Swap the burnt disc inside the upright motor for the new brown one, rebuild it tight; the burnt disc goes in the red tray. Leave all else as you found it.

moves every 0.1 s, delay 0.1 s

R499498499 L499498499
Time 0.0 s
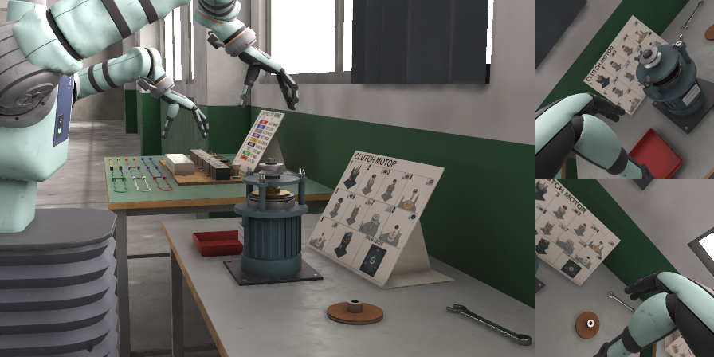C508 R500508581500600500599500516081t513490603i518589604m503590605e475454502 L449530669500600500401500484081t513510603i518411604m503411605e355506677

Le503507500
Le506517500
R499499498 Le508521500
Le509522499
hold
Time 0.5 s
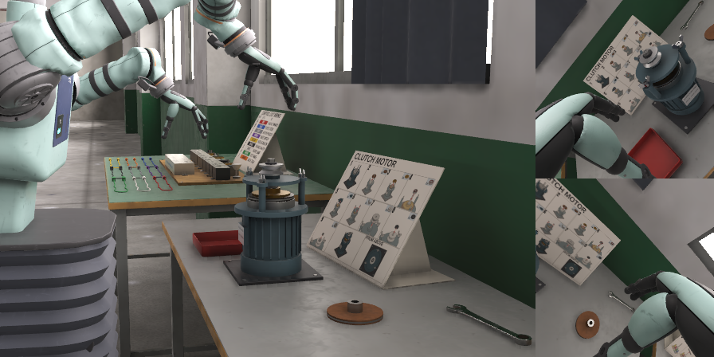C508 R500509581500600500599500516081t513490603i518589604m503590605e475454502 L448530669500600500401500484081t513510603i518411604m503411605e357512677

hold
hold
hold
hold
hold
R498499500501500501500
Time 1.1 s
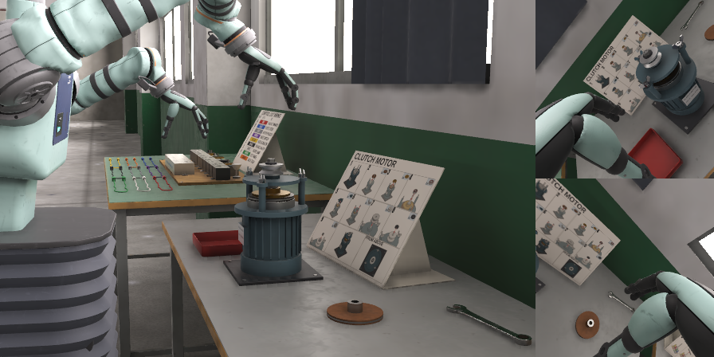C508 R500508581500600500599500516081t513490603i518589604m503590605e475453502 L449530669500600500401500484081t513510603i518411604m503411605e359515676

R495501502504502503500
R492503505507504506500e501503501
R489504509510505509500e501503500
R486504513514507513500e503506500
R482504516517509517500e504507499
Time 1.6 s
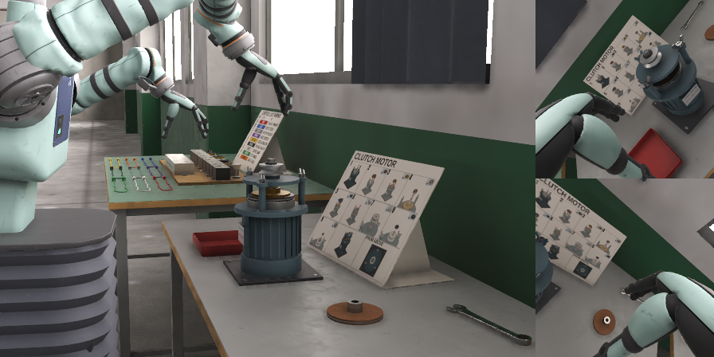C508 R496510585489599513599510510081t513490603i518589604m503590605e476455502 L449530669500600500401500484081t513510603i518411604m503411605e359515676

R478504518519512521500e505509498
R475501521521516525500e506511498
R474496523523519530500e506511496
R473491525524522535500e506512496
R474486526524526541500e507515496
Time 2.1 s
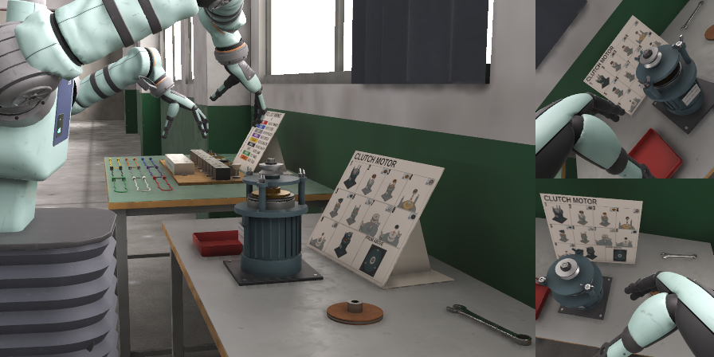C508 R482510599458572556584554494081t513490603i518589604m503590605e478459501 L448530669500600500401500484081t513510603i518411604m503411605e359515676

R477478526524529546500e507515495
R482472525523531552500e507517496
R489467522521533558500e509520495
R499464518519534564500e508521494
R509461514517534569500e507520494
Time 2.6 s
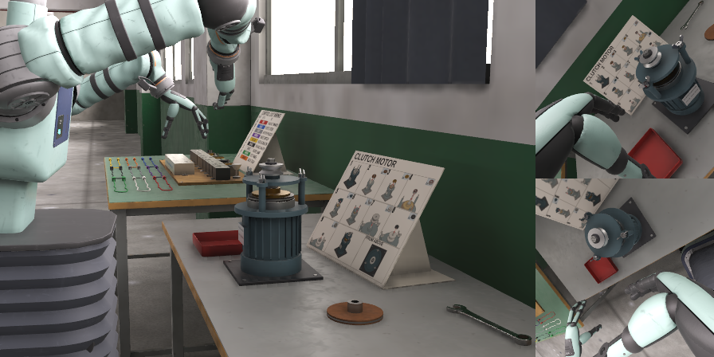C508 R474492615480492598486599505081t513490603i518589604m503590605e482468498 L449530669500600500401500484081t513510603i518411604m503411605e359515676

R518464510515533574500e507522495
R528469504515531578500e506521493
R536475499515529581500e505521493
R540482495516528583500e505523496
R539490493518527583500e505524499
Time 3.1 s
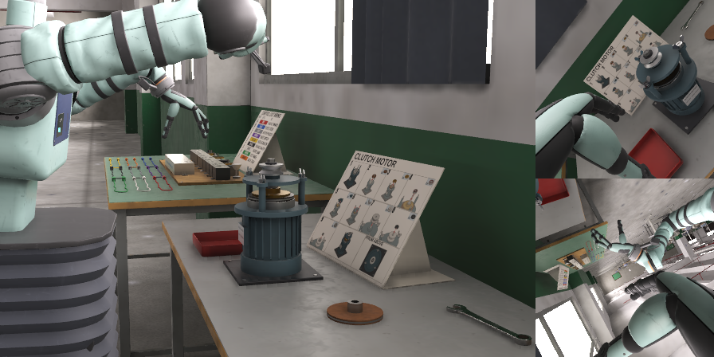C508 R491478618552493585416511552081t513490603i518589604m503590605e484476495 L449529669500600500401500484081t513510603i518411604m503411605e359515676

R529495495518526574500e503518505
R514501498514524559500e501511511
R502509498508524548500e499505516
R497517494503524542500e499503516
R500523487500526540500e499503513
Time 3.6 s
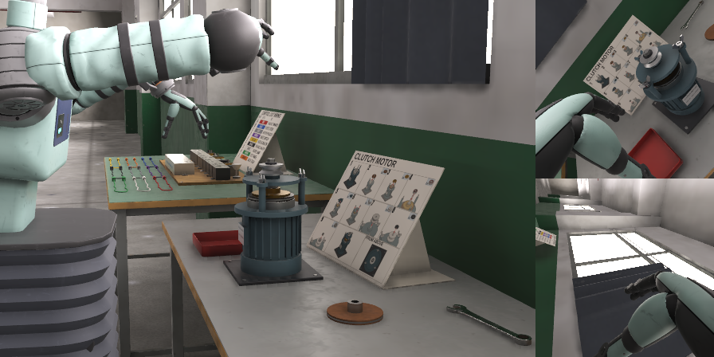C508 R502481615562550560492428569081t513490603i518589604m503590605e485482499 L449530669500600500401500484081t513510603i518411604m503411605e359515676

R507528479498528539500e499502511
R510529472496530537500
R509529468495530535500
R505525468494528531500e499500505
R499521469493525526500e499500506
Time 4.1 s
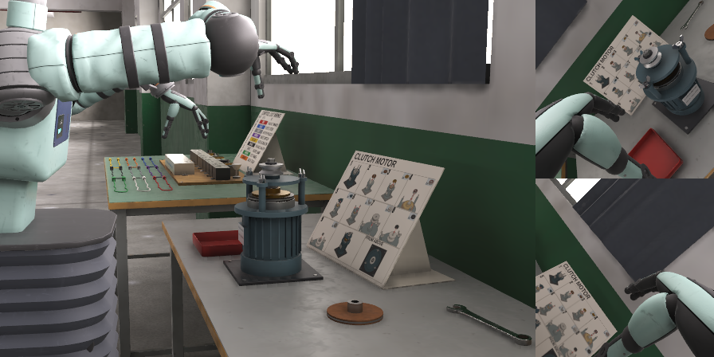C508 R505500600532591527576459550081t513490603i518589604m503590605e485484503 L449530669500600500401500484081t513510603i518411604m503411605e359515676

R496517470492522521500e499500505
R494513473491519517500e499500505
R493509476491516514500e499500505
R494506479492512511500e499499506
R495503483493509509500e500501503
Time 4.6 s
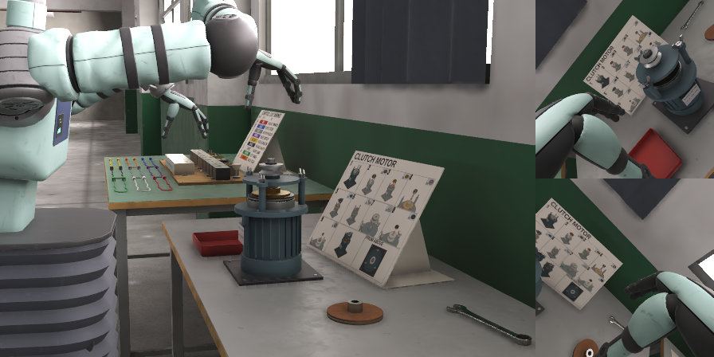C508 R502507587509599508596489526081t513490603i518589604m503590605e485484504 L448530669500600500401500484081t513510603i518411604m503411605e359515676

R495501487495507506500e500502503
R496500490496505504500e499499504
R497499493497503503500e499499503
Re500501502
R498499498499501500500
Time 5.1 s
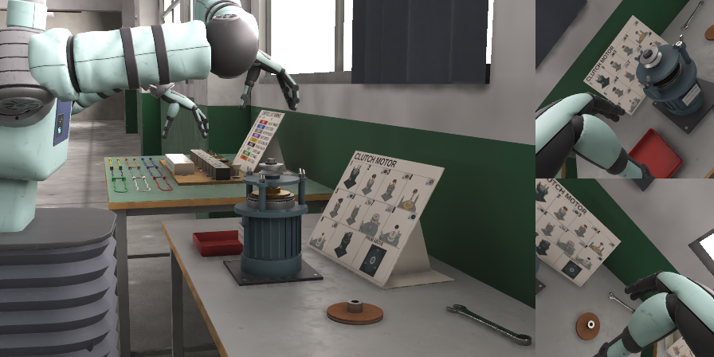C508 R500509581500600500599500516081t513490603i518589604m503590605e485484505 L448530669500600500401500484081t513510603i518411604m503411605e359515676

hold
R499498499500500500500
R499499498
R499499498 B501502502
B505509508
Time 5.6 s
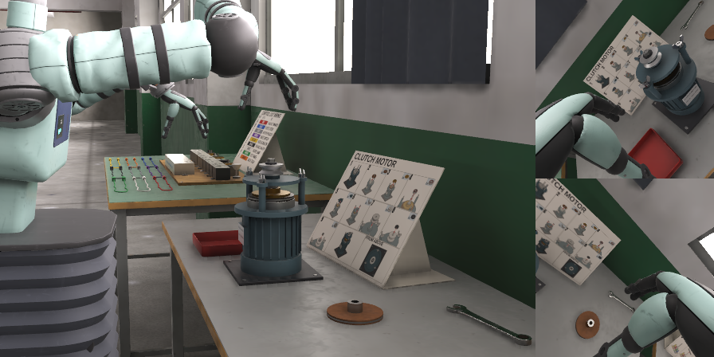C508 R500509581500600500599500516081t513490603i518589604m503590605e485484505 L448530669500600500401500484081t513510603i518411604m503411605e359515676

B510519518
B516531528
B521541537
B525548544
B526553549
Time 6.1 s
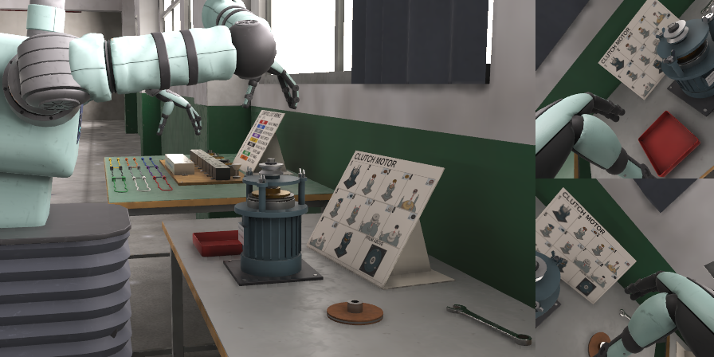C508 R501509609500600500597500526081t513490603i518589604m503590605e492484528 L441529691500600500403500474081t513510603i518411604m503411605e353515688

B527555551
B527554550
B526551547
B523546542
B519538535
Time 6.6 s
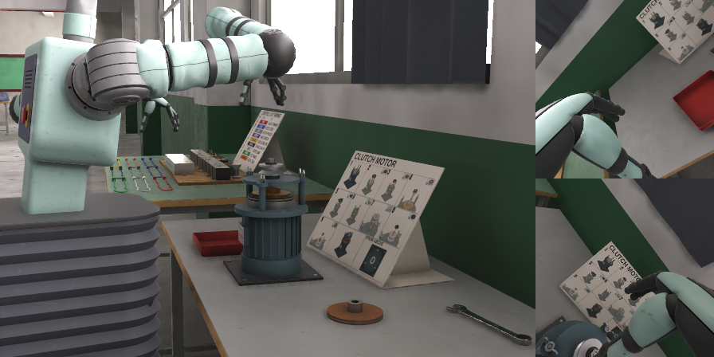C508 R496509662500600499590500543081t513490603i518589604m503590605e502483580 L421530732500600499410500457081t513510603i518411604m503411605e335515711

B514528526
B508516515
hold
hold
hold
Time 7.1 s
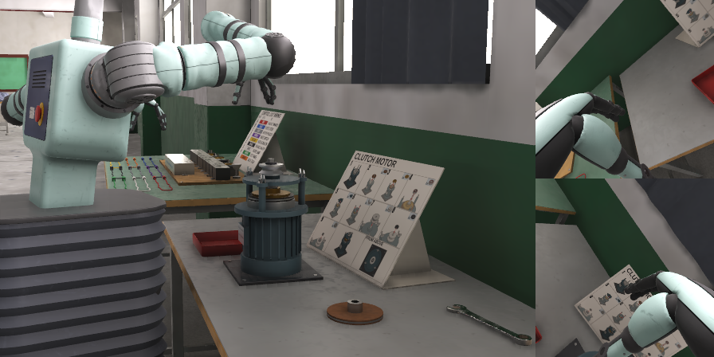C508 R491509680500600499587500549081t513490603i518589604m503590605e504483602 L412530744500600500413500451081t513510603i518411604m503411605e325515720

hold
hold
hold
hold
hold
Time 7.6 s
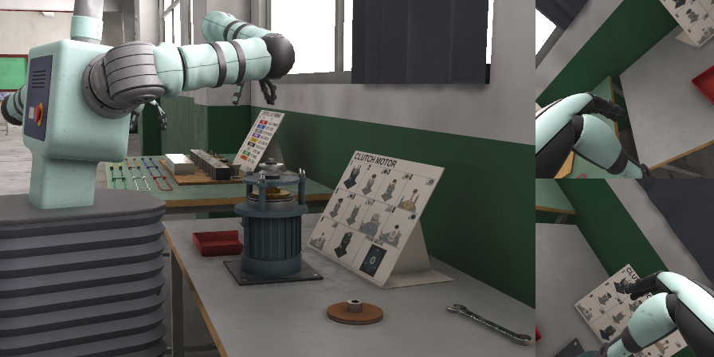C508 R491509680500600499587500549081t513490603i518589604m503590605e503484603 L412530745500600499413500451081t513510603i518411604m503411605e326515720

hold
hold
R499500500 L500500500
R500505500e501491498 L500505500e497496500
R501512499e503487495 L500512499e495497499
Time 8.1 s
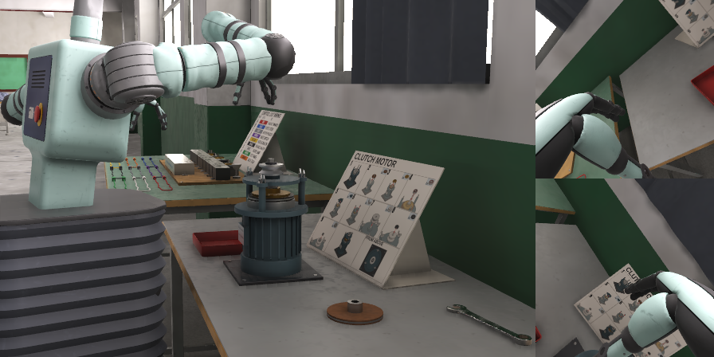C508 R491509680500600499587500549081t513490603i518589604m503590605e503484603 L413530744500600500413500451081t513510603i518411604m503411605e326515720

R501518498500500501500e504493497 L500517498500500501500e497505499
R501522499e504499499 L501522499e498511498
R501527499e504504500 L501527499e498516497
R500526499e504507501 L500526499e499519496
R499518498e503508502 L499518499e500516498
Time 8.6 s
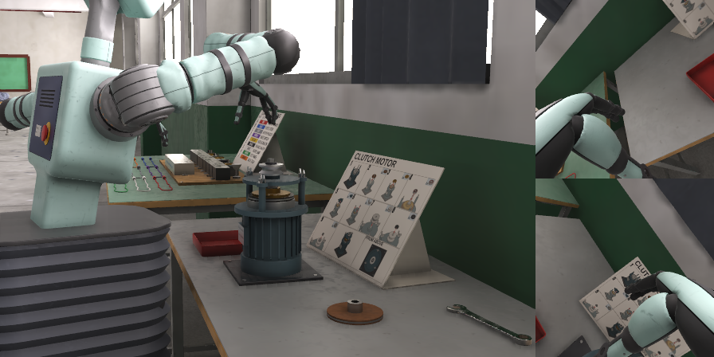C508 R492523680499600499587501549081t513490603i518589604m503590605e505481601 L413544744499600499413499451081t513510603i518411604m503411605e324518719

R499515498e502507502 L499515498e500514499
R499515498e503508503 L499514498e501514499
R500513498e502509503 L499513499e502513498
R500516499e503510503 L500517499e502515498
R500518499e502510503 L500518499e502518498
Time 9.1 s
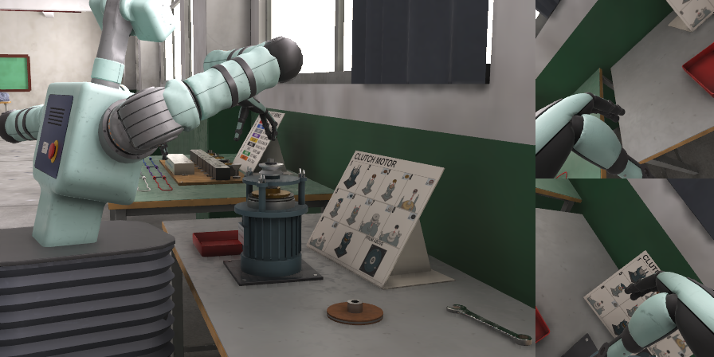C508 R492533680499600499587501549081t513490603i518589604m503590605e507486602 L413553744499600500413499451081t513510603i518411604m503411605e323527717

R499517498e501508503 L499518499e502518497
R498514498e500506502 L498516498e500514496
R497513498e498505502 L498513497e500511496
R498508497e497504501 L499509498500500499500e501511496
R499501497500500499500e495499499 L499503498e501503497
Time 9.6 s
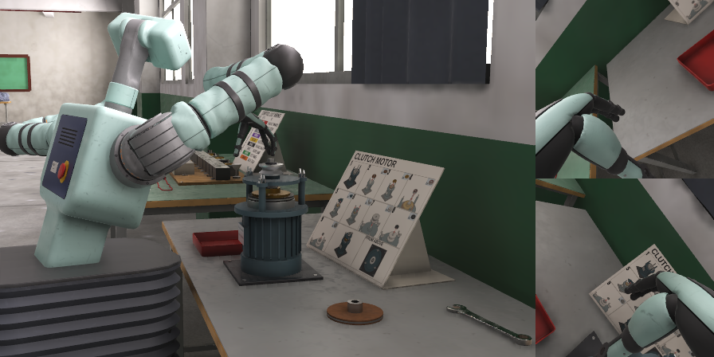C508 R491543679499600499587501549081t513490603i518589604m503590605e507489602 L413563744499600500413499451081t513510603i518411604m503411605e323536714

Re495495500 L499498498
R498497498
hold
hold
hold
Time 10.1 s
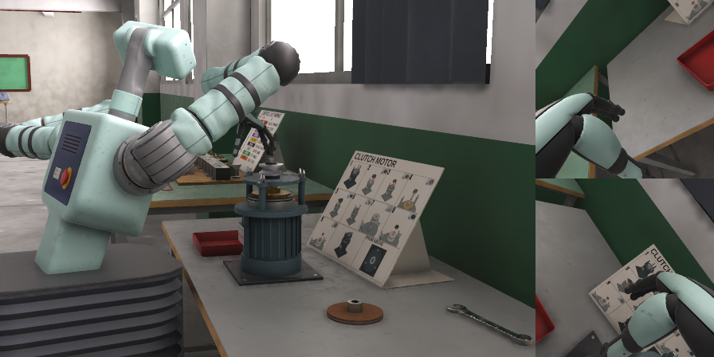C508 R491542679500600499587500549081t513490603i518589604m503590605e506487602 L412563744500600500413500451081t513510603i518411604m503411605e323537713

Rm500498500
Ri498500500m500483498
Ri496500500m500460486
Ri496500500m501453466
Ri497500500m502466461
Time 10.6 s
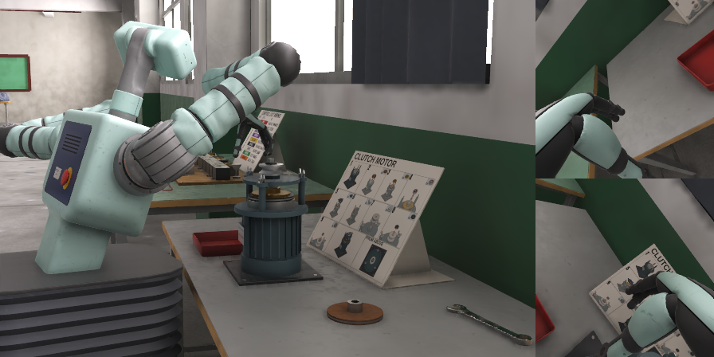C508 R491542679500600499587500549068t513490603i514589604m504551591e506488602 L412563744500600500413500451081t513510603i518411604m503411605e323537713

hold
Rm501497488
Rm500500496
Rt500501500i500499500m500500498
R504492492t500506501i500494501
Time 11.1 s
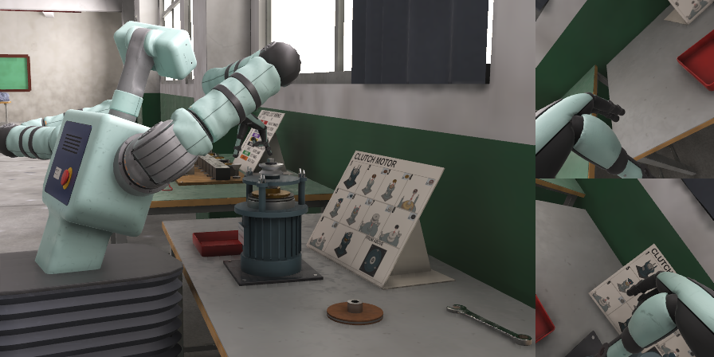C508 R491542679500600499587500549060t513490603i513588604m505537563e506488602 L412563744500600499413500451081t513510603i518411604m503411605e323537713

R511482484500501501500t500509499i500489497
R520481472500502501500t500512494i500485489
R527486461500502501500t500513488i500487487
R531491455499502501500t500511488i500490490
R533495454499502501500t500511492i500490496 L500498499
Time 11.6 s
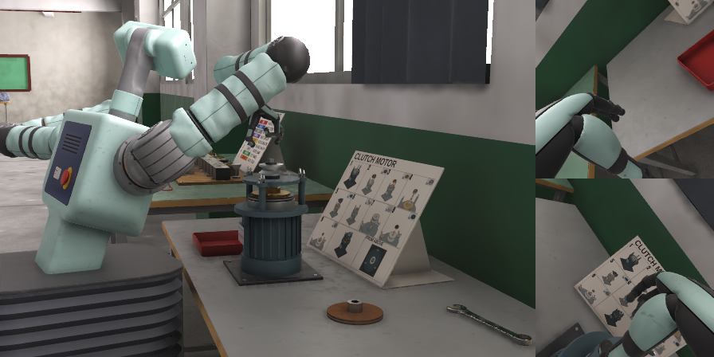C508 R501535666498600500588501547035t513506596i513570594m505537562e510486588 L412563744500600499413500451081t513510603i518411604m503411605e323537713

R533498454499502501500t501511496i501491499
R532499454498502501500i501495500
R532499454498503501500t500504499i500497499
R533500454499503501500t499497500i500499500
R533502454499502501500t499500500
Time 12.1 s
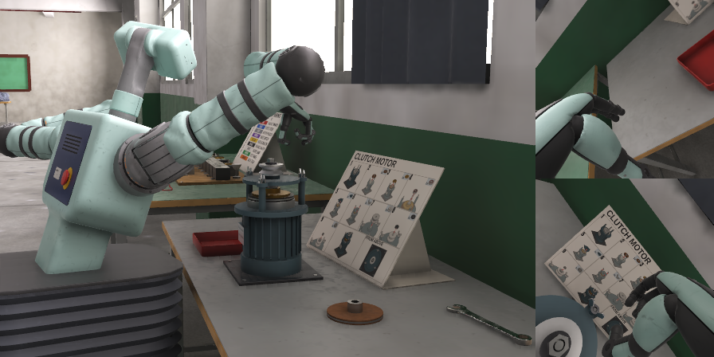C508 R521535638496600499590504543019t513517590i514560591m505537562e514494554 L412563744500600499413500451081t513510603i518411604m503411605e323537713

R534504455499502501500t500502500
R534507456499502501500t501506499i501493498m500500499
R534511458499502501500t501499500i500500501m500500499
R534515459499502501500t501500500i500501500m500500501
R534517461499502501500m500500501
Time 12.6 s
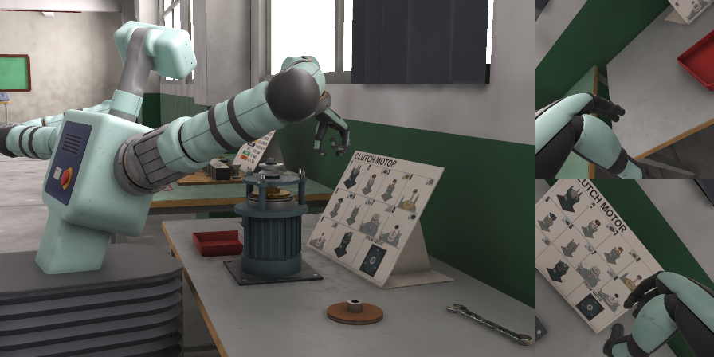C508 R538540617494600498591506541016t514519590i514557591m505537561e510503536 L413563744500600499413500451081t513510603i518411604m503411605e323537713

R535520463499503501500
R534524465i500501500
R533527467499502500500
R533529468
R533531469
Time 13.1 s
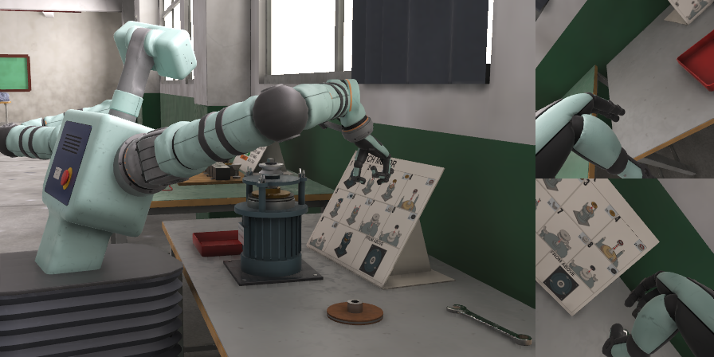C508 R557553598492600497592509537017t514519590i514560591m505537562e505510524 L413563744500600499413500451081t513510603i518411604m503411605e323537713

R532531470
R532531471
R532532471
R533532471
R533531471
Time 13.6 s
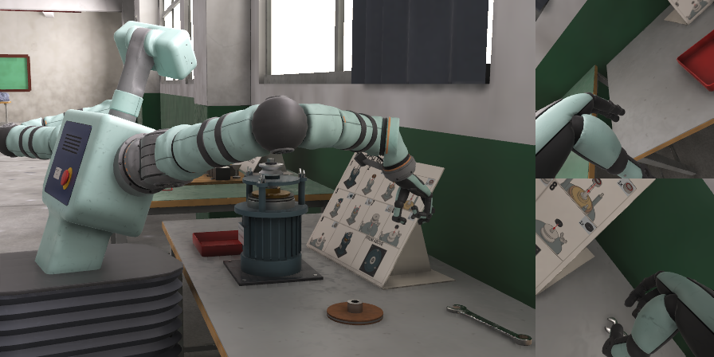C508 R575571581491600497592509537017t514519590i514560591m505537562e504514522 L413563744500600500413500451081t513510603i518411604m503411605e323537713

R532531471
R532532472
R532532472e516516517
R533531472
R530528475
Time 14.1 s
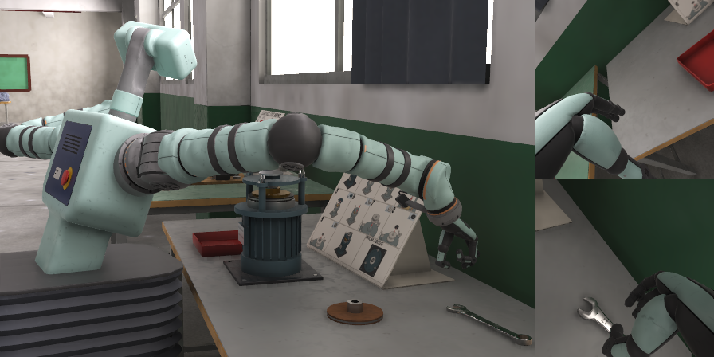C508 R594589565491600497592509537017t514519590i514560591m505537562e511521527 L413563744500600500413500451081t513510603i518411604m503411605e323537713

R526525478
R517521486
R506518496
R500511501
hold
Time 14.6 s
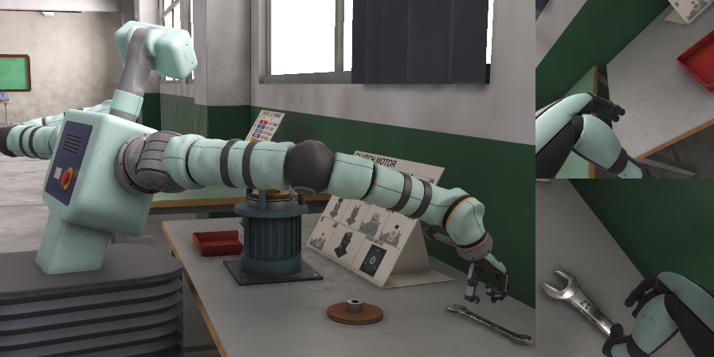C508 R603603556492600497593509537017t514519590i514560591m505537562e517534535 L413563744500600500413500451081t513510603i518411604m503411605e323537713

hold
hold
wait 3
R498497500
hold
hold
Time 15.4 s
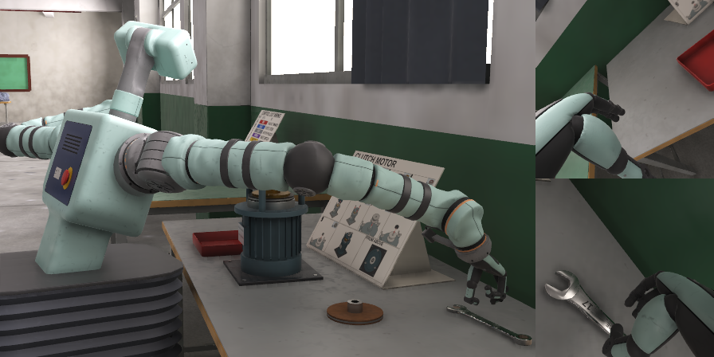C508 R603603557492600497593508537017t514519590i514560591m505537562e517534535 L413563744500600500413500451081t513510603i518411604m503411605e323537713

R499499500
R499506500t500501500
R499515500500500501500
R499519500
R498519500
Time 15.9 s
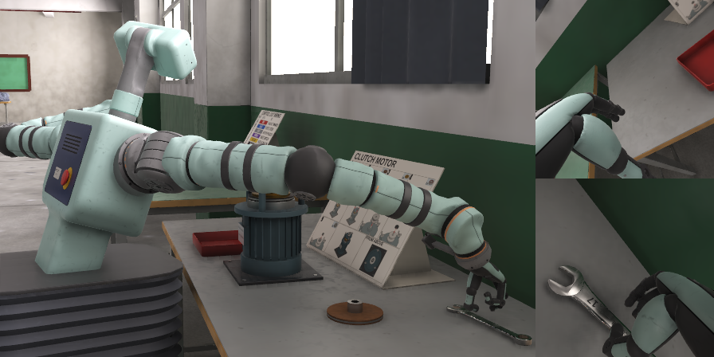C508 R603607557491600497592509537016t514520590i514560591m505537562e518536536 L413563744500600500413500451081t513510603i518411604m503411605e323537713

R498511500
hold
R499500499i500500501
hold
hold
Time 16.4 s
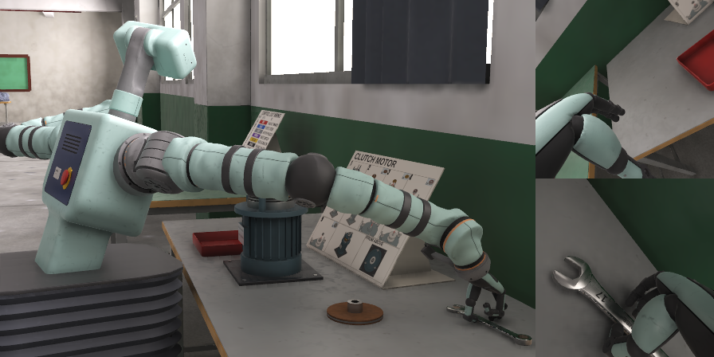C508 R603611557491600497593509537015t514520590i514559591m505537562e518539537 L412563744500600499413500451081t513510603i518411604m503411605e323537713

hold
Ri499500502
R498501500
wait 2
R499501499
hold
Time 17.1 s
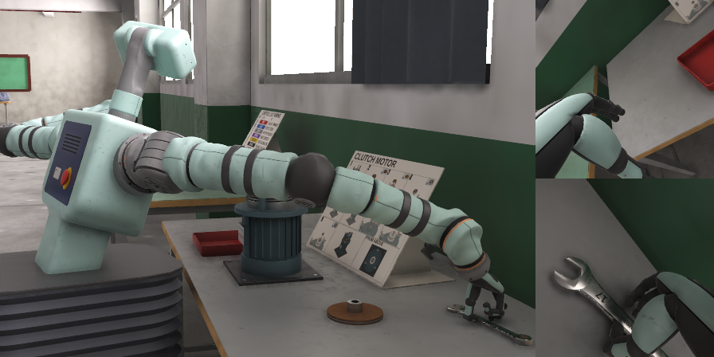C508 R603611557492600497593509537015t514520590i514559591m505537562e518539537 L412563744500600499413500451081t513510603i518411604m503411605e323537713

Ri499501502
hold
Rt500502500i500498501
Rt500505500i500495500
hold
Rt500500501i501495500
Rt500497500i501496500
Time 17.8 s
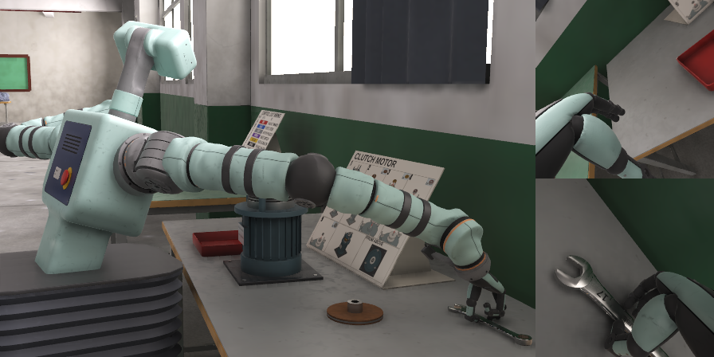C508 R603611557492600497593509537010t514523590i515554591m505537562e518539537 L412563744500600500413500451081t513510603i518411604m503411605e323537713

Ri501496501
Ri500496501
Ri500496501
Rt500502500i500500499
Rt500505499i500498499m500500498
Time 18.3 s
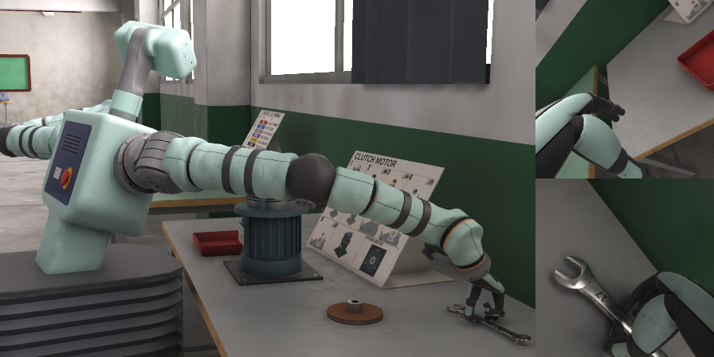C508 R603611557492600497593509537010t514521590i515550591m505537562e518539537 L412563744500600500413500451081t513510603i518411604m503411605e323537713

Rt501508498i501496498m500500497
Ri501495498
R499501500t501507498i501493498m500500497
R499501500m500500497
hold
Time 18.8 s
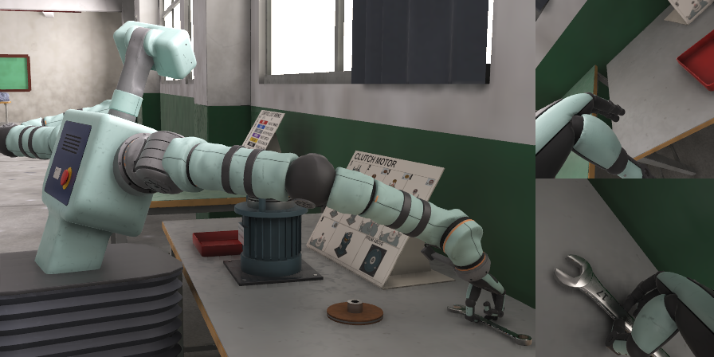C508 R603611557491600497593509537006t515525590i515550591m505537559e518539537 L412563744500600500413500451081t513510603i518411604m503411605e323537713

Rm500500497
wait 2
Ri501493497m500500498
hold
R499501500
Rt500506498m500501499
hold
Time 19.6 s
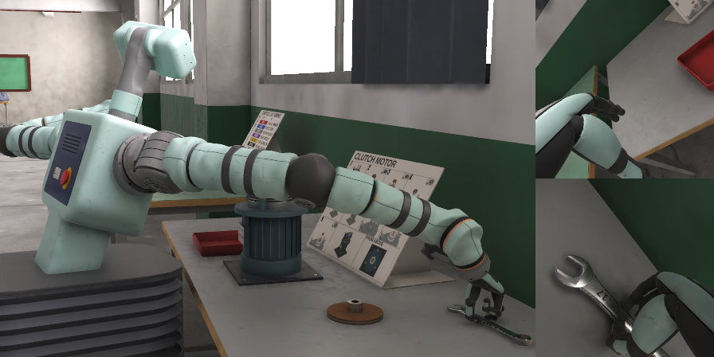C508 R603611557491600497593509537006t514525590i515550591m505538553e518539537 L412563744500600500413500451081t513510603i518411604m503411605e323536713

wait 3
R499484500
R499467500
R499456500
R498456500t501508496i502491496
R498471500
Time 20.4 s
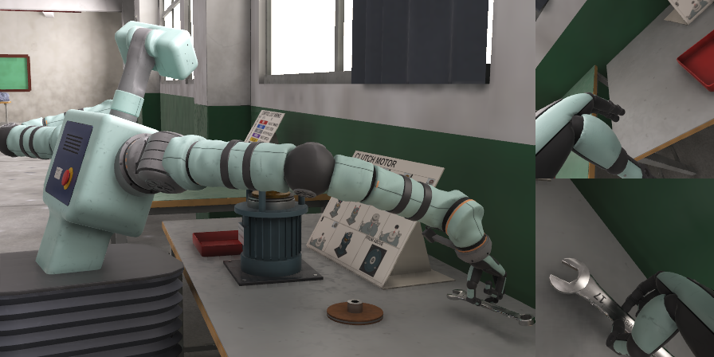C508 R603598557491600497593509537006t514524591i515548591m505538553e516531533 L413563744500600500413500451081t513510603i518411604m503411605e323537713

R499489500
hold
hold
R499487500
R498474500
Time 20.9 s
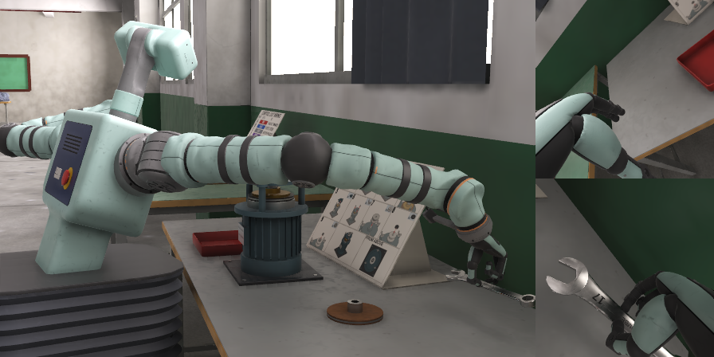C508 R603594557491600497593509537006t515524592i517548590m505538553e516530533 L413563744500600500413500451081t513510603i518411604m503411605e323537713

R498463500
R499455500t500509495i500494497
R499451500
R499449500
R499447501e501483507 Le502499502
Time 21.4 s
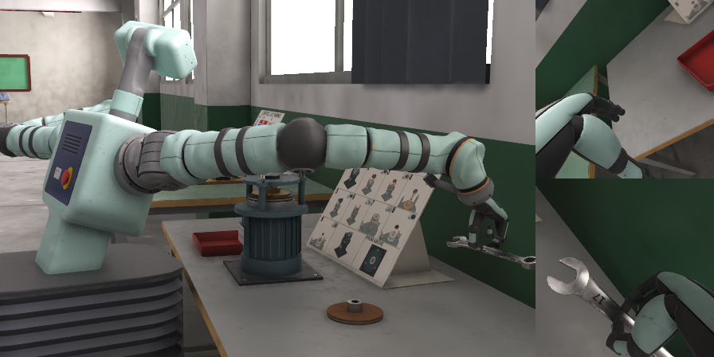C508 R603574557491600497593509537006t514524592i516548590m505538553e514523531 L413563744500600500413500451081t513510603i518411604m503411605e323537713

R499448500e502482511
R499448500e504485513
R498448501
R498450500
R499453500
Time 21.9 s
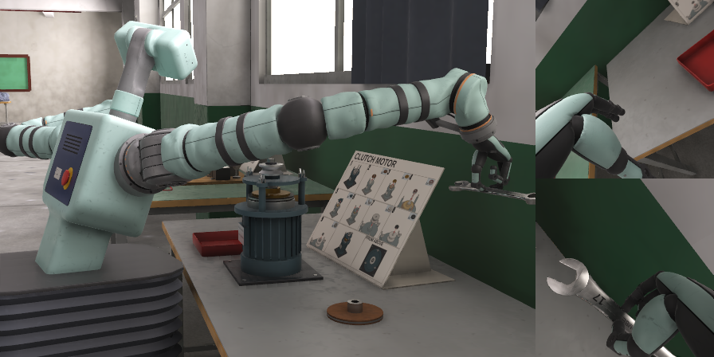C508 R603546557491600497592509537006t514524592i516548590m505538553e515514536 L413563744500600500413500451081t513510603i518411604m503411605e323536713

R499461501
R499471501
R499484500
hold
R498498500t502510495i501494498
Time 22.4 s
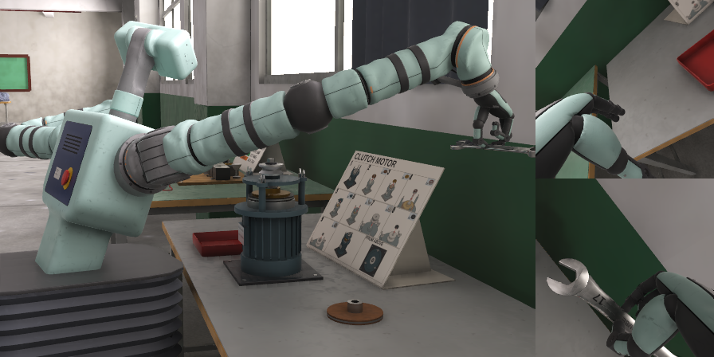C508 R603528557491600497592509537006t514524592i516548590m505538553e518507546 L413563744500600500413500451081t513510603i518411604m503411605e323536713

hold
hold
hold
hold
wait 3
B501500495
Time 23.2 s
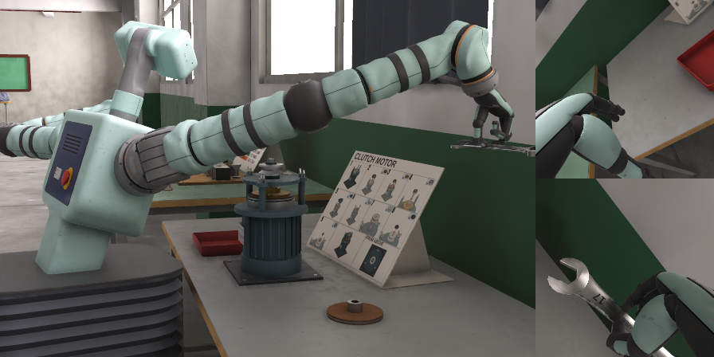C508 R603528557491600497592509537006t514524592i515548591m505538553e518507546 L413563744500600500413500451081t513510603i518411604m503411605e323536713

B503500482
R498499499 B506499464
B508498450
B509498443
B509498443
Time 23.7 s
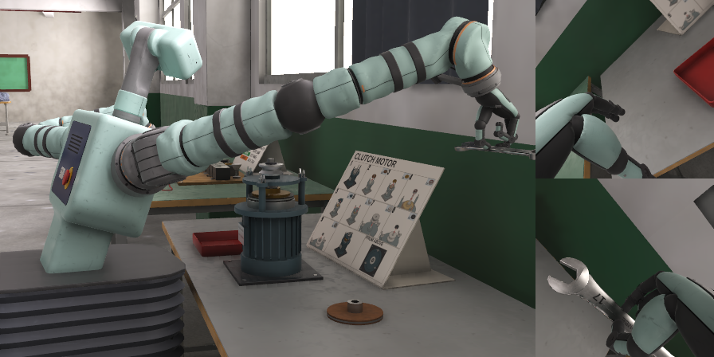C508 R599528537491600498596509527006t514524592i515548591m505538553e513508534 L428563742500600499408500460081t513510603i518411604m503411605e336536720

B508498450
B506499464
B503500482
hold
hold
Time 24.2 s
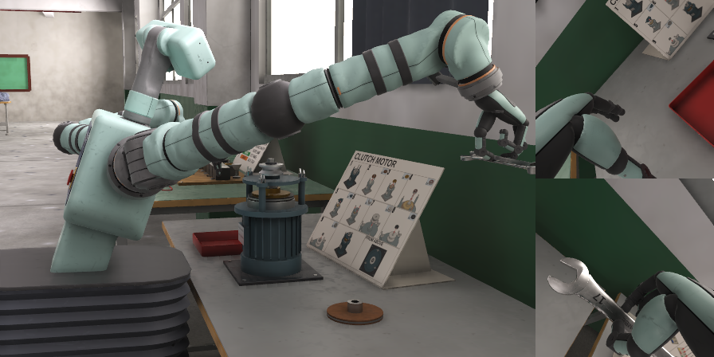C508 R589528507491600500599509512006t514524592i515548591m505538553e504508517 L453563736499600500403499475081t513510603i518411604m503411605e358536729

hold
hold
hold
hold
hold
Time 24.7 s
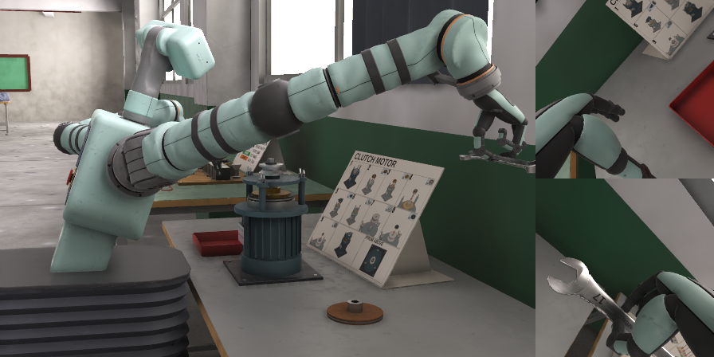C508 R589528507491600499599509512006t514524592i515548591m505538553e504508518 L453563736500600500403500475081t513510603i518411604m503411605e358536729

hold
R497491500e501495504 L498493500e501495502
R496482500500500499500e500485507 L498485500500500499500e500486503
R496477500e501478512 L497479499e499479504
R497479500e505477519 L497480499e500476506
R499488501e509482524 L500486501e502478507
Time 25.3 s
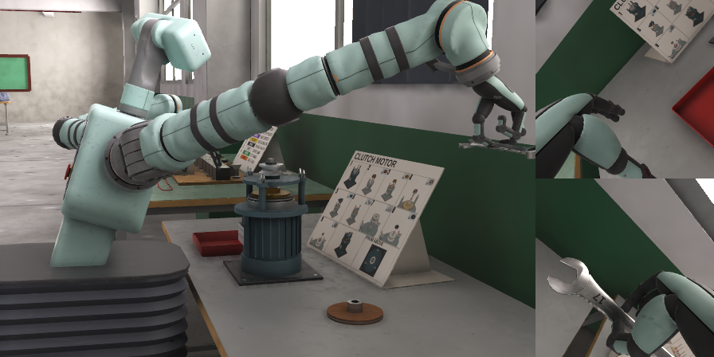C508 R588522507492600500599508512006t514524592i515548591m505538553e503502520 L452558736500600500403500475081t513510603i518411604m503411605e357532729

R501499502499500501500 L501496501500500501500
R502503502 L502501500
hold
hold
hold
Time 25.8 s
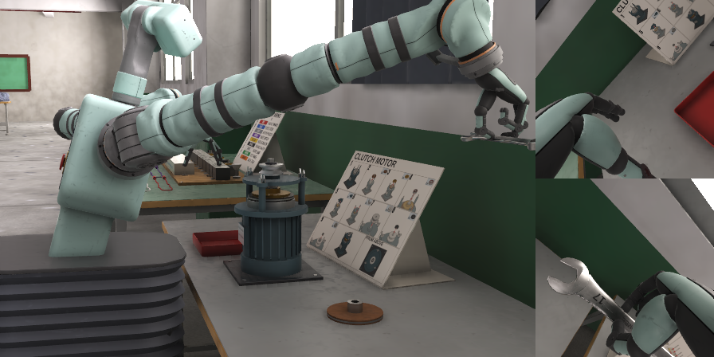C508 R590520507490600499599510512006t514524592i515548591m505538553e506497526 L453555736499600500403499474081t513510603i518411604m503411605e358526731

L497498500
Rt502510494i501495499 Le505517505
Le512534508
R498498501e502501503 Le516540507
Ri501493497e502499503 Le519540504
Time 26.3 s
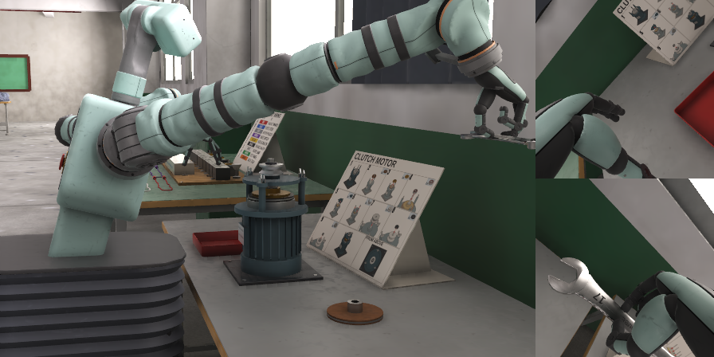C508 R589520507491600499599509512006t515525592i516549592m505538553e506497527 L452555736500600500403500474081t513510603i518411604m503411605e359534732

Le521539503
Le525536503
Le528534503
Le529531502
Le523522501
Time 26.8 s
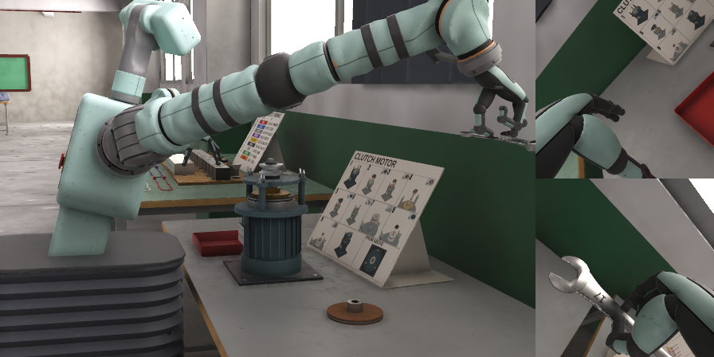C508 R589520507491600499599509512006t515525592i516549592m505538553e506497526 L452555736500600500403500474081t513510603i518411604m503410605e371555733

hold
hold
hold
hold
hold
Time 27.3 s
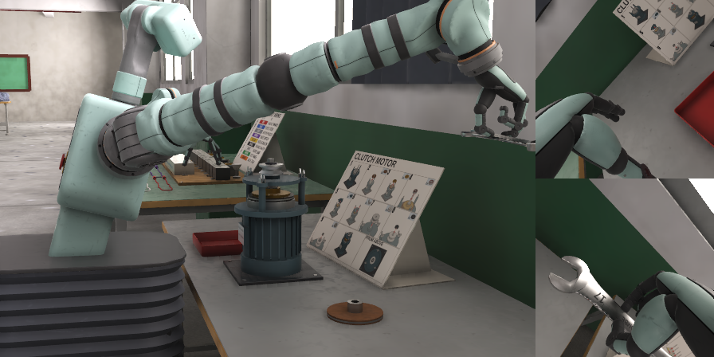C508 R589520507491600499599509512006t515525592i515549592m505538553e506497526 L452555736500600500403500474081t513510603i518411604m503410605e376561733

Li499500500m500504500
Li498500500m500524497
Li496500500m501545480
Li496500500m501545466
Lm501527462
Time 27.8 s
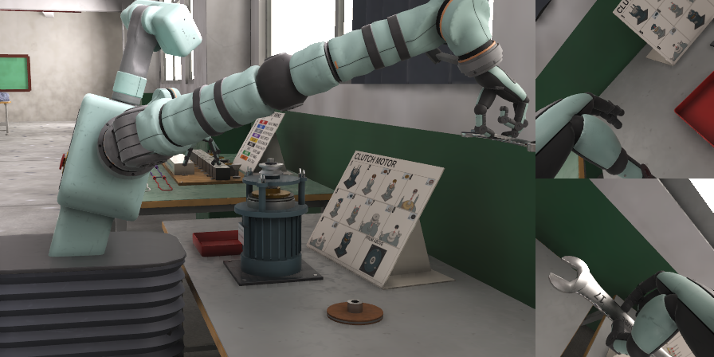C508 R589520507491600499599509512006t515525592i516549592m505538553e506497526 L452555736500600500403500474074t513510603i516411604m504436601e376561733

Lm501510476
hold
Lm500501497
L500498498500501500500t500498501i500502501
L511493489501505499500t500493501i500508501m500500499
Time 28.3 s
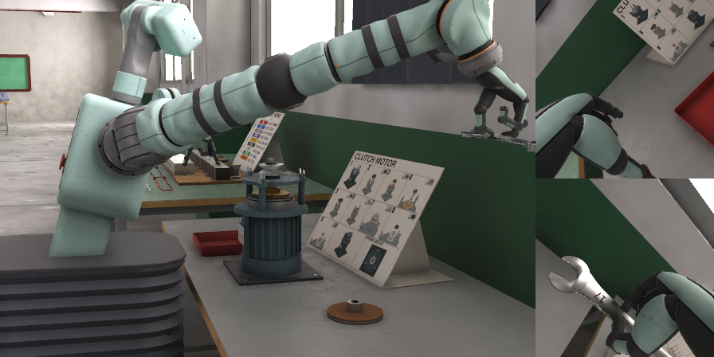C508 R589520507491600499599509512006t515525592i516549592m505538553e506497526 L452555736500600500403500474060t513510603i513412604m505464564e376561733

L523487477502511499500t500488501i500512501e523486517
L531483469503514499500t500488501i500512500e532480522
L535481466503516498500i500509500e537475522
L536480464502517497500t500494499i500504500e541472519
L536480464502517497500t500497498i500503500e543470516
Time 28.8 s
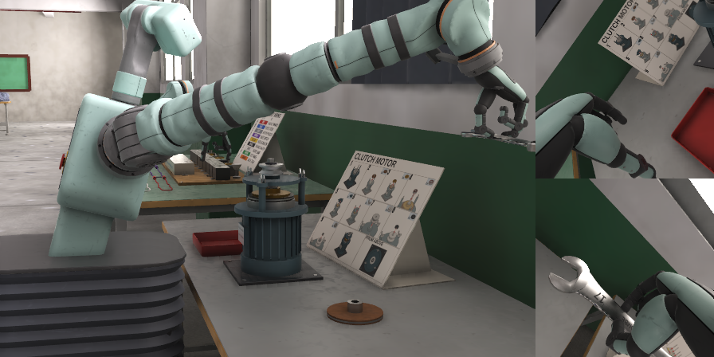C508 R589520507491600499599509512006t515525592i515549592m505538553e506497526 L468548722501600504400502498038t513496606i513428606m505463563e393548744

R497498500501500500500 L535480464502517497500t500502500i500505500e543468513
L535480464502517497500t500487500i501519498m500500498e544467509
Re501502501 L536480465502517497500t500497500i500499500m500500499e545467505
Re499502497 L536480465502517497500t500488499i500507499m500500499e548473501
Re499502496 L536480465502517496500t500503499i499490500m500500501e555485495
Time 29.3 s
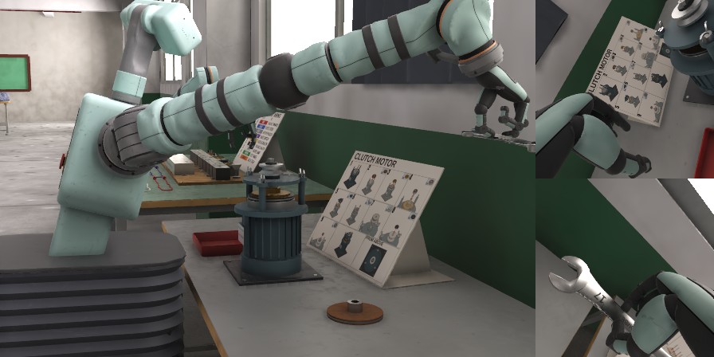C508 R589520507491600500599509512006t515525592i515549592m505538553e507497529 L486539704505599508403503526025t513489605i514440605m505463561e412532748

Re499502496 L536480465502517496500e561497490
Re499502496 L537481465502517497500e564503483
Re499502496 L539483466502517497500t500503500e563505477
Re499502496 L542488468502517497500e558508473
Re499502496 L545492471503517496500e554511469
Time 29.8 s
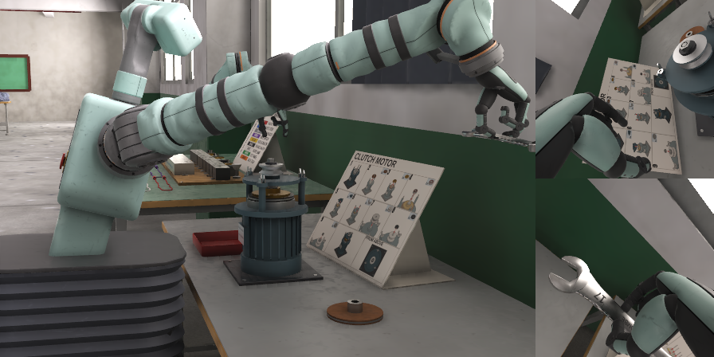C508 R590520507491600500599509512006t515525592i515549592m505538553e507497529 L510529684513599511418504558032t513491604i513430605m505463562e450527738

Re499502496 L547496475503517496500e548513465
Re499502496 L548500479503517497500e543513463
Re499503496 L549502481503517497500
Re499503496 L548502482503516497500
Re499503496 L542502484502514497500
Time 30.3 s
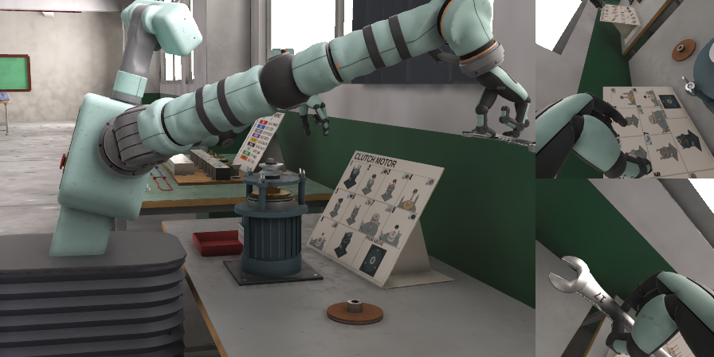C508 R590520507491600500599509512006t515525592i515549592m505538553e507497529 L537528671519598511441503581033t513492604i513430605m505463562e473531718

R496498503e499502493 L533502487502511497500
R492498511499497500500t500509495i501492496e488505473 L519501493502506497500
R487499520499494500500e481506464
R483500529500490500500e481505472
R479501541500486501500e484503480
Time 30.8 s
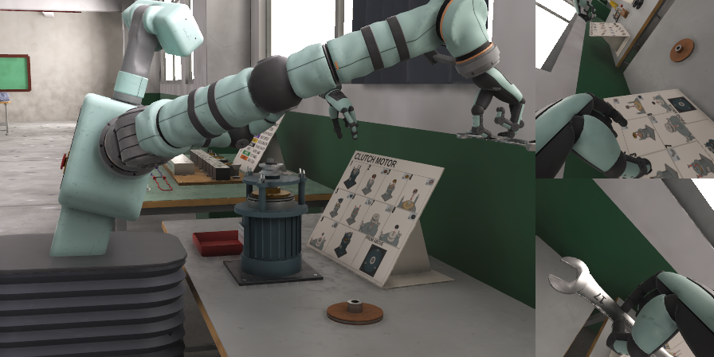C508 R588520511491600498598510517006t514525592i515549592m505538553e501498518 L550530667523597511452502588033t513492604i513430605m505463562e478530710

R477502548499484502500e489502487
R478503550499483502500e493501493
R478503551499482502500
R477502551499482501500
R476502551499482501500
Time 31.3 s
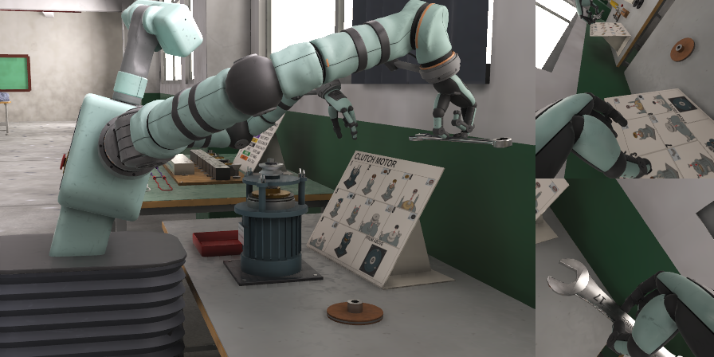C508 R577523536490599492589512544006t514525592i515549592m505538553e494498509 L550530667524597511452502588033t513492604i513430605m505463562e478530710

R476502551499482502500
R477502551499483502500
R478502551499483502500
R477502551499482502500e513497516
R477503551499482502500
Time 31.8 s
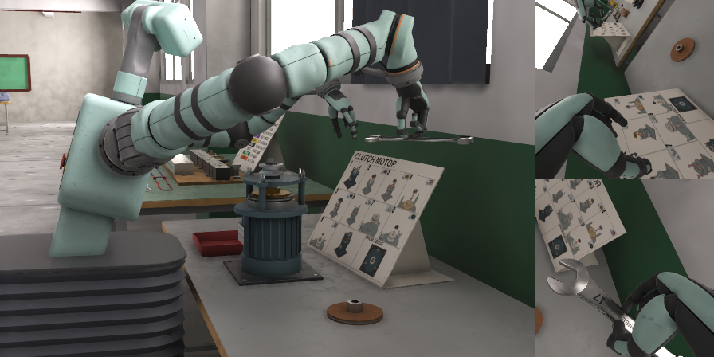C508 R564525565492599485567516572006t514525592i515549592m505538553e497498513 L550530667524597511452502588033t513492604i513430605m505463562e478530710

R477502551499482501500
R477502551499483501500
R477502551499483501500
R477503550499483502500
R477503550499482502500
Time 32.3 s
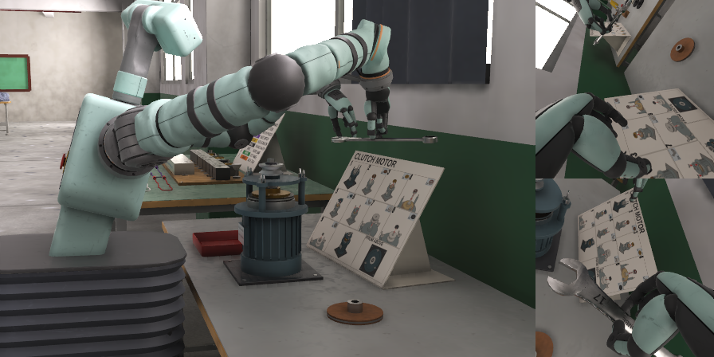C508 R554527590496598480542520588006t514525592i515549592m505538553e503497522 L549530667524597511452502588033t513492604i513430605m505463562e478530710

R477502550499482501500e516499535
R477502550499483501500e514499537
R477502549499483501500e513501540
R477503549499483501500
R477503549499483500500
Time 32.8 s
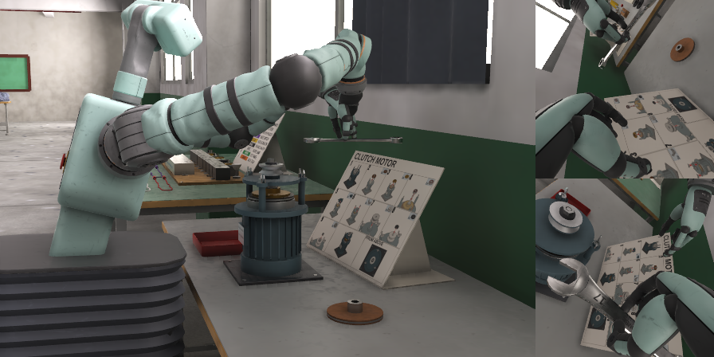C508 R542530618500597476510523597006t514525592i515549592m505538553e511497541 L549530667524597511452502588033t513492604i513430605m505463562e478530710

R477504549499483500500
R477504549499483501500
R478506547499483501500
R479508544499484501500
R482510536499486500500 L499498499500501500500
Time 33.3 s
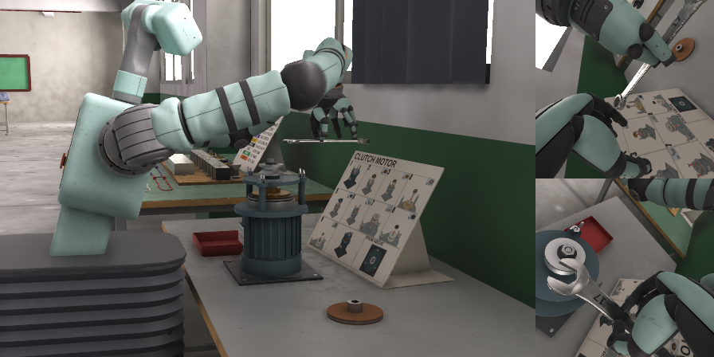C508 R530533645506596474478526594006t514525592i515549592m505538553e514499566 L549530667524597511452502588033t513492604i513430605m505463562e478530710

R487513525500489500500
R492512514500493500500
R497508504t503509495i502492495
R499503499
hold
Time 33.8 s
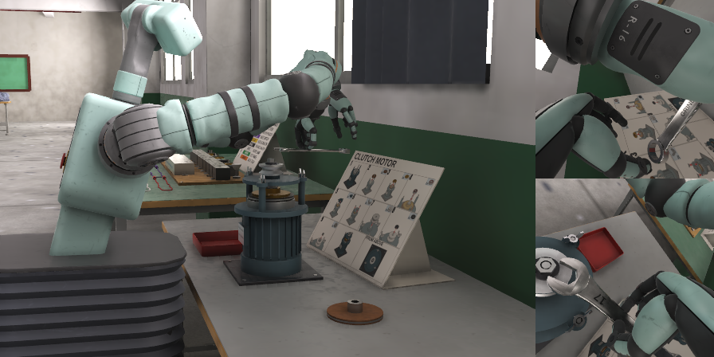C508 R525540658510596474462528588006t514525592i515548592m505538553e513503580 L550530667524597510453502588033t513492604i513430605m505463562e478530710

hold
hold
hold
hold
R500498497 L498497498
hold
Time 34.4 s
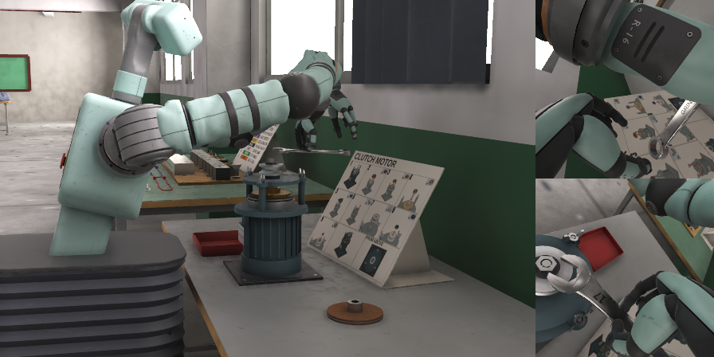C508 R525540658510596474462527588006t515524592i516548591m505538553e513504580 L550530667524597510453502588033t513492604i513430605m505463562e478530710

hold
Ri500493497 L498498499
hold
Lt500498500i500502500
R499500499501502496500 L499507499t500495500i500505500
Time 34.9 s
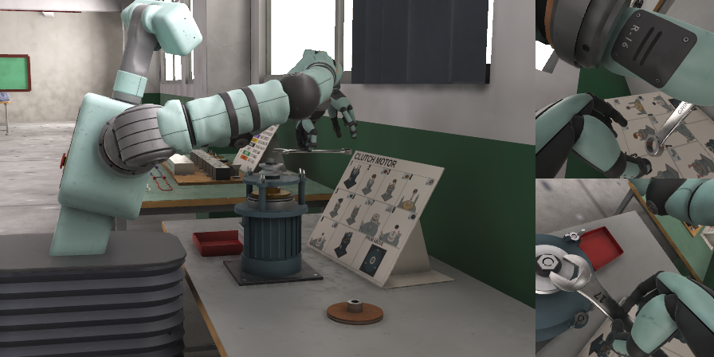C508 R525540657510596474462527588006t515524592i515548591m505538553e513504579 L549529667524597510453502588033t513492604i513430605m505463562e478530710

R498502499501504493500 L499517500500499500500t500498500i500501500
R498501500501504495500 L499513500
L499504500
R499498499500500499500
hold
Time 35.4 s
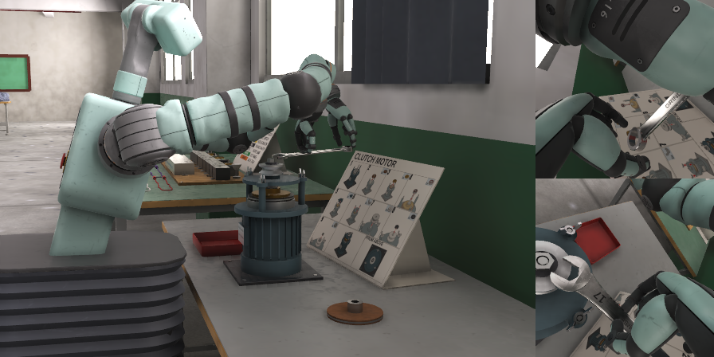C508 R525541657515596475468529590006t515524592i515548591m505538553e514503578 L549535667524597510452502588029t513489604i513431605m505463562e477534711

hold
R499498499500499502500
R499498499500498505500 L500498498
R499498499500498504500
hold
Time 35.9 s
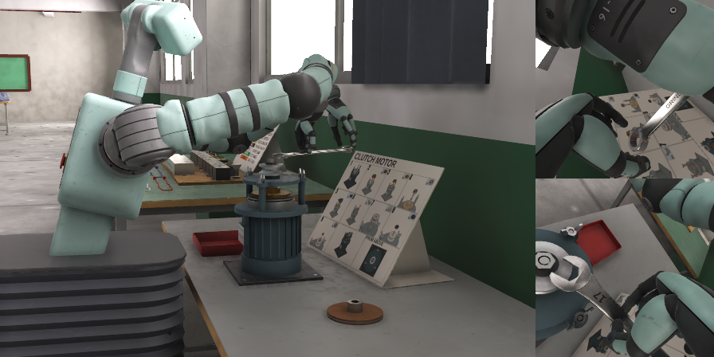C508 R525541657512596475465528589006t515524592i515548591m505538553e514504578 L550535667524597510452502588030t513490604i513431605m505463562e477534710

hold
L498506499499501499500t500499500i500502500
Rt500510494i501494497 L498512500t500495500i500505500
L498509500500500500500i500505500
Lt500496500i500505500
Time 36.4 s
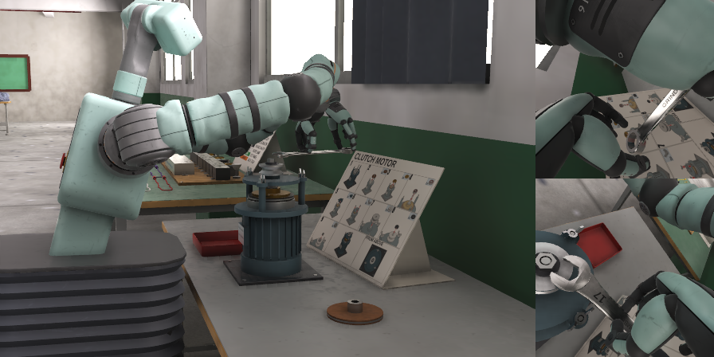C508 R525541657512596475464528589006t515524592i515548591m505538553e514504578 L549538667524597509453503588028t513488604i513433605m505463562e477537711

Lt500496500i500504500
Lt500496500i500504500
Lt500496500i500504500
Lt500496500i500504500
Lt500496500i500504500
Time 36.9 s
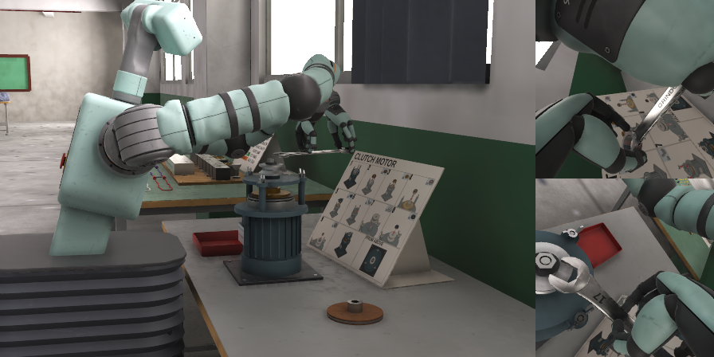C508 R525541657512596475465528589006t515525592i515548591m505538553e514504579 L549539667524597510453503588017t513482604i513440605m505463562e476537711

Lt500496500i500504500
Lt500495500i500504500
Lt500498500i500504500
Lt500497499
Lt500490497i501509497m500500498
Lt501482495i502515495m500500497
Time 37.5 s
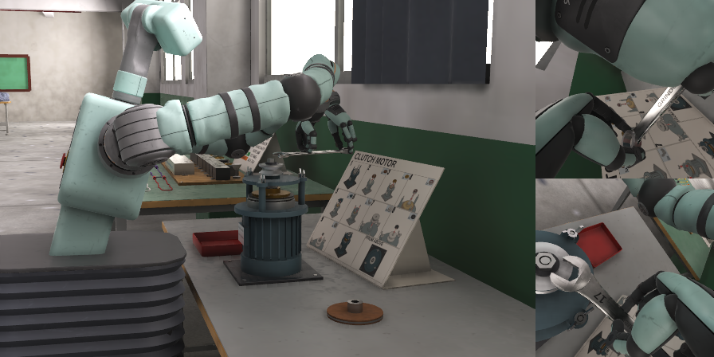C508 R525541657512596475465528589006t515525592i515548591m505538553e514504578 L549539667524597510453503588013t513479605i513444606m505463562e476537711

Lt502481494i503517494
Lt502481494i503517494m500500497
Lt502481494
Lm500500497
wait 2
R499498499503500502500 Lm500500498
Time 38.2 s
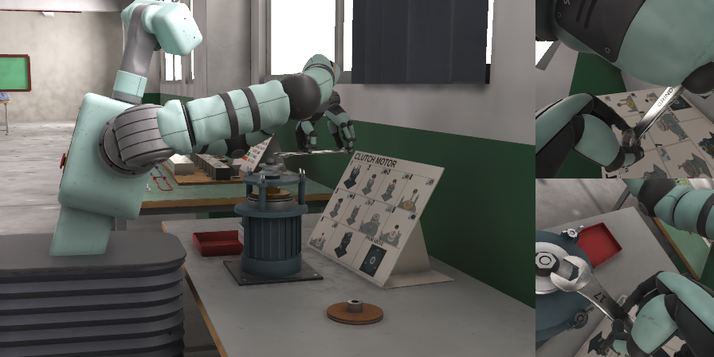C508 R525541657512596475465528589006t515525592i515548591m505538553e514504578 L549539667524597510453503588010t513477604i513445605m505463557e476537711

R499499498506500503500e504507493
R500499498508500503500
R500499498507500503500 Lm500500498
R499498499504500502500
hold
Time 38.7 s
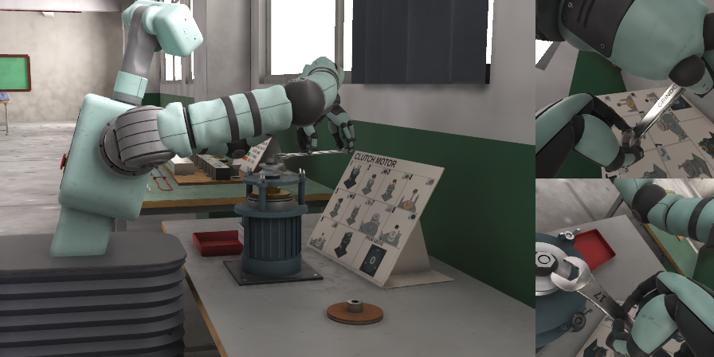C508 R525542657507598484464517592006t515525591i515549592m505538553e515507574 L549539667524597510453503588010t512477604i513445605m505463554e477537711

R498498499501500500500
Lm500499499
hold
Rt500509495
R498499499498499501500 L499501499498500501500
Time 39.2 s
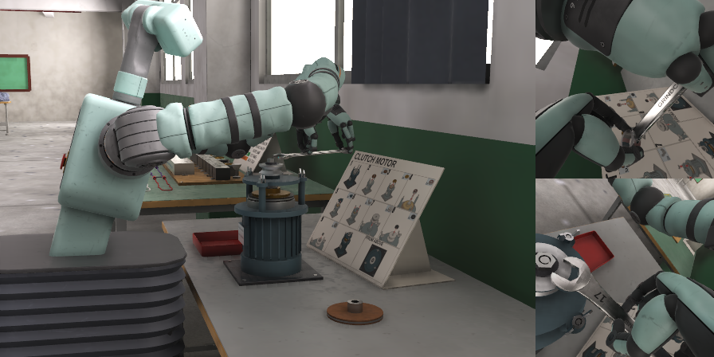C508 R525542657507599486464516592006t515525591i515549592m505538553e516507573 L549539667524597510453503588010t512477604i513445605m505462553e477537711

R498500498495499502500 L498503498495500502500
R498502498 L498504499
R498504498 L498505499
R498502497500501500500 L497502496
R497499495500502500500 L498499493500502500500
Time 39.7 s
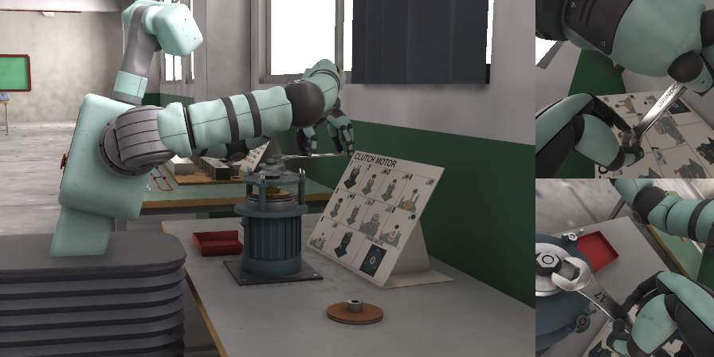C508 R525543657505598481463519591006t514525591i515549592m505538553e515507575 L549541667522597505453506588011t513477604i513445605m505462552e476539711

R499498492500506500500 L501498486500507500500
R502498488500510500500 L504499479500510500500
R503498486500513500500 L505499475500513500500t504481494
R503498485501515500500 L505498473500515500500
R502498486501515500500 L503497474500515499500
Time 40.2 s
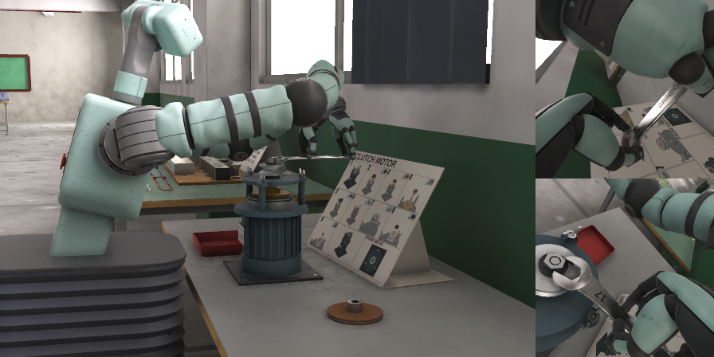C508 R525544652502598481476519595006t515525591i515550592m505538553e516506569 L551542658522597502466506594010t512477604i513445605m505462552e480538705

R501498487500513500500e499492486 L501498476500513499500
R500498490500511500500t500508496i502491496 L500498480500511500500
R499498492500509500500 L498498485500509500500
R498498494500506500500 L497499490500506499500
R497498496500503500500 L497498495
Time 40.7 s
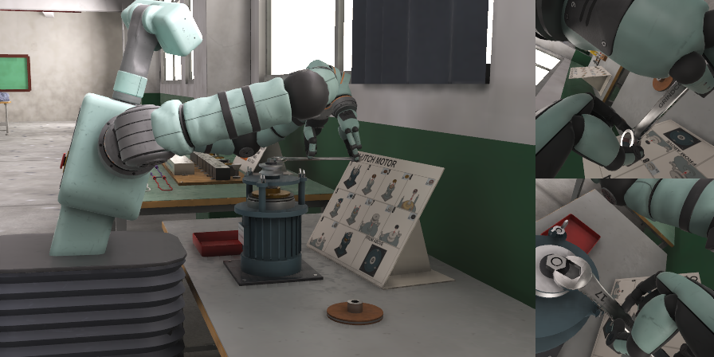C508 R526544646497598481501519598006t515525591i516550592m505538553e516502560 L552542646522597497491506599010t513477604i513445605m505462552e484535695

L497497498500501500500
hold
hold
R499498499500500500500
hold
hold
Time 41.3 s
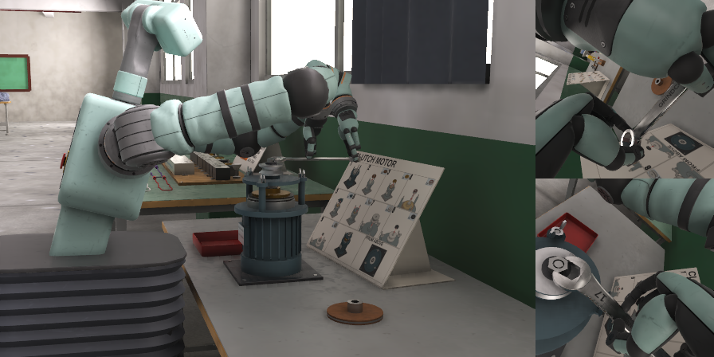C508 R525544646497598481503519598006t515525591i516550592m505538553e515502559 L551541645522597496492506600010t513477604i513445605m505462552e484535694

R498499498 L497499499
R496499498 L496499499
R496498498 L495498499
R495498498 L495498499
R495499498 L495499498
R496499498 L495499498
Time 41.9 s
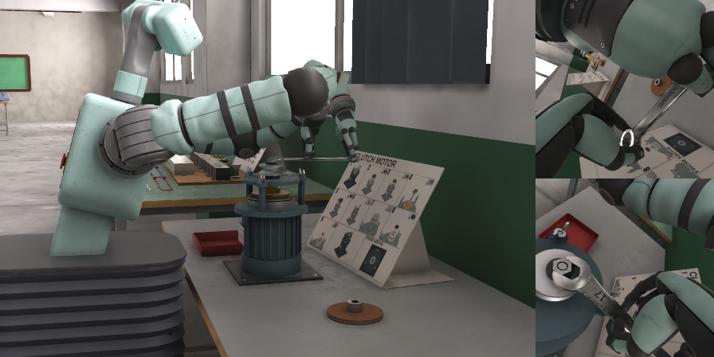C508 R524544646497598481503519598006t515525591i516550592m505538553e515501559 L550541645523597496492506600010t513477604i513445605m505462552e484535695

R496499498 L495499499
R495499498 L495499499
hold
hold
hold
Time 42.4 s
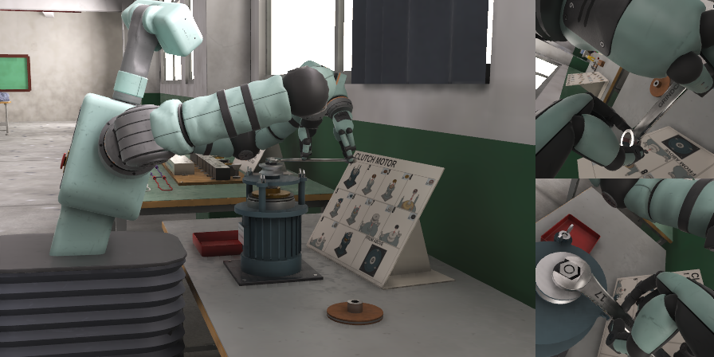C508 R522544645497598481503519598006t515525591i516550592m505538553e515501558 L549542644522597496492506600010t513477604i513445605m505462552e483537696

R499498500500498500500 L499498501500498500500
R499498501500496500500 L498498504500497500500
R498498502500495500500 L498498507500496500500
R499498502500495500500 L498498508500494500500
R498498502500495499500 L498498509500493500500
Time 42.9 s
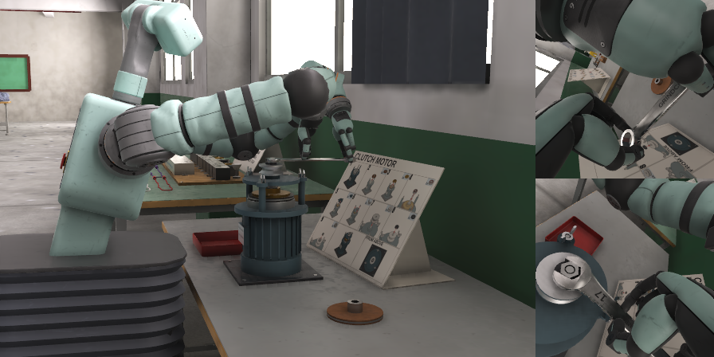C508 R522544646498598481498519598006t515525591i516550592m505538553e515502559 L548542646523597497487506599010t513477604i513445605m505462552e483537698

R498499503500494499500t499507497i501491495 L498499511500493500500
R498499505500492500500 L497499514500492500500t504484495
R498498506500491500500 L496498517500491500500
R497498507500489500500 L495498519501489500500e493506512
R496499508500486500500 L493498522501487500500
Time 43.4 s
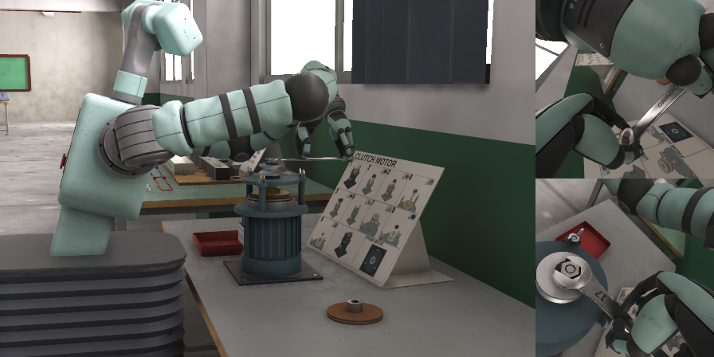C508 R522544649501598481482519596006t515525591i516550592m505538553e516504564 L547542654523597501470506595009t513474604i513443605m505462552e479540705

R495499509500484500500 L492498523500485500500
R494498510501484500500 L490498524500484500500
R494498509501484500500 L489498523500485500500
R494498508500485499500 L489498520500486500500i503521493
R494499507500487499500 L489498516500487501500
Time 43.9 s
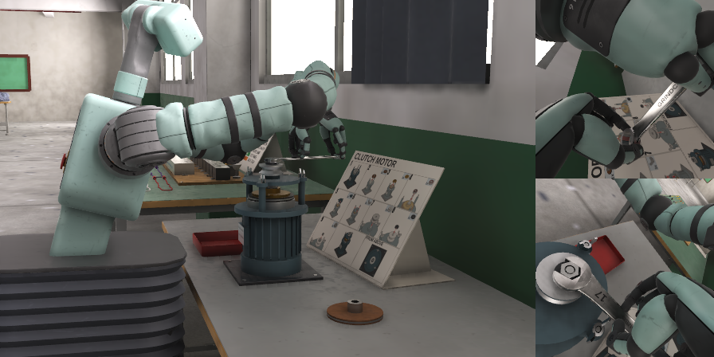C508 R520544654506598482457519588006t514525591i516550592m505538553e516507571 L543542666522597506447507585010t514475604i513443605m505462552e474541714

R494499505500489500500 L490498513500489501500
R496498503500492500500 L493499508501493500500
R498498501501496500500 L496498504501496500500
L499498499500499500500
R500498497500502500500 L501498496500502500500
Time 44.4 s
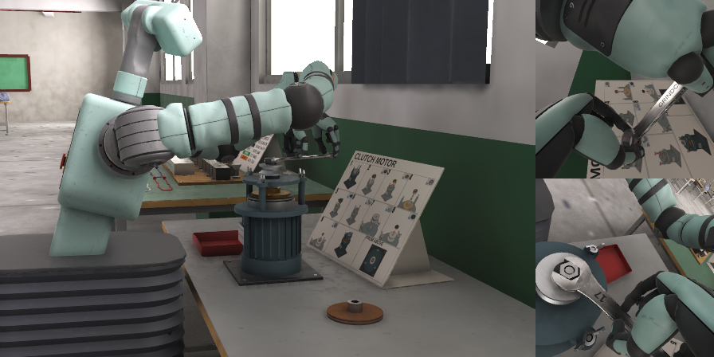C508 R518544657509598483445519581006t515525591i516549592m505538553e515508577 L540542671521597510436506576010t514476604i513445605m505462552e469541720

hold
hold
hold
R501498501 L501498501
R504498503 L503498503
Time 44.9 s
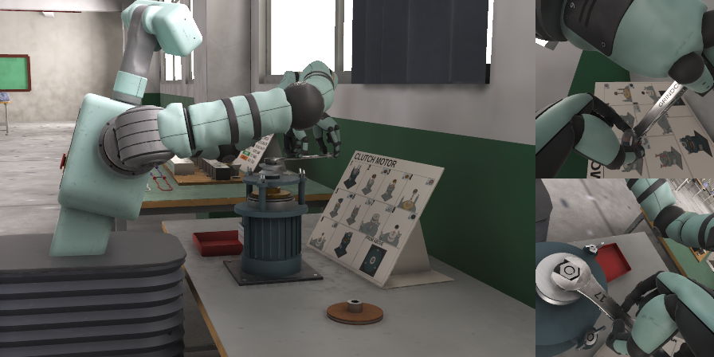C508 R518544657509598482447520582006t515525591i516549592m505538553e515508576 L540542671521597510437506578010t514476604i513445605m505462552e469541720

R505498505i501491495 L505498505
R505498505 L505498506
R504496504 L504496505
R503493503 L503494503
R502490501 L501491501
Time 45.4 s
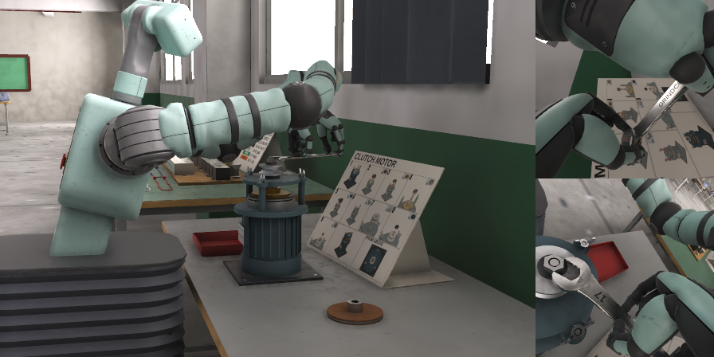C508 R521543660508598482446520582006t514525591i515549592m505538553e514508580 L543541674521597509437506578010t514476604i513445605m505462552e470540719

R500489500 L500488500e504497495
R499491500 L499491499
hold
hold
hold
L499498499500501500500t501491498i501509498
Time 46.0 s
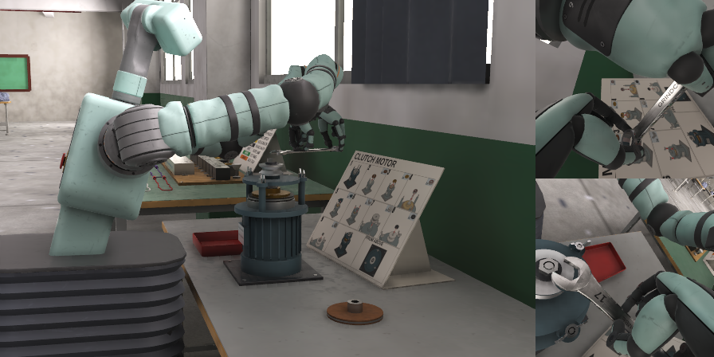C508 R522540660509598482447520582006t514525591i515549592m505538553e513506582 L544538675521597510437506578010t514476604i513445605m505462552e471539718

Lt501500500i500501500
L499497498t500501500i500499500
Lt500502500i500499500
L499497499t500502500i500498500
L499496499t500502500i500498500
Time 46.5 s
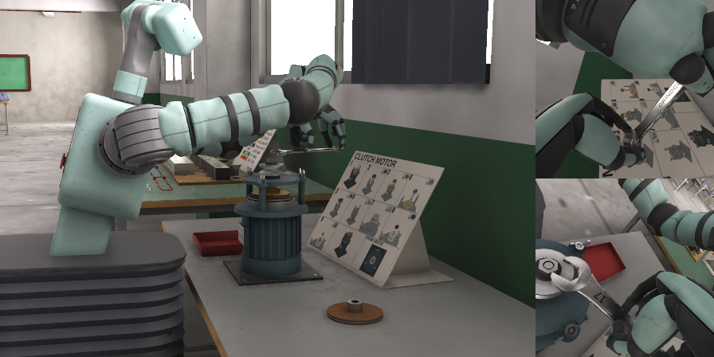C508 R522540660509598482447520582006t514524592i515548591m505538553e513506582 L544538674521597509438506578014t513479605i513443606m505462552e471538718

L499489499t500509500i500492500m500501504
L499482499t500509500m500500505
L498480499t500506500m500500505
R499497497 L497483501t500502500m500500505
R499489493500503500500 L493489509m500500504
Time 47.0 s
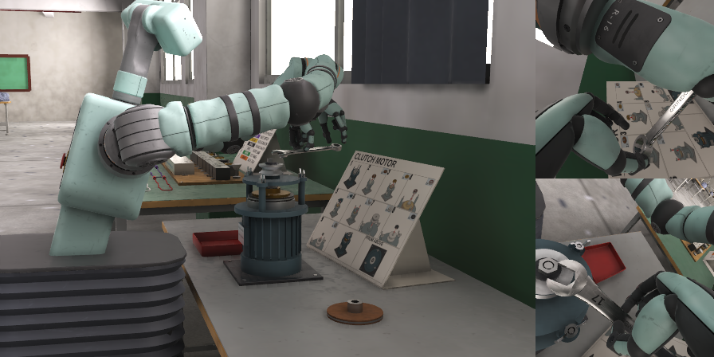C508 R522540661508598482446519582006t514524592i516547590m505538553e513506582 L544532675521597509438506578026t513488605i513435606m505463557e472534718

R499480487500506500500 L488495519t500499500m500501504
R500478474499508499500 L482497526499497501500
R501481460499510499500t501509495 L478497528498492503500
R501487451499512500500e503488451 L476497524497488504500
R501491446498512500500e500491449 L475497519496486505500
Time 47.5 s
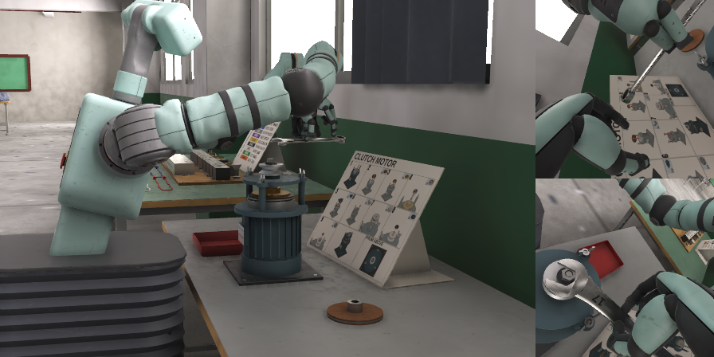C508 R522532647507598481459521589006t513524592i516547590m505538553e515499563 L535529687518598509431506573025t513487605i513434606m505464562e462532729

R501494445498512500500e497496448 L474498515496485506500
R502497445498513500500e493498448 L472498511496485506500
R502499445498513501500e489498448 L470498508496485506500
R502500446498512501500 L469497505495485506500
R503505446498512500500 L469499503495485506500e477492513
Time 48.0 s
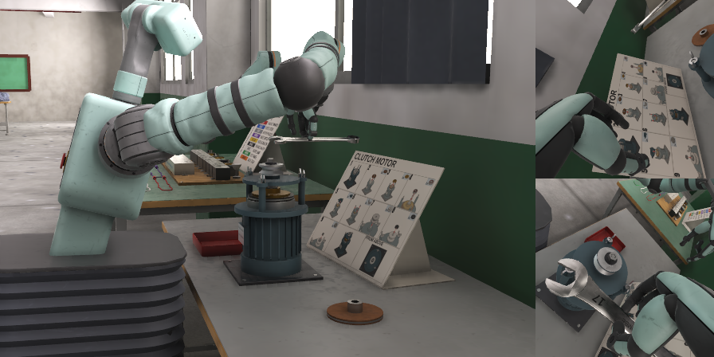C508 R523530620503597478479522595006t513524592i516547590m505538553e511497539 L522529694508600505415504552025t513487605i513434606m505464562e450529738

R505508447498513500500 L472499503496486505500e479491510
R506514448498513500500 L483499501498492503500
R507517449498512500500 L494498500
R509523452498512500500
R510527455498513500500t502510495i501494498 L499499499500500501500
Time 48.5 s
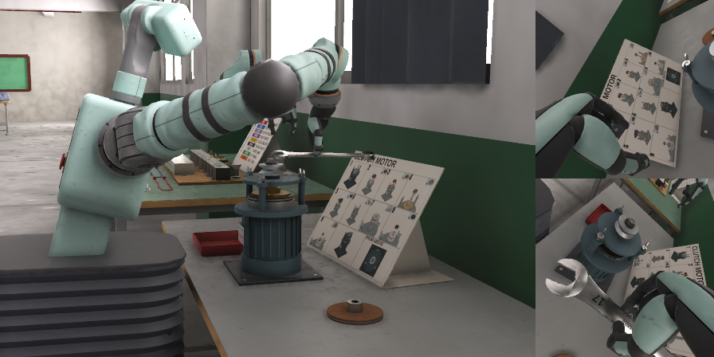C508 R526538589498597475505525597006t513524592i516547590m505538553e496501510 L511529695501600500406501535025t513487605i513434606m505464562e441525743

R510531459498513500500
R510534462498512500500
R511536465498512499500 L499498500
R512538467498512499500
R512539468498512499500
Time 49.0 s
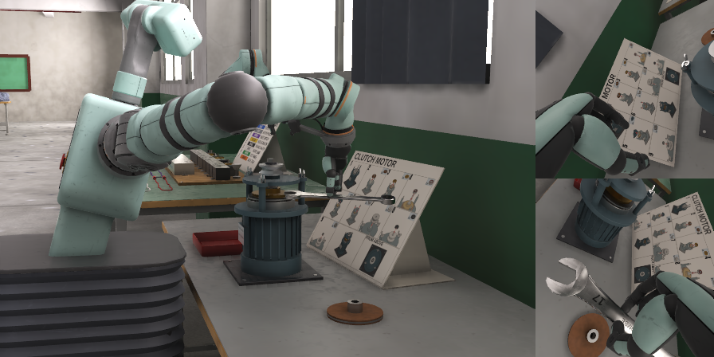C508 R532556569492596474526527593006t514524592i516547591m505538553e487505501 L510529695500600500406500535025t513487605i513434606m505464562e441524743

R512539469498513499500
R512539469498513499500
R512539468499512499500
R512540468499512499500
R512540469499512498500
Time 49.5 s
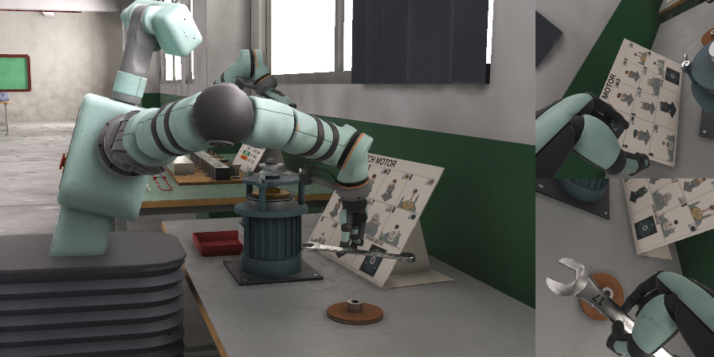C508 R539579552486596474547530583006t514524592i516547591m505538553e482510496 L511529695500600500406500535025t513487605i513434606m505464562e441524743

R512539470499509498500e506511502
R512537471499504499500
R510532474
R507526480
R504520490
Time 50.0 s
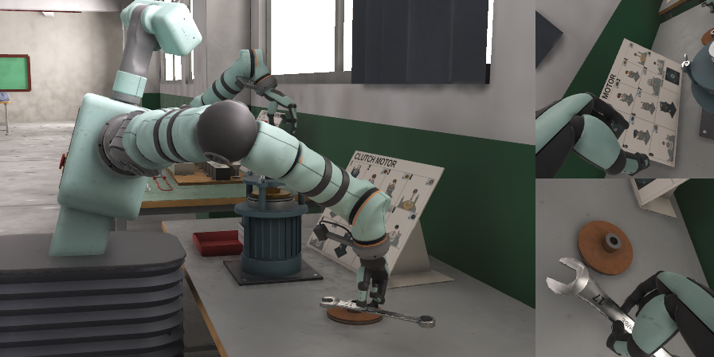C508 R546602534483595475557530576006t514524592i516547591m505538553e485517496 L511529695500600500406500535025t513487605i513434606m505464562e441524743

R501516498
R499512501
R499508501
R499504501
hold
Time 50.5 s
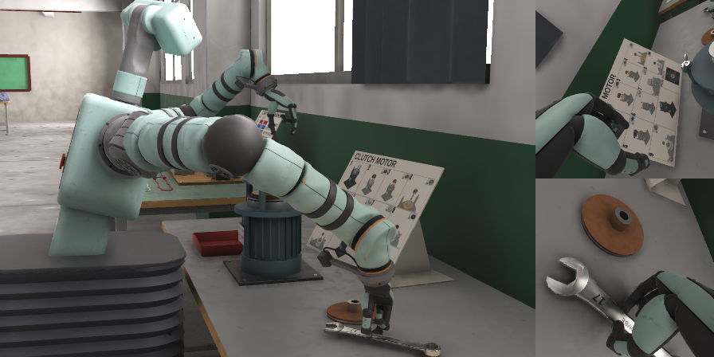C508 R546610532484595475557530576006t514524592i516547591m505538553e487521497 L511529695500600500406500535025t513487605i513434606m505464562e441524743

hold
hold
Rt502510494i501495498
hold
R499497502 L498499502
hold
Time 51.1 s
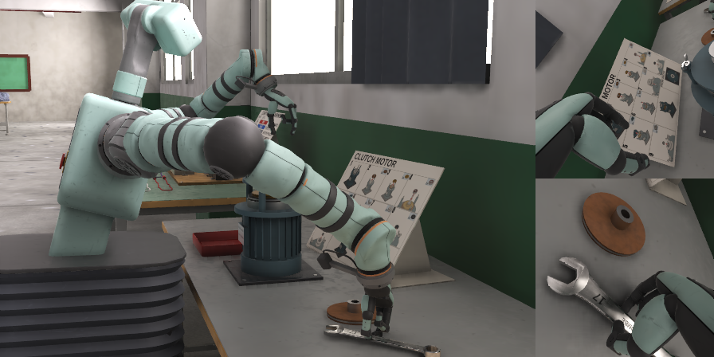C508 R546610532484595474558530576006t514524592i516548591m505538553e487521497 L511529695500600500406500535025t513487605i513434606m505464562e441524743

L499498501
hold
hold
R499498500500501500500t502507496i501495498
Rt500503499i500498500
R499497500500501499500t500499500i500501500
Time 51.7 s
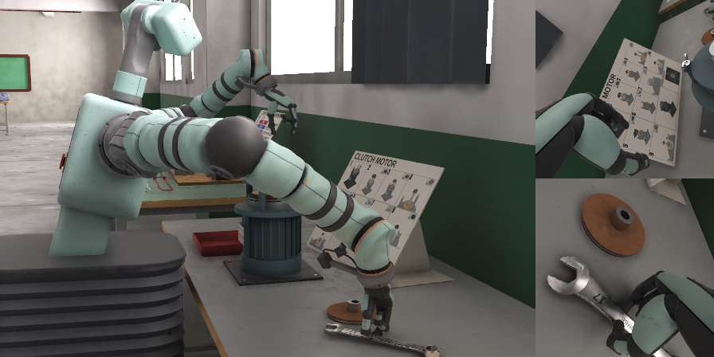C508 R546610533483595475558530576006t514524592i516548591m505538553e487521497 L511529695500600500406500535025t513487605i513434606m505464562e441524743

Rt500499500
Rt500498499i500502499
R499495500t500496499i499506500m500499502
R499483500t499492500i498511500m500500505
R499471500t499496499m500500505
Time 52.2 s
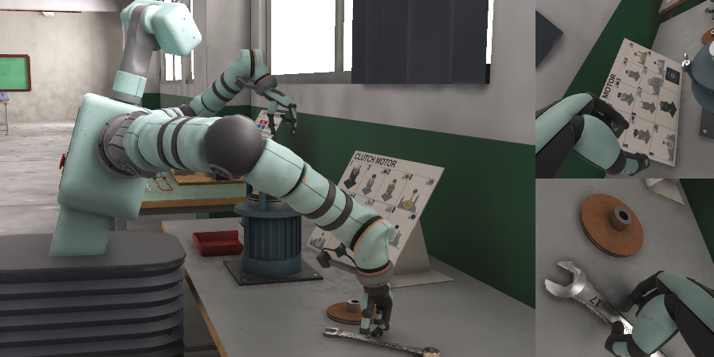C508 R546608533484595475559530575011t514521591i515552591m505537554e486519497 L511529695500600500406500535025t513487605i513434606m505464562e441524743

R499467501t500498499i499506500m500500505
R499470500m500500504
R499482500m500499504
L499499500
hold
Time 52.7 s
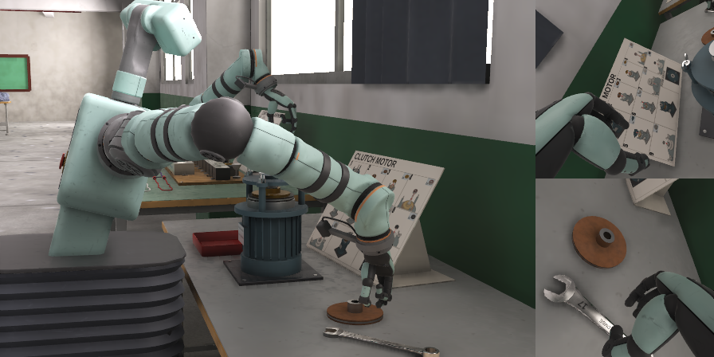C508 R546596533484595475559530575019t514517590i514560591m505537561e483514495 L510529695500600500406500535025t513487605i513434606m505464562e441524743

hold
hold
hold
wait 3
R498498500 B496500500
B484500499
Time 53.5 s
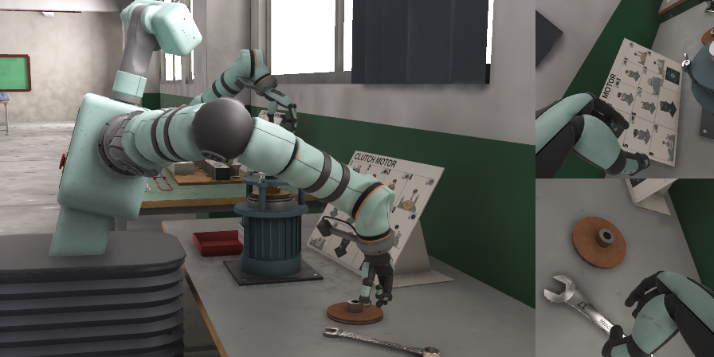C508 R546596533484595475559530575018t514517590i514560591m505536562e482514495 L511529695500600500406499535025t513487605i513434606m505464562e440524743

B471501499
B465501500
B470500500
B483500500
hold
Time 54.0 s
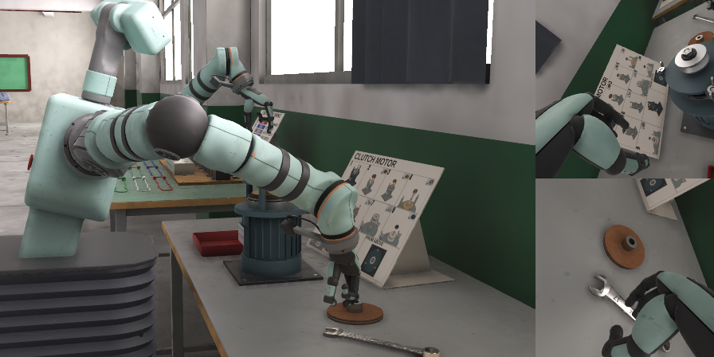C508 R530594528485596475559529575018t514517590i514560591m505536562e469514492 L494527691501600501406501535025t513487605i513434606m505464562e427524740

hold
hold
hold
hold
hold
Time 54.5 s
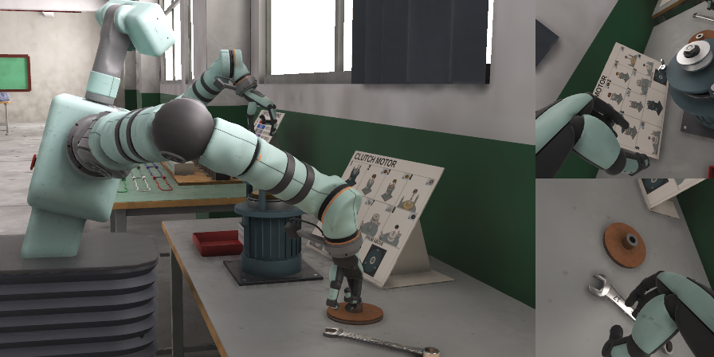C508 R532596529484595475559530575018t514517590i514560591m505536562e468514492 L496529692500600500406500535025t513487605i513434606m505464562e426524739

hold
hold
hold
hold
R498493500e500500500 L497493500e496490500
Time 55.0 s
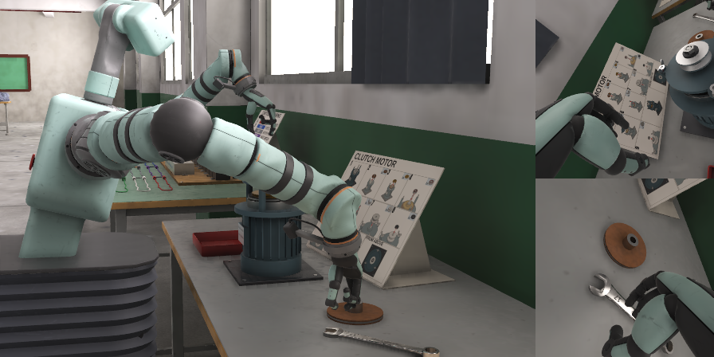C508 R532596529484595475559530575018t514517590i514560591m505536562e468514492 L496529692500600500406500535025t513487605i513434606m505464562e426525739

R498485500500500499500e498497499 L497486500500500499500e489474501
R499478500e497492499 L496478499e487464500
R499474500e497492499 L496473499e491465497
R499474500e497490500 L498474500e493468496
R499477500e498489501 L499477501e494471496
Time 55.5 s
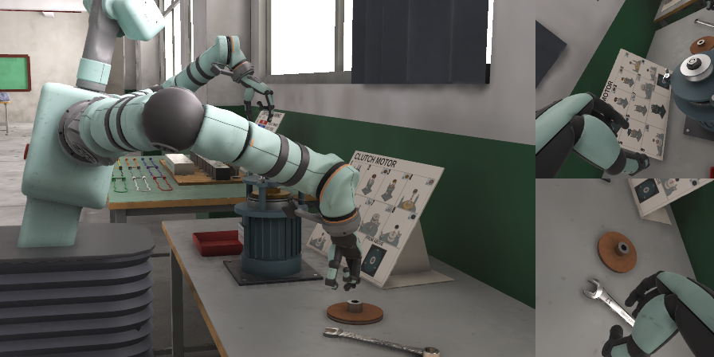C508 R532585529485596475559529575018t514517590i514560591m505536562e465510491 L495519691501600500406500535025t513487605i513434606m505464562e421510739

R499480500e499490502 L500481501e496476496
R499479501e498490502 L500480501e497475496
R499479501e498490502 L500479500e496475496
R499479500e498491502 L500479500e497474496
R499482500e499493503 L500482500e498477496
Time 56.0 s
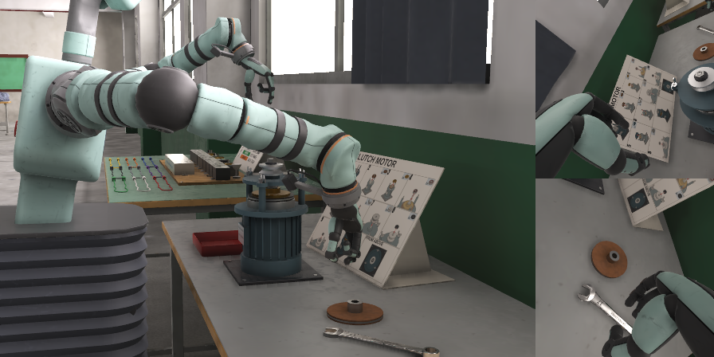C508 R532574529485596475559529575018t514517590i514560591m505536562e464503491 L496507691500600500406500535025t513487605i513434606m505464562e418495737

R499487500e500496504 L500487501e497481497
R500494500500500500500e500501504 L500494501500500500500e498487499
Re501505503 L500499501e501495500
hold
L500498500500500500500
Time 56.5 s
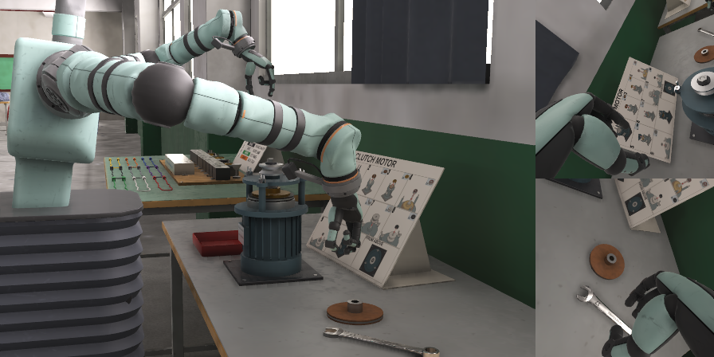C508 R531571529484596475559529575018t514517590i514560591m505536562e463502492 L496504692500600500406500535025t513487605i513434606m505464562e416486736

R499497500500500500500
hold
Rt500500502i500502503
Rt500494509i498509510
Rt501484513i498519513
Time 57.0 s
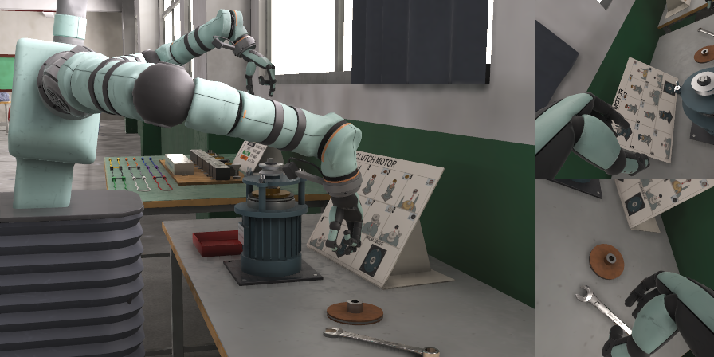C508 R532570529484596475559530575019t514517592i514562593m505536562e463502492 L496504691500600500407500535025t513487605i513434606m505464562e416486736

Rt500476511i500524509
Rt500478504i501515503
Rt498487500i501509499
hold
hold
Rt500499500
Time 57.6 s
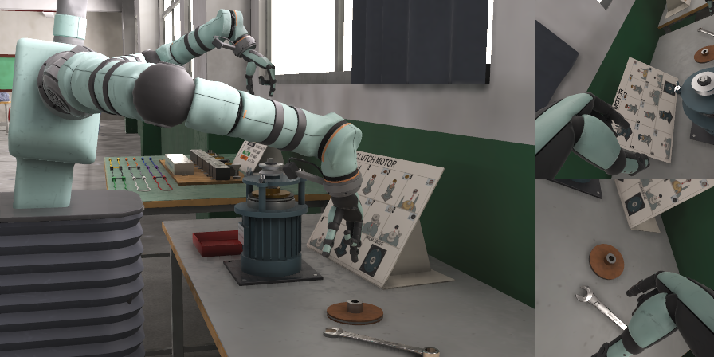C508 R532570529484595475559530575060t513490603i513589604m505536562e463502492 L496504691500600500407500535025t513487605i513434606m505464562e416485736

L499502495500505500500t500495500i500505500
L501510483500517500500t500495499i500505499
L502518472500527500500t500499500i500501500
L503522465500534500500t499497500i500503500
L504524462500537500500t500491498i501509498m500500498
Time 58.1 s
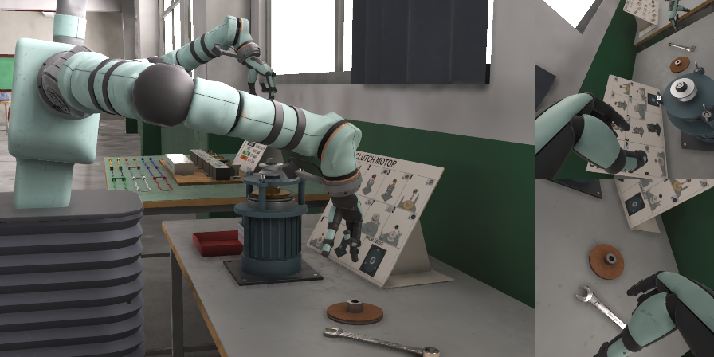C508 R532570529484595475559530575061t513489603i513589604m505536562e463502492 L497510683500600501421499562020t513484605i513438605m505464562e420490734

L504525461500538500500t500499500i500502500m500499500
L503524460499538500500t500501500
L503524461499538500500i499496501m500500501
L503525461500538499500
L504524461500538499500
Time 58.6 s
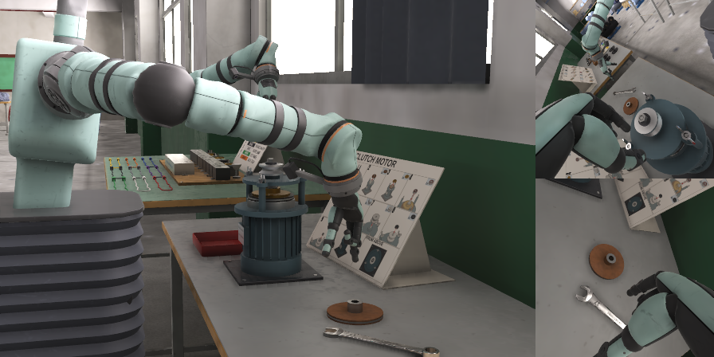C508 R532570529484595475559530575061t513489603i513589604m505536562e463502492 L500524661500600500483500599017t513481604i513440605m505463562e438503722

L503522464500535500500
L502518470500529500500
L501513479500521499500
L499505491500510499500
L498500499
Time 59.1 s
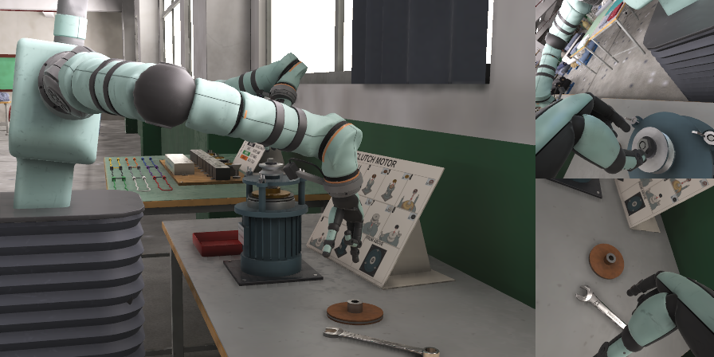C508 R532570529484596475559530575061t513489603i513589604m505536562e462502492 L502535644500600500537500593017t513482604i513440605m505464562e453508703

hold
hold
hold
hold
L499500501t500499500i500501500
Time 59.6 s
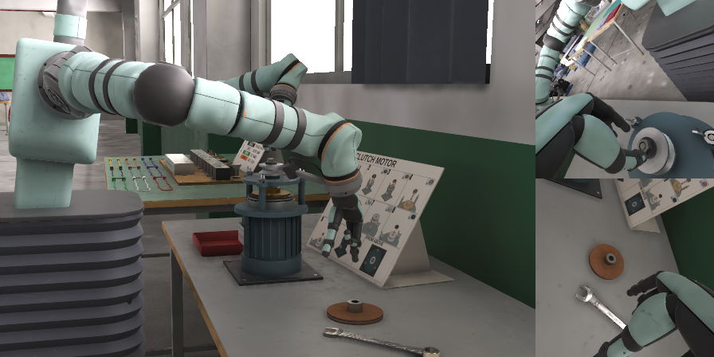C508 R532570529484596475559530575061t513489603i513589604m505536562e462502492 L502535644500600500537500593017t513482604i513440605m505464562e453508702

L499510501t500495500i500505500
L499519500
L499513500500498500500t500495500i500505500
L499504501500496500500t500496500i500505500
L499499501500490500500t500496500i501505500
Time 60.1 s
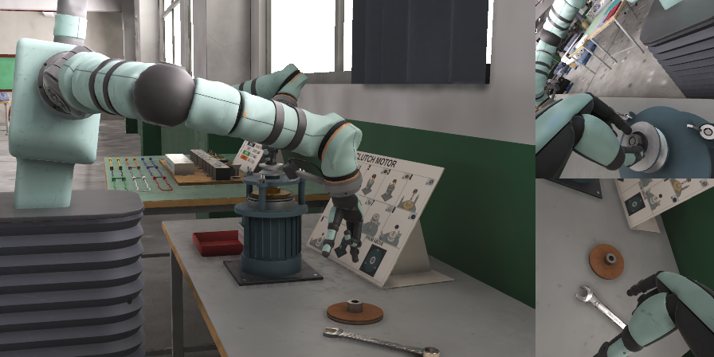C508 R532570529484596475559530575061t513489603i513589604m505536562e462502492 L502541644500600500535500594010t513477604i513445605m505464562e452512701

L498498500500482500500t500496500i501506500
L498498501500467499500t500501500i501506500e485512519
L498499501500453499500t500498499i500502499
L498499501499448500500t501492498i500506498m500500499
L499499501499447500500t502487497i501510496m500500497
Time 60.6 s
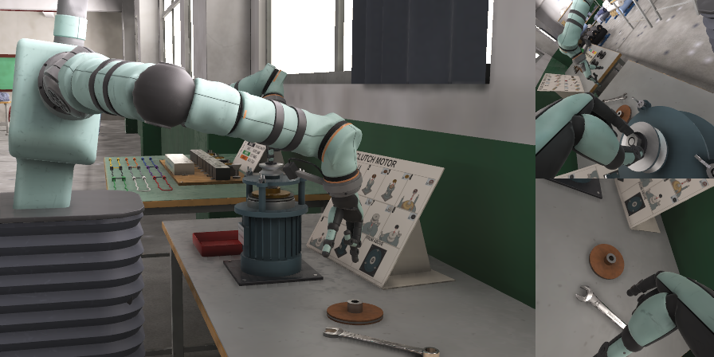C508 R532570529484596475559529575061t513489603i513589604m505536562e462502492 L502541644500600501476499597007t512476605i513449606m505464562e446515710

R499498501 L499499501500446499500t503486496i502512495e490495513
L499498501500446499500t502487496i502513495m500500497
L498498501499447499500m500500497
L498499500499447500500
L498499501500446500500m500500497
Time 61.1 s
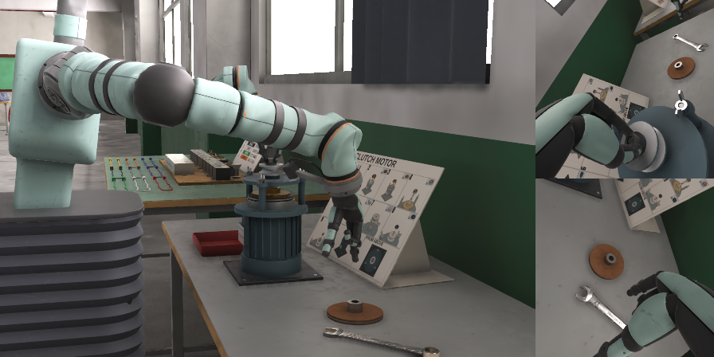C508 R532570529484596475559530575061t513489603i513589604m505536562e463502492 L502541644499600500405500531005t512473604i513449605m506463558e442511716

L498499501501446500500
L498499500501446500500
L498499501501450500500t503489497m500500498
L498498501502468499500
hold
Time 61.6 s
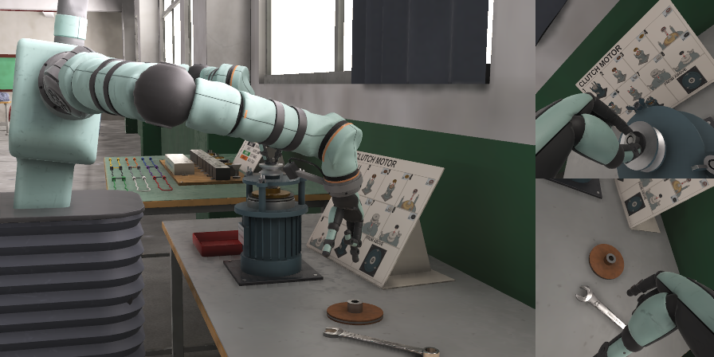C508 R532570529484595475559530575061t513489603i513589604m505536562e463502492 L503541644501600500421500438005t513473604i513448605m506463554e456494700

L498498501m500499498
hold
Lt501490497i502513496
L498498500500501500500t500495499i501506499m500500501
L498498500500503500500t499500500i500499500
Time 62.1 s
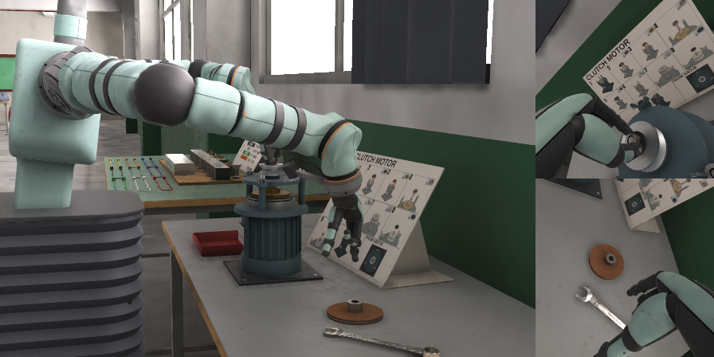C508 R532570529484596475559530575061t513489603i513589604m505536562e462502492 L502541644501600500422501438006t513473604i513448606m506462553e456493699

L498498501500508500500t500501500m500501501e497513506
L498499501500514500500t500502500i500499500
L498499501499526501500t500503500i500499500
L499499500499542501500i500499500
L499499501500552500500t500501500i500499499
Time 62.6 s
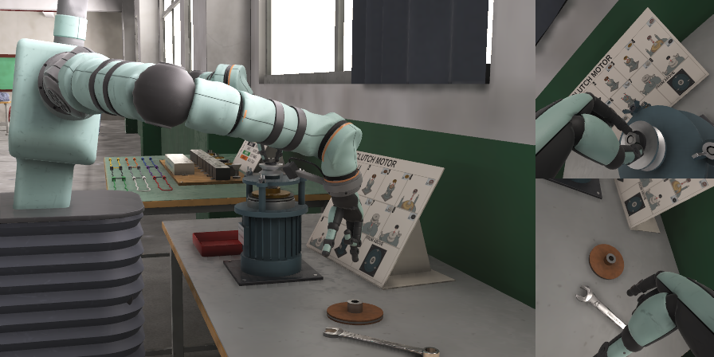C508 R532570529484596475559529575061t513489603i513589604m505536562e463502492 L502541644499600500406499466009t513476604i513445606m506463554e453500704

L498499502500554499500
L498499501499555499500
L499499501499554499500m500500501
L500499501499554500500t500501500m500500505
L500498501499554500500e503510493
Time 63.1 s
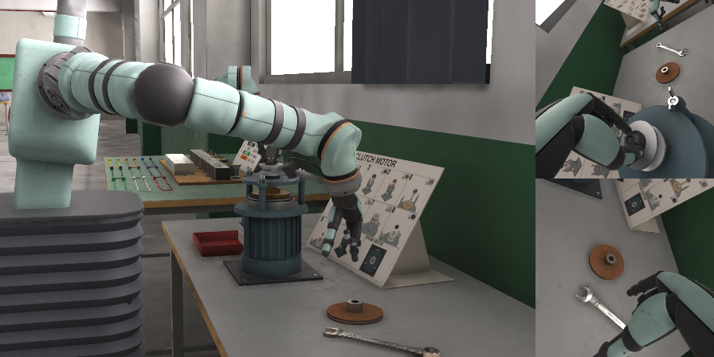C508 R532570529484596475559529575061t513489603i513589604m505536562e463502492 L502541645500600501429499571010t513476604i513444605m506463555e441514716

L500498500499554500500m500500502
L499498500499554500500m500501503
L499498500499555500500
L498498500500554500500
L498498500500540500500m499500502
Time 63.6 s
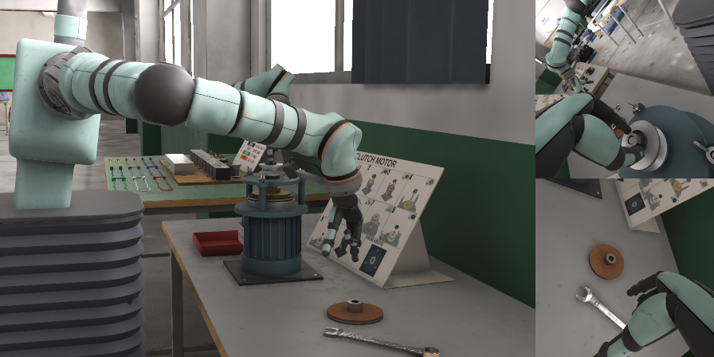C508 R532570529484595475559530575061t513489603i513589604m505536562e463502492 L502541645500600500514500599010t513477604i513444605m506465560e448514708

L499498500500518500500
L499498501501504500500
Lm500499501
L498499501
hold
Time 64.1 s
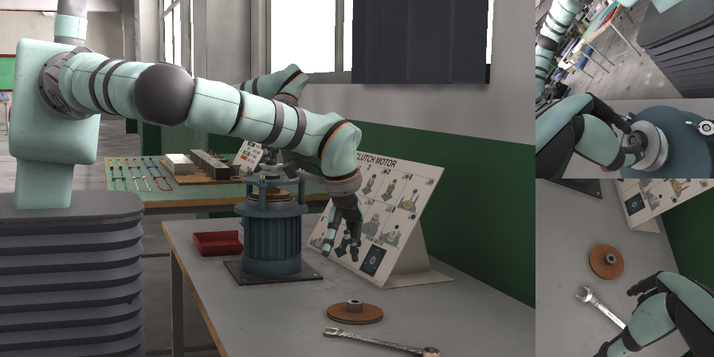C508 R532570529484596475559530575061t513489603i513589604m505536562e462502492 L502541645500600500540500592011t513478604i513444605m505464561e453511701

Lm500499501
L498499500
hold
L498499501
L498499501
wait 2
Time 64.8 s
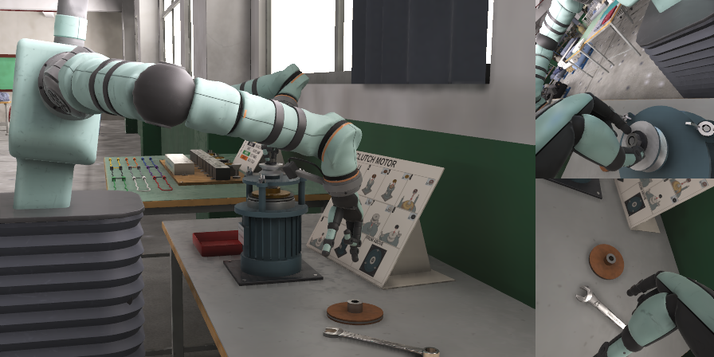C508 R532570529484596475559530575061t513489603i513589604m505536562e462502492 L502541644500600500539500592012t513478604i513444605m505463562e453511701

L498499501500498500500t500495500i500504500
L498499501500495500500
L498498501500490500500t500501500i500504500
L499498500500482500500i501504500
L499499500500467500500t500497500i500501500e485512518
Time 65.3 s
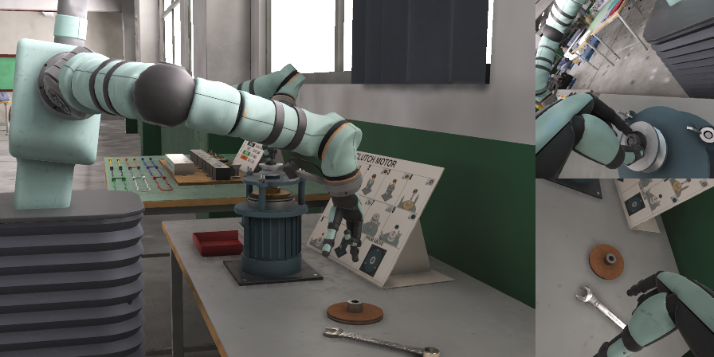C508 R532570529484596475559530575061t513489603i513589604m505536562e462502492 L502541645500600500528500596009t513477605i513447605m505463563e452512703

L498499501500453500500t500492498i501505498m500500499
L498499502500447500500t501487497i501509497m500500497
L498499502499446499500t501487496i501510496e482500521
L498499501499446499500i501511496m500500497
L499499500500446500500t502490497m500500497
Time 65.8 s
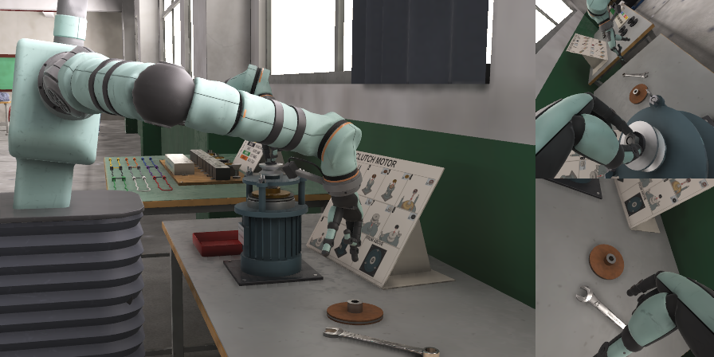C508 R532570529484596475559529575061t513489603i513589604m505536562e462502492 L502541645499600501441499581005t512473604i513448605m505463560e442514715

L499499500500446500500e506488498
L498499501500445499500m500500497
L498499501500446499500
L498499501500446500500
L498499501501445500500t503491498m500500498
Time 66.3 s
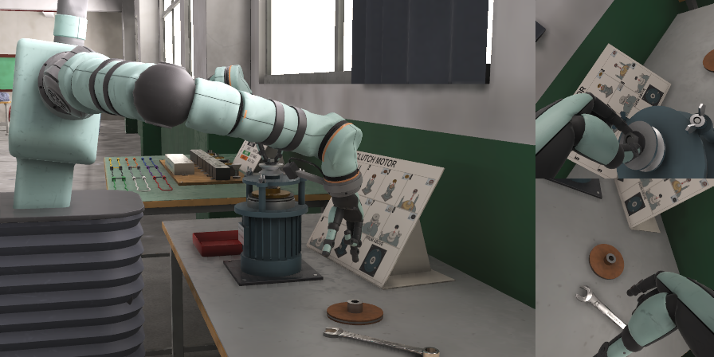C508 R532570529484595475559530575061t513489603i513589604m505536562e463502492 L502541644499600498402499481005t512472604i513447605m505463556e449504710

L498498501502449500500
L498498501502469500500
L498498501501489500500m500499498
hold
hold
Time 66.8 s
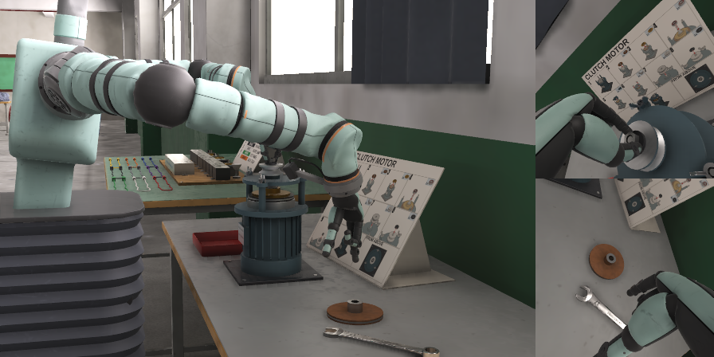C508 R532570529484595475559530575061t513489603i513589604m505536562e462502492 L502541645500600499422500437005t514472604i513448605m505462553e456493700

Lt500492497
L498498500501502500500t500496499i501506499
L497498500501505500500t499500500i500499500
L497498501500510500500t500501500
L498499501500518500500t500502500i500499499
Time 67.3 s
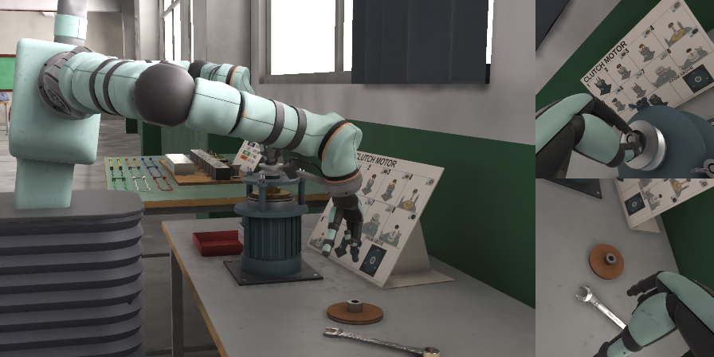C508 R532570529484596475559529575061t513489603i513589604m505536562e462502492 L502541644500600500419500442007t514473604i513445605m505462553e455493700

L499499501500533501500t500502500
L498499501500547501500t500502500
L498499501499553500500i500501500
L499499501499555499500
L499499501499555499500e480522516
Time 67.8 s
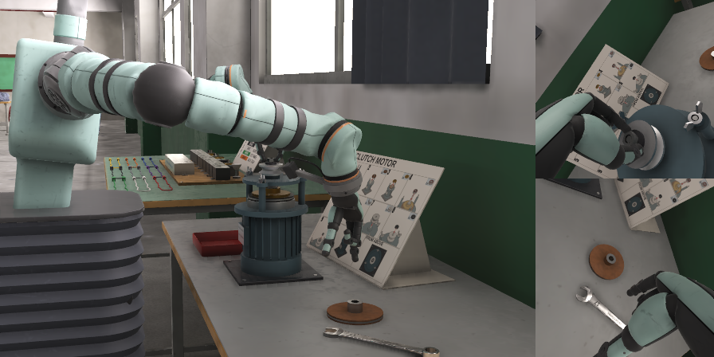C508 R532570529484596475559529575061t513489603i513589604m505536562e462502492 L502541644498600500401498515010t513475604i512444605m505462553e446507712

L499499501499554499500
L500499501499554500500
L500499501499554500500e507510490
L499498500499554500500
L499498500499555500500i500501500
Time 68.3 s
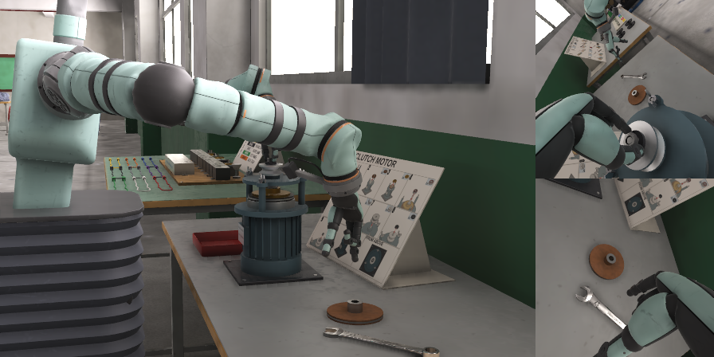C508 R532570529484595475559530575061t513489603i513589604m505536562e463502492 L502542645500600501462499592010t514476604i512444605m505462553e442515715

L499498500499555501500
L498498500500551501500
L498498500500532500500
hold
L498498500
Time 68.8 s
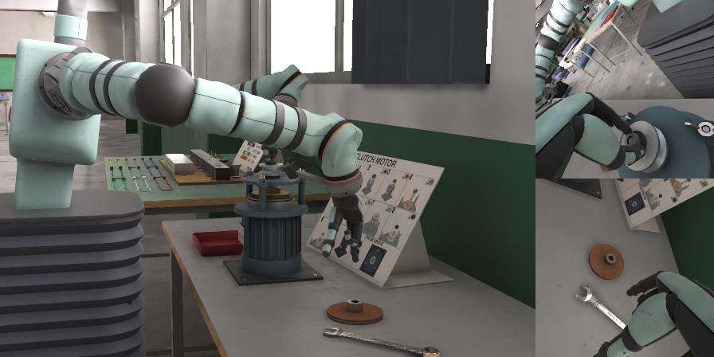C508 R532570529484596475559529575061t513489603i513589604m505536562e462502492 L502541645500600499540501592010t514476604i513445605m505462553e453511702

Lt499498500
hold
hold
L499498500t499497499
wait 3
L499498500500498500500t498500500i500504500m500501510
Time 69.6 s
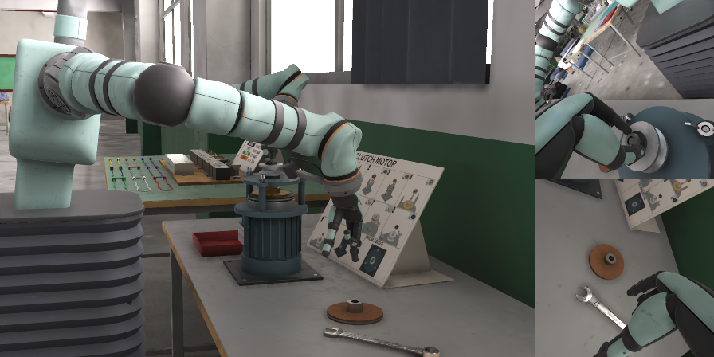C508 R532570529484596475559530575061t513489603i513589604m505536562e462502492 L502541645500600500540500592010t514476604i513445605m505462553e453511701

L499498500500496500500
L498498500500490499500t499500500m500501508
L498499501500482499500i500501500
L499499501500467500500t500494499i501504499m499500500
L499499501500453500500t500489497i501508497m500500497e479510525
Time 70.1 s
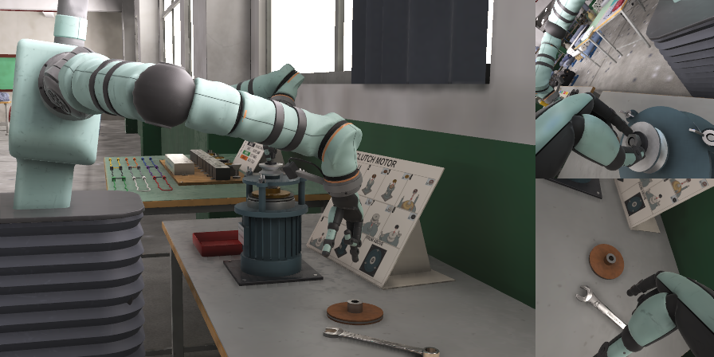C508 R532570529484596475559529575061t513489603i513589604m505536562e462502492 L502541644500600501517499598009t513478605i513448605m505464562e449513707

L498498502499447500500t501487496i502511496
L498498501499446499500m500500497
L498499500500446499500m500500497e489494514
L498499500500446500500t503490498
L498499501499445500500m500500497
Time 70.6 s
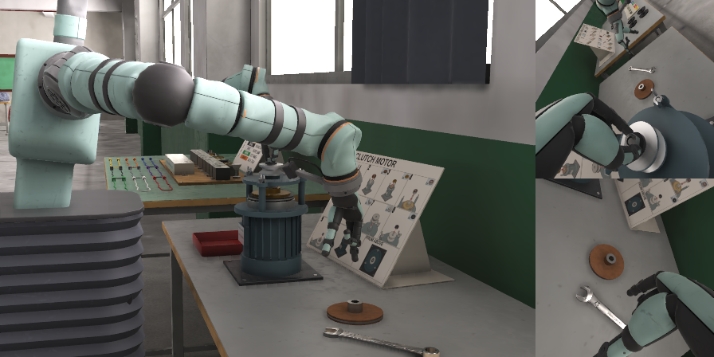C508 R532570529484596475559529575061t513489603i513589604m505536562e462502492 L502541644500600501434499575005t511474604i514449605m505463559e441512717

L498499501500445499500t504490498
L498499500500445499500
L498499500500445500500m500500498
L498499501501446500500
L498499501502450500500t505492498m500500498
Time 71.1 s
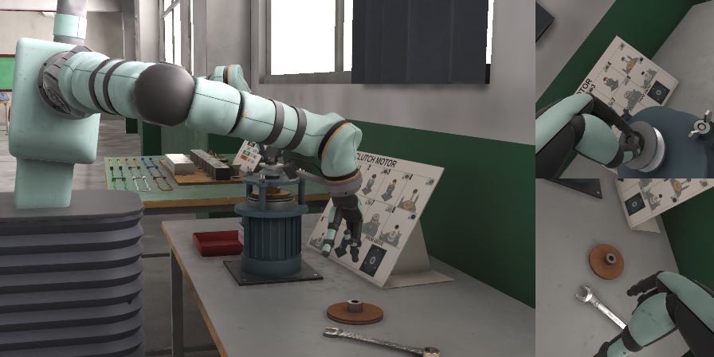C508 R532570529484595475559530575061t513489603i513589604m505536562e463502492 L502541644499600499402499481004t511473604i514448605m505463556e449502709

L498498500502468499500
L498498500501488500500
Lm500499499
hold
Lt502493498i501511497
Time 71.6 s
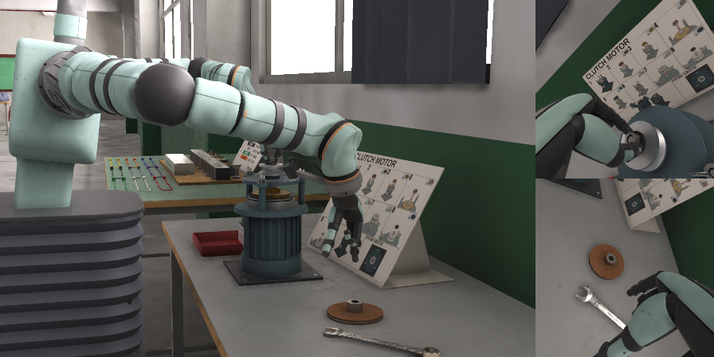C508 R532570529484595475559530575061t513489603i513589604m505536562e463502492 L502541645500600499423500437005t514473604i513448605m505463553e456492699

L498499500501502500500t500497499i500505499
L498499500500504500500t499500500i501500500m500501501
L498499500500508500500t500501500i501499500
L498499501500515500500t500502500i500499500e495518509
L498499501500529500500t500502500
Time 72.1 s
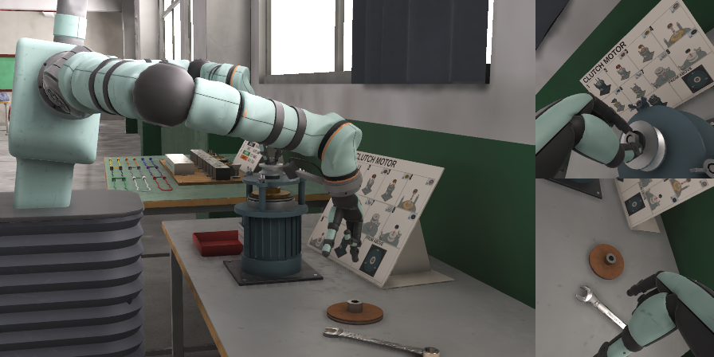C508 R532570529484596475559529575061t513489603i513589604m505536562e462502492 L502541644500600500418500442006t513473604i514445606m505463554e455493701

L498499501500544500500i500500499
L498499501500552500500
L499499501500554500500
L499498502499554499500i500501500
L499498501499554499500t500501500m500500501
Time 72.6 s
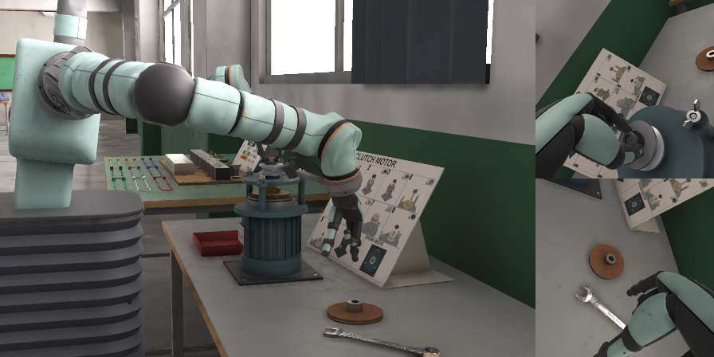C508 R532570529484596475559529575061t513489603i513589604m505536562e462502492 L502541644499600501402499519008t513475604i513445605m505463554e445508714

L500499501499555500500t500502500m500500503e494514501
L500499501499554500500
L499498501499554500500
L499498501499554500500m500500501e520503476
L499498500500555500500m500500502
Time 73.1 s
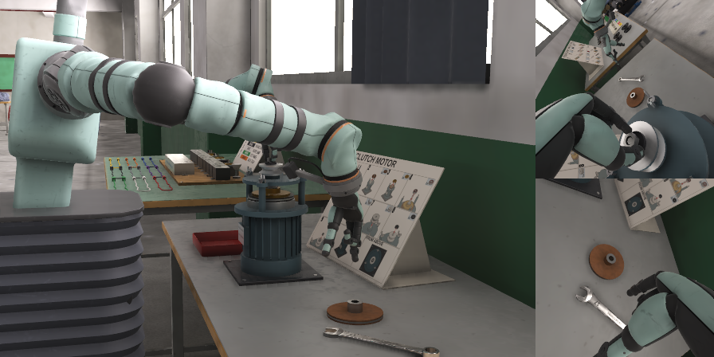C508 R532570529484596475559530575061t513489603i513589604m505536562e463502492 L502541645500600501466499594010t513477604i513445605m505463557e443514714

L499499499500554500500i500499500m500500504
L499498499500538500500m500500504
L498497500500516500500m500500502
Lt499500500m500500502
hold
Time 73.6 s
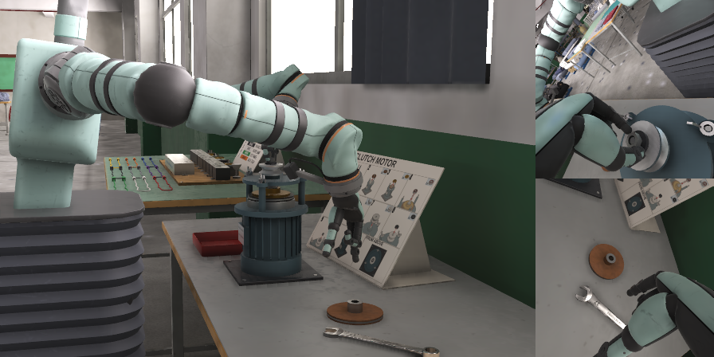C508 R532570529484596475559530575061t513489603i513589604m505536562e462502492 L502541644501600499540501592012t513478604i513444605m505464561e453511701

Lt499499500
L499499500
hold
L499499501501499500500t500500501i499503500
L499499501501497501500t501500500
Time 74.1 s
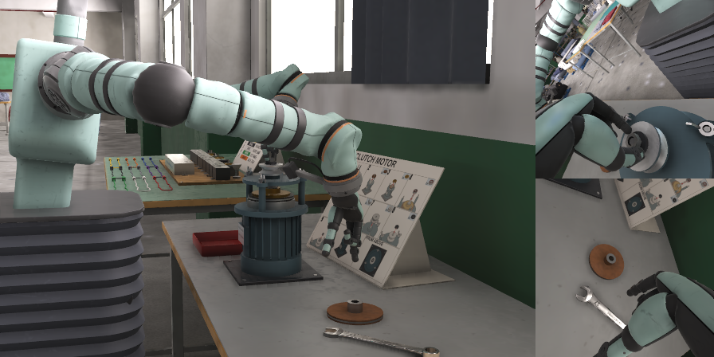C508 R532570529484596475559530575061t513489603i513589604m505536562e462502492 L502541644500600500540500592012t512478604i513444605m505464562e453511701

L499499501501493501500t501500500i500504500
L499499501500487500500t500500499i500504500
L498499501500475499500i501504500
L498498501500459499500t500498500i500501500
L499499502500449499500t500494499i500504499
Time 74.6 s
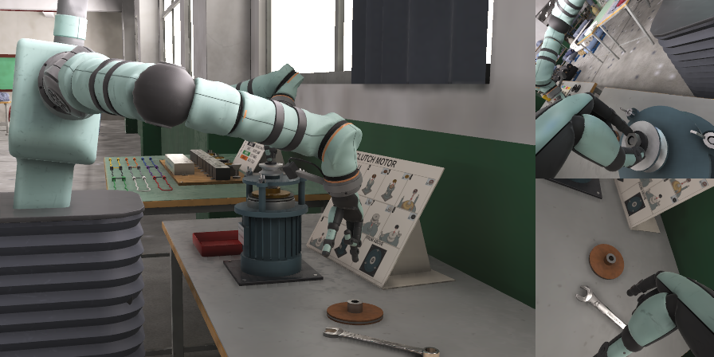C508 R532570529484596475559529575061t513489603i513589604m505536562e462502492 L502541644500600501509499600010t513478604i513449605m505464562e448513709

L499499502500446499500t501490498i501508497m500500498e480502524
L498499501500445499500t501488497i502511496m500500497
L499499501499445499500
L499499501499446499500i502512496m500500497
L498499501500446499500e511488492
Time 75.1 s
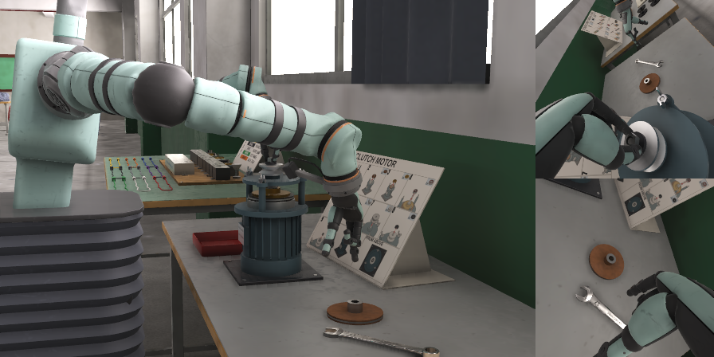C508 R532570529484596475559529575061t513489603i513589604m505536562e463502492 L502541644499600501420499559005t512474604i513449605m506464559e442509717

L498499501500445499500m500500497
L498499501500445500500
L498499500501445500500
L498500500502445500500t503491497m500500498
L498499501502458499500
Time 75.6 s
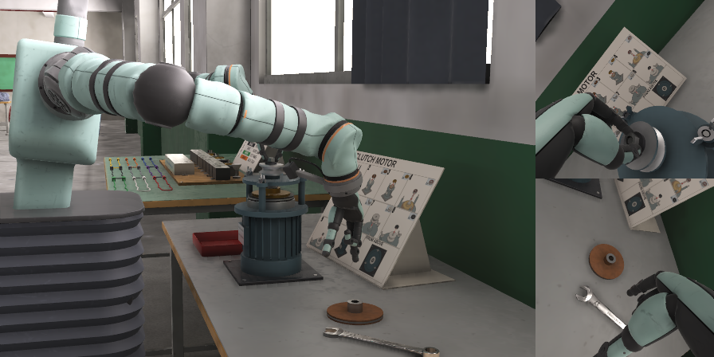C508 R532570529484595475559530575061t513489603i513589604m505536562e463502492 L503541644499600500408499461005t511474604i513449605m506464556e454495703

L497498501501480499500
Lt503491498m500499498
L498499501501499500500
hold
hold
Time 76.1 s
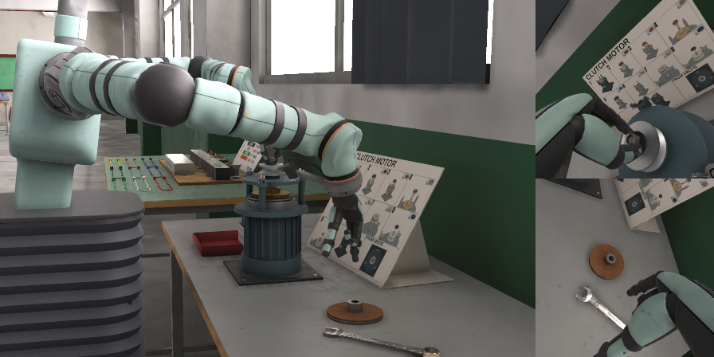C508 R532570529484595475559530575061t513489603i513589604m505536562e462502492 L503541645500600500423500437005t513474604i513449605m506463553e456491699

L498499500500502500500t501494498i501508497
L498499500500505500500t500499500i500502500
L498499500500511501500t500501500i500499500
L498499500500518501500t500502500i500499500
L498499501500533500500t500503500i500499500
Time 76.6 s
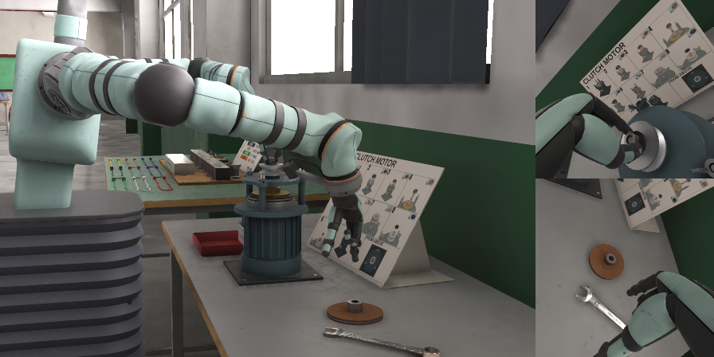C508 R532570529484596475559529575061t513489603i513589604m505536562e462502492 L502541644500600501417500444007t513474604i513447606m506463553e455493701

L498499501499547500500t500502500
L498499501499553500500
L498499501499555500500i501501499e476528524
L499499501499555500500
L500499501499554500500i501501499
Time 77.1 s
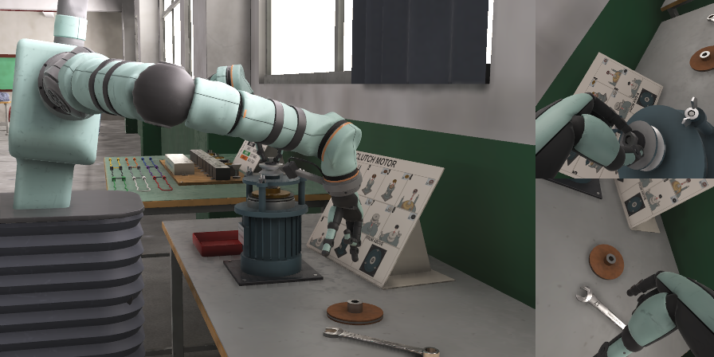C508 R532570529484596475559529575061t513489603i513589604m505536562e462502492 L502541644499600501403499525010t513476604i513445606m506463553e444507715

L500499501499554500500
L499499501499554501500i500501500e505512490
L499499501499554501500
L499498500499554501500
L499498500499555501500
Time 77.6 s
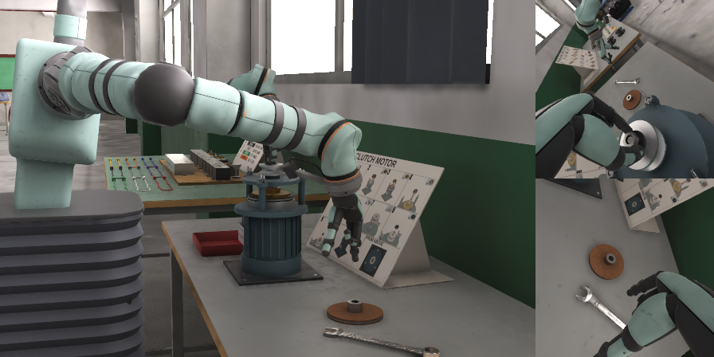C508 R532570529484596475559530575061t513489603i513589604m505536562e463502492 L502542645500600502471498596010t513476604i514446605m506463553e444513713

L499498500499551500500i499500500
L499498500500532500500
L498498500
Lt500499500
L498498501500500500500t500498500
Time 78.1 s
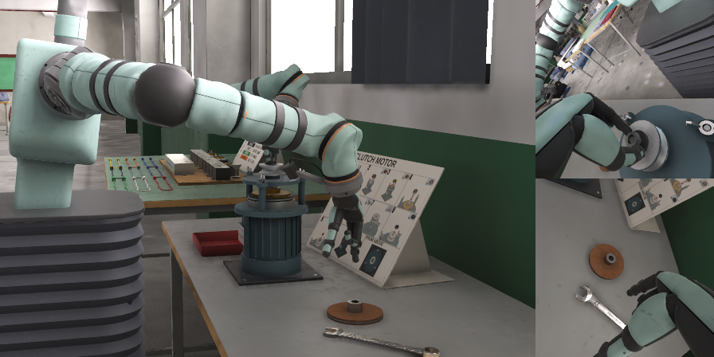C508 R532570529484596475559530575061t513489603i513589604m505536562e462502492 L502541644500600500540500592010t513477604i513446605m506463553e453510701

hold
hold
L499499500500498500500t499500500i500503500m500501510
L498498500500495500500t499501500
L498498501500490500500i500504500
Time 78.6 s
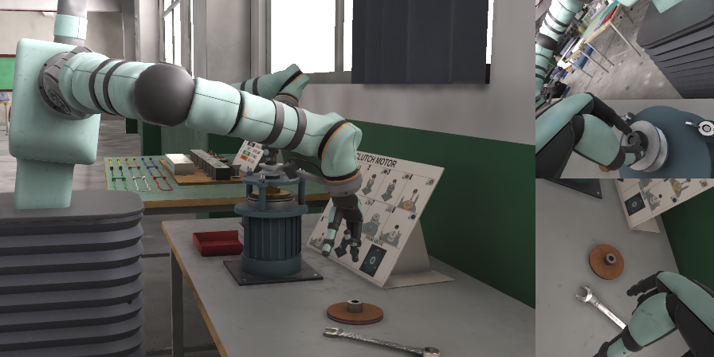C508 R532570529484596475559530575061t513489603i513589604m505536562e462502492 L502541644500600500539500592010t513477604i513446605m506463555e453510701

L498498501500482500500t500499500i500499500
L498499501500468500500t500494499i500504499m499500500
L499499501500455499500t501489497i502508497m500500497
L498498502500450499500t501487496i502511496e479505525
L498498501499449499500m500500497
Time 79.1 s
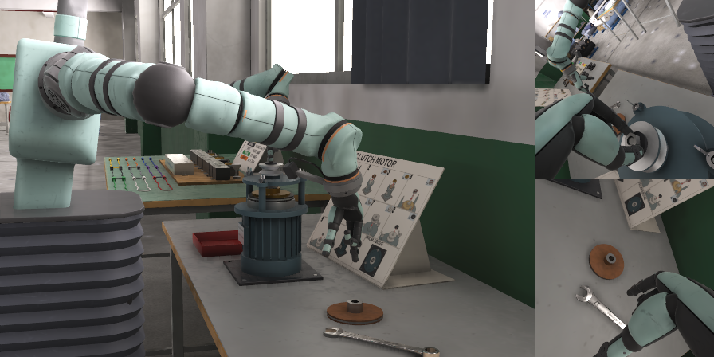C508 R532570529484596475559529575061t513489603i513589604m505536562e462502492 L502541644499600502481498598006t512475604i514449605m505464561e444512713

L498498500499449499500t502490498m500500497
L498498500500449499500e496490508
L498498501500449500500t503490498m500500497
L498498501499448500500
L498499500500448499500
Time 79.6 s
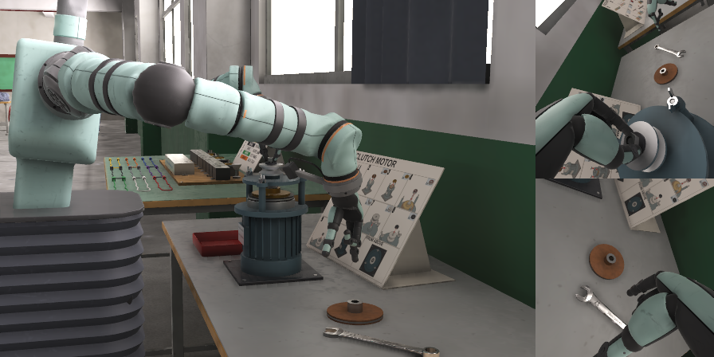C508 R532570529484596475559530575061t513489603i513589604m505536562e462502492 L502541644499600501412499548005t511473604i513449605m506463557e442508717

L498499500501448499500t504492497m500500498
L498498500501448500500
L498498500501448500500
L498498500501449500500m500499498
L498498500502452500500
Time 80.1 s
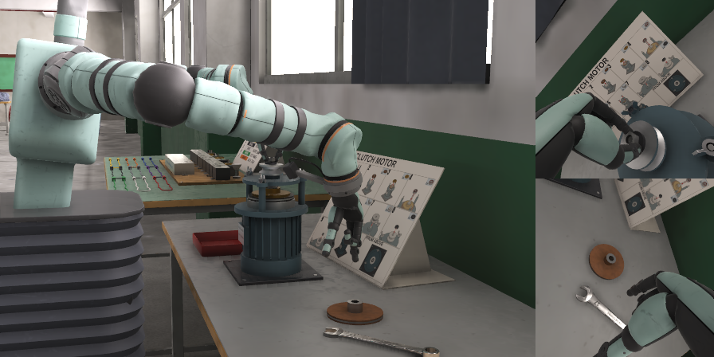C508 R532570529484595475559530575061t513489603i513589604m505536562e463502492 L502541644499600499416499445005t512473603i513448605m506463555e456490699

L498498500502470500500
L498498500501489499500
hold
hold
L498498500501502501500t502493499
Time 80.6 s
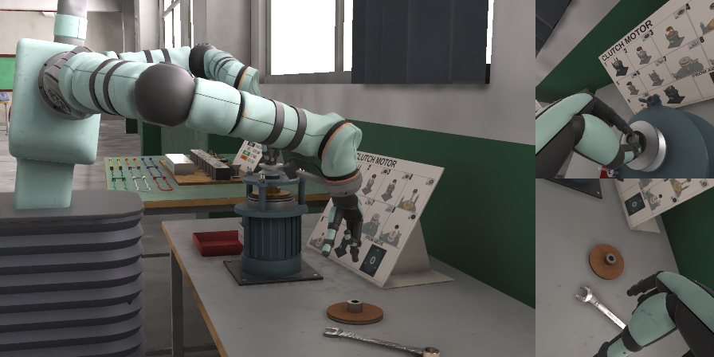C508 R532570529484595475559530575061t513489603i513589604m505536562e462502492 L502541645500600500442500419005t513473603i513448605m506462553e458483692

L498498500500505501500t501497500i501505499
L498498500500511500500t499500500i500499500
L498498500500518500500t500501500i500499500
L498499500500532500500
L498499500500545500500
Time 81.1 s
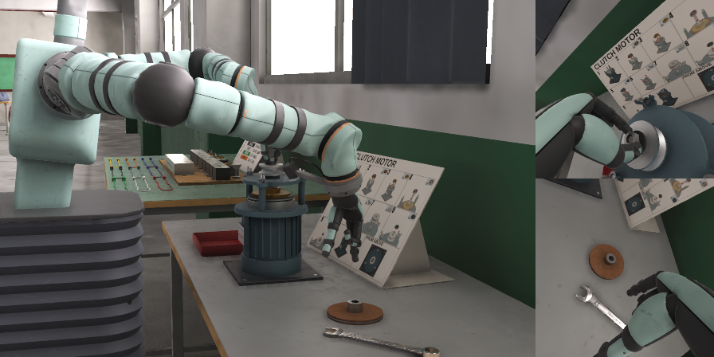C508 R532570529484596475559529575061t513489603i513589604m505536562e462502492 L502541644500600500429500430007t513473604i513445605m506462553e457487696

L498499501499550500500
L498499502499552500500
L499499502499552500500i500502499
L499499501499552499500t499500499
L499499501499551499500i500502499
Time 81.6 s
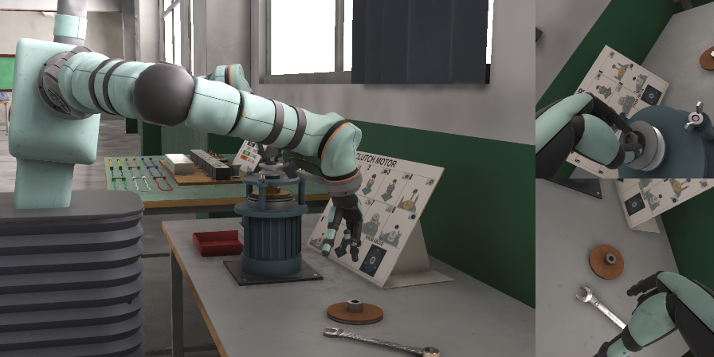C508 R532570529484596475559529575061t513489603i513589604m505536562e462502492 L502541644499600501401499514008t513474604i513445605m506462553e446504714

L499499501499552500500
L499498501499552500500
L500498502499551500500
L500499501499552501500t500499500
L499499500499552501500t500499500i500501500
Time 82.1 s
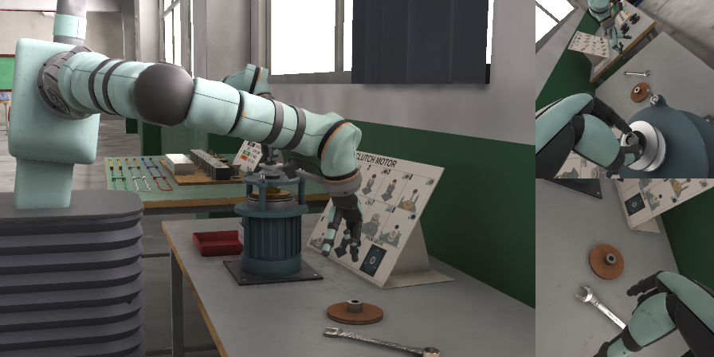C508 R532570529484596475559530575061t513489603i513589604m505536562e463502492 L502541645500600501466499594008t513475603i513446604m506462553e445510714

L499498500499551500500
L499498500500548500500i501501501
L498498500500530500500
L498498499t500497500
L498498500t500497500i500500499
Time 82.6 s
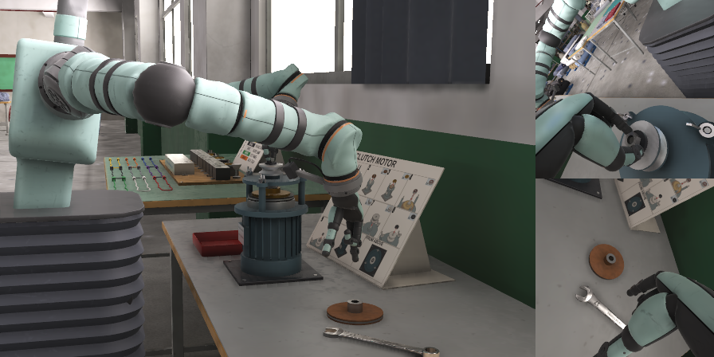C508 R532570529484596475559530575061t513489603i513589604m505536562e463502492 L502541645500600500539500592009t513476604i514447605m506462553e453508702

hold
Lt500496499
Lt500500501i499502501m500501509
L498499500500498500500t500501500i499501501
L497499501500494500500i499503500
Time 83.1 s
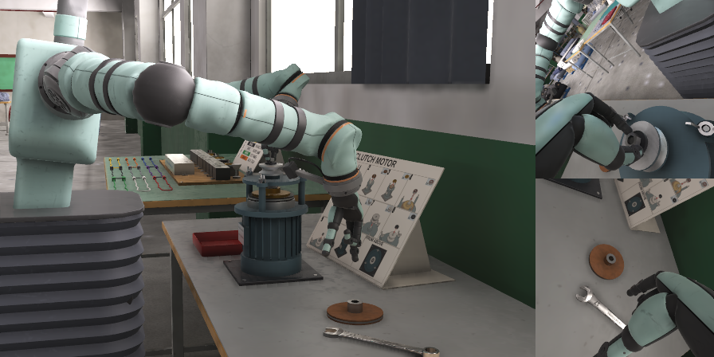C508 R532570529484596475559530575061t513489603i513589604m505536562e462502492 L502541644500600500539500592009t512476605i513447605m506464557e453508702

L498498501500488500500i500505500
L498498501500477500500
L498499502501460500500t501496499i501502499e482509524
L499499502501448500500t501490498i501506497m500500499
L499499502500443499500t501487497i502511495m500500497
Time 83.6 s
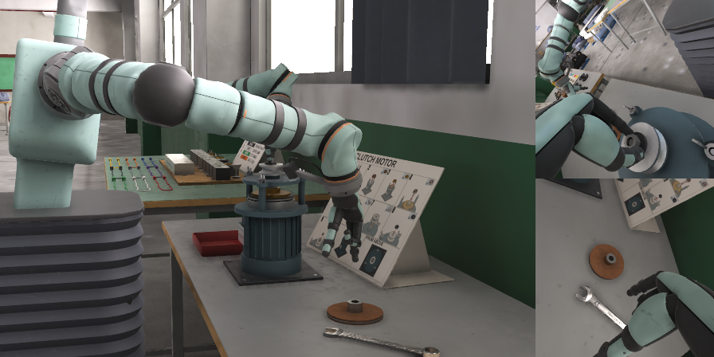C508 R532570529484596475559529575061t513489603i513589604m505536562e462502492 L502541644499600501502499600009t512477604i513449606m506463562e448510709

L499499502499443499500i502512496e484492520
L499499501499443499500m500500497
L499499501500442499500m500500497
L499498501500443499500t503492498
L498498502500443499500m500500497
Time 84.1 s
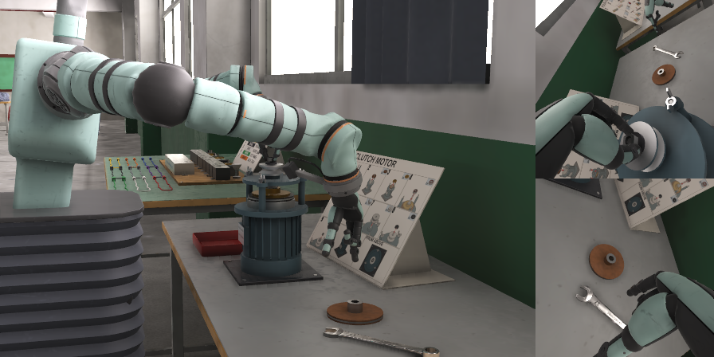C508 R532570529484596475559529575061t513489603i513589604m505536562e463502492 L502541644498600501413498549005t511473604i514448605m506463558e442505718

L498498502501442499500
L498499501501442499500
L497498501501443499500t503493498m500500498
L497497501502451499500
L498498501502473499500
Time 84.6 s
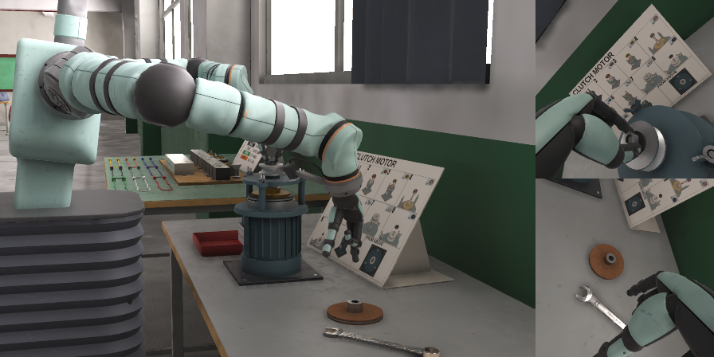C508 R532570529484595475559530575061t513489603i513589604m505536562e463502492 L502541644499600499416499445004t513472604i514448606m506463555e454489702

Lt501493498m500499499
hold
L497498501
L498498501500500500500
hold
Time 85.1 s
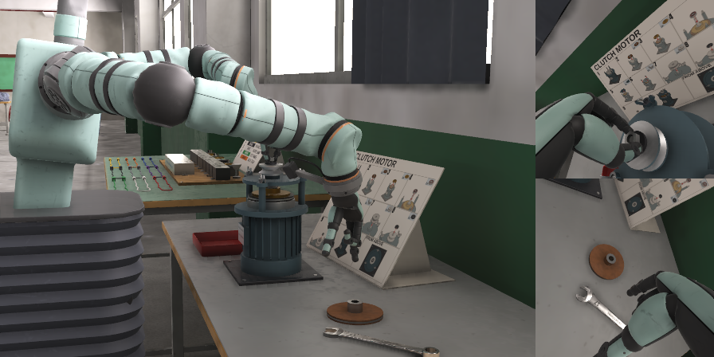C508 R532570529484595475559530575061t513489603i513589604m505536562e462502492 L502541645500600500431500427005t514473604i514448606m506462553e457484695

hold
hold
L498498500500502500500i501511496
L497498500501505501500t500497499i500505498
L497498500501510501500t500501500i500499500
L497498500500518500500
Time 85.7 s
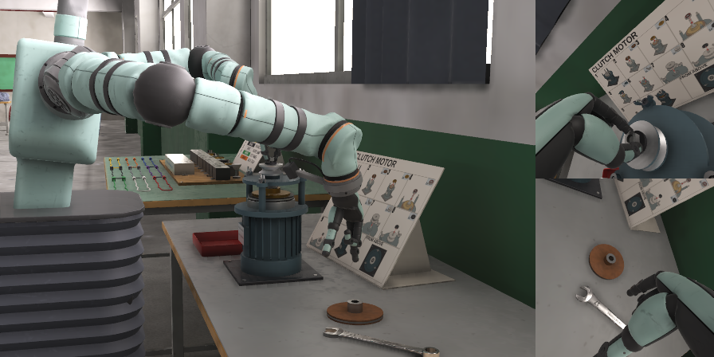C508 R532570529484596475559530575061t513489603i513589604m505536562e462502492 L502541645500600501426500433006t514473604i514446606m506462553e456485697

L497499500499535500500t500502500i501499500
L498499501499550501500t500502500
L499499502500556500500i500501499
L499499501500557500500i500502499
L499499501499557500500
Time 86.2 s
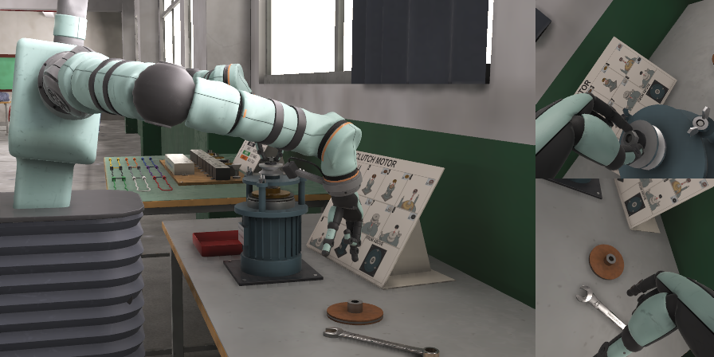C508 R532570529484596475559529575061t513489603i513589604m505536562e462502492 L502541644499600501400498504009t514475604i514444606m506462553e448499711

L499498501499558500500
L499498501499558500500i500501500
L500499501498557500500e502517494
L500499501498557501500
L499498500499557501500i500499500m500501502
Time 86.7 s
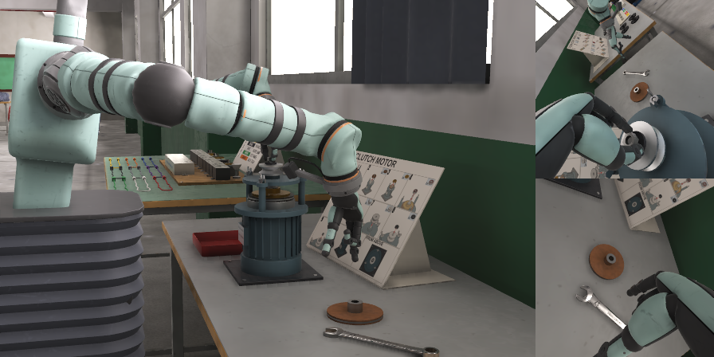C508 R532570529484596475559529575061t513489603i513589604m505536562e462502492 L502541645500600502458498591009t514475604i514445605m506462553e442508717

L499498499499557501500
L499498499499554501500t499501500i499499500m500501505
L499498500499534500500t499502501m500500505
L498498500500512500500
hold
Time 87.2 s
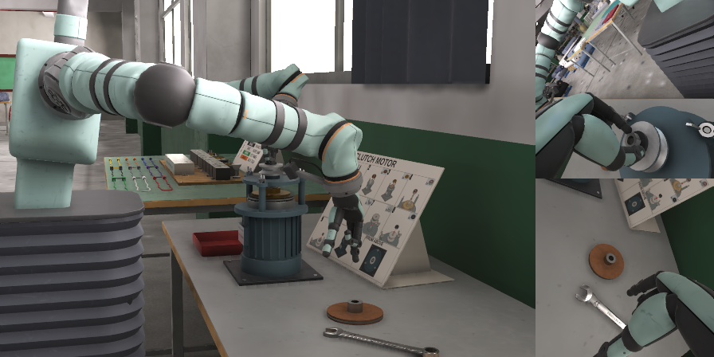C508 R532570529484596475559530575061t513489603i513589604m505536562e463502492 L502541645500600500539500592011t513477604i513444605m506463558e452508703

L498498501
hold
L499499500500499500500t500495500i500504500m499500503
L499499500500497500500t500494500
L499498500500494500500t500499500i500505500
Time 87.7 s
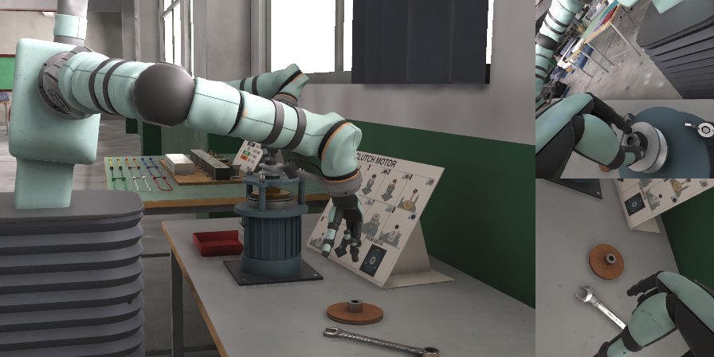C508 R532570529484596475559530575061t513489603i513589604m505536562e462502492 L502541645500600500539500592010t513477605i513446605m505463561e453507702

L498498500500488500500i500505500m500500501
L498499501500477500500t500494498i500502499
L499499501500461499500t500488497i501506498m500500499
L499499502500448499500t501485496i502510496m500500497
L498498502500443499500t501485496e479498526
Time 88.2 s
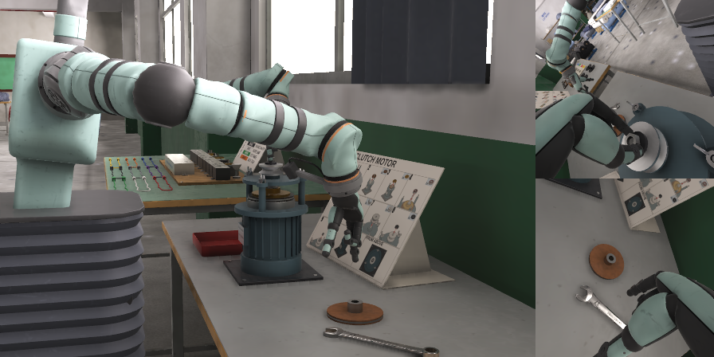C508 R532570529484596475559529575061t513489603i513589604m505536562e462502492 L502541644500600502491498600006t512474604i513449605m505463562e448509710

L498498501500443499500t503487496i501510496m500500497
L498498500499443499500i501512496m500500497
L498498500499443499500t504489497
L499498500500443499500i502512496m500500497
L499498500500443499500
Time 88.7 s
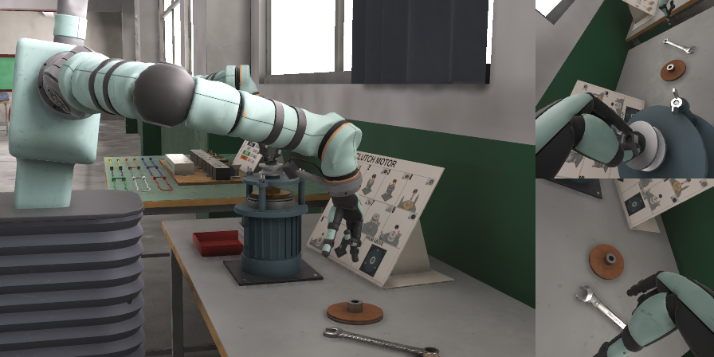C508 R532570529484596475559530575061t513489603i513589604m505536562e462502492 L502541645499600501408499539004t512472604i513447605m505463557e442503718

L498498500500442499500
L498498500501442500500m500500498
L498498500502443500500
L498498501502452499500
L498497501502474499500t503491497m500499498
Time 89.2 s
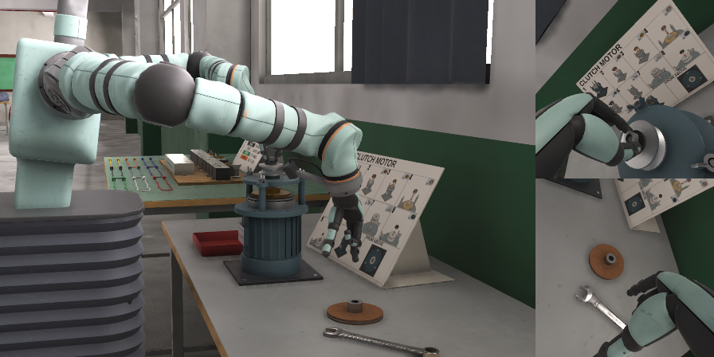C508 R532570529484595475559530575061t513489603i513589604m505536562e463502492 L502541644500600499427499432004t513471604i514447605m505463554e456484697

L498497501501492500500
hold
hold
L498498500501502500500t501493498i501510497
L498498500501505500500t500497499i500503499
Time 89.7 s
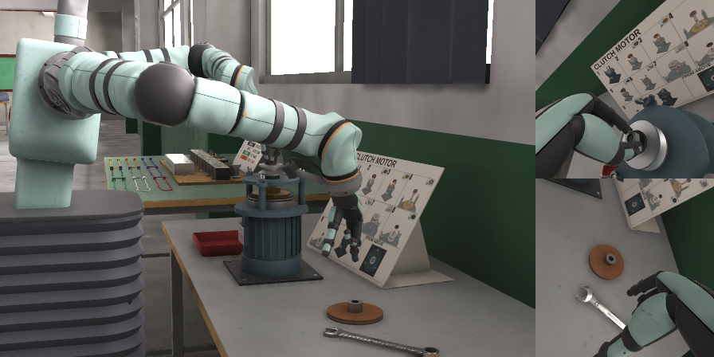C508 R532570529484595475559530575061t513489603i513589604m505536562e462502492 L502541645500600500431500427005t514472604i514447605m505462552e457482695

L498498501500510500500t499500500i500499500
L498498501500518500500t499501500i500499500e494520518
L498499500499534500500t500502500i501499500
L499499501499549501500t500503500i501499500
L499499502500556500500
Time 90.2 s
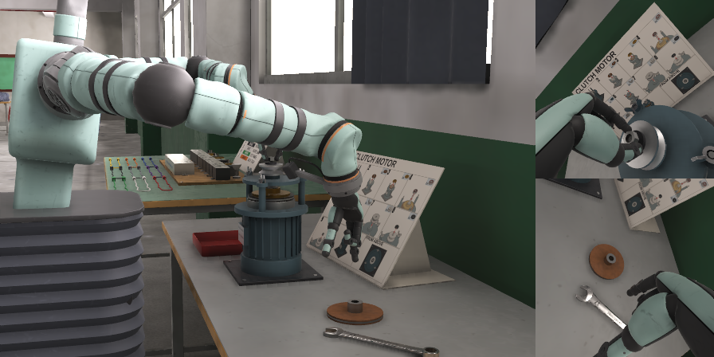C508 R532570529484596475559529575061t513489603i513589604m505536562e462502492 L502541644499600500408499462008t513473604i513443606m505462552e454491703

L498499502500558499500
L498499501499558500500t499502500i499501500m500501503
L499499501499557500500m500500505
L500499501498557500500m500501505
L500498501498557500500t500501500m500500502
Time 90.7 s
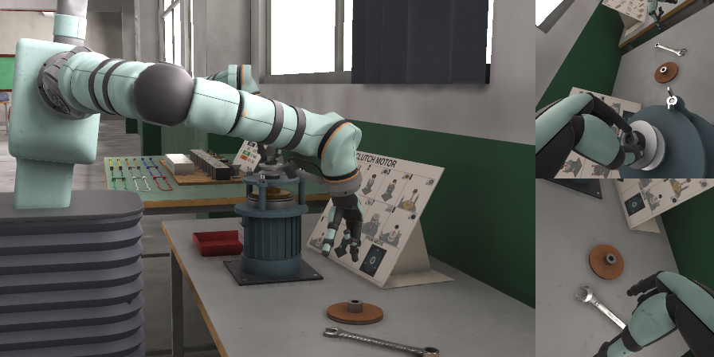C508 R532570529484596475559529575061t513489603i513589604m505536562e462502492 L502541645499600502423498564011t513476604i513444606m505463556e442505718

L500498500499557501500m500500502
L499499500499557501500m500500502
L499498499499558501500
L499498499499554501500m500500502
L498497499499533500500m500500502
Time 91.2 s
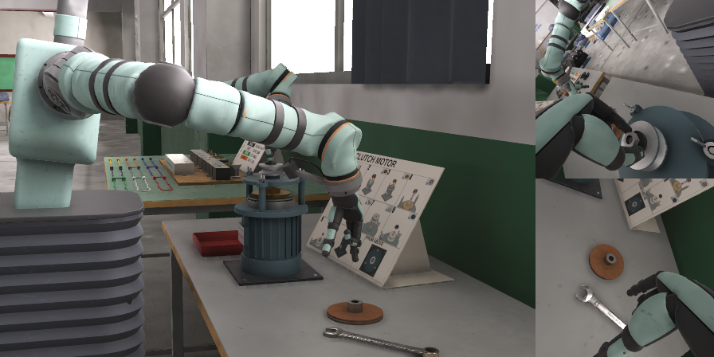C508 R532570529484595475559530575061t513489603i513589604m505536562e463502492 L502541645500600501521499598011t513477604i513444606m505463559e449508709

L498498500500512500500
Li500499500m500500502
L498498501
hold
hold
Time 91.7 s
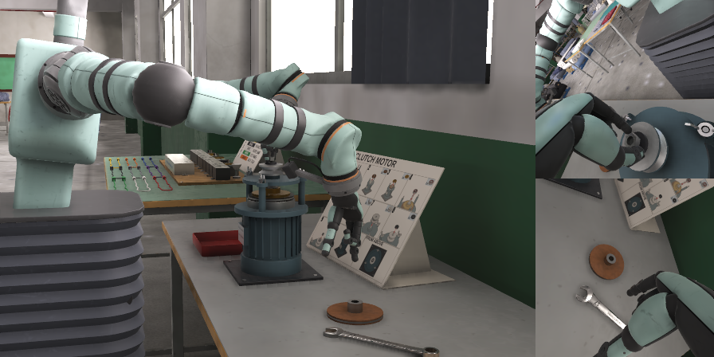C508 R532570529484596475559530575061t513489603i513589604m505536562e462502492 L502541645500600500540500592012t513477604i513443606m505463562e453507703

L499499500500498500500t500498500i500503500m500500501
L499499500500495500500t500495500i500506500
L498498500500489500500i500506500
L498498500500482500500t500501500i500507500
L498499500500466500500t500498499i500503499
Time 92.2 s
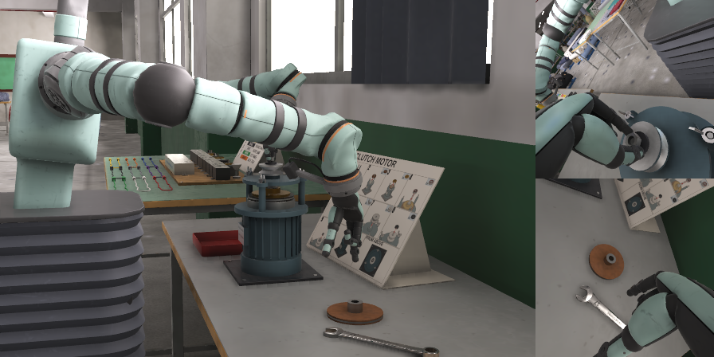C508 R532570529484596475559530575061t513489603i513589604m505536562e462502492 L502541644500600501523499597009t512477605i513448606m505463562e451507706

L498499501500450500500t502492498i501506498m500500499e478506529
L498499502500444499500t502486496i502510496m500500497
L499498502500443499500t502485496i502512495
L499498501499443499500i502512496m500500497e491487512
L498498500499443499500t502489497i502513496m500500497
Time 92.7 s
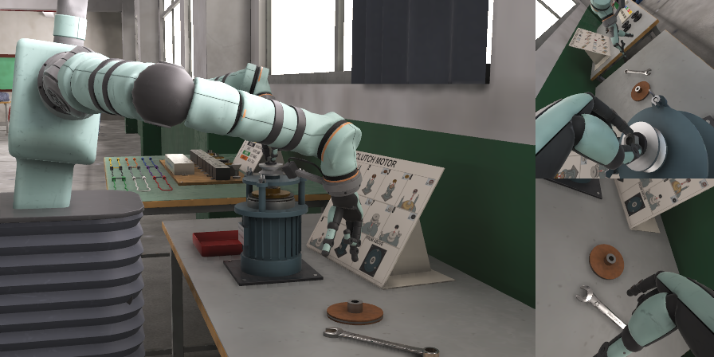C508 R532570529484596475559529575061t513489603i513589604m505536562e462502492 L502541644499600502437498578005t512474604i513449605m505463560e442506717

L498498500500443499500
L499498501500443499500m500500497
L499498501500442499500
L498498501501442499500
L498498500502443500500t504490497m500500498
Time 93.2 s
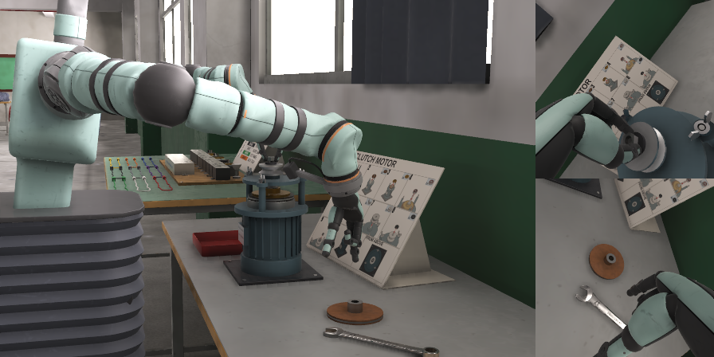C508 R532570529484595475559530575061t513489603i513589604m505536562e463502492 L502541644499600499402499481004t511473604i514448606m505463556e448496711

L498498500502446500500
L497497501502466499500
Lt503491498i501514495m500499498
hold
hold
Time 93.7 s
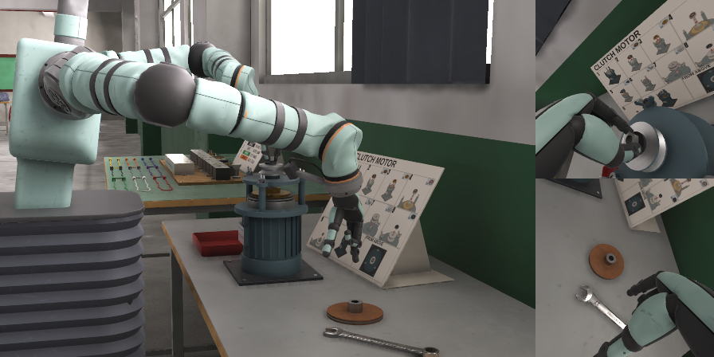C508 R532570529484595475559530575061t513489603i513589604m505536562e462502492 L503541644500600500431500427005t513473604i513448606m505462553e457482695

L498498500500500500500
L498498500
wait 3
L497498500500502500500t500495499i501507498
L497498500500505501500t500499500i500500501
L497498500501510501500t500501500i500499500
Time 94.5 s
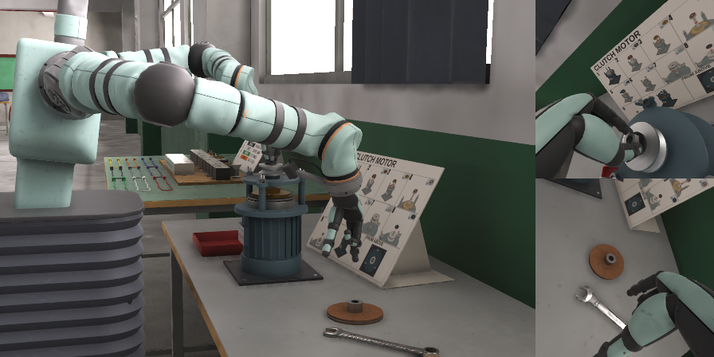C508 R532570529484595475559530575061t513489603i513589604m505536562e462502492 L503541644501600500431500428005t513473604i513448606m505462553e457482695

L498498500501518500500t500502500i500500499
L498499500499534500500t500503500i500500499
L498499501499549501500t500504500i500499499
L498499502500556500500i500499499
L499499502500558500500t500501500
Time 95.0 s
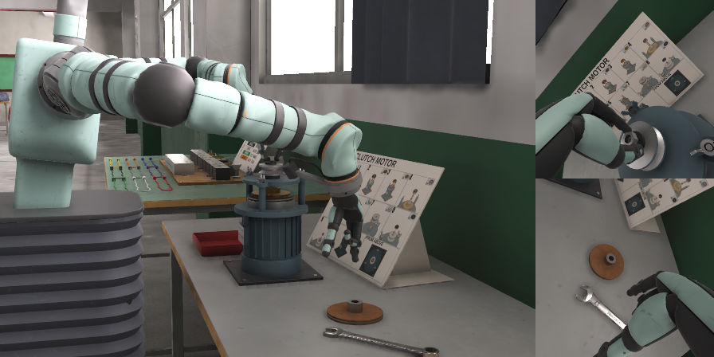C508 R532570529484596475559529575061t513489603i513589604m505536562e462502492 L502541644499600500404499472010t513476604i512444606m505462553e451493707

L499499501499558500500i500498500m500500501
L499499501498557500500i500499500m500501504
L500498501498557500500t499500500i500501500m500500505
L500498501499557500500m500501504
L500499501499557500500m500500502e512516483
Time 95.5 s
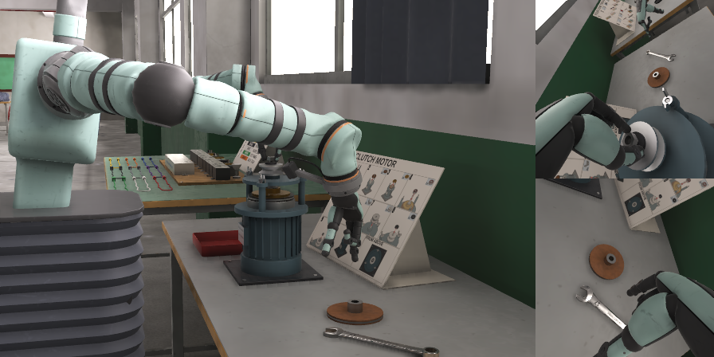C508 R532570529484596475559529575061t513489603i513589604m505536562e463502492 L502541644499600502439498579012t513477604i512443605m505463557e442505717

L499499500499557501500t500501500m500501504
L499498499499558501500m500501503
L499498499499554501500m500501503
L498498499499533500500m500500502
L498498500500512500500
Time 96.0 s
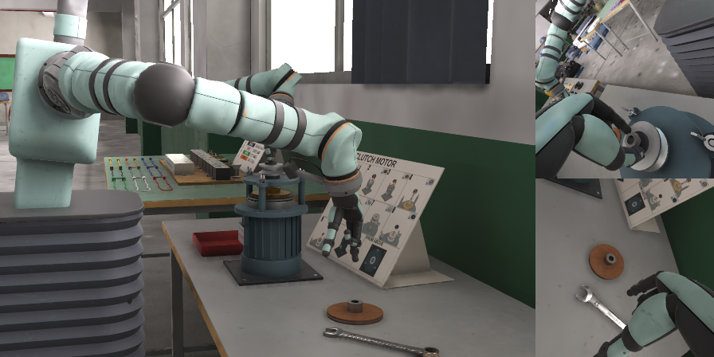C508 R532570529484595475559530575061t513489603i513589604m505536562e463502492 L502541644500600500530500596011t513478604i512443605m506464561e452507705

hold
hold
hold
hold
L499498500500498500500t500498500i500502500
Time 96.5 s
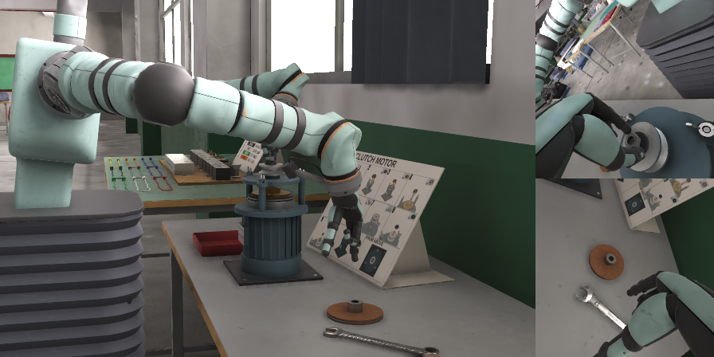C508 R532570529484596475559530575061t513489603i513589604m505536562e462502492 L502541644500600500540500592012t513478604i512443605m506464562e453506702

L498498501500495500500t500495500i500505500
L498498501499489500500i501506500
L498498501499482500500t501500500i501506500
L498499501500466500500t501501500
L498499501501450500500t501493498i500505498
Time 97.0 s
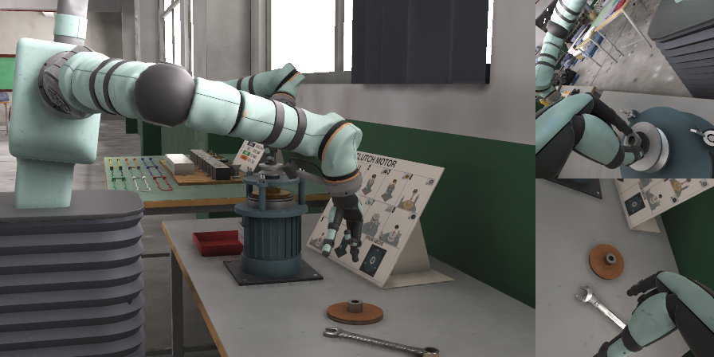C508 R532570529484596475559530575061t513489603i513589604m505536562e462502492 L502540644500600500524500597009t512477605i513448606m506464562e451507706

L498498501500444500500t501487497i501509497m500500498
L498498501500443499500t501486496i502512495m500500497e483490522
L498498501500443499500
L499498501499443499500t503489497m500500497
L499498500499443499500m500500497
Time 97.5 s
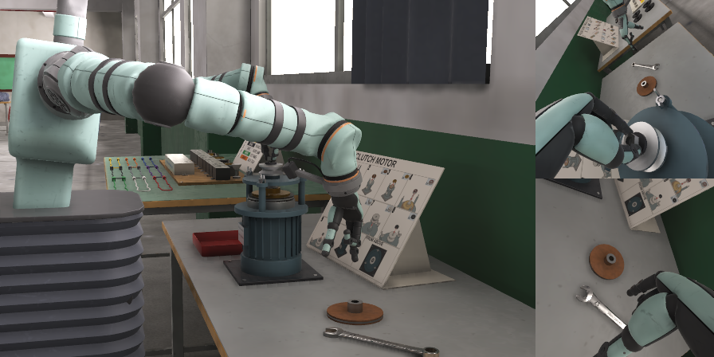C508 R532570529484596475559530575061t513489603i513589604m505536562e462502492 L502541644499600501422498562004t511473604i513449605m506464559e442501719

L498498500500443499500
L498498501501443499500i502512496m500500497
L498498500501443500500
L498498500501442500500
L498497500502446499500t503491497m500499498
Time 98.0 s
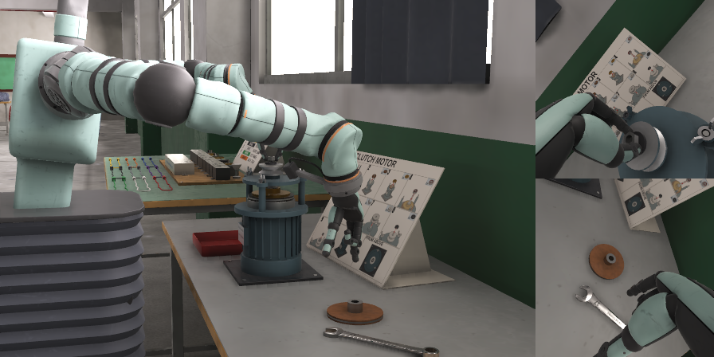C508 R532570529484595475559530575061t513489603i513589604m505536562e463502492 L502541644499600499404498471004t512472604i513448605m506464555e451491707

L498497501502466499500
hold
L497497501
hold
Lt501492498i501512496m500500499
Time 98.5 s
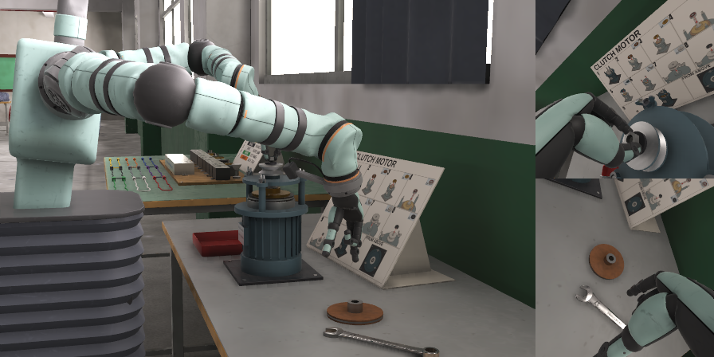C508 R532570529484595475559530575061t513489603i513589604m505536562e462502492 L502540645500600500432500427005t513472604i513448605m506463553e457480695

L498498500501501500500t500497499i500505499
L498498500501503500500t499500500i501500500m500500501
L497498500500509500500t500501500i501499500m500500501
L498498501500515500500t500502500i501499500
L498499501500529501500t500503500i500499499
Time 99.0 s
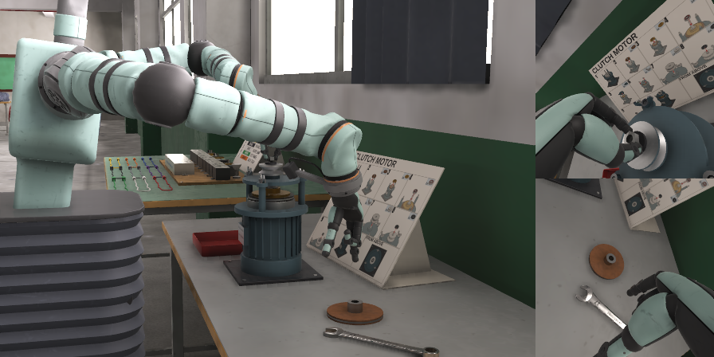C508 R532570529484596475559529575061t513489603i513589604m505536562e462502492 L502540644500600500427500432007t513473604i513445606m506463554e456482696

L499499500499546501500t500502500
L499499501499554500500
L498499502499557499500i500501500
L498499502499558499500t500501500m500501503
L499498501499557499500t500502500m500500505e482523518
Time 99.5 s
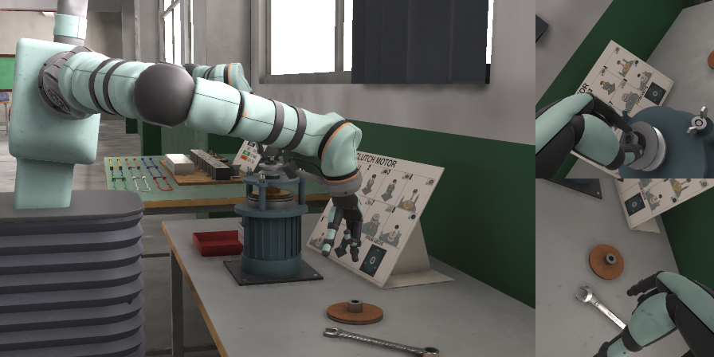C508 R532570529484596475559529575061t513489603i513589604m505536562e462502492 L502540644499600501402499519009t513475604i513444605m506463554e444499717

L500498501499557500500m500500505
L500499501499558500500m500500503
L500498500499557500500
L500498500499557501500i499500500m500500502
L499498500499558501500
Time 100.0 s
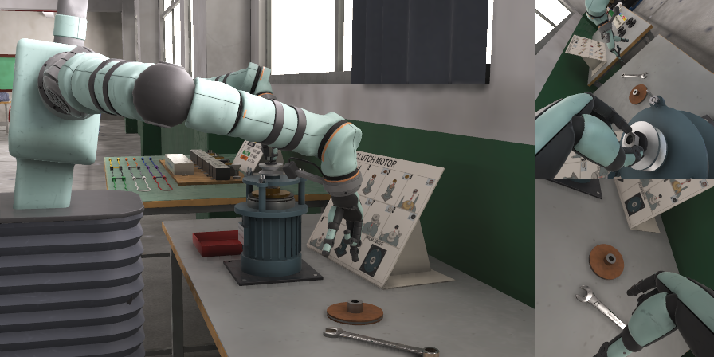C508 R532570529484596475559530575061t513489603i513589604m505536562e463502492 L502540645500600502461499592011t513477604i513444605m506463559e443506717

L498498499499557501500
L498498499499540501500m499500502
L499498499500517500500
L498498500500504500500t500500501
hold
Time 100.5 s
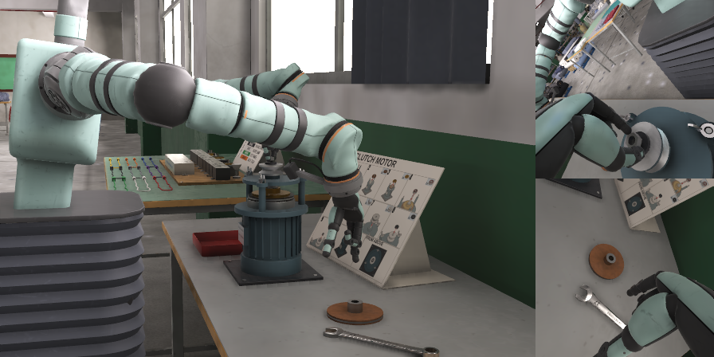C508 R532570529484596475559530575061t513489603i513589604m505536562e463502492 L502540644500600500539500592011t513478604i513444605m505463562e453506703

hold
hold
Lt500498500i500501500
L499499501500498500500t500493500i501505500
L498499501501495500500t500498500
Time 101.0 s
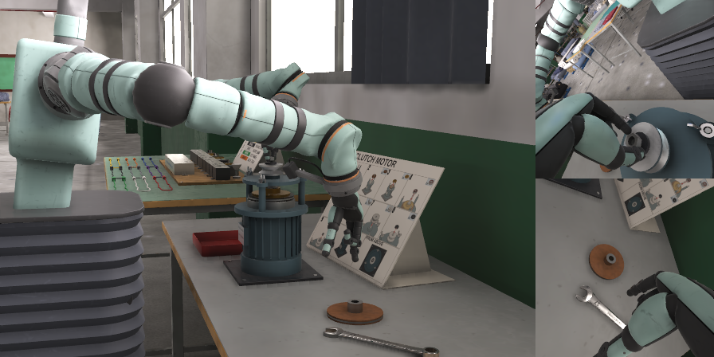C508 R532570529484596475559530575061t513489603i513589604m505536562e462502492 L502540644500600500539500592012t513478605i513444605m505463562e453506703

L498499501501490500500t500499499i500506500
L498499500500482500500i500506500
L498499501500466499500t501491498i500504498
L499499502500450499500t501486497i501507497m500500498
L499498502500444499500t502482495i502511495m500500497e478497527
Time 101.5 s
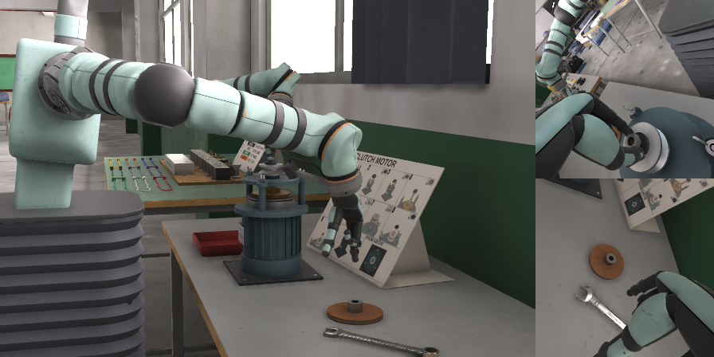C508 R532570529484596475559529575061t513489603i513589604m505536562e462502492 L502541644500600502497498600007t512476605i513448606m505463562e446506713

L498498501499443499500t501485496i502512496
L498498500499443499500t503487497m500500497
L498498500499444499500
L498498500500443499500m500500497
L499498500500442499500
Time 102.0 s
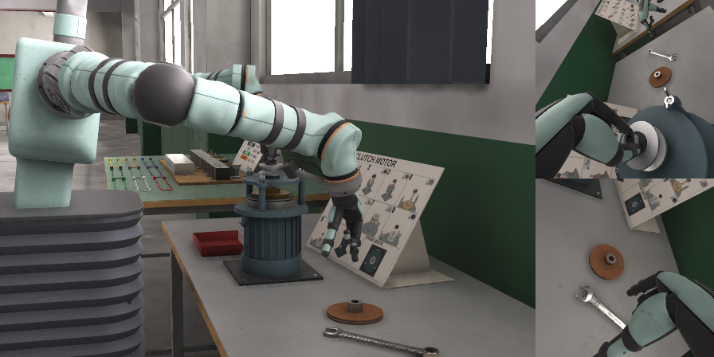C508 R532570529484596475559530575061t513489603i513589604m505536562e462502492 L502541645499600501416499554004t511472604i513448605m505463558e442500719

L499498500500443499500
L498498500501443499500t504489496m500500498
L498498500501442500500
L498498500502446499500
L498497500502467499500m500500498
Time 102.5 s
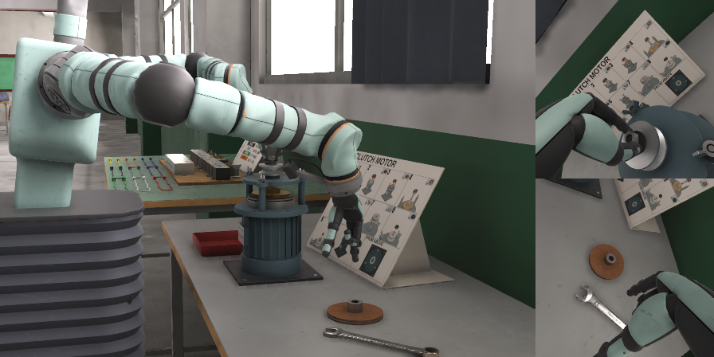C508 R532570529484595475559530575061t513489603i513589604m505536562e463502492 L502541644499600499413499451004t512471604i513447606m505463555e454486702

L498497500501488500500
hold
L498497501501500500500
Lt501491497m500499499
L498498500500501500500t500495499i501506498
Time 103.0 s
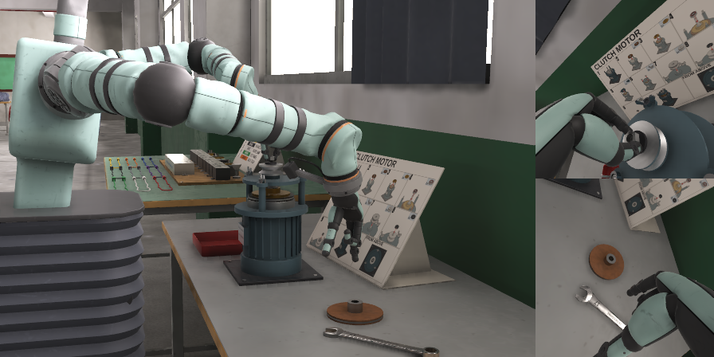C508 R532570529484595475559530575061t513489603i513589604m505536562e462502492 L502540645500600500432500427004t513472604i513447606m505463553e457480694

L498498500500503500500t499500500i500499500m500500501
L498498500500508500500t500501500m500501501
L498498501500514500500t500502500i500499500
L499498501500525500500t500502500i500499500e492523523
L499499501500537500500t500503500i500498500
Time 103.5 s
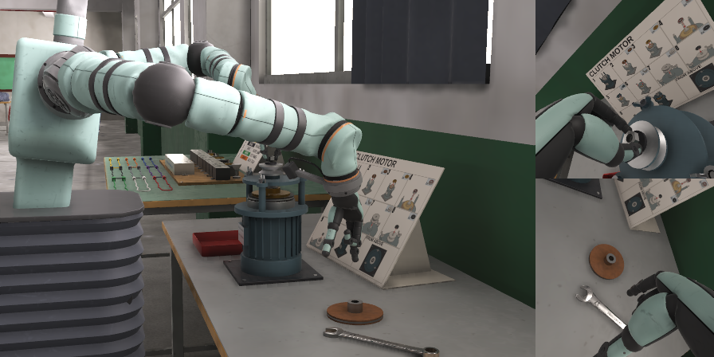C508 R532570529484596475559529575061t513489603i513589604m505536562e462502492 L502540644500600500423500436007t512473604i513444606m505463554e456482697

L498499501500543500500
L498499501499545500500
L499499501499546500500t500501500m500500503
L499498501499546500500t500501500i500501499m500500505
L500498501499534499500
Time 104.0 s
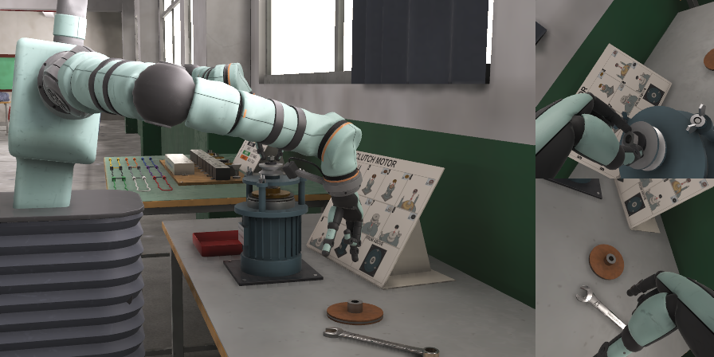C508 R532570529484596475559529575061t513489603i513589604m505536562e462502492 L502540644499600501401499510011t512476604i513442606m505463554e446497714

L500498501499515499500t500501500
L499499501m500500502
Lm500500502
hold
Lm500500502
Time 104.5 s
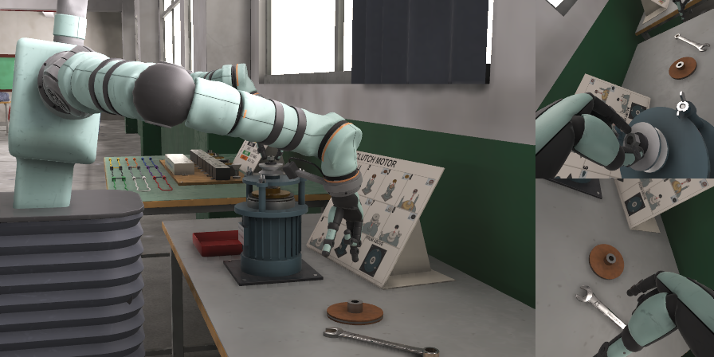C508 R532570529484596475559529575061t513489603i513589604m505536562e463502492 L502540644500600500408500540011t512477604i513443605m505463560e443500718

Lm500500502
L498499502
hold
Lm500500501
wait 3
L499498500500498500500t501495500i500504500
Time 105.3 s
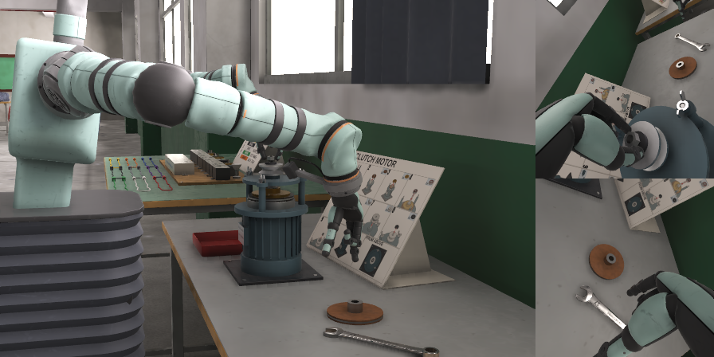C508 R532570529484596475559530575061t513489603i513589604m505536562e463502492 L502540645500600500408500539011t512477604i513443605m505464562e442500718

L499498500500495500500
L499498500500490500500i500504500
L499499500500483500500t500500499i500501500
L499499500500468500500t500496499i500504499m500500499
L498498500500455500500t501491497i501509497m500500497
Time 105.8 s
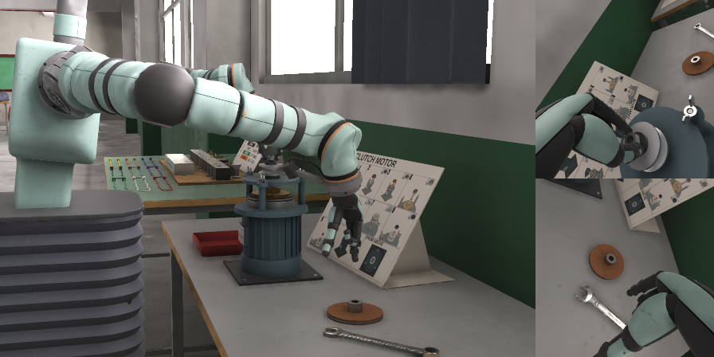C508 R532570529484595475559530575061t513489603i513589604m505536562e463502492 L502540645500600500402500518007t513474604i513446605m505464562e444498716

L499498500500450500500t501488497i502511497
L499498500501452500500t502490497m500500497
L498497501501463500500t502489497i502511497m500500497
L499497501501477499500
L499496501501488500500i501511496m500500497
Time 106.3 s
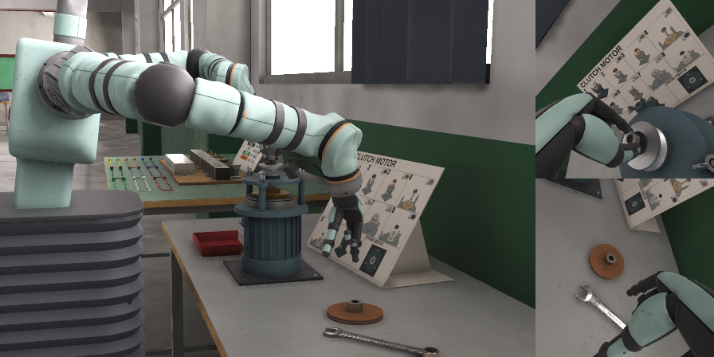C508 R532570529484596475559530575061t513489603i513589604m505536562e463502492 L502540644500600499419499442004t512472604i514447605m505463558e454486701

L498495501500494500500
L498492501500497500500
L498489500m500500498
L498492500
Lt500497499i500503500m500499498
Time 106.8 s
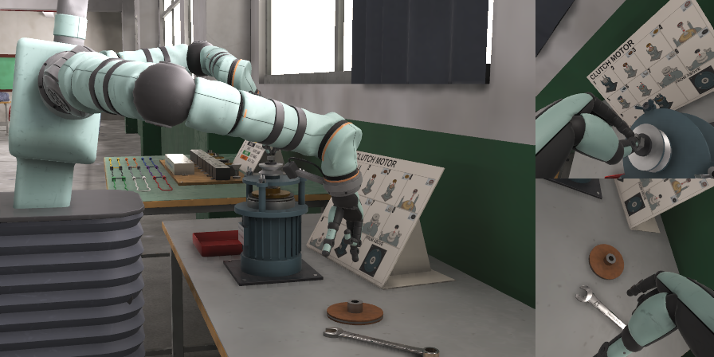C508 R532570529484596475559529575061t513489603i513589604m505536562e462502492 L502537644500600500424500435000t514465602i514455602m505463555e456481697

Lt500496499i500503500
Lt499503503i499496503m500500509
Lt499502502i499498502
Lt500500502i500501502
Lt500496500i501504500
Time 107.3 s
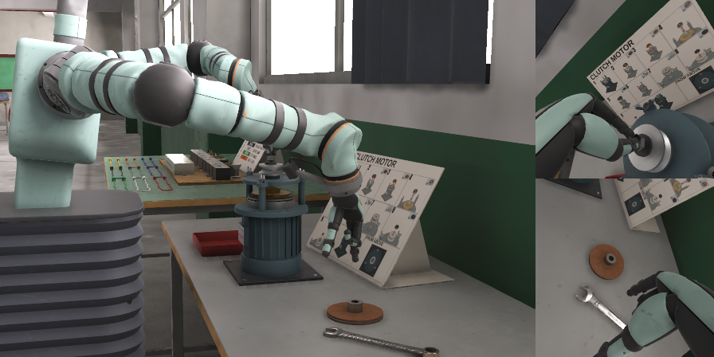C508 R532570529484596475559530575061t513489603i513589604m505536562e463502492 L502537644500600500424500435000t513467604i513453606m505463562e456481697

Lt500508500i499495499
L498499501t500513500i499488499
Lt500513500
hold
hold
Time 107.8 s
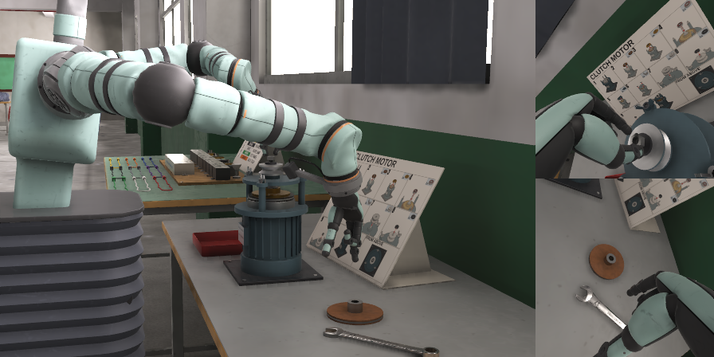C508 R532570529484596475559530575061t513489603i513589604m505536562e463502492 L502537645500600500424500435012t513478605i513443605m505463563e456481698

hold
hold
L498498501500502499500t500498500
L498498501500504499500t500494499i500504499m500500499
L499499501500510500500t500499500i500501500
L499500501500518500500t500497500i500502500
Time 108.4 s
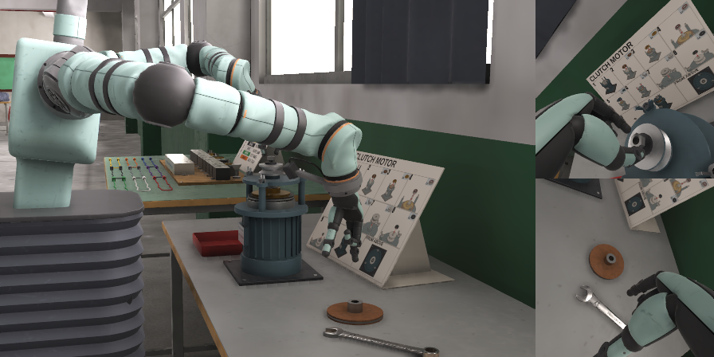C508 R532570529484596475559529575061t513489603i513589604m505536562e463502492 L502537645500600500421500439010t513476604i513444605m505463562e455483700

L498500501499533500500t500502500i500500501
L498501501499548500500
L499501501500554500500m500500501
L499501501500555500500
L499501501499555499500
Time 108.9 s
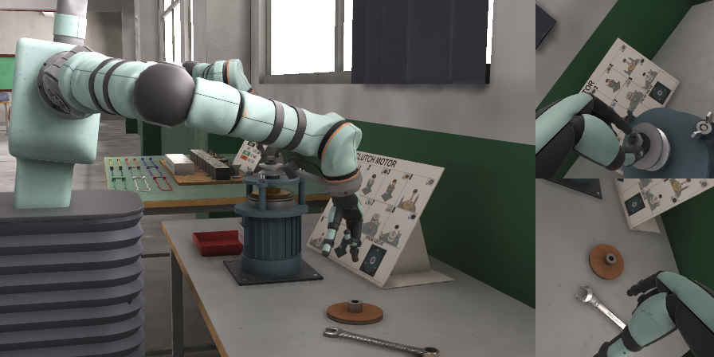C508 R532570529484596475559529575061t513489603i513589604m505536562e463502492 L502538644499600501400499502011t513477604i513444606m505463562e447495713

L499500501499555499500
L500500501499555500500
L500501501499554500500e505519491
L499501501498554500500
L499501500499555501500
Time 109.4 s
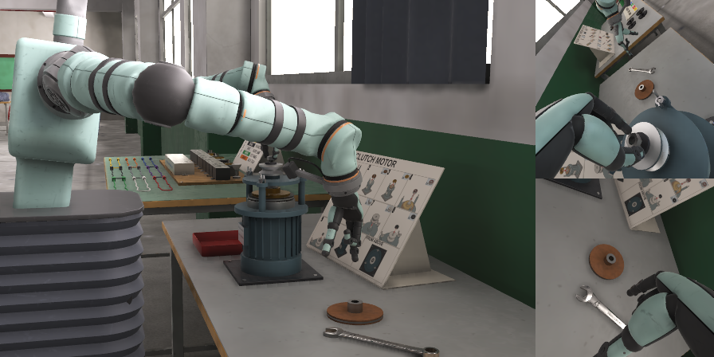C508 R532570529484596475559529575061t513489603i513589604m505536562e463502492 L502539645500600501451499587011t513477604i513444606m505463563e442505717

L499500499500555501500
L498500499500552500500
L498499500500532500500
L498498500500511500500
L498498501
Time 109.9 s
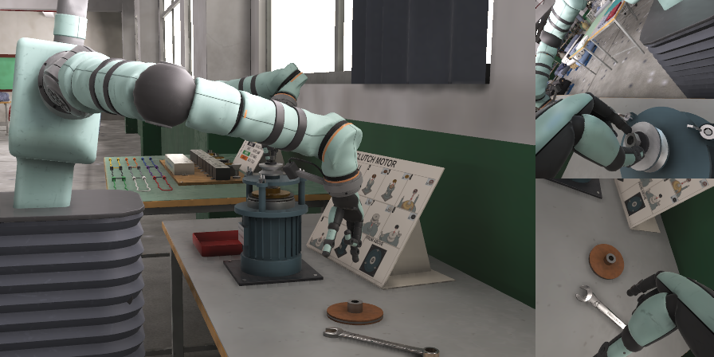C508 R532570529484596475559529575061t513489603i513589604m505536562e462502492 L502540644500600499539501592011t513478604i513444606m505463563e453506703

hold
hold
L499499500501498500500t500496500i500506499
L499499501501495500500t500495500
L499498501501489500500t500498500i501506500
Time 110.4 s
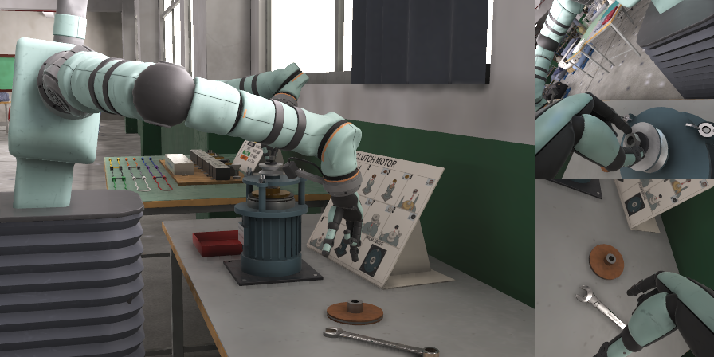C508 R532570529484596475559530575061t513489603i513589604m505536562e462502492 L502540645500600500539500592010t513477604i513445606m505463563e453506703

L498498501500482500500t500498499i500502499
L498499501500466500500t500494498i501507498m500500498
L498500502500451500500t501489497i502510496m500500497
L498499502500444499500t501489497i502511496
L498498501500443499500m500500497e483490522
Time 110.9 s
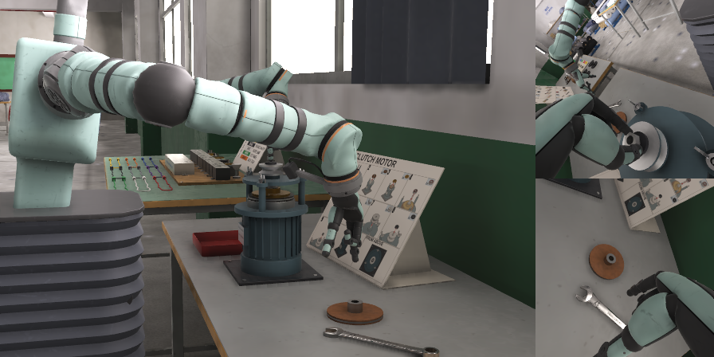C508 R532570529484596475559529575061t513489603i513589604m505536562e462502492 L502541645499600502487498599006t512474604i513449605m506463561e446507713

L498498501499443499500m500500497
L499499501499443499500t503492498
L498499501500443499500m500500497
L498498501500442499500
L498498501500442499500
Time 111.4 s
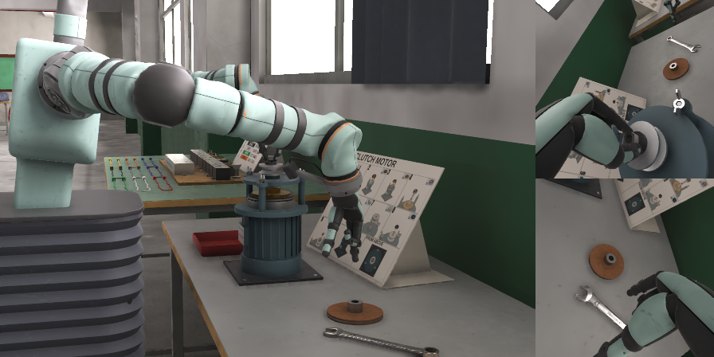C508 R532570529484596475559530575061t513489603i513589604m505536562e463502492 L502541645498600500403498524005t512472604i513448605m506463557e445496715

L498498501501442499500m500500498
L498498500502442499500
L498498500502447499500
L498498501502467499500m500499498
L498498501501488500500
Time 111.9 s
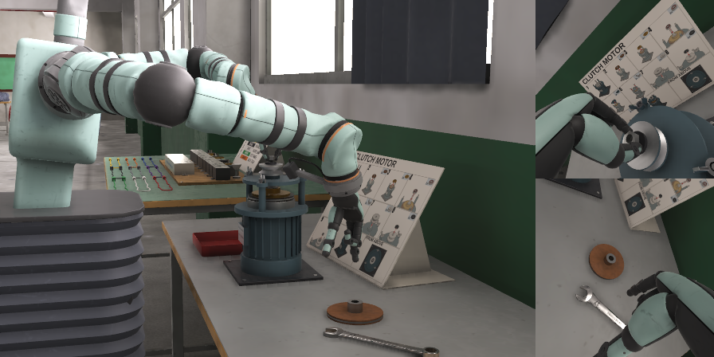C508 R532570529484596475559530575061t513489603i513589604m505536562e463502492 L502540645500600500428500430005t513473604i513448605m506463554e456481695

hold
Lt500494498i501510497
L498498501t500493498
L498498500501501500500t500497499i501505499
L498498500501503500500t499500500i501500500
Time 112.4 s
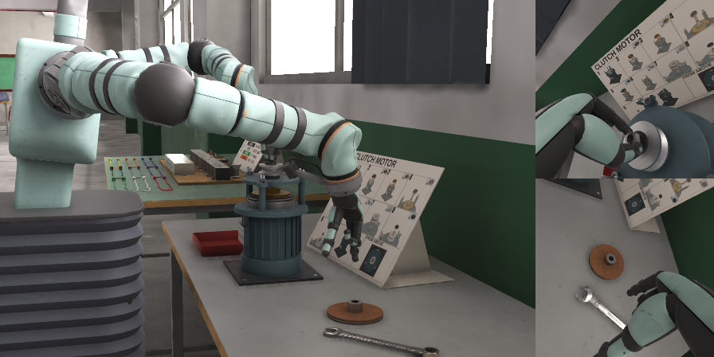C508 R532570529484595475559530575061t513489603i513589604m505536562e462502492 L502540645500600500432500427006t514473604i513448605m506462553e457480694

L498498501500509500500t500501500i501499500
L498499501500515500500t500502500i500499500
L498499501499526500500e491525525
L498499501499537500500
L499499502500544500500
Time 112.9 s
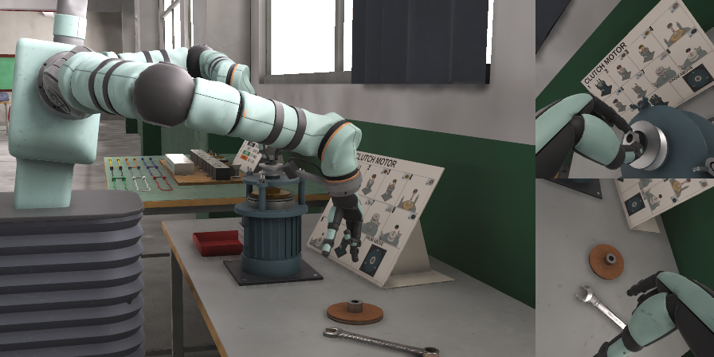C508 R532570529484596475559529575061t513489603i513589604m505536562e463502492 L502540644499600501416500446009t514475604i513445605m506462553e455486701

L499499501500546500500i500501499
L499499501499546500500
L499499501499545500500
L499498501499532499500
hold
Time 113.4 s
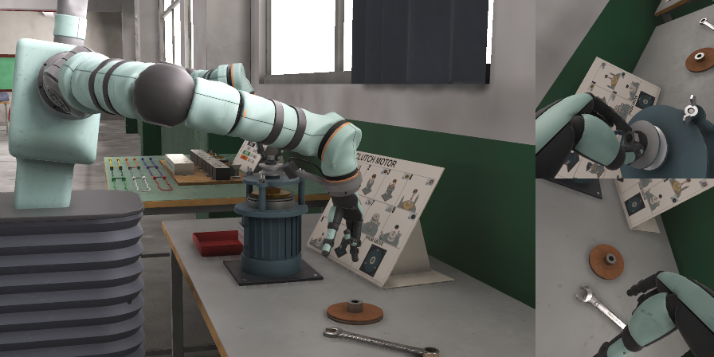C508 R532570529484596475559529575061t513489603i513589604m505536562e462502492 L502540645499600502404499528009t514475604i513445605m506462553e444499716

L499499500499503500500
hold
Li500501500
L498498501
Lt499499501i500498501m500501510
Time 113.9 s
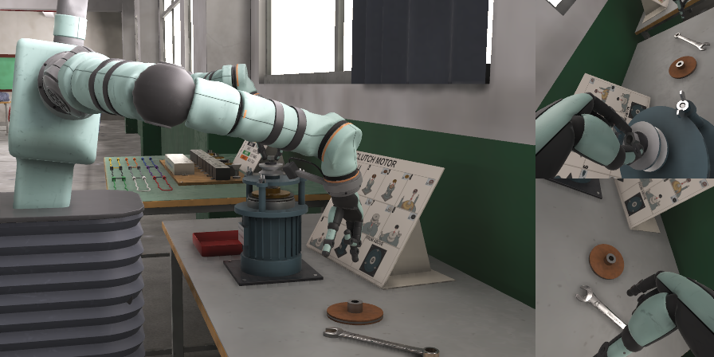C508 R532570529484596475559529575061t513489603i513589604m505536562e463502492 L502540645500600501408500539009t514475604i513445605m506462553e443501718

L498498501499498500500t499497501
L499499500499495500500i500498500
L499499500500489500500t499495500
L499498500500482500500t500498499i500502499
L498499500500468500500t500494498i500507499m500500499
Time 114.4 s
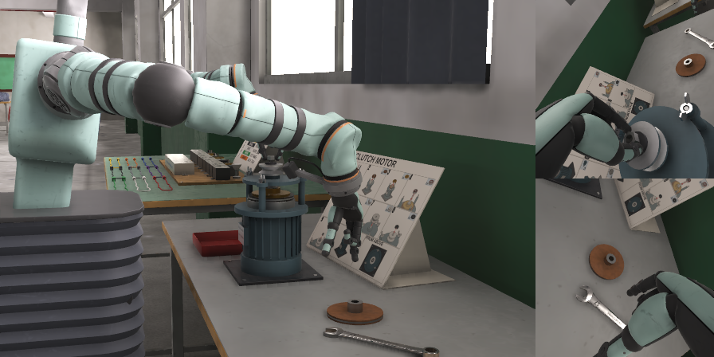C508 R532570529484596475559530575061t513489603i513589604m505536562e463502492 L502540645500600500404500527007t513473605i513443605m506463562e443500717

L498499500500456500500t501490497i501511498m500500497
L499498500500450500500t501488496i501512497
L499498500501451500500m500500497
L499497501501463500500t504489497m500500497
L498497502501477500500t507489497
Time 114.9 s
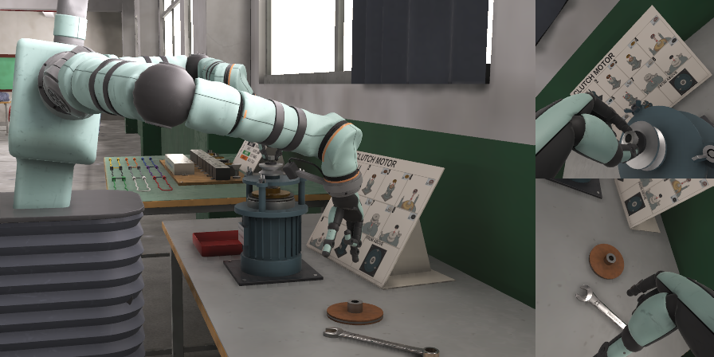C508 R532570529484596475559530575061t513489603i513589604m505536562e463502492 L502540644500600499414499449004t508471604i513446605m506463559e453489704

L498496502501487500500m500500497
L499495500501494500500
L500492498500497500500t506488496m500500498
L500490498500499500500m500500498
L500491499
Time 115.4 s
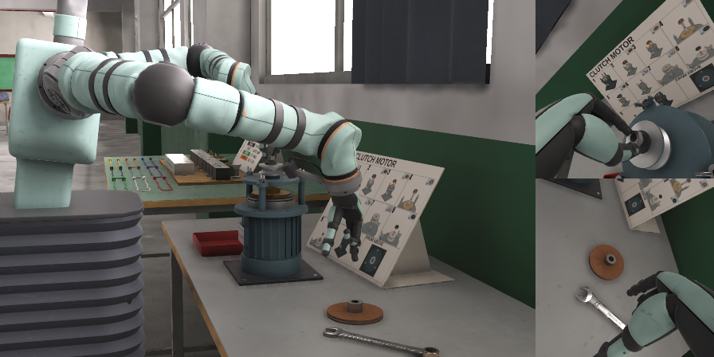C508 R532570529484595475559530575061t513489603i513589604m505536562e463502492 L502539645500600500425500434001t511469604i513448605m506463555e456483698

Lt501494498i501505498m500500498
Lt499499500i500501500m500499498
Lt499498500i500502500
L498499501t499504503i499498503m499501509
Lt499502502
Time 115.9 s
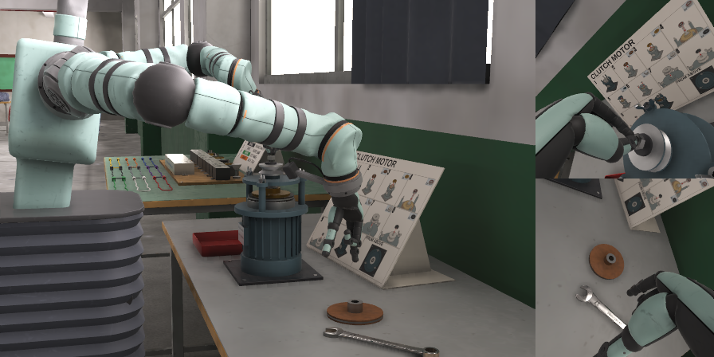C508 R532570529484595475559530575061t513489603i513589604m505536562e463502492 L502538645500600500424500434000t513464603i514453604m506463554e456481698

Lt499500502i500501501
Li501504500m500500502
Lt500509500i499494499m500500501
Lt500514500i499487499
Li499485499
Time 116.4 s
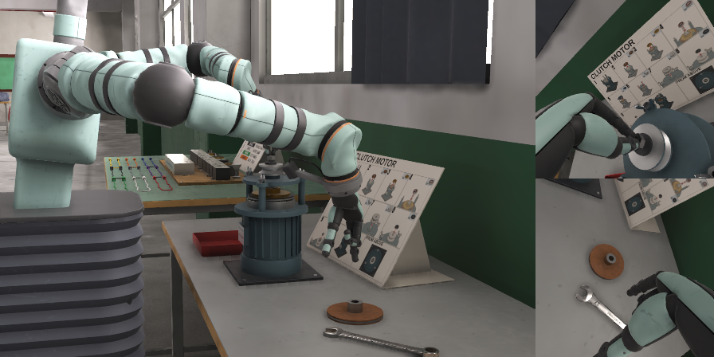C508 R532570529484596475559530575061t513489603i513589604m505536562e463502492 L502538645500600500424500434003t513471605i513449605m505464562e456482698

Li499492500
Li500499501
hold
Li500502500
L499498501500501500500t500499500i500503500
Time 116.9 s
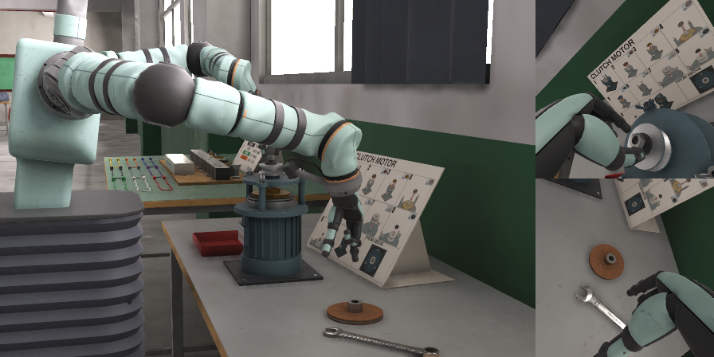C508 R532570529484596475559529575061t513489603i513589604m505536562e463502492 L502538645500600500424500434014t512479605i513442606m505464562e456482698

L499498501500503500500
L498498500500506500500
L498499500500511499500
L499500501500520500500
L499500501499536500500
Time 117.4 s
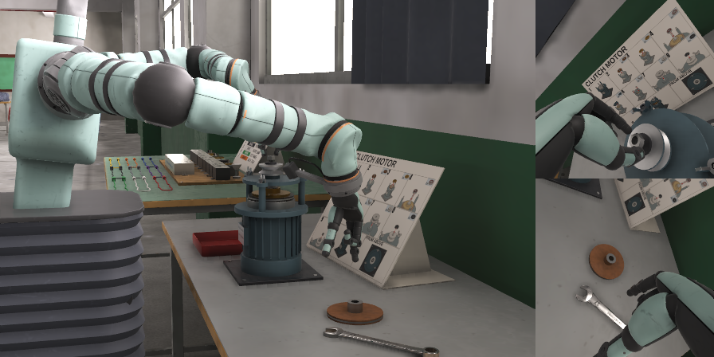C508 R532570529484596475559529575061t513489603i513589604m505536562e463502492 L502538644500600501413500450012t512478605i513444606m505464562e454486702

L498501501499550500500
L498501502500554500500
L499501502499555499500
L499501501499555499500
L499501500499555500500
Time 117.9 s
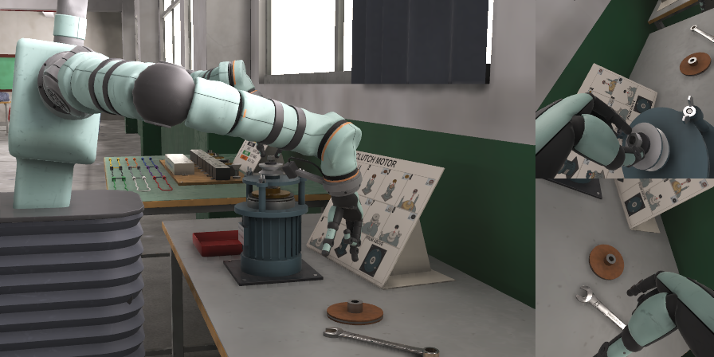C508 R532570529484596475559529575061t513489603i513589604m505536562e462502492 L502539645499600501407499536012t512478605i513444606m505464562e444500716

L500500500499555500500
L500500501498555500500e507518489
L499501501499555500500
L499501500499555501500
L499500499499555501500
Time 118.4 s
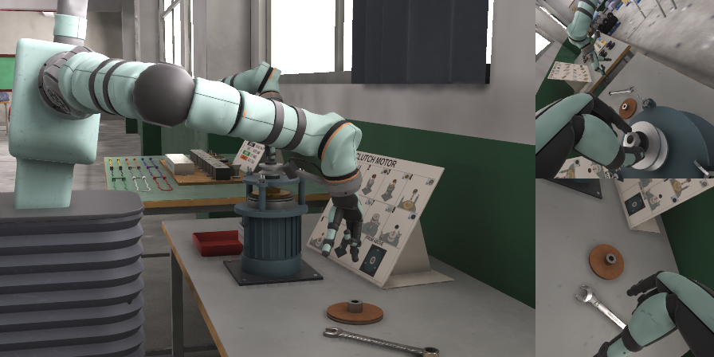C508 R532570529484595475559530575061t513489603i513589604m505536562e463502492 L502540645500600501485499599011t512478605i513444606m505464562e444508715

L498500499499548500500
L498499499500527500500
L498498500501508500500
hold
hold
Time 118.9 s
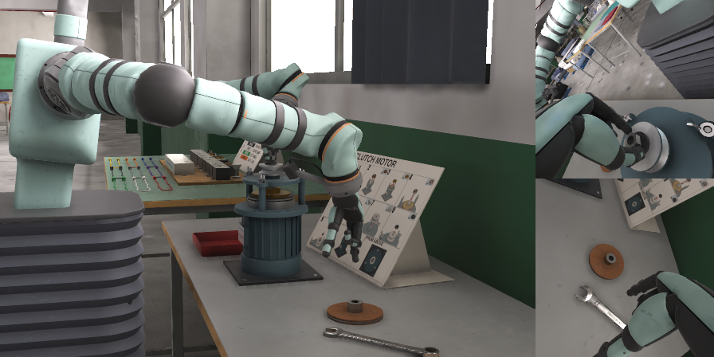C508 R532570529484596475559529575061t513489603i513589604m505536562e462502492 L502540644500600500539500592011t512478605i513444606m505464562e453507703

Lt500499500i500502500
L499498500500498500500t500495500i500506500
L499498501501496500500i500506500
L498498501501490500500t500494500i500507500
L498498501500481500500t500498499i500503499
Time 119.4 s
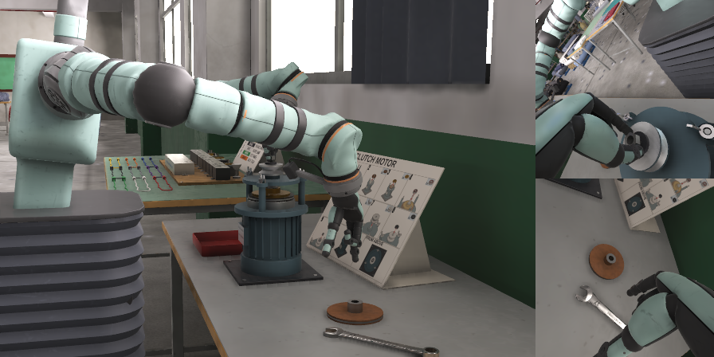C508 R532570529484596475559529575061t513489603i513589604m505536562e462502492 L502540645500600501532499595007t512475605i513448606m505464562e452507704

L498499501500466500500t501493498i501507498m500500499
L498499502500451500500t502488496i502511496m500500497
L498499502499444499500t503486496i502513495
L499498501499443499500m500500497e483493521
L500498502500442499500m500500497
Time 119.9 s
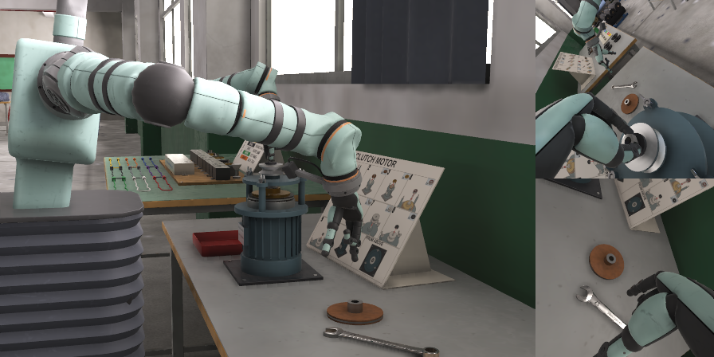C508 R531570529484596475559529575061t513489603i513589604m505536562e462502492 L501540644499600501447498585003t512472604i514450605m505464559e442506718

L502499503500442499500
L503499504500442499500m500500497
L502498506500442499500t499494498
L502497508501441498500m500500497
L501497509502441498500
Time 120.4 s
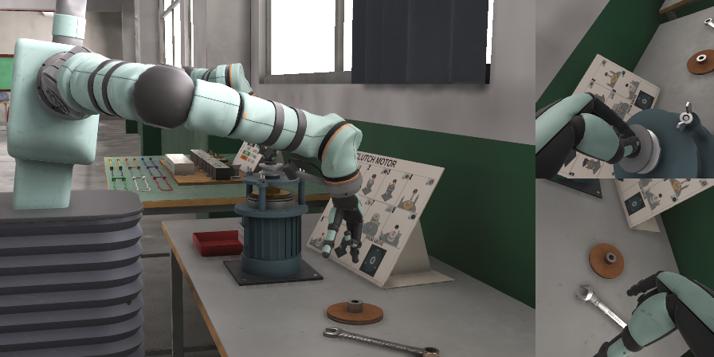C508 R532571528484596475559529575061t513489603i513589604m505536562e463502492 L502541642498600499400498493000t514465602i515457603m505463555e449495711

L500496510501442499500i500506498m500500498
L499496510501446499500t500494498m500499498
L497496510502466499500
L494496509502487500500i500503499
hold
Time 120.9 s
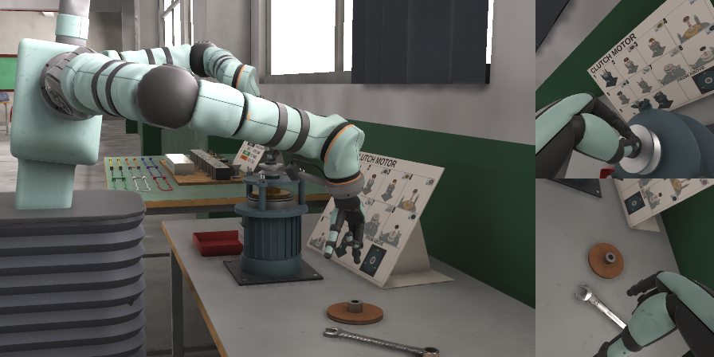C508 R533571528484596475559530575061t513489603i513589604m505536562e463501492 L504541643500600499431500428000t514467603i515461602m505463553e457482696

L492497508501500500500t500492497
hold
L494499509
L498499504500500500500
hold
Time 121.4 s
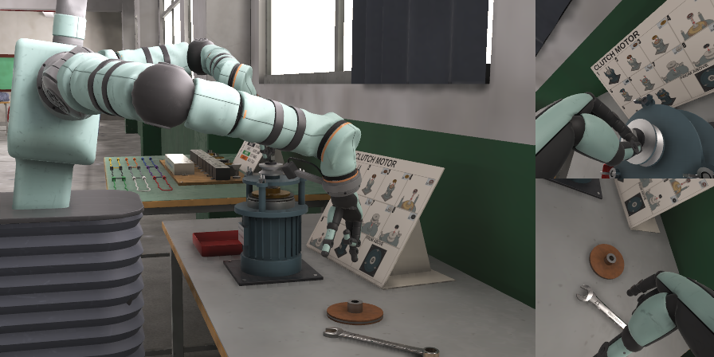C508 R531570529484596475559529575061t513489603i513589604m505536562e462501492 L501540643500600500431500427000t513471604i516465600m505462553e457481695

L503500502500500500500
hold
hold
hold
Lt501488496i500498501
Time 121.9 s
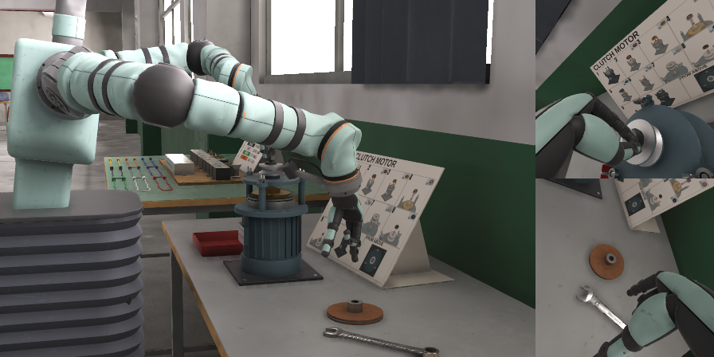C508 R532570529484596475559529575061t513489603i513589604m505536562e463502492 L501540643500600499431500427000t513471604i516465600m505462553e457481694

L501499503t501489496i500497501
L499499501500500500500
hold
Lt501491497
Li500497501
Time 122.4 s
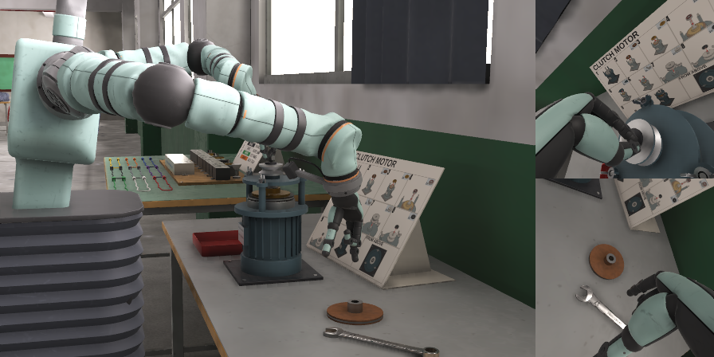C508 R532570529484596475559529575061t513489603i513589604m505536562e463502492 L501540642500600499431499427000t512470604i516464600m505462553e457481694

L499499501500500500500
Lt501492497
hold
Lt501493497i500497501
hold
L500499503501501500500t500495498i500496502
L501499507502503500500t500501500i499489504m500501504
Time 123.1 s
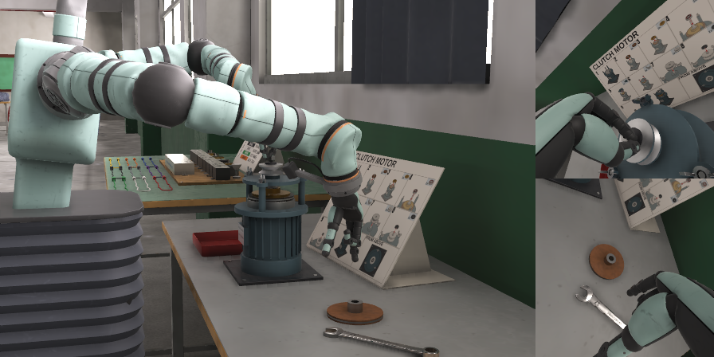C508 R532570529484596475559529575061t513489603i513589604m505536562e463502492 L501540642500600499431499428000t512469603i516463600m505462553e457481694

L502499509502506500500t500509501i498481505m500499506
L502499509501512500500t500512501i498476506m500501508
L501498508500522500500t500509501i497472507m500501506
L501498508500534500500t500505501i496469508m500501504
L502499509500542500500t500501500i495467507
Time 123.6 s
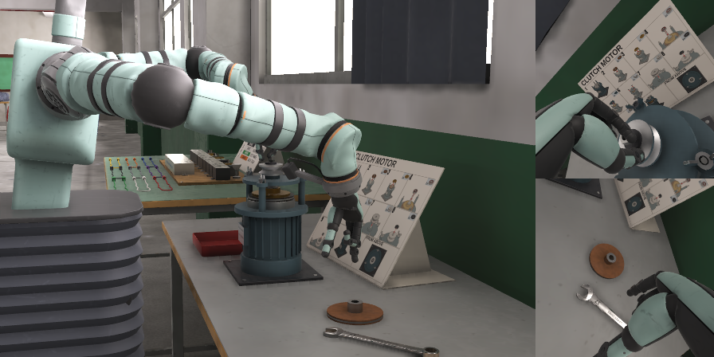C508 R531570528484596475559529575061t513489603i513589604m505536562e463502492 L501540642499600500414499449005t512481604i516462599m505464561e455485700

L502500510501545500500t501499500i495465507
L502501511501546500500t500498500i494465505
L500503509500546500500t500498500i494474501
L500499502499537499500t500498500i500506499
L499497498499519499500i502517500
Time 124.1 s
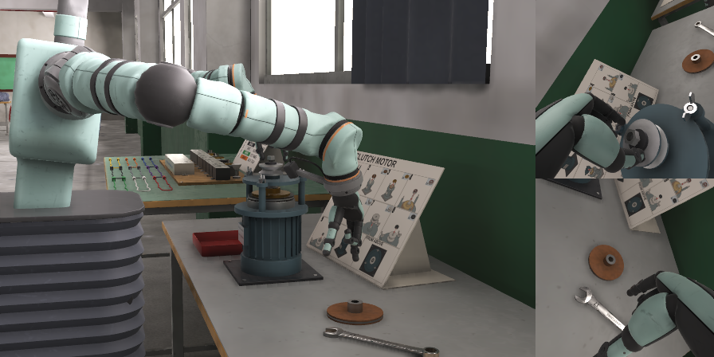C508 R532570530484595475559530575061t513489603i513589604m505536562e463502492 L502541646500600500406500535022t512479604i510425606m505464562e443500718

Li503517499
hold
Li501504499
L499499503500500500500i500502500
Lt501499500
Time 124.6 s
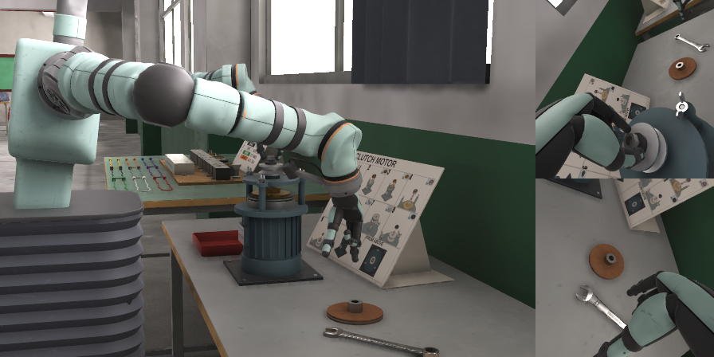C508 R532570529484596475559529575061t513489603i513589604m505536562e463502492 L502540644500600500408500539013t512479604i513442605m505464562e442501718

L499499501500499500500t501497500i500502500
L499500500500497500500t501496500i500504500
L499500501500494500500t500496500i500504500
L499499501500488500500t500496500i500504500
L498499501500478500500t500496500i500499500
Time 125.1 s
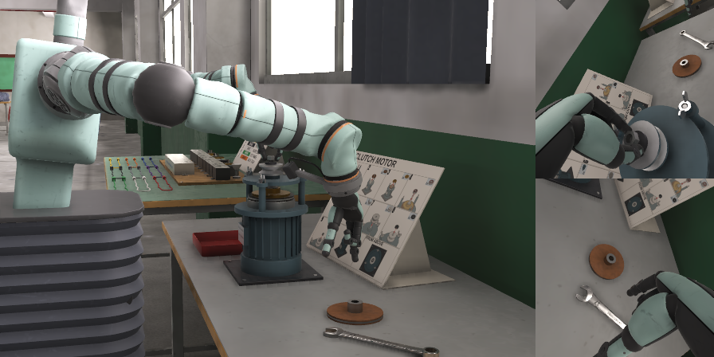C508 R532570529484596475559529575061t513489603i513589604m505536562e463502492 L502541645500600500405500533008t513475604i513445606m505464562e443500718

L498499501500464500500t500499500i500502500
L499499500501453500500t500496498i501507498m500500499
L499498500501449500500t501492497i502512496m500500497
L499498500501454499500t501489497i502513496
L499497501501468499500m500500497
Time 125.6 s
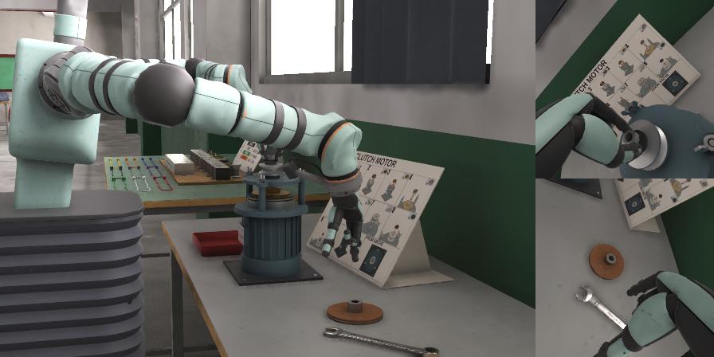C508 R532570529484595475559530575061t513489603i513589604m505536562e463502492 L502541645499600499409499458005t513473604i514448605m505464560e452492707

L498497501501481500500t502489497m500500497
L498496501500489500500i501510497
L499494501500495500500m500500497
L499492501
L498492500
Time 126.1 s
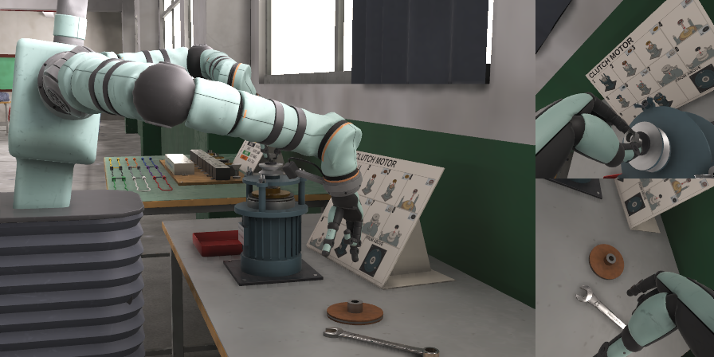C508 R532570529484596475559530575061t513489603i513589604m505536562e463502492 L502539645500600500424500435005t513473604i513448605m505464556e456483698

L498495500m500500498
hold
hold
R494489517501500499500t500501500i500499500 L501493515500505500500m500499499
R490480534502500498500 L504488530500511500500
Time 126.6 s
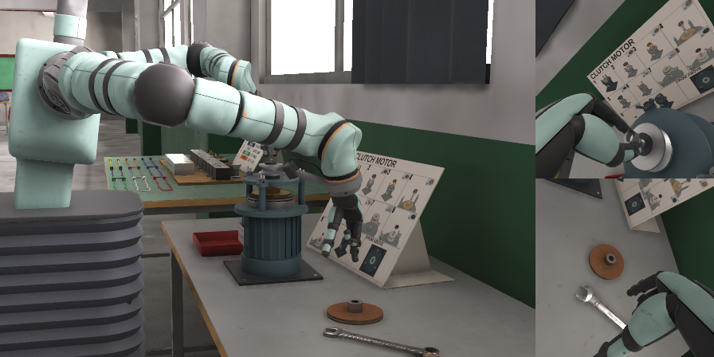C508 R531569532485596476559529576061t513489603i513589604m505536562e463501492 L503537647500600500422500437005t514473604i513448605m505463554e454482701

R487475543503499498500 L505490543500514500500e477518540
R486474547503499499500 L506495551500516500500
R486474547503500499500 L507501553500517500500
R487474547504500498500 L507506551500517500500
R487475546504499498500 L506515545500517500500
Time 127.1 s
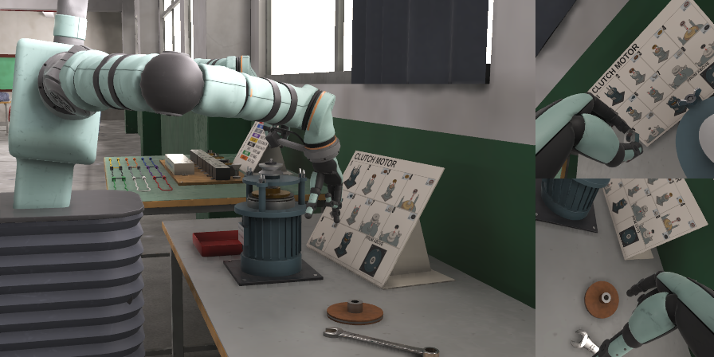C508 R525557554488597480559523577060t513490603i513588604m505536562e465498493 L507536671499600500408499460005t514473604i513448605m505463553e441490719

R486474546504499498500 L505525539500517499500
R486474547504500499500 L504536531500517499500
R487475547503500499500 L503544523500517500500
R487477548503499498500 L501549516500518500500
R486479548504499498500 L500551509500518499500
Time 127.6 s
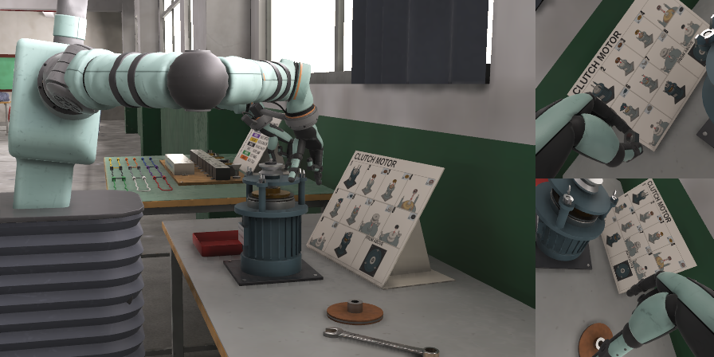C508 R519544580491599486559517579060t513490603i513588604m505536562e473497501 L510554689499600501400499492005t514473604i513448605m505463553e427503730

R485481549504500498500 L499552504500517499500
R485483550504500498500 L499552502499517500500
R486486550504499498500 L499553500499518500500
R486488550504499498500 L499553500500518499500
R485492551504500498500 L499553500500518500500
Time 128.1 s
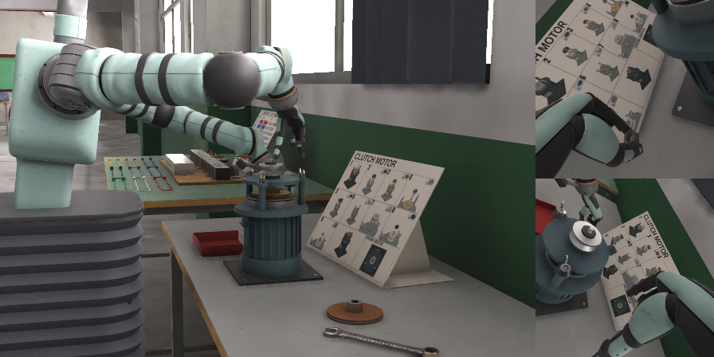C508 R511535611496600493559509580060t513490603i513588604m505536562e487496523 L510587691500600501404500529005t514473604i513448605m505463553e424520728

R484495551504500498500 L499550500500516500500
R485498551504499498500 L499539499500510499500t500489496m500500499
R485500550504499498500 L498526498
R486503545503500498500 L498516498
R489505536503500498500 L499511498
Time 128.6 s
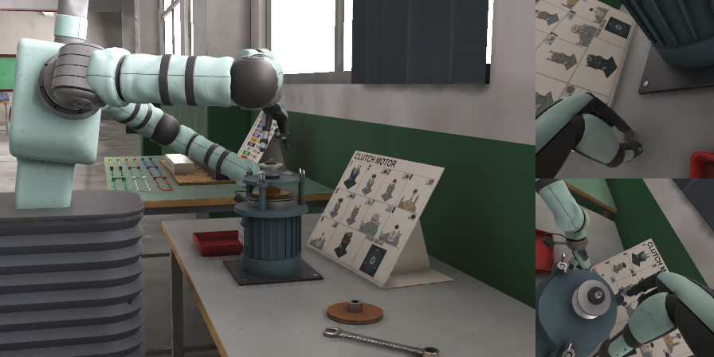C508 R504534637498600498559503581060t513490603i513588604m505536562e492497542 L510606692500600500410500543005t513472604i513448605m505463553e426529722

R494504520
L499499499
hold
R499499498
L499499499
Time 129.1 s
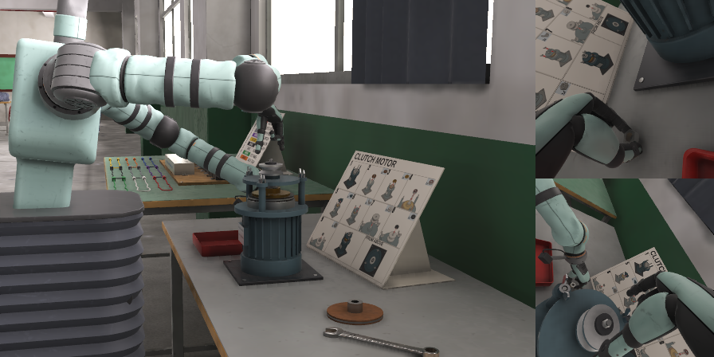C508 R502536645500600500559500581060t513490603i513588604m505536562e493499552 L510608692500600500410500543005t513472604i513448605m505463552e426531721

Le504498498
R500505499t500506501i500490501 Lt500494498i501506498
R500518498501499500500 Lt500499500i500501500
R500525498t500505501i500491501 L499499499500501501500t500501500i500499500
R500523498i500492501 Lt500501500i500498500
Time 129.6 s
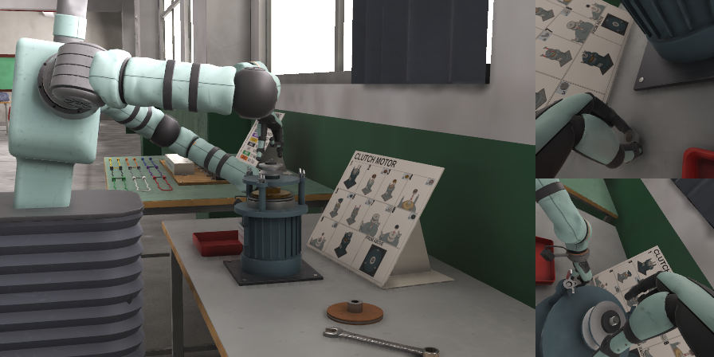C508 R502543645500600501558500581050t513495604i513578605m505536562e492504551 L510608692500600500410500544007t513474604i513447605m505463552e427530721

R500515499t500502500i500493500 Lt500501500i500497500
R499506499t500502500 L499498498t500502500i500496500
Rt500502499i500495500 Lt500506500i500492501m500501503
Rt500504500i500494500 Lt500506500i500492500m500500505
L499491499i500493500m500500506
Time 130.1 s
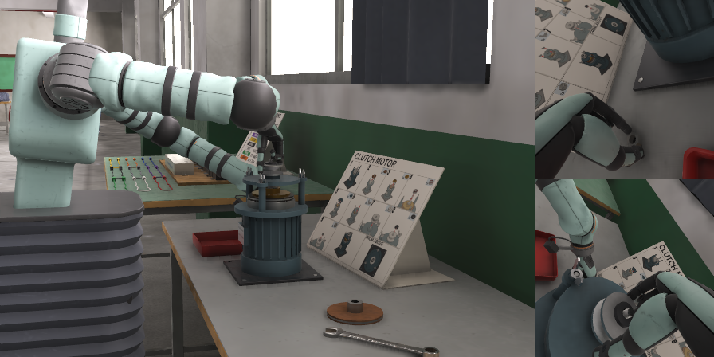C508 R502547645500600501558500581042t513499605i513570605m505536562e492507551 L510608692499600500410499544013t513478604i513443605m505463554e427530721

Rt500504500i500500501 L499477499i500495500m500500505
Rt500504500i500501500 L499473499i499500500m500500505
L499484499i500502500
Rt500504500i500502500
Ri500501500
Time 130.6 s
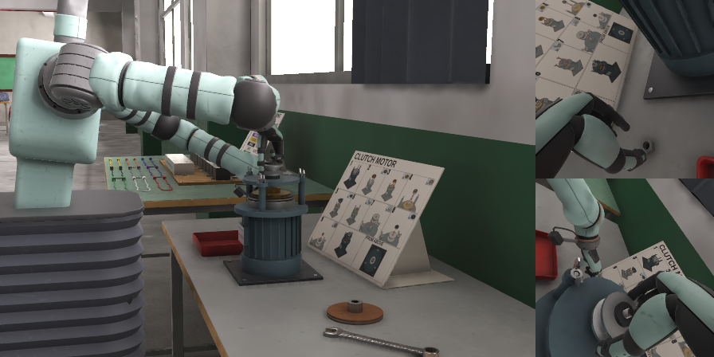C508 R502547645500600501558500581036t513505605i513571605m505536562e492507551 L510600692499600500410499544018t513481604i513439605m505463562e426526724

Rt500504500 L499498499i500501500
Rt500504500i500501500
Ri500501500
Rt500504500
Rt499502500i500497500
Rt500506500i501491500m500500499
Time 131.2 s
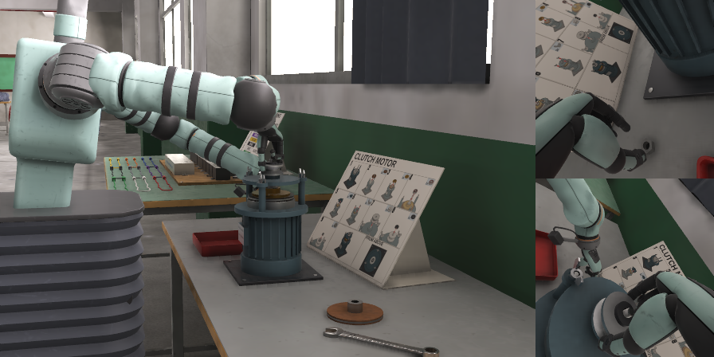C508 R502547645500600501558500581032t513510605i513572605m505536562e492507551 L510600692499600500410499544017t513481604i513440605m506463562e426526724

Rt500511499i501486499m500500497
Rt501513498
Rt501515498i501487499m500500497
R499498499i501487499m500500497 L500497498
L500497497
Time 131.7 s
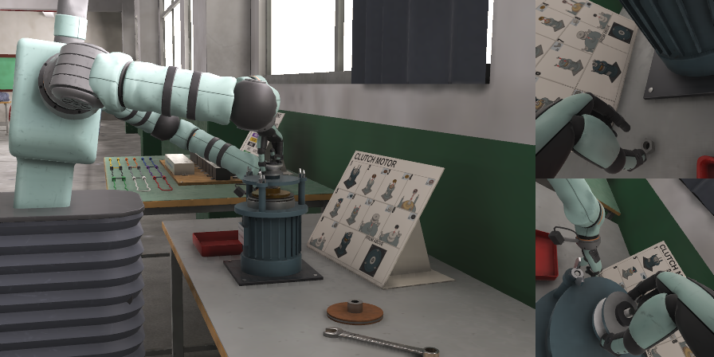C508 R502547645500600501558500581028t513512604i513568605m505537558e492507551 L510600692499600500410499544017t513481604i513440605m506463562e426526724

Ri501486498m500500497
hold
hold
R499487499i501487499m500501498
R499476499
R499472499
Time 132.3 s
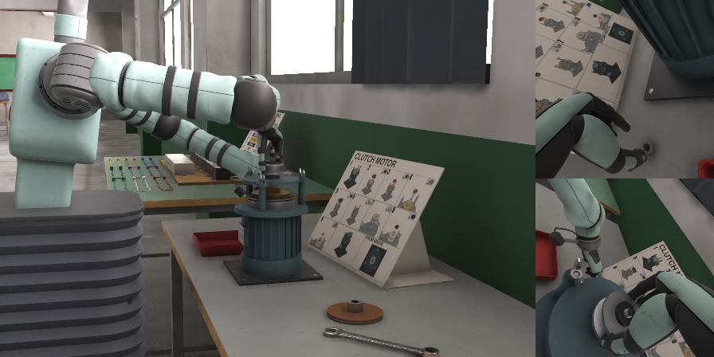C508 R502544645500600501558500581028t513512604i513568605m505537554e492504551 L510600691499600500410499544017t513481604i513440605m506463562e427526724

R500472498
R506479493
R514487487
R524492478
R532495471
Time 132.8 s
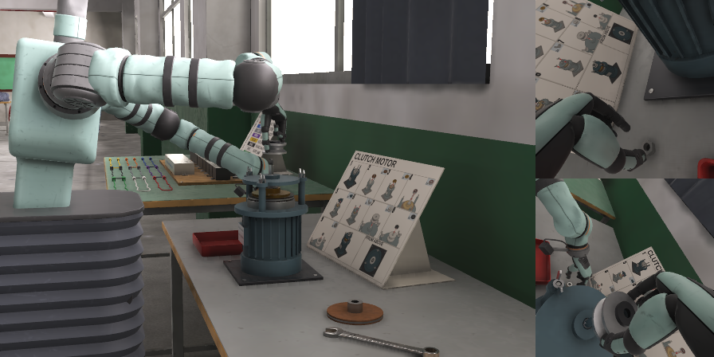C508 R505534642500600501558500581029t513512604i513568605m505538553e493499548 L510600691499600500410499544017t513481604i513440605m506463562e427526724

R537497467
R538499466
R536504468
R532510471
R527517476
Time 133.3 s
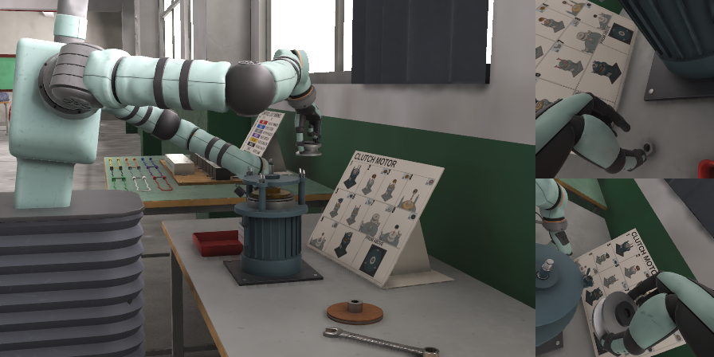C508 R525535625499600501558500582029t513512604i513568605m505538553e491500535 L510600691499600500410499544017t513481604i513440605m506463562e426526724

R524525479
R520533483
R515540486
R510546490t502514498m500500499
R506549493
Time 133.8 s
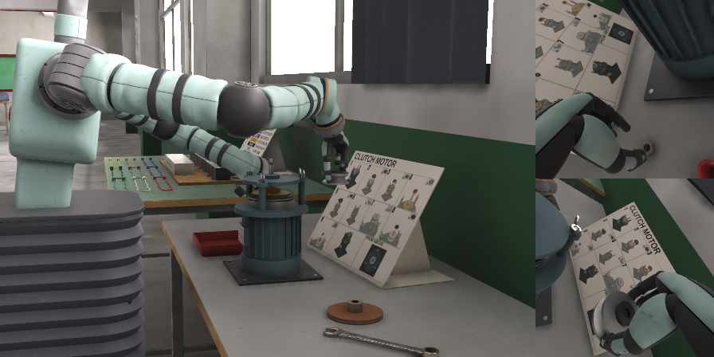C508 R538551614499600501558500582029t513512604i513568605m505538553e488510531 L510600691499600500410499544017t513481604i513440605m506463562e426526724

R503551496
R502551497
R501552498500500499500
R500552499
R500551499
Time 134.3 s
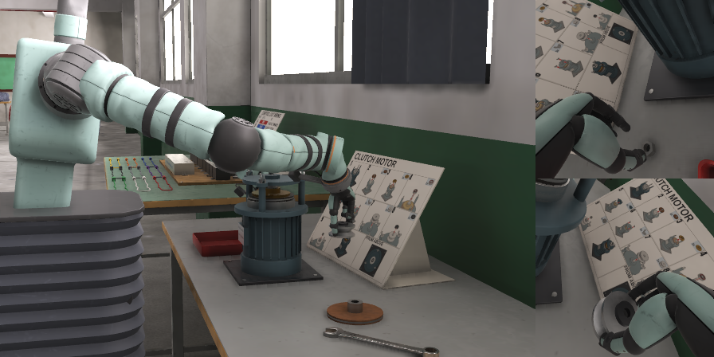C508 R541583612500600501558500582028t514512604i513568605m505538552e484528536 L510600691499600500410499544017t513481604i513440605m505463562e427526724

R500548499
R499536500
R498524500
R498516500
R499510500
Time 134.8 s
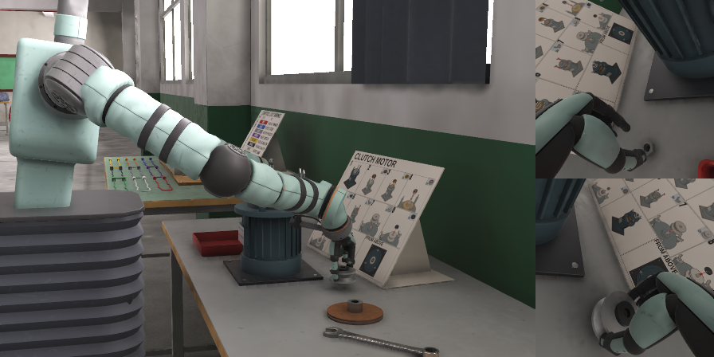C508 R542604611500600501558500582028t514512604i513568605m505538552e480536542 L510600691499600500410499544017t513481604i513440605m506463562e427526724

R498504500
hold
R499498500
hold
hold
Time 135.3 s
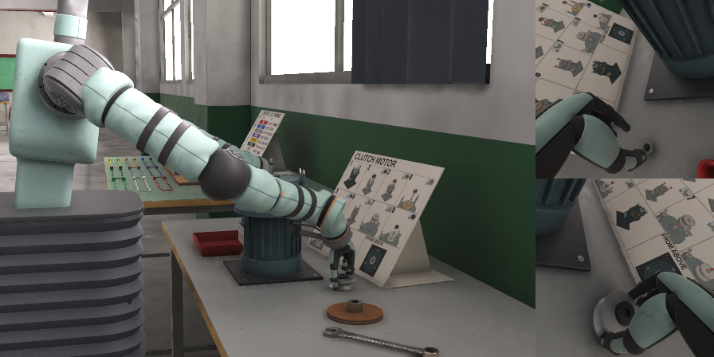C508 R542607612500600501558499582028t514512604i513568605m505538552e480538544 L510600691499600500410499544017t513481604i513440605m505463562e426526724

hold
Lt512496501i500493501m500501505
Lt533479494i500472497m498493526
Lt542461481i505454488m497457543
Lt531449467i508451478m498419526
Lt503448462i507469481m499419500
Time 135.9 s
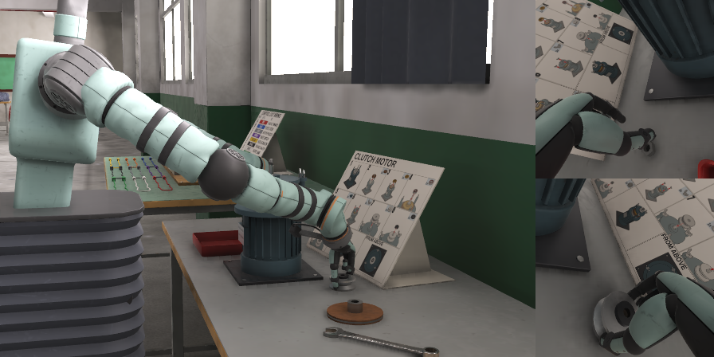C508 R542607612500600501558499582028t514512604i513568605m505538552e480538544 L510600691499600500410499544018t544465600i513413603m504456590e427526724

Lt489464473i506485486m502450483
Lt491484488i503497497
Lt497500501i499508508m501499498
Lt497512509i493535522m499534515
Lt490524511i492559522m500574503
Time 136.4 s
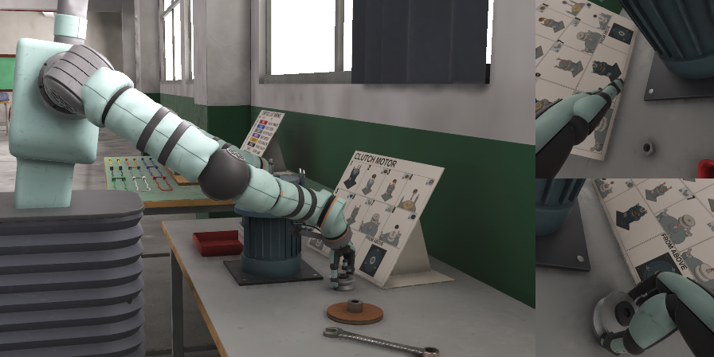C508 R542607612500600501558499582028t514512604i513568605m505538552e480538544 L510600691499600500410499544021t550416565i521387589m504378592e427526724

Lt480534506i495564511m502579473
Lt474536497i499546500m503551458
Lt480526494m502517468
Lt488513496
Lt495505498m500501496
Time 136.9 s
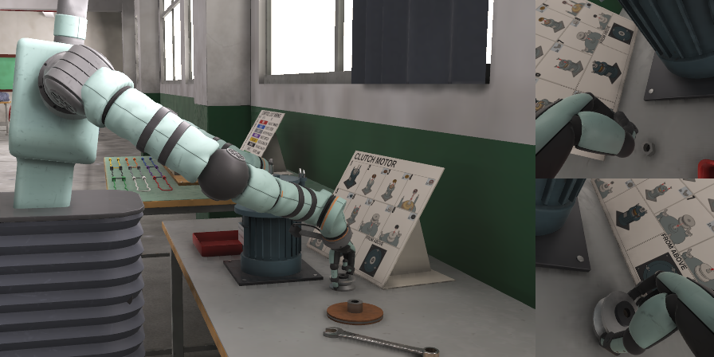C508 R542607612500600501558499582028t514512604i513568605m505538552e480538544 L510600691499600500410499544000t524456571i514456605m505463566e427526724

Rt500510499i500490499 Lt497504499i500502500
R498498499500501500500t500503500i500497500 Lt498503499
Rt500499500i500501500
R499497500t500499500
Rt500498500i500501500
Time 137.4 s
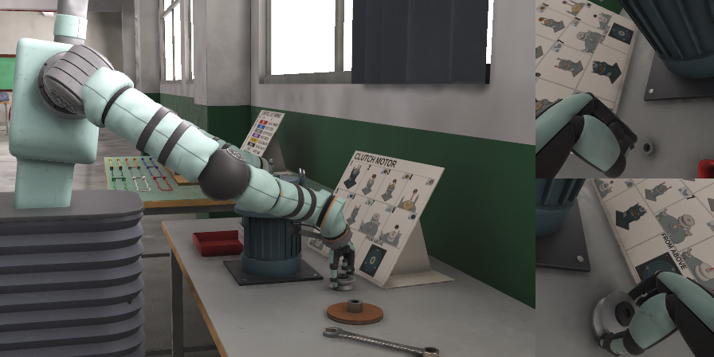C508 R542607612500600501559499581030t514511604i513570605m505538552e480538544 L510600691499600500410499544000t518462568i514459605m505464562e427526724

Rt500498500i500502500
R499497499t500494500i500505500m500500502
Rt499488500i500511500m500499505
R498496499t499488500m500498506
R498489499t499493500m500499506
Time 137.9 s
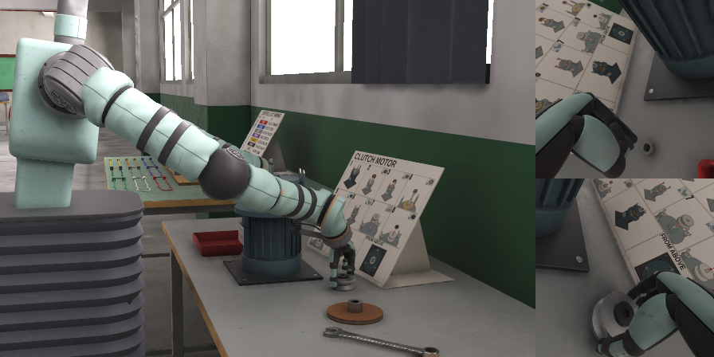C508 R542607612500600501559499581040t514504605i513576605m505537554e480537544 L510600691499600500410499544000t518463568i514460605m505464562e427526724

R499482499m500500505
R499479500
R499480500
R499487500m500500501
hold
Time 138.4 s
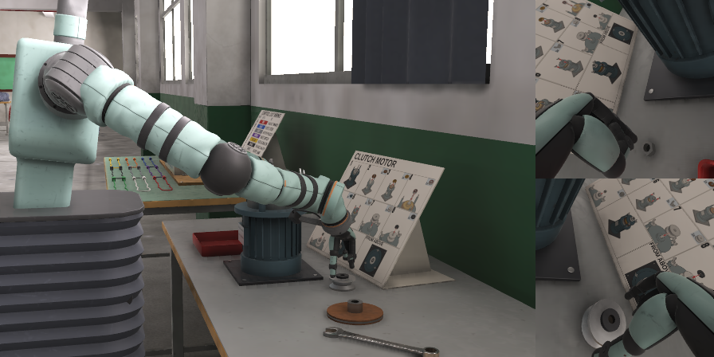C508 R542599612500600501559499581050t513497605i513582605m505536561e481534540 L510600691499600500410499544000t518463568i514460605m505464562e427526724

hold
hold
Rt504502501i500502499m500500501
Rt527519500i502511497m499502515
Rt546542489i505527488m498523538
Rt544562473i508533480m498567537
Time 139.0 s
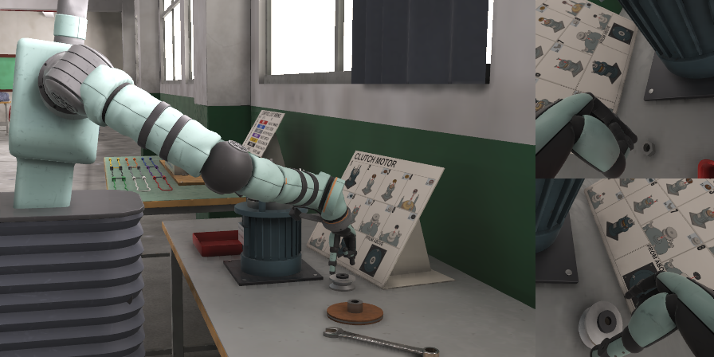C508 R542598612500600501559499581047t520501606i513585604m505536566e481534540 L510600691499600500410499544000t518463568i514460605m505464562e427526724

Rt515569461i508524483m499584512
Rt489555466i505512489m500570485
Rt486529481i502505494
Rt492508496i500499500m500511491
Rt497494506i495482514m500484511
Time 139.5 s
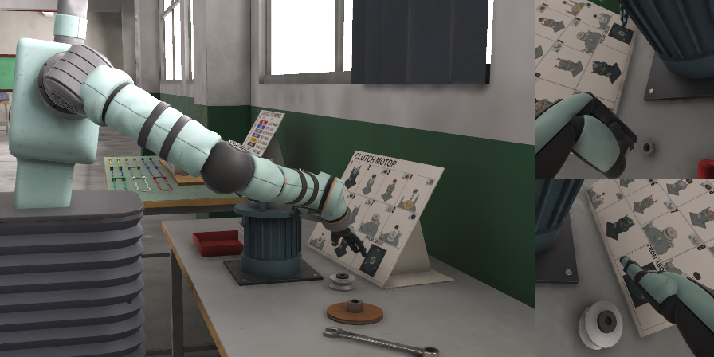C508 R542598612500600501559499581026t553584564i522617586m503627588e481534540 L510600691499600500410499544000t518463568i514460605m505464562e427526724

Rt493483511i492456522m500442517
Rt484472509i493436516m501416490
Rt474465500i498445506m502431465
Rt475469494i500468499m502466463
Rt483479495
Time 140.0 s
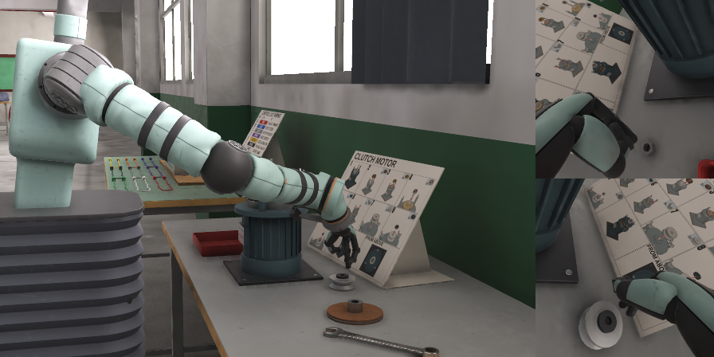C508 R542598612500600501559499581000t536559575i514556608m504545586e481534540 L510600691499600500410499544000t518463568i514460605m505464562e427526724

Rt492491498i500496499m500498493
Rt496498497i500497499m500500495
R497489500t498499499i500497499 L499489499500501499500
R496473502500498500500t498498498 L499471497500503500500
R494459504500497500500i500498499 L498457496500504500500
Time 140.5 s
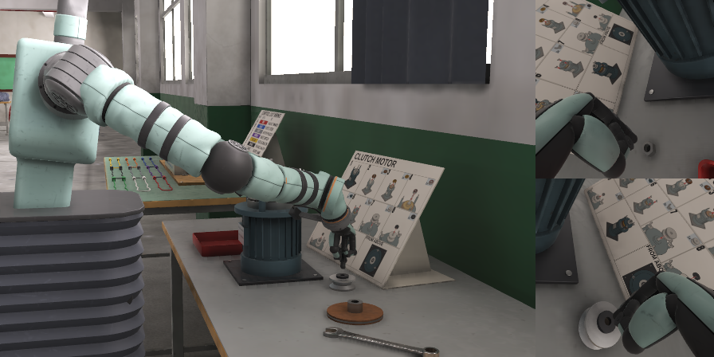C508 R542595612500600501558500581000t519539569i514542605m505537563e482532538 L510597691500600500411500545000t518463568i514460605m505464562e426523725

R494452504500496500500 L498450496500504500500
R493449504500496500500i500498500e510475492 L499447496500504500500
R493449504500496500500e510473494 L499446495500505501500
R491450504500495501500 L498446494500505501500
R489450505500495501500 L496447492499505500500
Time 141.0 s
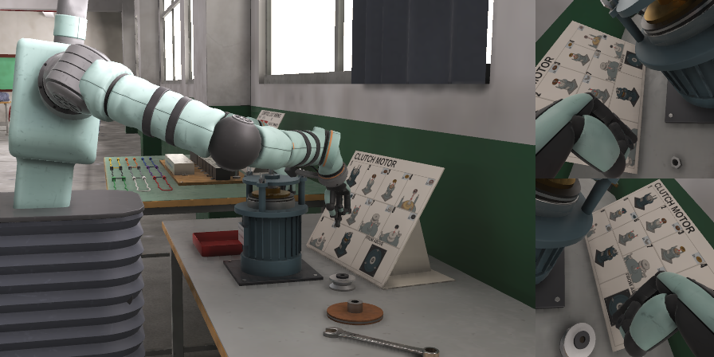C508 R539572614501600500553499585000t518537568i514540604m505537563e486521533 L510572689500600501414500551000t518463568i514460605m505464562e425511730

R484451506500496500500 L494448488499505500500
R477454507500496500500i500501500 L491450483500504501500
R471460507500496501500 L487457477500504501500
R465468507500496501500 L483467470500505501500e503481499
R459477508500495501500i500498500 L479479464500505501500e504486498
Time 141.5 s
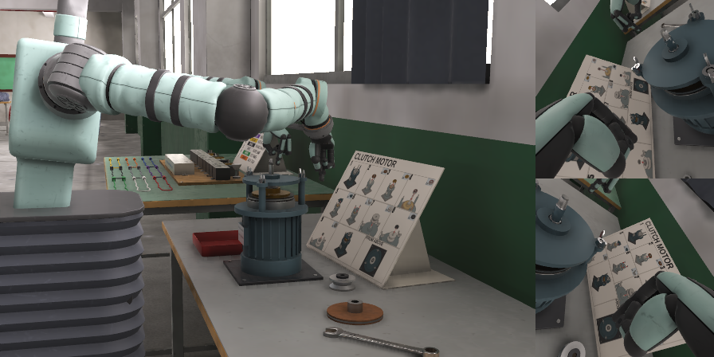C508 R529547618501600500546499589000t518537568i515540604m505537563e488509530 L506546682500600500419500558000t518463568i514460605m505464562e424498732

R454487508500495501500 L476491459499504500500
R451494509500496501500 L477498461499504500500
R450498509500496501500i500501500 L480502468500504501500
R455501508500496501500 L486505479
R464503506500496501500 L494507491
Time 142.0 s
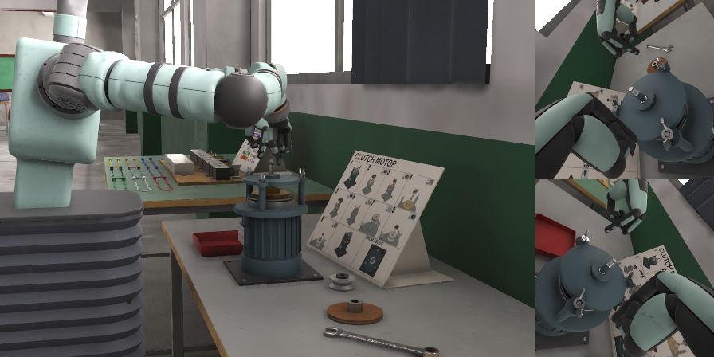C508 R504541622501600500539500592000t518537568i515538604m505537563e488505528 L495542662500600500424499565000t518463568i514460605m505464562e427494731

R476505504i500499500 L498505498
R489507502
R496505500i500499500 L499499499
R498502499i500501500
hold
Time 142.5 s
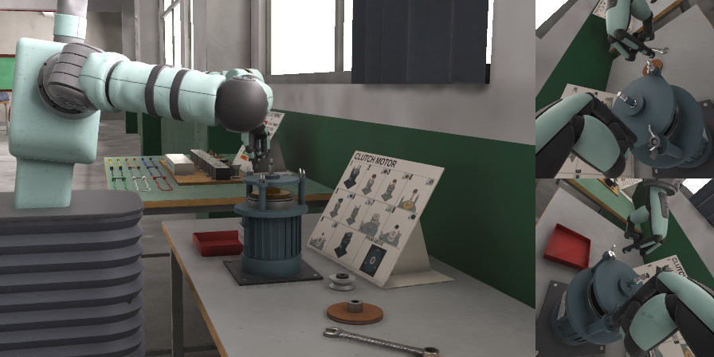C508 R494544624500600500536500593000t518537568i515539604m505537563e488506529 L493544660499600500424499565000t518463568i514460605m505464562e428495730

hold
hold
R500505500i500501501 L499506501500500499500
R500511500 L498513503
R500511500 L498512502499501499500
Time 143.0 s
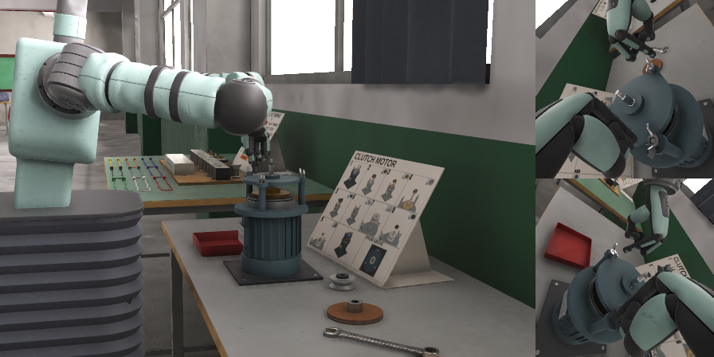C508 R494547624500600500536500593000t518537568i515539604m505537563e488507529 L493547660500600500424500565000t518463568i514460605m505464562e428496730

R501509498i499501501 L497509501
R505504494 L492504504
R509500490 L486501507
R512499494 L481499504
R513499501 L480498498
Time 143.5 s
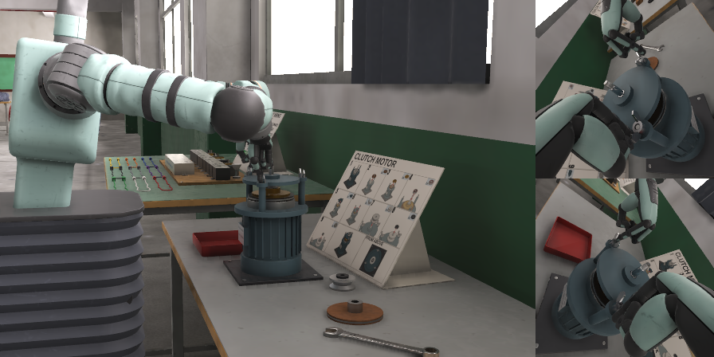C508 R498550622500600500535500594000t518537568i515538604m505537563e487510526 L488550663501600499425501566000t518463568i514457606m505464562e422498733

R512498509 L485499491
R506499516i500502501 L492499484
R498499518 L502499481i500502499
R491499515 L510499483
R484500508 L516499491i500499500
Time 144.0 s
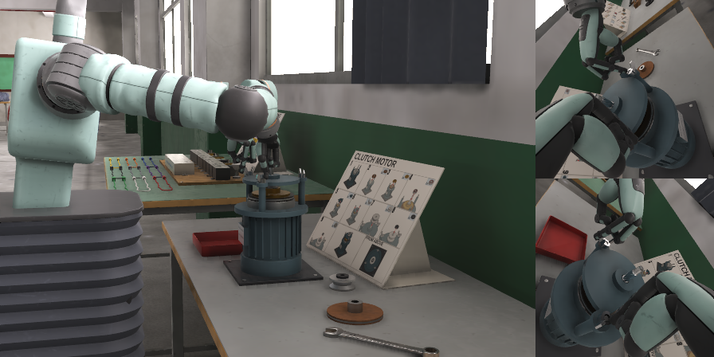C508 R500550628500600500536500593000t518537568i516534602m505537563e489510532 L486550656500600499425501566000t518463568i515463603m505464562e424499732

R480500501i499507503 L517499499i499496502
R480501493i498507503 L513498508
R485501485i499506502 L508498515i499495502
R494499481i499501500 L500498518
R504498482i499500500 L492498517i500499500
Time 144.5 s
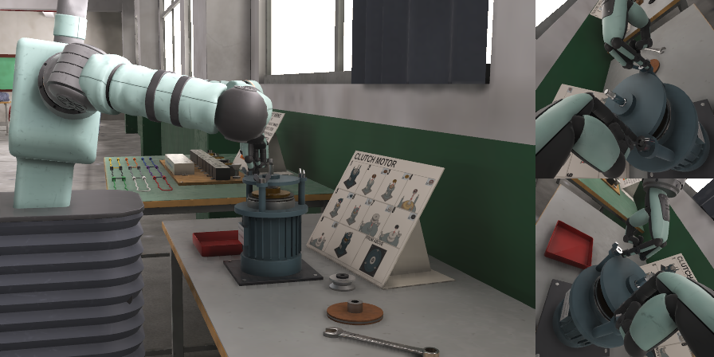C508 R493550624500600500536500593000t518537568i513549607m505537563e487510528 L492550660500600499425501566000t518463568i514457605m505464562e427499731

R512499487i500497499 L486499512i500501500
R517499495i500497499 L482499506i501505499
R517498504i500497499 L482499497i501507498
R514498511i500497499 L485499489
R508499516i500498500 L493499484
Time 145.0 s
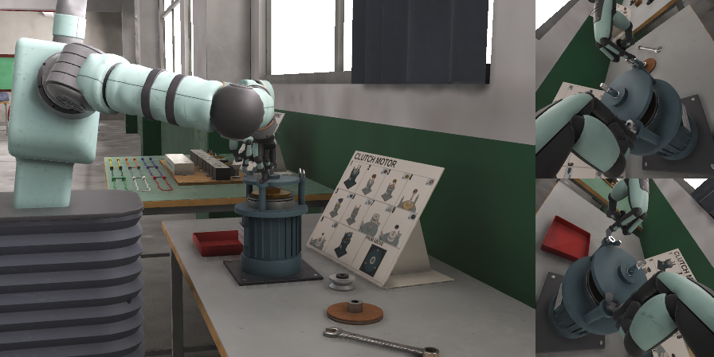C508 R499550623500600500535500594000t518537568i514541604m505537563e487509527 L485550662501600499424501566000t518463568i514459605m505464562e421498734

R500499518i500500501 L502499481
R492499515i500501501 L510499484i500500499
R485499510i499504501 L515499490
R481500502i499507502 L516499498i500497501
R479500494i499505502 L514498507i499495502
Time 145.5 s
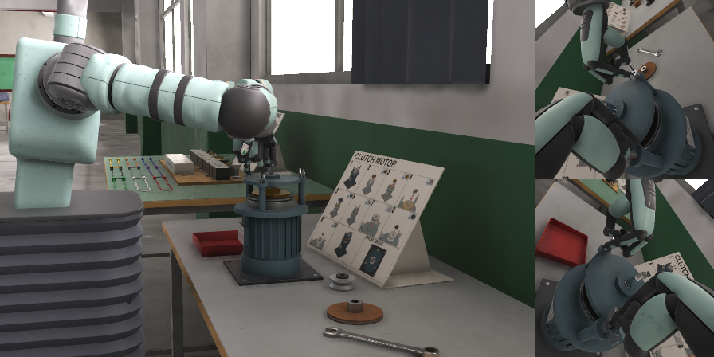C508 R498549629500600500536500593000t518537568i515537603m505537563e489510533 L489550655500600500425500566000t518464568i515464603m505464562e428500730

R485500486i499505502 L508498514i499494502
R494498481i500498499 L501498518i499496501
R504499482i501495498 L493498517
R512499487i501494498 L486499514i500499500
R516498495i500497499 L482499507
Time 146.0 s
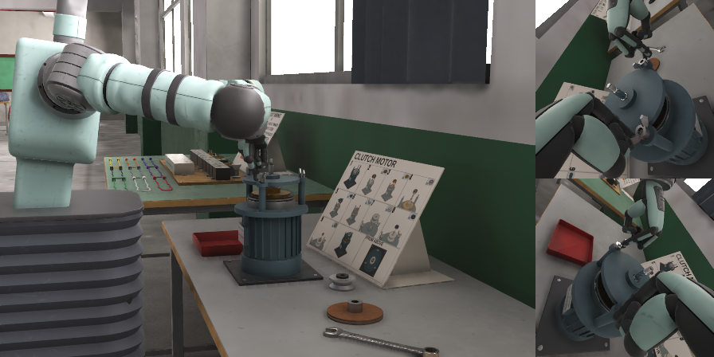C508 R495550621500600500536500593000t518537568i515540604m505537563e487509525 L490550663501600499425501566000t518463568i514458605m505464562e423498733

R516498504 L481499498
R512498512i499500500 L485499489
R506498517i499503501 L492499484i500499500
R499499518 L501499482
R491499516i499505502 L509499484i499498501
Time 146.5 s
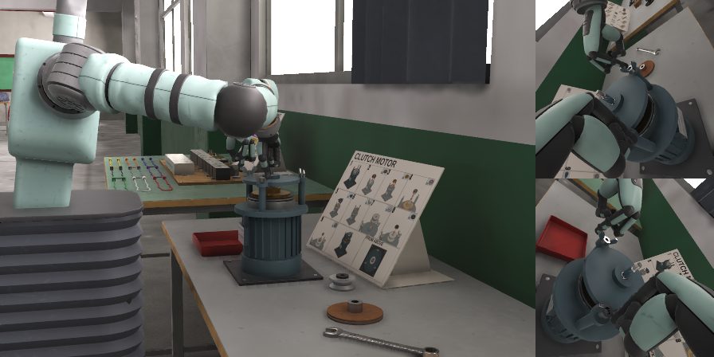C508 R501549626500600500535500593000t518537568i515536603m505537563e488509530 L484549659501600500425501566000t518463568i515462604m505464562e422498733

R485499510i499507502 L515499490i499498501
R481500502 L518499498
R480501494i498508503 L515499507i499496501
R484501487i499504501 L509498514
R493499482 L501498517
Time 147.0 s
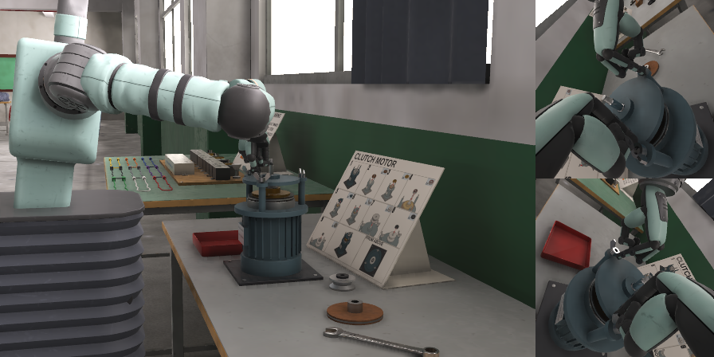C508 R494549627500600500536500593000t518537568i514544606m505537563e489509532 L492550657500600499425500566000t518463568i515461604m505464562e429500730

R502498481i500499500 L493498517
R511498486i500498500 L486499514i499498501
R516498494 L481499508
R516499503i500499500 L481499499
R514499511i500499500 L485499490
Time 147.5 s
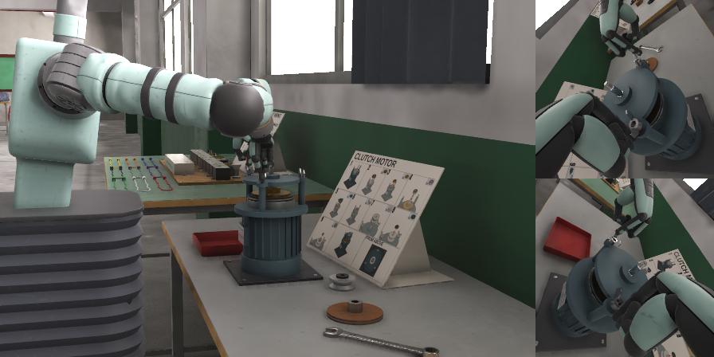C508 R498549621500600500535500594000t518537568i514540605m505537563e487508525 L487549663501600499424501566000t518463568i514457605m505464562e422498734

R508499516 L493499484i500501499
R500499518i499504501 L500499481i500501500
R491499515i499505502 L508499483
R485499511i499506502 L515499489
R481500503i499506503e500506503 L517499497i499496501
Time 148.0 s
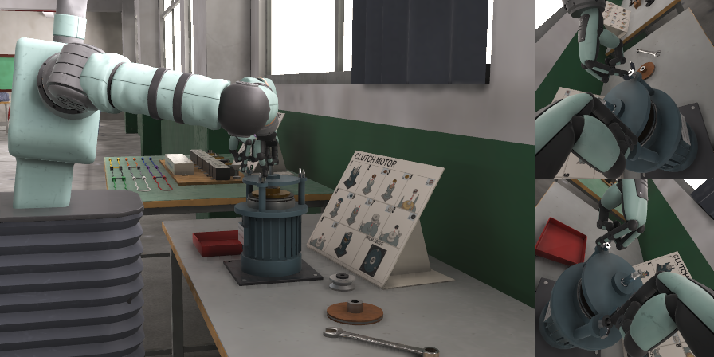C508 R499549629500600500536500593000t518537568i515535603m505537563e489508533 L487549656500600500425500566000t518463568i515463604m505464562e426499731

R480501494i498507503 L515498506
R485501486i499504501 L509498513i499495502
R492498482i500501500 L503498517i499495502
R502498483i500497499 L495498516i499496501
R511499487i501493498 L488499513
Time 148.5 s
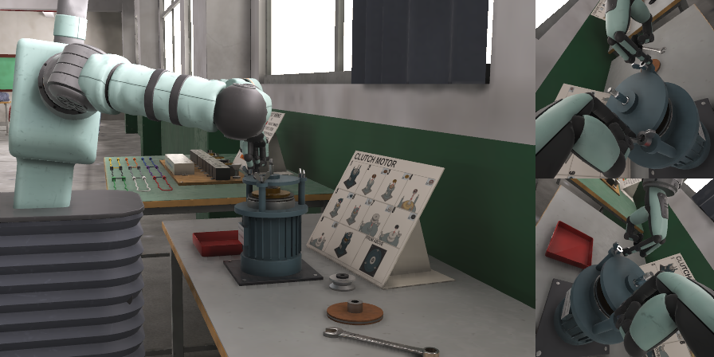C508 R493549624500600500535500594000t518537568i513549607m505537563e488509529 L492549661500600499425501566000t518463568i514455606m505464562e427499731

R517499494i501492498 L483499506i500502500
R518499501i500496499 L482499500i500504499
R512499503 L488499499i500503499
R503498501i500499500 L495499499i501504499
hold
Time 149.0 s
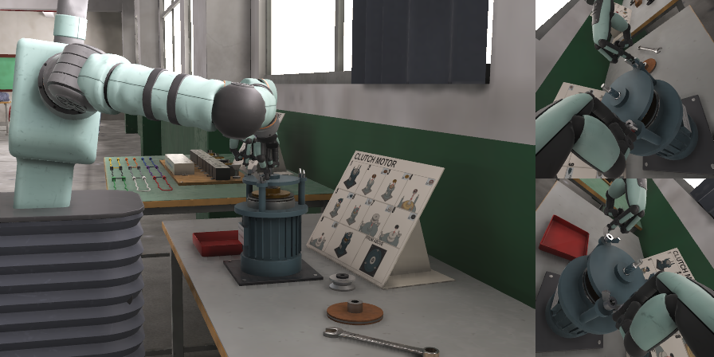C508 R500549622500600500535500594000t518537568i514541605m505537563e487509527 L486549663501600499425501566000t518463568i514458605m505464562e421498734

hold
R495498498 L505497500501499500500
R491497497 L510496501501499501500
R493493497 L507493501
R497488498 L501488500
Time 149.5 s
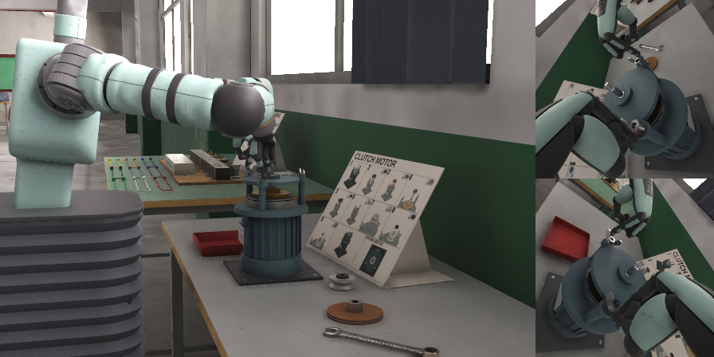C508 R498548622500600500536500593000t518537568i514540605m505537563e487508526 L488548663499600500424499565000t518463568i515460605m505464562e422498733

R499482500 L499482499
R499479500 L499479499
R499478500 L499478500
R499480499 L499480500
R499487499 L499487499
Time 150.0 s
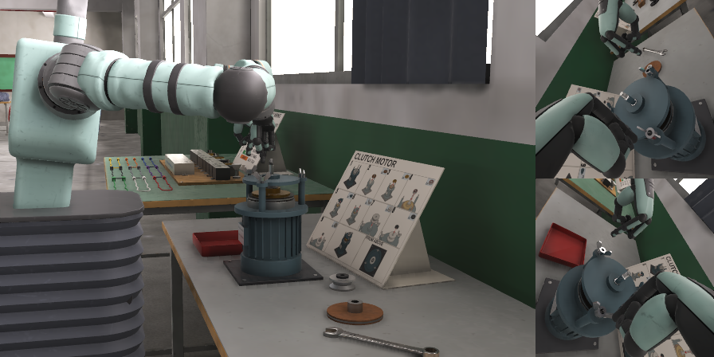C508 R498539622500600500536500593000t518537568i514540605m505537563e488502526 L489539663500600500424500565000t518463568i515460605m505464562e423493733

hold
L499498499
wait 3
Rt500500502i500503501
Rt499499514i498515503
Rt497484532i498532503
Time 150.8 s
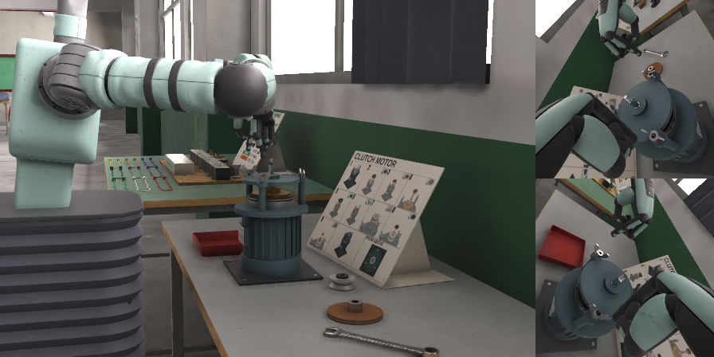C508 R498537621500600500536500593000t518537569i514542605m505537563e488500526 L489537663500600500424499565000t518463568i515460605m505464562e423491733

Rt496461534i499541499
Rt496457521i500536496
Rt498468506
Rt499483498
hold
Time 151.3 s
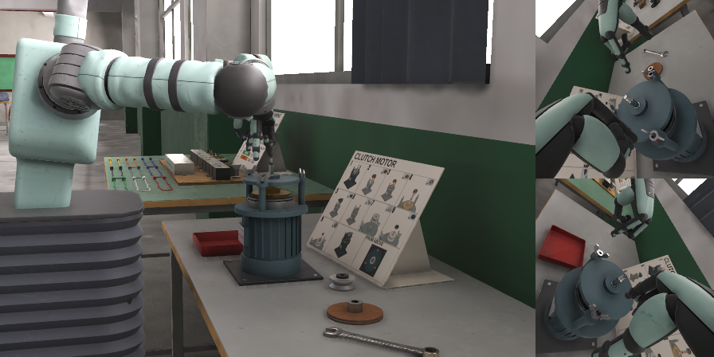C508 R498537622500600500536500593054t513494605i513585605m505537563e488500526 L489537663500600500424499565000t518463568i515460605m505464562e423491733

hold
R503505506500505500500t500507501i500496501
R507512511500510500500t500513501i500490500
R505509508500508499500t500515501i500489500
Rt500512500i500492499
Rt500511500i500492500
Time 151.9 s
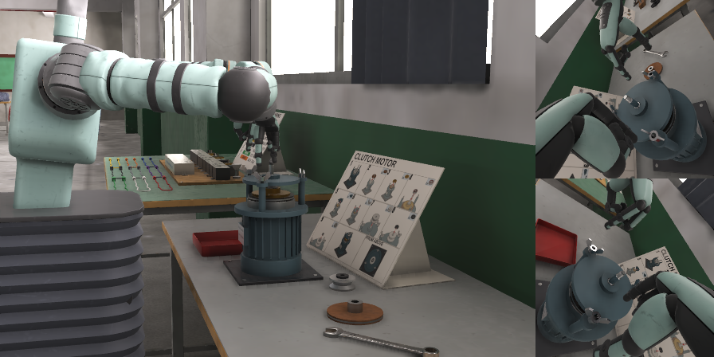C508 R500540625500600500544500590042t513501605i513576606m505537563e489502530 L489537663499600500424499565000t518463568i515460605m505464562e423491733

Rt500512500i500488500
Rt500511500i500489500
Rt500505500
R500499499t500503499i500496499m500500499
Rt500499500i500498500
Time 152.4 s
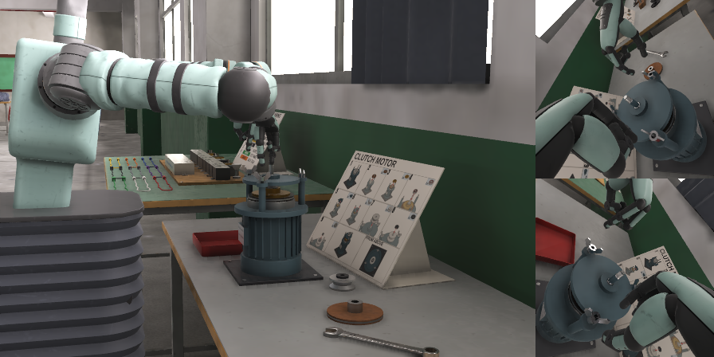C508 R500540625501600500545500589020t513517605i513562606m505537563e489502530 L489537663500600500424499565000t518463568i515460605m505464562e423491733

Rt500499500
Rt500505499i500495499
Rt500502500i500498500m500500501
Rt500503500i500497500
R499502500500496500500i500500501
R500508500500489501500t500504500i500496500
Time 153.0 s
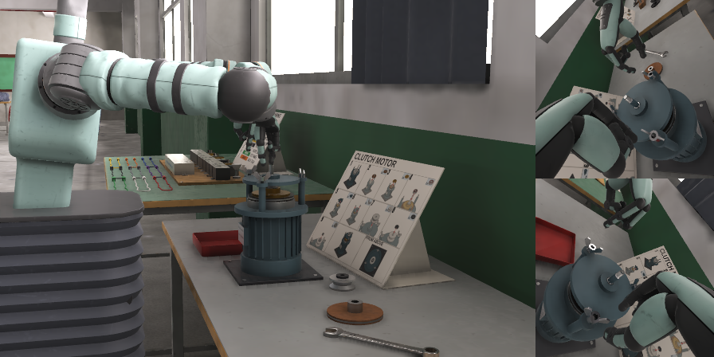C508 R500541625501600500544500590015t513520604i513558605m505537562e489503530 L489537663500600500424500565000t518463568i515460605m505464562e423491733

R500513501500486501500t500504500i500495500
R499516501500488500500t500504500i500494500
R499513501500493500500t500504500i500495500
R499506500t499504500i500494500
R499500500500499500500t499504500i500494500
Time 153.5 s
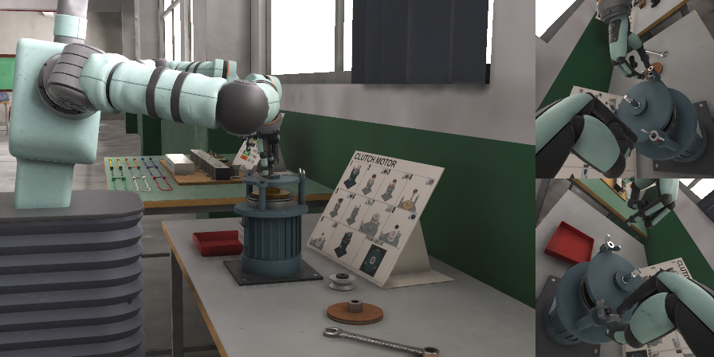C508 R500548625500600500527500596008t513524604i513552606m505537563e488508530 L489537663499600500424499565000t518463568i515460605m505464562e423491733

Rt500504500i501494500
Rt500504500i501494499
Rt500504500i501495499
Rt500504500
Rt500501500i500499500
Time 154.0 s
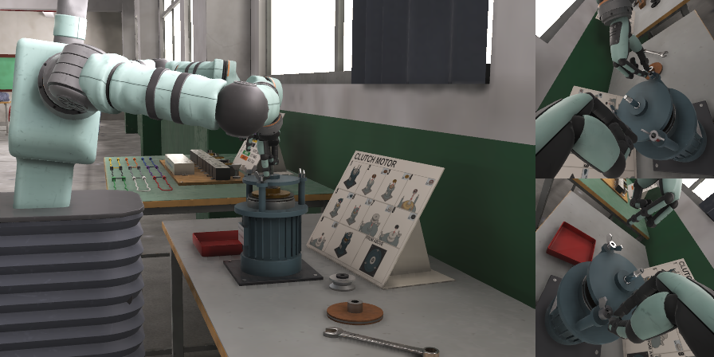C508 R500548626499600500526500597000t513530605i514544605m505537563e488508530 L489537663500600500424499565000t518463568i515460605m505464562e423491733

Rt501504498i501495498m500500499
Rt501507497i501492497m500500497
hold
Rt500507498i501492497m500500497
Rm500500497
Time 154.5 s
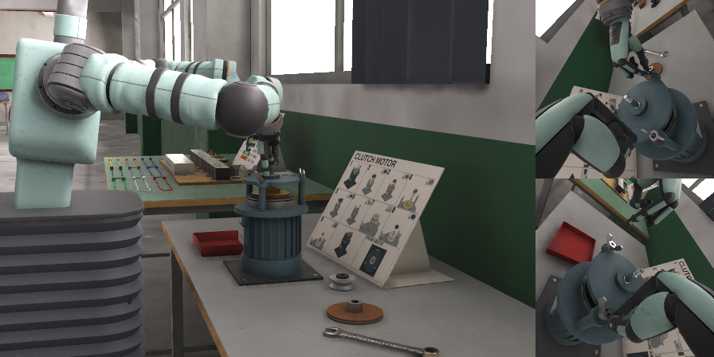C508 R500548626499600500526500597000t513531604i514543605m505537560e488508530 L489537663500600500424499565000t518463568i515460605m505464562e423491733

hold
R499497499m500500497
R499495499
R499495499
Rm500500498
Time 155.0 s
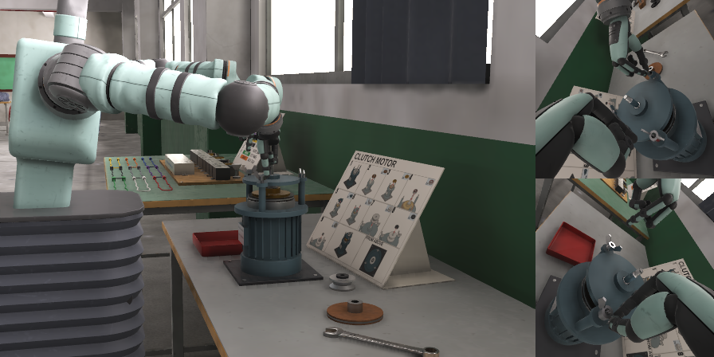C508 R500547626499600500526500597000t512531604i514543605m505537556e489508530 L489537663500600500424500565000t518463568i515460605m505464562e423491733

hold
hold
R499492499t502507498m500501498 L513501495500503500500
R499485498 L528504491500507500500e525507486
R502483489500501500500 L536506488500509500500
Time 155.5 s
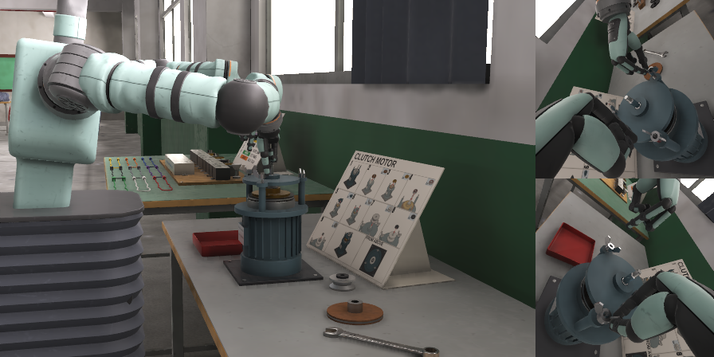C508 R500546625500600500526500597000t512531604i514542605m505537554e489507530 L491537662500600500425500566000t518463568i515460605m505464562e425492732

R504484479501503500500 L539506487500510499500
R506489465501504500500 L540506486500510499500
R508495454500504500500 L539506486500510499500
R508505451499505500500 L532505488500508499500
R507515452500505500500 L524504491501506499500
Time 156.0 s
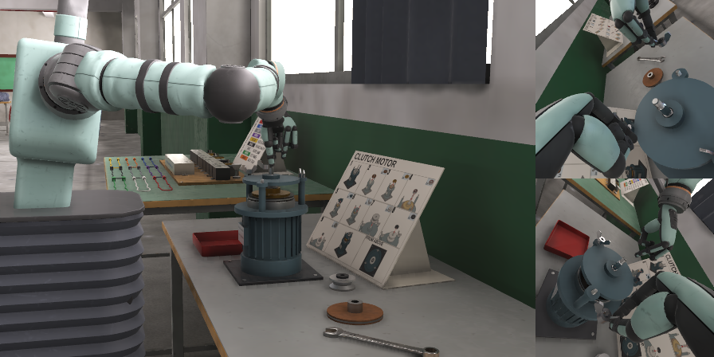C508 R504540608500600501532499595000t512531604i514542605m505538553e481501512 L514542655499600500440499580000t518463568i515460605m505464562e444499716

R506523455500505500500 L513505496
R505527458499505501500 L503506499500501499500
R503531461499505500500
R503534463500505500500
R503535464500505500500 L499499500
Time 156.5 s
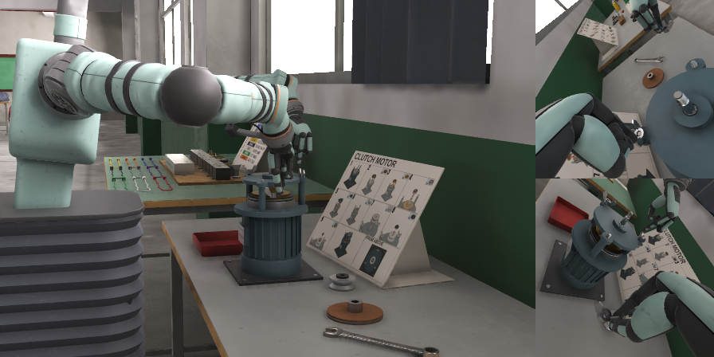C508 R507555585500600501541499591000t512531604i514542605m505538553e467503496 L519545653499600500444499583000t518463568i515460605m505464562e447501713

R503536465499505500500
R502537465499505500500
R501537466500505500500
R502537466500505499500
R502536466499505499500
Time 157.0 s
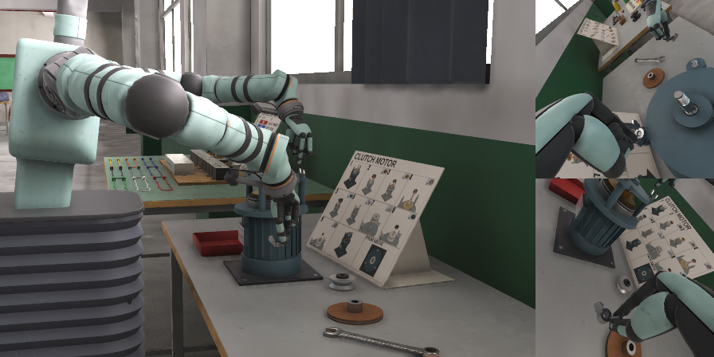C508 R509574567499600501549500587000t512531604i514542605m505538553e459506490 L519545653499600501444499583000t518463568i515460605m505464562e447502713

R502536466499505500500
R502536467500505500500
R502533470500505499500
R501528475499504499500
R500524486499502500500
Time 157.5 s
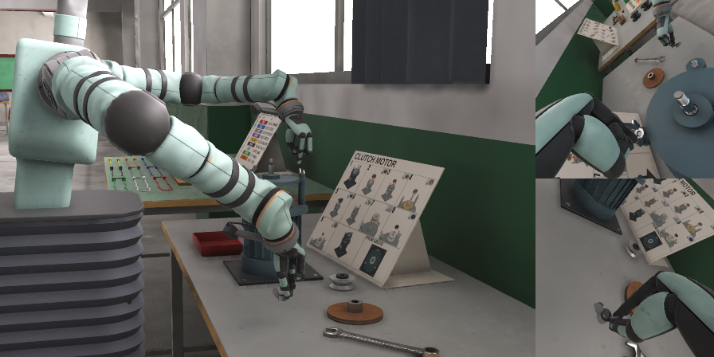C508 R511595549500600501557499582000t512531604i514542605m505538553e453512487 L519545653499600501444499583000t518463568i515460605m505464562e447502713

R499520495
R499515500
R499511501
R499505501
R499500501
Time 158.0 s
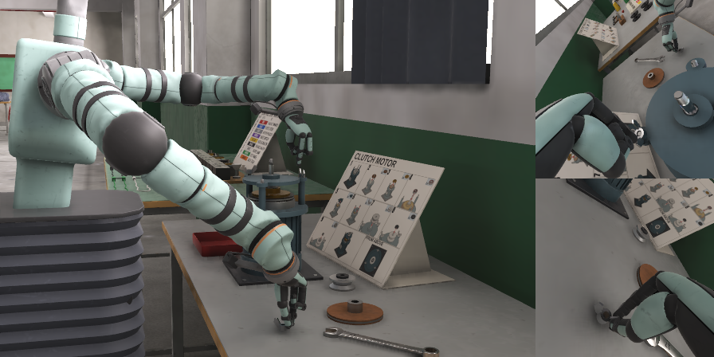C508 R511607545500600500558500581000t512531604i514542605m505538553e452520489 L519545653499600501444499583000t518463568i515460605m505464562e447502713

hold
hold
hold
hold
R499498502 L498499502
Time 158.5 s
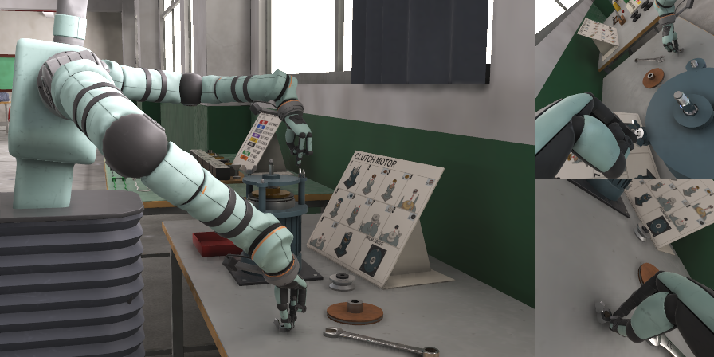C508 R511607545500600500558500581000t512531604i514542605m505538553e452520489 L519545653499600501444499583000t518463568i515460605m505464562e447502713

hold
hold
hold
R499498501500501500500t502504499i501497499 L510504497499500499500
Rt500501500i500499500 L518510494
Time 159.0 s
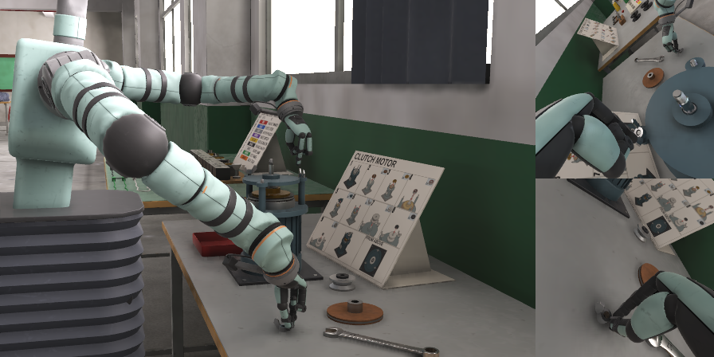C508 R511606545500600500558500581000t512531604i514542605m505538553e452520489 L520545653500600500444499583000t518463568i515460605m505464562e447502713

R500498500500501499500t500499500i500501500 L513511496
Rt500498500i500501500 L503509500
R498497501500500500500t500498500i500502500 L492504506
R498495501t500497500i499503500 L484500510
R499486501t501494500i499508500m500499503 L480498506
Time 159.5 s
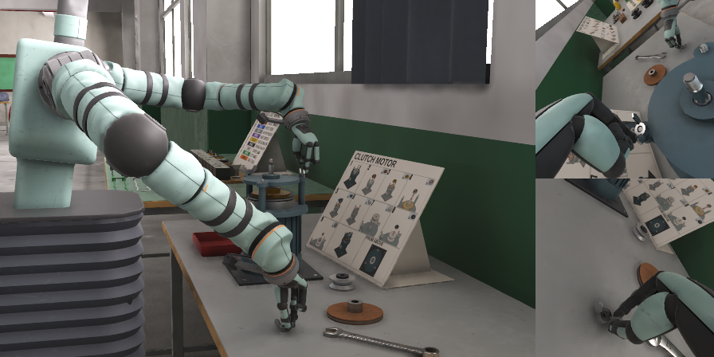C508 R511606545500600501559500581000t512528604i514545605m505538553e452519488 L522550654500600500444500583000t518463568i515459605m505464562e447505712

R499478501t501496500i499508500m500498504 L480499498
R498483500t500498500m500499506 L486499490
L493499483i500502499
Ri500502500m500501503 L504499481
Rm500501503 L512499484
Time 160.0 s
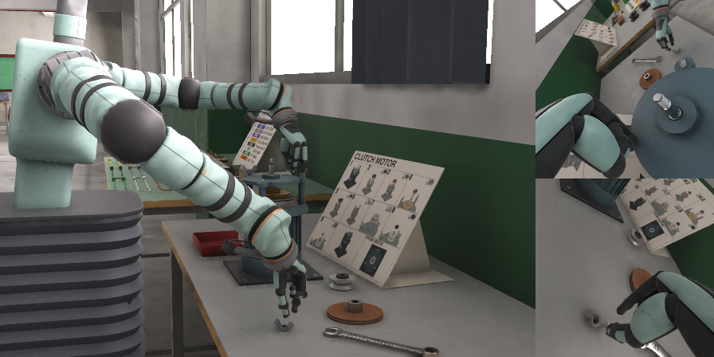C508 R511600545500600500559500581007t512525604i513553605m505536559e452515487 L517550649500600500444500583000t518463568i515463603m505464562e446505714

R500499501m500500502 L516499493i499496502
Rm500500502 L517499502i499494503
L513499512
Rm500500501 L506499519i499495502
R499498501 L496499522i499497501
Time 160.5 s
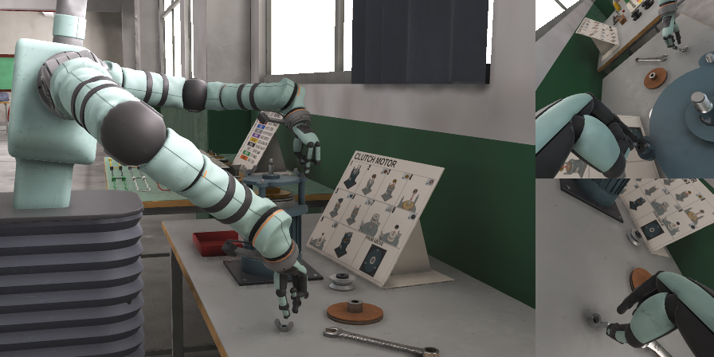C508 R511600545500600501559499581008t512525604i513554605m505537562e452515487 L524550649500600500444500583000t518463568i515460605m505464562e451506707

L487498519
L481498511
L480499501i500502499
L484499491i500503499
L489499484i500505499
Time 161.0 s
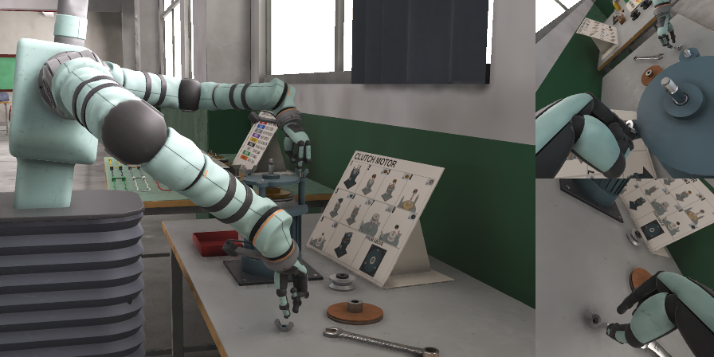C508 R511600545500600501559500581008t512525604i513554605m505537562e452515487 L518550654501600500443500582000t518463568i514456606m505464562e445505714

L499498481i500502499e509497490
L509498482i500501500
L515499490i500501500
L517499498
L514499508i499497501
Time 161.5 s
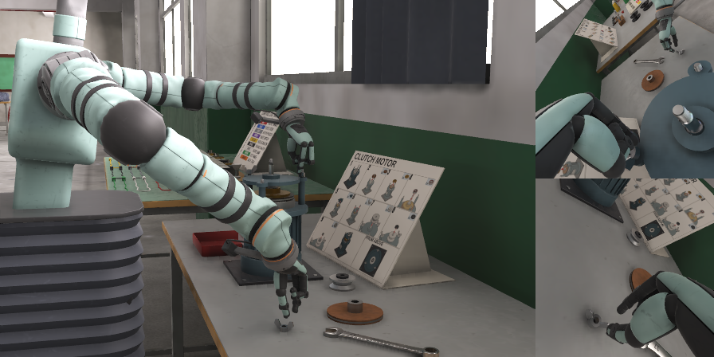C508 R511600545500600501559500581008t512525604i513554605m505537562e452515487 L522550646500600500444500583000t518463568i515464603m505464562e450505708

L509498517
L500499522
L491499521i499498501
L484499515i499498501
L479498506
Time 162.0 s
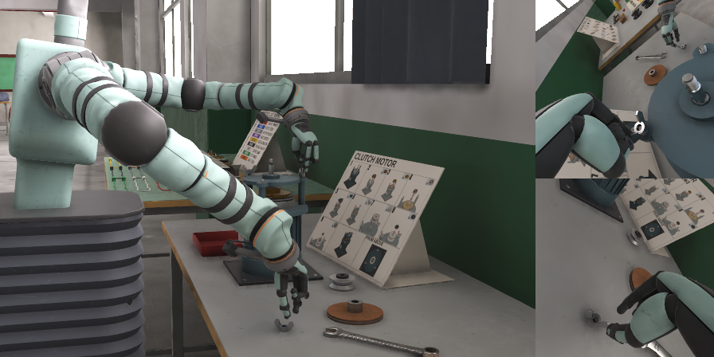C508 R511600545500600501559500581008t512525604i513554605m505537562e452515487 L522550654500600500444500583000t518463568i514457605m505464562e448505710

L481498495i500502499
L486499486i500503499
L496499482
L505499482
L513499487i500499501
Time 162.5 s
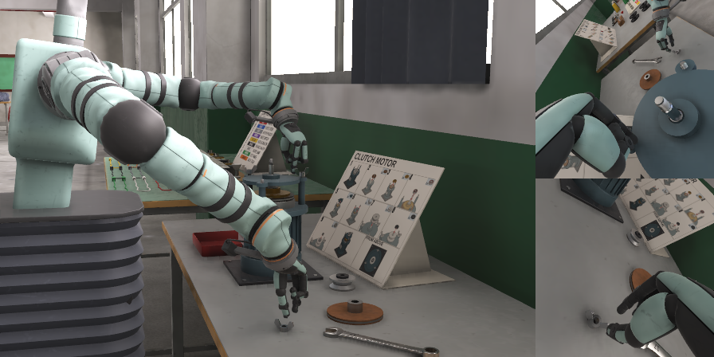C508 R511600545500600500559500581008t512525604i513554605m505537562e452515487 L517549649500600500444500583000t518463568i515462604m505464562e446505713

L517499494
L516499504i499497501
L512499513i499494502
L504499519i499494502
L496499522i499497501
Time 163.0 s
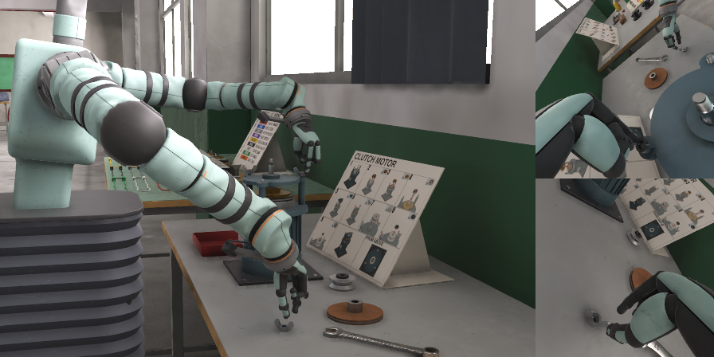C508 R511600545500600501559499581008t512525604i513554605m505537562e452515487 L524549649500600500444500583000t518463568i514459605m505464562e451505707

L487498518
L481498511i500504499
L480499500i501507498
L483499491i501508498e496496505
L490498484i501507498
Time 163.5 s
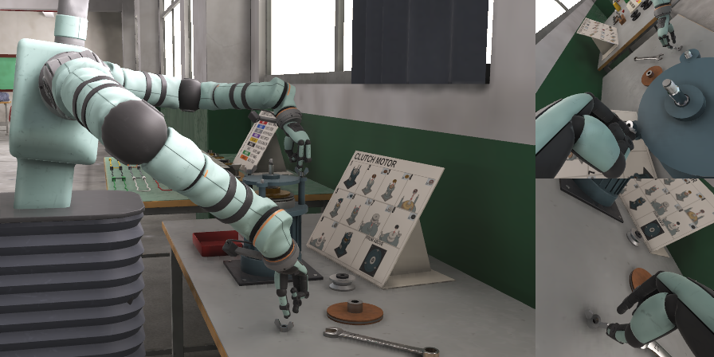C508 R511600545500600500559500581008t512525604i513554605m505537562e452515487 L518549654500600500443501582000t518463568i514455606m505464562e445505714

L499498481i500503499
L509499484i500501500
L515499489
L517499499
L515499509
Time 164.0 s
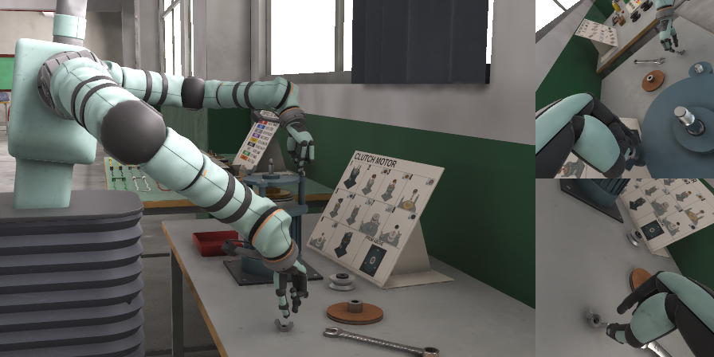C508 R511600545500600501559500581008t512525604i513554605m505537562e452515487 L522549646500600500444500583000t518463568i515465603m505464562e450505708

L508499517i499496501
L499499522i499496501
L491499520i500499500
L485498513i500501500
L481498503i500502500
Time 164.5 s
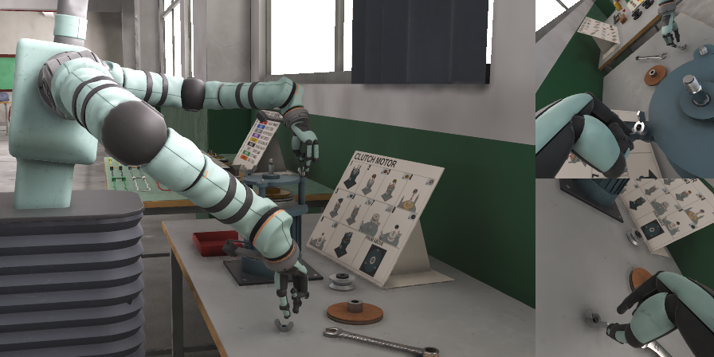C508 R511600545500600501559500581008t512525604i513554605m505537562e452515487 L523549654500600500444500583000t518463568i514455606m505464562e448505710

L481499495
L486499485i500504499
L495498482i500503499
L499498488
hold
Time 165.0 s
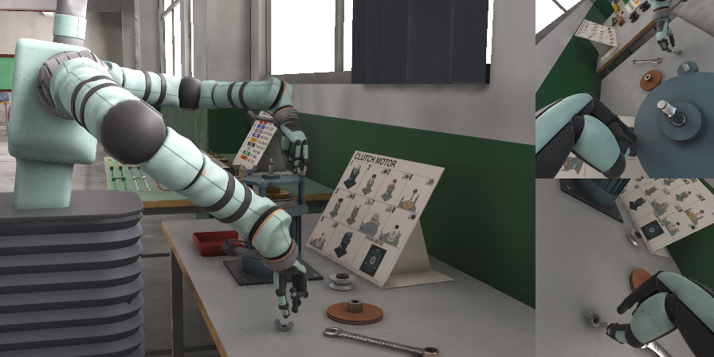C508 R511600545500600501559500581008t512525604i513554605m505537562e452515487 L517549648500600500444500583000t518463568i514459605m505464562e446505713

hold
hold
hold
hold
L498499505
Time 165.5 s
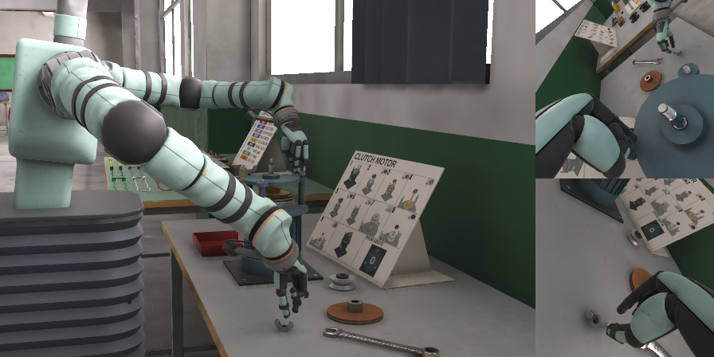C508 R511600545500600501559500581008t512525604i513554605m505537562e452515487 L517549648500600500444500583000t518463568i514460605m505464562e447504712

L498497509
L498492507
L499488503
L499483501
L499479500
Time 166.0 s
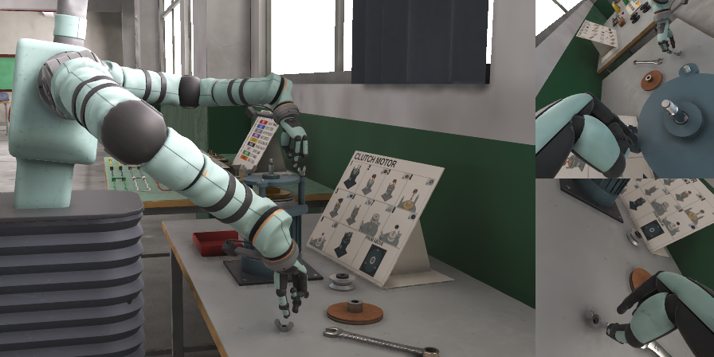C508 R511600545500600501559500581008t512525604i513554605m505537562e452515487 L517546651500600500444500583000t518463568i514460605m505464562e446503714

L499478500
L498479501
L498486501
hold
hold
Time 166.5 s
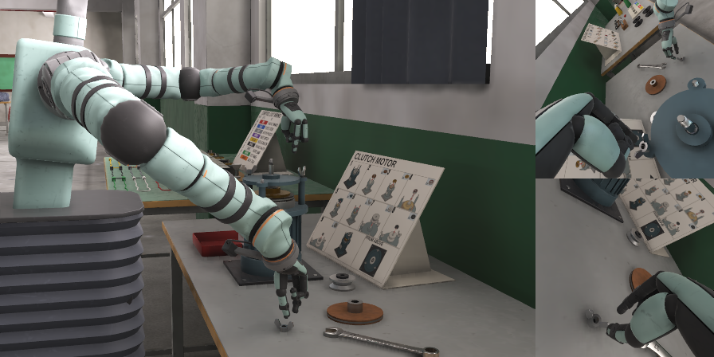C508 R511600545500600501559500581008t512525604i513554605m505537562e452515487 L517537650500600500444500583000t518463568i514460605m505464562e446498714

hold
Lt500500502i500497501
Lt499502514i498485503
Lt497516532i498468503
Lt496536534i499459499
Lt496544521i500465496
hold
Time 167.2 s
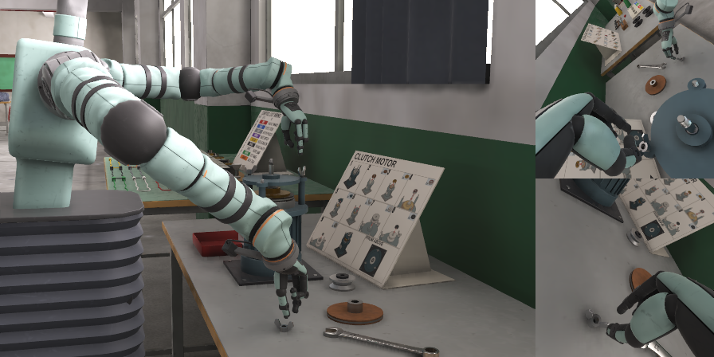C508 R511600545500600501559500581008t512525604i513554605m505537562e452515487 L517537650500600500444500583016t515476598i512431608m505464562e446498714

Lt499517499
Lt500507498
Lt500503499
L500499501500498500500t500494501i500503501
L507503503500492500500t500488501i500509501
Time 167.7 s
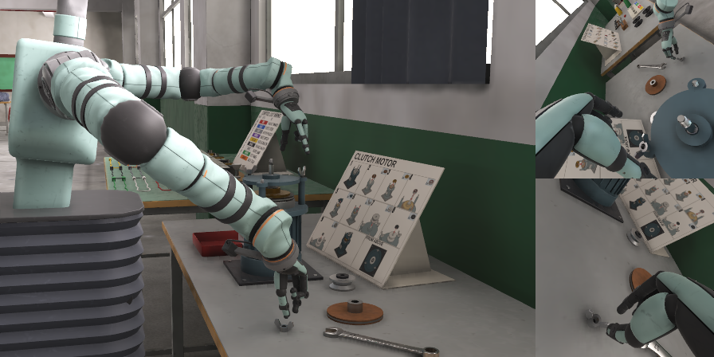C508 R511600545500600501559500581008t512525604i513554605m505537562e452515487 L517537650500600500444500583061t513510603i513411604m505464562e446498714

L513506504500486499500t500488501i500512501
L513506504500484499500t500490500i500514500
L510505504500487500500i500513500
L505502502500493500500t500497498i500513500
L501500501t500492499i500513500
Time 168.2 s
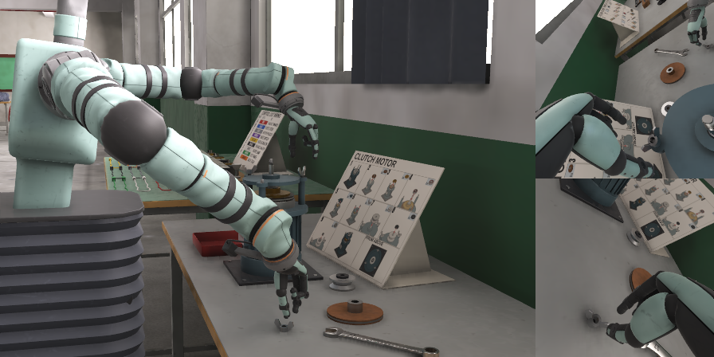C508 R511600545500600501559500581008t512525604i513554605m505537562e452515487 L523540652500600500426500568036t513495605i513430605m505464562e448498712

Lt500488500i500505500
Lt500488500i500504500
Lt500500501
L498500501500498499500t500498500i501507499m500500498
L497505501500491500500i500501500m500499500e498497502
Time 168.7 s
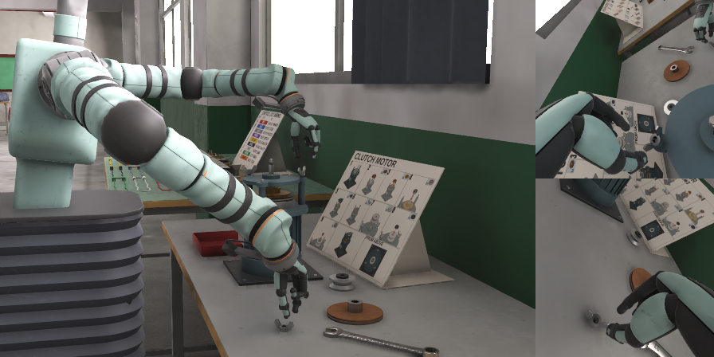C508 R511600545500600501559500581008t512525604i513554605m505537562e452515487 L523540652500600500425500567021t513485605i513439605m505464562e448498712

L497510501500485500500t500495499i500503500m500500501e499496501
L497514501500486500500t500495500i500502501m500500501
L496516501499490500500t500495500i500503500
L497510501t500496500i500504500
Lt500496500i500505500
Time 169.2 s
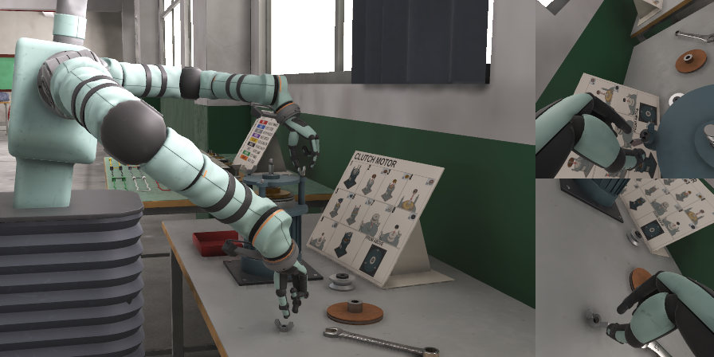C508 R511600545500600501559500581008t512525604i513554605m505537562e452515487 L522547652500600500414500550014t513480604i513443605m505464562e447498713

Lt500496500
Lt500496500i500505500
Lt499496500i500505500
Lt499496500i500505500
Lt500496500i501505500
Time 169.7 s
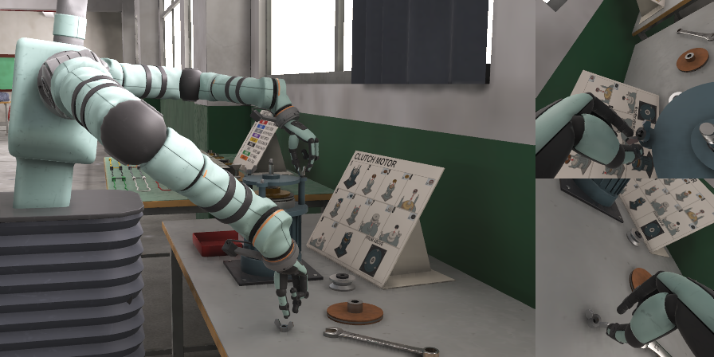C508 R511600545500600501559500581008t512525604i513554605m505537562e452515487 L522548652500600499413500550005t513474604i513450606m505464562e447498713

Lt500496500i501506500
Lt500496500i501505499
Lt500496500i500504499
Lt500498500i500501500
Lt501496498i501505498
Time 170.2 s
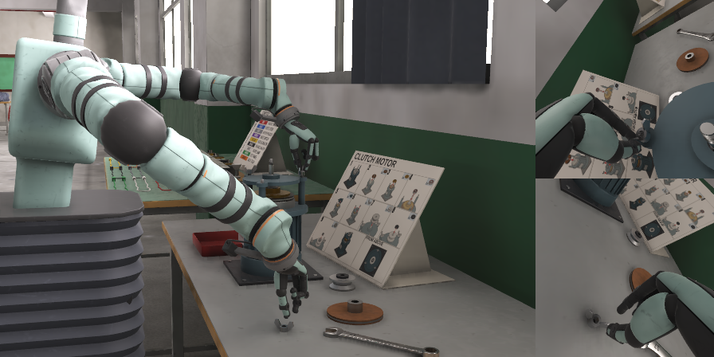C508 R511600545500600501559500581008t512525604i513554605m505537562e452515487 L522548652500600499413500550000t513470605i514456606m505464562e447498713

Lt501493497i502510496m500500497
hold
Lt500493498i501508497
Lm500500497
hold
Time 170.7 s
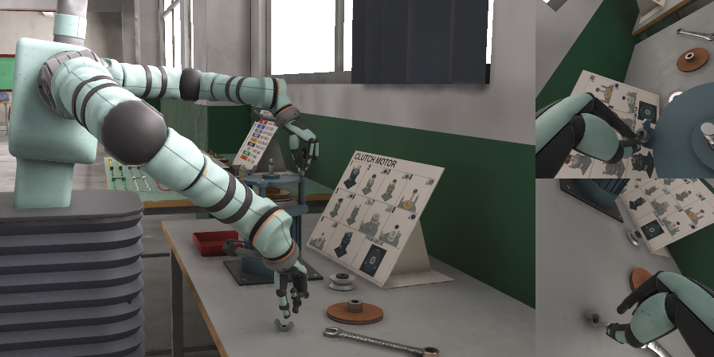C508 R511600545500600501559500581008t512525604i513554605m505537562e452515487 L522548652500600499413500550000t513469604i514457605m505463559e447498713

Lm500500497
hold
Lm500500497
L499496501
L499495501
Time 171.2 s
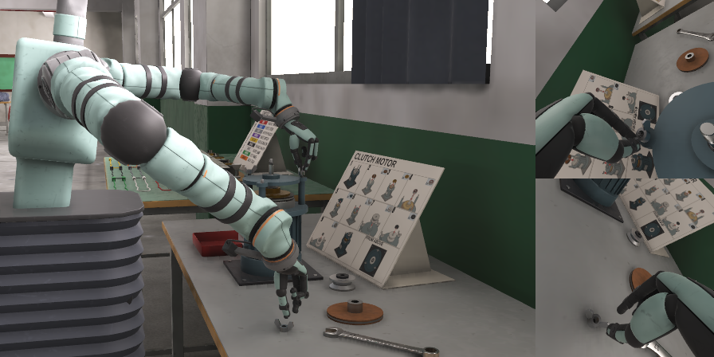C508 R511600545500600501559500581008t512525604i513554605m505537562e452515487 L522548652500600499413500550000t513468604i514457605m505463555e447498713

L498496501m500499498
hold
hold
hold
R498484512t501495500i500505500 L499491500
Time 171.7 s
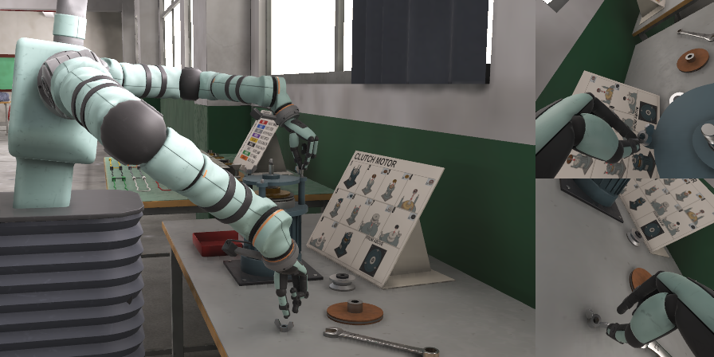C508 R511600545500600501559500581008t512525604i513554605m505537562e452515487 L522547652500600499413500550000t512468604i514457605m505462553e447498713

R497470524500499500500 L498485502
R496463531500498500500 L491483509
R495459534500498500500 L483484517501499500500
R495458534500498500500 L473488527
R496458534 L466493534500499500500
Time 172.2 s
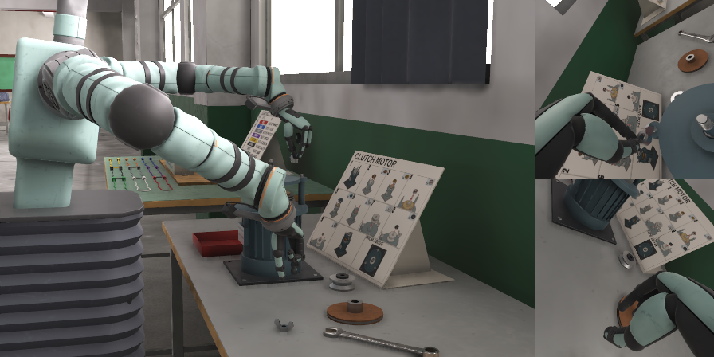C508 R510583559500600500557499582015t513520604i513559605m505537562e455509487 L518540657500600500413500549000t512468604i514457605m505462553e444494717

R496458534500498500500 L464496538
R496459534 L464499539
R496459534500498500500 L464503540500499501500
R496459534 L466507540
R495461534500498500500 L469513540500499501500
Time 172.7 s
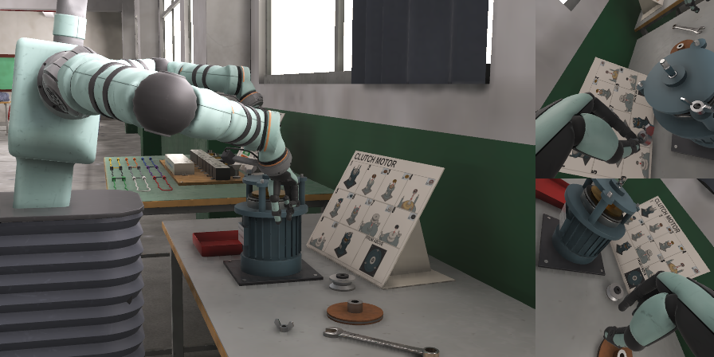C508 R508561578501600500555500584015t513520604i513559605m505537562e462505492 L499540679501600500412501548000t512468604i514457605m505462553e422491733

R494462536 L472518541t502493498
R494465538501498500500 L475522540
R493468541 L478526539500499501500
R492472543500498500500 L481529538
R491475545500498500500 L484532537500499500500
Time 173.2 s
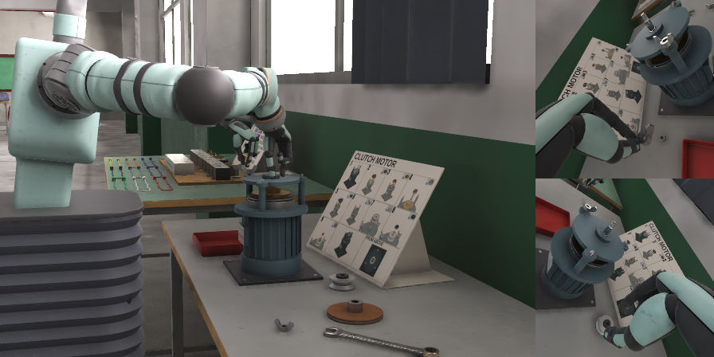C508 R505542599501600500552500585015t513520604i513559605m505537562e476502505 L485553701500600500411500546000t512468604i514457605m505462553e401490741

R490480547500498500500 L486534536
R489485548 L487534535501499500500e493508501
R488490549501498500500 L487535535
R487494549501498500500 L488535534501499500500
R487498549 L488535533
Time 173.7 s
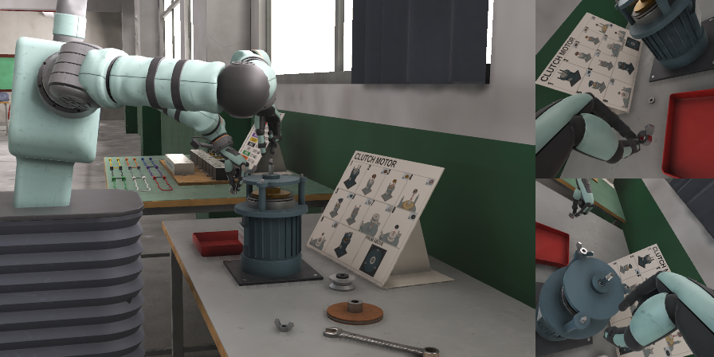C508 R499534629500600499549501587015t513520604i513559605m505537562e491500535 L478575723500600500411500545000t512468604i514457605m505462553e393497742

R487500549501498499500 L488534534500499500500
R487503548 L488535534
R487507546501498500500 L488535533501499500500
R490511535 L489531530
R494514522 L491526525
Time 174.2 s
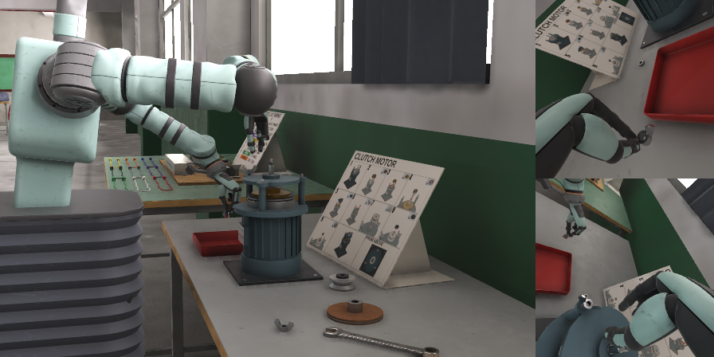C508 R493537653500600499546501589015t513520604i513559605m505537562e493501557 L472593740500600499410500543000t512468604i514457605m505462553e391509741

R497509509 L495522513
L498519503
R499499498 L499515499
L500511498501499500500
L500505498
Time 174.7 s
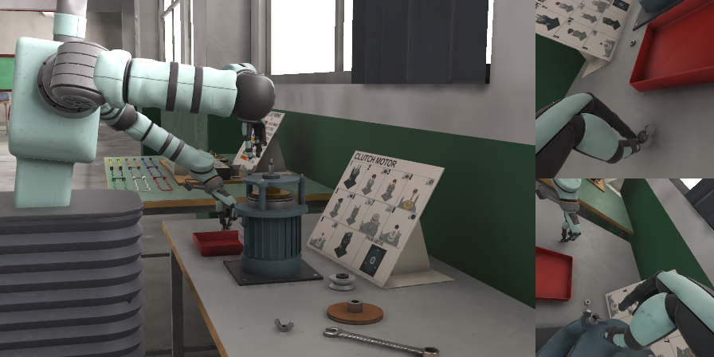C508 R492540657500600500546500589015t513520604i513559605m505537562e492504563 L470605745500600500410500543000t512468604i514457605m505462553e393520738

Lt503493498
L499498499
hold
hold
hold
R499499498
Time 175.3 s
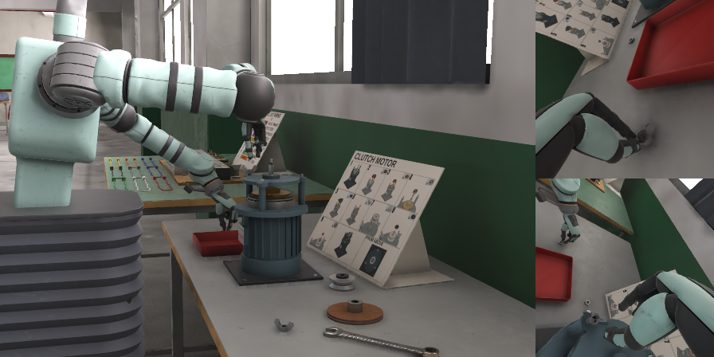C508 R492540657500600500546500589015t513520604i513559605m505537562e492504563 L470606745500600500410500543000t513468604i514457605m505462553e393521738

R500498497 L500497498e503498501
R500498497 Le503498501
hold
hold
hold
R499500499500494500500 L499498498500501499500t501496499i500504499
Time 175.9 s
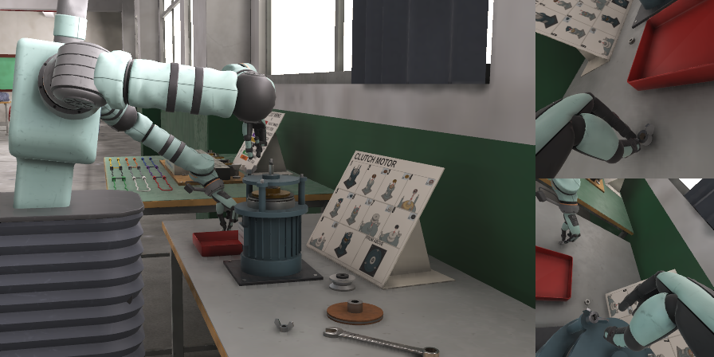C508 R492540657500600500546500589015t513520604i513559605m505537562e492504562 L471606745500600500410500543000t513468604i514457605m505462553e393520738

R499500499500489500500 Lt500499500i500501500
R499500499500492500500 L500497499500501500500t500501500i500499500
Lt500502500i500499500
L500497499t501502500i500498500
L499495499t500502500i499496500
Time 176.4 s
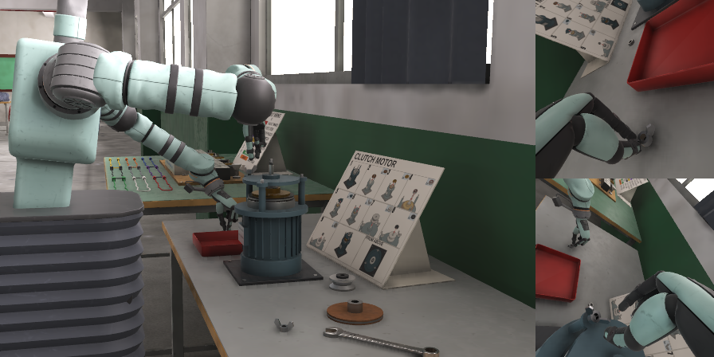C508 R492541657500600500536500593015t513520604i513559605m505537562e492505561 L471606745500600500410500544000t512471605i514457605m505462553e393521738

L499486499t500506500i498486500m500501503
L499478499t500506499i498483499m500500505
L499483499t500503500i499491499m500500505
Lt500499500i500498500m500500502
Lm500500502
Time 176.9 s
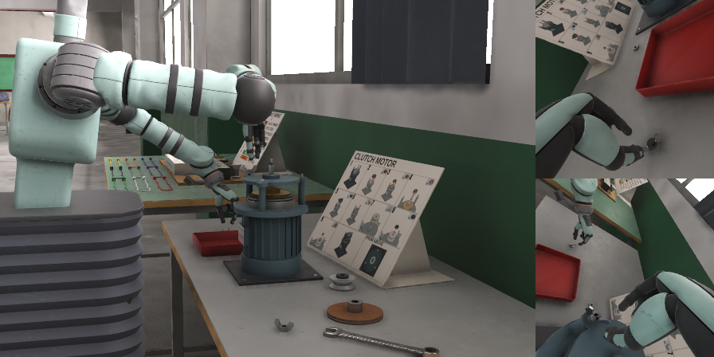C508 R492541657500600500536500593015t513520604i513559605m505537562e492505561 L470599745500600501410500544011t512477604i513445605m505463557e392516740

hold
Lm500500504
Lt500504501i500495501m500501507
Lt500514502i500483502m499499519
Lt500527501i502474501m497477538
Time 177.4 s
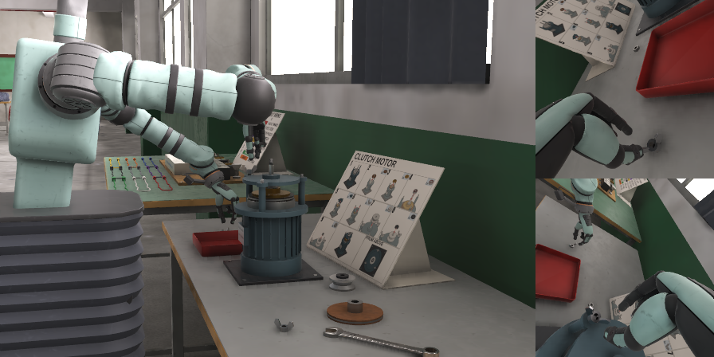C508 R492541657500600500536500593015t513520604i513559605m505537562e492505561 L471599745500600500410500544011t512477605i513443606m506464564e392516740

Lt500530498i504472498m497454538
Lt501523496i505480496m501454524
Li505490498m502467507
Lm503484500
Lt500502500m501493500
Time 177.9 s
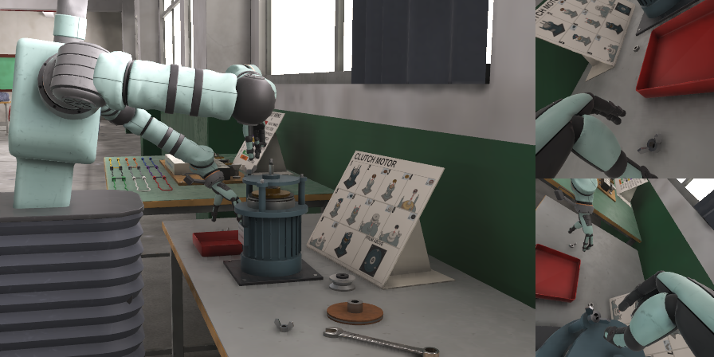C508 R492541657500600500536500593015t513520604i513559605m505537562e492505561 L471600745500600500410500544081t513510603i519412605m505413606e392516740

Rt500501500
R499499499500496500500t500505500i500496500 Li501499500m500499500
R499500499500490500500
R499502500500488500500t500504500i500496500
R500504501500489500500t500504500i500495500
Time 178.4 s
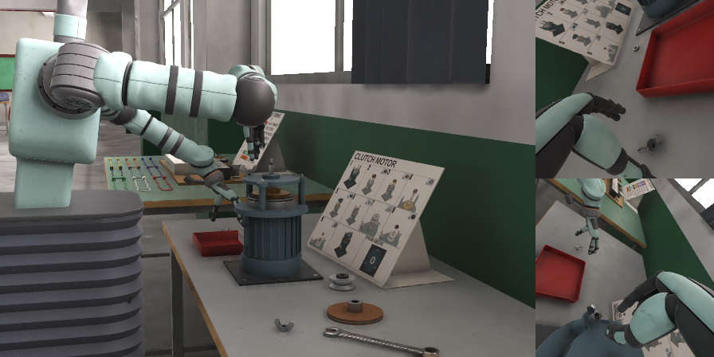C508 R492542657500600500527500596010t513524604i513556605m505537562e492506561 L470599745500600500410500544081t513510603i520410604m505410605e392516740

R500510501500492500500
R498517500t500504500i500495500
R499513499t499504500i500495500
R499505498t499504500i500495500
Rt500504500i501495500
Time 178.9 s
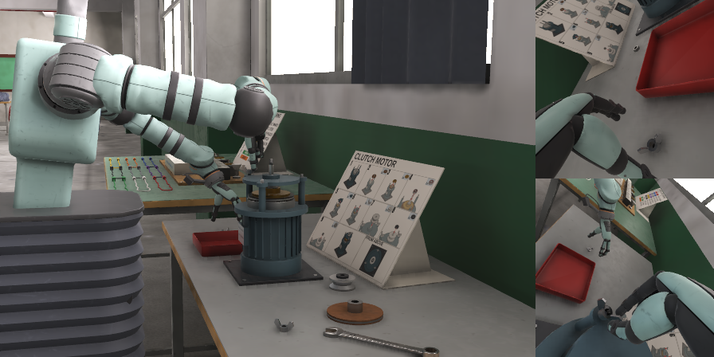C508 R492548658500600499518501598001t513529604i513549606m505537562e491511561 L471600745500600500410500544081t513510603i520410604m505410605e392516740

Rt500504500i501495500
Rt500504500i501495499
Ri500499499
Rt500504498i500495498
Rt501508497i501491497m500500497
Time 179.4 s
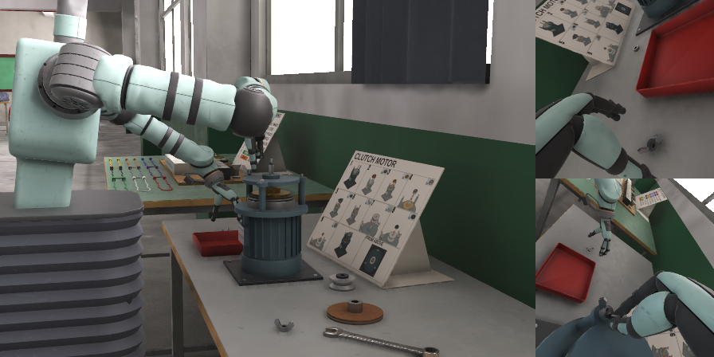C508 R492548658500600499518501598000t513532605i514546606m505537562e491511561 L471600745500600500410500544081t513510603i520410604m505410605e392516740

Ri502490497
hold
Rm500500497
hold
R499497499m500500497
R499494498
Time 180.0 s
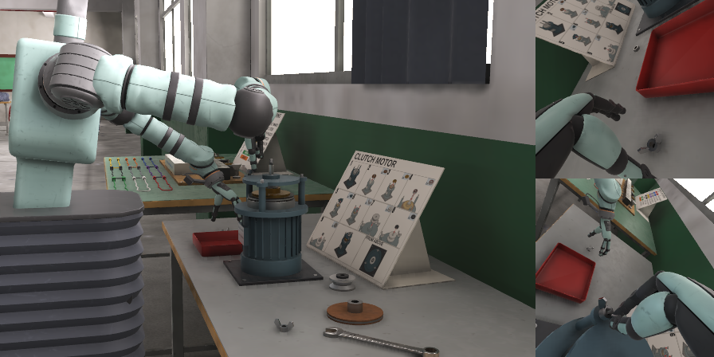C508 R492548658500600499518501598000t513533604i515544606m505537557e491511561 L471600745500600500410500544081t513510603i520410604m505410605e392516740

Rm500500498
hold
Rm500500498
hold
Lt500499500i500501500m500501500
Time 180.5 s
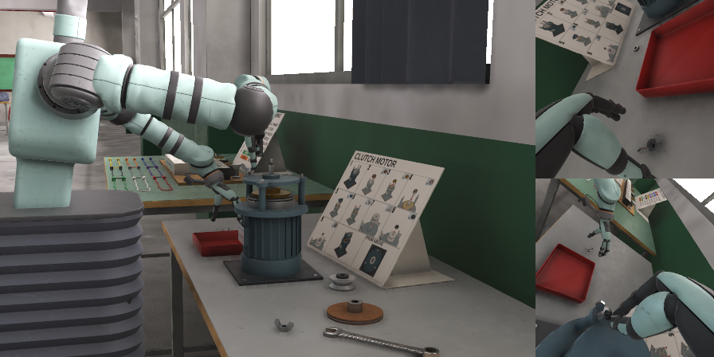C508 R492547657500600499518501598000t513533604i515544606m506537554e491510561 L470599745500600500410500544081t513510603i520410604m505410605e392516740

R499493499m500501499 L502488491t500496501i500505501m500505500
R499486499 L506474479t500495501i500505501
R501477493501501500500 L508465471t500492501i500507501m500505500
R503469486501503500500 L508461467i500506500m500505500
R507471473500504500500 L509459466i500504500m500505500e505469503
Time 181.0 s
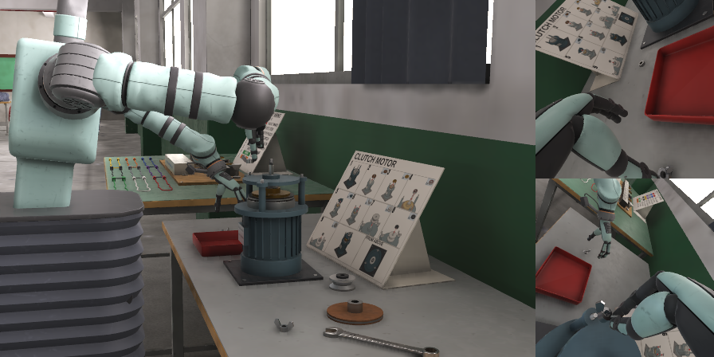C508 R493540656500600500519500598000t513533604i515544606m505538553e492507560 L473589736500600501410500544074t513503605i520418606m505416605e391508741

R511479460500504500500 L510458466t500498500i500501500m500501500
R514489452500505500500 L510459465t500501500m500501500
R515495449500505500500 L510458465t499500500m500501500
R515498448500505501500 L510459466
R515499448499505501500 L509460466
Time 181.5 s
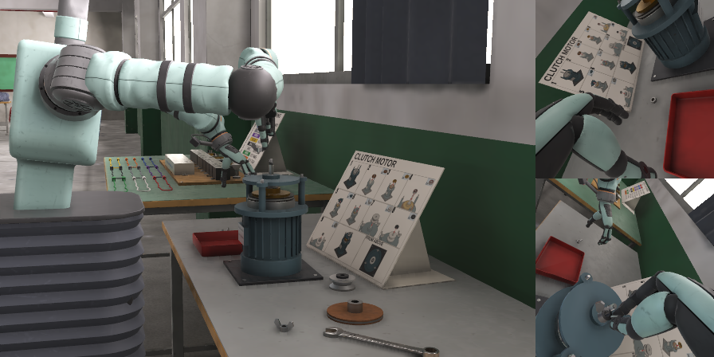C508 R501533630500600501529499596000t513533604i515544606m505538553e491501535 L480565716501600501410500544069t512501605i520420606m505420605e394492742

R515500449499505500500e485502456 L509460465
R515502449499505500500 L510461464
R515508449499504500500 L511463462
R514516451500504500500 L512467460
R511526457500505501500 L513470458
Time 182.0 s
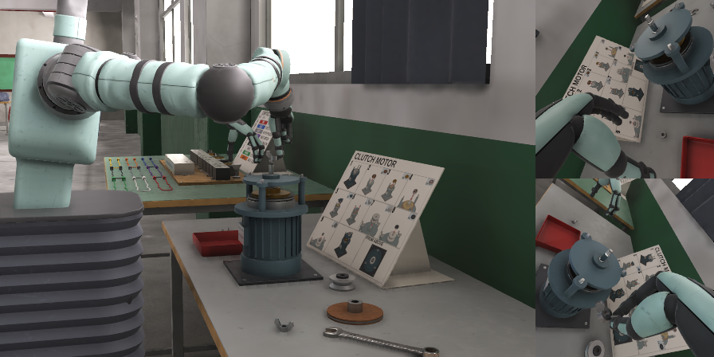C508 R508535605501600501537499593000t513533604i515544606m505538553e483502515 L485546698500600501410500544068t512501605i520420606m505420605e399487741

R508535464499505501500t502507497i500492497m500500499 L513473456
R506541470499505500500 L513478455
R504544475500505499500 L513483453e539499486
R503546477500505499500 L514488451e542499482
R503547478500505500500 L514494450e543501478
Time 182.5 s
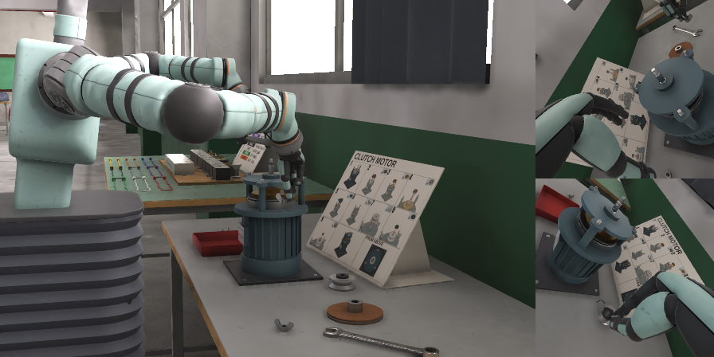C508 R513560587500600501546499589000t513533604i514544605m506538552e470511500 L494534670500600501410500544068t512501605i520420606m505420605e421486733

R503547478500505500500 L515498450
R503546478500505500500 L514500451
R503546478499505500500 L512503458
R503546479500505499500 L509506468499500499500
R502544480500505499500 L504510482
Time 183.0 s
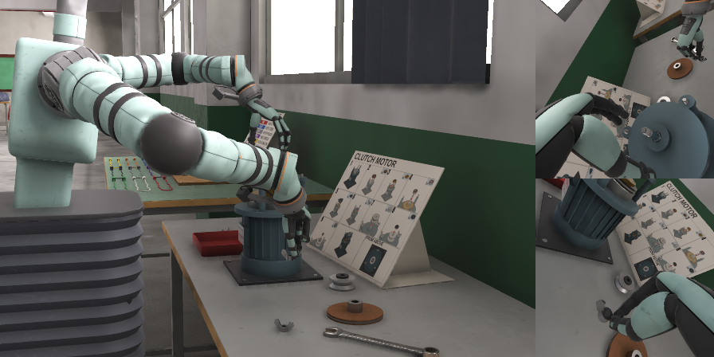C508 R515587574500600501554500584000t513533604i514544605m506538552e462522497 L501536646500600500410500544068t512501605i520420606m505420605e441488719

R502541482500505499500 L500513494
R501534488 L499510500
R500525495
R499517500
R499512501
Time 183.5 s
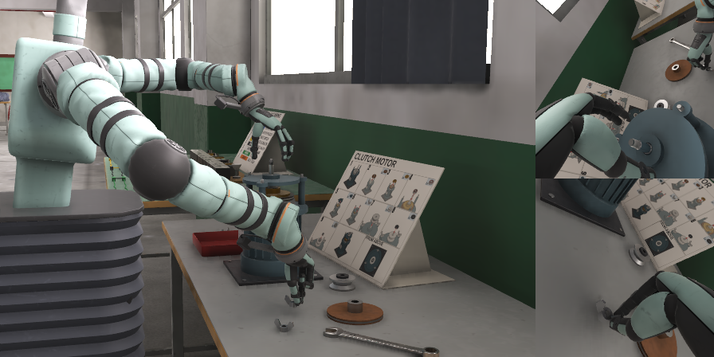C508 R516604568500600501558499582000t513533604i514544605m506538552e459530498 L502540644501600500410501544068t512501605i520420606m505420605e442491718

R499507501
hold
hold
hold
hold
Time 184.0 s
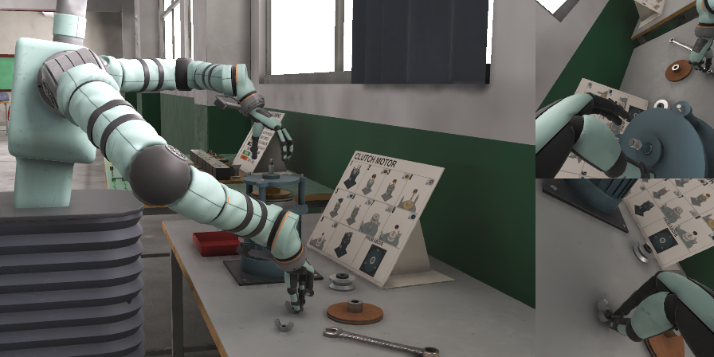C508 R516607569500600501558499581000t513533604i514544605m506538552e459532500 L502540644501600500410501544068t512501605i520420606m505420605e442491718

L499499501
L498499502
hold
hold
R499499500499501500500t502507498i501494497 L500512500m500501500
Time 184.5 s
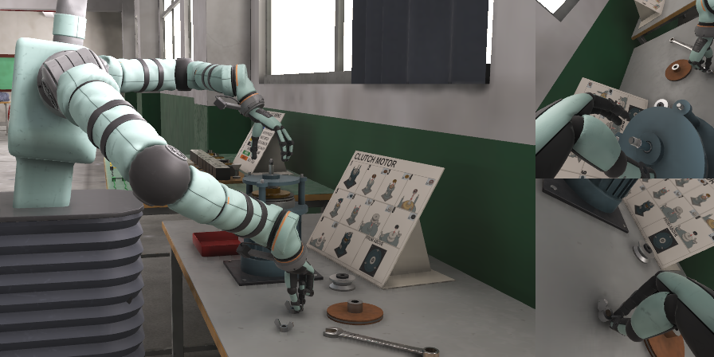C508 R516607569500600501558499581000t513533604i514544605m506538552e459532500 L501540644501600500410501544068t512501605i520420606m505420605e442491719

Rt501503499i501497499 L500525500500500501500t500496500i500504500m500505500
R499498500500501500500t500499500i500501500 L500524500
Rt500499500 L500517500i500504500m500505500
Rt500498500i499502500 L499509500t500496500i500504500m500505500
R499498501t500498500i499502500 Li500504500m500505500
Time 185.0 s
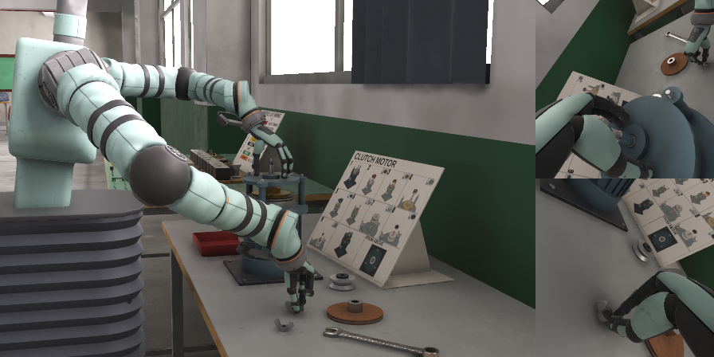C508 R516607569500600500559500581000t513531604i514545605m506538552e459532500 L502551644500600500410500544060t512497605i520424606m505425605e443498718

Rt500496500i499504500 Lt500496500i500504500m500505500
R499496500t500494500i499508500m500499504 Lt500496500i500504500m500505500
R499486500t500496500 L499500501i500504500m500505500
R499478501m500499507 Lt500496500i500504500m500505500
R499483501m500500504 Li500505500m500505500
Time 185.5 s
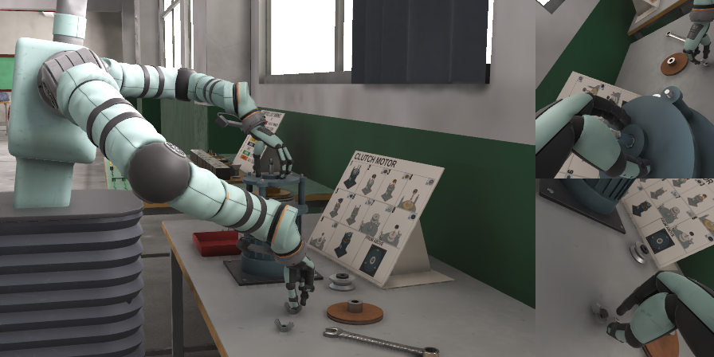C508 R516603568500600500559499581007t512525604i513552605m506537556e459531499 L502551644500600500410500544050t512493605i520430605m505430605e443498718

Lt500496500i500505500m500505500
Rm500500502 Lt500496500i500505500m500505500
Lt500496500i500505500m500505500
R499498501m500500502 Lt500496500i500505500m500499500
Rm500500502 Lt500496500i500506500
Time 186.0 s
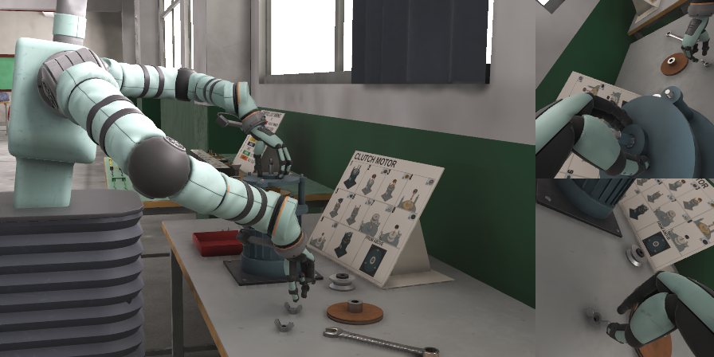C508 R516601569500600500559500581007t513525604i513554605m506536561e459529498 L502551644500600500410500544040t512488605i520436606m505436605e443498718

Lt500495500i500506500
Li500504500
Lt501494499i499505499m500504499
Lt502481496i498511498m500510498
Lt503470490i498517495m500515495
Lt503467489i498518495m500515495
Lt504467488i498519494m500516495
hold
R499498501 Li497519495
R499498502
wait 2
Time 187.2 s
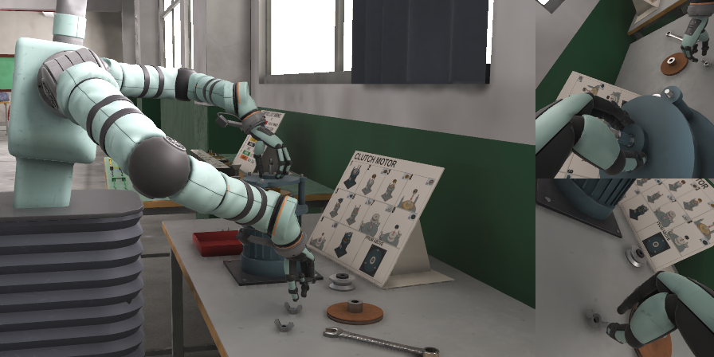C508 R516600569500600500559500581008t513525604i513554605m506536562e459529498 L502551644500600500410500544034t512484604i521439605m505437605e443498718

hold
Rt500499501i500502500m499500501
Rt500491502i500510502m499501510
Rt500479502i503522502m498509527
Rt500470499i506529499m499533539
Rt500473497i506524497m500550532
Ri505515497m502540515
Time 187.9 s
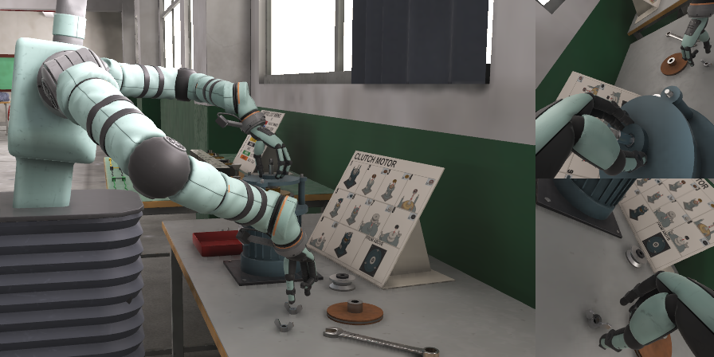C508 R516600569500600500559500581040t512507606i515575607m504545590e459529498 L502551644500600500410500544034t512484604i521439605m505437605e443498718

Rm502524502
Rm501510499
hold
R499493503t500508501i500496501m500495500 L499497500
R498478510i500495500m500494500 L499490500
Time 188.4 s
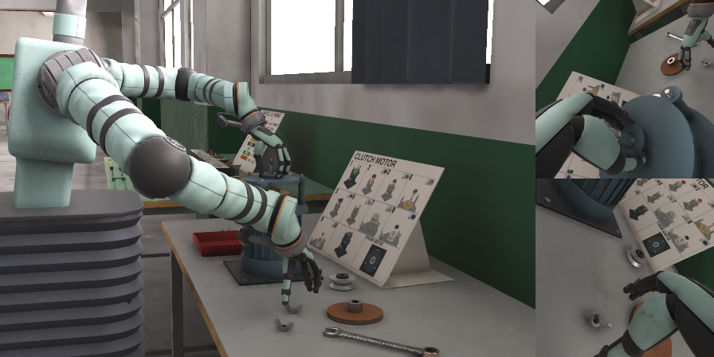C508 R516600569500600500559500581081t512490603i520588605m505589605e459529498 L502551644500600500410500544034t512484604i521439605m505437605e443498718

R496462517i500496500 L499480500
R495453521i500500499m500497500 L498471501
R495449522 L498467501
R494449522i501503498m500498500 L498470500
R495449523i501503498 L499476503500499500500
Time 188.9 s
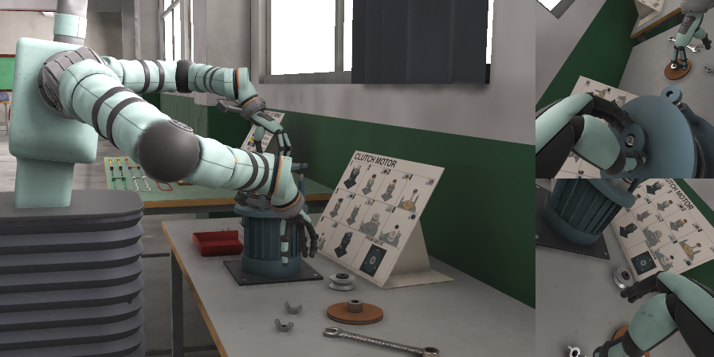C508 R515581578501600500559499581070t512498604i519580607m505582605e463521498 L502541644500600500410500544034t512484604i521439606m505436605e442492718

R495449524i500503498 L500483511
R495449525i500503498 L501489522500498500500
R494452527i500504498 L501493535500496500500
R493454531i501504498 L502495544500495500500
R492457536i501504498 L502495549500495500500
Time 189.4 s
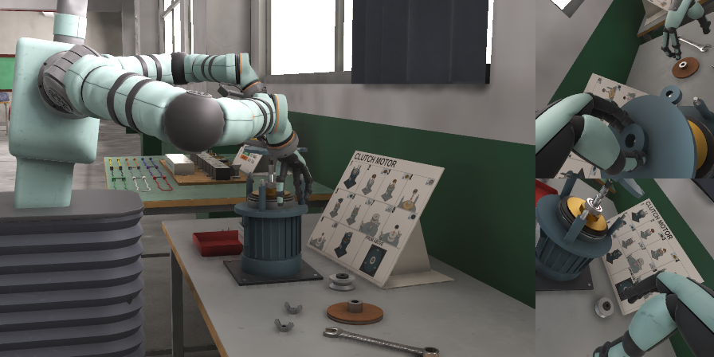C508 R512551593500600500559500581069t512498604i520579607m505581605e475509506 L503533656500600500408500540034t512484604i521439606m505436605e434487725

R491463541i501504498 L502497552501495500500
R490470545i500503498 L503499552501495500500
R490478549i500503498 L503501551500495500500
R490487551500500500500i500503498 L503506550500495500500
R489494552i500504498 L503511549500495499500
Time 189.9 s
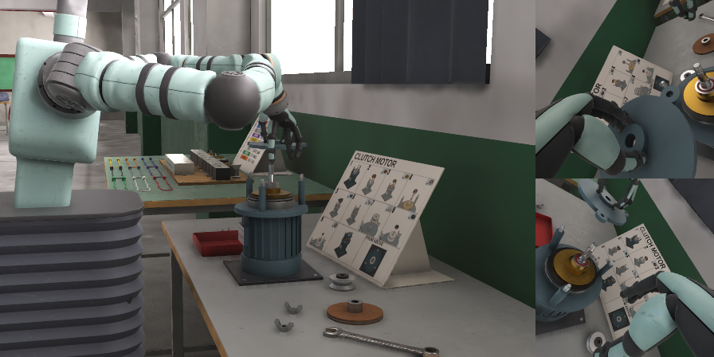C508 R508536615500600500559500581069t512498604i520579607m505581605e486504523 L505534682499600500405500532034t512484604i521439606m505436605e423487733

R488498553i500504498 L502517546500494499500
R489501550i500504498 L502523543501494500500
R491504540i501504498 L502529539501495500500
R494509528501499500500i501503498e500512529 L502533534501495500500
R497517512i501503498 L501537529501495500500e501516500
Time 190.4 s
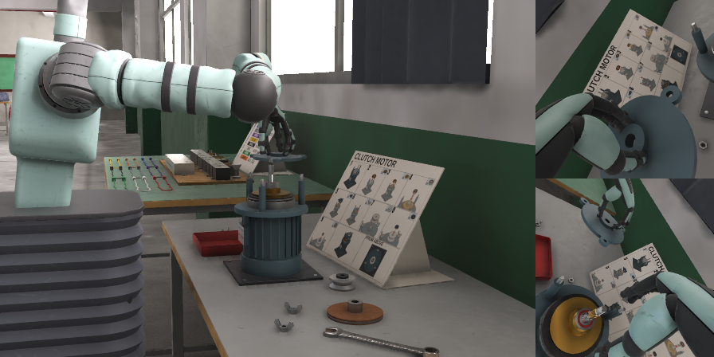C508 R503536642500600499559501581070t512498604i520580607m505581605e492503550 L507546708500600499402500522034t512484604i521439606m505436605e415493737

R498524501i500503498 L501541525501495500500e502518499
R499526497i500504498 L501543522501494499500e505522497
R499522498i500504498 L501544520500494499500
R499512499i500504498 L500544521500495500500
Ri500504498 L500545521501495500500
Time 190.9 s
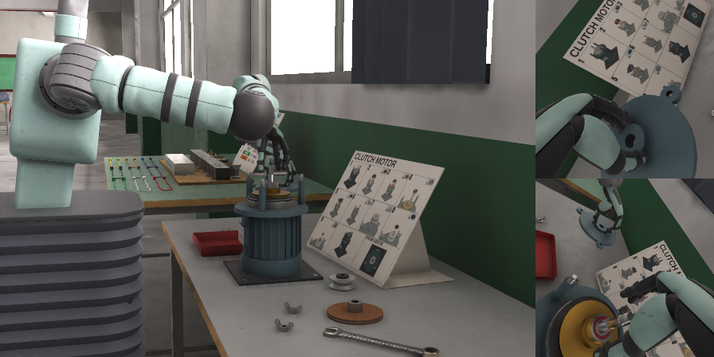C508 R503548646500600500558501581070t512498604i520580607m505581605e491513553 L509570723500600499401500512034t512484604i521439606m505436605e416503736

Ri500503498 L501545520501495499500
R499498498i501503498 L501543518501495499500
Ri501503498 L500537516501495500500
Ri501504498 L500530512500496500500
Ri500504498 L500523505
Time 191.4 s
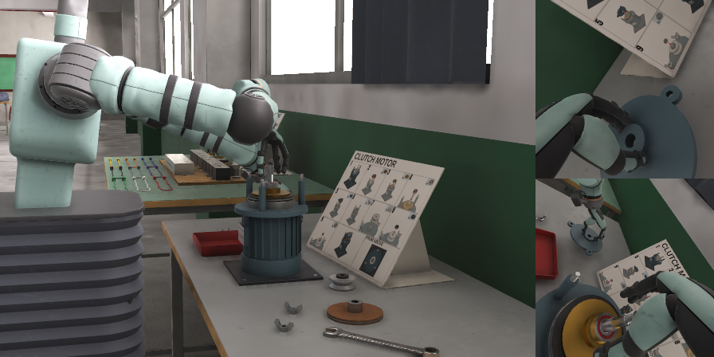C508 R503549646500600500558500581069t512498604i520579607m505581605e491513552 L509597736499600500400499502034t512484604i521439606m505436605e421521729

Ri500504498 L500518499
Ri500504498 L500514497
Ri500503498 L500509497
Ri500503498
Ri500503498
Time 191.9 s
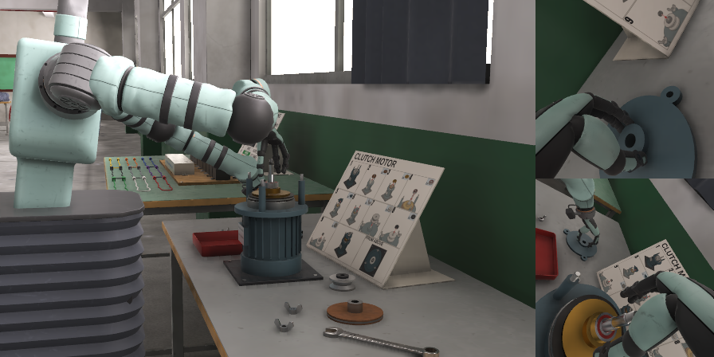C508 R502549646500600500558500581070t512498604i520580607m505581605e491513552 L510606737500600499400500501034t512484604i521439606m505437605e423527725

Ri501504498
Ri501504498
Ri501504498
Ri500504498
R500498497i500503498
Ri500503498
R499499498i500503498
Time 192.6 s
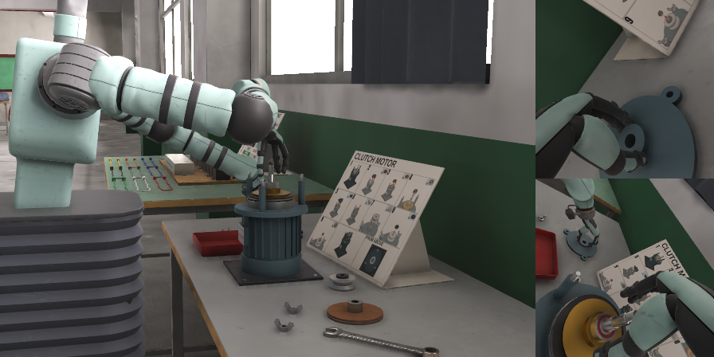C508 R503549645500600500558500581070t512498604i520580607m505581605e491513552 L509606737500600499400500501034t512484604i521439606m505437605e423527725

Ri500504498 L499499498
Ri500504498
Ri501504498 L499497499500500500500
Ri501504498
Ri501503498
Ri500503498
Ri500503498 L499497498
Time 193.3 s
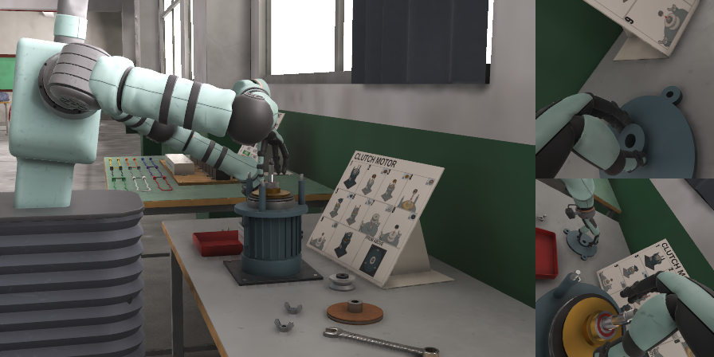C508 R502549645500600500558500581069t512498604i520579607m505581605e491513552 L510606737500600499400500501034t512484604i521439606m505437605e423527725

Ri500504498
Ri500504498
Ri500504498
Ri500504498
R499503498t500506500i500504498m500495500 L499498499t503479495i498512497m500510497
R499514498i500503498 L499499498t500496500i500502500m500502500
R498522498t500506500i500503498m500495500 L499500498501501500500t500501500i500499500m500499500
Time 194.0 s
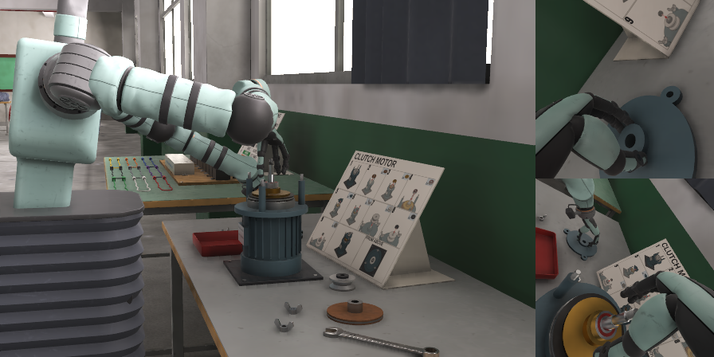C508 R502550645500600500558500581068t512499604i520580607m505580605e491514552 L510606737500600499400500501034t513484604i521439606m505437605e423527725

R498520498t500506500i501503498m500495500 Lt500501500i500498500m500498500
R499514498t500506500i501503498m500495500 L498500498t500501500i500498500m500498500
Rt500506500i501503498m500495500 Lt500502500i500497500m500498500
Rt500505500i500508498m500495500 L499499498t500507500i500492500m500493500
R499499499t500505500m500495500 Lt500511499i499487499m500490500
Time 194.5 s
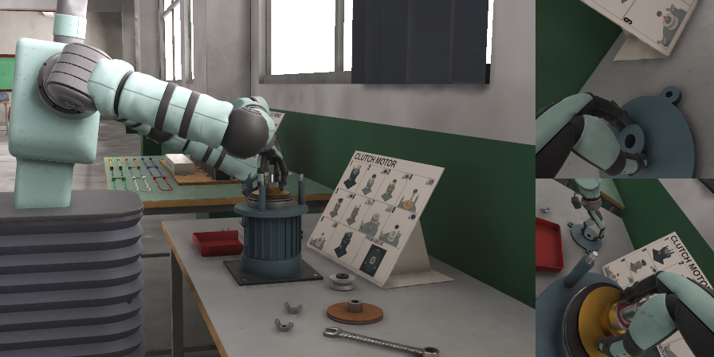C508 R502559645500600500558500581054t513509604i520579607m505572605e489520551 L510606736500600500400500502039t512487605i521437606m505434605e423528725

Rm500495500 Lt500511499i499488499m500493500
Rt500504500m500495500 L498498499i499491499
Rm500495500 L498494499t501500500i500499500
Rt500501500i500499500m500499500 L499484499t500497501i500503501
Rt501510499i500494502m500495499 L499479498i500504501m500501500
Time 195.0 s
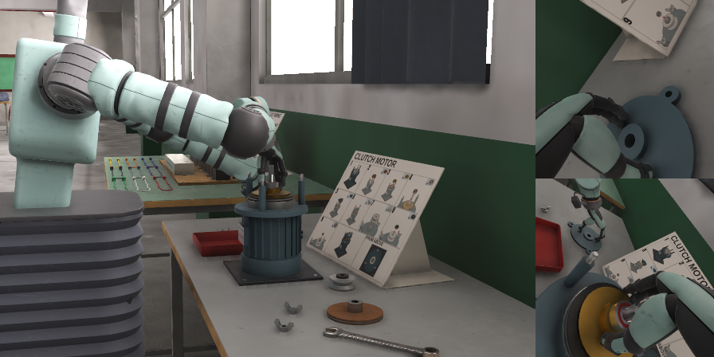C508 R502559645500600500558500581051t513513604i520587605m505566605e489520551 L509605736500600500400500502061t513498604i520423605m505426605e423527726

Rt501519496i500490502m500491497 L499486498m500502500
Rt502524494i499489502m500489496
Rt501521495m500488497 Lt500499500
Rt501521495i500494501m500484496
Rt501522494i500495500
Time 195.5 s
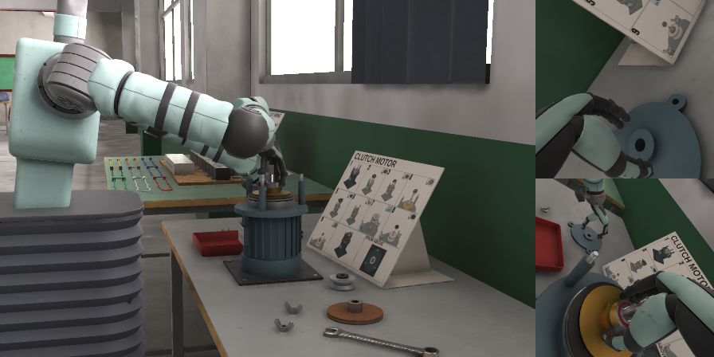C508 R502559645500600500558500581042t513517604i519576607m505566605e489520551 L509600736500600500400500502055t513495605i520427606m505427605e421524728

Rm500483496
hold
hold
Ri500499500m500483495
hold
L500497497
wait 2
R499499500500501500500t500520494m499485495
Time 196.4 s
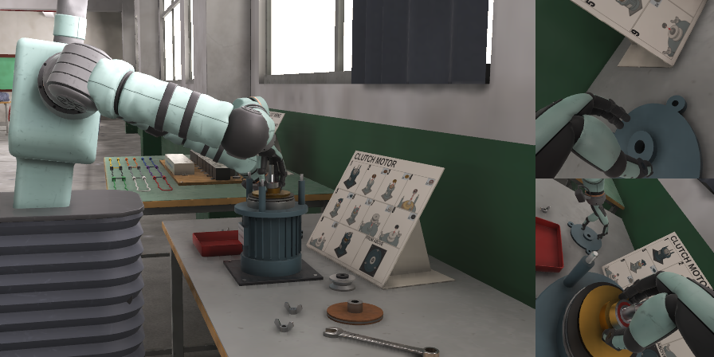C508 R502559645500600500559500581040t513517604i519573607m506566606e489520551 L510600736500600500400500502054t513494605i520427606m505427605e421523728

Rt500509498i501500500m500493498
R500498499500501500500t501500500i500501500m501500500
Rt500499500m501501500
Rt500499500i500502500m500502500
R499496499t500499500i500503500m500502500
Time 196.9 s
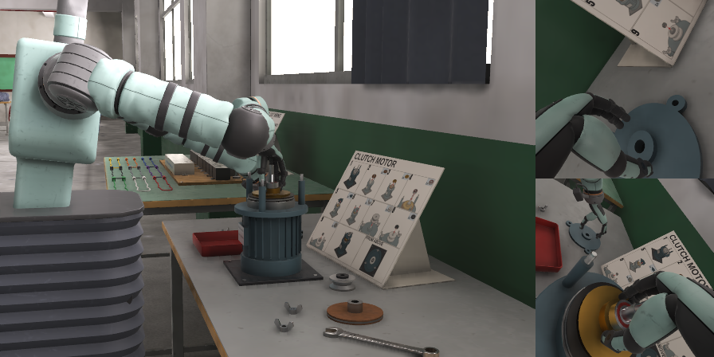C508 R502559645500600500560500580044t514515604i520574607m506567606e489520551 L510600736500600500400500502054t513494605i520427606m505427605e421523728

R499486499t500497500i500505500m500504500
R499474499t500484500i500509499m500511500
R499463499t499483500i500509498m500512500
R499456499t499488500i500508498
R499454499
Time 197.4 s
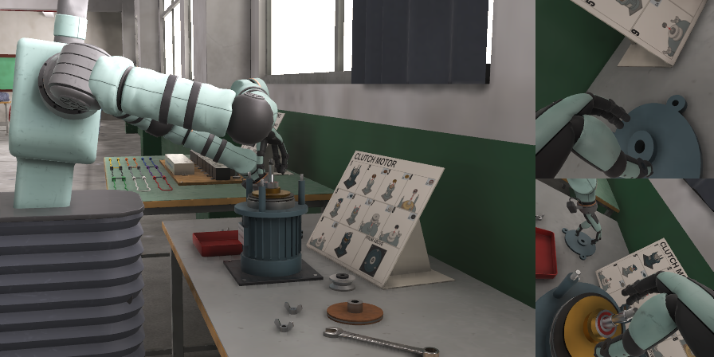C508 R502547645500600500560500580069t513500605i520584606m506579606e491513552 L510600736500600500400500502054t513494605i520427606m505427605e421523728

R499454499i500504499
R499460499500499500500
R499469499i501500500
R500486498i500499501
R500503498i500497501
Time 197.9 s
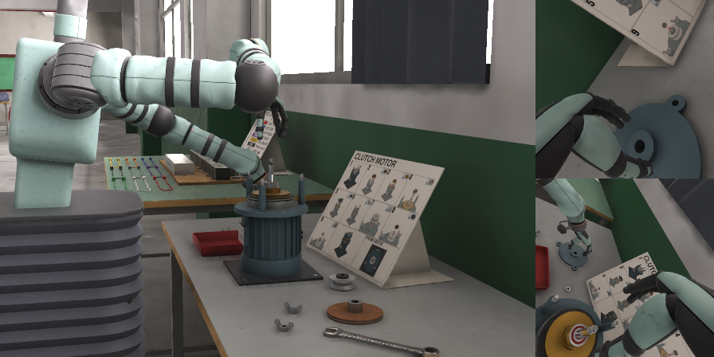C508 R502527645500600500559500581074t512498605i520587605m506581606e493499553 L510600736500600500400500502054t513494605i520427606m505427605e421523728

R500520498i500497501
R500532498i500496500
R499534499i500495500
R498531499
R499527499
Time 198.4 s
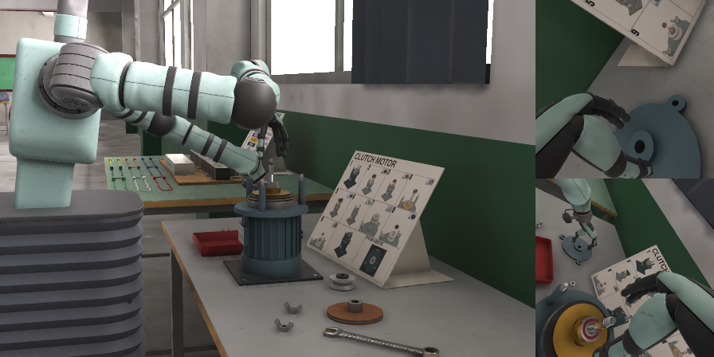C508 R502541645500600500559500581071t512498605i520581606m506581606e492507552 L510600736500600500400500502054t513494605i520427606m505427605e421523728

R499521499
R499511498
hold
hold
hold
R499511499t500504500i500496500m499496500
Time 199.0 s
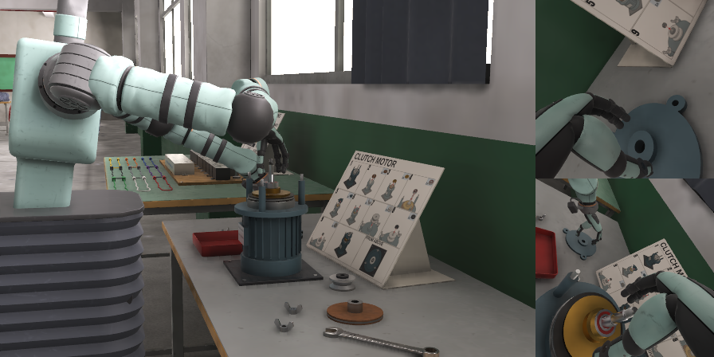C508 R502549645500600500559500581070t512498605i520580606m506581606e491513552 L510600736500600500400500502054t513494605i520427606m505427605e421523728

R498523499500499500500
R498523499t500504500i500496500m500496500
R499517499t500504500i500496500m500496500
R499508499t500504500i500496500m500496500
Rt500504500i500496500m500495500
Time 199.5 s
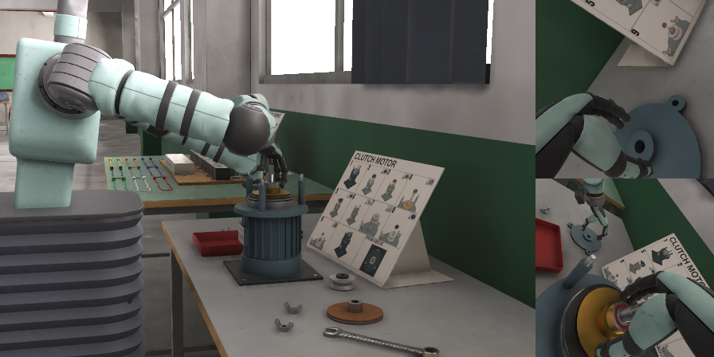C508 R502558645500600499558500581061t512503605i520575606m505576606e489519551 L510600736500600500400500502054t513494605i520427606m505427605e421523728

R499499499t500504500i500496500m500495500
Rt500504500i500496500m500495500
Ri500496500m500495500
Rt500504500i500496500m500495500
Ri500495500m500494500
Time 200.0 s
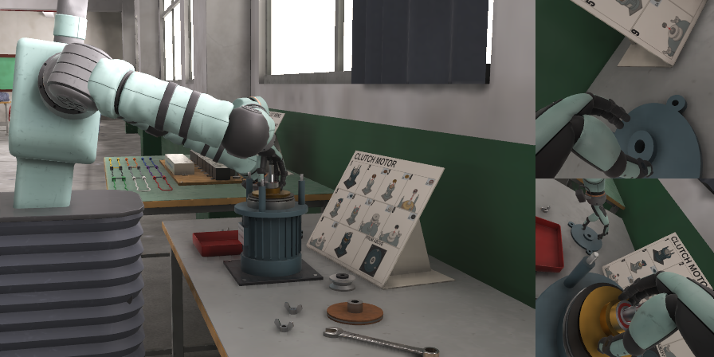C508 R502559645500600500558500581045t512510605i520568606m505567606e489519551 L510600736500600500400500502054t513494605i520427606m505427605e421523728

Rt500504500i500495500m500499500
Rt500504500i500495500
Rt500504500i500499500
Rt500504500
Rt501508499i500495499m500494499
Rt501516497i499489498m500490497
Rt502524494i499485497m500487496
Rt501516497i499489498m500492498
Ri499490498
R499496499 L498495497500501500500t500502500i500498500m500498500
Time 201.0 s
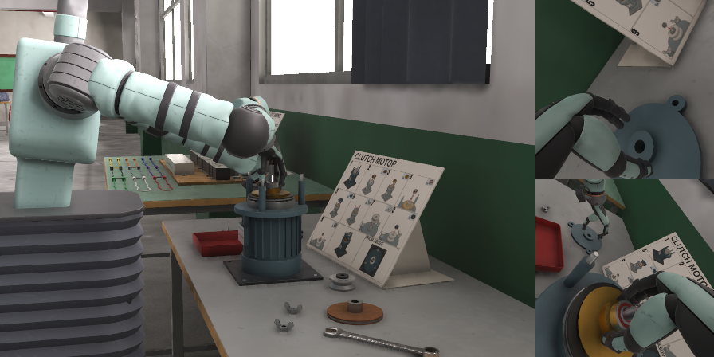C508 R502559645500600499558500581037t513514605i521564605m505564605e489519551 L510600736500600500400500502054t513494605i520427606m505427605e421523728

R499486499 L498482488500502500500
R499473498t502517496m500492498 L498467478500503500500
R499460498t502520495i498489498m500491497 L497458471500505500500
R499452499t502522494i498488497m500490497 L496455468500506500500
R498456499t502523494i498487497 L496454468500505501500
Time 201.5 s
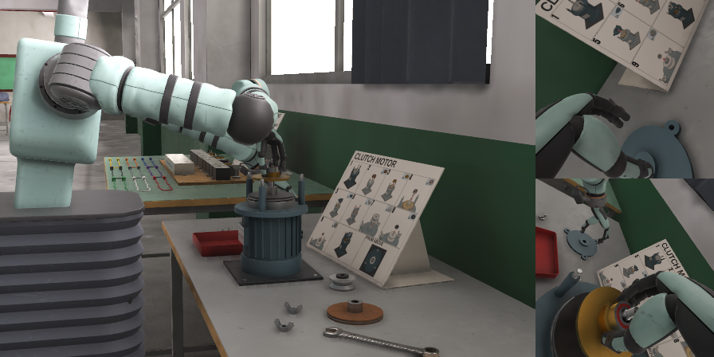C508 R502547645500600500558500581037t513514604i520564605m505564605e491513551 L509586727500600500400500508058t512496605i520425606m505426605e418515733

R499465497m500490497 L497454468499505501500
R502476490 L497454468499506500500
R503486480 L497454468500506500500e502476502
R506491467 L497454467500506501500
R508494456 L496454465500506501500
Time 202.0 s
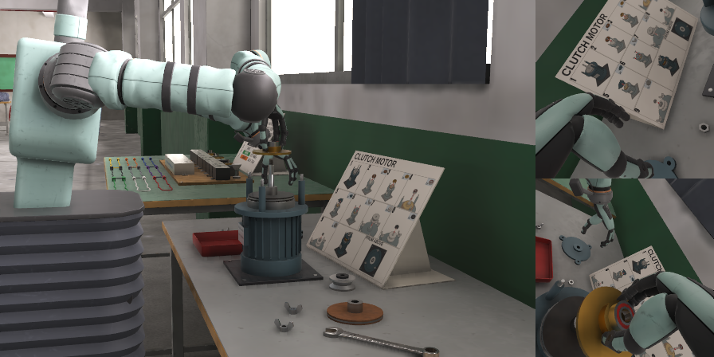C508 R503534639500600500558500581037t513515604i520564605m505564605e492503548 L508562710500600501402500518058t512496605i520425606m505425605e416502736

R508497450e491505455 L496456462499505500500
R509499449e488505454 L497459460499505500500
R509504453 L496464458500506501500
R508509457 L496469455500506501500
R506517463 L496475452500505500500
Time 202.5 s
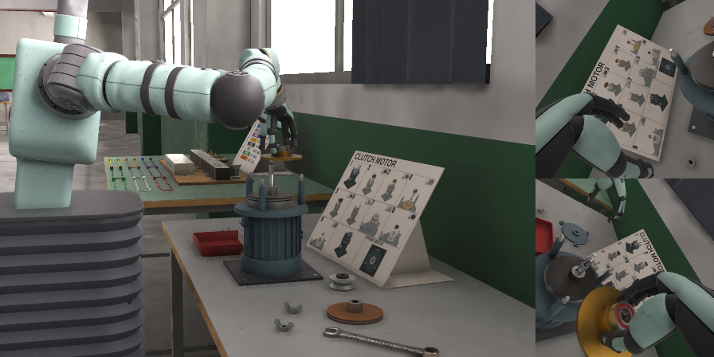C508 R509535611500600500558500581037t513515604i520564605m505564605e485505520 L506540686500600501404499529058t512496605i520425606m505425605e422491734

R505525469 L495481449500505500500
R504534475 L495489448499506500500
R503540481 L495495448499506500500
R501546487 L495498447500505500500
R500549492500500500500 L495500449500505500500
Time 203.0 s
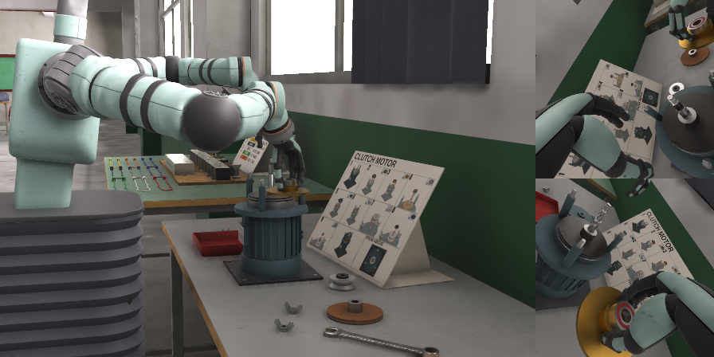C508 R511556599500600500558500581037t513515604i520564605m505564605e476515509 L504535658500600501408499538058t512496605i520425606m505425605e436489724

R499551497 L495504457499505500500
R498550500 L496507469499504500500
R498550501 L497514484
R498550501 L498521496
R498550501 L498524501
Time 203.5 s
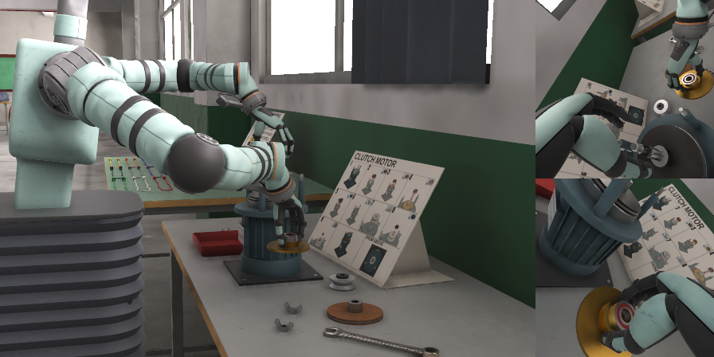C508 R511583597500600500558500581037t513515604i520564605m505564605e471528510 L502541643499600501410499544058t512496605i520425606m505425605e443492717

R498547501 L498523501
R498536501 L498514500
R498524501
R498515501
R499509501
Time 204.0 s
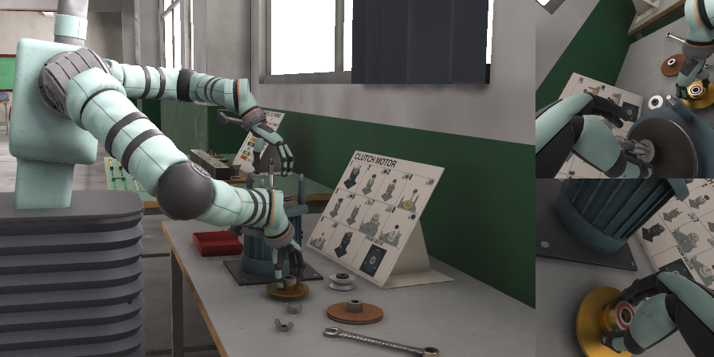C508 R511604598500600500558500581037t513515604i520564605m505564605e466540515 L502549643499600500410499544058t512496605i520425606m505425605e443499717

R499504501
hold
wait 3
L499499501
R499497501 L499499502
hold
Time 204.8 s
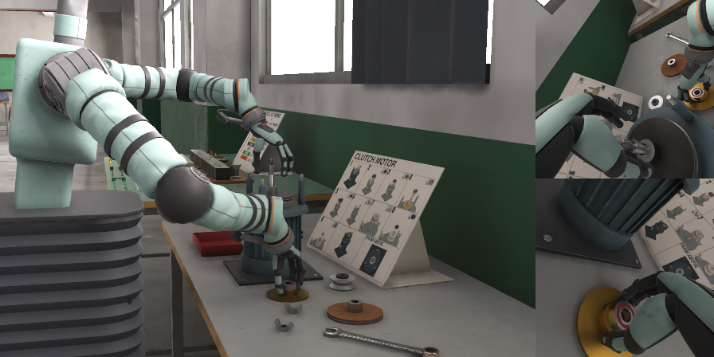C508 R511606598500600500558500581037t513515604i520564605m505564605e465542516 L502549643499600500410499544058t512496605i520425606m505425605e443499717

hold
hold
R499498500t501512498i499493499m500495499 L498510500t500496500i500504500m500505500
Rt501500500i500499500m500499500 L497521501500500499500
R499498500500501500500t500499500i500501500m500501500 L498521502i500504500m500505500
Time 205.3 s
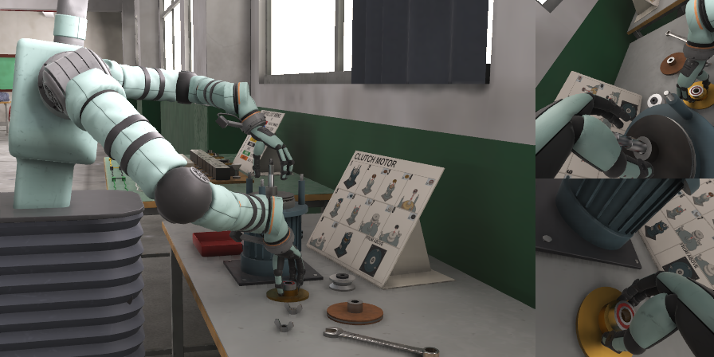C508 R511606598500600500558500581037t512514604i520564605m505564605e465542516 L502553644500600500410500544054t513494605i520427606m505428605e443500717

Rt500499500i500502500m500502500 L498516502t500496500i500504500m500505500e499509499
R498498500t500499500i500502500m500502500 L498509501i500504500m500505500
Rt500498500i500503500m500503500 Lt500497500i500504500m500505500
R499498500t500492500i500508500m500508500 Lt500496500i500505500m500505500
R499496500t500492500i500508500m500509500 Lt500496500i500505500m500505500
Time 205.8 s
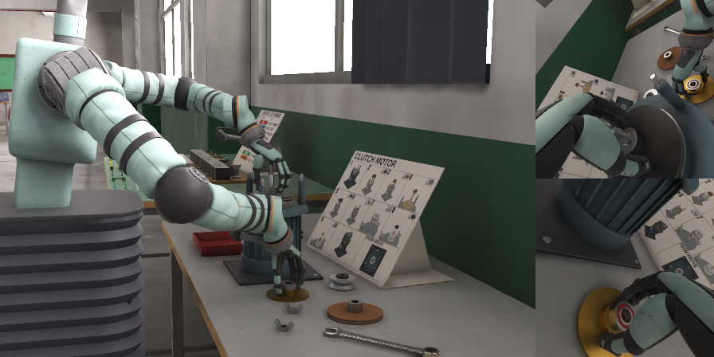C508 R511606598500600500559500581047t512510605i520569605m505569605e465542516 L502559644500600500410500544042t513489605i520434606m505436605e442505718

R499488500m500506500 Lt500496500i500505500m500505500
R499481500 Lt500496500i500506500m500505500
R499480500 Lt500495500i500506500m500505500
R501483499 Lt500495500i500506500m500500499
R508489492 Lt500495500i500506500m500499500
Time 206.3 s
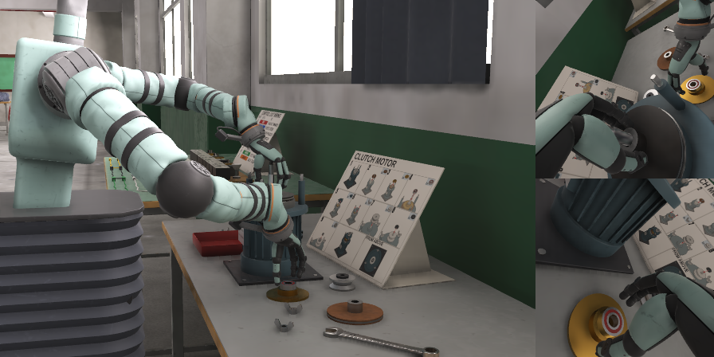C508 R511599598500600500559500581058t512504605i520574605m505575605e466539514 L502559644500600500410500544030t513483605i520442606m505441606e442505718

R517494484 Lt500495500i500506500
R525497476 Lt500494500i500501500
R531497470 Lt500498500i500504499m500501500
R534497467 Lt501490497i499508497m500505498
R534497467500499500500 Lt502481494i498513496m500510497
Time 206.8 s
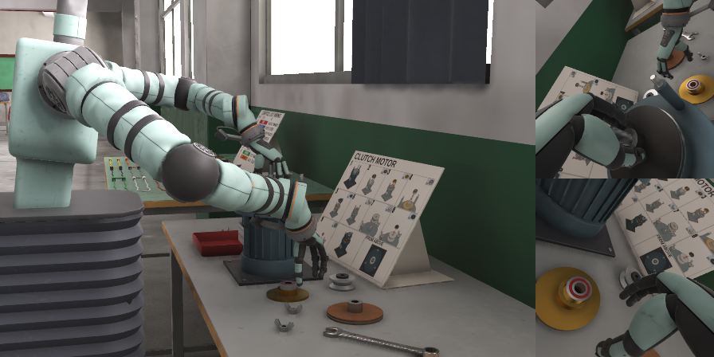C508 R526597584500600500559500581058t512504605i520574605m505575605e470531510 L502559644500600500410500544024t513479605i521445606m505440605e442505718

R534497468 Lt502479493i498513496m500510497
R533496469 Lt501483495i498510497m500507498
R527496474
R520497480
R511498489
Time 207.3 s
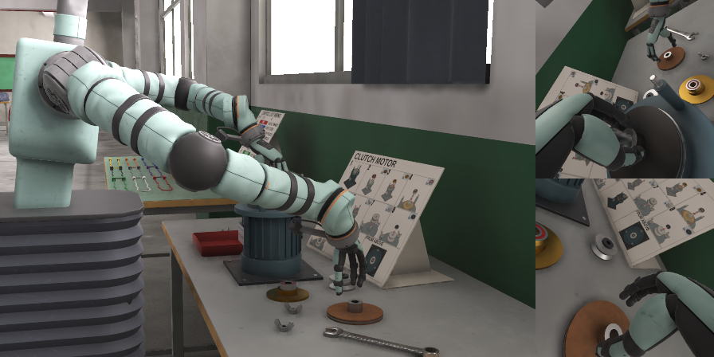C508 R541596569499600500558500581058t512504605i520574605m505575605e472528511 L502559644500600500410500544022t514478604i520446605m505441605e442505717

R503498497
hold
hold
Lt500482494i498511497m500508497
Lt501479493i498512496m499509497
Lt501477492i498513496m499511496
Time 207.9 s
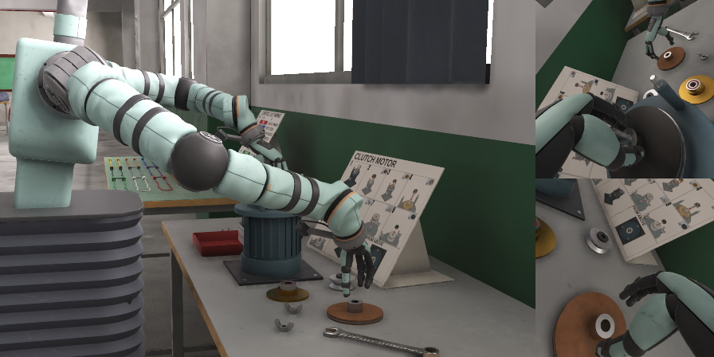C508 R543596568500600500558500581058t512504605i520574605m505575605e473528512 L502559644500600500410500544021t513477604i520446606m506441605e442505718

Lt500484495i498510497m500507498
Lt500482494i498511496m500508497
Lt500480493i498512496m500509497
L499498501t501478492i498513496m500511496
hold
hold
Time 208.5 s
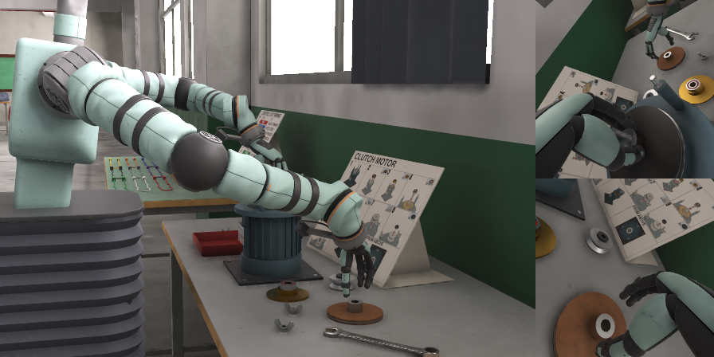C508 R543596568500600500558500581058t512504605i520574605m505575605e473528512 L502559644500600500410500544021t513477604i521446606m505441605e442505717

R498507500500500499500t500505500i500495500m500495500 L499490501
R497516499 L499482501
R497515499t500505500i500495500m500495500 L499478501
R498511499t500504500i500495500m500495500 L499476501
R498505500t500504500i500495500m500495500 L499466501
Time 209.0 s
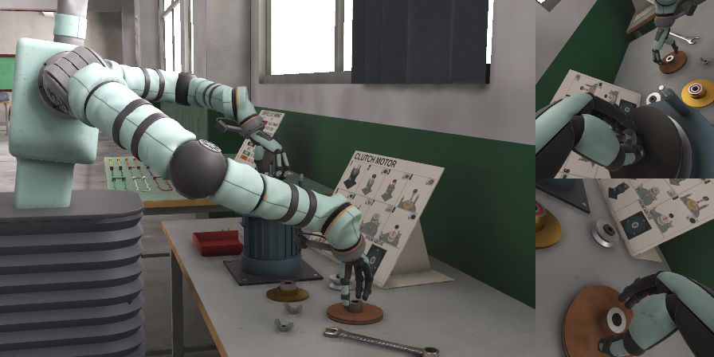C508 R543603567500600500558500581049t513508605i520569605m505570605e472531513 L502552644500600500410500544020t514477604i521447606m506441605e442501718

R499500500t500504500i500495500m500495500 L499457501
Rt500504500i500495500m500495500 L499456501
Rt500504500i500495500m500495500 L498462503
Rt500504500i500495500m500495500 L492473512
Rt500504500i500495500m500495500 L486484524
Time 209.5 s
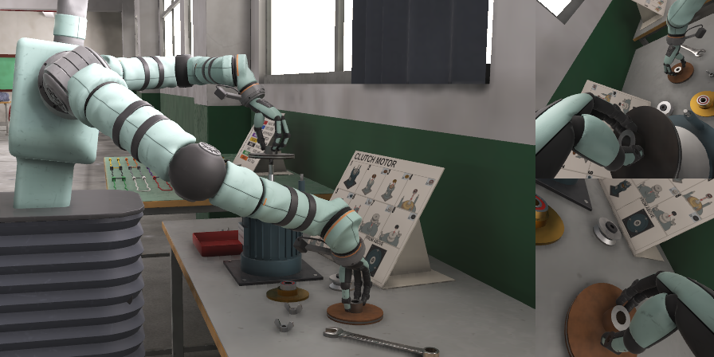C508 R543604567500600500558500581034t513515605i520561605m505561605e471532514 L501532646500600500410500543019t513476604i521448605m505441605e440487720

Rt500504500i500495500m500495500 L479491537
Rt500505500i500495500m500499500 L474495545
Rt500505500i500494500 L472497549
Rt500505500i500496500 L472500549
Rt500505499i499497499m500496499 L473507547
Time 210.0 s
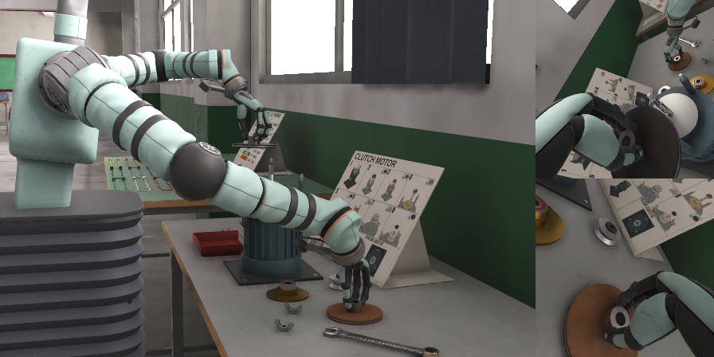C508 R543604567500600500558500581025t513519605i521555606m505559606e471532514 L488531670501600500410501543019t512476604i521448605m505441605e417485735

Rt501514496i498493497m500491497 L474515545
Rt502522493i498488496m499488496 L476525542
Rt503524492i498488496m499488496 L479534537
Rt503524492i498487496m499487496 L483541530
Rt502517495i498490497m500491497 L486545524
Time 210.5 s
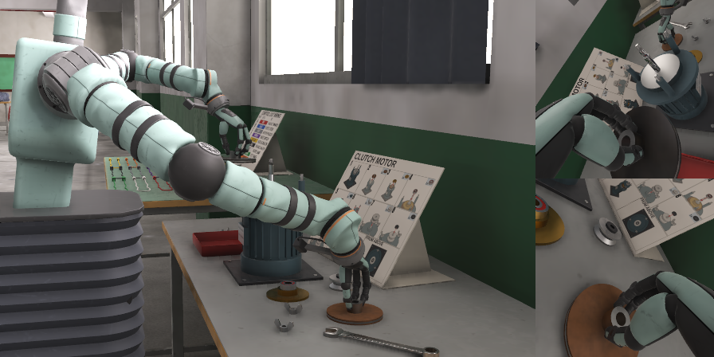C508 R543604567500600500558500581022t513521604i520554605m504556605e471532514 L477544690501600500410501544019t512476604i521449605m505441605e398485741

L489548519
L490550514
Ri499491497 L491550512e503520501
L492550512501499500500
L493548511
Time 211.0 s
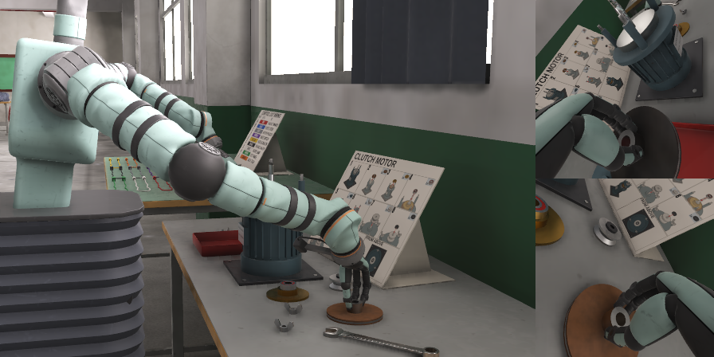C508 R543604567500600500558500581022t513520604i520554605m505556605e471533514 L472576700500600500410500543019t512476604i521449605m505441605e394497742

L494544509
L496530505
L498515501t504479492m499512495
L499504499
L499499499
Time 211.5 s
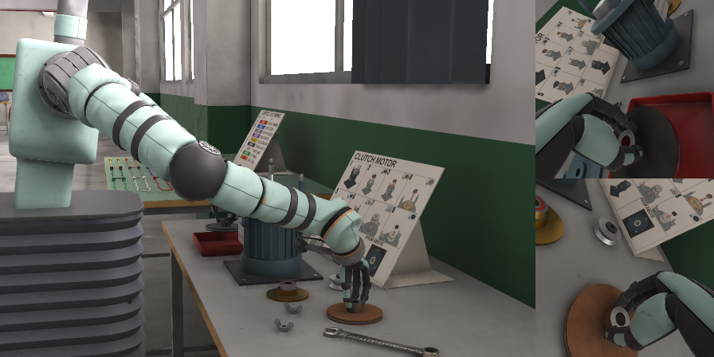C508 R543604567500600500558500581022t513520604i521554605m505556605e471533514 L470591703500600500410500543019t513476604i521449605m505441605e395506741

hold
hold
hold
hold
hold
R499497499 L500497498t501480493
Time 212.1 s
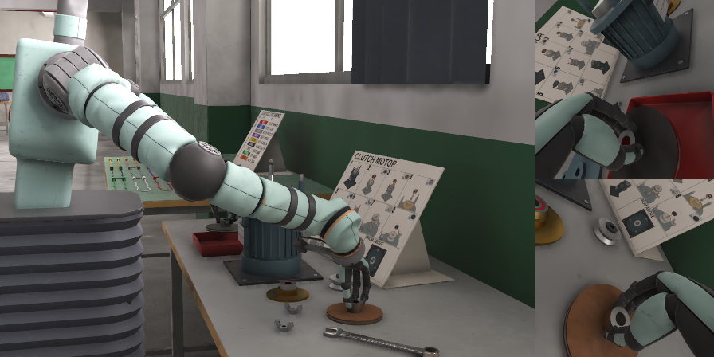C508 R543604567500600500558500581022t513520604i521554605m505556605e471533514 L470591703500600501410500543018t514476604i521449605m504441605e395506741

hold
hold
hold
R499490500 L496506498
R499483500 L495514496499501500500
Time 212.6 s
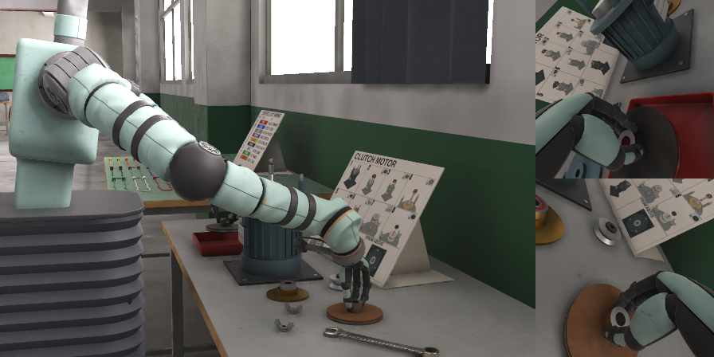C508 R543604567500600500558500581022t513520604i521554605m505556605e471532514 L470591703500600501410500543018t514476604i521449605m504441605e396506741

R498478499 L496518496
R498474501t501519494i498490497 L498520498
R495468508t501521493i498489497m500490496 L499517499t500479492m501512495
R491462515t502524492i498488496m500489495 L499511500
R488457520t502524492i498487496m500488495 L498504500
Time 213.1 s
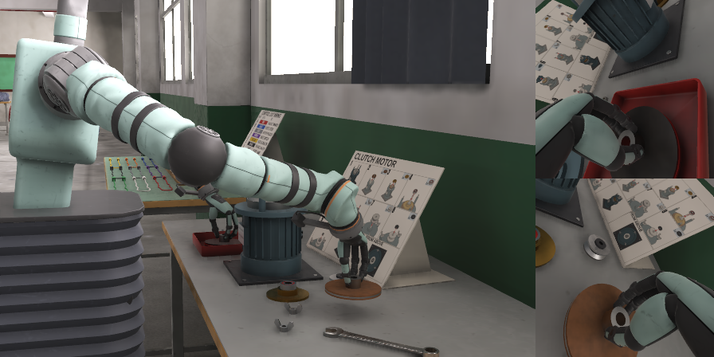C508 R541590569501600500558500581022t512521604i521554605m505556605e472526509 L470602702500600499410500544019t513476604i521449605m505441605e397513740

R487454522
R487452522 L499498499
R487452522 Lt502485494i499506498m499510497
R487452523 L499500500t502492497i499506498m499504500
R487454523 Li499507498
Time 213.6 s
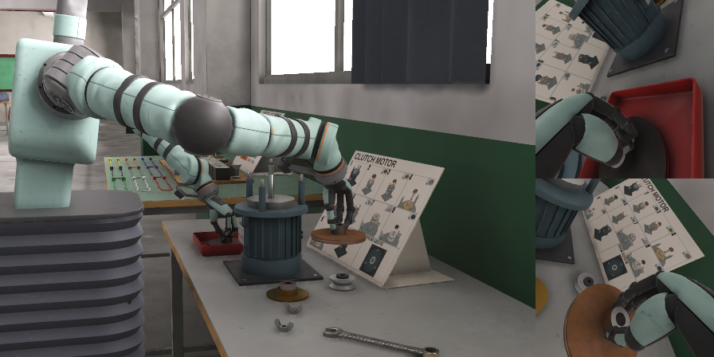C508 R535566581501600500558500581022t512521604i521553605m505556605e475514506 L469603702500600500410500544000t512460599i519456603m505452601e397515739

R491471515 L499499500t502492497i498508497m500504499
R496489505 Lt503491497i498508497m500504499
Lt503490496i498508497m500505499
Lt500511505i501496502m500495503
Lt500506505i501501502m500500503
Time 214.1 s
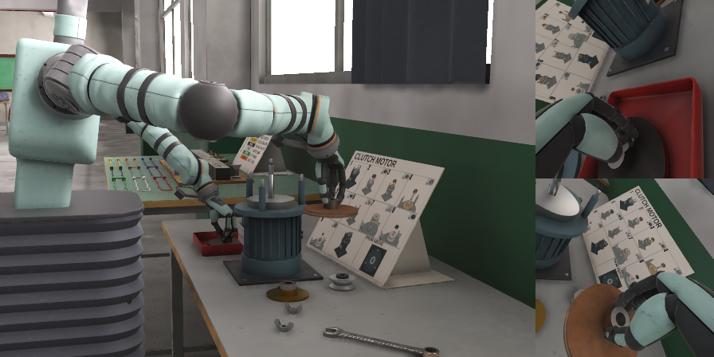C508 R532556586500600500558500581022t512521604i521553605m505556605e477508507 L469603702500600500410500544000t512461601i519456604m505453603e397515739

Rt504525491
Lt501498502i500504500m500503501
R497491503 Lt501507500i500492499m500496500
R493479510 L499498499500501500500t501513500i500486500m500488500
R489468518 L499493499t500518499i500482500m500481499
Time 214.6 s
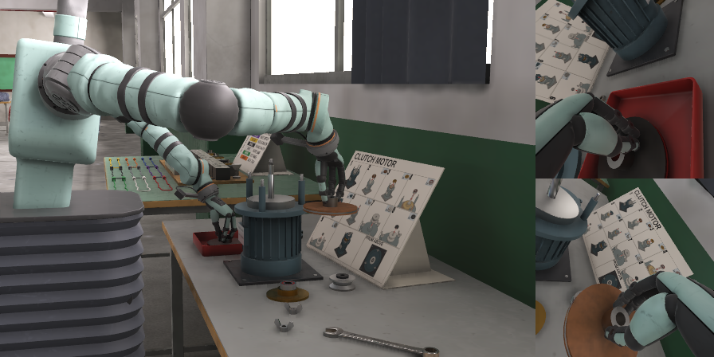C508 R532554588500600500558500581021t513521604i521554605m505556605e477508507 L469603702500600500410500544003t513468605i520454606m505451605e397515739

R485461526 L499485500t500520500i500480500m500482500
R482461533 L499479500t500519500i500481500m500483500
R479466538 L499479499t500519499i500481499m500484500
R477472542 L502485502500499500500t500513499
R477478544 L511494510500497500500
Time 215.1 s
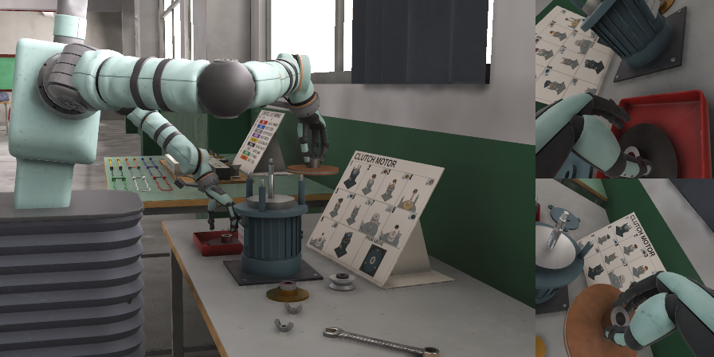C508 R521535607500600500558500581021t513521604i521554606m505556605e485498518 L470594702500600500410500544063t513498604i520422605m505422605e396508741

R476484545 L520500518500494500500i500498500
R475489546 L528501524500490500500
R474493547 L532502528500489500500
R474495547t503524492i497486495 L534502530501489499500
R475496543501500500500 L534501531501488499500
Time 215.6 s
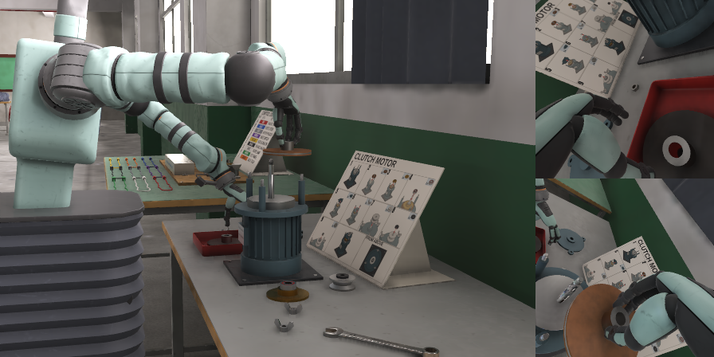C508 R508530634500600499558500581021t513521604i521554606m505556605e492495541 L486596716500600499404500528068t513501604i520420605m505420605e405510739

R479497536 L534501531501488500500
R486499524 L534501530501488500500
R493503510 L534502530501488499500
R497504501 L532501527501489499500
R499501498 L526501522502491499500
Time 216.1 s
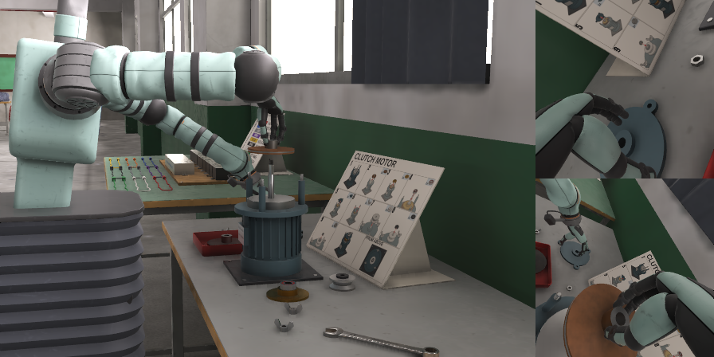C508 R502532645500600500558500581021t513521604i521554606m505556605e493495552 L504598733499600499400499507068t513501604i520420605m505420605e418517732

L517500515502494499500
L507499507
L501498501
hold
hold
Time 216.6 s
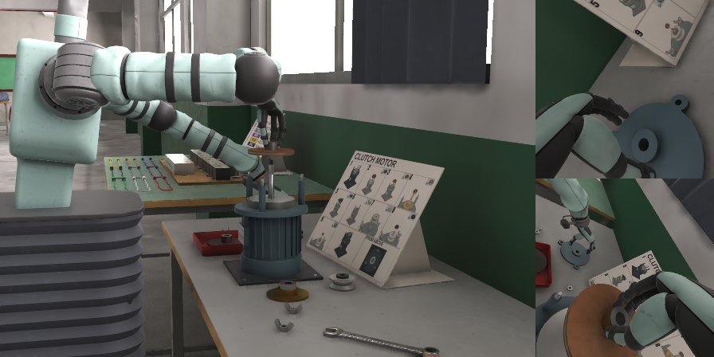C508 R502532645500600500558500581021t513521604i521554606m505556605e493495552 L509599737500600500400500501068t513501604i520420605m505420605e422520729

L499498499500499500500
hold
R500498497
hold
hold
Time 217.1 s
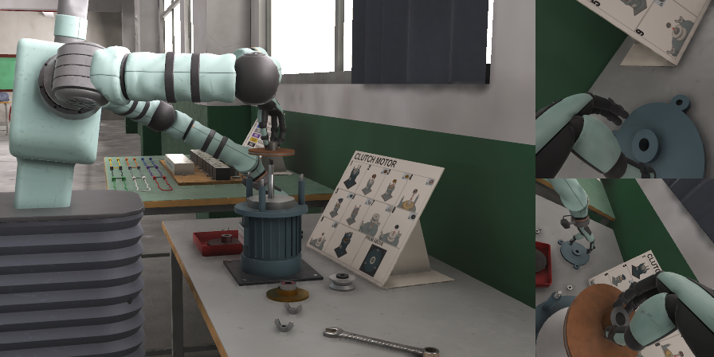C508 R502532645500600500558500581021t513521604i521554606m505556605e493495551 L509599737500600500400500501068t513501604i520420605m505420605e422520729

hold
R498502499
R497507499500500499500
R497513499
R498517499
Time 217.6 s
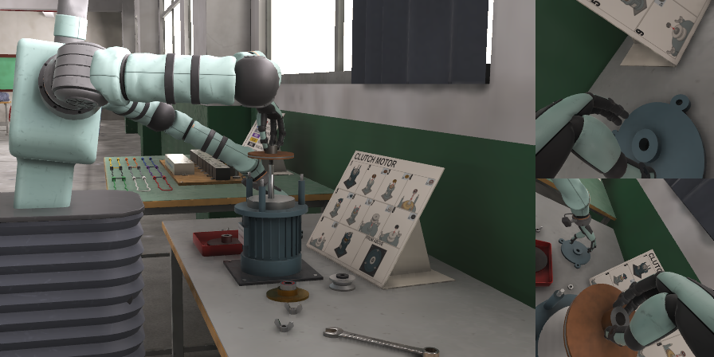C508 R502536645501600500558499581021t513521604i521554606m505556605e493498551 L509599737500600500400500501068t513501604i520420605m505420605e422520729

R499517499
R499516498
R499513498
R499508499
R499502499
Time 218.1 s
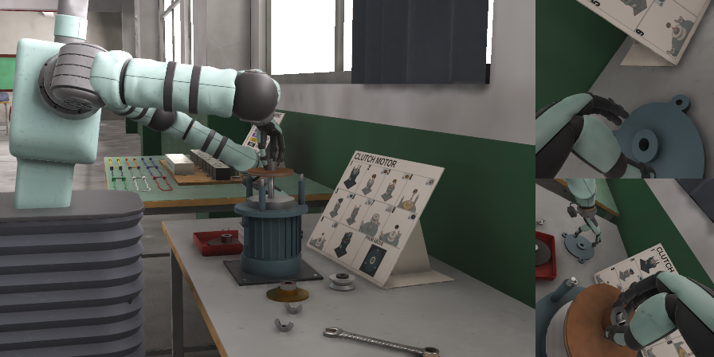C508 R502545645501600500558499581021t513521604i521554605m505556605e493504551 L509599737500600500400500501068t513501604i520420605m505420605e422520729

hold
hold
R499498498
L499498498t500495500i500503500m500503500
L499506497t500493500i500505500m500505500
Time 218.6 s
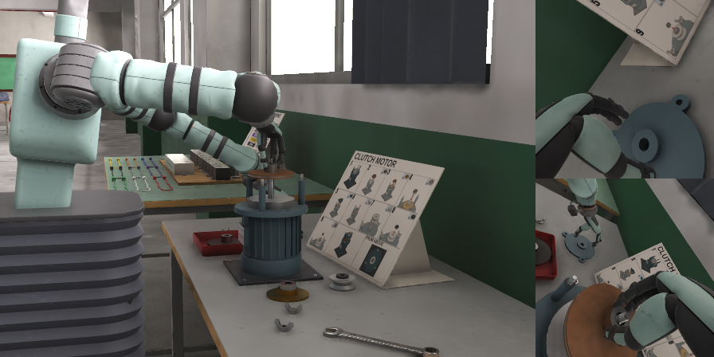C508 R502545645501600500558499581021t513521604i521554605m505556605e493504551 L509599737500600500400500501067t513500604i520420605m505420605e422520729

L498514497500501500500t500493500i500505500m500505500
L499515497t500493500i500505500m500505500
L498511498t500494500i500505500m500505500
L498504498t500495500i500505500m500505500
Lt500495500i500505500m500505500
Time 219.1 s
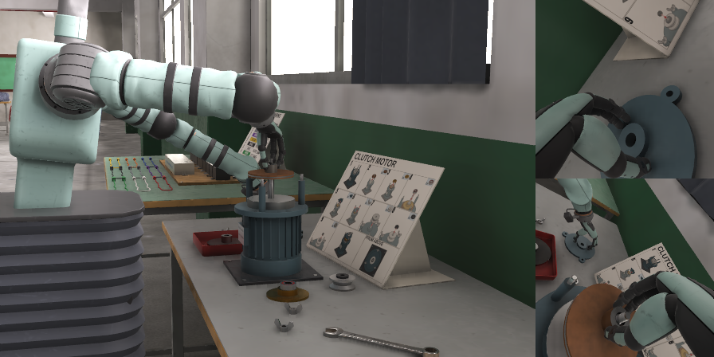C508 R502545645501600500558499581021t513521604i521554605m505556605e493504551 L509606737500600500400500501050t513490604i520428605m505428605e423525726

Li500505500m500505500
Lt500496500i500505500m500505500
Lt500497500i500505500m500505500
Lt500497500i500505500m500505500
Rm501489496 Lt500500501i500505500m500499500
Li500501500m501500500
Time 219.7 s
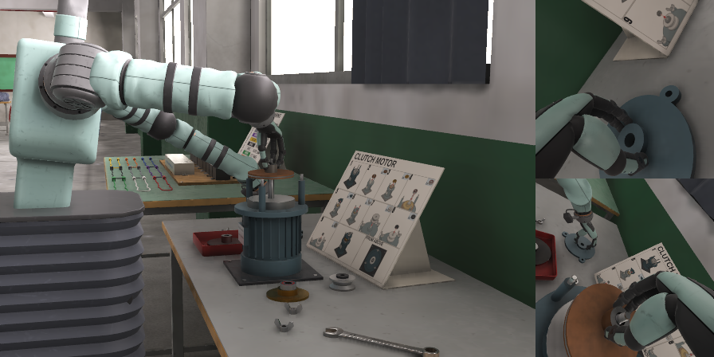C508 R502545645501600500558499581021t513521604i521554605m505556605e493504551 L509606736500600500400500502038t513485604i520435605m505434605e423525726

Lt501488498i499506499m500506499
Lt502475493i498511498m500513497
Lt503467488i498516496m499517495
Lt503469489i498516496
Lt503468488i498518495m500518494
hold
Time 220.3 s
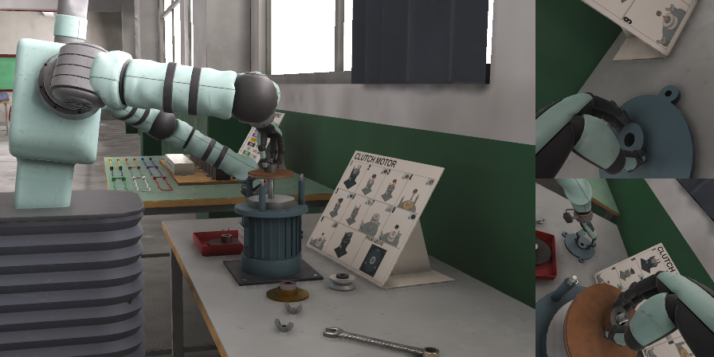C508 R502545645501600500558499581022t513521604i521554605m507557606e493504551 L509606736500600500400500502034t513482604i521437605m505435605e423525726

Li498518496
hold
R498499499
R498504499
R499510498
R499517498
R499522498
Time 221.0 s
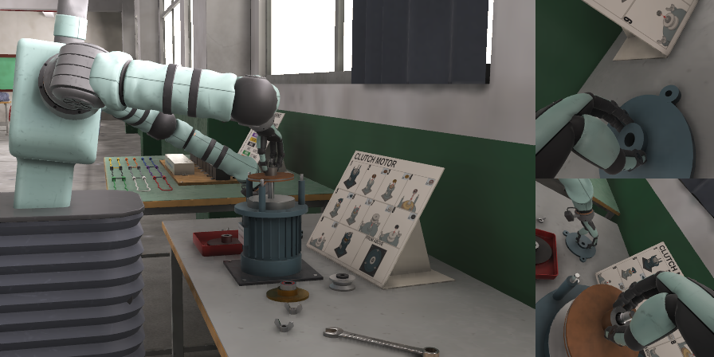C508 R502548645501600500558499581022t513521604i521554605m507557606e492506551 L509606737500600500400500501034t513482604i521437605m505435605e423525726

R498521498
R498516498
R499509498
R499505498 L499499498
hold
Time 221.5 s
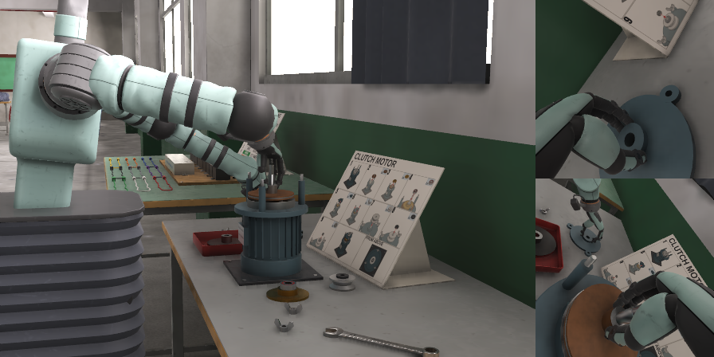C508 R502558645501600500558499581022t512521604i521554605m507557606e491512551 L509606737500600500400500501034t513482604i521437605m505435605e423525726

Rt505524491
hold
Lt504468488
R499498499
hold
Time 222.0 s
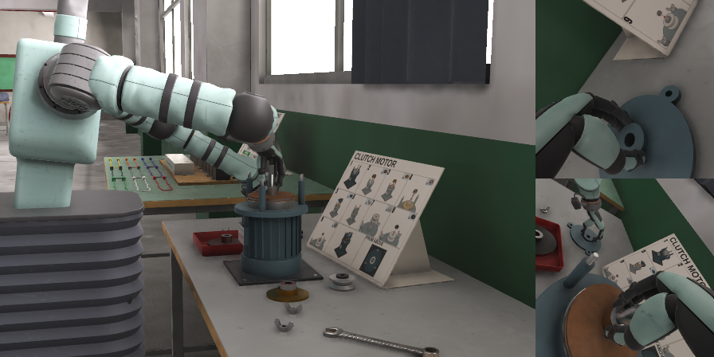C508 R502559645501600500558499581022t513521604i521554606m507557606e491513551 L509606737500600500400500501034t513483604i521438605m505436605e423526726

hold
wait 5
Rt503523493
R499499499500501500500t502511497i498493498m499494498
R499498498500502500500t500499500i500501500m500500501
Rm500501500 Lt505468488
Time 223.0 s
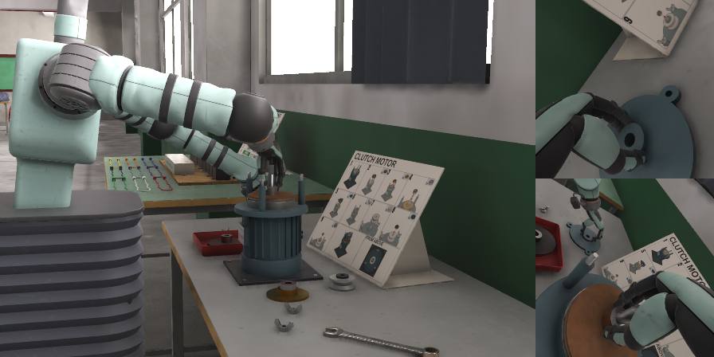C508 R502559645501600500559499581023t513520604i521554606m507557606e491513551 L509606737500600500400500501034t513483604i521438605m505436605e423526726

Rt500499500i500501500m500501500
Rt500498500i500501500m500502499
R499496499t500497500i500503500m500503500
R499484499t500492500i500511499m500508499
R499470499t500488500i499515499m499512499
R500462499t500485500i499517499m499515499
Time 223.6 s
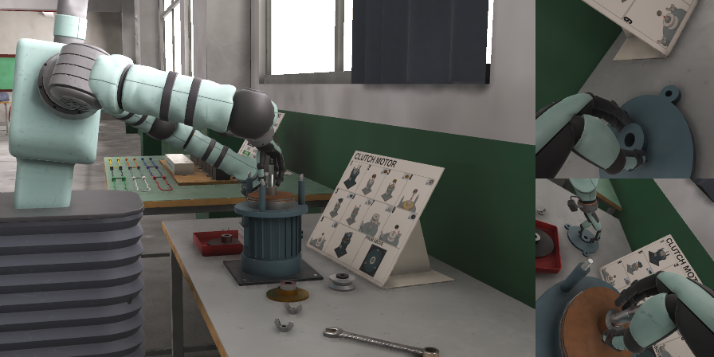C508 R502554645501600500560499580037t513514604i521563605m507564606e491511551 L509606737500600500400500502034t513483604i521438605m505436605e424526726

R499459499t500485500i499515500m499514500
R499463499t500490500
R500471496
R502481486i500501500
R504489474
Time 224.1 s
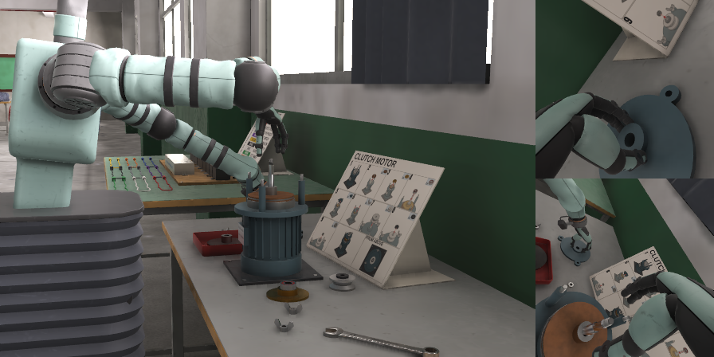C508 R502536643501600500560499580070t513498605i520581605m506580605e493498549 L509606737500600500400500502034t513483604i521438605m505436605e424526726

R507495461
R509497452
R509499448
R509502448
R508509451
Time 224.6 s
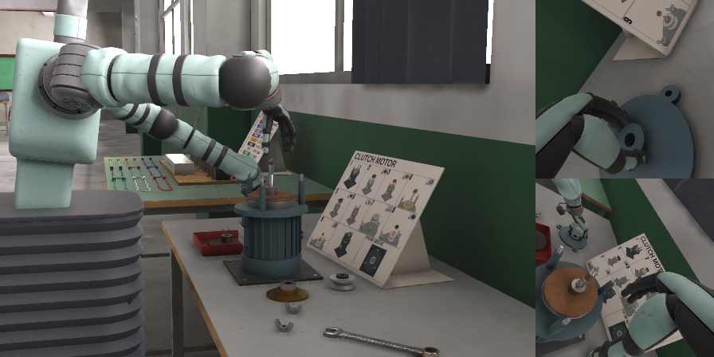C508 R506535621501600501560499580071t513498605i520581605m506580605e490497530 L509606736500600500400500502034t513483604i521438605m505436605e424526726

R508518456499499501500
R507529463
R505538471
R503545479
R502548487
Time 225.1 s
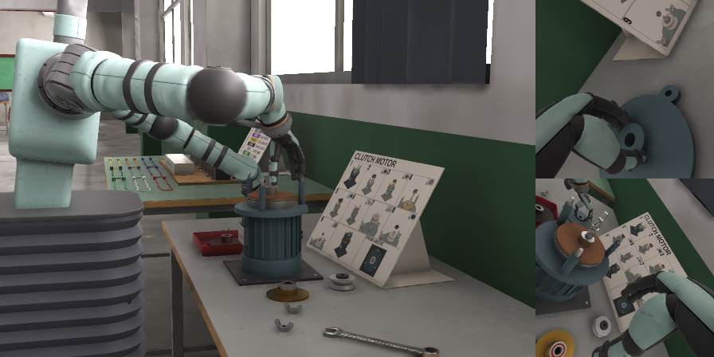C508 R510553599500600500559500581071t513498605i520581605m506580605e478505509 L509606736500600500400500502034t513483604i521438605m505436605e424526726

R500549493
R499551497500500500500
R499551498
R499550499
R499549500
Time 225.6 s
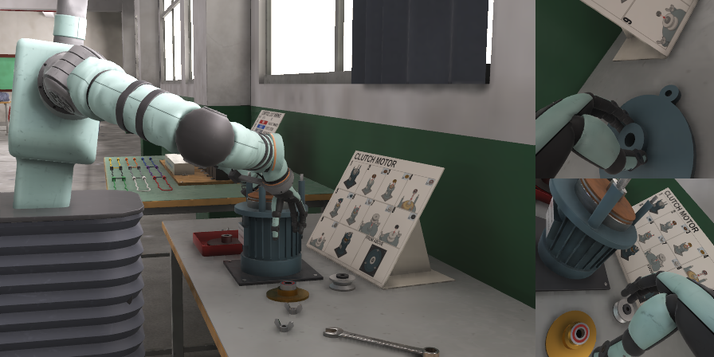C508 R511581597500600500559500581071t513498605i520581605m506580605e474522510 L509606736500600500400500502034t513483604i521438605m505436605e424526726

R499545500
R499531500
R499517500
R499507500500500500500
hold
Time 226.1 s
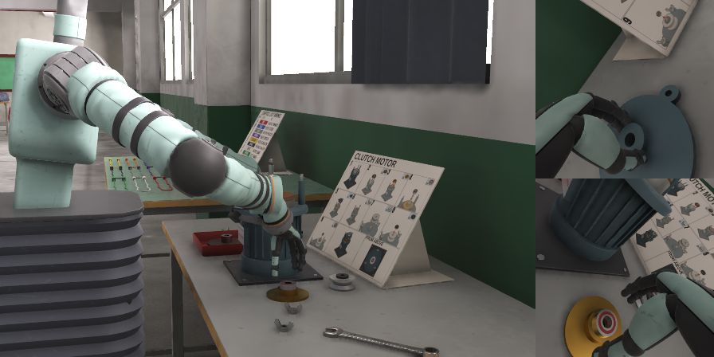C508 R510597598500600500559500581071t513498605i520581605m506580605e472531512 L509606736500600500400500502034t513483604i521438605m505436605e424526726

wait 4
R500498501
hold
hold
hold
R499511500t500505500i500495500m500495500
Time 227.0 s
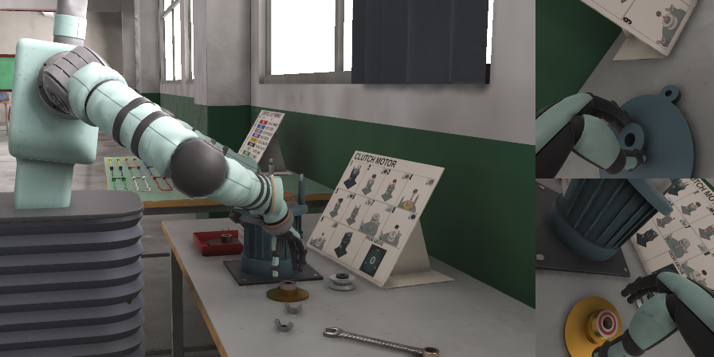C508 R511597598500600500559500581071t513498605i520581605m506580605e472531513 L509606736500600500400500502034t513483604i521438605m505436605e424526726

R499522499
R499522500501499499500t500505500i500495500
R499517500t499504500i500495500m500495500
R499508500500500500500t499504500i500495500m500495500
Rt500504500i500495500m500495500
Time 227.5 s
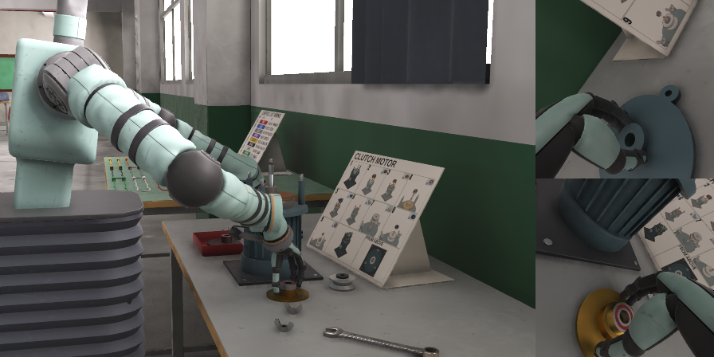C508 R511606598500600501558499581059t513503605i520575605m506575606e470536515 L509606736500600500400500502034t513483604i521438605m505436605e424526726

Rt500504500i500495500m500495500
Rt500504500i500495500m500495500
Rt500504500i500495500m500495500
Rt500504500i500495500m500495500
Rt500504500i500495500m500495500
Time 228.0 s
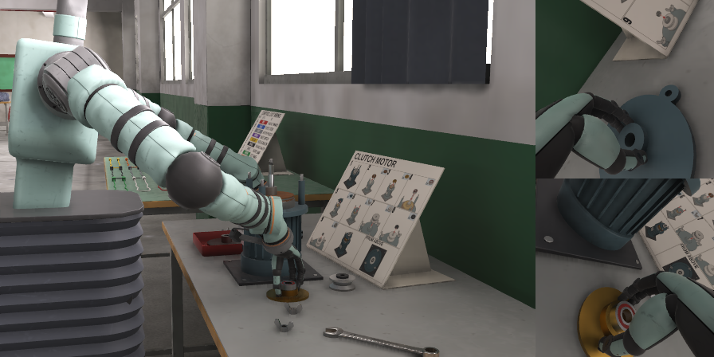C508 R511607598500600500558500581046t513509605i520567605m505568605e470536515 L509606736500600500400500502034t513483604i521438605m505436605e424526726

Rt500504500i500499500m500498500
Rt500504500i500501500m500501500
Ri500497499m500497499
Rt501513498i499491499m500492498
Rt502522495i499488498m499487497
Rt502524494i499488497m499487496
Rt502525494i498486497m500486496
R500499499
hold
R499498499
R499493499
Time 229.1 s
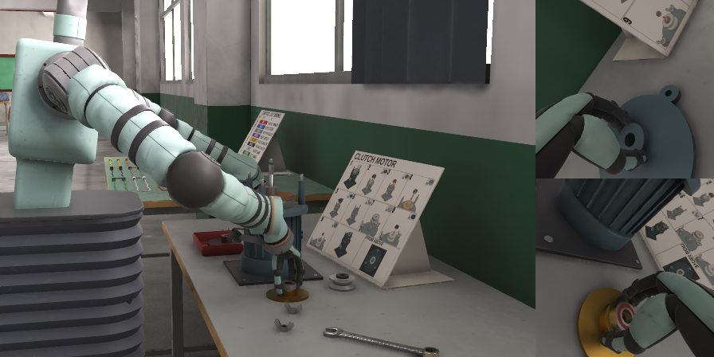C508 R511607598500600500558500581036t513514605i520562605m505563605e470536515 L509606736500600500400500502034t513483604i521438605m505436605e424526726

R500486500
R500478500 Lt505467487i496518495m500517495
R499471500
R499460500
R499451500
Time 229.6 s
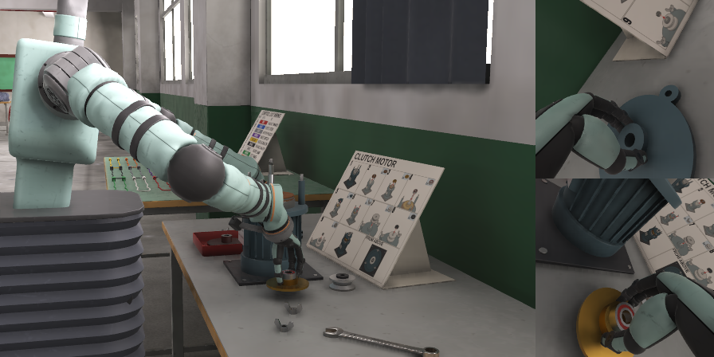C508 R511599598500600500558500581036t513514605i520562605m505563605e471532513 L509606736500600500400500502034t513483604i520437605m505436605e424526726

R499447500
R500446500
R500445500
R499446501
R498447504
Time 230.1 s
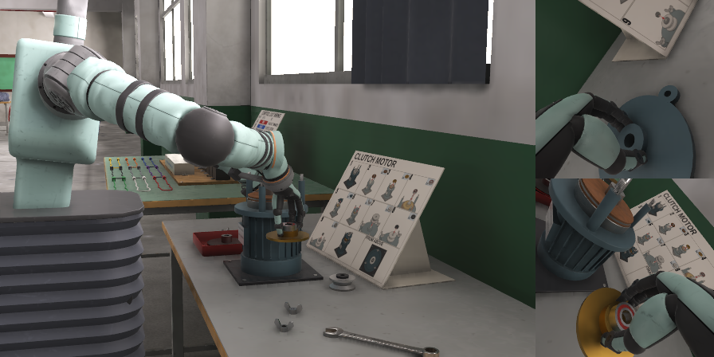C508 R511568598500600500558500581036t513514605i520562605m505563605e476513508 L509606736500600500400500502034t513483604i519437605m506435605e424526726

R498449507
R497452512
R496457517
R495463523
R494468528
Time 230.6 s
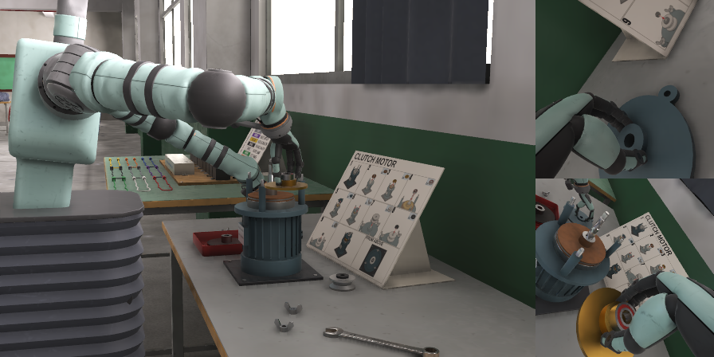C508 R510546603500600500558500581036t513514605i520562605m505563605e480502511 L509606736500600500400500502034t513483604i519437605m506436605e424526726

R493474533
R492479538
R491485543
R490490547 Lt504467487i499517496
R490493547
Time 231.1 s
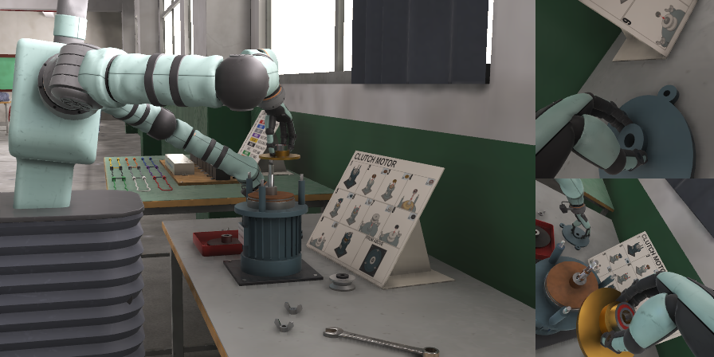C508 R506534622500600500558500581036t513514605i520562605m505563605e489497529 L509606736500600500400500502034t514483604i519437605m506436605e424526726

R490496544
R492497535
R494499525
R497502513
R499504503
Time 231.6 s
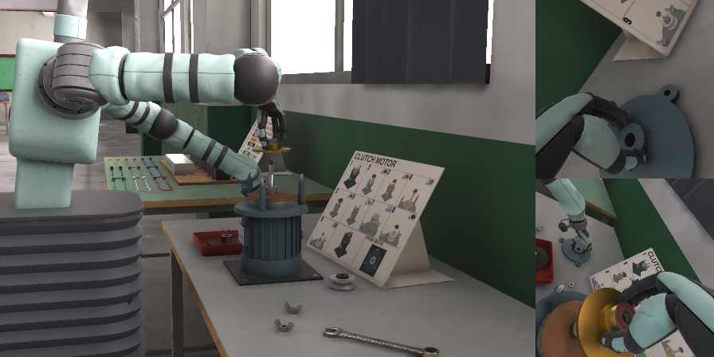C508 R502533644500600499558501581036t513514605i520562605m505563605e493496551 L509606736500600500400500502034t514483604i520437605m506436605e423526726

R499502498
R499500498
hold
hold
hold
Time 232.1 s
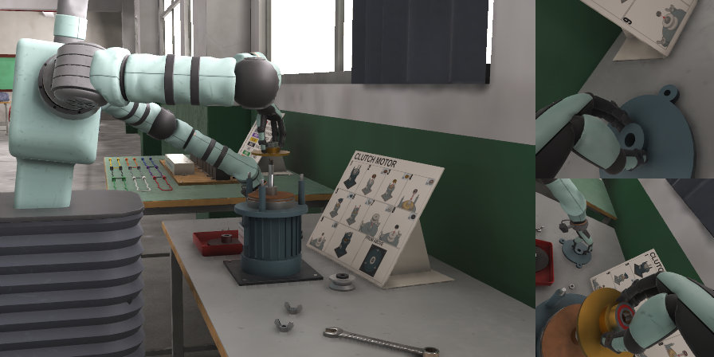C508 R502535645500600500558500581036t513514605i520562605m505563605e493497552 L509606736500600500400500502034t514483604i520437605m506436605e423526726

hold
hold
R499498498
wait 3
R500500500
R500505501499500499500
R499513500
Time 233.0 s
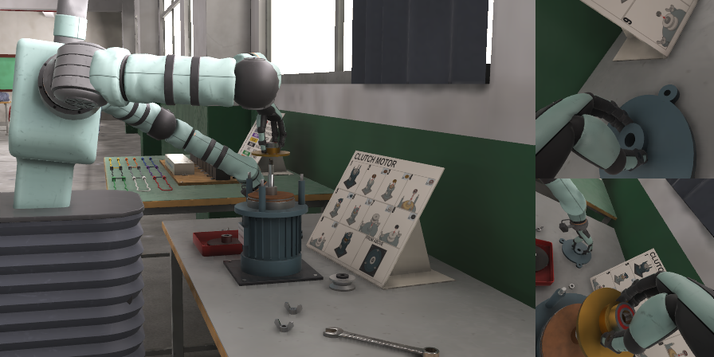C508 R502535645500600500558500581036t513514605i520562605m505563605e493498551 L509606736500600500400500502034t514483604i520437605m506436605e423526726

R499520499
R499524499
R499525499
R499523499
R499517499
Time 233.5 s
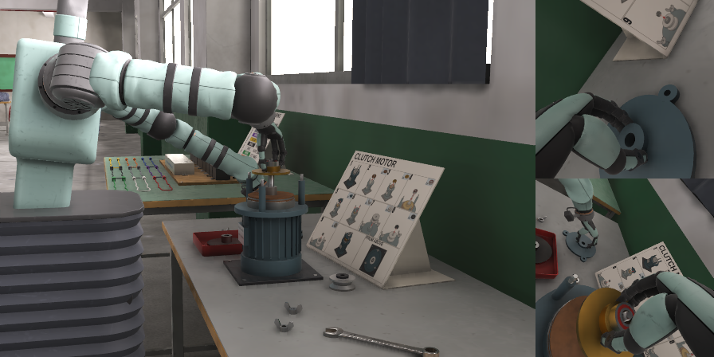C508 R502548645501600499558500581036t513514605i520562605m505563605e492505552 L509606736500600500400500502034t514483604i520437605m506436605e423526726

R499509499
hold
hold
hold
R499498499
R499501499
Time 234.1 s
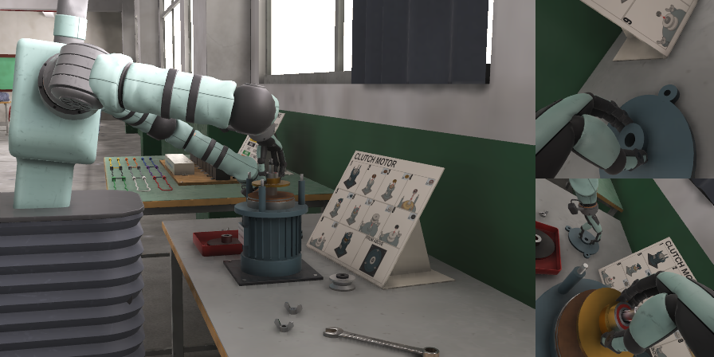C508 R502553645501600499558500581036t513514605i520562605m505563605e492509552 L509606736500600500400500502034t514483604i520437605m506436605e423526726

R499503499501500500500
R499503499
R499503499 Lt502467487m499517495
R499503499
R499503499
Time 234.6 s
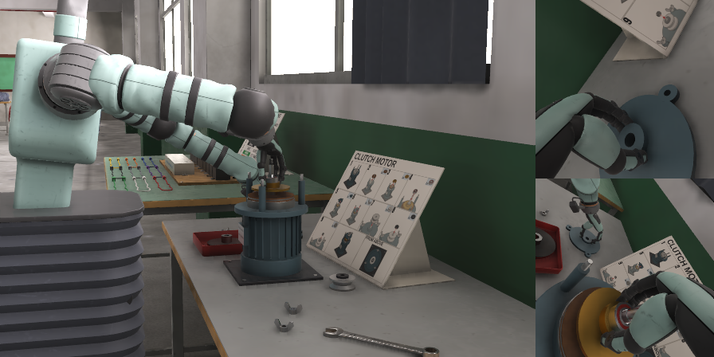C508 R502556645501600500558500581036t513514605i520562605m505563605e491511551 L509606736500600500400500502034t514483604i520437605m505436605e423526726

R499503499
R499503499
R499503499
hold
hold
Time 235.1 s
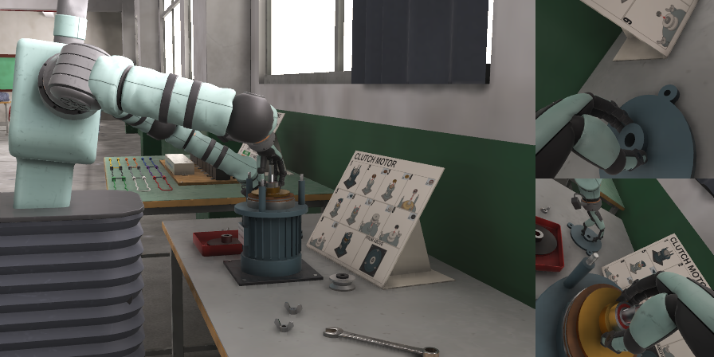C508 R502559645501600500558500581036t513514605i520562605m505563605e491513551 L509606736500600500400500502034t514483604i520437605m505436605e423526726

hold
R499498499500501500500t500513498i499494499m500494499
Rt500499500i500499500m500499500
R499498499500501500500i500501500m500501500
R499497499t500499500i500501500m500501500
Rt500499500i500502500m500502500
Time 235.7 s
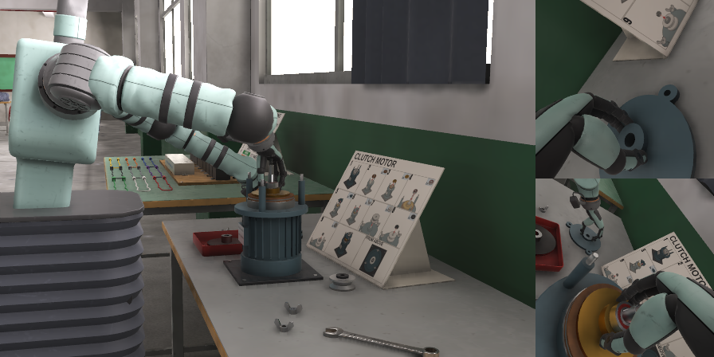C508 R502559645501600500559500580040t513512605i521564605m505565606e491513552 L509606736500600500400500502034t514483604i520437605m505436605e423526726

R500496499t500498500i500502500m500502500
R500485499t500492500i500509500m500508500
R499473499t500494500i500508500
R500464499t500496500m500505500
R500461500
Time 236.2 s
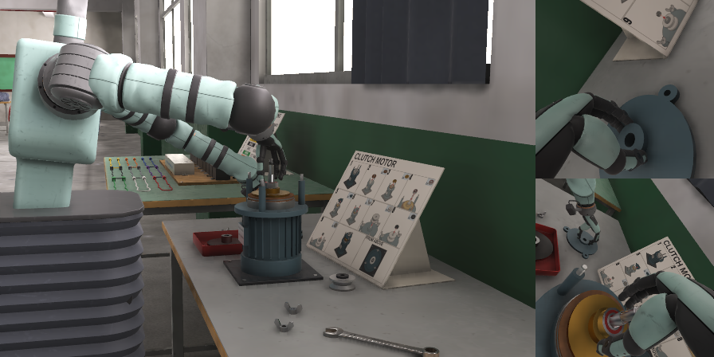C508 R502549645501600500559500580055t512505605i521572605m505573606e492507551 L509606736500600500400500502034t513483604i520437605m505436605e424526726

R499462500t500501500
R499468499
R499481499
R500493499
R500498499
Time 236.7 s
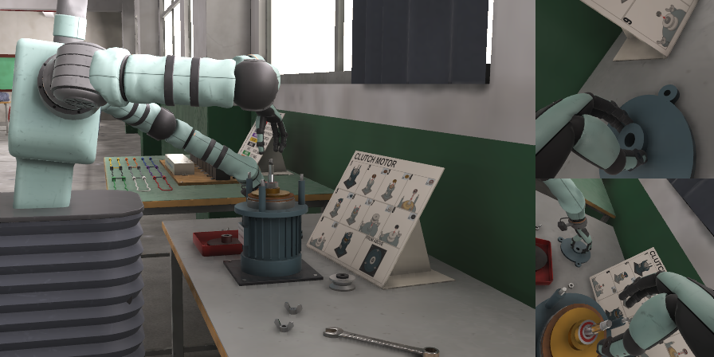C508 R502536645501600500559500580055t512506605i521573605m505573606e493498552 L509606736500600500400500502034t513483604i520437605m505435605e424526726

hold
Ri499500500
Rt500498500i498502500m500495498
Rt500493500i497508500m499481491
Rt500488499i495513499m499470476
Rt500486498i494513498m500471467
Rm501483468
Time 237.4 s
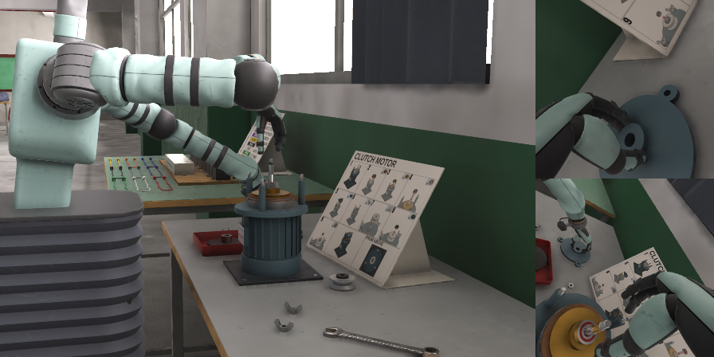C508 R502536645501600500559500580055t512498605i516583605m504548589e493498552 L509606736500600500400500502034t513483604i520437605m505435605e424526726

Ri498504499
hold
Rm500500497
Rt501501501i500498501m500500498
R500497488t500511502i499488502 L499494499
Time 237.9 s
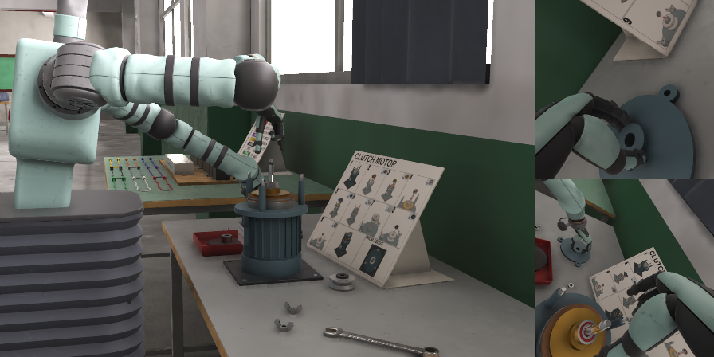C508 R502536645501600500559500580061t512490603i513589604m505537563e493498552 L509606736500600500400500502034t513483604i520437605m505435605e424526726

R502494470500499500500t500517501i499483501 L499487499
R503494455500498500500t500514500 L500478498
R503496447500497501500t500509500i500490500 L499473498
R504498444t500510500i500489500 L498469493500501500500
R504501445500498500500t500514500i500487500 L498466487500502500500t501468488m500518494
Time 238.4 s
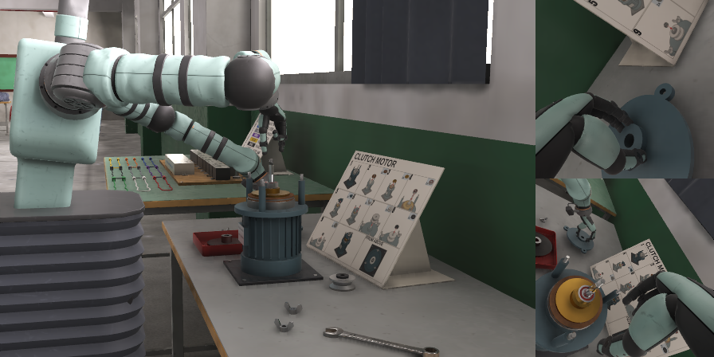C508 R504534625500600500557500582034t513507605i512570605m505537562e491497534 L509598736500600500400500502033t513482604i520438605m505435606e422520729

R504507446499497500500t500505500i501498500 L498461482500504500500
R504512447t501512498i502491498m500500498 L498455478500505500500
R504518448500498501500t500501500i500497500m499500500 L498452476500505500500
R503524451500498501500t500503500m500500501 L497451475500505500500e496472506
R503528454499498500500t500505499i500495499m500500501 L497450475499505500500e498473504
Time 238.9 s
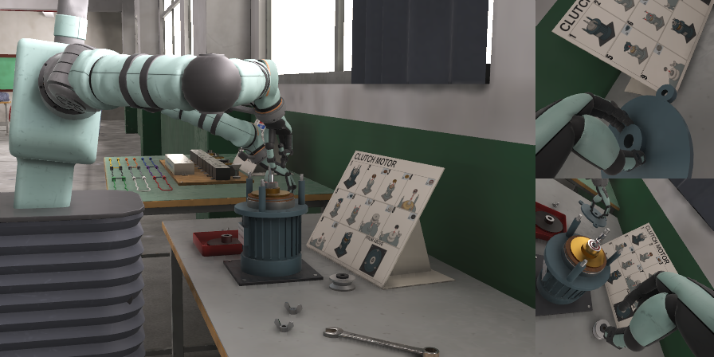C508 R506543594500600500553500585016t513519604i513559605m505537562e475498503 L508573725500600501401500510033t511482604i520438605m506435606e417503736

R503531457499498500500t501516496i502485496m500500498 L498450475499506500500e499476502
R502535460500498500500t500503500i500497500m500500499 L498452474500506500500t504468488
R502537462500497500500t499495501i499505501m500500501 L497453472500505500500
R502538463i499509502 L497456468499505501500
R502539464500498500500i499505501 L497459464499506501500
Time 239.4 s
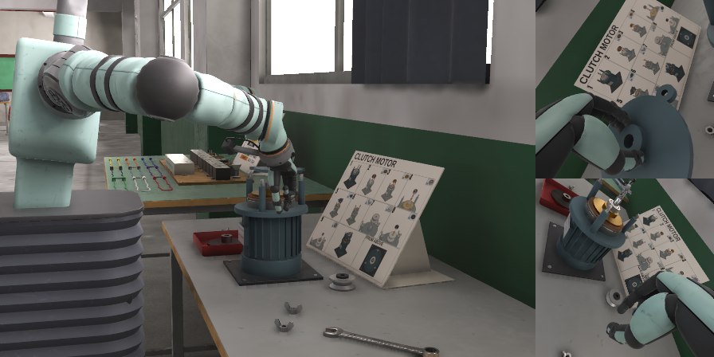C508 R508561575500600500549500587010t513523604i513555605m505537562e463500492 L507551712500600501402500519033t511482604i520438605m506435606e415493737

R502540464500498500500 L497463460500506500500
R502539465499498500500 L496468457500505500500t505468488
R502539465499498500500 L496474454499505500500
R501539465500497500500 L495479452499506500500
R501536467 L495485450500506500500
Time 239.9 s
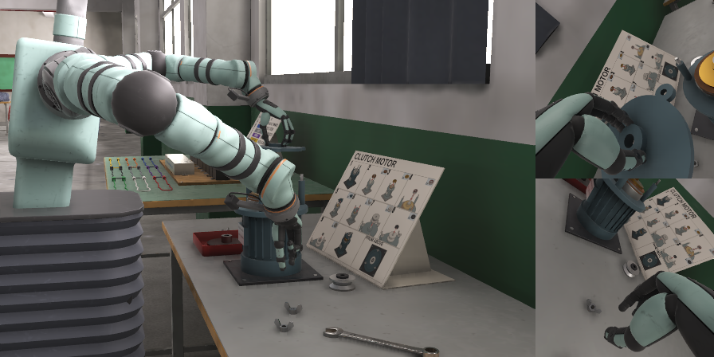C508 R510586553499600501545500589015t512520604i513558605m505537563e455507487 L505534686500600500405500530033t513482604i520438605m506435606e421485733

R501532470499498499500 L495490449500505500500
R501526479 L495494449499505500500e525497485
R500517491 L494496449499506500500e526498483
R499508499 L494497451500505500500e527498480
R499502501 L495497453500505500500e526498479
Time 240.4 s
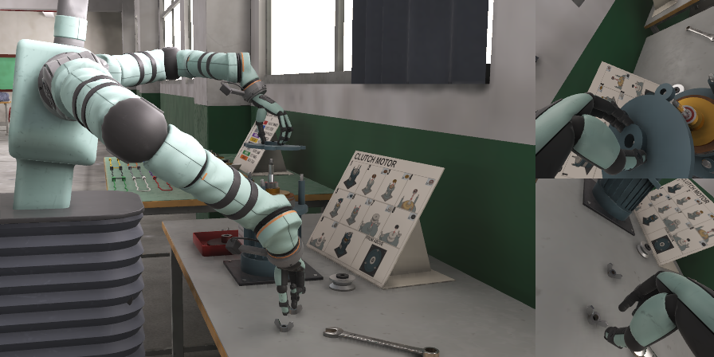C508 R510599544499600500544500590015t512520604i513558605m505537563e452514487 L503532661500600501408500538033t513482604i520438605m506435606e431484727

R498499501500500500500 L495498460499504500500
L495498470499503500500
L496499482
L498503494500501499500
L499504500
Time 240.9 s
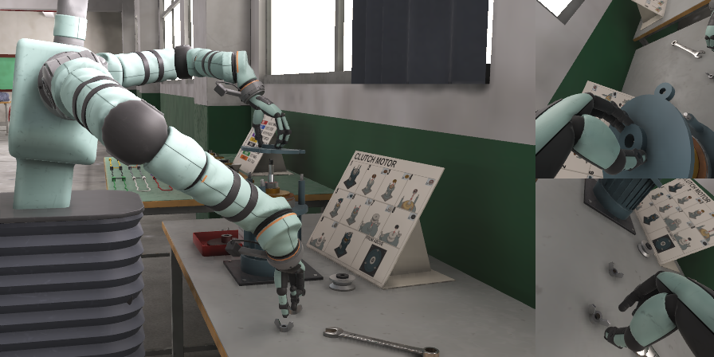C508 R510599544499600500544500590015t512520604i513558605m505537563e452515487 L502534644500600501410500543033t513482604i520438605m506435606e442484718

hold
hold
hold
L498497501
hold
R499498502
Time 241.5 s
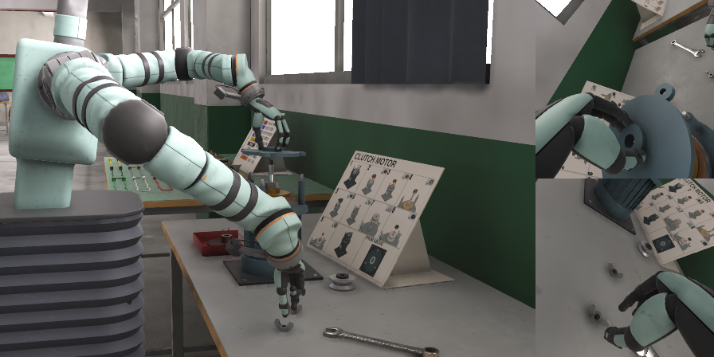C508 R510599544499600500544500590015t512520604i513558605m505537563e452515487 L502534644500600500410500544033t513482604i520438605m506435606e442484718

hold
hold
R499499501
R499507500500503499500t500505500i500495500
R499515500500505499500
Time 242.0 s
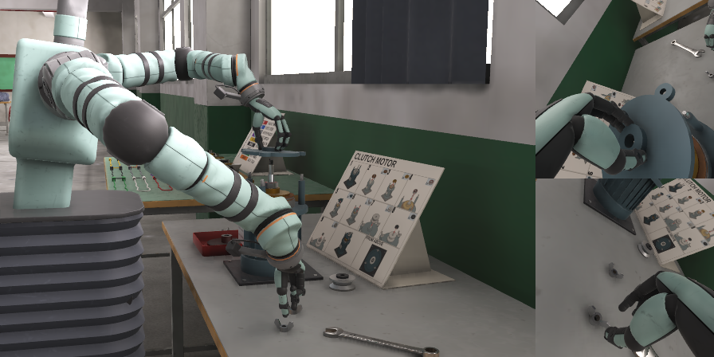C508 R510600544500600500544500590015t512520604i513558605m505537563e453515487 L502534644500600500410500544033t513482604i520438605m506435606e442484718

R500515500i500495500
R500511501t500504500i500495500
R499505500i500495500
Rt500503500i501494500
Rt500503500i501494500
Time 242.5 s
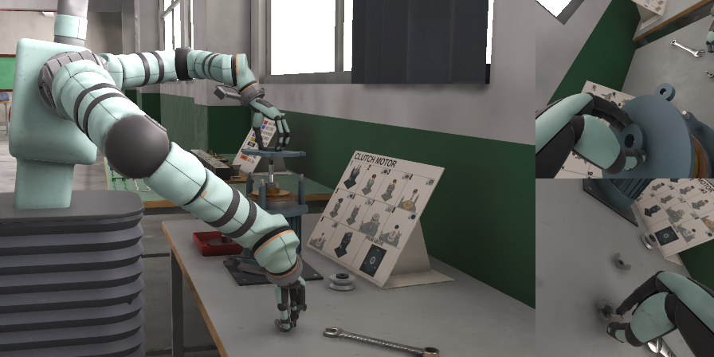C508 R511606544500600500548500588005t512527604i513550606m505537563e453520489 L502534644500600500410500544033t513482604i520438605m506435606e442484718

Rt500504500i501494500
Rt500504500i501494499
Rt500504500
Rt500504500i500498499 Li499515496m499518493
Rt500503499i500497499m500500499
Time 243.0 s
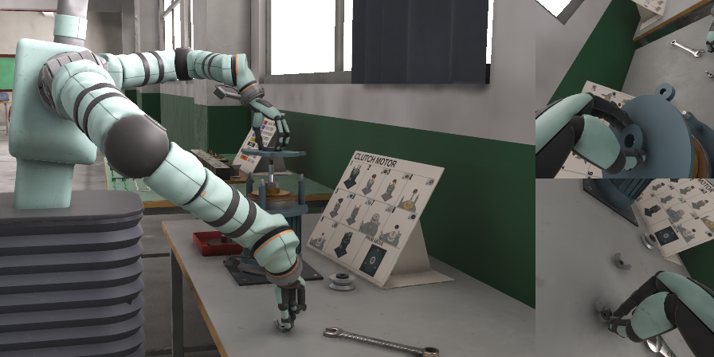C508 R511606544500600500548500588000t513530605i514544605m505537563e453520489 L502534644500600500410500544033t513482604i520438605m506435606e442484718

Rt501506497i501492497m500500497
Rt501506497i501491497
Rt501507498m500500497
Rm500500497
hold
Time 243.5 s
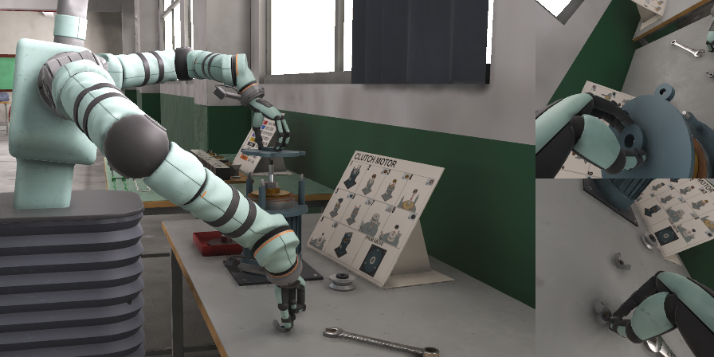C508 R511606544500600500548500588000t512531604i514542605m505537559e453520489 L502534644500600500410500544033t513482604i521439605m505436605e442484718

Rm500500497
L499498500500501500500
L498501501502505497500
Rm500500498 L497505501504508495500
R499498501 L498511501503506496500
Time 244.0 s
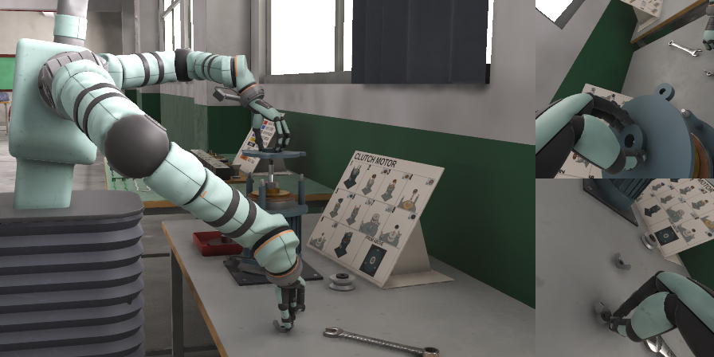C508 R511606544500600500548500588000t512531604i514542605m505537555e453520489 L501536644504600503413502550033t514482604i521439605m505436605e442486718

L498517501
Rm500501498 L498519501
L499516500
L499508500
hold
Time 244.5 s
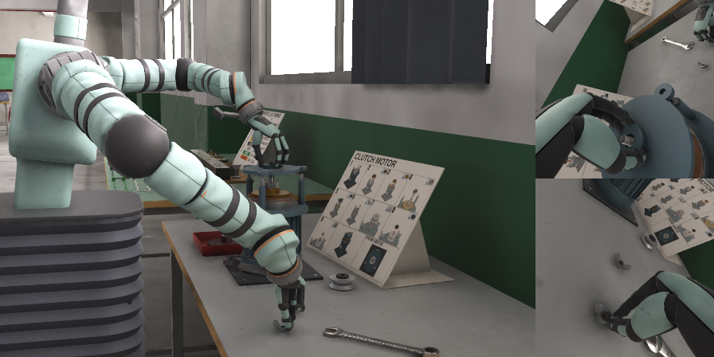C508 R511606544500600500548500588000t512531604i514542605m505538553e453520489 L502545644505600504414503551033t514482604i521439605m505436605e443492718

hold
hold
hold
L498498502
hold
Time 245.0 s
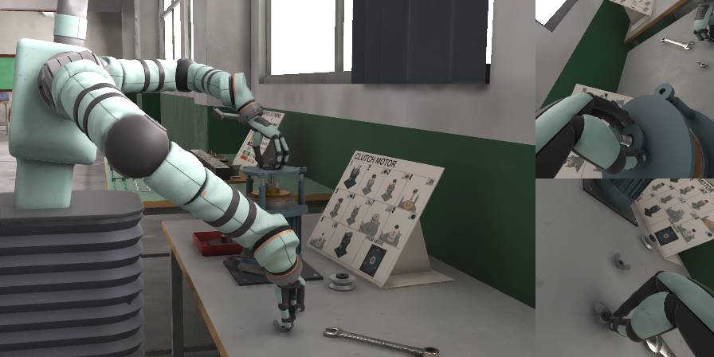C508 R511606544500600500548500588000t512531604i514542605m505538553e453520489 L502545644505600504414503551033t514482604i521439605m505436605e442492718

L498497502
L498497501
hold
hold
L499499501
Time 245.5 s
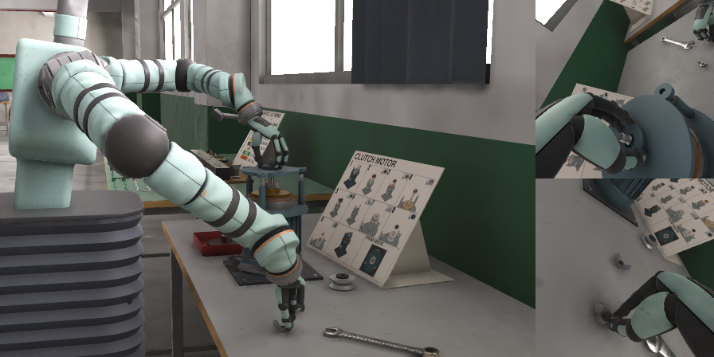C508 R511606544500600500548500588000t512531604i514542605m505538553e453520489 L501545644505600504414503551033t514482604i521439605m505436605e442492719

L498501501
L498502500
L499503500
L499504501
L499505501
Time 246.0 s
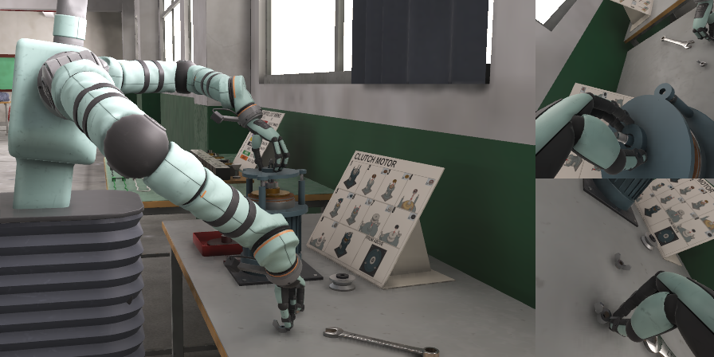C508 R511606544500600500548500588000t512531604i514542605m505538553e453520489 L501547644505600504414503551033t514482604i522439605m505435605e442493719

L499505502
L498505502
L498503501
Rt502508497 L498501501
hold
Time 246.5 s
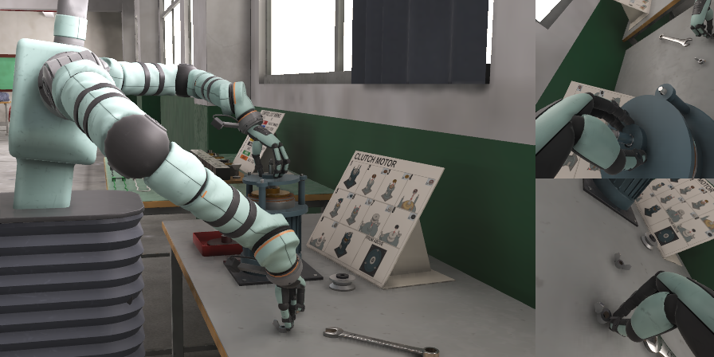C508 R511606544500600500548500588000t512531604i514542605m505538553e453520489 L501551644505600504414503551033t513482604i522439605m505435605e442495719

hold
L498499501500501500500t502477493i498510498m500513497
Lt501493499i499503500m500504500
Lt500501500i500499500m500499500
L499498501t500502500i500499500
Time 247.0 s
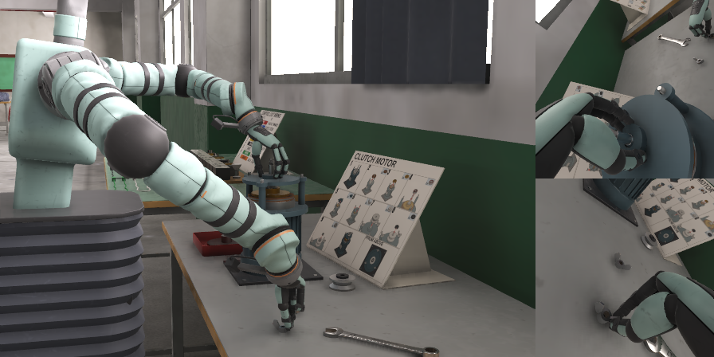C508 R511606544500600500548500588000t513532604i514543605m505538553e453520489 L501551644505600504415502552035t513483604i522437606m505434606e442496719

Lt500502500i500499500m500499500
Lt500502500i500498500m500498500
L498497500t500507500i500494500m500494500
L498495500t500511500i499489500m500490500
L499484501t500508500i499493500m500493500
L499472501i499497500m500498500
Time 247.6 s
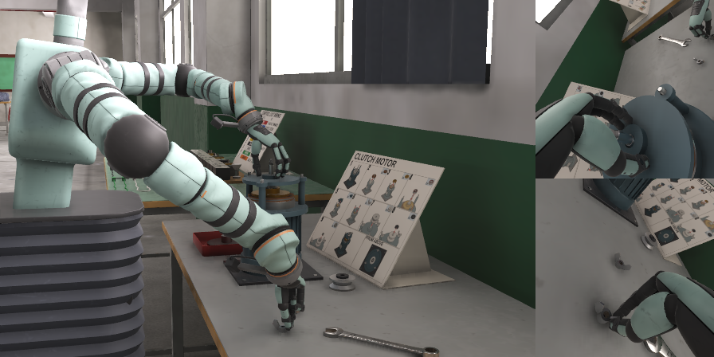C508 R511606544500600500548500588000t513532604i514543605m505538553e453520489 L501549644505600504415502552053t513492605i521428606m505425606e442494719

L498467500i499500500m500502500
L499469500m500503500
L499480501
L499492501
hold
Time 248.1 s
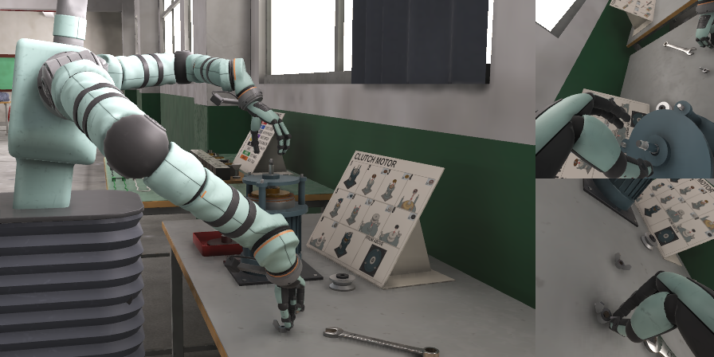C508 R511606544500600500548500588000t513532604i514543605m505538553e453520489 L501536644506600504415503552055t513494604i520427606m505427606e441486719

hold
hold
Lt500501500i499498500m500505498
Lt500506500i497492500m499519491
Lt500512500i495487499m499530476
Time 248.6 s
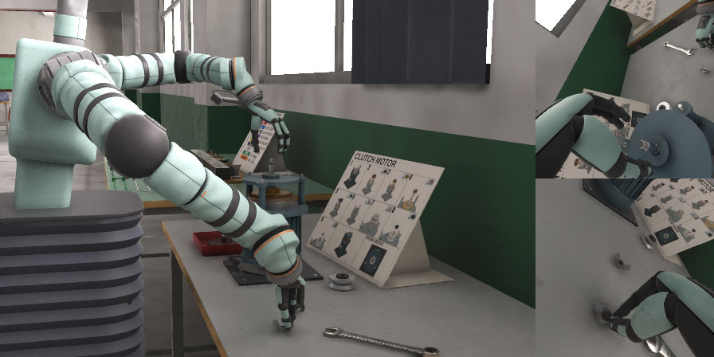C508 R511606544500600500548500588000t513532604i514543605m505538553e453520489 L501536644505600504415502552055t513495604i520427606m505428605e441486719

Lt500514499i494487498m500529467
Lt500510498m501517468
Lt500505499
hold
Lm500501497
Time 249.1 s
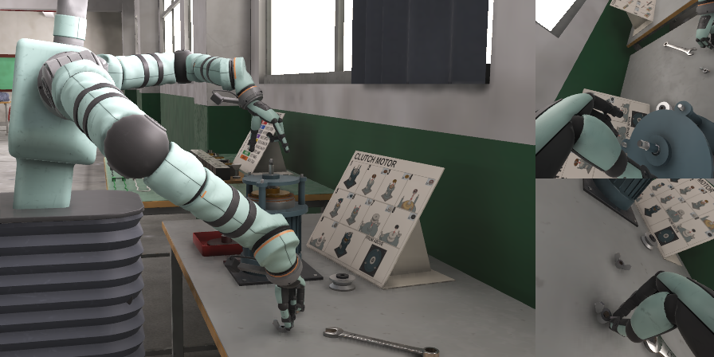C508 R511606544500600500548500588000t513532604i514543605m505538553e453520489 L501536644505600504415502552060t513510603i513411604m505463565e441486719

Lt500498501i500502501m500500498
R499493500 L495497512t500490501i499511501
R499486500 L490495530500501500500t500489501i499516501
R499480502 L485495543t500489500i500513500
R499477502 L483496551499501501500t500491500i500511500
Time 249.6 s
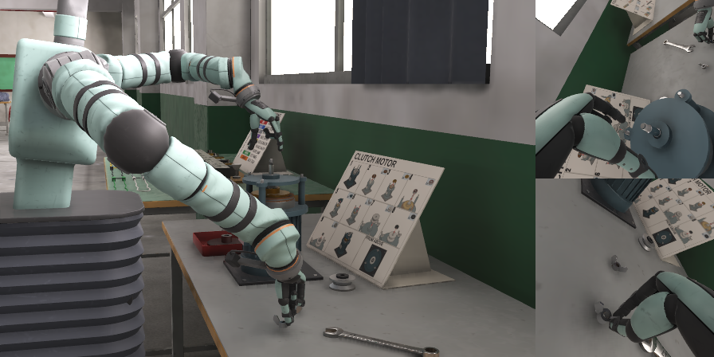C508 R511603544500600500548500588000t513532604i514543605m505538553e453518488 L499535653506600504415502553046t513502604i512425605m505463562e437486723

R498475508 L483499554i500513500
R497472518 L483502553t500496498i500513500
R497468527500499500500 L484507552500500501500t500492500i500505500
R497464533500498500500 L484513551t500489500i500504500
R496462535500498500500 L484519549500501501500t500489500
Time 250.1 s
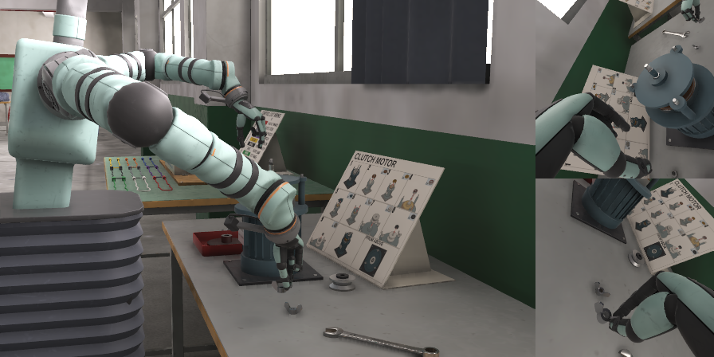C508 R510588553501600500547500588000t513532604i514543605m505538553e455509487 L490537682505600503416502554027t513491605i513439605m505463562e413484737

R495461536500498500500 L485524547500501501500t500498500i500504500e473501507
R496460536500498501500 L486528544500500501500t501488498i502515496m500500498
R496461535501498501500 L486531542500500501500t500497500i500501500m500501500
R495461535501498500500e517492512 L486535540500501501500t501491499i501506499
R495461535500497500500e520492516 L487537537500501501500t499501501i499493502m500500501
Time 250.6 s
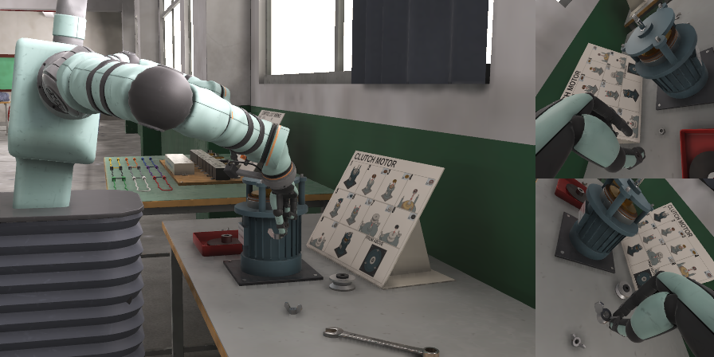C508 R508567573500600500544500590000t513532604i514543605m505538553e461503491 L482553706503600502416501554011t513479604i513447604m505464562e397486741

R496462536 L488537536
R496463537501498500500 L488537536500501500500
R494466539501498500500 L487539536500501501500
R494468541501498500500 L487539536
R493472543501498500500 L487538536
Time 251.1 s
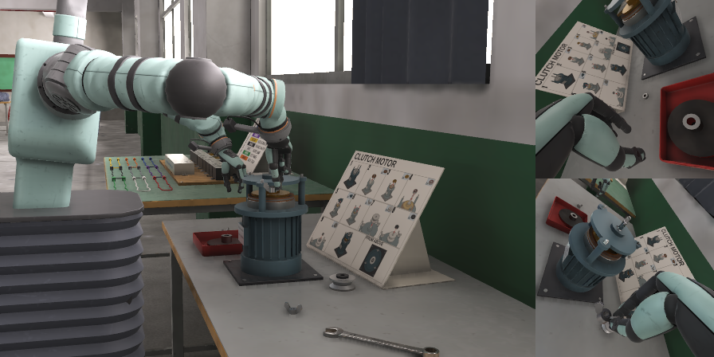C508 R506547594500600500540500592000t513532604i514543605m505538553e473500501 L476575727501600500417500556014t513479605i513442606m505463562e393495742

R492477545500498500500 L488538535500501500500
R491485546500498500500 L489535533
R490494548501498500500 L490532530
R490503541501498500500 L493525520501500501500
R492510530 L496517507e504519495
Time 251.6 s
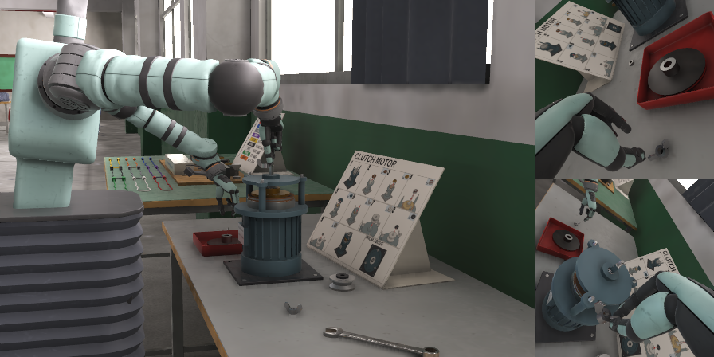C508 R502540620500600500536500593000t513532604i514543605m505538553e487499522 L470595745500600499417501556014t513480605i513442606m505463562e394511740

R495512516501499500500 L499508499e500512496
R497510504
R499506499
hold
hold
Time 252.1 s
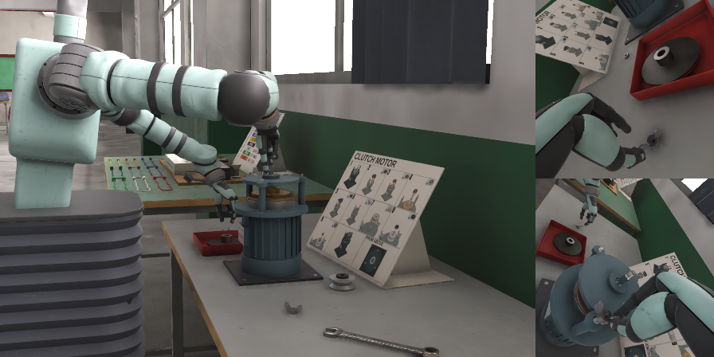C508 R500545626500600500535500594000t513532604i514543605m505538553e489504530 L470599746500600500417500556014t513480605i513442606m505463562e394517739

hold
L499498499
hold
R500499497 L500497497
R500499497
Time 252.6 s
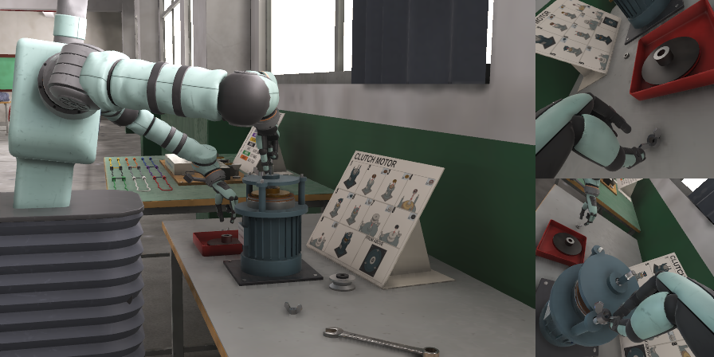C508 R500545626500600500535500594000t513532604i514543605m505538553e489504530 L470599746500600500417500556014t513480605i513442606m505463562e394517739

hold
hold
R499500498503500500500 L500503501500496499500t500495500i500504500
R499501498507500501500 L500509503500492499500t500493500i500506500
R499502497508500502500 L500514501500494500500t500493500i500506500
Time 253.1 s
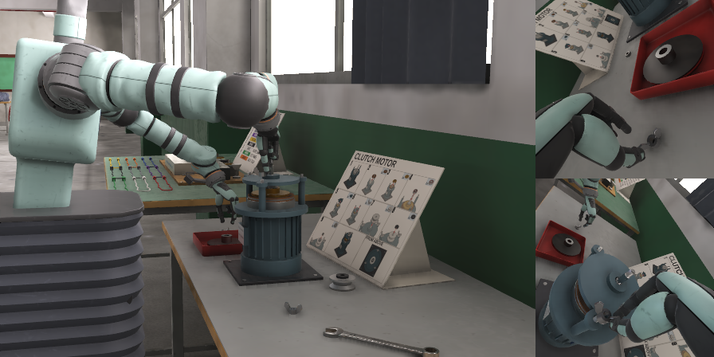C508 R500546626499600505535496594000t513532604i514543605m505538553e488506528 L470601747500600500414500551009t513476605i513445606m505463562e394518739

R500502497508500502500 L499517499t500494500i500506500
R500503498 L499511499t500494500i501506500
R499503499502500500500 Lt500494500i501506500
R498502499 Lt500494500i501507500
R499501499500501500500 Lt500494499i501506499
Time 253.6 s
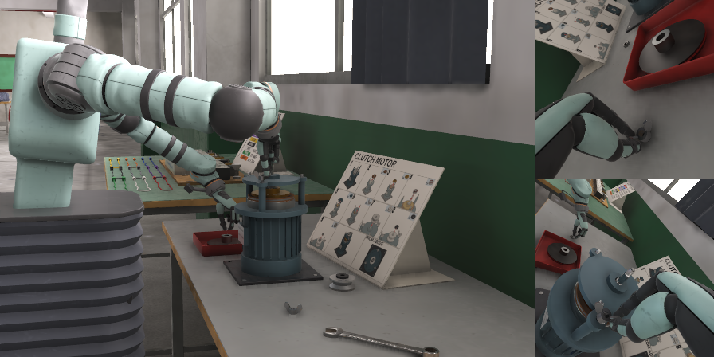C508 R501548626497599513535489593000t513532604i514543605m505538553e486510525 L470606747500600500413500550000t513468605i514453606m505463562e395522737

R499500498500508500500 Li501506498
R498499497500516500500 Lt501491496i501509496m500500497
R497499495500525500500
R496499494500533500500 Lt501490497i501509497
R496499495500537500500 Lt501491497m500500497
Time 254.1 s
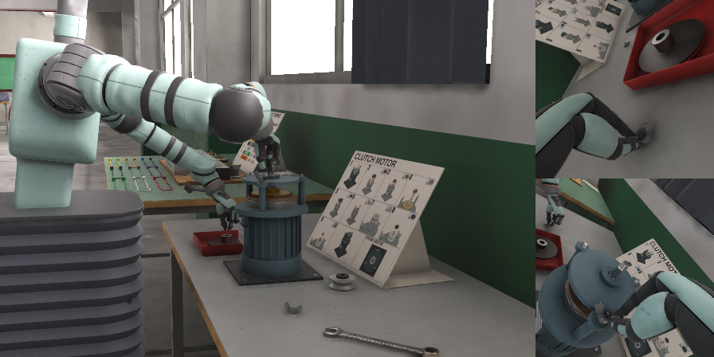C508 R500548625501599513561490579000t513533603i514544606m505538553e486511526 L470606747500600500413500550000t513466604i514455605m505463560e395522737

R496499496500535499500t501505498
R497496497500521499500 Lm500500497
R498494498
Lm500500497
hold
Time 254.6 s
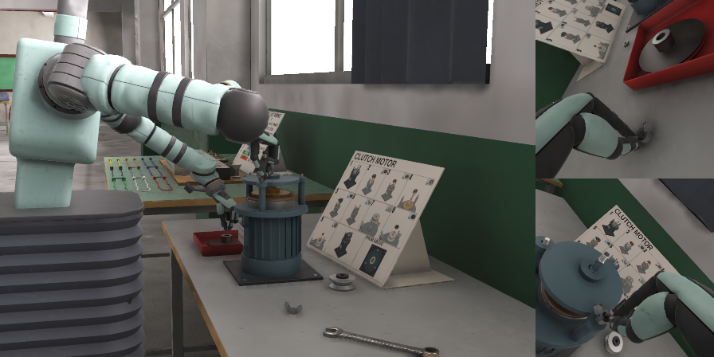C508 R499548624506599511587489549000t513532603i514544606m505538553e489511533 L470606747500600500413500550000t512466605i514455606m505463556e395522737

hold
R499498499 Lm500499498
hold
hold
hold
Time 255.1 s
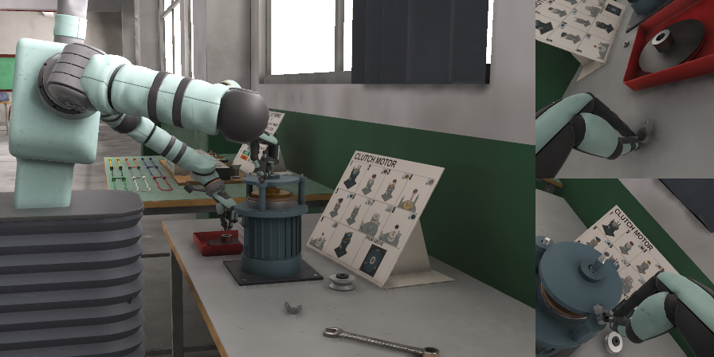C508 R499548624506599511587489549000t513532603i514543605m505538553e489511533 L470606747500600500413500550000t512466604i514455606m505462553e395522737

hold
hold
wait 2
L499497499
R499497498500501500500t501503500i501496499 L499490499
R499496498500502500500t500499500i500501500 L499483499
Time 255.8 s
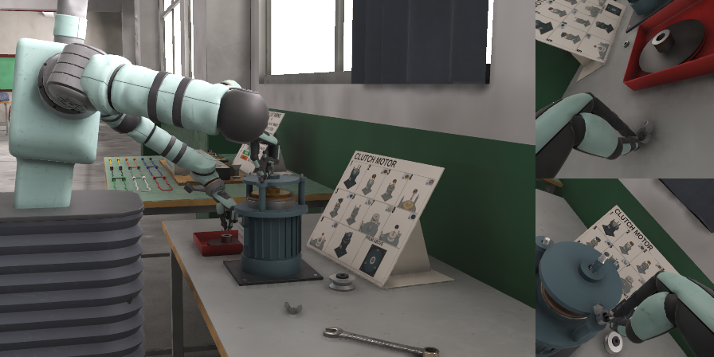C508 R499548624506599511587489549000t513532603i514543605m505538553e489511533 L470606747500600500413500550000t512466604i514455606m505462553e395522737

L499479500
R499495498t500498500i500502500 L500477497
R498486498t500498500i499503500 L503474487500498500500
R498476498t500497500i499504500 L506471477500496500500
R499475498t500490500i498516500m500499504 L509467469500495500500
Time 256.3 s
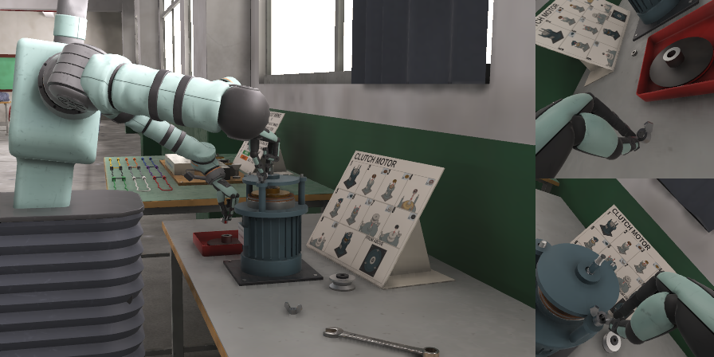C508 R499545624506599511587489547000t512530604i514544606m505538553e489509533 L471596745500600500413500549000t512466604i514455606m505462553e392513740

R500479497t500490501i498518501m500498506 L510464464499495500500
R505489487500497500500t500493501i499512499m500498504 L510462463499495500500
R510501475499494500500i500504499m500500504 L511462464500494500500e506470501
R513510463498492500500m500501504 L511462463500494500500e509474499
R516516456498491501500m500501503 L511462462499494500500
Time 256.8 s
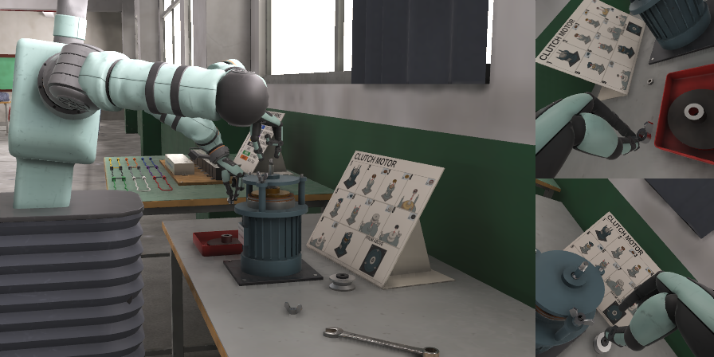C508 R501537618506599511585489551015t512520605i512559606m505536558e488504527 L477577727500600501408500539000t512466604i514455606m505462553e393496742

R515520456498490500500m500500502 L510461463499494500500
R513528458498489500500m500500502 L509464463499494500500
R513532461498489500500 L512464463499494500500
R511535464498489501500 L515466462499494500500
R508539468497489501500 L516468461500494500500
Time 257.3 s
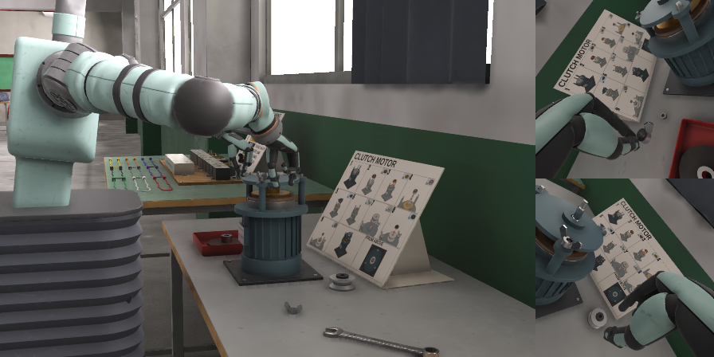C508 R510551595504600508574492567015t512520605i513559606m505536562e474507504 L483557706501600500404500529000t512466604i514455606m505462553e397488741

R507541470497489500500 L518470460500495500500
R505542472498490500500 L520474460499495500500
R504544475498490500500 L523478460499494500500
R504545475497489500500 L526483459500494500500
R503544476498489500500 L529487459500494500500
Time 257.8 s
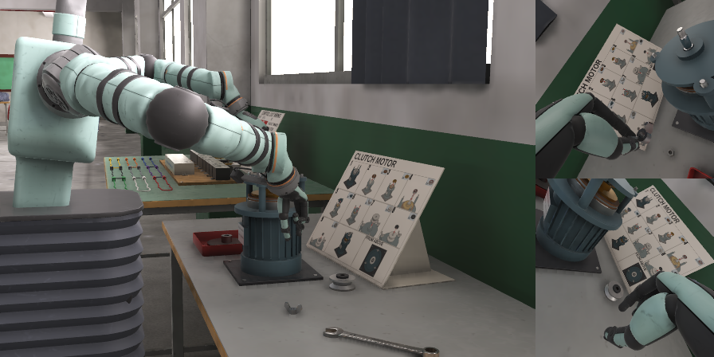C508 R514578578501600503557497582015t512520605i513559606m505536563e466512496 L496542682500600500401500517000t512466604i514455606m505462553e420489734

R503541477498490500500 L531492460500494500500e548502473
R503536480498491500500 L532497461500494499500e545500469
R501526488 L533500461500495499500e543504465
R499515496499498499500 L531501463500495499500
R498507500 L524507471500495499500
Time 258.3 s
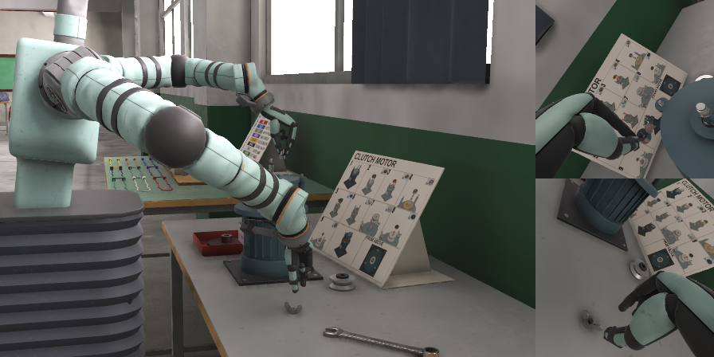C508 R516596568500600501545499590015t512520605i513559606m505536563e465518497 L512539662500600500400500507000t512466604i514455606m505462553e440489721

L518510480500496499500
L509511491
L501509498
L498505501499500499500
hold
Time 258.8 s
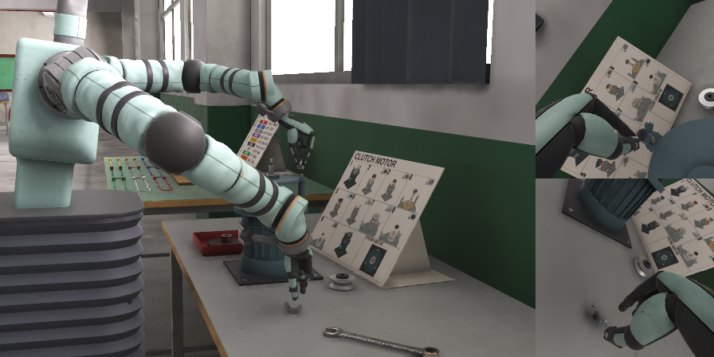C508 R516599568500600500544500590015t512520605i513559606m505536563e465519498 L521545652500600500400500502000t512466604i514455606m505462553e449493710

hold
L499498501
hold
hold
R499498502 L499499502t503492497
R499498503
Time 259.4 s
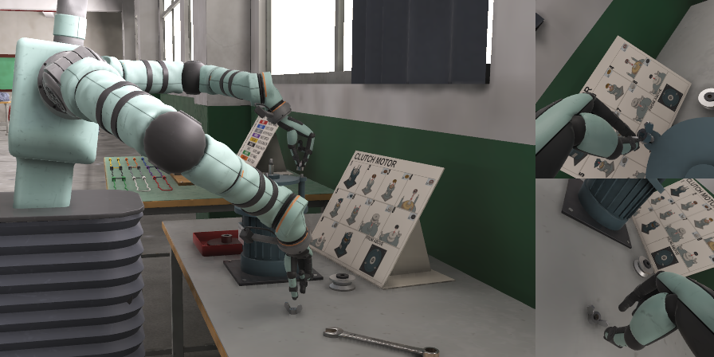C508 R516599568500600500544500590015t512520605i513559606m505536563e465519498 L521545653500600500400500502000t512466604i514455606m505462553e449494711

L498499502
hold
hold
R499507500500503500500t500503500i500498500 L499500501498500497500
R499516499500505501500t500506500i500494500 L499501501496500494500
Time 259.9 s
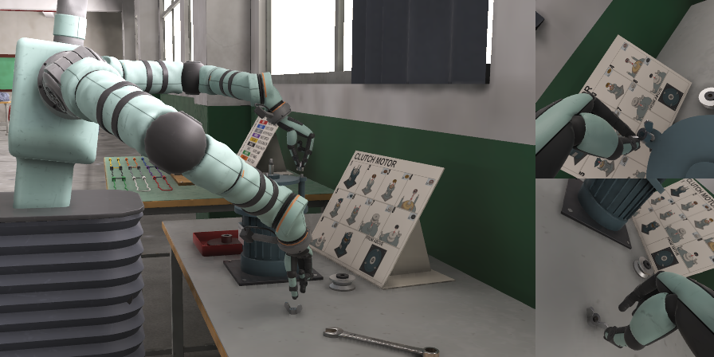C508 R516600569500600500545500589014t512520605i513558606m505536563e465520499 L521546653502600499400502502000t513466604i514455606m505462553e448494712

R499517499500504500500 L498502501494500493500
R499513500t500505500i500494500 L498502501494500494500
R500506500t500505500i501494500 L498503501
Rt500505500i501494500 L498503501499500499500
Rt500505500i501494500 L499502500
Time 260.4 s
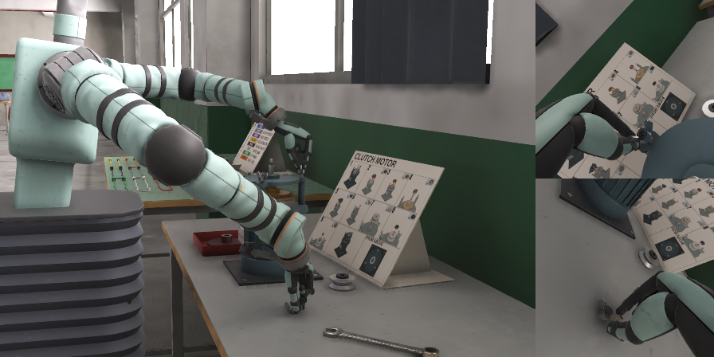C508 R516606568500600500549500587002t513528605i513549606m505536563e465524500 L521548653510599492401510501000t513466604i514455606m505462553e445498715

Rt500506500i501494500 L499501500500501499500
Rt500506499i501494499 L500500500500508500500t501491498
Rt500506500 L501500500500516500500
Rt500504498i500494498m500500499 L502500500500525500500
Rt501508497i501491497m500500497 L502500499500533501500
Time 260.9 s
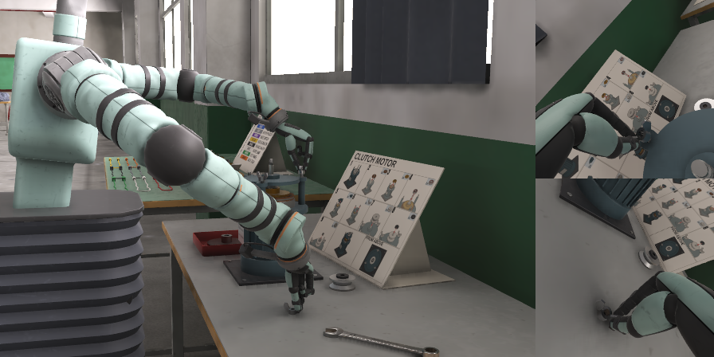C508 R516606568500600500549500587000t512533605i514545606m505536563e465524500 L521548653508599490402510519000t513466605i514455606m505462553e444499716

Rt501508496 L504499499500536500500
Rt502510497i502490497m500500497 L504498499499534499500
Rm500500497 L502496498499521500500
L501495499499507500500
L499495499
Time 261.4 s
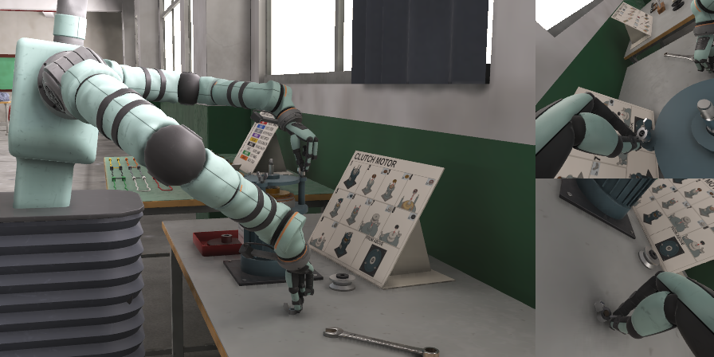C508 R516606568500600500549500587000t512533605i515544606m505537558e465524500 L523548652502599487424510565000t514467605i514456606m505462553e445501715

R498498500m500500497
hold
Lt500490496
Rm500500498 L498498500
hold
hold
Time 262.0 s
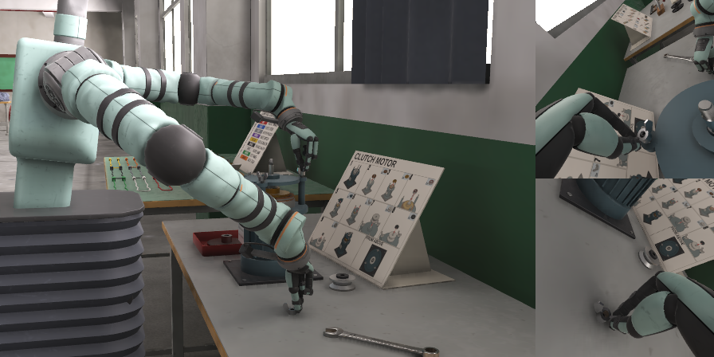C508 R516606568500600500549500587000t512533605i515543606m505537554e465524500 L523548652502599487424510565000t514467605i514456605m505462553e445501715

Rm500501499
L498498500
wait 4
L499497500500501500500t500495499i501504499
L499495500500502500500t500501500i500499500
hold
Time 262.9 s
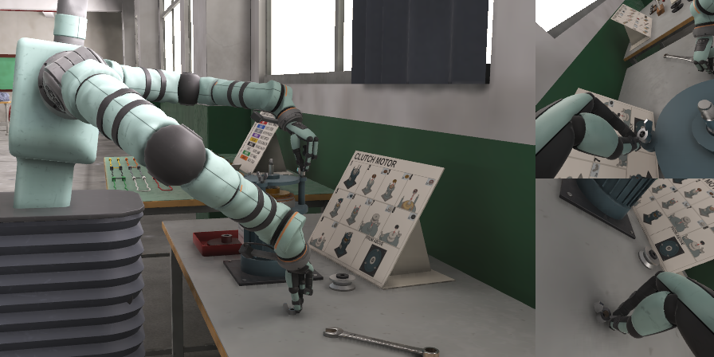C508 R516606568500600500549500587000t512533605i515543606m505538553e465524500 L523548652502599487425510565000t513467605i514456606m505462553e445501715

L499495500t500501500i500498500
L499488500t500502500i500498500
L499479500t500503500i499497500
L498475500t500508499i499491499m500500502
Rt503510496i500492497 L498476501t500512499i499487500m500501506
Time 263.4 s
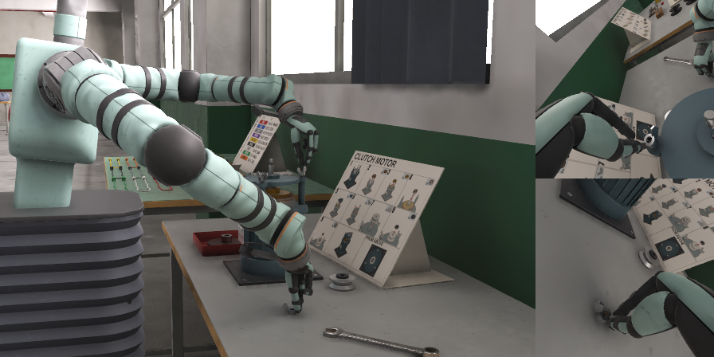C508 R516606568500600500549500587000t512533605i515543606m505538553e465524500 L523542652502599487425510566000t513470605i514453606m505462553e445499715

L499485500t499513499i499485500m500501504
L499494500m500502504
Lt500505500i500495500m500501503
Lm500500505
Li500499500
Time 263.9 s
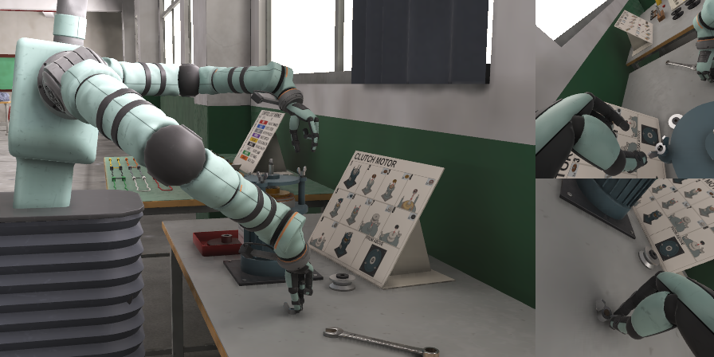C508 R516606568500600500549500587000t513533604i514544606m505538553e465524500 L523536652502599487425510566021t513485604i512437605m506464559e445495715

Lt513494500i500492500m499500507
Lt534478494i502471495m499493525
Lt543460482i506456487m498458542
Lt531447468i508457480m499420527
Lt502445462i507475485m499420501
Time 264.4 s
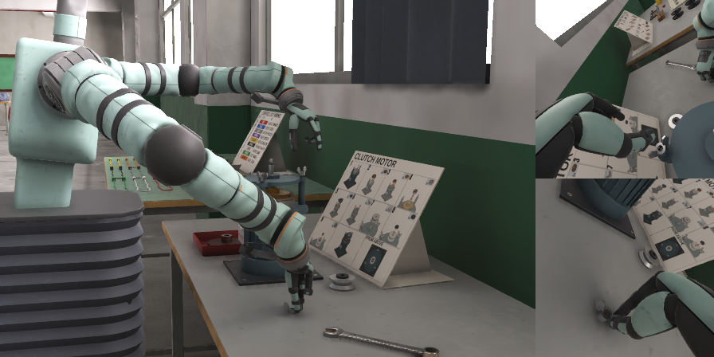C508 R516606568500600500549500587000t513533604i514544606m505538553e465524500 L523536652502599487425510566022t545467600i514410602m504456589e445495715

Lt490464473i505488490m499450484
Lt489484489i502494494m500483488
Lt496499500i498505505m500498499
Lt497510507i493531520m499530514
Lt490522511i492559522m500571503
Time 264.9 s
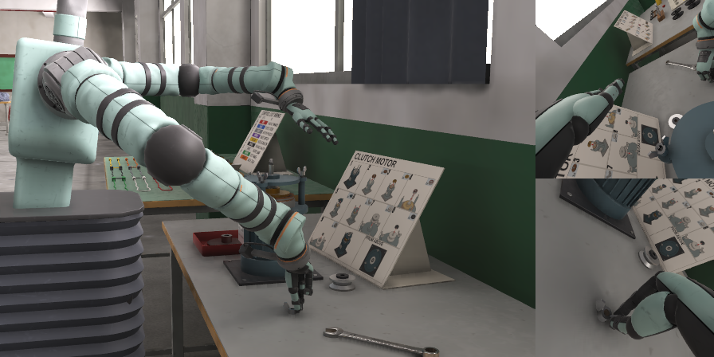C508 R516606568500600500549500587000t513533604i514544606m505538553e465524500 L523536652502599487425510566021t550416565i520386588m504379593e445495715

Lt481533507i496566512m502578474
Lt473536497i499545502m502553458
Lt479527494
Lt488516496
Lm500501496
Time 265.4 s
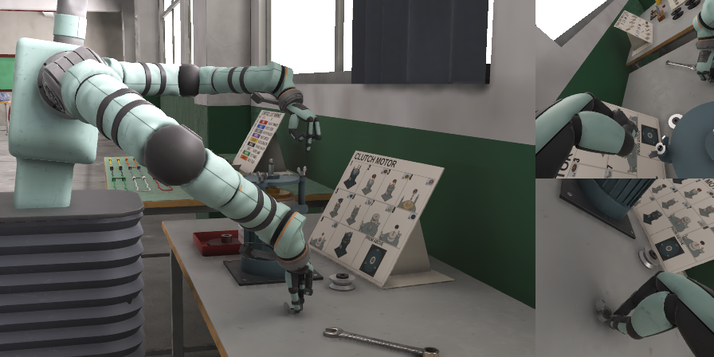C508 R516606568500600500549500587000t513533604i514544606m505538553e465524500 L523536652502599487425510566000t523458569i514454606m505463565e445495715

L498500501501501499500t499502499i500502499
L494503501504507500500t497502499i501504499
L491507501507513500500
L490508501508515500500
L490508501508515501500
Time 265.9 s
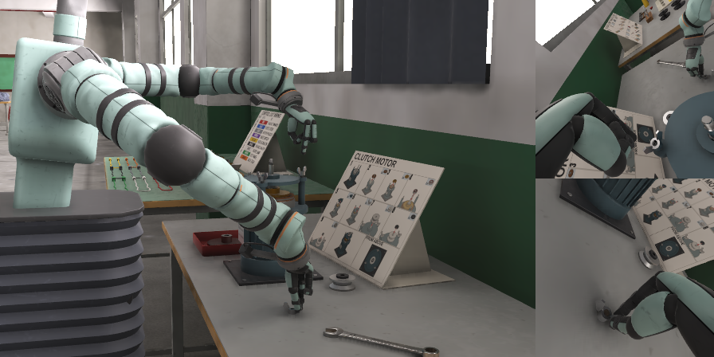C508 R516606568500600500549500587000t513533604i514544606m505538553e465524500 L521538653501600493433506574000t518462568i515458605m505464563e446496715

L493508501505509501500
L497507501502503500500
L498504500
L498500500
hold
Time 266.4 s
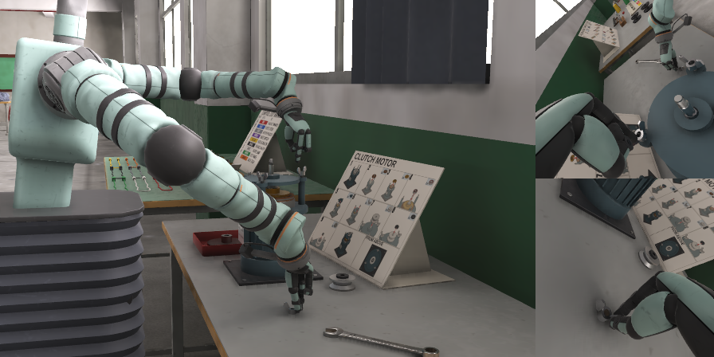C508 R516606568500600500549500587000t513533604i514544606m505538553e465524500 L519543653500600500444500583000t517463568i515459605m505464563e446498714

hold
L499506500
L498512500
Rt501509497 L498512500
L499509501
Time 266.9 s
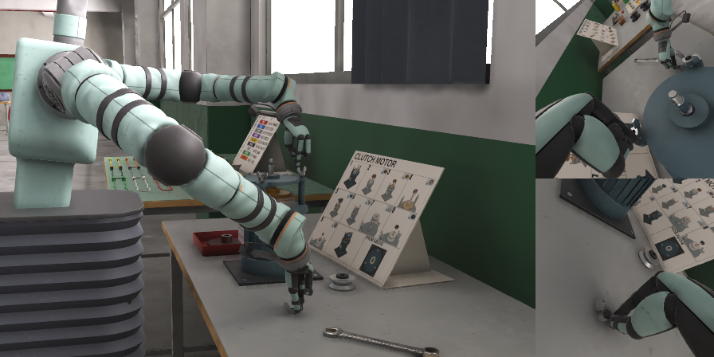C508 R516606568500600500549500587000t513533604i514544606m505538553e465524500 L518547653500600500444500583000t517463568i515459605m505464563e446500714

L505505503
L510501504
L512499500
L511498495
L507499488
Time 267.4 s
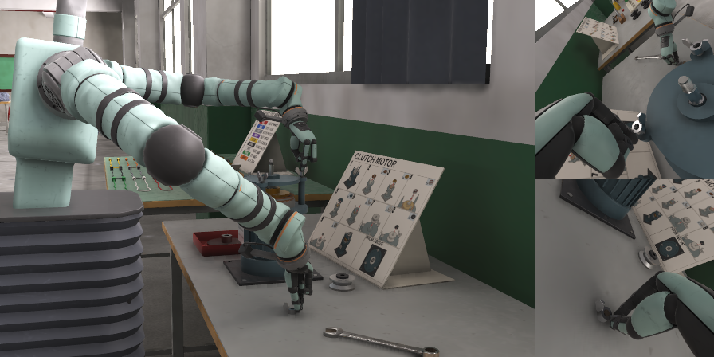C508 R516606568500600500549500587000t513533604i514544606m505538553e465524500 L523549653500600500444500583000t517463568i515463604m505464563e449502709

L503499484
L495500484
L487500486i498492503
L482501492i498494502e495497508
L479501500i498493502e492497512
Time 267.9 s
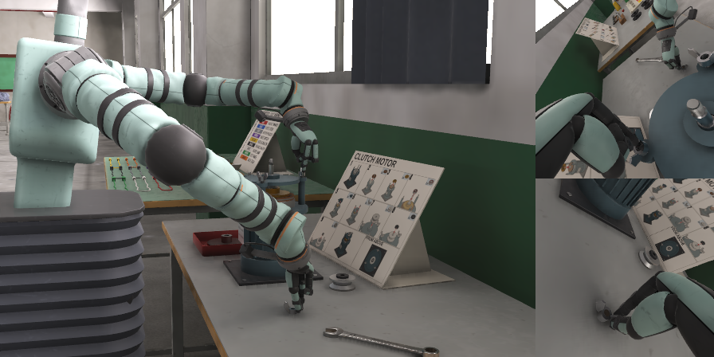C508 R516606568500600500549500587000t512533604i514544606m505538553e465524500 L521549647500600500444500583000t517463568i514460605m505464563e450501709

L482500509i499496501
L488499516i499498501
L497499519i499501500
L505499518i500503499
L512499512i500504499
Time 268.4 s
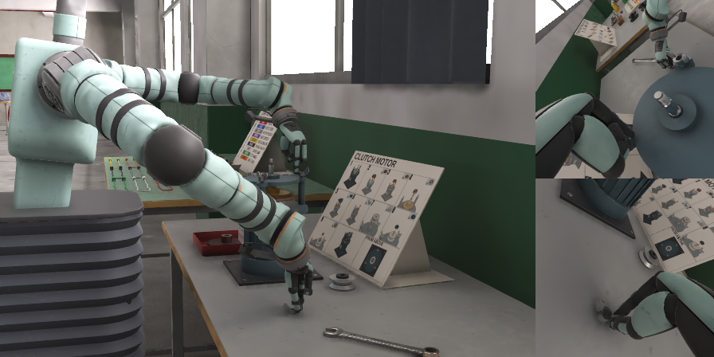C508 R516606568500600500549500587000t512533604i514544606m505538553e464524500 L517549653500600500444500583000t517463568i513452607m505464563e445501715

L516499505i500504499
L516499497i500503499
L514499491
L508499485i500502499
L501499482i499499501
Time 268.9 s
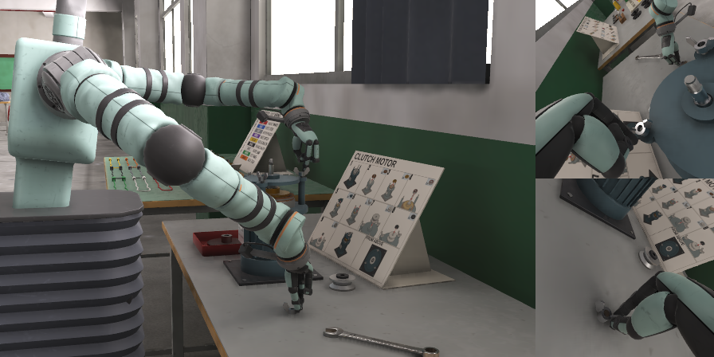C508 R516606568500600500548500587000t512533604i514544606m505538553e465524500 L524549652500600500444500583000t517463568i515463603m505464563e449502709

L493500483i499497501
L486500487i499495502
L481500495i499497501
L479500501i499497501
L483500510i499497501
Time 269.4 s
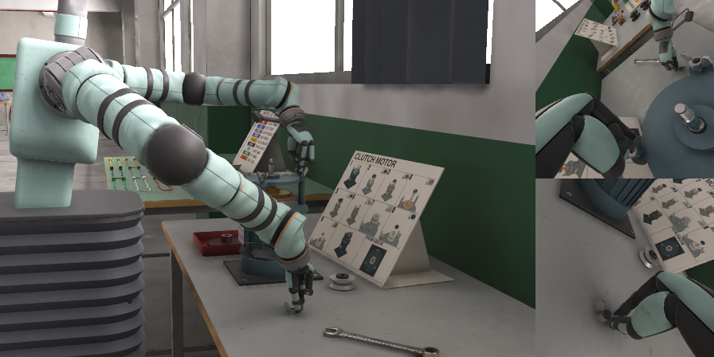C508 R516606568500600500549500587000t512533604i514544606m505538553e464524500 L518549647500600501444500583000t517463568i515460604m505464563e448501711

L490499517i499497501
L499499519
L506500517i500501500
L512500510
L516499503i500502499
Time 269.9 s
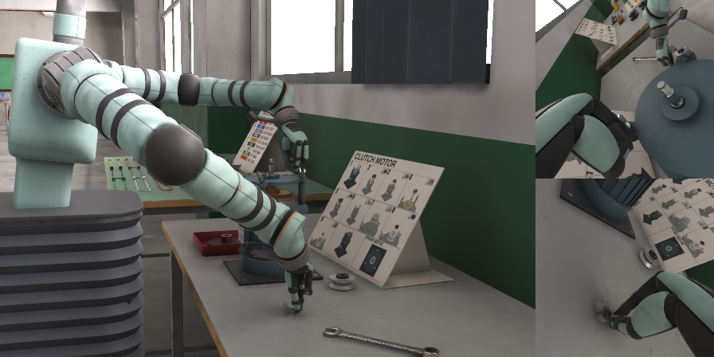C508 R516606568500600500549500587000t512533604i514544606m505538553e465524500 L518550654500600500444500583000t517463568i514457605m505464563e445502715

L516499495i500501499
L512499488i500501500e512499484
L505499483e509497487
L499499481
L491499484i499495502
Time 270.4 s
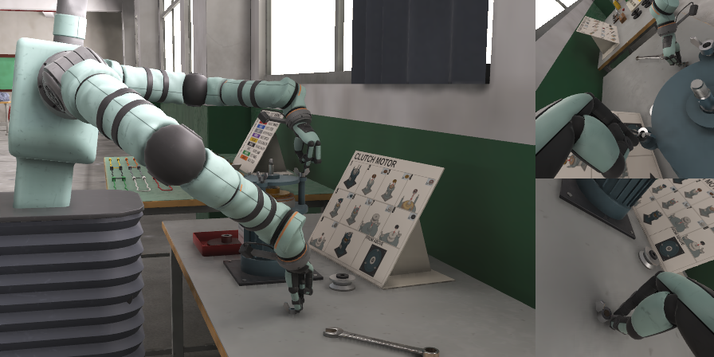C508 R516606568500600500548500587000t512533604i514544606m505538553e465524500 L524549649500600500444500583000t517463568i515466602m505464563e451501707

L484499489
L480500497
L479501503i498493502
L485500512
L491499518
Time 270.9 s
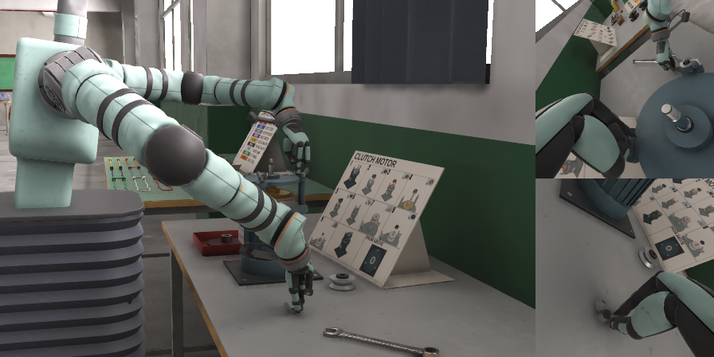C508 R516606568500600500549500587000t512533604i514544606m505538553e464524500 L517550648500600501444500583000t517463568i514456606m505464563e448501712

L500499519
L508499516
L513499508
L516499501i499499500
L515499493
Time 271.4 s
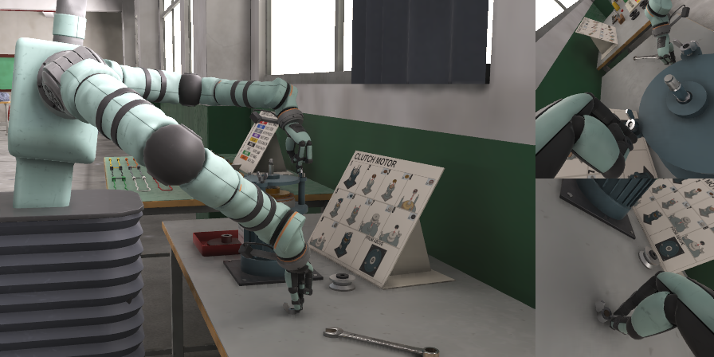C508 R516606568500600500549500587000t512533604i514544606m505538553e465524500 L520550655500600500444500583000t517463568i515460604m505464563e446502713

L511499487
L504499483i499495502
L496499482
L489499485
L483499490i499496501
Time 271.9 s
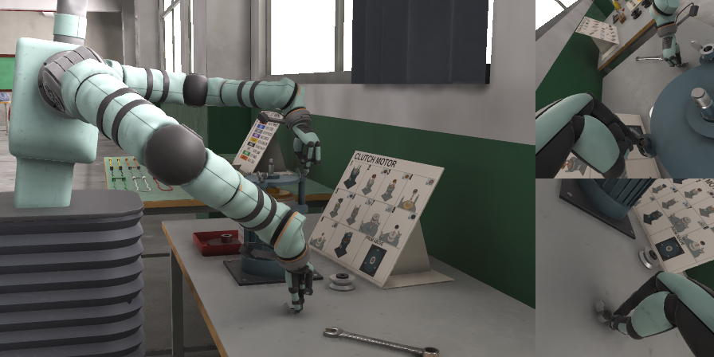C508 R516606568500600500548500587000t512533604i514544606m505538553e465524500 L524550648500600500444500583000t517463568i514460605m505464563e451502707

L481499500
L481499508e490497514
L486499515i500501500e491498513
L494498519e492501510
L503499518e497503503
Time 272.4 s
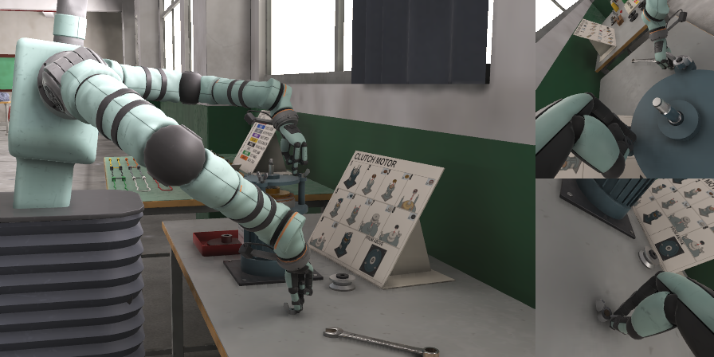C508 R516606568500600500549500587000t512533604i514544606m505538553e465524500 L516550651500600500444500583000t517463568i514456606m505464563e446501715

L508499515i500503499e501503498
L506499508i500503499e502502497
L502499503i500503499
Li500502499
hold
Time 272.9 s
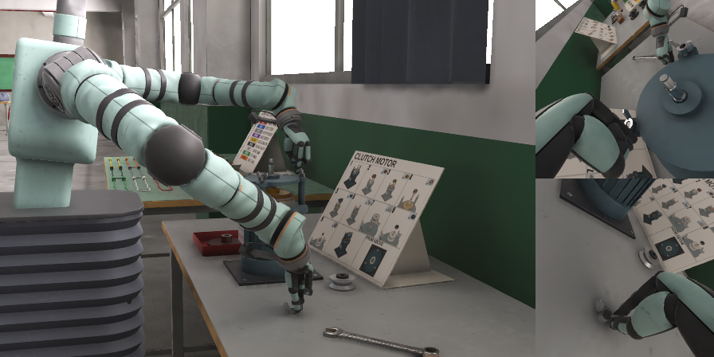C508 R516606568500600500549500587000t512533604i514544606m505538553e465524500 L519550655500600500444500583000t517463568i514460604m505464563e446501714

Li500501500
L501499500i499499501
L503499499
L504498498
L505498499
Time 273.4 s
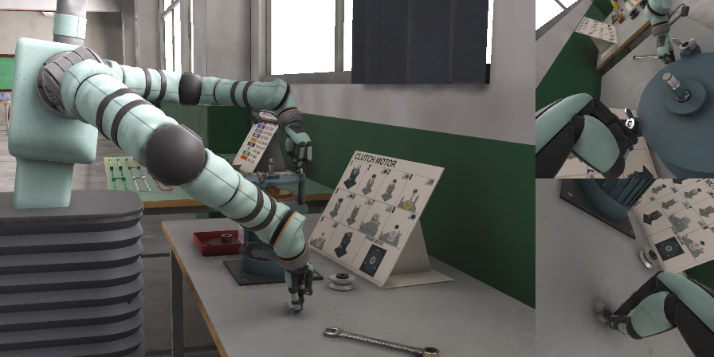C508 R516606568500600500549500587000t512533604i514544606m505538553e465524500 L520550655500600500444500583000t517463568i515462604m505464563e446501714

L505498499i500499500
L504499498
L504499498
L503498498i499497501
L503498497i499496501
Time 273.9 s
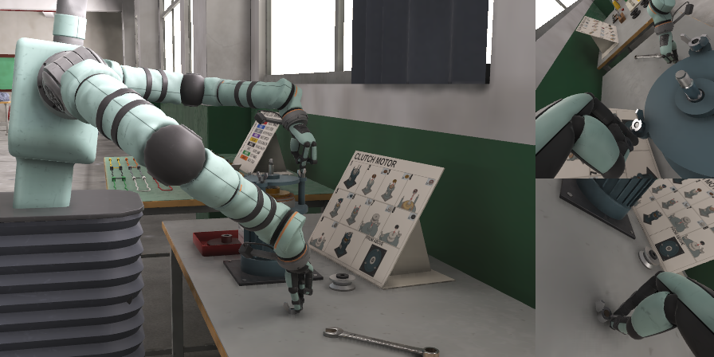C508 R516606568500600500549500587000t512533604i514544606m505538553e465524500 L522550654500600500444500583000t517464568i515464603m505464563e448502711

L503499496
L503499495i499495502
L503498494i498494502
L502498493i498493503
L499499500i498491503
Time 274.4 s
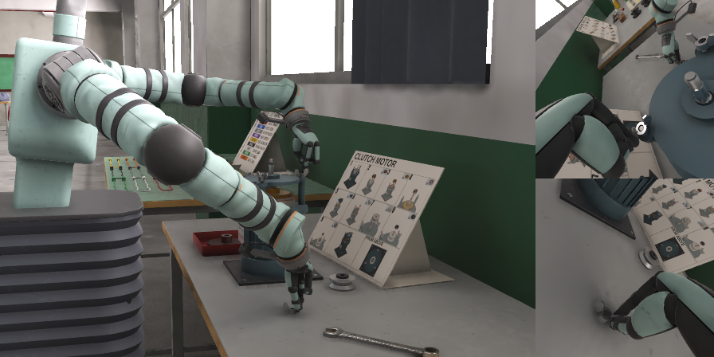C508 R516606568500600500548500587000t512533604i514544606m505538553e465524500 L524550653500600500444500583000t517464568i516466602m505464563e450502709

Li498489504
Li497487504
L500500499i497486504
Li497488504
hold
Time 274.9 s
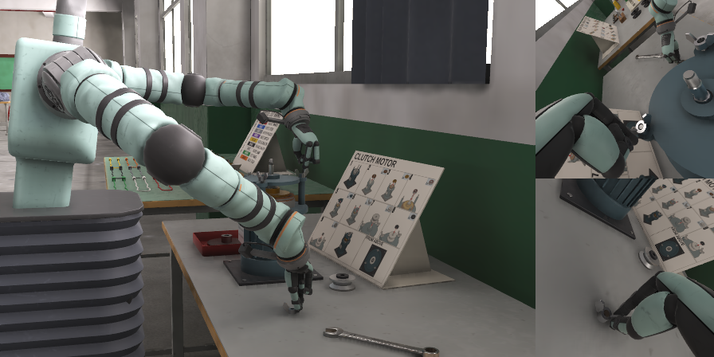C508 R516606568500600500549500587000t512533604i514544606m505538553e465524500 L524550653500600500444500583000t517463568i515463604m505464563e449502709

R500496500 L499499499i498489503
R500490500 L496500500
R499484500 L494498501499500501500i497488504
R499479500 L495494500
R498473503t503509497i502490496 L497487498500500500500i498490502
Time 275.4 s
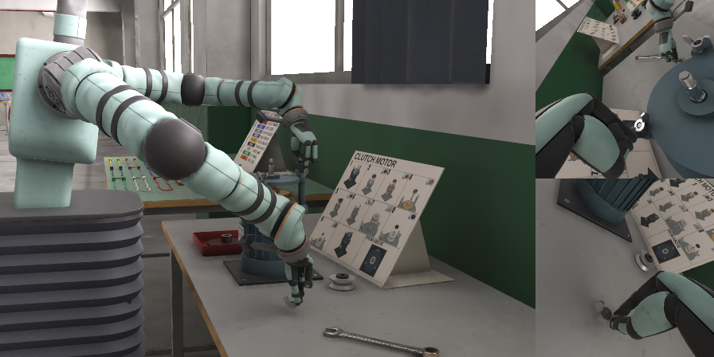C508 R516601568500600500549500587000t512533604i514544606m505538553e465522499 L523549654500600499444500583000t517463568i514457605m505464563e448502711

R496465511500499500500 L498477498
R495458518 L498472499i498494501
R495454521500498500500 L498475500i500502500
R495452523 L498483506500498500500i501506499
R495451524500498501500 L496494518500494500500i501506498
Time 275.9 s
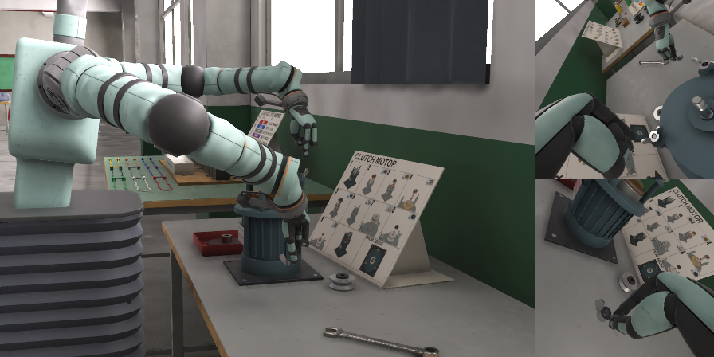C508 R514581576501600500547500588000t513533604i514544606m505538553e466513497 L522538654500600500443500582000t517463568i514454606m505464563e448496711

R494451524 L494505532500490500500
R495451524500498500500 L492510544500486500500
R495451524 L490511551500483500500i500499500
R494451523500498500500 L489512553500482500500i500499500e473499524
R493453525 L490513553500482500500e476498520
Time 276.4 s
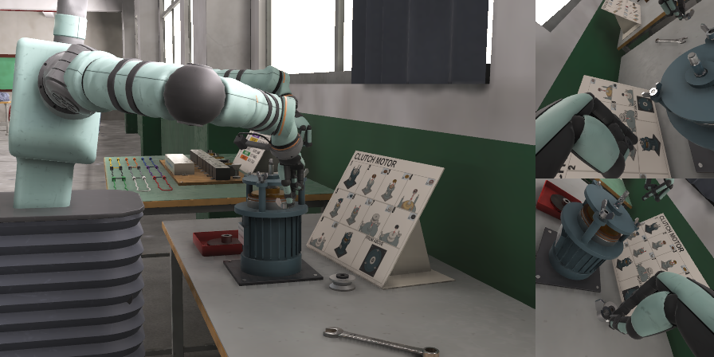C508 R512552590501600500544500590000t513533604i514544606m505538553e473500502 L519543678500600500423500563000t517463568i515462604m505464563e435495725

R493456529500498501500 L491513552500482500500i500499500
R491462534 L491512550500482500500i500499500
R488470541501499500500 L491511547500484501500i499498501
R486479546501498500500 L493508537500487501500
R485489548500498500500 L496503519i500499501
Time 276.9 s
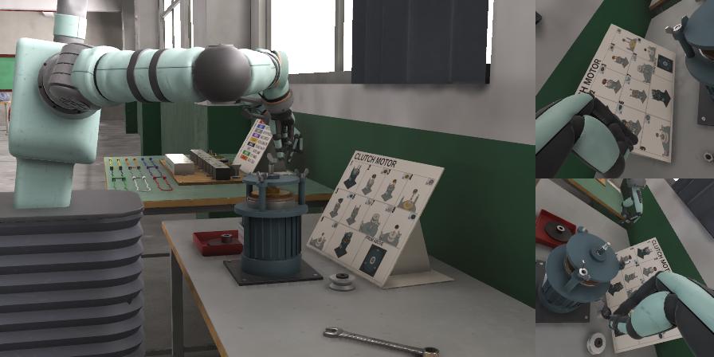C508 R507534608500600500541500591000t513533604i514544606m505538553e482494512 L515550702500600499408500539000t517463568i515462604m505464563e425496732

R484495549500498500500 Li500499500
R483498549 Li500499500
R483499549501499499500
R483499549501498499500 Li500501500
R483502548501498500500
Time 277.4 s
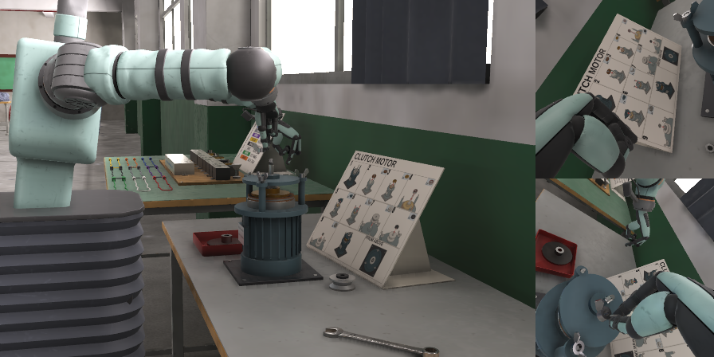C508 R499533636500600499538501592000t513533604i514544606m505538553e492494538 L514550705499600499407500536000t517463568i515460604m505464563e423496733

R484507547501498500500 Li500501500
R486514541 Li500499500
R490523527501499499500
R495526513
R498519504
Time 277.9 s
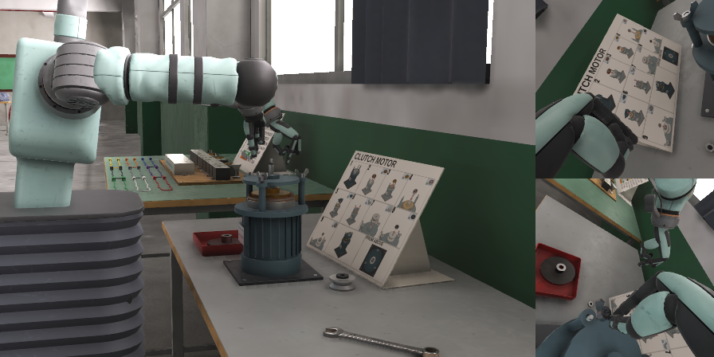C508 R492543657500600499536501593000t513533604i514544606m505538553e492499562 L514550706499600499407500536000t517463568i515462604m505464563e423496733

R499509500
R499503498501499500500
hold
R499499499
hold
hold
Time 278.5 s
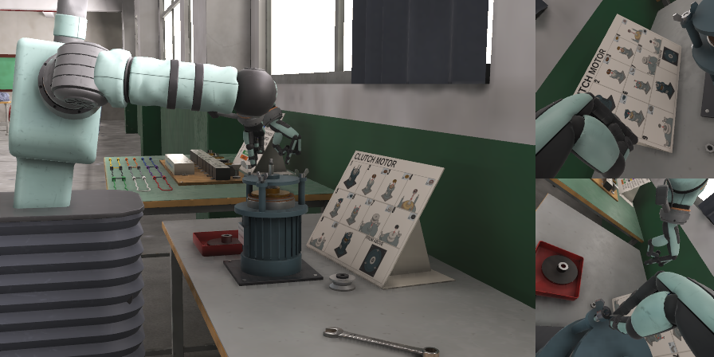C508 R492545658500600500535500594000t513533604i514544606m505538553e492502562 L514550705499600499407500536000t517463568i515462604m505464563e423496733

hold
R499498497 L499498497
R499498496
L499498497
R500499499
hold
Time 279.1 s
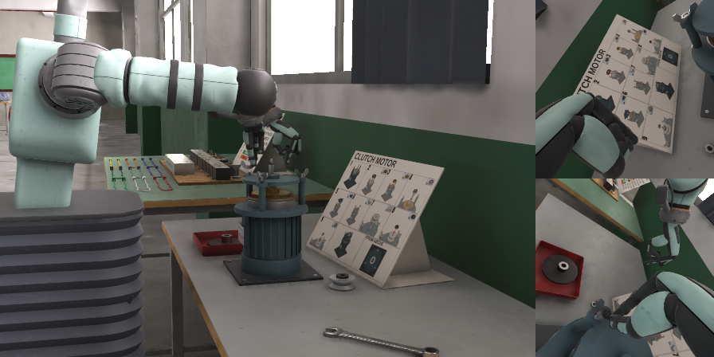C508 R492545657500600500535500594000t513533604i514544606m505538553e492502561 L514550705499600499407500536000t517463568i515462604m505464563e423495733

hold
R499500498503501499500
R500503498509501498500
R500504498509500498500
R500503498
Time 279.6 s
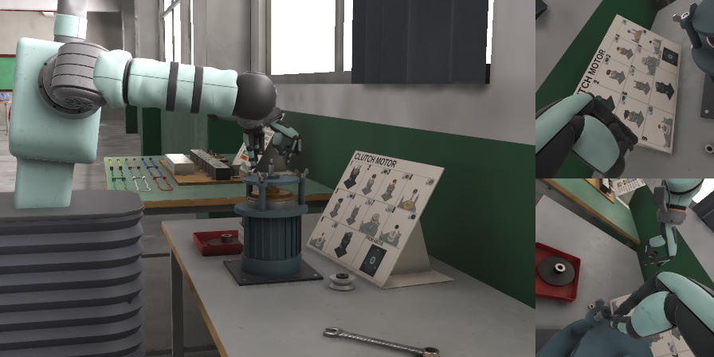C508 R493547657502600508536492593000t513533604i514544606m505538553e492506558 L514550705499600499407500536000t517463568i515462604m505464563e423495733

R499502499501500500500
R499502500
R499501499500505500500
R498500497500512500500
R497500496500522500500
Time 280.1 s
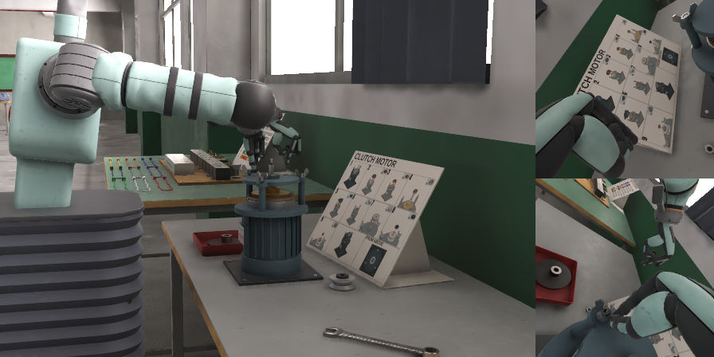C508 R493548657503600509538490592000t513533604i514544605m505538553e492508558 L514550705499600499407500536000t517463568i515462604m505464563e423495733

R497499495500531500500
R496499495500535500500
R495499495500536499500
R496498496500527499500
R498496497500513500500
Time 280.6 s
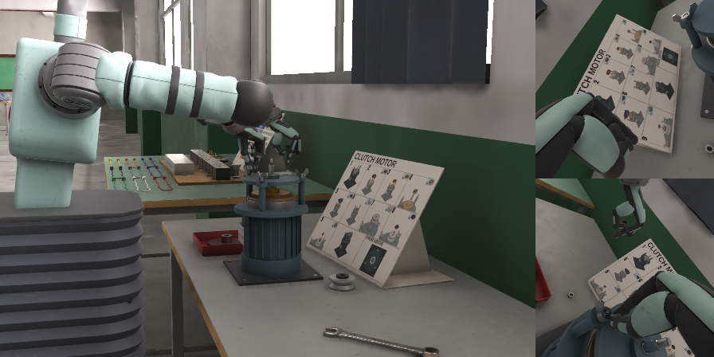C508 R492548656507600507581490558000t513534604i514544606m505538553e491507567 L514550705499600499407500536000t517463568i515462604m505464563e423495733

R499495498
Rt501508498
hold
L499498499
R499498499
hold
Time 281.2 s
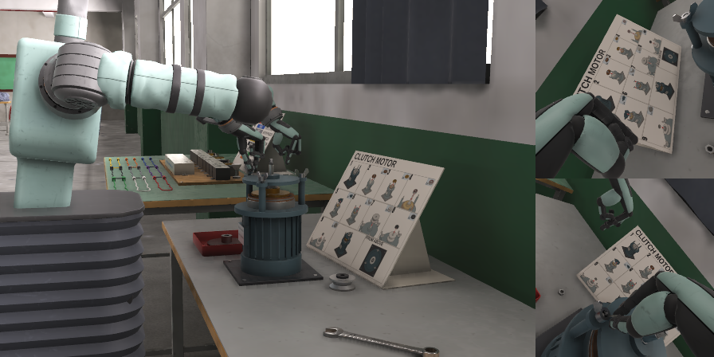C508 R491548655508600506587490548000t513533605i514544606m505538553e490506569 L514550705499600499407500536000t517463568i515462604m505464563e423495733

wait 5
Rt501510497i501491497
hold
Rt501506498i501494498
R499497498500501500500t500501499i500498499
R498496498t500499500i500501500
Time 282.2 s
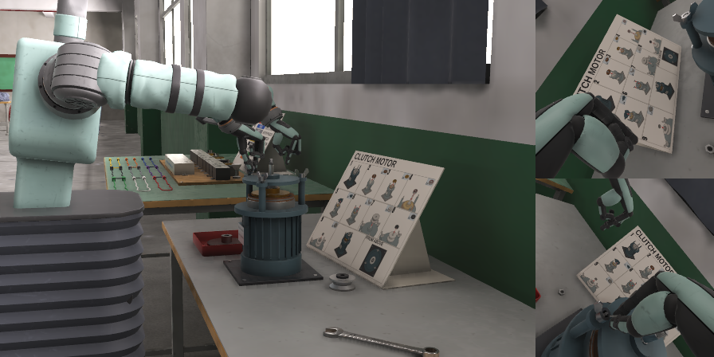C508 R491548655508600506587490548000t513533605i514544606m505538553e490506570 L514550705499600499407500536000t517463568i515462604m505464563e423496733

Rt500498500i500501500
R499494498t500498500i500501500
R499485498t500497500i500502499
R499477499t500494500i499506499m500499502
R499475499t500489500i499512499m500499504
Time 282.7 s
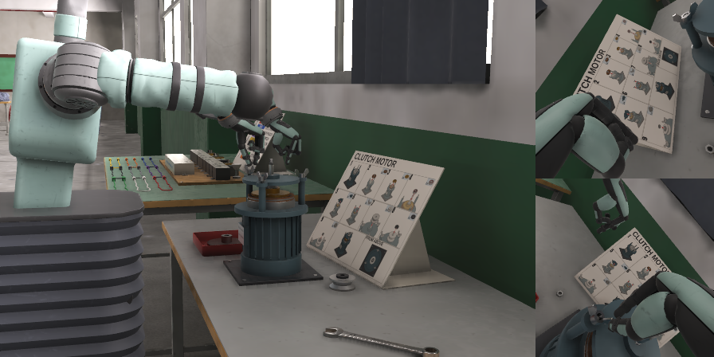C508 R491543655508600506588490547000t513530605i514547605m505538553e491504570 L514550705499600499407500536000t517463568i515462604m505464563e423496733

R499478499t500486500i499516500
R499487499m500500506
Rm500500505
Rm500500505
hold
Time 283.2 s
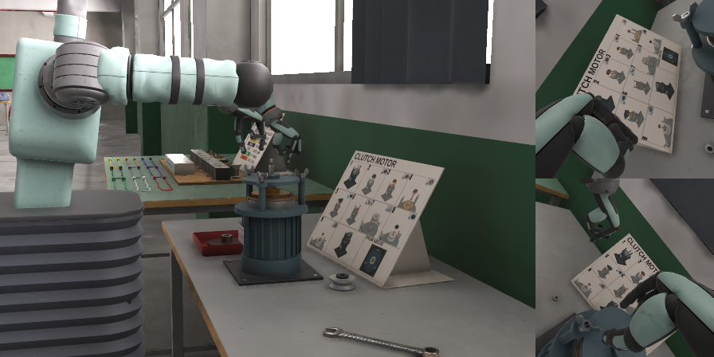C508 R491537655508600506588490547022t513516605i513563605m505536560e491498570 L514550705499600499407500536000t517463568i515462604m505464563e423496733

R499498498t501500500i500501500
Rt517508500i500513500m499500508
Rt538526491i503530495m498514532
Rt543544478i506545484m498554542
Rt526554465i507540481m499583520
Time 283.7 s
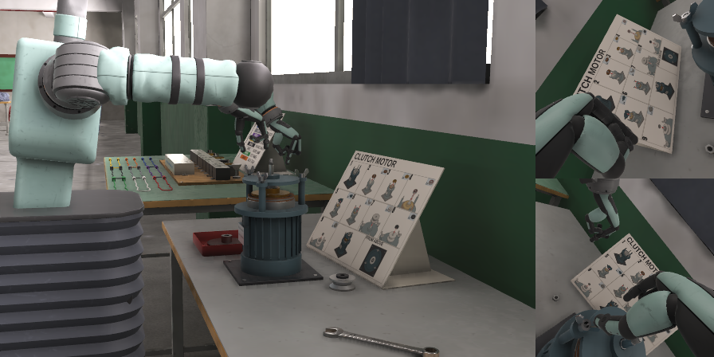C508 R491536655508600506588490547021t540529602i514584604m504541584e491498570 L514550705499600499407500536000t517463568i515462604m505464563e423496733

Rt502549464i507526482m500578491
Rt489532476
Rt494514488i502501499m500509493
Rt497499501i497488510m500489507
Rt495485510i492464520m499453517
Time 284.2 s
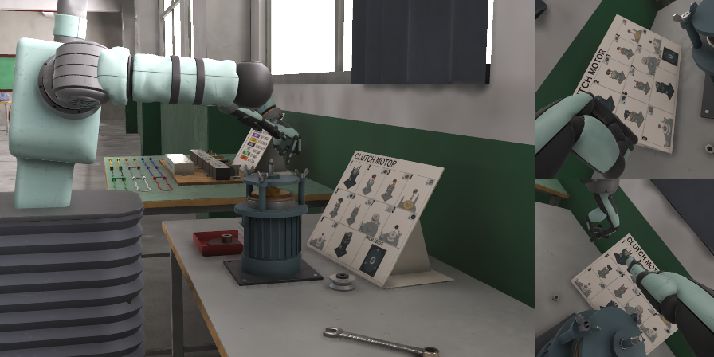C508 R491536655508600506588490547023t553584563i522616587m503624591e491498570 L514550705499600499407500536000t517463568i515462604m505464563e423496733

Rt486474512i493439519m501423494
Rt476465505i497441508m502428468
Rt473467495i499463499m501459462
Ri500486498
Rt490488496i500496499m501498492
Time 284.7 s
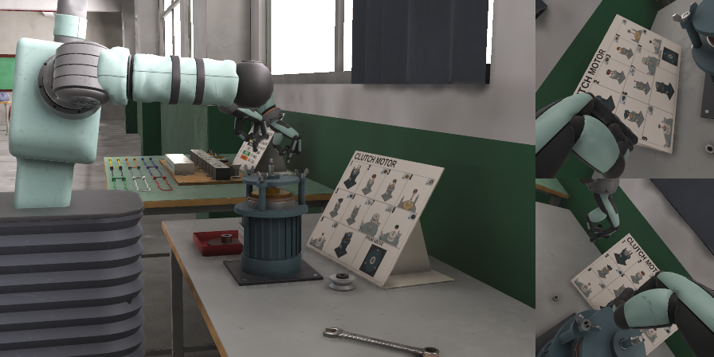C508 R491536655508600506588490547000t524543571i514544606m505537569e491498570 L514550705499600499407500536000t517463568i515462604m505464563e423496733

Ri500497499m501499495
R500499495500497500500t499499499m500500495 L498496494
R501501482499489500500t499499499 L494489479500504499500
R502502469498481501500t498498499i500499500 L491483464500508499500
R503503460497476502500i500499500 L487481455501509500500
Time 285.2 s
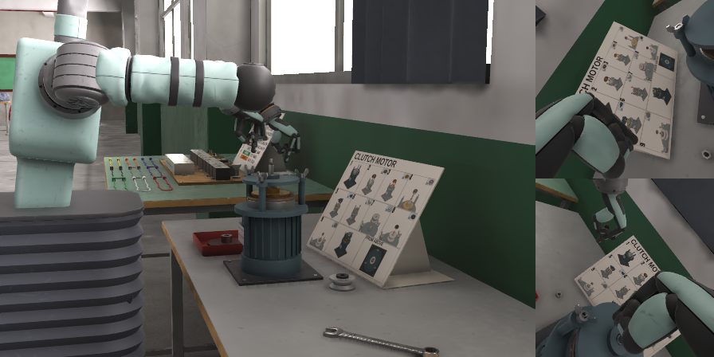C508 R492537651507600505582491557000t519538568i514541605m505537562e492500565 L513548699500600499408501540000t517463568i515462604m505464563e423495733

R503504456496473502500 L483483452501510501500i500499501
R503505457496472502500 L479487452500510500500
R503505460497474503500 L476491453499510500500
R502503467497478502500 L473495455499511501500i499499500
R501503477498484502500 L473498457499510501500
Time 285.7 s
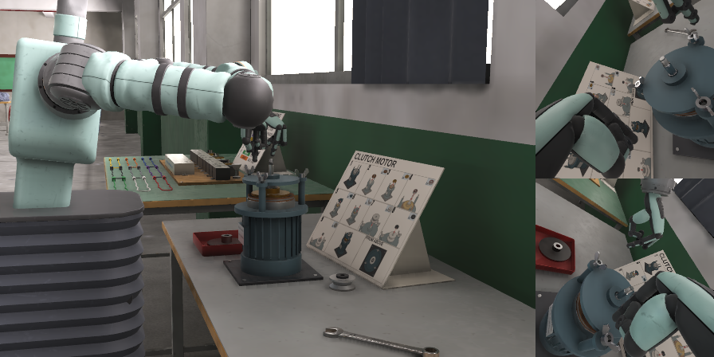C508 R493540628502600501545498589000t518537568i514540605m505537562e490505536 L502541674500600500417500556000t517463568i515461604m505464563e425491732

R501506488499492502500 L477499464499508500500
R500506496 L482500473500507500500
R499503500 L490504486
L497506496
R499499500
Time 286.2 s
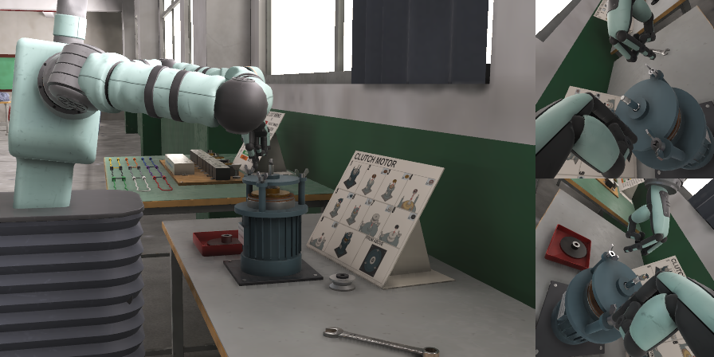C508 R494543624500600500535500594000t518537568i514540605m505537562e488507528 L493543659500600500424500565000t517463568i515460604m505464563e428491730

hold
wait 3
L499499500
R499498501
L499499500
hold
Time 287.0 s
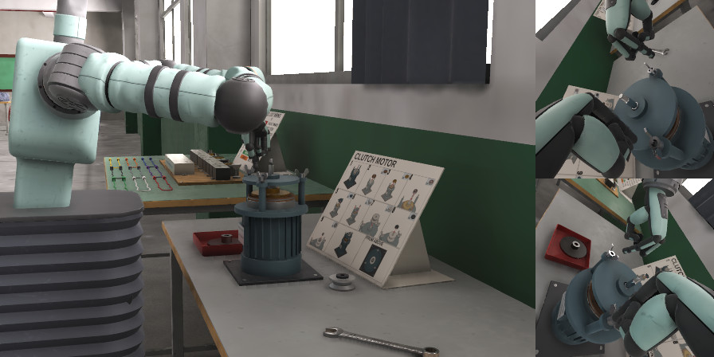C508 R494543624500600500535500594000t518537568i514540605m505537562e488507529 L493544660500600500424500565000t517463568i515460604m505464563e428492730

R499499499
hold
R499501499 L498500500
R498507500 L497506501
R498512501 L497510502
R499512500 L498510501
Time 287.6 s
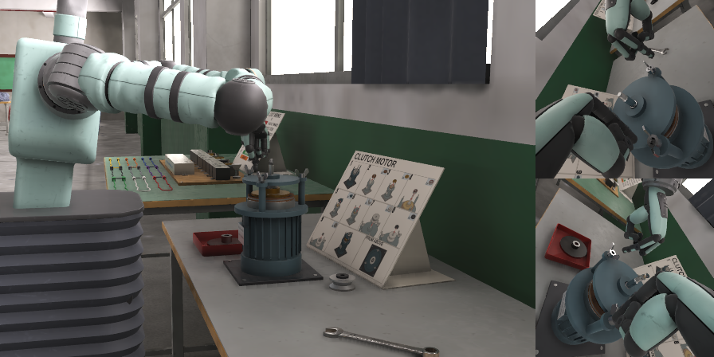C508 R494545624500600500535500594000t518537568i514540605m505537562e488508529 L493545660500600500424500565000t517463568i515460604m505464563e427493731

R499509501 L498508498
R499504507 L498504491
R500500512 L497500486
R505499512 L491499486i500498501
R510498509 L485499490i500498501
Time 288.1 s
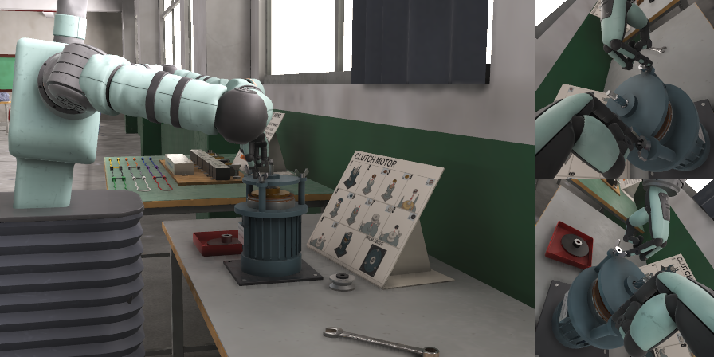C508 R494549627500600500535500594000t518537568i515539604m505537562e488511532 L492549657500600500424500565000t517463568i514460604m505464563e429495730

R514499502 L482499497
R514499495i499503501 L482498505i500503499
R512499488i499504501 L485498511
R506499482 L491499515i501507498e486493507
R498499480 L500499515i501508498
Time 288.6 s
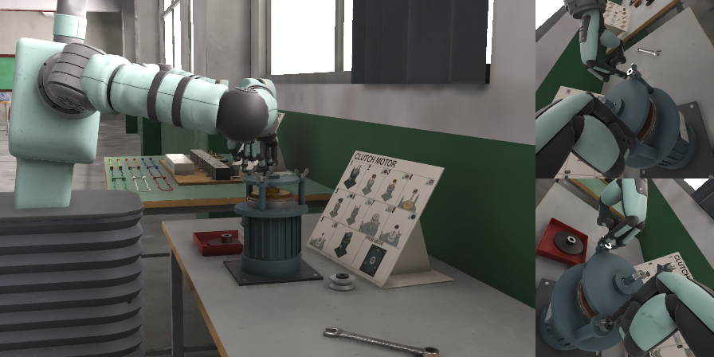C508 R500549628500600500535500594000t518537568i514541605m505537562e488511532 L484549658500600500424500565000t517463568i514455606m505464563e424495732

R491499482i500501500 L507499513
R485500488 L513499508i501504499
R483499496 L516499502
R484499505i500501500 L516499494i500499500
R487499512 L513499487i500501500
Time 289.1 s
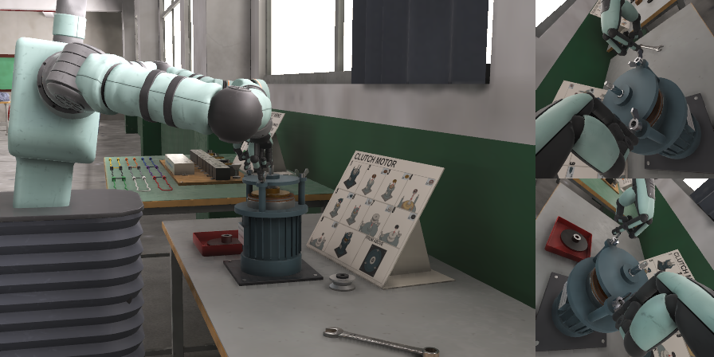C508 R496549621500600500535500593000t518537568i514541605m505537562e486510525 L489549663500600500424500565000t517463568i515464603m505464563e423493733

R494500516i500502501 L506499483i500499500
R502500517i500502501 L499499482i499498501
R509499514i499503501 L490500482i499495502
R514499507 L482500486i498493503
R515498499i499504501 L478501495
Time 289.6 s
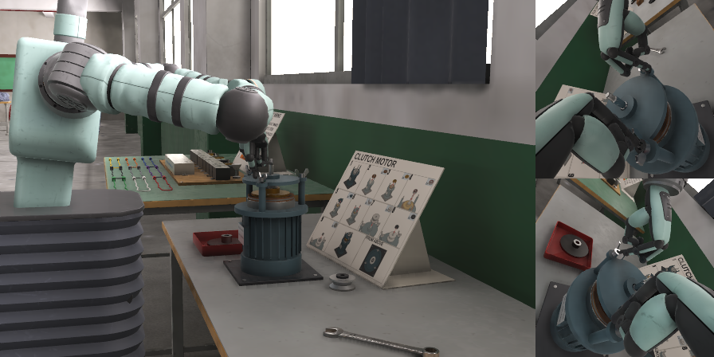C508 R495549629500600500535500594000t518537568i515537604m505537562e489511533 L492549657500600500424500565000t517463568i515465603m505464563e429494729

R514498493i499505502e499504496 L480501503i499496501
R511499487i499504501 L486499512i499500500
R505500482i499503501 L493499516i500501500
R497499481i500502501 L502499516i500503499
R490499483i500499500 L508499513
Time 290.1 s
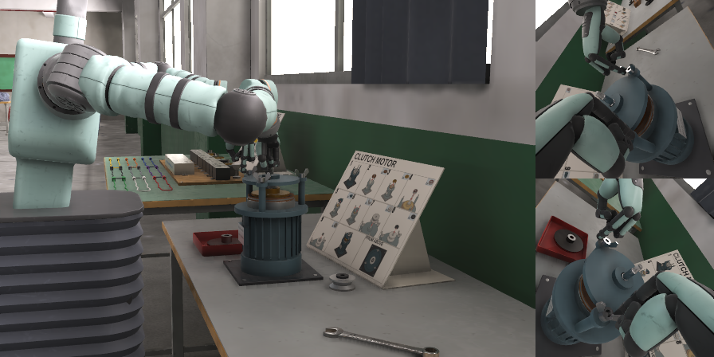C508 R501549625500600500535500594000t518537568i514546606m505537562e488512530 L484549660500600500424500565000t517463568i513453607m505464563e423493733

R485499489 L514499507i500504499
R482499497i501494499 L517499500i500502500
R484500506i501494498 L516499492i500501500
R488500513i501494498 L512499486i500501500
R495500517i500497499 L505499483
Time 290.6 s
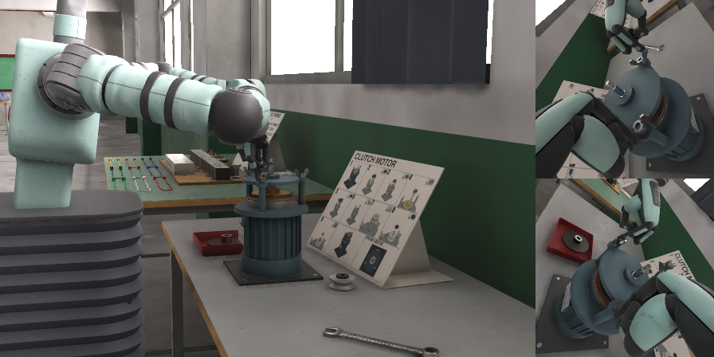C508 R493549623500600500536500593000t518537568i514541605m505537562e487512528 L491550661500600500424500565000t517463568i515464603m505464563e427495731

R503499518 L498499482
R509499514i500500501 L489500483
R513499507i500500501 L482500490
R515498498500500499500 L479501497i499495502
R514498491 L481501505i499498500
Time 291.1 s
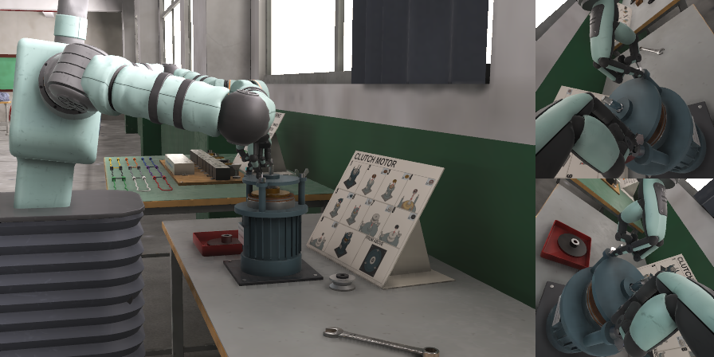C508 R497550630500600500535500594000t518537568i515537603m505537562e489512534 L489549656500600500424500565000t517463568i514460605m505464563e429495730

R510499485i500501500 L487499513
R503500481i499500500 L495499516
R495500481i499500500 L504499515
R488499484i499500500 L510499511
R484499491i500496499 L515499504500500500500
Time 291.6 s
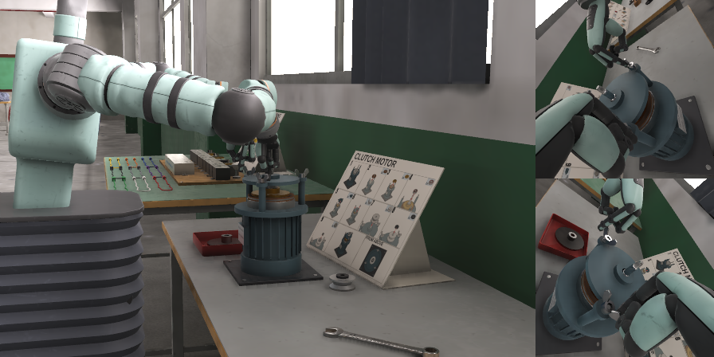C508 R499550622501600500535500594000t518537568i514545606m505537562e486511526 L485550663500600500424500565000t517463568i515461604m505464563e422494734

R482499499 L516498497
R485499507 L514498490i499497501
R489500514i501493498 L510499485i499497501
R497500517 L503500483
R505499517 L495500483i499496501
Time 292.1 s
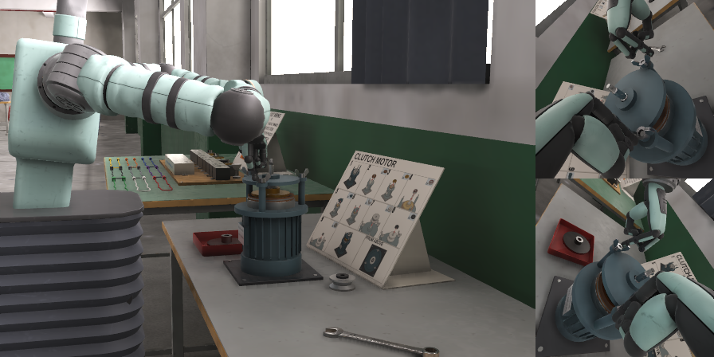C508 R493550624501600500535500594000t518537568i515538604m505537562e487512529 L492550660500600500424500565000t517463568i515464603m505464563e427495731

R512499512i499500500 L488500485i499495502
R515499505i500501500 L482501490
R515499496i499503501 L479501497i499494502
R513499489i499502501 L482500507i499497501
R509500483i499503501 L489499514
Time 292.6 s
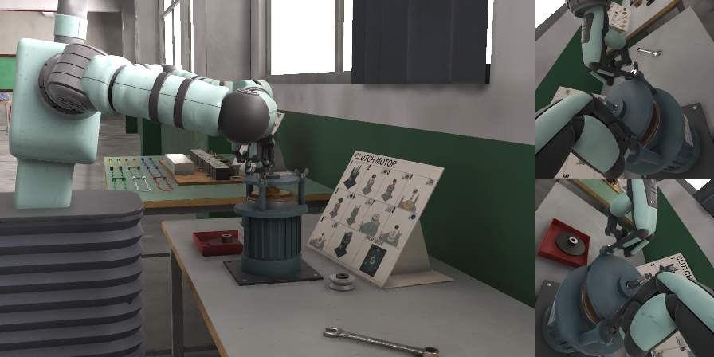C508 R499550629500600500535500594000t518537568i515535603m505537562e489511533 L486550656500600500424501565000t517463568i514456606m505464563e425495732

R502501480i499503501 L497500516
R494500481i500501500 L505500514i500501500
R487499485 L511499511i500502499e501496499
R482499493 L515498504i500503499
R482499502 L516498497i500504499
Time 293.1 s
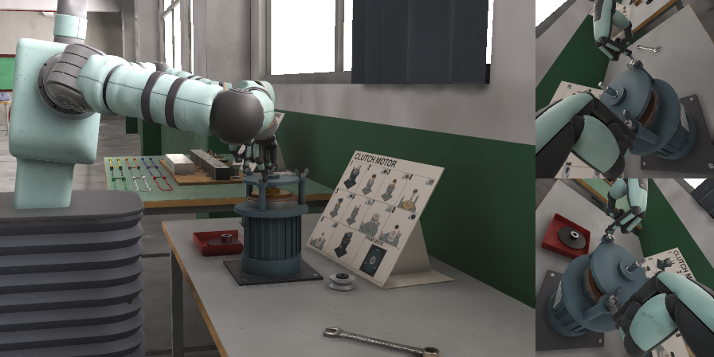C508 R497550620501600500535500593000t518537568i515539604m505537562e486511525 L487550663500600500424500565000t517463568i514458605m505464563e423493733

R486500510i500501500 L514499490
R492500513 L511499487i500499500
R497499508i500501500 L506500491
Ri500501500 L502500495
Ri500501500 Li498490504
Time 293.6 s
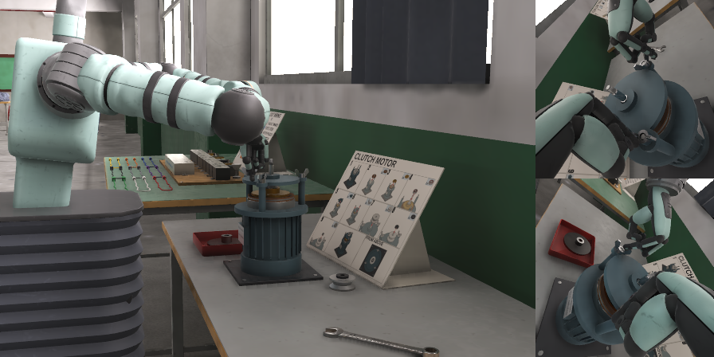C508 R492550625501600499535500594000t518536568i515538604m505537562e487512529 L493550660500600500424500565000t517463568i516468601m505464563e428494730

Ri499500500 Li497488505
Ri499500500 Li497487505
Ri500501501 Li497487505
Ri500502501
R499499498i500503501 Li498493502
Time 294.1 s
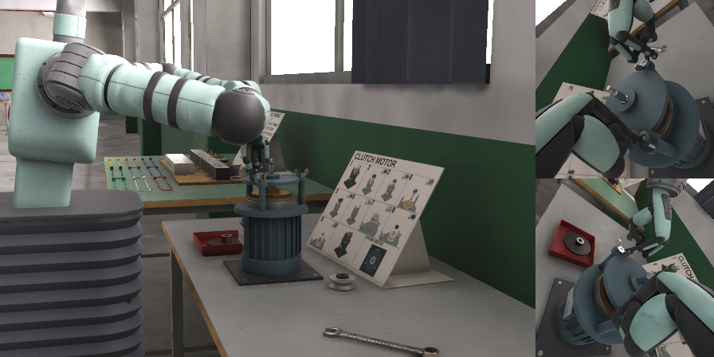C508 R492550625500600500535500594000t518536568i515538604m505537562e487512529 L493550660500600500424500565000t517463568i514459605m505464563e428494730

Li499495501
hold
Li499500500
Li500501500
L498498497i500502499
L498498495i500503499
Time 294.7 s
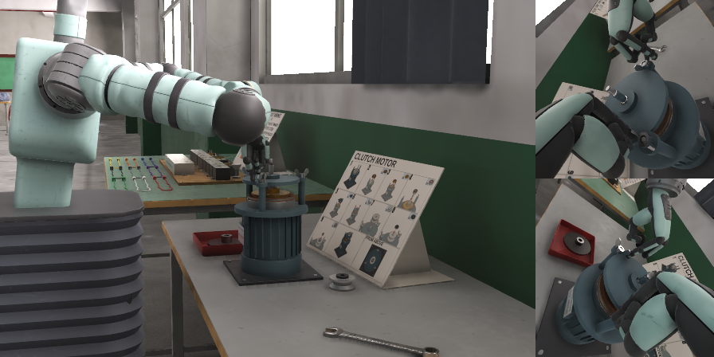C508 R492550625500600500535500594000t518537568i515539604m505537562e487512529 L493550659500600500424500565000t517463568i513453607m505464563e428494730

L498499494i500504499
L497498494i500504499
L496498494i500504499
L496498495
L496499496i500503499
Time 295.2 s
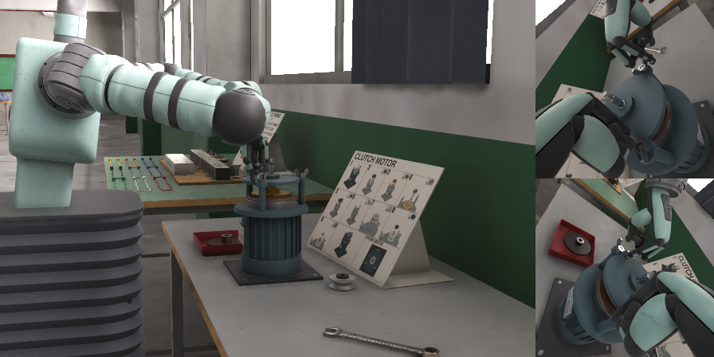C508 R492550625500600500535500594000t518537568i515539604m505537562e487512529 L492550657500600500424500565000t517463568i514456606m505464563e429494729

L495499496i501505498
L494498496i501506498
L493498496
R499498499 L492498497
L492498497
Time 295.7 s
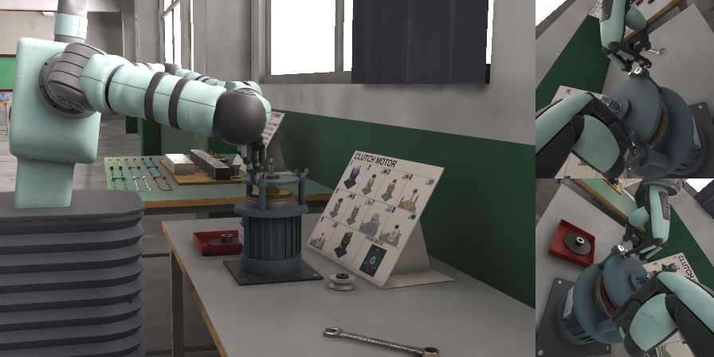C508 R493551625500600500535500594000t518537568i515539604m505537562e487512529 L491550656500600500424500565000t517463568i514457606m505464563e430494729

R498498499 L499498498
hold
Li501508497
Li501508497
hold
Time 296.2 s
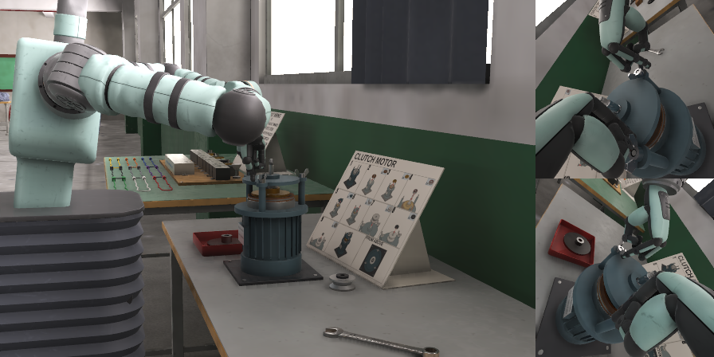C508 R493550624501600500535500594000t518537568i515539604m505537562e487512529 L491550655500600500424500565000t517463568i514457605m505464563e430495729

L497498498i502510496
L498498498i501507497
L501498500i502509496
L504496503
L503491503i502509496
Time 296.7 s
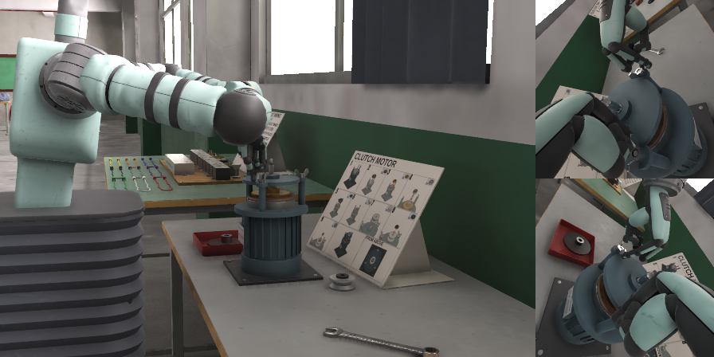C508 R493550625500600500535500594000t518537568i515539604m505537562e487512529 L492550655500600500424500565000t517463568i514459605m505464563e430495729

L500486501i501507497
L499481500i501506497
L499477500i500504499
L500475499i499497502
L500477499i498492504
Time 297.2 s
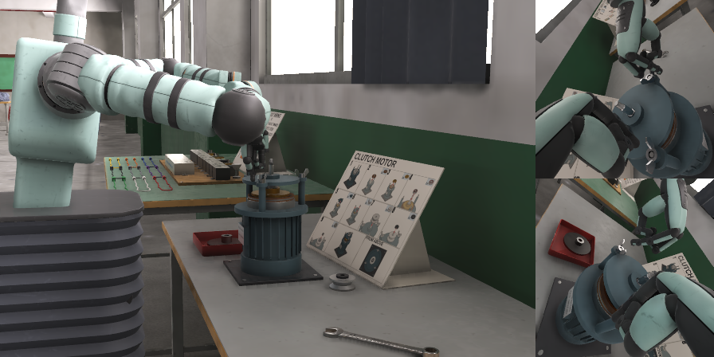C508 R492550625501600500535500594000t518537568i515539604m505537562e487512529 L492543656500600500424500565000t517463568i516469601m505464563e429490729

L499486500i499494502
hold
hold
hold
R499499501 Li500499500
R500499503
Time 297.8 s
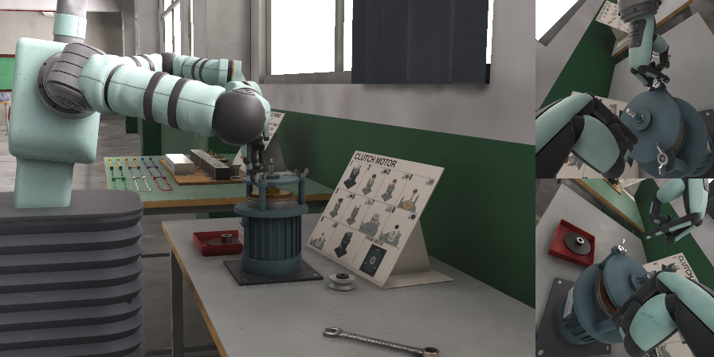C508 R492550625500600500535500594000t518537568i515539604m505537562e487512529 L493537656500600500424500565000t517463568i515462604m505464563e429487729

R501498504 Li500499500
R502498504 Li499497501
R502499504
R501499504 Li500499501
R501498504 Li500499500
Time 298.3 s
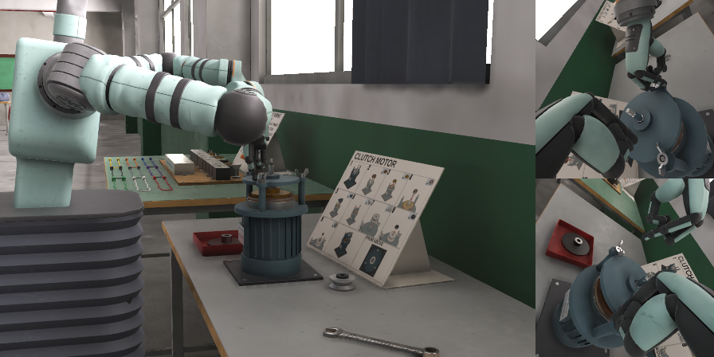C508 R494550627500600500535500594000t518537568i515539604m505537562e488512531 L493537656500600500424500565000t517463568i515461604m505464563e429487729

R502498504 Li500499500
R503499503
R503499502 Li500501500
R503498502
R504498501 Li500501500
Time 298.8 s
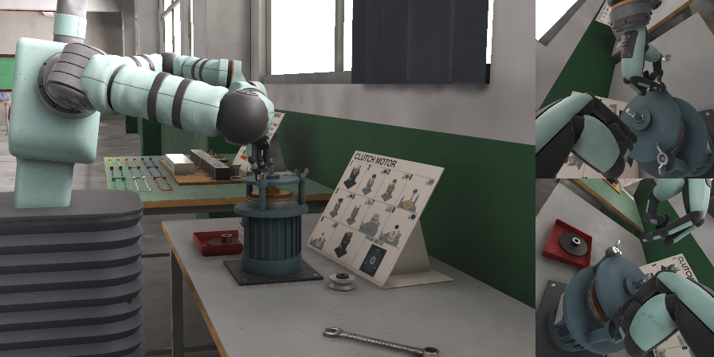C508 R496550629500600500535500594000t518537568i515539604m505537562e489512534 L493537656500600500424500565000t517463568i515460604m505464563e429487729

R504498501 Li500499500
R504499500
R504499499
R504499498i499502501
R504498497
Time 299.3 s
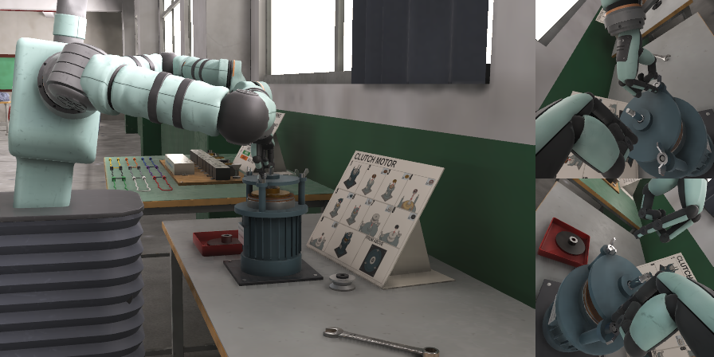C508 R498550630500600500535500594000t518537568i515539604m505537562e489512534 L493537656500600500424500565000t517463568i515462604m505464563e429487729

R504498497 Li500499501
R504499496
R504499495
R504499495 Li499499500
R503498494
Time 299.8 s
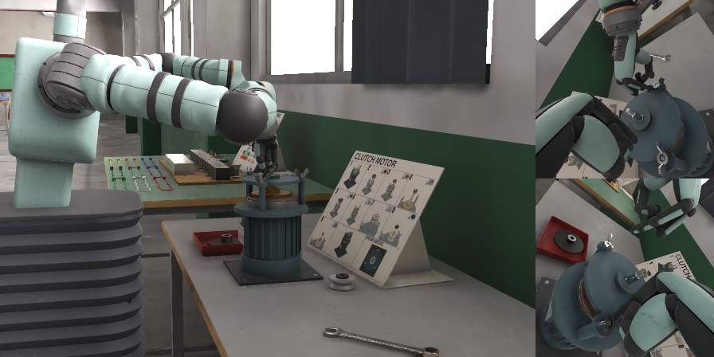C508 R500550628500600500535500594000t518537568i514541605m505537562e488512533 L493537656500600500424500565000t517463568i515461604m505464563e429487729

R502498493
R501499493
R500499493
R499499493
R499499493
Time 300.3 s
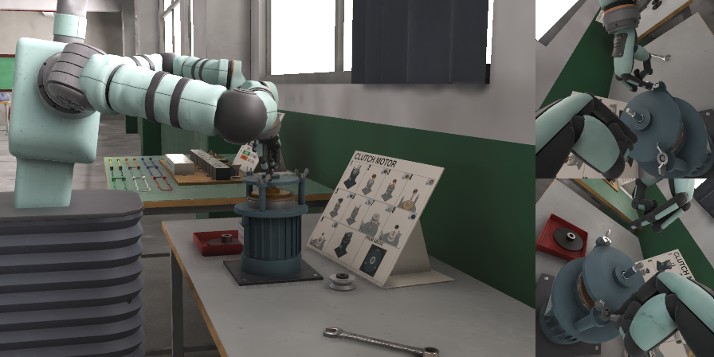C508 R501550626501600500535500594000t518537568i514544606m505537562e488511530 L493537656500600500424500565000t517463568i515460604m505464563e429487729

R498499493
R497499494
R497499494
R496498494i500496499
R495498494i501495498
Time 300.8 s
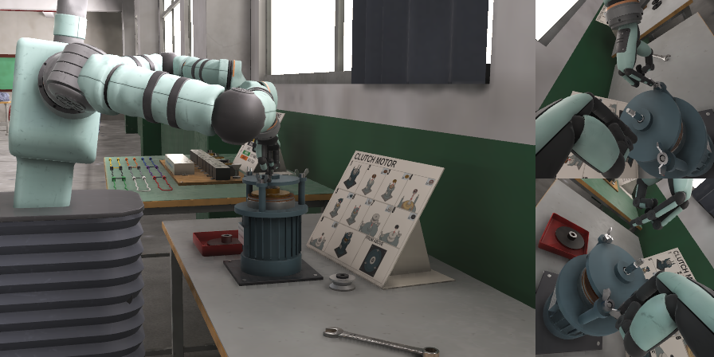C508 R501550623501600500535500594000t518537568i514545606m505537562e487511528 L493537656500600500424500565000t517463568i515460604m505464563e429487729

R495499495i501493498
Ri501491497
Ri502489497
R497499498
Ri502488496
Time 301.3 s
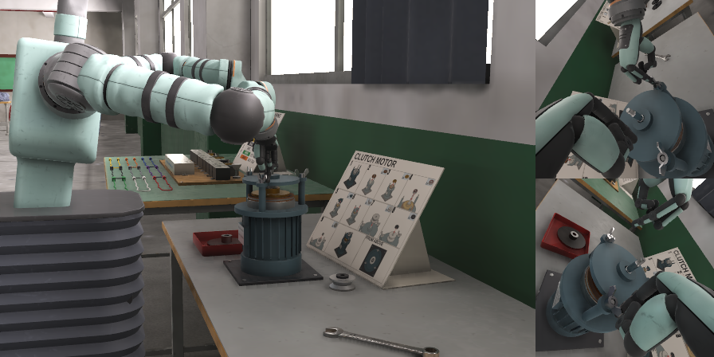C508 R500550622501600500535500593000t518537568i513547607m505537562e486511526 L493537656500600500424500565000t517463568i515460604m505464563e429487729

Ri502488496
R496498497i502488496
R495498496i502487496
R493499496
R492499496i503485495
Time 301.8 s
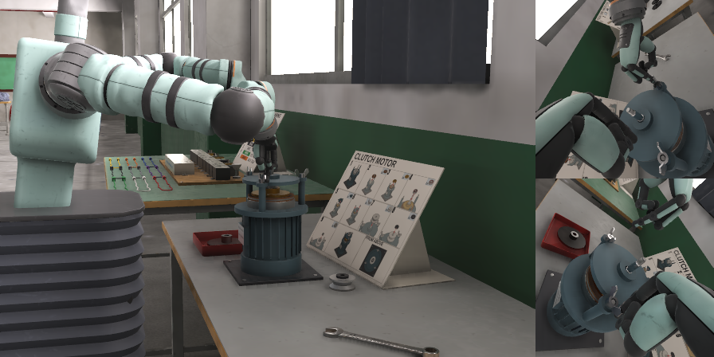C508 R499550622501600500536500593000t518537568i513547606m505537562e486511526 L493537657500600500424500565000t517463568i515460604m505464563e429487729

R491499497i503484494
R490499497
R498498498500500500500i502483493
hold
R496497499i502485493
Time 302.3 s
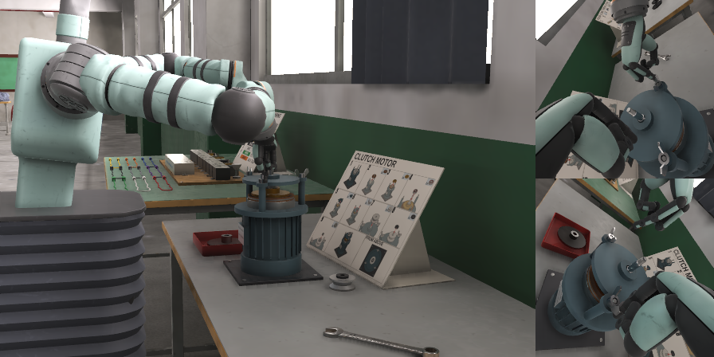C508 R499550621501600499536500593000t518537568i515541605m505537562e486510526 L493537656500600500424500565000t517463568i515460604m505464563e429487729

Ri502492496
Ri499503502
Ri499506503
Ri499506503 Lt500500501i499497501
Ri499507503 Lt499502514i498485503
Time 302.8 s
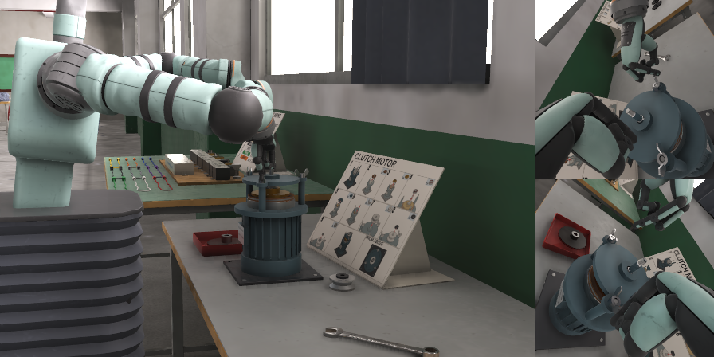C508 R498550621501600500536500593000t518536568i516533602m505537562e486510526 L493537656500600500424500565000t517463568i515460604m505464563e429487729

Ri499508503 Lt498516532i498468503
Lt497536534i499459499
Ri498509503 Lt497544521i500465496
hold
Ri498510503 Lt499517499
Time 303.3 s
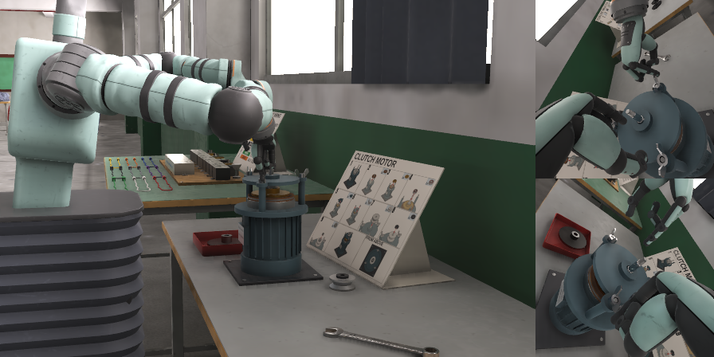C508 R498550620501600500536500593000t518536568i515535603m505537562e486510525 L493537656500600500424500565038t514492604i512419606m505464563e429487729

Ri498509503 Lt499507499
hold
R501499503 L501499505t500494500i500507501
R505500506500500500500i498510503 L508501519500498500500t500489497i500514494
R508499509501499501500i498511504 L516503534500497500500t500486492i500517488
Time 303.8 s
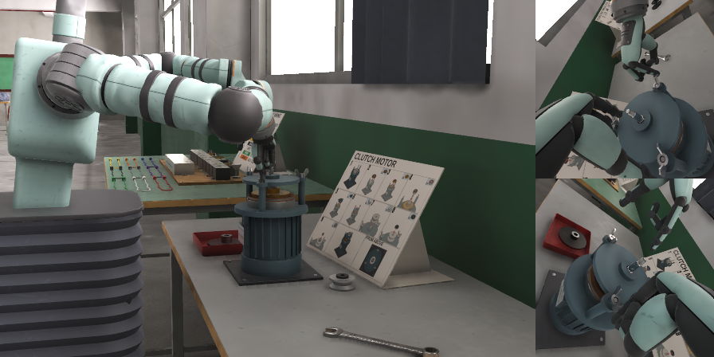C508 R499550621501600500536500593000t518536568i515535603m505537562e486511526 L493537658500600500424500565054t513506604i513415604m505464563e428487730

R506494508i497515505 L521506544500496500500t500487487i500513488
R502488505i499505501 L522509548500495500500t500489489i501510493
R499481501i501497499 L521513545500495499500t500489494i501509498
R498476498i501494498 L519519540501496499500t500494497i500503499
R498474498 L516530533501496500500t500495499i500503499
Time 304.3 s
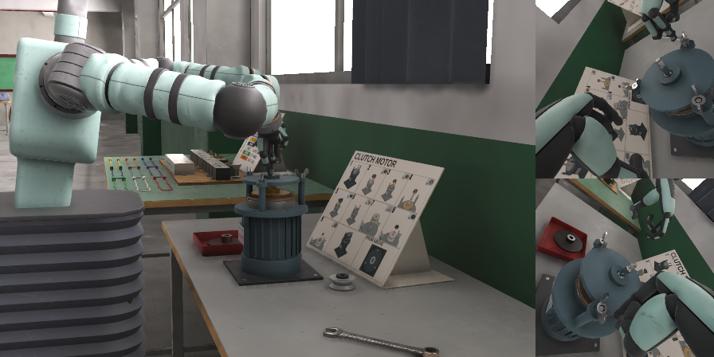C508 R501546624500600500535500594000t518537568i514543605m505537562e488508528 L504542679500600499420500559026t513488591i513435592m505464563e424491732

R499477498i500501500 L513540526501495500500i500502500
R499487499i500501501 L508547517501495499500
R499495500 L503551508500495499500t500502500i500501500
L501553503500495499500t501499500i501504499m500500498
Ri500501500 L499553500501495499500t500501500i500501500m500500499e507526491
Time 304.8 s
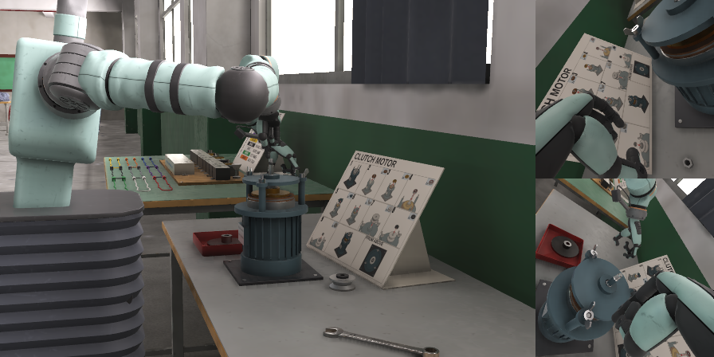C508 R501537623500600501535499594000t518537568i515539604m505537562e488502528 L511565692499600499415500553020t513483590i514439592m505464563e425504731

L498552498501495500500t500498500i500502500
L499552498501496500500t500499500i499498500m500500501
Ri500499500 L499551498500496499500i500498500
L499546498500496499500
Ri500499500 L499531498
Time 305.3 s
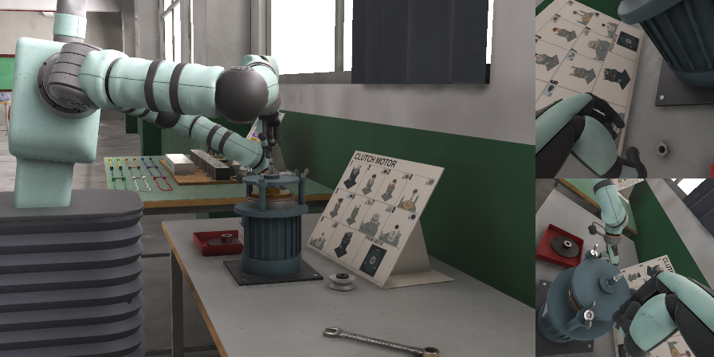C508 R501537623500600501535499594000t518537568i515540604m505537562e488502528 L511594693499600499411500545018t514482590i514439591m505464562e428519725

Ri500501500 L498517498
L498506498
L499500498
Ri499501500
hold
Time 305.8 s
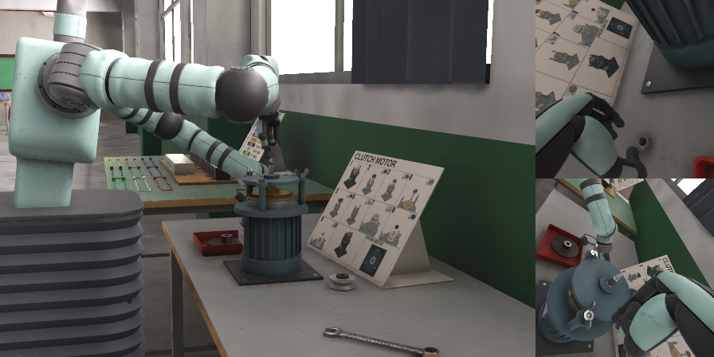C508 R501537623500600501535499594000t518537568i515538604m505537562e488502528 L511604693500600500410500544018t514482590i514439591m505464563e428525722

hold
Ri500501501
R499498500
hold
Ri500502501
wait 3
Rt500500508i499508502
Rt498492526i497525504
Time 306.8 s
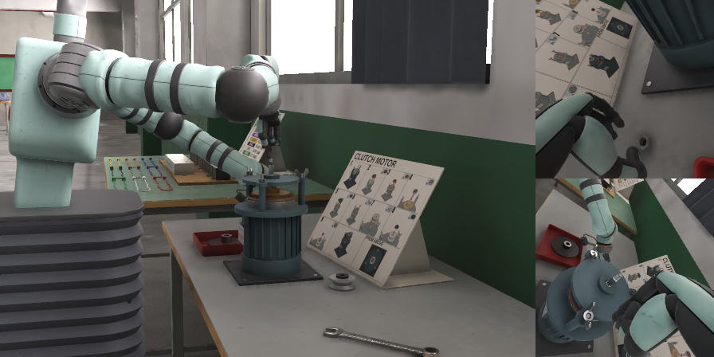C508 R501537623500600501535500594000t518537568i515540605m505537562e488502528 L511604693500600500410500543018t514482590i514439591m505464563e429525722

Rt496470535i498540501
Rt496455526i499541497
Rt497464512
Rt499478500
Rt499490499
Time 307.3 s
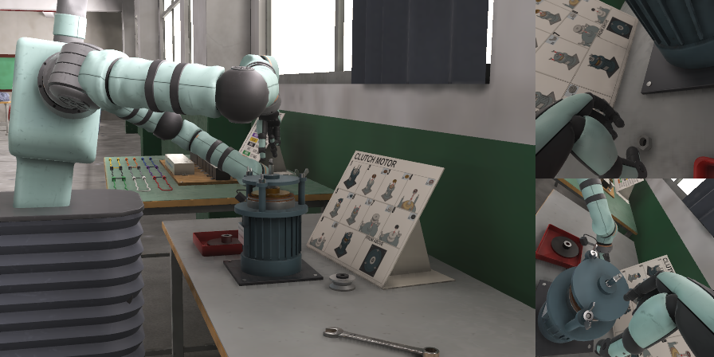C508 R501537623500600501535500594048t513499605i513582606m505537562e488502528 L511604693500600500410500543018t514482590i514439591m505464563e429525722

hold
hold
R515500496500502500500t500500501i500503499 L497503497
R532502492500503500500 L496507496
R542504490500504500500 L497505497
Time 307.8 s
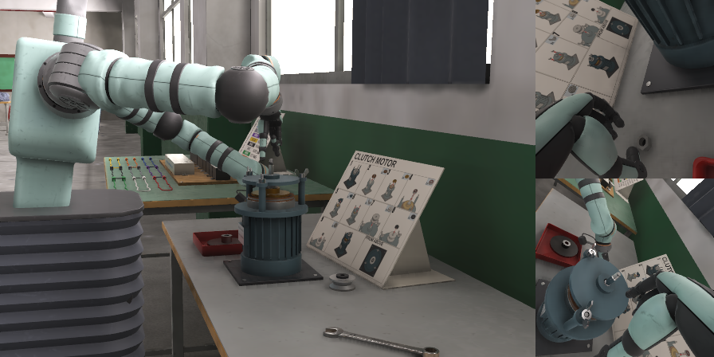C508 R504537623500600500536500593059t512489603i513586605m505537562e488502528 L510605692500600500410500544018t514482590i514439591m505464563e428526722

R546505490500504499500 L499500498501501500500
R546510490500504499500
R544516489500505499500 L499498499
R538524490500505499500
R532532491500505499500
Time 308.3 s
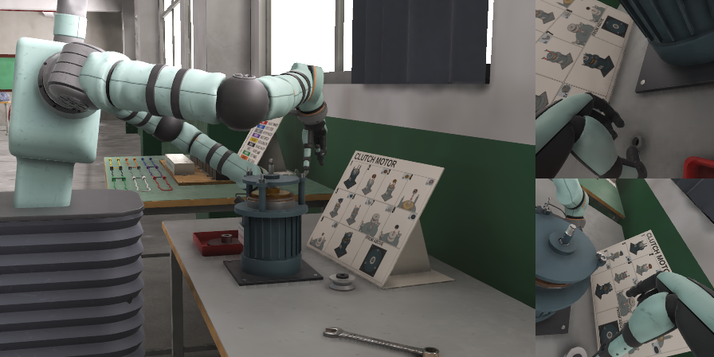C508 R531544617499600500544500590059t513491603i513587605m505537562e489508531 L510606692500600501410500544018t514482590i514439591m505464563e429527721

R523539493500505499500
R515544494500504499500
R509547496500504499500
R504548497500505499500
R501549497500505499500
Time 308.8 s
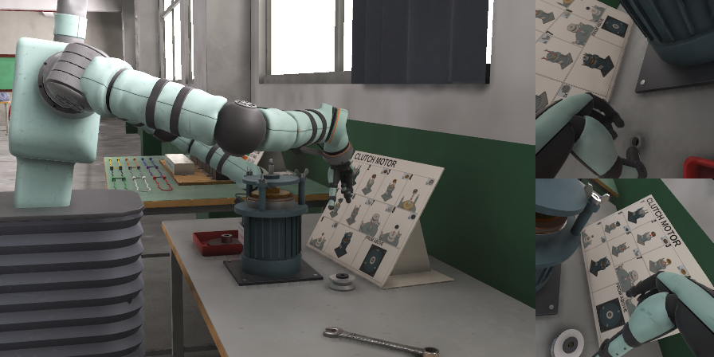C508 R541565614499600501550500586059t513491603i513587605m505537562e487518534 L510606692500600501410499544018t514482590i514439591m505464563e429527721

R501548497500504499500
R502546498500504499500
R501543498500504499500
R499531499
R498517499500501499500
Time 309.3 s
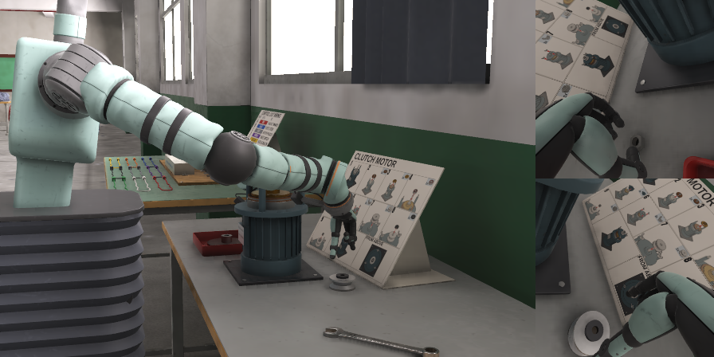C508 R542592613499600501557500582059t513491603i513587605m505537562e483531540 L510606692500600501410499544018t514482590i514439591m505464563e429527721

R499507500
R499501500
hold
hold
R498510498t500505501i500495501
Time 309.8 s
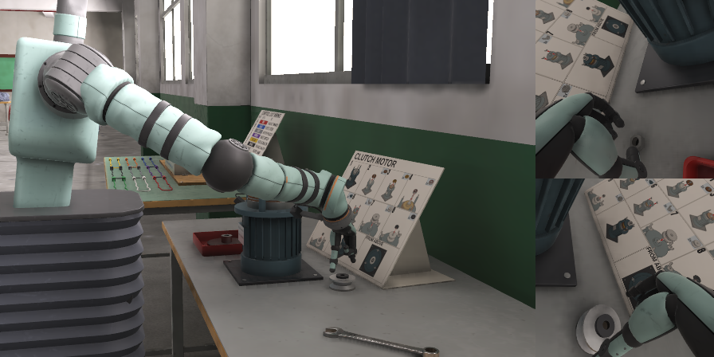C508 R542597613500600501558500582059t513491603i513587605m505537562e482533541 L510606692500600500410500544018t514482590i514439591m505464563e429527721

R497521497499501499500i500495501
R497521498i500495500
R498515498i500499499
R499507499t500502500i500502498
R499501499t500502500i500504499
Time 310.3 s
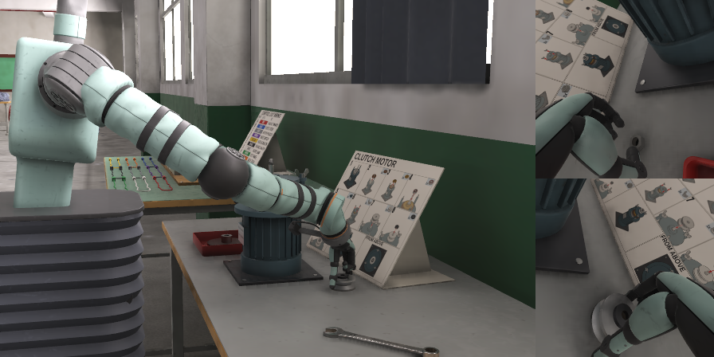C508 R542606612500600500558500581048t513497605i513578607m505537562e480537544 L510606692500600500410500544018t514482590i514439591m505464563e429527721

Rt500502499i500507498
Rt500504500
hold
Rt500504500
Rt500504500
hold
Rt500503500
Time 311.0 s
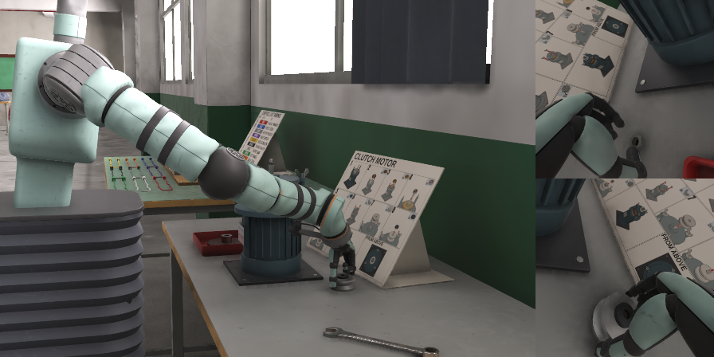C508 R542607612501600500558500581043t513506605i513585605m505537562e479537545 L510606692500600500410500544018t514482590i514439591m505464563e429527721

Rt500503500
Rt500503500
Rt500503500
hold
Rt500502500
Rt500502500
hold
Rt500497500i500499501
Rt500501500i500494502
Rt500507499i500488502m500500497
Rt500513499i500485502
Ri500489501
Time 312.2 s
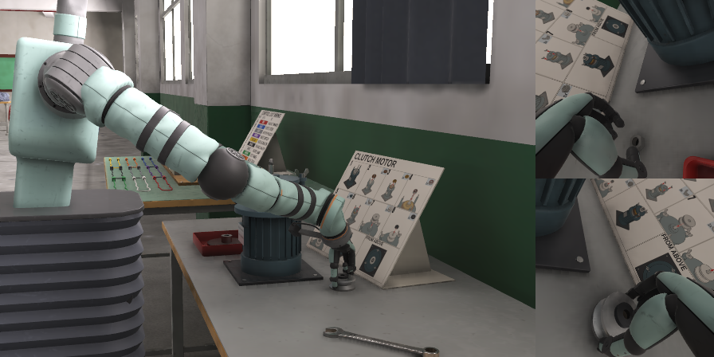C508 R542607612500600500558500581037t513509605i513579607m505537562e479537545 L510606692500600500410500544018t514482590i514439591m505464563e429527721

Rt500510499i500491500m500500497
Rt501510499
Ri500491500m501500497
Rt501511498i500491499m501500497
Ri501490499
R498497500
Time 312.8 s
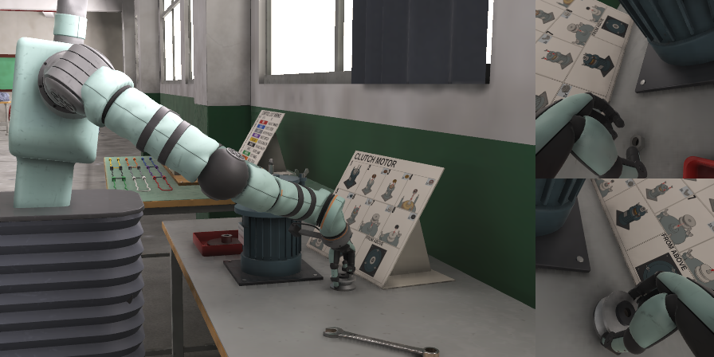C508 R542607612500600500558500581029t513514604i513573607m506537556e479537545 L510606692500600500410500544018t514482590i514439591m505464563e429527721

Rm500500498
hold
hold
L499507499t500497500i500503500
L499514499t501495500i501505500
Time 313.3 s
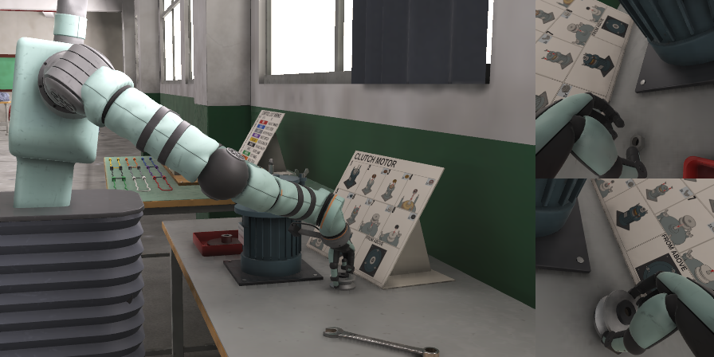C508 R542607612501600500558500581027t513515604i513572606m506537553e479537545 L510607692500600501410500544018t514482590i514439591m505464563e429527721

L499510499
Li500505500
Li500505500
Lt500499500i500505500
Lt500498500i501505500
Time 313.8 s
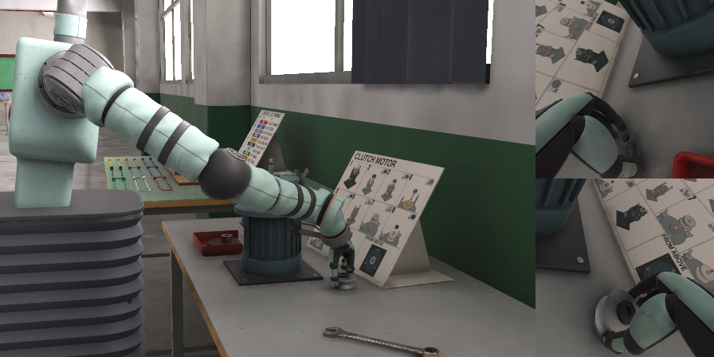C508 R542607612500600500558500581027t513515604i513572606m506537553e479537545 L510611692500600500410500544010t515477590i515446591m505464562e429530719

Lt500497500i500505500
Lt500496500i500505500
Lt500499499i500501499
Lt500497498i501503497m500500498
Lt500494497i501506496m500500497
hold
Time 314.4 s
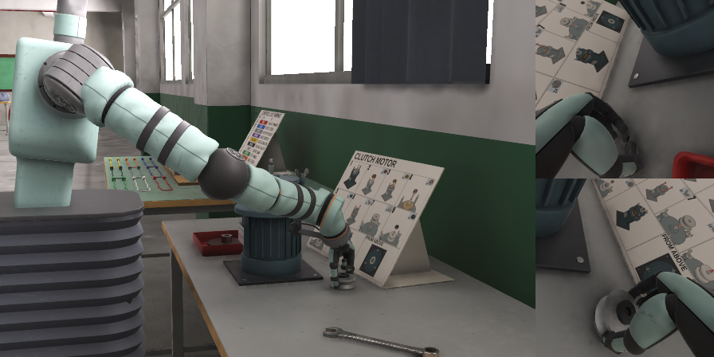C508 R542607612500600500558500581027t513515604i513572606m506537553e479537545 L510611692500600501410500544007t514476590i515449591m505464562e429530719

Lt501494498i501507497m500500497
Lm500500497
hold
Lm500500497
L498497499
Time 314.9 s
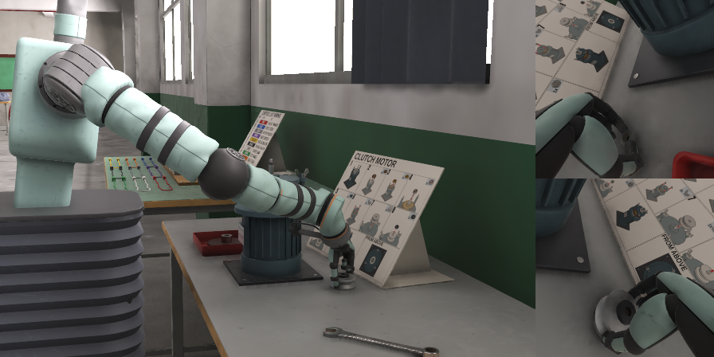C508 R542607612500600500558500581027t513515604i513572606m506537553e479537545 L510611692500600500410500544006t515475590i515450591m505464557e429530719

hold
Lm500500498
L499498499
hold
R499494499 Lm500499499
R499487499
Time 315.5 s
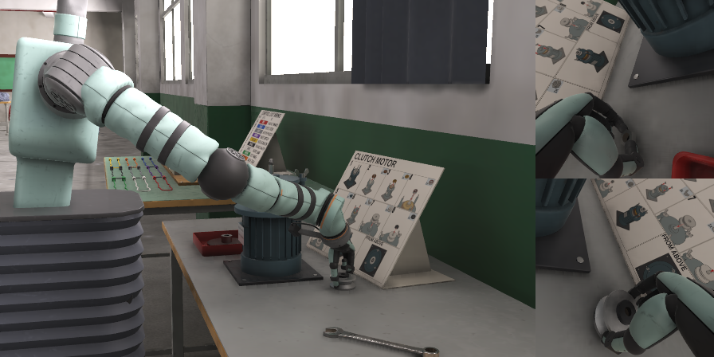C508 R542606612501600500558500581027t513515604i513572606m506537553e480537544 L510611692500600500410500544006t515475590i515450591m505463554e429530719

R499481499
R498476500
R498468501
R498457501
R497450501
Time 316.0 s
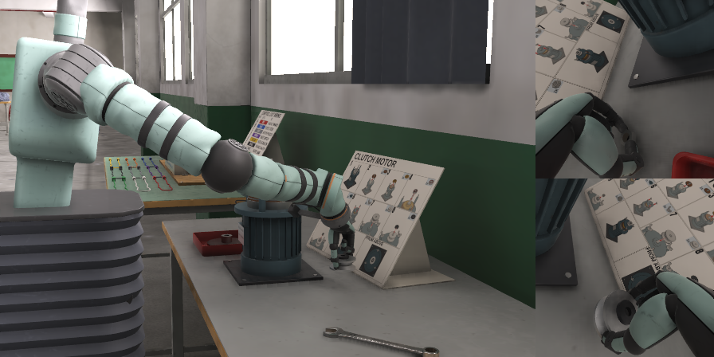C508 R542594612501600500559500581027t513515604i513572606m506537553e481533540 L510611691500600500410500544006t515475590i515450591m505463553e429530719

R496448501
R496448501e510474492
R497448501e510473494
R496448503e509474496
R494449504e508475499
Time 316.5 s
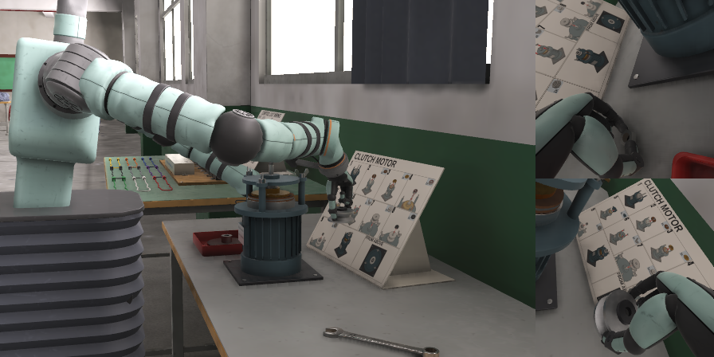C508 R540567613501600500559500581027t513515604i513572606m506537553e486520533 L510611691500600500410500544006t515475590i515450591m505463553e429530719

R491451506
R486454510
R480460514
R476467518
R471473522
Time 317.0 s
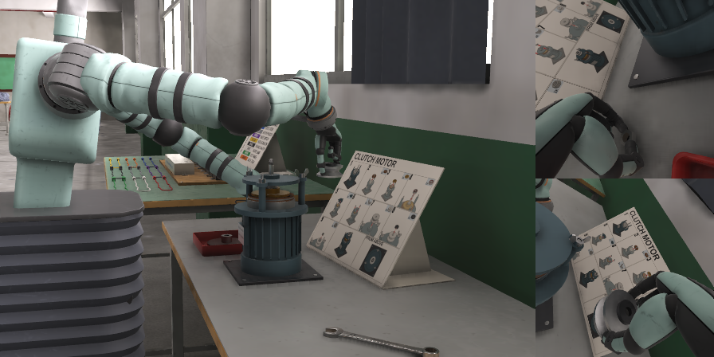C508 R532542620501600500559500581027t513515604i513572606m506537553e490506533 L510611691500600500410500544006t515475590i515450591m505463553e429530719

R466479526
R463485529
R461489529
R461491529
R464492527
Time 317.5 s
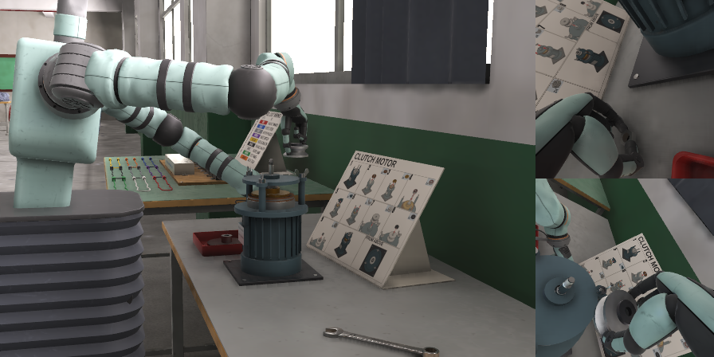C508 R514535634501600499559500581027t513515604i513572606m506537553e492501541 L510611692500600500410500544006t515475590i515450591m505463553e429530719

R469493523
R476494517
R485497510
R493502503t502510499i500491500m500501499
R498504499
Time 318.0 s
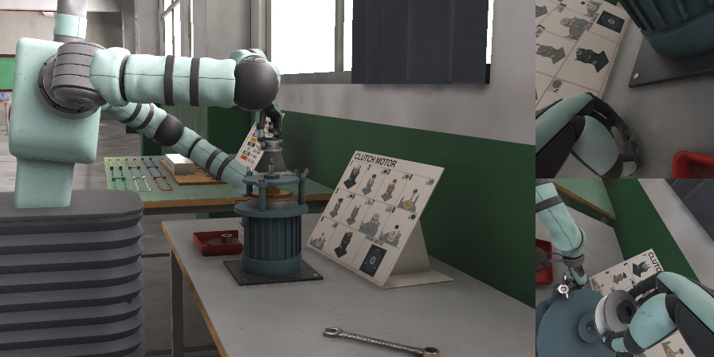C508 R501533644501600499559500581027t513515604i513572606m506537553e493498551 L510611692500600500410500544006t515475590i515450591m505463553e429530719

hold
R499499499
hold
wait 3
R500499498
hold
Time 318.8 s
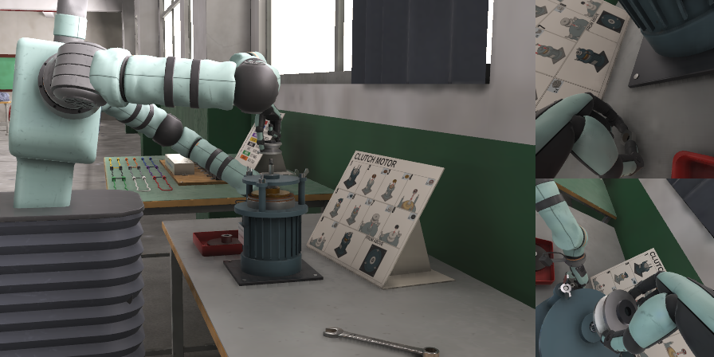C508 R501535644500600499558500581028t514515604i513572606m506538552e493499551 L510611692500600500410500544006t515475590i515450591m505463553e429530719

hold
Rt499510498
hold
hold
R499502499499500499500
R499506498
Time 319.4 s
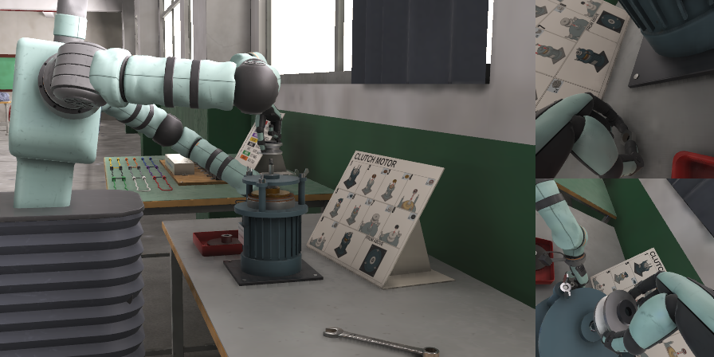C508 R501535644500600499558500581028t513515604i513572606m506538552e493500551 L510611692500600500410500544006t515475590i515450591m505463553e429530719

R499507499499500499500
R499507499499500499500
R499508499499500499500
R499509499499500498500
R499509499
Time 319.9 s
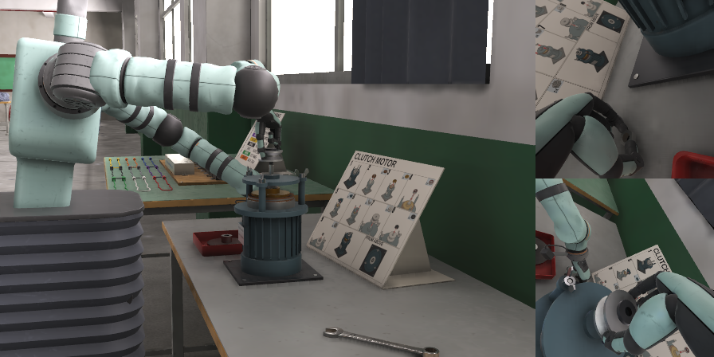C508 R502541644503600497558501581028t513515604i513572606m506538552e493503552 L510611692500600500410500544006t515475590i515450591m505463553e429530719

R498507499
R499505499
R499504499
R499504499501500501500
R499504499501500502500
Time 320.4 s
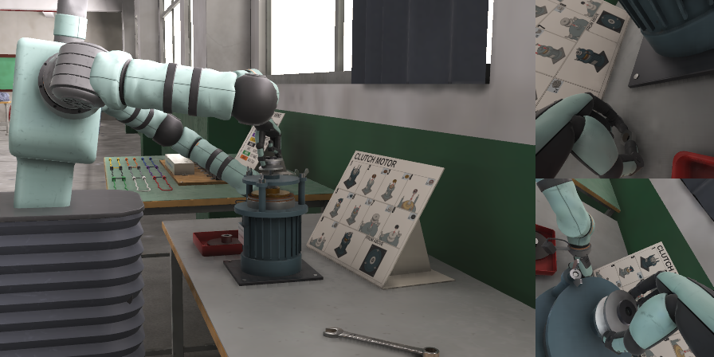C508 R502545644503600497558501581028t513515604i513572606m506538552e492505552 L510611692500600500410500544006t515475590i515450591m505463553e429530719

R499503498501500501500
R499502499
Lt499494497m500499499
hold
hold
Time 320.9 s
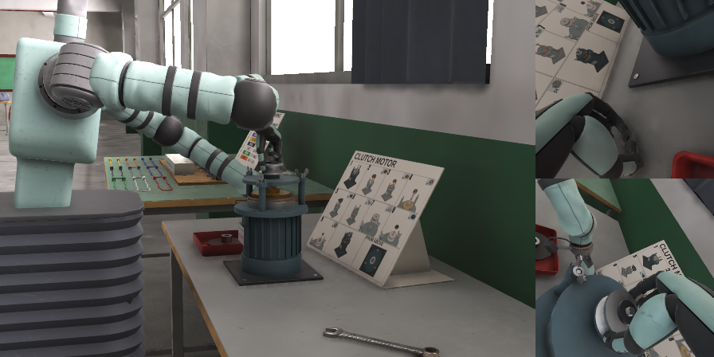C508 R502547644502600498558501581028t512515604i513572606m506538552e492507551 L510611692500600500410500544006t515475590i515450591m505463553e429530720

R499498499500501500500t501505500i500495501
Rt499500500i500499500
R499497499500501500500t500499500i500501500
Rt500499500i500501500
Rt500499500i500502500
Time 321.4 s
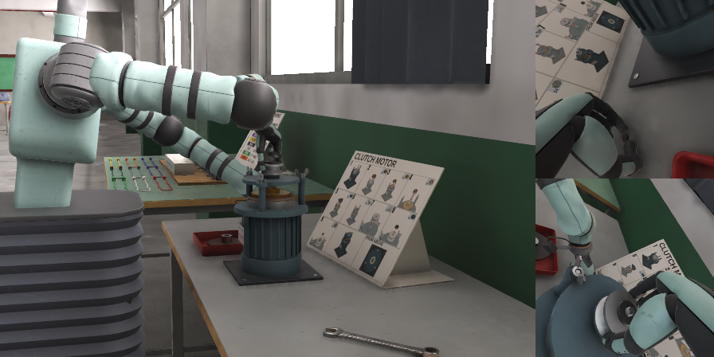C508 R502547644502600498560501580030t512513604i513574606m506538552e492507552 L510611692500600500410500544007t514475590i515449592m505462552e429530719

Rt500498500i500502500
R499497499t500486500i500509499m500499504
R499495499t500482500i500511499m500498506
R499488499t501486500i500507499m500499507
R499479499t501495500i500500501m499500505
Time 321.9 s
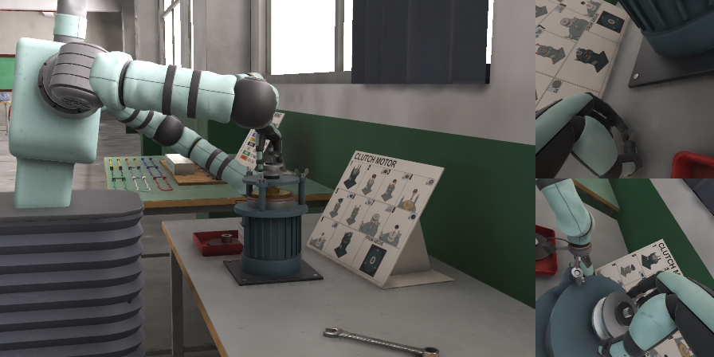C508 R502546644502600498560501580046t512502604i513584605m506537556e492506552 L510611692500600500410500544007t514475590i515449592m505462552e429530719

R499475499i500496501m499500504
R499476499
R499484498i500498500m500500502
hold
hold
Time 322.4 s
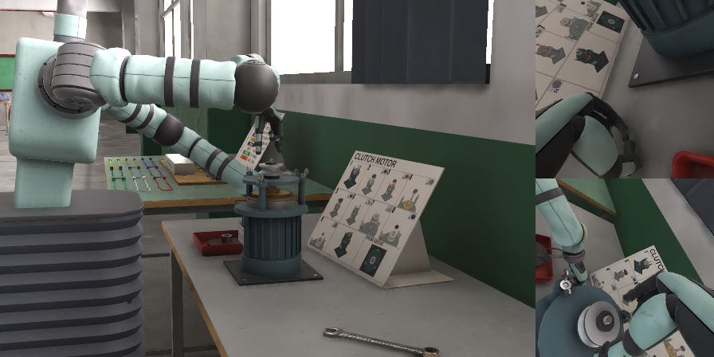C508 R502536644502600498560501580049t513497604i513579607m505536562e493499552 L510611692500600500410500544007t514475590i515449592m505462552e429530719

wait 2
Rt500499500i500506498
Rt500496500i500508498
Rt500494499i500510497
Rt500494499
Ri500505498
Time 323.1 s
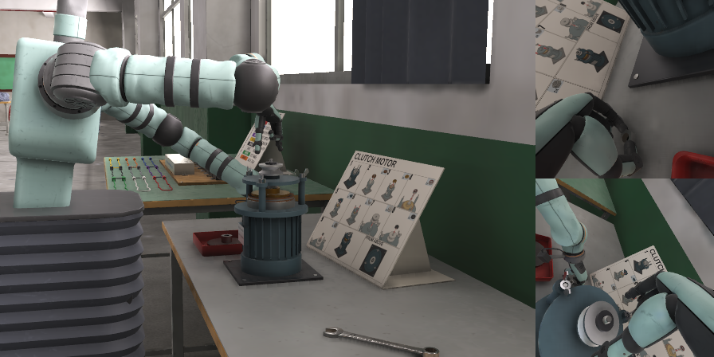C508 R502536644502600498560501580057t513491604i513585605m505536562e493499552 L510611692500600500410500544007t514475590i515449592m505462552e429530719

hold
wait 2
R506496482t500508501i500496500 L499492499
R514494464t500511498i500491494 L499485499
R518495453500500501500t500514492i500490490 L499478497t501494498
R520498448t500513487i500492488 L499472498500499499500
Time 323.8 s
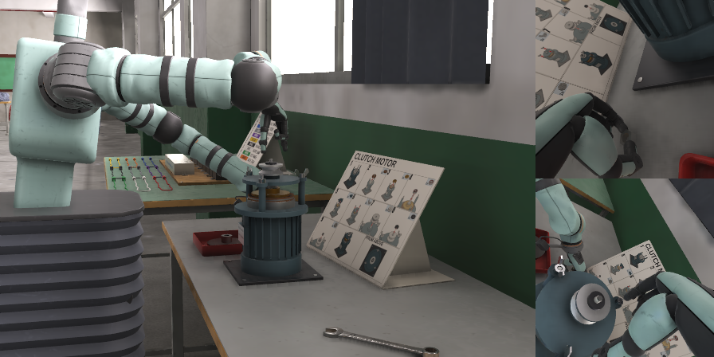C508 R507534631501600498560501580042t513501602i513574602m505536562e492499539 L510606692500600501410500544007t514475590i515449592m505462552e428526722

R520501447499500501500t500511489i500492490 L499460497500496500500e498475513
R519503449t500511493i501490494 L498449497500493500500e498469514
R519508450499500501500t500510497i501490497 L498445497500491500500
R519514451t500503499i500498499 L498444497499491500500
R518519452499500501500t500504499i500497499m500500498 L499444496499491501500
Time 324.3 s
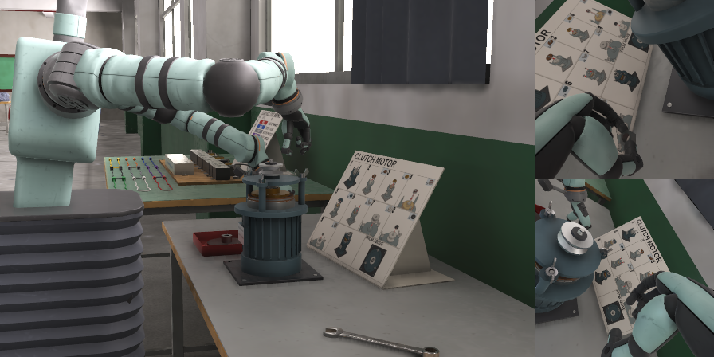C508 R517538606500600497559502580021t513516591i514562591m505536562e485499519 L510583691501600501406501534007t514475590i515450592m505462552e426514728

R518523453t500501500i500497500m500501500 L499443496500491501500
R517527456499500501500 L499444494500492500500
R515530458i500500501m500500501 L498445491500492500500
R514532460499500501500t500502499i500496499m500499500 L497446486500491501500
R514534461t501501500i500499500 L496449480500491501500
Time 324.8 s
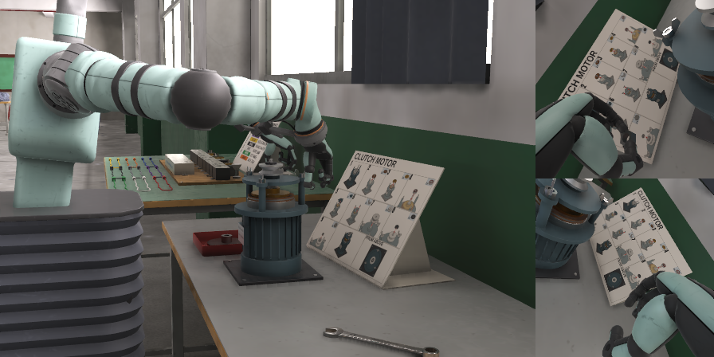C508 R526553581498600496559504581019t513518590i514560592m505537562e474504503 L509553687501600501402501518007t514475590i515450592m505462552e425499732

R514535461499500500500t500502500i500498499 L495456471499491501500
R515534461499500500500t501500500i500502500 L493465462500491500500e519478487
R514534462499500500500 L492477454500492500500
R514535462499500500500 L492488450500492500500
R514535462499500501500 L491496447500491501500
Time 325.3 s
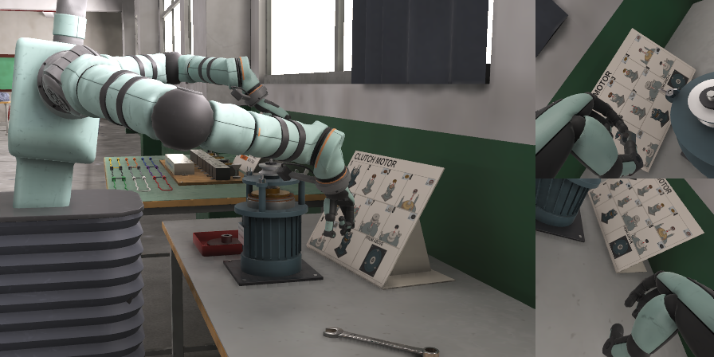C508 R535573559496600495559506581016t514519590i514560591m505536562e468511498 L506535667501600500400501501007t514475590i515450592m505462552e433487726

R513535462 L491501448500491501500
R514535462498500500500 L492505457500493500500
R514533463 L494508470499495500500
R512529467 L496509485499497500500
R510526474499500500500 L497508496
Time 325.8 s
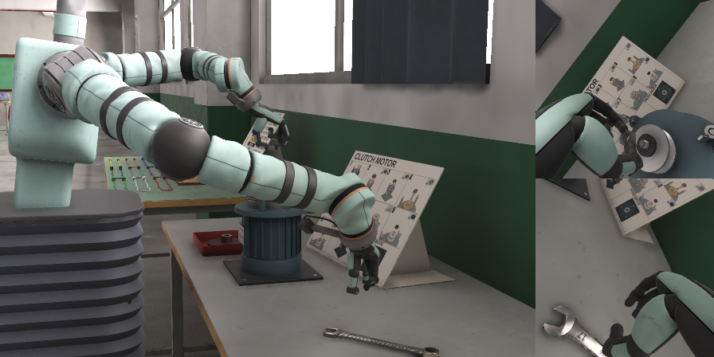C508 R544595536495600494558508581017t514519590i514560591m505536562e467524503 L503538644500600500401500487007t514475590i515450592m505462552e449485710

R505521486 L498504501
R500515497
R499507501
hold
hold
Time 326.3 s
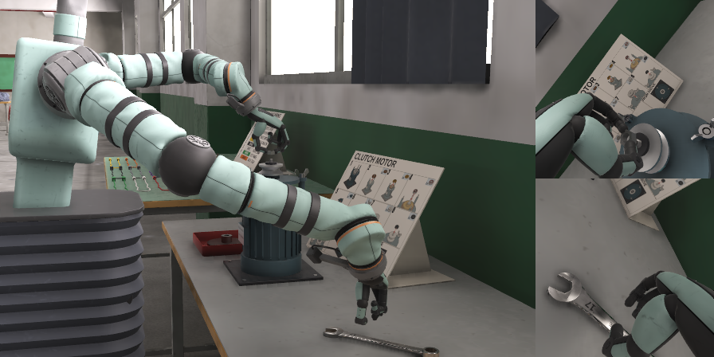C508 R545602532494600494558508581017t514519590i514560591m505536562e469529508 L503540644500600500401500487007t514475590i515450592m505462552e449486710

hold
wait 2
R498497502 L498499502
R498497503 L498500503
hold
hold
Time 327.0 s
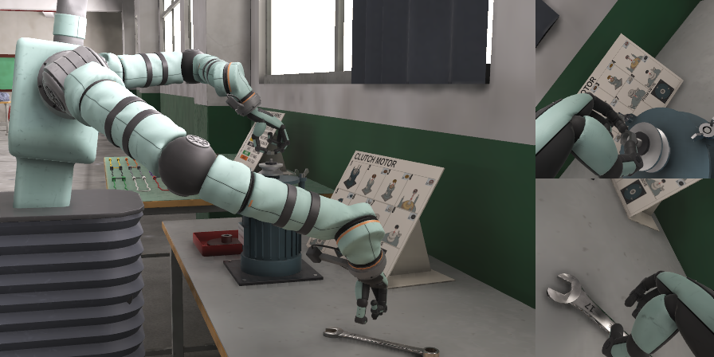C508 R545602533495600493558509581017t514519590i514560591m505536562e468529507 L503540645500600500401500487007t514475590i515450592m505462552e449486710

L499498500
hold
L499501500
L499505501
L499506501500500499500
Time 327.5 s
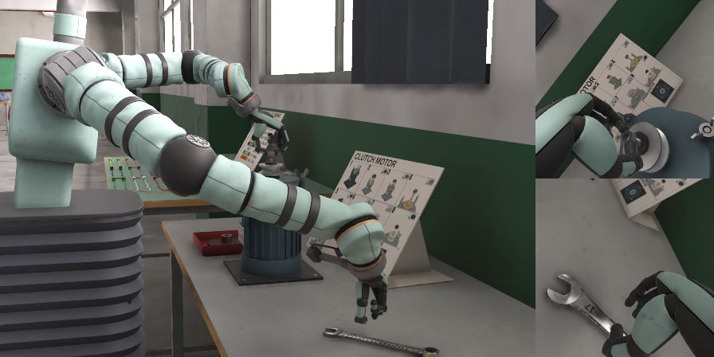C508 R545602533495600493558509581017t514519590i514560591m505536562e469529508 L503541645500600500401500487007t514475590i515450592m505462552e449486710

L498504501
L498502501500502500500
L499500500500504500500
L498499500500509500500
L499499500500516500500
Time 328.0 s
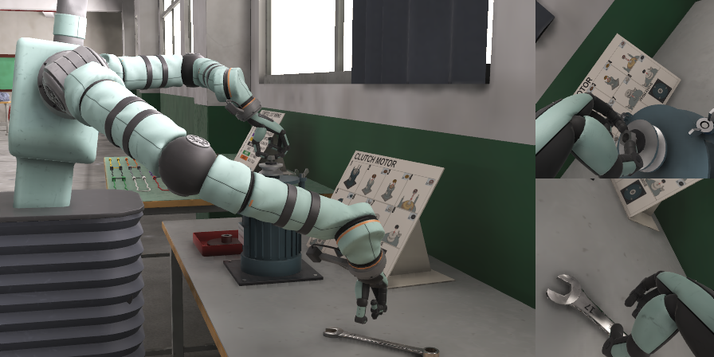C508 R545602533495600493558509581017t514519590i514560591m505536562e469529508 L503543645500600500400500492007t514475590i515449592m505462552e449488711

L499500500500529500500
L498500500500542500500
L498499500500549500500
L499499500499550500500
L499499500499551500500
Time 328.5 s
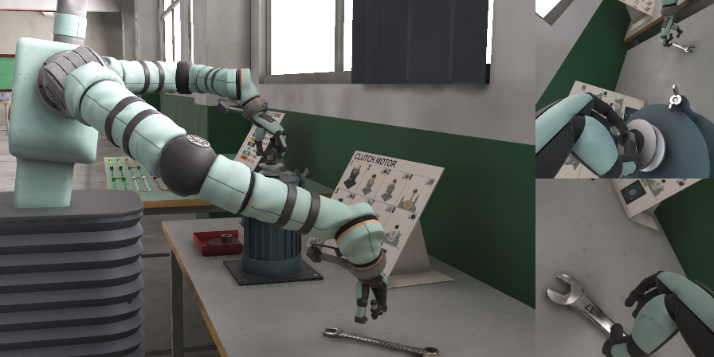C508 R545602533495600493558509581017t514519590i514560591m505536562e469529508 L503543645500600501424499565007t514475590i515449592m505462552e442495719

L499499500500551500500
L499499499499551500500
L499499499499551500500
L498499499500551500500
R499498500 L498499499500550501500
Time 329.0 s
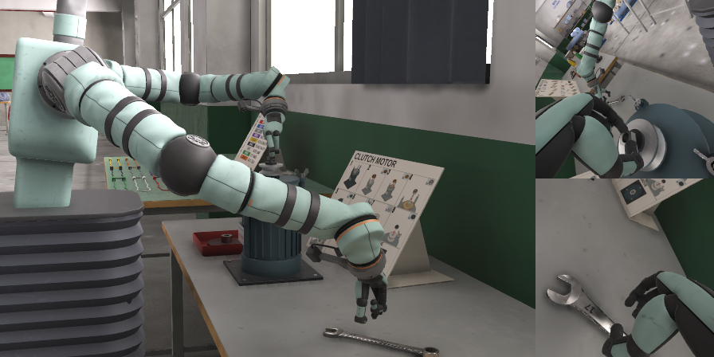C508 R545602533495600493558509581017t514519590i514560591m505536562e469529508 L503543644501600501501499600007t515475591i515450591m505462552e446501713

L499499499500534501500
L499499499500513500500
hold
hold
L498499500500501500500t499494498i501506497
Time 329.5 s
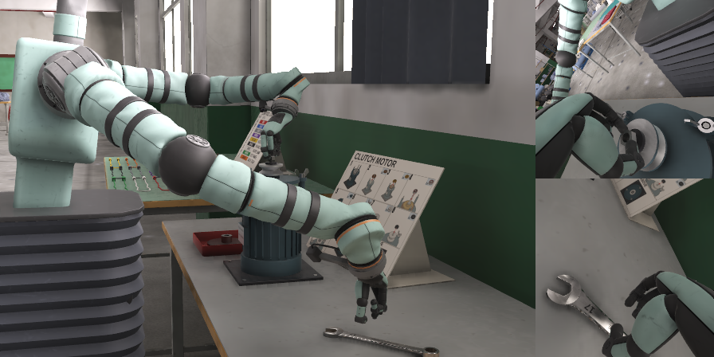C508 R545602533495600493558509581017t514519590i514560591m505536562e469529508 L503543644500600500540500592007t515475591i515450591m505462552e453502703

Lt500498499i501503499
L499498499501501500500t500501500i500499500
L499497499
L498490500t499502500i499498500
L498485500t499502500i499497500
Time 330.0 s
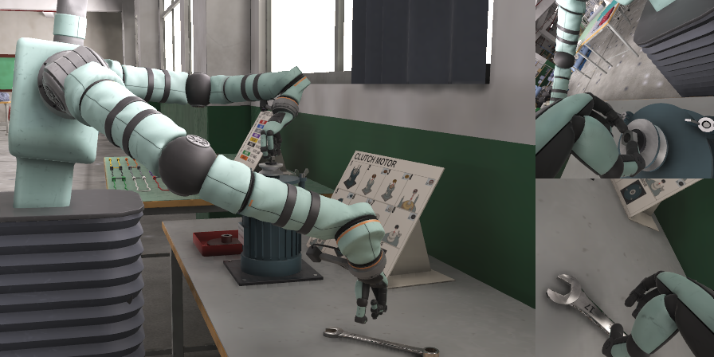C508 R545602533495600493558509581017t514519590i514560591m505536562e469529508 L503542644501600500541499591009t516477591i515449592m505462552e453502703

L498489500t499505500i499494500m500501502
Li499493500m500501505
Lt499502500
Lm500500505
Li500498500m500500505
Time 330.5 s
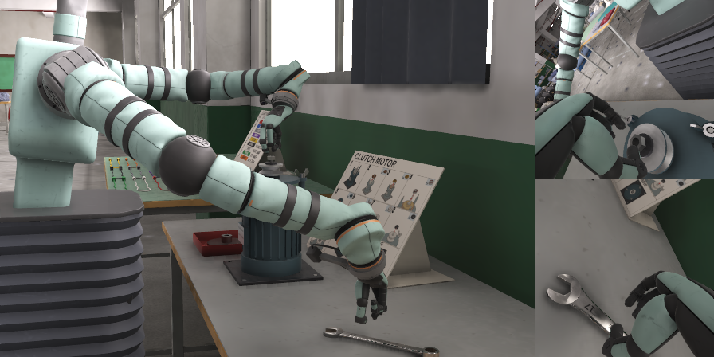C508 R545602533495600493558509581017t514519590i514560591m505536562e468529507 L502539644501600501541499591017t514481591i514441592m505463557e454500703

Lt500502503i499496505
Lt500509510i498487511
Lt500520513i499478512m500500502
Lt500524509i500478507
L499498501t500520503i501484501
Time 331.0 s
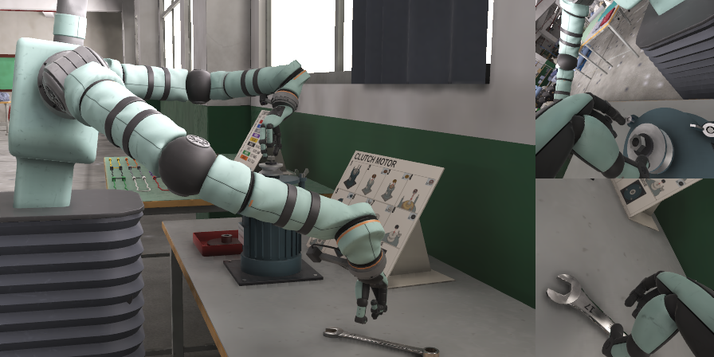C508 R545602533495600493558509581017t514519590i514560591m505536562e469529507 L502539644500600501541499591039t514495603i512422604m505463562e454500703

Lt499511499
Lt499505499
hold
Lt499499500
L498499502500499500500t500489501i500505501
L498499503499497500500t500487501i500511501
L498499503499492500500t500486500i500513501
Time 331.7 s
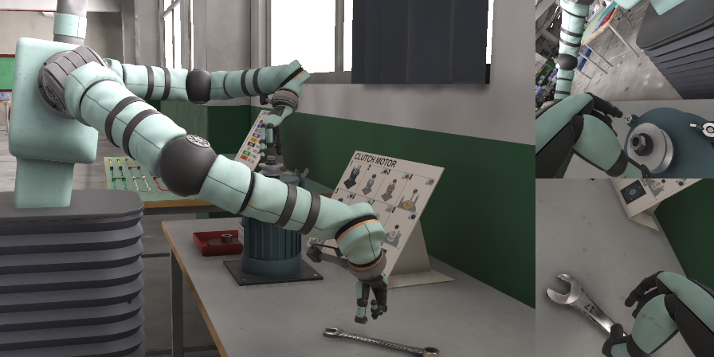C508 R545602533495600493558509581017t514519590i514560591m505536562e469529507 L502539644500600500540499592053t513504604i513414605m505463562e453500704

L498499502500486500500t500488500i500513500
L498499501500472500500t500487500i500513500
L498499501500455500500t500486500i500513500
L498499501500445499500t500487500i500512500
L498500501499443499500t500497500i500506500
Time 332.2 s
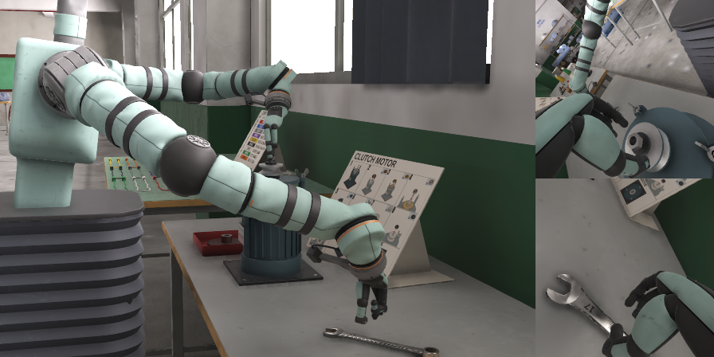C508 R545602533495600493558509581017t514519590i514560591m505536562e468529507 L502539645500600502486498599022t513484604i513435605m505463562e445498716

L498499500499444499500t500498499i500504499m500500499
L498499499499445499500t500501500i500502500m500501500
L499499499499444499500t500497500i500504500
L499499500499443499500m500500501
L499499500500443499500t500498500i500502500
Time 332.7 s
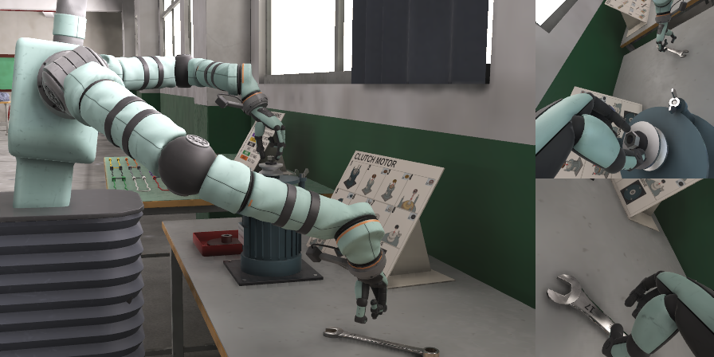C508 R545602533495600493558509581017t514519590i514560591m505536562e469529508 L502540645499600501411499545016t513481604i513441605m505464562e442488718

L500499500501442499500t500493499i500506499m500500498
L500499500501442499500t500499500i500501500m500499500
L499499500501443499500t500495499i500504499m500500499
L499498500502455499500t500502501i500498501m500500501
L499497501502478499500
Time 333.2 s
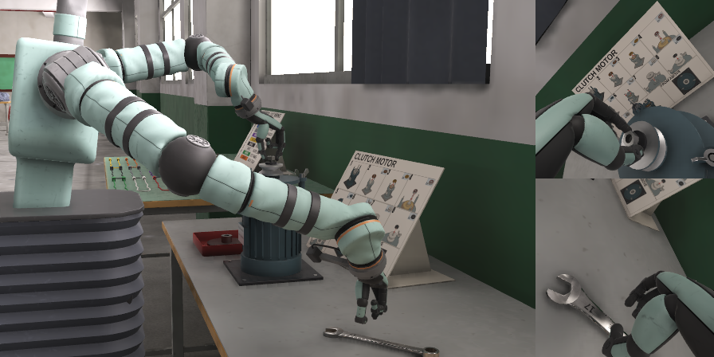C508 R545602533495600493558509581017t514519590i514560591m505536562e469529508 L502541644500600499424499435008t513475604i513445605m505463562e456473693

hold
Lt500501500
hold
L498499500500501501500t500494500i500507500
L498498500500503501500
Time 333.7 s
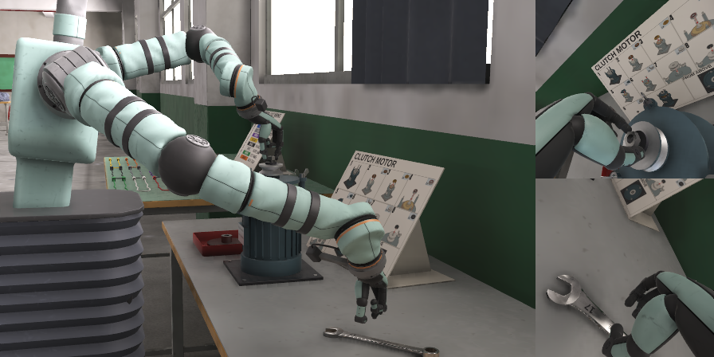C508 R545602533495600493558509581017t514519590i514560591m505536562e469529508 L502540645501600500431501427012t513478605i513443606m505464562e456472692

L498498501500507501500i500505500
L497499501500513500500t500498499i501506498
L497499501500526500500t500494498i501510497m500500499
L498499501499543501500t500489496i502515495m500500497
L498499501499554500500t501488496i503517494
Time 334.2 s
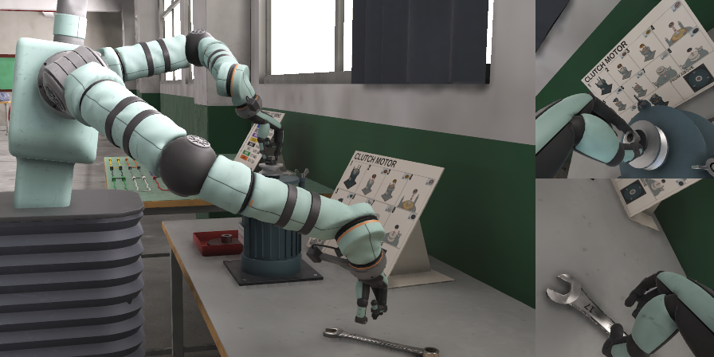C508 R545602533495600493558509581017t514519590i514560591m505536562e469529508 L502540645499600500412499453006t513473604i512446606m505463562e452479703

L498499501499557500500m500500497e475528542
L498499500499557500500t500490497m500500497
L497499500499558500500i502515495
L497498501499558500500m500500497
L498498501498557500500
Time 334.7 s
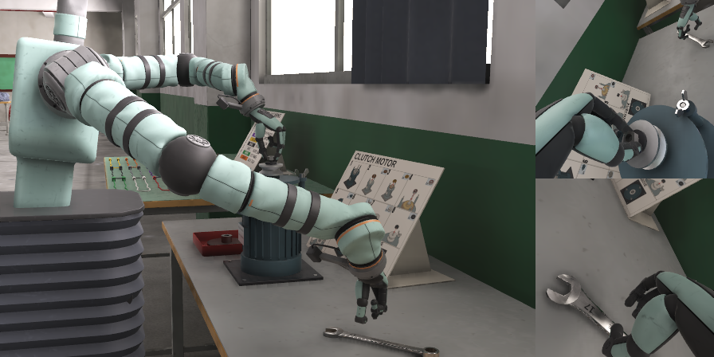C508 R545602533495600493558509581017t514519590i514560591m505536562e468529508 L502541645498600502411498546004t513471604i513447606m505463558e443489718

L499499501498557500500
L499499501498557500500i503516495m500500498
L499498500498557501500
L498498500499558501500
L498498500499545500500t502489496i502514495m500499498
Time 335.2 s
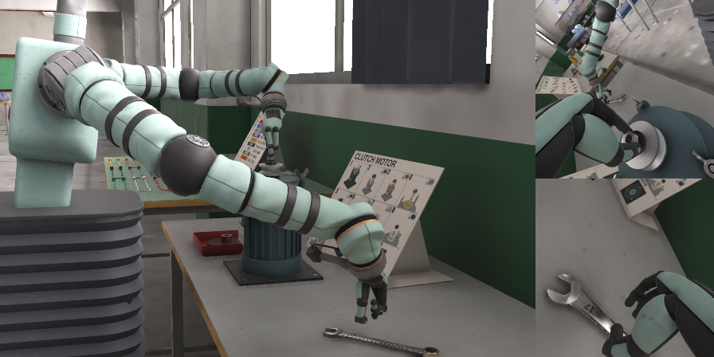C508 R545602533495600493558509581017t514519590i514560591m505536562e468529508 L502541645499600501500499600004t512472604i513448606m505463555e447499712

L498498500500521499500
hold
hold
L498498500500500500500
hold
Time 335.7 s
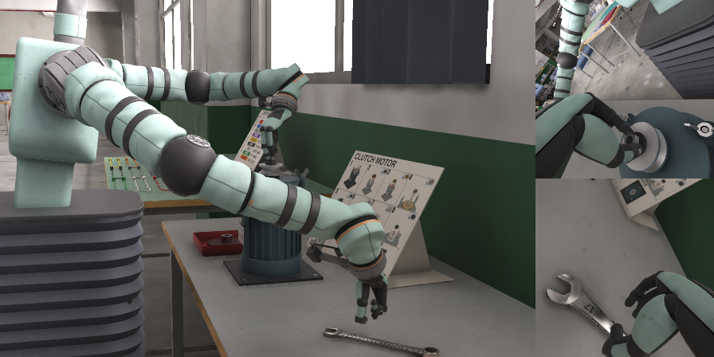C508 R545602533495600493558509581017t514519590i514560591m505536562e468529507 L502541645500600500540500592005t512473604i513449605m505462553e453500704

hold
L498498501500498500500t501493498i501506498
L498498501500495500500t499500500i500499500
L498498501500489500500t500501500
L498498501500481500500t500502500i500499500
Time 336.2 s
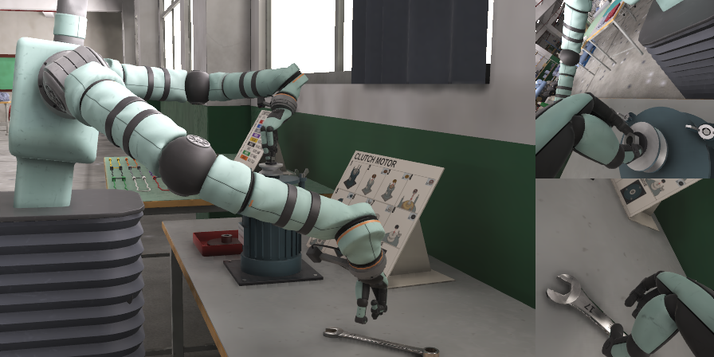C508 R545602533495600493558509581017t514519590i514560591m505536562e468529508 L502541645500600500535500594007t512475604i513448605m505462553e452500705

L498499501501466500500t501502500i500498500
L499499501501451500500t501502500i500497500
L499499501500444499500
L498499501500443499500
L498498501499444499500
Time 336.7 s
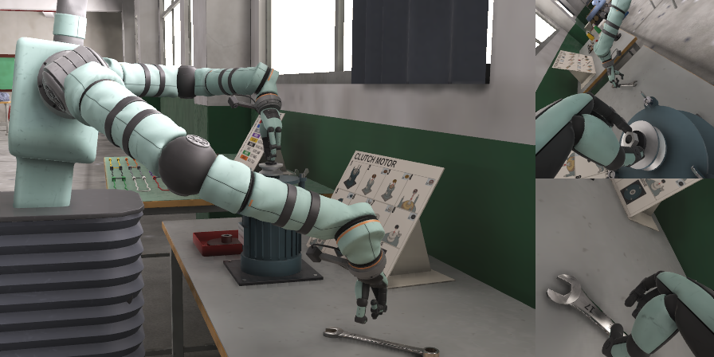C508 R545602533495600493558509581017t514519590i514560591m505536562e468529508 L502541645499600502447498585012t513478604i513444606m505462553e442494719

L498498500499445499500
L499498500500444499500t500499500
L500498500501443499500
L500498501501443499500i500502499
L499498501501442499500i500503499
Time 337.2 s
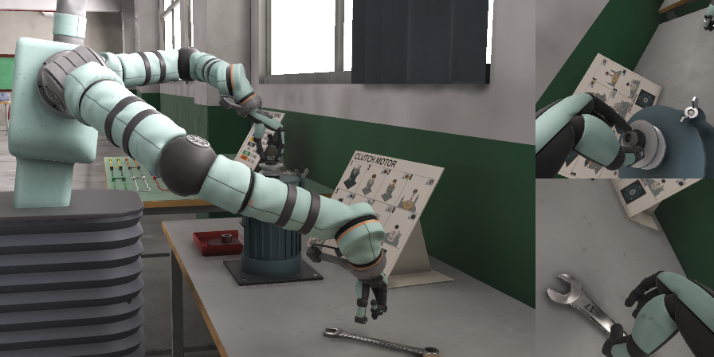C508 R545602533495600493558509581017t514519590i514560591m505536562e469529508 L502541645498600499400498494012t513477605i513444605m505462553e448482711

L499497501502442499500
L499497500502445499500
L499497500502465499500
L498497501502487499500i500502500
L498498502501497500500
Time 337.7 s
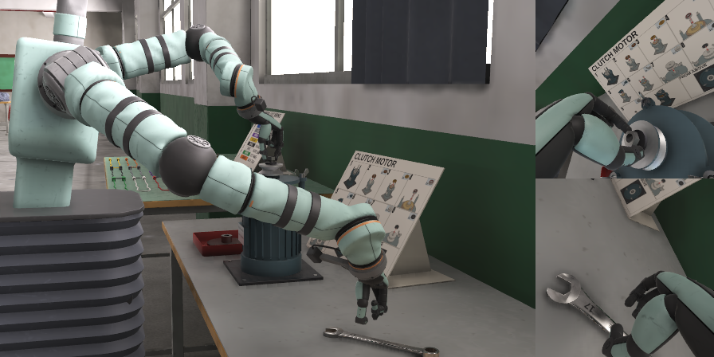C508 R545602533495600493558509581017t514519590i514560591m505536562e469529508 L502541644500600500431500428011t513477605i513444605m505462553e456471692

L498498502i500503500
hold
hold
hold
hold
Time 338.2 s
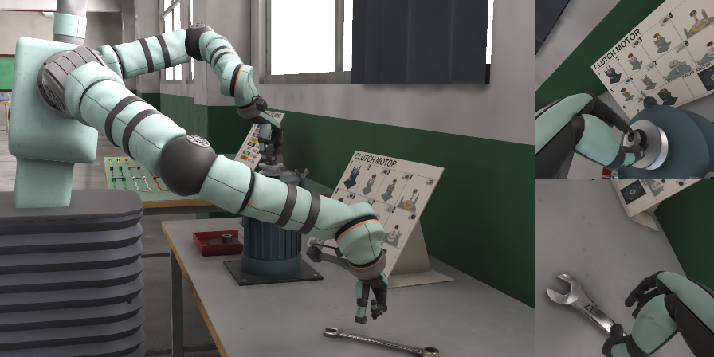C508 R545602533495600493558509581017t514519590i514560591m505536562e469529508 L502540645499600500431500427010t513477605i513446605m505462553e456471691

L498499500
Li500501499
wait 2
L499498500
L499498500500501500500t500495500i500499500m500501510
L500498500500503499500
L500499500500507499500t500495500i500499500
L499499500500512499500t500495500i500499500
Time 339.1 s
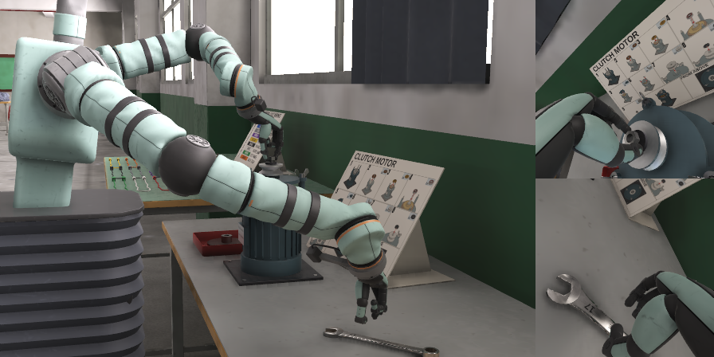C508 R545602533495600493558509581017t514519590i514560591m505536562e469529508 L502540644500600500429500430007t513473605i513443605m506464561e456471692

L499499501500524500500t500497499i501503500
L499499501500541501500t500493498i501507499m500500498
L498499502499553500500t500491496i501510497m500500497
L498499503499557500500t500490496i501509497
L499499503499557500500t499490496m500500497e477522534
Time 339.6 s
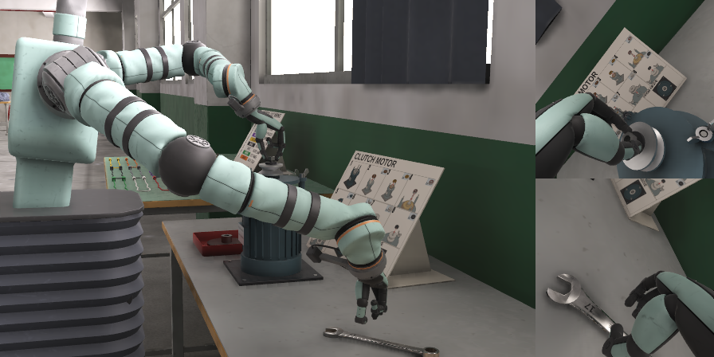C508 R545602533495600493558509581017t514519590i514560591m505536562e469529508 L502541644499600500400499491003t515471604i513446604m506463560e450481707

L500499503499556499500i501508498
L500498502499555499500m500500497
L501498502499555500500
L502499502499555500500
L502499501499555500500t497491497m500500498
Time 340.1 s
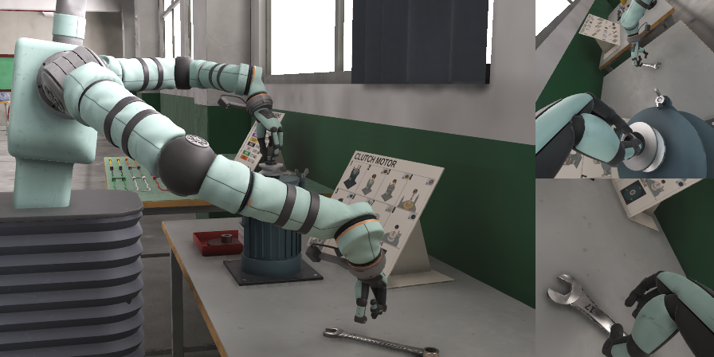C508 R545602533495600493558509581017t514519590i514560591m505536562e469529508 L502541644499600502443498582002t516470604i513448604m506463556e442490719

L501498501499557500500
L501498500498558501500
L501498499499550501500t495490497m500500498
L501498498499529500500
hold
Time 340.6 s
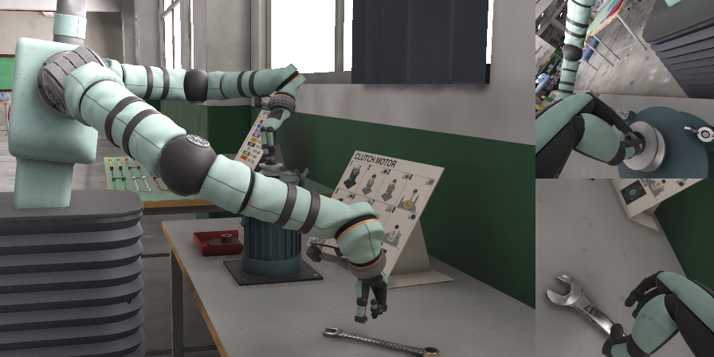C508 R545602533495600493558509581017t514519590i514560591m505536562e469529508 L502541645500600500536500593003t517471604i513448604m506463554e452499706

hold
Lt494490497i501507498m500499499
L499499500
hold
hold
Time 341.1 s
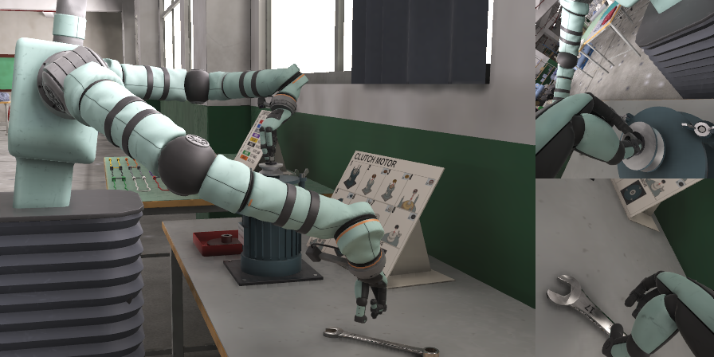C508 R545602533495600493558509581017t514519590i514560591m505536562e469529508 L502541645500600500540500592003t515470604i513448604m506462552e453500705

hold
L501498497500498500500t497493497i501506498
L501498496500495500500t499498499i500502499
L501498496500490500500t499500500i500499500
L501498497500482500500t499500500i500498500
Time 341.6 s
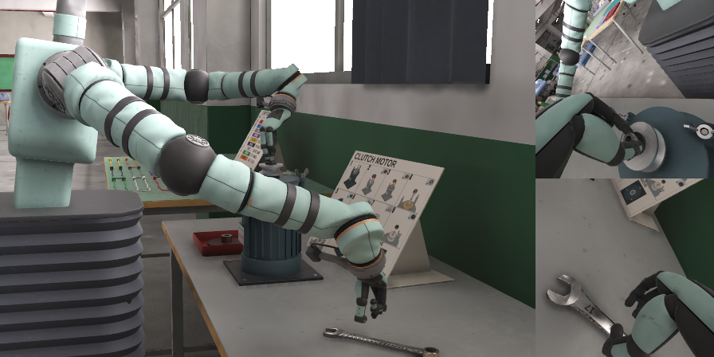C508 R545602533495600493558509581017t514519590i514560591m505536562e469529508 L502541645500600500534500594005t516473604i514448604m506462552e452499705

L500499499500468500500t499500500i500498501
L499499500500455500500i500498500
L498498500500450500500
L498498500499449499500t499498499i500501500
L498498500499449499500i500502500
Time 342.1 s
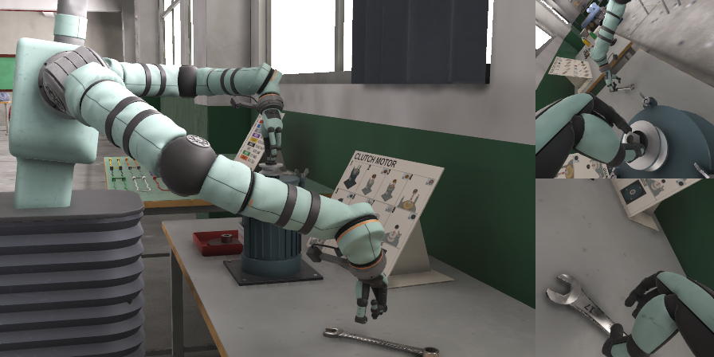C508 R545602533495600493558509581017t514519590i514560591m505536562e468529507 L503541645499600502462498593009t515475605i514445604m506462552e445496716

L498498499499449499500
L498498499500449499500t501497499
L499498500500449500500i500502500
L500498501500448499500t500499500
L500498501500448499500
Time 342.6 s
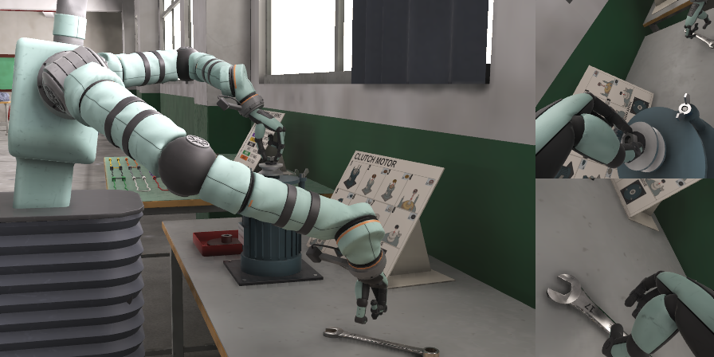C508 R545602533495600493558509581017t514519590i514560591m505536562e469529507 L502541644499600500401499511007t515474604i513446605m506462552e446482713

L499498500501448499500i500502499
L499498500501448500500i500502499e523473451
L499498501502448500500i500503499
L498498502502452500500
L497497501501470500500
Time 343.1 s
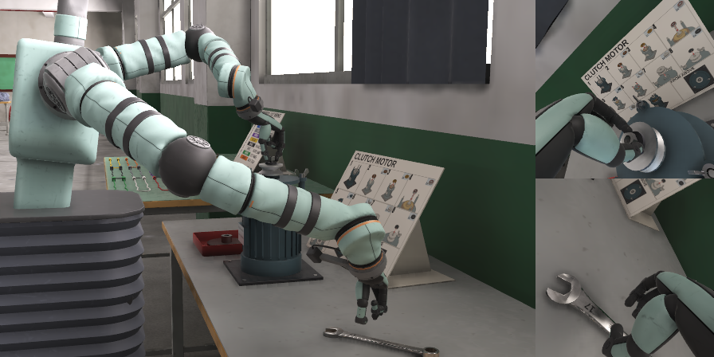C508 R545602533495600493558509581017t514519590i514560591m505536562e469529507 L503541644500600499428500431006t515473604i513446605m506462552e455472694

L497497501i500503499
L497498502501498501500
Li500504499
hold
Lt498499500i499500500m500501510
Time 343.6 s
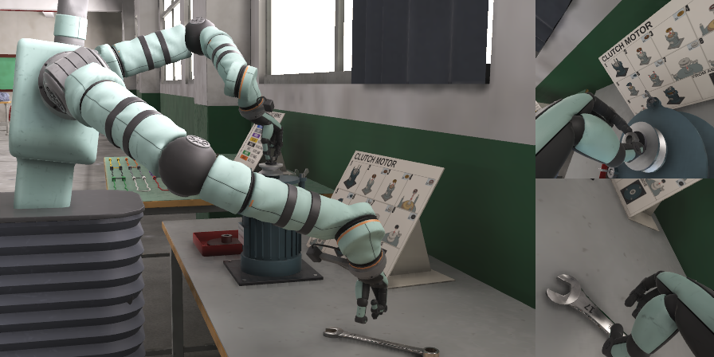C508 R545602533495600493558509581017t514519590i514560591m505536562e468529507 L503541644501600500441500419007t515474604i513446605m506462552e456468686

L496498500500502501500t498494498i500504499m500501509
L495498500500505501500t499490497i501508498m500500504
L496498501501511501500t500489497i502511497m500500497
L497499501501518501500t500491497i502512496m500500497
L497499501500532501500m500500497
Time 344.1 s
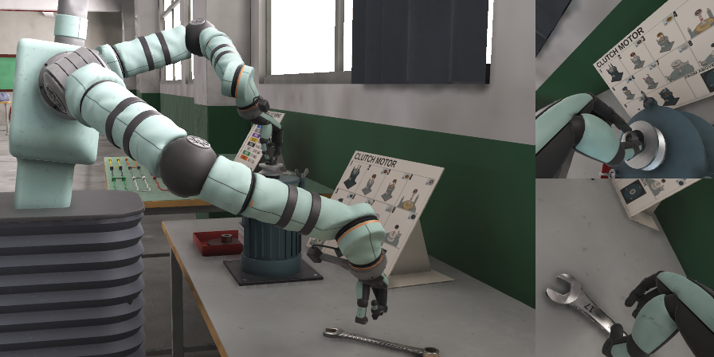C508 R545602533495600493558509581017t514519590i514560591m505536562e468529507 L502541644500600500432500427004t515471604i513445605m506463558e456468689

L497499501500545501500t498492498m500500497
L497499502500551501500t498493498i501511497
L497499502499552501500
L498499502499552500500m500499498
L498499502500552500500
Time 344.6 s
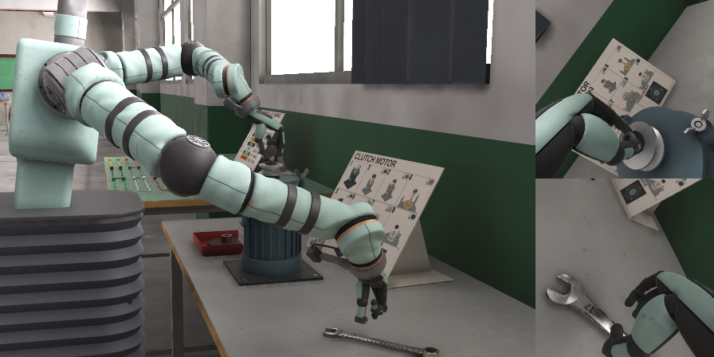C508 R545602533495600493558509581017t514519590i514560591m505536562e468529507 L502541644499600500400499504002t515470604i513446605m506463554e448481710

L498499503500552500500
L499499503499552500500t500492498i502511497
L500499503499552500500
L501498502499552500500
L501499501499552501500
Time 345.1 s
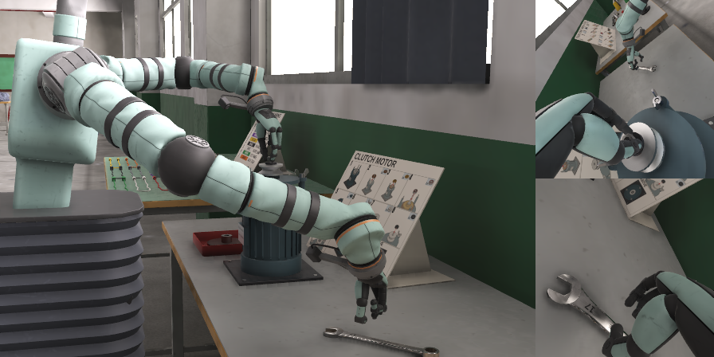C508 R545602533495600493558509581017t514519590i514560591m505536562e469529507 L501541644499600502448498585001t516470604i514449604m506462553e442490719

L501499501498552501500t497491497
L500499500498553501500
L500499499499549500500
L500498499499531500500
hold
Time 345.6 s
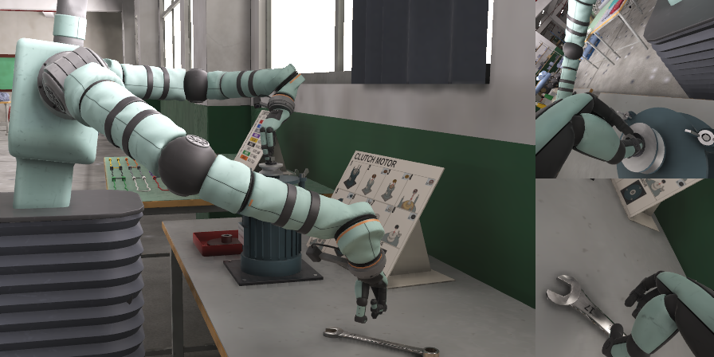C508 R545602533495600493558509581017t514519590i514560591m505536562e469529507 L501541645499600501535499594002t517470604i514450604m506462553e452499706

hold
hold
L499499500500500500500
hold
hold
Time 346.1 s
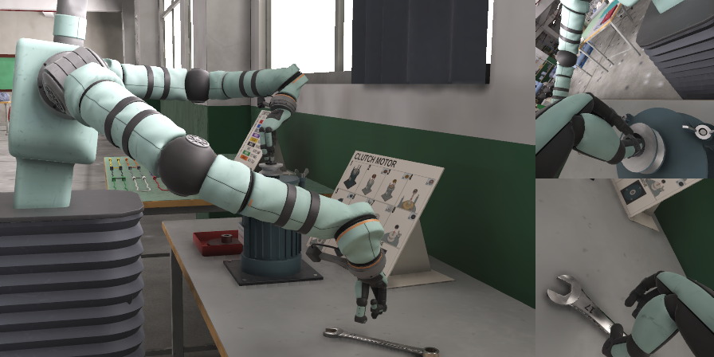C508 R545602533495600493558509581017t514519590i514560591m505536562e469529507 L501541645499600501538499592002t517470604i514450604m506462553e453499704

hold
L500498499499499500500t497494498i500505498
L500498498499497500500t499499500i500501500
L500498498499491500500t500501500i500499500
L500498498499483499500t500501500i501498500
L500499499500469499500t499501500i500498500
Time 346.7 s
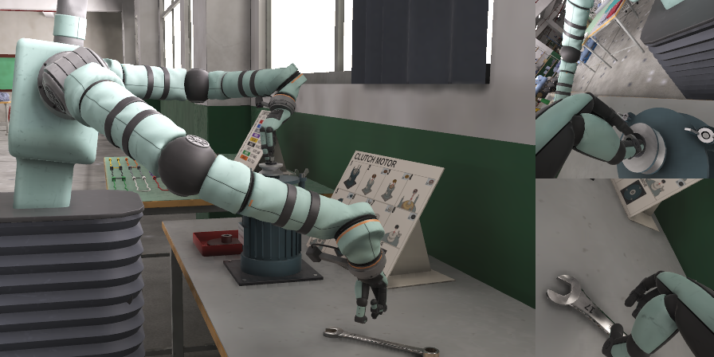C508 R545602533495600493558509581017t514519590i514560591m505536562e469529507 L502541645499600501528499596005t518473605i514449604m506462553e451499708

L499499500500456500500t499501499i500497500
L498498501499450499500
L498498501499449499500
L498498500500449499500i500501500
L498498500500449500500i500502500
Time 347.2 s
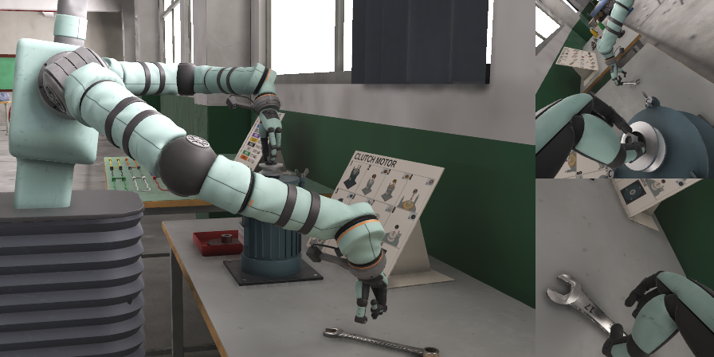C508 R545602533495600493558509581017t514519590i514560591m505536562e468529507 L502541644499600501453499588008t517475604i514446604m506462553e443493718

L499498500500449500500t499502500i500501500m500501502
L500499501500449499500
L500499501500448499500
L499498502501448499500m500500501
L499498502501448499500i500502500
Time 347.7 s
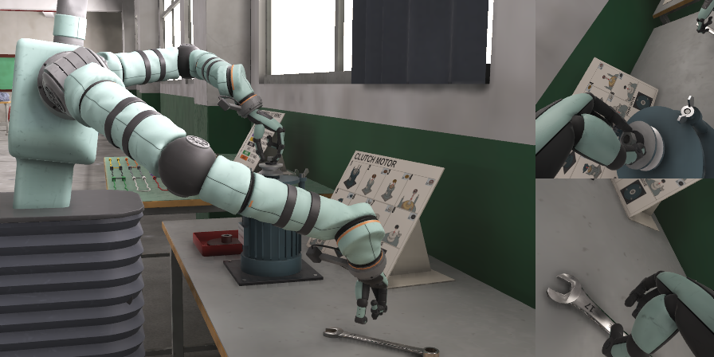C508 R545602533495600493558509581017t514519590i514560591m505536562e469529507 L502541644498600500401498511010t516476604i514445605m506463555e446482713

L498498501501448499500i500503500
L498498500501448500500i500504499e519472447
L498498500501452500500
L497497500501470500500i500505499
L497497500501489501500i500505499
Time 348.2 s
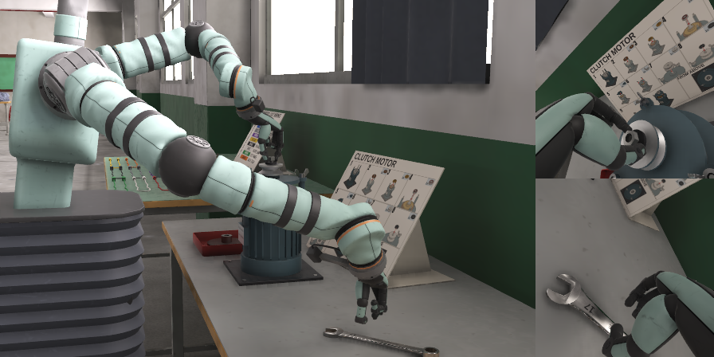C508 R545602533495600493558509581017t514519590i514560591m505536562e468529507 L502541644500600500437500422010t516477604i513445605m506463555e456467687

hold
hold
L498500500500502500500t497499501i500501500m499500507
L498500500500505500500t497497500i500499500
L498499500499510501500t497496500
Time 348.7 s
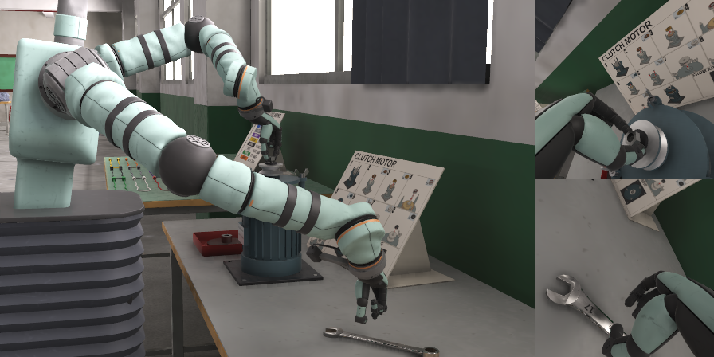C508 R545602533495600493558509581017t514519590i514560591m505536562e468529507 L502541645500600501440501420009t515477604i513446605m506464557e456467686

L499499500499518501500t499495500i500499500
L499500501499532500500
L498500501499544500500t500496500
L498499501499550500500t500499500i500502500
L499499502500552500500t500495498i501507498m500500499
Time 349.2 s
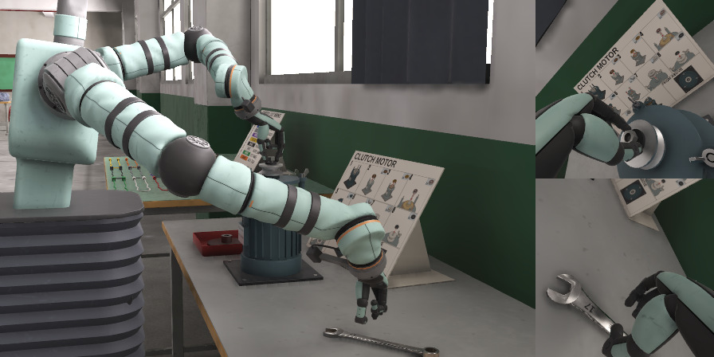C508 R545602533495600493558509581017t514519590i514560591m505536562e469529507 L502541644499600500406499466006t513472605i513443605m505463562e451477705

L499499502499552499500t500491496i501511497m500500497
L499499501499551500500t500489496i501511497
L499499501499551500500m500500497
L499499501498552500500t500490497m500500497
L500499501498552500500
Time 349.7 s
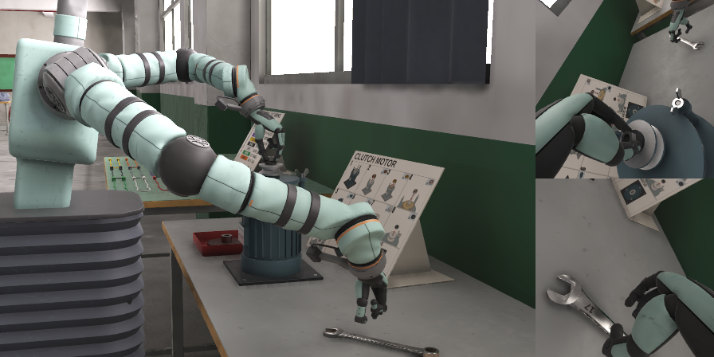C508 R545602533495600493558509581017t514519590i514560591m505536562e469529507 L502541645499600502414498551004t513470604i513446605m505463559e442485718

L500499500499551500500m500500497
L500499499499551500500
L499499499498552501500
L499499499498552501500m500500498
L499499498499548501500
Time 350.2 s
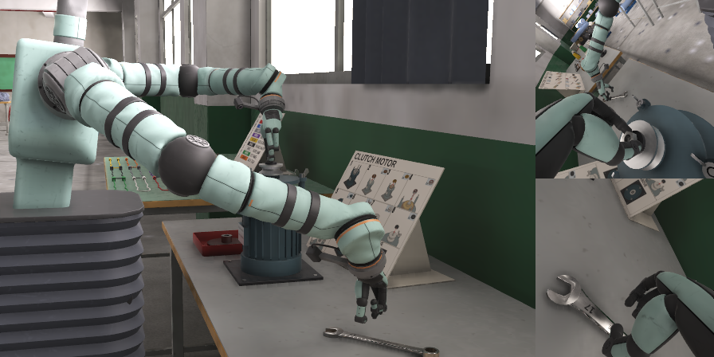C508 R545602533495600493558509581017t514519590i514560591m505536562e469529507 L502541645500600501504499600004t514471604i513446605m505463555e449498710

L498498497500530501500
L498499498500511500500m500499499
hold
hold
L499498500500500500500
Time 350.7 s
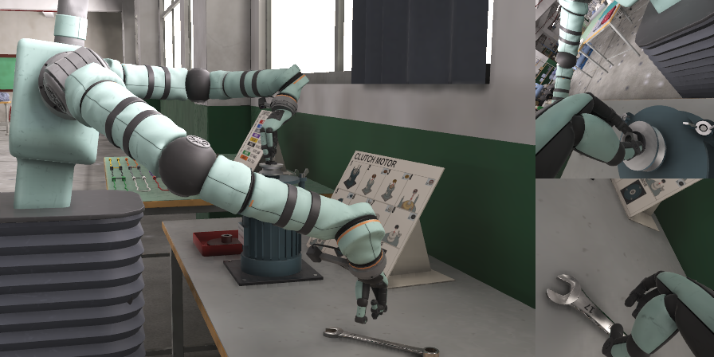C508 R545602533495600493558509581017t514519590i514560591m505536562e468529507 L502541645500600500540499592005t515472604i513447605m505462553e453499704

hold
L498498500t498488496
hold
hold
hold
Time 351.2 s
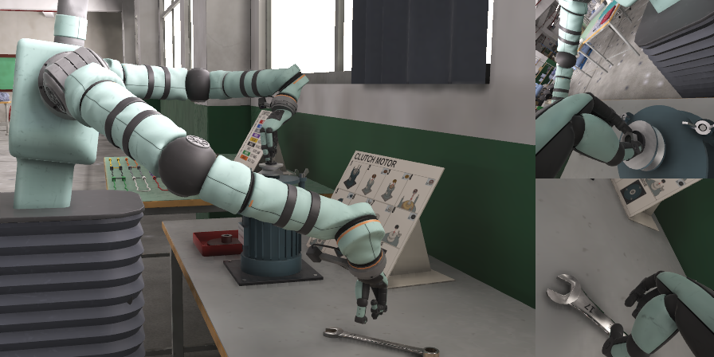C508 R545602533495600493558509581017t514519590i514560591m505536562e468529507 L502541645500600501540499592005t514472604i513447605m505462553e453499705

hold
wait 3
L498499499500498500500t499494498i501504499
L498499498500495501500t500499500i500501500
L498498498499490501500t500501500i500499500
L498498499499482500500t500501500i500498500
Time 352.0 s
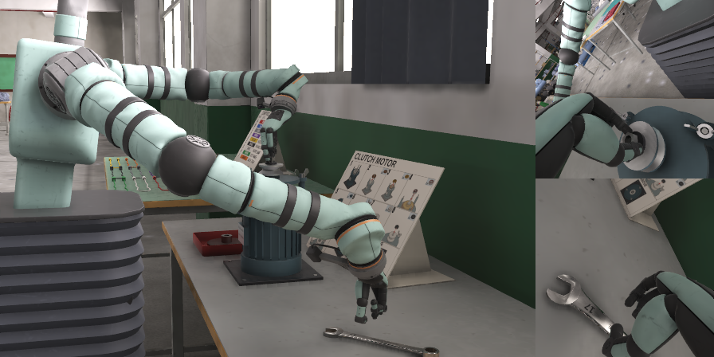C508 R545602533495600493558509581017t514519590i514560591m505536562e468529507 L502541645499600500535500594007t514474605i513447605m505462553e453499705

L498499500500468500500i500497500
L499499501501455500500i500499500
L498499501500450500500i500501500
L498498501499449499500t501498499
L498498500500448499500
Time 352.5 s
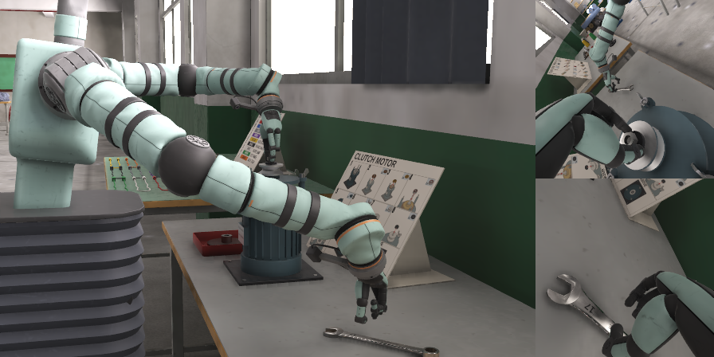C508 R545602533495600493558509581017t514519590i514560591m505536562e468529507 L502541645499600501454499589009t514475605i513445605m505462553e443492718

L498499500500449499500
L499498500500449499500i500502500
L499498501500448499500t500501500
L500499501500448499500
L500499502501448499500i500503499
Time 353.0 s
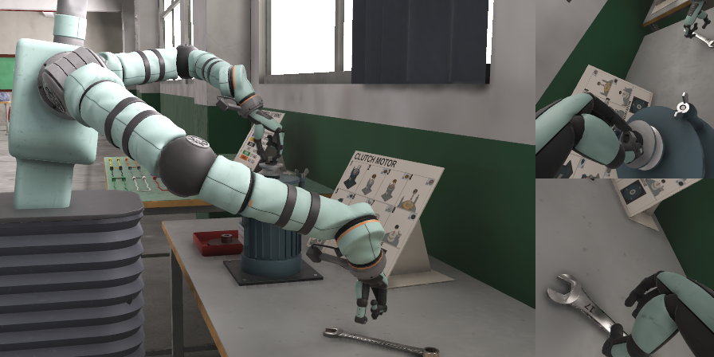C508 R545602533495600493558509581017t514519590i514560591m505536562e469529507 L501541644499600500402499521008t514474604i513445605m505462553e444483716

L499499502501448499500e523477459
L498499502501448500500
L498498502502448500500
L498498501502451500500i500503499
L498498501502470500500i500503499
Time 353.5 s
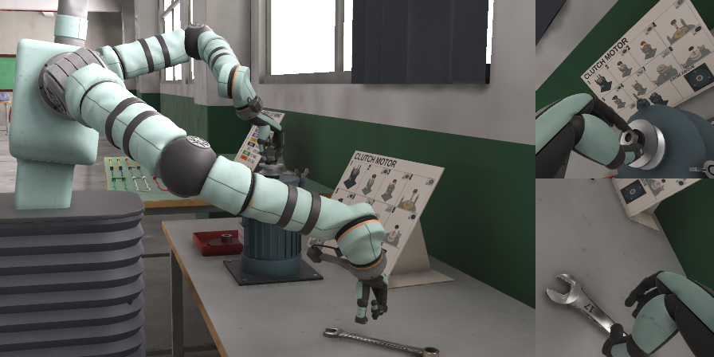C508 R545602533495600493558509581017t514519590i514560591m505536562e469529507 L502542645500600499428499431009t514475604i513445605m505462553e454470694

L497498501501490500500i500504499
L497498501501498500500
hold
hold
Lt499501501i500500501m500501502
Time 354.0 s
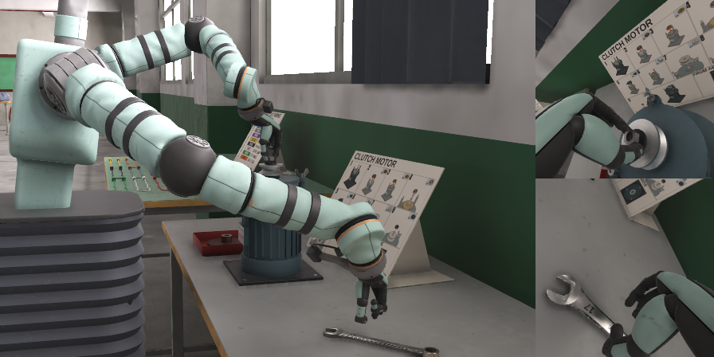C508 R545602533495600493558509581017t514519590i514560591m505536562e468529507 L502541645500600500442500419008t514475604i513446604m505462553e456467686

L499497499500502500500t499497501i500498501m500501509
L499497499500505500500t499496500i500498500m500501509
L499498501500511500500t499494500i500499500
L499498501500518500500t500494500
L499499501500532501500t500497500
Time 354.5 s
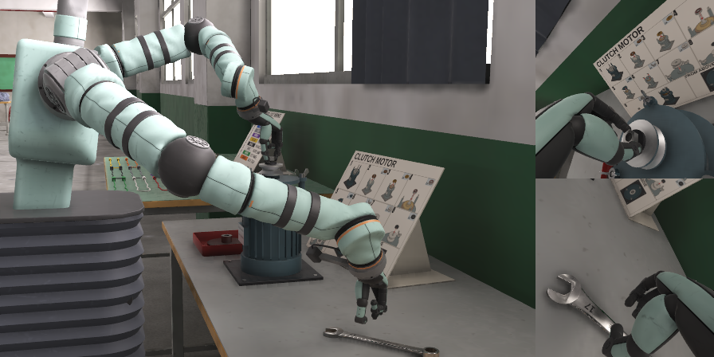C508 R545602533495600493558509581017t514519590i514560591m505536562e468529507 L502541644500600500432500427006t513471605i513443605m505464562e456467688

L499499501499545501500t501496498i501505499
L499499502499550500500t500492497i501510498m500500498
L499499503499551499500t501489495i502513496m500500497
L499499502499551499500t499489496i501510497
L499499502499552500500t498488496i501509498m500500497
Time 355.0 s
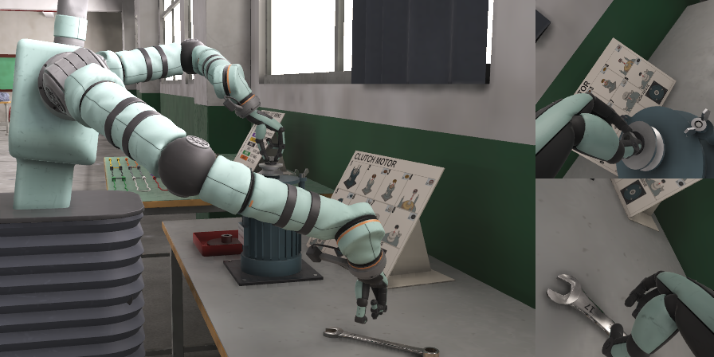C508 R545602533495600493558509581017t514519590i514560591m505536562e469529507 L502541644499600501400499504001t515469604i513447605m505464560e448479709

L499499503499552500500
L500499503499552500500m500500497
L501499502499552500500t497490496i501509497
L502499502498552500500
L502499501498551500500m500500498
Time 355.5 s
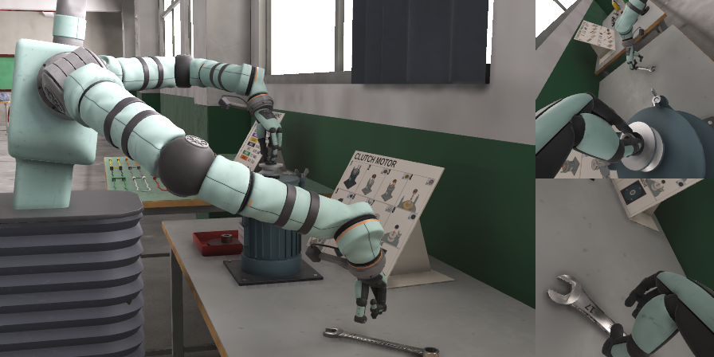C508 R545602533495600493558509581017t514519590i514560591m505536562e469529507 L501541645499600501457498590001t516469604i513448605m505464556e443492718

L502499500499551500500
L501499499499552501500
L501498499499549501500t495489496m500499498
L501498498499531500500
hold
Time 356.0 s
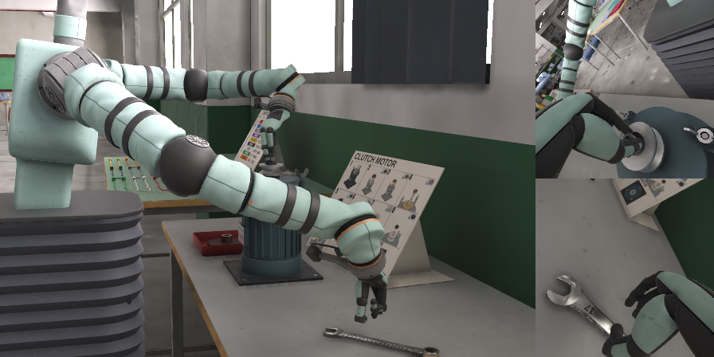C508 R545602533495600493558509581017t514519590i514560591m505536562e469529507 L502541645500600500539500592001t517469604i513448604m505463553e453499705

hold
Lt493489496
L499499499
hold
hold
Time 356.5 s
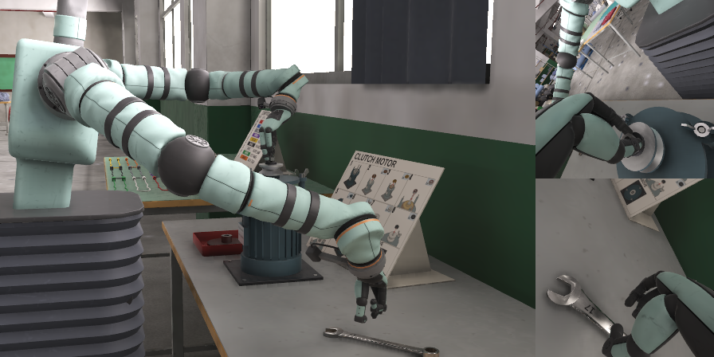C508 R545602533495600493558509581017t514519590i514560591m505536562e469529507 L501541645500600500540500592001t516469604i513448604m505462553e453499705

hold
L501498497500498500500t494491497i501506498
L501498496500495500500t498496499i501503499
L501498496500490500500t500500499i500499500
L501499497500483500500t500500499
L500499498500468500500t499500499i500498500
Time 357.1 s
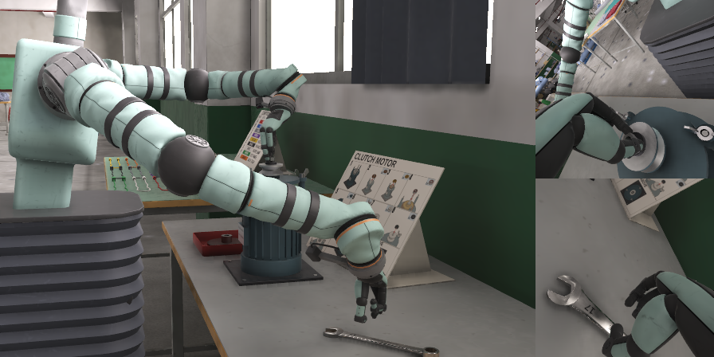C508 R545602533495600493558509581017t514519590i514560591m505536562e469529507 L502541645500600501529499596005t518472605i513448604m505462553e451499707

L499499499500455500500t498500500i500497500
L498498500499450500500
L498498500499449499500i500499500
L498498500499449499500i500502500
L498498499499449500500t500497499
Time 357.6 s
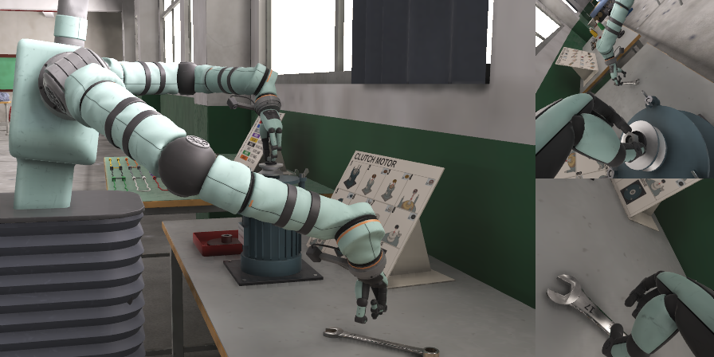C508 R545602533495600493558509581017t514519590i514560591m505536562e468529507 L502541645499600501454499589009t516475605i513445604m505462553e443492718

L499498499500448500500t500497499
L500498500500448499500t500499500
L500498501501449499500
L499498502501448499500i499502500
L499498501501448499500e523476458
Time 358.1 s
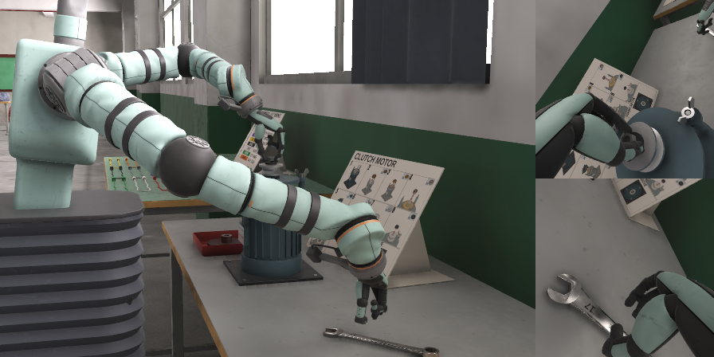C508 R545602533495600493558509581017t514519590i514560591m505536562e469529507 L502541644499600499401499512007t516473604i513445605m505463553e446481713

L499498501502448500500i500503499
L499498501502448501500i500504499
L498498501502452500500
L497497501502470500500i500504499
L497497501
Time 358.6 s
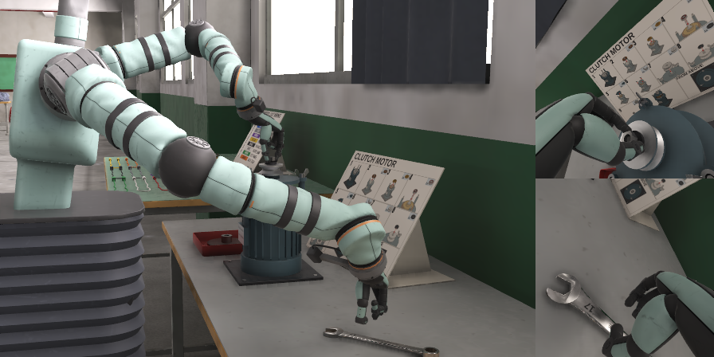C508 R545602533495600493558509581017t514519590i514560591m505536562e468529507 L502541644500600499437499422006t516473605i513445605m505463553e456467686

Li501505499
Li501506498
Lt497498499i501502499m500501509
L497499500501502500500t497493498i501505499m500501508
L497499501501505500500t498489497i501509498m500500504
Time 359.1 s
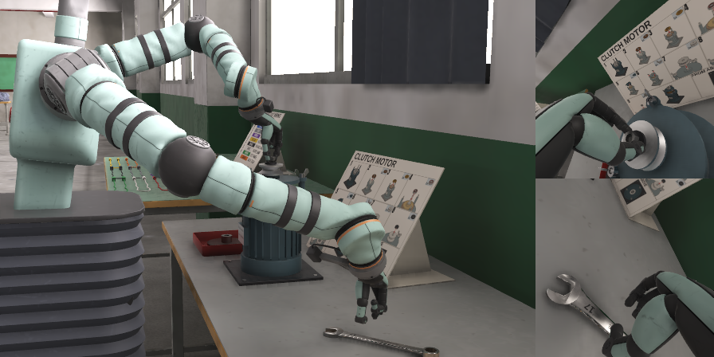C508 R545602533495600493558509581017t514519590i514560591m505536562e468529507 L502541644500600500441500419006t516473605i513446605m505463555e456466686

L497499501500510501500t499488496i501511497m500500498
L498499501500518501500i501511497
L498499502500532501500t499491497i502512497m500500497
L498499502500545501500
L498499502500550501500m500500497
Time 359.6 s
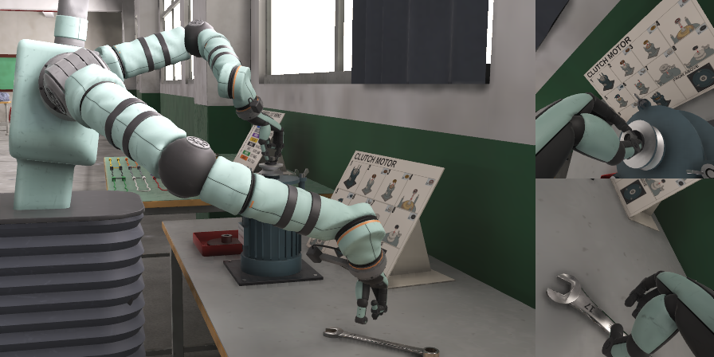C508 R545602533495600493558509581017t514519590i514560591m505536562e468529507 L502541644500600500419500441003t516470604i513446605m506464557e454470694

L498499502500552500500
L498499502500552500500
L498499502500552500500m500499498
L499499503499552500500
L500499503499552500500
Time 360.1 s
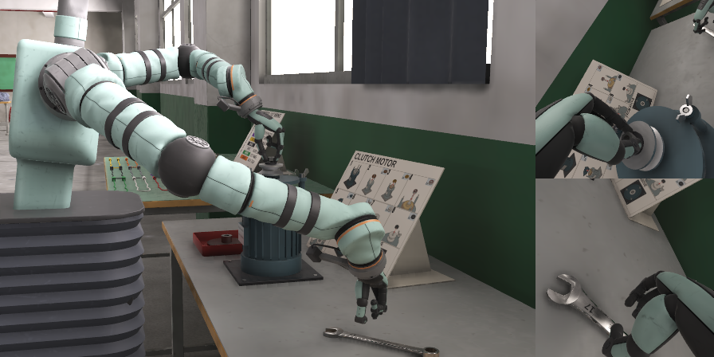C508 R545602533495600493558509581017t514519590i514560591m505536562e468529507 L501541644499600501409499542001t516469603i514447605m506463553e442485718

L500499503499552500500t499492498i501511496
L501499503499552500500
L501499502499552501500
L501499501499552501500
L501499501499553500500
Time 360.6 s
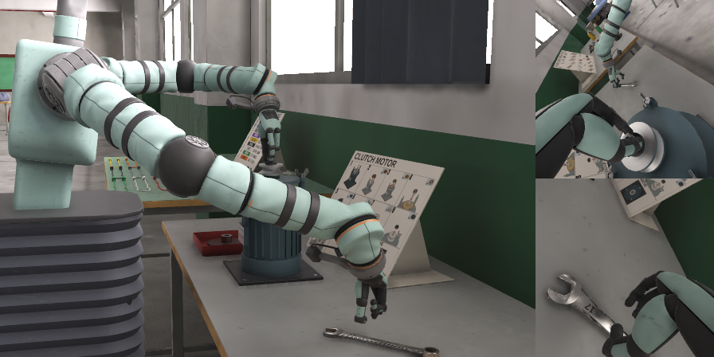C508 R545602533495600493558509581017t514519590i514560591m505536562e469529507 L501541645499600501474498597000t518469604i514449604m506463553e445494716

L500499500499549500500
L500499499499531500500
hold
Lt494492497
Lt494491497
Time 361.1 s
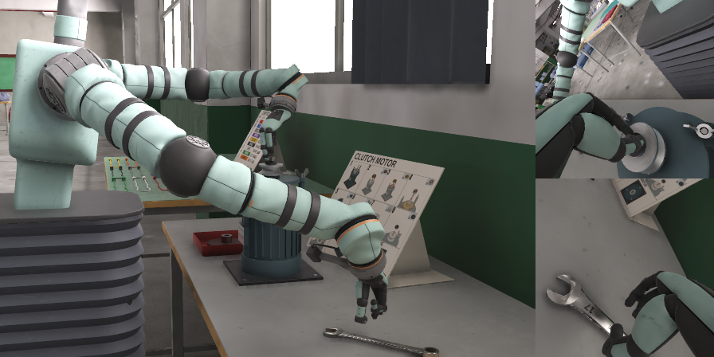C508 R545602533495600493558509581017t514519590i514560591m505536562e469529507 L502541645500600501539499592000t520468604i514449604m506463553e453498705

L499499500500500500500
hold
hold
hold
L500499499499499500500t496492497i501507498
L501498499499497500500t498497499i500503499
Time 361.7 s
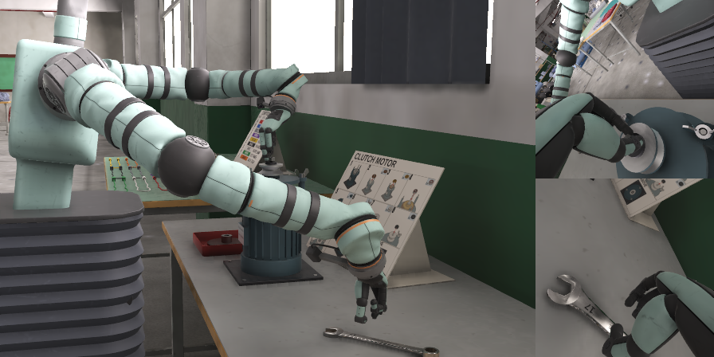C508 R545602533495600493558509581017t514519590i514560591m505536562e469529507 L501541645500600501538499592000t519468604i514449604m506463553e453498705

L501498499499491500500t500501500i500499500
L500499499499483500500i500499500
L500499500499469500500t499501500i500498500
L499499500500456500500t499501500i500498500
L498499500500450499500t499501500i500498500
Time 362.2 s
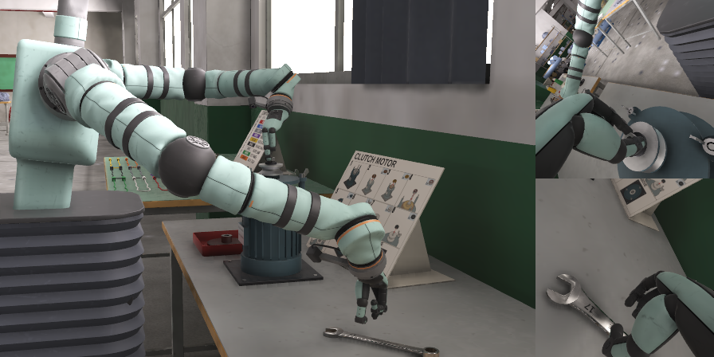C508 R545602533495600493558509581017t514519590i514560591m505536562e468529507 L502541645499600501500499600004t520471604i513447604m506463553e447497714

L498499500499449499500
L499499501499449499500
L499498500500449499500
L498498500500449499500
L499498500500448499500
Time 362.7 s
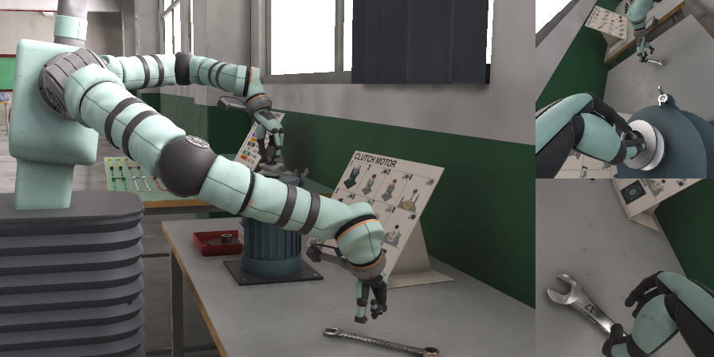C508 R545602533495600493558509581017t514519590i514560591m505536562e468529507 L502541644499600501423499564006t519472604i513445605m506463553e442486719

L500498501500448499500
L500499501501448499500e522478465
L499499502501448500500
L499498501501448500500i500502500
L499498501502448500500
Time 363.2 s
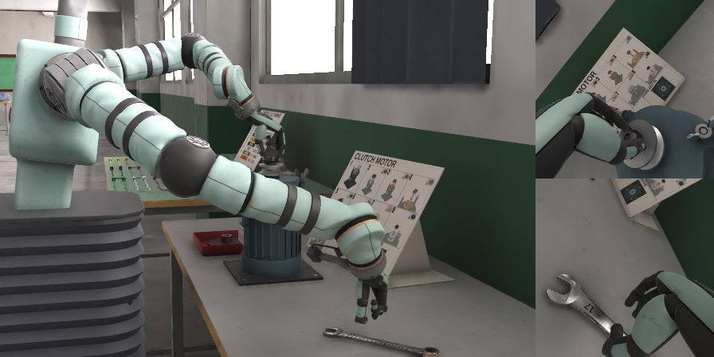C508 R545602533495600493558509581017t514519590i514560591m505536562e469529507 L502541644499600498407499463006t519472604i514444605m506463553e453472699

L498498501502452500500i500502500
L498498501502470500500i500503499
L498497501502489500500
L498498501
Li501503499
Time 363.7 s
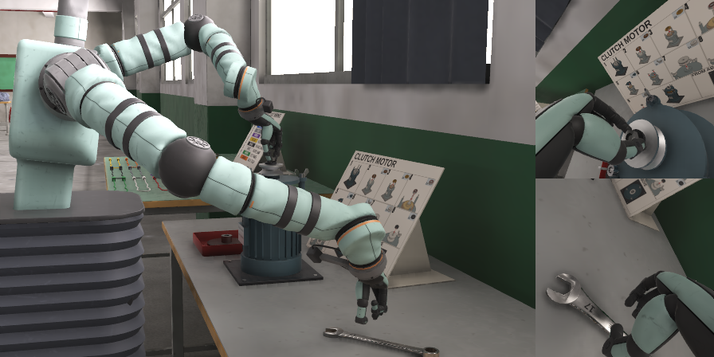C508 R545602533495600493558509581017t514519590i514560591m505536562e468529507 L502541644500600500442500419006t519472604i513445605m506463553e456466685

Lt494500500i500499500m500501510
L499499500500502501500t494496499i500502500m500501508
L499499500499505501500m500500504
L499499501499510500500t499496499m500499498
L499499501500518500500t501496499i500504499m500500497
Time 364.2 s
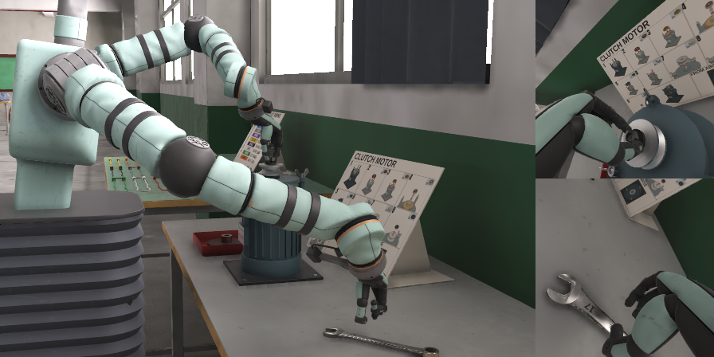C508 R545602533495600493558509581017t514519590i514560591m505536562e468529507 L502541644499600500437499422005t514471604i513444605m506464559e456467688

L499499501500532500500
L498499501499545500500m500500498
L498499501499550500500t502495499i501505499
L499499501499551500500t501494498i501506498m500500498
L499499500499552500500t501493498i501508498m500500498
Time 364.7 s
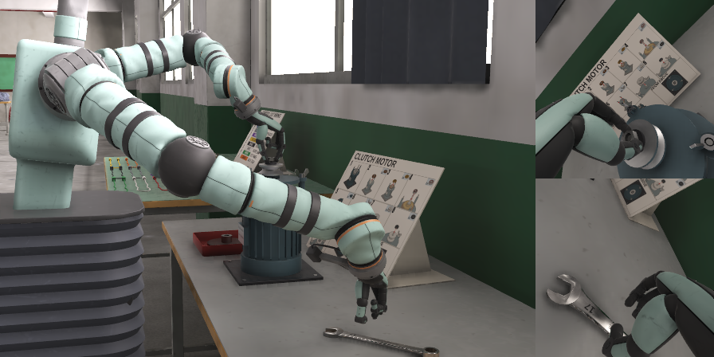C508 R545602533495600493558509581017t514519590i514560591m505536562e469529507 L502541645498600501401499484005t516471604i513445605m506463556e448478709

L499499500499552500500t501492497i501509498
L499499500498552500500t501491497i502510498m500499498
L499499501498552500500t501490497
L500499502498551500500t497490497
L500499502498551500500
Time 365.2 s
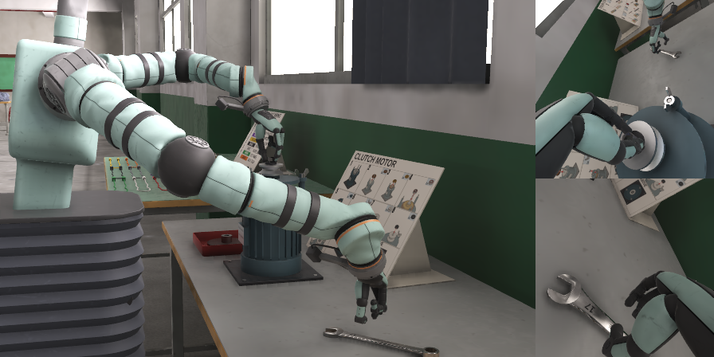C508 R545602533495600493558509581017t514519590i514560591m505536562e468529507 L502541644499600502433498574003t519470604i513446605m506463553e442489719

L500499501498552500500i501509497
L500499500499552501500
L500499499499551501500
L500498498499548501500
L500498498499531500500
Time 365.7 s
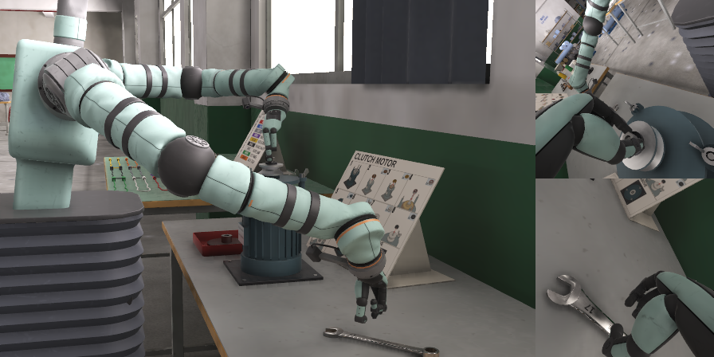C508 R545602533495600493558509581017t514519590i514560591m505536562e469529507 L502541645500600500513500599004t518470604i513446605m506462553e449498710

hold
hold
hold
L499499500500500500500
hold
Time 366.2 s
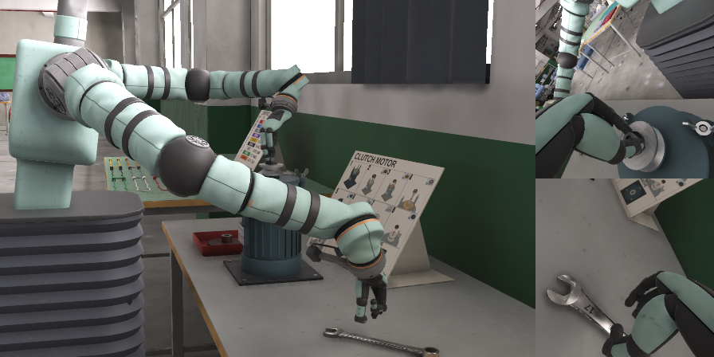C508 R545602533495600493558509581017t514519590i514560591m505536562e468529507 L502541645500600500540500592004t518471604i513447604m506462553e453499704

hold
hold
L499498498500498501500
L499498498500495501500t496493497i501506498m500500501
L499498498500490500500t495499499i500502500m500502503
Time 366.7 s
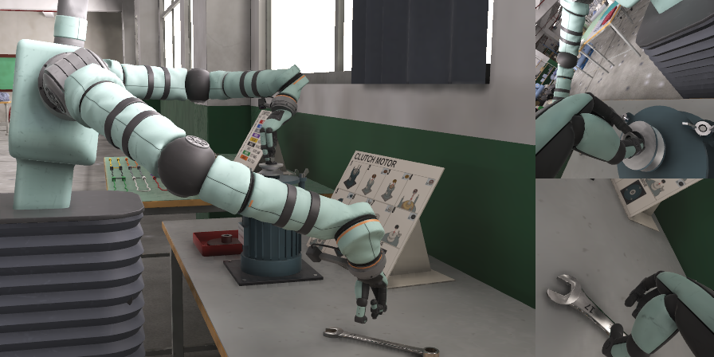C508 R545602533495600493558509581017t514519590i514560591m505536562e468529507 L502541645500600500539500592004t518471604i513447604m506462553e453499705

L499498498500482500500t495505500i500498501m500502506
L499499498500466501500t495506500i499497501m499500507
L500499499500452501500t495505500i499496501
L499498501500446500500t496504500i499498500
L498498501500445499500m500500502
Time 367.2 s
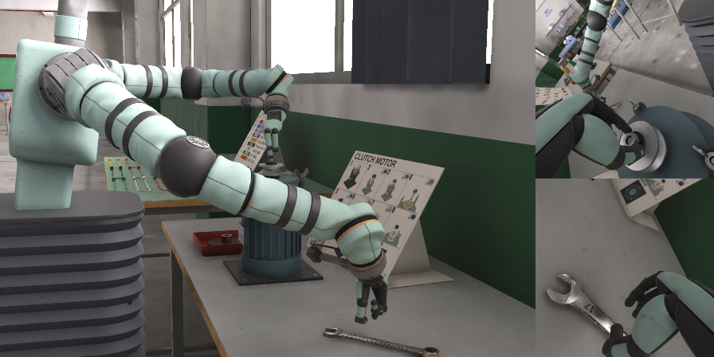C508 R545602533495600493558509581017t514519590i514560591m505536562e468529507 L502542644499600501489499599011t513477604i513444605m505464560e447497714

L497498500500446499500t500500501i500501500
L497498499499448500500t501499500
L499498499499447500500
L500499500500445499500
L499498500501444499500
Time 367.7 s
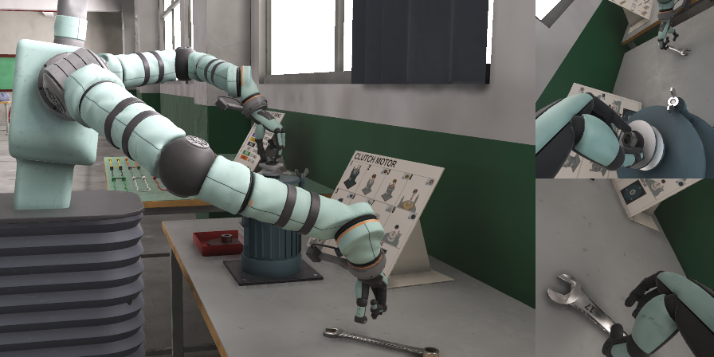C508 R545602533495600493558509581017t514519590i514560591m505536562e468529507 L502541644498600500410498543012t512478605i513443606m505464562e443483717

L499498500501447499500e523477461
L499498501501466499500
L499498501502487499500i500501499
hold
hold
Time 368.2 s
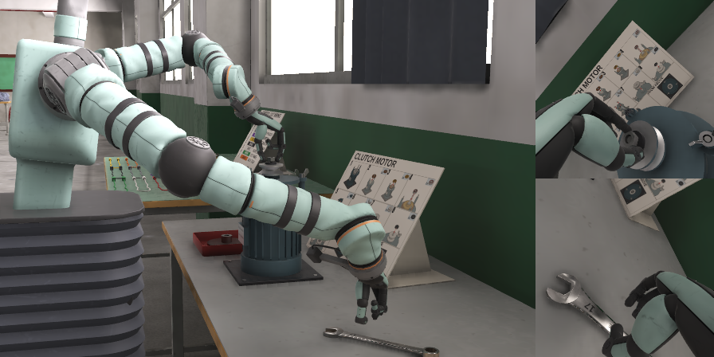C508 R545602533495600493558509581017t514519590i514560591m505536562e469529507 L502541644500600500404500472011t512478604i513444605m505464562e451474704

hold
Li500500501
L499498501500501500500t501496500i500498500
L499498501500503500500
L499499501499507500500t500496500i500499500
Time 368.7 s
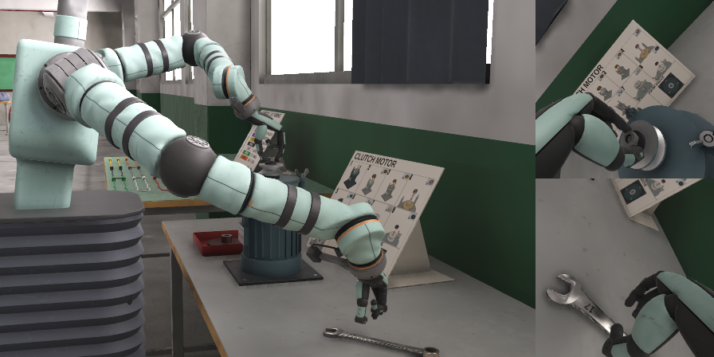C508 R545602533495600493558509581017t514519590i514560591m505536562e468529507 L502541644500600500404500472011t512477604i513444605m505464562e451474704

L498499501499513500500t500496500i500499500
L498499501500524500500t500499500i500501500
L499499501500540500500t501495499i501505499m500500499
L499499501499551500500t501492497i501509498m500500497
L499499502499554500500t501489496i501511497
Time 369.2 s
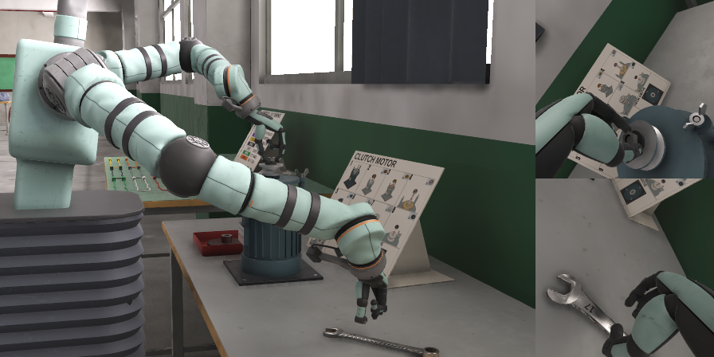C508 R545602533495600493558509581017t514519590i514560591m505536562e469529507 L502541644499600501402499522005t513472604i513445605m505464562e444482715

L499498502499553500500m500500497
L500498502499552500500t499491497m500500497
L501498501498552500500
L501499501498554500500m500500497
L501499501499556500500
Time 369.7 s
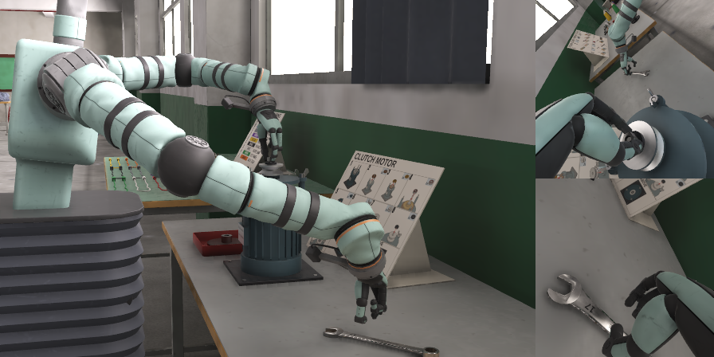C508 R545602533495600493558509581017t514519590i514560591m505536562e469529507 L502541645499600501456498590002t516471604i513448604m505464557e443490718

L501499500499557500500
L501498499499553501500m500500498
L500498498499533500500
L500498498500512500500
Lt494491497m500499499
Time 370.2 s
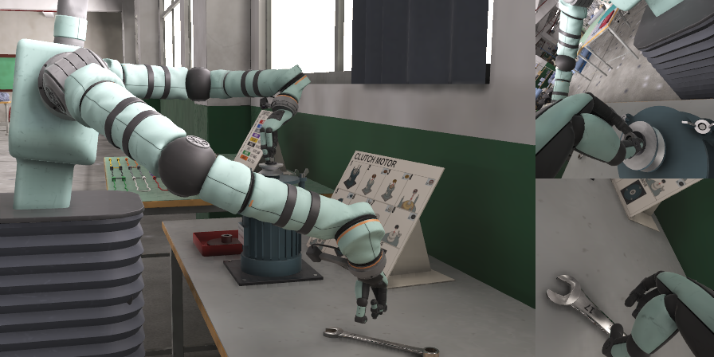C508 R545602533495600493558509581017t514519590i514560591m505536562e469529507 L502541645500600499545501589002t518470603i513448604m505463554e454498703

hold
L499499500500500500500
hold
hold
hold
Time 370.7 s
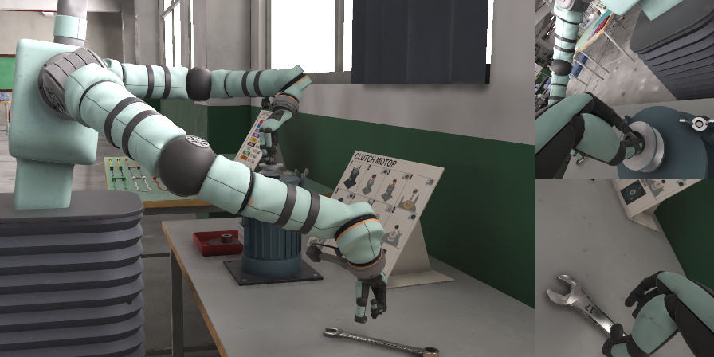C508 R545602533495600493558509581017t514519590i514560591m505536562e469529507 L502541645500600500547500588002t517470603i513448604m505463553e454498703

L500498498500501500500t496493498i501506499
Lt498497499i500503499
L500498498t500500499i500499500
L500496498t500501500
L499487498t499501500i500498500
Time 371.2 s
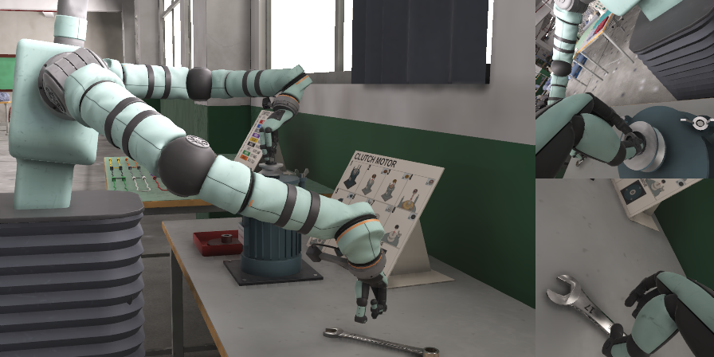C508 R545602533495600493558509581017t514519590i514560591m505536562e469529507 L502541645500600500548500588005t519472604i513447604m505463553e454498702

L499479499t498501500i500498500
L498484500t499503500i500496500
Lt498506500m500501504
Lt497506501i500497501m500501506
Lt497505501m500501506
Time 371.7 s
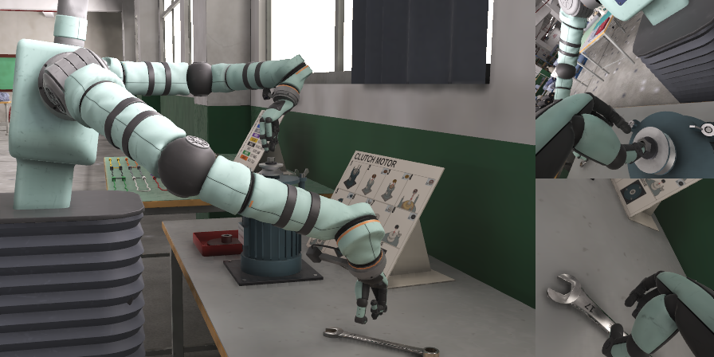C508 R545602533495600493558509581017t514519590i514560591m505536562e468529507 L502535644500600500548500588011t516477604i513443604m505463555e454495702

Lt497503501i499498501m500500505
Lt498502500m500500502
L498498501m500500502
hold
hold
Lm500499501
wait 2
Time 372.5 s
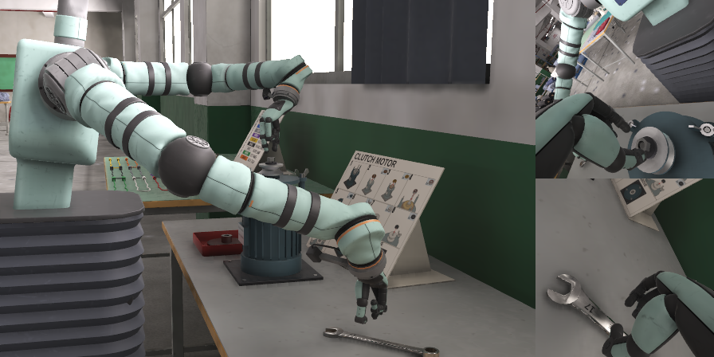C508 R545602533495600493558509581017t514519590i514560591m505536562e468529507 L502535645500600500547500588016t513481605i512440606m505464562e454495702

R501506499500498500500t500501500i500499500
R503515497499497500500t500504499i501496499m500500499
R502520498t500501500i500499500m500501500
R500518500
R498510501500500499500m500500501
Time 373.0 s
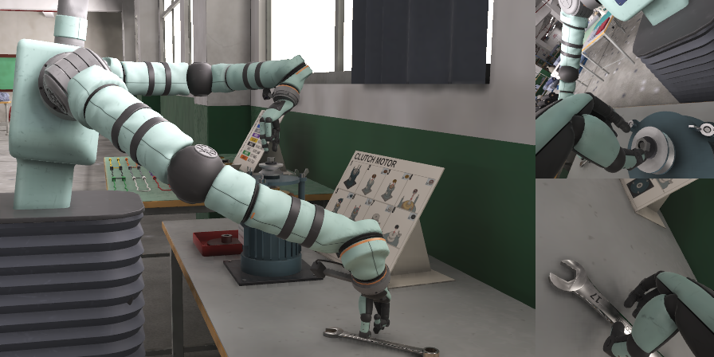C508 R546610532494600493556509582014t514521590i515558591m505537562e471533513 L502535645500600500547500588016t513481605i512440606m505463562e454495702

hold
hold
R498499500i500501501
L499499501
Rt500502500i500499501
Rt500504501i500496501
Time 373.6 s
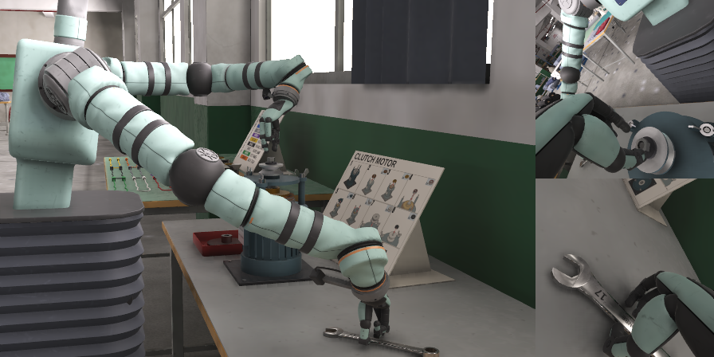C508 R546611532495600493556508582015t514520590i514558591m505536562e471535516 L502535645500600500547500588016t513481605i512440606m505463562e454495702

hold
Rt500504500i500496501
Rt500498500i501496501
Ri501495501
Ri501495500
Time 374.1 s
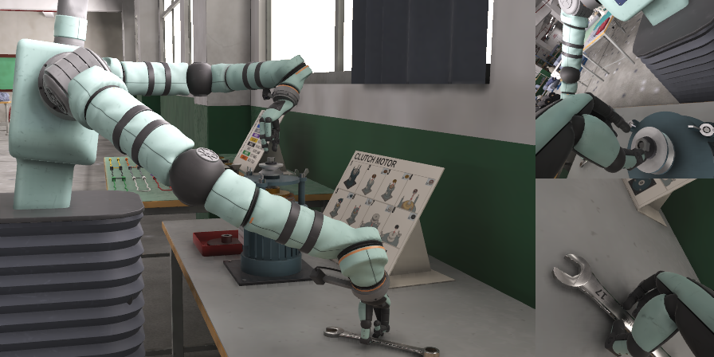C508 R546611532495600493556508582009t514523591i515553592m505536562e471535516 L502535645500600500547500588016t513481605i512440606m505463562e454495702

Ri500495500
Rt500502499i500499499
Rt500505498i500498498m500500498
Rt501508497i501496497m500500497
R498500500i501494498
Rt500506498i501493497m500500497
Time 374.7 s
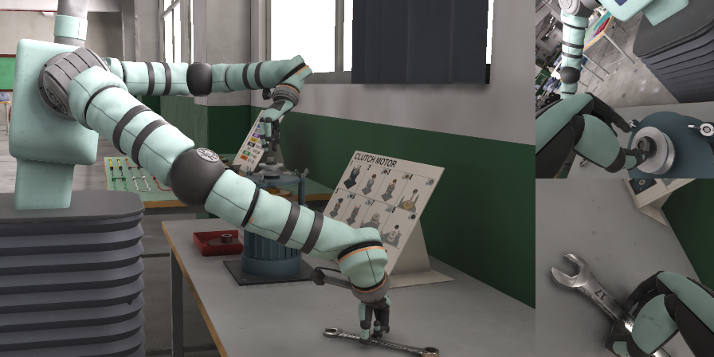C508 R546611532495600493556509582007t514524590i515550590m505536561e471535516 L502535645500600500547500588016t513481605i512440606m505463562e454495702

Ri501493498m500500497
hold
Rm500500497
R498501501
hold
Rm500500498
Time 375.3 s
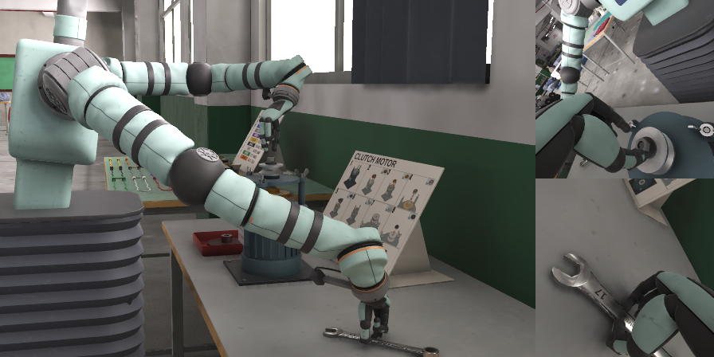C508 R546611532495600493556509582006t515525590i515550591m505536555e472535516 L502535645500600500547500588016t513481605i512440606m505463562e454495702

R498500501
hold
Rm500501499
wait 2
R499501501 L499499500500499500500t500499500i501502500
L499499500500498500500
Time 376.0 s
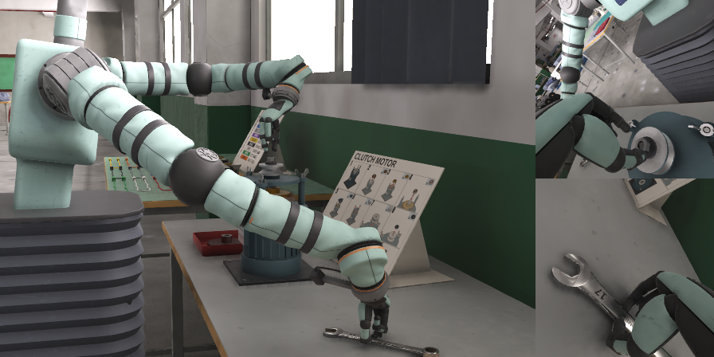C508 R546611532495600493556509582006t515525590i515550591m505537553e471535516 L502535645500600500547500588016t513481605i512440606m505463562e454495702

L500499500500497500500i500501500
L500499500500495500500
L499500500500491500500
L499500500500484500500
L500501501500469500500
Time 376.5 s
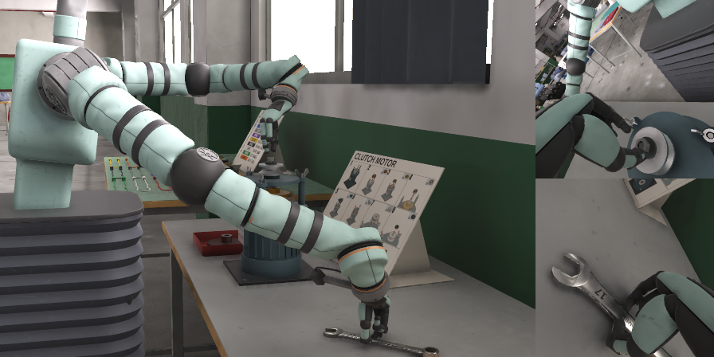C508 R546611532495600493556509582006t515525590i515550591m505537553e472535516 L502536645500600500532500595015t513480605i513442606m505463562e452495706

L500502501500454500500
L499502501500448499500e476485530
L499502500500447499500
L499502500499447499500
L498502500499447499500
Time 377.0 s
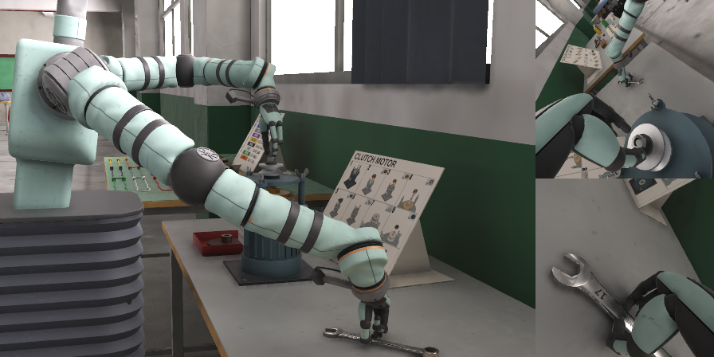C508 R546611532495600493556509582006t515525590i515550591m505537553e472535516 L502538645499600502450498587015t513480605i513442606m505463562e443489717

L498501499499448500500
L499501499500447500500
L500502500500447499500
L501502500501447499500
L501502500501446499500
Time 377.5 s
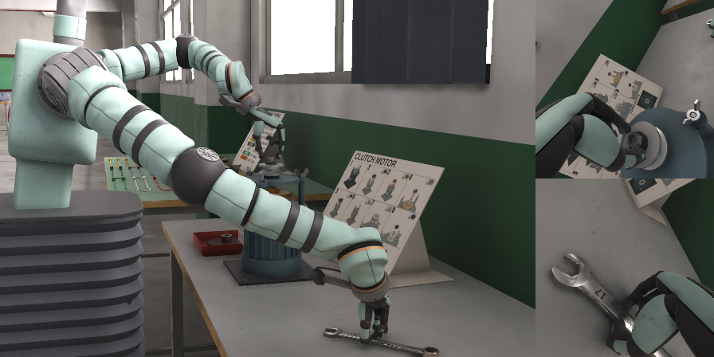C508 R546611532495600493556509582006t515525590i515550591m505537553e472535516 L502540645499600499400499495015t513480605i513442606m505463562e447474709

L500501500502446499500
L500501500502446500500
L500501500502450500500
L499500500502469500500
hold
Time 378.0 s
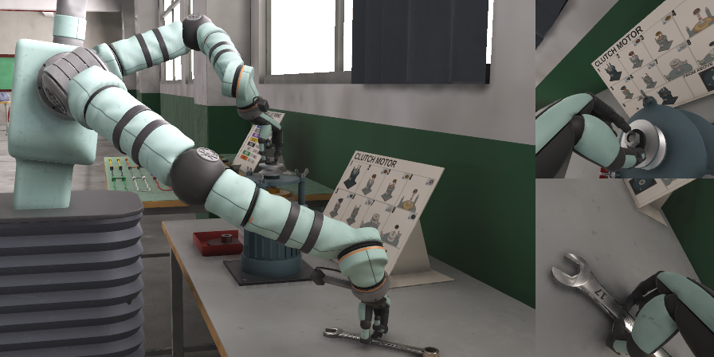C508 R546611532495600493556508582006t515525590i515550591m505537553e472535516 L502541644500600499438499422015t513480605i513442606m505463562e455465687

hold
hold
hold
hold
L500499500
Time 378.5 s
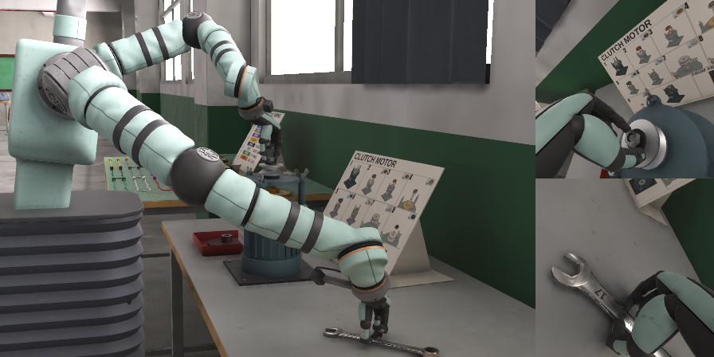C508 R546611532495600493556509582006t515525590i515550591m505537553e472535516 L502541644500600500441500419015t513480605i513442606m505463562e456464684

L501499501
hold
hold
hold
L499499500500501499500t499495500i500506500
L499499500500502499500
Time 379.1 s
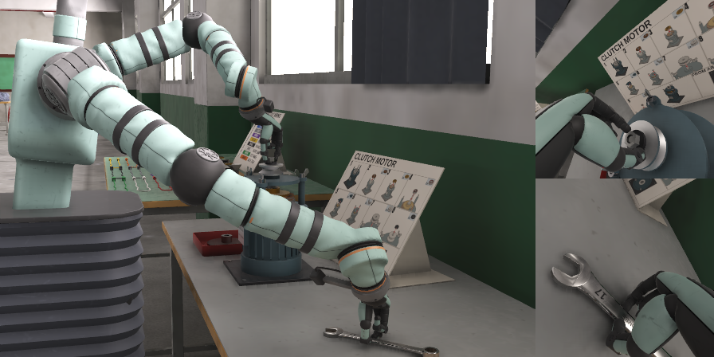C508 R546611532495600493556509582006t515525590i515550591m505537553e472535516 L502541645500600500441500419015t513480605i513442606m505463562e456464684

L499499500500503500500t500495500i500506500
L499499501500505500500t500496500
L499499501500509500500t500496500i500501499
L499499500499516500500t500495500i500501499
L499499500499531500500t500498499i501506499
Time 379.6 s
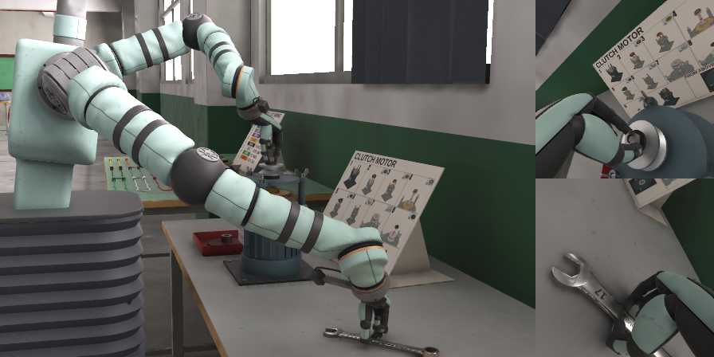C508 R546611532495600493556509582006t515525590i515550591m505537553e472535516 L502541644500600500431500427006t513473605i513446606m505463562e455465686

L499500501500544500500t501495498i502511498m500500498
L499500501500550500500t501491496i503516495m500500497
L499499500500551500500t501489496e480524545
L499499500499552500500m500500497
L498499500499552500500
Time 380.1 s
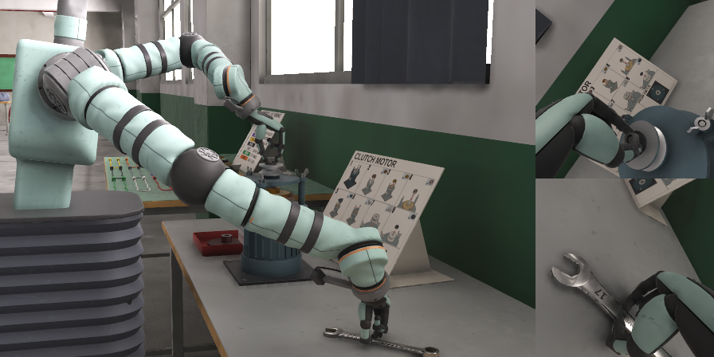C508 R546611532495600493556509582006t515525590i515550591m505537553e472535516 L502541645500600501400500504005t513472604i514448606m505463560e448475708

L498499500499550500500m500500497
L499500500499549500500
L499499500499550500500
L500499500499551500500m500500498
L500499500499551500500
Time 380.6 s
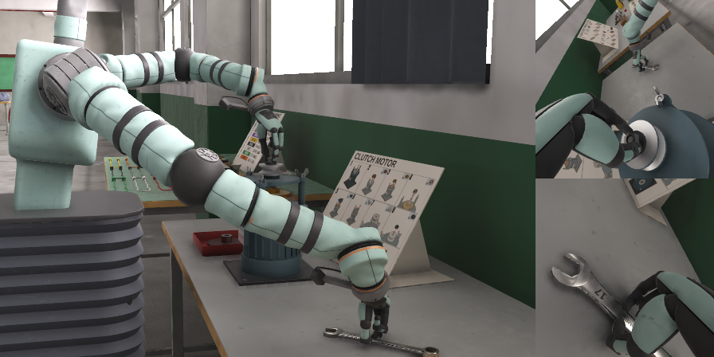C508 R546611532495600493556509582006t515525590i515550591m505537553e472535516 L502541645500600501446499584005t513472604i514448606m506463556e442485718

L499499499499552500500
L499499499500552501500m500500498
L499499499500549501500
L499499499500532500500
hold
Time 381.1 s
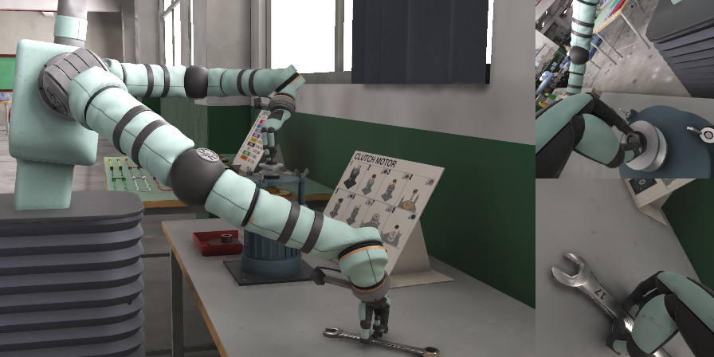C508 R546611532495600493556509582006t515525590i515550591m505537553e472535516 L502541645500600499535501594005t514473604i514449605m506463554e452497707

L499499500501502500500
hold
hold
L499499500500499500500t501490497i501510497
L499499500500498500500t500496499i500504499
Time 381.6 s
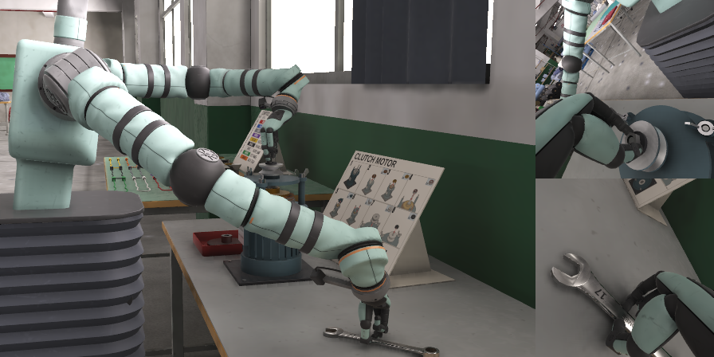C508 R546611532495600493556509582006t515525590i515550591m505537553e472535516 L502541645500600500539500592005t513474604i514449605m506463553e453497704

L499499500500497500500t500501500i500499500
L499499500500495500500t500501500i500499500e499496502
L499499500500490500500t500502500i500498500
L499499500500484500500t500502500i500498500
L499499500500469500500t500503500i500496500
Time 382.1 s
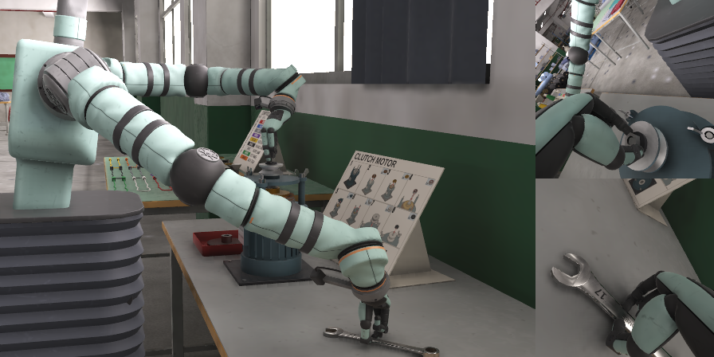C508 R546611532495600493556509582006t515525590i515550591m505537553e472535516 L502541645500600500527500596009t513476604i513447605m506463553e452496707

L499499501500455500500t500503500
L499499501500450500500
L499498500500449500500t500501500i500498500m500501503
L499498500499450499500m500500505
L499498500499451499500m500500505
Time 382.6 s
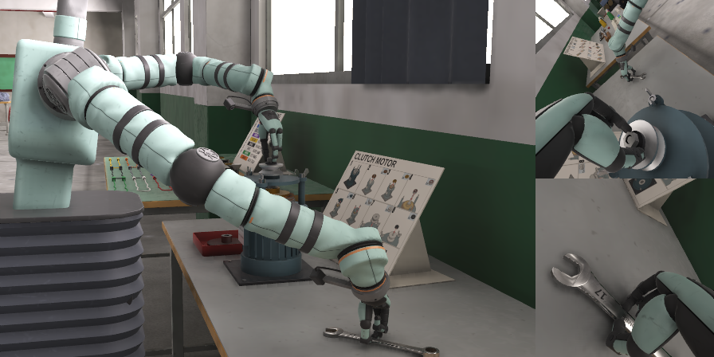C508 R546611532495600493556509582006t515525590i515550591m505537553e472535516 L502542645500600501445499583014t513479604i513443605m506463555e443487717

L499498499499451500500m500500504
L500498499500449500500
L501498500501448499500m500500502
L500498500501448499500i499500500e520480466
L500498500501448499500m500500501
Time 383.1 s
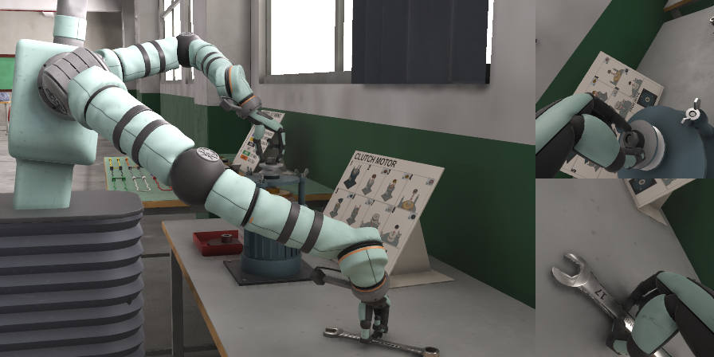C508 R546611532495600493556509582006t515525590i515550591m505537553e472535516 L502542645499600499400499503014t513479604i513442605m506464560e446475711

L500498500501448499500
L500499500501448500500m500500501
L500498500502451500500
L499497500502468500500
hold
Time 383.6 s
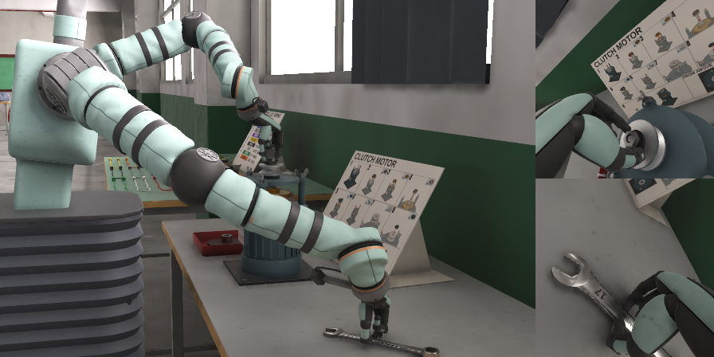C508 R546611532495600493556508582006t515525590i515550591m505537553e472535516 L502541644501600499440500420014t513479604i513442605m506464561e455463684

Lm500500501
hold
Lt500498500i500503500
L500500500501501501500t500495500i500505500
L500500501501502501500i500505500
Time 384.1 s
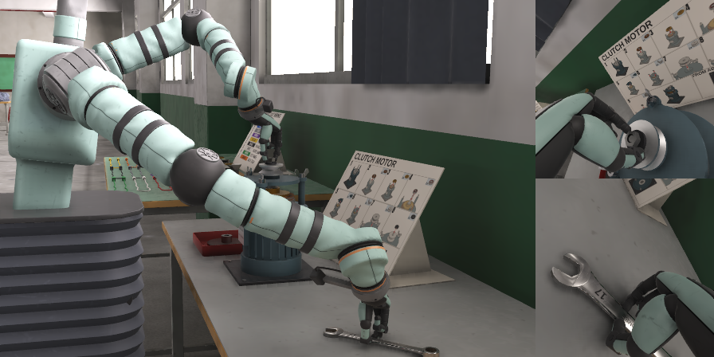C508 R546611532495600493556509582006t515525590i515550591m505537553e472535516 L502541645500600500441500419013t513479604i513443605m506464562e455463683

L500499501500503501500t500496500i501506500
L499499501500504500500t500496500i500501500
L499499501500509500500t499500500i500502499
L499499500500515500500t500496499i501507498
L499500500499531500500t501491497i502512496m500500497
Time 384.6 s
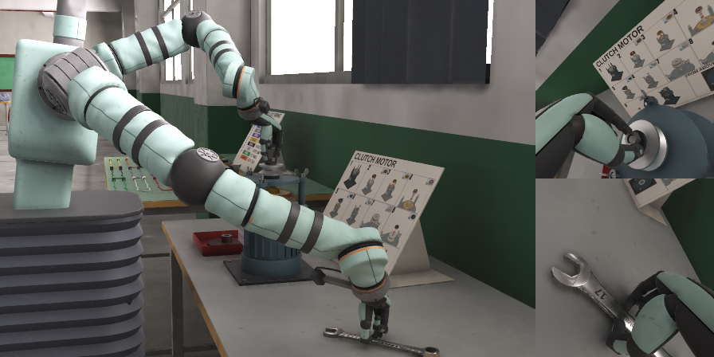C508 R546611532495600493556509582006t515525590i515550591m505537553e472535516 L502541645500600501429500429008t513475605i513446606m506464562e455464687

L499500500499548501500t501488497i502514496
L499500501499556500500t501490497e481525554
Rt499505498i501493496 L499500501499557500500m500500497
L499500500499556500500t500490497
L498500500499556500500m500500497
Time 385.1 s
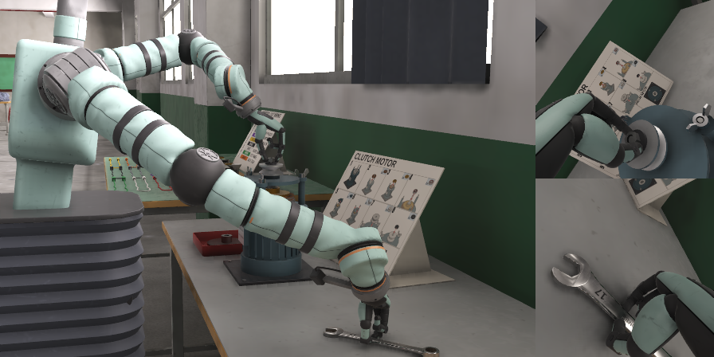C508 R546611532495600493556509582006t514525590i515550591m505537553e472535516 L502541645499600501401499510005t514473604i513447605m506463558e448473708

L498500500499554500500m500500497
L500500500499551501500e495527512
L500500501499551501500e503540505
L500500501499555501500m500500498
L499500500499557501500
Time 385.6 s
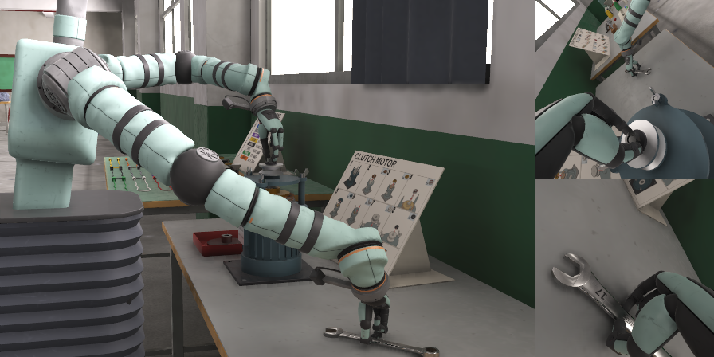C508 R546611532495600493556509582006t514525590i515550591m505537553e472535516 L502541645500600502455498590005t513473604i513447606m506463555e443487718

L499500500498557501500
L499499500498545501500m500499499
L499499500499522501500
R498500501
L499499500501501500500
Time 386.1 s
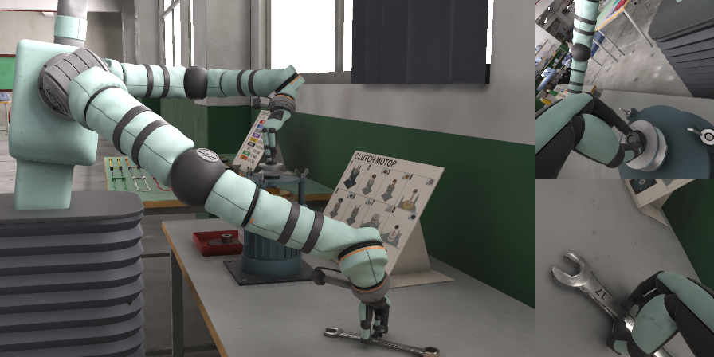C508 R546611532495600493556509582006t514525590i515550590m505537553e472535516 L502541645499600500527500596005t513473604i513448605m506462553e451497707

hold
hold
L499499500500499500500t500495498i501506498
L499499500500498500500t500499500i500499500
L499499501500497500500t500501500
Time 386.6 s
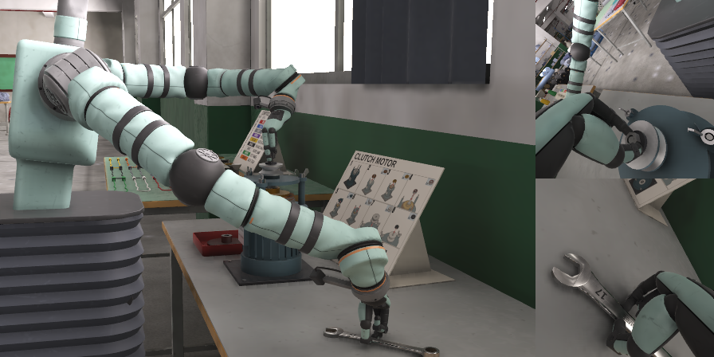C508 R546611532495600493556509582006t514525590i515550591m505537553e472535516 L502541645500600500526500597007t513474604i513447605m506462553e452497707

L499499501500495500500t500501500i500498500
L499499500500490500500t500502500i500498500
L499499500500483500500t500503500i500497500
L499499501500467500500t501504500i500496500e486490519
L499499501501452500500
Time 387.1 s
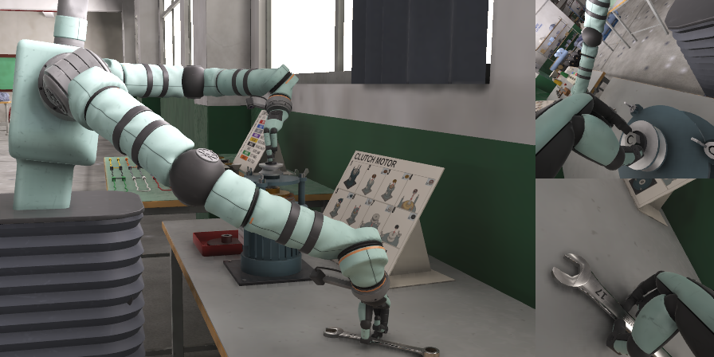C508 R546611532495600493556509582006t514525590i515550590m505537553e472535515 L502542645499600501503499600011t513477604i513444606m506462553e449497710

L499499501500446499500t500502500
L499499500500447499500t499500500m500501502
L498498499500449499500m500501505
L498498499500450499500
L499498500500449499500m500500504
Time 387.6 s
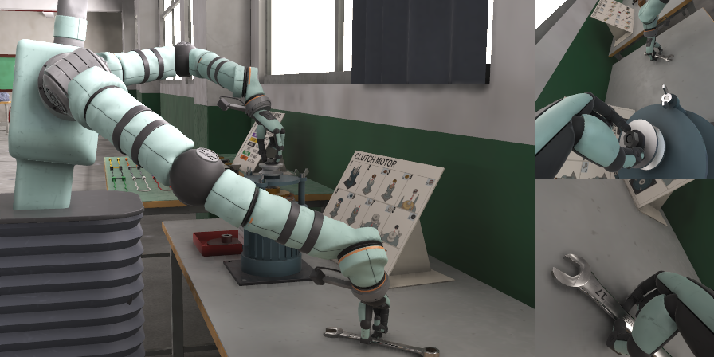C508 R546611532495600493556509582006t514525590i515550591m505537553e472535516 L502542645498600501419498558014t512479604i513441605m506463556e442481717

L500498500500445499500
L501498500501443499500
L501498500502442499500
L500498500502442499500
L499498500502443499500m499500502
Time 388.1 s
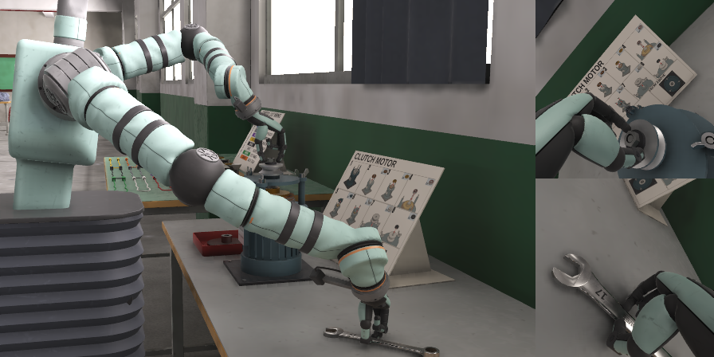C508 R546611532495600493556509582006t514525590i515550591m505537553e472535516 L502542645498600499409498458014t512479604i513441605m506463559e451470701

L499498500502456499500t501501500
L499497500502478500500t500501500
L499498501502494500500m500500502
hold
hold
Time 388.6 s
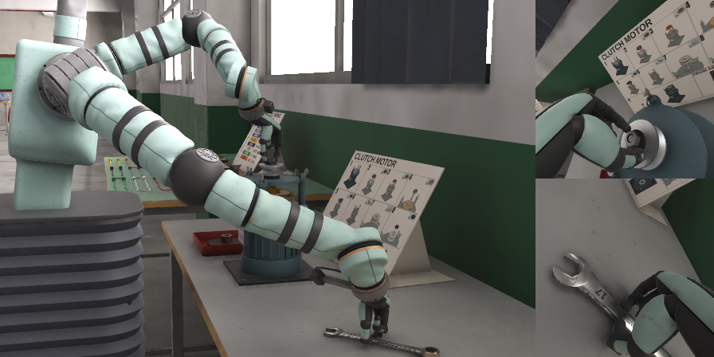C508 R546611532495600493556509582006t514525590i515550591m505537553e472535516 L502541645500600500442500419015t513480604i513441606m505464561e455463683

L500498500500501500500t500495500i500506500m500500501
L499498500500502500500
L499499501500503500500i500506500
L499499501500505500500t500496500i500501500
L499499501500510500500t500501500i500503499
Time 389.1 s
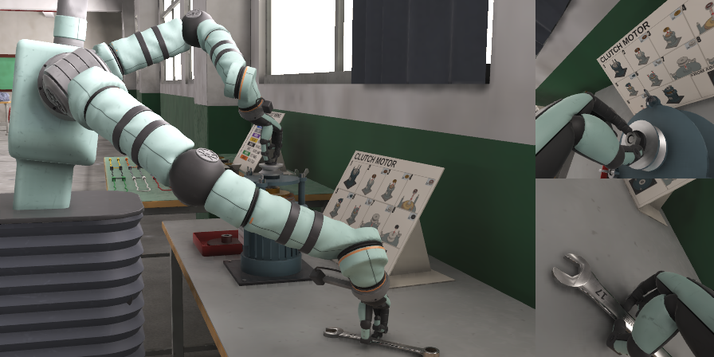C508 R546611532495600493556509582006t514525590i515550591m505537553e472535516 L502541645500600501439500421008t513476604i513446606m505464562e455463684

L499499500499517500500t501496499i501507498m500500499
L499499500499533500500t501491497i502512496m500500497
L499499500499548500500t501490497
L499499501499556500500i502512496m500500497
L499499501500557500500t500491497m500500497
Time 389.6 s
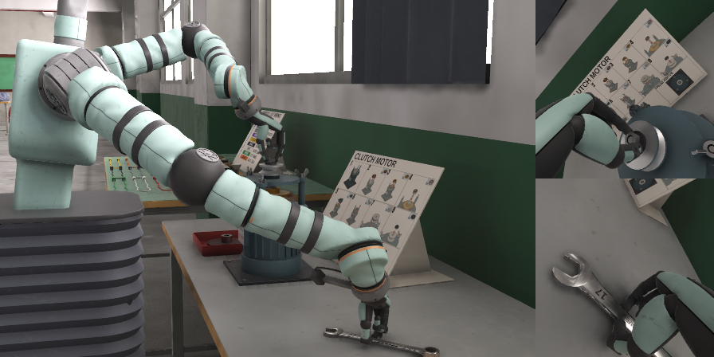C508 R546611532495600493556509582006t514525590i515550591m505537553e472535516 L502541645499600500405499470005t513473604i513448605m505464560e452469699

L498499501500556500500
L498499501499555500500m500500497e481516528
L499499501498553500500
L500499501499551500500e496529511
L500499501499552500500t500492498i502513496m500500498
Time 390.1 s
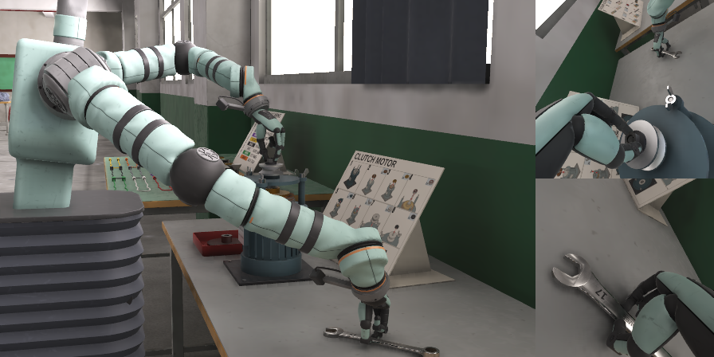C508 R546611532495600493556509582006t514525590i515550591m505537553e472535516 L502541645500600502426499567004t514472603i513448605m505463556e442480717

L500499501499555501500
L499499500499557501500
L499499500499558501500t499492498m500499498
L499499500499543501500
L499499500499519501500
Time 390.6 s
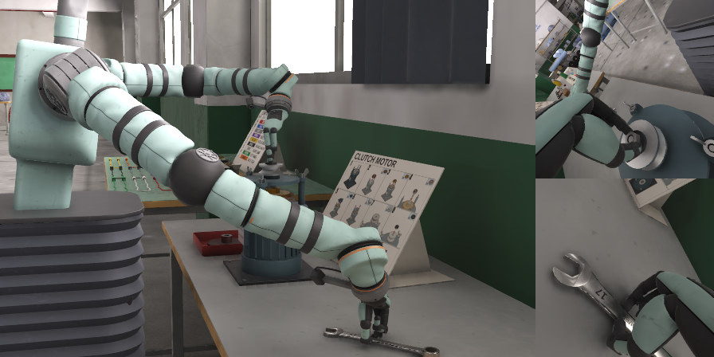C508 R546611532495600493556509582006t514525590i515550591m505537553e472535515 L502541645500600501519499598005t514473604i513448605m505463553e449496711

hold
hold
L499499500500499500500t499492498i501510497
L499499500500498500500t500497499i501504499
L499499501500497500500t500501500i500499500
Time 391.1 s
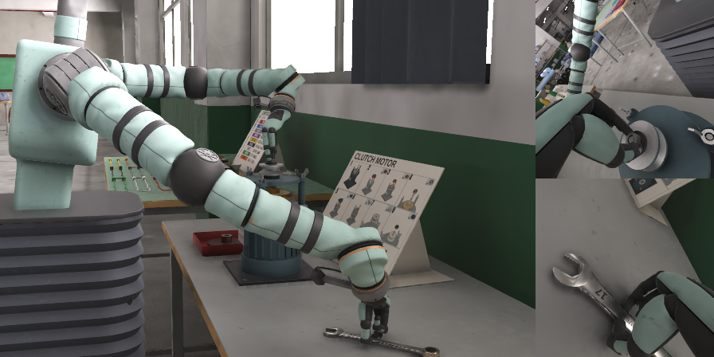C508 R546611532495600493556509582006t514525590i515550591m505537553e472535516 L502541645500600500527500596005t513473604i513448605m505462553e452497707

L499499500500495500500i500499500
L499499500500491500500t500502500i500498500
L499499501500483500500t500502500i500498500
L499499501500466500500t500503500i500496500
L499499501500451500500
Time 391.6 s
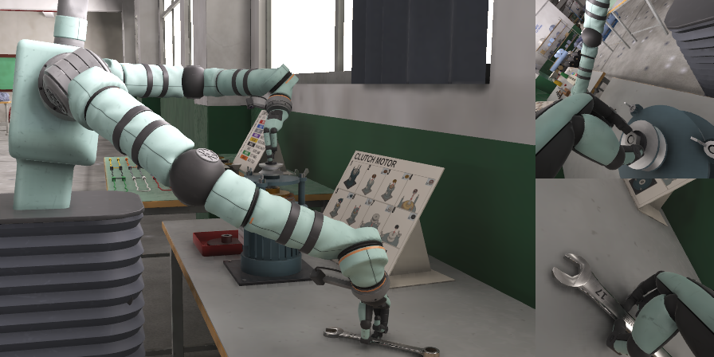C508 R546611532495600493556509582006t514525590i515550591m505537553e472535515 L502541645500600501495499600010t513476604i513445605m505462553e447496713

L499499501500447499500m500500501e482471519
L499498500500448499500
L498498499499449499500
L498498499499450499500m500500501
L499498500500448500500t500501500m500501504
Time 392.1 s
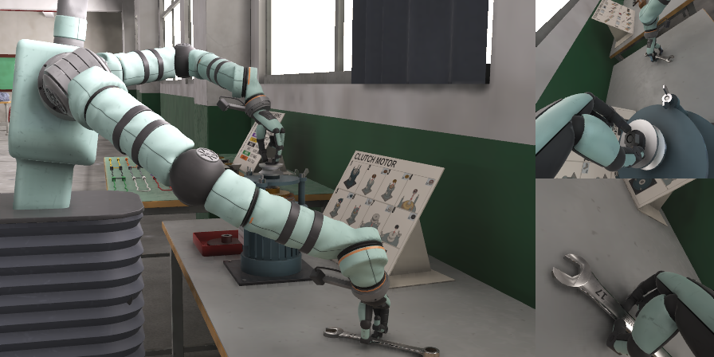C508 R546611532495600493556509582006t514525590i515550591m505537553e472535516 L502542645499600501419499559013t513478604i513442605m505462553e442482718

L500499500501445500500m500501506
L501499499501443499500
L500498500501442499500m500500503
L500498500502442499500
L500498500502443500500m500500502
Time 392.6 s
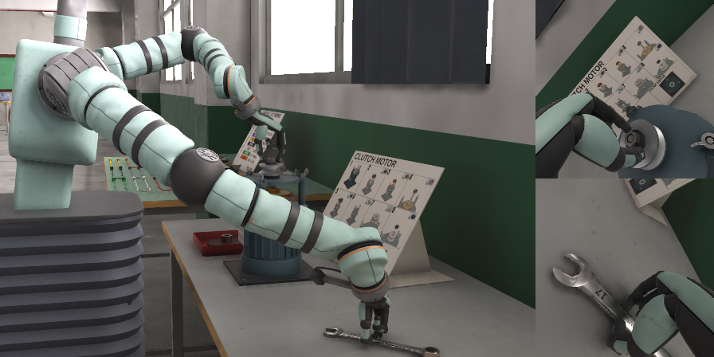C508 R546611532495600493556509582006t514525590i515550591m505537553e472535516 L502542645499600498409498458013t513479604i513442605m505464559e451471702

L499497500502456500500
L499497500502478499500
L499498501m500500501
Lm500500501
Lt500501500
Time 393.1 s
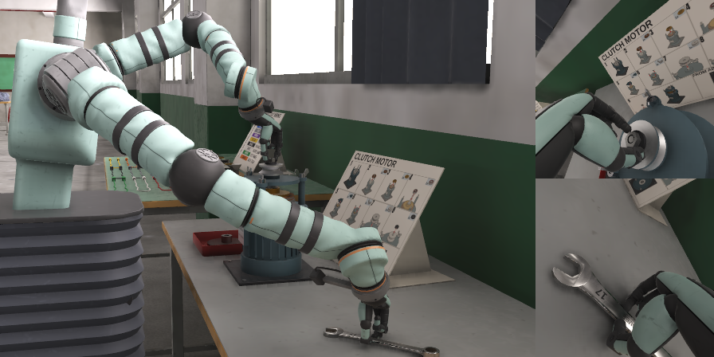C508 R546611532495600493556509582006t514525590i515550591m505537553e472535516 L502541645500600500442500419013t513479604i513442605m505464561e455464684

hold
Lt500498500i500503500
L499498500500501501500t500496500i500505500
L499499499500502501500t500496500
L499499500500503500500t500496500i500505500
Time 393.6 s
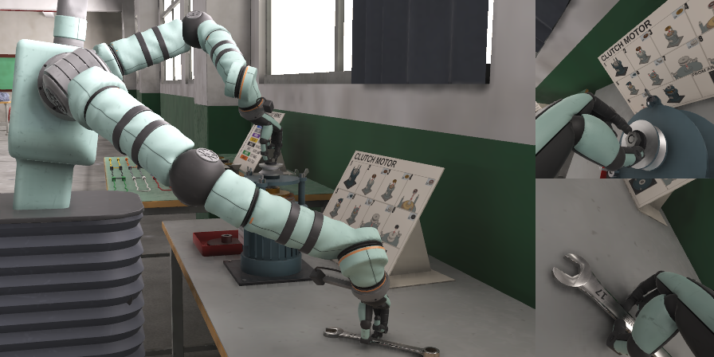C508 R546611532495600493556509582006t514525590i515550591m505537553e472535516 L502541645499600500441500420010t513477604i513445606m505464562e456464684

L499499500500505500500t500497500i500501499
L499499500500510500500t500497500i500500499
L499499500500516500500t499500500i500503499
L499499500500531500500t500497499i501508499
L499499501499545500500t500493498i501513497m500500497
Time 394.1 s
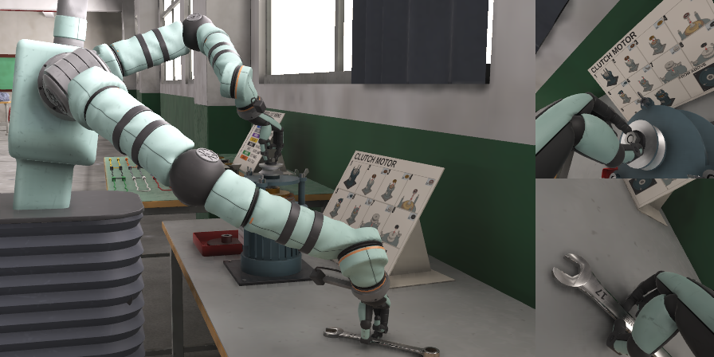C508 R546611532495600493556509582006t514525590i515550591m505537553e472535516 L502541644499600501419500441007t513474604i513445606m505464562e454467692

L499499501499551500500t501491498i502512497
L499499501499553500500t501491497i502512496
L498499501499553500500t500490497i502512496m500500497
L498499501499553500500
L499499501499552500500m500500497
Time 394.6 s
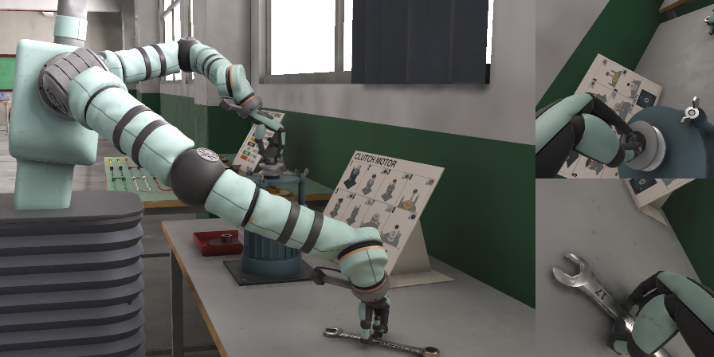C508 R546611532495600493556509582006t514525590i515550591m505537553e472535516 L502541644499600501403499526004t514472604i513447605m506463558e446478712

L499499500499551500500m500500497
L500499500499551500500
L500499501498552501500
L500499500498553501500m500499498
L500499500499553501500
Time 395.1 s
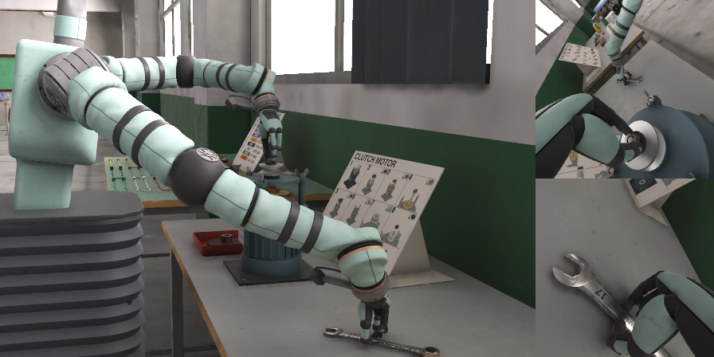C508 R546611532495600493556509582006t514525590i515550591m505537553e472535516 L502541645500600501468499595004t514473604i513448605m506463555e443489717

L499499499499552501500
L499499499499550501500
L499499499500533500500
L500499499500513500500t495491497i502512496
L500499500
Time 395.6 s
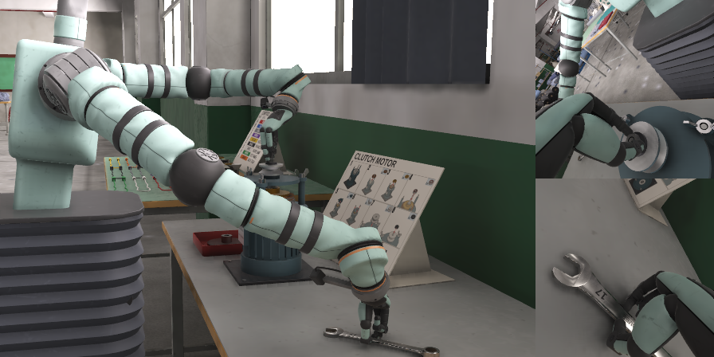C508 R546611532495600493556509582006t514525590i515550591m505537553e472535516 L502541645500600500545500589005t517473604i513449605m506462553e454497703

hold
L500499500500500500500
hold
hold
hold
L501499499501500500500t495492497i502510497
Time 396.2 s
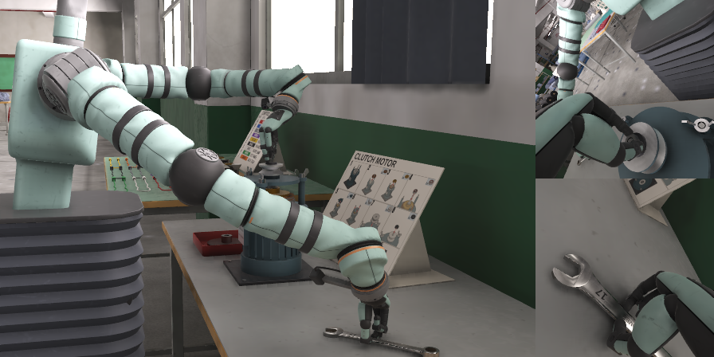C508 R546611532495600493556509582006t514525590i515550591m505537553e472535516 L502541645500600499546501589004t516472604i513449605m506462553e454498703

L501498499t498496499i501504499
Lt500501500i499500500
L501496499t500501500i499499500
L501487499t499502500i499498500
L500480499t499502500i500498500e503497496
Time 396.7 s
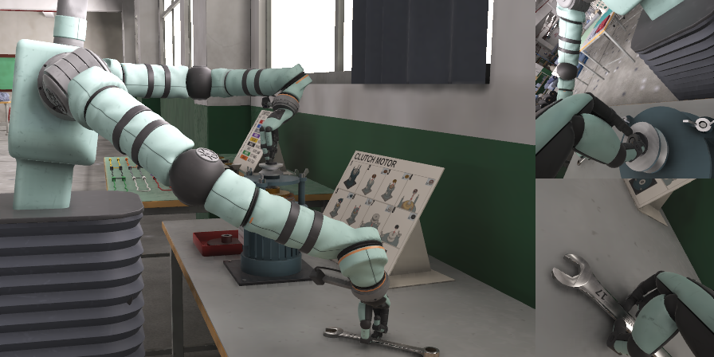C508 R546611532495600493556509582006t514525590i515550591m505537553e472535516 L502540645500600500546500589007t517474604i513447605m506462553e454497702

L499485500t499505500i500495500m500500502e502501497
Lt498505500i500494500m500501504
Lt497504500
Lt497503500m500501506
R498499500 L499498500m500500505
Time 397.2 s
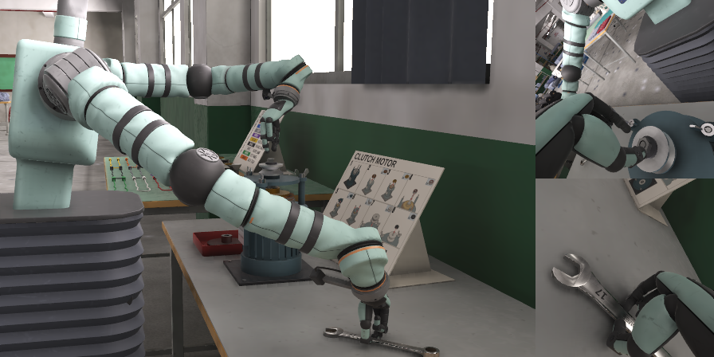C508 R546611532495600493556509582006t514525590i515550591m505537553e472535516 L502535645500600500546500589015t514480604i513441605m506464558e455496702

R499489500 L499494500m500500504
R499477500 L499491500
R498464501 L498493500m500500501
R498456501
R498459501t501506497
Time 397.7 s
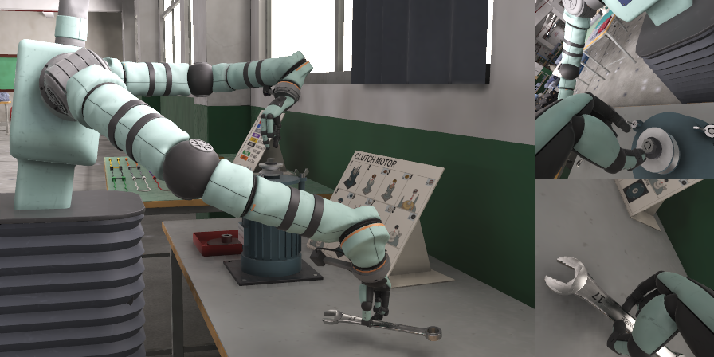C508 R546601532495600492556509582006t513525591i515549590m505537553e469531509 L503533644500600500546500589016t513481604i513441605m506464562e455495702

R498468501
R499482501
hold
hold
hold
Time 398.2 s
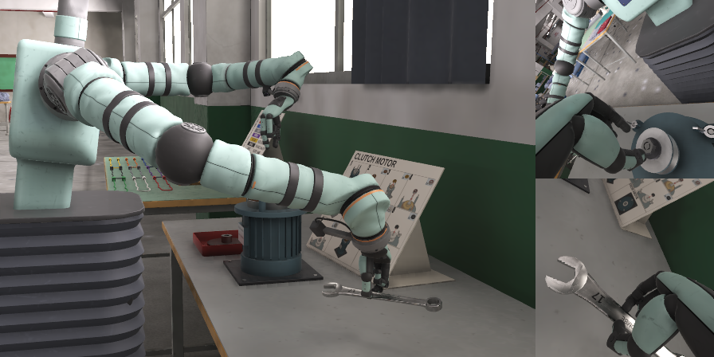C508 R546591532495600493556509582006t514525591i516549590m505537553e468524503 L503533644500600500546500589016t513481604i513441605m506464562e455495702

hold
hold
L497498502
Rt502506496i501495498
hold
hold
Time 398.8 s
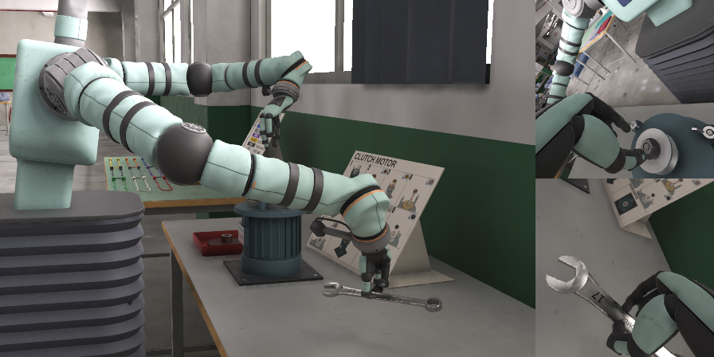C508 R546591532495600493556509582006t514525591i516549590m505537553e468524503 L502533645500600500546500589016t513481604i513441605m506464562e454495702

B504500500
B515501499
B527502499
L504502503500500501500 B533502498
B529501498
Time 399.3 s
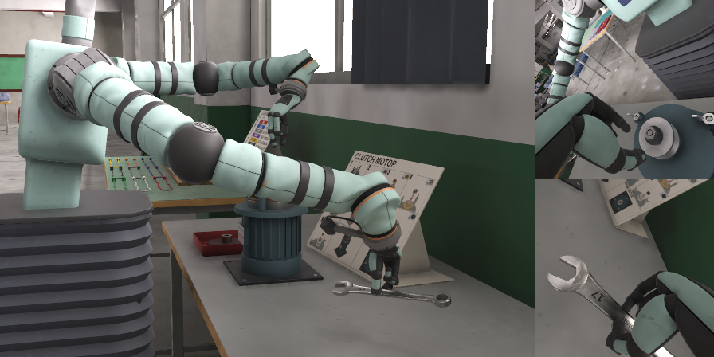C508 R555591534495600493556509582006t515525591i516549590m505537553e478524507 L512533647500600500547500589016t513481604i513441605m506464562e465495705

B517501499
hold
Ri500495499
hold
hold
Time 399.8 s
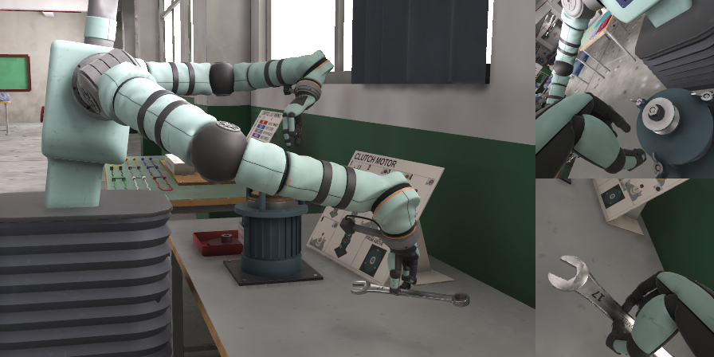C508 R558590535496600493557508582006t515525591i515549590m505537553e480524506 L515532648500600500547500588016t513481604i513441605m506464562e468494707

hold
hold
hold
hold
hold
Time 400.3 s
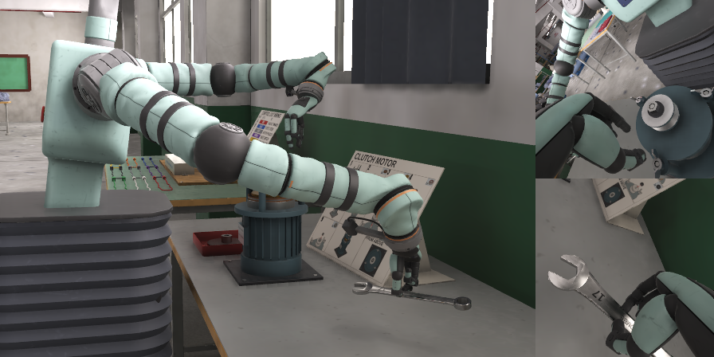C508 R560591535495600493556509582006t515525591i515549591m505537553e481524507 L516533648499600500547500588016t513481604i513441605m506464562e469495706

R494489509499498500500t500507495i501495498 L495495516500494498500t500502500i500498500
R490480519499495500500 L494493531500487496500t500507500i500493500
R486471527499493500500 L492492539499484495500t500511500i500489500
R482466531498491500500 L492491540499484495500
R481463533498490501500 L494490538499484496500
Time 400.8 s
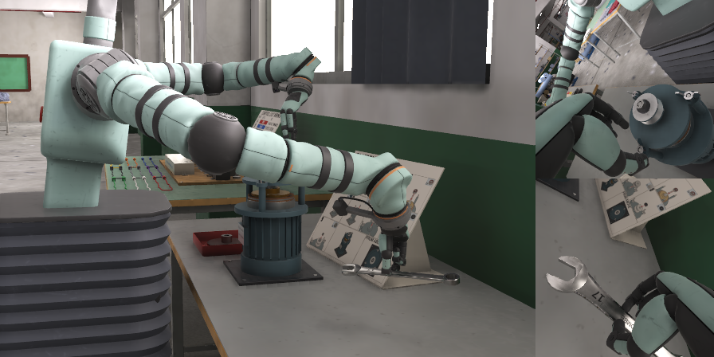C508 R555582544496599491550510586006t514525591i515549591m505537553e480520504 L514531661506600500529498596028t513488604i513432605m506464562e461494718

R481462534499490501500 L498491535499484496500
R481463534499490501500 L508493528500485496500
R481463534498490501500 L519495519500486496500
R481463535498490501500 L528498505500485496500
R481463535498490501500 L534500494500484495500
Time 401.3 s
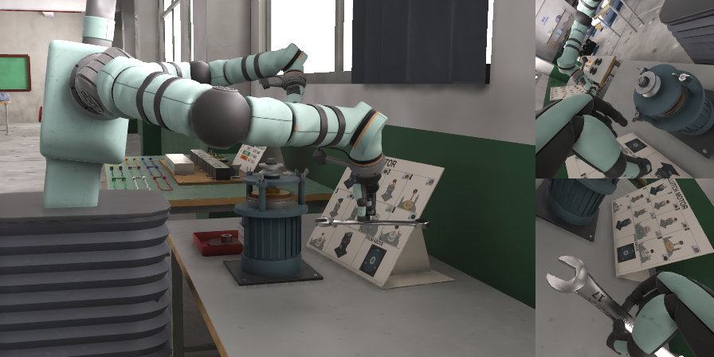C508 R545562562498599486533514593006t514525591i515549591m505537553e482510502 L519527676513599502500498600033t513492604i513429605m506464562e451493728

R481463536499490501500 L535501488500484494500e518500484
R482465538499489501500 L535501486500484494500e517499483
R482467541498489501500 L535501485499483494500e518500481
R483470543498490501500 L534501485499483494500
R485474545498490501500 L531501486500485494500
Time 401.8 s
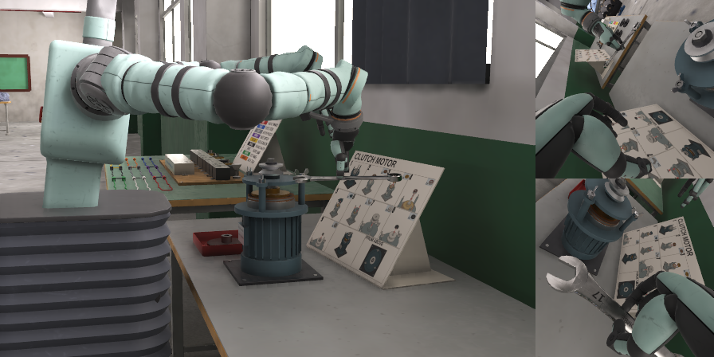C508 R535543586500598481512519598006t514525591i515549591m505537553e492502512 L542529669521598507466501594033t513492604i513429605m506464562e461493718

R486478547498490501500 L526501488500488495500
R487482549499490500500 L515499492500493497500
R488485550499490500500
R489489551498490500500
R491492552498490500500
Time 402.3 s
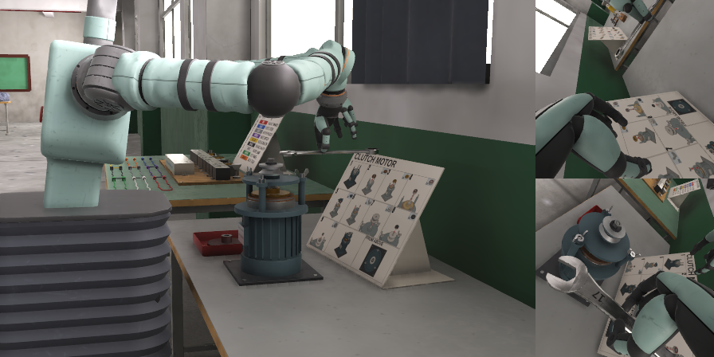C508 R529535612503597478493523597006t514525591i515549591m505537553e503499534 L549529666524597510455502589033t513492604i513429605m506464562e464493713

R492495552499490500500
R493498552499491500500 L499499500
R494500552499491500500
R494501550499490499500
R494503548499490499500
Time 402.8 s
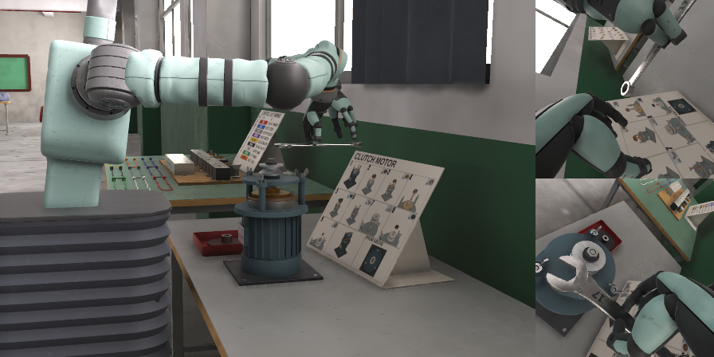C508 R527535639506597475476526594006t514525591i515549591m505537553e506498558 L549530666524597510455502589033t513492604i513429605m506464562e464493713

R494505543499491500500
R495509532500493500500
R497512519500495499500
R499509508
R500505501
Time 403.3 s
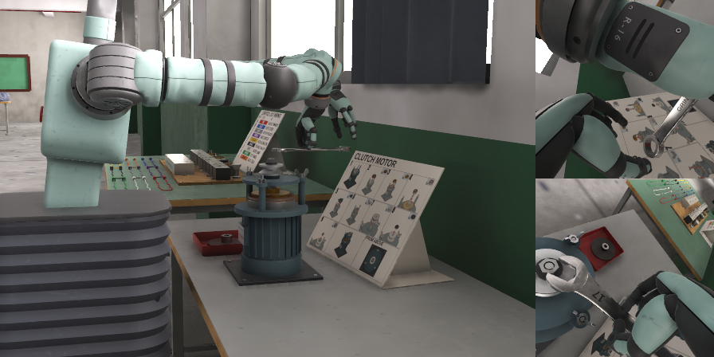C508 R525540657509596473464528589006t514525591i515549591m505537553e502499582 L549530666524597509455502589033t513492604i513429605m506464562e464493713

hold
R499499498
hold
hold
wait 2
R499499497 L499498497
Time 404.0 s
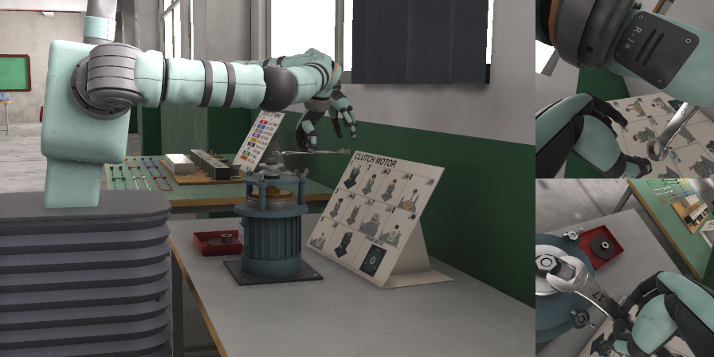C508 R525541657509596474464528589006t514525591i515549591m505537553e502500583 L549529666524597509455502589033t513492604i513429605m506464562e464493713

R498499496 L500498496
hold
Ri500495499
R499498499
Lt500498500i500501500
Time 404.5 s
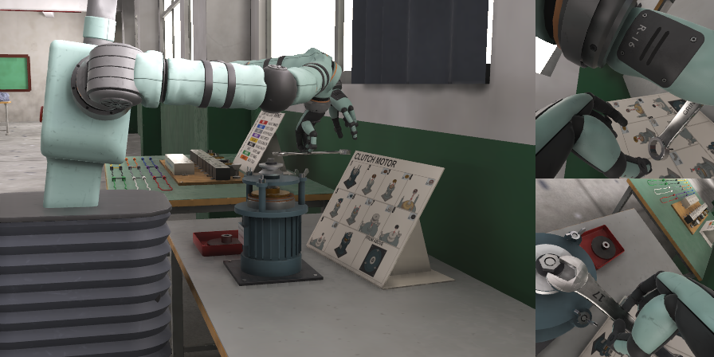C508 R525541656509596474464528589006t514525591i515550592m505537553e502500582 L550529665524597510455502589033t513492604i513429605m506464562e465493713

R500498499500503499500 L498506500500499499500t500495500i500504500
R501498500500508497500t501506496i501494497 L498515500t500499500i500501500
R500498500501507497500 L498513500t500499500i500501500
R499498499 L498505500t500501500
L499500499
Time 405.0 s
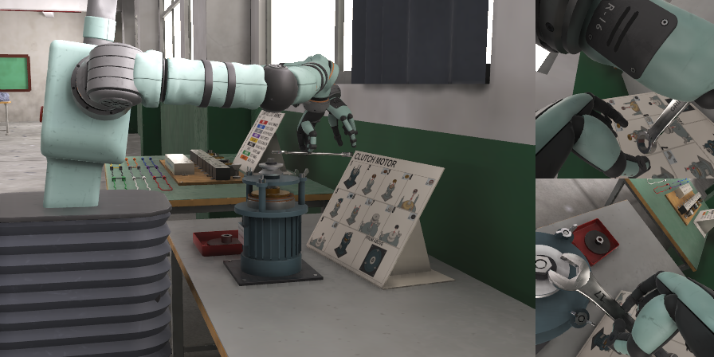C508 R525541657510596474472528592006t514525591i515550592m505537553e503500580 L549535666525596510455503589030t513490604i513431605m506464562e464496714

hold
hold
R498498499501500498500
R498497498503499494500 L499498498500500501500
R498497498503499494500
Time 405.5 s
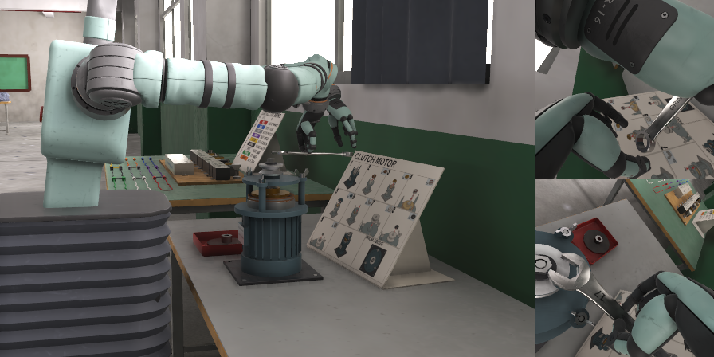C508 R525541657512596475473528592006t514525591i515550592m505537553e503500580 L550535666524597510455503589030t513490604i513431605m506464562e464496714

hold
hold
R499498499
Lt500499500i500501500
L498503499t500495500i500505500
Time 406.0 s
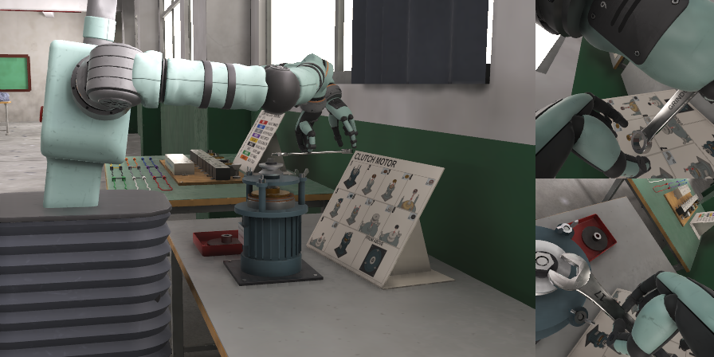C508 R525541657516596477473527592006t514525591i515550592m505537553e504501577 L550535666524597510455502589030t513490604i513431605m506464562e464496713

L498511499501501499500
L498510499t500495500i500505500
Lt500496500i500505500
L499499499t500496500i500505500
Lt500496500i500505500
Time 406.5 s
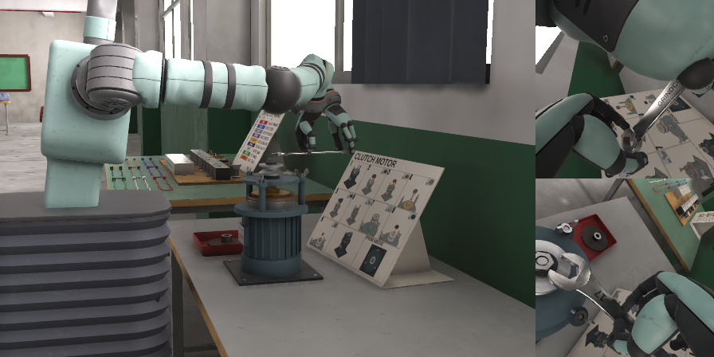C508 R525541657516596477473527592006t514525591i515550592m505537553e504501577 L549539666524596510455502589021t513484604i513439605m506464562e464498713

Lt500496500i500505500
Lt500496500i500505500
Lt500496500i500505500
Lt499496500i500505500
Lt499499499i500503499
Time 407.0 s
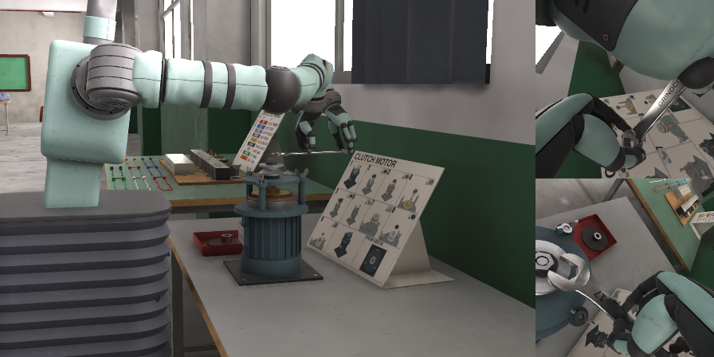C508 R525541656516596477473527592006t514525591i515550592m505537553e504501577 L550539666524596510455502589013t513479604i513445606m506464562e464498713

Lt500492498i501509497m500500499
Lt502484495i503516494m500500497
Lt502481495i503517494
Li503517494m500500497
Lm500500497
hold
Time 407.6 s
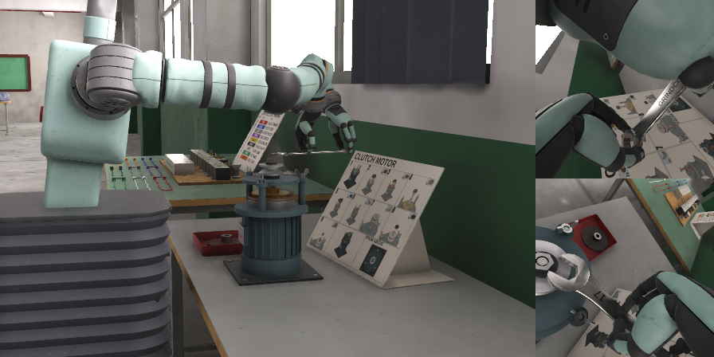C508 R525541657516596477473527592006t514525591i515550592m505537553e504501577 L550539666524596510455502589010t513478604i514446605m506464558e464498713

R499498499502500501500 Lm500500497
R499499499505499502500
R499499498508499502500
R500499497508499502500 Lm500500498
R500499498505500502500
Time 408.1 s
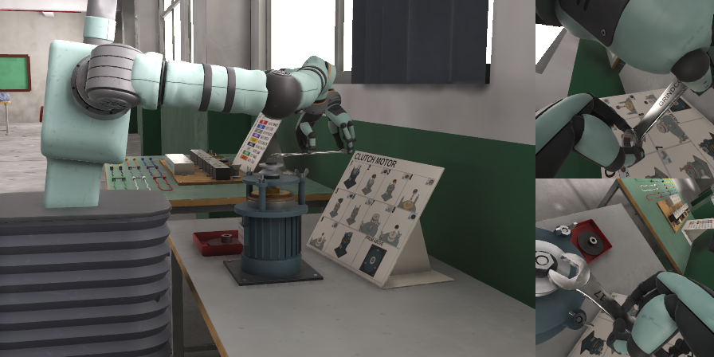C508 R525541657514598486471517594006t514525590i515550592m505537553e504504573 L550539666524596510455502589010t513478604i514446605m506463555e464498713

R499498499502500501500
Lm500499499
hold
hold
R499499500501500501500i502493496 L499500499501500501500
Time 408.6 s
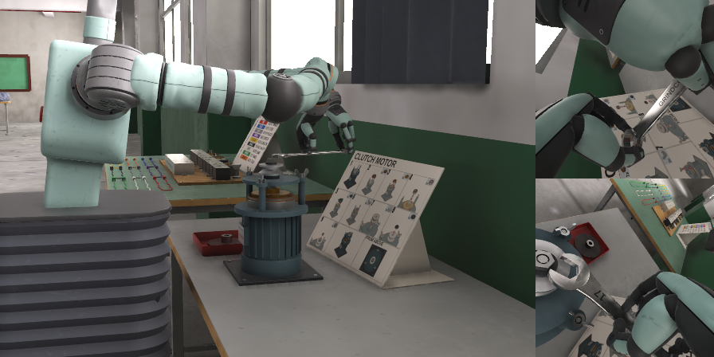C508 R525541657513598488471515594006t514525590i515551592m505537553e504505573 L550539666524596510455502589011t513478604i514446605m506463553e464498713

R499500500503501502500 L499502500502500503500
R499502500 L498503500
R498504499501500501500 L498504498501500501500
R497502498500499501500 L497503499
R496500498500498500500 L495500500500499500500
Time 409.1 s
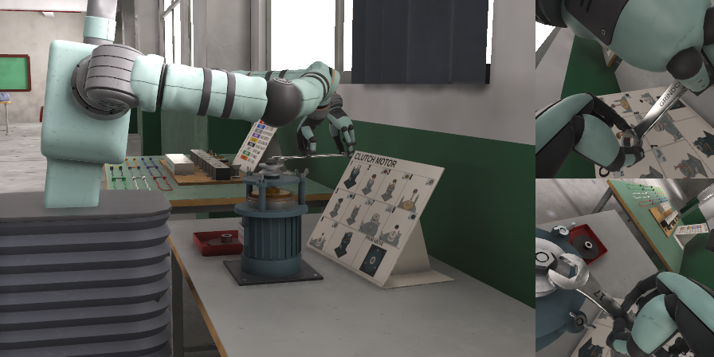C508 R525543657510599490471512595006t515525590i516550592m505537553e504507572 L549541666521597512455498589011t513478604i514446605m506463553e465498712

R494499501501495500500 L492498505500495499500
R491498506500491500500 L488498513500491500500t503483495
R489498509500488500500 L485498518500488500500
R489498510500486500500 L483498520500485500500
R489497509500485500500 L482498519500485500500e485489517
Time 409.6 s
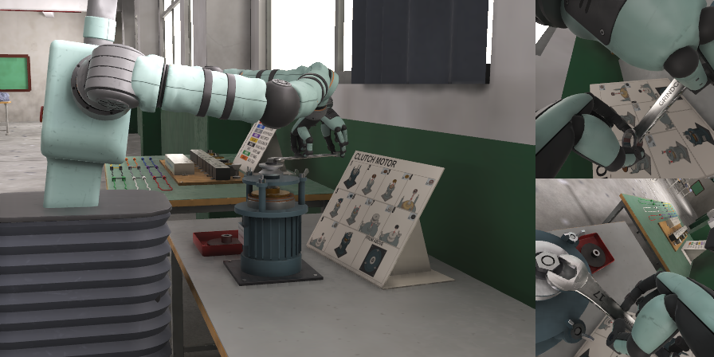C508 R522544660511599492457512589006t514525590i516550592m505537553e503507575 L544541673520597516442498581011t513478604i514446605m506463553e460497719

R489497507500485500500 L483497516500486500500
R490497505501487500500 L485498512500488500500
R491498504501490500500 L487498509500490500500
R493498502500493500500 L490498505499493501500
R495498499500496500500t501505497i500492495 L493498501500496501500
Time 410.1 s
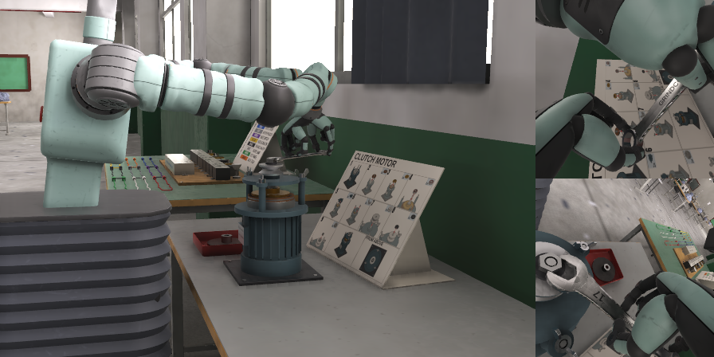C508 R517544663513599495436512576006t514525590i516550592m505537553e501507583 L536541681515597520424499565011t514478604i514446605m506463553e451491728

hold
hold
R498497499
hold
hold
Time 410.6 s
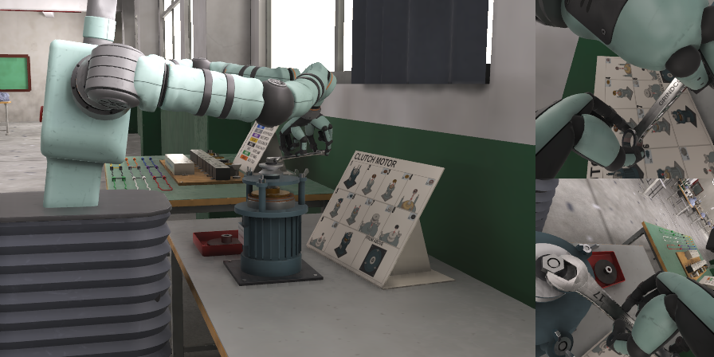C508 R517544663513599496435512575006t514525590i515550592m505537553e501507583 L536541681514597520423498564011t513478604i514446605m506463553e451491728

R498498498 L498498497
R497498497 L497498496
R496497496 L497498495
R496497496500500500500 L497498495
R497498496 L497498495
R497498496 L497498495
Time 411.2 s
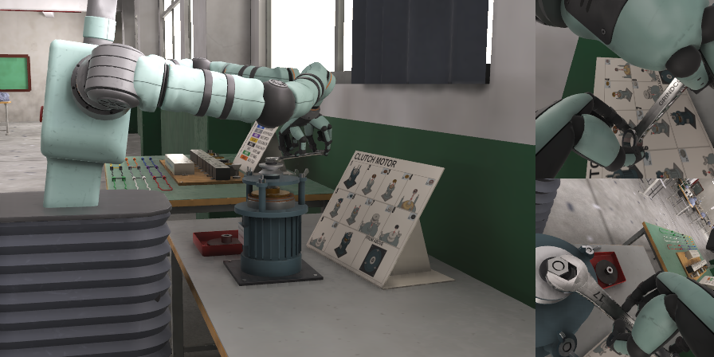C508 R516544662513599495435512575006t514525590i515550592m505537553e501507581 L535541680514597521423498564011t513478604i514446605m506463553e451491728

R496498496 L497498495
R496497496 L497498495
hold
L498498498
hold
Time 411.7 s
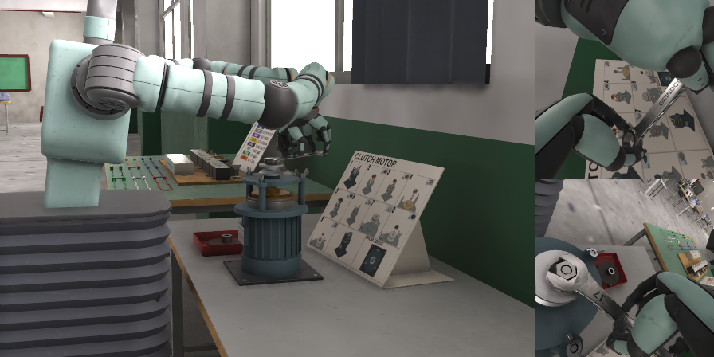C508 R516544660513599495435512575006t514525590i515550592m505537553e502508579 L534541678514597521423498564011t513478604i514446605m506463553e451490728

hold
R499498498500502500500 L501498496500502499500t504482495
R501498497500504500500 L503498494500504499500
R502498496501507500500 L506498491500506500500
R503497495501509500500 L508498488500509500500
R504497494500511500500 L510498484500511500500
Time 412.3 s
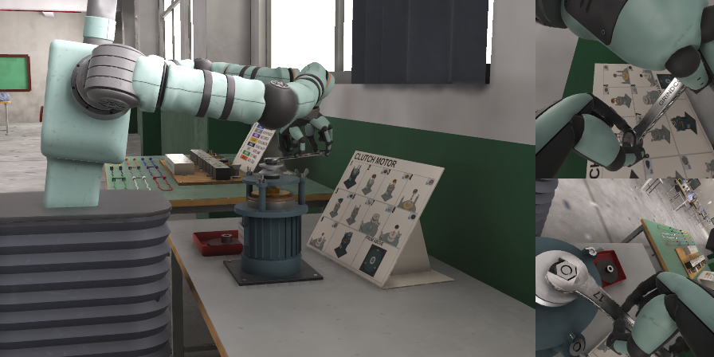C508 R516544659513599495440512579006t514525590i515550592m505537553e502508577 L536541677516597520427498568011t514478604i514446605m506463553e453491726

R504498493500513500500 L511499482499513500500
R504498492501514500500 L511498480499514499500
R504497492501513500500 L510498479500513499500
R503497492500512500500 L509498480500513499500
R503498492500511500500 L507498481500512499500
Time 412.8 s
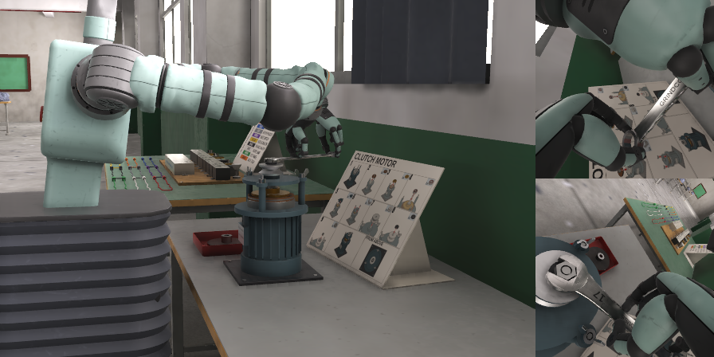C508 R519544656511599492459512591006t514525590i515550592m505537553e504508571 L542541668520597515445498583011t514479605i514448605m506463553e460495719

R502498493501509500500 L505499484500509500500
R501497494501508500500 L503498486500508500500t503480494i502514495
R500497495500506500500 L502498488500506499500
R500498496500505500500 L501498489499505499500
L500499493
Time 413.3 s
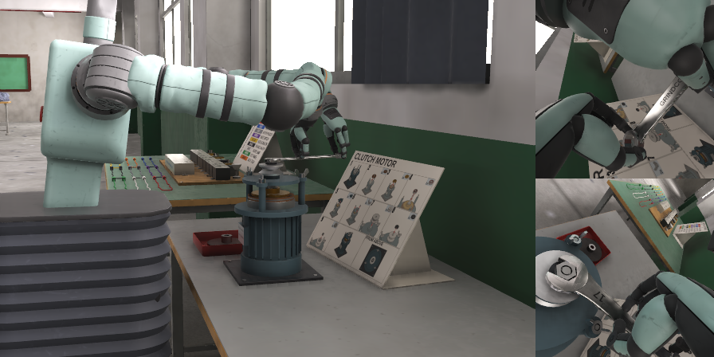C508 R521544653510599490474512596006t514525590i515550592m505537553e505508566 L546541661522597512460498592012t514479605i514448605m506463553e465498713

L499499495500501500500
hold
hold
R499497498500502500500 L499498494500502500500
R500497497500504500500 L500498491500504500500
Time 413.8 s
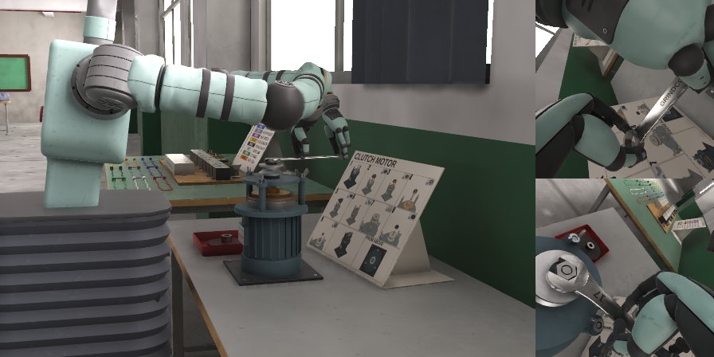C508 R521544652510599490477512597006t514525590i515550592m505537553e505508565 L546541660523597511462498593012t514480605i514448605m506463553e465498712

hold
hold
hold
R499498498501502500500 L499498494500502500500
R499498497501503500500 L500498491500504500500
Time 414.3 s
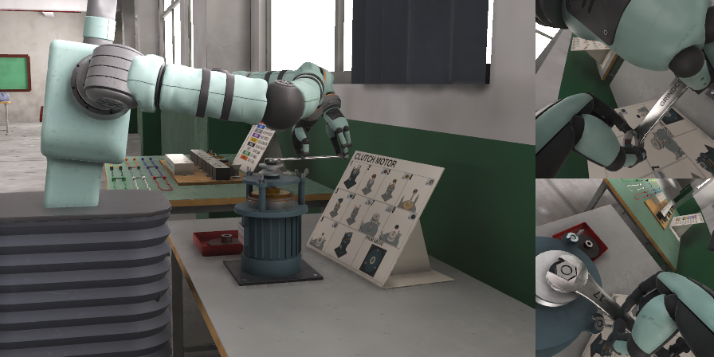C508 R521544652509599489480512597006t514525590i515550592m505537553e505508565 L547541658523597510466498594012t514480605i514448605m506463553e466499710

Rt501505499
hold
hold
L498498498499498499500
L497498501499496500500
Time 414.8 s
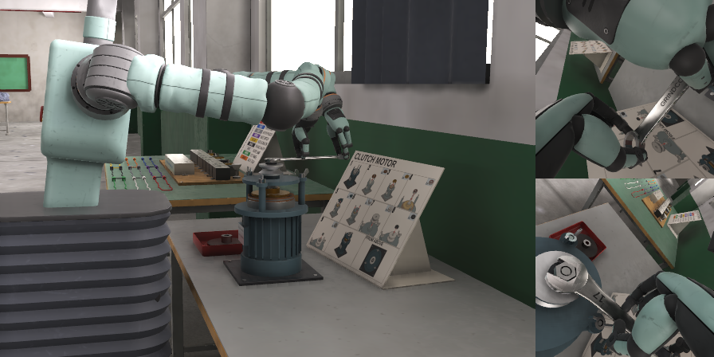C508 R521544652509599489483512598007t514525591i515550592m505537553e505508564 L547541657524597510467499595012t514481605i514449605m506463553e467499709

R499498499500498500500 L496498503500496500500
R499498499 L497499503501497500500t503478493i501513495
R499498499 L497499502500498500500
R499498499501499500500 L498498501t504481494i502516494
hold
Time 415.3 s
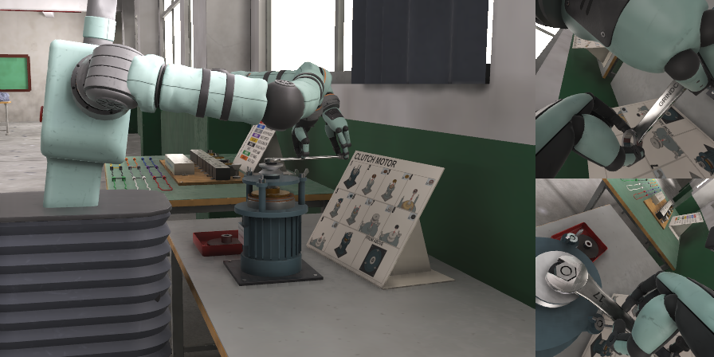C508 R521544652509599489480512597006t514525591i515550592m505537553e505508565 L546541659523597510463499593011t513477604i513446605m506462553e466499711

hold
R502498500 L501499500
R504498502 L504498502
R507497503 L506498504
R508497504 L507498505
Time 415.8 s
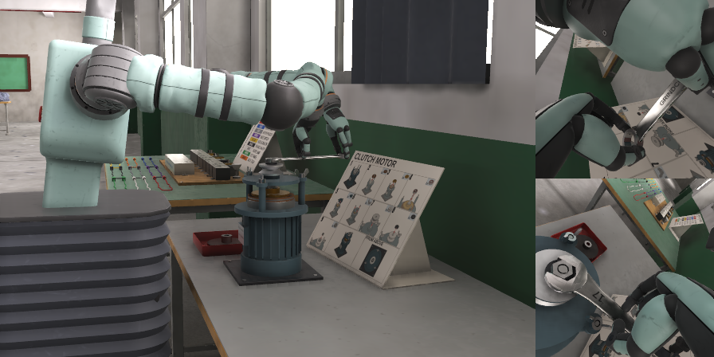C508 R523543653509599490480512597007t514525591i515550592m505537553e505508567 L548541660523597510463499593011t514478604i513446605m506462553e466499710

R508496504 L507497504
R506494503 L505495503
R503490501i502491494 L502491502
R500487499 L500488500
R498491499 L498491499
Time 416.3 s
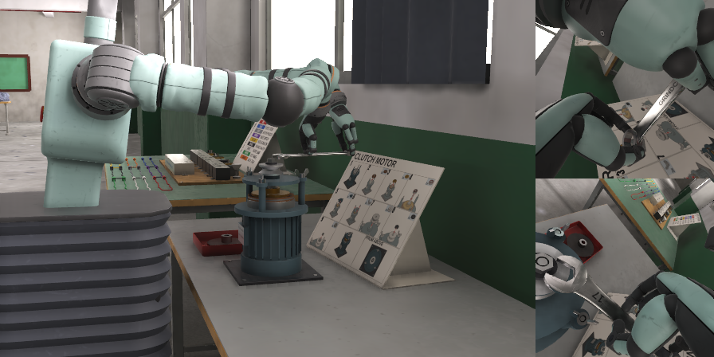C508 R526541655509599490480512597007t514525591i515550592m505537553e505506569 L551539662523597510463499593011t514477604i513446605m506462553e467498709

hold
hold
hold
hold
L499498499t502486496i501513496
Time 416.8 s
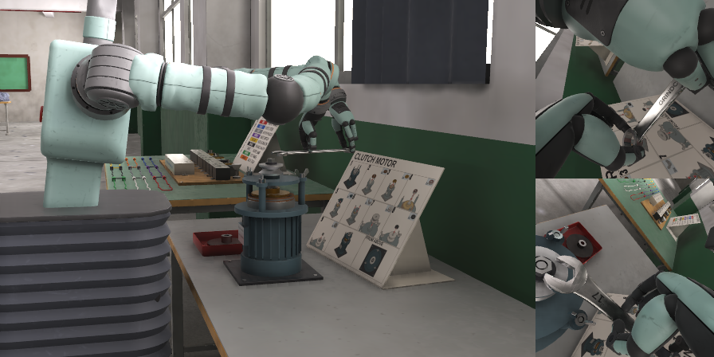C508 R526540655509599490480512597007t514524591i515550592m505537553e505505569 L551537662523597511463498593011t514477604i513446605m506462553e467497708

L499497499500501500500t501495499i501504499
Lt500501500i500499500
hold
L498498499t500502500i500499500
L498496499t500502500i500499500
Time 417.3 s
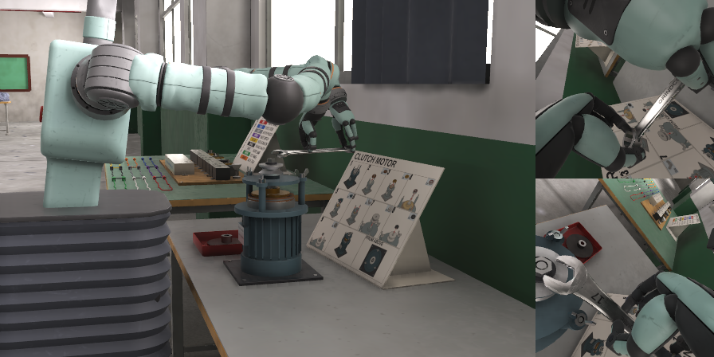C508 R526540655509599490480512597007t514524592i516548590m505537553e505505569 L551537662523597510464498593014t514479604i513444606m506462553e468497708

Rt501508496i501493497 L499489500t500506500i500495500m500500501e501492498
Rt501510495 L499481500t500509500i500490499m500501505
L498479499t500506500i500490499m500500505
R499497496500502499500 L497483501i500494500m499500505
R500497485501506500500 L495489512i500499500m499500505
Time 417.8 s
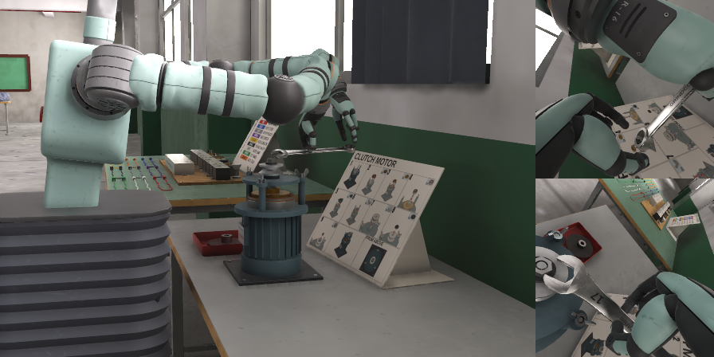C508 R526540654509599490481512598006t515524592i516547590m505537553e505505568 L550529662523597510464498593027t513487604i513433605m506463558e467492708

R501497471502511501500 L493495524500499500500t499500500
R503497461502516501500e502499456 L489498530500496501500i500502500m500500503
R503497456502518501500e499497452 L486498531499493502500
R503497454503519501500 L484498528497488502500
R503497454503519501500 L484498523496485503500
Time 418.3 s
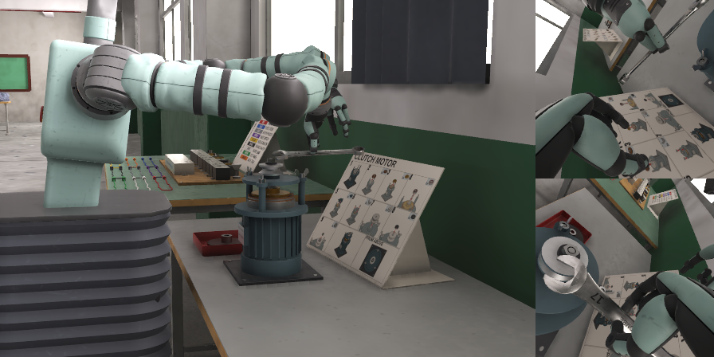C508 R527539636506600492506508600006t515524592i516547590m505537553e506505550 L546528676520597511456499590026t513487604i513434605m505463562e462492717

R503497454502519501500 L482499519496484504500
R504497453502519501500 L481499516496483504500
R504496453503518501500 L480499514496483503500
R503496454503518502500 L478499512496484503500
R503497454502519502500 L476499511496484504500
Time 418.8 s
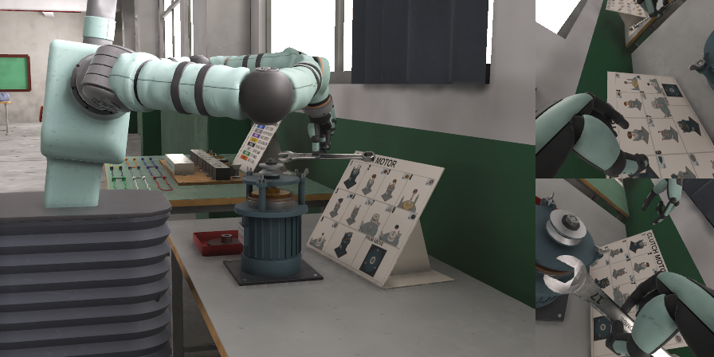C508 R529538611502600497541502591006t515524592i516547590m505537553e498503524 L536529686512599508430502572026t513487604i513435605m505463562e450489729

R504497456502519501500t501510494i501494498 L476499510495484504500
R503497463502516501500 L476499509495484504500
R501497471501511501500 L476499509496483504500
R500498484500506500500 L476500509496483504500
L477499509496485504500
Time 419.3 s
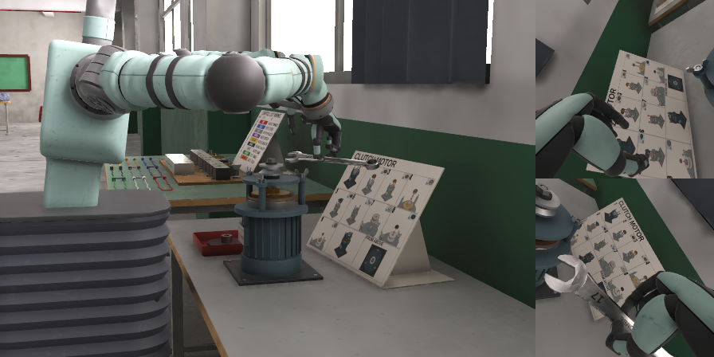C508 R531538591500600500565500576006t515524592i516548591m505537553e486497505 L521529692503600502410502543026t513487604i513435605m505463562e435483738

L486499506498491502500e489493504
L495499502499497501500e498495500
hold
hold
hold
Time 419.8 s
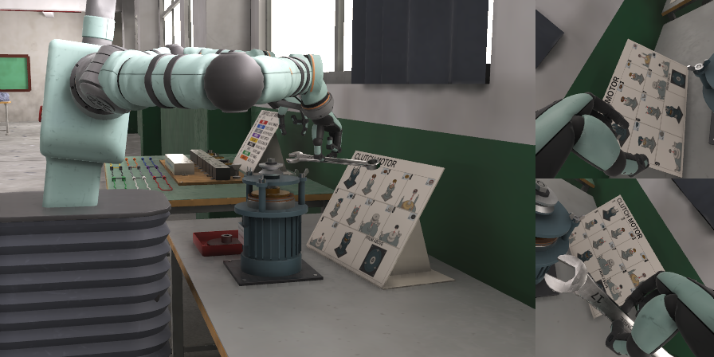C508 R531538591500600500565500576006t515524592i516548591m505537553e486497505 L518529693500600499406501535026t513487604i513435605m505463562e432481739

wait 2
R499498501 L499498500
L499498500
hold
Ri501494498
hold
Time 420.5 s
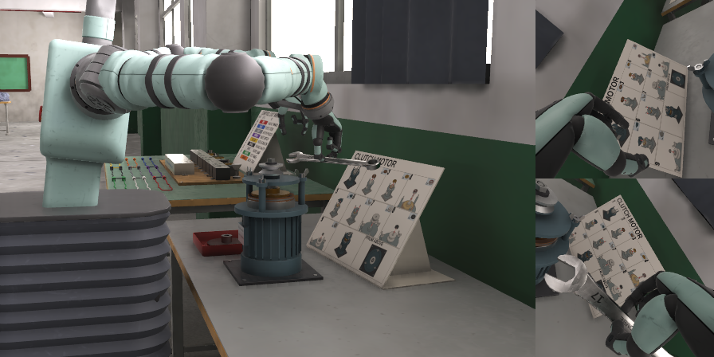C508 R531538592500600500565500576006t515524592i516548591m505537553e487497506 L518529693500600499406500535026t513487604i513435605m505463562e432481739

R498492499
R499483499
R499476500
R499474500
R499480500
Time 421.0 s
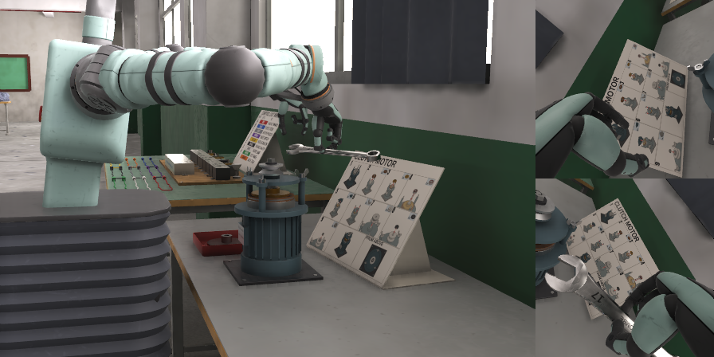C508 R531532591500600500565500576006t515524592i515548591m505537553e487494506 L518529693500600499406500535026t513487604i513435605m505463562e432481739

R499490500
R499496500
hold
hold
L498498500 B499500505
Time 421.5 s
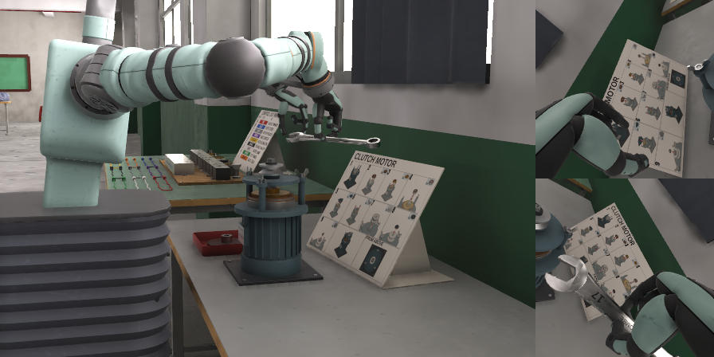C508 R531527591500600500565500576006t515524592i515548591m505537553e487492506 L518529693500600499406500535026t513487604i513435605m505463562e432481739

B497500518
B494500535
B491500549
B489500557
B489500559
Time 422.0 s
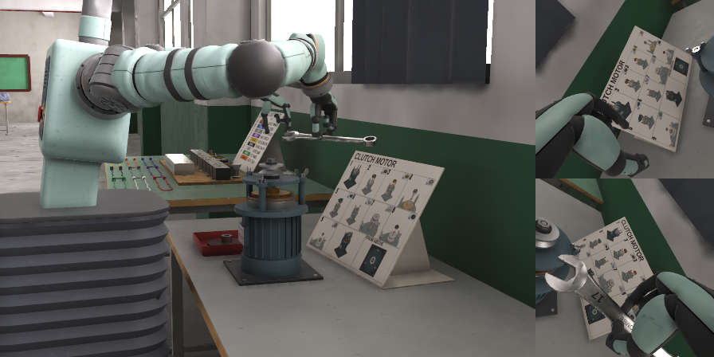C508 R529527606500600500556500583006t515524592i515548591m505537553e494492514 L504529706500600499403500524026t513487604i513435605m505463562e416481741

B491499553
Rt500510493i501494498 B493499540
B496500523
hold
hold
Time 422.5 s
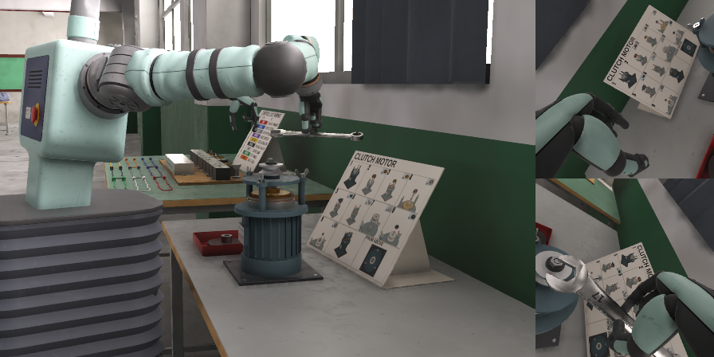C508 R524527625500600500543500590006t514525591i515549592m505537553e505492531 L484529719501600499400501509026t513487604i513435605m505463562e390481740

hold
hold
hold
L498499499
R499497499 L499502499e503508501
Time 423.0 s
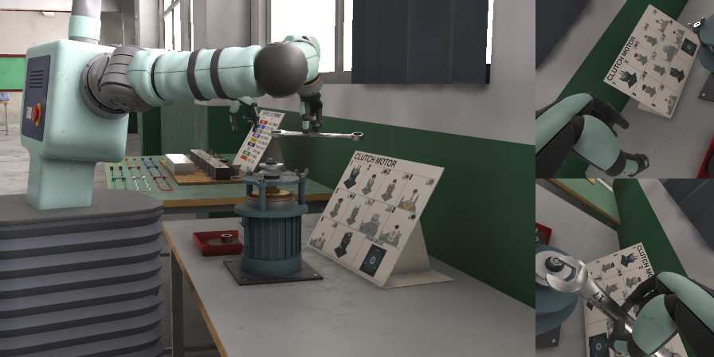C508 R524527625500600500543500590006t514525591i515549592m505537553e505492531 L485529719500600499400501509026t513487604i513435605m505463562e390481740

L500506500e503513502
Re503505502 L500509500e503517502
Re503506502 L500510500e503518503
Re504508502 L499513499e503521503
R498496500e504509503 L498514499e503522504
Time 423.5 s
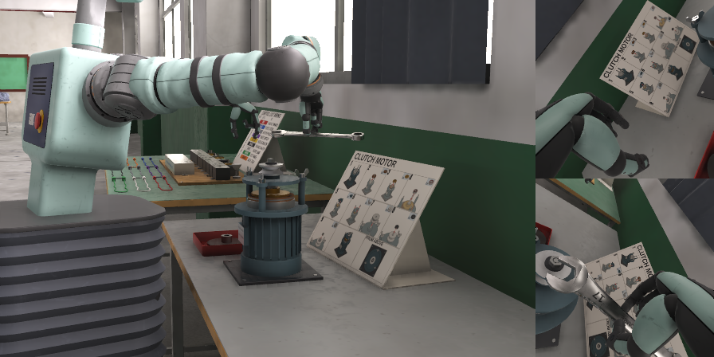C508 R525527624500600500543500590006t514525591i515549592m505537553e505494531 L485535719500600499400500509026t513487604i513435605m505463562e390487741

Re505509503 L499516500500500500500e503523504
Re505511503 L499517500e504525505
Re506514504 L499519500e504527505
Re506513504 L500519500e504526505
Re506513504 L499518499e504526505
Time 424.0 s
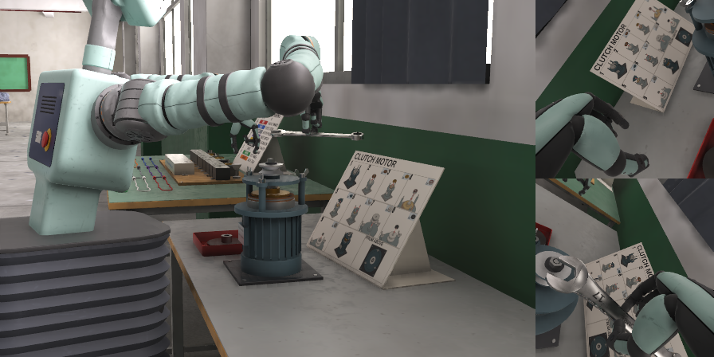C508 R525527625500600500543500590006t514525591i515549593m505537553e508500532 L485545720500600499400500509026t513487604i513435605m505463562e391501744

Re507515505 L498519499e504528505
Re506514505 L499518499e504525505
Re507515506 L499517499e504524505
R499499499t501509495e508517507 L498515499e504526505
Re507515507 L499513499e504523505
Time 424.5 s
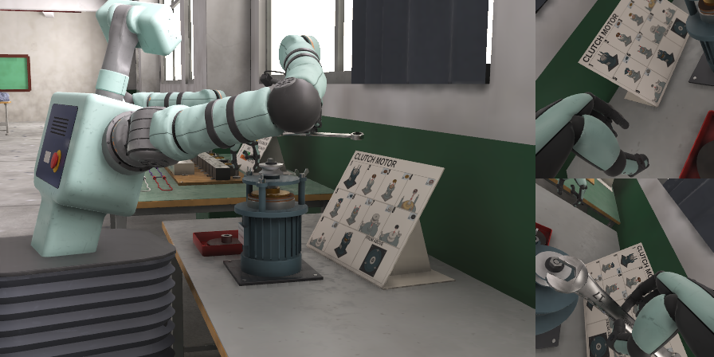C508 R525527625501600500543500590006t514525591i515549593m505537553e511509534 L485557719500600499400500509026t513487604i513435605m505463562e392517747

Re506512506 L499511500e504519504
R499499499e506511506 L498509499e504517503
Re505508505 L498505499e503513502
Re504506505 L498504499e503511502
R499500500 Le505507501
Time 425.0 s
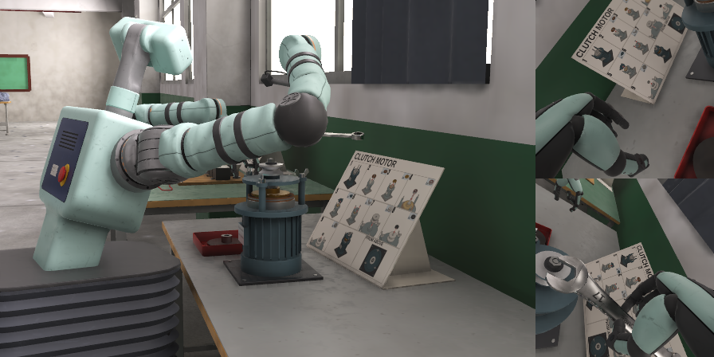C508 R525527624501600500543500590006t514525591i515549593m505537553e513513536 L485562719500600499400500509026t513487604i513435605m505463562e393524749

L499499499
hold
hold
hold
hold
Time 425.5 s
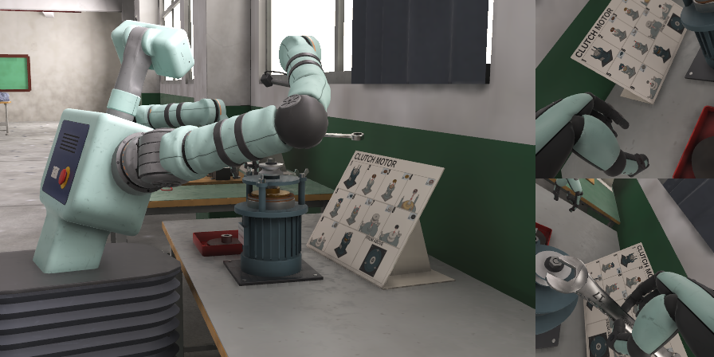C508 R525527625500600500543500590006t514525591i515549593m505537553e514514536 L485562719500600499400500509026t513487604i513435605m505463562e393525749

R508507492499503500500
R517516484498506501500 L500499500
R523523478498508501500
R528527474498510501500
R530529473497511501500
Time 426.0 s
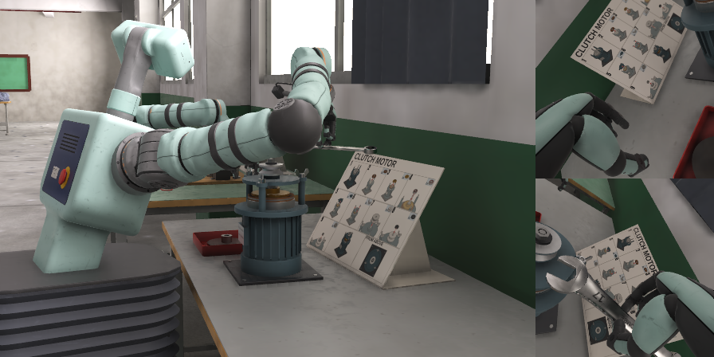C508 R533535617499600498551503586006t514525591i515549593m505537553e511515531 L485562719500600499400500509026t513487604i513435605m505463562e393525749

R531529472496511501500i502492496
R531530472497511501500
R531530472497511501500
R531529472496511501500
R531529473497511501500
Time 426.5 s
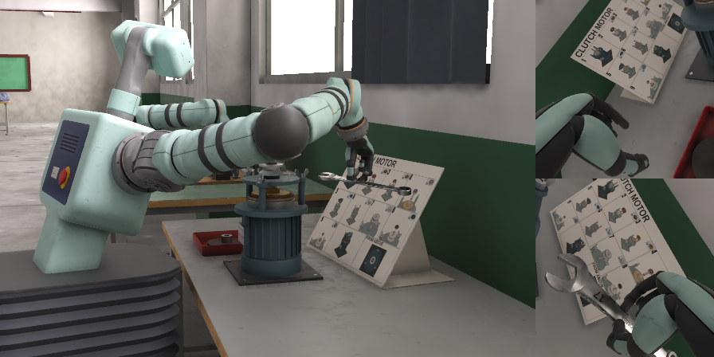C508 R552554600494599492569510571006t514525591i516549592m505537553e504518522 L485562719500600499400500509026t513487604i513435605m505463562e393525749

R531530473497511501500
R531530472497511501500
R531530472497511501500
R531530473496511500500
R531530473496511500500
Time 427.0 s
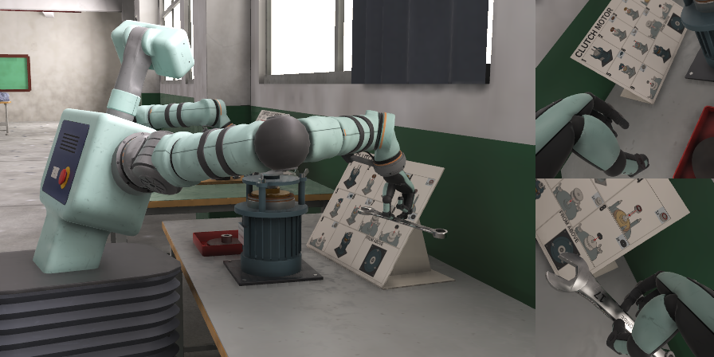C508 R570572585489599488582516555006t514525591i516549592m505537553e506523522 L485562719500600499400500509026t513487604i513435605m505463562e393525749

R531529473497511501500
R532530472497511501500
R531530473497511500500
R531529474496511500500
R531529474496510501500
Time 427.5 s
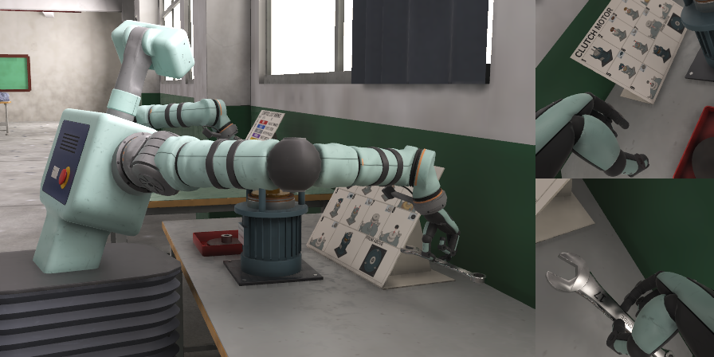C508 R586587571484598486590520537006t514525591i516549592m505537553e510531526 L485562719500600499400500509026t513487604i513435605m505463562e393525749

R530529474497508500500e515522524
R529528475498505499500t501508496e515522527
R524522480499502499500
R517517485
R509514493
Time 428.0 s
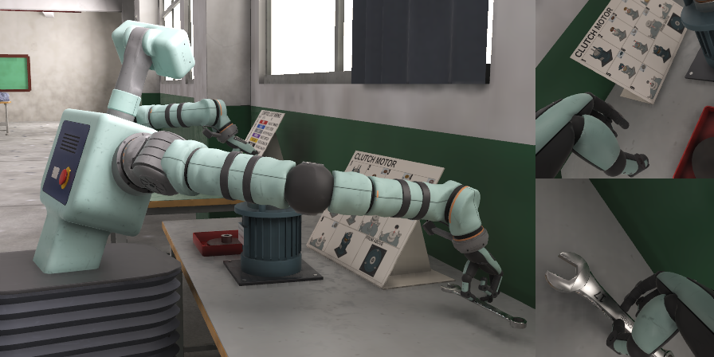C508 R602604556480597484593523527006t514525591i516549592m505537553e518544540 L485562719500600499400500509026t513487604i513435605m505463562e393525749

R502514500
R499512502
R498509502
R498504501
hold
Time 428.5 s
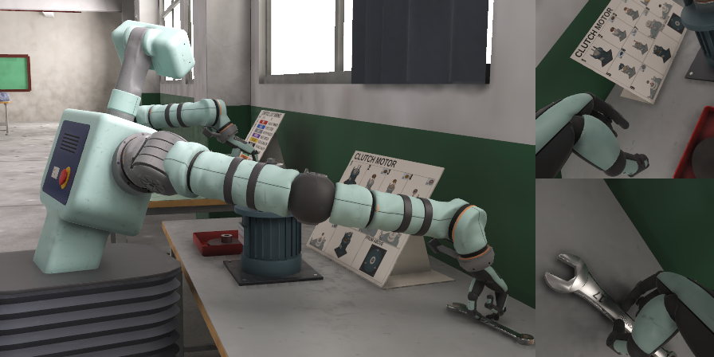C508 R603610556481597484593523527006t514525591i516549592m505537553e519548543 L485562719500600499400500509026t513487604i513435605m505463562e393525749

hold
R498498500500501500500t501505498i500496498
R498498500500502500500t500500499i500499500
Rt500499500i500501500
R498497500t500498500i500502500
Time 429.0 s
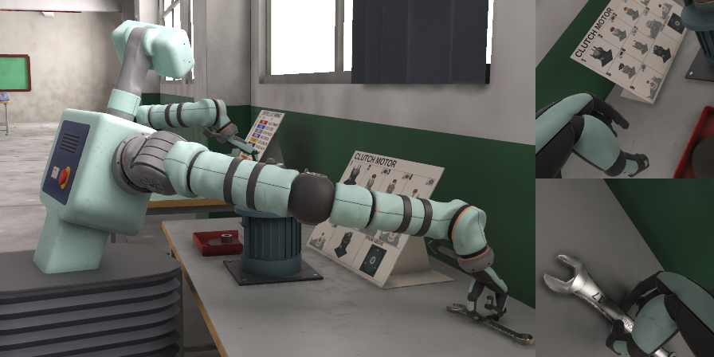C508 R603611556481597484594523526007t514524592i516549592m505537553e519548543 L485562719500600499400500509026t513487604i513435605m505463562e393525749

Rt500498500i500503500
R498495500t500497500i500503500
R498483500t499493499i499510500m500499503
R498469500t499489500i498514500m500500505
R493462497t498486503i497517501m500500505
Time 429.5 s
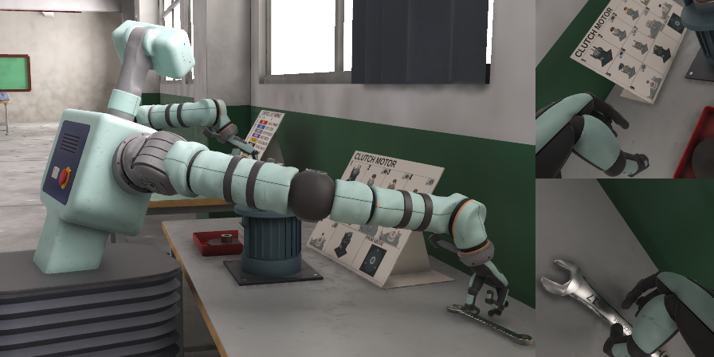C508 R603604556481597484594523526019t514516591i515559592m505537556e518545541 L485562719500600499400500509026t513487604i513435605m505463562e393525749

R488459494500499500500t499486508i498516506m500500505
R485456493t499492505m500500504
R485456493t500496503i499506504m500500503
R487462494m500500502
R491470495
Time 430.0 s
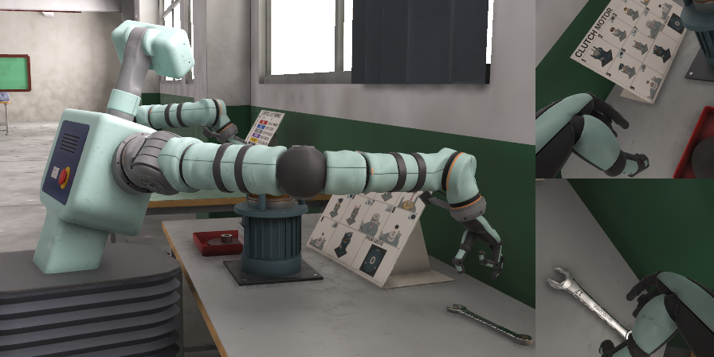C508 R597584553482597483594522526040t513503598i513576598m505537561e514535531 L485562719500600499400500509026t513487604i513435605m505463562e393525749

R494482497
R497493499
hold
hold
hold
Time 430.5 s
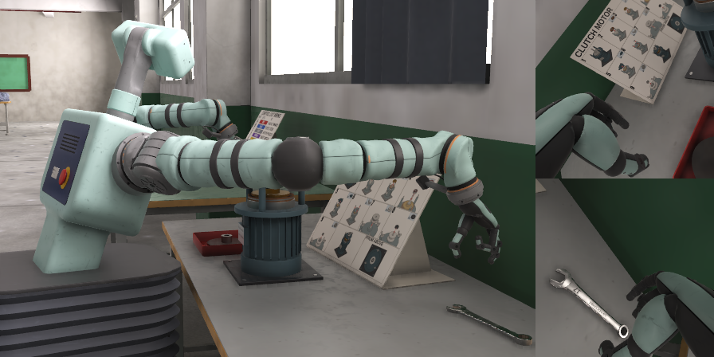C508 R596578552481597484594523526041t513503598i512576598m505537562e512531529 L485562719500600499400500509026t513487604i513435605m505463562e393525749

hold
hold
R498498501
hold
hold
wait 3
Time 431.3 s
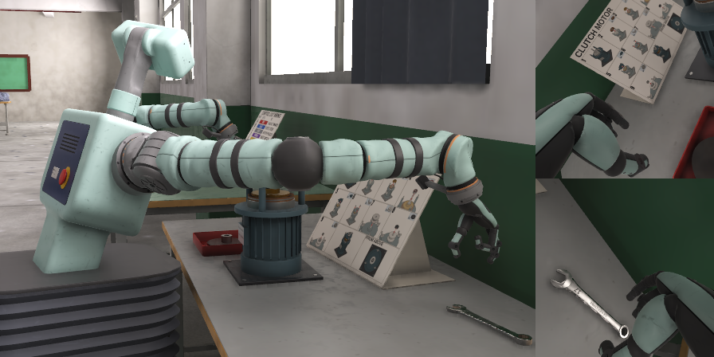C508 R595578552481597484594523526041t513503598i512576598m505537562e512531529 L485562719500600499400500509026t513487604i513435605m505463562e393525749

hold
hold
hold
hold
hold
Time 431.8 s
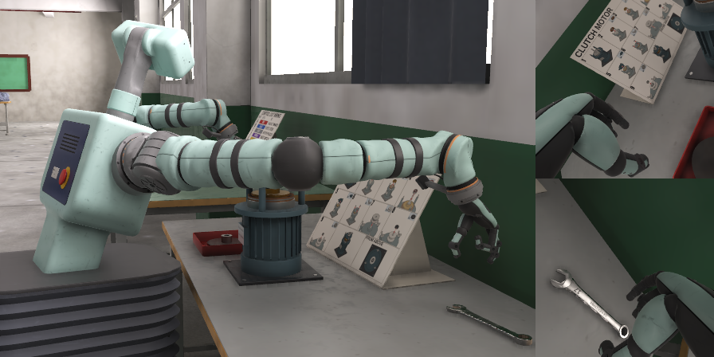C508 R595578552481597484594523526041t513503598i512576598m505537562e512531529 L485562719500600499400500509026t513487604i513435605m505463562e393525749

done
